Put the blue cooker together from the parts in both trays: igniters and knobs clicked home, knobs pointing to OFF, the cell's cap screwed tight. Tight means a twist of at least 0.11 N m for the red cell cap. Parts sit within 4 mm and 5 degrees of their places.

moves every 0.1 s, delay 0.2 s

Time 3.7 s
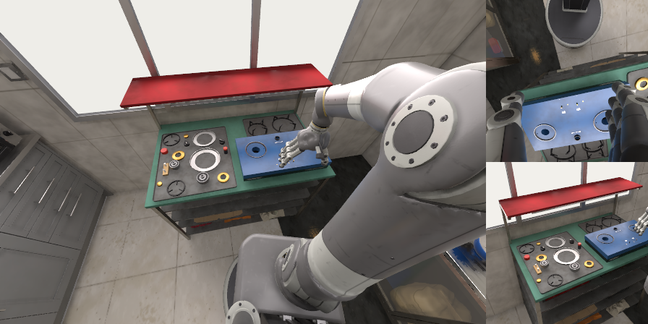C552 R564638356500600500401500510152t500408676i530590678m500590678r470590678e546524270 E506552

hold
B500500503
B500500510
B500500520
B500500530
R499500500 B500500539
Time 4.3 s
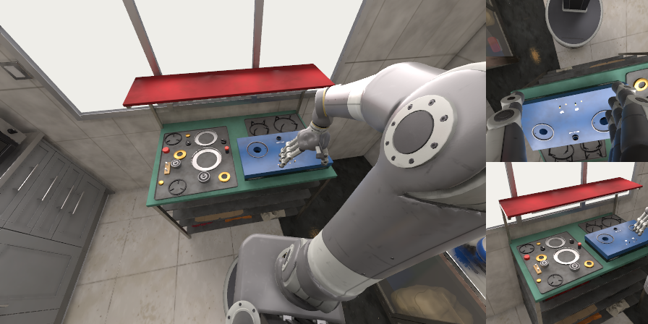C552 R564638356500600500401500511152t500408676i530590678m500590678r470590678e546524270 E506552

B500500547
R499500500 B500500555
B500500562
B500500567
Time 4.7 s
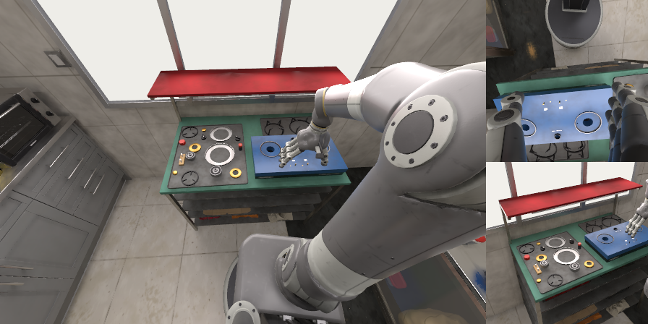C552 R564638356500600500401500511152t500408676i530590678m500590678r470590678e546524270 E506552

B500500572
B500500575
B500500577
R499500500 B500500579
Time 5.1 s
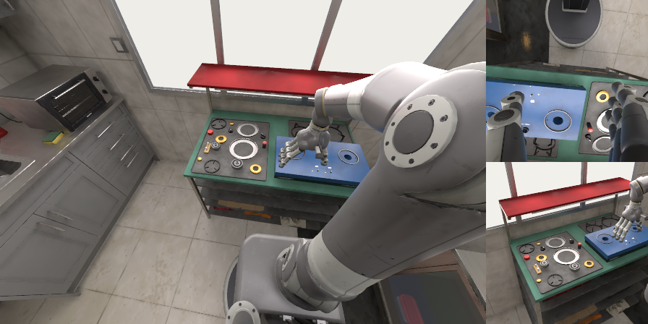C552 R564638356500600500401500511152t500408676i530590678m500590678r470590678e546524270 E506552

B500500578
B500500576
B500500574
B500500570
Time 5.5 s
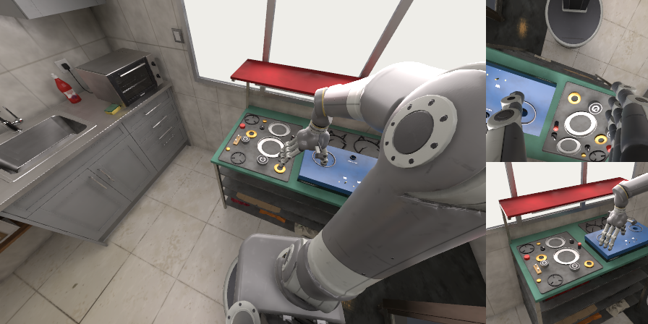C552 R564638356500600500401500511152t500408676i530590678m500590678r470590678e546524270 E506552

B500500564
R501499500 B500500557
B500500550
R501500500 B500500543
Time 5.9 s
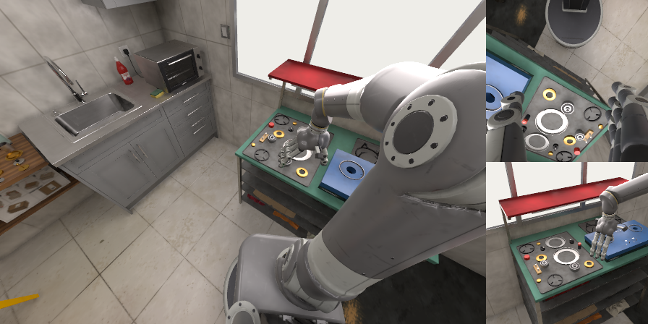C552 R564638356500600500401500511152t500408676i530590678m500590678r470590678e546524270 E506552

B500500534
B500500524
R501500500 B500500515
R502500499 B501500506
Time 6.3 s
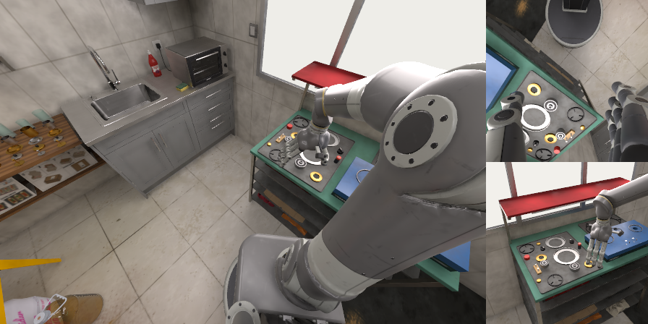C552 R564638356500600500401500511152t500408676i530590678m500590678r470590678e546524270 E506552

B509500500
B522500499
B536500499
B547500499
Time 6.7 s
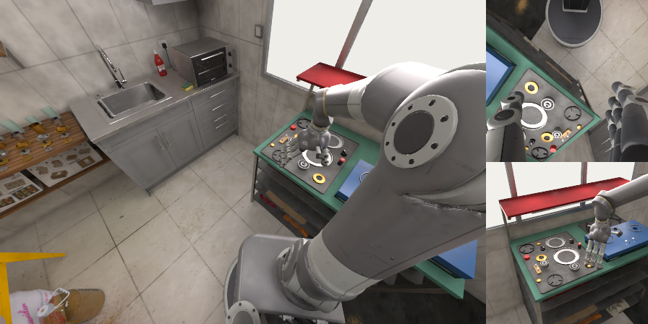C552 R564638357500600501401500511152t500408676i530590678m500590678r470590678e546524271 E506552

B554500500
R500500501 B557500500
B555500500
B550500500
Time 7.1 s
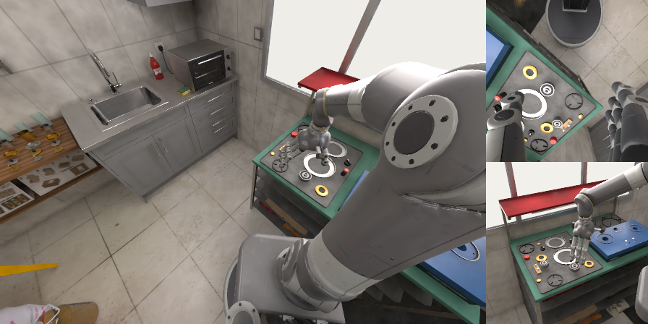C552 R564638356500600500401500511152t500408676i530590678m500590678r470590678e545524267 E506552

B541500500
B528500499
B513500499
B503500495
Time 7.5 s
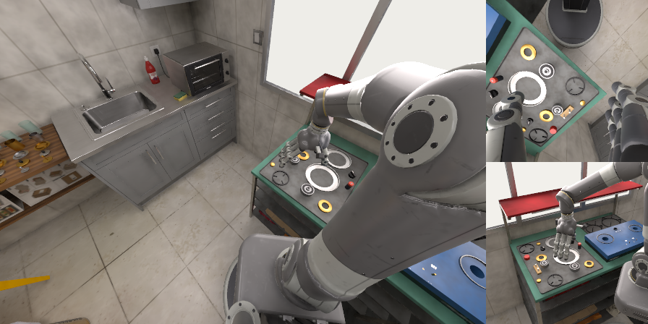C552 R564639356500600500401500511152t500408676i530590678m500590678r470590678e546524270 E506552

B500500484
B500500469
B500500456
R502500500 B500500445
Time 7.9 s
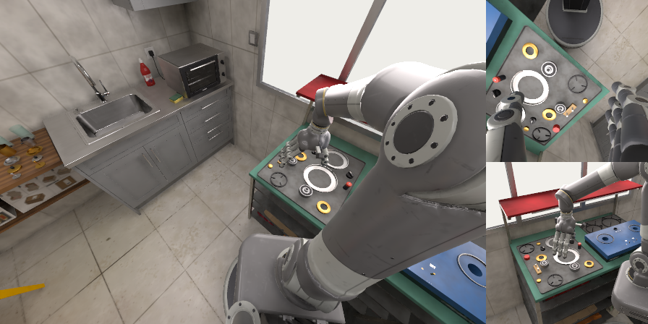C552 R564638356500600500401500511152t500408676i530590678m500590678r470590678e545524270 E506552

B500500436
B499500431
B499500429
B500500430
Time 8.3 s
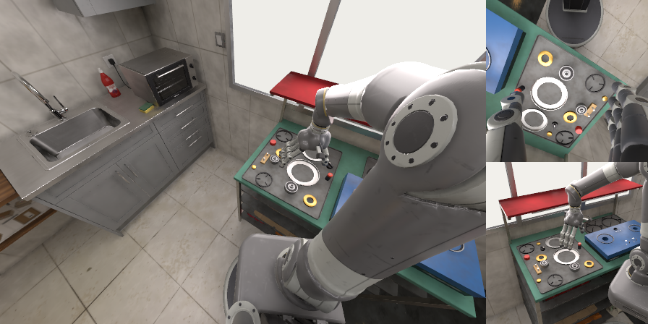C552 R564638356500600500401500511152t500408676i530590678m500590678r470590678e546524270 E506552

B500500435
R500500500 B500500443
B500500452
B500500465
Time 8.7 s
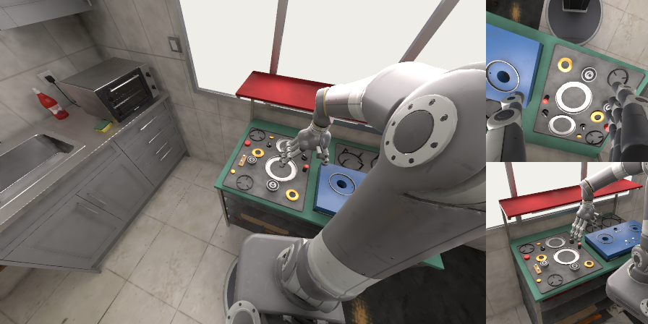C552 R564638356500600500401500511152t500408676i530590678m500590678r470590678e546524270 E506552

R499500500 B500500479
hold
R498500500
hold
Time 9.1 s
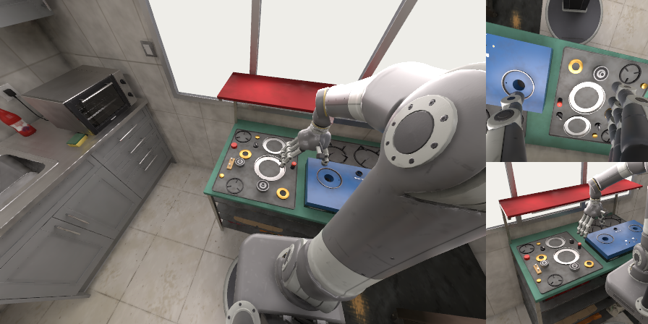C552 R564638356500600500401500511152t500408676i530590678m500590678r470590678e546524270 E506552

hold
hold
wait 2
R500499500e499504498
Re498507496
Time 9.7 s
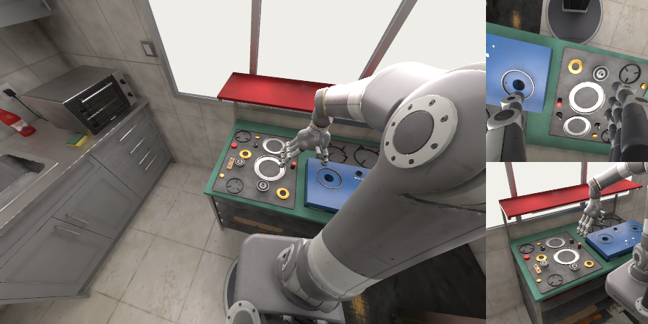C552 R564638356500600500401500511152t500408676i530590678m500590678r470590678e546524270 E506552

Re497510495
Re497511495
Re497513495
Re497515495
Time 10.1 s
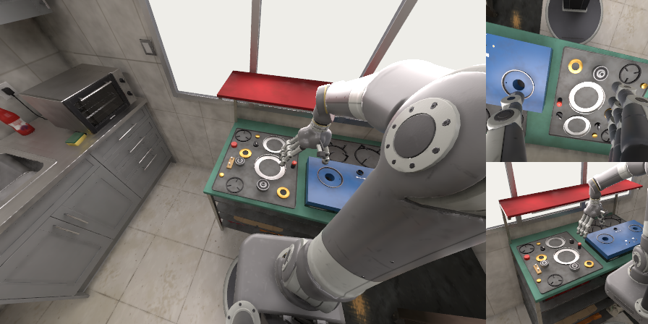C552 R564634356500600500401500511152t500408676i530590678m500590678r470590678e545523268 E506552

Re497517494
R501499500e497518494
Re497519494
Re497520495
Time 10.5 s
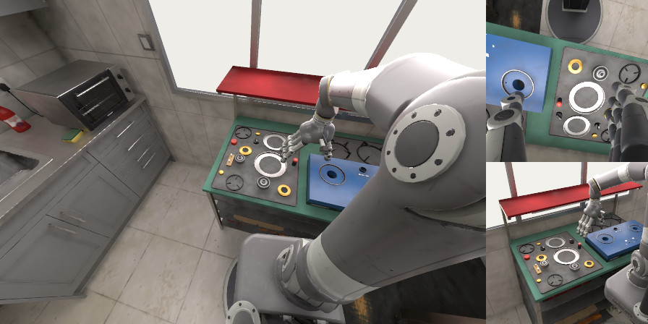C552 R564626356500600500401500511152t500408676i530590678m500590678r470590678e543523266 E506552

Re497520495
Re498520496
Re498520496
Re498520497
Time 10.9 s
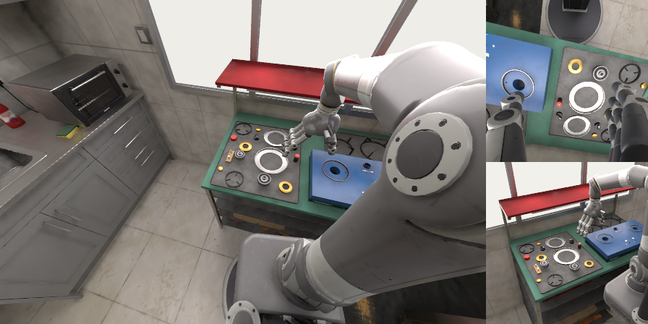C552 R564618356500600500401500511152t500408676i530590678m500590678r470590678e542524263 E506552

R500500500e498520497
Re498520497
R500501500e499519498
Re500516499
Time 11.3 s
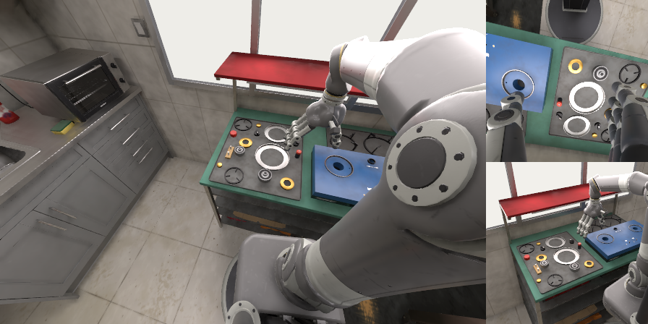C552 R564608356500600500401500511152t500408676i530590678m500590678r470590678e541523261 E506552

Re500513499
Re500511500
Re500509500
R500501500
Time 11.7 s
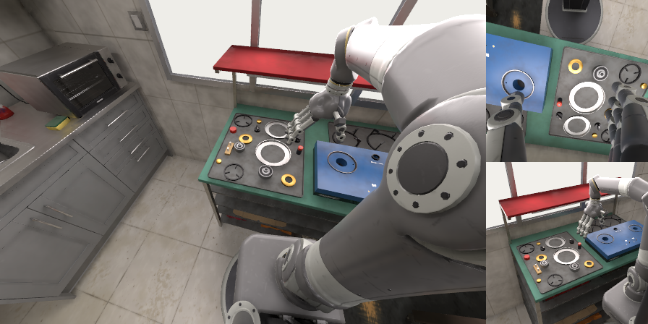C552 R564602356500600500401500511152t500408676i530590678m500590678r470590678e540523261 E506552

hold
hold
hold
hold
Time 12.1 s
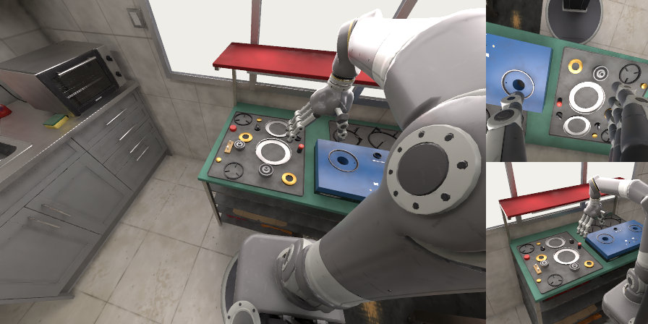C552 R564601356500600500401500511152t500408676i530590678m500590678r470590678e540523261 E506552

E496499
E479495
E457490
E445488
E453490
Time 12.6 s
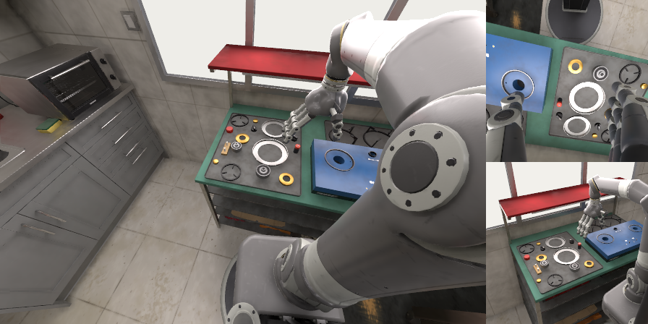C551 R550601362500600500400500500152t500408676i530590678m500590678r470590678e537523265 E499551

hold
hold
hold
hold
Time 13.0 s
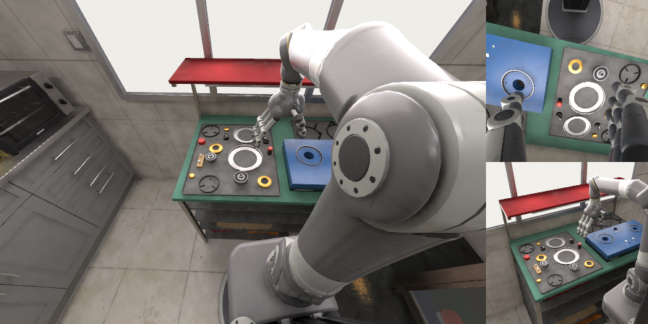C549 R532602367500600500401500487152t500408676i530590678m500590678r470590678e532524269 E492549

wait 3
Ri500503499r500503499
Ri500513494r500513494
Ri500520490r500520490
Ri500528483r500528483
Ri500522485r500522485
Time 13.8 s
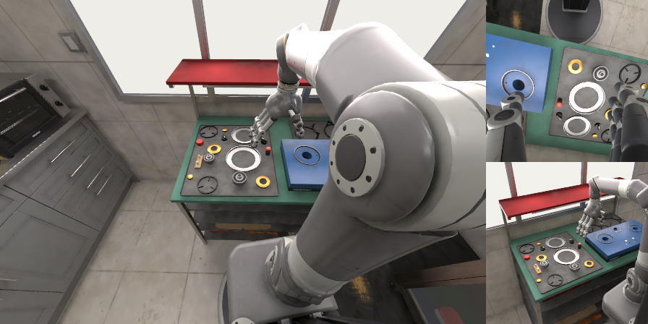C549 R532602368500600500401500487152t500408676i530601673m500590678r470601673e532524269 E492549

Ri500512491r500512491
Ri500506494r500506494
hold
Rt500501500m500499500
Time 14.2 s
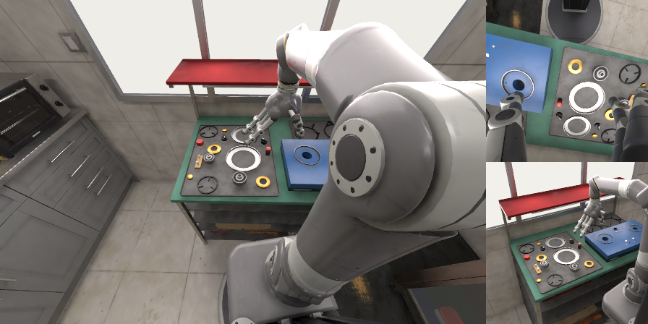C549 R532602368500600500401500487152t500407676i530621660m500590678r470621660e532524269 E492549

R500501501500502500500t500509500m500491500
R501504503500505500500t500512500m500488500
R501507506499508500500t500511500m500489500
R501509508499512500500t500509499m500490499
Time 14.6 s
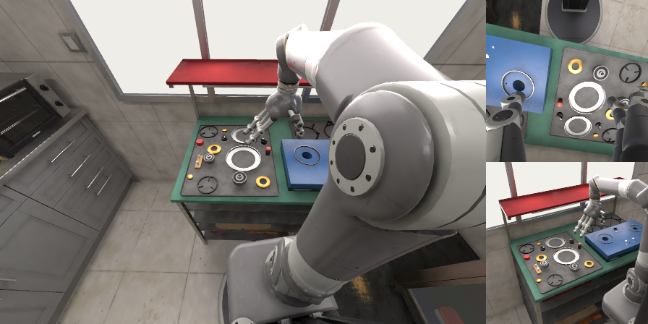C549 R532603368500600500400500492140t500417677i530619662m500580679r470619662e532524270 E492549

R500510510499515500500t500508499m500489499
R500512510498516500500t500507500m500489500
R500513510498517500500t500506500m500488500
R501512510499517500500t500507500m500487500
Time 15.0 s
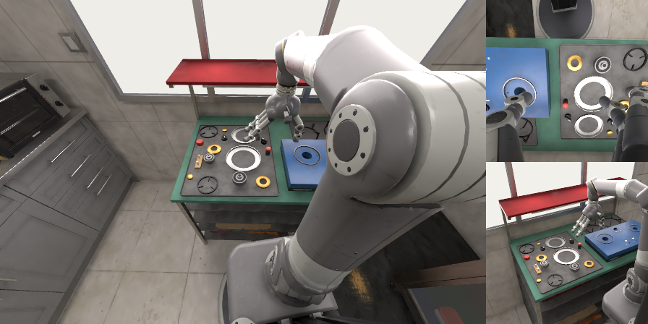C549 R532608373500600497401500516118t500426676i530619662m500567678r470619662e534524276 E492549

R501511510499517501500t500508500m500488500
R501512510499517501500t500508500m500488500
R502513510499517501500t500509499m500488500
R502512510499517501500t500509500m500488500
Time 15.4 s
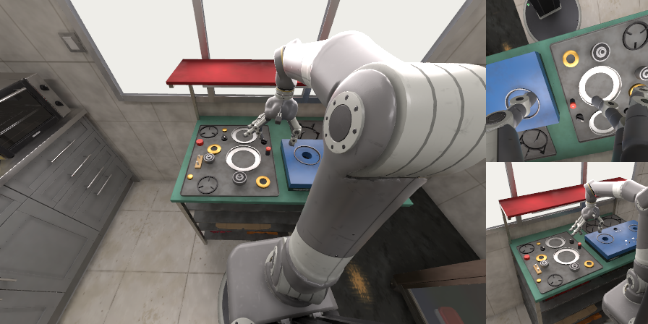C549 R533613377498600495409500542095t500434676i530619662m500552678r470619662e536525283 E492549

R502512510499517501500t500510500m500488500
R501512510499517501500t500510500m500488500
R502512510499517501500t500510500m500489500
R502512510499517501500t500509500m500495500
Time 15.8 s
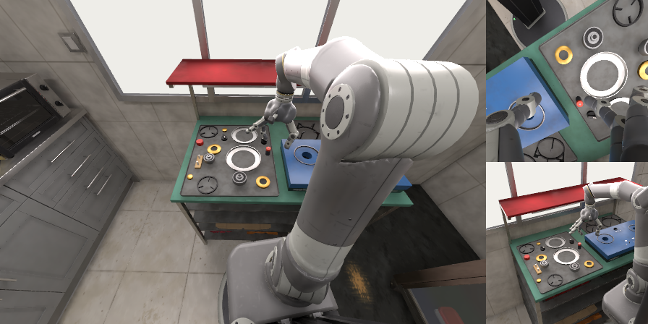C549 R533618381495600494422500562074t500443676i530619662m500540678r470619662e537527289 E492549

R502512510499517501500t500511500m500496500
R501511510500517501500t500512500
R501511510500517501500t500512500
R500512510500517502500t500508500
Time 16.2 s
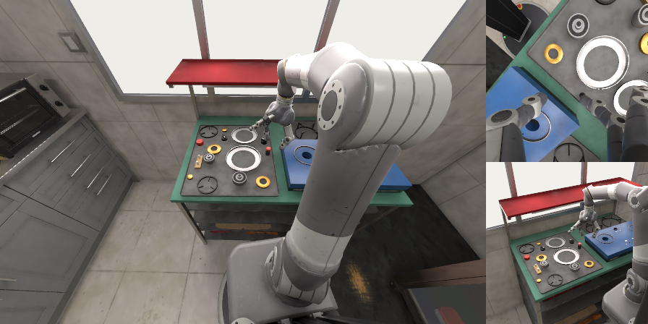C549 R534624386492599494444501583054t500456676i530619662m500533678r470619662e539529295 E492549

R500513510500517502500t500504499i500504496m500491498r500504496
R502512510500517502500t500504500i500506495m500499500r500506495
R502511510500517502500t500506499i500505496m500493499r500505496
R501512510500517501500t500512497i500501499m500487496r500501499
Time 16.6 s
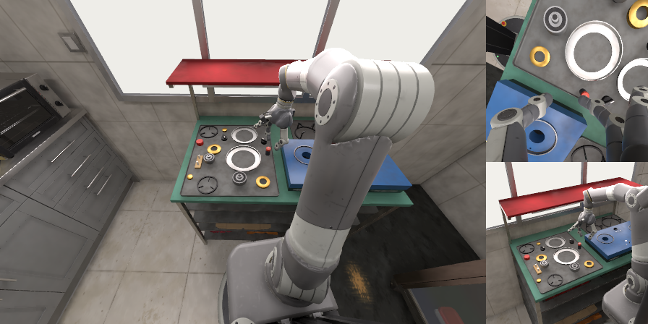C549 R534630391488599496468500595043t500462676i530620661m500529677r470620661e540531300 E492549

R500512510500517501500t500502500i500503497m500504501r500503497
R500512510500517502500
R501512510500517502500
R501512510501517502500e503505505
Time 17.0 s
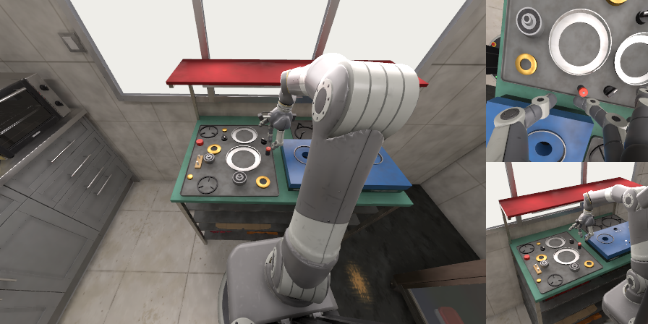C549 R535635396485599499495501600040t500467675i530624658m500530678r470624658e540532304 E492549

R500511510501517502500m500501500
R500511509501517501500
R500512510501517501500
R501512510501517502500
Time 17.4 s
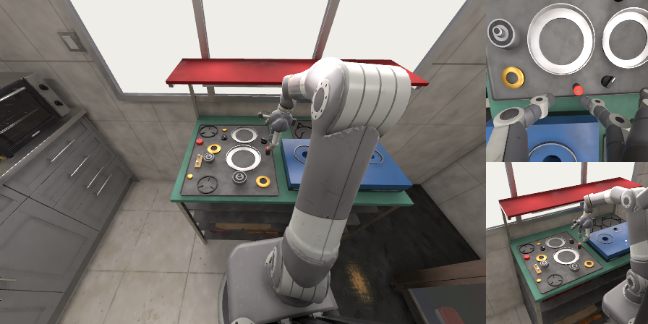C549 R535639400483598503518500598043t500466676i530625657m500532678r470625657e541534306 E492549

R501511509501517502500
R500510508501515501500
R500510508501511501500
R500510509501508501500
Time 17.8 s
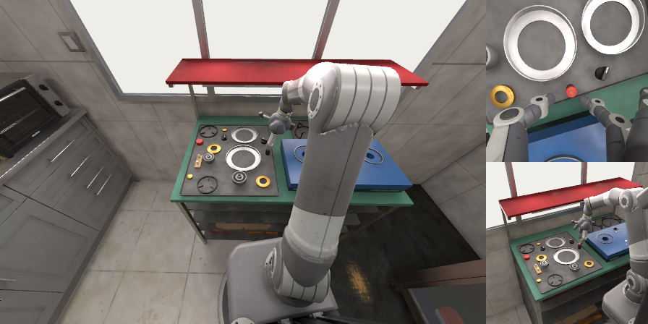C549 R535645405482598508544500590043t500466676i530625657m500532678r470625657e540535309 E492549

R500507506501505500500
R500502502
hold
R500500500
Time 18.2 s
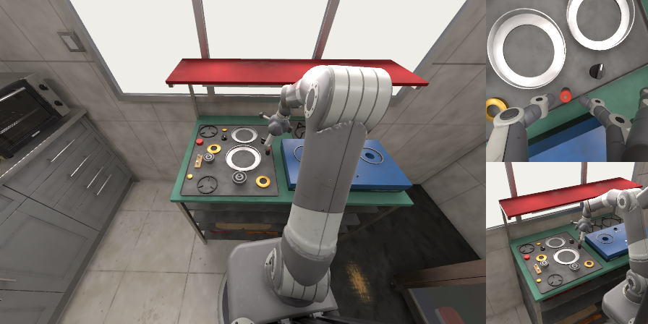C549 R535647407482598510550500587043t500466676i530625657m500532678r470625657e540536311 E492549

hold
R500503499
R500508498
R500511499
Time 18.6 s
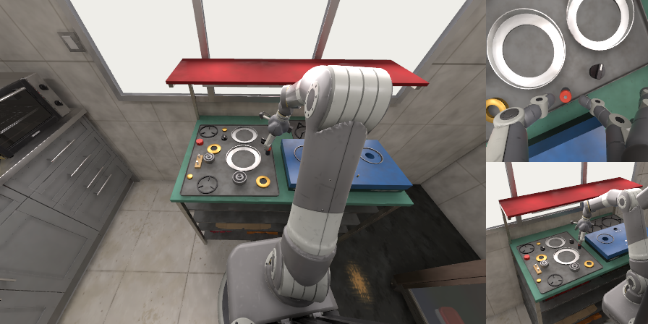C549 R535648407482598511550500587043t500466676i530625657m500532678r470625657e540536311 E492549

R499511500
R500509500
R501507500
R501505500
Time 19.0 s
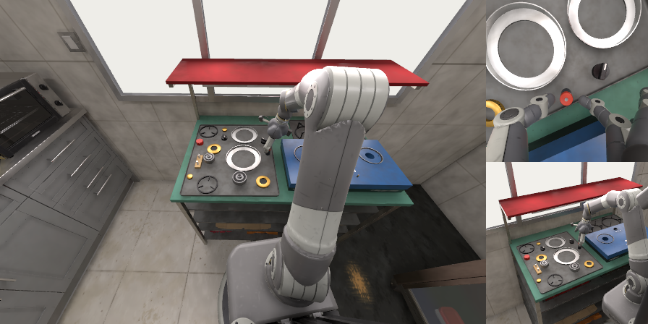C549 R535652406482598510550500587043t500466676i530625657m500532678r470625657e540537313 E492549

hold
hold
R499499500
R500500500
Rt500505500m500495500
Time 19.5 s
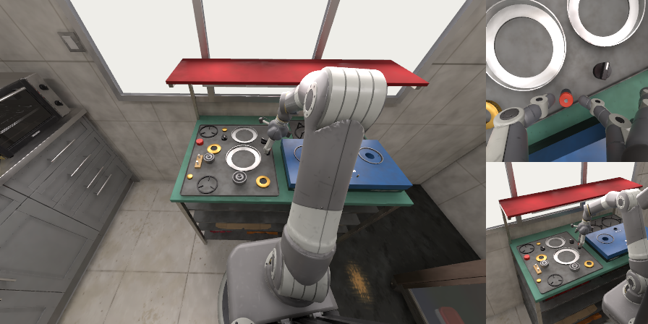C549 R535654406482598511550500587043t500466676i530625657m500532678r470625657e540537313 E492549

hold
Rm500495500
Rt500505500m500495500
R499499500t500505500m500495500
R500499500m500495500
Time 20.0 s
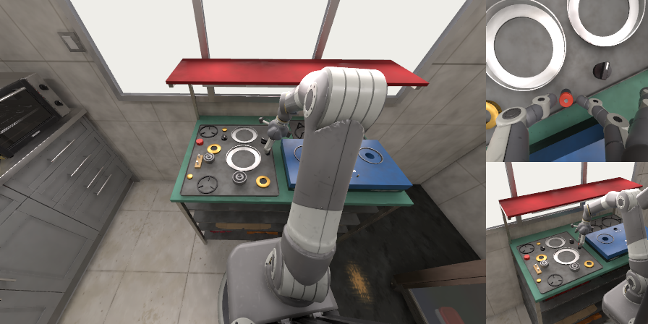C549 R535654406482598511550500587033t500471676i530625657m500526678r470625657e541537313 E492549

Rt500504500m500495500
Rt500504500m500495500
Rt500504500m500495500
Rt500501500m500497499
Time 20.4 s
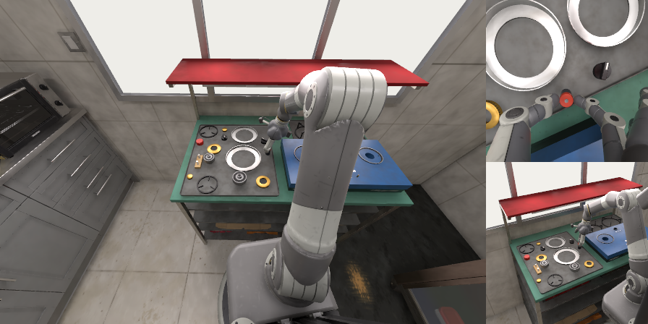C549 R535654406482598511550500587024t500475676i530625657m500522678r470625657e540537313 E492549

Rt500503499i500497503m500493497r500497503
Rt500506497i500493506m500489495r500493506
Rt500508497m500488495
R500496499t500508497i500492506r500492506
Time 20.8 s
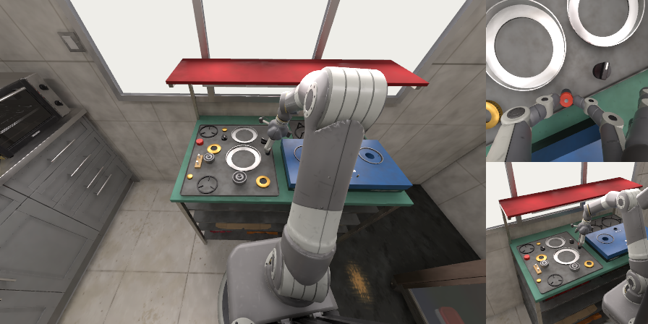C549 R535654406482598511550500587021t500476676i530621660m500519678r470621660e540537313 E492549

R500492499i500492506r500492506
R500489500i500492506r500492506
R499490500i500492505r500492505
R499494500i500492505r500492505
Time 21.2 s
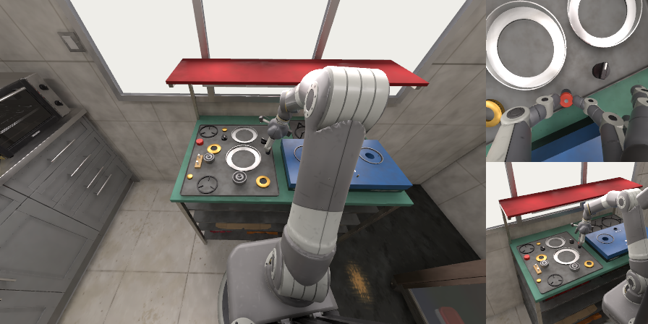C549 R535651406482598511550500587020t500476675i530613666m500519678r470613666e540536312 E492549

Ri500492505r500492505
Ri500492505r500492505
Ri500492504r500492504
R501498500
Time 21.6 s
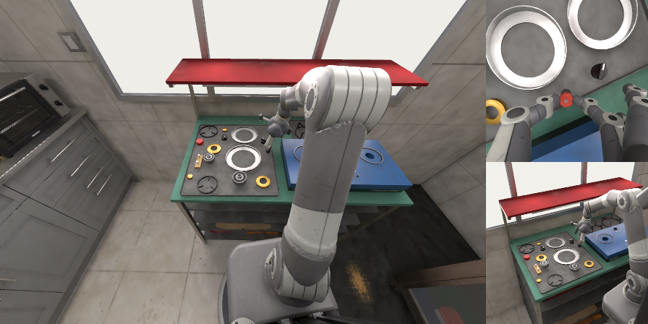C549 R535649406482598511550500587020t500476675i530602673m500519678r470602673e540536311 E492549

R504491499
R508483499i500496502r500496502
R516473497
R525467496500501500500
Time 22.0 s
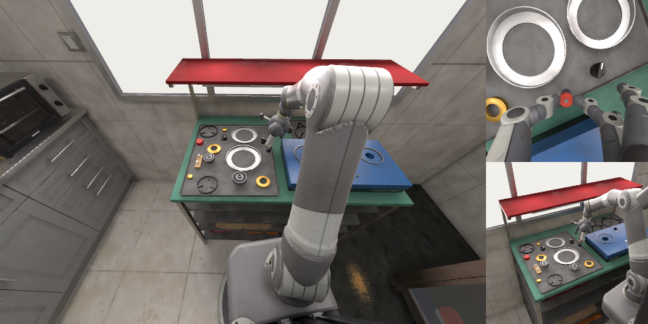C549 R536645406482598511550500587020t500476675i530597675m500519678r470597675e540535310 E492549

R534465495500507500500
R538467493499513501500
R541470492499516501500
R545476492500517500500
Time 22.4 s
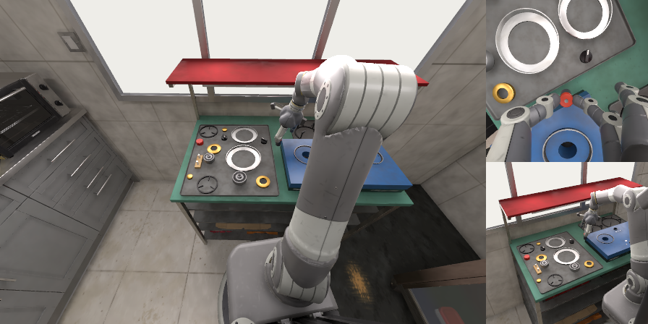C549 R550630403483598513559500581020t500476675i530594677m500519678r470595677e542532303 E492549

R548482492500517499500
R551488492500518500500
R552494494500518500500
R553498495500518499500
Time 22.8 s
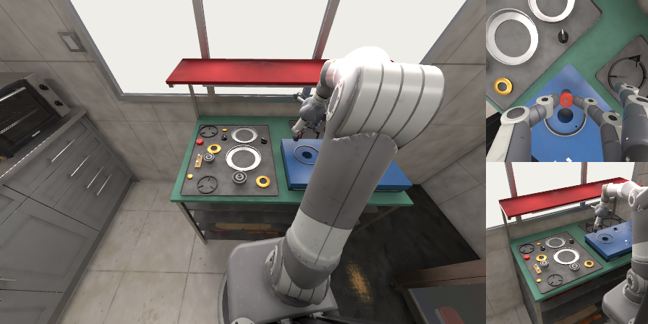C549 R575622399487598518581500559020t500476675i530594677m500519678r470594677e545531299 E492549

R552503497500518499500
R552506500500517500500
R552508502500518500500
R550509504500518499500
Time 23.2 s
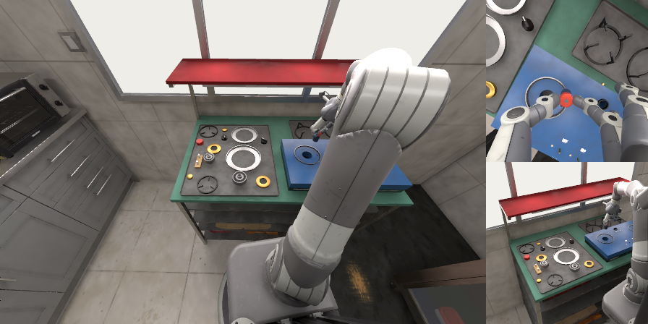C549 R595623398492598520592500538020t500476675i530594677m500519678r470594677e551533303 E492549

R545510505500516499500
R538511507501513499500
R527511507501508499500
R514509505501504499500
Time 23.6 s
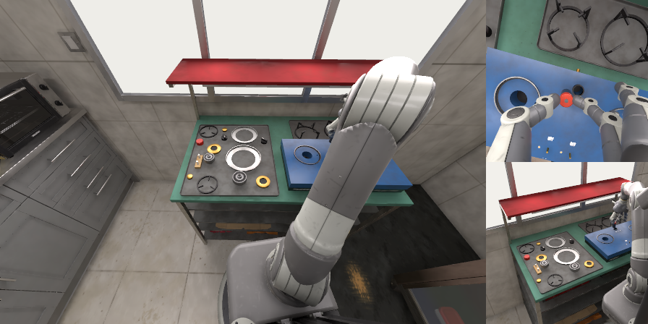C549 R616627401497598521599500515020t500476675i530594677m500519678r470594677e557539311 E492549

R505505503
hold
hold
R499500500
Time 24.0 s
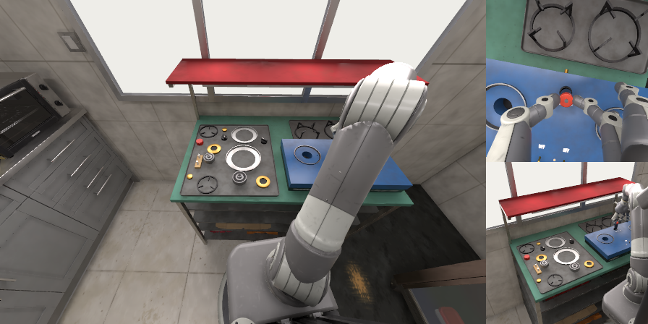C549 R620630402498598521599499511020t500476675i530594677m500519678r470594677e559541313 E492549

R499505500
R499510500
R498514500
R498516500
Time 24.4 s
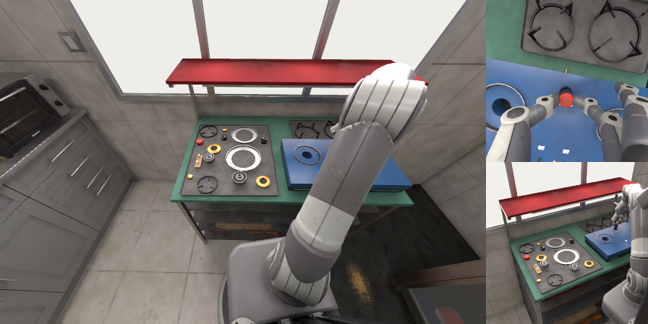C549 R619633402499598521599499511020t500476675i530594677m500519678r470594677e559541313 E492549

R499515500
R500512500
R500509500
R500506500
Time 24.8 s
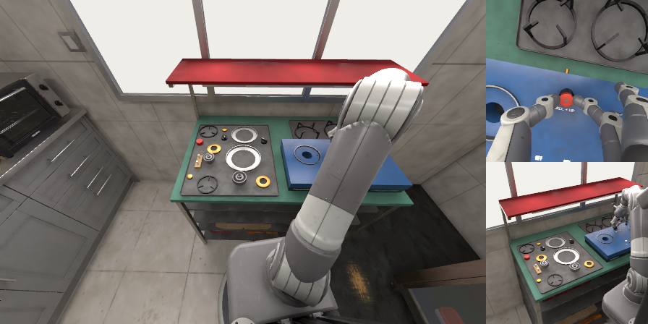C549 R619639402499598521599499511020t500476675i530594677m500519678r470594677e560542315 E492549

R500505500
R500505500
R500503500
hold
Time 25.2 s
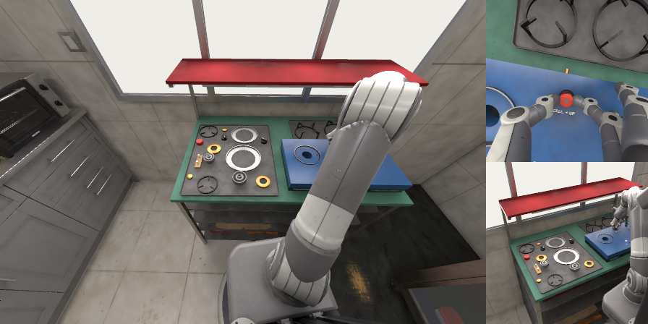C549 R619642402499598521599499511020t500476675i530594677m500519677r470594677e560543315 E492549

hold
Rt500504499m500495499
Rt500499500m500499500
Rt500498500m500501500
R500500499t500497500m500502500
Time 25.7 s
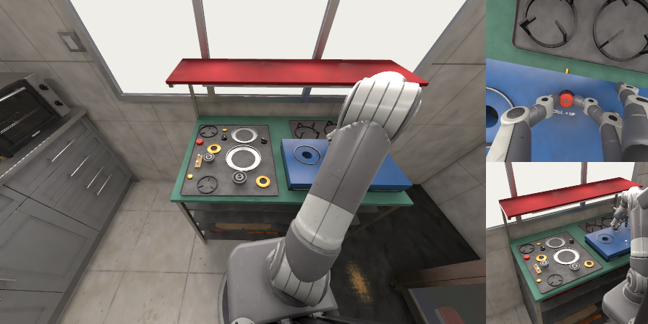C549 R619642402499598522599499511021t500476676i530594677m500520678r470594677e560543315 E492549

Rt500496500m500504500
R500498500t500492500i500509496m500510500r500509496
R500491500t500485500i500517491m500518500r500517491
R497484500t500488500i500517490m500515500r500517490
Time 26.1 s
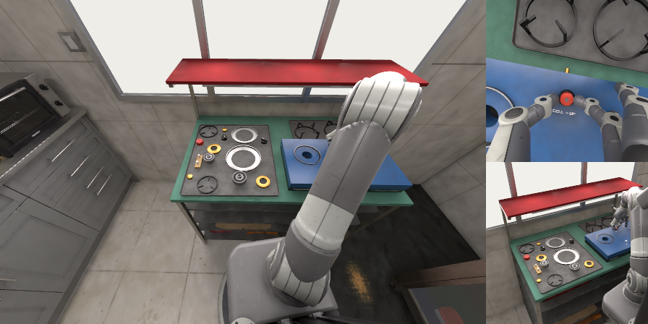C549 R619641402499598521599499511030t500471676i530596676m500524678r470596676e560543315 E492549

R482481501t500491500i500514490r500514490e492492491
R466482502i500512491r500512491e485488487
R454485502i500512491r500512491
R448489502i500509493r500509493
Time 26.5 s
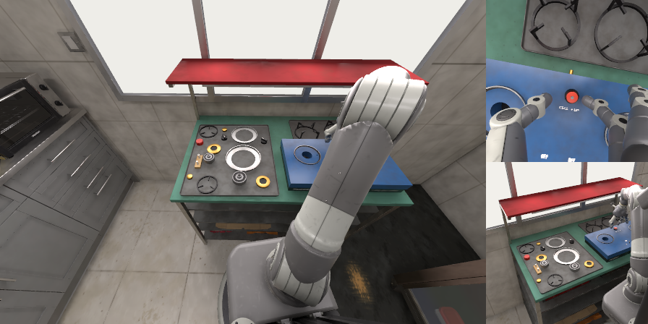C549 R609633403499598522599499511057t500459676i530617663m500539678r470617663e556539311 E492549

R447491501
R447492499i500502498r500502498
R447493498500499501500
R447494498500497501500
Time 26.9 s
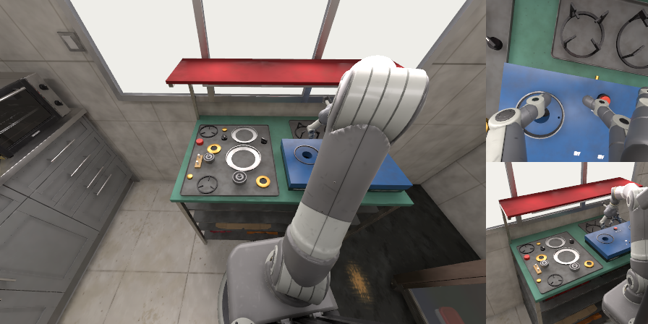C549 R588629403499598522599498511057t500459676i530624658m500539678r470624658e546533304 E492549

R448495497501493501500
R447495496503489501500
R447496495504488501500
R447497495504488501500
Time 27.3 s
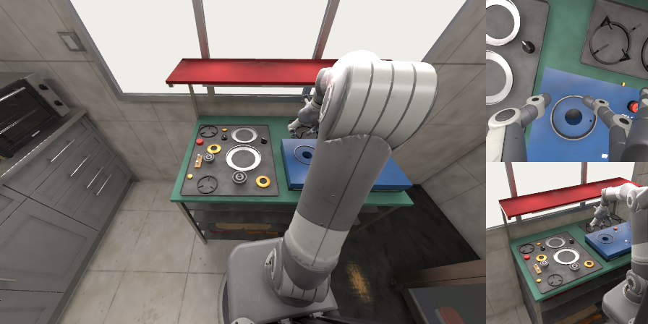C549 R564627402496597524598499521058t500459676i530625657m500539678r470625657e539529295 E492549

R447498495503487502500
R448499494503488502500
R448500494503488502500
R447501494503488503500
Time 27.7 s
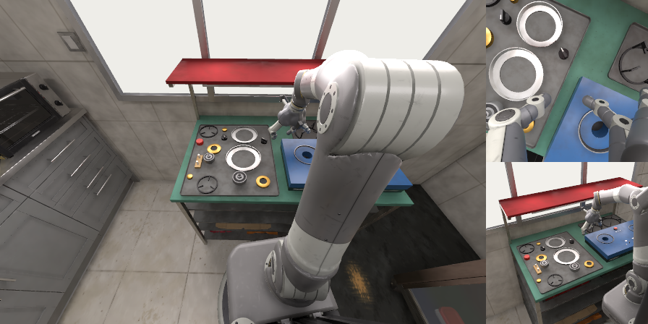C549 R541626400490595528592499539058t500459676i530625657m500539678r470625657e535527288 E492549

R448503495503488503500
R448503495504488503500
R448504496504488503500
R449506497503488503500
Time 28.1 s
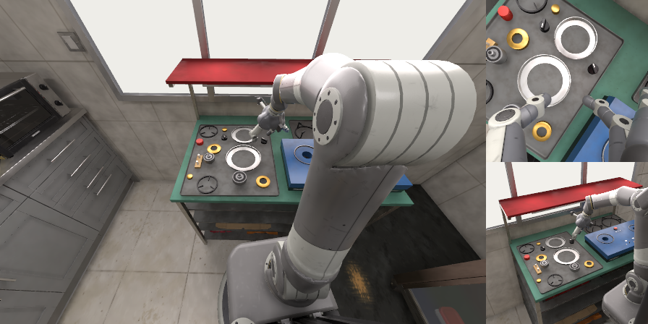C549 R514627397480593531582499557058t500459676i530625657m500539678r470625657e533526285 E492549

R448508499503488503500
R449509500503488504500
R449510502503488504500
R449511505503488504500
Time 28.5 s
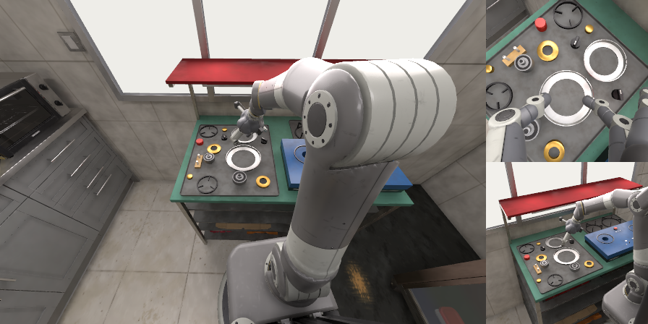C549 R490631397470591530570499572058t500459676i530625657m500539678r470625657e530527288 E492549

R449513507502488504500
R451514509502488504500
R452515513503488504500
R453516516503488504500
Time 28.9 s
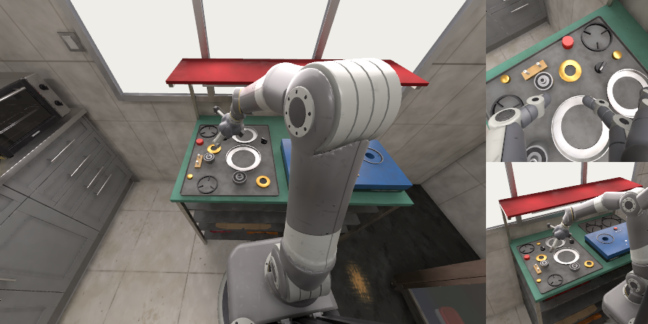C549 R470636400461588527557500582058t500459676i530625657m500539678r470625657e526530298 E492549

R455518520502488504500
R457519524502488505500
R461521530502488505500
R467521535502489505500e496536547
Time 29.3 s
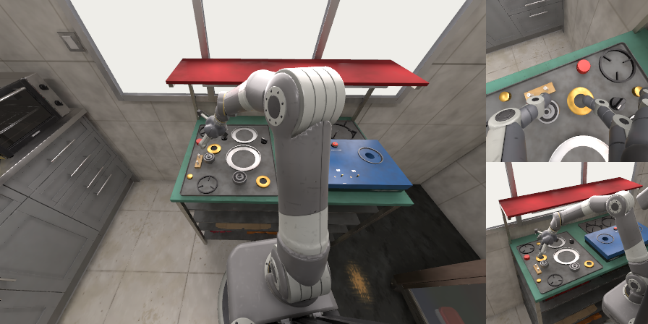C549 R449644408452585521540500592058t500459676i530625657m500539678r470625657e522539315 E492549

R475520537502490505500e499538545
R486518537502491504500
R493513529501493503500
R498509520501496502500
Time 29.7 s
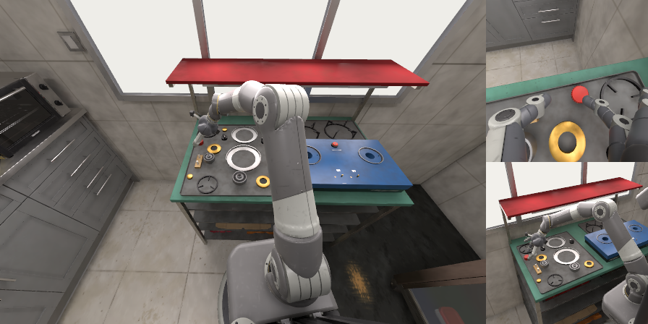C549 R437653423445582513524500597058t500459676i530625657m500539678r470625657e519556335 E492549

R501504510
hold
hold
hold
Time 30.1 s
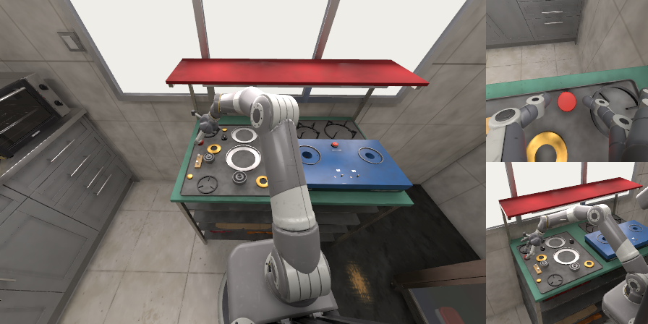C549 R436655428443581512520500598058t500459676i530625657m500539678r470625657e519561339 E492549

R500505501
R500510501
R500512500
R500511499
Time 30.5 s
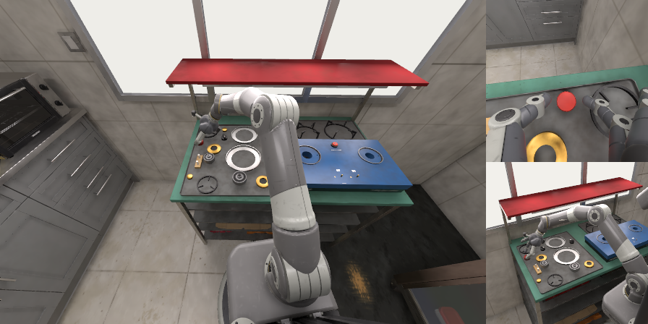C549 R437657428443581512521500598058t500459676i530625657m500539678r470625657e519562340 E492549

R500509499
R500506500
R500503500
hold
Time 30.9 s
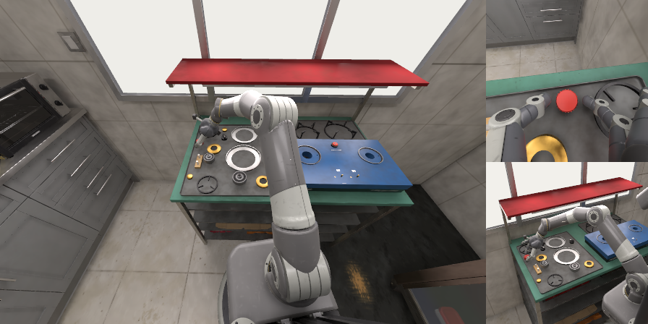C549 R437661428443581512521500598058t500459676i530625657m500539678r470625657e519564341 E492549

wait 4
R501499500
hold
R501499501
hold
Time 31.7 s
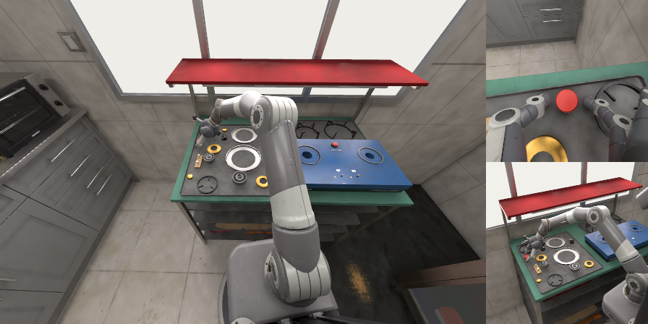C549 R437661428443581512521500598058t500459676i530625657m500539678r470625657e519563341 E492549

hold
Rt500504500m500496500
Rt500505500m500495500
Rm500495500
Rt500505500m500495500
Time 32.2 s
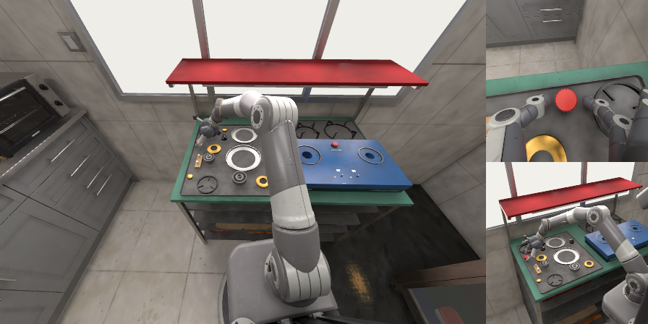C549 R437661429443581512521500598055t500460676i530625657m500538678r470625657e519564341 E492549

Rt500505500m500495500
Rt500505500m500495500
Rt500505500m500495500
Rt500505500m500495500
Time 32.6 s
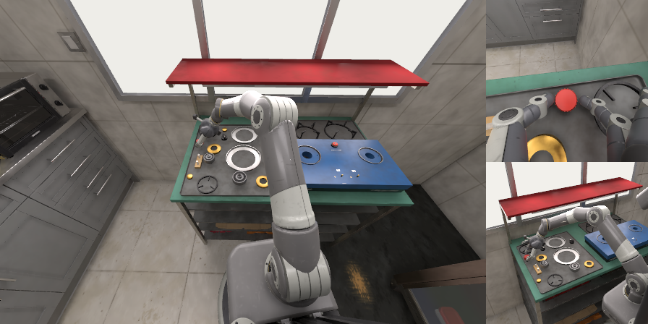C549 R437661429443581512521500598042t500466676i530625657m500531678r470625657e519564341 E492549

Rt500500501m500499500
Rt500502500i500499501m500496499r500499501
Rt500505498i500494505m500491497r500494505
R499500499t500508497i500493506m500488496r500493506
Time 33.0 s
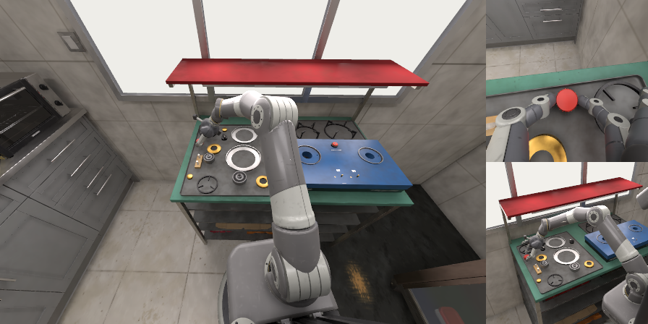C549 R437661429443581512521500598039t500467676i530625657m500529678r470625657e519564341 E492549

Ri500493506r500493506
R500496500t500508498i500492506m500488497r500492506
R500492500i500492506r500492506
R500490500i500492506r500492506
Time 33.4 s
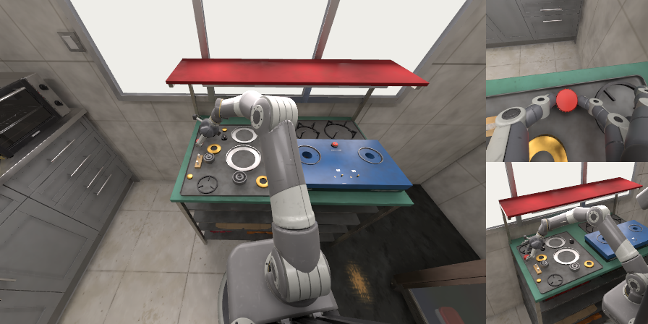C549 R437661428443581512521500598036t500469675i530618663m500528678r470618662e519563341 E492549

R500490500i500492505r500492505
R501494500i500492505r500492505
Ri500494504r500493504
R501500500i500493504r500493504
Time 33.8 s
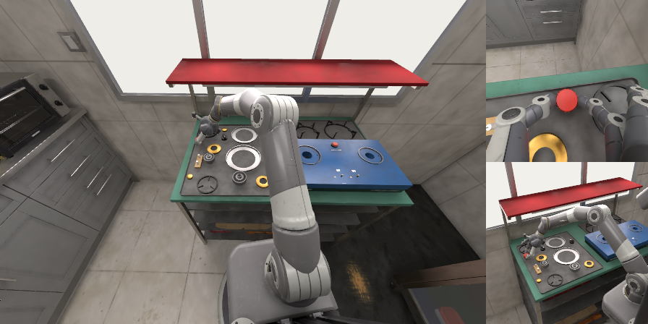C549 R437657428443581512521500598036t500469675i530606671m500528678r470607670e519562340 E492549

hold
R501499499i500498501r500495502
R503496494i500498501r500496502
R508491487
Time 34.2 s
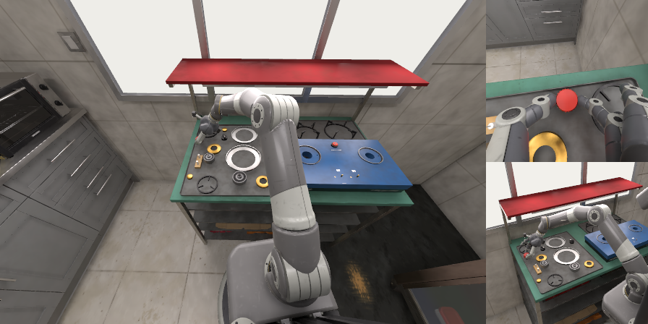C549 R437657428443581512521500598036t500469675i530600674m500528678r470600674e519561340 E492549

R518485480500502501500r500496501
R528482476500503500500
R536480474500503500500
R540480475499503500500
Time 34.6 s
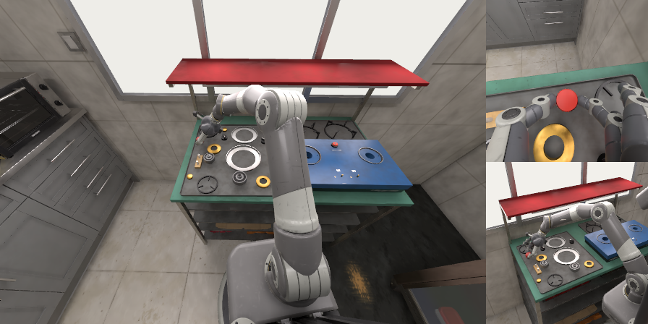C549 R445651420443581514523500597036t500469675i530599675m500528678r470595676e525552332 E492549

R545482478499503500500
R547483481499503500500
R548485484499503500500
R550487487499502499500
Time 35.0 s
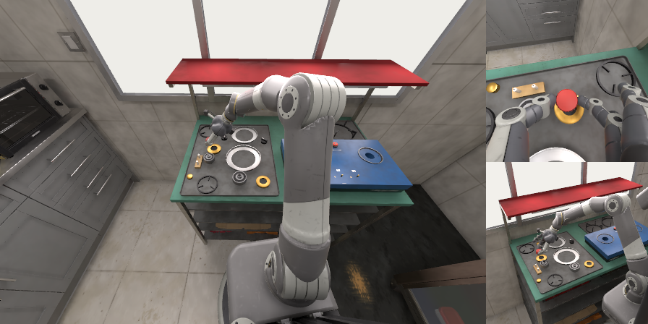C549 R461644411443581517528499596036t500469675i530599675m500528678r470594676e535540317 E492549

R552489489499502499500
R552490491499503500500
R553491493499504500500
R554492495499503500500
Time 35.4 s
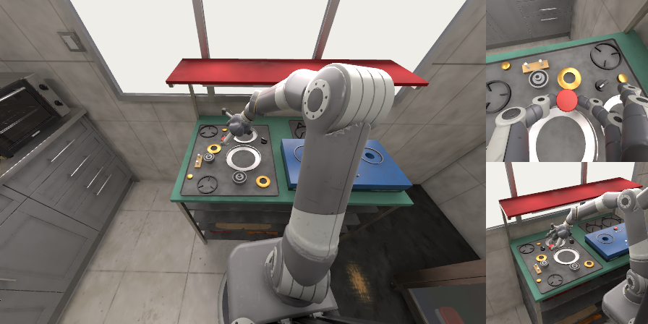C549 R486637405445581520534499594036t500469675i530599675m500528678r470594676e542533306 E492549

R553494496499503500500
R554495497499503500500
R554496498499503500500
R553497500499503500500
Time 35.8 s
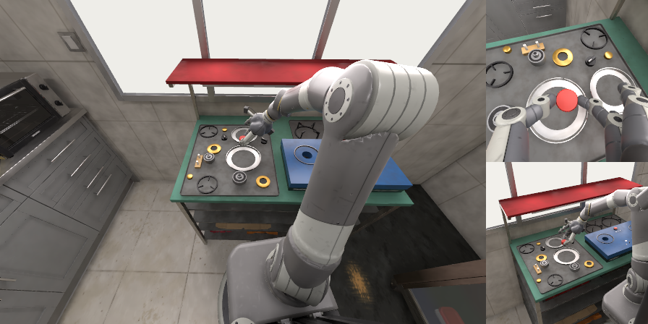C549 R510634403446581523539500592036t500469675i530599675m500528678r470594676e546531300 E492549

R553498501500503499500
R553498501500503499500
R553499501500504500500
R553500501500504500500
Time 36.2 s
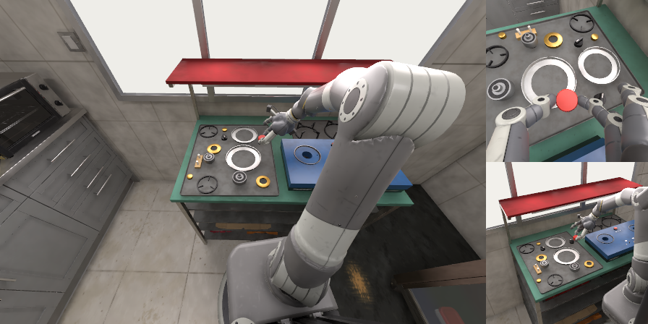C549 R534633402447581526543500590036t500469675i530599675m500528678r470594676e552532299 E492549

R553500501499503500500
R553499502499503500500
R553500502500504500500
R554500501500504499500e523510504
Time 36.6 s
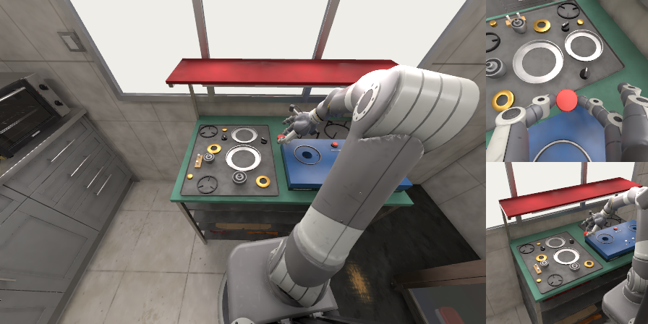C549 R555633403448581528548500588036t500469675i530599675m500528678r470594676e559535301 E492549

R553500501500504500500
R553500501500504500500
R553501501500504500500
R552500500500503500500
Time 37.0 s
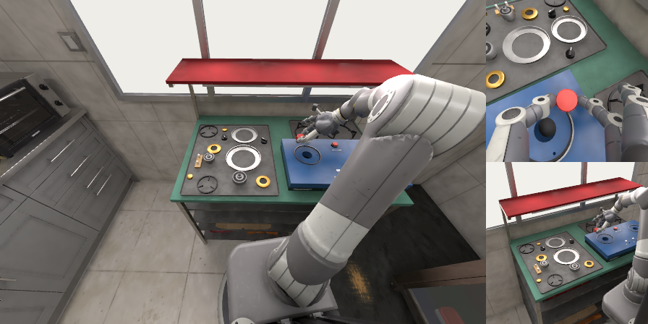C549 R582633403450581531553501584036t500469675i530599675m500528678r470594676e569540303 E492549

R553501499500503500500
R552501499500503499500
R548501498501503499500
R542502498
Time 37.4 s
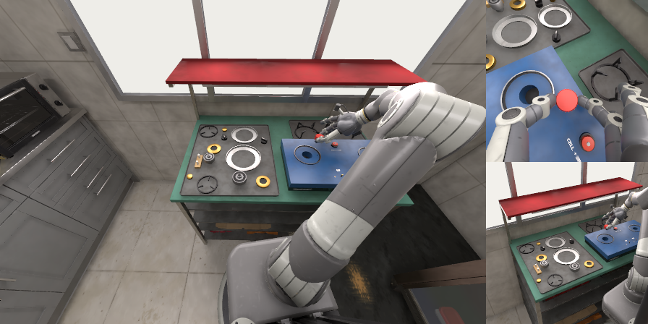C549 R606633403452581533557501582036t500469675i530599675m500528678r470594676e580547307 E492549

R530504498
R518505499500500500500
R508503499
hold
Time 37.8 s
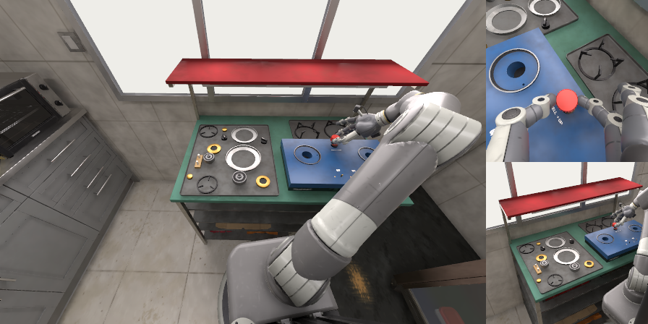C549 R620635402452581534558500581036t500469675i530599675m500528678r470594676e587554309 E492549

R500500500
hold
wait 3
R498500500
hold
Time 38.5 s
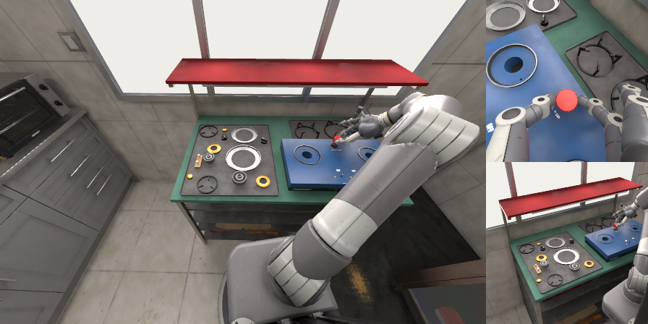C549 R621635402453581534558500581036t500469675i530599675m500528678r470594676e588554309 E492549

hold
hold
R501505500
R501510499
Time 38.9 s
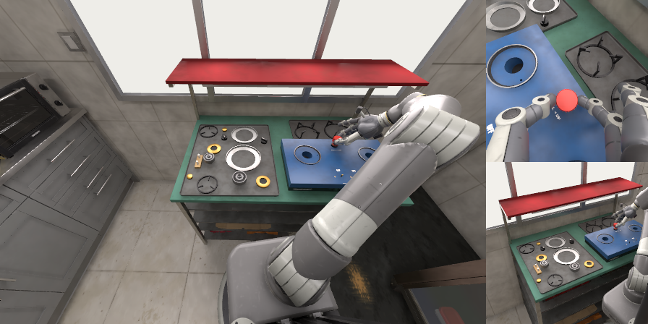C549 R620635402453581534558500581036t500469675i530599675m500528678r470594676e588554309 E492549

R500511499
R500508500
R500506500
R500505500
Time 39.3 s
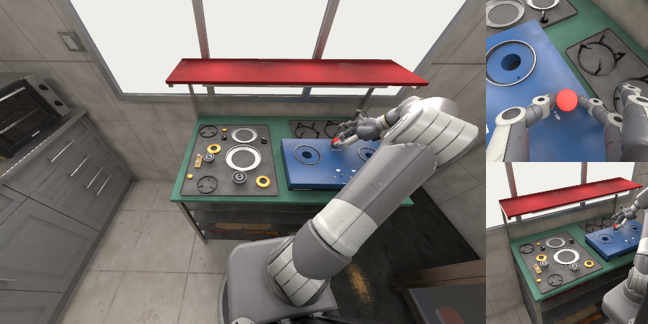C549 R621640402452581534558500581036t500469675i530599675m500528678r470594676e589555309 E492549

R500503500
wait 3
Rt500506499i500499500m500491498
Rt500502499m500497499
R501499500t500499500i500501500m500501500
Rt500498500i500501500m500502500
R500500500t500497500m500503500
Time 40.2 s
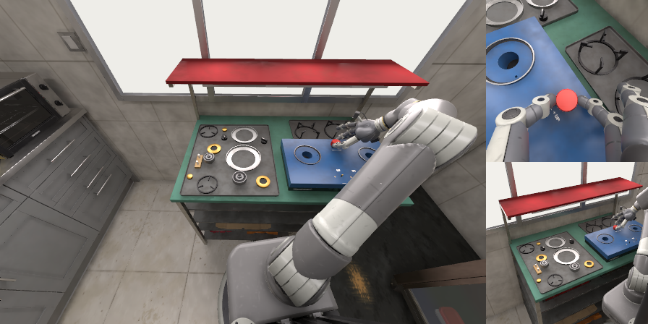C549 R621641402453581534558500581040t500467676i530600675m500530678r470594676e589555309 E492549

Rt500496500m500504500
R499499500498500498500t500494500i500512492m500506500r500513493
R499499500496500495500t500496500i500514491r500517491
R497499501494500491500i500515490r500521488
R497499502492500488500i500515489r500515491
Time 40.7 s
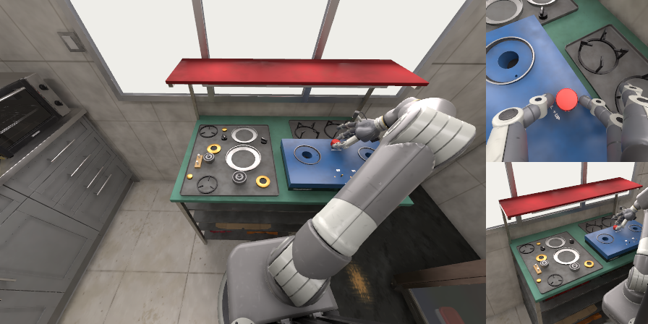C549 R620641402455584532558500581049t500462676i530608670m500535678r470604671e587554310 E492549

R497499502490500486500i500512491r500511492
R498499502489500485500r500509493
R497498502489500484500i500504496
R497499502489500484500
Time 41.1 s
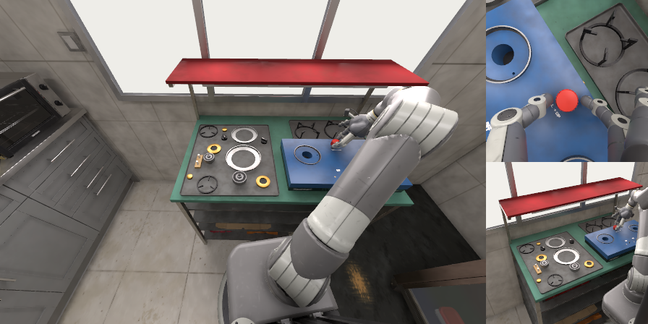C549 R620640402476595517559500581051t500462676i530624658m500536678r470623659e578551314 E492549

R497499502490499485500i500501499r500501499
R498500502491499487500i500505496
R498500501493500490500i500505496
R498500501495500494500i500503497
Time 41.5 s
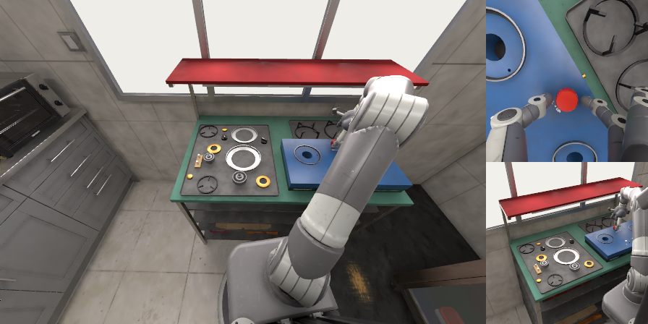C549 R619640403496600503558500581051t500462676i530624658m500536678r470623658e569550320 E492549

R500499500r500502498
R500500500499500499500
Ri500503497
Rr500503497
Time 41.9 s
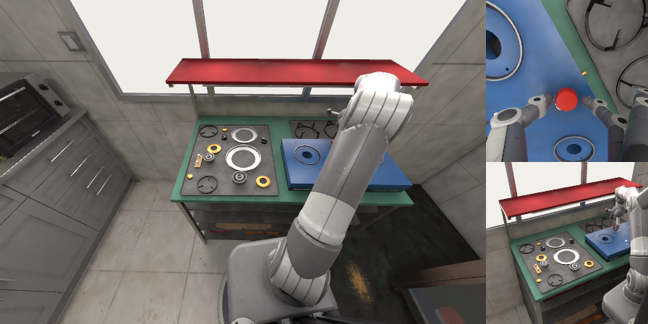C549 R619640403500600500559500581051t500462676i530622659m500536678r470623659e567550322 E492549

hold
hold
R500500499
R501500499
R502500499
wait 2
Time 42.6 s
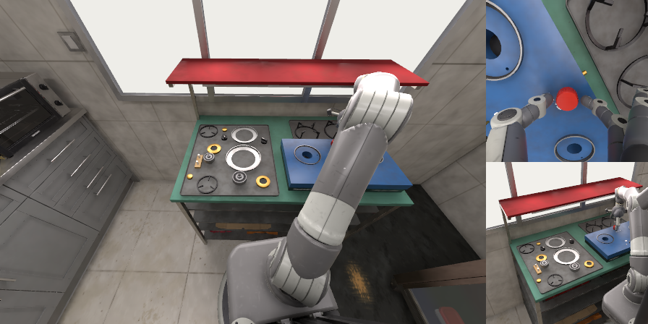C549 R619640403500600500559500581051t500462676i530622659m500536678r470622659e567550322 E492549

hold
Rt500505500i500502498m500495500r500502498
hold
Rm500495500
Rt500505500i500503497m500495500r500503497
Rt500505500m500495500
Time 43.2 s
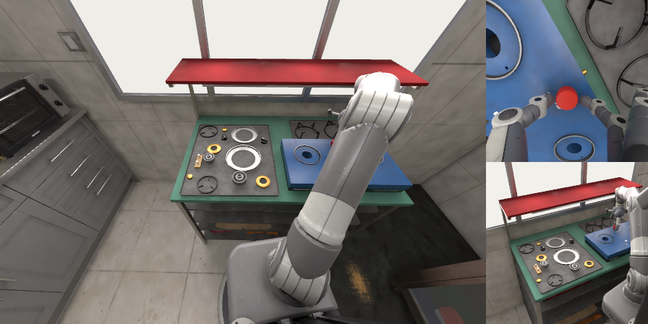C549 R620640402500600500559500581044t500465676i530621660m500532678r470621660e567550322 E492549

Rm500495500
Rt500502499m500497499
R499500500t500507498i500501499m500488496r500501499
Rt500513496i500497502m500479493r500497502
Rt500515496i500493505m500477492r500493505
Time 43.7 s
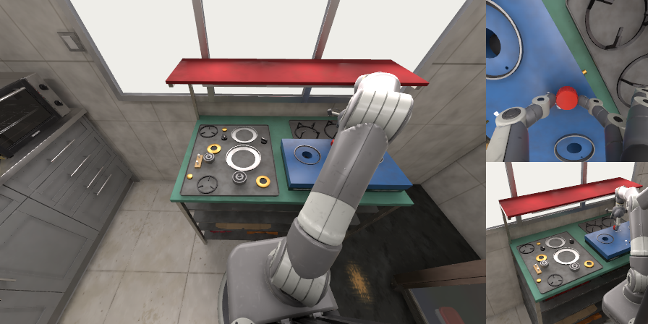C549 R619640402500600500559500581036t500469676i530620661m500528678r470620661e567550322 E492549

R499500500500505500500t500515496i500493505m500476492r500493505
R499500500500516500500i500496503r500496503
R499500500500529500500i500499501r500499501
R499500500500540500500
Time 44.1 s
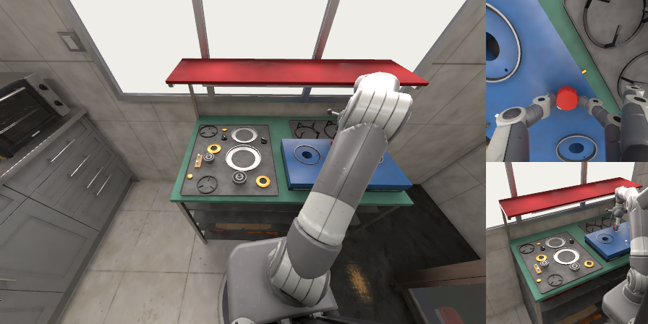C549 R619640402500600500568500574035t500470675i530608670m500528678r470608670e566550322 E492549

R500500501500547500500
R500500501500549500500
R500500501500549500500
R500500501500549500500
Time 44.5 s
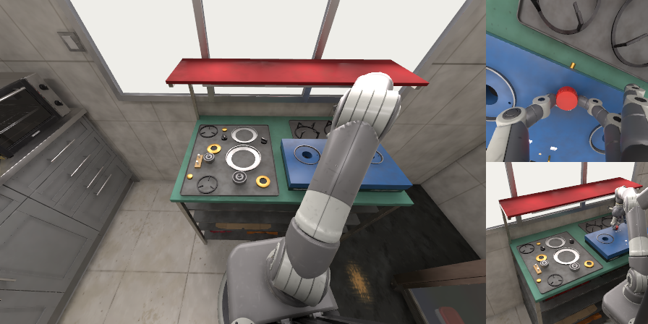C549 R619641402500600500599500514034t500470676i530609670m500527678r470609670e562551325 E492549

R500500501500550499500
R501500500500550499500
R501500500500549499500
R502500500500549500500e493502505
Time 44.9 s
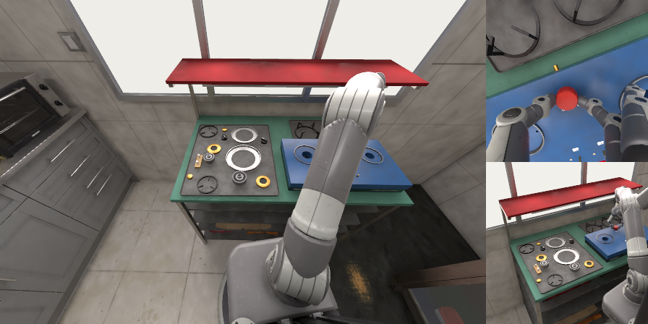C549 R619641402500600500574500433034t500469676i530609670m500527678r470609670e558552328 E492549

R502500500500549500500t500515495i500499501m500477492r500499501
R502500500500549499500
R502500500500549499500
R502500499500549500500
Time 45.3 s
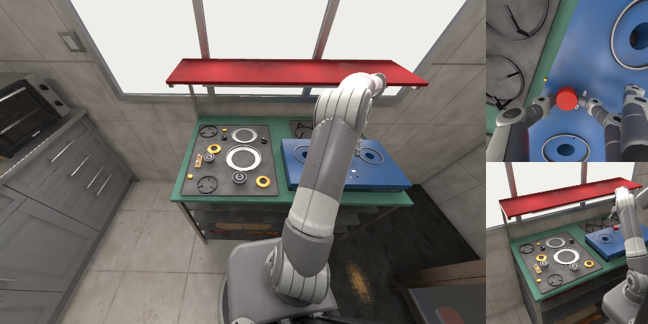C549 R619641402500600500507500400034t500470676i530607671m500527678r470608671e554553331 E492549

R503500499500550500500
R503500499499550499500
R502500499499543499500
R502500499500533500500
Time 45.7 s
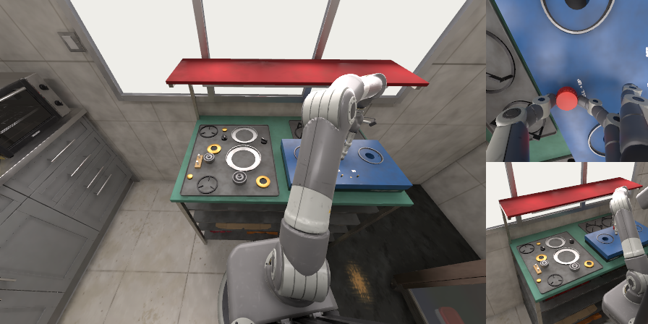C549 R619641403500600500436500423034t500470675i530606672m500527678r470608671e549556335 E492549

R502500498500521500500
hold
hold
R502500498500500500500
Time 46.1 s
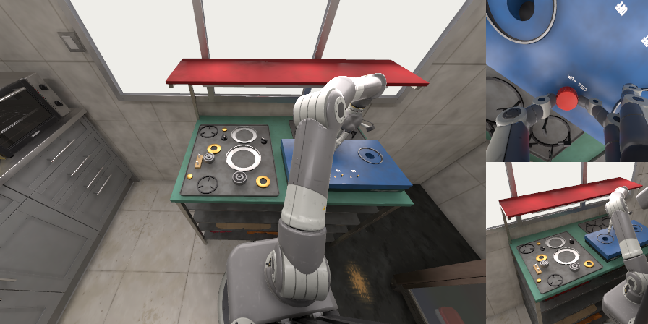C549 R619641403500600500419500442034t500470675i530606672m500527678r470608671e546558337 E492549

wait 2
Rt500508498i500501499m500488497
Rt500501500i500501500m500499500
Rt500498500m500501500
Rt500497500i500501499m500502500
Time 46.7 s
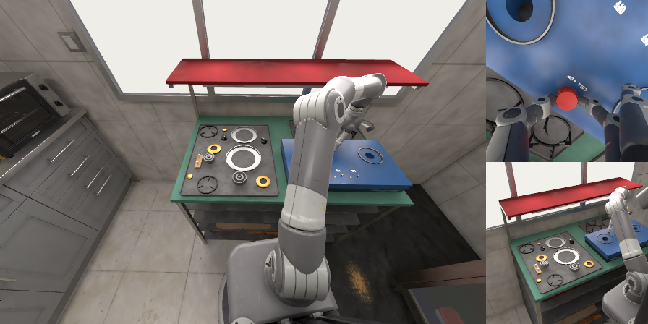C549 R619641403500600501418500442037t500469676i530605672m500529678r470608671e546558337 E492549

Rt500496500m500503500
Rt500495500i500505497m500505500r500505497
R500500500t500497500i500512491m500505500r500509493
Ri500512491m500503500r500507494
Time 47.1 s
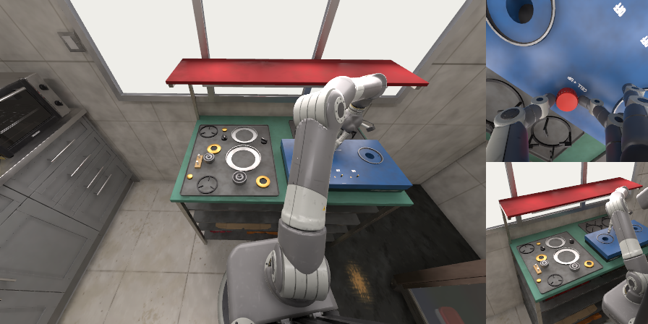C549 R619641402500600500418500442043t500465676i530607671m500532678r470609670e546558337 E492549

Ri500506495r500505496
Ri500506495r500513489
R500500500500494500500
R500500500500483500500i500513489
R500499500500470500500r500507494
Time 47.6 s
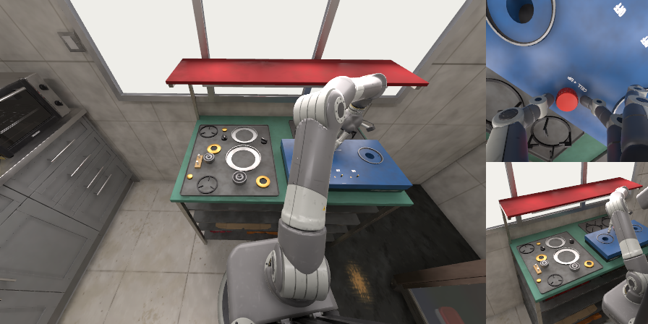C549 R619641403500600500421500439048t500464676i530613666m500535678r470617664e547558337 E492549

R500499500500458500500r500506495
R500499500500451500500i500505496r500503497
R500500500500449500500i500503497r500505496
R500500500500449500500i500501499
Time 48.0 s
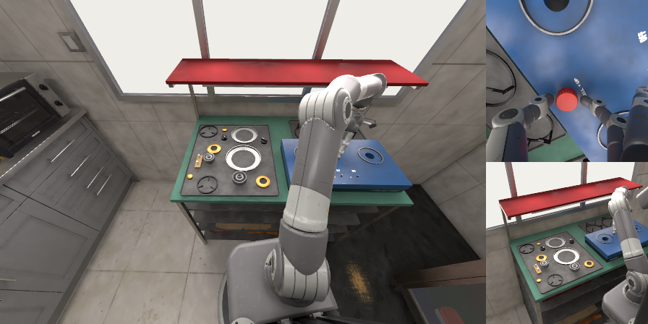C549 R619641402500600500460500408048t500464676i530623659m500535678r470622660e551555334 E492549

R500500499500449500500r500502498
R500500499500450500500
R500500500500450500500
R500500500500449500500
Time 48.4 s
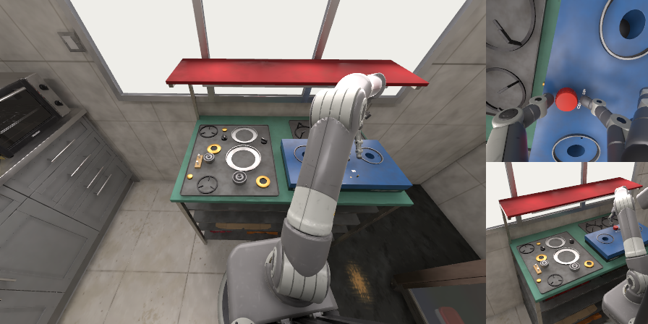C549 R619641402500600500538500408048t500464676i530625657m500535678r470624657e555553330 E492549

R500499500500449500500
R500499500500449501500
R500500500500449501500
R500500500500450500500e513497490
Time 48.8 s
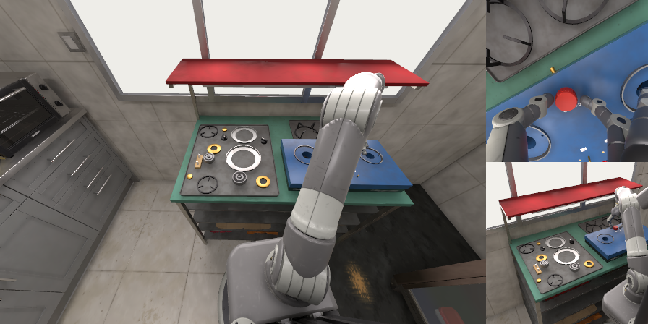C549 R620641403500600500596500472048t500464676i530625657m500535678r470624657e560551327 E492549

R499500499500450500500
R500500499500449500500
R500500500500449501500
R500499501500449501500
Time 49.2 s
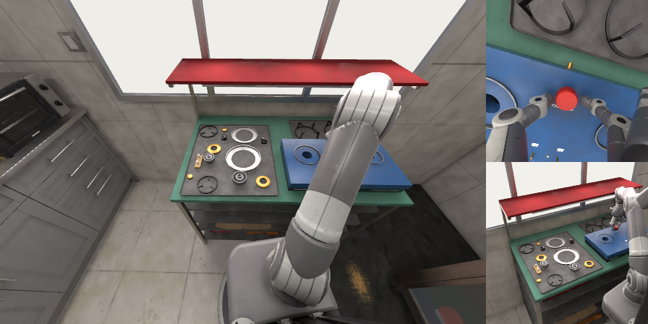C549 R619641402500600500592500540048t500464676i530625657m500535678r470624657e565550323 E492549

R501499500500449500500
R500500500500449500500
R500500500500449500500
R500500500500450500500
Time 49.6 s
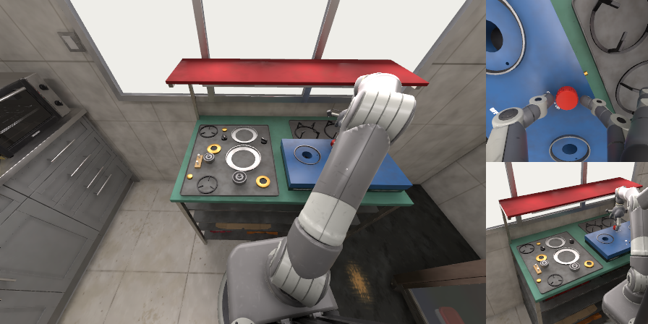C549 R620641402500600500525500597048t500464676i530625657m500535678r470624657e569550320 E492549

R500500500500450500500
R500500499500449500500
R500500500500449500500
R500500500500449500500
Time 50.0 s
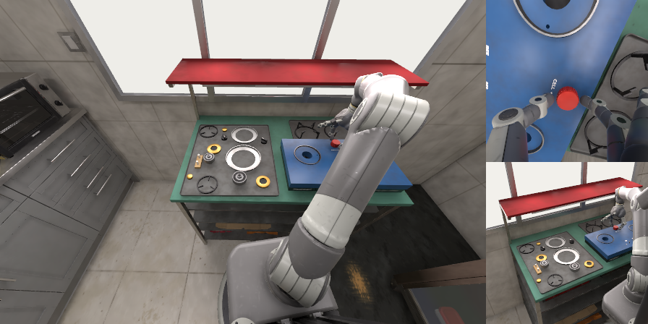C549 R619641402500600500457500590048t500464676i530625657m500535678r470624657e573550318 E492549

R500500500500449500500
R500500500500455500500
R500500500500466500500
R500500500500479500500
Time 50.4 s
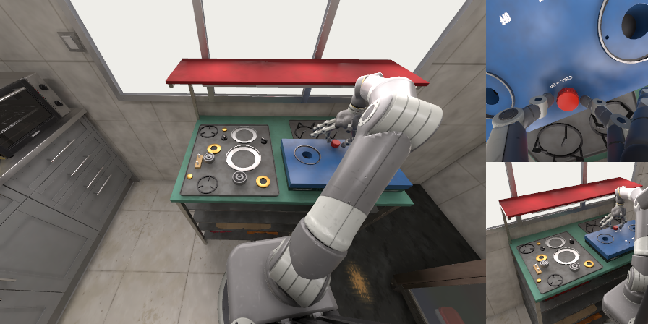C549 R619641402500600500406500533048t500464676i530625657m500535678r470624657e577551316 E492549

R500500500500492500500
R499500500
R500500500
hold
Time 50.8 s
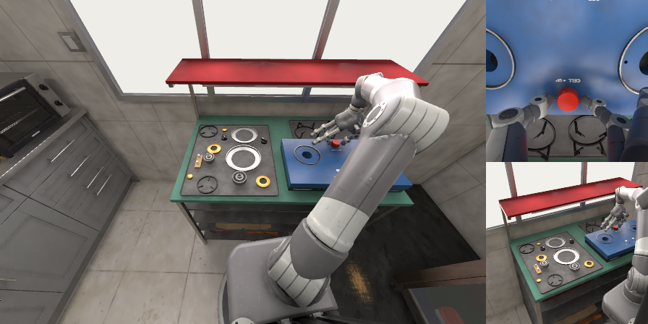C549 R619641402500600500400500507048t500464676i530625657m500535678r470624657e577551315 E492549

R500500500500500500500t500505500m500495500
hold
Rt500505500m500495500
Rt500505500m500495500
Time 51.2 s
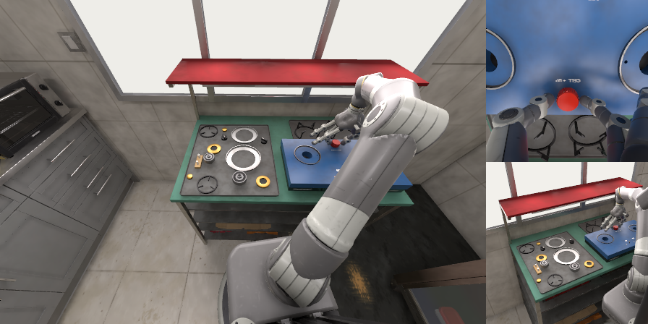C549 R619641402500600500400500507041t500467676i530625657m500531678r470624657e577551315 E492549

Rt500505500m500499500
Rt500502500m500495499
Rt500507498i500496503m500486496r500495504
Rt500513496i500493506m500477492r500493506
R500500500500506500500t500515495i500493506m500475491r500492506
R501500500500516500500t500516495i500492506m500475491r500492506
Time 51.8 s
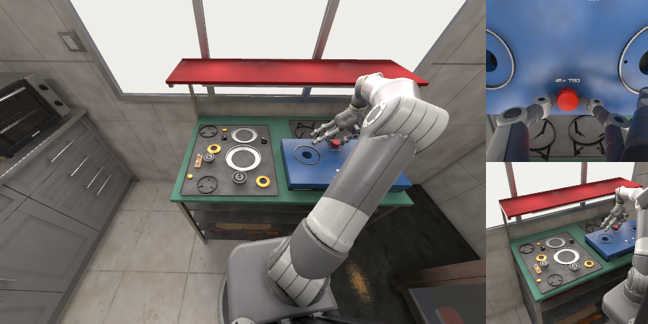C549 R619641402500600500400500507036t500470676i530621660m500529678r470621660e577551315 E492549

R501500500500528500500i500492506r500492506
R500500500500541500500i500492506r500492505
R500500500500548500500i500492505r500492505
R501500500500550500500i500492505r500492505
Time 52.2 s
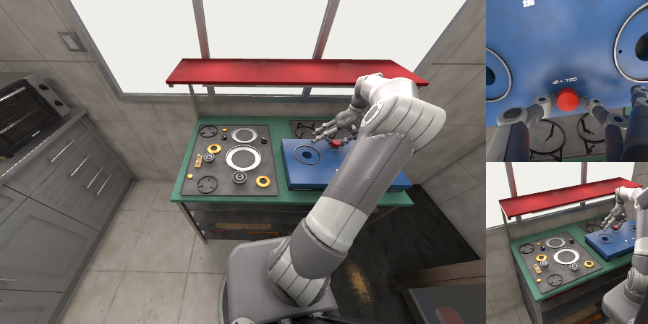C549 R619641402500600500408500539035t500471676i530613666m500529678r470613666e575551317 E492549

R501500500500550500500i500493504r500492505e494500504
R501499500500549500500i500492504r500492504
R501499500500549500500r500491504
R501500500500550500500i500494503r500493504
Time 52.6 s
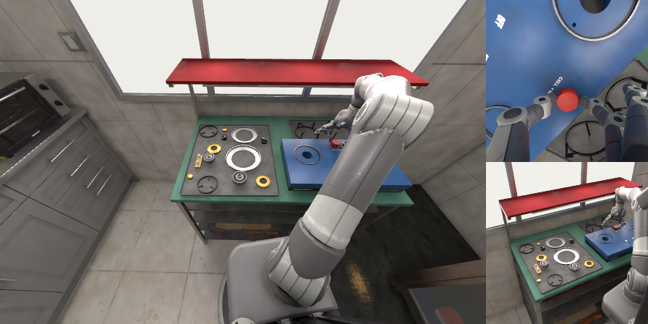C549 R619641402500600500462500592035t500471676i530604672m500529678r470603672e572550319 E492549

R501500500500550500500i500494502
R502500500500550500500
R502500500500550499500
R502500499500549499500
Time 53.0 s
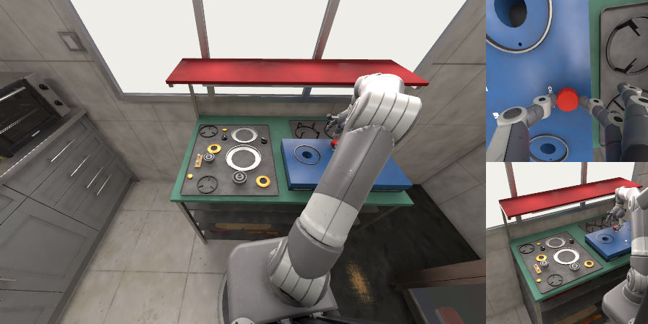C549 R619641403499600500547500588035t500471676i530595676m500529678r470595676e568550321 E492549

R502500499500549500500
R502500499500550500500
R502500499500550500500
R502500499500550500500
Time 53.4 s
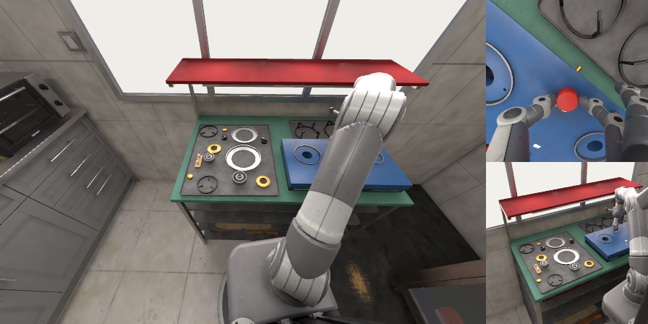C549 R619641403500600500592500540035t500470676i530594676m500529678r470595677e563550324 E492549

R502500499500550500500e493501505
R501500499500550500500
R501500498499549500500
R501500498499549500500
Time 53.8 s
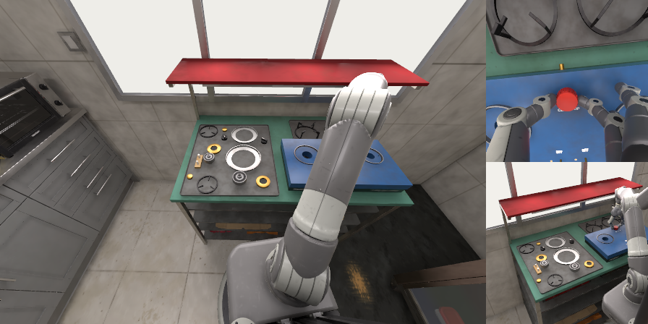C549 R619641403500600501589501455035t500470676i530594676m500528678r470595677e559551327 E492549

R501500499500550500500
R500500499500550500500
R500500499499550500500
R500500499499550500500
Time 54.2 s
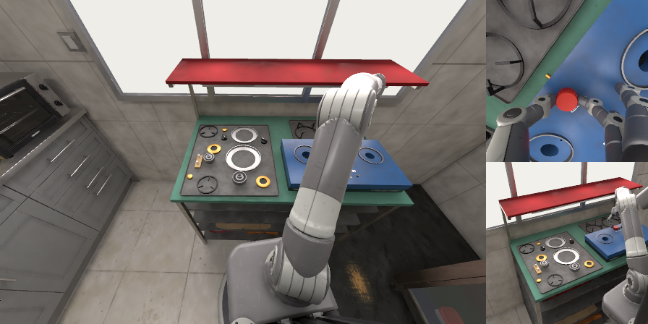C549 R619641403500600500541501409035t500470676i530594676m500528678r470595677e555553330 E492549

R500500499500549499500
R500500499500549499500
R500500499500544500500
R500500500500534500500
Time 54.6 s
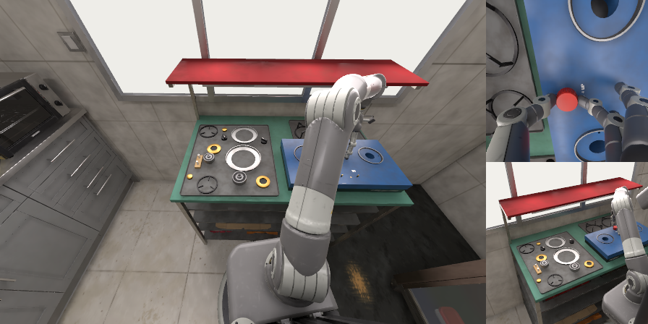C549 R619642403500600500456500410035t500470676i530594676m500528678r470595677e549556335 E492549

R500500500500521500500
R500499500500508500500e501500500
hold
hold
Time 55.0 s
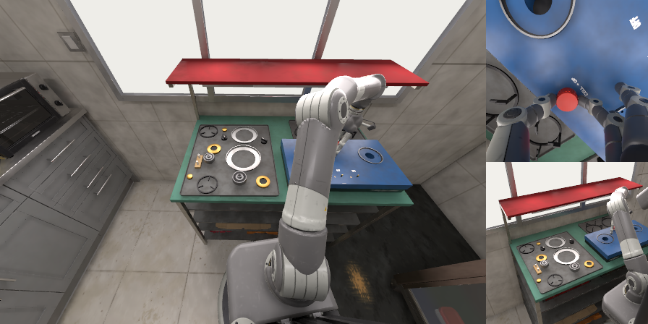C549 R619642402500600500428500431035t500470676i530594676m500528678r470595677e548557336 E492549

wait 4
Rt500511496i500500501m500483495r500499500
Rt500507498i500499501m500490498
Ri500499501
R500499500m500489497
Rt500504499i500501500m500494499
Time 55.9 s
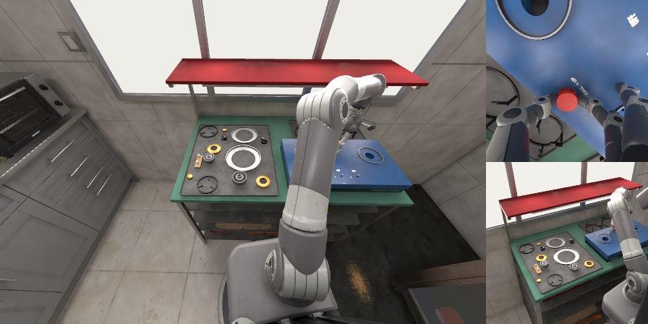C549 R619641403500600500428500430039t500468676i530595677m500531679r470594677e548557336 E492549

Rt500501500i500501500m500499500
Rt500498500m500501500
Rt500497500m500502500
Rt500496500m500503500
Rt500495499i500508496m500504499r500509496
Rt500496500i500516491r500517491
Ri500521487r500517491
Ri500519487r500516490
Ri500514489r500514489
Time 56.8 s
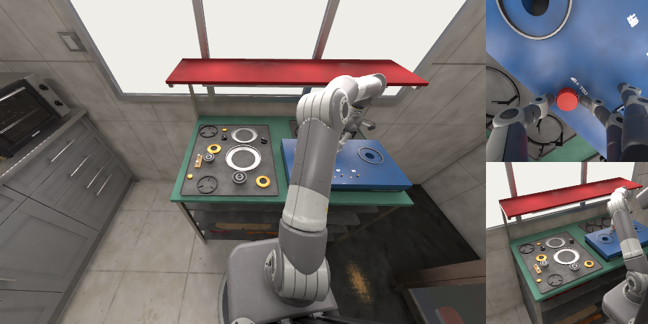C549 R619641403500600500428500430047t500464676i530605671m500534678r470605671e548557336 E492549

R500500500500494500500i500509493r500511491
R500500500500484500500i500506496r500508493
R501499499500472500500r500505496
R500500500500459500500
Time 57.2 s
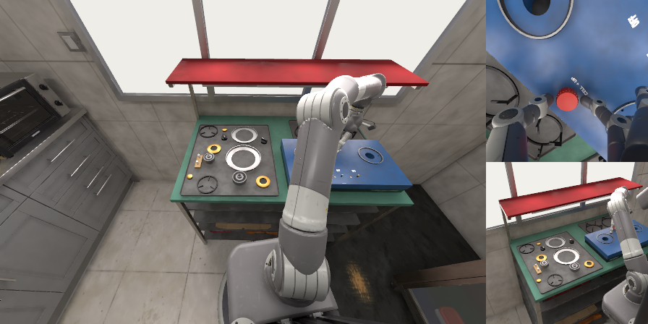C549 R619641403500600500434500425048t500463676i530623658m500535678r470621660e548557335 E492549

R500500500500452500500
R499499500500450500500i500501499
R499499500500450500500
R499500500500450500500
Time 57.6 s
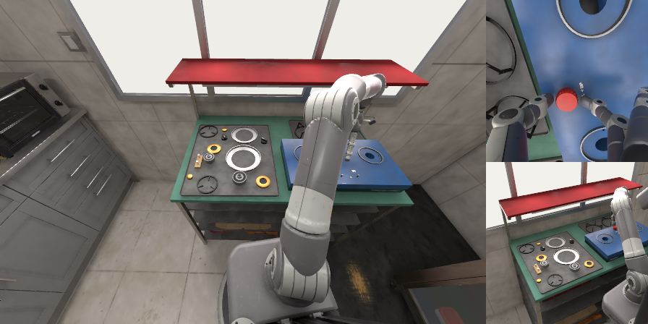C549 R620641402500600500492500400048t500463676i530623658m500535678r470625657e553554332 E492549

R500500500500450500500
R500500500500450500500i500502498
R500500500500450500500
R500500500500450500500
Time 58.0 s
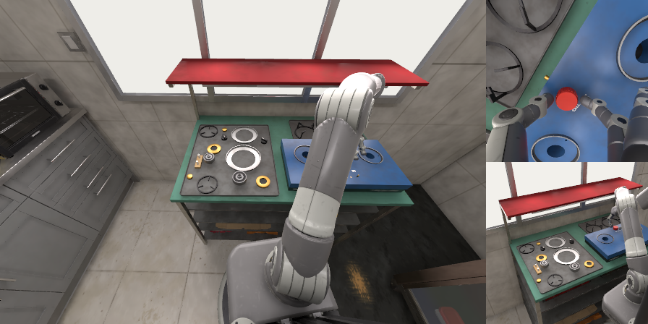C549 R619641403500600500572500431048t500463676i530623658m500535678r470625657e557552328 E492549

R500500500500450501500
R500500500500450501500
R501500499500451500500
R500499499500450500500
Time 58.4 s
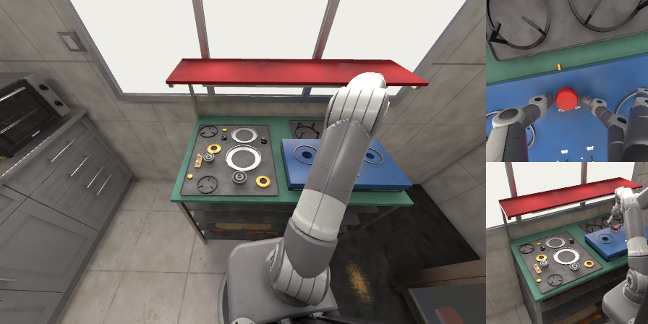C549 R619641403500600500600500493048t500463676i530623659m500535678r470625657e562551325 E492549

R500499500500450500500
R500500500500450500500
R500500500500450500500
R500500500500451500500
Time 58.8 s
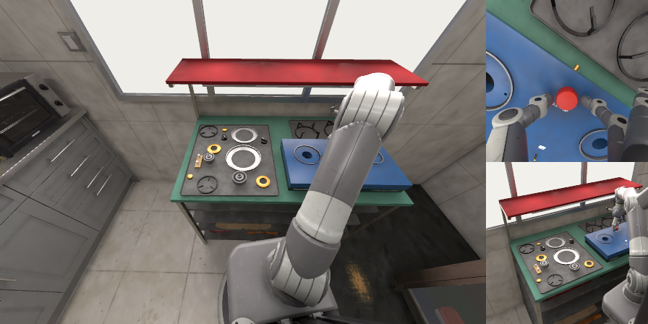C549 R619641403500600500569500573048t500463676i530623659m500535678r470625657e566550322 E492549

R500500500500451500500e513500493
R500500500500450500500
R501499499500450500500
R500500500500450500500
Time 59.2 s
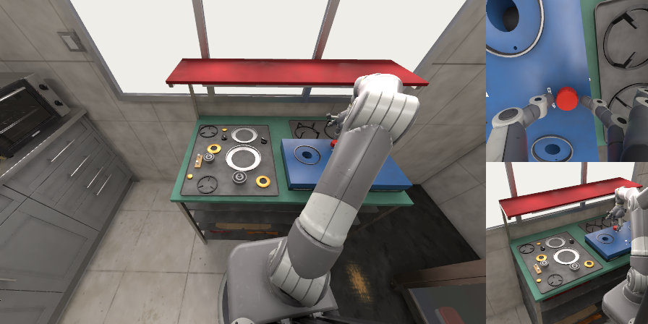C549 R619641403500600500498500600048t500463676i530623659m500535678r470625657e571550319 E492549

R499500500500456500500
R500500500500467500500
R500500500499479500500
R500500500
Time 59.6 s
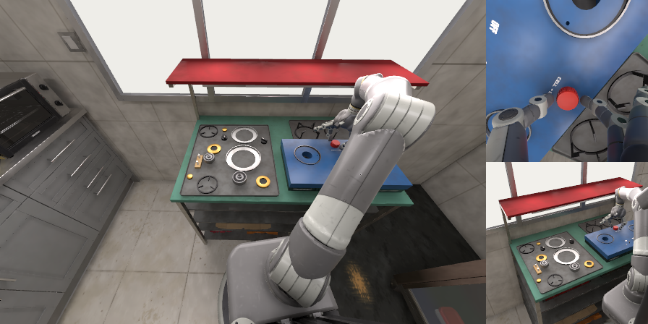C549 R619641403500600500436500577048t500463676i530623659m500535678r470625657e574550317 E492549

R500500500500499500500
hold
hold
hold
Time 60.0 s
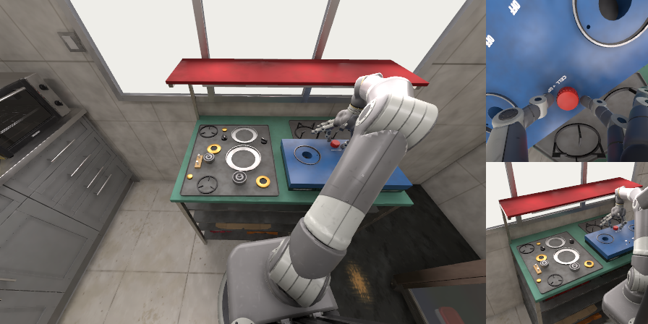C549 R619641402500600500431500572048t500463676i530623659m500535678r470625657e574551317 E492549

hold
R499500500
hold
R500500501
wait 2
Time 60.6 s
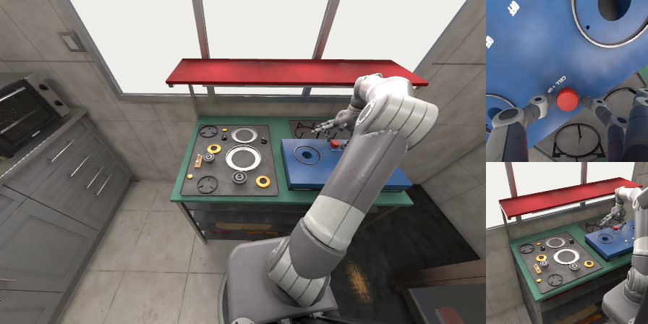C549 R619641403500600500431500572048t500463676i530623659m500535678r470625657e574551317 E492549

Rt500504500i500502498m500496500
Rt500505500m500495500
Rt500505500
Rt500505500m500495500
Rt500505500m500495500
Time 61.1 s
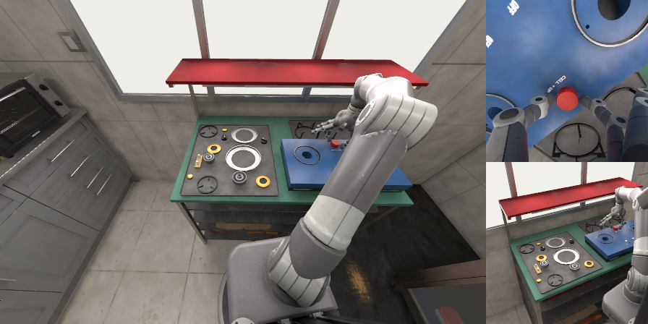C549 R619641403500600500431500572040t500468676i530622659m500531678r470625657e574551317 E492549

Rt500501500m500499500
Rt500506498i500501499m500491497r500498502
Rt500512496i500497502m500482494r500494505
R500501500500501500500t500516495i500493505m500476492r500492506
R500500499500511500500t500515495i500492506r500492506
R500500499500523500500t500515495i500495504r500492506
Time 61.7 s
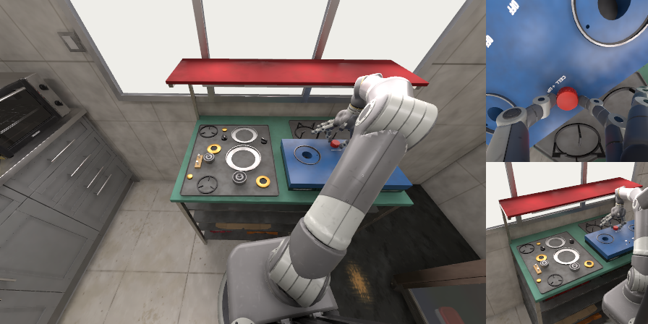C549 R619642403500600500431500573035t500470676i530616665m500529677r470619662e574551317 E492549

R500500500500536500500i500498501r500492505
R500500499500546500500r500492505
R500500500500550500500i500499500r500492505
R500500500500551500500i500495503r500492505
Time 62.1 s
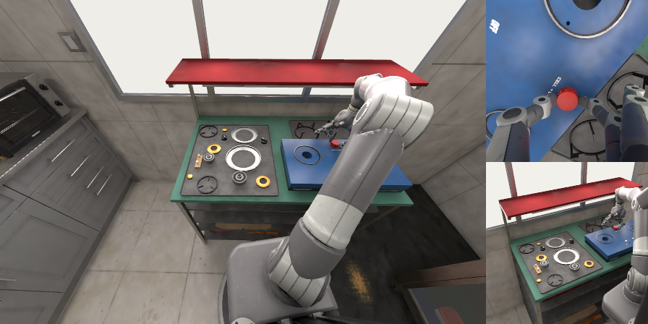C549 R619642403500600500477500597035t500470675i530608670m500529677r470609668e572550319 E492549

R500500500500551500500i500493504r500492505
R500500500500551500500i500493504r500492504
R500500500500551500500r500493503
R500500500500551500500i500496502r500495502
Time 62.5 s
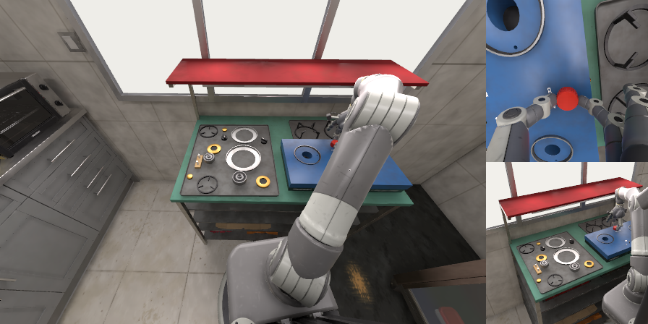C549 R619642402500600500545500589035t500470675i530604672m500528677r470602673e567550322 E492549

R501500500500551500500
R501500500500551500500
R501500500500551500500i500497501r500498501e493502505
R501500500500551500500
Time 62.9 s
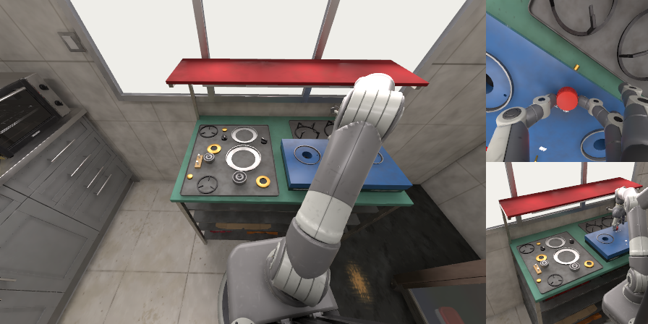C549 R619642402500600500598500520035t500470675i530599675m500528677r470596675e563551324 E492549

R501500500500551500500
R501500500499551500500i500498501
R501500500499551500500
R501500500500551499500
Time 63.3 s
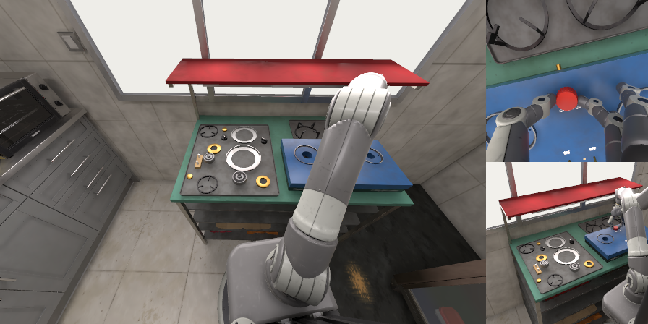C549 R619642402500600500583500444035t500470675i530596676m500528677r470595676e559552327 E492549

R501500500500551499500
R501500500500551500500
R502500500500550500500
R501499500500549500500
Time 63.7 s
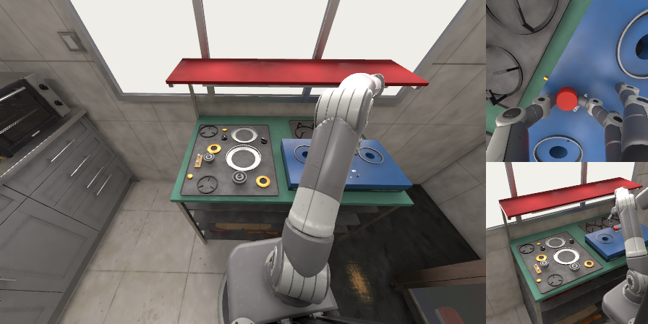C549 R619642403500600500518500402035t500470675i530595676m500528677r470594676e554554331 E492549

R499499500500541500500
R496500501500529500500
R494500502500515500500
hold
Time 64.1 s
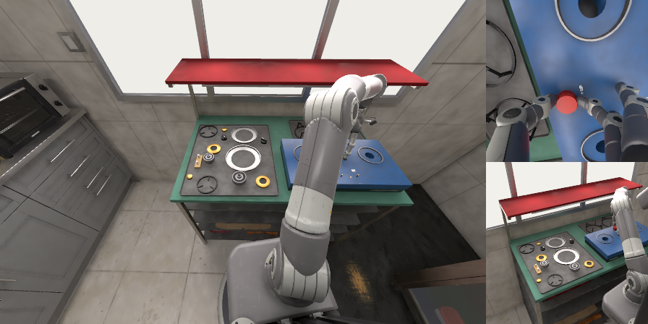C549 R621642402501600500458500409032t500471675i530595676m500526677r470594676e550556335 E492549

hold
R492499504t500510497m500485495
Rt500503499m500495498
R492499504t500499500m500501500
Rt500498500m500502500
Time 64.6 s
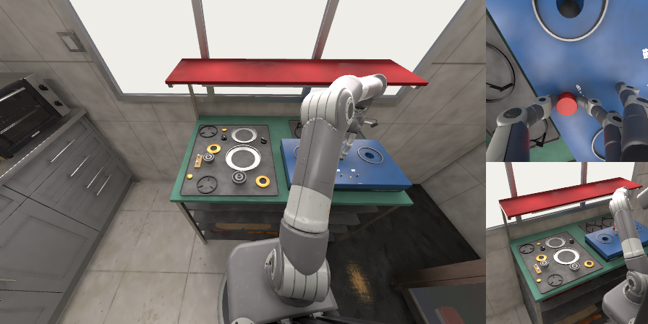C549 R621642402501600499454500411033t500471675i530595676m500527677r470594676e549556335 E492549

Rt500497500m500502500
R497499501500500501500t500497500m500502500
R500492499t500492500i500514492m500506500r500514493
R499485499i500517491m500507500r500520489
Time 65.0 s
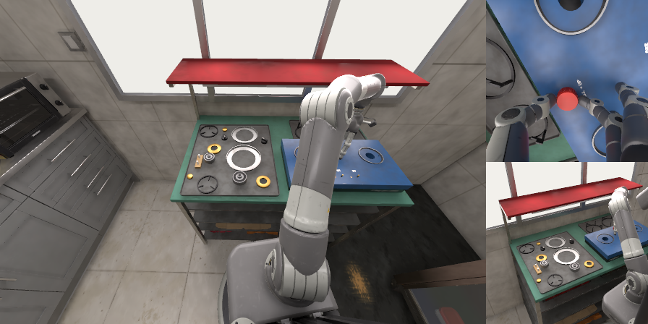C549 R619641403500600500454500411041t500467675i530595676m500531678r470595676e549556335 E492549

R489482499500496500500t500495500i500517490m500505500r500522486e496488490
R476483499500492500500i500516489m500502500r500516489e488483486
R462486498500490499500i500512491r500512491
R451491497500487499500i500510492
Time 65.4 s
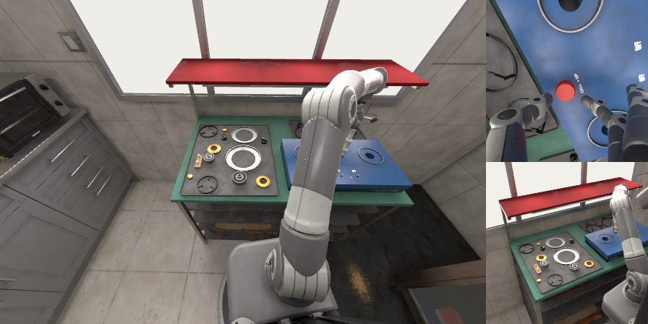C549 R614634402500600500459500409052t500461675i530614666m500537678r470617663e547552331 E492549

R448494497499486500500i500505495r500503497
R448496496499486500500
R448498496499486500500i500502498r500501499
R448499495499486499500i500503497r500504496
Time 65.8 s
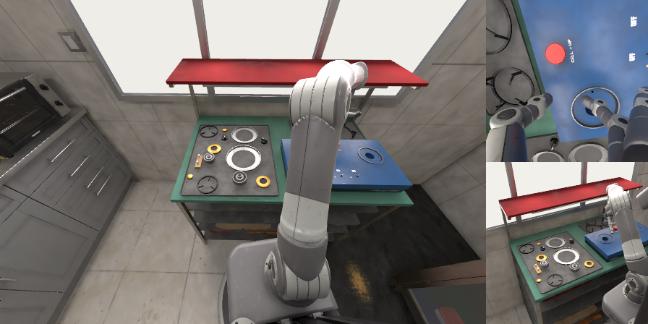C549 R592632401501600500479501402052t500461675i530621660m500537678r470622659e535543322 E492549

R448500496499486499500i500503497
R448502496499486500500i500505496r500504496
R448503495500486500500
R449503494500486500500i500505496r500503497
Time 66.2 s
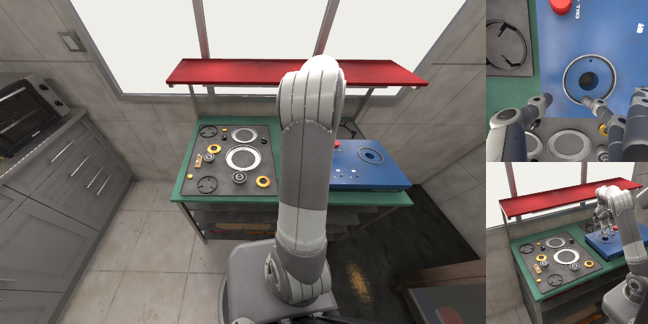C549 R566632399503600500504500400052t500461675i530621661m500537678r470622659e527537312 E492549

R449503494499486500500i500504496
R448504495499486500500i500502498r500504496
R449505495500486500500
R449504494500487500500
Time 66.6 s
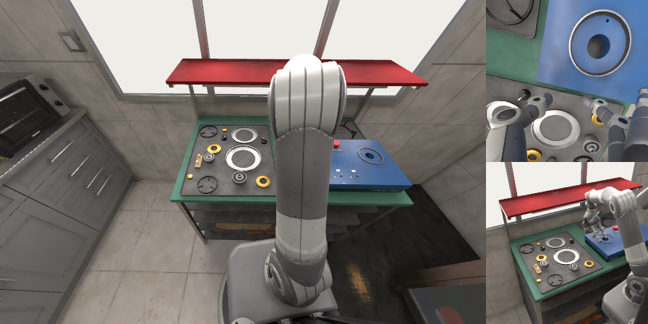C549 R542634397503600501526500403052t500461675i530625657m500537678r470622660e521533305 E492549

R449505493500487500500
R448506494500486500500
R449506494500486499500
R449506494500486499500
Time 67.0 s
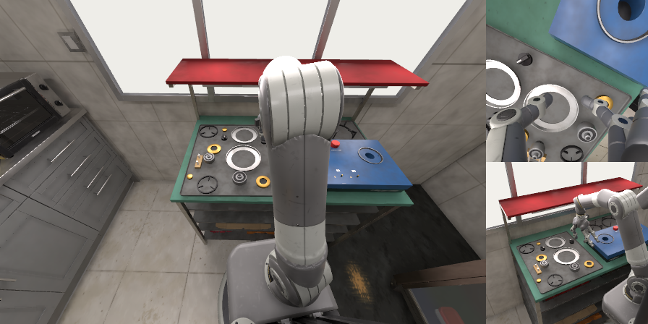C549 R519636394504600502546500411052t500461675i530625657m500537678r470622660e517532300 E492549

R450507494500486500500
R450507494500486500500
R449507494501486500500
R449507493501486500500
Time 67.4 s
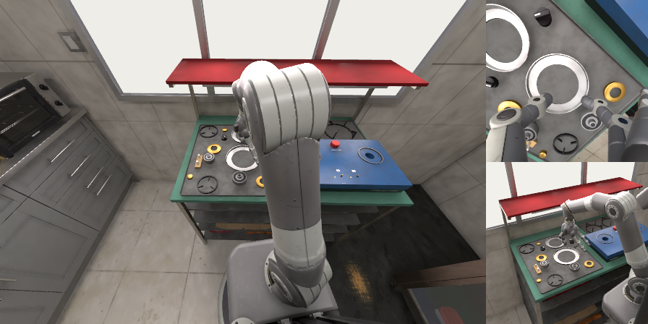C549 R500639392505600503562499421052t500461675i530625657m500537678r470622660e511533299 E492549

R449507493500486500500
R449508494500486501500
R449508494501486501500
R450508493501486500500
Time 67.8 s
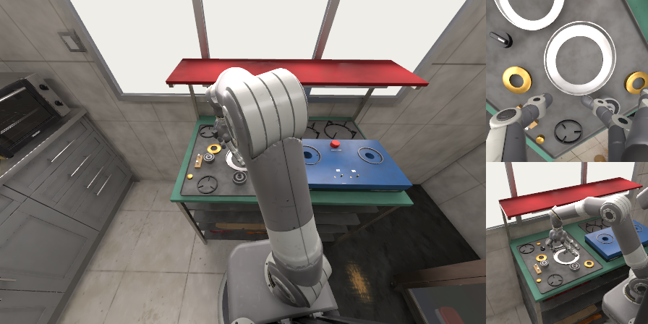C549 R474643389504600504579500439052t500461675i530625657m500537678r470622660e504535300 E492549

R450508493501486500500
R451509494500487500500
R455509495500490501500
R461509495501494501500e486511506
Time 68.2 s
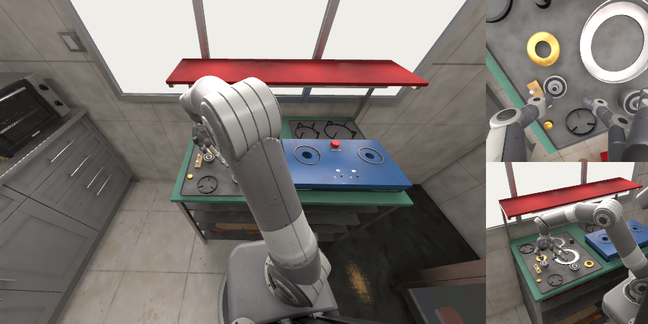C549 R451646386504600506590499456052t500461675i530625657m500537678r470622660e496540302 E492549

R472508496e490508505
R483507498
R492504499
hold
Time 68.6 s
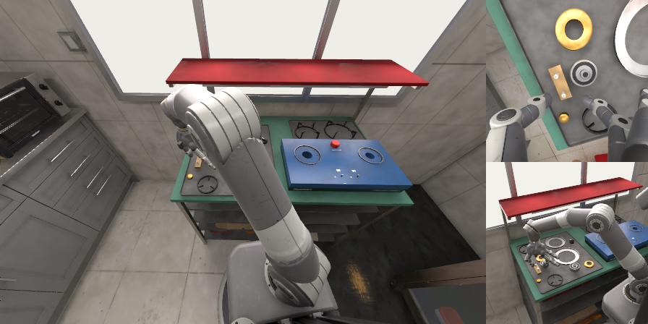C549 R440650385503600506591500460052t500461675i530625657m500537678r470622660e490544304 E492549

hold
hold
hold
hold
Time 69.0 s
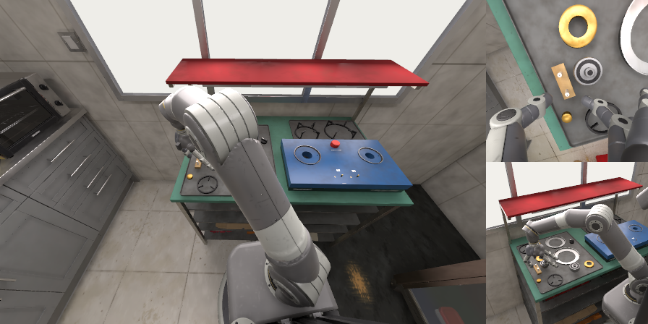C549 R440650384503600507591500459052t500461675i530625657m500537678r470622660e490544304 E492549

R500499500t500508500m500492500r500503497
R501499501t500511500m500488500
Rt500511500m500488500
Rt500502500i500499501m500497499
R500505500t500508498i500495504m500488496r500501499
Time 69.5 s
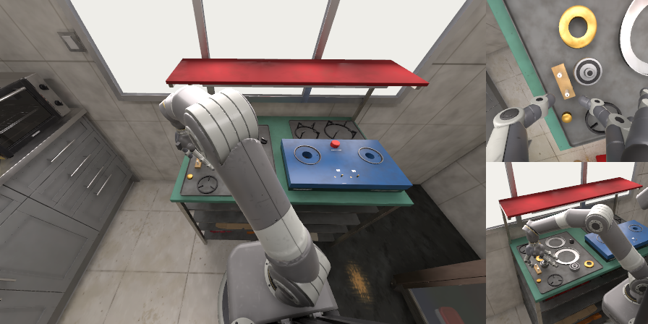C549 R440650385503600507591500459034t500470675i530625657m500527678r470621661e490544304 E492549

R500510500t500501500i500499500m500499500r500504496
R500512500t500507499i500497502m500490498r500502498
R500511500t500500501i500503497m500503502r500505495
R500509500t500503500i500501500m500495499r500504496
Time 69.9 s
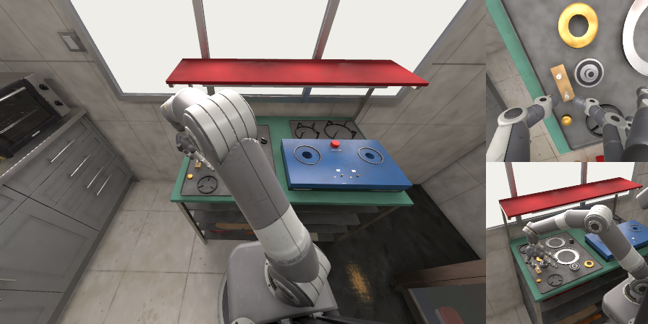C549 R440653385503600506591500459024t500474675i530622659m500521677r470620662e489545305 E492549

R500507500t500510497i500497503m500486495r500501499
Rt500500501i500501499m500503501r500503497
Rr500503497
Rm500511504r500503497
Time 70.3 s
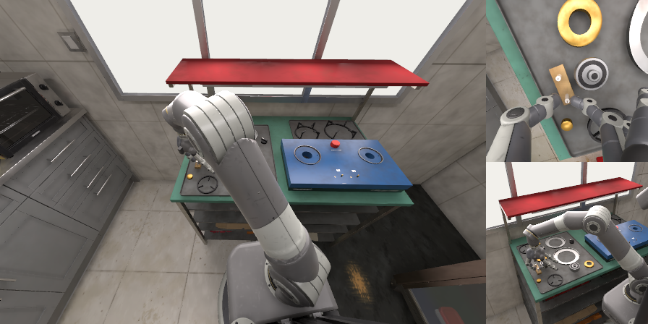C549 R440656385503600507591500459009t500480674i530621660m500512674r470617663e488545306 E492549

R500500499r500504497
Rt500504500m500497500r500508493
Rt500505500m500495500
R500500500t500505500
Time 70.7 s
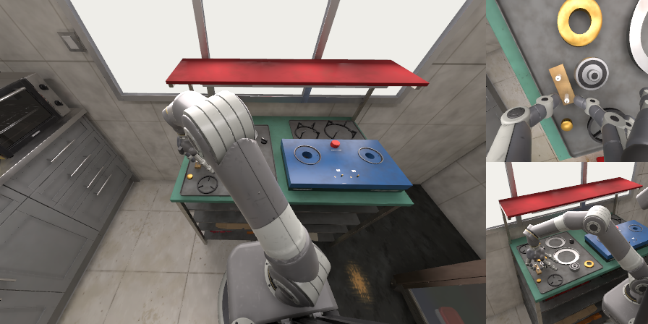C549 R440656385503600507591500459023t500476676i530625657m500522678r470618663e488545306 E492549

Rt500505500m500496500
Rt500505500m500495500
Rt500505500
Rt500505500m500496500r500504496
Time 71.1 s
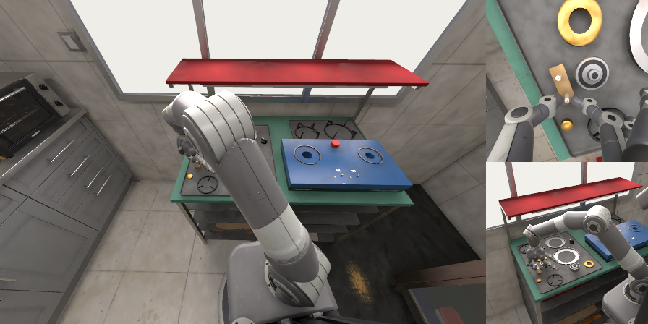C549 R440656385503600507591500459011t500482676i530625657m500516678r470621661e488545306 E492549

Rt500505500m500495500
Rt500503499i500499502m500494498r500503497
R501500501t500507496i500495504m500488494r500499500
Rt500510494i500493506m500482491r500496503
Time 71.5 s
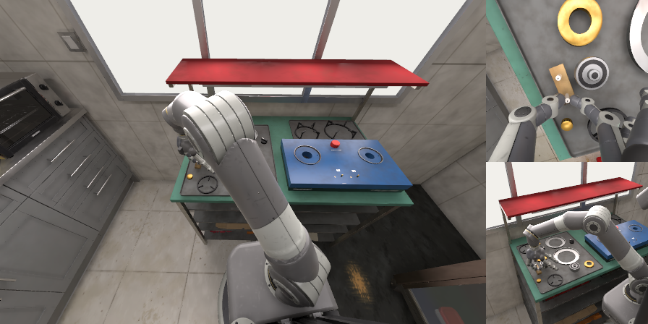C549 R440656385503600507591500459006t500485676i530625657m500514679r470620661e488545306 E492549

R500496500t500510495i500492506m500483492r500494505
R500491500t500511496i500492506m500483493r500495504
R500488500i500492506r500497502
R499488499i500492505r500497502
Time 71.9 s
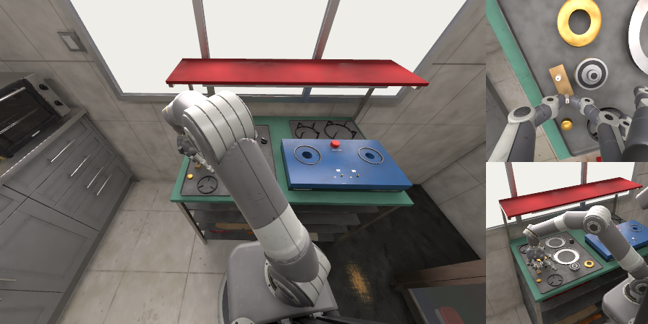C549 R440654385503600507591500459004t500486675i530615664m500513677r470611668e489545306 E492549

R499492499i500492505
Ri500492505r500497502
Ri500492505
Ri500492504
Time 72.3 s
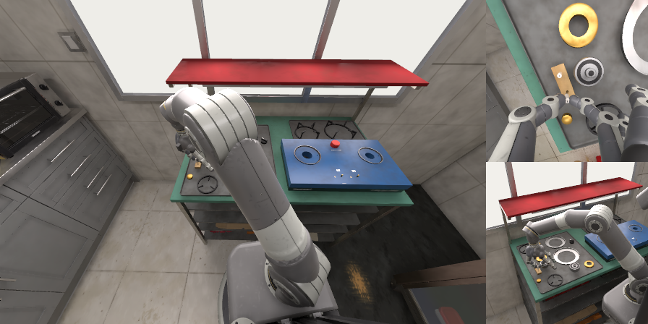C549 R440651385503600507591500460004t500486675i530606670m500513678r470608670e489544305 E492549

R502499500i500491504
R506494499
R514488498
R525483496i500498502
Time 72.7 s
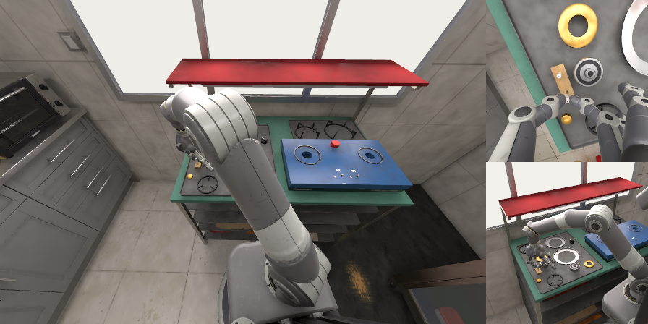C549 R441650384503600507591500460004t500486675i530597675m500513678r470607671e491543304 E492549

R536480495
R543479495
R548480495499502499500
R550483496499505499500
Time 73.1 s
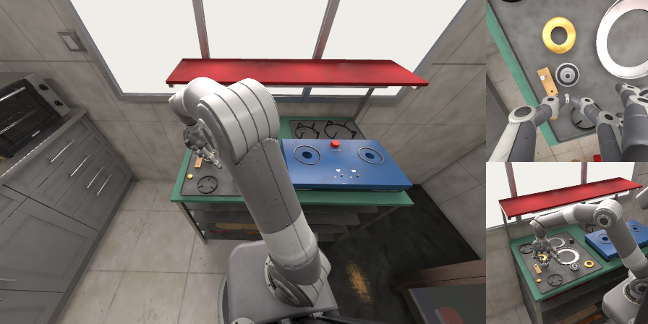C549 R456642383502600507591501460004t500486675i530595676m500513678r470607671e500536298 E492549

R551485497499507499500
R552487498499509499500
R552488498500510499500
R552490499500510499500
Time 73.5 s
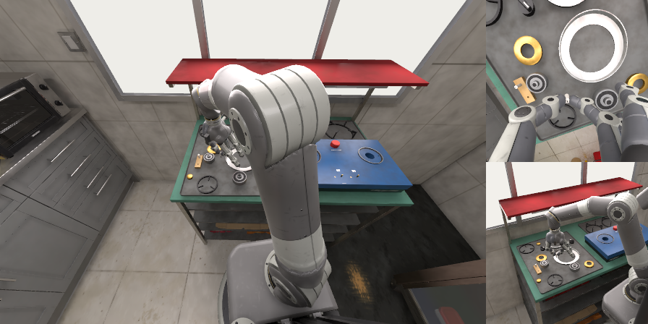C549 R482634381504600506586500449004t500486675i530595677m500513678r470607671e512530292 E492549

R553492499499509499500
R554494500499509499500
R554495500499510499500
R553495500499510499500
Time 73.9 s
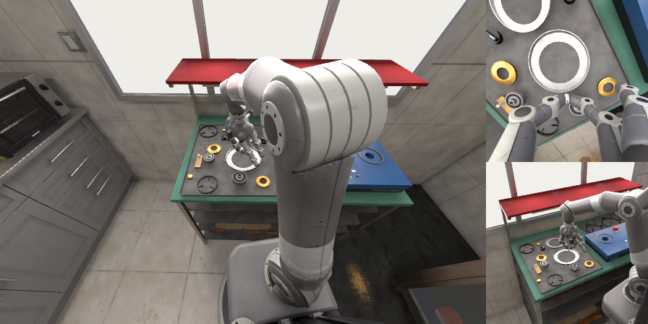C549 R502631380505600505579500438004t500486675i530595677m500513678r470607671e520527286 E492549

R553497501499509499500
R553498501500509499500
R553499501500510499500
R553499502500510499500
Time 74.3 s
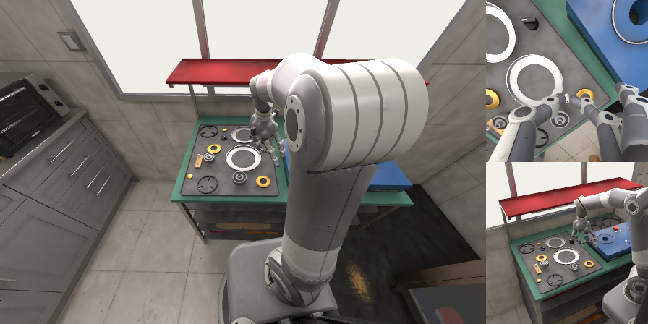C549 R526630380506600504569499427004t500486675i530595677m500513678r470607671e526526285 E492549

R553500502500509499500
R553500502499509499500
R554500502499509499500
R553501502500510499500
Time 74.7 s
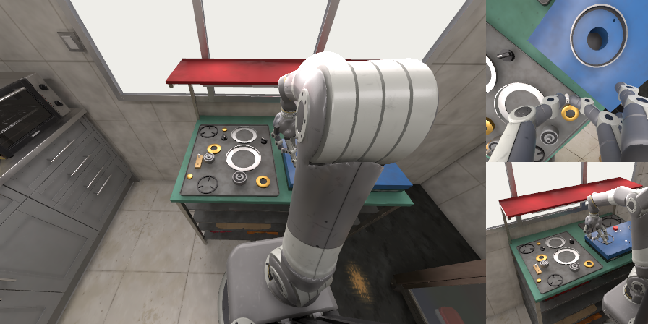C549 R550630381507600502557498418004t500486675i530595677m500513678r470607671e528527288 E492549

R553501502500510499500
R554501502500509499500
R553502503500509499500
R553502502500510499500
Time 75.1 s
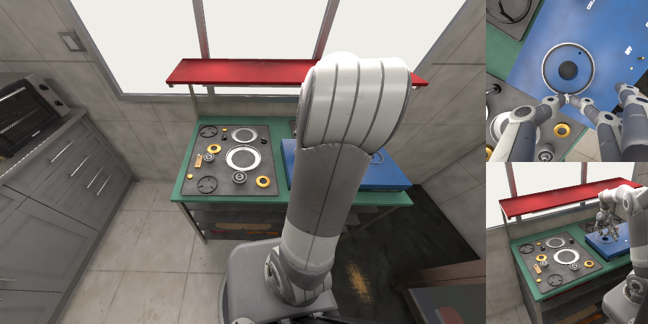C549 R577630382508600500543497410004t500486675i530595677m500513678r470607671e530529296 E492549

R553501502500510499500
R554501502500509499500
R553502502500509499500
R553502502500509499500
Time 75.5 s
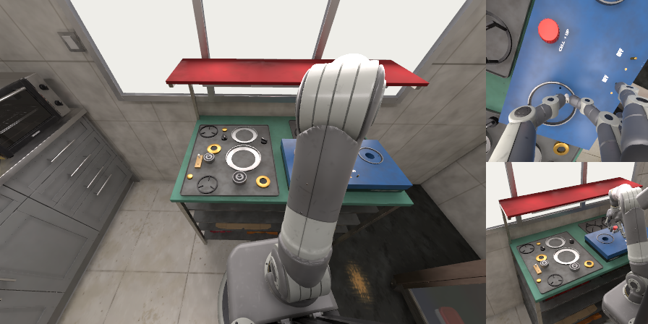C549 R598631382508600498531496405004t500486675i530595677m500513678r470607671e535534308 E492549

R554501502500509499500
R554501502500509499500
R553501502500509499500
R553501502501510499500
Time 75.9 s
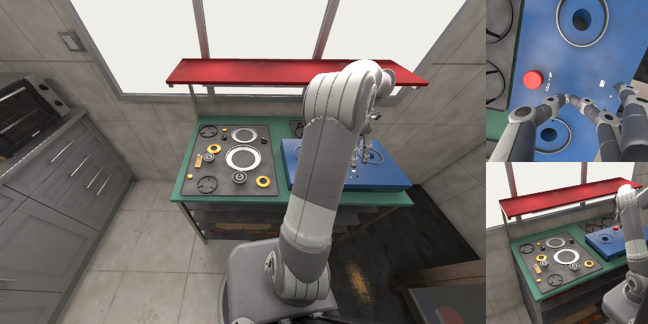C549 R625631383508600496515495401004t500486675i530595677m500513678r470607671e545543320 E492549

R554501502501509499500
R554501501500507499500
R552502501500506500500
R548502501
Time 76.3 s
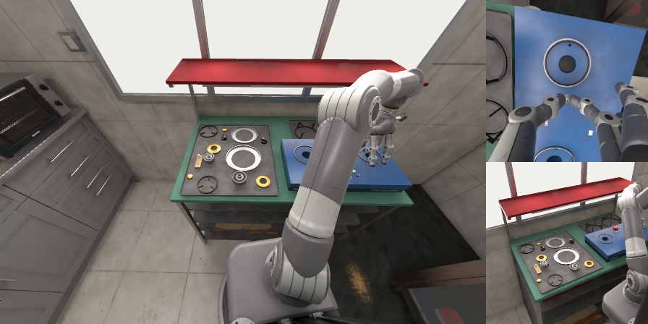C549 R649632384508600494502494400004t500486675i530595677m500513678r470607671e561555329 E492549

R543503501501501499500
R531504501
R519504501
R509502501
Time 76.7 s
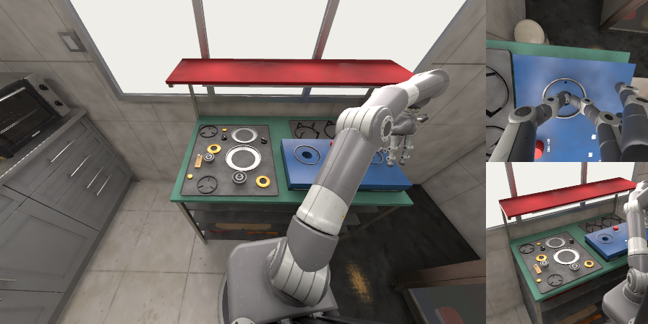C549 R665633384508600494500494400004t500486675i530595677m500513678r470607671e578568332 E492549

hold
hold
hold
hold
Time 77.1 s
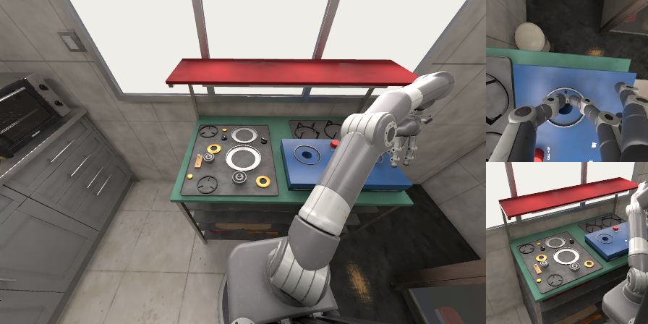C549 R667634384508600495500495400004t500486675i530595677m500513678r470607671e580570332 E492549

hold
R498499501
hold
hold
hold
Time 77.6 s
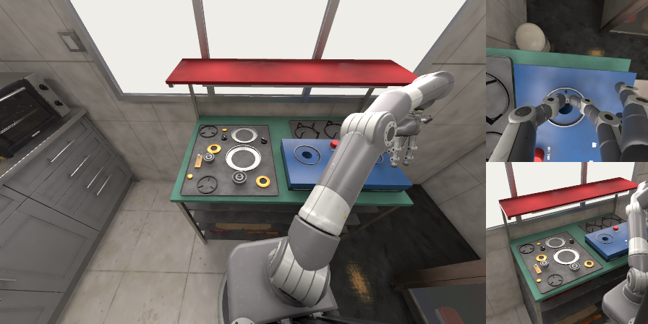C549 R667634385508600495500495400004t500486675i530595677m500513678r470607671e580569332 E492549

R501506499
R501511499
R500511500499500501500
R500508500
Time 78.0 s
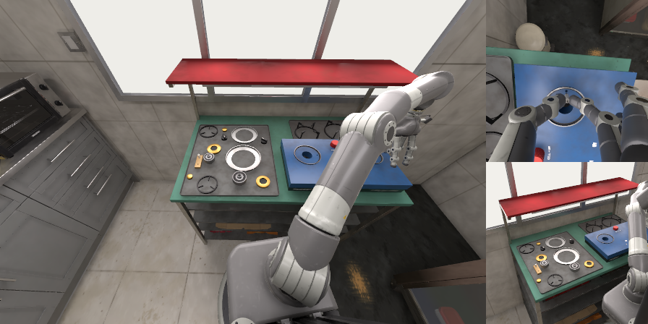C549 R667636384508600495500495400004t500486675i530595677m500513678r470607671e580570332 E492549

R501507500
R500506500
hold
hold
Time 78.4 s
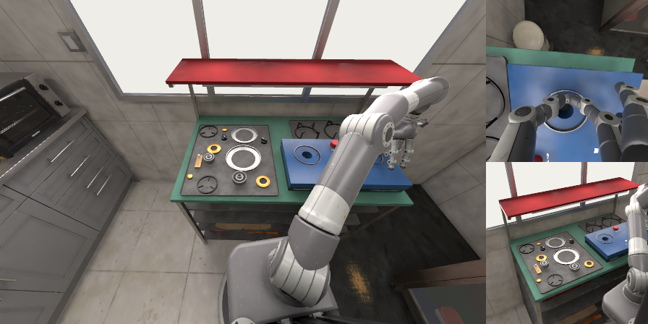C549 R667640384508600494500494400004t500486675i530595677m500513678r470607671e580571333 E492549

R500500499
hold
Rt500512494i500501499m500479490
R500503500t500519490m500469483
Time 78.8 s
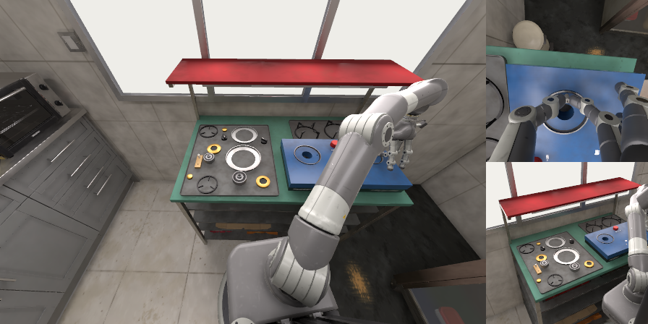C549 R667640384508600494500494400004t500486675i530595677m500513678r470607671e580571333 E492549

R500507500t500520490m500467482
R500508500
R500508499i500499500
R501509500500500500500
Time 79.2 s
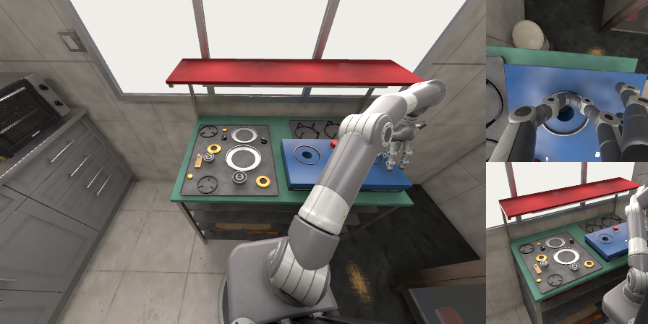C549 R667641384508600494500494400003t500487675i530596676m500513677r470607671e580571333 E492549

R501508500
R501505499
R501501499
R501498499
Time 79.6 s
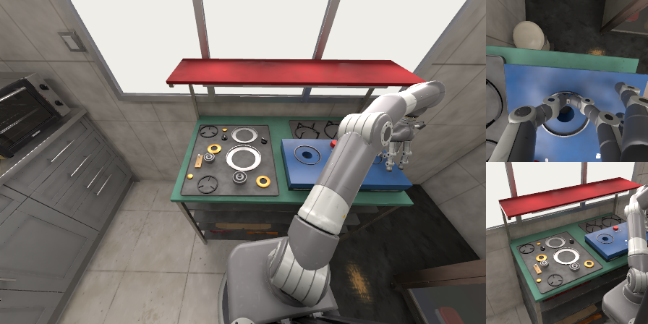C549 R668641384508600495500495400002t500488674i530594676m500513677r470607671e580571333 E492549

R501496500
R501495500
hold
hold
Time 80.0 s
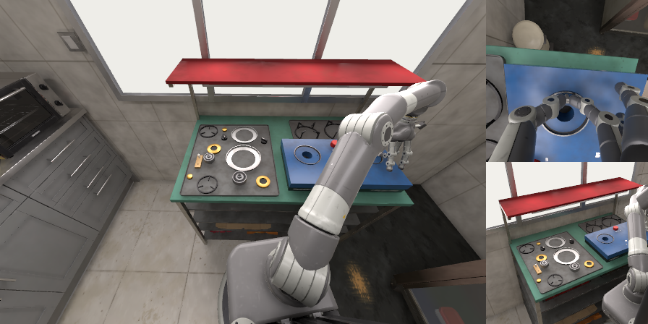C549 R667641384508600494500494400003t500487675i530594676m500513677r470607671e580571333 E492549

Rt500510496m500482492
R501495499t500501500m500499500
Rt500499500m500501500
Rt500498499m500503499
Rt500497499m500503499
R500498500t500492500i500509496m500508500r500505497
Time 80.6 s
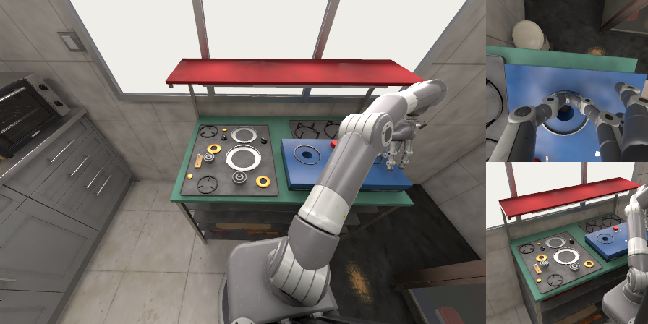C549 R667640384508600494500494400008t500484676i530594676m500515678r470607671e580571333 E492549

R499492501t500488500i500516492m500509500r500510493
R497485501500499500500t500491500i500521488m500507500r500513490
R489484504500495499500t500495500i500519488r500512491
R479487508500490498500i500514489r500508493
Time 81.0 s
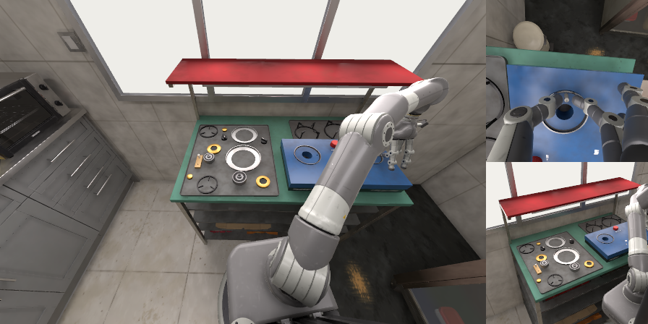C549 R667636384508600494501494400025t500475675i530609669m500523677r470615665e580570332 E492549

R470491511500485497500i500509493r500505496
R466493511501483497500r500504496
R464494511501483497500i500503498
R464494510501483497500r500502498
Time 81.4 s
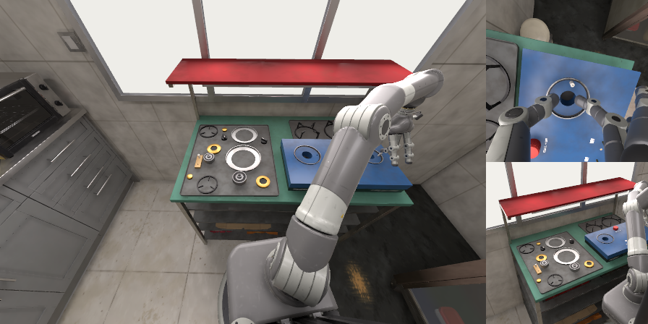C549 R657632388512599497518494402028t500473675i530623658m500525678r470622659e568559331 E492549

R464494510501482497500
R463494510501482497500
R463495509501483497500
R463495509502483497500
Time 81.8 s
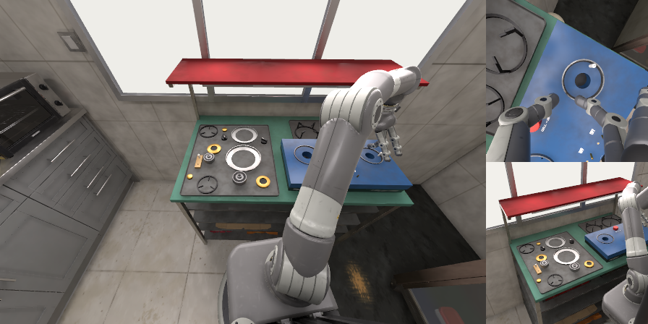C549 R639629394518598504547495412028t500473675i530624657m500525678r470625657e554548326 E492549

R463495508502482498500
R463495507502482498500
R464496508502483498500
R463496508503483498500
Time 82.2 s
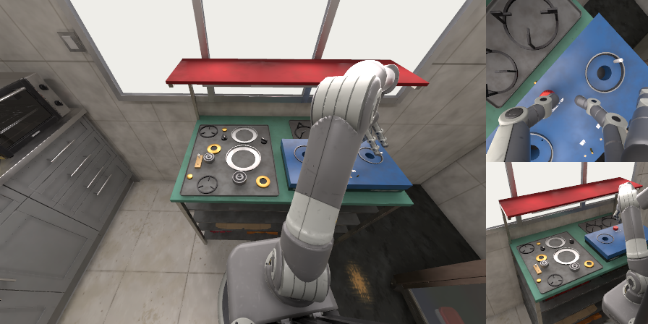C549 R625628397520597511567495426028t500473675i530624657m500525678r470625657e545540317 E492549

R464497507503483498500
R464498506503483499500
R463500507503482499500
R463501508503482499500
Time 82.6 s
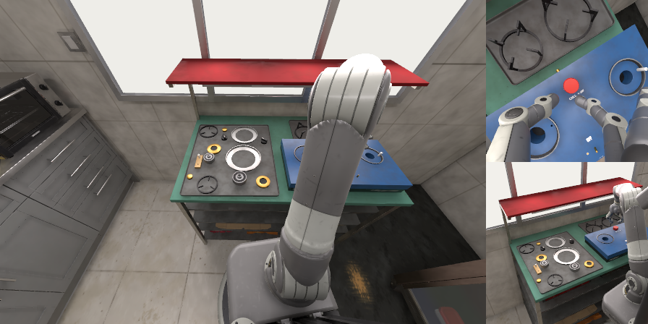C549 R609626401519596521584495446028t500473675i530624657m500525678r470625657e540534307 E492549

R464502508503483499500
R465503508503483500500
R465504508503482500500
R465506509504482500500
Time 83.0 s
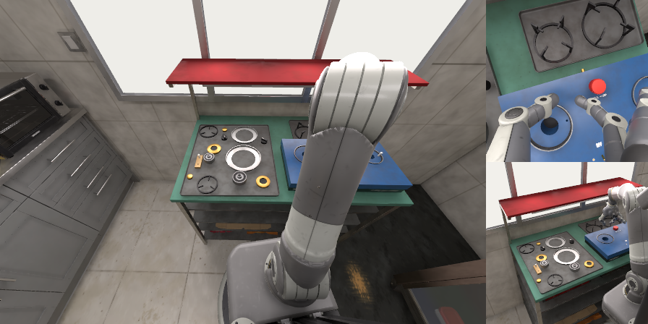C549 R592627405514594530596495471028t500473675i530624657m500525678r470625657e537531301 E492549

R465507510504483500500
R466508510503483501500
R466510511503482501500
R468512511504482501500
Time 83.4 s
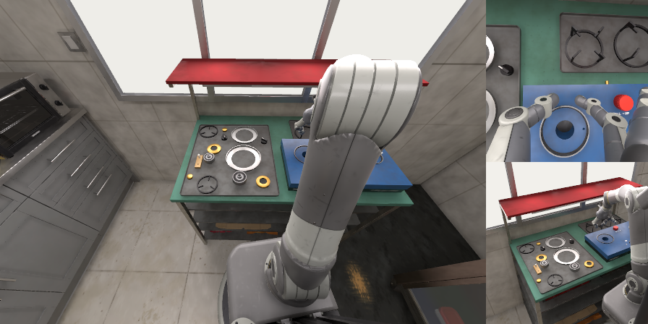C549 R574630410504592538600495501028t500473675i530624657m500525678r470625657e537530298 E492549

R469513511504483501500
R469513512504483502500
R468514513503482502500
R469515514503482502500
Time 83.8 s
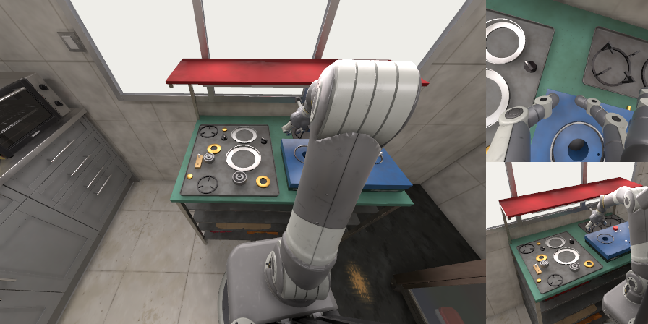C549 R560636415492590542596495528028t500473675i530624657m500525678r470625657e538531301 E492549

R470517515504483502500
R472517515504483503500
R473517515503482503500
R474518516503483503500
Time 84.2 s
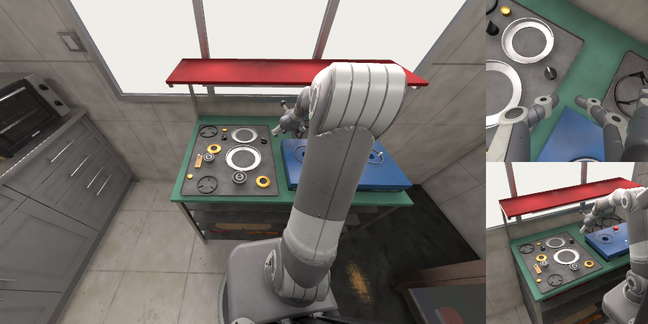C549 R545643422478588542584496553028t500473675i530624657m500525678r470625657e541535308 E492549

R477518515503485503500
R481517513502486503500
R487513510501490502500
R491510507501494501500
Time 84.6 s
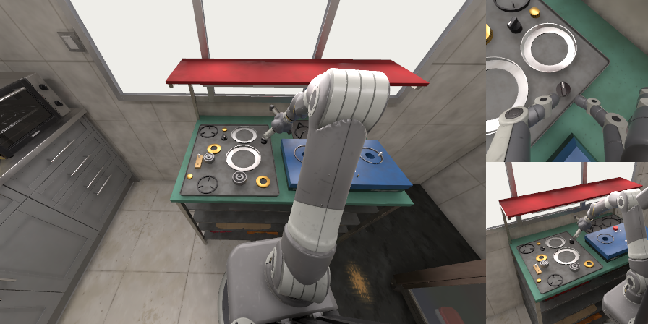C549 R535651428465586538569496573028t500473675i530624657m500525678r470625657e545541318 E492549

R496505503501497501500
R499501501
hold
hold
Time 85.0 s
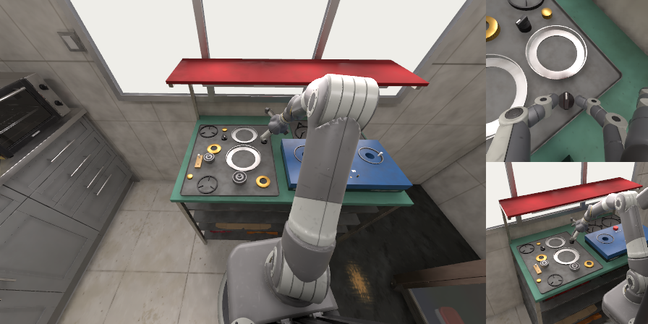C549 R532653430461585536564497577028t500473675i530624657m500525678r470625657e546543321 E492549

R500503500500498500500
R501505500500497500500
R500508500500498500500
R500509500
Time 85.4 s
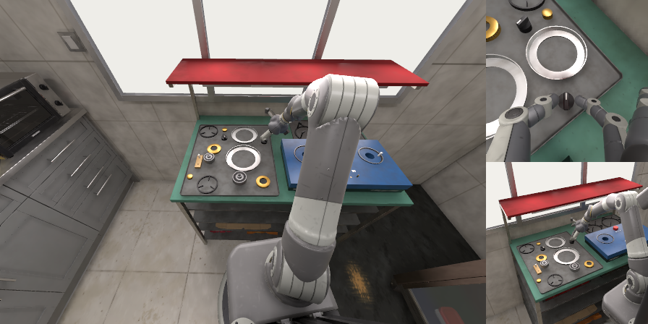C549 R532655430460585535562497578028t500473675i530624657m500525678r470625657e547544322 E492549

R500508500
R500507500
hold
R501501500
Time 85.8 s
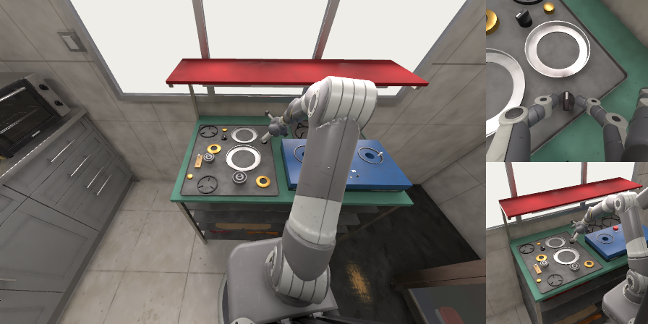C549 R532658430460585535562496579028t500473675i530624657m500525678r470625657e548546324 E492549

hold
hold
Rt500503501m500497501
Rt500504501m500496501
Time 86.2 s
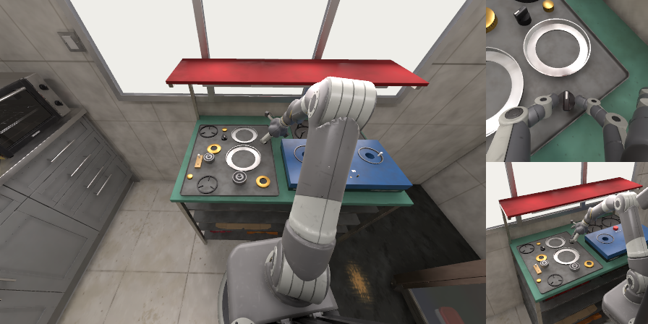C549 R532659430460585535562496578027t500474675i530624657m500524678r470625657e548546324 E492549

Rm500496500
Rt500505500m500494500
Rt500506500m500494500
Rt500506500m500495500
Rt500506500m500499500
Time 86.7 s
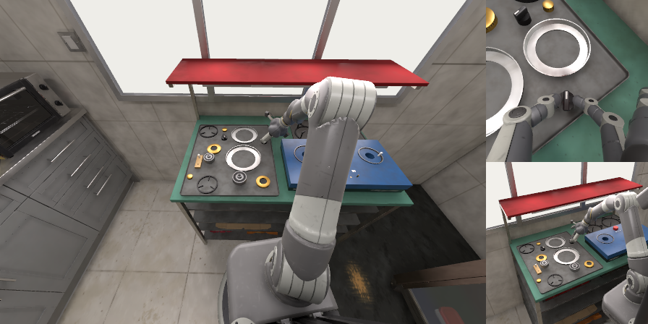C549 R532659430460585535562496578016t500479676i530624657m500518678r470625657e548546324 E492549

Rt500502499m500497499
R499500500t500504498i500498502m500491497r500497503
R500500500t500507497i500494505m500486495r500493506
Ri500493506m500489496r500493506
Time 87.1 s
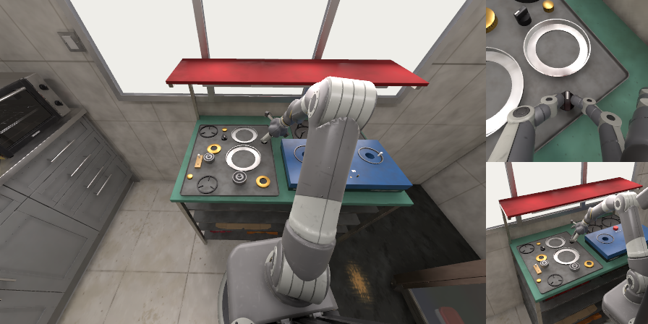C549 R532658430460585535562496578010t500483676i530624658m500516678r470624657e548546324 E492549

R501496500t500504498i500492506m500494498r500492506
R500492500i500492506m500495498r500492506
R500489500i500492506r500492506
R499490500i500492505r500492505
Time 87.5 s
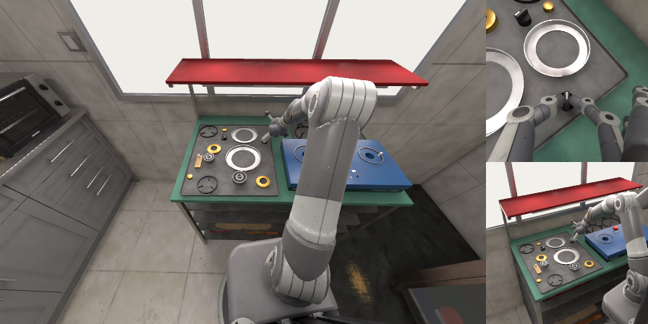C549 R532656430460585535562497578008t500483675i530614666m500514678r470614666e548545323 E492549

R499494500500499500500r500493504
hold
Ri500495502r500495503
hold
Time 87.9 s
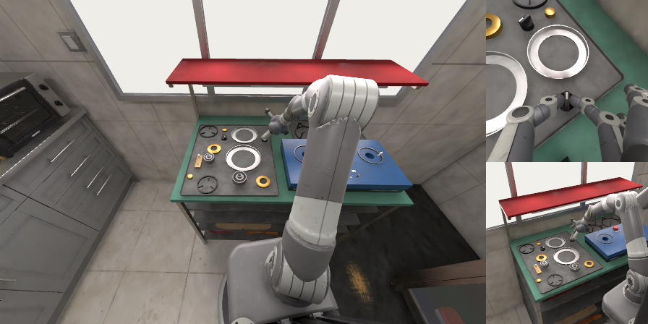C549 R532654430460585535561496579008t500483675i530607670m500514678r470606670e547544322 E492549

R501498499
R503494495500501500500
R507489489500503500500
R512482480500506500500
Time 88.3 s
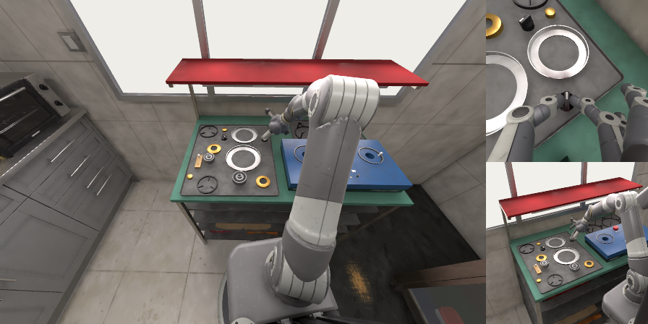C549 R533653429460585535562496579008t500483675i530603672m500514678r470603672e547543321 E492549

R517476473501509500500
R521472469501512500500t500505499i500500501m500494498
R525471467500514500500t500506498i500497502m500492497r500497501
R528473467500514500500t500507498i500495503m500491497r500495502
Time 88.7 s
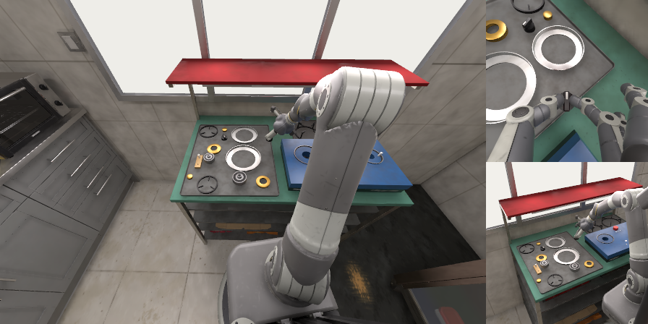C549 R540643418466584542572495569008t500483675i530603672m500514678r470603673e545534307 E492549

R530474467501513500500t500508497i500494503m500489496r500495503
R532477468500514500500i500495502m500488496r500496502
R534480468500514500500t500509496m500487494
R536483468500514500500i500498501r500497501
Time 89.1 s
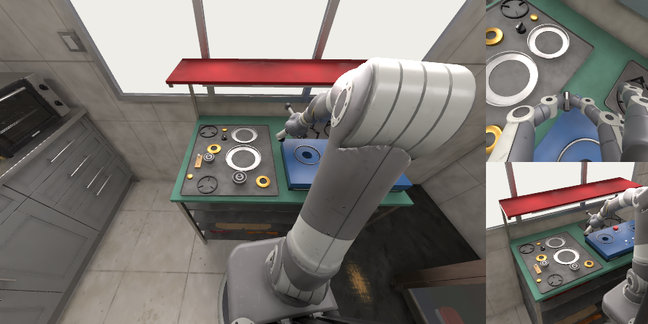C549 R555630402477583550587494549007t500483676i530596675m500514678r470597675e541527288 E492549

R538486468500514500500t500510496i500499501
R539491468500514500500m500487495
R539495468500514500500
R539498467500514499500
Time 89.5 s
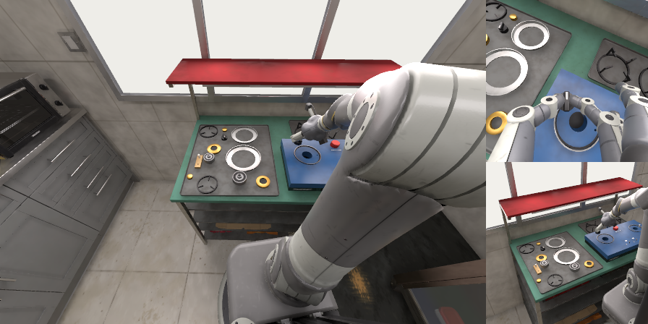C549 R570625389487582555595494531007t500483675i530595676m500514677r470595676e538524273 E492549

R539500466500514499500
R538503466501514499500
R537505465501514499500
R535507464500513499500
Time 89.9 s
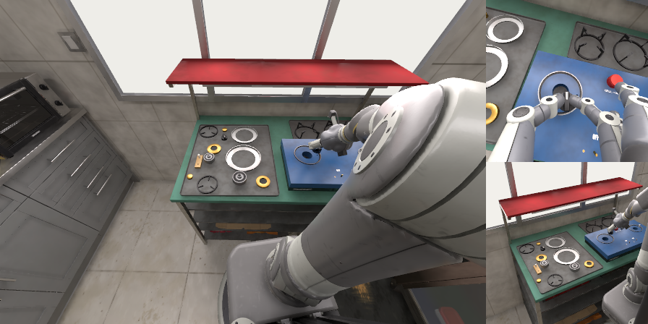C549 R590626372501581558600493507007t500483675i530595676m500514677r470595676e535524264 E492549

R534509464500512499500
R531511467500507500500
R526511471499502500500t500508497m500489496
R518511480t500507498i500499500m500490497
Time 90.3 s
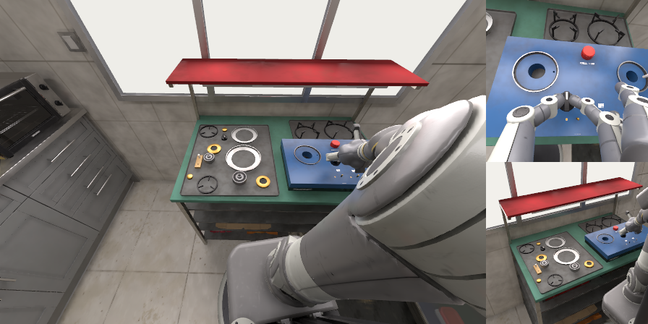C549 R604630357509581558600493494007t500483675i530595676m500514677r470595676e534524259 E492549

R510510488t500504499i500500499m500495499
R504506494i500503498r500503499
Ri500506497r500505498
R500500500500501499500i500506497r500506497
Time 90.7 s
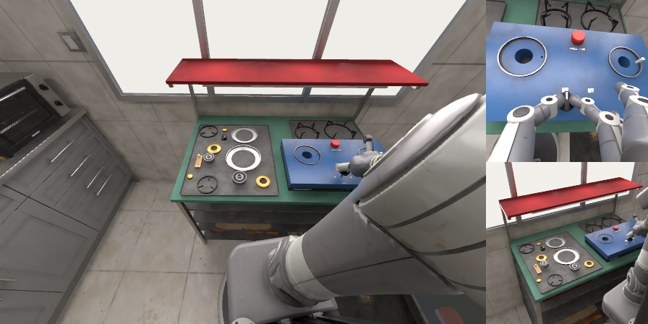C549 R608633352509581557600493494008t500483676i530595676m500515678r470595676e536524261 E492549

hold
hold
R500504500i500502499r500502499
R500509499
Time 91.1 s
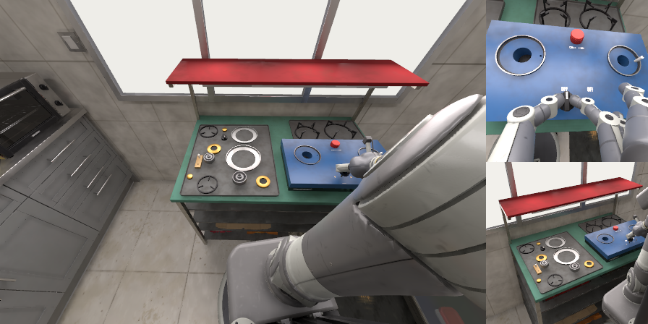C549 R608633352511581557599492493008t500483676i530600673m500515678r470601673e535524260 E492549

R500509500
R500507500
R499507500
R499506500
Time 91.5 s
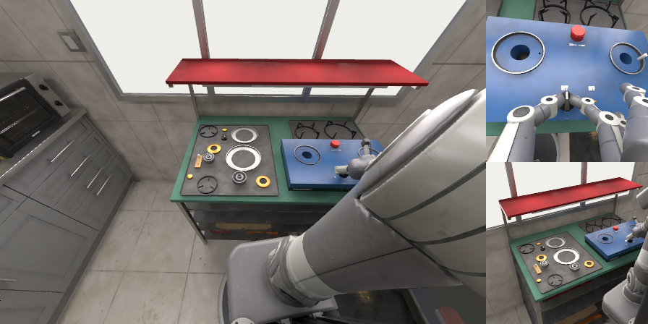C549 R608637352511581557599492493008t500483676i530602672m500515678r470602673e537524263 E492549

R500504500
R500501500
hold
hold
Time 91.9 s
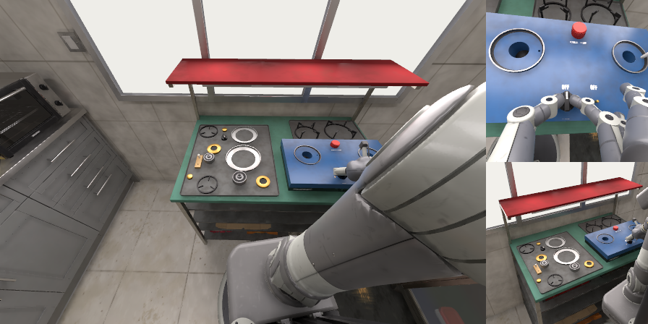C549 R608638352511581557599492493008t500483676i530602672m500515678r470602673e538524264 E492549

R500503500t500507497i500501500m500490496
R500507500t500510496i500499501m500485494r500498501
R500508500i500496502r500496502
R500509500t500512495i500494503m500483493r500495503
R500509500t500514494m500480491r500495502
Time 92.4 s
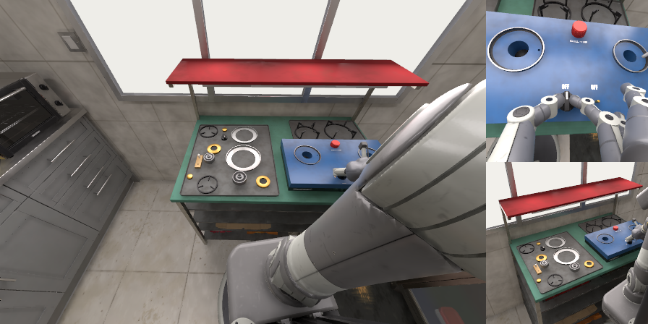C549 R608639352511581558599492493007t500483676i530601673m500514678r470601673e538524265 E492549

Rt500516493i500496502m500476489
R500505500t500518492m500473487r500497501
R500501499t500520491m500470485
R500498499t500523489m500467482
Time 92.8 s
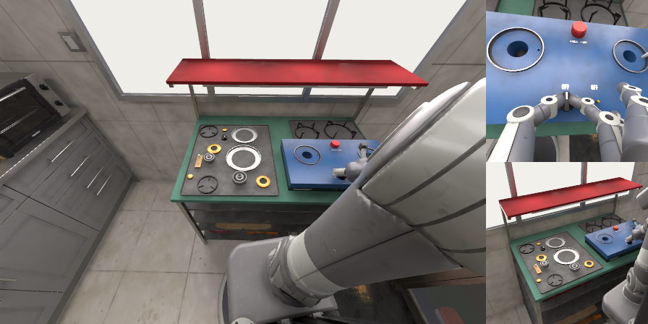C549 R609640352511581558599492493007t500483676i530596675m500514677r470596676e539524265 E492549

R500495499500500500500
Rm500468483
hold
hold
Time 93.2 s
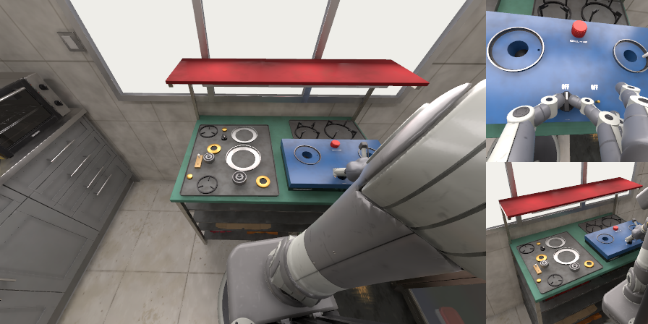C549 R608639352510581557599493493006t500483676i530595676m500513677r470595676e538524264 E492549

R500495500t500512495m500483492
Rt500499500m500499500
Rt500498500m500501500
R499496499t500497500m500503500
Rt500496500m500505500
R500500500t500491500i500511494m500511500r500511494
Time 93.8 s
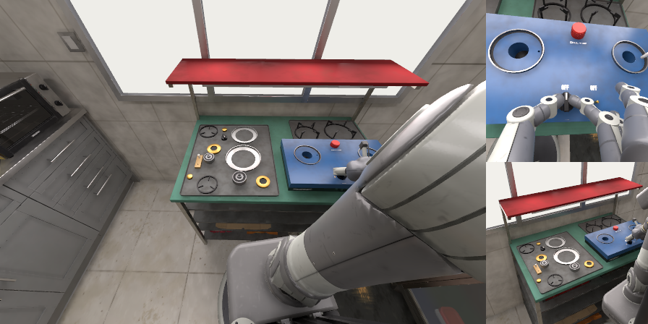C549 R608638352511581558599492493009t500482676i530595676m500514677r470595676e537524263 E492549

R500493500t500483500i500517491m500518500r500520489
R498486501t500477500i500517490m500524500r500520488
R486485504t500475500i500516489m500525501r500518488
R471490508i500513490r500512491
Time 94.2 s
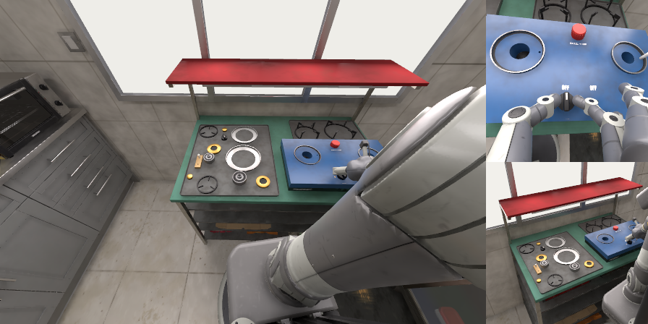C549 R608636352511581558599492493032t500471676i530607670m500527678r470608669e536524261 E492549

R459495511i500510492e481502482
R453497513i500506495r500504496
R450500513499499500500
R449501513498497501500i500502499
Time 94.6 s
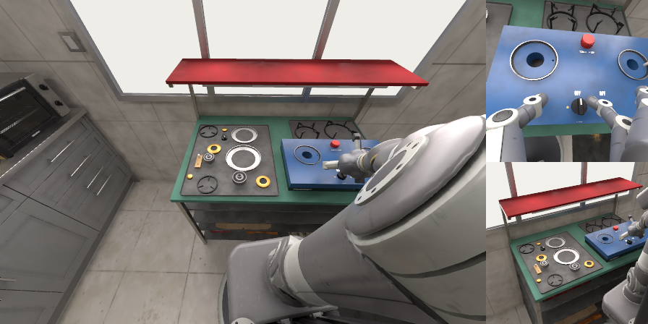C549 R594632356511581558599492492073t500451676i530622659m500547679r470623659e528524253 E492549

R450501513497493501500
R451501513495489501500
R451501513493487501500r500501500
R450502513492487501500
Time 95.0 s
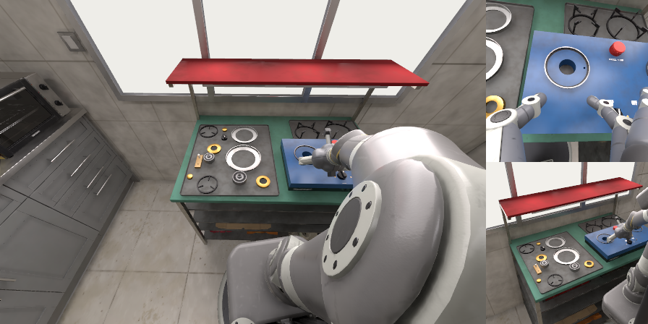C549 R569632362506584554600492502075t500450676i530625657m500548678r470624657e524525250 E492549

R449503512492486501500
R449503512492486501500
R450503512493486500500
R450504512493486499500
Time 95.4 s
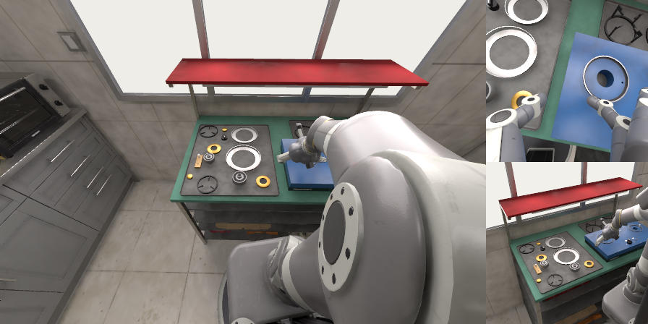C549 R546633368495590543597494523075t500450676i530625657m500548678r470625657e525524254 E492549

R450505512493487499500
R450505513493487499500
R450506513493486498500
R449506513493486498500
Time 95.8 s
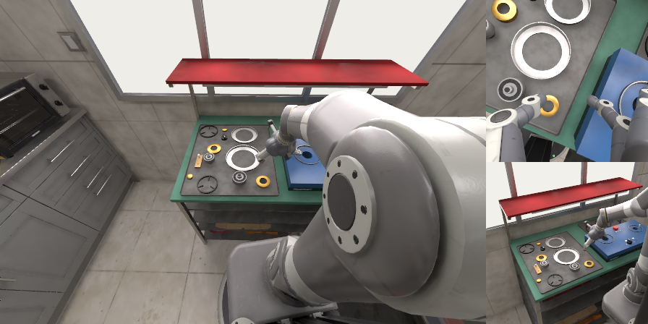C549 R526635372491594533591495541075t500450676i530625657m500548678r470625657e529524264 E492549

R449507513493487498500
R450508513494487497500
R450508513494487497500
R450508514494487497500
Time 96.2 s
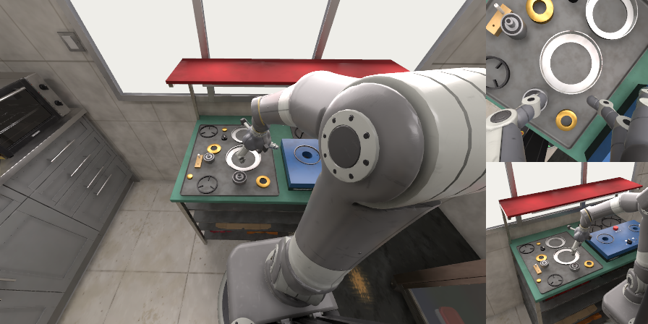C549 R501639378490598519579497561075t500450676i530625657m500548678r470625657e533525282 E492549

R450509514494487496500
R450510514495487495500e493520551
R450510515495487495500e487523550
R452511515495487496500
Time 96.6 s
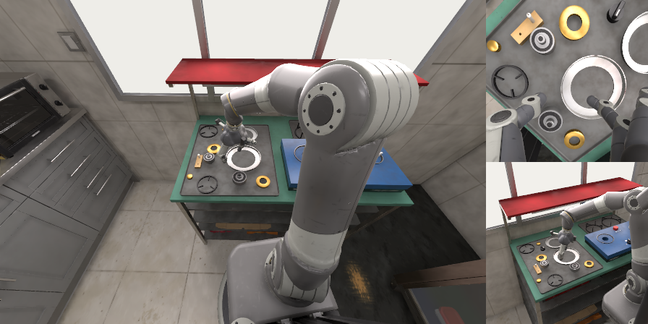C549 R478643385494600507565498576075t500450676i530625657m500548678r470625657e532532305 E492549

R456512514496489496500
R463512513498492497500
R473510510499495499500
R484507506
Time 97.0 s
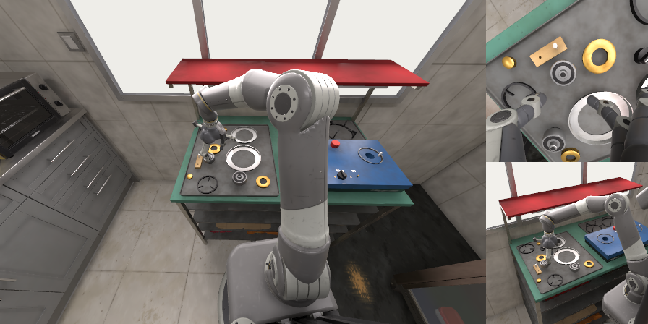C549 R461648390499600500552500585075t500450676i530625657m500548678r470625657e522544323 E492549

R493504503501500500500
hold
hold
hold
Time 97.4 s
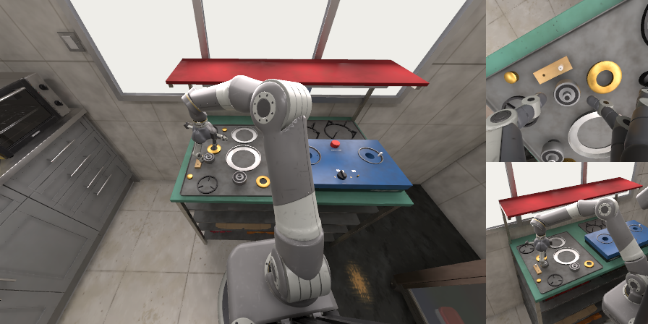C549 R454651393501600500550500587075t500450676i530625657m500548678r470625657e518547326 E492549

R501499500
hold
R501499500
hold
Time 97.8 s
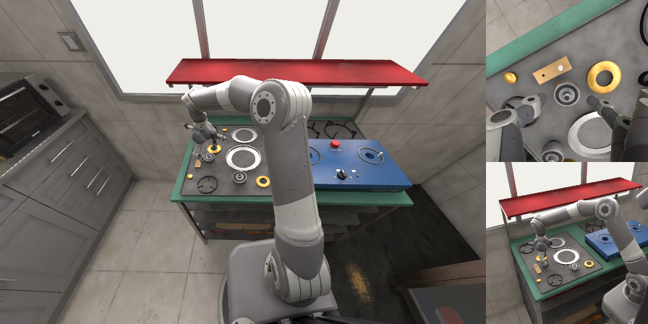C549 R455650393500600500550500587075t500450676i530625657m500548678r470625657e519547326 E492549

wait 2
R501505500
R501511500
R501512500
R500510500
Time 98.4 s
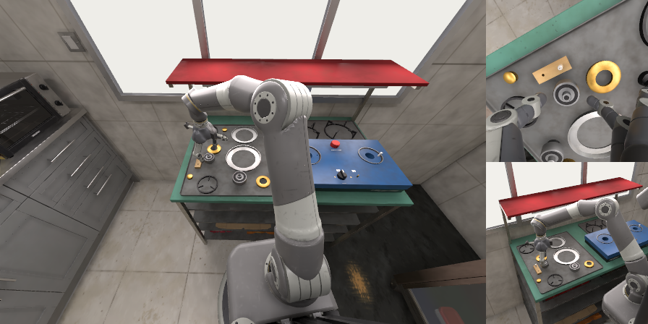C549 R455652393500600500550500587075t500450676i530625657m500548678r470625657e518548326 E492549

R500508500
R500507500
hold
R500501499
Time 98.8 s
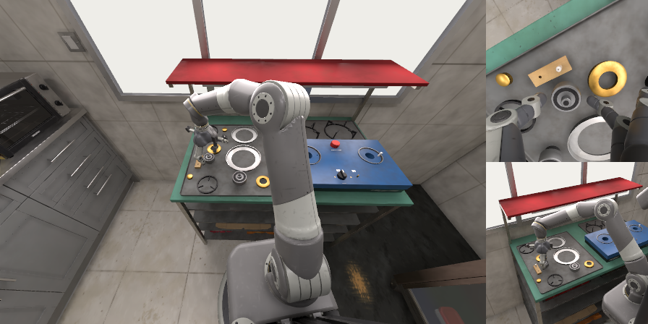C549 R455656393500600500550500587075t500450676i530625657m500548678r470625657e518549327 E492549

hold
hold
Rt500504500m500496500
Rt500505500m500495500
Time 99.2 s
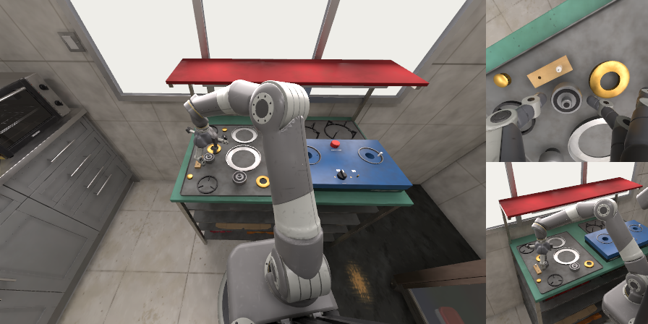C549 R455657392500600500550500587074t500450676i530625657m500548679r470625657e518549327 E492549

Rt500505500
Rt500505500m500495500
Rt500505500m500495500
Rt500505500m500495500
Rt500505500m500494500
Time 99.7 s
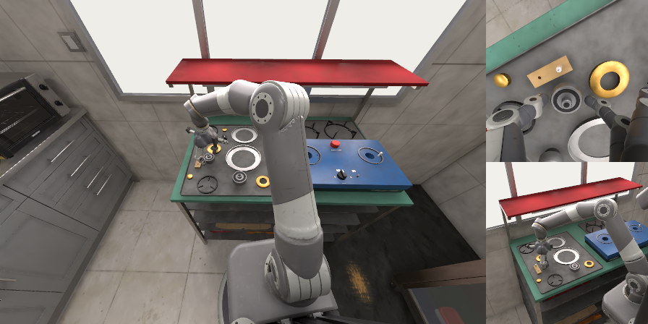C549 R455657392500600500550500587064t500455676i530625657m500542679r470625657e518549327 E492549

Rt500505500m500494500
Rt500501500m500494500
Rt500502500m500496499
R500500501t500505499i500498502m500492498r500497502
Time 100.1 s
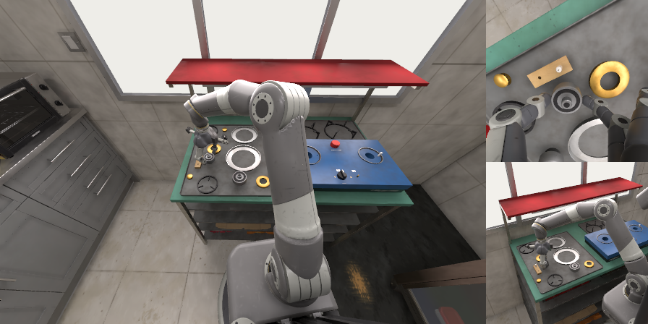C549 R455657393500600500550500587055t500459676i530625657m500537679r470625657e518549327 E492549

Rt500509498i500493506m500488496r500493506
R500499500i500492507m500488497r500490508
R500495499t500510498i500491507m500488497r500492506
R500492499i500492506r500494504
R500489500i500492506r500498502
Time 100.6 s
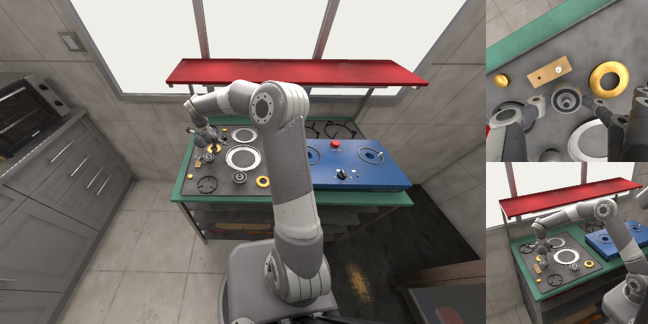C549 R455656392500600500550500587053t500460676i530615665m500536678r470610669e518548327 E492549

R500489500i500492505
R500493500
R500497500i500497502r500499500
Ri500495503r500497502
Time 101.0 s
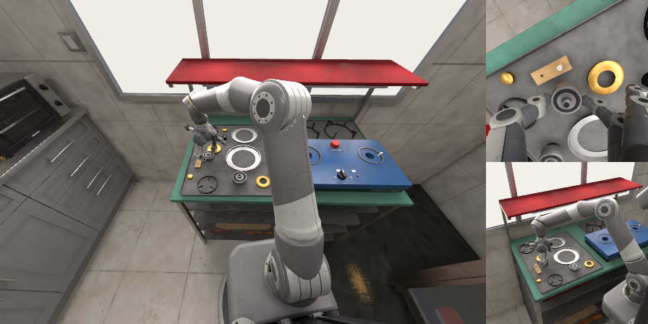C549 R455652393500600500550500587053t500460676i530607671m500536678r470608670e518547326 E492549

Ri500494503r500496502
Ri500497502r500495503
Ri500497501r500497501
R500500500i500497501r500497502
R501500500i500498501r500497501
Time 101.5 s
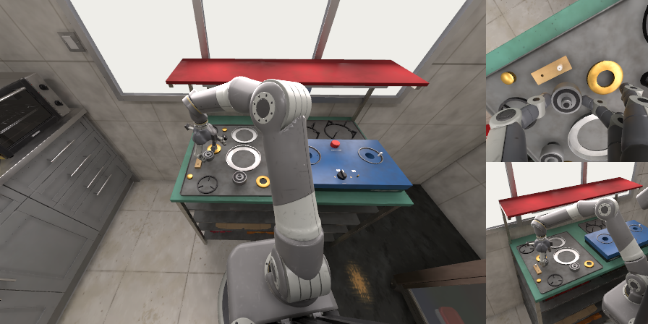C549 R455652393500600500550500587053t500460676i530599674m500536678r470602673e518547326 E492549

Ri500497501r500496502
Ri500496501r500498501
R500500500i500497501r500497501
Ri500497501
R504497500
R511493500r500497501
R521489499e515492492
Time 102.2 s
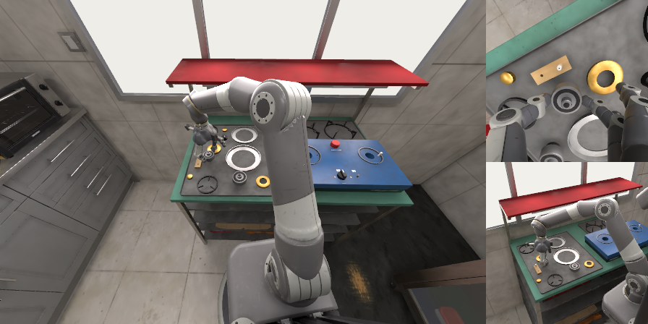C549 R455652393500600500550500587053t500460676i530596676m500536678r470597675e519547326 E492549

R533487499
R542486498
R547486498
R550487498
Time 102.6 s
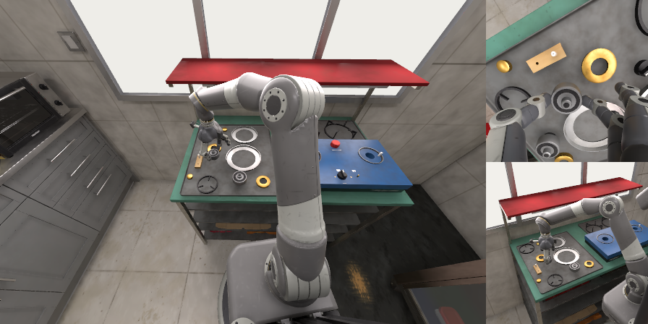C549 R469647392500600500550500587053t500460676i530595676m500536678r470595676e527541320 E492549

R552488498
R552488498499503500500
R552489498499508500500
R552490498500512499500e514491482
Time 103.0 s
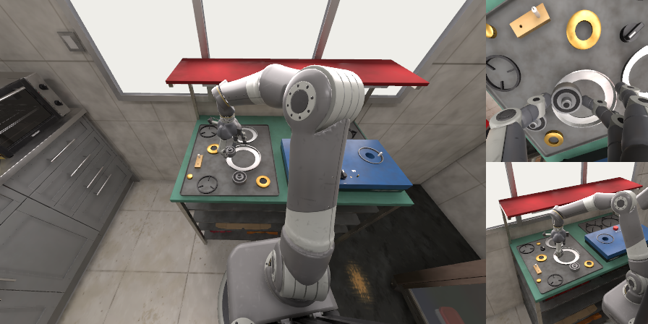C549 R489642391500600500550500587053t500460676i530595676m500536678r470595676e535535310 E492549

R552490498500515499500
R553490499499517500500
R552491499499517500500
R552492498500516499500
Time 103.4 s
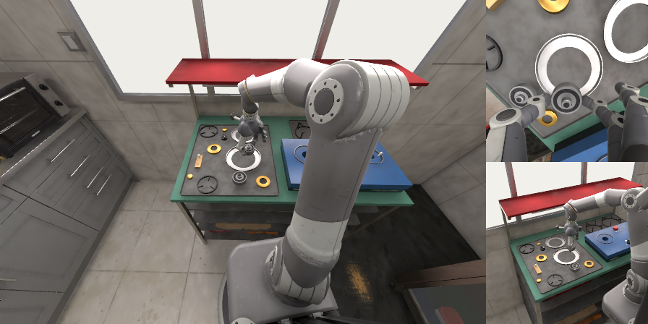C549 R513638390500600501566500575053t500460676i530595676m500536678r470595676e540531302 E492549

R552493497500516499500
R552493498499517500500
R553494499499517500500
R553495498500517499500
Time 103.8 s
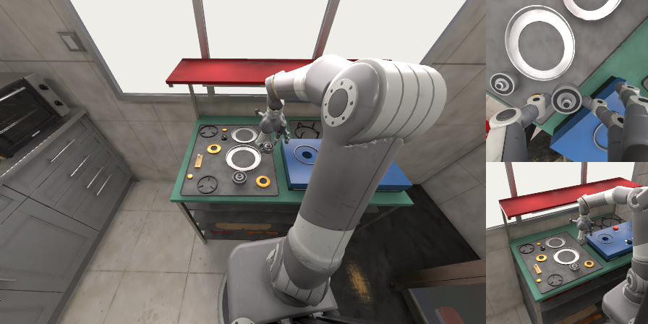C549 R536634389500600500583500555053t500460676i530595676m500536678r470595676e544530297 E492549

R552495498500516499500
R552495498500516500500
R553496498500517500500
R553496498500517499500e516504503
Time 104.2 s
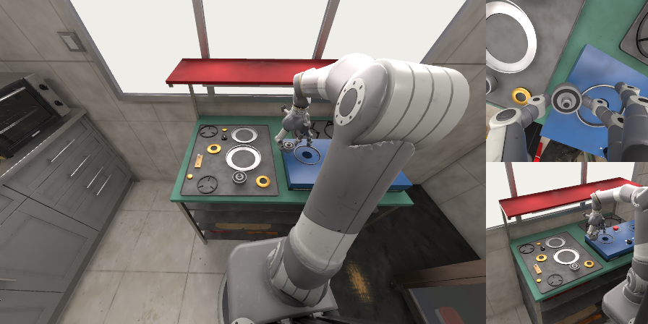C549 R560632388500600500595500532053t500460676i530595676m500536678r470595676e548530296 E492549

R552497498500516499500
R552498498500516500500
R553498498500517500500
R553498498500517499500
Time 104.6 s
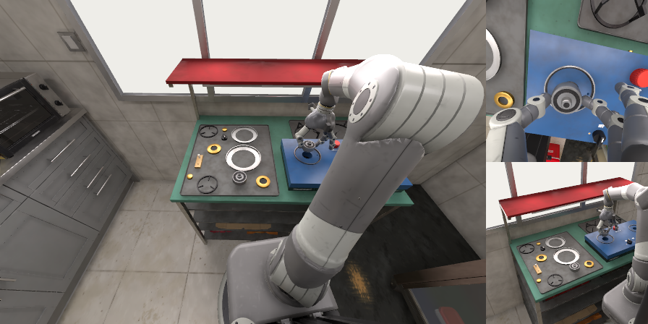C549 R586631387499600500600501503053t500460676i530595676m500536678r470595676e555532298 E492549

R553498498500516499500
R552499498500516499500
R552500497500517500500
R553500498500517500500
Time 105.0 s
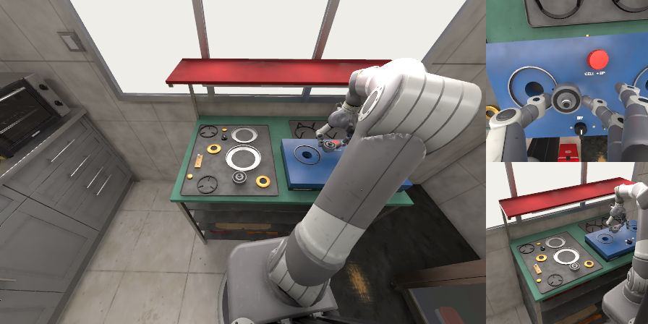C549 R607630386499600500598501480053t500460676i530595676m500536678r470595676e563537303 E492549

R553501498500516499500e525517511
R552501499500516499500e526518510
R552502498501516499500e526521512
R550503498501513499500e525523512
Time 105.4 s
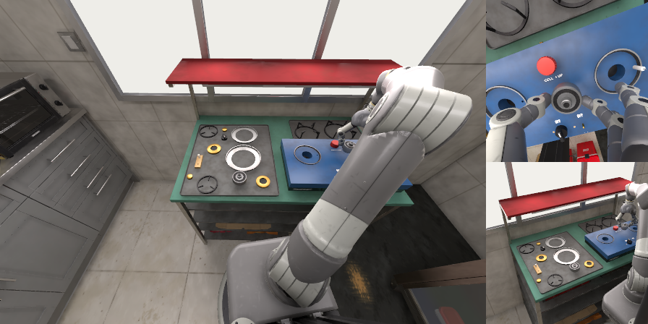C549 R631630385499600499590501456053t500460676i530595676m500536678r470595676e574545309 E492549

R545504498500507500500e525525511
R536504498500503499500
R524506499
R512504500
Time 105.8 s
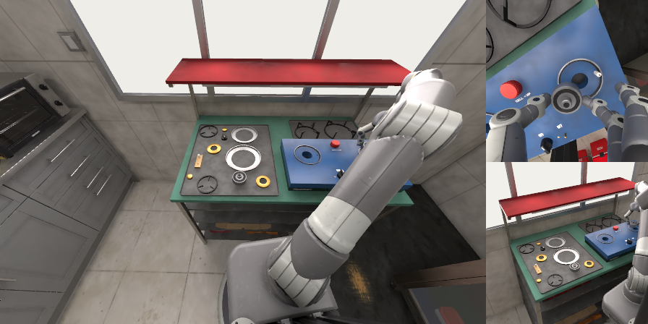C549 R653632384499600500581500441053t500460676i530595676m500536678r470595676e585556314 E492549

hold
R501500499
hold
hold
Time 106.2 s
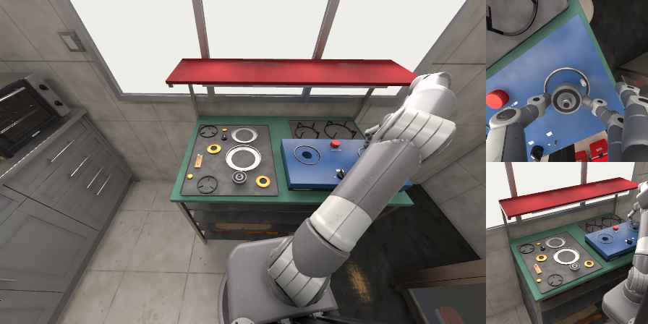C549 R657634384500600500581500441053t500460676i530595676m500536678r470595676e587558315 E492549

R500499500
R500500500
R499506500
R498513500
R499514500501500501500
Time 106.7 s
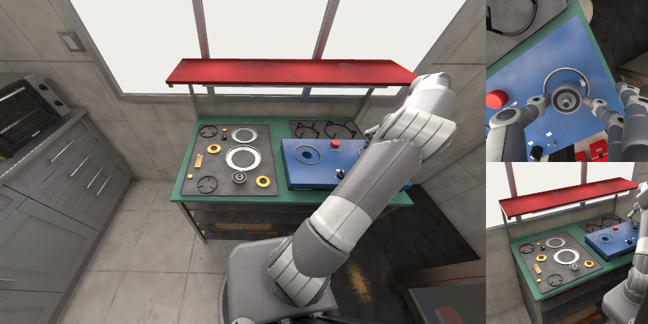C549 R657635384500600500581500441053t500460676i530595676m500536678r470595676e587558315 E492549

R499512500
R500510499500500500500
R500508501
hold
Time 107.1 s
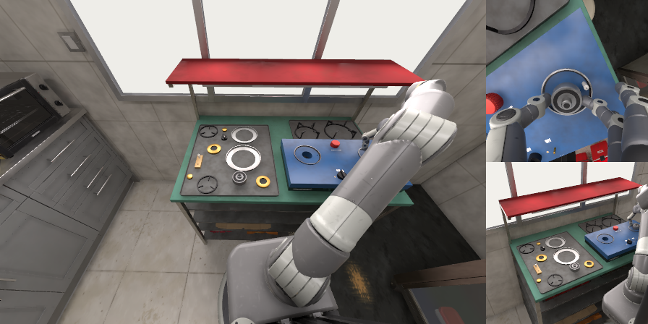C549 R657640384499600500581501441053t500460676i530595676m500536678r470595676e588558315 E492549

R500500499
hold
hold
hold
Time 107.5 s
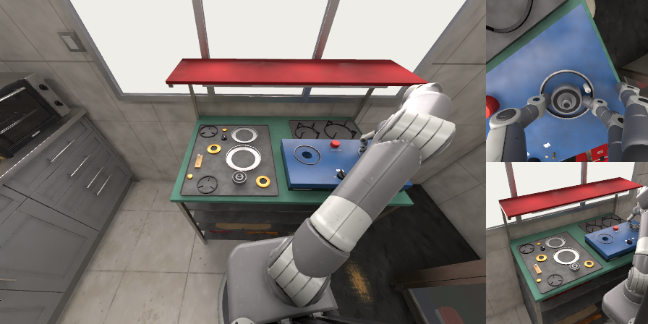C549 R657642384499600500581501441053t500460676i530595676m500536678r470595676e588558315 E492549

hold
hold
hold
R499499499
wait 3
Rt500504499m500494499
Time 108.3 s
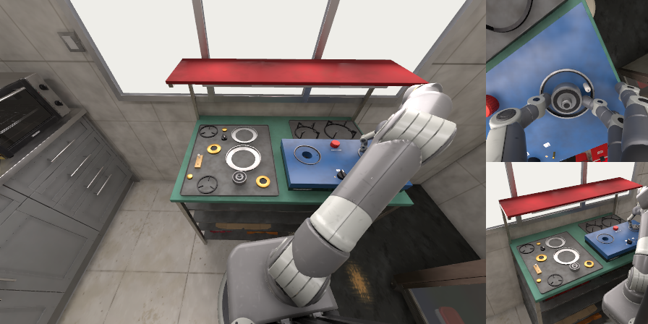C549 R657642384500600500581501441053t500460676i530595676m500536678r470595676e588558314 E492549

R500499500t500501500m500499500
R499499501t500498500m500501500
Rt500497500m500502500
Rt500496500m500503500
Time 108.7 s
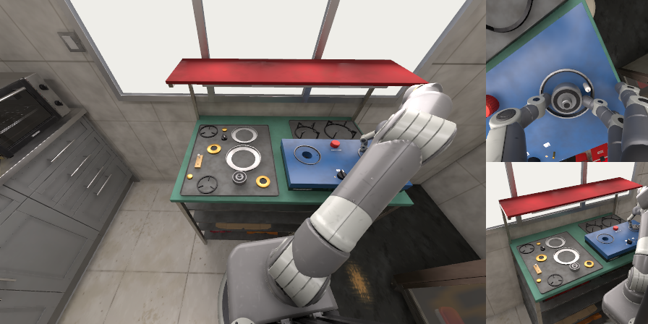C549 R657642384500600500581501441055t500460676i530595676m500538678r470595676e588558315 E492549

R500498500t500493500i500509496m500508500r500509496
R500492500i500519490r500517491
R500485499t500496500i500520489m500505500r500517491
R500482499i500516489r500516489
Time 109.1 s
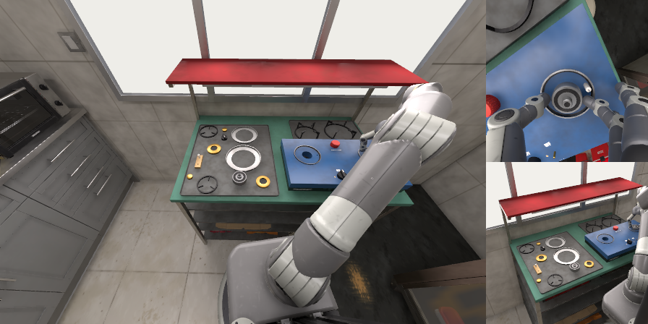C549 R656640384500600500581501441067t500454676i530603673m500544678r470602673e587558314 E492549

R500483500i500511491r500514490
R500490500i500505496r500511491
hold
Rr500504497
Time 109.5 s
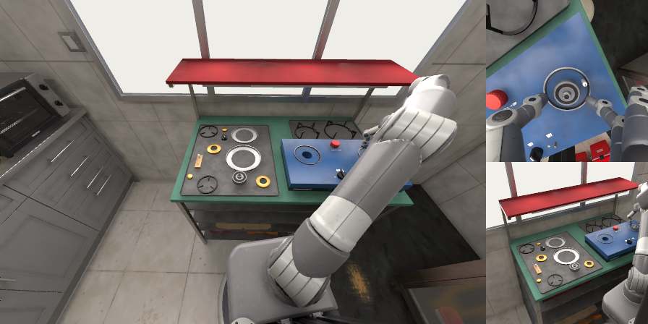C549 R656634384500600500581500441070t500453676i530616665m500546678r470619662e587557314 E492549

Ri500505496
R499500500t500504500i500505496m500496500
R492498499t500512500m500488500
R482496499t500512500m500488500
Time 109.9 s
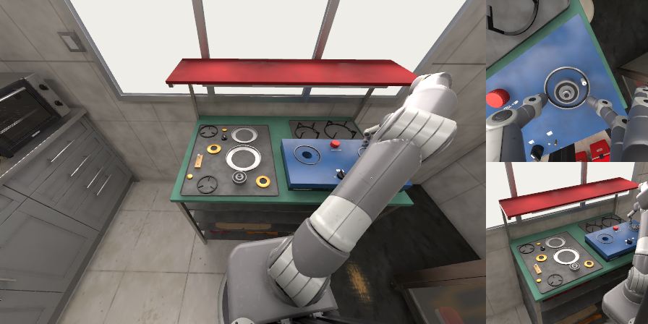C549 R656633384500600500581501441070t500453676i530621660m500546678r470625657e587557314 E492549

R469493498t500512500m500488500
R459493498t500512500m500487500
R452492498t500508500m500493500e473473484
R448492498t500505499i500498501m500491498r500498502e472475483
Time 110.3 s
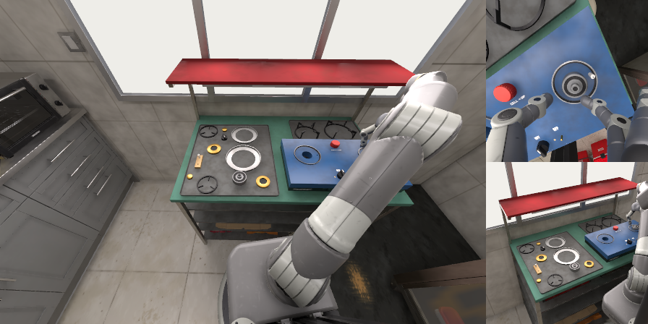C549 R646632383500600501581501441045t500465676i530624657m500533678r470625657e578548310 E492549

R447492499t500503500i500500499m500496500r500500499
R447493501499499500500t500504499i500499500m500493498r500499500
R447493502t500511497i500497503m500484495r500497503
R447494502500499501500t500501500i500501500m500499500r500503497
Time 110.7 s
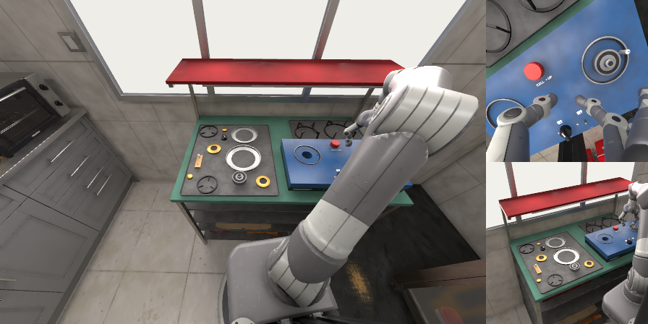C549 R623628383500600501581500441029t500471676i530623658m500524678r470623659e565538303 E492549

R446495502500499501500t500506499i500499502m500492498r500503498
R446496503t500498502i500502498m500509503r500504496
R446497505499499501500
R446498505499498501500r500502498
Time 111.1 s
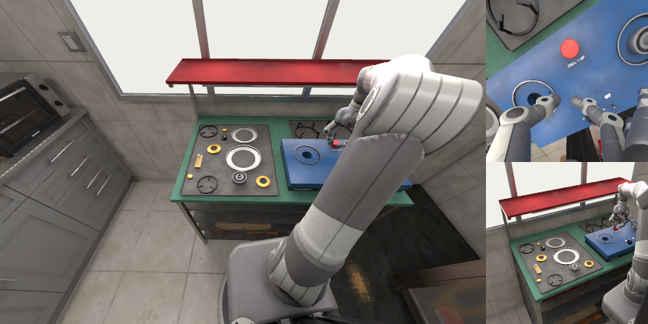C549 R596626384500600501582500443015t500477675i530623659m500516676r470623658e554532298 E492549

R447499505m500503501r500503497
R447499505500499500500
R447500505r500504496
R447501506500499501500e491498497
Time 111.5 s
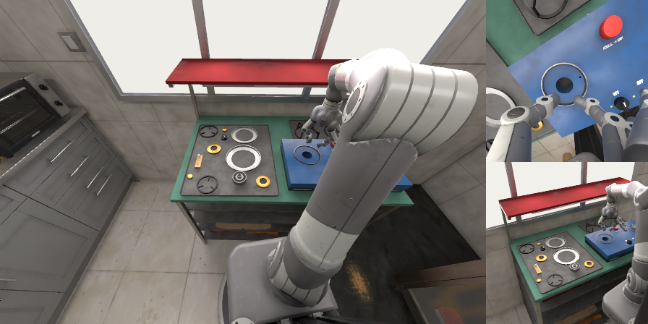C549 R572625387500600500583500444025t500475676i530624657m500523678r470621660e546530295 E492549

R446503506500499501500e493499500
R447504506500499500500
R447504506
R447505506500499501500
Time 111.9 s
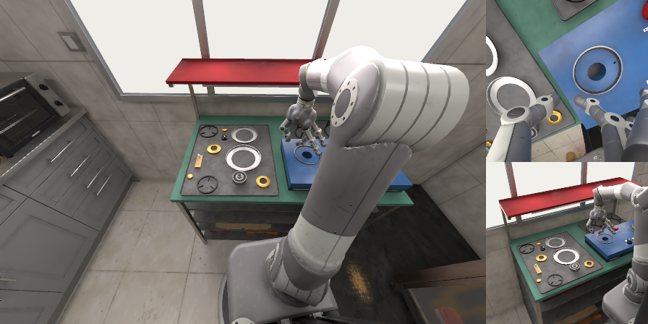C549 R548626389500600500584500445025t500475676i530624657m500523678r470621660e542529295 E492549

R448506506
R447506505500499500500
R447507505500499500500
R447508505
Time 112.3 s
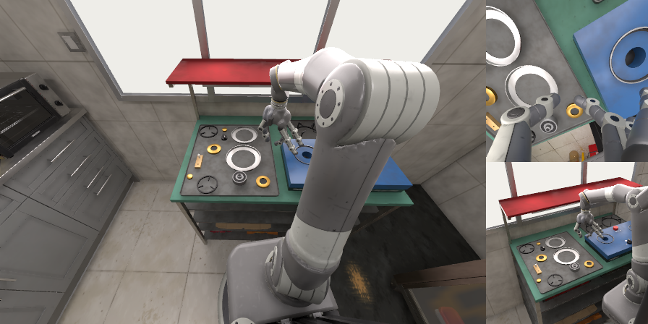C549 R525629392500600500584500446025t500475676i530624657m500523678r470621660e537530299 E492549

R448509505500499501500
R448510504
R448510504501499500500e489509517
R448510504501498500500
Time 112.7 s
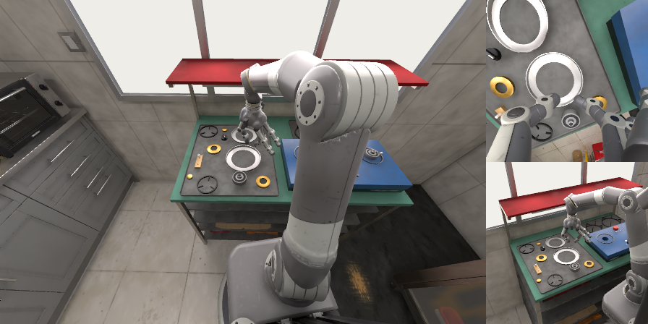C549 R504632394500600499585499447025t500475676i530624657m500523678r470621660e531533306 E492549

R448511503
R448512502
R448513502501499501500
R448513502
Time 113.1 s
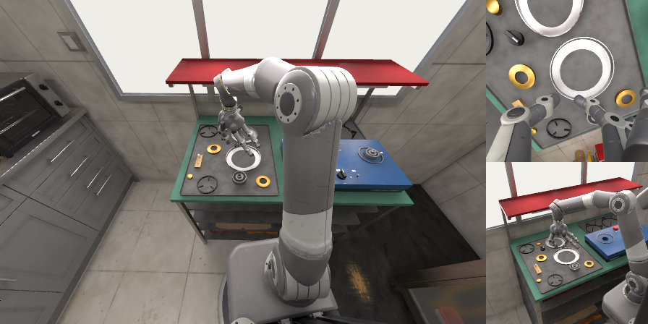C549 R478638396501600499586499448025t500475676i530624657m500523678r470621660e524538315 E492549

R449514501500499501500
R450515500e477518518
R454515500501499500500e478518516
R460514499
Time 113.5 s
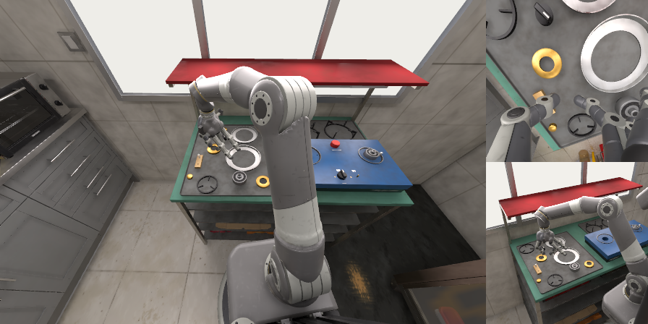C549 R457643396500600499586499449025t500475676i530624657m500523678r470621660e513546323 E492549

R470511498
R482508499
R493505500
hold
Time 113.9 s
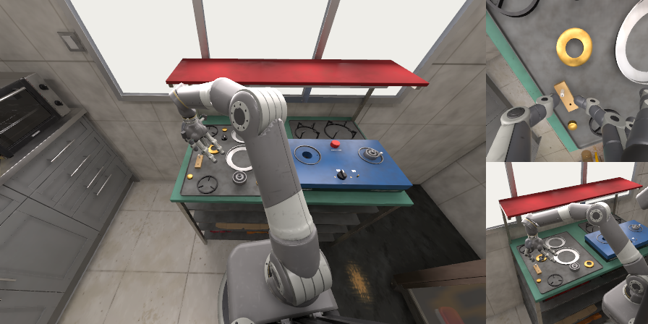C549 R441649396501600500587499450025t500475676i530624657m500523678r470621660e505552327 E492549

hold
R500499500
R500500500
R500505500
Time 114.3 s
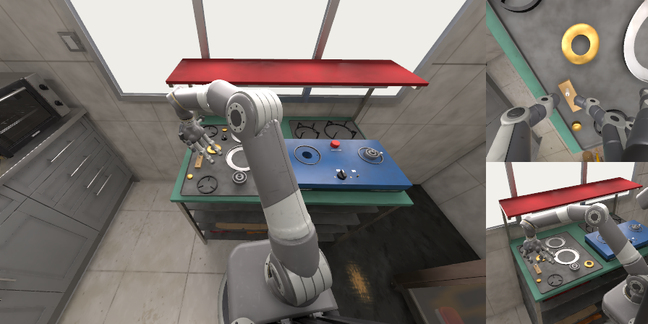C549 R440650396500600500587500450025t500475676i530624657m500523678r470621660e505553327 E492549

R501510500
R501512501
R501511500
R501508500
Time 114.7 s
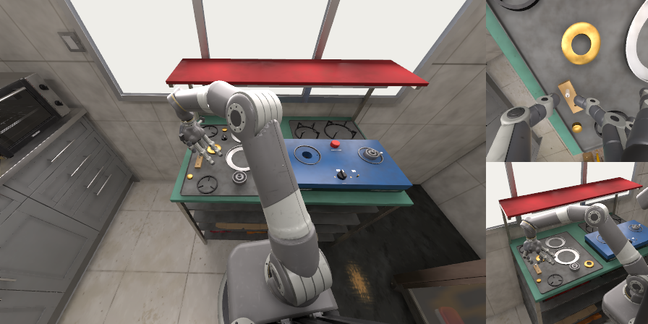C549 R440653396500600500587500450025t500475676i530624657m500523678r470621660e505553328 E492549

R500506500
R500503500
hold
hold
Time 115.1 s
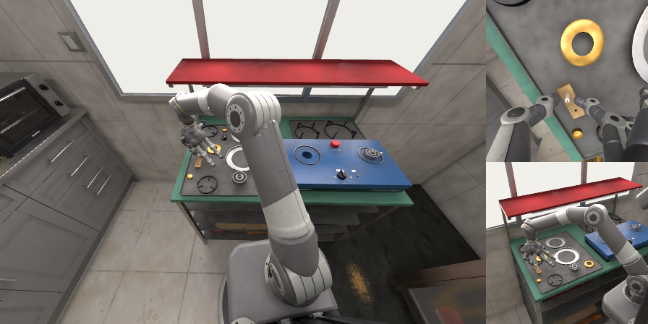C549 R440656396500600500587500450025t500475676i530624657m500523678r470621660e505554329 E492549

hold
Rt500505500m500496500r500503497
Rm500495500
Rt500505500m500495500
Rt500505500m500495500r500504496
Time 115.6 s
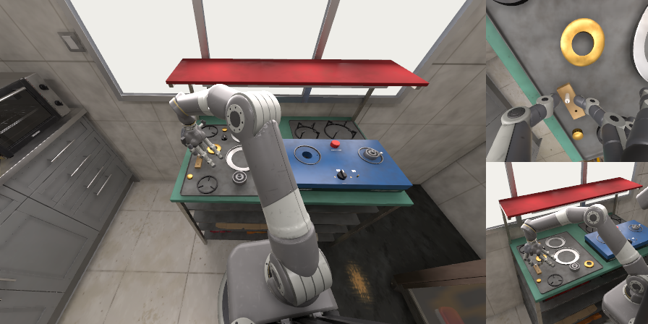C549 R440656396500600500587500450019t500478676i530624657m500520678r470621661e505554329 E492549

Rt500505500m500495500
Rt500505500m500495500
Rt500505500m500495500
Rt500505500m500495500
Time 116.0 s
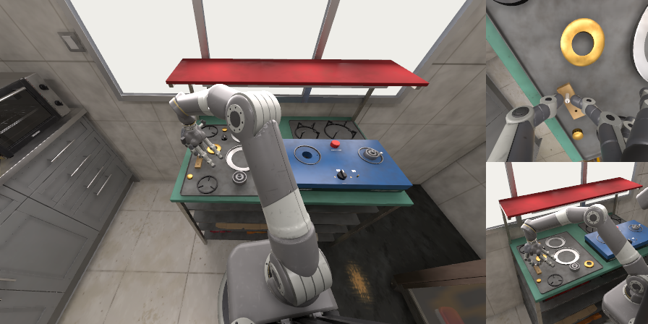C549 R440656396500600500587500450008t500483676i530624657m500515678r470620661e505554329 E492549

Rt500503499i500499501m500495498r500504496
Rt500506497i500496504m500489495r500501499
Rt500510495i500493506m500482491r500497502
Rt500511495i500492506r500494504
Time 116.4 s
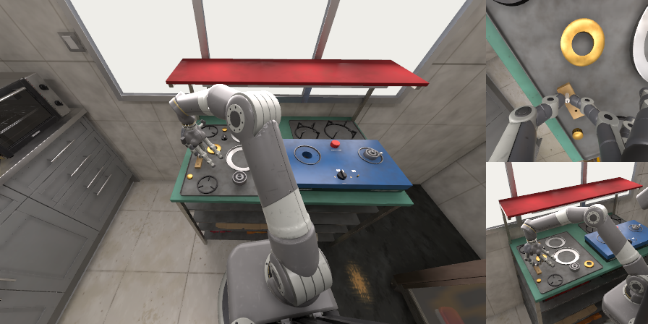C549 R440656396500600500587500450005t500485676i530624658m500513678r470619662e505554329 E492549

R500499500t500512495i500492506m500482492r500494504
R499495500i500492506r500497502
R499491500i500492505r500499500
R500489499i500492505
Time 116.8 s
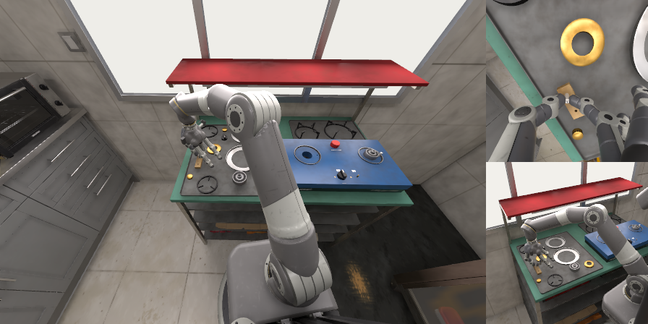C549 R440656396500600500587500450004t500486676i530614665m500513678r470607671e505554328 E492549

R500489500i500492505
R500493500i500492505
Ri500492505
Ri500491504
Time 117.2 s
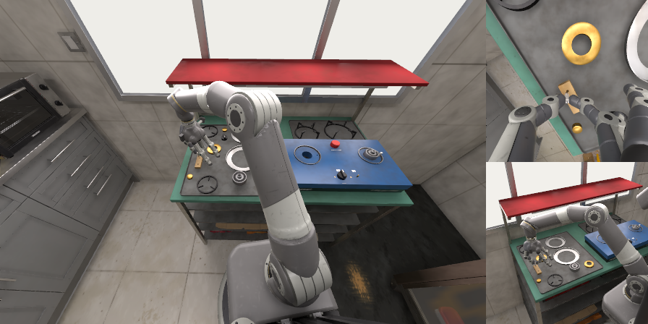C549 R440651396500600500587500450004t500486676i530604671m500513678r470602674e505553327 E492549

hold
R502499500
R508496500
R515491499
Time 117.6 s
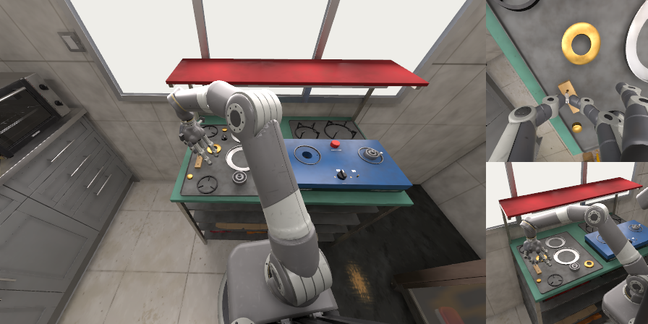C549 R441651396500600500587500450004t500486676i530595676m500513678r470602674e505553327 E492549

R527487498500501500500
R537486497499502500500
R545486497499506500500e527481486
R548486496500510500500e527481483
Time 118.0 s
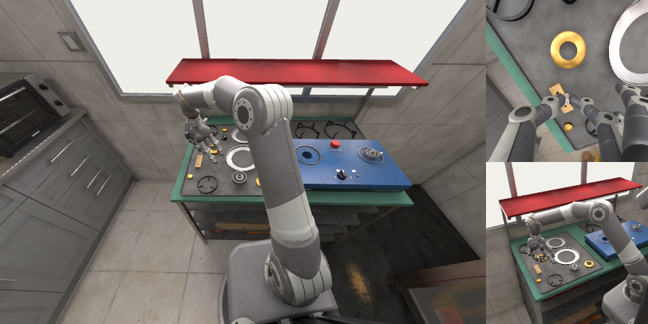C549 R454646395500600500585500448004t500486676i530595676m500513678r470602674e512547323 E492549

R550486496499511500500
R550486496499511499500
R551487498499512499500
R551488497499512499500
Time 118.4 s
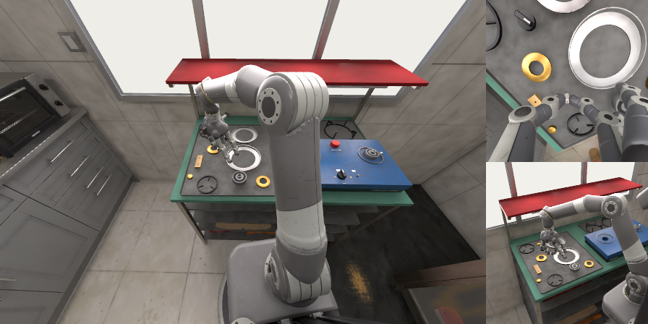C549 R474640394500600500577500436004t500486676i530595676m500513678r470602674e522538314 E492549

R552489498499511499500
R551489498499511499500
R551490497499512499500
R551491497499512500500
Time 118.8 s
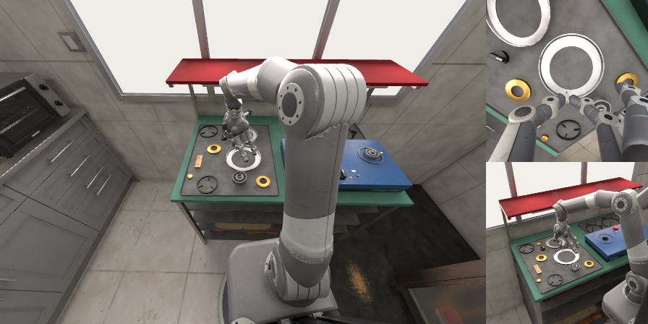C549 R497635392500600499564499423004t500486676i530595676m500513678r470602674e529533305 E492549

R552491498499511500500
R552492498499511499500
R552494497499512499500
R552495497499512499500e513498494
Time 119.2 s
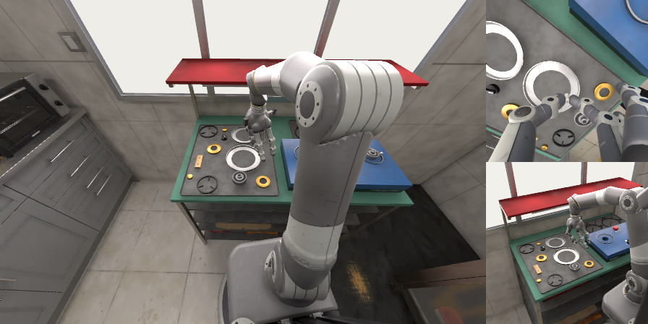C549 R520631391500600498549499413004t500486676i530595676m500513678r470602674e534530300 E492549

R552496497499511500500
R552496497499511500500
R551497497500512499500
R552499497500512499500
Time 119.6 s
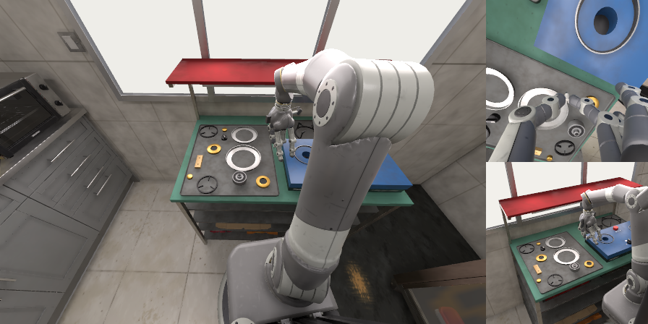C549 R546629389500600497530498405004t500486676i530595676m500513678r470602674e539530297 E492549

R552500497499512500500
R552501497499511500500
R552503497500511499500
R551504496500511499500
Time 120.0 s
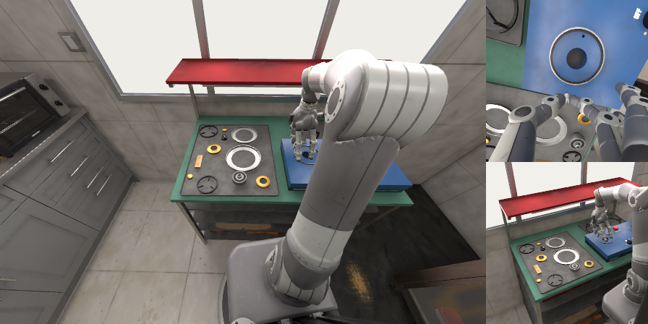C549 R566629388499600497514497401004t500486676i530595676m500513678r470602674e544531299 E492549

R547506496500509499500
R541508497500506499500
R528508498e513505506
R517508498
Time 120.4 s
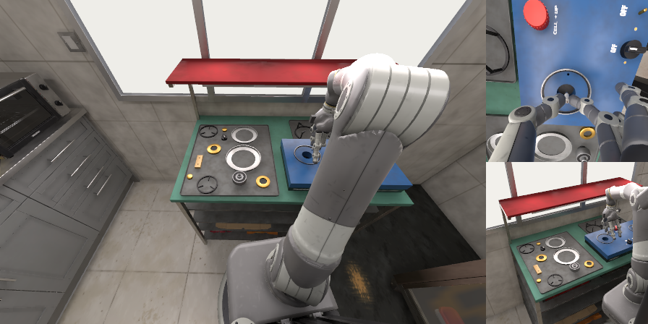C549 R587632386499600497501497400004t500486676i530595676m500513678r470602674e550533302 E492549

R508504499500500500500
hold
hold
hold
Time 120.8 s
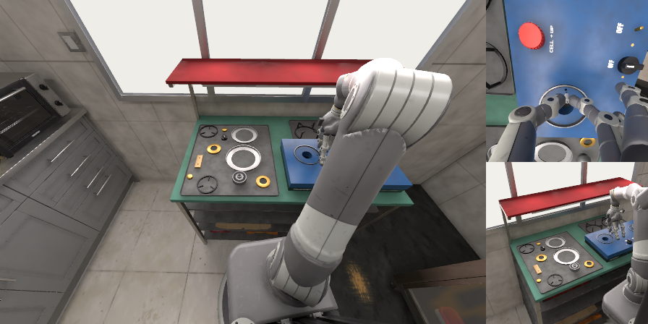C549 R592634386499600496500496400004t500486676i530595676m500513678r470602674e553534303 E492549

R500505500500500499500
R499511501
R499511501
R499508501
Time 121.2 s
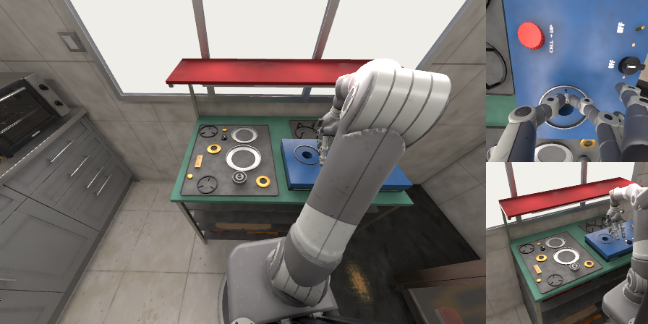C549 R592636386500600496500496400004t500486676i530595676m500513678r470602674e553534304 E492549

R499507500
R500507500
hold
hold
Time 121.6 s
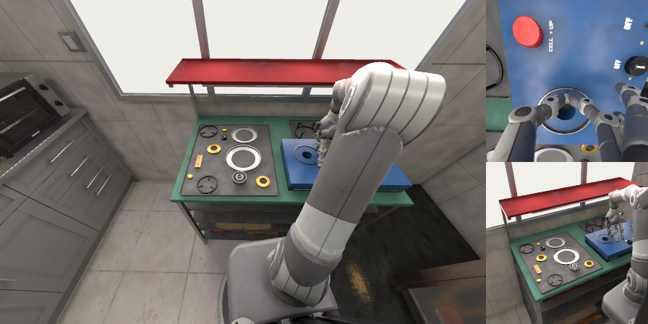C549 R592640386500600496500496400004t500486676i530595676m500513678r470602674e553535305 E492549

hold
R500504500t500517492i500501500m500474487r500507496
R500507500t500521489m500467482
R500508500t500522489r500506496
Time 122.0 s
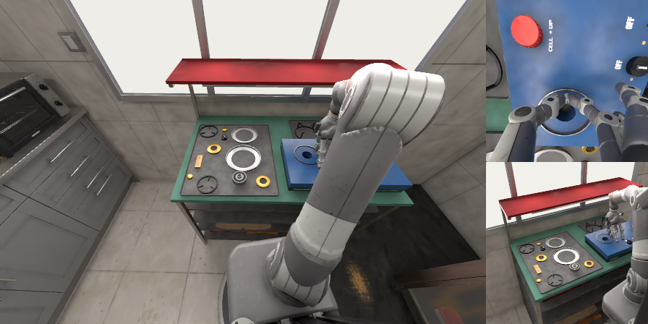C549 R592641386500600496500496400003t500486675i530596675m500513678r470604673e553535305 E492549

R500509500t500521490i500499501r500503498
R499509500
hold
R499505500
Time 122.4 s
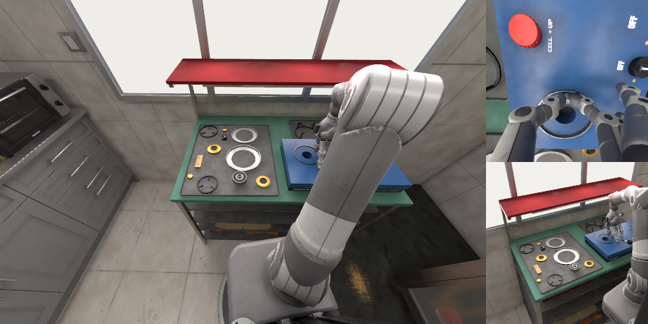C549 R592641387500600497500497400002t500487675i530596676m500513677r470605672e553535306 E492549

R499501500
R499498500
R499496500
R499496500
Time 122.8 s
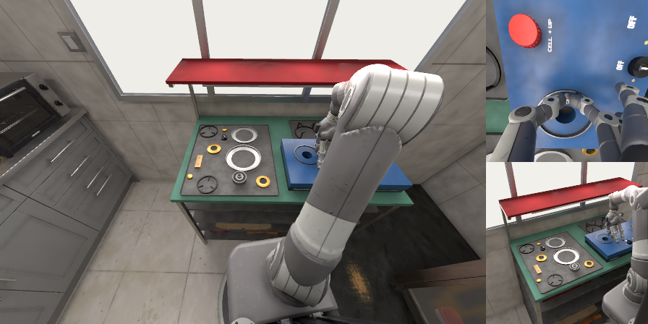C549 R592641386500600496500496400003t500487675i530595676m500513678r470605672e553535305 E492549

hold
R499496500500500500500
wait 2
Rt500517492i500499500m500474487r500502499
Rt500506498i500499500m500491497r500501500
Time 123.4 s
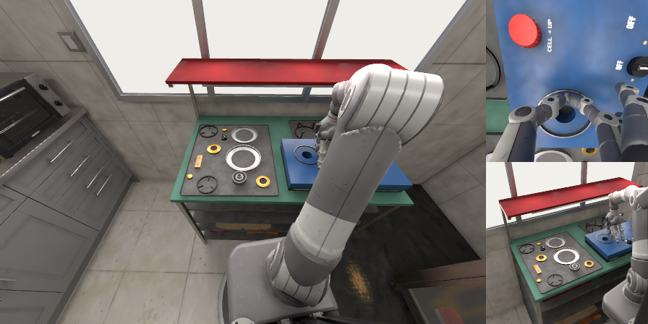C549 R592641386500600496500496400003t500486675i530595676m500513678r470605672e553535305 E492549

R499495500t500499500i500501500m500501500
Rt500498500i500501500m500502500
Rt500497499m500503499
R501498500t500496499m500503499
R501493500t500488500i500514492m500511500r500509494
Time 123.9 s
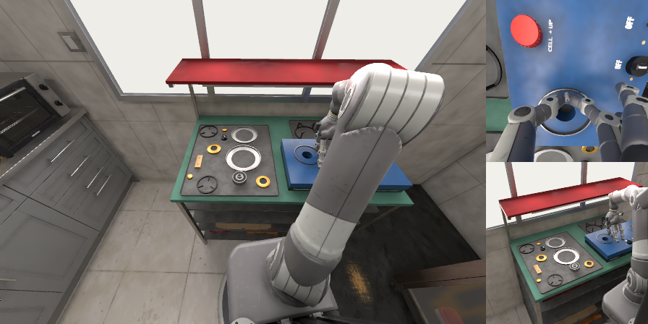C549 R592640386500600496500496400008t500484676i530596676m500515678r470605672e553535305 E492549

R498486498t500480500i500517490m500519500r500514489
R486485493500499500500t500474500i500517490m500525500r500511492
R473489488500497500500t500472500i500516489m500527500r500508493
R460494485500491500500t500477500i500513490m500522500r500508493
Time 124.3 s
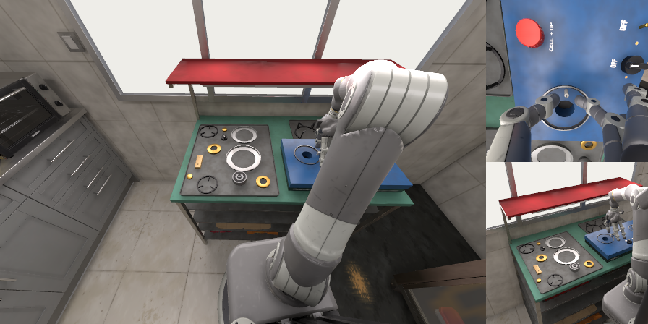C549 R589635385500600496501496400042t500467676i530611668m500532678r470616665e551533302 E492549

R453497483500485500500r500507494
R450499483500483500500t500492500i500504496
R449500484500483500500i500504496
R449501486500482501500r500501499
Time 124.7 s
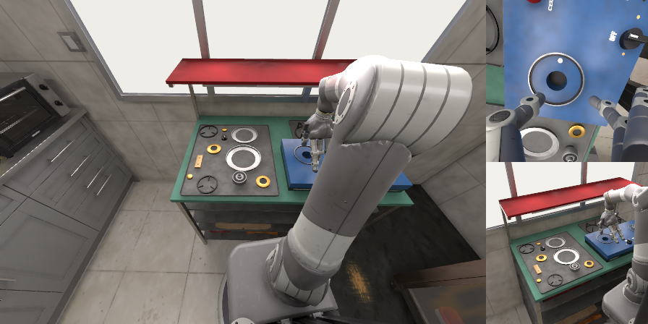C549 R570633378501600497520497402084t500446676i530621660m500553678r470624658e543528292 E492549

R449501487500482501500i500503497
R450502489500483501500i500503497
R449504489500483501500
R449507490500482501500i500503497
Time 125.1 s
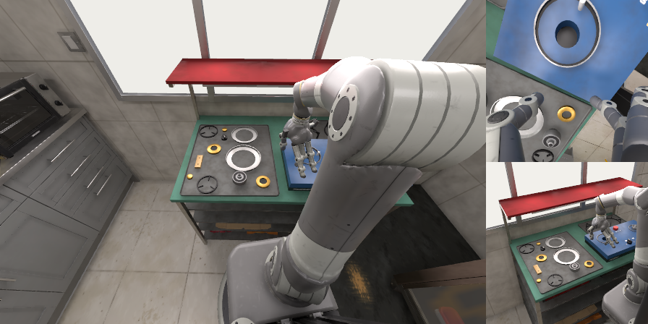C549 R547634372501600498546498411086t500444676i530620661m500554678r470625657e537526283 E492549

R449508490501482501500
R450511489501483501500i500503497
R451512488500483501500i500503497
R451515489500483501500i500506494
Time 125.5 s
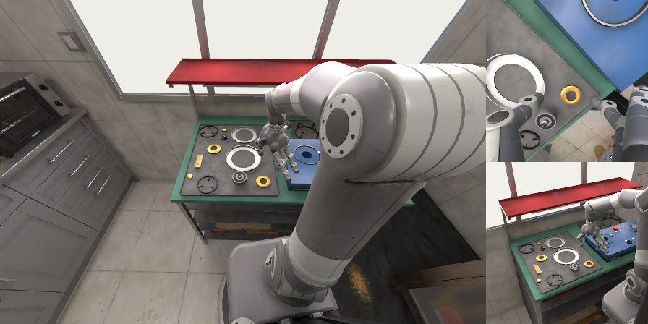C549 R521638367501600499571499430086t500444676i530618663m500554678r470625657e533525280 E492549

R453517488500483501500
R458518488500486501500
R464517489501491501500
R475515492501495501500
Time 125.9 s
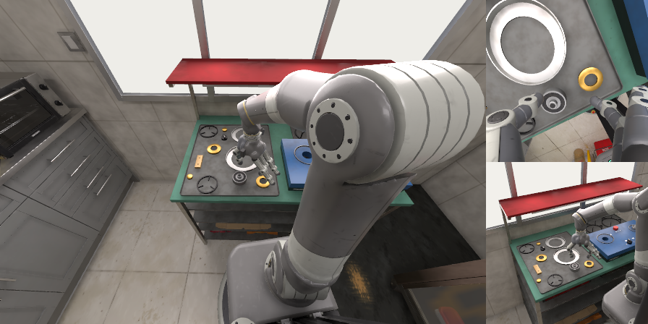C549 R501646362501600500586499448086t500444676i530619662m500554678r470625657e530525282 E492549

R485511495
R494506498
R499502500
hold
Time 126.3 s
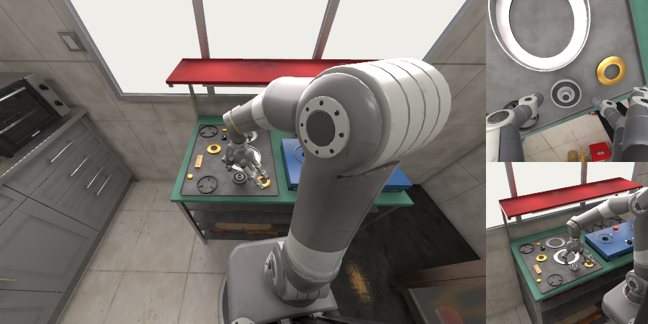C549 R495650360501600500587500451086t500444676i530619662m500554678r470625657e529526285 E492549

hold
hold
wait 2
R501500500
hold
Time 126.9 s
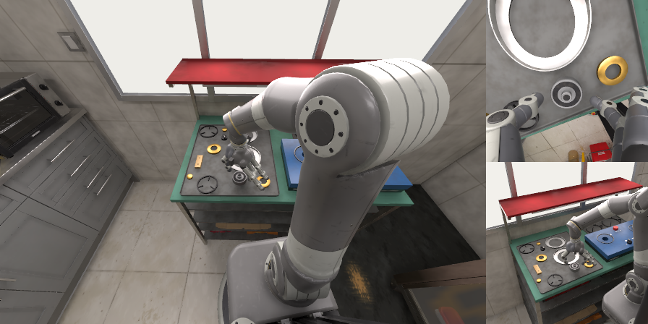C549 R495650360500600500587500451086t500444676i530619662m500554678r470625657e529526285 E492549

hold
hold
R500505501
R500510501
R500512500e503502510
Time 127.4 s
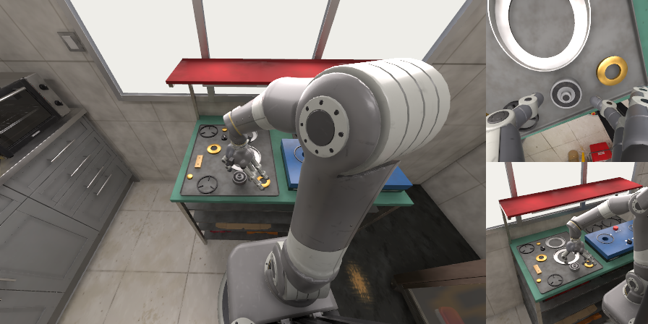C549 R495650360500600500587500451086t500444676i530619662m500554678r470625657e529526286 E492549

R500511500e503502509
R500508500
R499506500i500503497
R500503500
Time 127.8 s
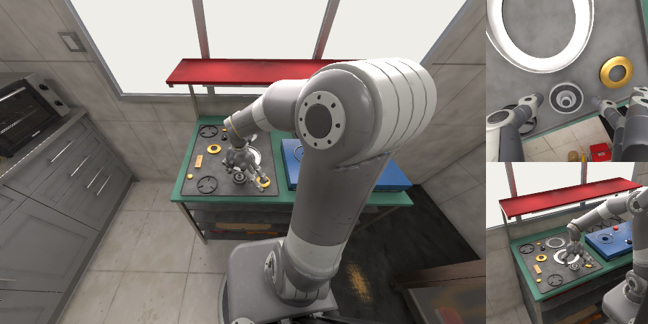C549 R495656360500600500587500451086t500444676i530619662m500554678r470625657e530527289 E492549

R501501500i500506495
hold
hold
hold
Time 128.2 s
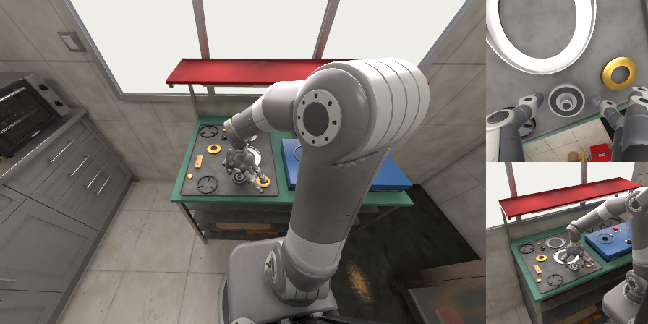C549 R495657360500600500587500451086t500444676i530621660m500554678r470625657e530527290 E492549

hold
R499500499
hold
hold
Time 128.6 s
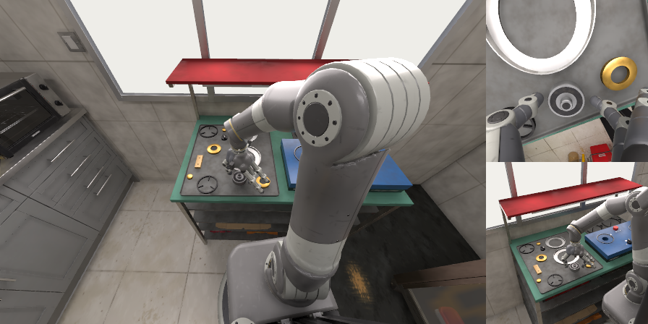C549 R495657360500600500587500451086t500444676i530624657m500554678r470625657e530527290 E492549

hold
Rt500505500m500495500
hold
Rt500505500m500495500
Rt500505500m500495500
Rt500505500m500495500
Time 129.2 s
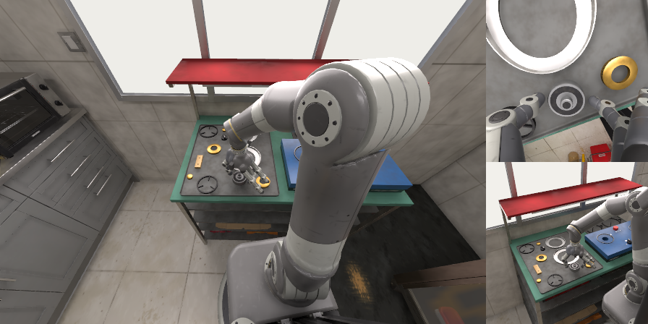C549 R495657360500600500587500451078t500448676i530624657m500550678r470625657e530527290 E492549

Rt500505500m500495500
Rt500505500m500495500
Rt500505500m500495500
Rt500499500m500495500
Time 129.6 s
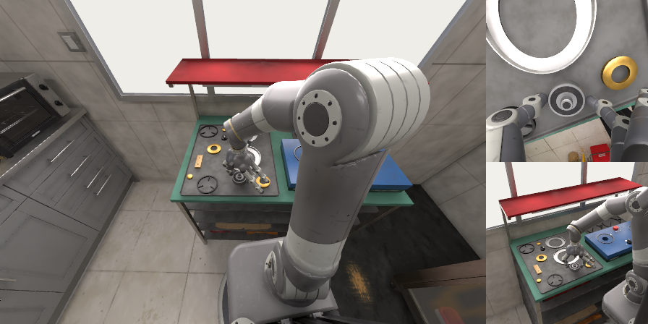C549 R495657360500600500587500451067t500453676i530624657m500543678r470625657e530527290 E492549

Rt500502500m500496500r500499501
Rt500505499i500497502m500492499r500495504
Rt500509499i500493506m500488498r500493506
R500498500i500492506r500492506
R500494500t500510499i500492506m500487498r500492506
R500491500i500492506r500492506
R500489500i500492505r500492505
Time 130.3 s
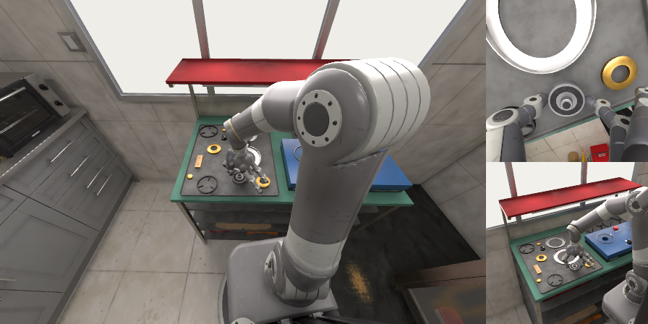C549 R495656360500600500587500451065t500454676i530617663m500542678r470617663e530527289 E492549

R500490500i500492505r500492505
Ri500492505r500492505
Ri500492505r500492505
Ri500492505r500492505
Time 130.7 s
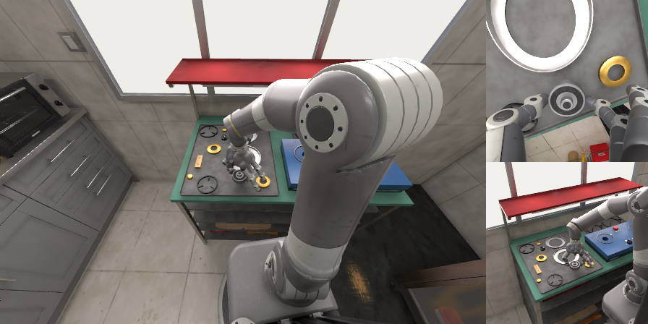C549 R495652360500600500587500451065t500455676i530607670m500542678r470607670e530526287 E492549

R500499500i500492504r500491504
R503496501
R508491503
R517485505i500497501r500498501
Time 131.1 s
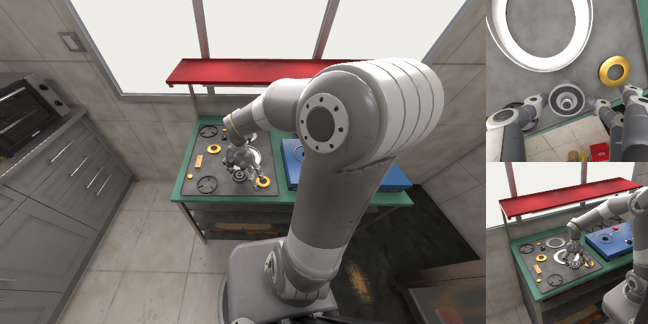C549 R496652360500600500587500451065t500455676i530597675m500542678r470596675e530526286 E492549

R527480507
R536478508
R542478509
R545479509
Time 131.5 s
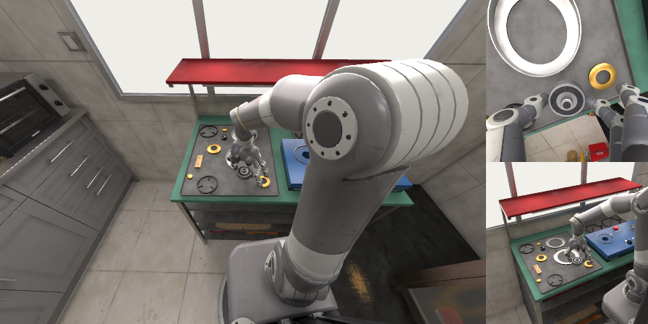C549 R507644363500600501587500451065t500455676i530595676m500542678r470594676e531525281 E492549

R546480508
R547483508
R549485509
R550488509
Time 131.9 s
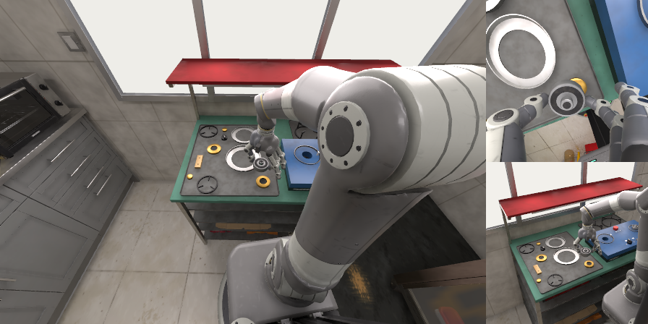C549 R525636366500600501587501451065t500455676i530594676m500542678r470594676e533524277 E492549

R550490510
R549492512
R549495514
R549497516
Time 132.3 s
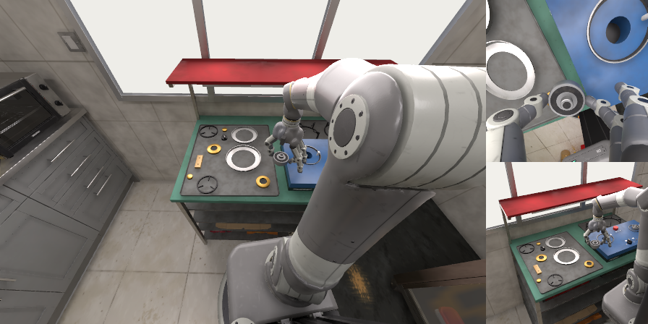C549 R550631371500600500587500451065t500455676i530594676m500542678r470594676e537525280 E492549

R548499519
R543502520500501499500
R537505521
R528506519e516509521
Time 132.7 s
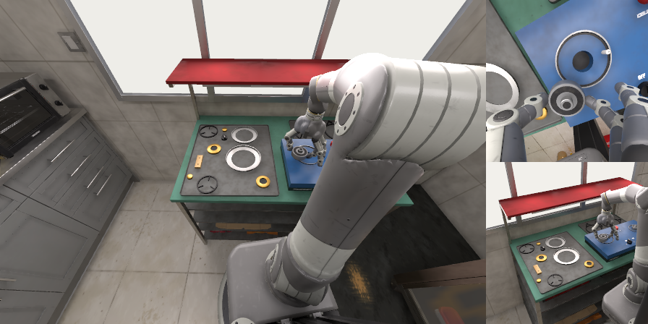C549 R571631379500600500587500450065t500455676i530594676m500542678r470594676e543528291 E492549

R516506515
R507505509
hold
hold
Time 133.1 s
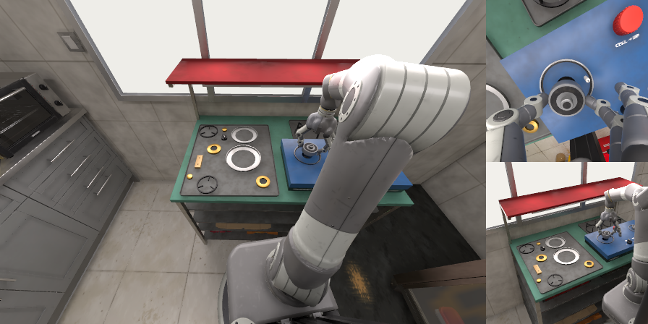C549 R579633386500600499587500450065t500455676i530594676m500542678r470594676e548531298 E492549

hold
R500499500
R500500500
R499506500
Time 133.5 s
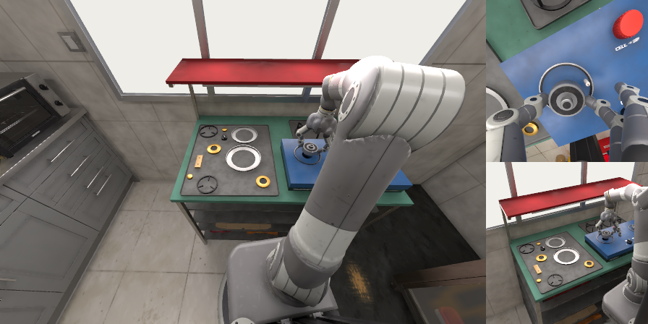C549 R579633386501600500587500450065t500455676i530594676m500542678r470594676e548531298 E492549

R499513501
R499515501
R499513500
R500509499
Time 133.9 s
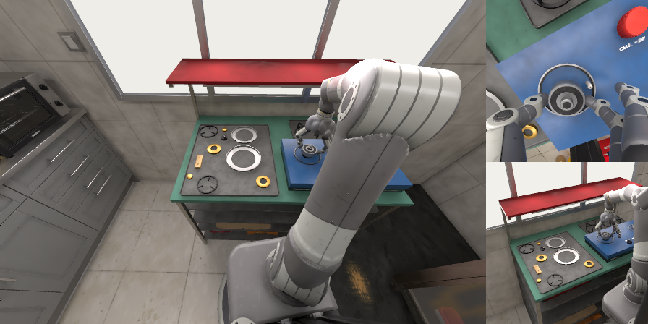C549 R579638386500600500587500450064t500455676i530594676m500543678r470594676e549532300 E492549

R500508501
hold
hold
R499499499
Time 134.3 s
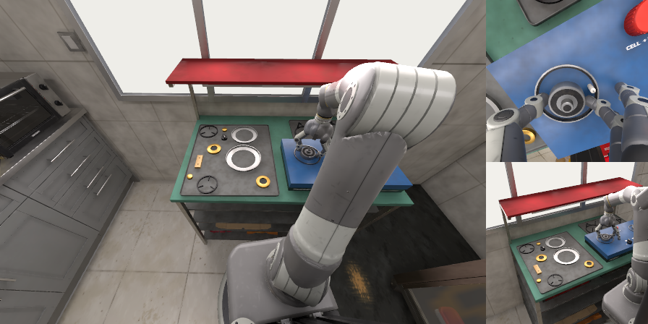C549 R579642386501600500587499450064t500455676i530594676m500543678r470594676e549532301 E492549

R499500500
hold
R499495500
R499490500
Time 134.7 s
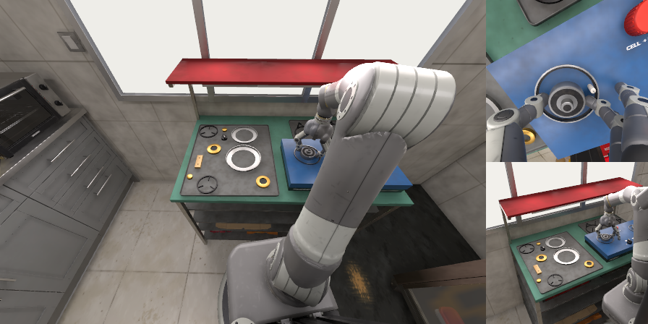C549 R579641386501600500587499450064t500455676i530594676m500543678r470594676e549532301 E492549

R500486500
R500484500
R500485500
R500489500
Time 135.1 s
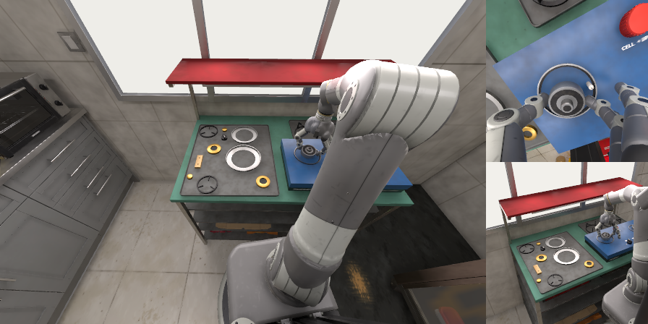C549 R579635386501600500587500450064t500455676i530594676m500543678r470594676e548531299 E492549

R501494500
hold
hold
hold
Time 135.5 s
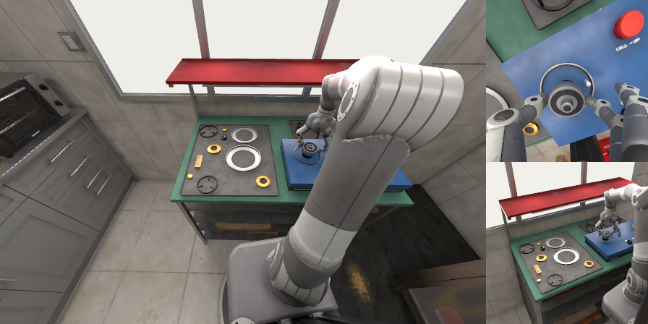C549 R579633386501600500587500450064t500455676i530594676m500543678r470594676e548531298 E492549

R500501500498500501500
R501502501495500501500
R501504503493500502500
R501506503492500502500
R501510501495500501500
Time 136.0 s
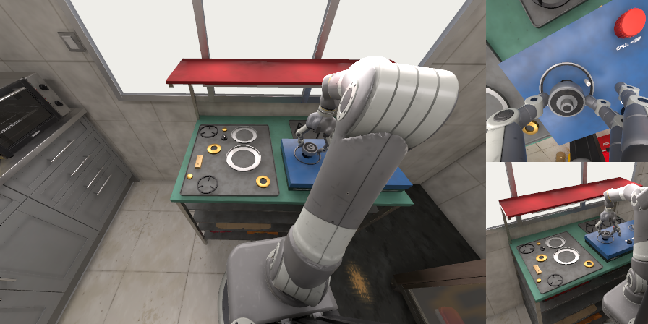C549 R579634386499600495587498450064t500455676i530594676m500543678r470594676e550533303 E492549

R500514500498500501500
R500512499
R500509500
R500506500
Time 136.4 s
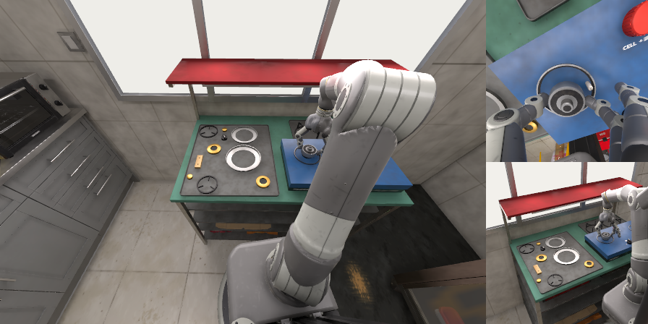C549 R580640387497599488587497450064t500455676i530594676m500543678r470594676e552536307 E492549

R499504500
R500502500
hold
hold
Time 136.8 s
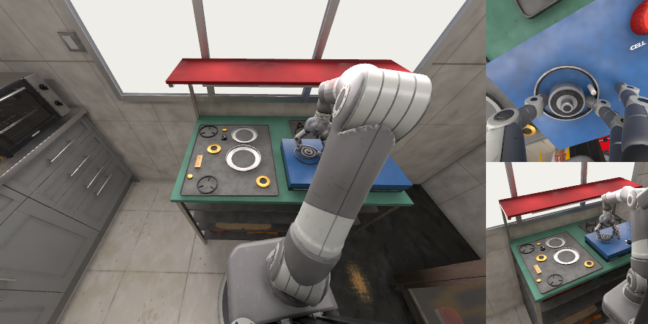C549 R580642387497599489587497450064t500455676i530594676m500543678r470594676e552536308 E492549

R500500500
Rt500506499m500490498
Rt500502500m500496500
Rt500499500m500501500
R501499500t500498500m500502500
R500500500t500497500m500503500
Rt500496500m500504500
R500498499t500492500i500514492m500506500r500514493
R500491500i500520489r500517491
R500485500t500495500i500520488r500517490
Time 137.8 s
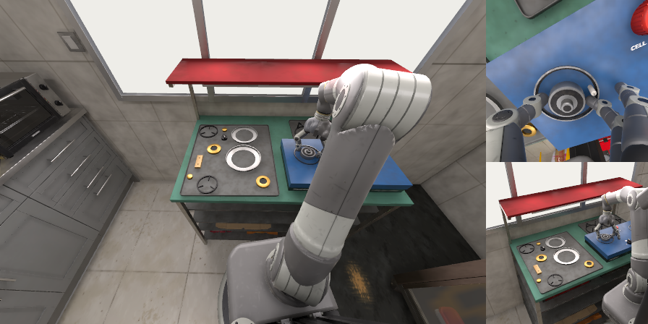C549 R580642387497599489587497450071t500452676i530595676m500547678r470595676e552536308 E492549

R500482500t500498500i500514490r500516489
R500484500i500512491r500513490
R499491500r500511492
Ri500506496r500506495
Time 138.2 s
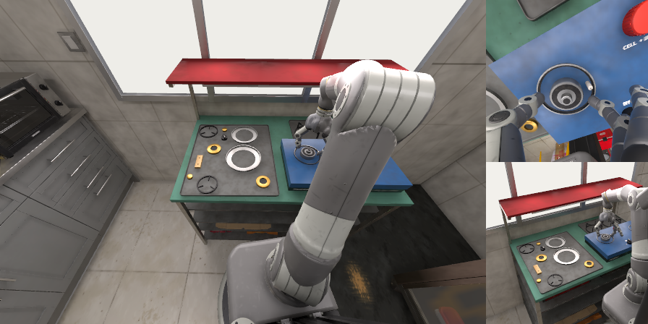C549 R580635387497599489587497450082t500446676i530617663m500550678r470616664e551535306 E492549

Rt500501500
Rr500501499
R499499500t500504500i500501499m500496500
R494495501t500512500m500488500
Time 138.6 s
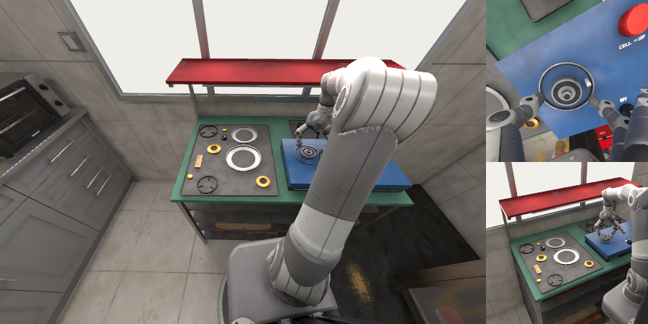C549 R579634387497599489587497450081t500446676i530623658m500551678r470624658e551535306 E492549

R486491502
R475488504t500512500m500488500
R466486506t500512500m500488500
R460487509t500512500m500487500
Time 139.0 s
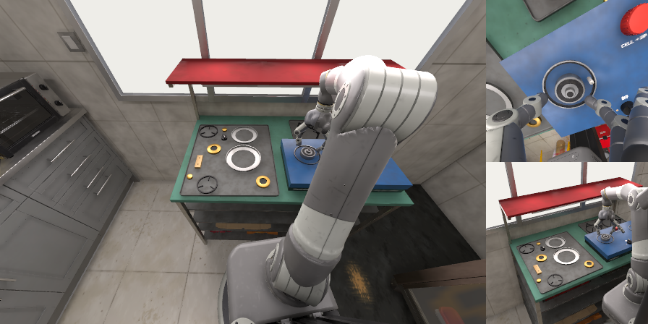C549 R573631388497599489587497450059t500457676i530623659m500539678r470624657e548534305 E492549

R455490512500499499500t500513500m500489500e491499501
R452494514503495498500t500506500m500494500
R451498515506490498500t500506500m500496500
R451502516507488497500t500505499i500501499m500492498r500499501
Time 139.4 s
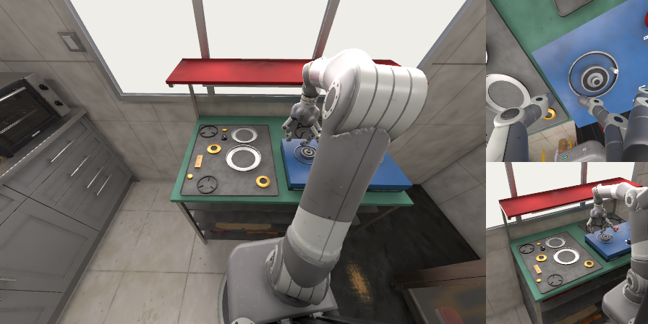C549 R554626393499600491588496453033t500470676i530623659m500526678r470624657e543533304 E492549

R453505518508487497500t500503500i500502498m500499500r500501500
R454508519509487498500
R455509518509487498500i500503497
R454511519509487498500
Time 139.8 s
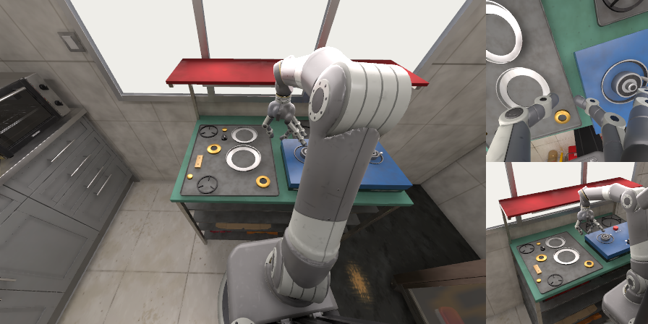C549 R535628400504600501595496469026t500473676i530622659m500522678r470625657e537533305 E492549

R455513521510487499500
R457514522510487499500
R459515522510487499500
R459516523510487500500
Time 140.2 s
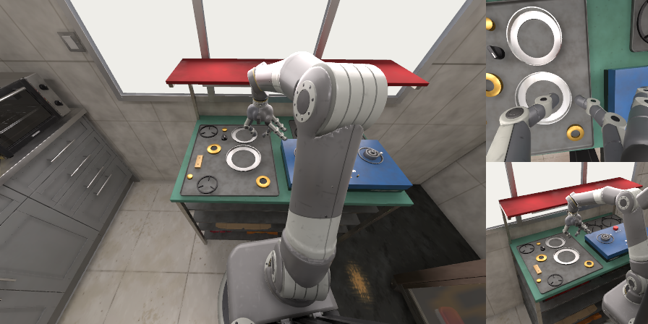C549 R515633410506599515599496488028t500473676i530622659m500524678r470624658e532534309 E492549

R459516523510486501500e495509514
R460517523510486501500
R462518524510487502500
R461518525510487503500
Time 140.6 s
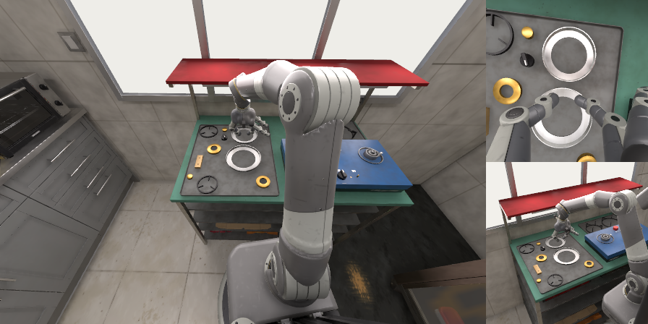C549 R496640420501596529600496509028t500473676i530622659m500524678r470624658e529538315 E492549

R463518525509487502500
R468518523508489502500
R473517521507491503500
R483513516505495502500
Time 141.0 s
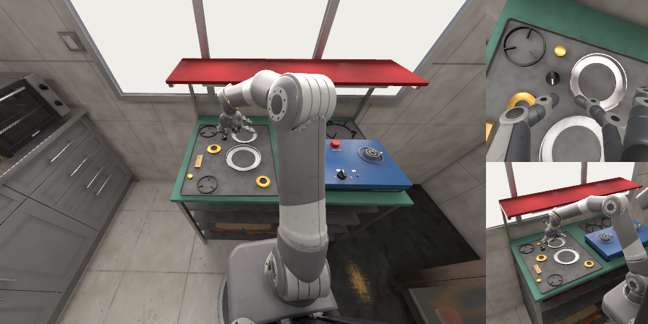C549 R479648431492591541596496528028t500473676i530622659m500524678r470624658e524545324 E492549

R491510511503498501500
R496505506
hold
R501500500
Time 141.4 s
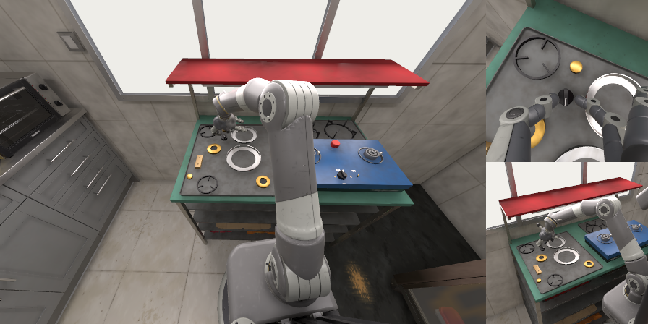C549 R471653438487588545594496534028t500473676i530622659m500524678r470624658e522549328 E492549

hold
R501501500
R501506500
R501511500500501500500
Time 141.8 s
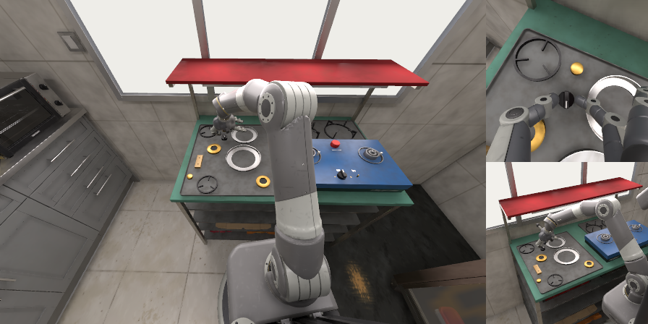C549 R471653438487588545594496534028t500473676i530622659m500524678r470624658e522549328 E492549

R500512500
R500509500
R500504500
hold
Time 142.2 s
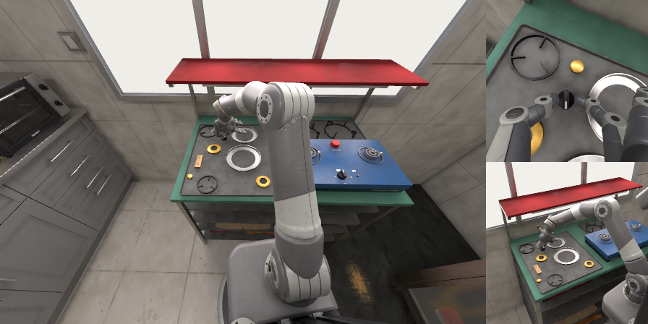C549 R472658438488588545594496533028t500473676i530622659m500524678r470624658e521550330 E492549

hold
Rt500505500i500502498m500495500
Rt500506500m500494500
hold
Rt500506500i500503497m500494500
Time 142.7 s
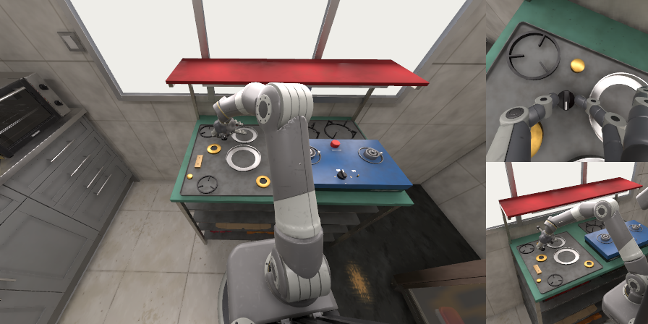C549 R472658438488588545594496533024t500475676i530622660m500522678r470624658e521550330 E492549

R499500500t500506500m500494500
Rt500506500m500494500
Rt500502499m500496498
Rt500505497i500502498m500490495r500498501
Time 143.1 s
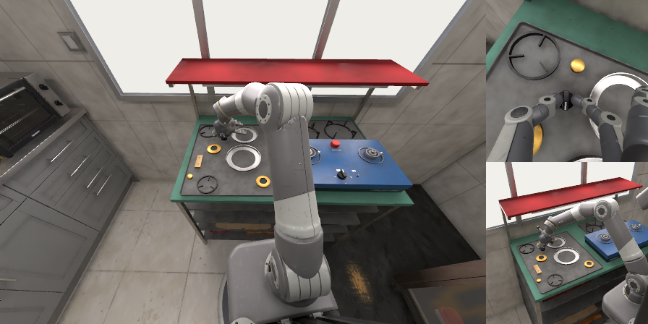C549 R471658438488588545594496533013t500481676i530621661m500518679r470624658e521550330 E492549

Rt500508496i500498502m500485493r500494505
Rt500510496i500494505m500483493r500491507
R500499500i500492506r500492506
R500496500i500492506r500495504
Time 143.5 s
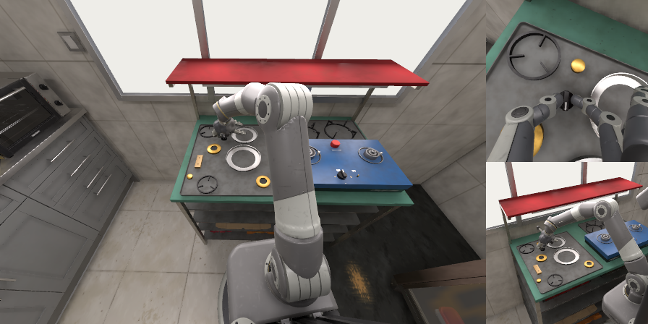C549 R471658438488588545594496533013t500481676i530619662m500517679r470617663e521550330 E492549

R500492500t500508497i500494504m500486494r500498501
R500489499t500505498i500495504m500490496
R501489500i500497502m500492497r500501499
R501494500i500498501r500498501
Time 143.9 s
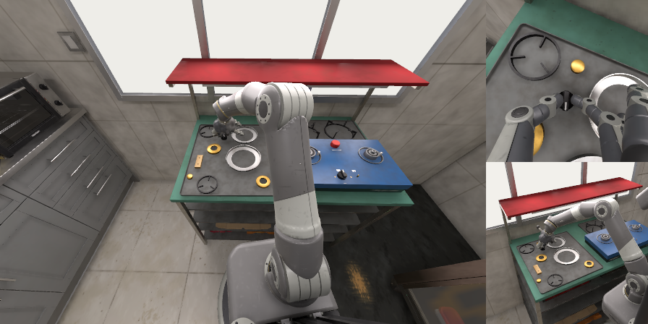C549 R471655438488588545594496533013t500481676i530609669m500517679r470608670e521549329 E492549

Ri500500499m500492497
R500500500t500503499i500499500m500496498r500497502
Rt500500501i500518486m500501502r500517487
Rt500501502m500501503r500518486
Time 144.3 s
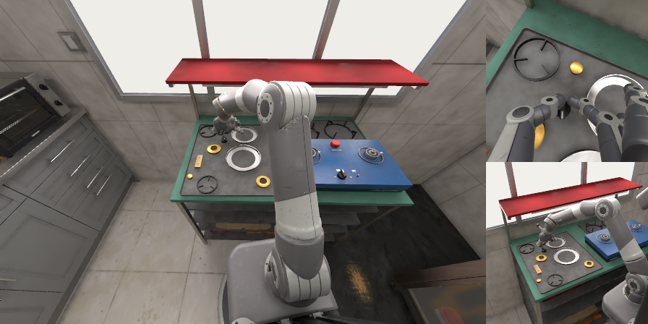C549 R471654438488588545594496533001t500485674i530607670m500510676r470607670e522549328 E492549

Rt500501502m500500503
Rt500503501m500497501
R502499499500499500500t500505500m500496500
R507496497500496500500t500502499m500497498
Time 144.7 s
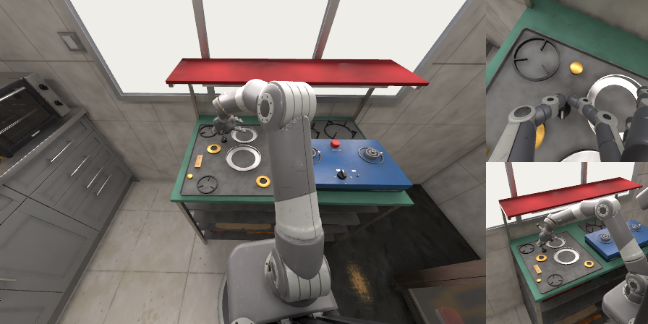C549 R471654438488588545594496533000t500486676i530624657m500510678r470623658e522549328 E492549

R508495496t500506498i500496503m500491496r500497503
R503498498t500503499i500493506m500494498r500493506
Rt500503499i500493506m500494498r500493506e504501502
Ri500493505r500492506
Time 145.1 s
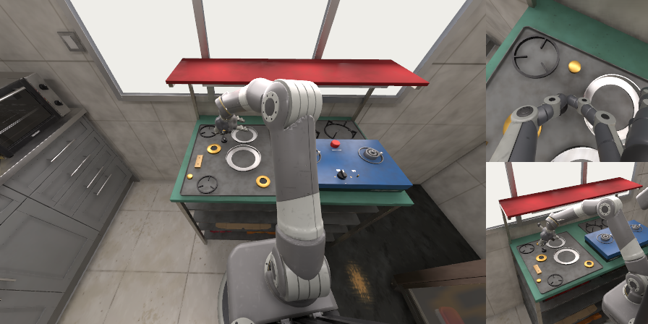C549 R473652437486588545593496536000t500489676i530623658m500508678r470624658e524547327 E492549

R502499500i500492506r500493505
R501499500m500495498r500494504
Ri500496503r500496503
Rt500502499r500497502
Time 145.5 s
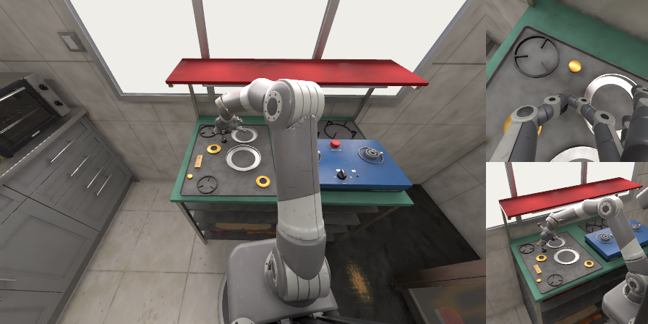C549 R473653437486588545593496536000t500488676i530614665m500508678r470614665e525548328 E492549

Rt500501499i500500499m500497498r500500501
Rt500494499i500506496m500506499r500506496
Rt500487500i500511492m500515500r500511491
Rt500485500i500512491m500517500r500507494
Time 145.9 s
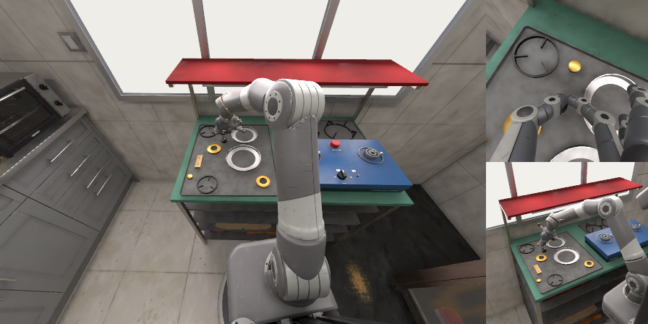C549 R474653437486588545593496536000t500487676i530612666m500509678r470614666e526548328 E492549

Rm500513501r500506495
Rr500505496
Rt500498500i500502498m500501500r500504497
Rr500505496
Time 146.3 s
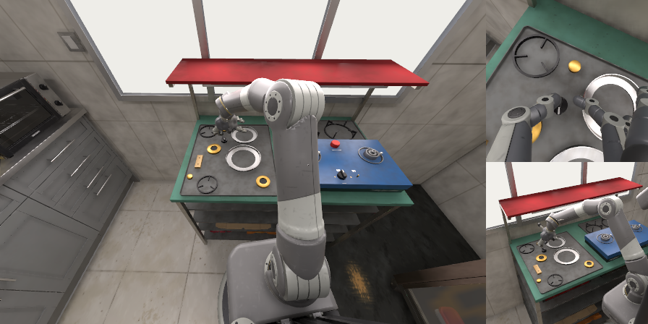C549 R474653437486588545593496536027t500474676i530623658m500524678r470618663e526548328 E492549

Rr500505495
Rr500504496
hold
Rr500505496
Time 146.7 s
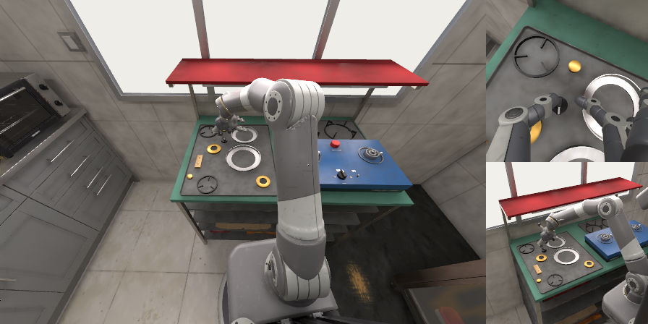C549 R474653437486588545593496536028t500473676i530625657m500525678r470621660e526548328 E492549

hold
R498500497499501500500r500504496
R496501492496502499500r500501499
R495505490495502498500
R496511492496501498500
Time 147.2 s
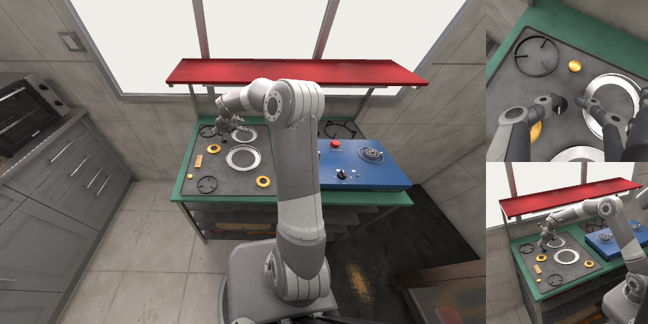C549 R473653436487589544593496535028t500473676i530625657m500525678r470625657e525548328 E492549

R498512496498501499500
R499510498
R500507499
hold
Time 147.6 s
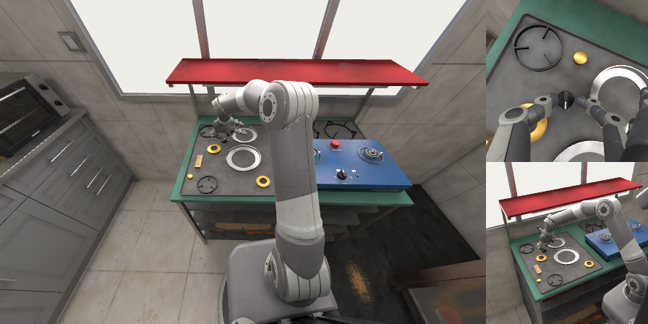C549 R472657433489591540594496534028t500473676i530625657m500525678r470625657e523549329 E492549

hold
hold
Rt500505500m500495500
hold
Rt500505500m500495500
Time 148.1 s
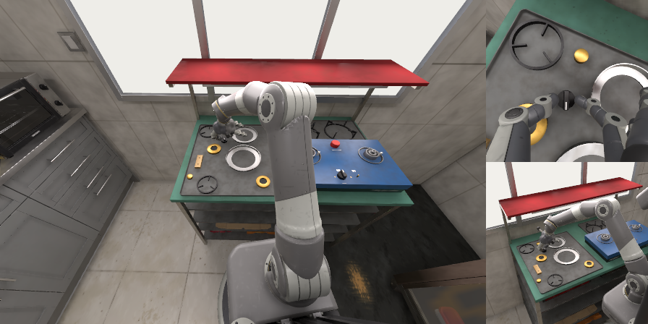C549 R472658433489591540594496534027t500474676i530625657m500524678r470625657e522549329 E492549

Rt500505500m500495500
Rt500505500m500495500
Rt500505500m500495500
Rt500505500m500495500
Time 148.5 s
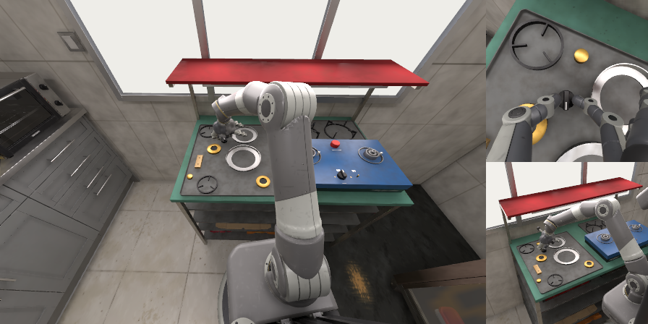C549 R472658433489591540594496534014t500480676i530625657m500517678r470625657e522549329 E492549

Rt500505500m500495500
Rt500501499m500498499
Rt500504498i500497503m500492497r500497503
Rt500508496i500493506m500487494r500493506
Rt500509496i500493506m500486494r500493506
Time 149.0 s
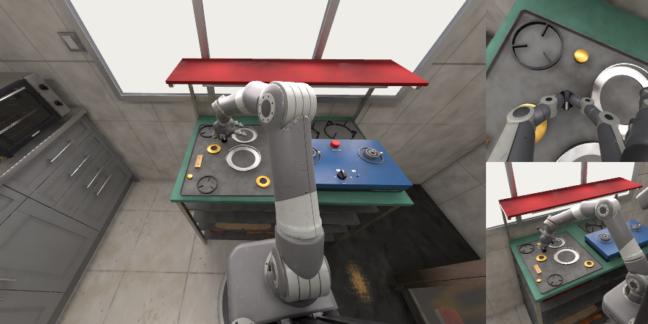C549 R472658433490591540594496534009t500482676i530624657m500514678r470625657e522549329 E492549

R500498500t500510496i500492506m500486494r500492506
R500494500i500492506r500492506
R500491500i500492506r500492506
R500489500i500492505r500492505
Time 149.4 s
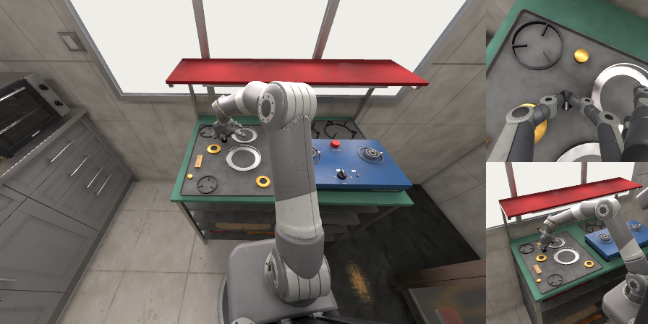C549 R472657433489591540594496534008t500482676i530615665m500513678r470615665e523549329 E492549

R500491500i500492505r500492505
Ri500492505r500492505
Ri500492505r500492505
Ri500492504r500493504
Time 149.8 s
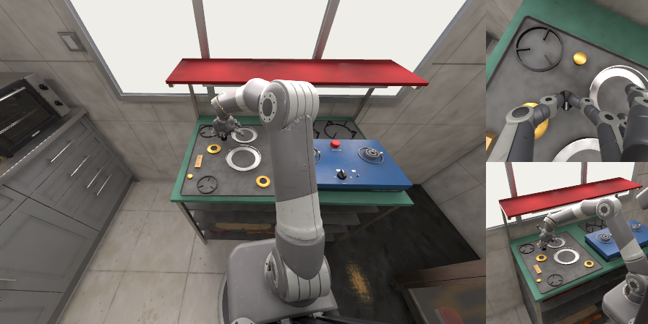C549 R472654433489591540594496534008t500482676i530607670m500513678r470607670e523548328 E492549

hold
R503498499500499500500
R508495496500496500500i500496502r500498501
R516490492500492500500
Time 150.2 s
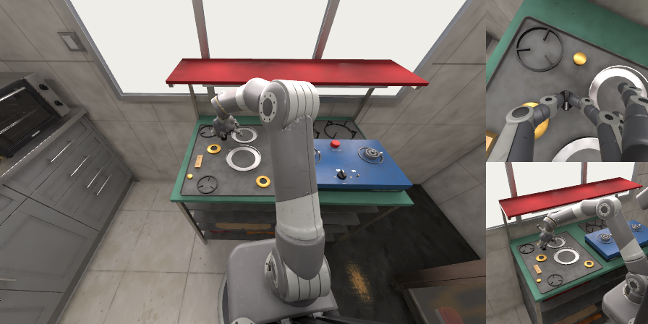C549 R472654432489591540594496534008t500482676i530598675m500513678r470599675e523548327 E492549

R524486489500488500500
R530483487499485500500
R534481485499483501500
R535479484499481501500
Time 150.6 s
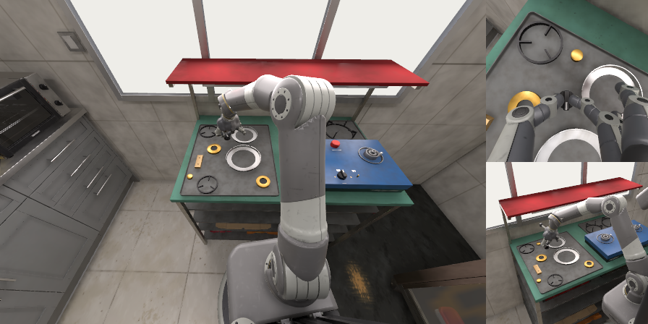C549 R482648428483591537587496550008t500482676i530594677m500513678r470598675e534543322 E492549

R536479484499481500500e540494484
R536479485499481500500
R536479485499481501500
R536479484498482501500
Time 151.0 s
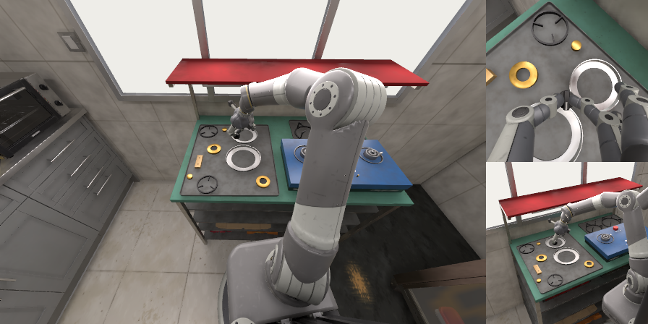C549 R497639421473591531569495572008t500482676i530594677m500513678r470598675e551539314 E492549

R536479485498482500500
R536480485498481500500
R536481485499481501500
R536481485499481501500
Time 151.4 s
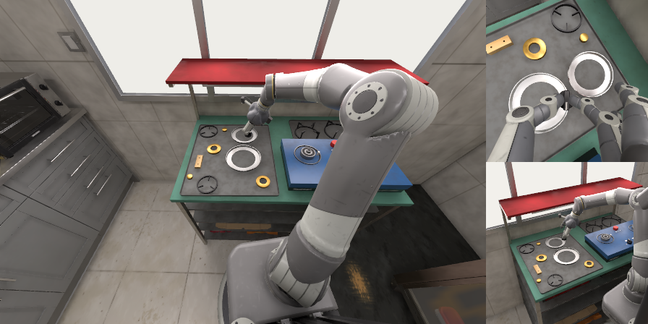C549 R511630414467591523549496587008t500482676i530594677m500513678r470598675e561538307 E492549

R537481485498481500500
R537482485498481500500e521507496
R537483485498481500500e520508497
R538485484499482500500e517508498
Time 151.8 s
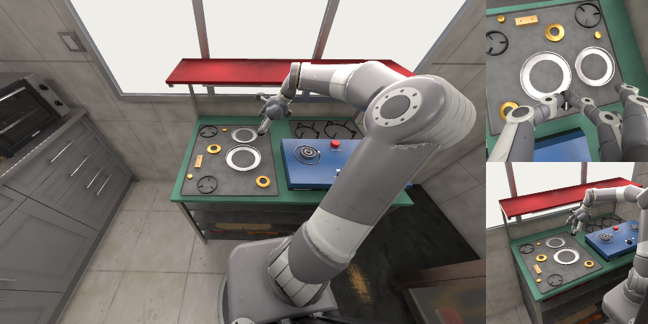C549 R529621406461591511519496598007t500482676i530594677m500513678r470598675e570540303 E492549

R538486484499482500500e516508499
R538487484498481500500
R539489484498481500500
R539492483498482499500
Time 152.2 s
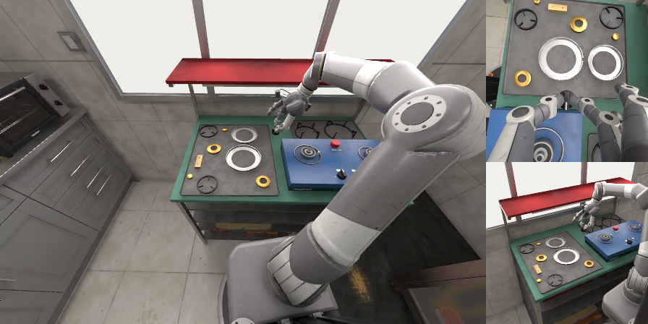C549 R544615400460591501494496600007t500482676i530594677m500513678r470598675e577542301 E492549

R539493481499482499500
R539495481499481499500
R539497482498481500500
R538500482498481500500
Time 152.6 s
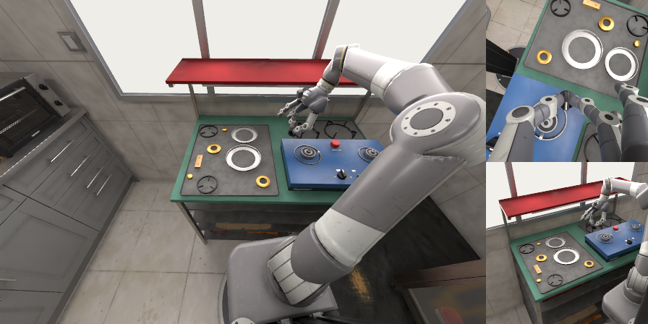C549 R561611391462592490466497594007t500482676i530594677m500513678r470598675e582545300 E492549

R538502481499481499500e511508501
R538504480499482499500
R538506480498482499500
R538508480499481499500
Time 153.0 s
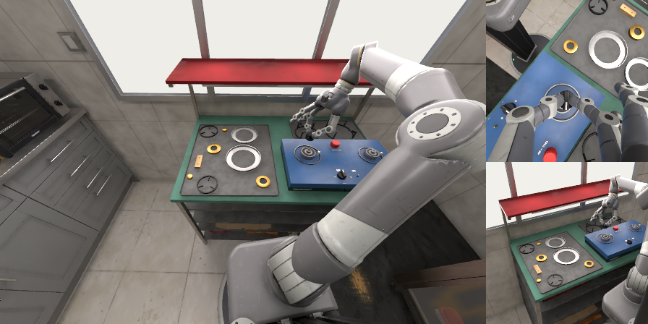C549 R580611382467592478438497579007t500482676i530594677m500513678r470598675e587548300 E492549

R536510480499481499500
R536511479499481499500
R536513479499482499500t500511496m500488496r500499500
R535515479499482499500e508503494
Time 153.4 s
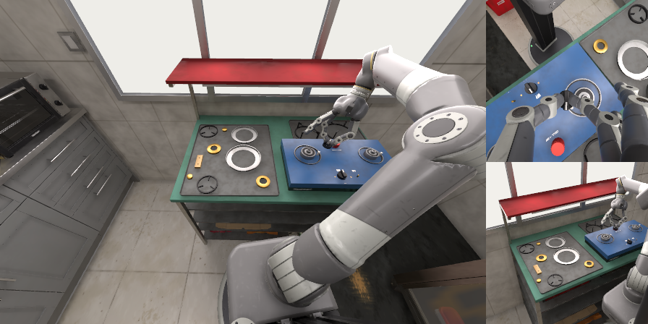C549 R596615372476592469418498557007t500482676i530594677m500513677r470598675e589549298 E492549

R534516479499481499500e508503493
R534517479499481499500m500487495r500498501e506501492
R532518479500482499500e506501490
R530518481500483499500e506501490
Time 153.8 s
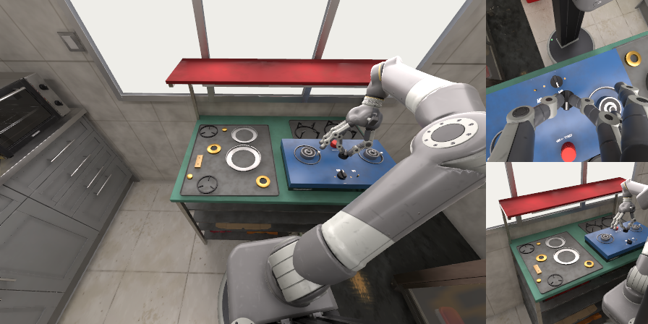C549 R610621364484592463406498535007t500483676i530594677m500513678r470597676e592550294 E492549

R526518483500484499500e506501491
R520516487500487499500e506501492
R513512491500492499500
R507508495500496499500
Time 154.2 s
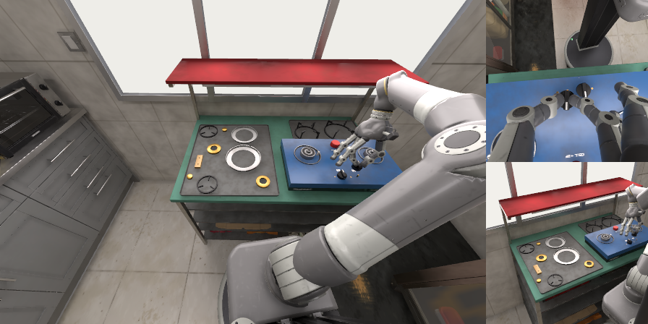C549 R624630355495592461400499508007t500483676i530594677m500513678r470595677e595550290 E492549

hold
R500500500500499500500
hold
hold
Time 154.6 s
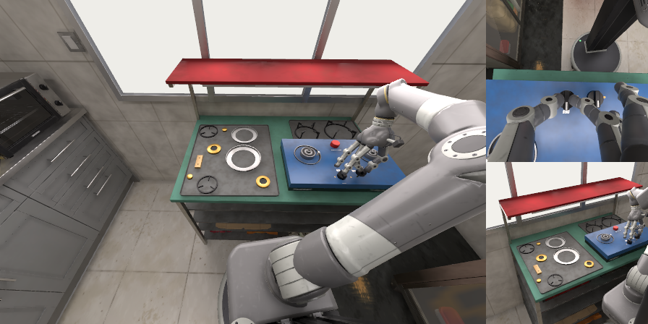C549 R626633353498592461400499504007t500483676i530594677m500513678r470595677e596551289 E492549

R499505500500501499500
R499509500500501498500
R499510500
R499508500
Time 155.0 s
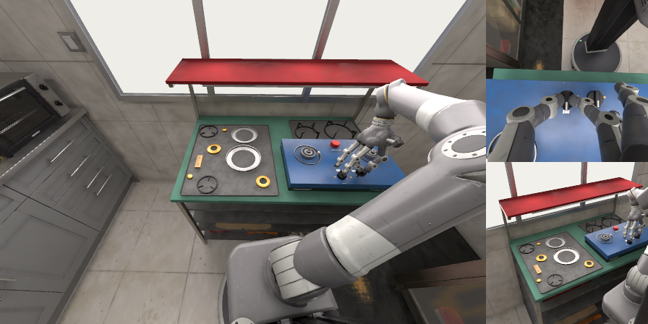C549 R626634353498592461400500505007t500483676i530594677m500513678r470595677e596551289 E492549

R500506500
R500508500
hold
hold
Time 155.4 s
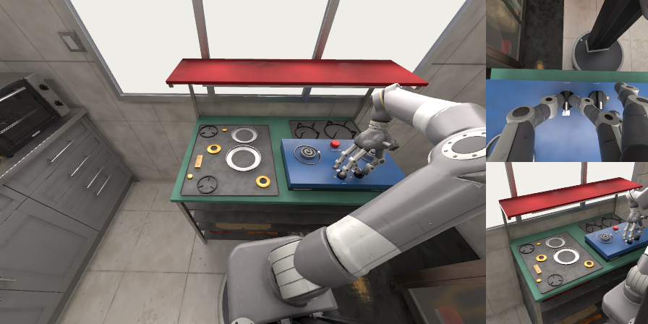C549 R626638353499592460400501505007t500483676i530594677m500513678r470595677e597552289 E492549

hold
hold
R500503500t500513494i500502499m500484493r500501499
R500507500t500520491i500503498m500474487r500503498
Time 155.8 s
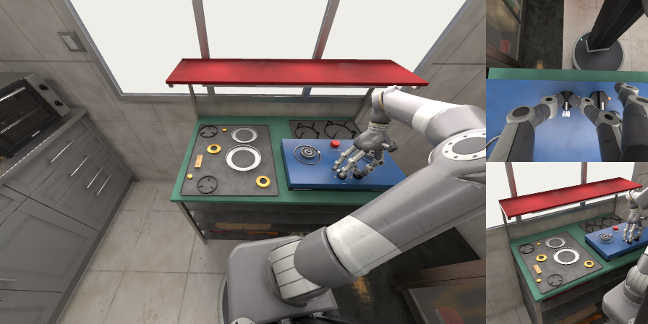C549 R626638353499592461400501505007t500483676i530594677m500513678r470595677e597552289 E492549

R500508500t500523489i500502499m500469484r500502499
R500510500m500469484r500500499
R500511500i500499501m500468483r500499501
R499509501r500498501
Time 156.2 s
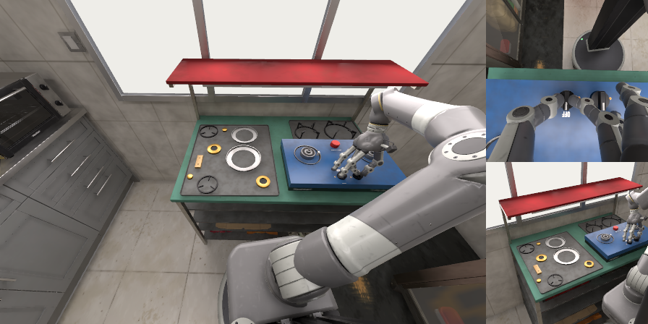C549 R626639354499592461400501505007t500483676i530597675m500513677r470597675e598552290 E492549

R500506501
R500503501
R500500500
R500497500500500501500e502502499
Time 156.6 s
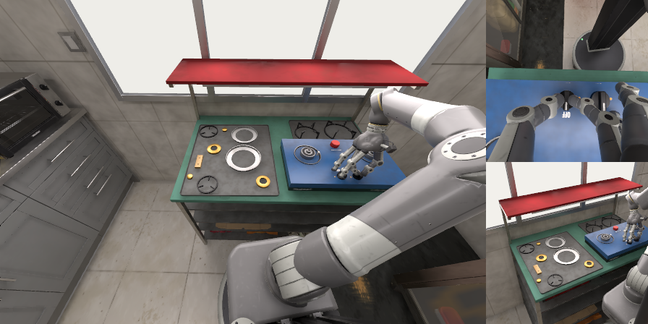C549 R626639353499592460400501505006t500483676i530595676m500512677r470595676e597552290 E492549

hold
R499497501
hold
hold
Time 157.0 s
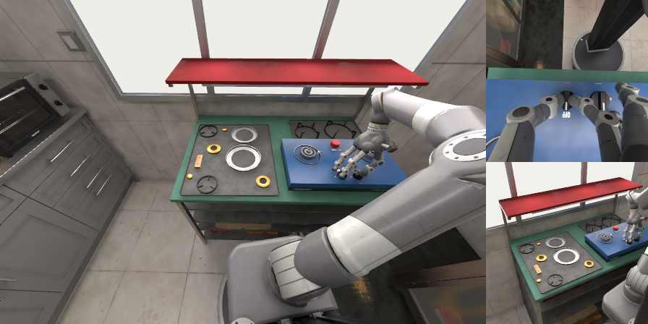C549 R626639353499592460400501505006t500483676i530595676m500512677r470595676e597552289 E492549

R499496500t500517492m500476488
Rt500506498m500491497
Rt500499500m500501500
R500496501t500498500m500502500
Rt500496500m500504500
R500500500t500495500i500502499m500506500r500502499
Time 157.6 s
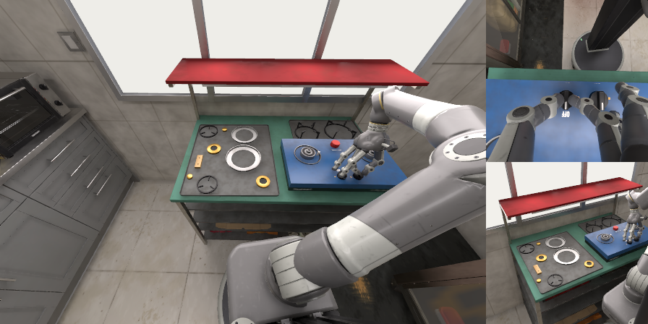C549 R626637354499592461400501505008t500481676i530595676m500513677r470595676e597552289 E492549

R500493499t500487500i500515491m500514500r500515492
R498484499500501500500t500481500i500520488m500521501r500517491
R490479500501506500500t500475500i500520487m500526501r500516490
R480479501502511500500t500476499i500514490m500525500r500516489
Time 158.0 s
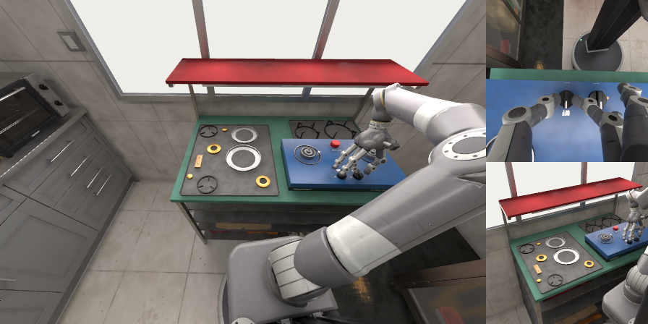C549 R625634353498592461400501505031t500471676i530607670m500526678r470606671e596551289 E492549

R471480501503515499500i500510492r500513490e490487488
R465481500504517499500t500490500i500507494e489486485
R463482500504518500500m500504500r500504497e486485484
R462483500504519500500t500498500i500503498r500504496e483485485
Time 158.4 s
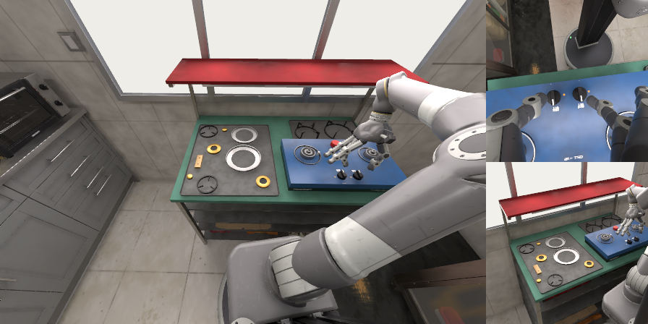C549 R611624354491594467405501530078t500448676i530623658m500550678r470621660e590545284 E492549

R462485501504519499500r500503497e481484485
R461487500504518499500e479484485
R459491500503518499500
R459494501503518499500
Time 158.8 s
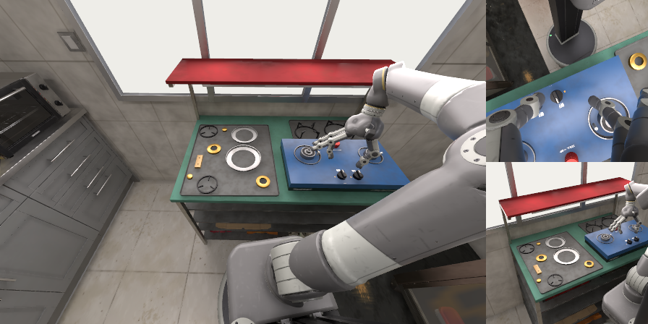C549 R594618355485596476417501556081t500447676i530625657m500551678r470624657e581537277 E492549

R459497501504518498500
R459501500504518498500
R459506501503518498500e461485491
R461509502503518498500e459487494
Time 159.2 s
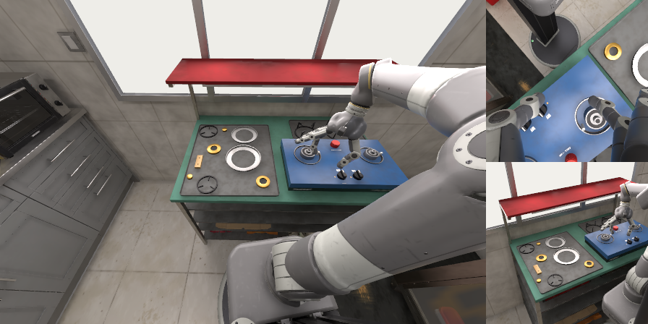C549 R578617355484597484433501574081t500447676i530625657m500551678r470624657e566530272 E492549

R471510501502514498500
R480508500502510499500
R484508501502508500500
R484508500501507499500e456496508
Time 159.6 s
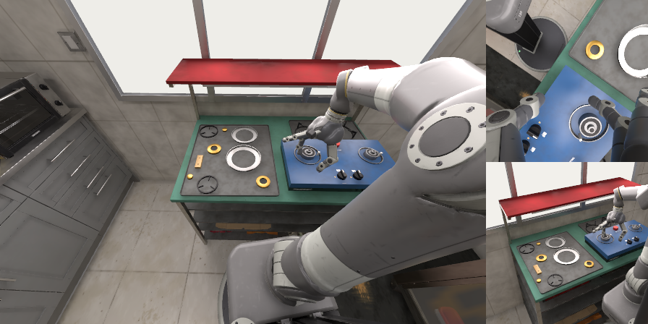C549 R563622356485598491453500588081t500447676i530625657m500551678r470624657e549525271 E492549

R481510500501508498500e439498513
R475515502501513497500e439502511
R471519502502516497500e453504504
R469523501502517497500e469503497
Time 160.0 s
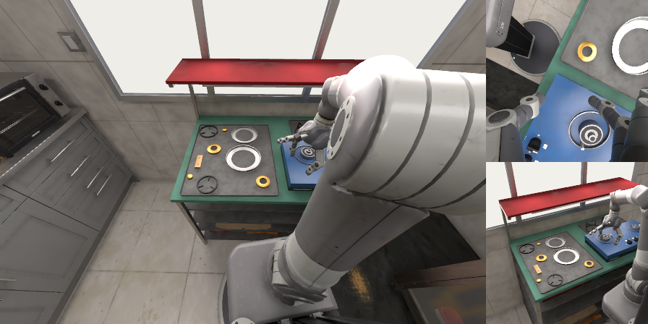C549 R553628356487599495469501595081t500447676i530625657m500551678r470624657e527524275 E492549

R468525501502518496500e482502494
R468526502501518496500e491501495
R469527502501518496500e499500498
R471528502501517496500e507499501
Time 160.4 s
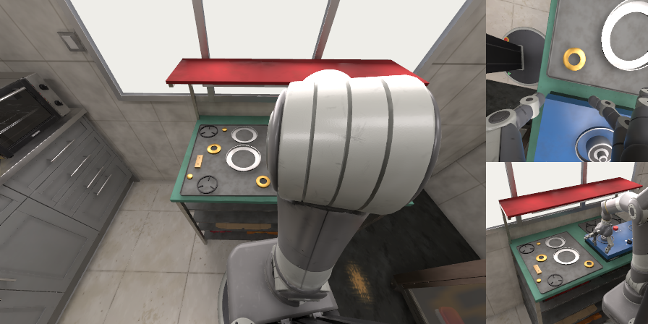C549 R541638357492600499493500600081t500447676i530625657m500551678r470624657e517525274 E492549

R472528503501517497500e501501506
R475526503501516497500e484504511
R478525503500514497500e470508512
R484520502500510498500e472508511
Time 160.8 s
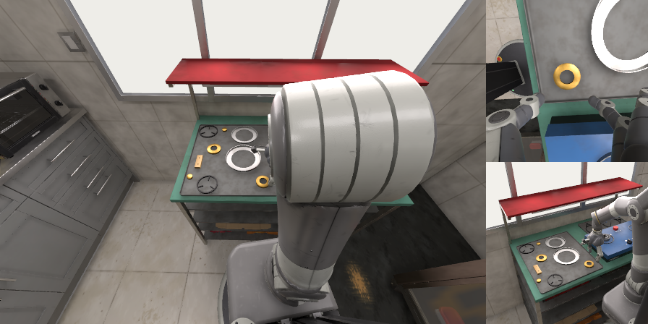C549 R527651358499600500522500598081t500447676i530625657m500551678r470624657e515526277 E492549

R491514501500506499500
R496507500501503500500
hold
hold
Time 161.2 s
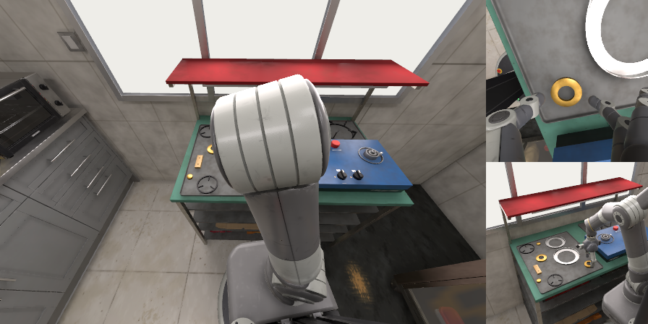C549 R524657358501600500531500595081t500447676i530625657m500551678r470624657e505529280 E492549

hold
R500504500
R500507499
R500505499
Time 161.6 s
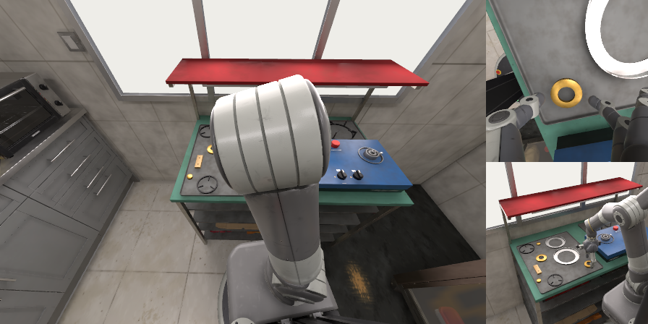C549 R524657358500600501530499595081t500447676i530625657m500551678r470624657e505529281 E492549

hold
hold
hold
R500502500
R500507500e502506500
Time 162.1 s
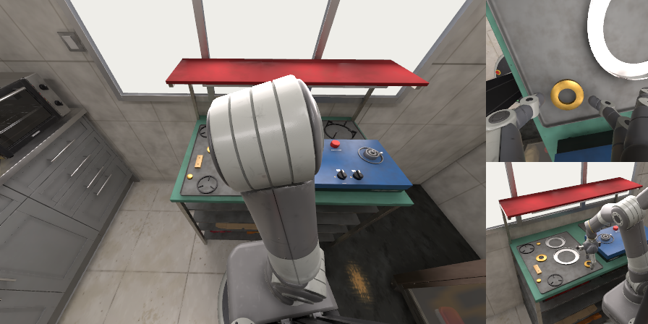C549 R524659358500600501530499595081t500447676i530625657m500551678r470624657e504530281 E492549

R501511500e503511499
R501508500e502510498
hold
hold
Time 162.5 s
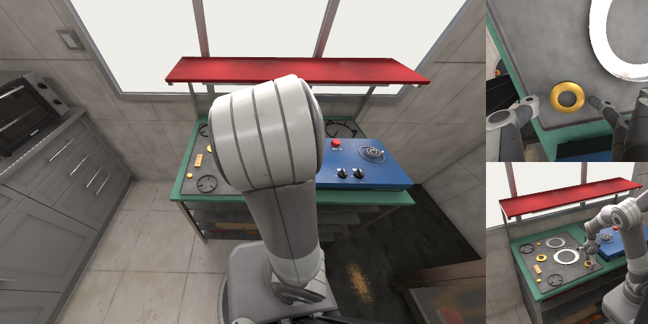C549 R524658358500600501530499595081t500446676i530625657m500551678r470624657e505529281 E492549

hold
hold
R499502501
R499501501
Rm500501501
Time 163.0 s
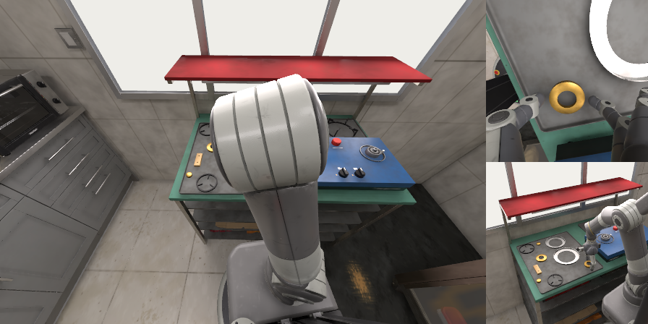C549 R524658358500600501530499595081t500446676i530625657m500550678r470624657e505529281 E492549

Rt500501501m500502501
hold
hold
Rt500505500m500495500
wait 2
Rt500505500m500495500
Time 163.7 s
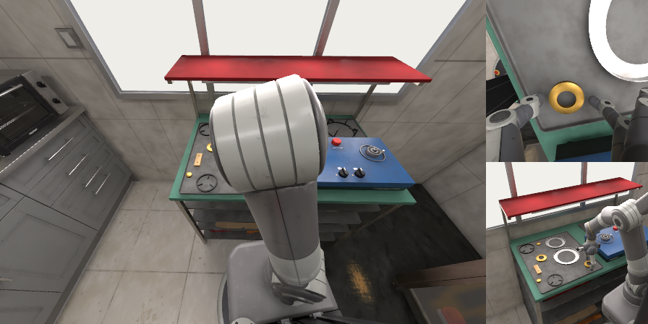C549 R524658359500600501530499595079t500447676i530625657m500550678r470624657e505529281 E492549

Rt500505500m500495500
Rt500505500m500495500
Rt500505500m500495500
R500501500t500505500m500495500
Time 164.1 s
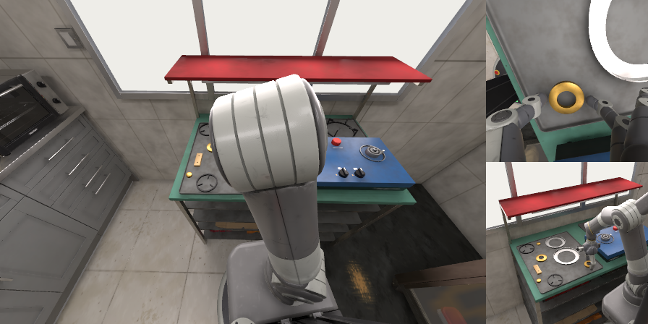C549 R524658359500600501530499595069t500452676i530625657m500544678r470624657e505529281 E492549

Rt500505500m500495500
Rt500505500m500495500
Rt500501500m500499500
Rt500504499i500499501m500494499r500499501
Rt500508499i500496504m500488498r500493506
Rt500511498i500491507m500484497
R500499500i500491507r500492506
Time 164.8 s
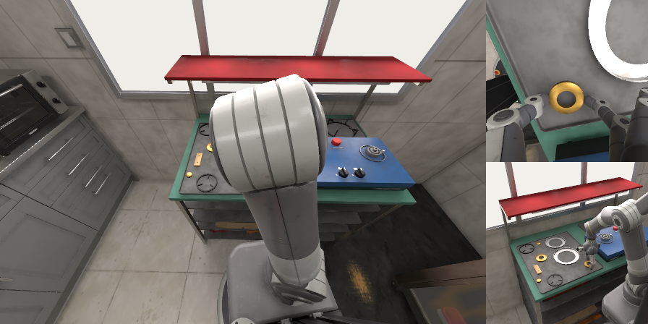C549 R524658359500600501530499595062t500455676i530624658m500540678r470623658e505529281 E492549

R500495500t500512498i500492506m500484497r500492506
R500491499i500492506r500492506
R500489499i500492505r500492505e513495493
R500492500i500492505r500492505e513495495
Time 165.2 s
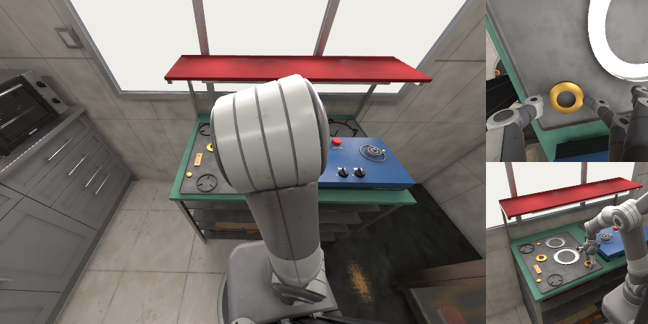C549 R524656358500600501530499595061t500456676i530613666m500540678r470613666e506529279 E492549

R500496501i500492505r500492505
Ri500492505r500492505
Ri500492504r500492505
hold
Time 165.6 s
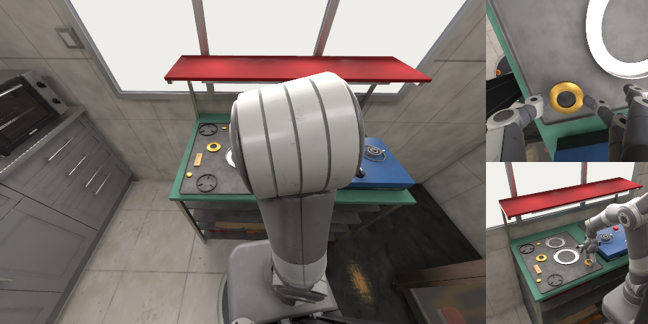C549 R524654358500600501530499595061t500456676i530603672m500540678r470603672e510528278 E492549

R502495500
R503488501i500496501r500499500
R507479502500501500500e522494490
R513472503500504500500e528493488
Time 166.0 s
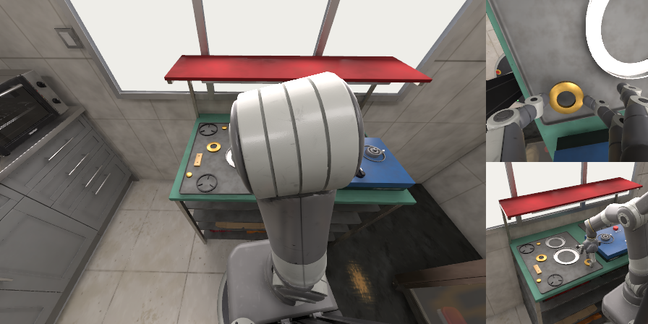C549 R524652358500600501530499595061t500456676i530598675m500540678r470598676e512527277 E492549

R518468504500508500500r500498500e513496489
R523464506500512500500e503499490
R529460507499516499500r500497501e507499493
R536461507499518500500e513498497
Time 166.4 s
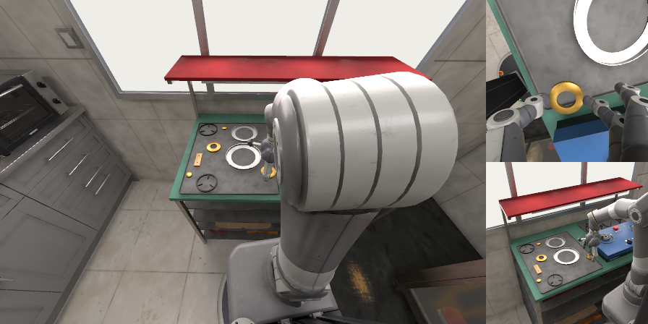C549 R532637361500600502541498591061t500456676i530594676m500540678r470596676e519525272 E492549

R539464507499518500500e514498500
R541467507499518500500
R544471507500519499500
R548476507500519499500
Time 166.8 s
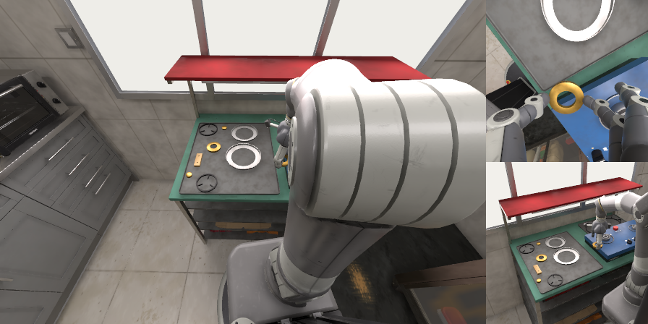C549 R546623363500600501562499578061t500456676i530594676m500540678r470594676e524524271 E492549

R548481507499518500500
R550486508499518500500
R552491507500518500500
R551495507500518499500
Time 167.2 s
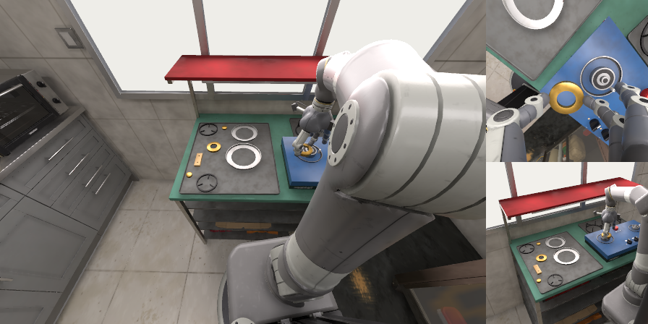C549 R570612367500600500584500554061t500456676i530594676m500540678r470594676e541524274 E492549

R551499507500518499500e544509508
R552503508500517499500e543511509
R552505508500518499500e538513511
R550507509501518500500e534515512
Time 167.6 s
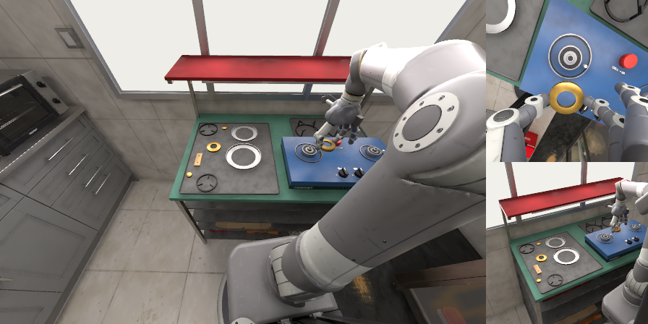C549 R591611370501600500595500532061t500456676i530594676m500540678r470594676e561529278 E492549

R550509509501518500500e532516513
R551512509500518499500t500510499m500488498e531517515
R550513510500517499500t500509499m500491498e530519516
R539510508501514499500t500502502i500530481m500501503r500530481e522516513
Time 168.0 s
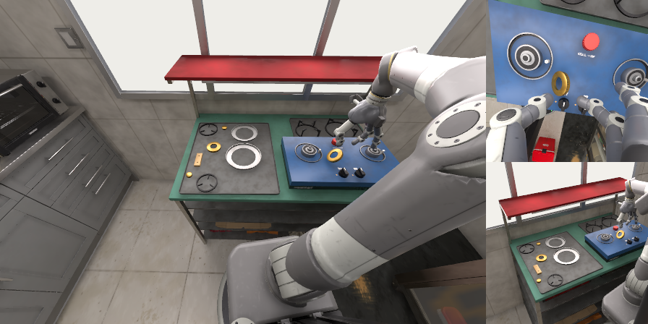C549 R617616374500600500600500500034t500466674i530594676m500524675r470594676e577536284 E492549

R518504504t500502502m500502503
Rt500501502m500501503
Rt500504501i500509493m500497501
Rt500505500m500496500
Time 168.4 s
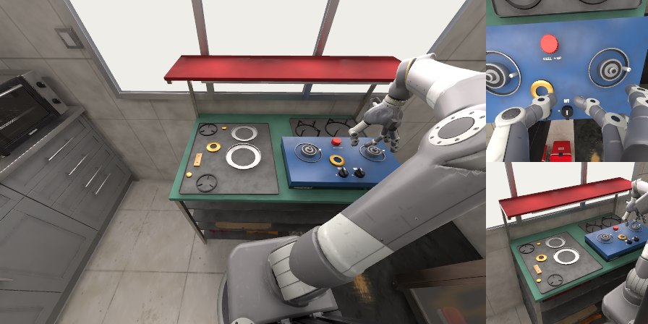C549 R627619376500600500599500487030t500470676i530620661m500523678r470620661e583541288 E492549

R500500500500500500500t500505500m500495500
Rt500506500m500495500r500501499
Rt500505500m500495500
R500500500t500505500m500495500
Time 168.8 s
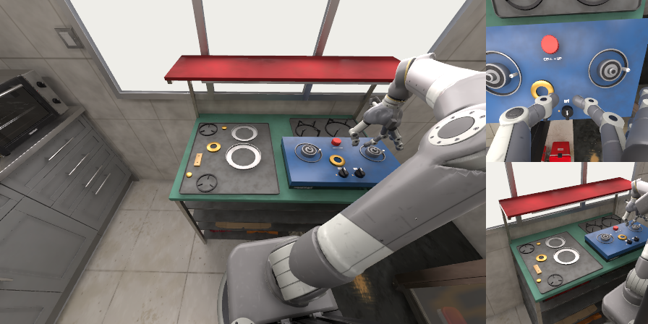C549 R627618376501600500599499487019t500475676i530625657m500518678r470624657e583540288 E492549

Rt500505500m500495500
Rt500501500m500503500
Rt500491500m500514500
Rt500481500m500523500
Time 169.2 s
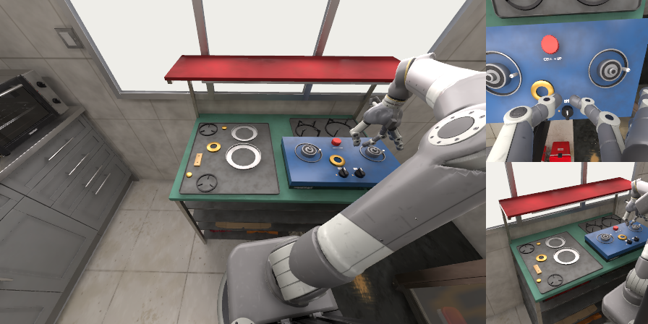C549 R627618376501600500599499487010t500481676i530625657m500513678r470625657e583540288 E492549

Rt500475500m500527500
Rt500473500m500526500
hold
hold
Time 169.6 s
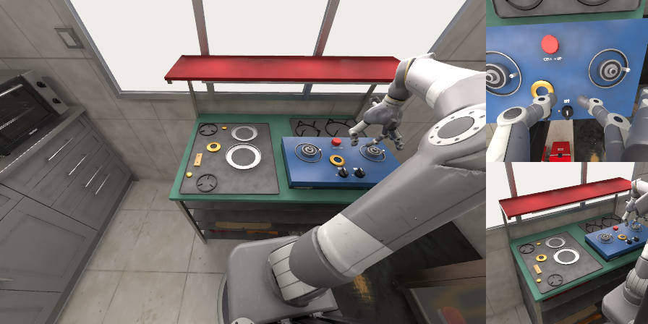C549 R627618376501600500599499487052t500462676i530625657m500537678r470625657e583540288 E492549

hold
hold
hold
R493503498500499500500
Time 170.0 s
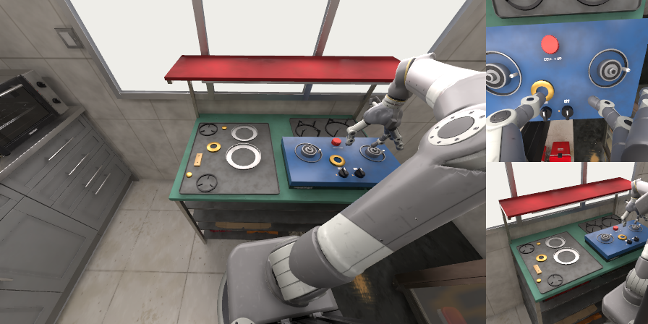C549 R627618376501600500599499488080t500447676i530625657m500550678r470625657e583540288 E492549

R485508497500498500500
R476513495500496500500
R470518493500494500500
R470522492500494500500
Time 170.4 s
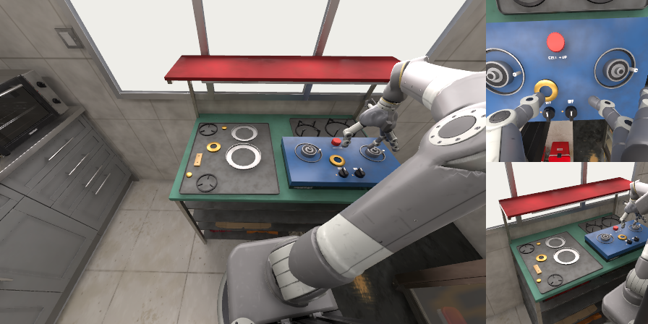C549 R621622375501600500600499491080t500447676i530625657m500550678r470625657e580538286 E492549

R473523494500494500500e493495493
R483521496500496500500
R492516498500498500500
R497508499
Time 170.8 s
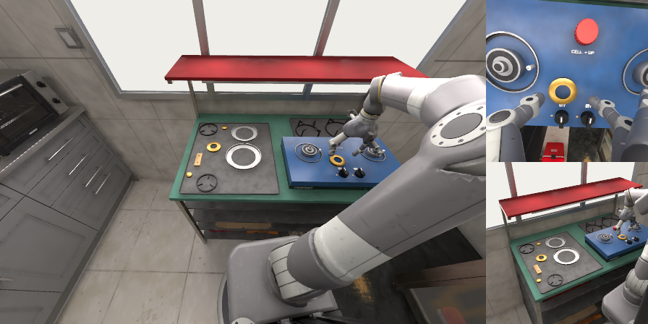C549 R610632372501600500600499499080t500447676i530625657m500550678r470625657e576535283 E492549

R499502500500499501500
hold
hold
R500505500
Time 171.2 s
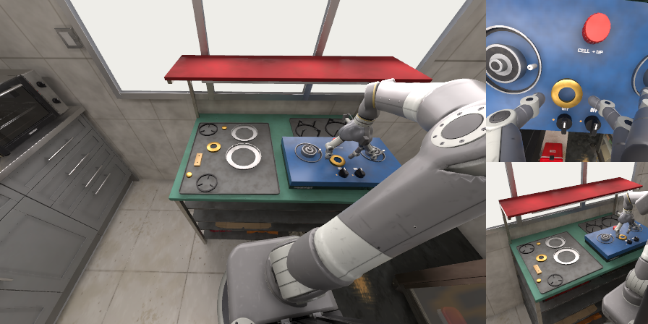C549 R609634372501600500600499501080t500447676i530625657m500550678r470625657e576536283 E492549

R501509500
R501510500
R500509500
R499508500
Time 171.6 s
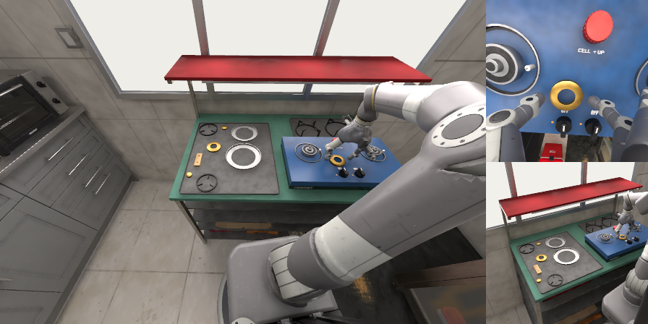C549 R609637372501600500600499501080t500447676i530625657m500550678r470625657e577536284 E492549

R500506500
hold
Rm500501500
hold
hold
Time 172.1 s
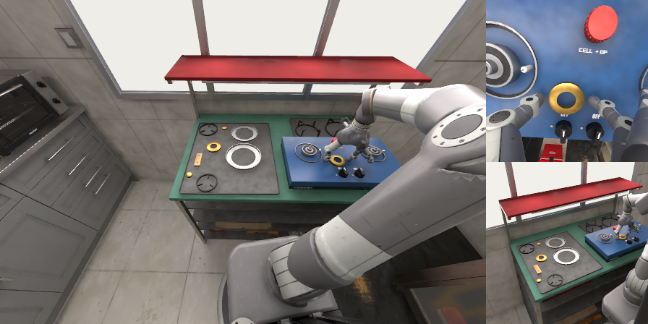C549 R609639372501600500600499501080t500447676i530625657m500550678r470625657e578537284 E492549

Rt500505500m500495501
Rm500495500
hold
Rt500505500m500495500
Rt500505500m500501500
Rt500505500
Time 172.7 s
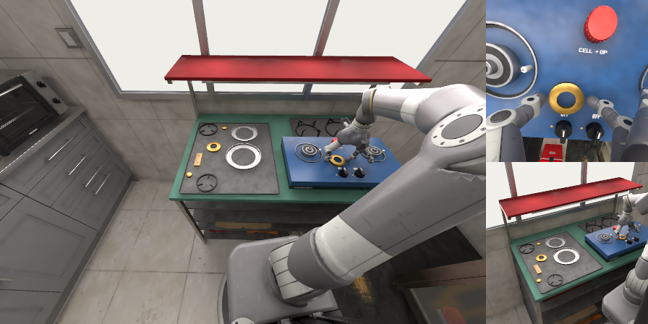C549 R609639372500600500600500501074t500450676i530625657m500547678r470625657e578537284 E492549

Rt500505500
Rt500505500
Rt500505500
Rt500505500
Rt500505500
Rt500505500
Rt500505500
R501503499t500505500
Rt500502499m500497500
Rt500506499i500496503m500491500r500496503
Rt500509498i500493506m500485498r500493506
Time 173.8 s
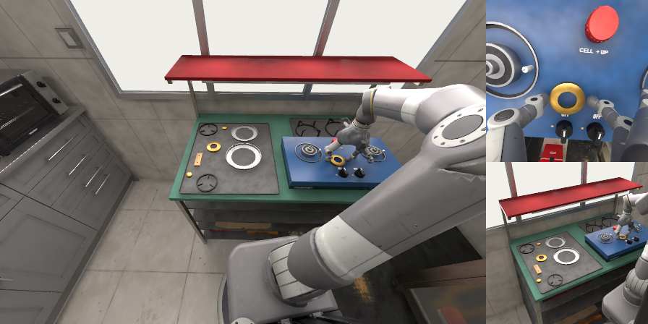C549 R609639372500600500600500501069t500456676i530625657m500548678r470625657e578537284 E492549

Rt500510498i500493506m500485498r500493506
R500500500t500512498i500492506m500485498r500492506
R500497500i500492506r500492506
R500492500i500492506r500492506
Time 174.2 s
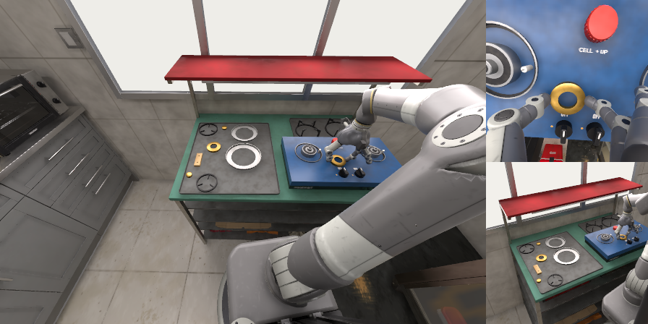C549 R609639372500600500600500501061t500458675i530617663m500543677r470617663e578537284 E492549

R500488500i500492505m500485498r500492505
R500490500i500492505r500492505
Ri500492505r500492505
Ri500492505r500492505
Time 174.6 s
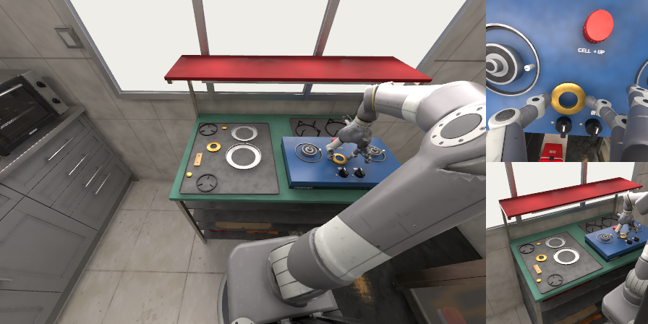C549 R609635372501600500600499501061t500459675i530606670m500543678r470606670e576536284 E492549

Ri500492504r500492504
hold
R502496500
R506490500i500497501r500497501
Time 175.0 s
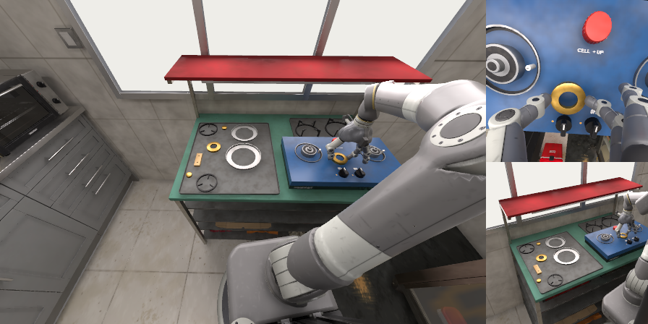C549 R609635372501600500600499501061t500459675i530597675m500543678r470597675e576536284 E492549

R513485501500502500500e505502499
R523481503500505500500e510505502
R533481505500508500500e512508507
R540482506500512500500e516512511
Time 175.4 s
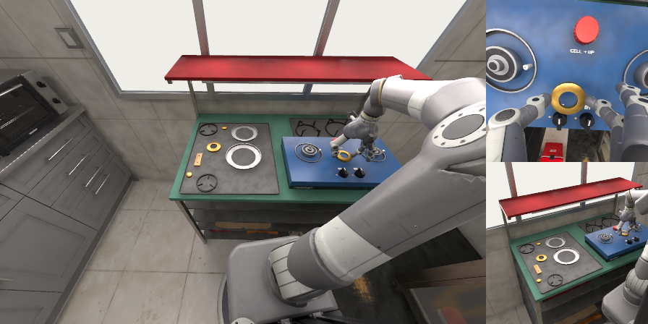C549 R617628373501600500600499495061t500459675i530595676m500543678r470595676e578537284 E492549

R543485507500515500500e519516514
R546490508500515500500e521519517
R547495510499515499500e522522521
R546500512499515499500e522526524
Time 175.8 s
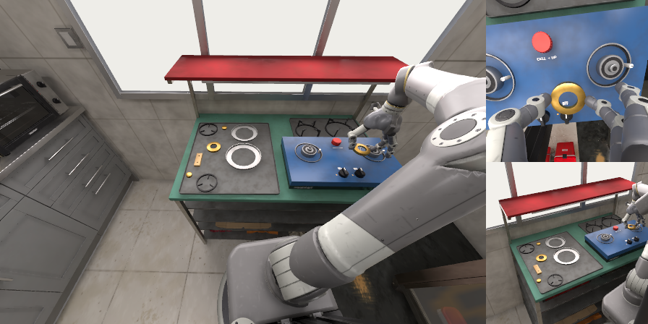C549 R634622376500600500597500476061t500459675i530595676m500543678r470595676e587544290 E492549

R541506513500514499500
R534510515500513499500
R524511514500509499500
R512511512501505499500
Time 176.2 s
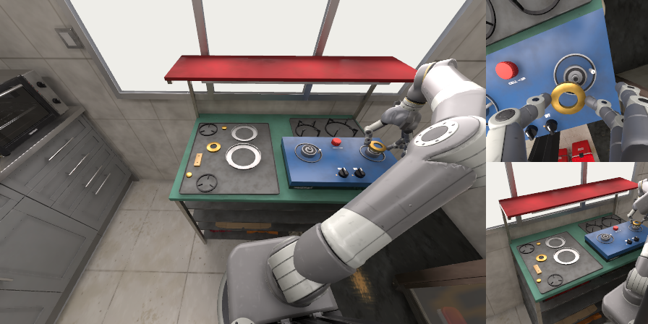C549 R654625382500600499589499454061t500459675i530595676m500543678r470595676e596556301 E492549

R505507507501503499500
R501502503
hold
hold
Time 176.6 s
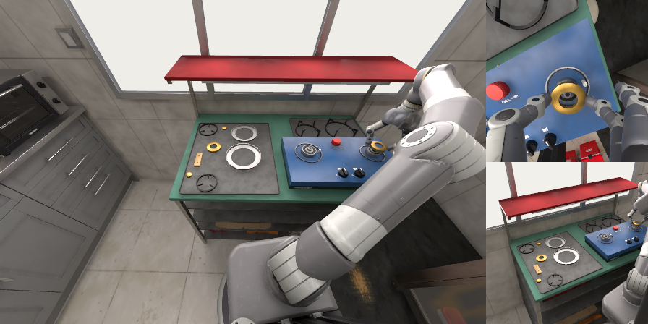C549 R656628385500600499587499451061t500459675i530595676m500543678r470595676e598561306 E492549

hold
R499504500
R499509499
R499510499
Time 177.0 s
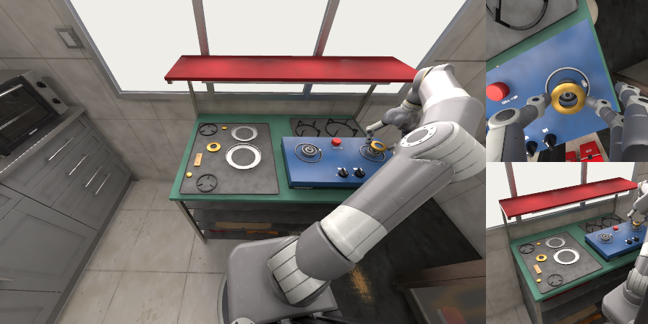C549 R656630385501600499587499451061t500459675i530595676m500543678r470595676e598561305 E492549

R500508500
R500506500
R500506500
R499505500
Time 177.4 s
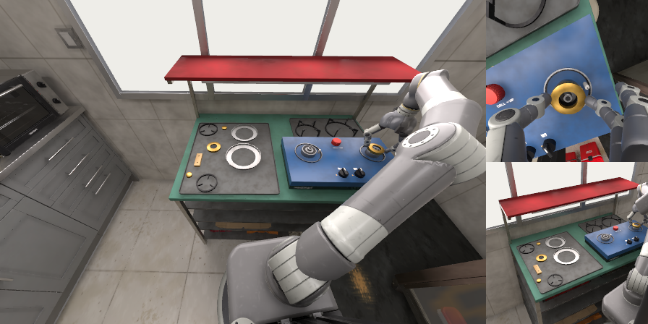C549 R656633384501600499587499451061t500459675i530595676m500543678r470595676e598561305 E492549

R499504500
R500502500
hold
hold
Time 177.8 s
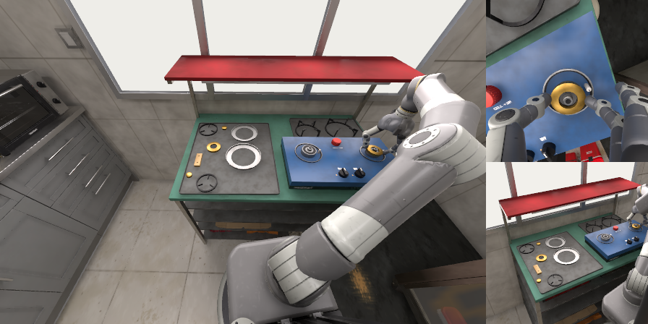C549 R656635385501600499587499451061t500459675i530595676m500543678r470595676e599561304 E492549

hold
Rt500505499m500492499
Rt500501500m500499500
Rt500498500m500501500
Rt500497500m500503500
Rt500496500m500503500
R499499500t500490500i500508496m500507500r500508496
R499494500i500516491m500505500r500516491
R500489500i500517491m500502500r500517491
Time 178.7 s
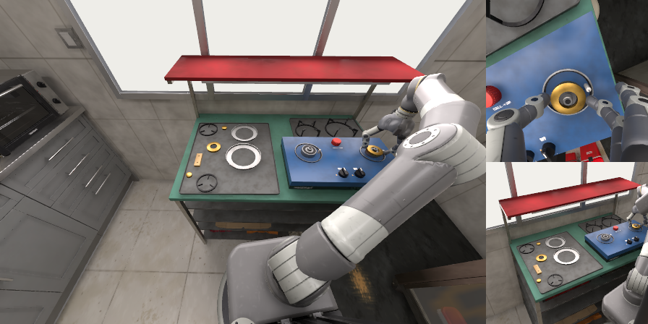C549 R656635385501600499587499451070t500455676i530596675m500548678r470596675e599561304 E492549

R500484500t500497500i500516490r500516490
R500481500i500514490r500513490
R500483500i500511491r500511491
R500488500
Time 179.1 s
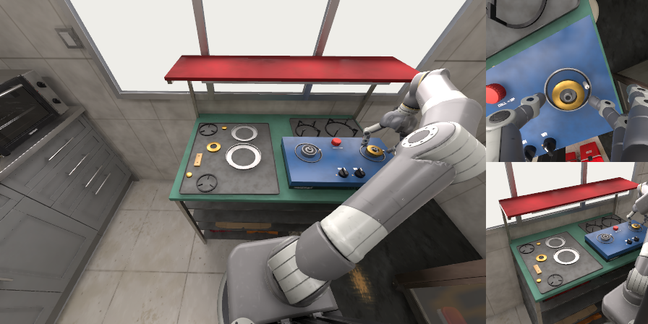C549 R656629385501600499587499451079t500448676i530615665m500550678r470614665e597560305 E492549

R500494500i500504496r500505496
hold
hold
hold
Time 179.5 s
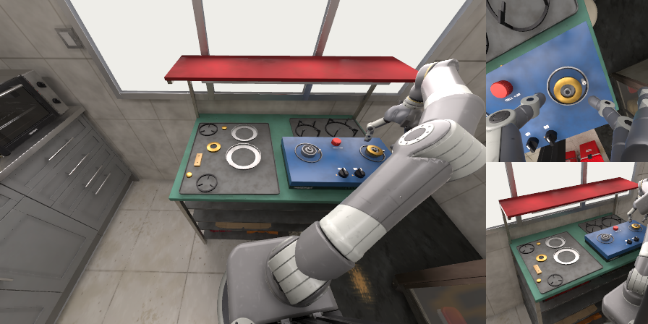C549 R656625385501600499587499451079t500448676i530624657m500550678r470624657e597560306 E492549

Rt500489502i500500501m500510501r500499501
Rt500464499i500498502m500533498r500497502
Rt500445489i500495503m500548492r500495503
Rt500445481i500494503m500551486
Rt500461480m500539483r500497501
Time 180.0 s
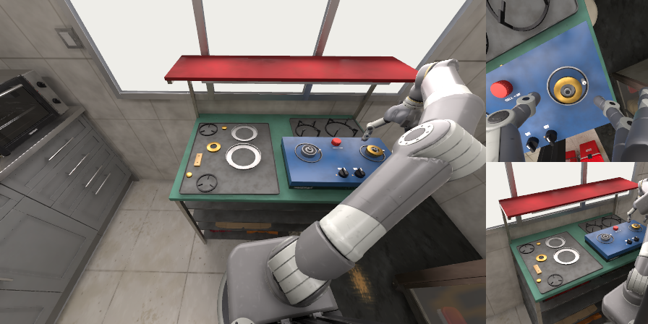C549 R656625385501600499587499451152t500411674i530621660m500587675r470620660e597560306 E492549

Rt500478486m500523487r500499500
hold
Rt500498498
hold
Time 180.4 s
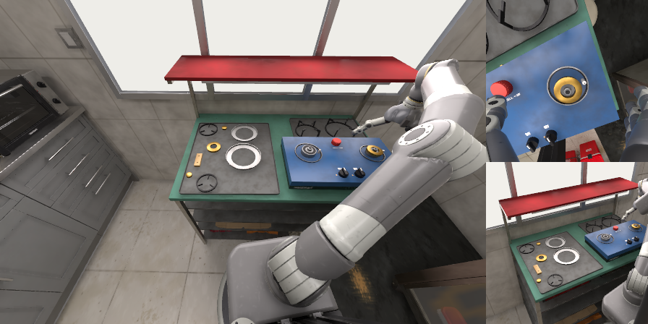C549 R656625385501600499587499451152t500382658i530618660m500618661r470618660e597560306 E492549

Rt500498498
R498500500t500502502i500495502m500495502r500495502
R491501500t500500501i500499501m500499501r500499501e499496495
R482502501t500507505i500497503m500496503r500496503e496491491
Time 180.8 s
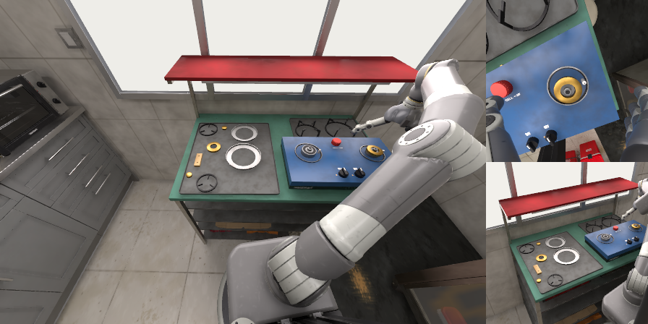C549 R655625385501600499587499450152t500383658i530615662m500615662r470616661e596560306 E492549

R469502502t500502501i500498501m500498501r500498501e490483489
R458503503t500507504i500494503m500494503r500495503e485478487
R450503503t500511507i500492504m500492504r500493504e482477488
R447502503t500498500i500500499m500501499r500500499e480478489
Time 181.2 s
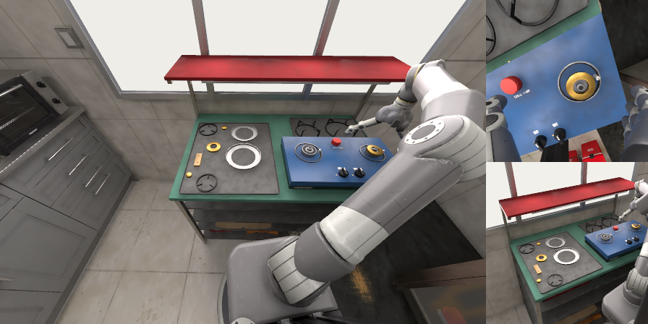C549 R640626386501600499587499451152t500388661i530612664m500611664r470613664e592553301 E492549

R446501504500499500500e479480491
R445501504500498500500t500494496e479483493
R445501504i500502499e480485495
R446501504500499501500e481487497
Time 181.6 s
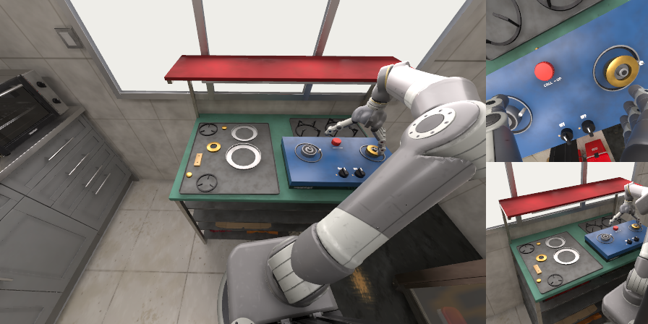C549 R619627387502600499588498452152t500386661i530612663m500612663r470612663e583544297 E492549

R446500505500498501500e481488498
R445500505e481489499
R445500504500499500500e482491500
R446501504500498500500
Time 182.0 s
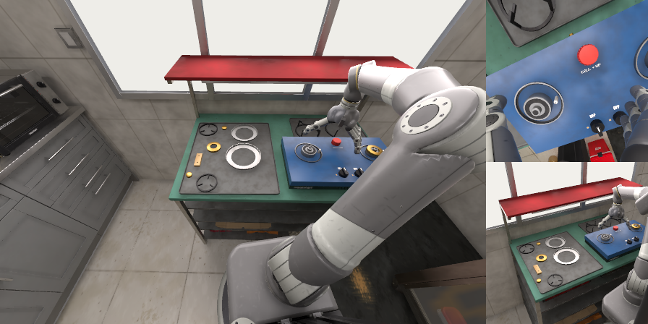C549 R594628390502600499588498453152t500385660i530613663m500612663r470612663e574538295 E492549

R446502504
R446503505500498501500
R446503505e488498506
R446505504500499500500e490499508
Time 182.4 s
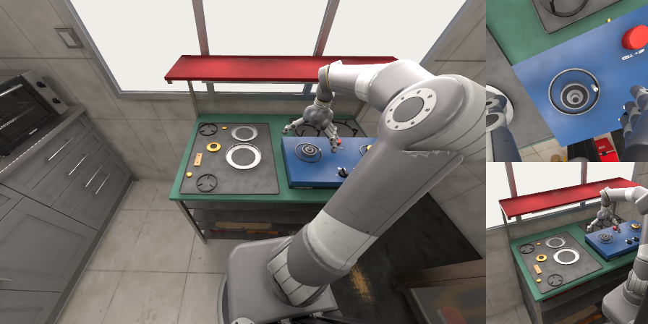C549 R567629392502600499590498456152t500385660i530613663m500612663r470612663e565535296 E492549

R447507504500498500500
R447509505
R447512504500499501500
R447514503500498501500e492505516
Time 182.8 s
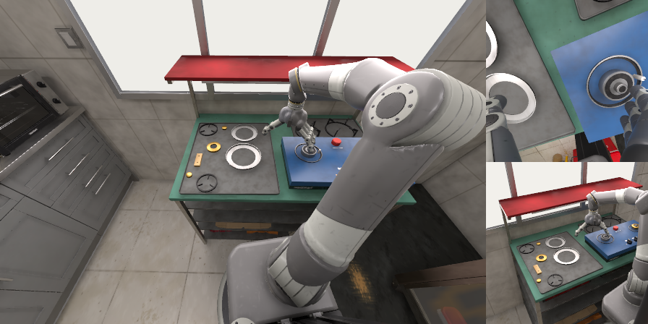C549 R546632394502600499590498457152t500385660i530613663m500612663r470612663e560535301 E492549

R449516504e493507518
R450519504501499500500e491508520
R451523503e490510523
R453525503e489511524
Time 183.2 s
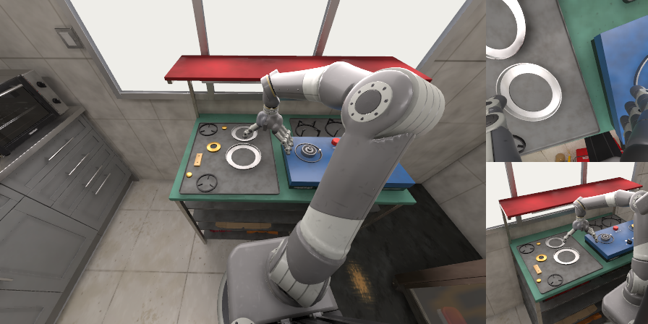C549 R523639396502600499591497459152t500385660i530613663m500612663r470612663e556538310 E492549

R458526502500499501500e489512523
R465525502e490512521
R476521501e493510515
R486515500e496506509
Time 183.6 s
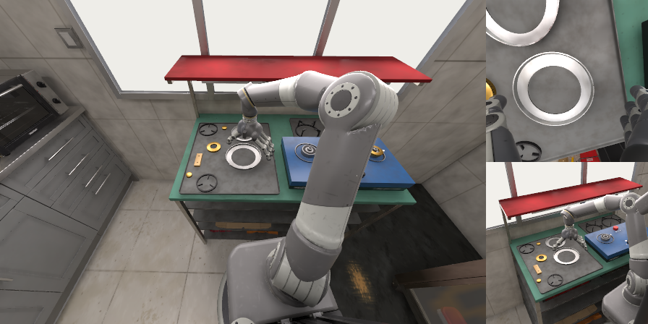C549 R504651397502600498592497460152t500385660i530613663m500612663r470612663e551544320 E492549

R495507500e499503504
R499502500
hold
hold
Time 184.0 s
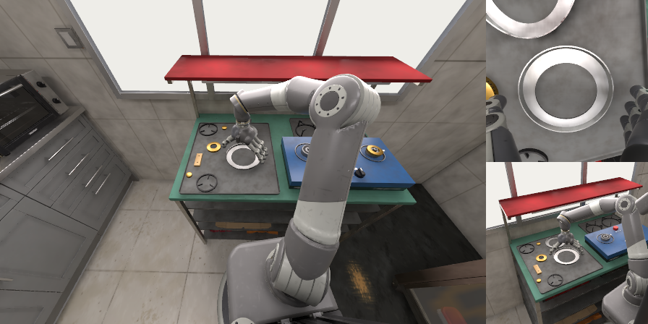C549 R500655397502600499592498460152t500385660i530613663m500612663r470612663e550545323 E492549

R500504501
R500509501
R500511500
R500509500
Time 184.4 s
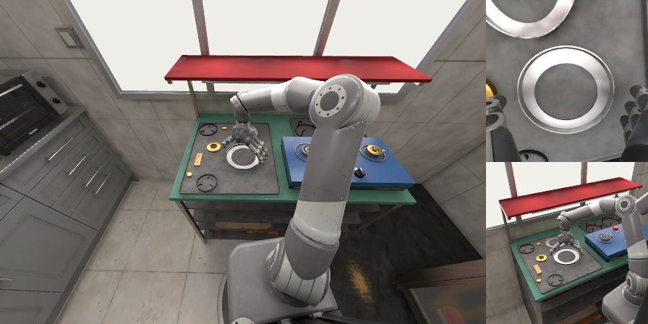C549 R500657397502600499592498460152t500385660i530613663m500612663r470612663e550546324 E492549

R500507500
R500506500
R500504500
hold
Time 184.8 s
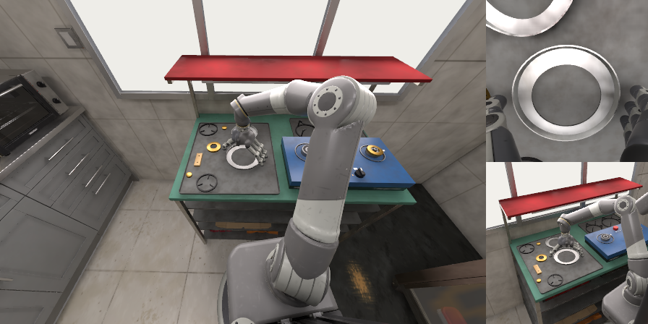C549 R500660397502600499592498460152t500385660i530613663m500612663r470612663e550547325 E492549

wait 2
Rt500503503i500495504m500495504r500495504
hold
Rt500504503r500495504
Rt500505504i500493505m500494504r500495504
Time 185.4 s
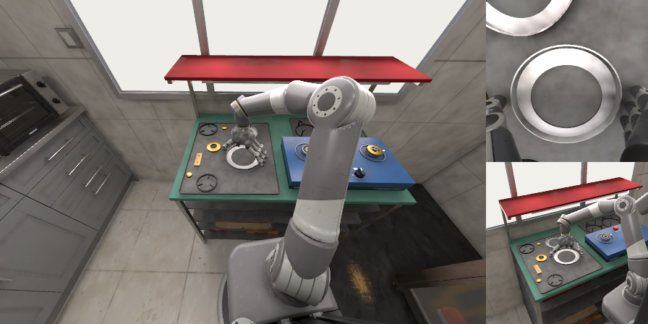C549 R500661397502600499592498460152t500387662i530610665m500609666r470609666e550547326 E492549

Rm500494504r500495504
Rt500503503i500494504m500495504r500495504
Rt500504503i500495504m500496503r500495504
Rt500505504i500495503m500501499r500494504
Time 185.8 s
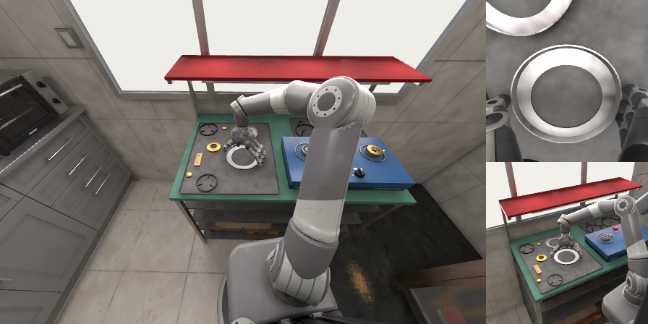C549 R500661397502600499592498460152t500391665i530603670m500604670r470604670e550547326 E492549

Rt500506504i500495503r500494504
Rt500501500i500494504r500493504
Rr500497501
Rt500503502i500499500r500496502
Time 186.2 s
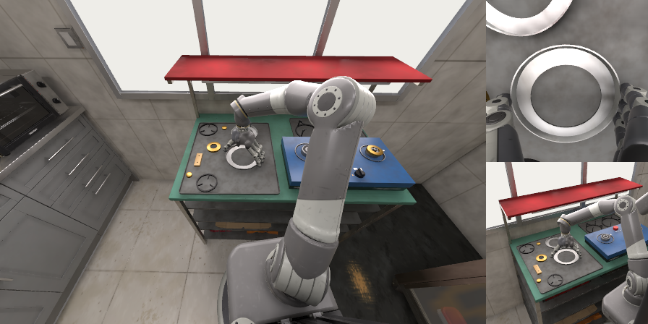C549 R500660397502600499592498460152t500393667i530600673m500604669r470600673e550547325 E492549

Rt500508505i500498500m500498501r500495502
Rt500513507i500496501m500495502r500493503
R500499500t500514508i500494503m500495503r500491504
R501496499t500513507
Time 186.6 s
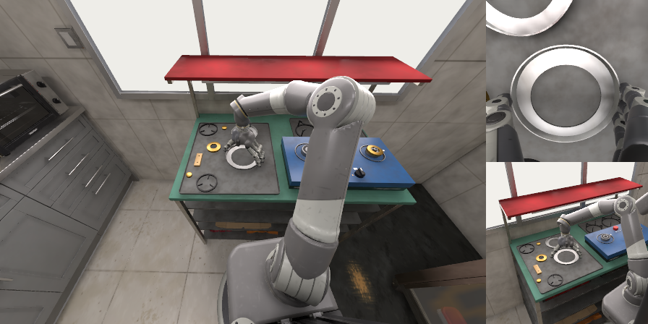C549 R500660397502600499592498460152t500394667i530599673m500603669r470599673e550547325 E492549

R500492500
R500489500m500496502
R500491500
R500495500
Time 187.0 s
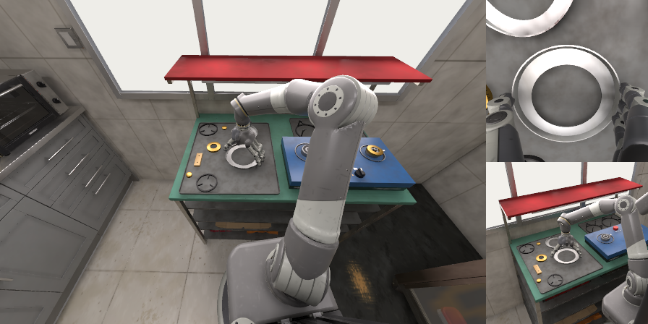C549 R500657397502600499592498460152t500395668i530599673m500603670r470599673e550546324 E492549

hold
hold
hold
R505493499
R510486498e506494491
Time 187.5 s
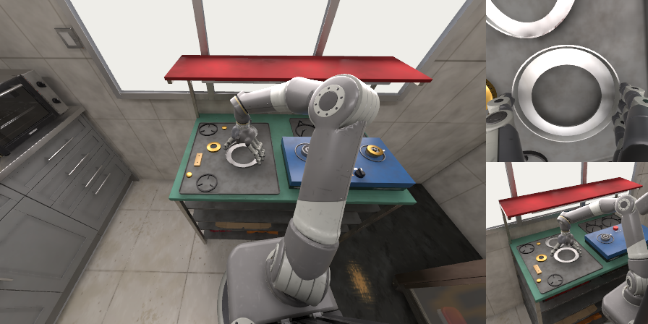C549 R500656397502600499592498460152t500395668i530599673m500603670r470599673e549546323 E492549

R518479496500499500500e509491485
R527475495500497500500t500510505r500490504e510488479
R533472495500495500500e511486475
R538471495500495500500e510486474
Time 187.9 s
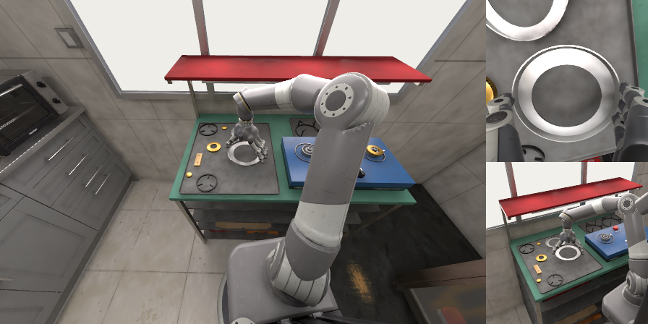C549 R508648395502600499592498462152t500395668i530599673m500603670r470599673e553541316 E492549

R541472494499495500500e509488474
R543474494499495500500e508490476
R544477495500495500500e507491478
R545479495500495499500e507493480
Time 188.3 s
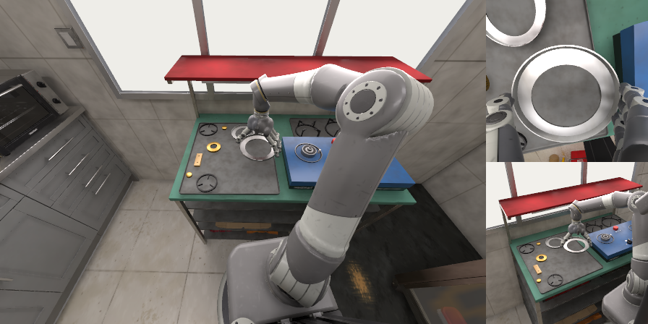C549 R523637393501600500595499469152t500395668i530599674m500603670r470599673e557536305 E492549

R546483494499495499500
R548487494499495500500
R549492494499495500500
R549497494499495500500
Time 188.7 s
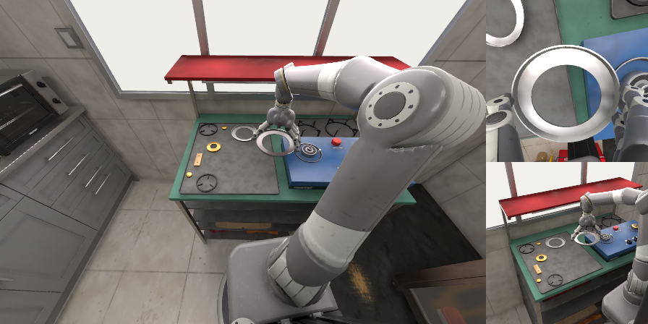C549 R547628390501600500598499478152t500395668i530599674m500603670r470599673e560533296 E492549

R548503495500495500500e515503493
R548508495500495499500e518504495
R543513495500495499500e516505497
R534515496500496500500e514506499
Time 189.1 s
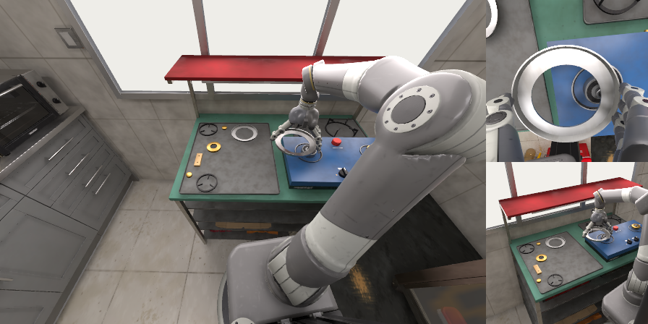C549 R568629388501600500599499486152t500395668i530599674m500603670r470599673e566534292 E492549

R522515497e511505500
R512512498
R504506499500500499500
hold
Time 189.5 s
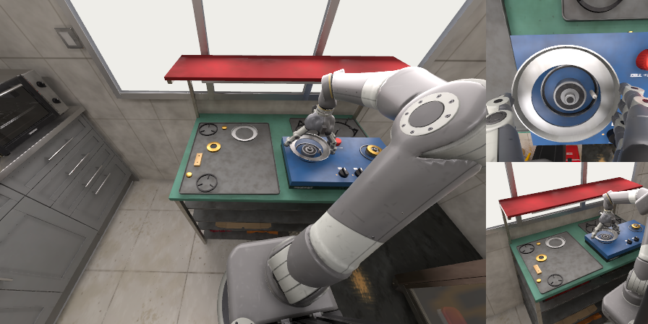C549 R579635386501600500599499490152t500395668i530599674m500603670r470599673e571536292 E492549

hold
R499505500
R499510500501500499500
R499510500
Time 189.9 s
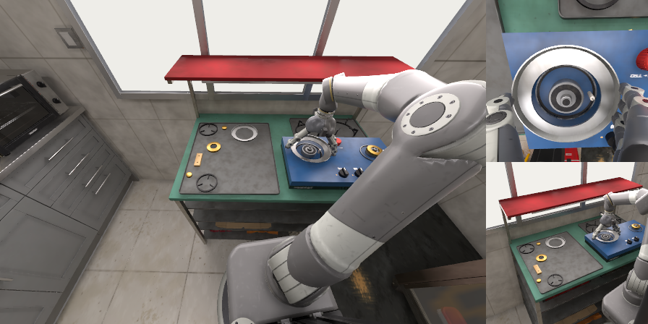C549 R579636386502600500599498490152t500395668i530599674m500603670r470599673e571536293 E492549

R500507500
R500506500
R500506500
hold
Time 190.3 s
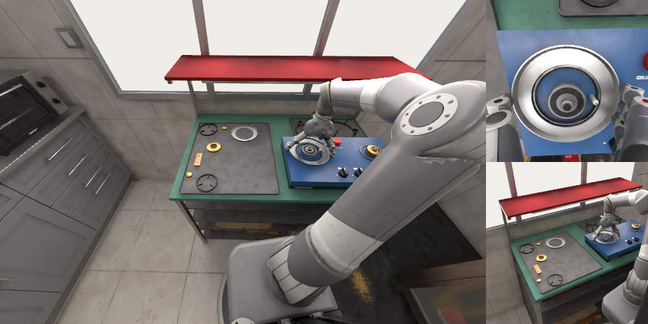C549 R579640386502600501599498490152t500395668i530599674m500603670r470599673e572537293 E492549

hold
Rt500508504i500497501m500497501r500492503
Rt500503501i500499500m500499500r500498501
Rt500499499i500501499m500501499r500501499
R500499500t500498499i500502499m500503499r500502499
Rt500497498i500504498m500504498r500503498
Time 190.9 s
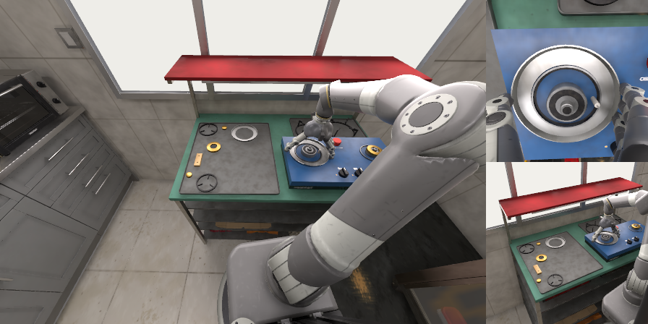C549 R579641386502600501599498490152t500393667i530599673m500603669r470599673e572537293 E492549

Rt500496497i500505497m500505496r500504497
Rt500493494i500511491m500506495r500511491
R500499500t500495496
R500493500m500503498
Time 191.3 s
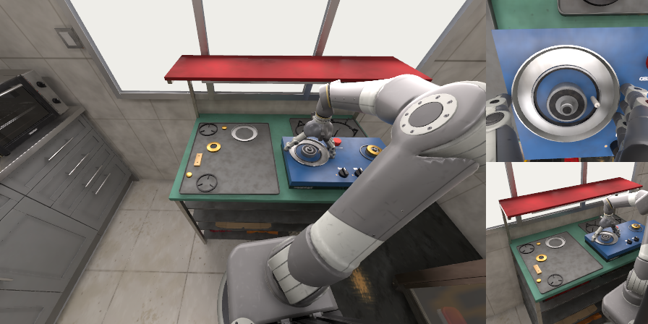C549 R579641386502600501599498490152t500390664i530605669m500608666r470604669e572537293 E492549

R500487500r500503498
R500485499
R500487500
R500492500
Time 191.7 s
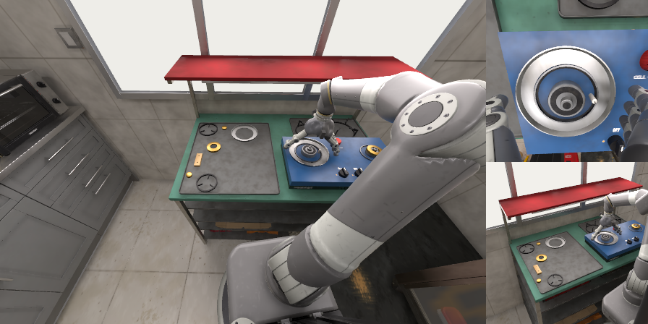C549 R579636386502600501599498490152t500387661i530611664m500611664r470611664e570535292 E492549

hold
hold
R492497502t500504503i500496503m500496503r500496503
R483493504500499500500t500512509i500489509m500488509r500488509e498499500
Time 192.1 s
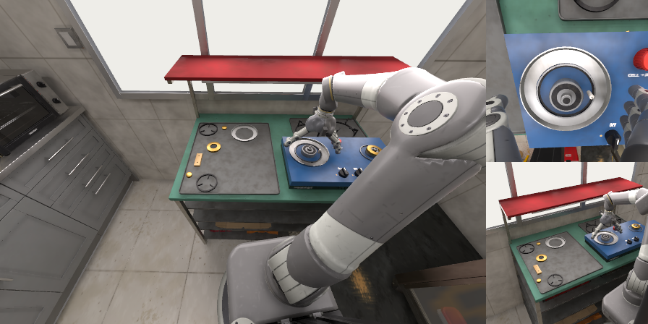C549 R579634386502600501599498490152t500387661i530611664m500611664r470611664e570535292 E492549

R473489506502496500500i500489509m500488509
R465487508503493500500t500511508i500489508m500488508r500489508
R456486509504492500500t500512507i500487507m500488507r500489507
R451487509505491500500t500511507i500487506m500489506r500489506
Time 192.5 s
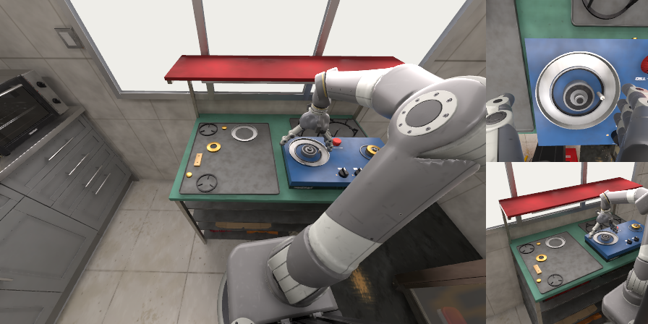C549 R566629390502600504600498497152t500398670i530599673m500598673r470599673e566534292 E492549

R449489508505490501500t500511505i500488504m500490504r500488504e487495498
R450492507504490501500t500510503i500491502m500490502r500489502e491498500
R450495508504491501500t500509501i500487501m500487501r500488501e491498502
R449497508505491502500t500504500i500488500m500489500r500488500e492498504
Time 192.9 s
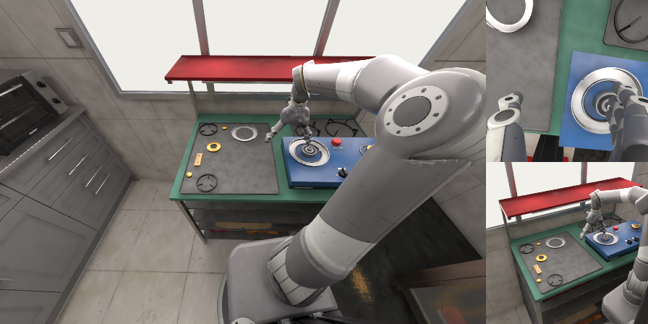C549 R546625393501599511599498511152t500409676i530586678m500587678r470586678e559531291 E492549

R448499507505490502500t500505500i500489500m500490500r500489500e493500506
R449502506505490502500t500510499i500490499m500490499r500489499e494502508
R449504507505491502500t500510500i500489500m500490500r500489500e495503511
R449506507505491502500t500510500i500489500m500489500r500488500e496503514
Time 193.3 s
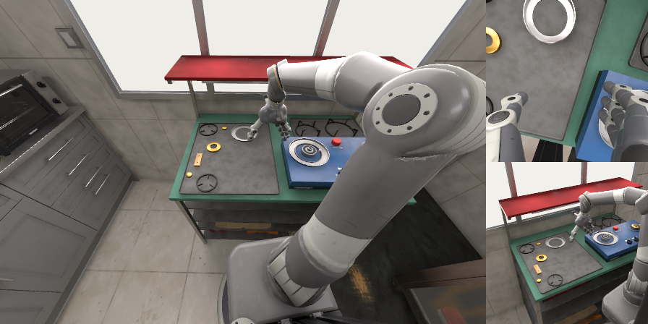C549 R523624396497598517597498525132t500417676i530571678m500572679r470572678e556531294 E492549

R449508507505490502500t500509500i500488500m500488500r500488500e496505516
R450509506504490503500t500509500i500495500m500489500r500495500
R450510506504490503500t500510499i500495500m500496500r500495500
R451512507505490503500t500510499i500497500m500497500r500497500
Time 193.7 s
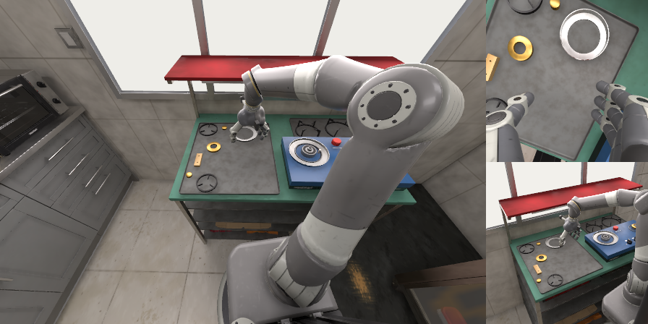C549 R500628400491597523592499539107t500429677i530559678m500559678r470558678e554534302 E492549

R451514508505491503500t500511500e494511524
R452515508505491503500t500501500m500497500r500498500
R453516508504490504500t500507501i500494500m500494500r500494500
R453517508504490504500t500501500i500499500m500500499r500499500
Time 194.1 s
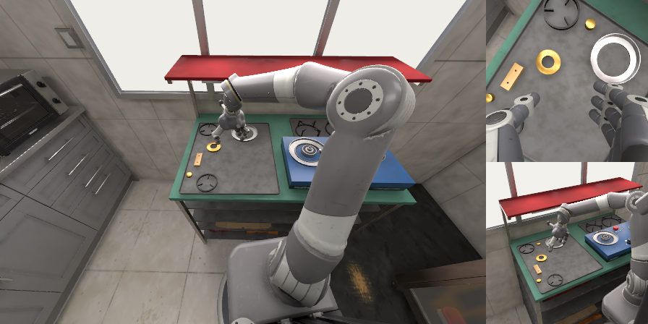C549 R477634403484595527585499552094t500439676i530556678m500556678r470556678e550538313 E492549

R453518508505491503500t500509500i500496500m500497500r500496500e487516527
R454519509505491503500t500502499i500502500m500503500r500503500e486518527
R459520508503493503500i500502500m500502500r500502500
R466519508502496503500
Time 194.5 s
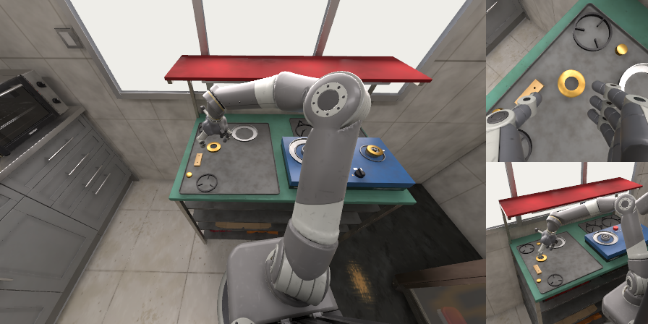C549 R454643407475592529576500565087t500443676i530553678m500554678r470554678e544546325 E492549

R476515506
R486511505501499501500r500501500
R494505503
R499502501
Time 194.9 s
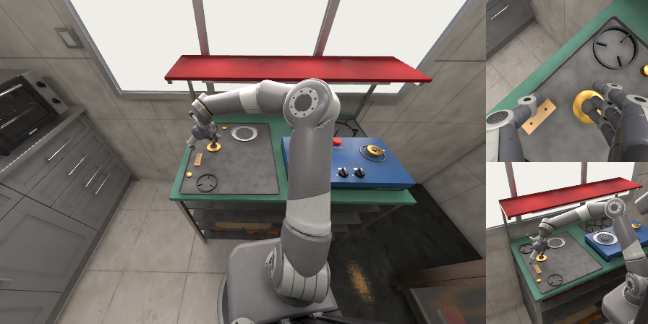C549 R444649409472592529574500568090t500442676i530555678m500555678r470555678e537552332 E492549

hold
hold
hold
hold
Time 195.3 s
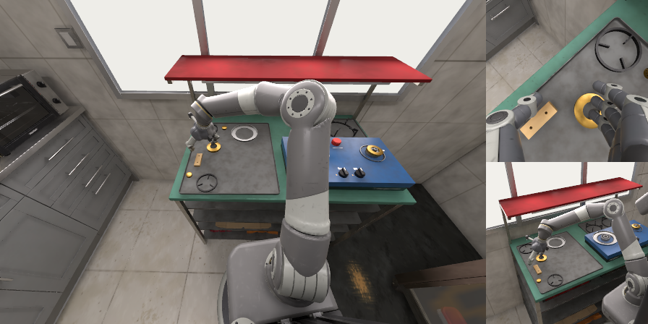C549 R444649409472591530574500568090t500442676i530555678m500555678r470555678e537552333 E492549

R501504500
R501508500
R500511500
R500510499
R500507495
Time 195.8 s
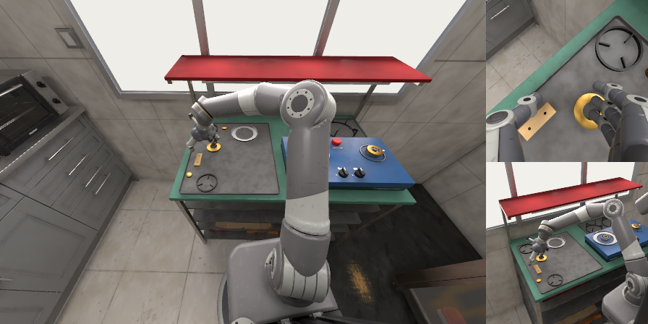C549 R444652409472591530574500568090t500442676i530555678m500555678r470555678e536553333 E492549

R500503490
R500500484
R500499481e502491491
R500500478e502491490
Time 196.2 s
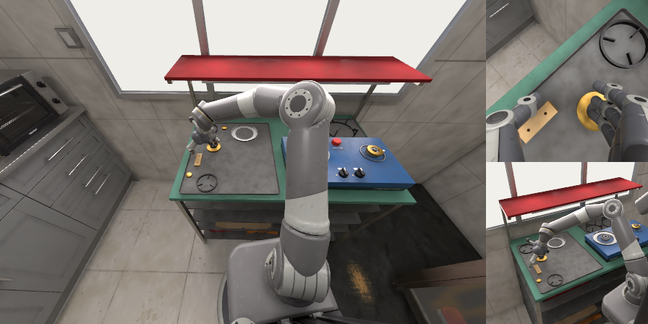C549 R444654406472591530574500568090t500442676i530555678m500556678r470556678e536551331 E492549

R500500479r500499500e501491489
R500500482e500492491
R500499486e500493493
R500493493e501495495
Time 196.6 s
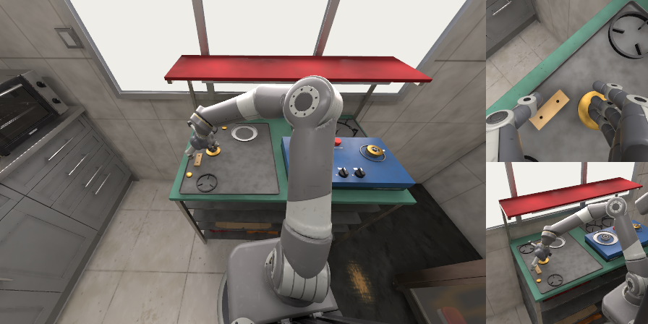C549 R444654396472591530574500568090t500442676i530555678m500556678r470556678e537547327 E492549

R500487499r500498500e503498497
R503484503498498498500r500499500
R506485504496495496500
R510488506494492493500
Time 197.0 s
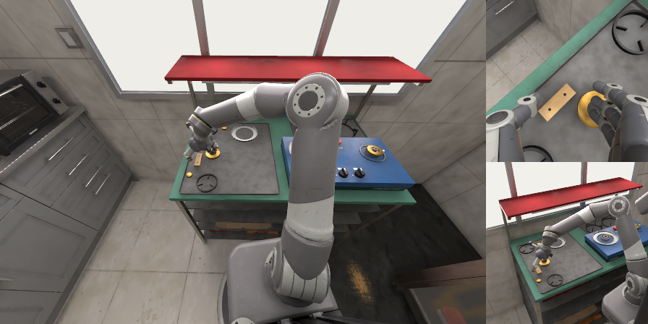C549 R444650395473591530573500568090t500442676i530555678m500556678r470555678e538545325 E492549

R515491507493489491500
R517497508492488491500
R518502508492488491500
R516507509493488490500
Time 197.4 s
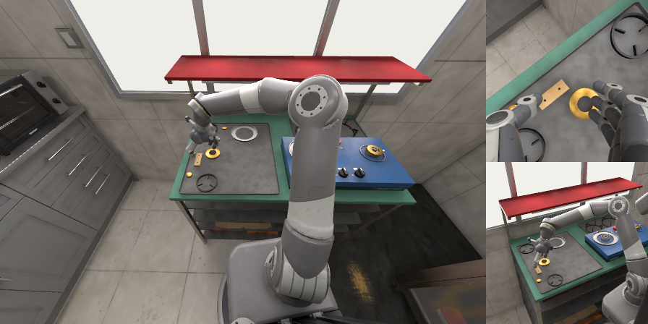C549 R450645398481597516561499579090t500442676i530555678m500556678r470555678e539550330 E492549

R513511509494488489500
R509512508495490490500
R506512508496492491500
R504510506497494493500
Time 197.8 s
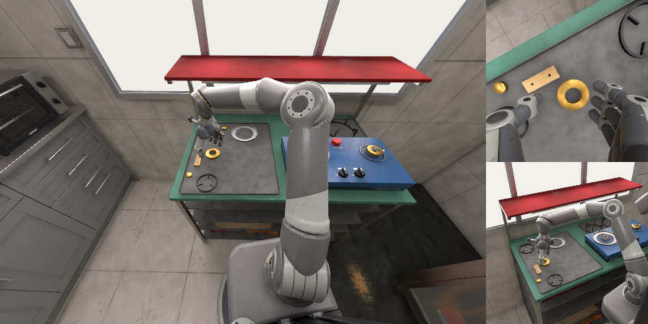C549 R457650401493600504547500589090t500442676i530555678m500556678r470555678e534556336 E492549

R501507504498496496500
R501503502500498498500
hold
R500500499
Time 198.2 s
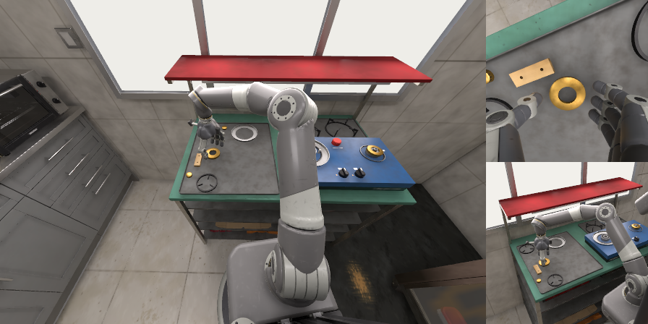C549 R458653403500600500540500591090t500442676i530555678m500556678r470555678e530560339 E492549

hold
R500501500t500499500i500502500m500501500r500502500
R500504500
R501508500
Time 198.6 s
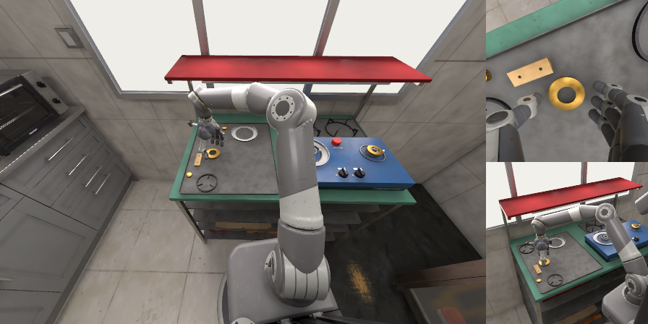C549 R458653403500600501540499591090t500442676i530555678m500556678r470555678e530559339 E492549

R501510500e503506505
R501510500
R500508500
R500505500
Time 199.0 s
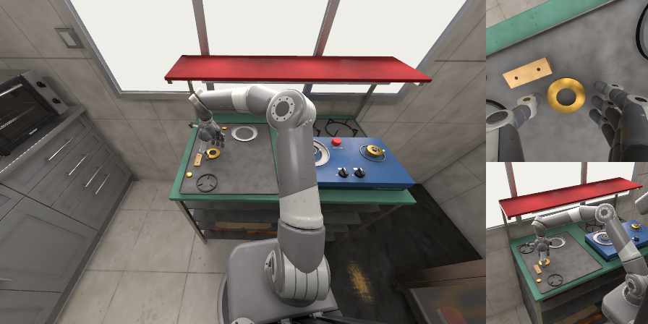C549 R458656403500600501540499591091t500442676i530557678m500556678r470557678e531561341 E492549

R501503500
R501502500
hold
hold
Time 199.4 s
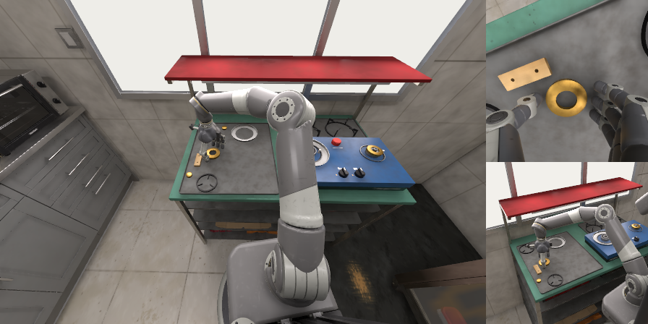C549 R458658403500600501540499591091t500442676i530557678m500556678r470557678e531562341 E492549

Rt500505500i500495500m500495500r500495500
hold
Rm500495500
Rt500505500i500495500m500495500r500495500
Rt500505500i500495500m500495500r500495500
Rt500505500i500495500m500495500r500495500
Rt500505500i500495500m500495500r500495500
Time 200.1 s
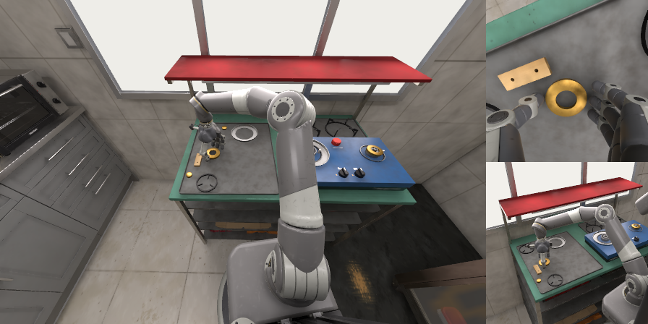C549 R458658403500600501540499591081t500446675i530551678m500550678r470551678e531562341 E492549

Rt500505500i500495500m500495500r500495500
Rt500505500i500495500m500495500r500495500
Rt500500501i500495500m500500501r500495500
Ri500495500r500495500
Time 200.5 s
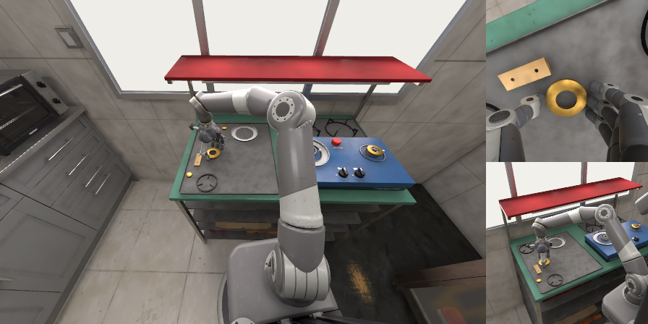C549 R458658403500600501540499591075t500449676i530546678m500547678r470547678e531562341 E492549

Ri500495500r500495500
Ri500495500r500495500
Ri500495500r500495500
Ri500495500r500495500
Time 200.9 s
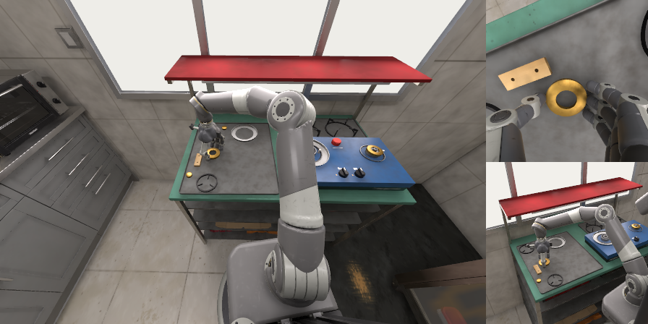C549 R458658403500600501540499591075t500449676i530541678m500547678r470541678e531562341 E492549

Ri500495500r500495500
Ri500495500r500495500
Ri500501500r500495500
Ri500501500r500500501
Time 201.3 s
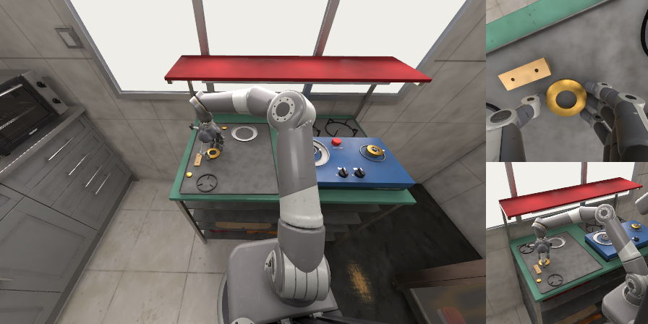C549 R458658403500600501540499591075t500448676i530537678m500546678r470535678e531562341 E492549

Rt500504500i500498500m500498500r500499500
Rt500508499i500495499m500496499r500498499
Rt500511499i500493499m500494499r500496499
R500501500i500494499
R500497500t500511499i500494499m500494499r500495499
R500493500
R500489500
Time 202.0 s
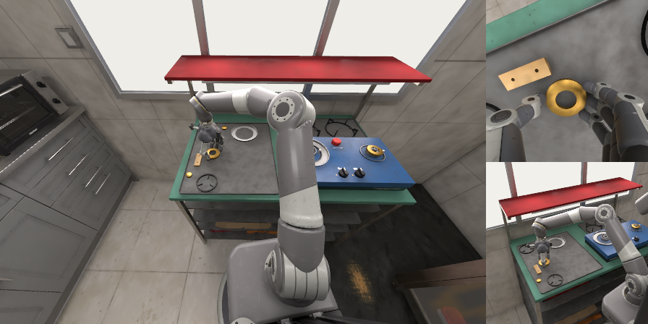C549 R458658403500600501540499591072t500450676i530536678m500546678r470535678e531561341 E492549

R501490500
R500494500
R500498500
hold
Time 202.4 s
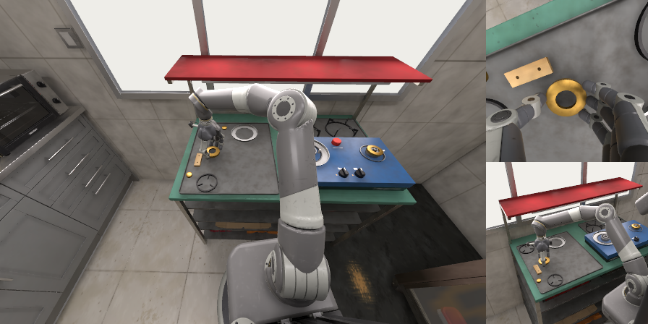C549 R458654403500600501540499591072t500450676i530536678m500545678r470535678e531560340 E492549

hold
R506494499
R514489497
R525484495
R533481494
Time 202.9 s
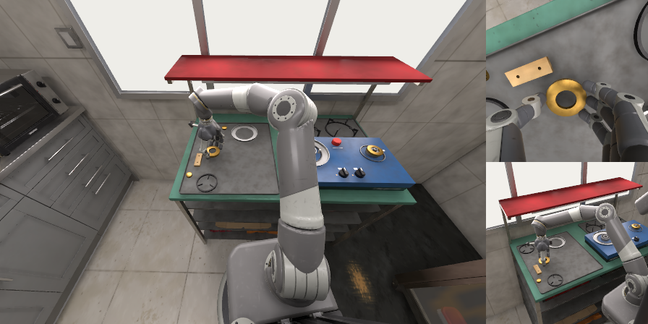C549 R460653402500600501540499591072t500450676i530536678m500545678r470535678e533558338 E492549

R540479494e527482481
R545479493499501500500e529482479
R548480493e527482476
R547480494499501500500e524483474
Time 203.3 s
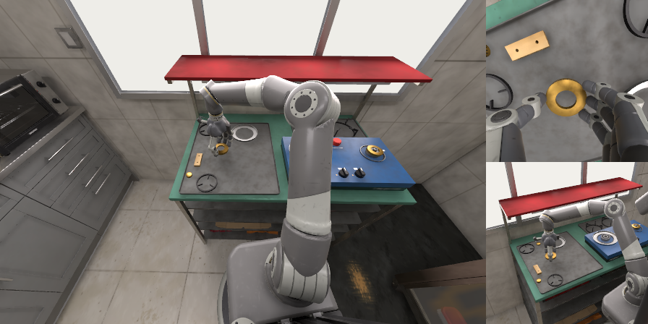C549 R476644400500600501541499591072t500450676i530536678m500545678r470535678e544549329 E492549

R547480494499502499500e521485474
R548481494
R548482495499501500500
R548483495499502500500
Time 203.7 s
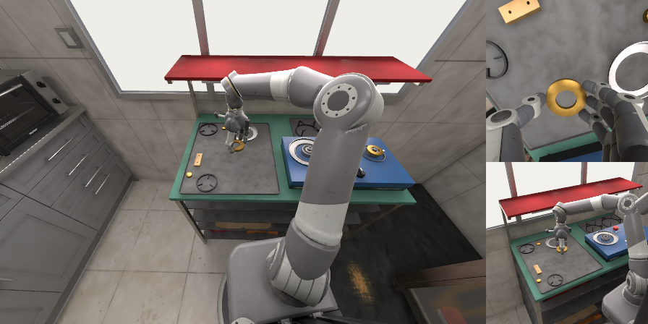C549 R497636397500600501543499590072t500450676i530536678m500545678r470535678e554542317 E492549

R549484495e514490476
R549486495500501500500e514492477
R550487495500502500500e511493478
R550489494e509494480
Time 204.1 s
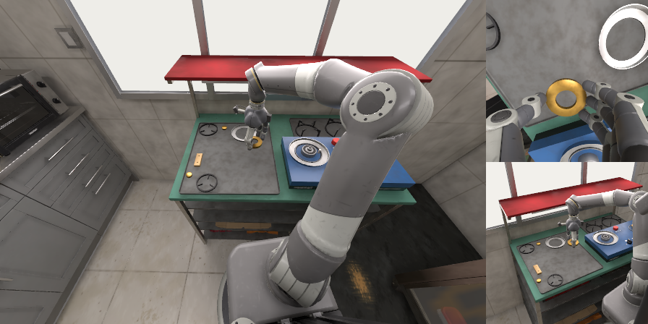C549 R521628394499600501544499590072t500450676i530536678m500545678r470535678e560537305 E492549

R550491494499501499500e509495483
R550493494499502499500e510497485
R550495494
R551497494500501500500
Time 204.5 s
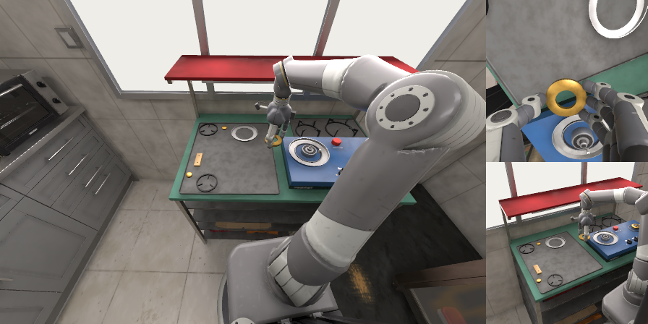C549 R544624392500600501547499588072t500450676i530536678m500545678r470535678e565535296 E492549

R551500494500502500500
R550502493e513503492
R545505494e514504494
R538507494500501499500e512504496
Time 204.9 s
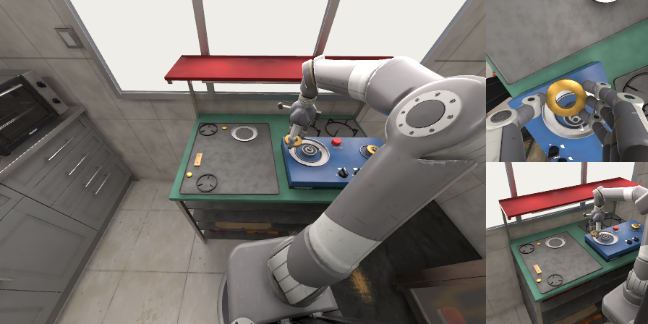C549 R566624389499600501549500587072t500450676i530536678m500545678r470535678e570535291 E492549

R527508496
R516508497
R507504499
hold
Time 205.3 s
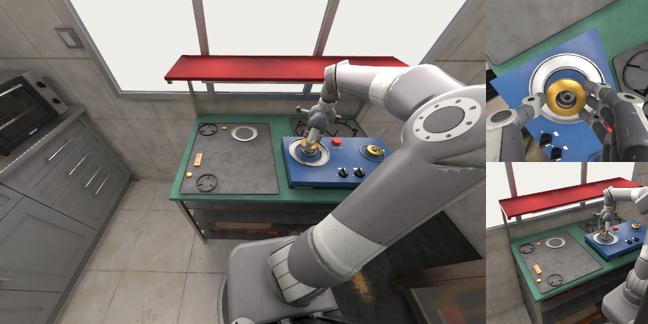C549 R579628387499600501549500587072t500450676i530536678m500545678r470535678e574537290 E492549

hold
hold
R500505500
R499509500
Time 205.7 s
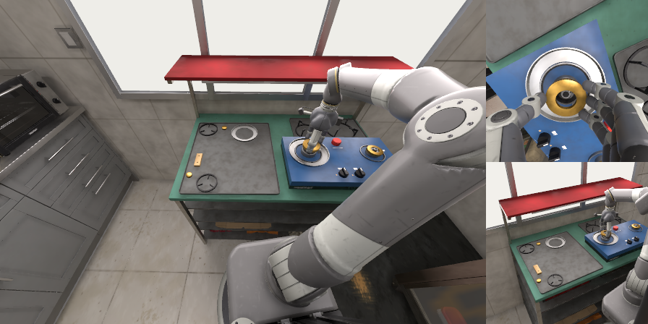C549 R580628387500600501549499587072t500450676i530536678m500545678r470535678e574537290 E492549

R499510500
R499508499
R500506499
R500505500
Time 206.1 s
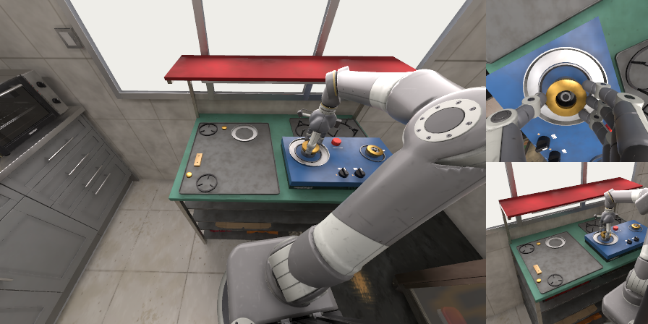C549 R579632387500600501549499587072t500450676i530536678m500545678r470535678e575537291 E492549

R500505500
R500505500
hold
hold
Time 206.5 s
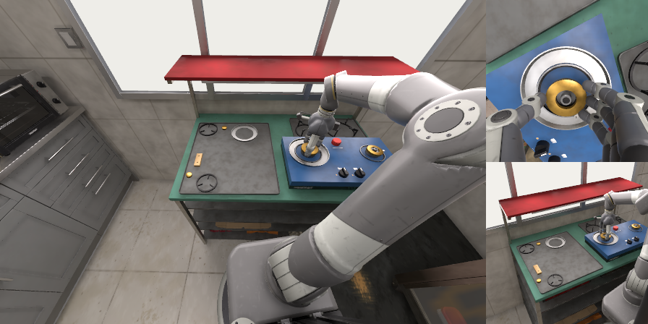C549 R579635387500600501549499587072t500450676i530536678m500545678r470535678e576538291 E492549

hold
Rt500505500i500497500m500497500r500497500
Rt500499500i500499500m500499500r500499500
Rt500498500i500502500m500502500r500502500
Rt500497500i500503500m500503500r500503500
Rt500497500i500504500m500504500r500504500
Rt500492500i500512500m500508500r500512500
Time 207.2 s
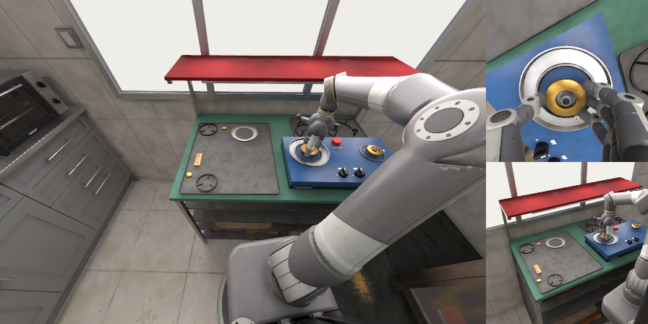C549 R579635387500600501549499587076t500448676i530537678m500547678r470536678e576538291 E492549

Rt500485500i500523500m500515500r500524500
R500498500t500478500i500529500m500522500r500530500
R500492500t500474500i500526500m500525500r500530500
R497486501t500472499i500528499m500522500r500524500
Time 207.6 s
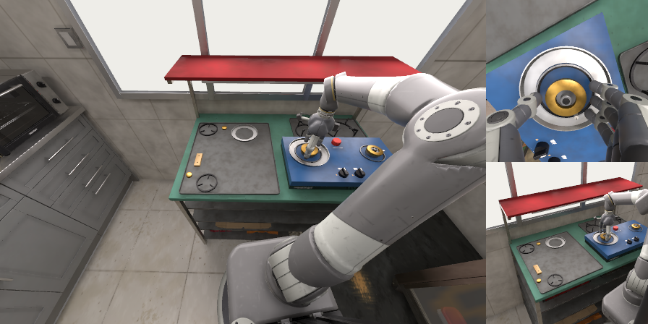C549 R579634387500600501549499587104t500435677i530558679m500562678r470558679e576538291 E492549

R484488509t500473495i500527497m500527496r500522499
R469495517t500479493i500524495m500522495r500519496e498504516
R459501522t500492496m500514495r500517495
R455503522500501501500t500495498m500505498
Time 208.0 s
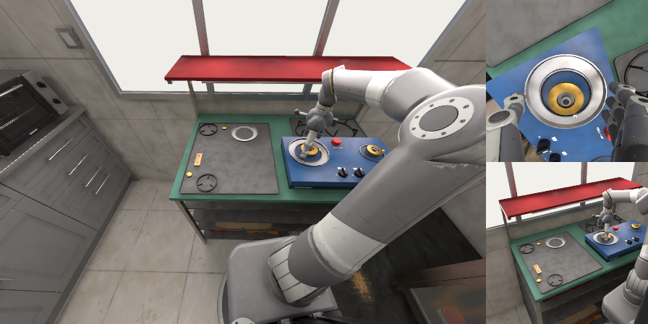C549 R572630390500600501549499587152t500404674i530592677m500593676r470588678e574538294 E492549

R453503521501504502500t500498499
R453504521502507503500i500501499
R452504519503510505500e494506516
R452504517505513506500e495504512
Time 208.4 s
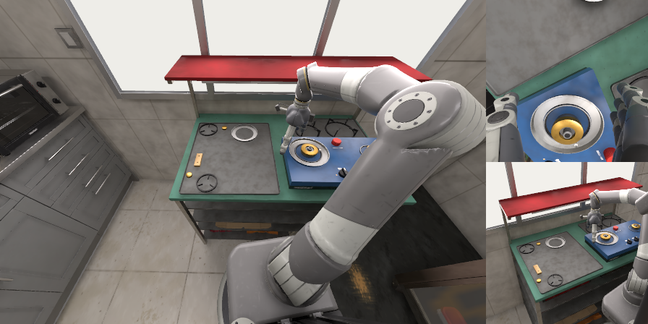C549 R552632400498600502555500584152t500400671i530598674m500599674r470598674e570541304 E492549

R452504516506514506500e492502510
R451505516506514505500e489501511
R450506516506514505500e488501511
R451507515506514506500
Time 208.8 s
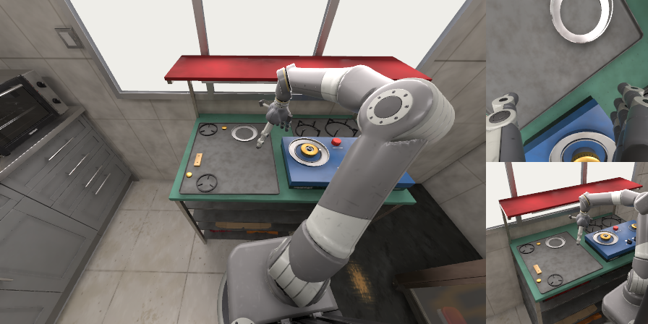C549 R527634409491599511573499568152t500399671i530598673m500599674r470598674e567542310 E492549

R452508515506514505500
R452510516507514505500
R452511517507514504500
R454512518507514504500e479505515
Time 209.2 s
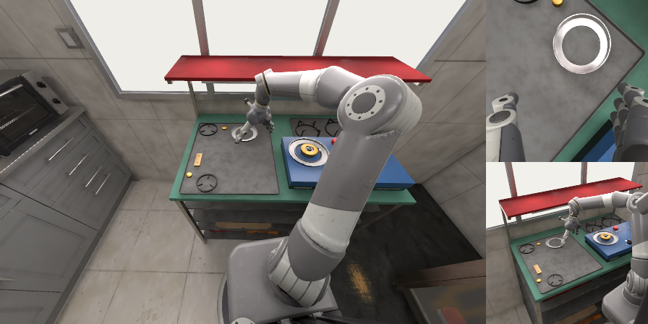C549 R505638416487597521586500551152t500399671i530598673m500599674r470598674e559543317 E492549

R454514520508514504500e477507517
R456516521508514503500e472507517
R460516520507513502500e471508516
R467515518507511502500
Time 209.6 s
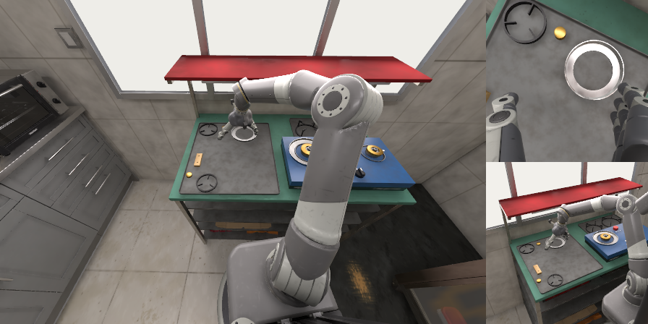C549 R487644425489594532594500533152t500399671i530598673m500599674r470598674e547546325 E492549

R479513514505507501500
R488510509503504501500
R496505506
R499501502
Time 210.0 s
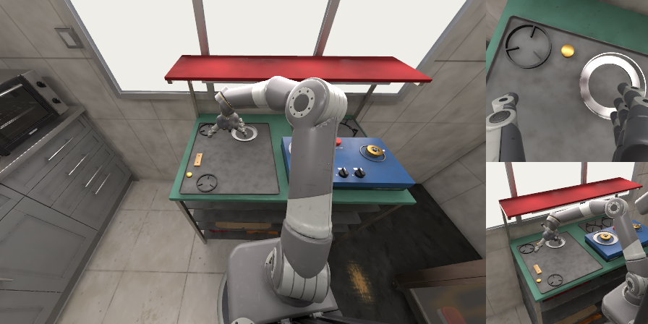C549 R476650431491592539598501521152t500399671i530598673m500599674r470598674e538550331 E492549

hold
hold
R501505500
R501510500
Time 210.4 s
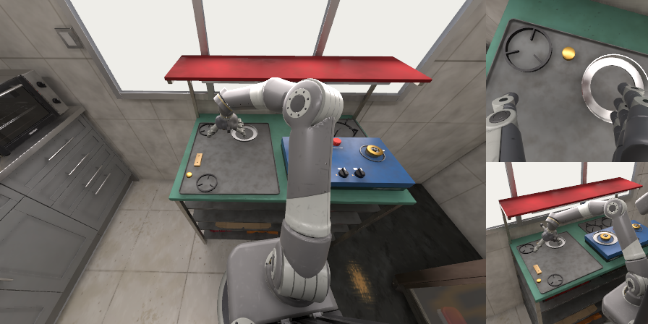C549 R476650432491591539598500521152t500399671i530598673m500599674r470598674e538550331 E492549

R501512498
R500510495
R500505490
R500501484
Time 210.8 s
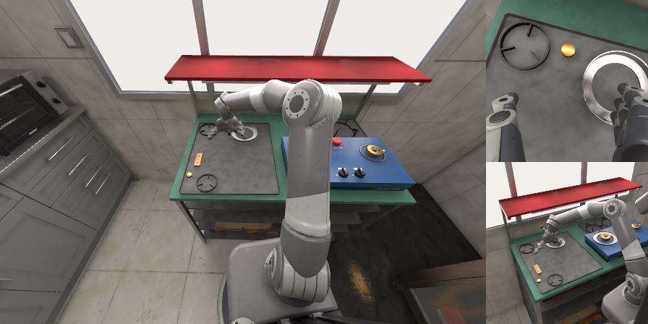C549 R476655430491591539598501521152t500399671i530598673m500599674r470598674e537551331 E492549

R500500477
R500500473
R500500472e502487483
R500500472e502487483
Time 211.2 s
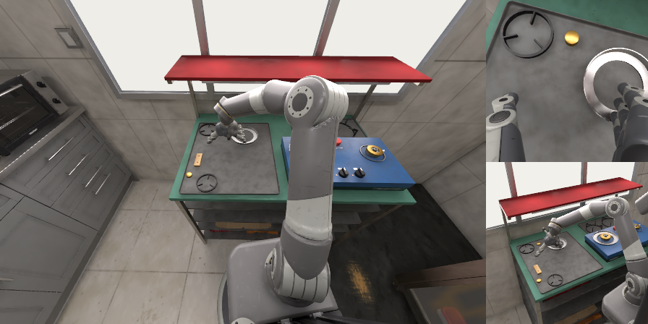C549 R476655421491591540598500521152t500399671i530598673m500599674r470598674e537546325 E492549

R500500472e500487483
R500500472e499487482
R500500472e498488482
R500500472e498489481
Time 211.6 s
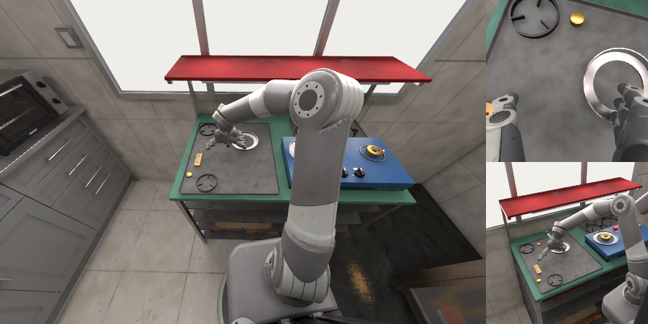C549 R476655407491591540598500521152t500399671i530598673m500599674r470598674e537540317 E492549

R499500471e498489481
R500500471e498489481
R500500472e497490480
R500500473e497491481
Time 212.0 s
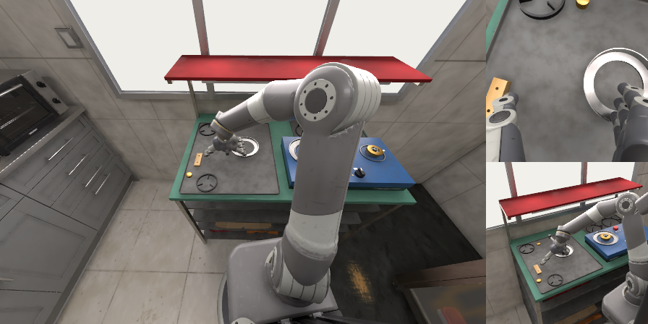C549 R476655396491591540598500521152t500399671i530598673m500599674r470598674e536534308 E492549

R500500477e497492484
R500499483e498494487
R500492492e500496490
R501484500e503497491
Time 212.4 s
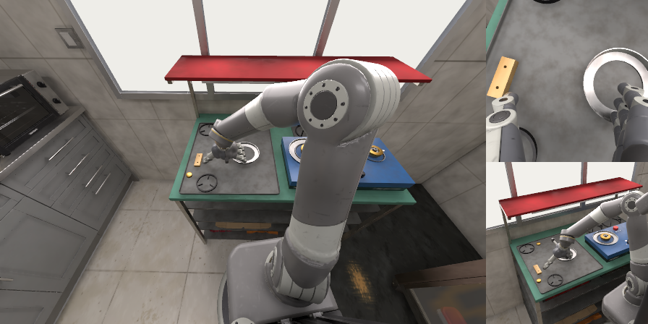C549 R476654385491591540598500521152t500399671i530598673m500599674r470598674e535531301 E492549

R505483504497504499500
R510485506495509499500
R515485507493513499500
R520486508491515499500
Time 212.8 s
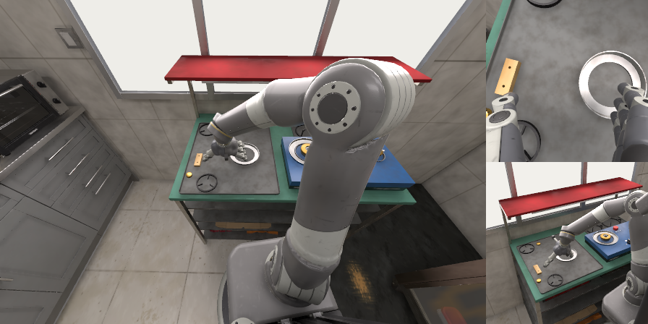C549 R478648386494593537599500515152t500399671i530598673m500599674r470598674e536530298 E492549

R523490510490516499500
R524495511490517500500
R524500512490516500500
R524504513491516501500
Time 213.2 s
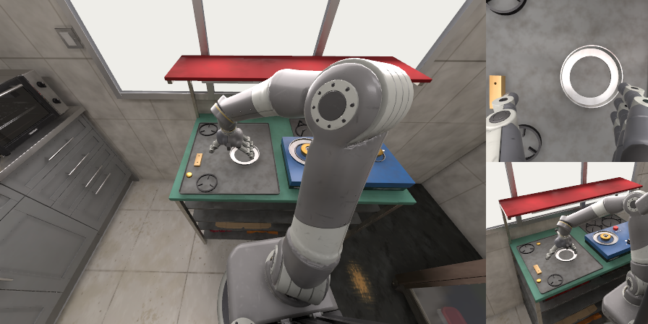C549 R490643391503598522599500487152t500399671i530598673m500599674r470598674e538531302 E492549

R522509515491516501500e510514526
R519512515491516502500
R516514516492515502500
R511514515493513502500
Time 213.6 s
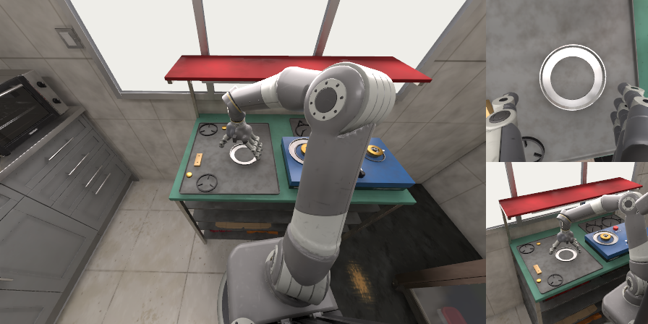C549 R498647396504600508594499465152t500399671i530598673m500599674r470598674e542537313 E492549

R506512512495509502500
R503509509497506502500
R501504504499503501500
R500501501
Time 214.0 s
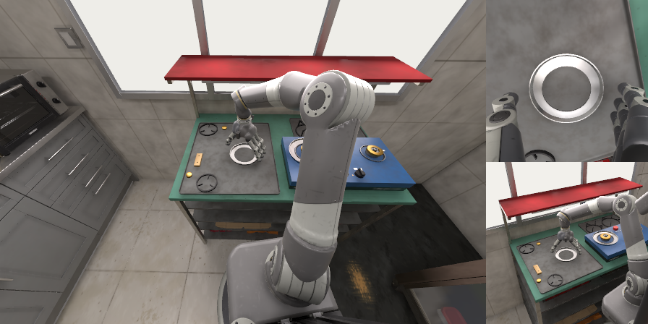C549 R501652401501600499587499451152t500399671i530598673m500599674r470598674e543543322 E492549

hold
hold
R501505500
R501509499
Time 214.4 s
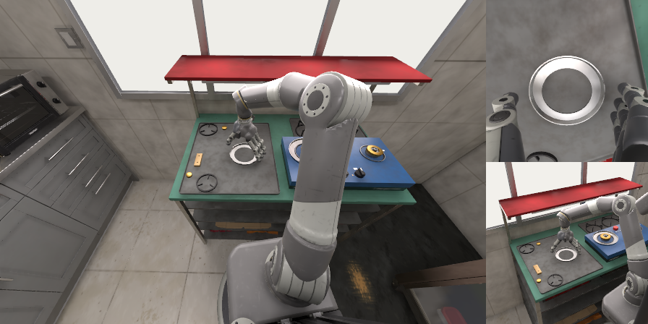C549 R502653401501600499587499451152t500399671i530598673m500599674r470598674e544544322 E492549

R500511499
R500510499
R500508500
R500506500
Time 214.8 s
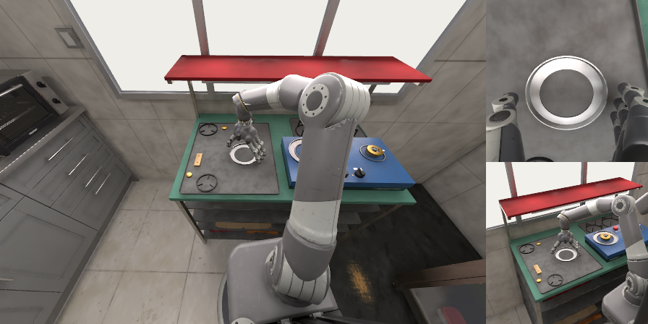C549 R502657401501600499587499451152t500399671i530598673m500599674r470598674e544545323 E492549

hold
hold
hold
R500500500t500506504i500495503m500493504r500494504
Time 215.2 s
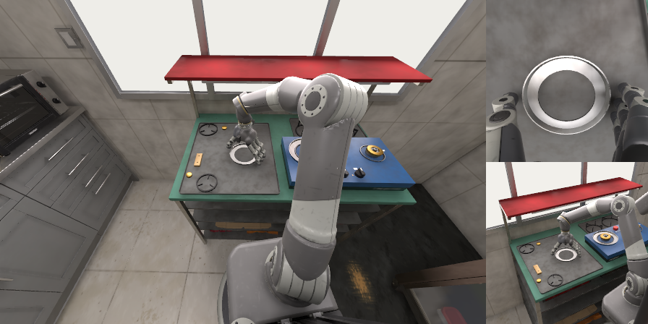C549 R502658401501600499587499451152t500399671i530598673m500599674r470598674e544545324 E492549

hold
Rt500507504m500493504r500493504
Rt500507503i500495503m500493502r500491502
Ri500495502m500493501
Rt500504501i500495502r500495500
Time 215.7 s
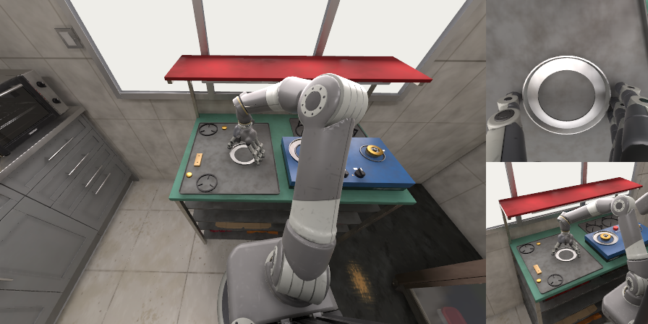C549 R502658401501600500587499451152t500405675i530593677m500591678r470590678e544545324 E492549

Rt500498499i500495501m500501500r500496500
Ri500495500r500496500
Rr500495500
Ri500496500r500496500
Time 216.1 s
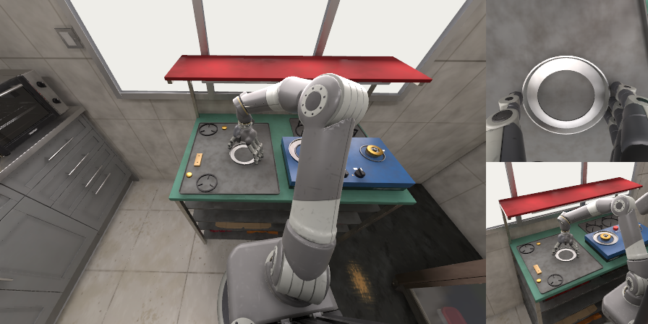C549 R502658401501600500587499451152t500405675i530586678m500589678r470583678e544545324 E492549

Ri500495500r500496500
Rr500501500
Ri500496500
Ri500496500
Ri500495500
Rt500507503i500499500m500499500r500498500
Rt500512505i500498501m500496501r500495501
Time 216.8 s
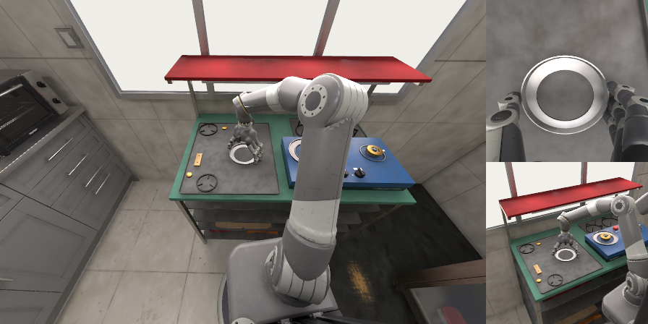C549 R502658401501600500587499451152t500406675i530580678m500588678r470581678e544545324 E492549

Rt500516507i500495502m500494503r500493502
R501498500i500492502m500494502
R501495500t500513505i500491502r500492502
R500492500
R499489500
R499491499t500512504
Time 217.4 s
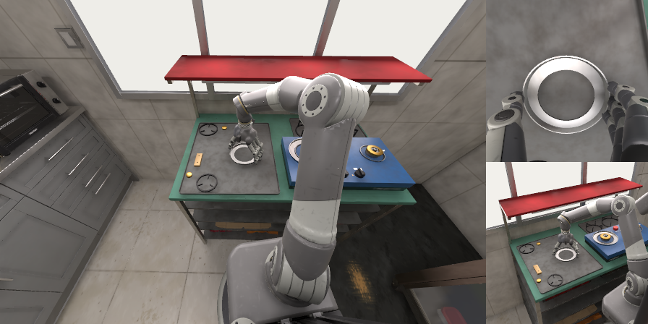C549 R502656401501600500587499451152t500408676i530580678m500587679r470581678e543544323 E492549

R500496499
hold
hold
R505493500e505499497
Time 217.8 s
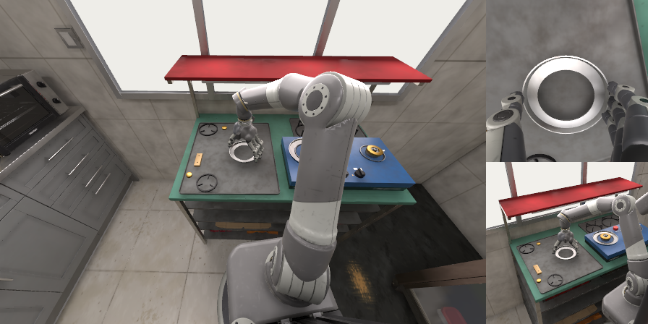C549 R502654401501600500587499451152t500408676i530580678m500587679r470581678e543544322 E492549

R512485499
R523478498
R530474497
R538472496
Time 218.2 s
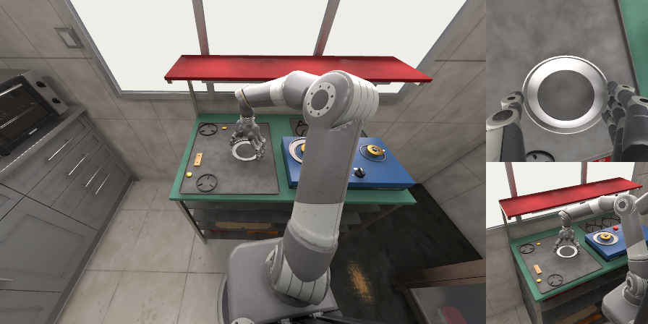C549 R507648401501600500587499451152t500408676i530580678m500587679r470581678e546541318 E492549

R544472496
R546474496e512491481
R546476497e512493483
R548477497t500511504i500490503e510494484
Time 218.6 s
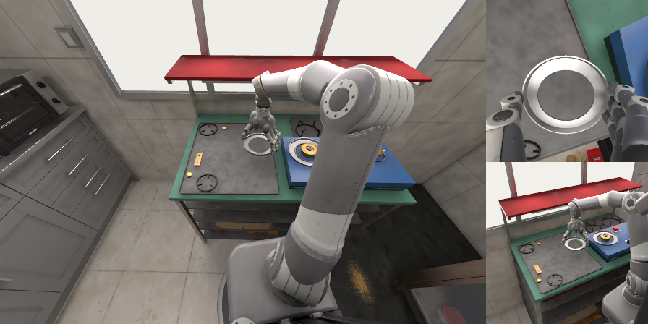C549 R528635399501600500587499451152t500408676i530580678m500587679r470581678e550536308 E492549

R548479496
R549481496
R550483496
R551485496
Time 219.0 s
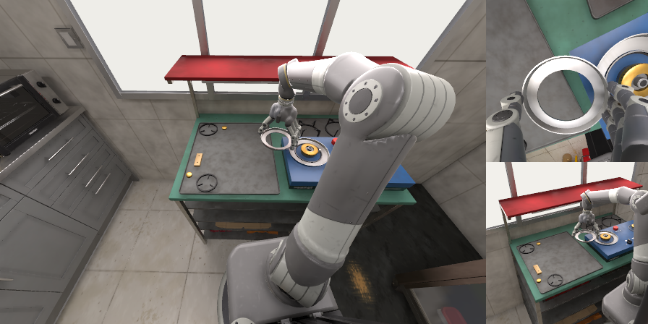C549 R550626397501600500587499451152t500407676i530580679m500586679r470580678e554533302 E492549

R551487496
R551489496e515503496
R552491496e517504498
R553493495e516505499
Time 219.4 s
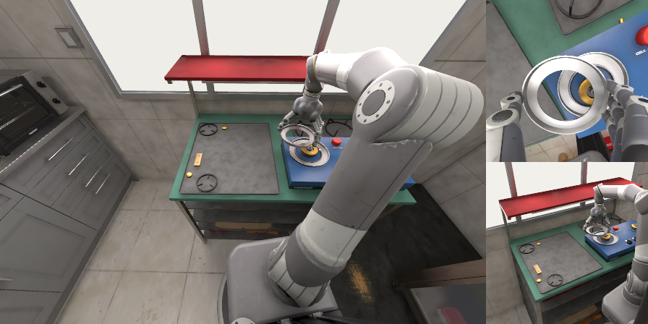C549 R573620395501600500587499451152t500407676i530580679m500586679r470580678e559534299 E492549

R552495495e517506501
R552497495
R552498495
R552501495500500500500
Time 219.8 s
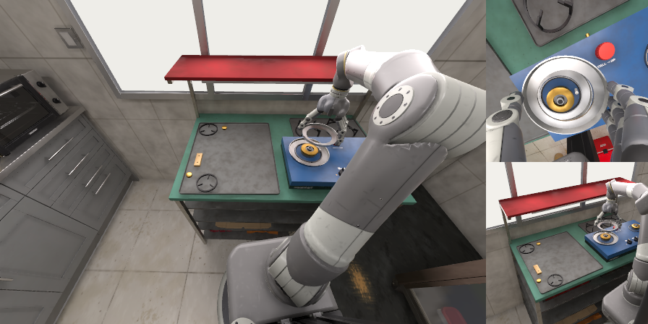C549 R597618392501600499587499451152t500407676i530580679m500586679r470580678e566536299 E492549

R552503495
R553505494
R552506493e525516504
R551508493
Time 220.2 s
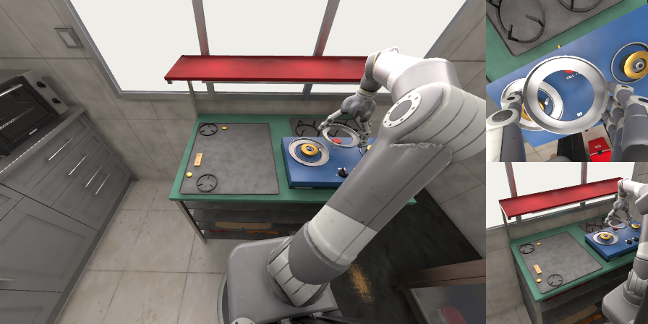C549 R617619390500600499587500451152t500407676i530580679m500586679r470580678e575542301 E492549

R552510493
R550512494
R549515493500501500500
R544518493
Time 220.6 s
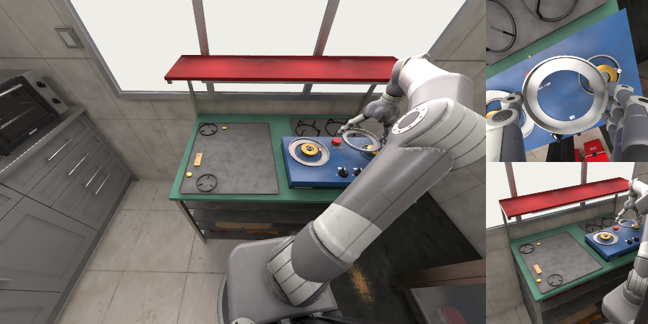C549 R643624387500600499587500451152t500407676i530580679m500586679r470580678e587550305 E492549

R536519494
R523517496
R512513498
R504507499
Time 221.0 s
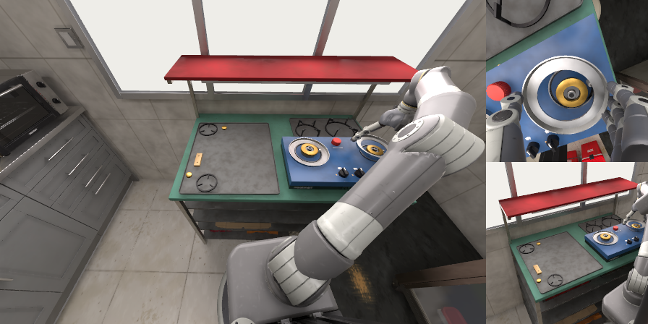C549 R657632384499600499587500450152t500407676i530580679m500586679r470580678e595560308 E492549

hold
hold
R500499500
R500500500t500510504i500491502r500492502
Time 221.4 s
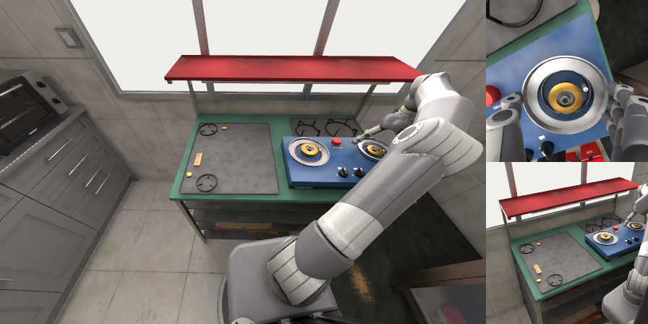C549 R657634384500600499587500450152t500407676i530580679m500586679r470580678e595560308 E492549

R500504500501500499500
R499509500502500498500e502495491
R499509500
R500507500
R500506500
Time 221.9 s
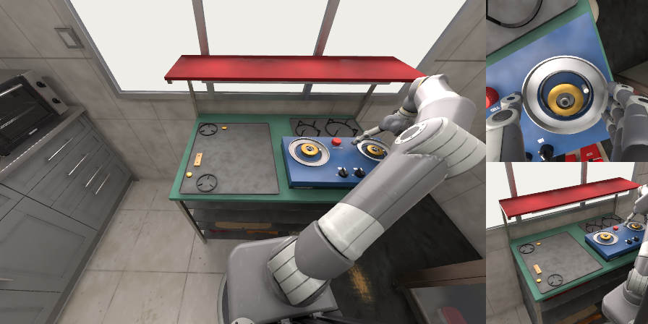C549 R657636384502600501587499450152t500407676i530579679m500586679r470580679e596559306 E492549

R500506499
hold
hold
hold
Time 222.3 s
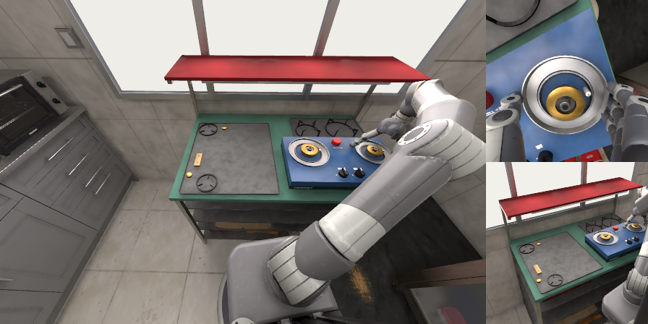C549 R657639384502600501587499450152t500407676i530579679m500586679r470580679e596560305 E492549

Rt500508503i500494501m500497501r500495501
R500499500t500503501i500498500m500499500r500498500
Rt500499500i500501500m500501500r500501500
Rt500498499i500502500m500503500r500502500
Rt500497498i500504500m500504499r500504500
Rt500496497i500504500m500504498r500504500
Rt500493496i500514497m500507496r500514497
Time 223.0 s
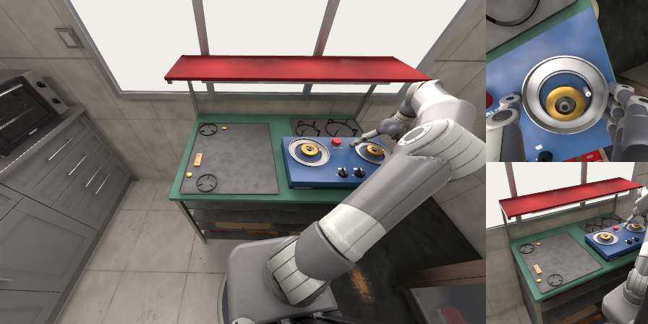C549 R657639384502600501587499450152t500405674i530582678m500589679r470582678e596560305 E492549

R500499500t500496498i500513496r500512496
R500495500t500499500r500509497
R499489500m500503498
R499483500m500502499
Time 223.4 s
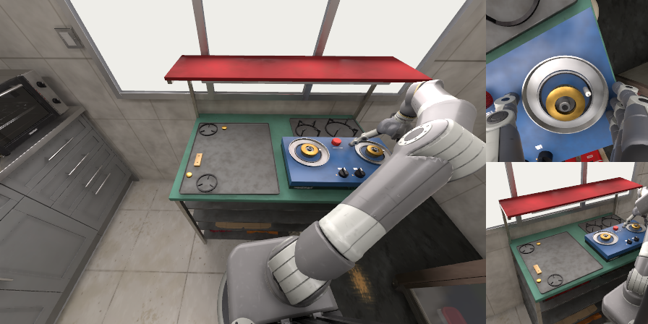C549 R657638384502600501587499450152t500400672i530595675m500595675r470595675e596559305 E492549

R500480500
R500483500
R500488500
R500494500
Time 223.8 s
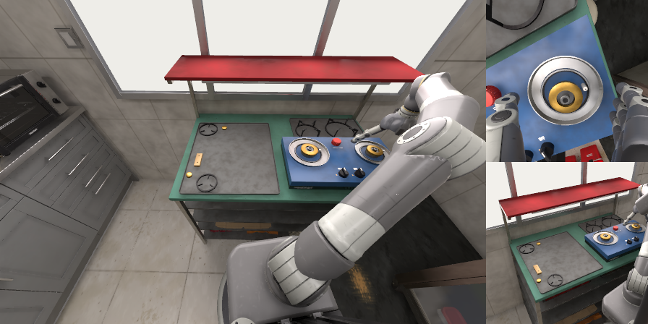C549 R657631384502600501587499450152t500401672i530597674m500597674r470597675e595558306 E492549

hold
hold
Ri500501500
Rt500501500i500505498m500499501r500505498
Rt500503501i500514493m500497502r500513493
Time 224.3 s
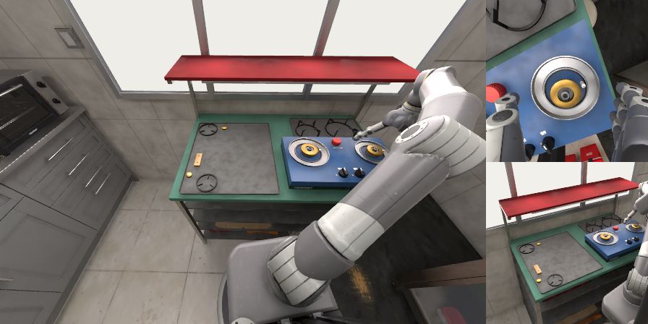C549 R657629384502600501587499450152t500401672i530597674m500597674r470597675e594558306 E492549

Rt500505503i500518490m500494503r500518490
Rt500505503i500520487m500494503r500520487
Ri500516488r500517488
hold
hold
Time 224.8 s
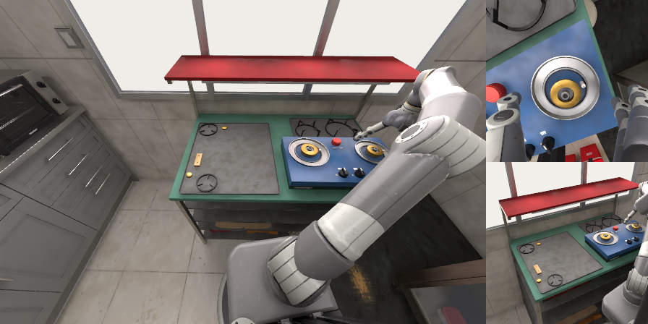C549 R657629384502600501587499450152t500405675i530618663m500592677r470617663e594558306 E492549

hold
R494498503502497500500t500505500m500495500
R488497506503495499500t500512500m500487500
R481496508504492498500t500512500m500488500
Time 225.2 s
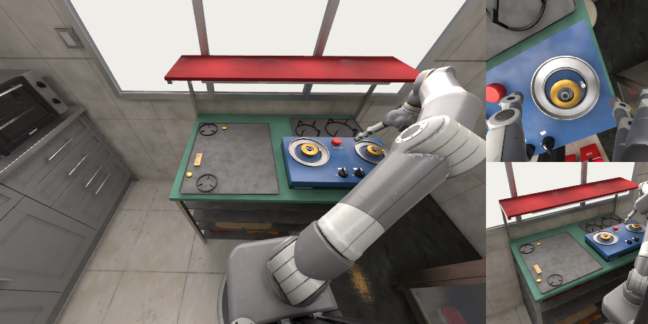C549 R657629384502600502587499451152t500407676i530624657m500591678r470625657e594557305 E492549

R477496510505490498500t500510500m500488500
R476496511505489498500t500508499m500488500
R476496511505489498500t500507499m500488500e492487487
R475497513506489498500t500506499m500488500
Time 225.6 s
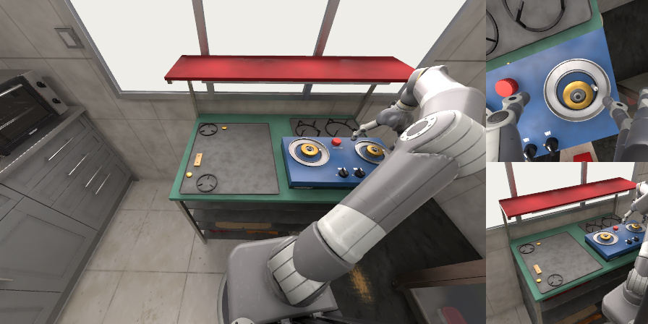C549 R649627389504600508593500463131t500421676i530625657m500575678r470625657e589551301 E492549

R476497512506490499500t500507500m500488500
R475498513506489500500t500508500m500488500
R476499513506489499500t500509500m500488500
R477500512506489499500t500509500m500488500
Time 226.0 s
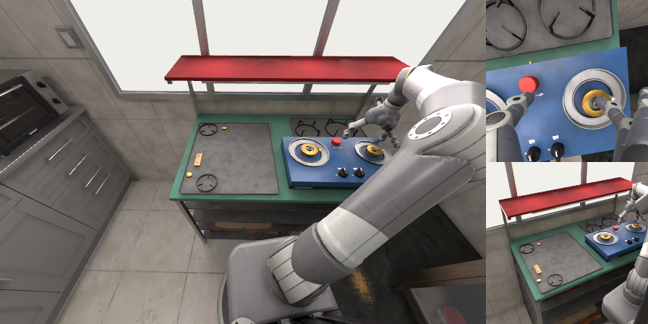C549 R636626395504598519598500482106t500429676i530625657m500558678r470625657e586546296 E492549

R476500513506489500500t500509500m500488500
R477501514506489501500t500509500m500488500
R478502514506489501500t500510500m500495500
R478503515506489501500t500510500m500495500e505501494
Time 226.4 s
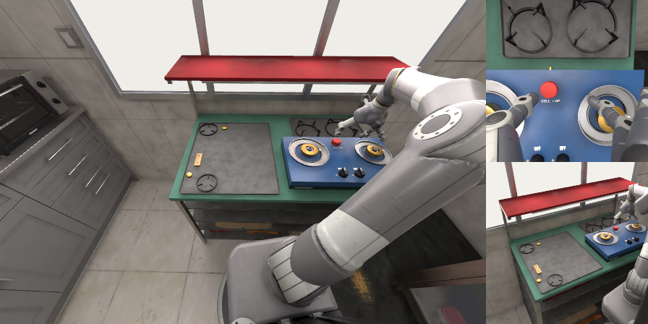C549 R627626401502596527600499497085t500438676i530625657m500546678r470625657e584544294 E492549

R478504515507489501500t500510500e506503495
R479505515506490501500t500511500e506504497
R479505516506490501500t500511500e507505500
R480505517506489502500t500504500i500498501m500492499r500499501
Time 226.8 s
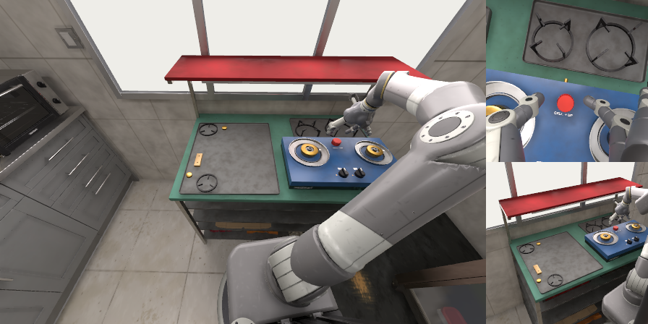C549 R616628409495593536599500516067t500450676i530625657m500540678r470625657e586545293 E492549

R481507517506489502500t500502500i500500499m500499500r500499500
R482508517506489502500t500504499i500500501m500496499
R482508518506489502500t500503500i500502499m500504501r500501499
R483509519506489503500t500503500m500503500r500503497
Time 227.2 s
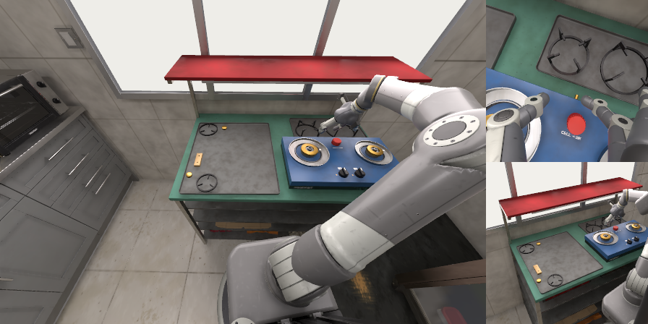C549 R607631416486590542595500533058t500455676i530624657m500536678r470621660e591548294 E492549

R484511519506489503500r500503497
R484511519506489503500r500505496
R485512519505489503500r500503497
R487513520505489503500
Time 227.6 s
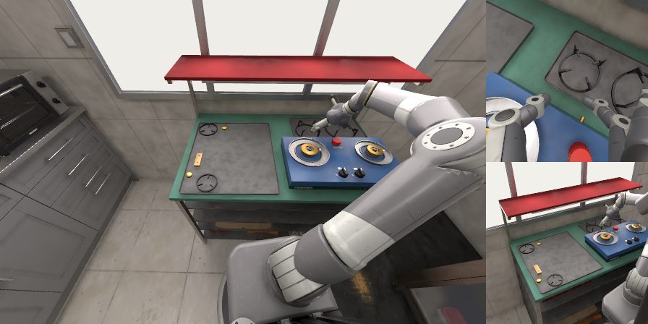C549 R599635425474585546587500549058t500458676i530625657m500539678r470620661e597556299 E492549

R489514521505490504500r500505496
R490513521505490504500r500505496e516531517
R492513520505490504500
R496512516504492503500
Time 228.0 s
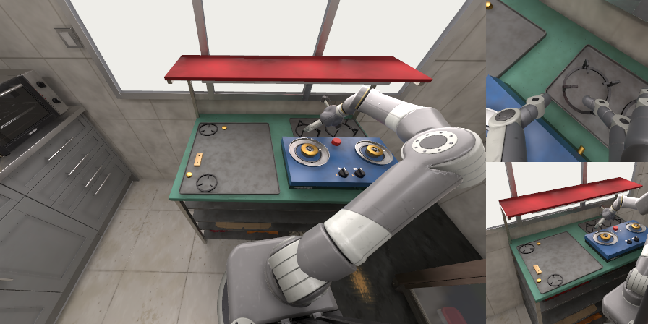C549 R594641435462580547578500563058t500458676i530625657m500539678r470622659e603568306 E492549

R498508511503495502500
R499503505
hold
R500500500500500500500
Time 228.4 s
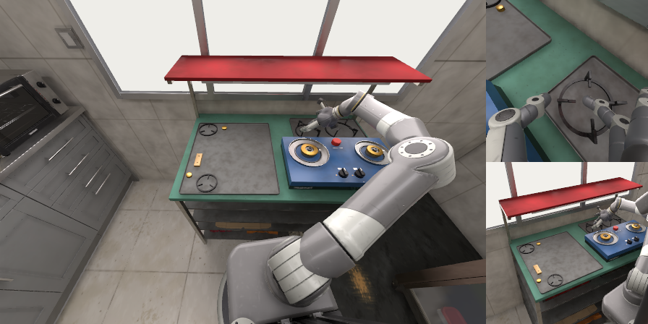C549 R592645440456577546572500569058t500458676i530625657m500539678r470625657e606577311 E492549

hold
hold
R499505500
R499510500
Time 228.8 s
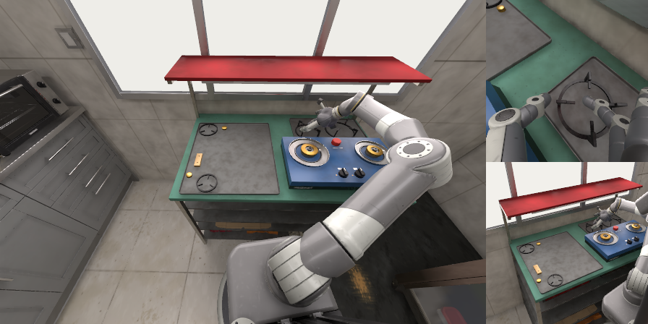C549 R592645440455577546572500569058t500458676i530625657m500539678r470625657e605577312 E492549

R500512500
R500511500
R500508500
R500506500
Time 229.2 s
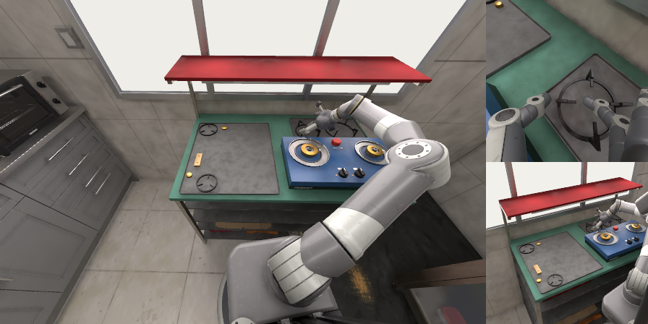C549 R592650440455577546572500569058t500458676i530625657m500539678r470625657e606579312 E492549

hold
R500501499
hold
hold
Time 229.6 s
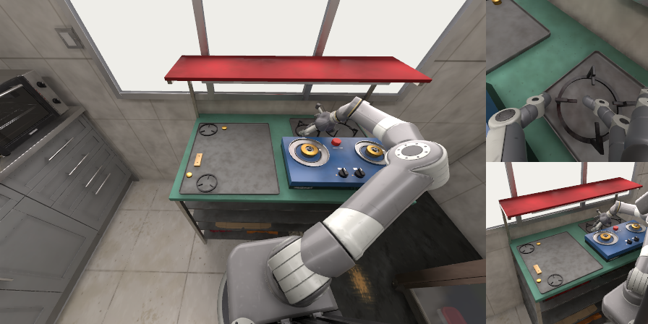C549 R592652440455577546572500569058t500458676i530625657m500539678r470625657e607579312 E492549

Rt500504500m500496500
Rt500505500m500495500
Rt500505500
Rt500505500m500495500
Rt500505500m500495500
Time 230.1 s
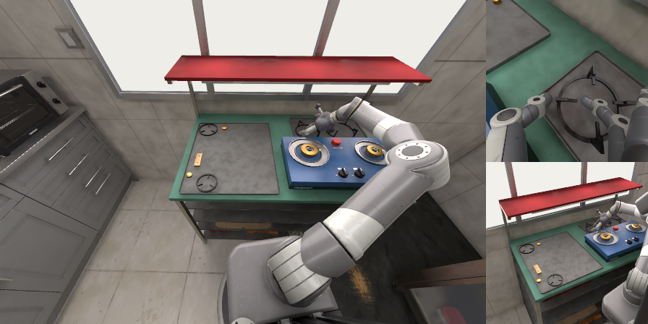C549 R592652440456577546572500569050t500462676i530625657m500535678r470625657e607579312 E492549

Rt500505500
Rt500505500m500496500
Rt500505500m500496500
Rt500505500m500496500
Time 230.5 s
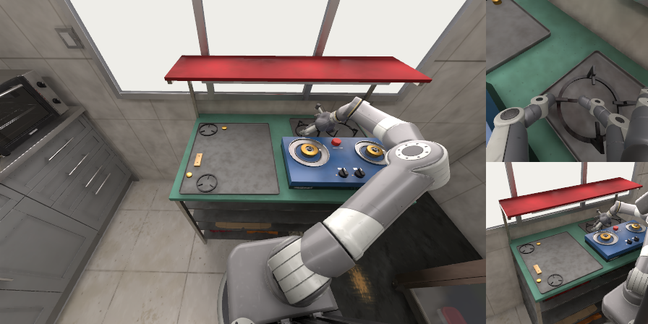C549 R592652440455577546572500569038t500468676i530625657m500529678r470625657e607579312 E492549

Rt500499500m500500501
Rt500510497i500498502m500486496r500498502
Rt500519493i500495505m500471489r500494505
Rt500528489i500491508m500461481r500493506
R500496500i500491507m500462483r500492506
R500491500t500527490i500492506m500462483r500492506
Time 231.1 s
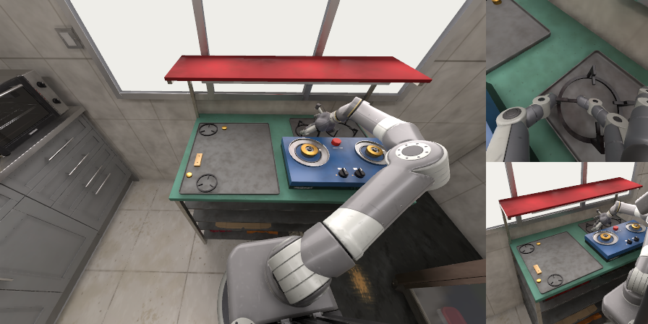C549 R592652440456577546572500569033t500470675i530619662m500527677r470619662e607579312 E492549

R499488500i500492506r500492506
R499489500i500492505m500461482r500492505
R500493500i500492505r500492505
R501496500r500492505
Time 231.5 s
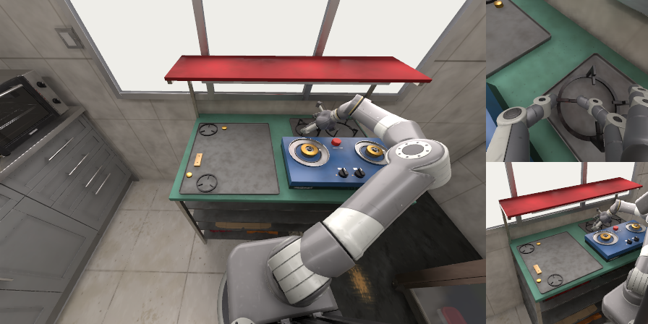C549 R592648440455577546572500569033t500471675i530610669m500528678r470611668e606577312 E492549

Ri500494504r500492505
Ri500494503r500492505
hold
R501497498
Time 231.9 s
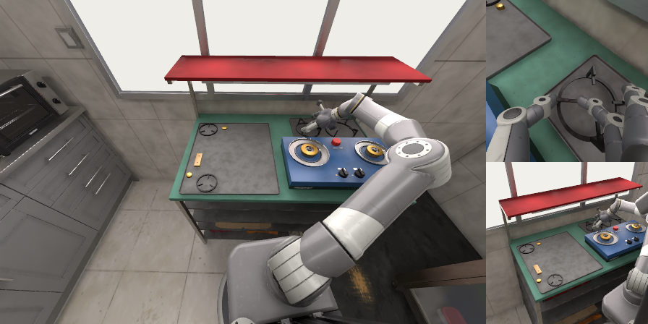C549 R592647440455577546572500569033t500471675i530601674m500528678r470600674e606577312 E492549

R503494496501500499500i500497501r500499500
R505489493i500496502r500500499
R508485490502500500500
R513479485i500497501m500460481r500498501
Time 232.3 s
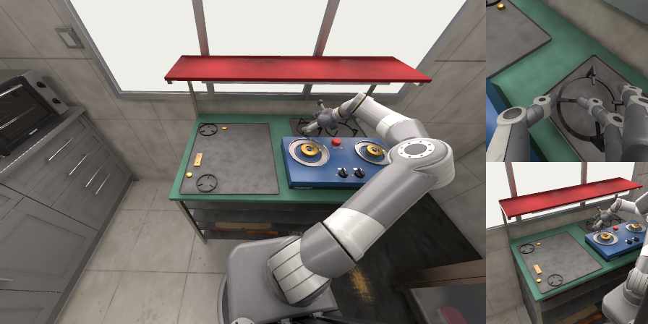C549 R594644438456577547572499569033t500471675i530597675m500528678r470598675e606576310 E492549

R518474480502500499500r500496501
R522471476e505488475
R525470473501500499500
R529472470
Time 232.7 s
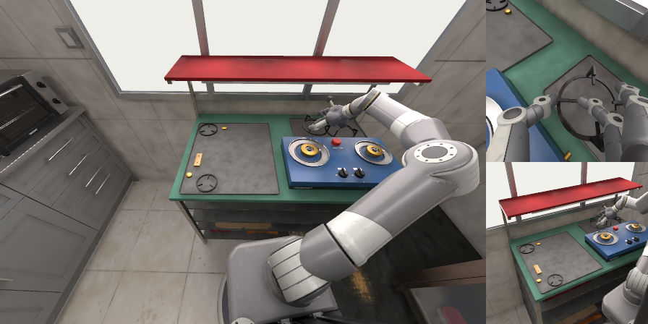C549 R601634430456576549572497569033t500471675i530595676m500528678r470594676e608570301 E492549

R531474468501500500500
R533478466
R534482465500500499500
R534487463
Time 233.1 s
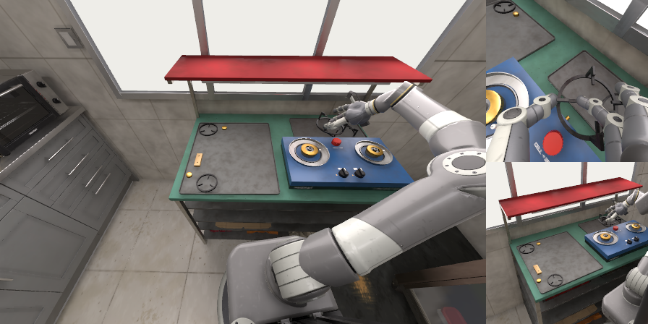C549 R616622414457575550573496568033t500471675i530595676m500528678r470594676e609565289 E492549

R535491462e506500476
R535495461e507502476
R534499461500500499500e506502477
R531501461
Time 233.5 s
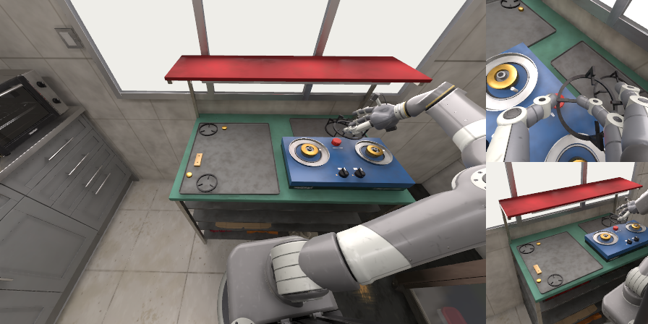C549 R630619399458576550573495568033t500471675i530595676m500528678r470594676e611564278 E492549

R529504462499500499500
R526507466
R521508471
R515508477
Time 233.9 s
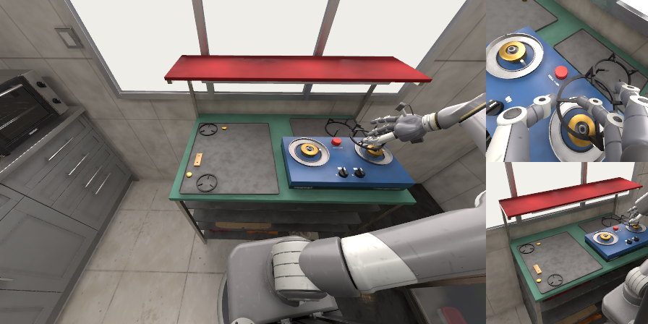C549 R643620382459577550573495568033t500471675i530595676m500528678r470594676e612564268 E492549

R511507483
R506505491
R503503495
hold
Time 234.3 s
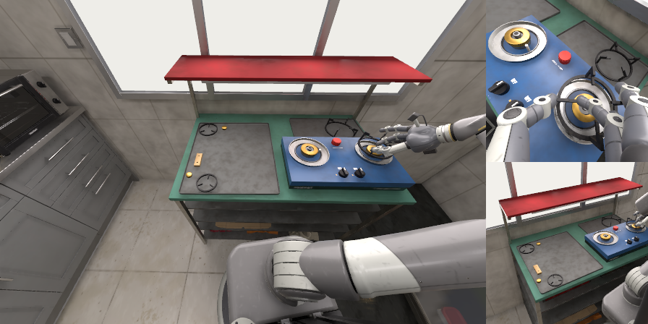C549 R648624375459577550573495568033t500471675i530595676m500528678r470594676e613566264 E492549

hold
hold
R499502500500501498500
R498505499501501496500
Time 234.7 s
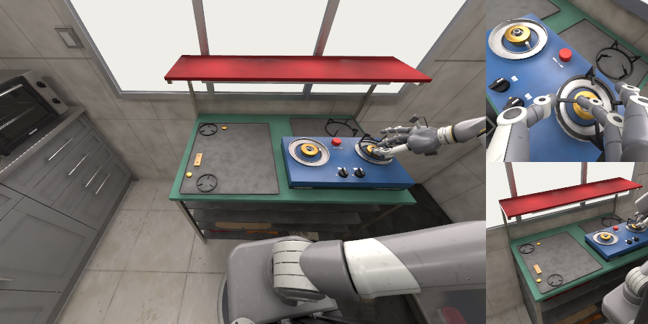C549 R648624374459577549573495568033t500471675i530595676m500528678r470594676e613566264 E492549

R498509499501501496500
R500511499e502503494
R501510500
R500507500
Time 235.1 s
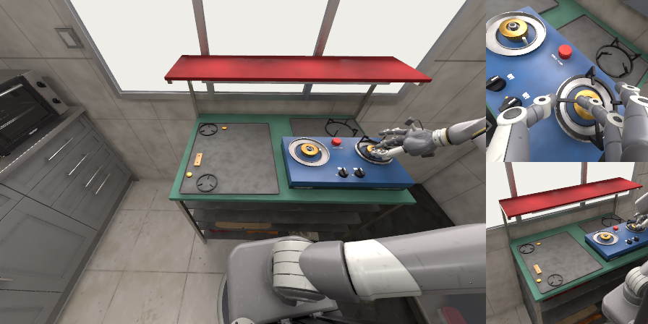C549 R648628374463578550574492567033t500471675i530595676m500528678r470594676e613565262 E492549

R499505500
R500504499
R501502499
hold
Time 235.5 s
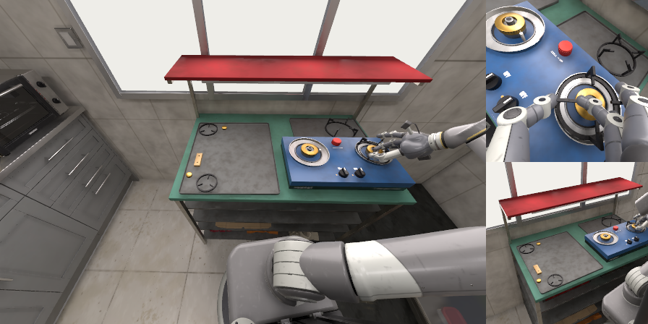C549 R648631374463578550574492567033t500471675i530595676m500528678r470594676e613566261 E492549

Rt500525491
hold
R499500500t500519494m500468487
Rt500507498m500489497
R500499500t500499500m500501500
Rt500498500m500502500
Rt500497500m500502500
Rt500496500m500503500
Rt500493500i500514493m500506500r500513493
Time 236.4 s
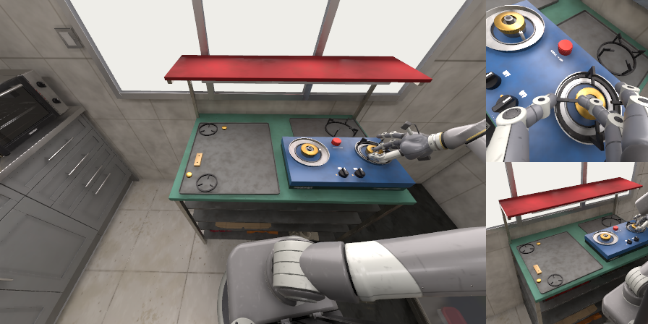C549 R648631374463578550574492567039t500468675i530595676m500531678r470594676e613566261 E492549

Ri500520489m500505500r500522488
R500499500t500496500i500522486m500503500
R500494500i500516489r500513492
R499487500i500511491r500510492
R499479500i500507494r500509493
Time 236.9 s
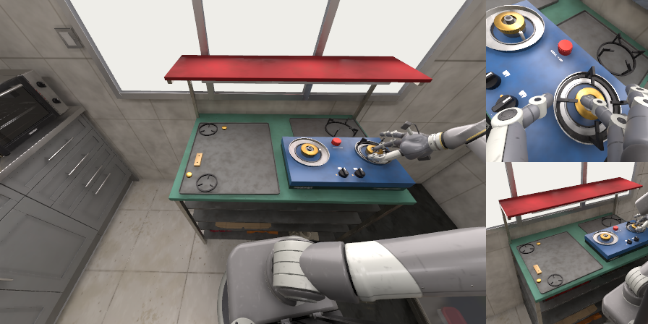C549 R648631374463578550574492567050t500462675i530615665m500536678r470614665e613566261 E492549

R500475500
R500479500i500505496r500504497
R500486500
R500493500
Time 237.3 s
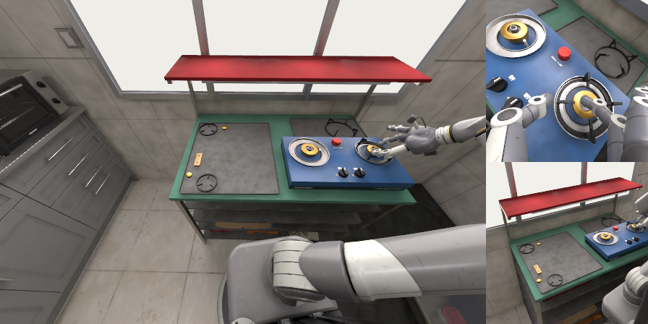C549 R648621374463578550574491567050t500462675i530621661m500536678r470624657e611562262 E492549

Ri500501499
hold
hold
Rt500497502m500503501
Rt500485505m500516504
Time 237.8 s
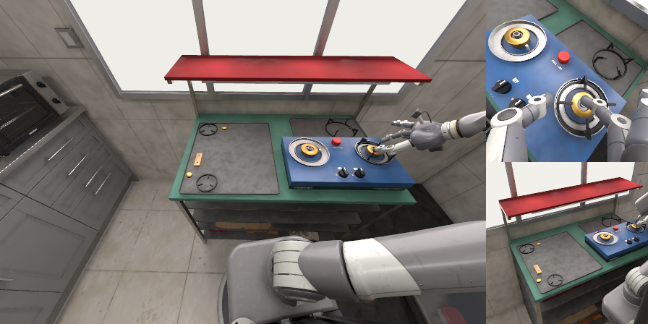C549 R648619374463578550574492567051t500462676i530625657m500536678r470625657e610562263 E492549

Rt500464505m500535504
Rt500452500m500546500
Rt500457495m500539495
Rt500474495m500523495
Rt500488496
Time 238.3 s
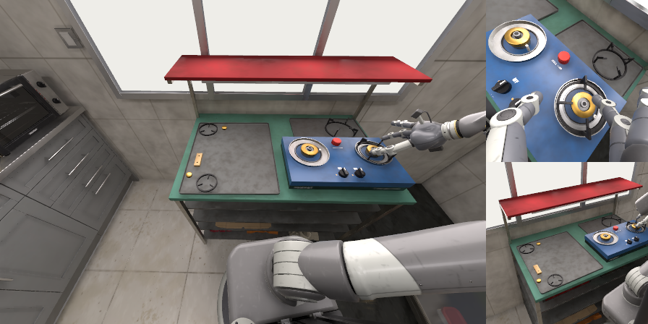C549 R648619374463578550574492567139t500419680i530625657m500581681r470625657e610562263 E492549

hold
hold
R491501500t500507499m500492500
R481502499t500511500m500488500
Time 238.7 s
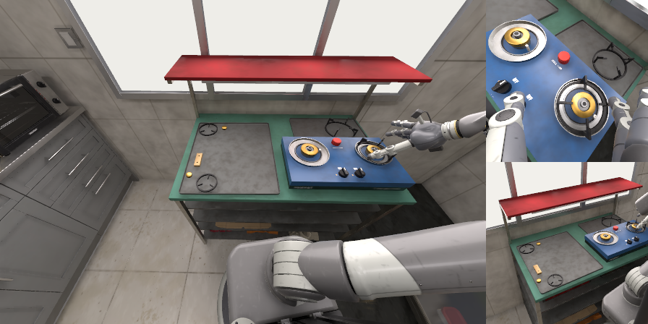C549 R648619374463578550574492567152t500408676i530625657m500590678r470625657e610562263 E492549

R469503499t500511499m500489499e491489485
R461505498t500509499m500490499
R457505498t500508499m500489499e478477488
R456505498t500507500m500488500e467467500
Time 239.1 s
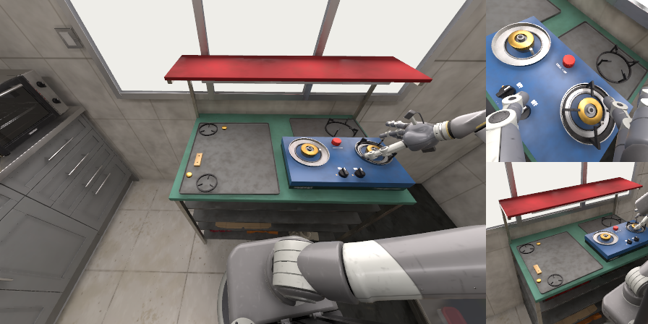C549 R635621373463578550574491567133t500420676i530625657m500576678r470625657e606557257 E492549

R454505498499499500500t500507500m500487500e459462508
R451505498498498499500t500507500m500487501e456464512
R448505498497497499500t500507499m500487500e453467515
R447505498497496498500t500508499m500488500e449470519
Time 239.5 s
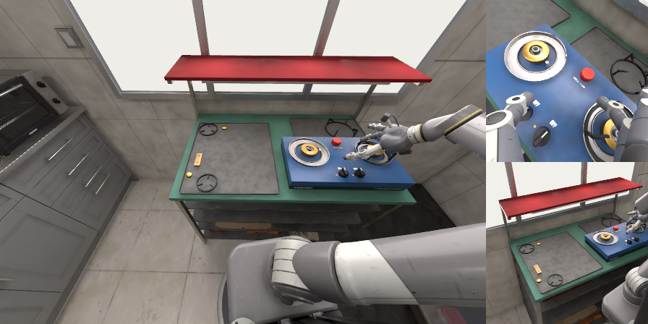C549 R617623373463579549573492568113t500427676i530625657m500563678r470625657e589541259 E492549

R447505499497495497500t500508500m500488499e446473521
R447504498496495498500t500509500m500488492e445478522
R447504498496496498500t500510500m500488488e445482520
R448504499496496497500t500510500m500487484e448487515
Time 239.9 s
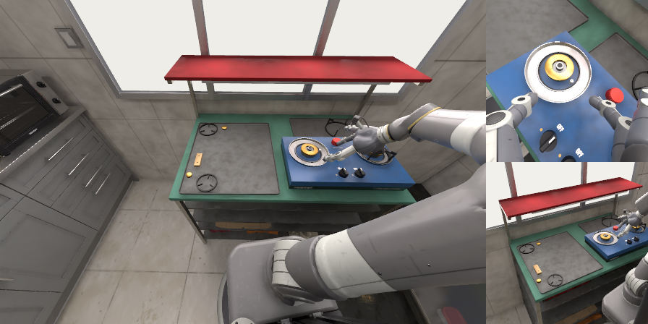C549 R594625372464582544569492572089t500436676i530625657m500548677r470625657e564529268 E492549

R447504499497495497500t500510500m500491489e453491509
R447504498497495498500t500510499m500497494
R447505498496496498500t500512492m500498498
R447505498496496497500t500512487
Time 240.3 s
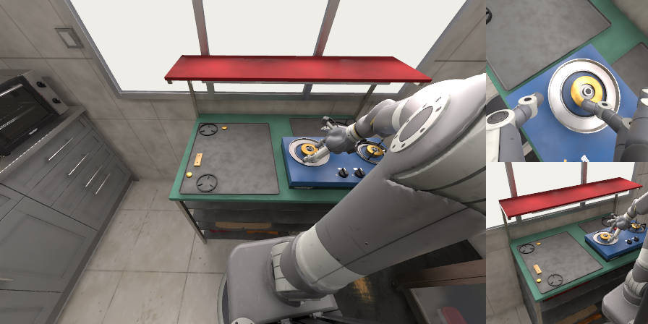C549 R570627372465586537564493577063t500446676i530625657m500533661r470625657e542524272 E492549

R447505499497495497500t500512484
R447505499497496498500t500510491m500498499
R448506498497496498500t500504501i500497503m500491497r500497502e469503496
R448506498497496497500t500497502i500500499m500500501r500500499e471503495
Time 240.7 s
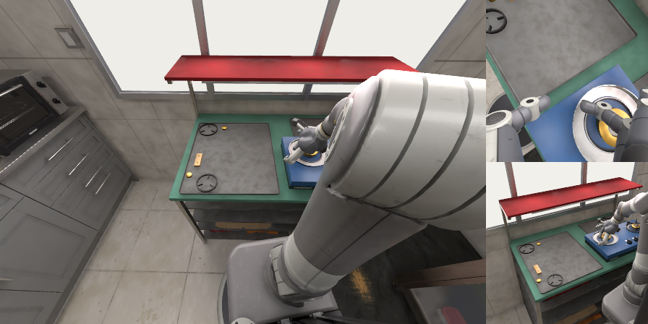C549 R543630371467590529558495581045t500464661i530625657m500532660r470625657e527524271 E492549

R447507498497496497500t500499497i500500499m500502501r500501499e485501493
R447507498497495497500t500501495e499500492
R448507498497495497500t500500499i500501499m500499499r500501500e502500495
R447508499498496497500t500504501i500498502m500491497r500494505e501500500
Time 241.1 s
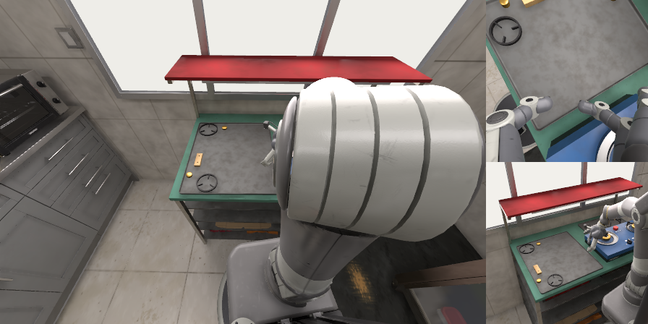C549 R523633370470592524553496585043t500464660i530623658m500530660r470625657e519525268 E492549

R452508499498496498500t500499500i500501500m500499500r500499501e504499504
R462506499498497498500t500504497i500498502m500496499r500497503e513498508
R470506499499497498500t500501499i500501499m500506502r500503497e529498512
R471505499499497499500t500501499
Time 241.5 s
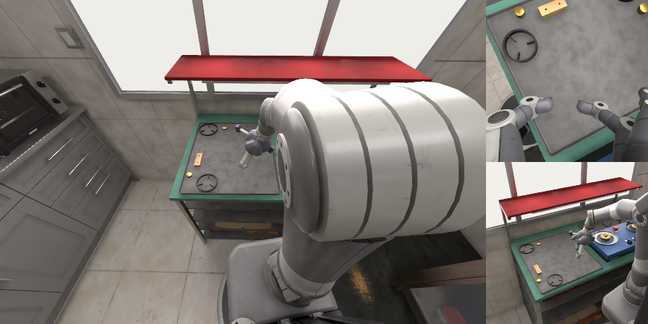C549 R499637369474595518547497588038t500465659i530624657m500527659r470623658e522524270 E492549

R471505500499498499500e546502525
R472505500499498498500r500505496
R471506499499498498500r500505496
R470506499499498498500e516507530
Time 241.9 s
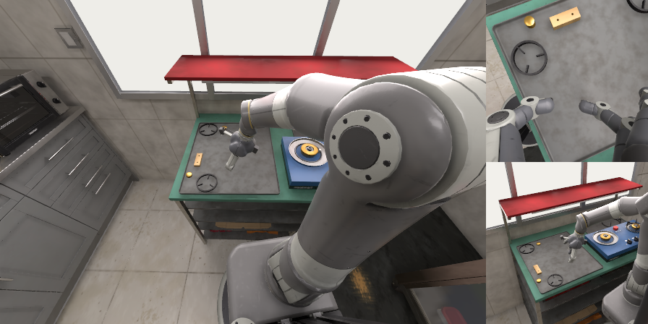C549 R487639368475596515544497590041t500467658i530624657m500531660r470620661e539525280 E492549

R466508499499497498500e515511537
R462510499499497498500e509514542
R456511498498497497500e502517547
R453512498498496497500e496522551
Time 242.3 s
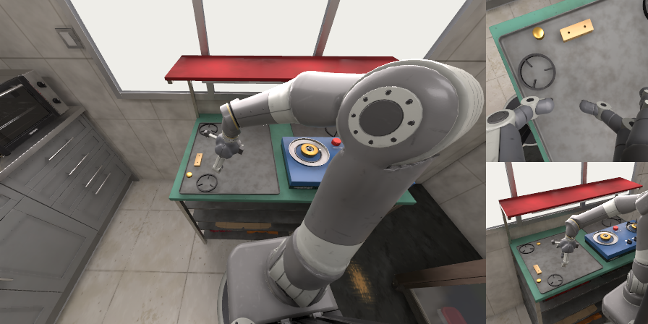C549 R473642368478597512540498592042t500467658i530624657m500531660r470625657e545530296 E492549

R453513498498496497500e489525550
R454513498499497497500e479522541
R456513498499497497500e470519532
R458514497499496497500e467518525
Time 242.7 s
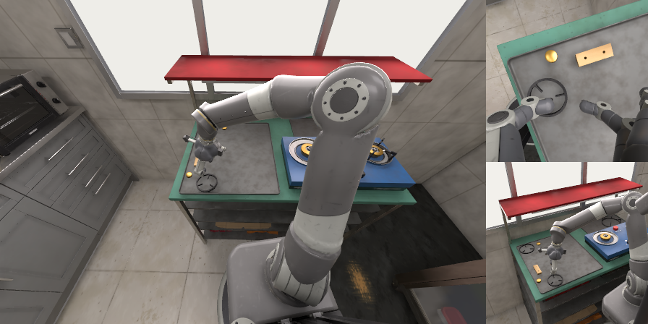C549 R450649367483598507535499594042t500467658i530624657m500531660r470625657e540540318 E492549

R464514498500497498500e470516520
R475512499500498499500
R487508499
R495503500
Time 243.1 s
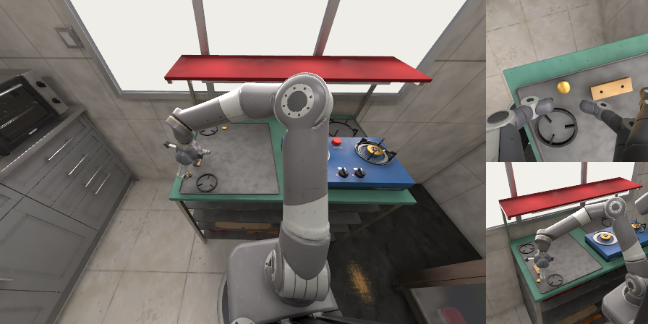C549 R435654366487599505531499595042t500467658i530624657m500531660r470625657e527548328 E492549

hold
hold
hold
hold
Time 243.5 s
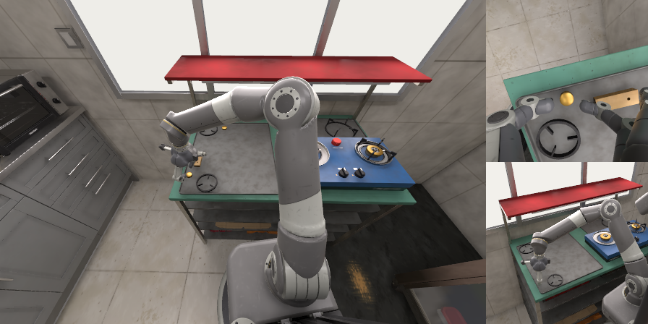C549 R433656366487599505530499595042t500467658i530624657m500531660r470625657e526548328 E492549

R500506500
R501512500
R501512500
R500508500
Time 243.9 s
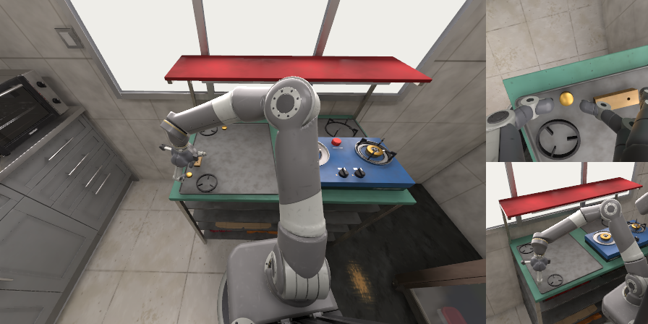C549 R433659366487599505530499595042t500467658i530624657m500531660r470625657e525549329 E492549

hold
R500501500
hold
hold
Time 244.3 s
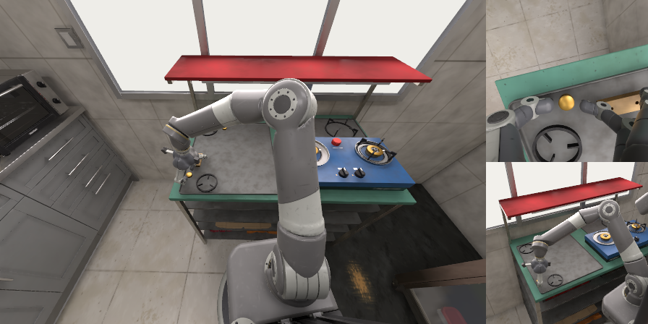C549 R433661366487599505530499595042t500467658i530624657m500531660r470625657e525550330 E492549

Rt500506500m500495500
hold
Rm500495500
Rt500503500m500495500
Rt500502500m500495500
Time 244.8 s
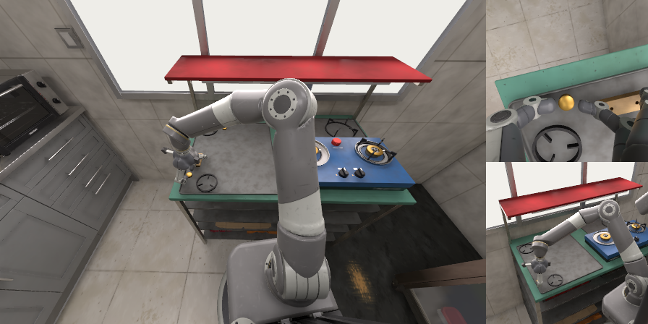C549 R433661366487599505530499595031t500472658i530624657m500527660r470625657e525550330 E492549

Rt500502500m500495500
Rt500503500m500495500
Rt500503500m500495500
Rt500504500m500495500
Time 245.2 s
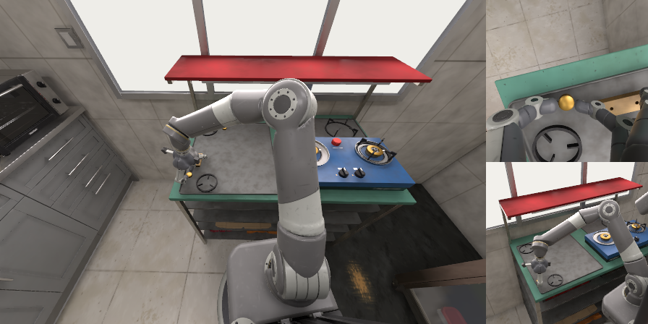C549 R433661366487599505530499595024t500474658i530624657m500521660r470625657e525550330 E492549

Rt500500499m500499499
Rt500501499i500498503m500496498r500498502
Rt500502498i500495504m500495497r500495505
R500498500t500503499i500493506m500494498r500493506
R500494500i500492506r500494505
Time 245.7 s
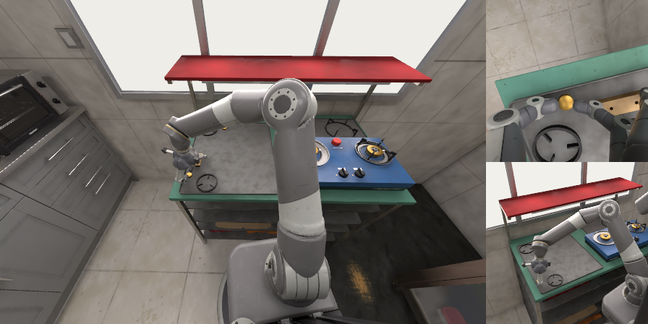C549 R433661367487599505530499595021t500475657i530621660m500519659r470622659e525550330 E492549

R500490500t500503499i500493505r500494504
R500488500t500505498i500492506m500494497r500493505
R500490500i500492505m500493497r500492506
Rt500506498i500492505m500492497r500492505
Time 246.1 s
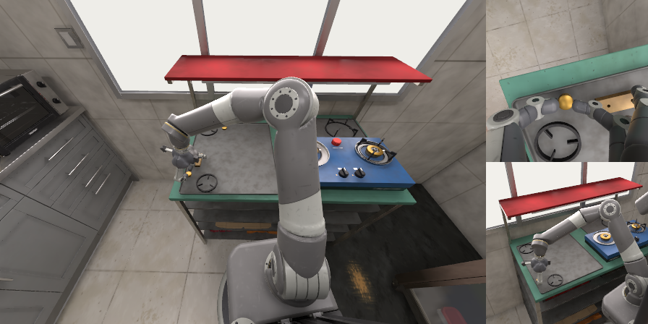C549 R433656367487599505530499595020t500475658i530613666m500519660r470614665e526548328 E492549

Ri500492505r500492505
Ri500493504r500492505
Ri500493504m500491496r500492505
R504497500i500492504r500493504
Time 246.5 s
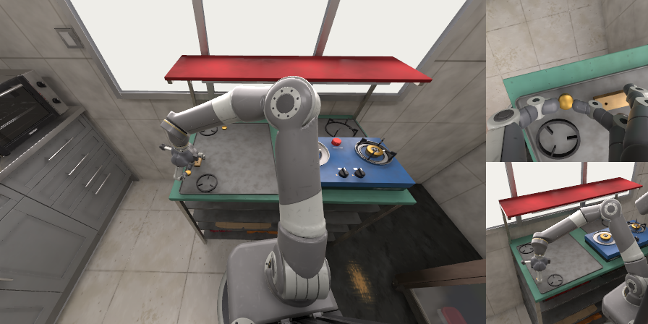C549 R433656366487599505530499595020t500475658i530604671m500519661r470606671e526548328 E492549

R511493501
R522490502i500495503
R534487503i500497502r500498501e526489487
R543485504e532487483
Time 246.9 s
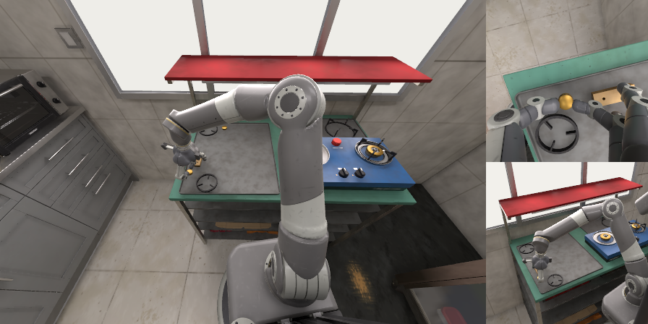C549 R438653367487599505530499595020t500475658i530597675m500519661r470599675e530545325 E492549

R549485505e532485478
R550485505499501499500e530485474
R551486505499502499500e528487472
R552486505499505500500e525487470
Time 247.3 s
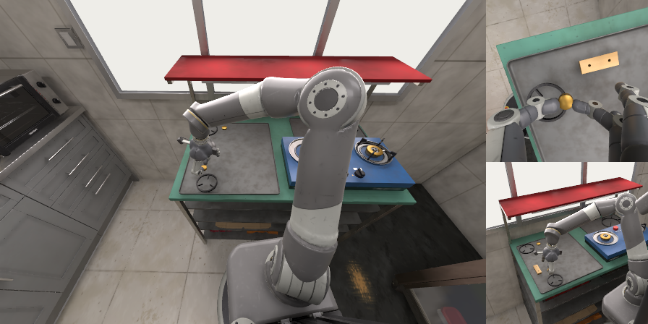C549 R462646369487599505531499595020t500475658i530595676m500519661r470598675e544539315 E492549

R552485506500508500500e520487468
R551486506500510499500e516488468
R551487506499511499500
R552486506499510499500
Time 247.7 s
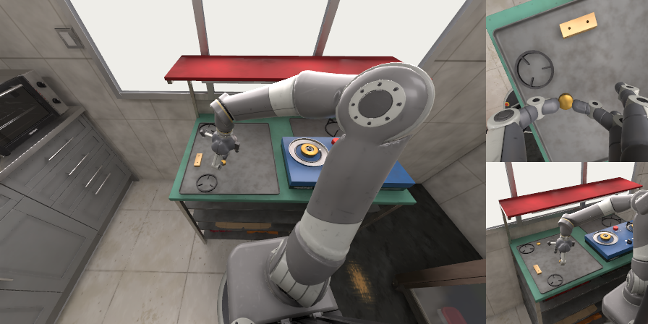C549 R482640371487599507541499591020t500475658i530595676m500519661r470598675e553533300 E492549

R552486506499510499500
R551487506499511499500e507495476
R551487507500511500500e508497479
R552487507500511500500e506497480
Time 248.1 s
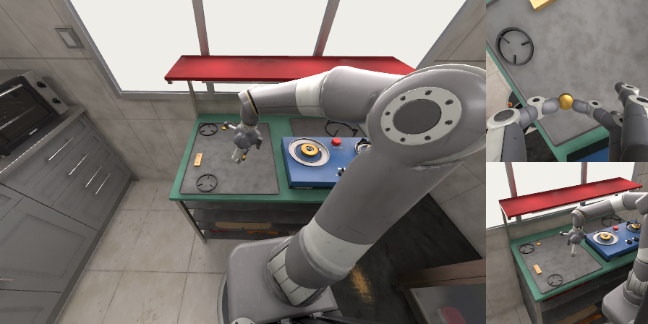C549 R505634374489599509556499583020t500475658i530595676m500519661r470598675e556529287 E492549

R552487506499510499500e505498484
R551488506499510499500e505499487
R552489507500511499500e506500489
R552489506500511499500
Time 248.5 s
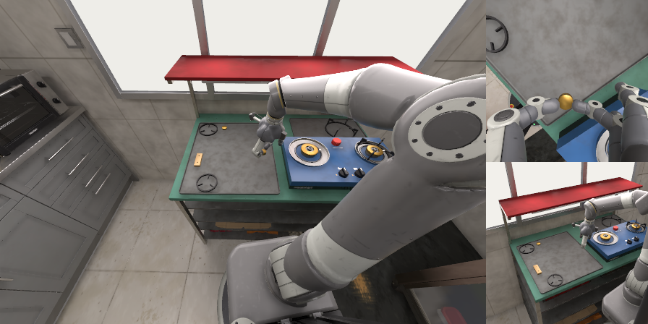C549 R531628377490599510570499571020t500475658i530595676m500519661r470598675e559528279 E492549

R551489506499511499500
R551490506499510500500
R552491506500510500500e513504498
R553491506500511499500e514504499
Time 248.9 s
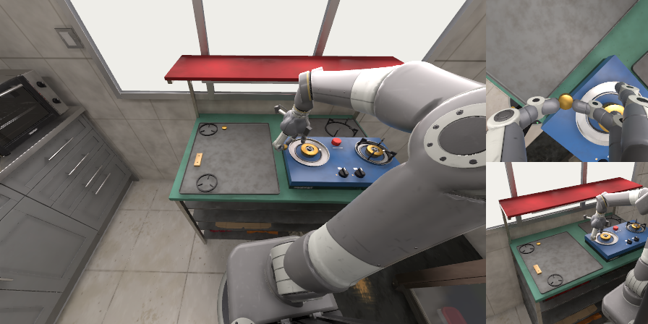C549 R554623380492599511581500559020t500475658i530595676m500519661r470598675e563529276 E492549

R552492506500511499500e514505501
R552493505500511499500e515506503
R552494505500510499500e516507504
R553495505500510499500e517509505
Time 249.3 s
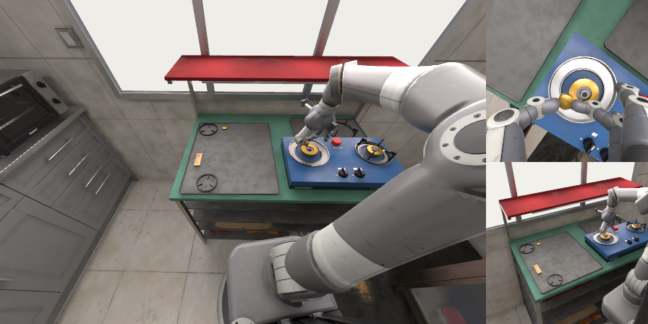C549 R575620382494599513589500546020t500475658i530595676m500519661r470598675e570532277 E492549

R553496505500511499500e518510506
R552497504500511499500e519510507
R552498503500510499500e519511508
R553500503500510500500e519513509
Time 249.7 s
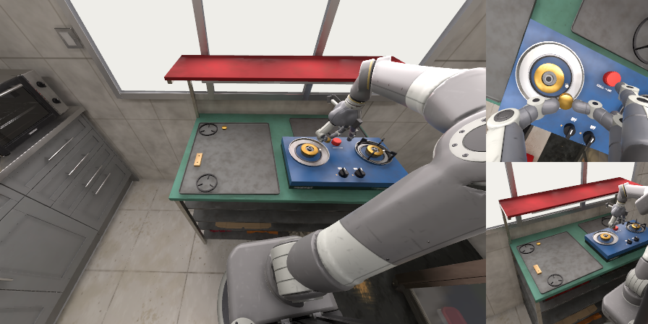C549 R599618384496599513595499531020t500475658i530595676m500519661r470598675e579536279 E492549

R553501503500511500500e520514509
R553503503500511499500e520515510
R552504502500511499500e519517510
R552506501500510499500e519518511
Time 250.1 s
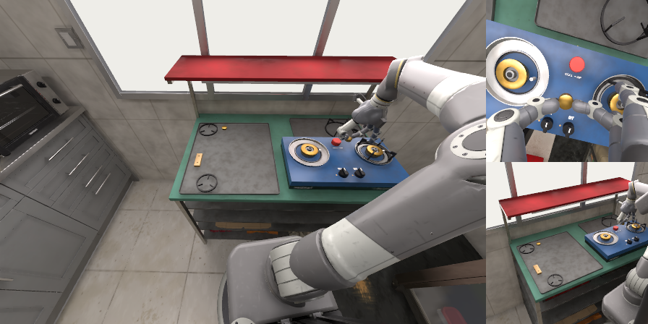C549 R626619385498599513599500513020t500475658i530595676m500519661r470598675e588543284 E492549

R553508500500510499500e519520512
R549510500501510499500
R544511500501509499500
R534511500500507499500
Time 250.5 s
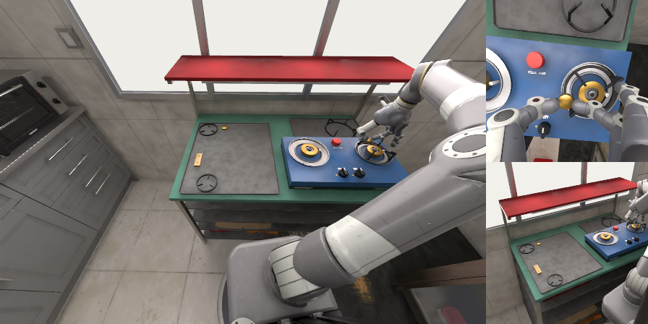C549 R646623385500599513600500499020t500475658i530595676m500519661r470598675e597552289 E492549

R522511500500505499500
R511507500500503499500
R504502499
hold
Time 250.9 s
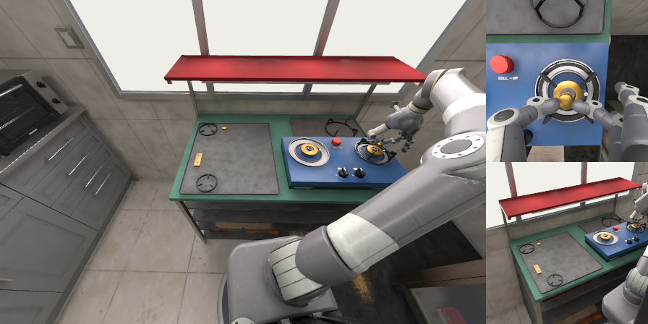C549 R657627384502599513600500491020t500475658i530595676m500519661r470598675e601558293 E492549

hold
hold
R500507500
R500513500
R500513499
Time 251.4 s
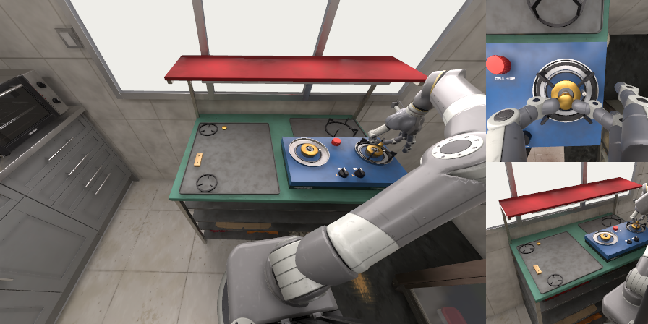C549 R657629384502599513600499491020t500475658i530595676m500519661r470598675e601558293 E492549

R500510499
R499508500e504503496
R499507500
R500504500
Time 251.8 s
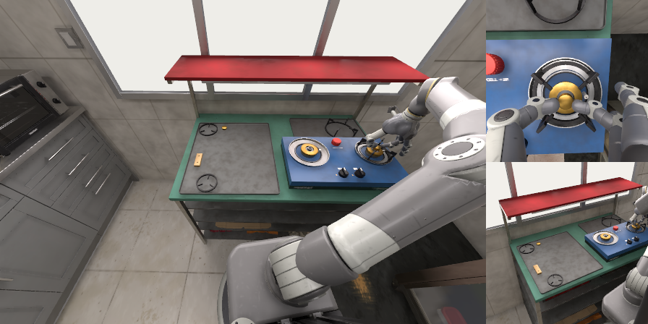C549 R657634384502599513600499491020t500475658i530595676m500519661r470598675e603559292 E492549

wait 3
Rt500503498m500496498
R500499500t500499500m500499500
Rt500498500m500502500
Rt500497500m500503500
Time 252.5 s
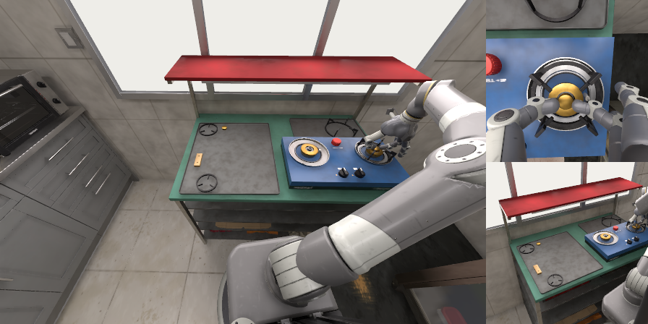C549 R657635384502599513600499491020t500475658i530595676m500519661r470598675e603559292 E492549

Rt500495500i500504498m500507500r500503498
R500498500i500516491m500507500r500515491
R500491500t500498500i500517491r500520487
R499484500i500516490
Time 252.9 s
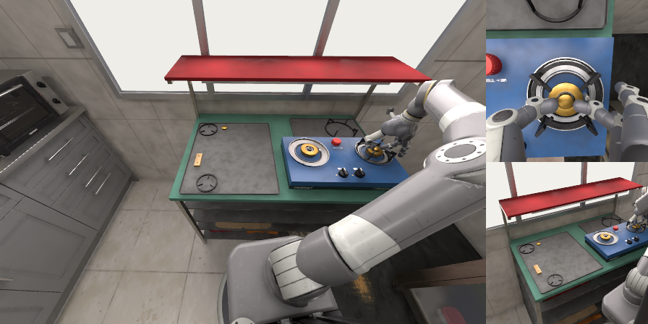C549 R657634384502599513600499491029t500471658i530600674m500524661r470602673e603559292 E492549

R499481500i500515489r500513490
R499484500i500511491r500509493
R500491500i500509493
R500497500i500505496r500503497
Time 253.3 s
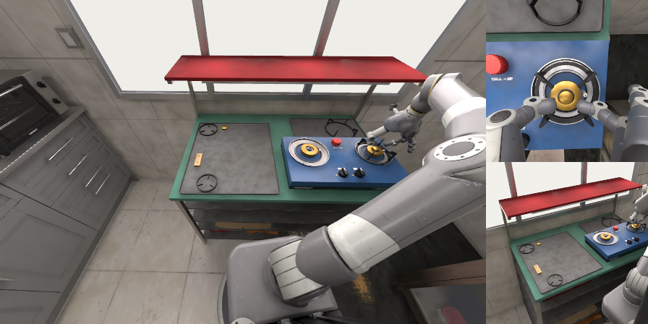C549 R657627384502599513600499491033t500471658i530620661m500527661r470621660e601557293 E492549

Rr500501499
Rm500500499r500501499
Rm500501500
Rt500493507m500508506
Rt500475517m500527517
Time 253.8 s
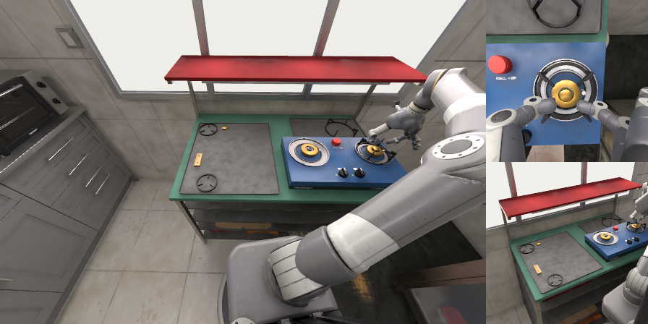C549 R657626384502599513600499491033t500471658i530625657m500527660r470625657e601557293 E492549

Rt500452520m500549519
Rt500450512m500554510
Rt500462503m500537501
Rt500479497m500518497
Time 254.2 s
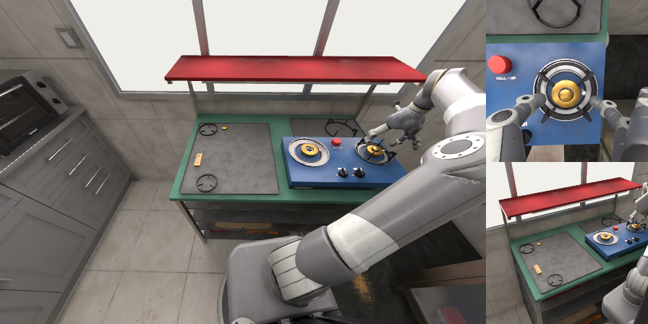C549 R657626384502599513600499491119t500431679i530625657m500573681r470625657e601557293 E492549

Rt500489497
hold
R499499500t500501499m500496500
R496493503502500499500t500511499m500488500
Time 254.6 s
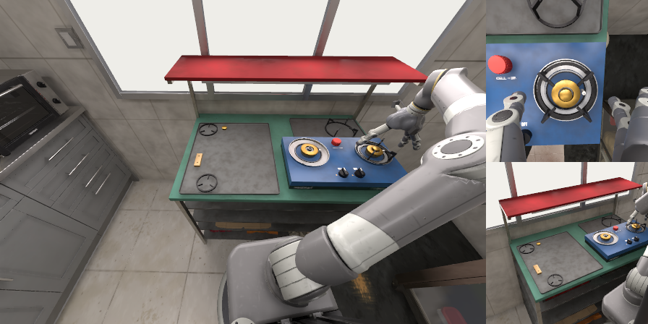C549 R657626384502599513600499491152t500409676i530625657m500590678r470625657e601557293 E492549

R491487506505499499500m500488500
R485486512507498500500t500510499m500489499
R481489519508497500500t500508500m500489500
R481496526508497500500t500507500m500488500e500499496
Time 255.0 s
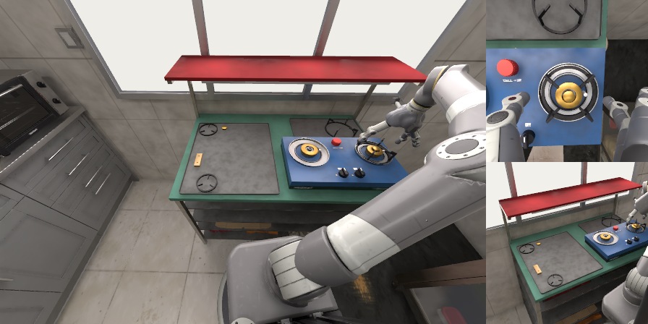C549 R653622388503598520600499492134t500420676i530625657m500577678r470625657e599554291 E492549

R484502529509498500500t500506500m500488500e504504500
R489507531509500500500t500506500m500488500e505506503
R491509532509501500500t500507500m500488500
R492511532509501499500t500508500m500488500
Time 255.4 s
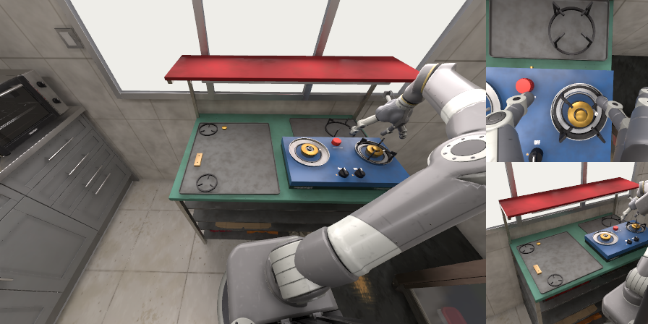C549 R646622400502595532600499495112t500428676i530625657m500563678r470625657e599555291 E492549

R493512531509503499500t500509500m500488500
R494513531510505500500t500509500m500488500
R495514531510506499500t500509499m500495500
R496515531509507499500t500510499m500495500e503507508
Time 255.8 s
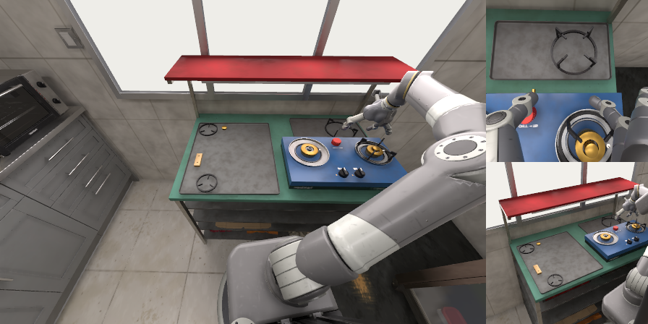C549 R643627415504590543600500490089t500436676i530625657m500548678r470625657e601558294 E492549

R495513530509508499500t500510500e501506509
R496513528508510498500t500510500e497503511
R497512526508511497500t500505500m500499500
R497511525507511497500t500504500i500499501m500491499r500498502
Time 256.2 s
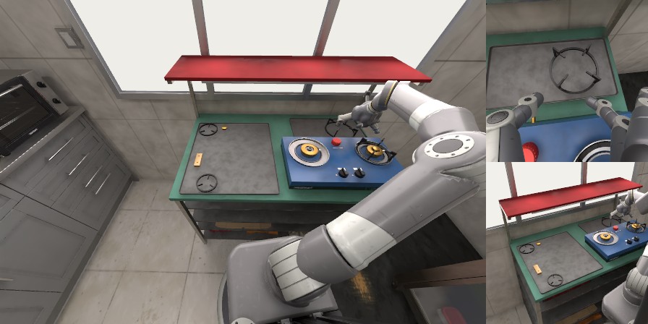C549 R642633428512584553598500478074t500447676i530625657m500544678r470625657e601561299 E492549

R498510523507511498500t500503500i500500499m500499500r500501500
R498510522506511498500t500505500
R498510520505511497500t500504500i500501499m500498500r500499500
R498508520506511497500t500503500m500502500r500499500
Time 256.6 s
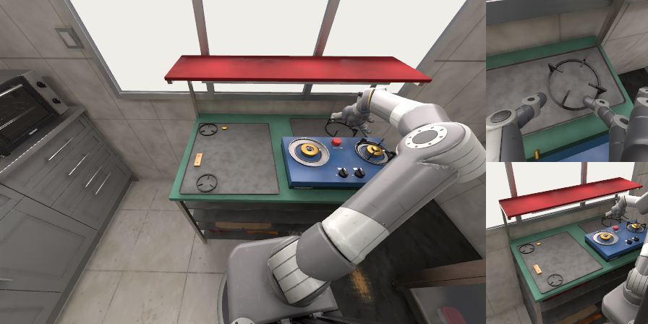C549 R641638439523578558593500462067t500451676i530622660m500541678r470625656e596561307 E492549

R498508520505511497500t500502500i500503497r500502498
R499508522504512497500i500504496
R499508526503512497500r500505496
R499507528502512497500i500503497r500504496e480517534
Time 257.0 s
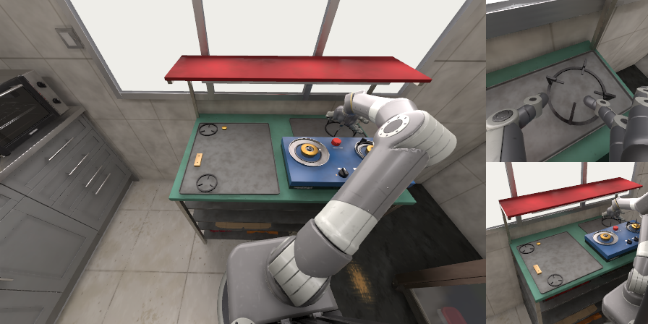C549 R640642450537573558584501445065t500454676i530621660m500542678r470622659e588561318 E492549

R500507529502512498500r500502498
R500506525501511499500
R499504519500508499500i500503497
R499501510
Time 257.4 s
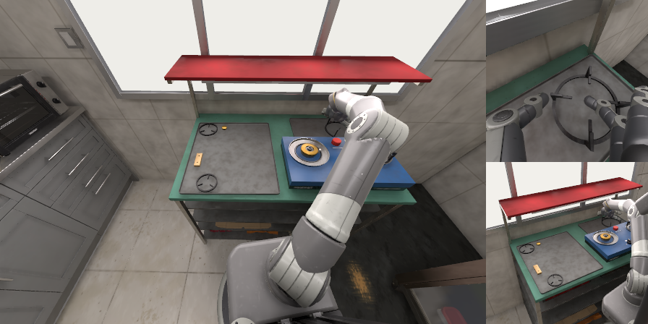C549 R640645461547572552574501433065t500454676i530620661m500543678r470625657e581570332 E492549

Ri500503497
Ri500503497
Ri500503497
R500501500i500503497
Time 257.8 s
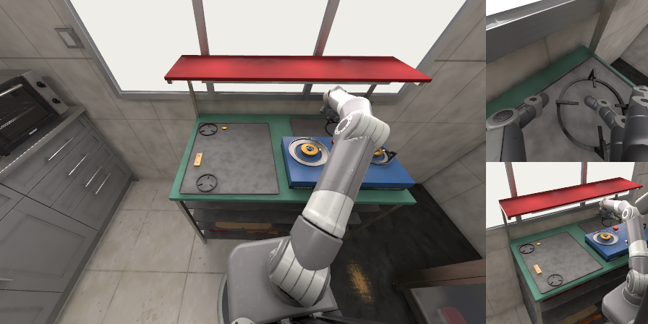C549 R640645463548571551573500431065t500454676i530618663m500543678r470625656e579573335 E492549

R501505500i500503497
R501509500i500504496
R501511500
R500510499i500506495
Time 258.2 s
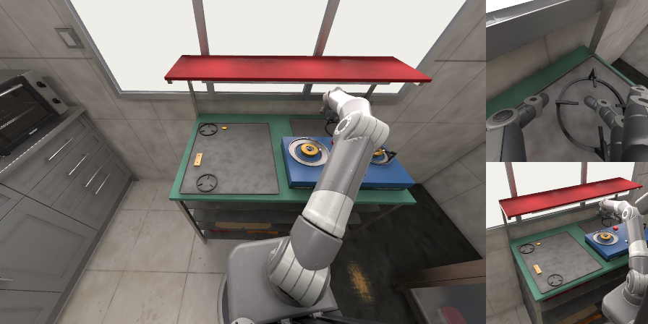C549 R640647463548571551573500431065t500454676i530615665m500543678r470625656e579574336 E492549

R500508499
R500506500
Ri500505496
R500501500i500505496
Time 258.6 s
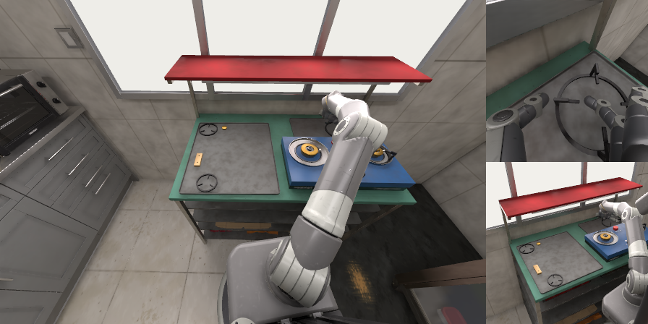C549 R640651463548571551573500431065t500454676i530618663m500543678r470625656e579575336 E492549

Ri500505496
Ri500504496
Rt500504500i500503497m500496500
Rt500505500m500495500
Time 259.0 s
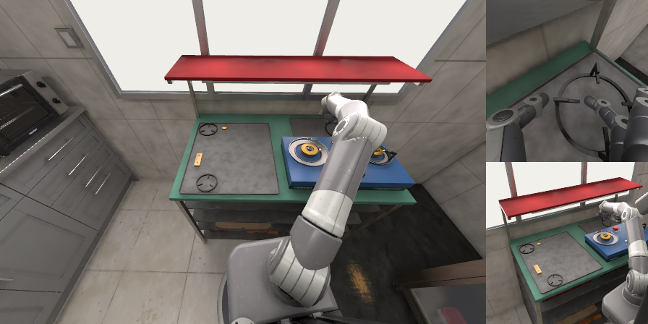C549 R640651463548571551573500431065t500454676i530623659m500543678r470625656e579575336 E492549

Rt500505500
Rt500505500m500495500
Rt500505500m500495500
Rt500505500m500495500
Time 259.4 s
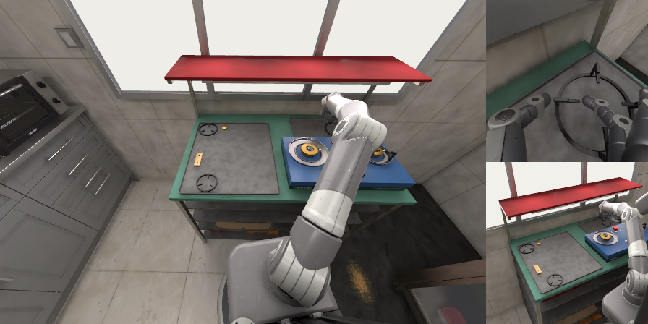C549 R640651463548571551573500431056t500459676i530624657m500538678r470625656e579575336 E492549

Rt500505500m500495500
Rt500505500m500495500
Rt500505500m500501500
Rt500504499m500493499r500499501
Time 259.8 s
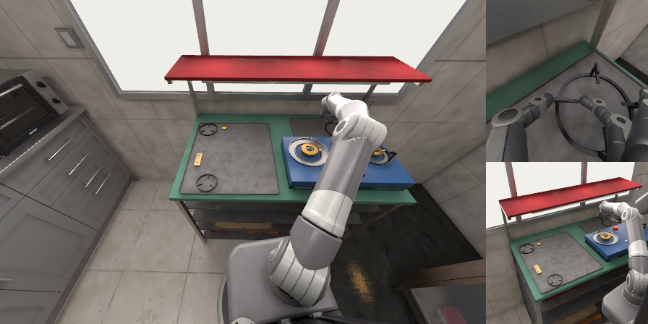C549 R640651463548571551573500431046t500465676i530624657m500534678r470625657e579575336 E492549

Rt500514496i500494505m500478493r500494505
Rt500523492i500493506m500463486r500493506
R500499500t500526491i500493506m500460483r500493506
R499496500t500527490i500492506m500460483r500492506
R499492500i500492506r500492506
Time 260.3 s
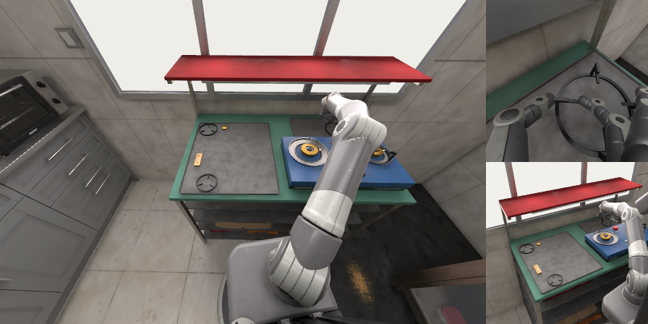C549 R640651463548571551573500431041t500466675i530618663m500531677r470618663e579575336 E492549

R499488500i500492506r500492506
R500487499t500526491i500492505r500492505
R501491499i500492505r500492505
R500495500500500499500i500492505m500459482r500493504
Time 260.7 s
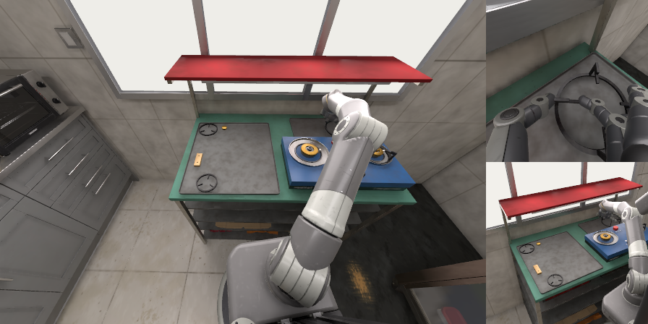C549 R640647462548571551573501431041t500467675i530608670m500532678r470608670e579573336 E492549

Ri500492504r500492504
hold
Rr500494503
Ri500496502r500494502
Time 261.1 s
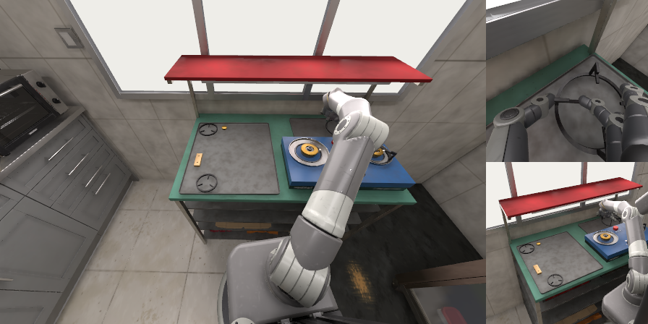C549 R640647463548571552573501431041t500467675i530599674m500532678r470600674e579573335 E492549

R498499498499499499500
R495499497499496499500
R491499496499493499500
R488500495498490498500
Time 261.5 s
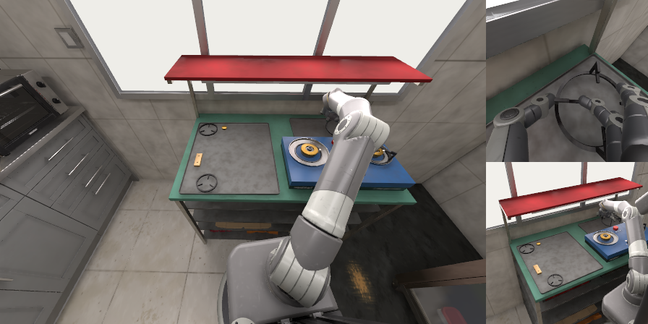C549 R639647462547571553574500433041t500467675i530596676m500532678r470594676e579572334 E492549

R485500494498487498500
R484500492498485499500
R484500491498485499500e518493481
R484501492498485499500e519496481
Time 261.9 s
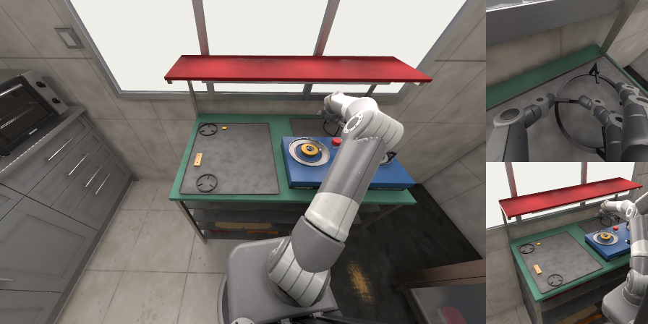C549 R632648459536571560587497451041t500467675i530595676m500532678r470594676e582567328 E492549

R485501493498485499500
R487500493498487499500
R491501494499491499500
R495504497500495499500
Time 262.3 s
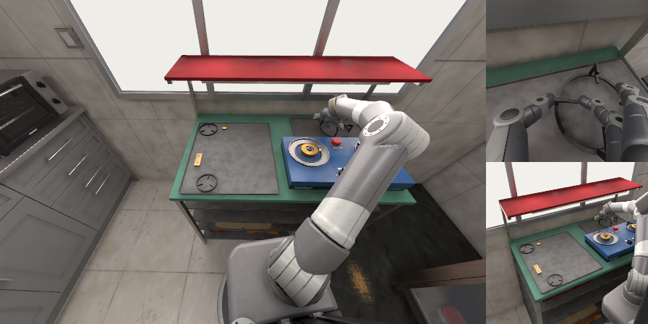C549 R625648457525572564595494470041t500467675i530595676m500532678r470594676e590566321 E492549

R497506499500497500500
R499505500
R500503499
hold
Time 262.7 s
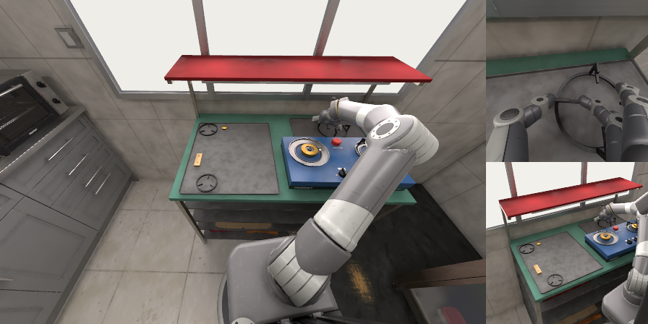C549 R624651456522572565596495473041t500467675i530595676m500532678r470594676e592567320 E492549

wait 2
Rt500519494i500499500m500468488
Rt500507498i500499500m500489497
Rt500499500i500501500m500501500
Rt500498500i500501500m500502500
Rt500497500m500503500
Rt500496500m500503500
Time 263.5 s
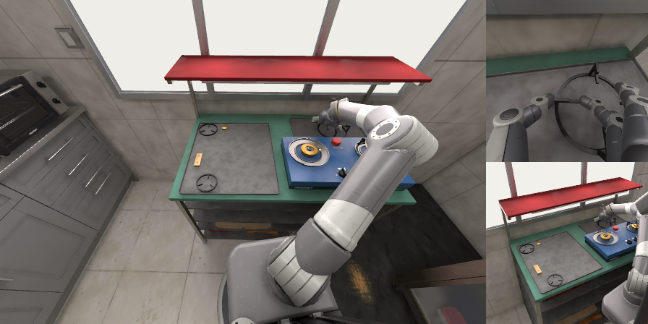C549 R624651456522572565596495473045t500466675i530596676m500534678r470594676e592567320 E492549

Rt500489500i500514492m500509500r500513493
R500499500t500491501i500517490r500522488
R500493500i500517490m500506500
R501485499i500516489m500502500r500513491
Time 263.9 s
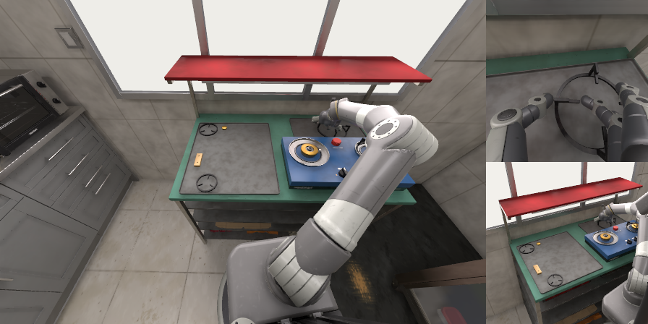C549 R624651456522572565596494473057t500459675i530602673m500539678r470600673e592567320 E492549

R505479493i500513490r500511492
R512478486499500501500r500509493
R524479480499500502500i500504496
R536483478498499503500i500504496
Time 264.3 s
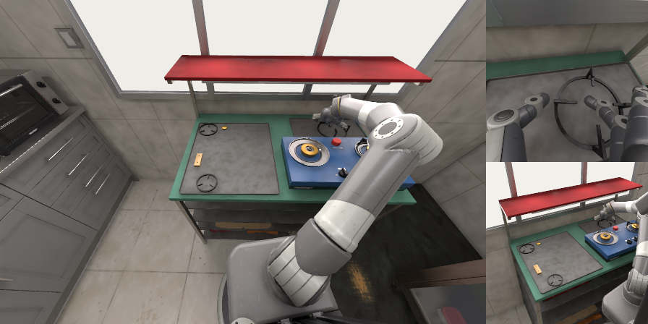C549 R627643453522573565596495473065t500455676i530621660m500543678r470623659e592563316 E492549

R545490484498499503500r500502498
R548498491498499503500i500503497e526528495
R542509499498499503500i500503497r500504496
R535515503499500502500
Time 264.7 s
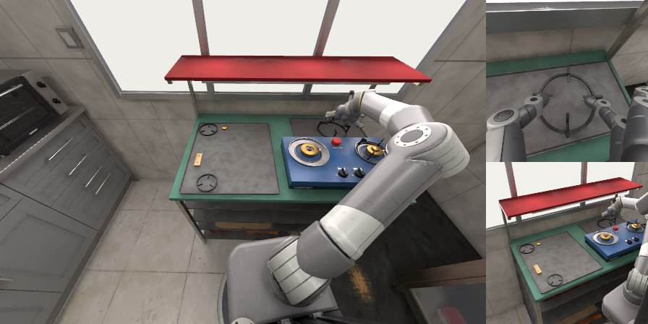C549 R643638446519575563596497474065t500455676i530621660m500543678r470622660e602570310 E492549

R521516506500500501500i500503497
R510513505500500501500
R503507503i500503497r500504496
Ri500503497
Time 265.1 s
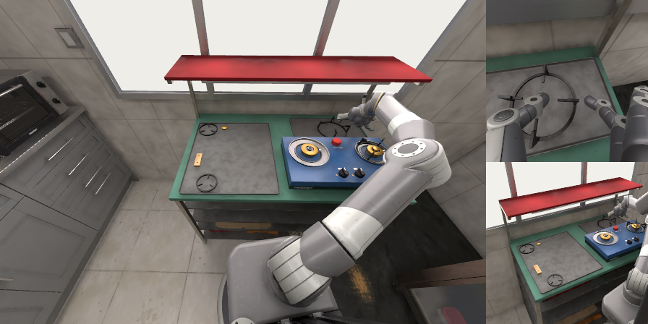C549 R655644447516577562597500475065t500455676i530619662m500543678r470622659e606581314 E492549

Ri500506495
Rr500503497
R501501500i500508493
R501505500i500503497
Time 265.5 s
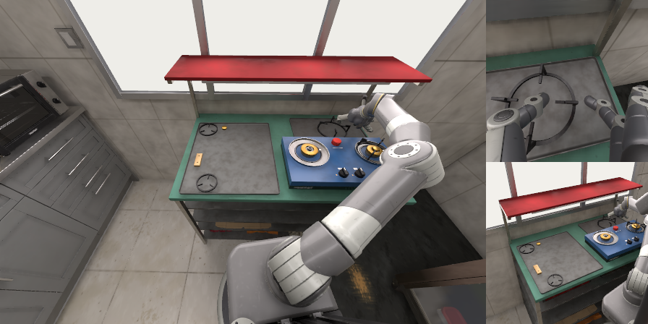C549 R656645448516577562597500475065t500455676i530621660m500543678r470622660e606581314 E492549

R500509500r500503497
R500511500
R500510500
R500508500r500503497
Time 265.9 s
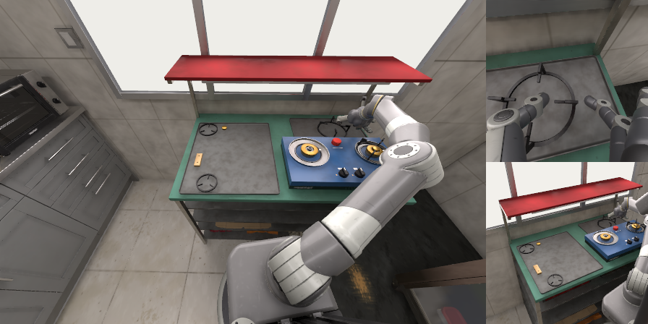C549 R656648448516577562597500475065t500455676i530624657m500543678r470621660e607582315 E492549

R500506500
R499504500
Rr500503497
hold
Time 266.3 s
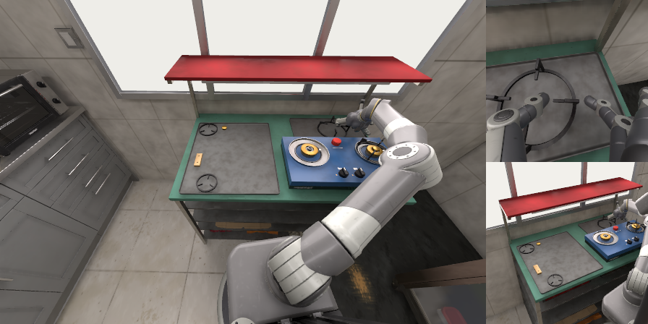C549 R656651448516577562597500475065t500455676i530624657m500543678r470620661e607583315 E492549

Rr500503497
Rt500505500m500496500r500506495
Rm500495500
Rt500505500m500495500
Rt500505500m500495500
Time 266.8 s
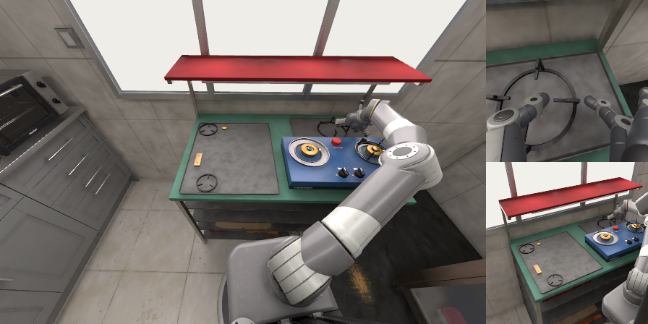C549 R656651448516577562597500475060t500458676i530624657m500540678r470622660e607583315 E492549

Rt500506500m500495500
Rt500506500m500495500
Rt500506500m500495500
Rt500501500m500495500
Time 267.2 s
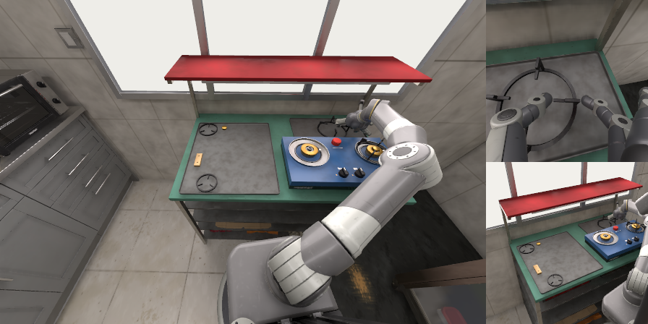C549 R656651448516577562597500475048t500463676i530624657m500535678r470624657e607583315 E492549

Rm500499500
Rt500511497i500497502m500485496r500499501
Rt500522493i500493506m500471489r500495504
Rt500529490i500492506m500460483r500491507
R500498499i500492506r500492507
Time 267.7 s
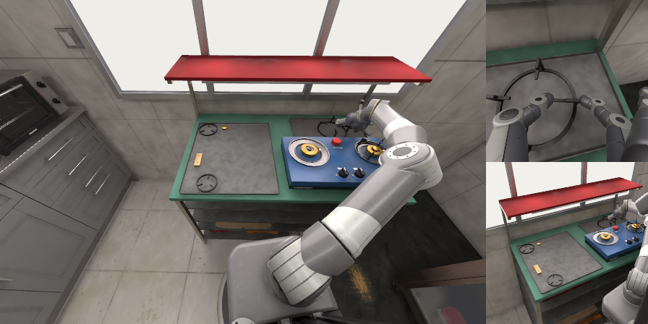C549 R656651448516577562597500475043t500465676i530621659m500531678r470623659e607583315 E492549

R500495499t500528490i500492506r500492506
R500491500i500492505r500492506
R500488500i500492505r500492505
R500488500i500492505r500492505
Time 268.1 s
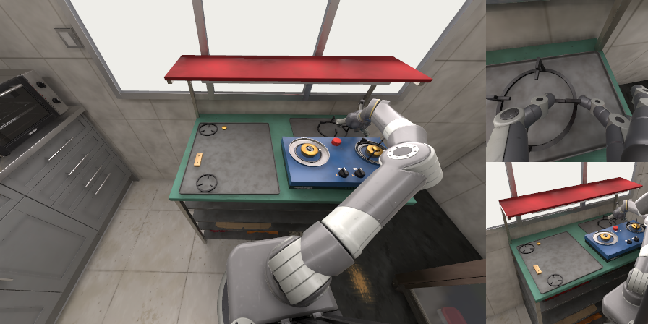C549 R656650448516577562597500475041t500466676i530612667m500531677r470613667e607583315 E492549

R500492499i500492505r500492505
R499495499i500492504r500492504
Ri500492504r500494503
Ri500493504r500496502
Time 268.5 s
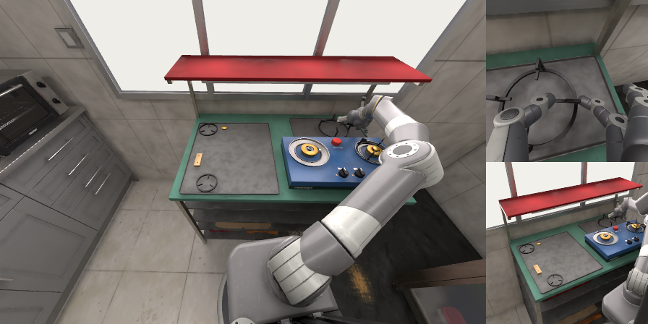C549 R656647448517577562597499475041t500466676i530603672m500531677r470604672e606581315 E492549

Ri500495503r500495502
R499497498501500501500
R498494496503500501500
R497488492505500501500
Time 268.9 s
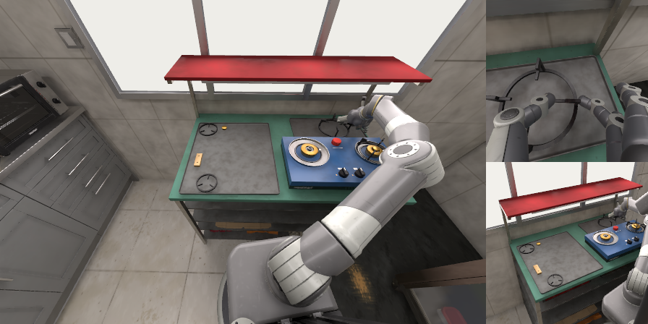C549 R656647448517576562597500475041t500466676i530596676m500531677r470597675e606581314 E492549

R495483489507499501500e508487475
R492476484509498501500e510483465
R488472479511496500500e511481457
R485467474512494500500e512485451
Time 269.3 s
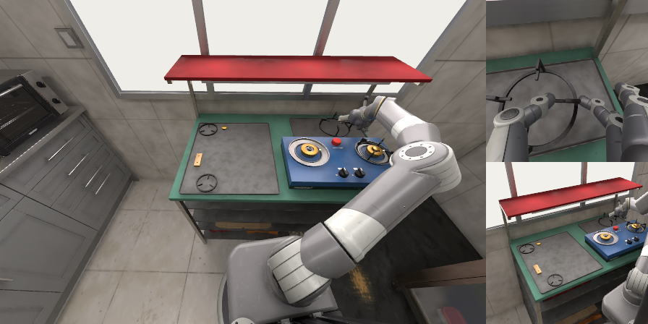C549 R654640443516570570597502476041t500466676i530595676m500531677r470595676e609574303 E492549

R483465472511491500500e514493447
R480465470509488499500e516502448
R477466469507485498500e517510449
R474468468505483497500e515514454
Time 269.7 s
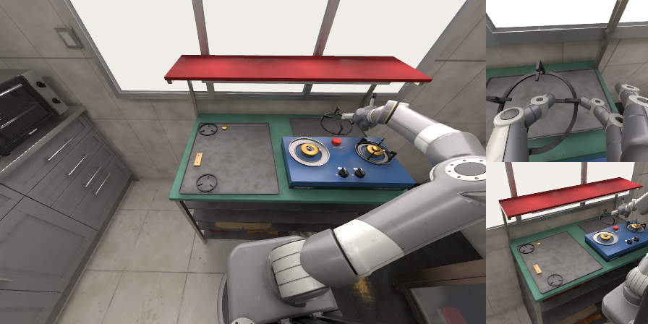C549 R646625431508557581599502488041t500466676i530595676m500531677r470595676e613569281 E492549

R471470469502482497500e512514461
R466476469499482498500e509512471
R464482470497481498500e505508476
R462489471495481498500e502504483
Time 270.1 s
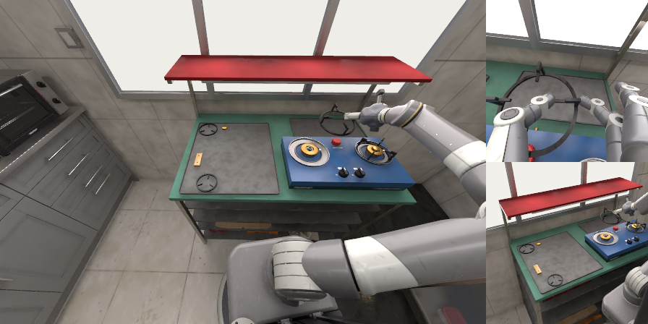C549 R635613419494554584599496510041t500466676i530595676m500531677r470595676e617572264 E492549

R460495473493482498500e500502489
R459502476492482498500e500501496
R459507479491482499500e500500502
R461512482490483500500e500499508
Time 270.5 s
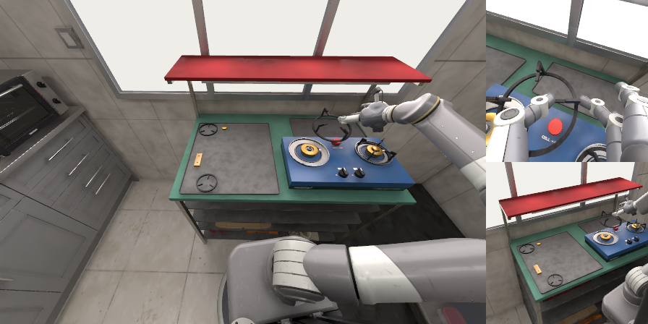C549 R617610407476562575593492536041t500466676i530595676m500531677r470595676e617572258 E492549

R463516485490484500500e501500512
R468518489491486500500e502502515
R475518492492488501500e502503516
R482515494493491501500e501502515
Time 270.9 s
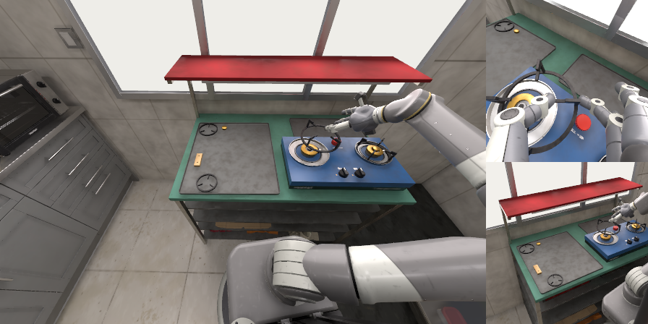C549 R600616399461571558581496558041t500466676i530595676m500531677r470595676e617571261 E492549

R487512496495493501500e501502512
R492508497496495501500e501502509
R497504499e501502506
R499501499e501501503
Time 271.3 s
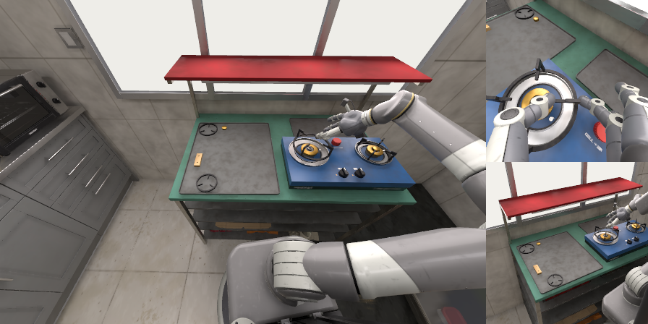C549 R592623397454576547573502568041t500466676i530595676m500531677r470595676e617572266 E492549

Re500500502
hold
R500499500499500500500
hold
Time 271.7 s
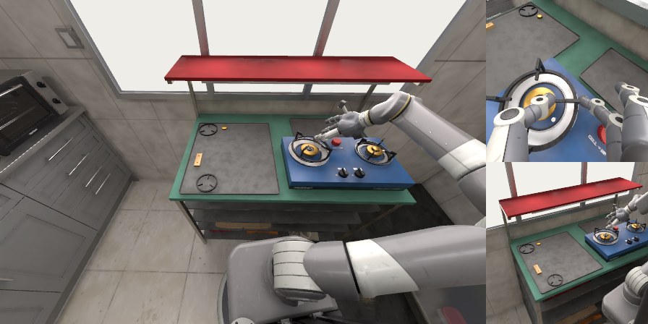C549 R592624396454576546573503569041t500466676i530595676m500531677r470595676e617572266 E492549

R500500500499500501500
R499506500
R499512499499500501500
R499513499
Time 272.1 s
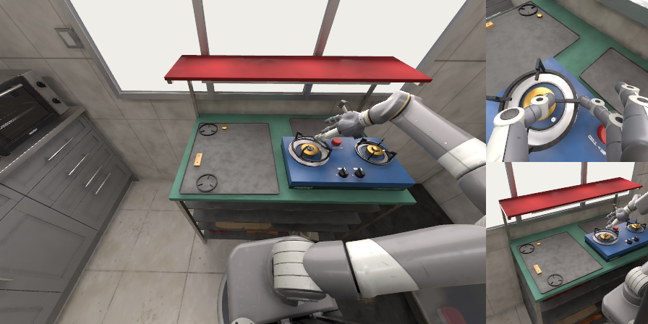C549 R592625397454576545573503569041t500466676i530595676m500531677r470595676e618573267 E492549

R499510499
R499508500
R500506500
R500503499
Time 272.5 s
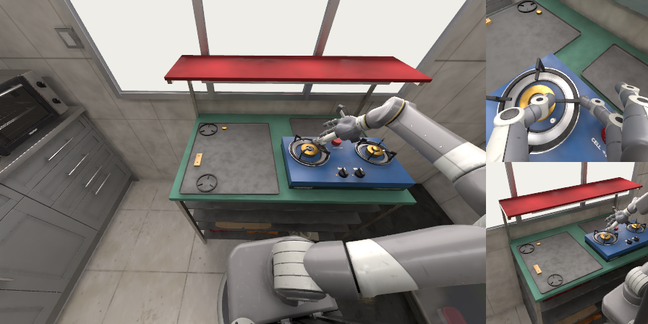C549 R591630396454576545573504569041t500466676i530595676m500531677r470595676e618574267 E492549

R500500499
hold
hold
R500500500t500514496m500479494
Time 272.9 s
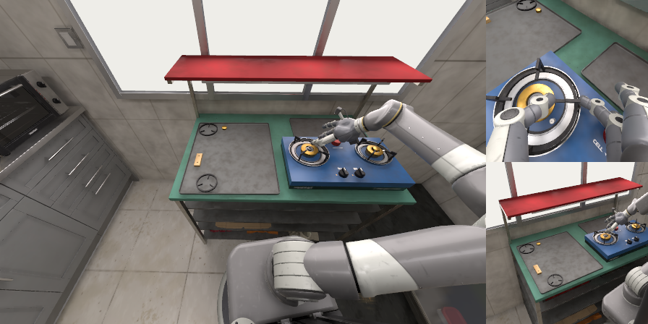C549 R592631396454576545573504569046t500464676i530595676m500533678r470595676e619575267 E492549

Rt500501500m500499500
R500499500t500499500m500501500
Rt500497500m500502500
R500500500500500500500t500497500m500503500
Rt500494500i500508496m500506500r500508496
Ri500517491m500506500r500519490
R500499500i500520489m500504500r500520488
R500493500i500516489r500516489e500500501
R499486500i500512491e499497501
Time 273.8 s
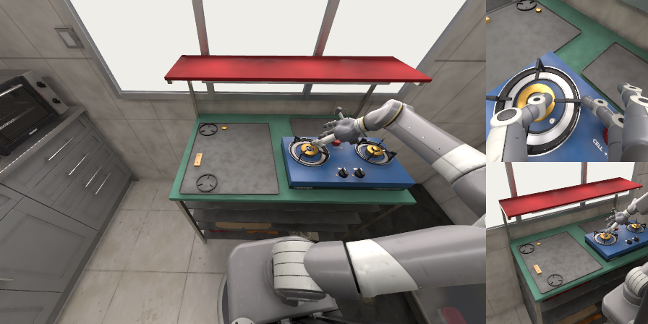C549 R592631396454576545573504569056t500459676i530606671m500539678r470608670e619575267 E492549

R500480500i500510492r500507495e496493501
R500477500i500507494e494490501
R499479500r500506495e495492501
R499485500i500501499r500507494e497495501
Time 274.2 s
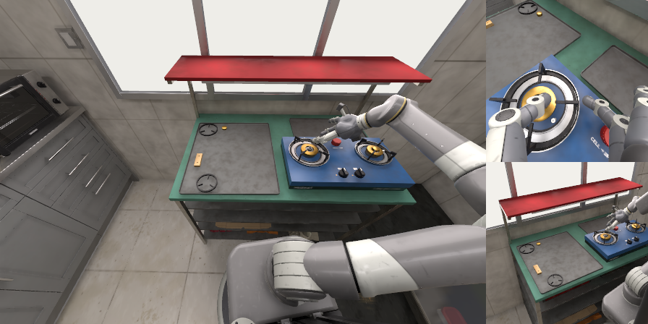C549 R592625396454577545573504569058t500458676i530622659m500539678r470616664e617572267 E492549

R500493500i500504496
hold
Ri500504496
Ri500504496
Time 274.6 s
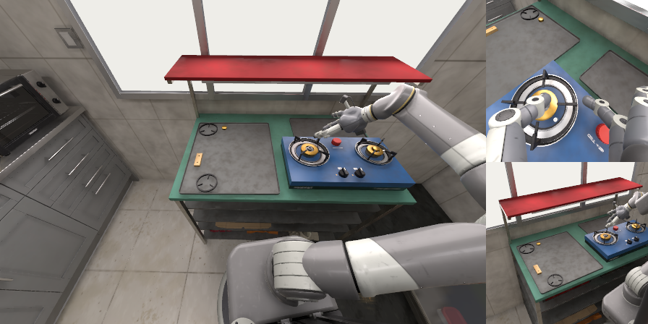C549 R592619396454577545573504569058t500458676i530622659m500539678r470624658e616570267 E492549

hold
Rt500492503m500508503
Rt500476505m500524504
Rt500460503m500535503
Rt500458498i500503497m500542498
Rm500530496
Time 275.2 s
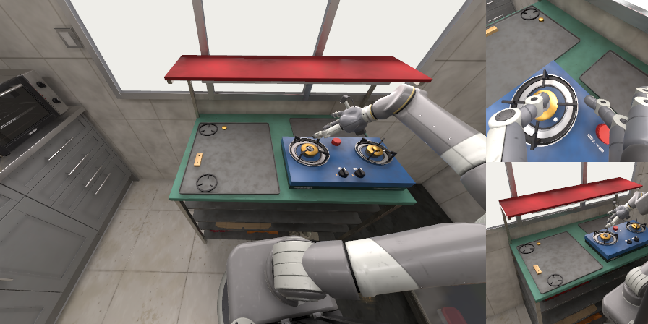C549 R592619396454576545573504569098t500439681i530622660m500560682r470624657e616570267 E492549

hold
Rt500491497
Ri500503497
R499500501t500502499i500504497m500497500
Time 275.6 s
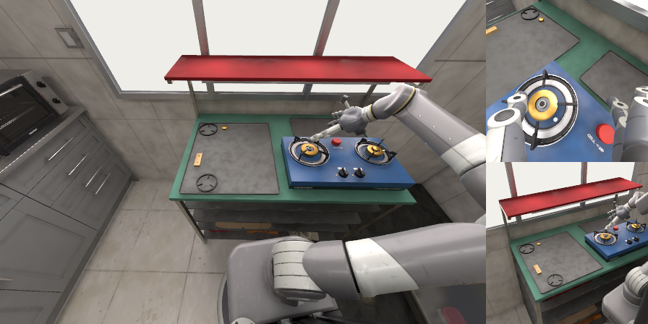C549 R592619396454576545573504569152t500411677i530621660m500589679r470624657e616570267 E492549

R492501504t500512500m500489500
R484504507m500489500
R476506511t500510499m500490499
R470508513t500508499m500490499
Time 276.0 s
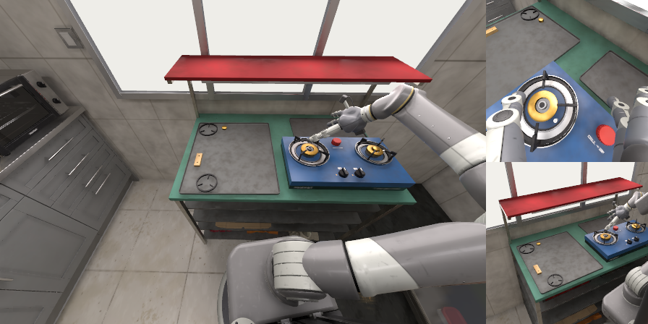C549 R589620398454576545573504569144t500415677i530623658m500582679r470624657e616570269 E492549

R467509514t500507499m500489499e497498515
R466509514t500506500m500488500e497498516
R467508514t500506500m500488500e496497517
R466508514t500507500m500487500e495496517
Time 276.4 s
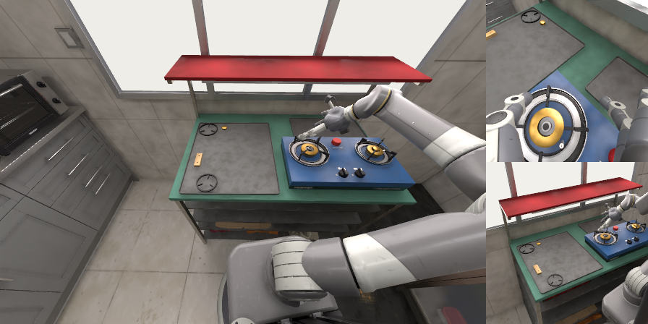C549 R576623404454577544572504569121t500425676i530625657m500569678r470624657e615569275 E492549

R466509513500502499500t500508499m500488500e492493516
R466509513500504499500t500508499m500488500
R467509513500506499500t500509500m500488496
R467509513500508499500t500509500m500488491
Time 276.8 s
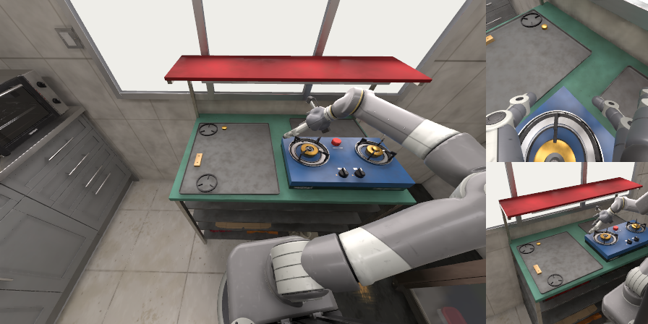C549 R559628411456577545574504567096t500434676i530625657m500553678r470624657e611566283 E492549

R466509513500509499500t500510500m500487485
R465508513500509499500t500510500m500488486
R466509513500509498500t500510500m500496493e471478519
R466509513500509498500t500511494m500497496
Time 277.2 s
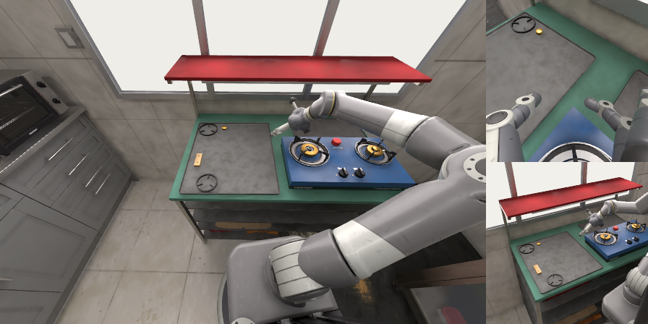C549 R544632417463578550582503557068t500444676i530625657m500536664r470624657e601557291 E492549

R466509513500509498500t500512490m500498499
R466509514499509499500t500512485
R466509514499509499500t500512487m500499499
R467509515500509498500t500507497i500498502m500494498r500499501
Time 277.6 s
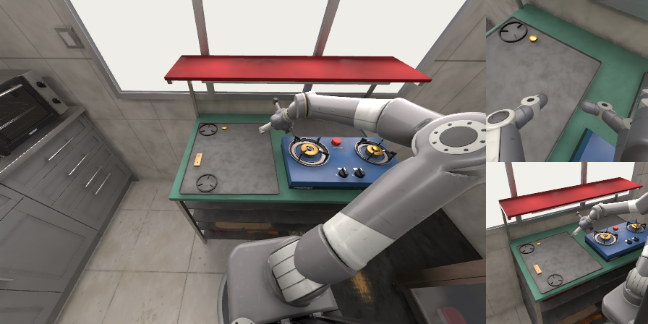C549 R531636422470580553588502547053t500457669i530625657m500533661r470624657e585548301 E492549

R467508514500509498500t500496503i500500499m500499500r500500499
R467508515500509498500t500498499i500500499e458492521
R468508516500509498500t500501496i500501499r500501499
R467508516499509499500t500504495m500502500
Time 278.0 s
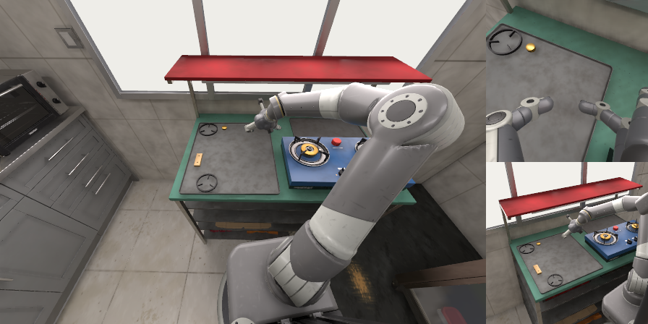C549 R514641430480581555594501533045t500462663i530623658m500530660r470622660e567543311 E492549

R467507517499509499500t500502499i500499501m500495498r500503497
R468508517499509498500t500505499i500493506m500489495r500499501
R468509518499509498500t500499500i500500501m500499500r500503497
R468509518500509498500t500500499i500502498m500505502
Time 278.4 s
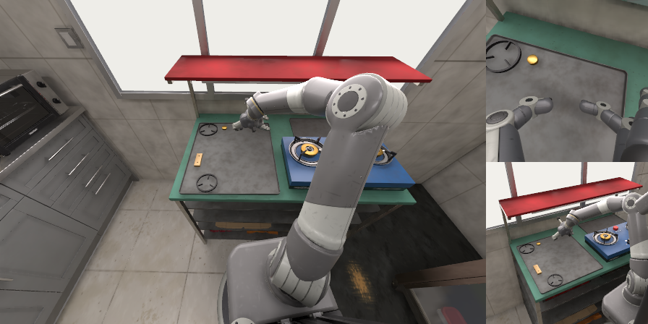C549 R501644437487582555598501522040t500465658i530624658m500529659r470621660e550544321 E492549

R469509519500509498500e469516523
R469509519499510499500r500505496
R469509520499510499500
R470509521499509499500
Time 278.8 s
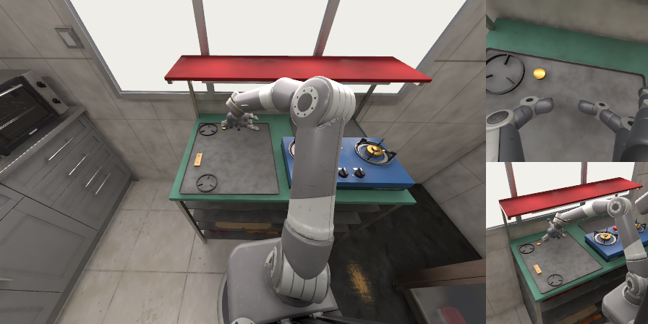C549 R486649446498584555600499506042t500466658i530624657m500531660r470622660e536551332 E492549

R471510522499508499500r500501499
R474511523500508499500
R481509519500506499500
R489507513500504499500
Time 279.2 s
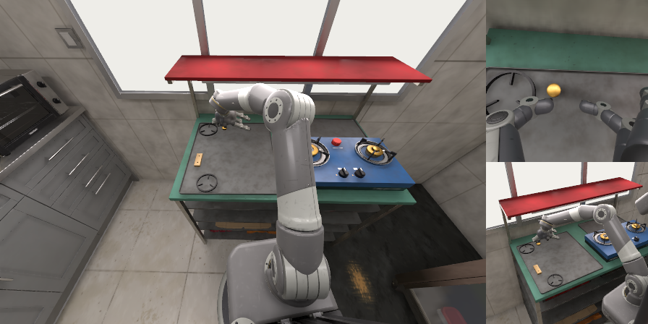C549 R473653456506585553600498493042t500466657i530625656m500531660r470625657e522564342 E492549

R496503507
R499501503501501500500
hold
hold
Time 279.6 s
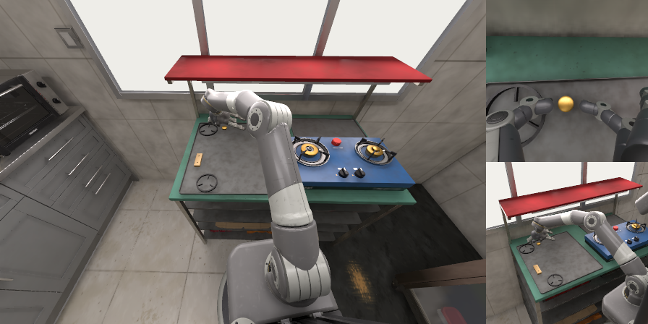C549 R470655460509585552599497489042t500466657i530625656m500531660r470625657e517569345 E492549

R501506500
R501512500
R501512500
R500509500
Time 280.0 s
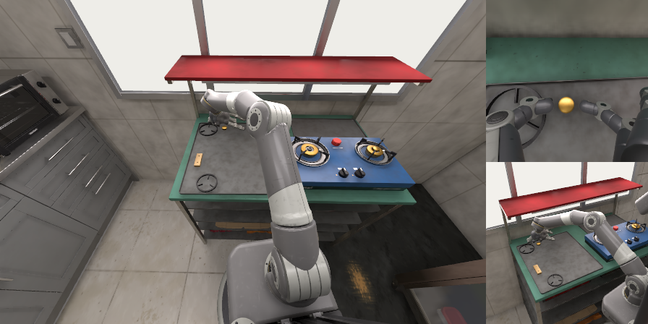C549 R470658460509585553599497488042t500466657i530625656m500531660r470625657e517570345 E492549

hold
hold
hold
hold
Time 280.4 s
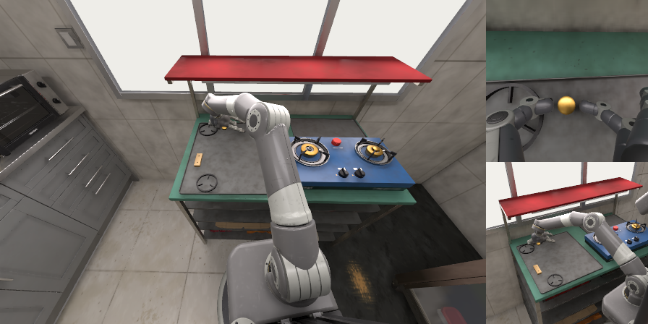C549 R470660460509585553599497488042t500466657i530625656m500531660r470625657e517571346 E492549

Rt500506501m500495500
hold
Rm500495500
Rt500504500m500495500
Rt500503500m500495500
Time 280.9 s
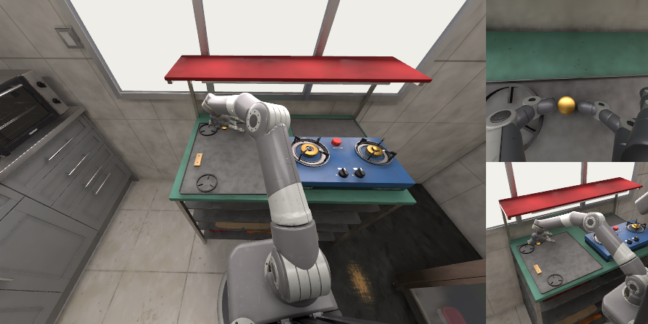C549 R470660460509585553599497488033t500471658i530625656m500527660r470625657e517571346 E492549

Rm500495500
Rt500503500m500495500
Rt500504499m500495500
Rt500504499m500501500
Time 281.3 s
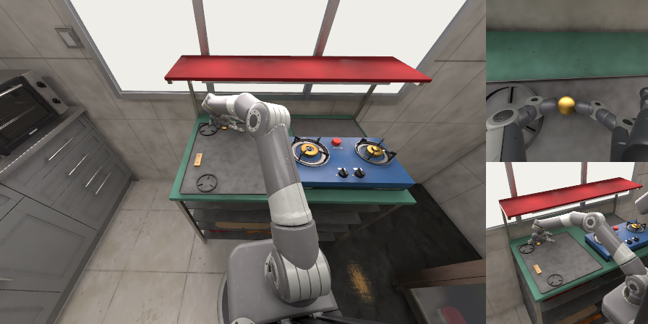C549 R470660460509585553599497488024t500474659i530625656m500521660r470625657e517571346 E492549

Rt500500499i500499501m500498499r500499501
Rt500502498i500497503m500494497r500496504
Rt500503498i500493506m500491496r500493506
R500498500i500492506r500492507
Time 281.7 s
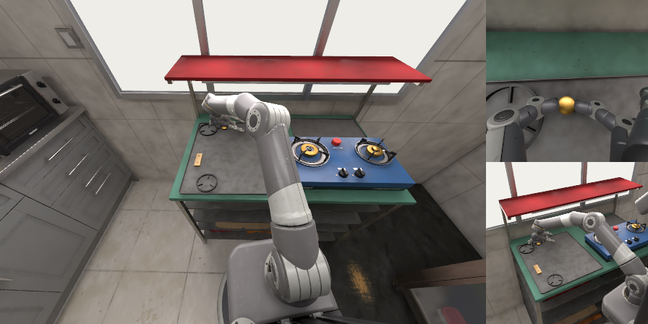C549 R470660460509585553599497488024t500474658i530623658m500521660r470624658e517571346 E492549

R500494500t500505498i500492506m500491496r500489508
R500491500i500492506r500490508
R500488500i500492505r500492506
R500490500t500504498i500492505m500493497r500492505
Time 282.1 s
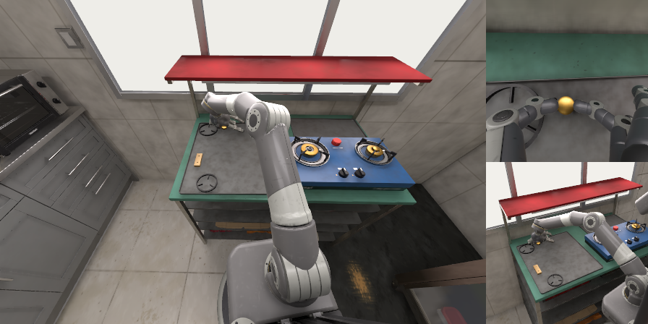C549 R470658460509585553599497489024t500474658i530615665m500521660r470613667e517570345 E492549

Rt500503498i500492505m500495498r500498501
R500499500i500495503r500502498
Ri500496503m500494497r500500499
Rt500504498i500495503m500493497r500497502
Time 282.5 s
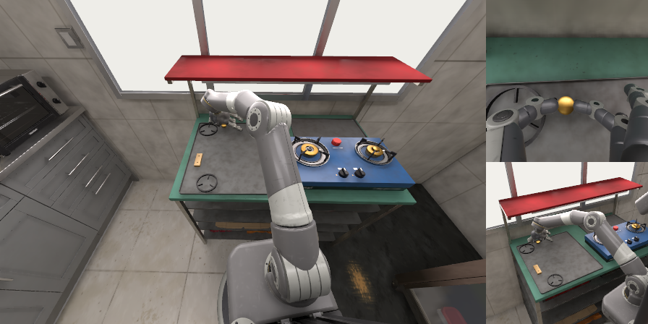C549 R470655460509585553599497488024t500474658i530605671m500521660r470609669e517569344 E492549

R502499496t500505498i500494503m500492497r500493504e506497499
R505497489i500493503m500491496r500492505
R511492480i500495503r500494503
R517487472i500496502r500495502
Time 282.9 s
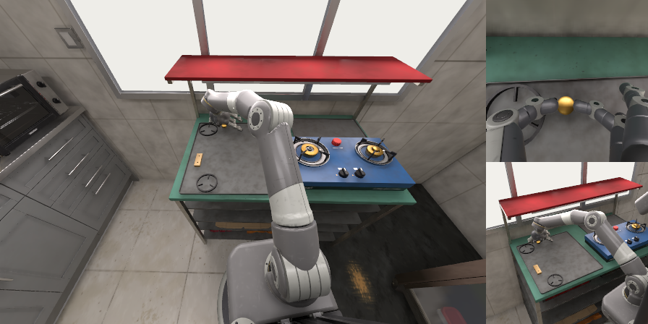C549 R471655457509585553599497488023t500474658i530599674m500520660r470603673e519567343 E492549

R523484467r500497501
R528481464i500498501r500496502
R531480463
R533479463e524469465
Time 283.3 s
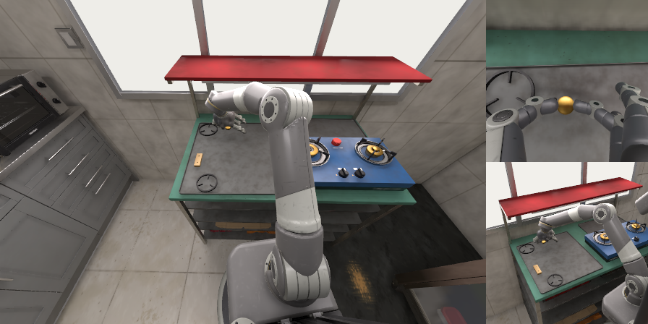C549 R483647441508584553599497489023t500474658i530595676m500520660r470597675e527551332 E492549

R534479465
R535479467
R535478469
R537478470
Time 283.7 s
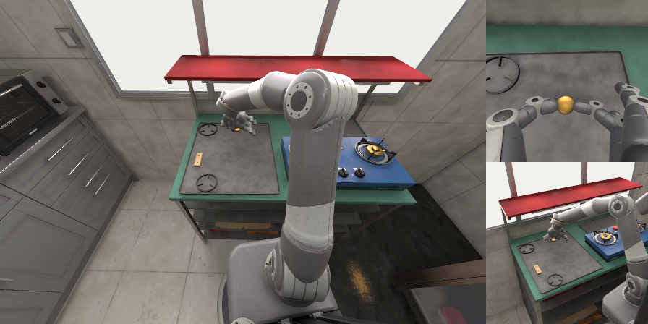C549 R498638426508584554599497489023t500474658i530595676m500520660r470595676e536538314 E492549

R539479471499499500500
R540480473
R541480475
R543481477
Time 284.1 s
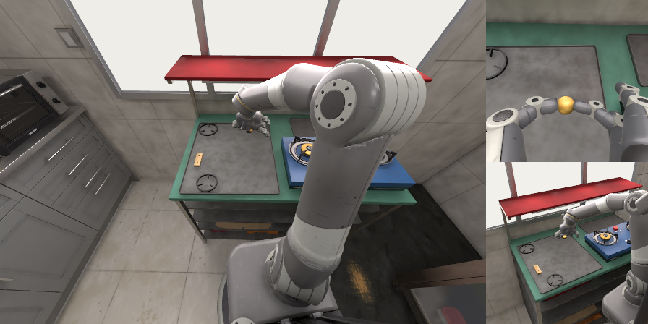C549 R513630415508584554599497489023t500474658i530595676m500520660r470595676e539529294 E492549

R545483478
R546485480
R547488482
R548490483499500500500
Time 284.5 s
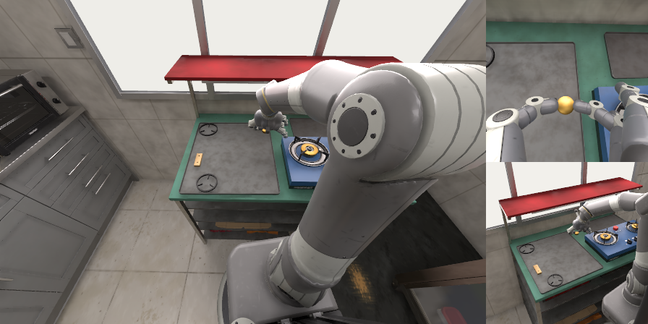C549 R535621404508584553599497490023t500474658i530595676m500520660r470595676e535524277 E492549

R549493484t500504498m500494497r500499500
R550497484i500502499r500502499
R550502484t500503499i500506497m500495498r500506497
R549505484m500494497
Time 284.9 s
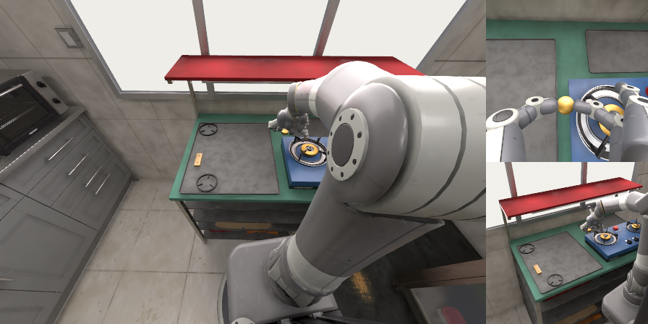C549 R557619396508585553599497490023t500474658i530596676m500520660r470596676e532524270 E492549

R546509483t500504498i500503498r500503498
R540513483t500505498i500499501m500493497r500499500
R530513487i500497502m500492496r500496502
R519512491i500496502m500493497r500496502
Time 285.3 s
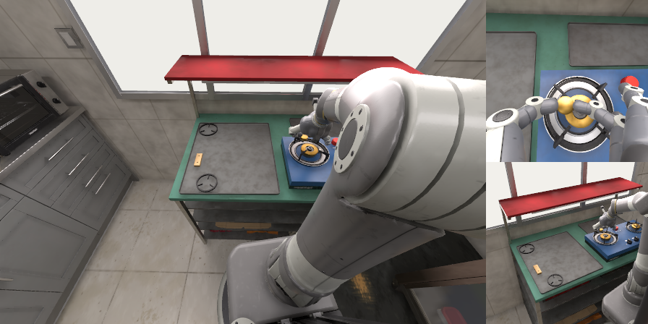C549 R576624389508585553599497490023t500473659i530599674m500520660r470599674e534524270 E492549

R509509495t500504498
R503503498500500499500t500503499i500501499m500496498r500502499
R501500499i500506497r500506497
Ri500508496r500508496
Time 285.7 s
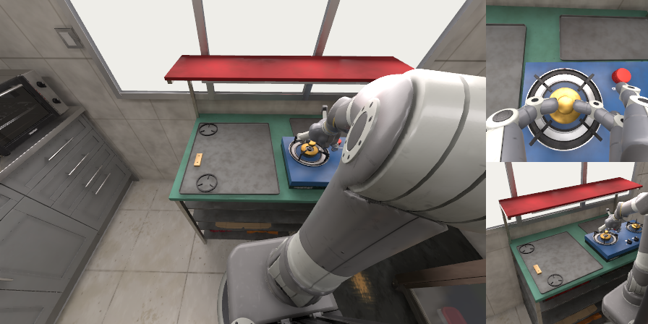C549 R580627387508585553599497490023t500473659i530597675m500520660r470597675e536524271 E492549

Ri500507496r500507496
R500504500
R499510500i500504498r500503498
R499514500
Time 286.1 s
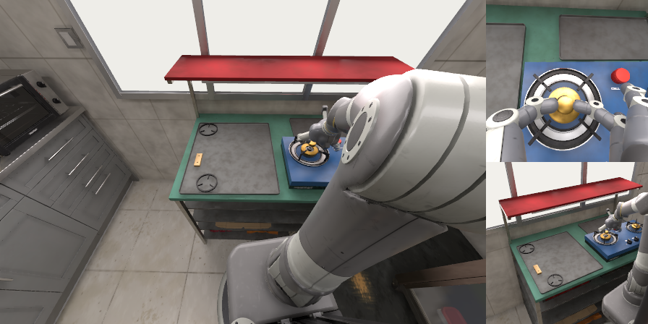C549 R580628387508585553599497490023t500473659i530604671m500520660r470605671e536524271 E492549

R500512500
R500509500
R500507500
R500505500
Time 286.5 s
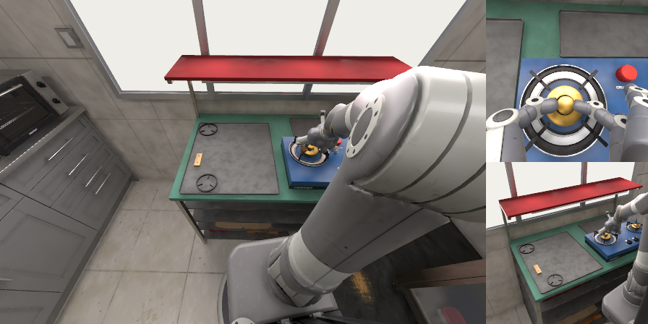C549 R580633387508585553599497490023t500473659i530607670m500520660r470606670e538524273 E492549

hold
hold
hold
Rt500501499m500498499
Rt500501500m500499500
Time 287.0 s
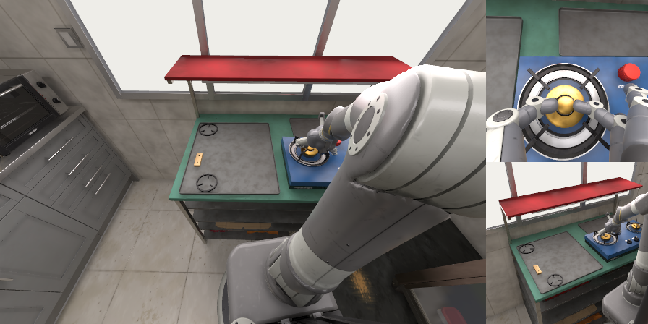C549 R580634387508585553599497490023t500473659i530607670m500520660r470606670e539524274 E492549

Rt500498500m500502500
Rt500497500m500503500
Rt500495500m500505500
R499499500t500492500i500508495m500510500r500508495
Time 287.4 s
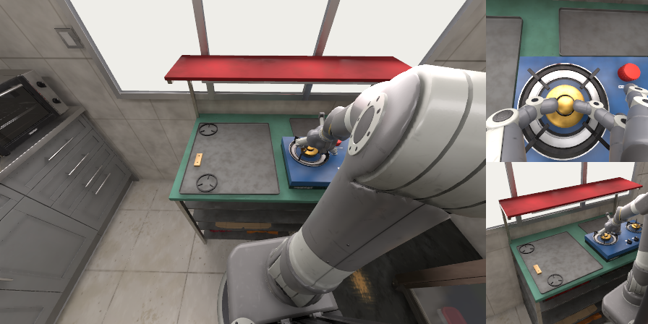C549 R580634387508585553599497490027t500472659i530607670m500522660r470606670e539524274 E492549

R498493501t500495500i500513491r500512492
R494487503t500497499i500514490r500514490
R481485508i500510492r500511492
R467486513i500506495r500507494
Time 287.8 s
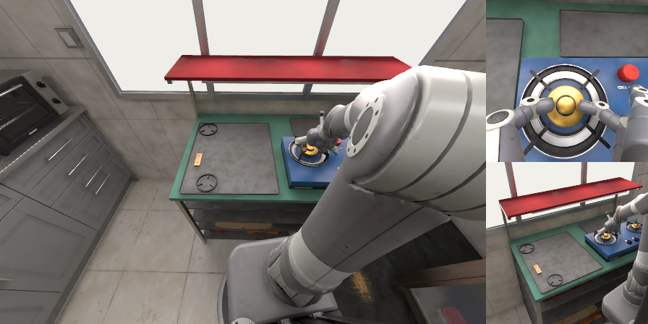C549 R579631388508585553599497490041t500467658i530618663m500531661r470616663e537524273 E492549

R457489516r500504497
R453491517499501501500i500502498r500502498
R451492517499503501500
R450493516499504500500
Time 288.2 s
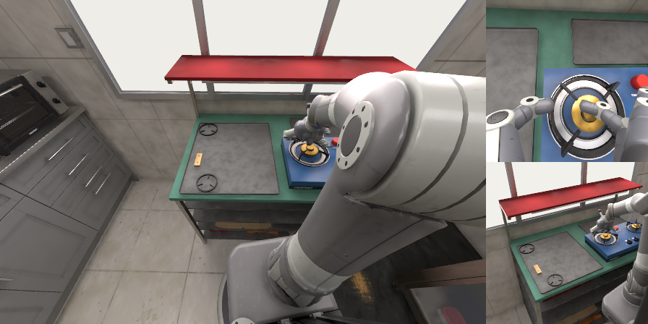C549 R558625395508585552599497488042t500466658i530623658m500531661r470624657e534524272 E492549

R450496515500505500500i500503497
R450499515500505501500r500503497
R450501515499505501500r500503497
R450503514499505500500e511504526
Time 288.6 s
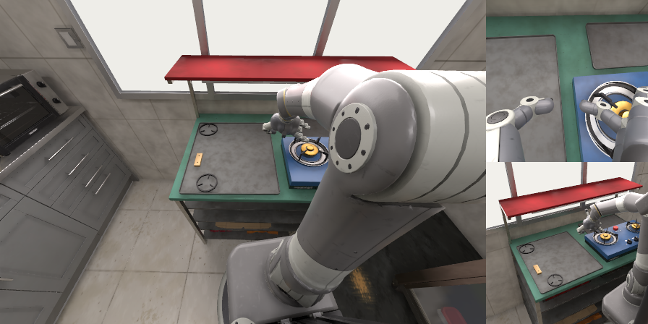C549 R536624402512586550598497481042t500466658i530622659m500531661r470620661e534524276 E492549

R450506514500505500500r500503497
R451508515500506501500r500503497
R450511515500505501500r500503497
R451512515500505500500r500503497
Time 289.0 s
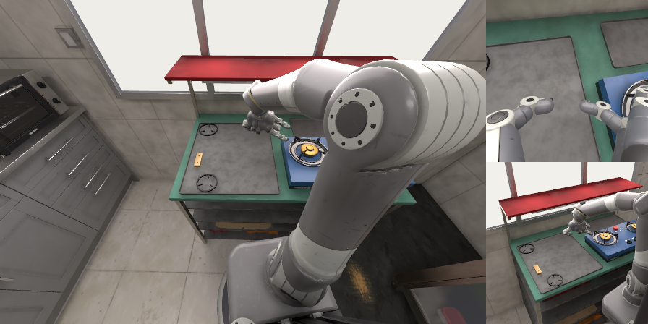C549 R514627408516586548596498473042t500466658i530622659m500531661r470618663e538527290 E492549

R452514516499505500500r500503497
R454516517499505501500
R455518519500504501500r500505496
R455518519500504500500r500506495e480525540
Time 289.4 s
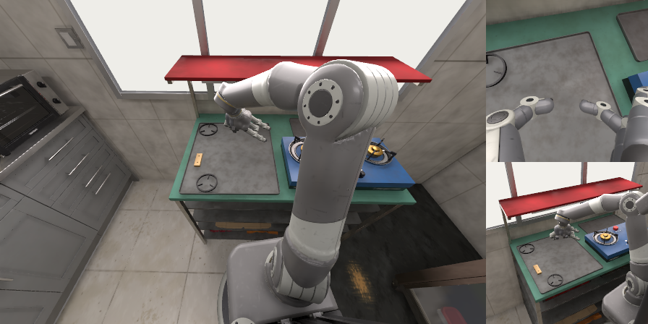C549 R495633415519587545594497466042t500466658i530622659m500531661r470616665e534534309 E492549

R456520521500505500500e477528540
R458521523500505501500r500505496e472530536
R460521525500505501500r500505496e469533533
R461521528501505501500r500505496e467537531
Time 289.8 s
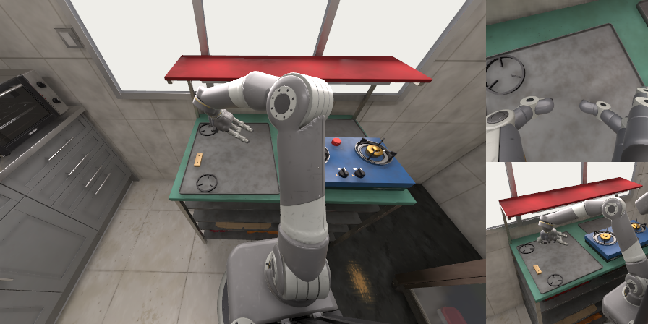C549 R473643426522588542590497457042t500466658i530622659m500531661r470620661e523547327 E492549

R464521532501505500500r500503497e466542529
R468520533500504500500
R475518535500504501500
R482515534501503501500
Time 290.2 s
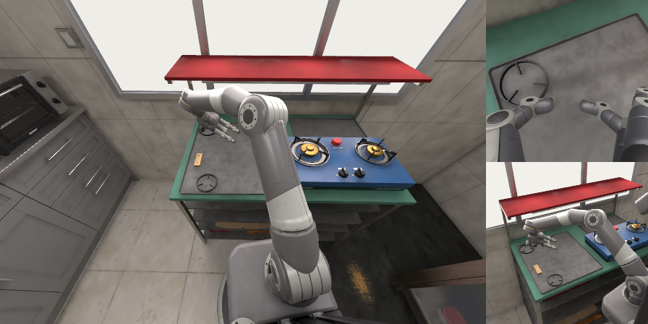C549 R458652440525589539587497450042t500466658i530622659m500531661r470624658e507566340 E492549

R490510527
R496505518
R500500510
hold
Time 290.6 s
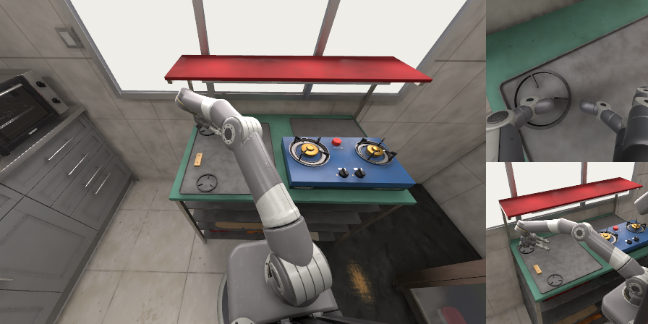C549 R454656450526589539586497449042t500466658i530622659m500531661r470624657e497583346 E492549

hold
hold
hold
hold
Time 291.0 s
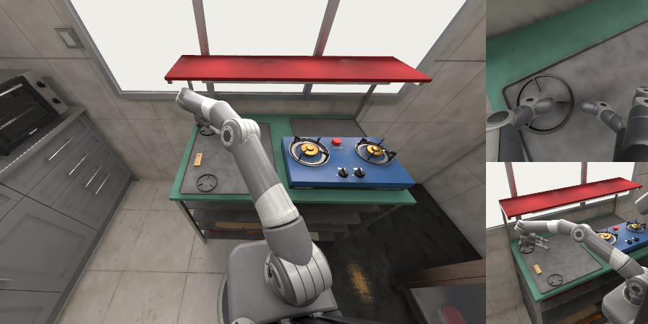C549 R454656450526588539586498449042t500466658i530622659m500531661r470624657e497583346 E492549

R500506501
R500512501
R500512500
R501508500
hold
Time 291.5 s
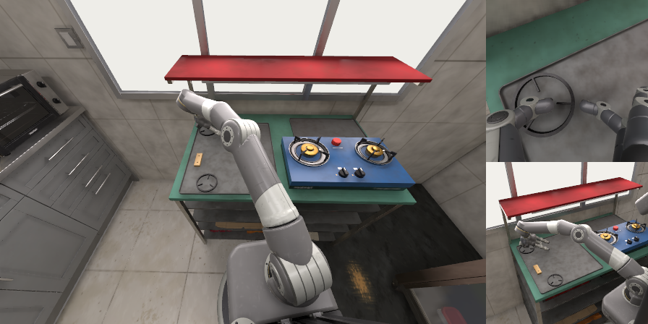C549 R454660451526588539586498449042t500466658i530622659m500531661r470624657e497584346 E492549

hold
hold
Rt500506500i500502498m500494499
hold
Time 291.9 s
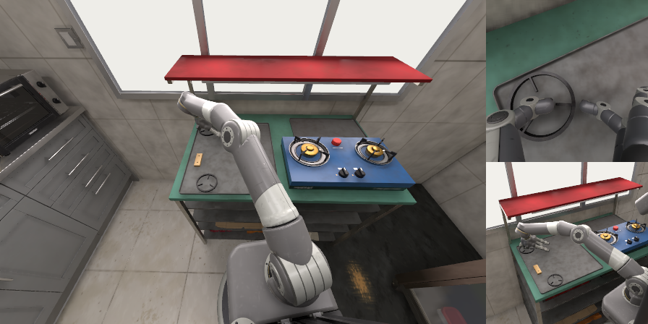C549 R454661451526588539586498449042t500466658i530622659m500531661r470625656e497585347 E492549

hold
Rt500504500i500503497m500495500
Rt500498500m500495500
hold
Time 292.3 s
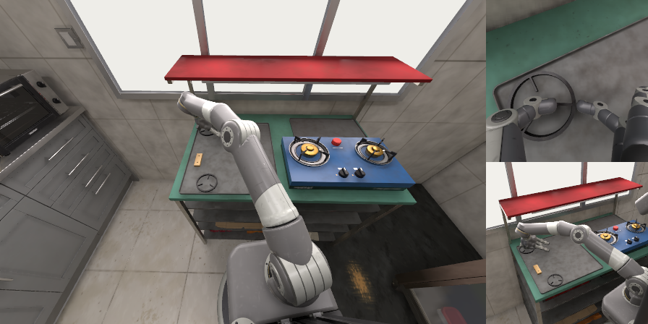C549 R454661451526588539586498449029t500472658i530621660m500524660r470625656e497585347 E492549

Rm500495500
Rt500501500m500499500
Rt500505498i500502498m500494497r500496504
Rt500509497i500498501m500489494r500493506
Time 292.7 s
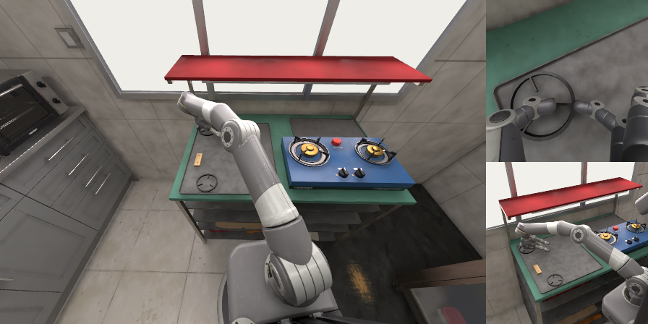C549 R454661451526588539586498449028t500469658i530621661m500521660r470625656e497585347 E492549

Rt500513495i500495504m500483491
R500501500i500493505r500493506
R500498500t500513495i500495504m500482491r500492506
R500493501i500497502
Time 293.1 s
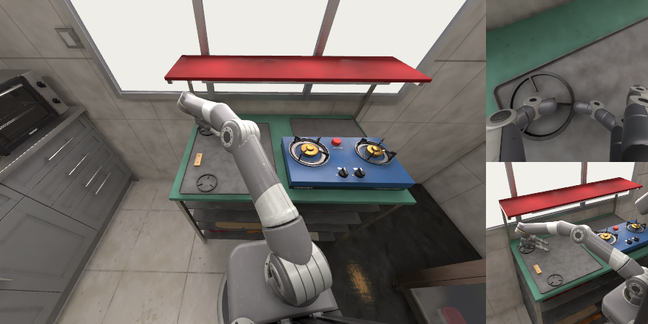C549 R454661451526588539586497449027t500471658i530612667m500521660r470623659e497585347 E492549

R500489501r500492506
R500485501i500500499r500492506
R500487500t500510495i500501499m500487494r500492505
R499493500t500507496i500501499m500492496r500492505
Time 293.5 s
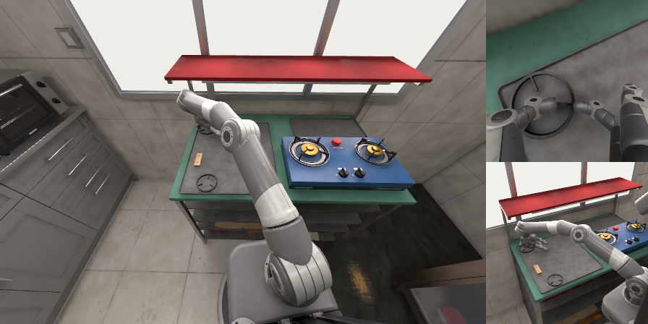C549 R455656451526588539586498449026t500471659i530606672m500521660r470614665e497583346 E492549

Rt500508495i500504498m500490495r500492505
R500500500t500509495m500488494r500492505
Rt500510494m500487493r500492505
R501498496t500512494m500484492r500492504
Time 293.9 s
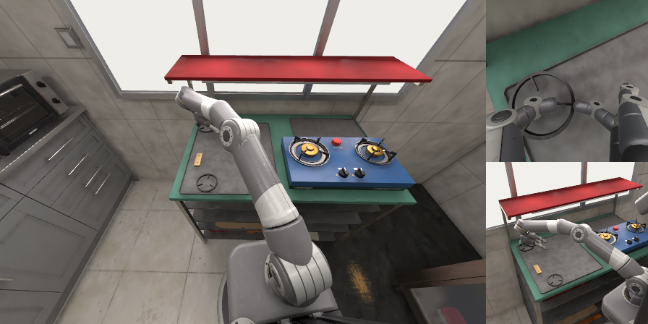C549 R454655451526588539586498449026t500471659i530606672m500521660r470604672e497583346 E492549

R503496488500499501500t500513493i500499500m500483491
R507492479501498501500
R512488471501496501500i500498501r500497501e529458487
R518484466500495500500i500495503e534456483
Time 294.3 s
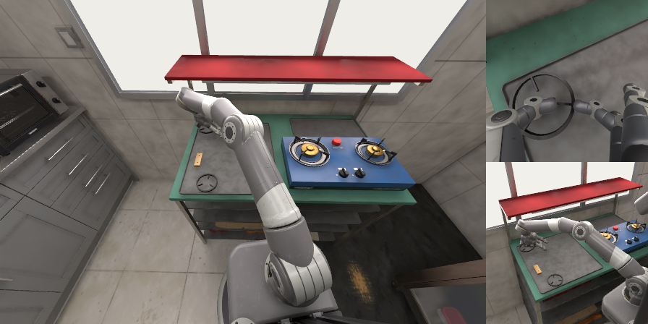C549 R456653444524588541587499451026t500471659i530606671m500521660r470596676e501575343 E492549

R525481463499495500500
R530479463499495501500
R533478464500495501500
R536477467500494500500
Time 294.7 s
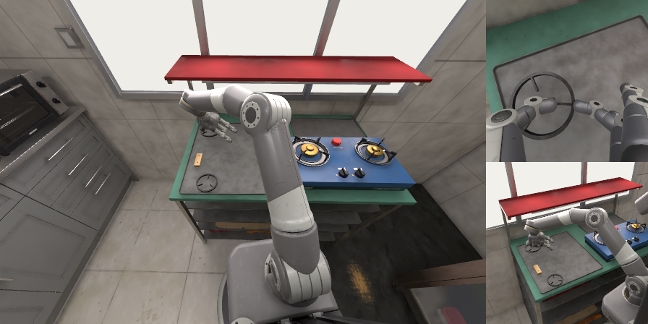C549 R466646430521588543591499458026t500471659i530601674m500521660r470594676e517554333 E492549

R537478470499494500500
R539478473499495501500
R541478475499495501500e527474460
R543479477499494500500
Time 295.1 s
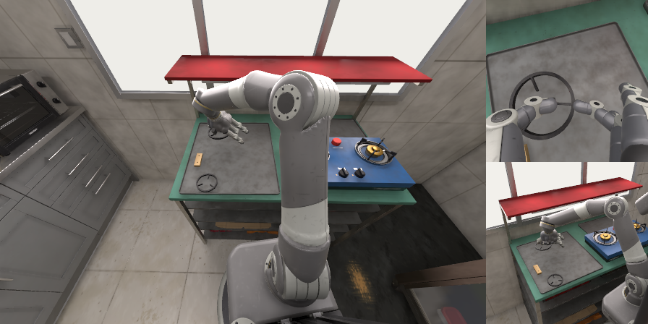C549 R482636416516587546594500466026t500471659i530601674m500521660r470594676e530538315 E492549

R545481480499494500500
R546481483499494501500
R547482485499495501500
R549484488500495500500
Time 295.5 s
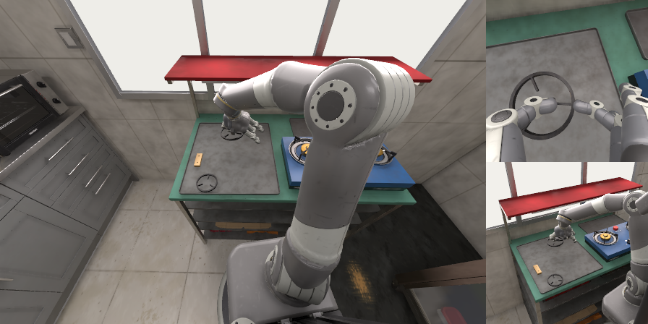C549 R502628407511588547597501475026t500471659i530601674m500521660r470594676e538529294 E492549

R549486491500494500500
R550488492499494501500
R552490493499495501500
R552492495500495500500
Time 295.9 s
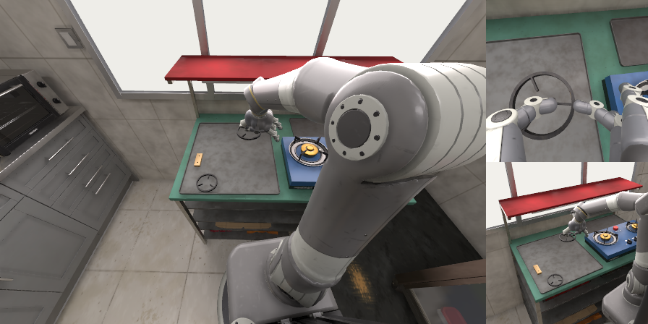C549 R526622401506588548599502485026t500471659i530601674m500521660r470594676e535525278 E492549

R551494495500494500500
R552496495500494501500
R553497494500495501500
R552499493500495500500
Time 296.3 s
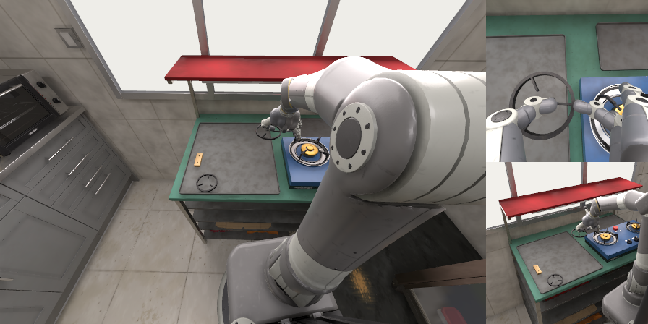C549 R550619399501588548600503494026t500471659i530601674m500521660r470594676e535524274 E492549

R551501491
R550502489500499500500
R550503486500499500500
R547504484
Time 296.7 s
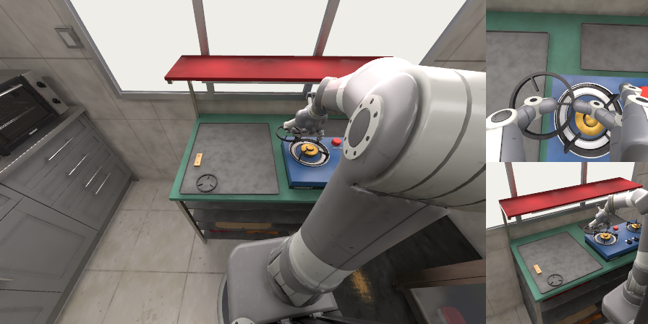C549 R569620395499587548600503498026t500471659i530601674m500521660r470594676e539524275 E492549

R541506483
R532507485
R521507489
R512505493
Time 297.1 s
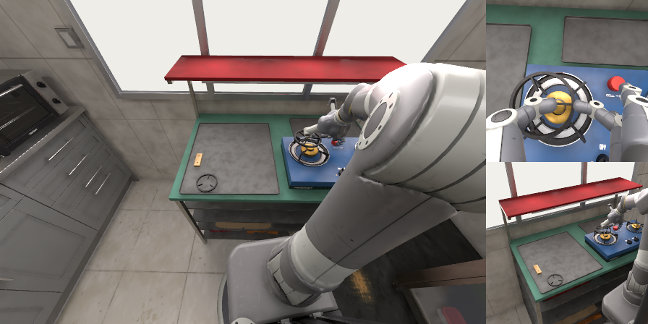C549 R588622388498587549600503499026t500471659i530601674m500521660r470594676e543525275 E492549

R504502497
Rt500514492m500483492
hold
hold
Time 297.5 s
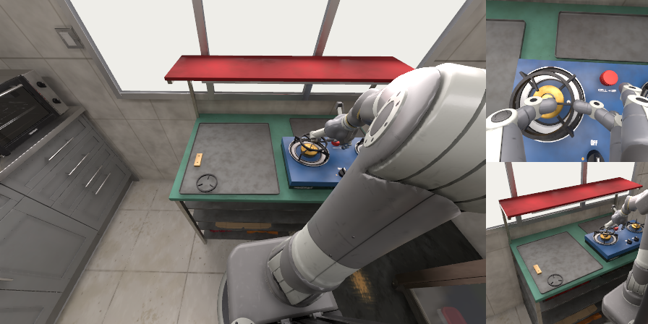C549 R591624386499587548600502499026t500471659i530601674m500521660r470594676e544525275 E492549

R499505500500500501500
R499509501
R499510501501500501500
R499507500
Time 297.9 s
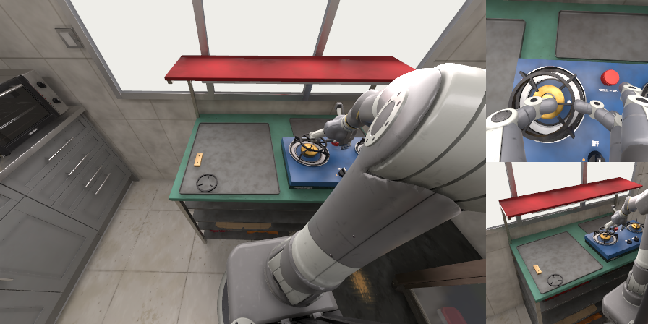C549 R590627387498587549600503499026t500472659i530601674m500521661r470594676e545525276 E492549

R500505499e506501499
R500505499
R501503499
hold
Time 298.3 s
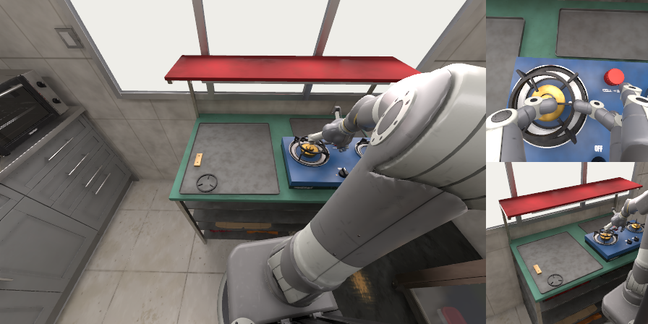C549 R590629386498587549600503498026t500472659i530601674m500521661r470594676e547525276 E492549

hold
R500500500
Rt500510495m500486494
Rt500503498m500495498
R500499500t500499500m500501500
Rt500498500m500502500
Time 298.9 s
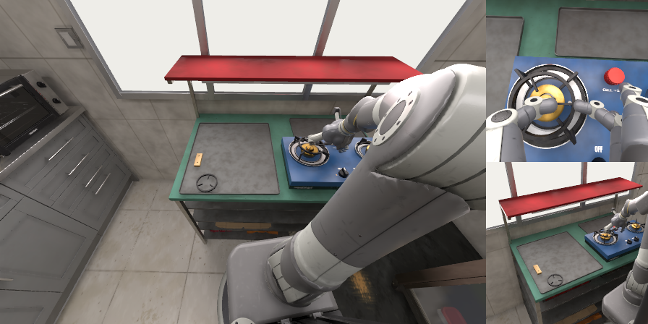C549 R590629386498587549600503499026t500472659i530601674m500521661r470594676e547525276 E492549

Rt500496500m500504500
Rt500493500i500506497m500509500r500507497
Ri500513492m500509499r500518490
Rt500497499i500512492r500520489
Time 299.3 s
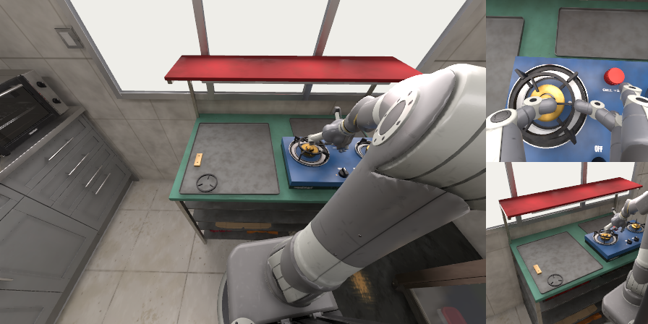C549 R590629386498587549600504499031t500470659i530601674m500524661r470594676e547525276 E492549

R500499500i500508494r500519488
R497493499499499500500i500511491r500514490
R493487498499497500500i500512490r500509493
R479486494498493500500i500512490r500505495
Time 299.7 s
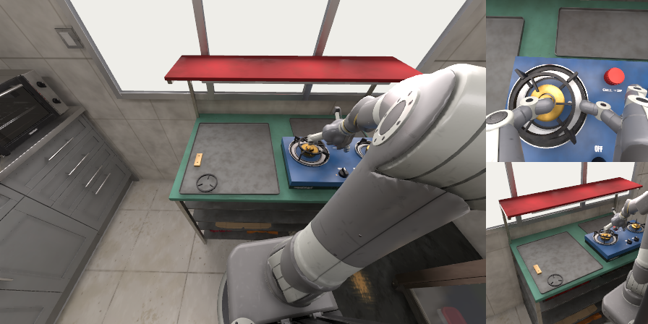C549 R590628386497587549600504499043t500466657i530612667m500532660r470619662e546525276 E492549

R465489491497489500500i500509492
R454491490496486499500i500505496r500504497
R450493490495485499500t500501500i500505496
R449494491495484499500
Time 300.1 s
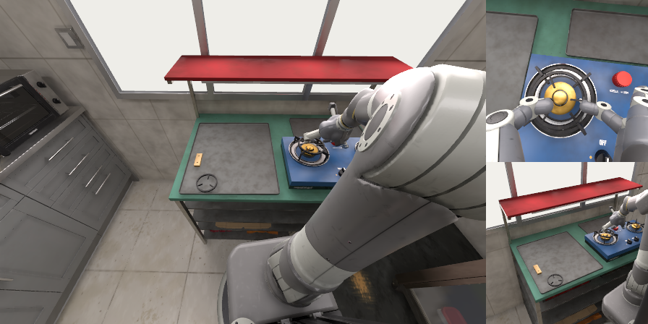C549 R576623383491589544599503514043t500465657i530622660m500532660r470620661e537524272 E492549

R448496492495484499500i500501499r500502498
R447499492495484499500i500501499
R447501493495484499500i500502498
R448503493495484498500
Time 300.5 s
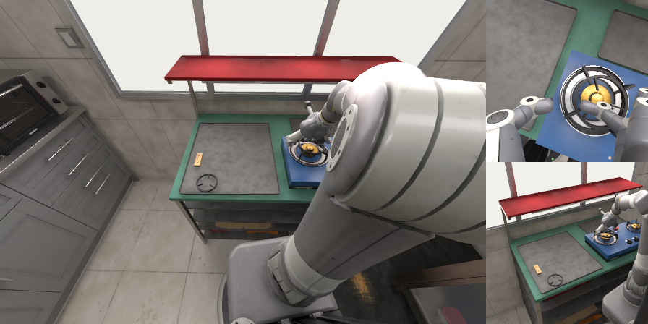C549 R555621379485592536594502534042t500466657i530623658m500532660r470625656e529524268 E492549

R448505494495483498500
R448507494496484498500
R449510494496484498500
R449512493496484497500
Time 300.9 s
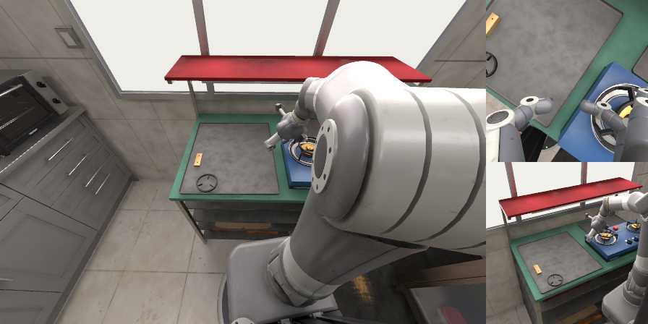C549 R532623376481595525582502557042t500466657i530623659m500532660r470625656e527524267 E492549

R449513494497484497500
R450515493497484497500
R451517493497485497500
R451519494498485497500e521504529
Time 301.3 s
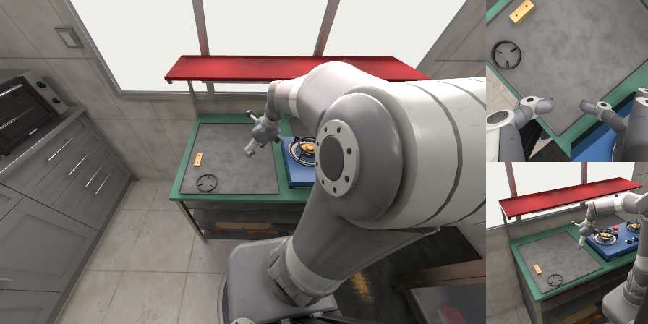C549 R506629373481597514564502577042t500466657i530623659m500532660r470625656e531524273 E492549

R451521493498484496500
R453522493498484496500
R452524492499484496500
R453525492499485496500
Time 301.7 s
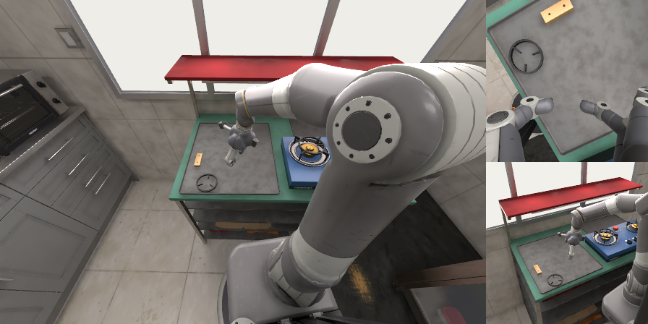C549 R487637370484599507546501589042t500466657i530623659m500532660r470625656e540527289 E492549

R455526491499485496500
R460526493500486497500
R466524493500488497500
R476518494500491498500
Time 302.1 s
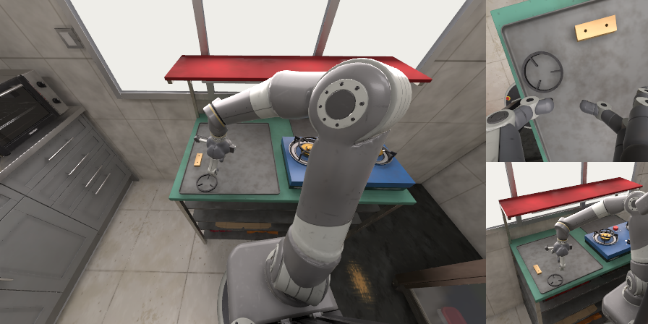C549 R465650366491600501521501598042t500466657i530623659m500532660r470625656e537534308 E492549

R486513497500494499500
R495506499501497500500
hold
hold
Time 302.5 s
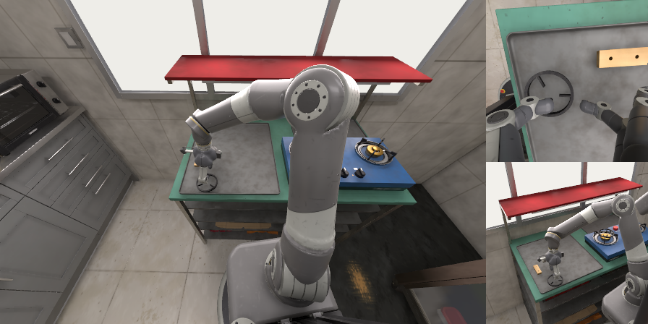C549 R457657364493600500511501599042t500466657i530623659m500532660r470625656e532538315 E492549

hold
R500506500
R501512500
R501512500
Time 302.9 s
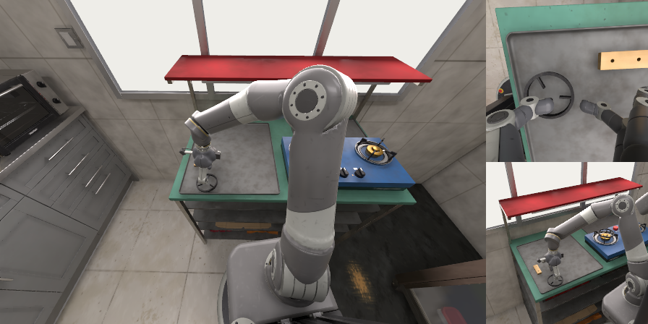C549 R457658364493600500511500599042t500466657i530623659m500532660r470625656e532538316 E492549

R500508500e501504507
R500504500
hold
hold
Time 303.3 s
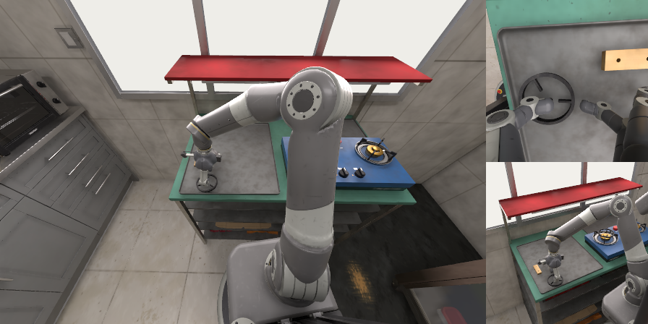C549 R457662364493600500511500599042t500466657i530623659m500532660r470625656e532540318 E492549

hold
Rt500506500i500502498m500495500
hold
Rm500495500
Rt500503500m500495500
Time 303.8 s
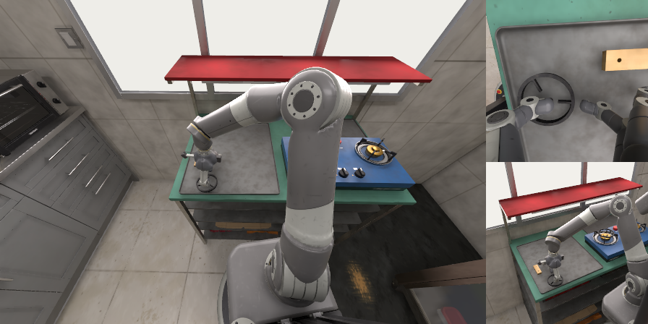C549 R457662364493600500511500599038t500468657i530623659m500530660r470625656e532540318 E492549

Rt500502500m500495500
Rt500502500m500495500
Rt500503500m500495500
Rt500503500m500495500
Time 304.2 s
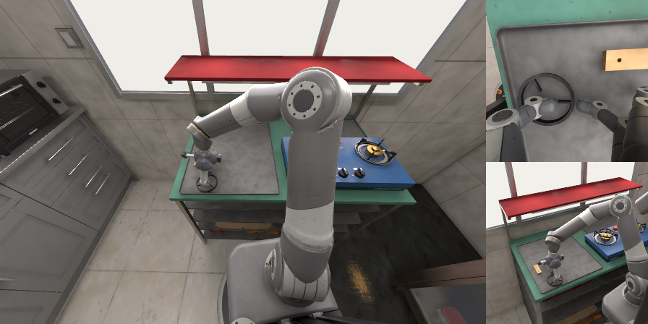C549 R457662364493600500511500599027t500473658i530622659m500523660r470625656e532540318 E492549

Rt500504500m500495500
Rt500504500m500501500
Rt500503498i500501499m500494497r500497502
Rt500506496i500498502m500487493r500493506
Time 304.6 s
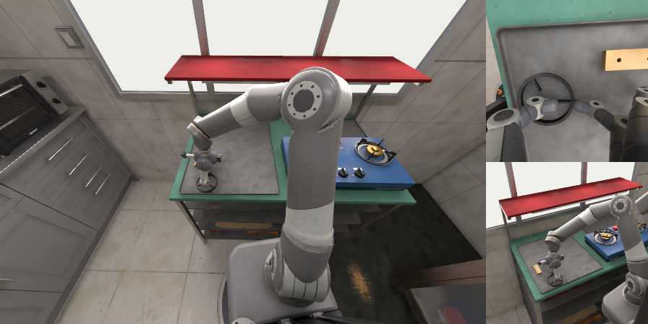C549 R457661364493600500511500599022t500475659i530622659m500521661r470625656e532540318 E492549

Rt500509494i500494505m500482490r500493506
Ri500492507r500492506
R500498500t500511495i500491506m500482491r500492506
R500492500i500493505r500492506
R500487500t500511494i500493505r500492505
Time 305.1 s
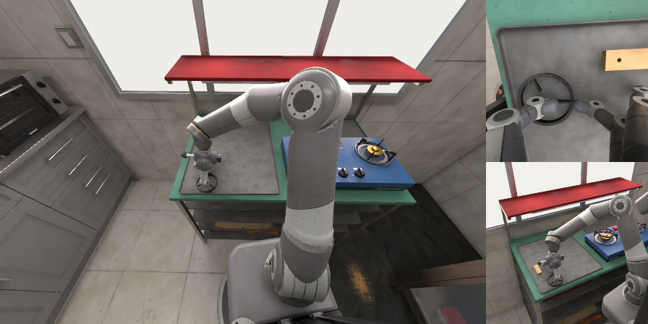C549 R457661364493600500511500599022t500475658i530613667m500520660r470616664e532540318 E492549

R500486500t500512493i500492505r500492505
R500489500i500495503r500492505
R500494500i500499500r500492505
Ri500498501r500492505
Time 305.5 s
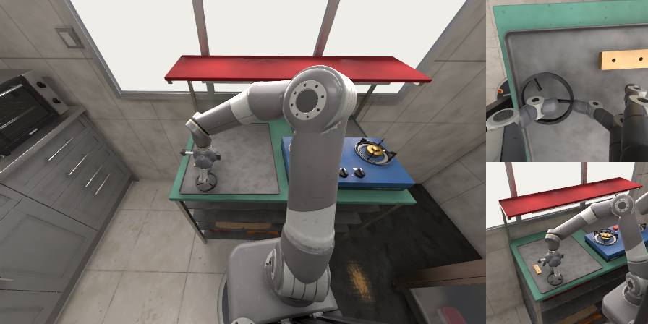C549 R458656364493600501511500599022t500474659i530604672m500519660r470606670e533538315 E492549

Ri500496502r500493504
hold
R503497500
R509492501i500497501
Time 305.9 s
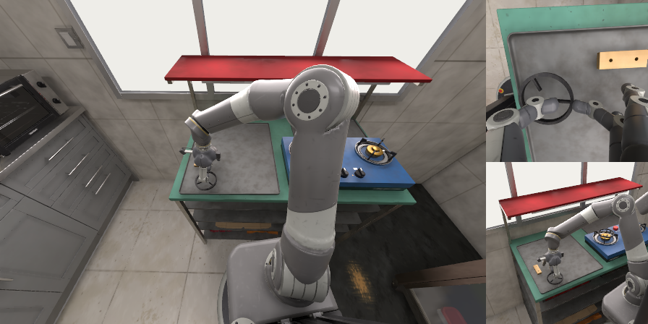C549 R457656364493600501511500599022t500474659i530602673m500519660r470598675e533538315 E492549

R520485502
R531480503i500497501m500483492r500499500
R539478504i500496502
R544477505e516488470
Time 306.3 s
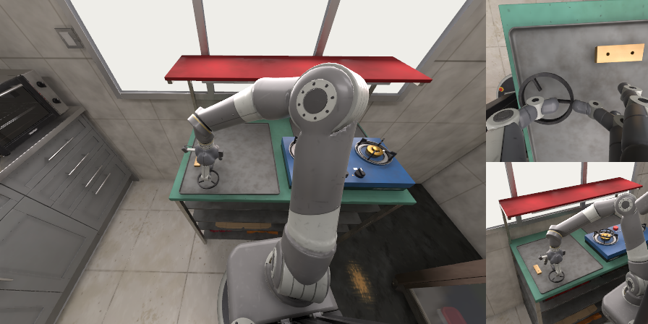C549 R466650365493600501511500599022t500474659i530598675m500519660r470597676e537534308 E492549

R548477505499501500500r500499500
R549478504499503499500
R549479504499506499500
R549479505499510500500
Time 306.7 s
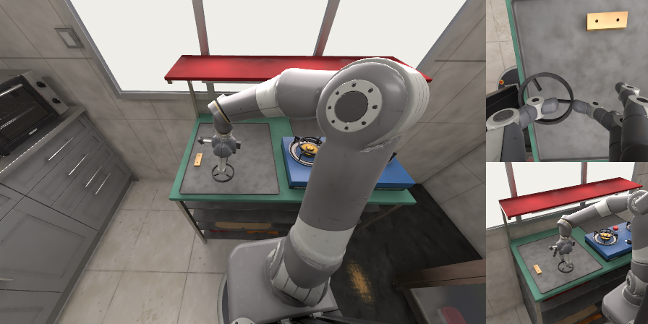C549 R486640367493600501513500599022t500474659i530595676m500519660r470595676e541528292 E492549

R550480505498512500500
R550481504498513499500
R550483505499514499500
R551483505499514500500
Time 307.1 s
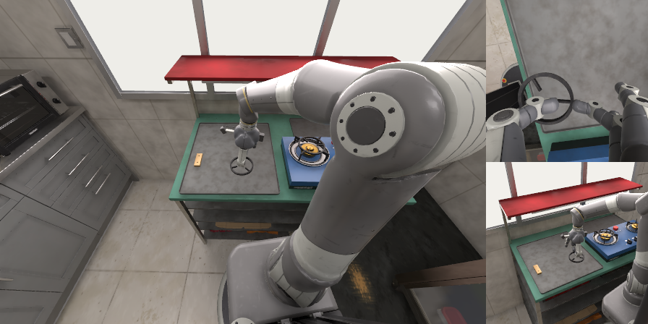C549 R508631369492600501530501595022t500474659i530595677m500519660r470595676e537525280 E492549

R551484505499513500500
R551486505499513499500
R551487504499514499500
R552488504499514500500
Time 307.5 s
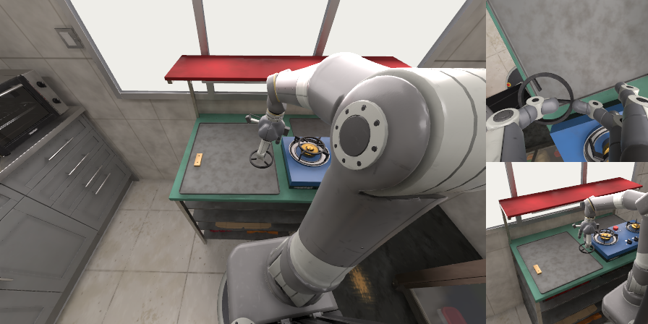C549 R528625371492600502547502588022t500474659i530595677m500519660r470595676e536524276 E492549

R553490504499513500500
R552491505499513500500
R552492505500514500500e521503506
R552494504500513499500
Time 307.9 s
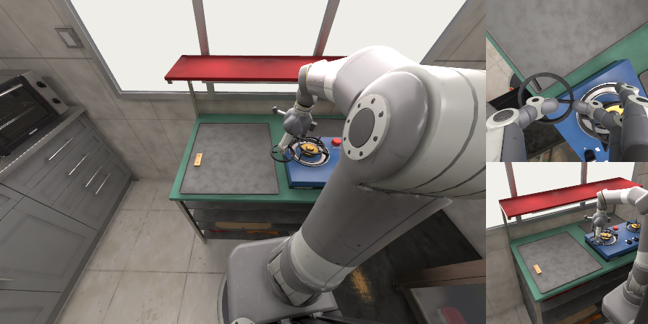C549 R552620373492600503565503576022t500474659i530595677m500519660r470595676e541525278 E492549

R553495504499513499500
R552496505499513500500
R553497505500514500500
R553498505500514500500
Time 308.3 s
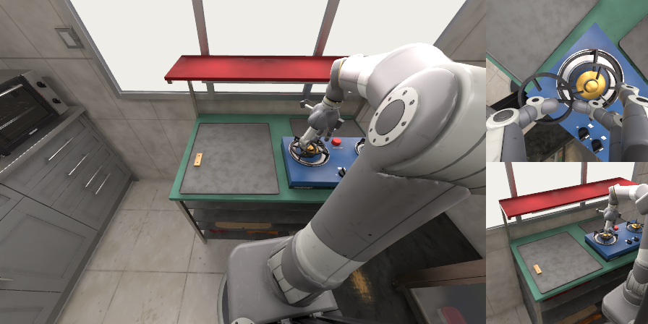C549 R578617375493600503581504559022t500474659i530595677m500519660r470595676e552527281 E492549

R552499505500513500500
R553501505500513500500e530511510
R552502504500513500500e530513510
R552502505500513500500e528515512
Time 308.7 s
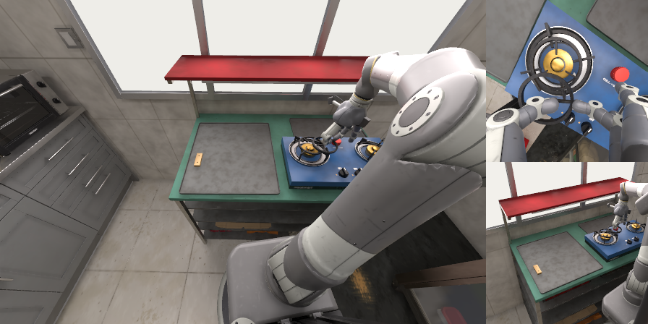C549 R602616377493600505591505541022t500474659i530595677m500519660r470595676e565532286 E492549

R552502506500514500500e528517513
R553503506500514500500
R553505505500513500500
R552505506500513499500
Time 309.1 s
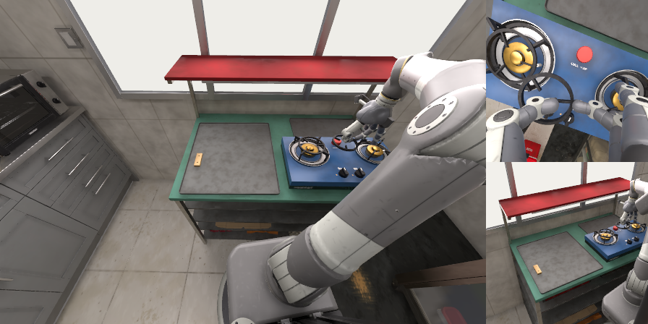C549 R623617379493600506597506523022t500474659i530595677m500519660r470595676e578539292 E492549

R551506506500512499500
R551506506501510500500
R550507506501508500500t500513492m500484493
R545508506
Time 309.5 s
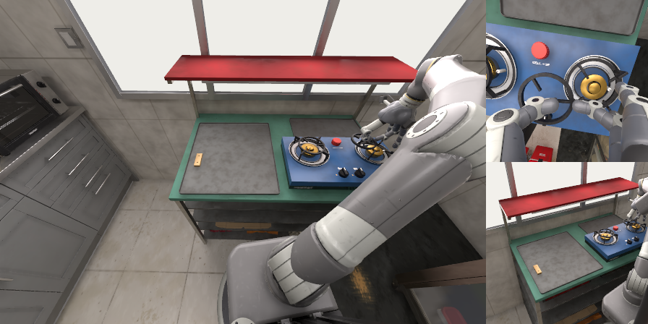C549 R646620381494600506600506504022t500474659i530595677m500519660r470595676e591552301 E492549

R535508505
R523508504
R512505502m500482490
R504502501
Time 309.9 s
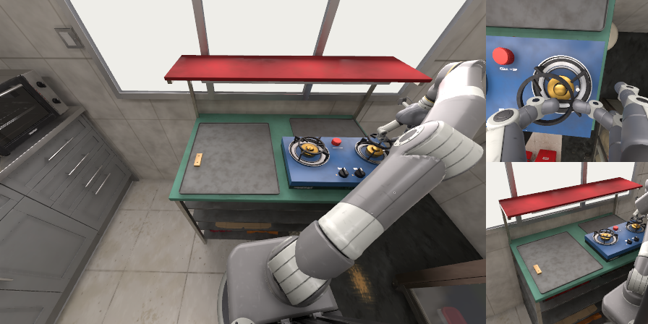C549 R665624384494600507600506499022t500475658i530595677m500520662r470595676e599567310 E492549

hold
R500499500
hold
hold
R499500500500501498500
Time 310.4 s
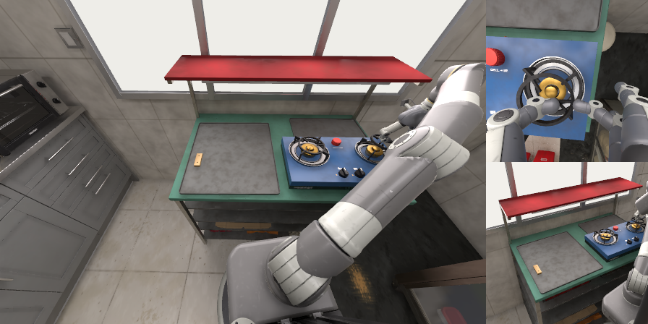C549 R666624384494600507600506499022t500475658i530595677m500520662r470595676e600568311 E492549

R499500500500501496500
R498500499500501495500e495486489
R498501499500501494500
R499501499500501495500
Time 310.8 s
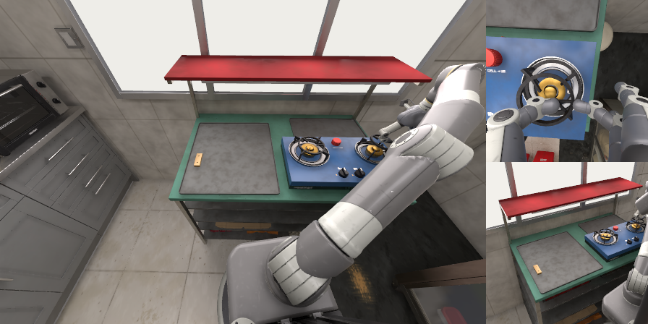C549 R666625384500600507600501497022t500475658i530595677m500520662r470595676e598564308 E492549

R498500500500500496500
R499500500
hold
hold
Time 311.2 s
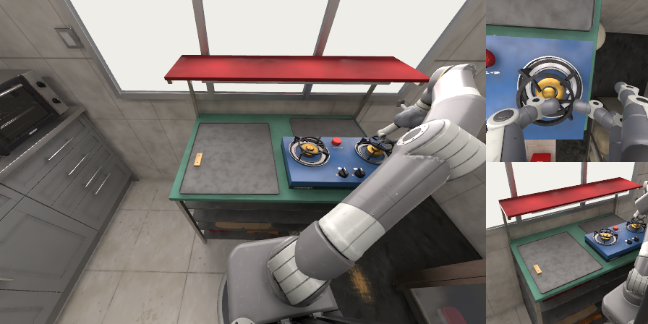C549 R666625384506600507600494497022t500475658i530595677m500520662r470595676e596559306 E492549

R500503500
R500507500
R500508500t500511494
R500506500
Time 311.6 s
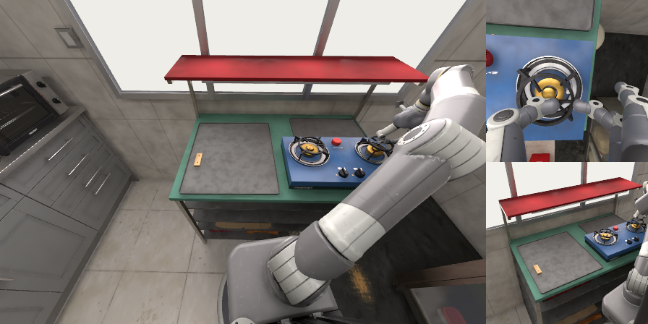C549 R666628384506600507600494497022t500475658i530595677m500520662r470595676e596559305 E492549

R499505500
R499504500
R500502499
hold
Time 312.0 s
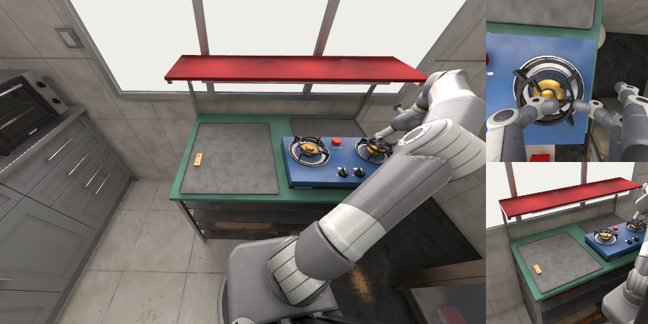C549 R666630384506600507600495497022t500475658i530595677m500520662r470595676e596560305 E492549

hold
hold
Rt500508496m500486492
R500499500t500503499m500495498
Rt500499500m500501500
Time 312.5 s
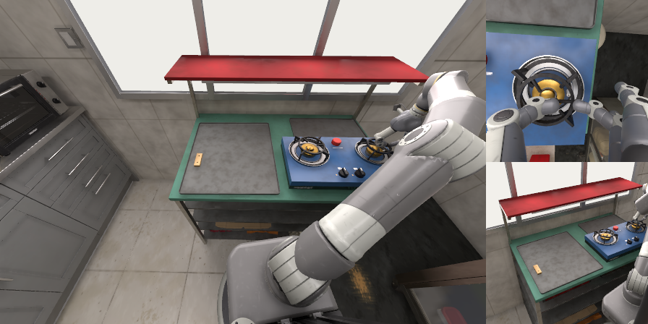C549 R666630384506600507600495497022t500475658i530595677m500520662r470595676e596559305 E492549

Rt500498500m500502500
Rt500496500m500504500
Rt500493500i500507497m500509500r500507497
Rt500496500i500517491m500507499r500518490
R500499500t500498500i500521487m500504499r500520488
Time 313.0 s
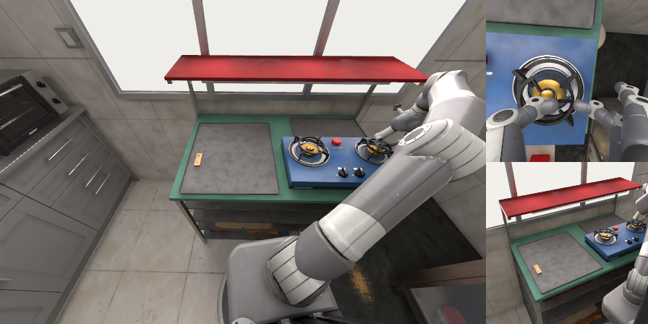C549 R666630384506600507600495497026t500473658i530595676m500522662r470595676e596560305 E492549

R500494500i500518487r500518488
R499488500t500501500i500514489m500500499r500513490
R499486500i500509492r500510493
R500489500i500506495r500506495
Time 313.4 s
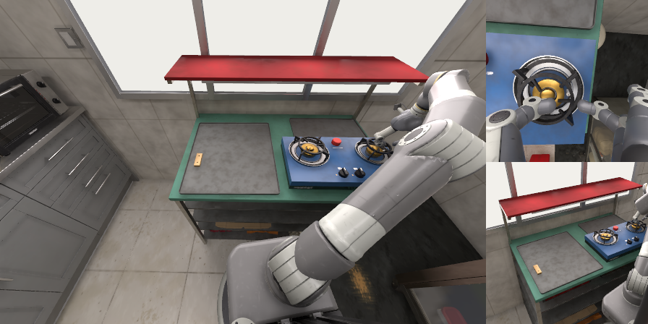C549 R666628384506600507600495497035t500470658i530616664m500528661r470616664e596559305 E492549

R500494500
hold
Rr500501499
hold
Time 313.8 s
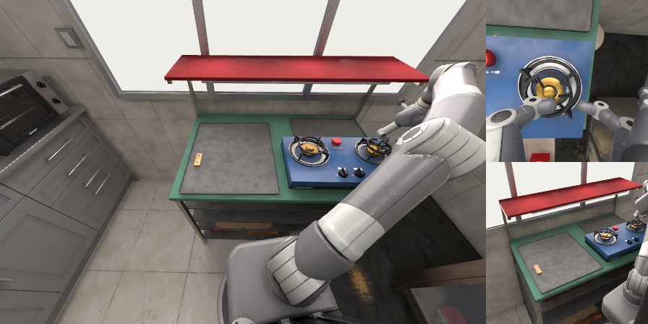C549 R666624384506600507600495497034t500471658i530624657m500528660r470624657e596559306 E492549

R500499499t500495500m500504500
R499493495t500490504m500512508
R497485489t500485514m500520518
R492476480500500501500t500481517m500518516
R486469474499500502500t500486513m500511509
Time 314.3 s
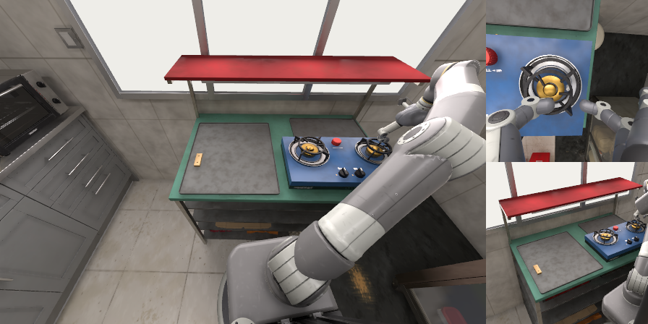C549 R665621382506600507600494497053t500463663i530624657m500539669r470624657e594557304 E492549

R480465471498500502500
R475464470498500503500
R474467472498500503500e481477478
R477471475498500503500t500500499
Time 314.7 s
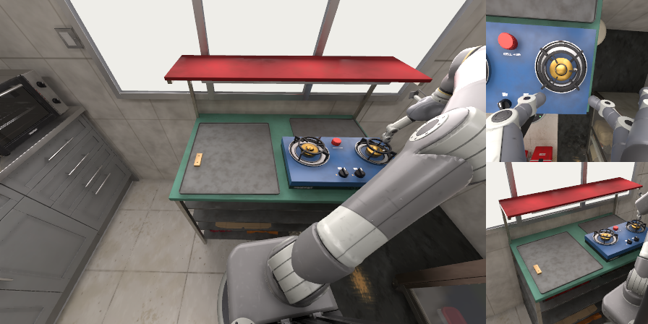C549 R656604368503600506600497497080t500447677i530624657m500550678r470625657e586545295 E492549

R483479481
R489487488
R495494494
hold
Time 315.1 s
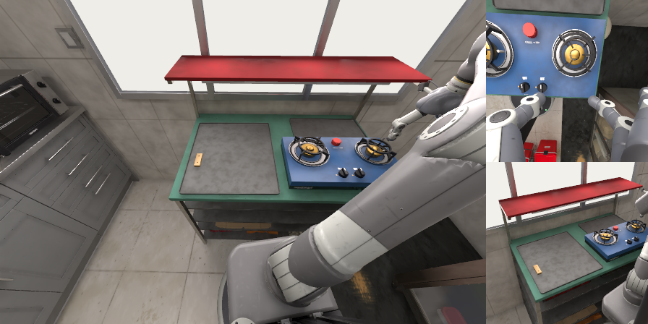C549 R649596360501600505600499497080t500447676i530624657m500550678r470625657e579539288 E492549

hold
hold
hold
hold
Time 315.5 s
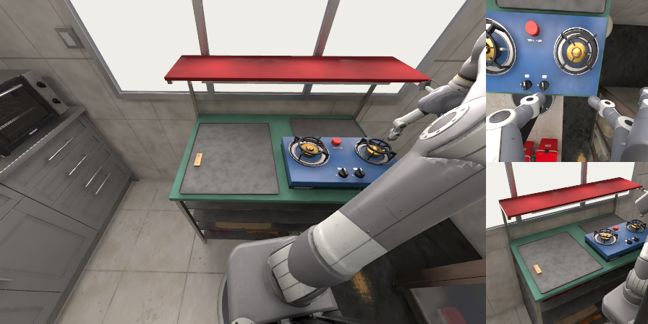C549 R649596360500600504600500497080t500447676i530624657m500550678r470625657e579539288 E492549

hold
hold
hold
hold
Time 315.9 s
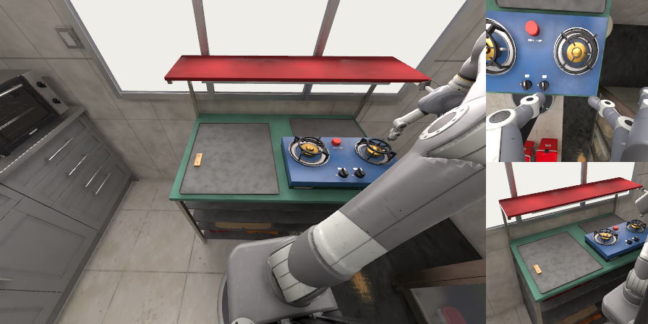C549 R649596360500600504600500497080t500447676i530624657m500550678r470625657e579539288 E492549

hold
hold
hold
hold
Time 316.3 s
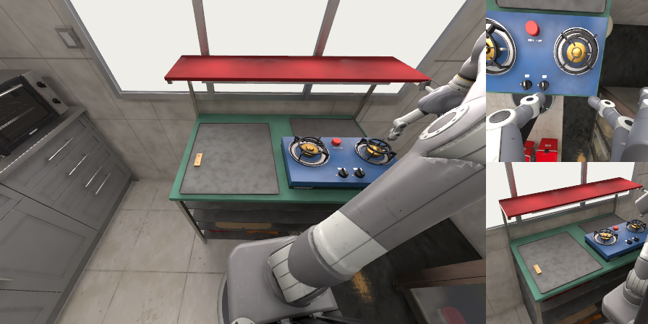C549 R649596360500600504600500497080t500447676i530624657m500550678r470625657e579539288 E492549

done
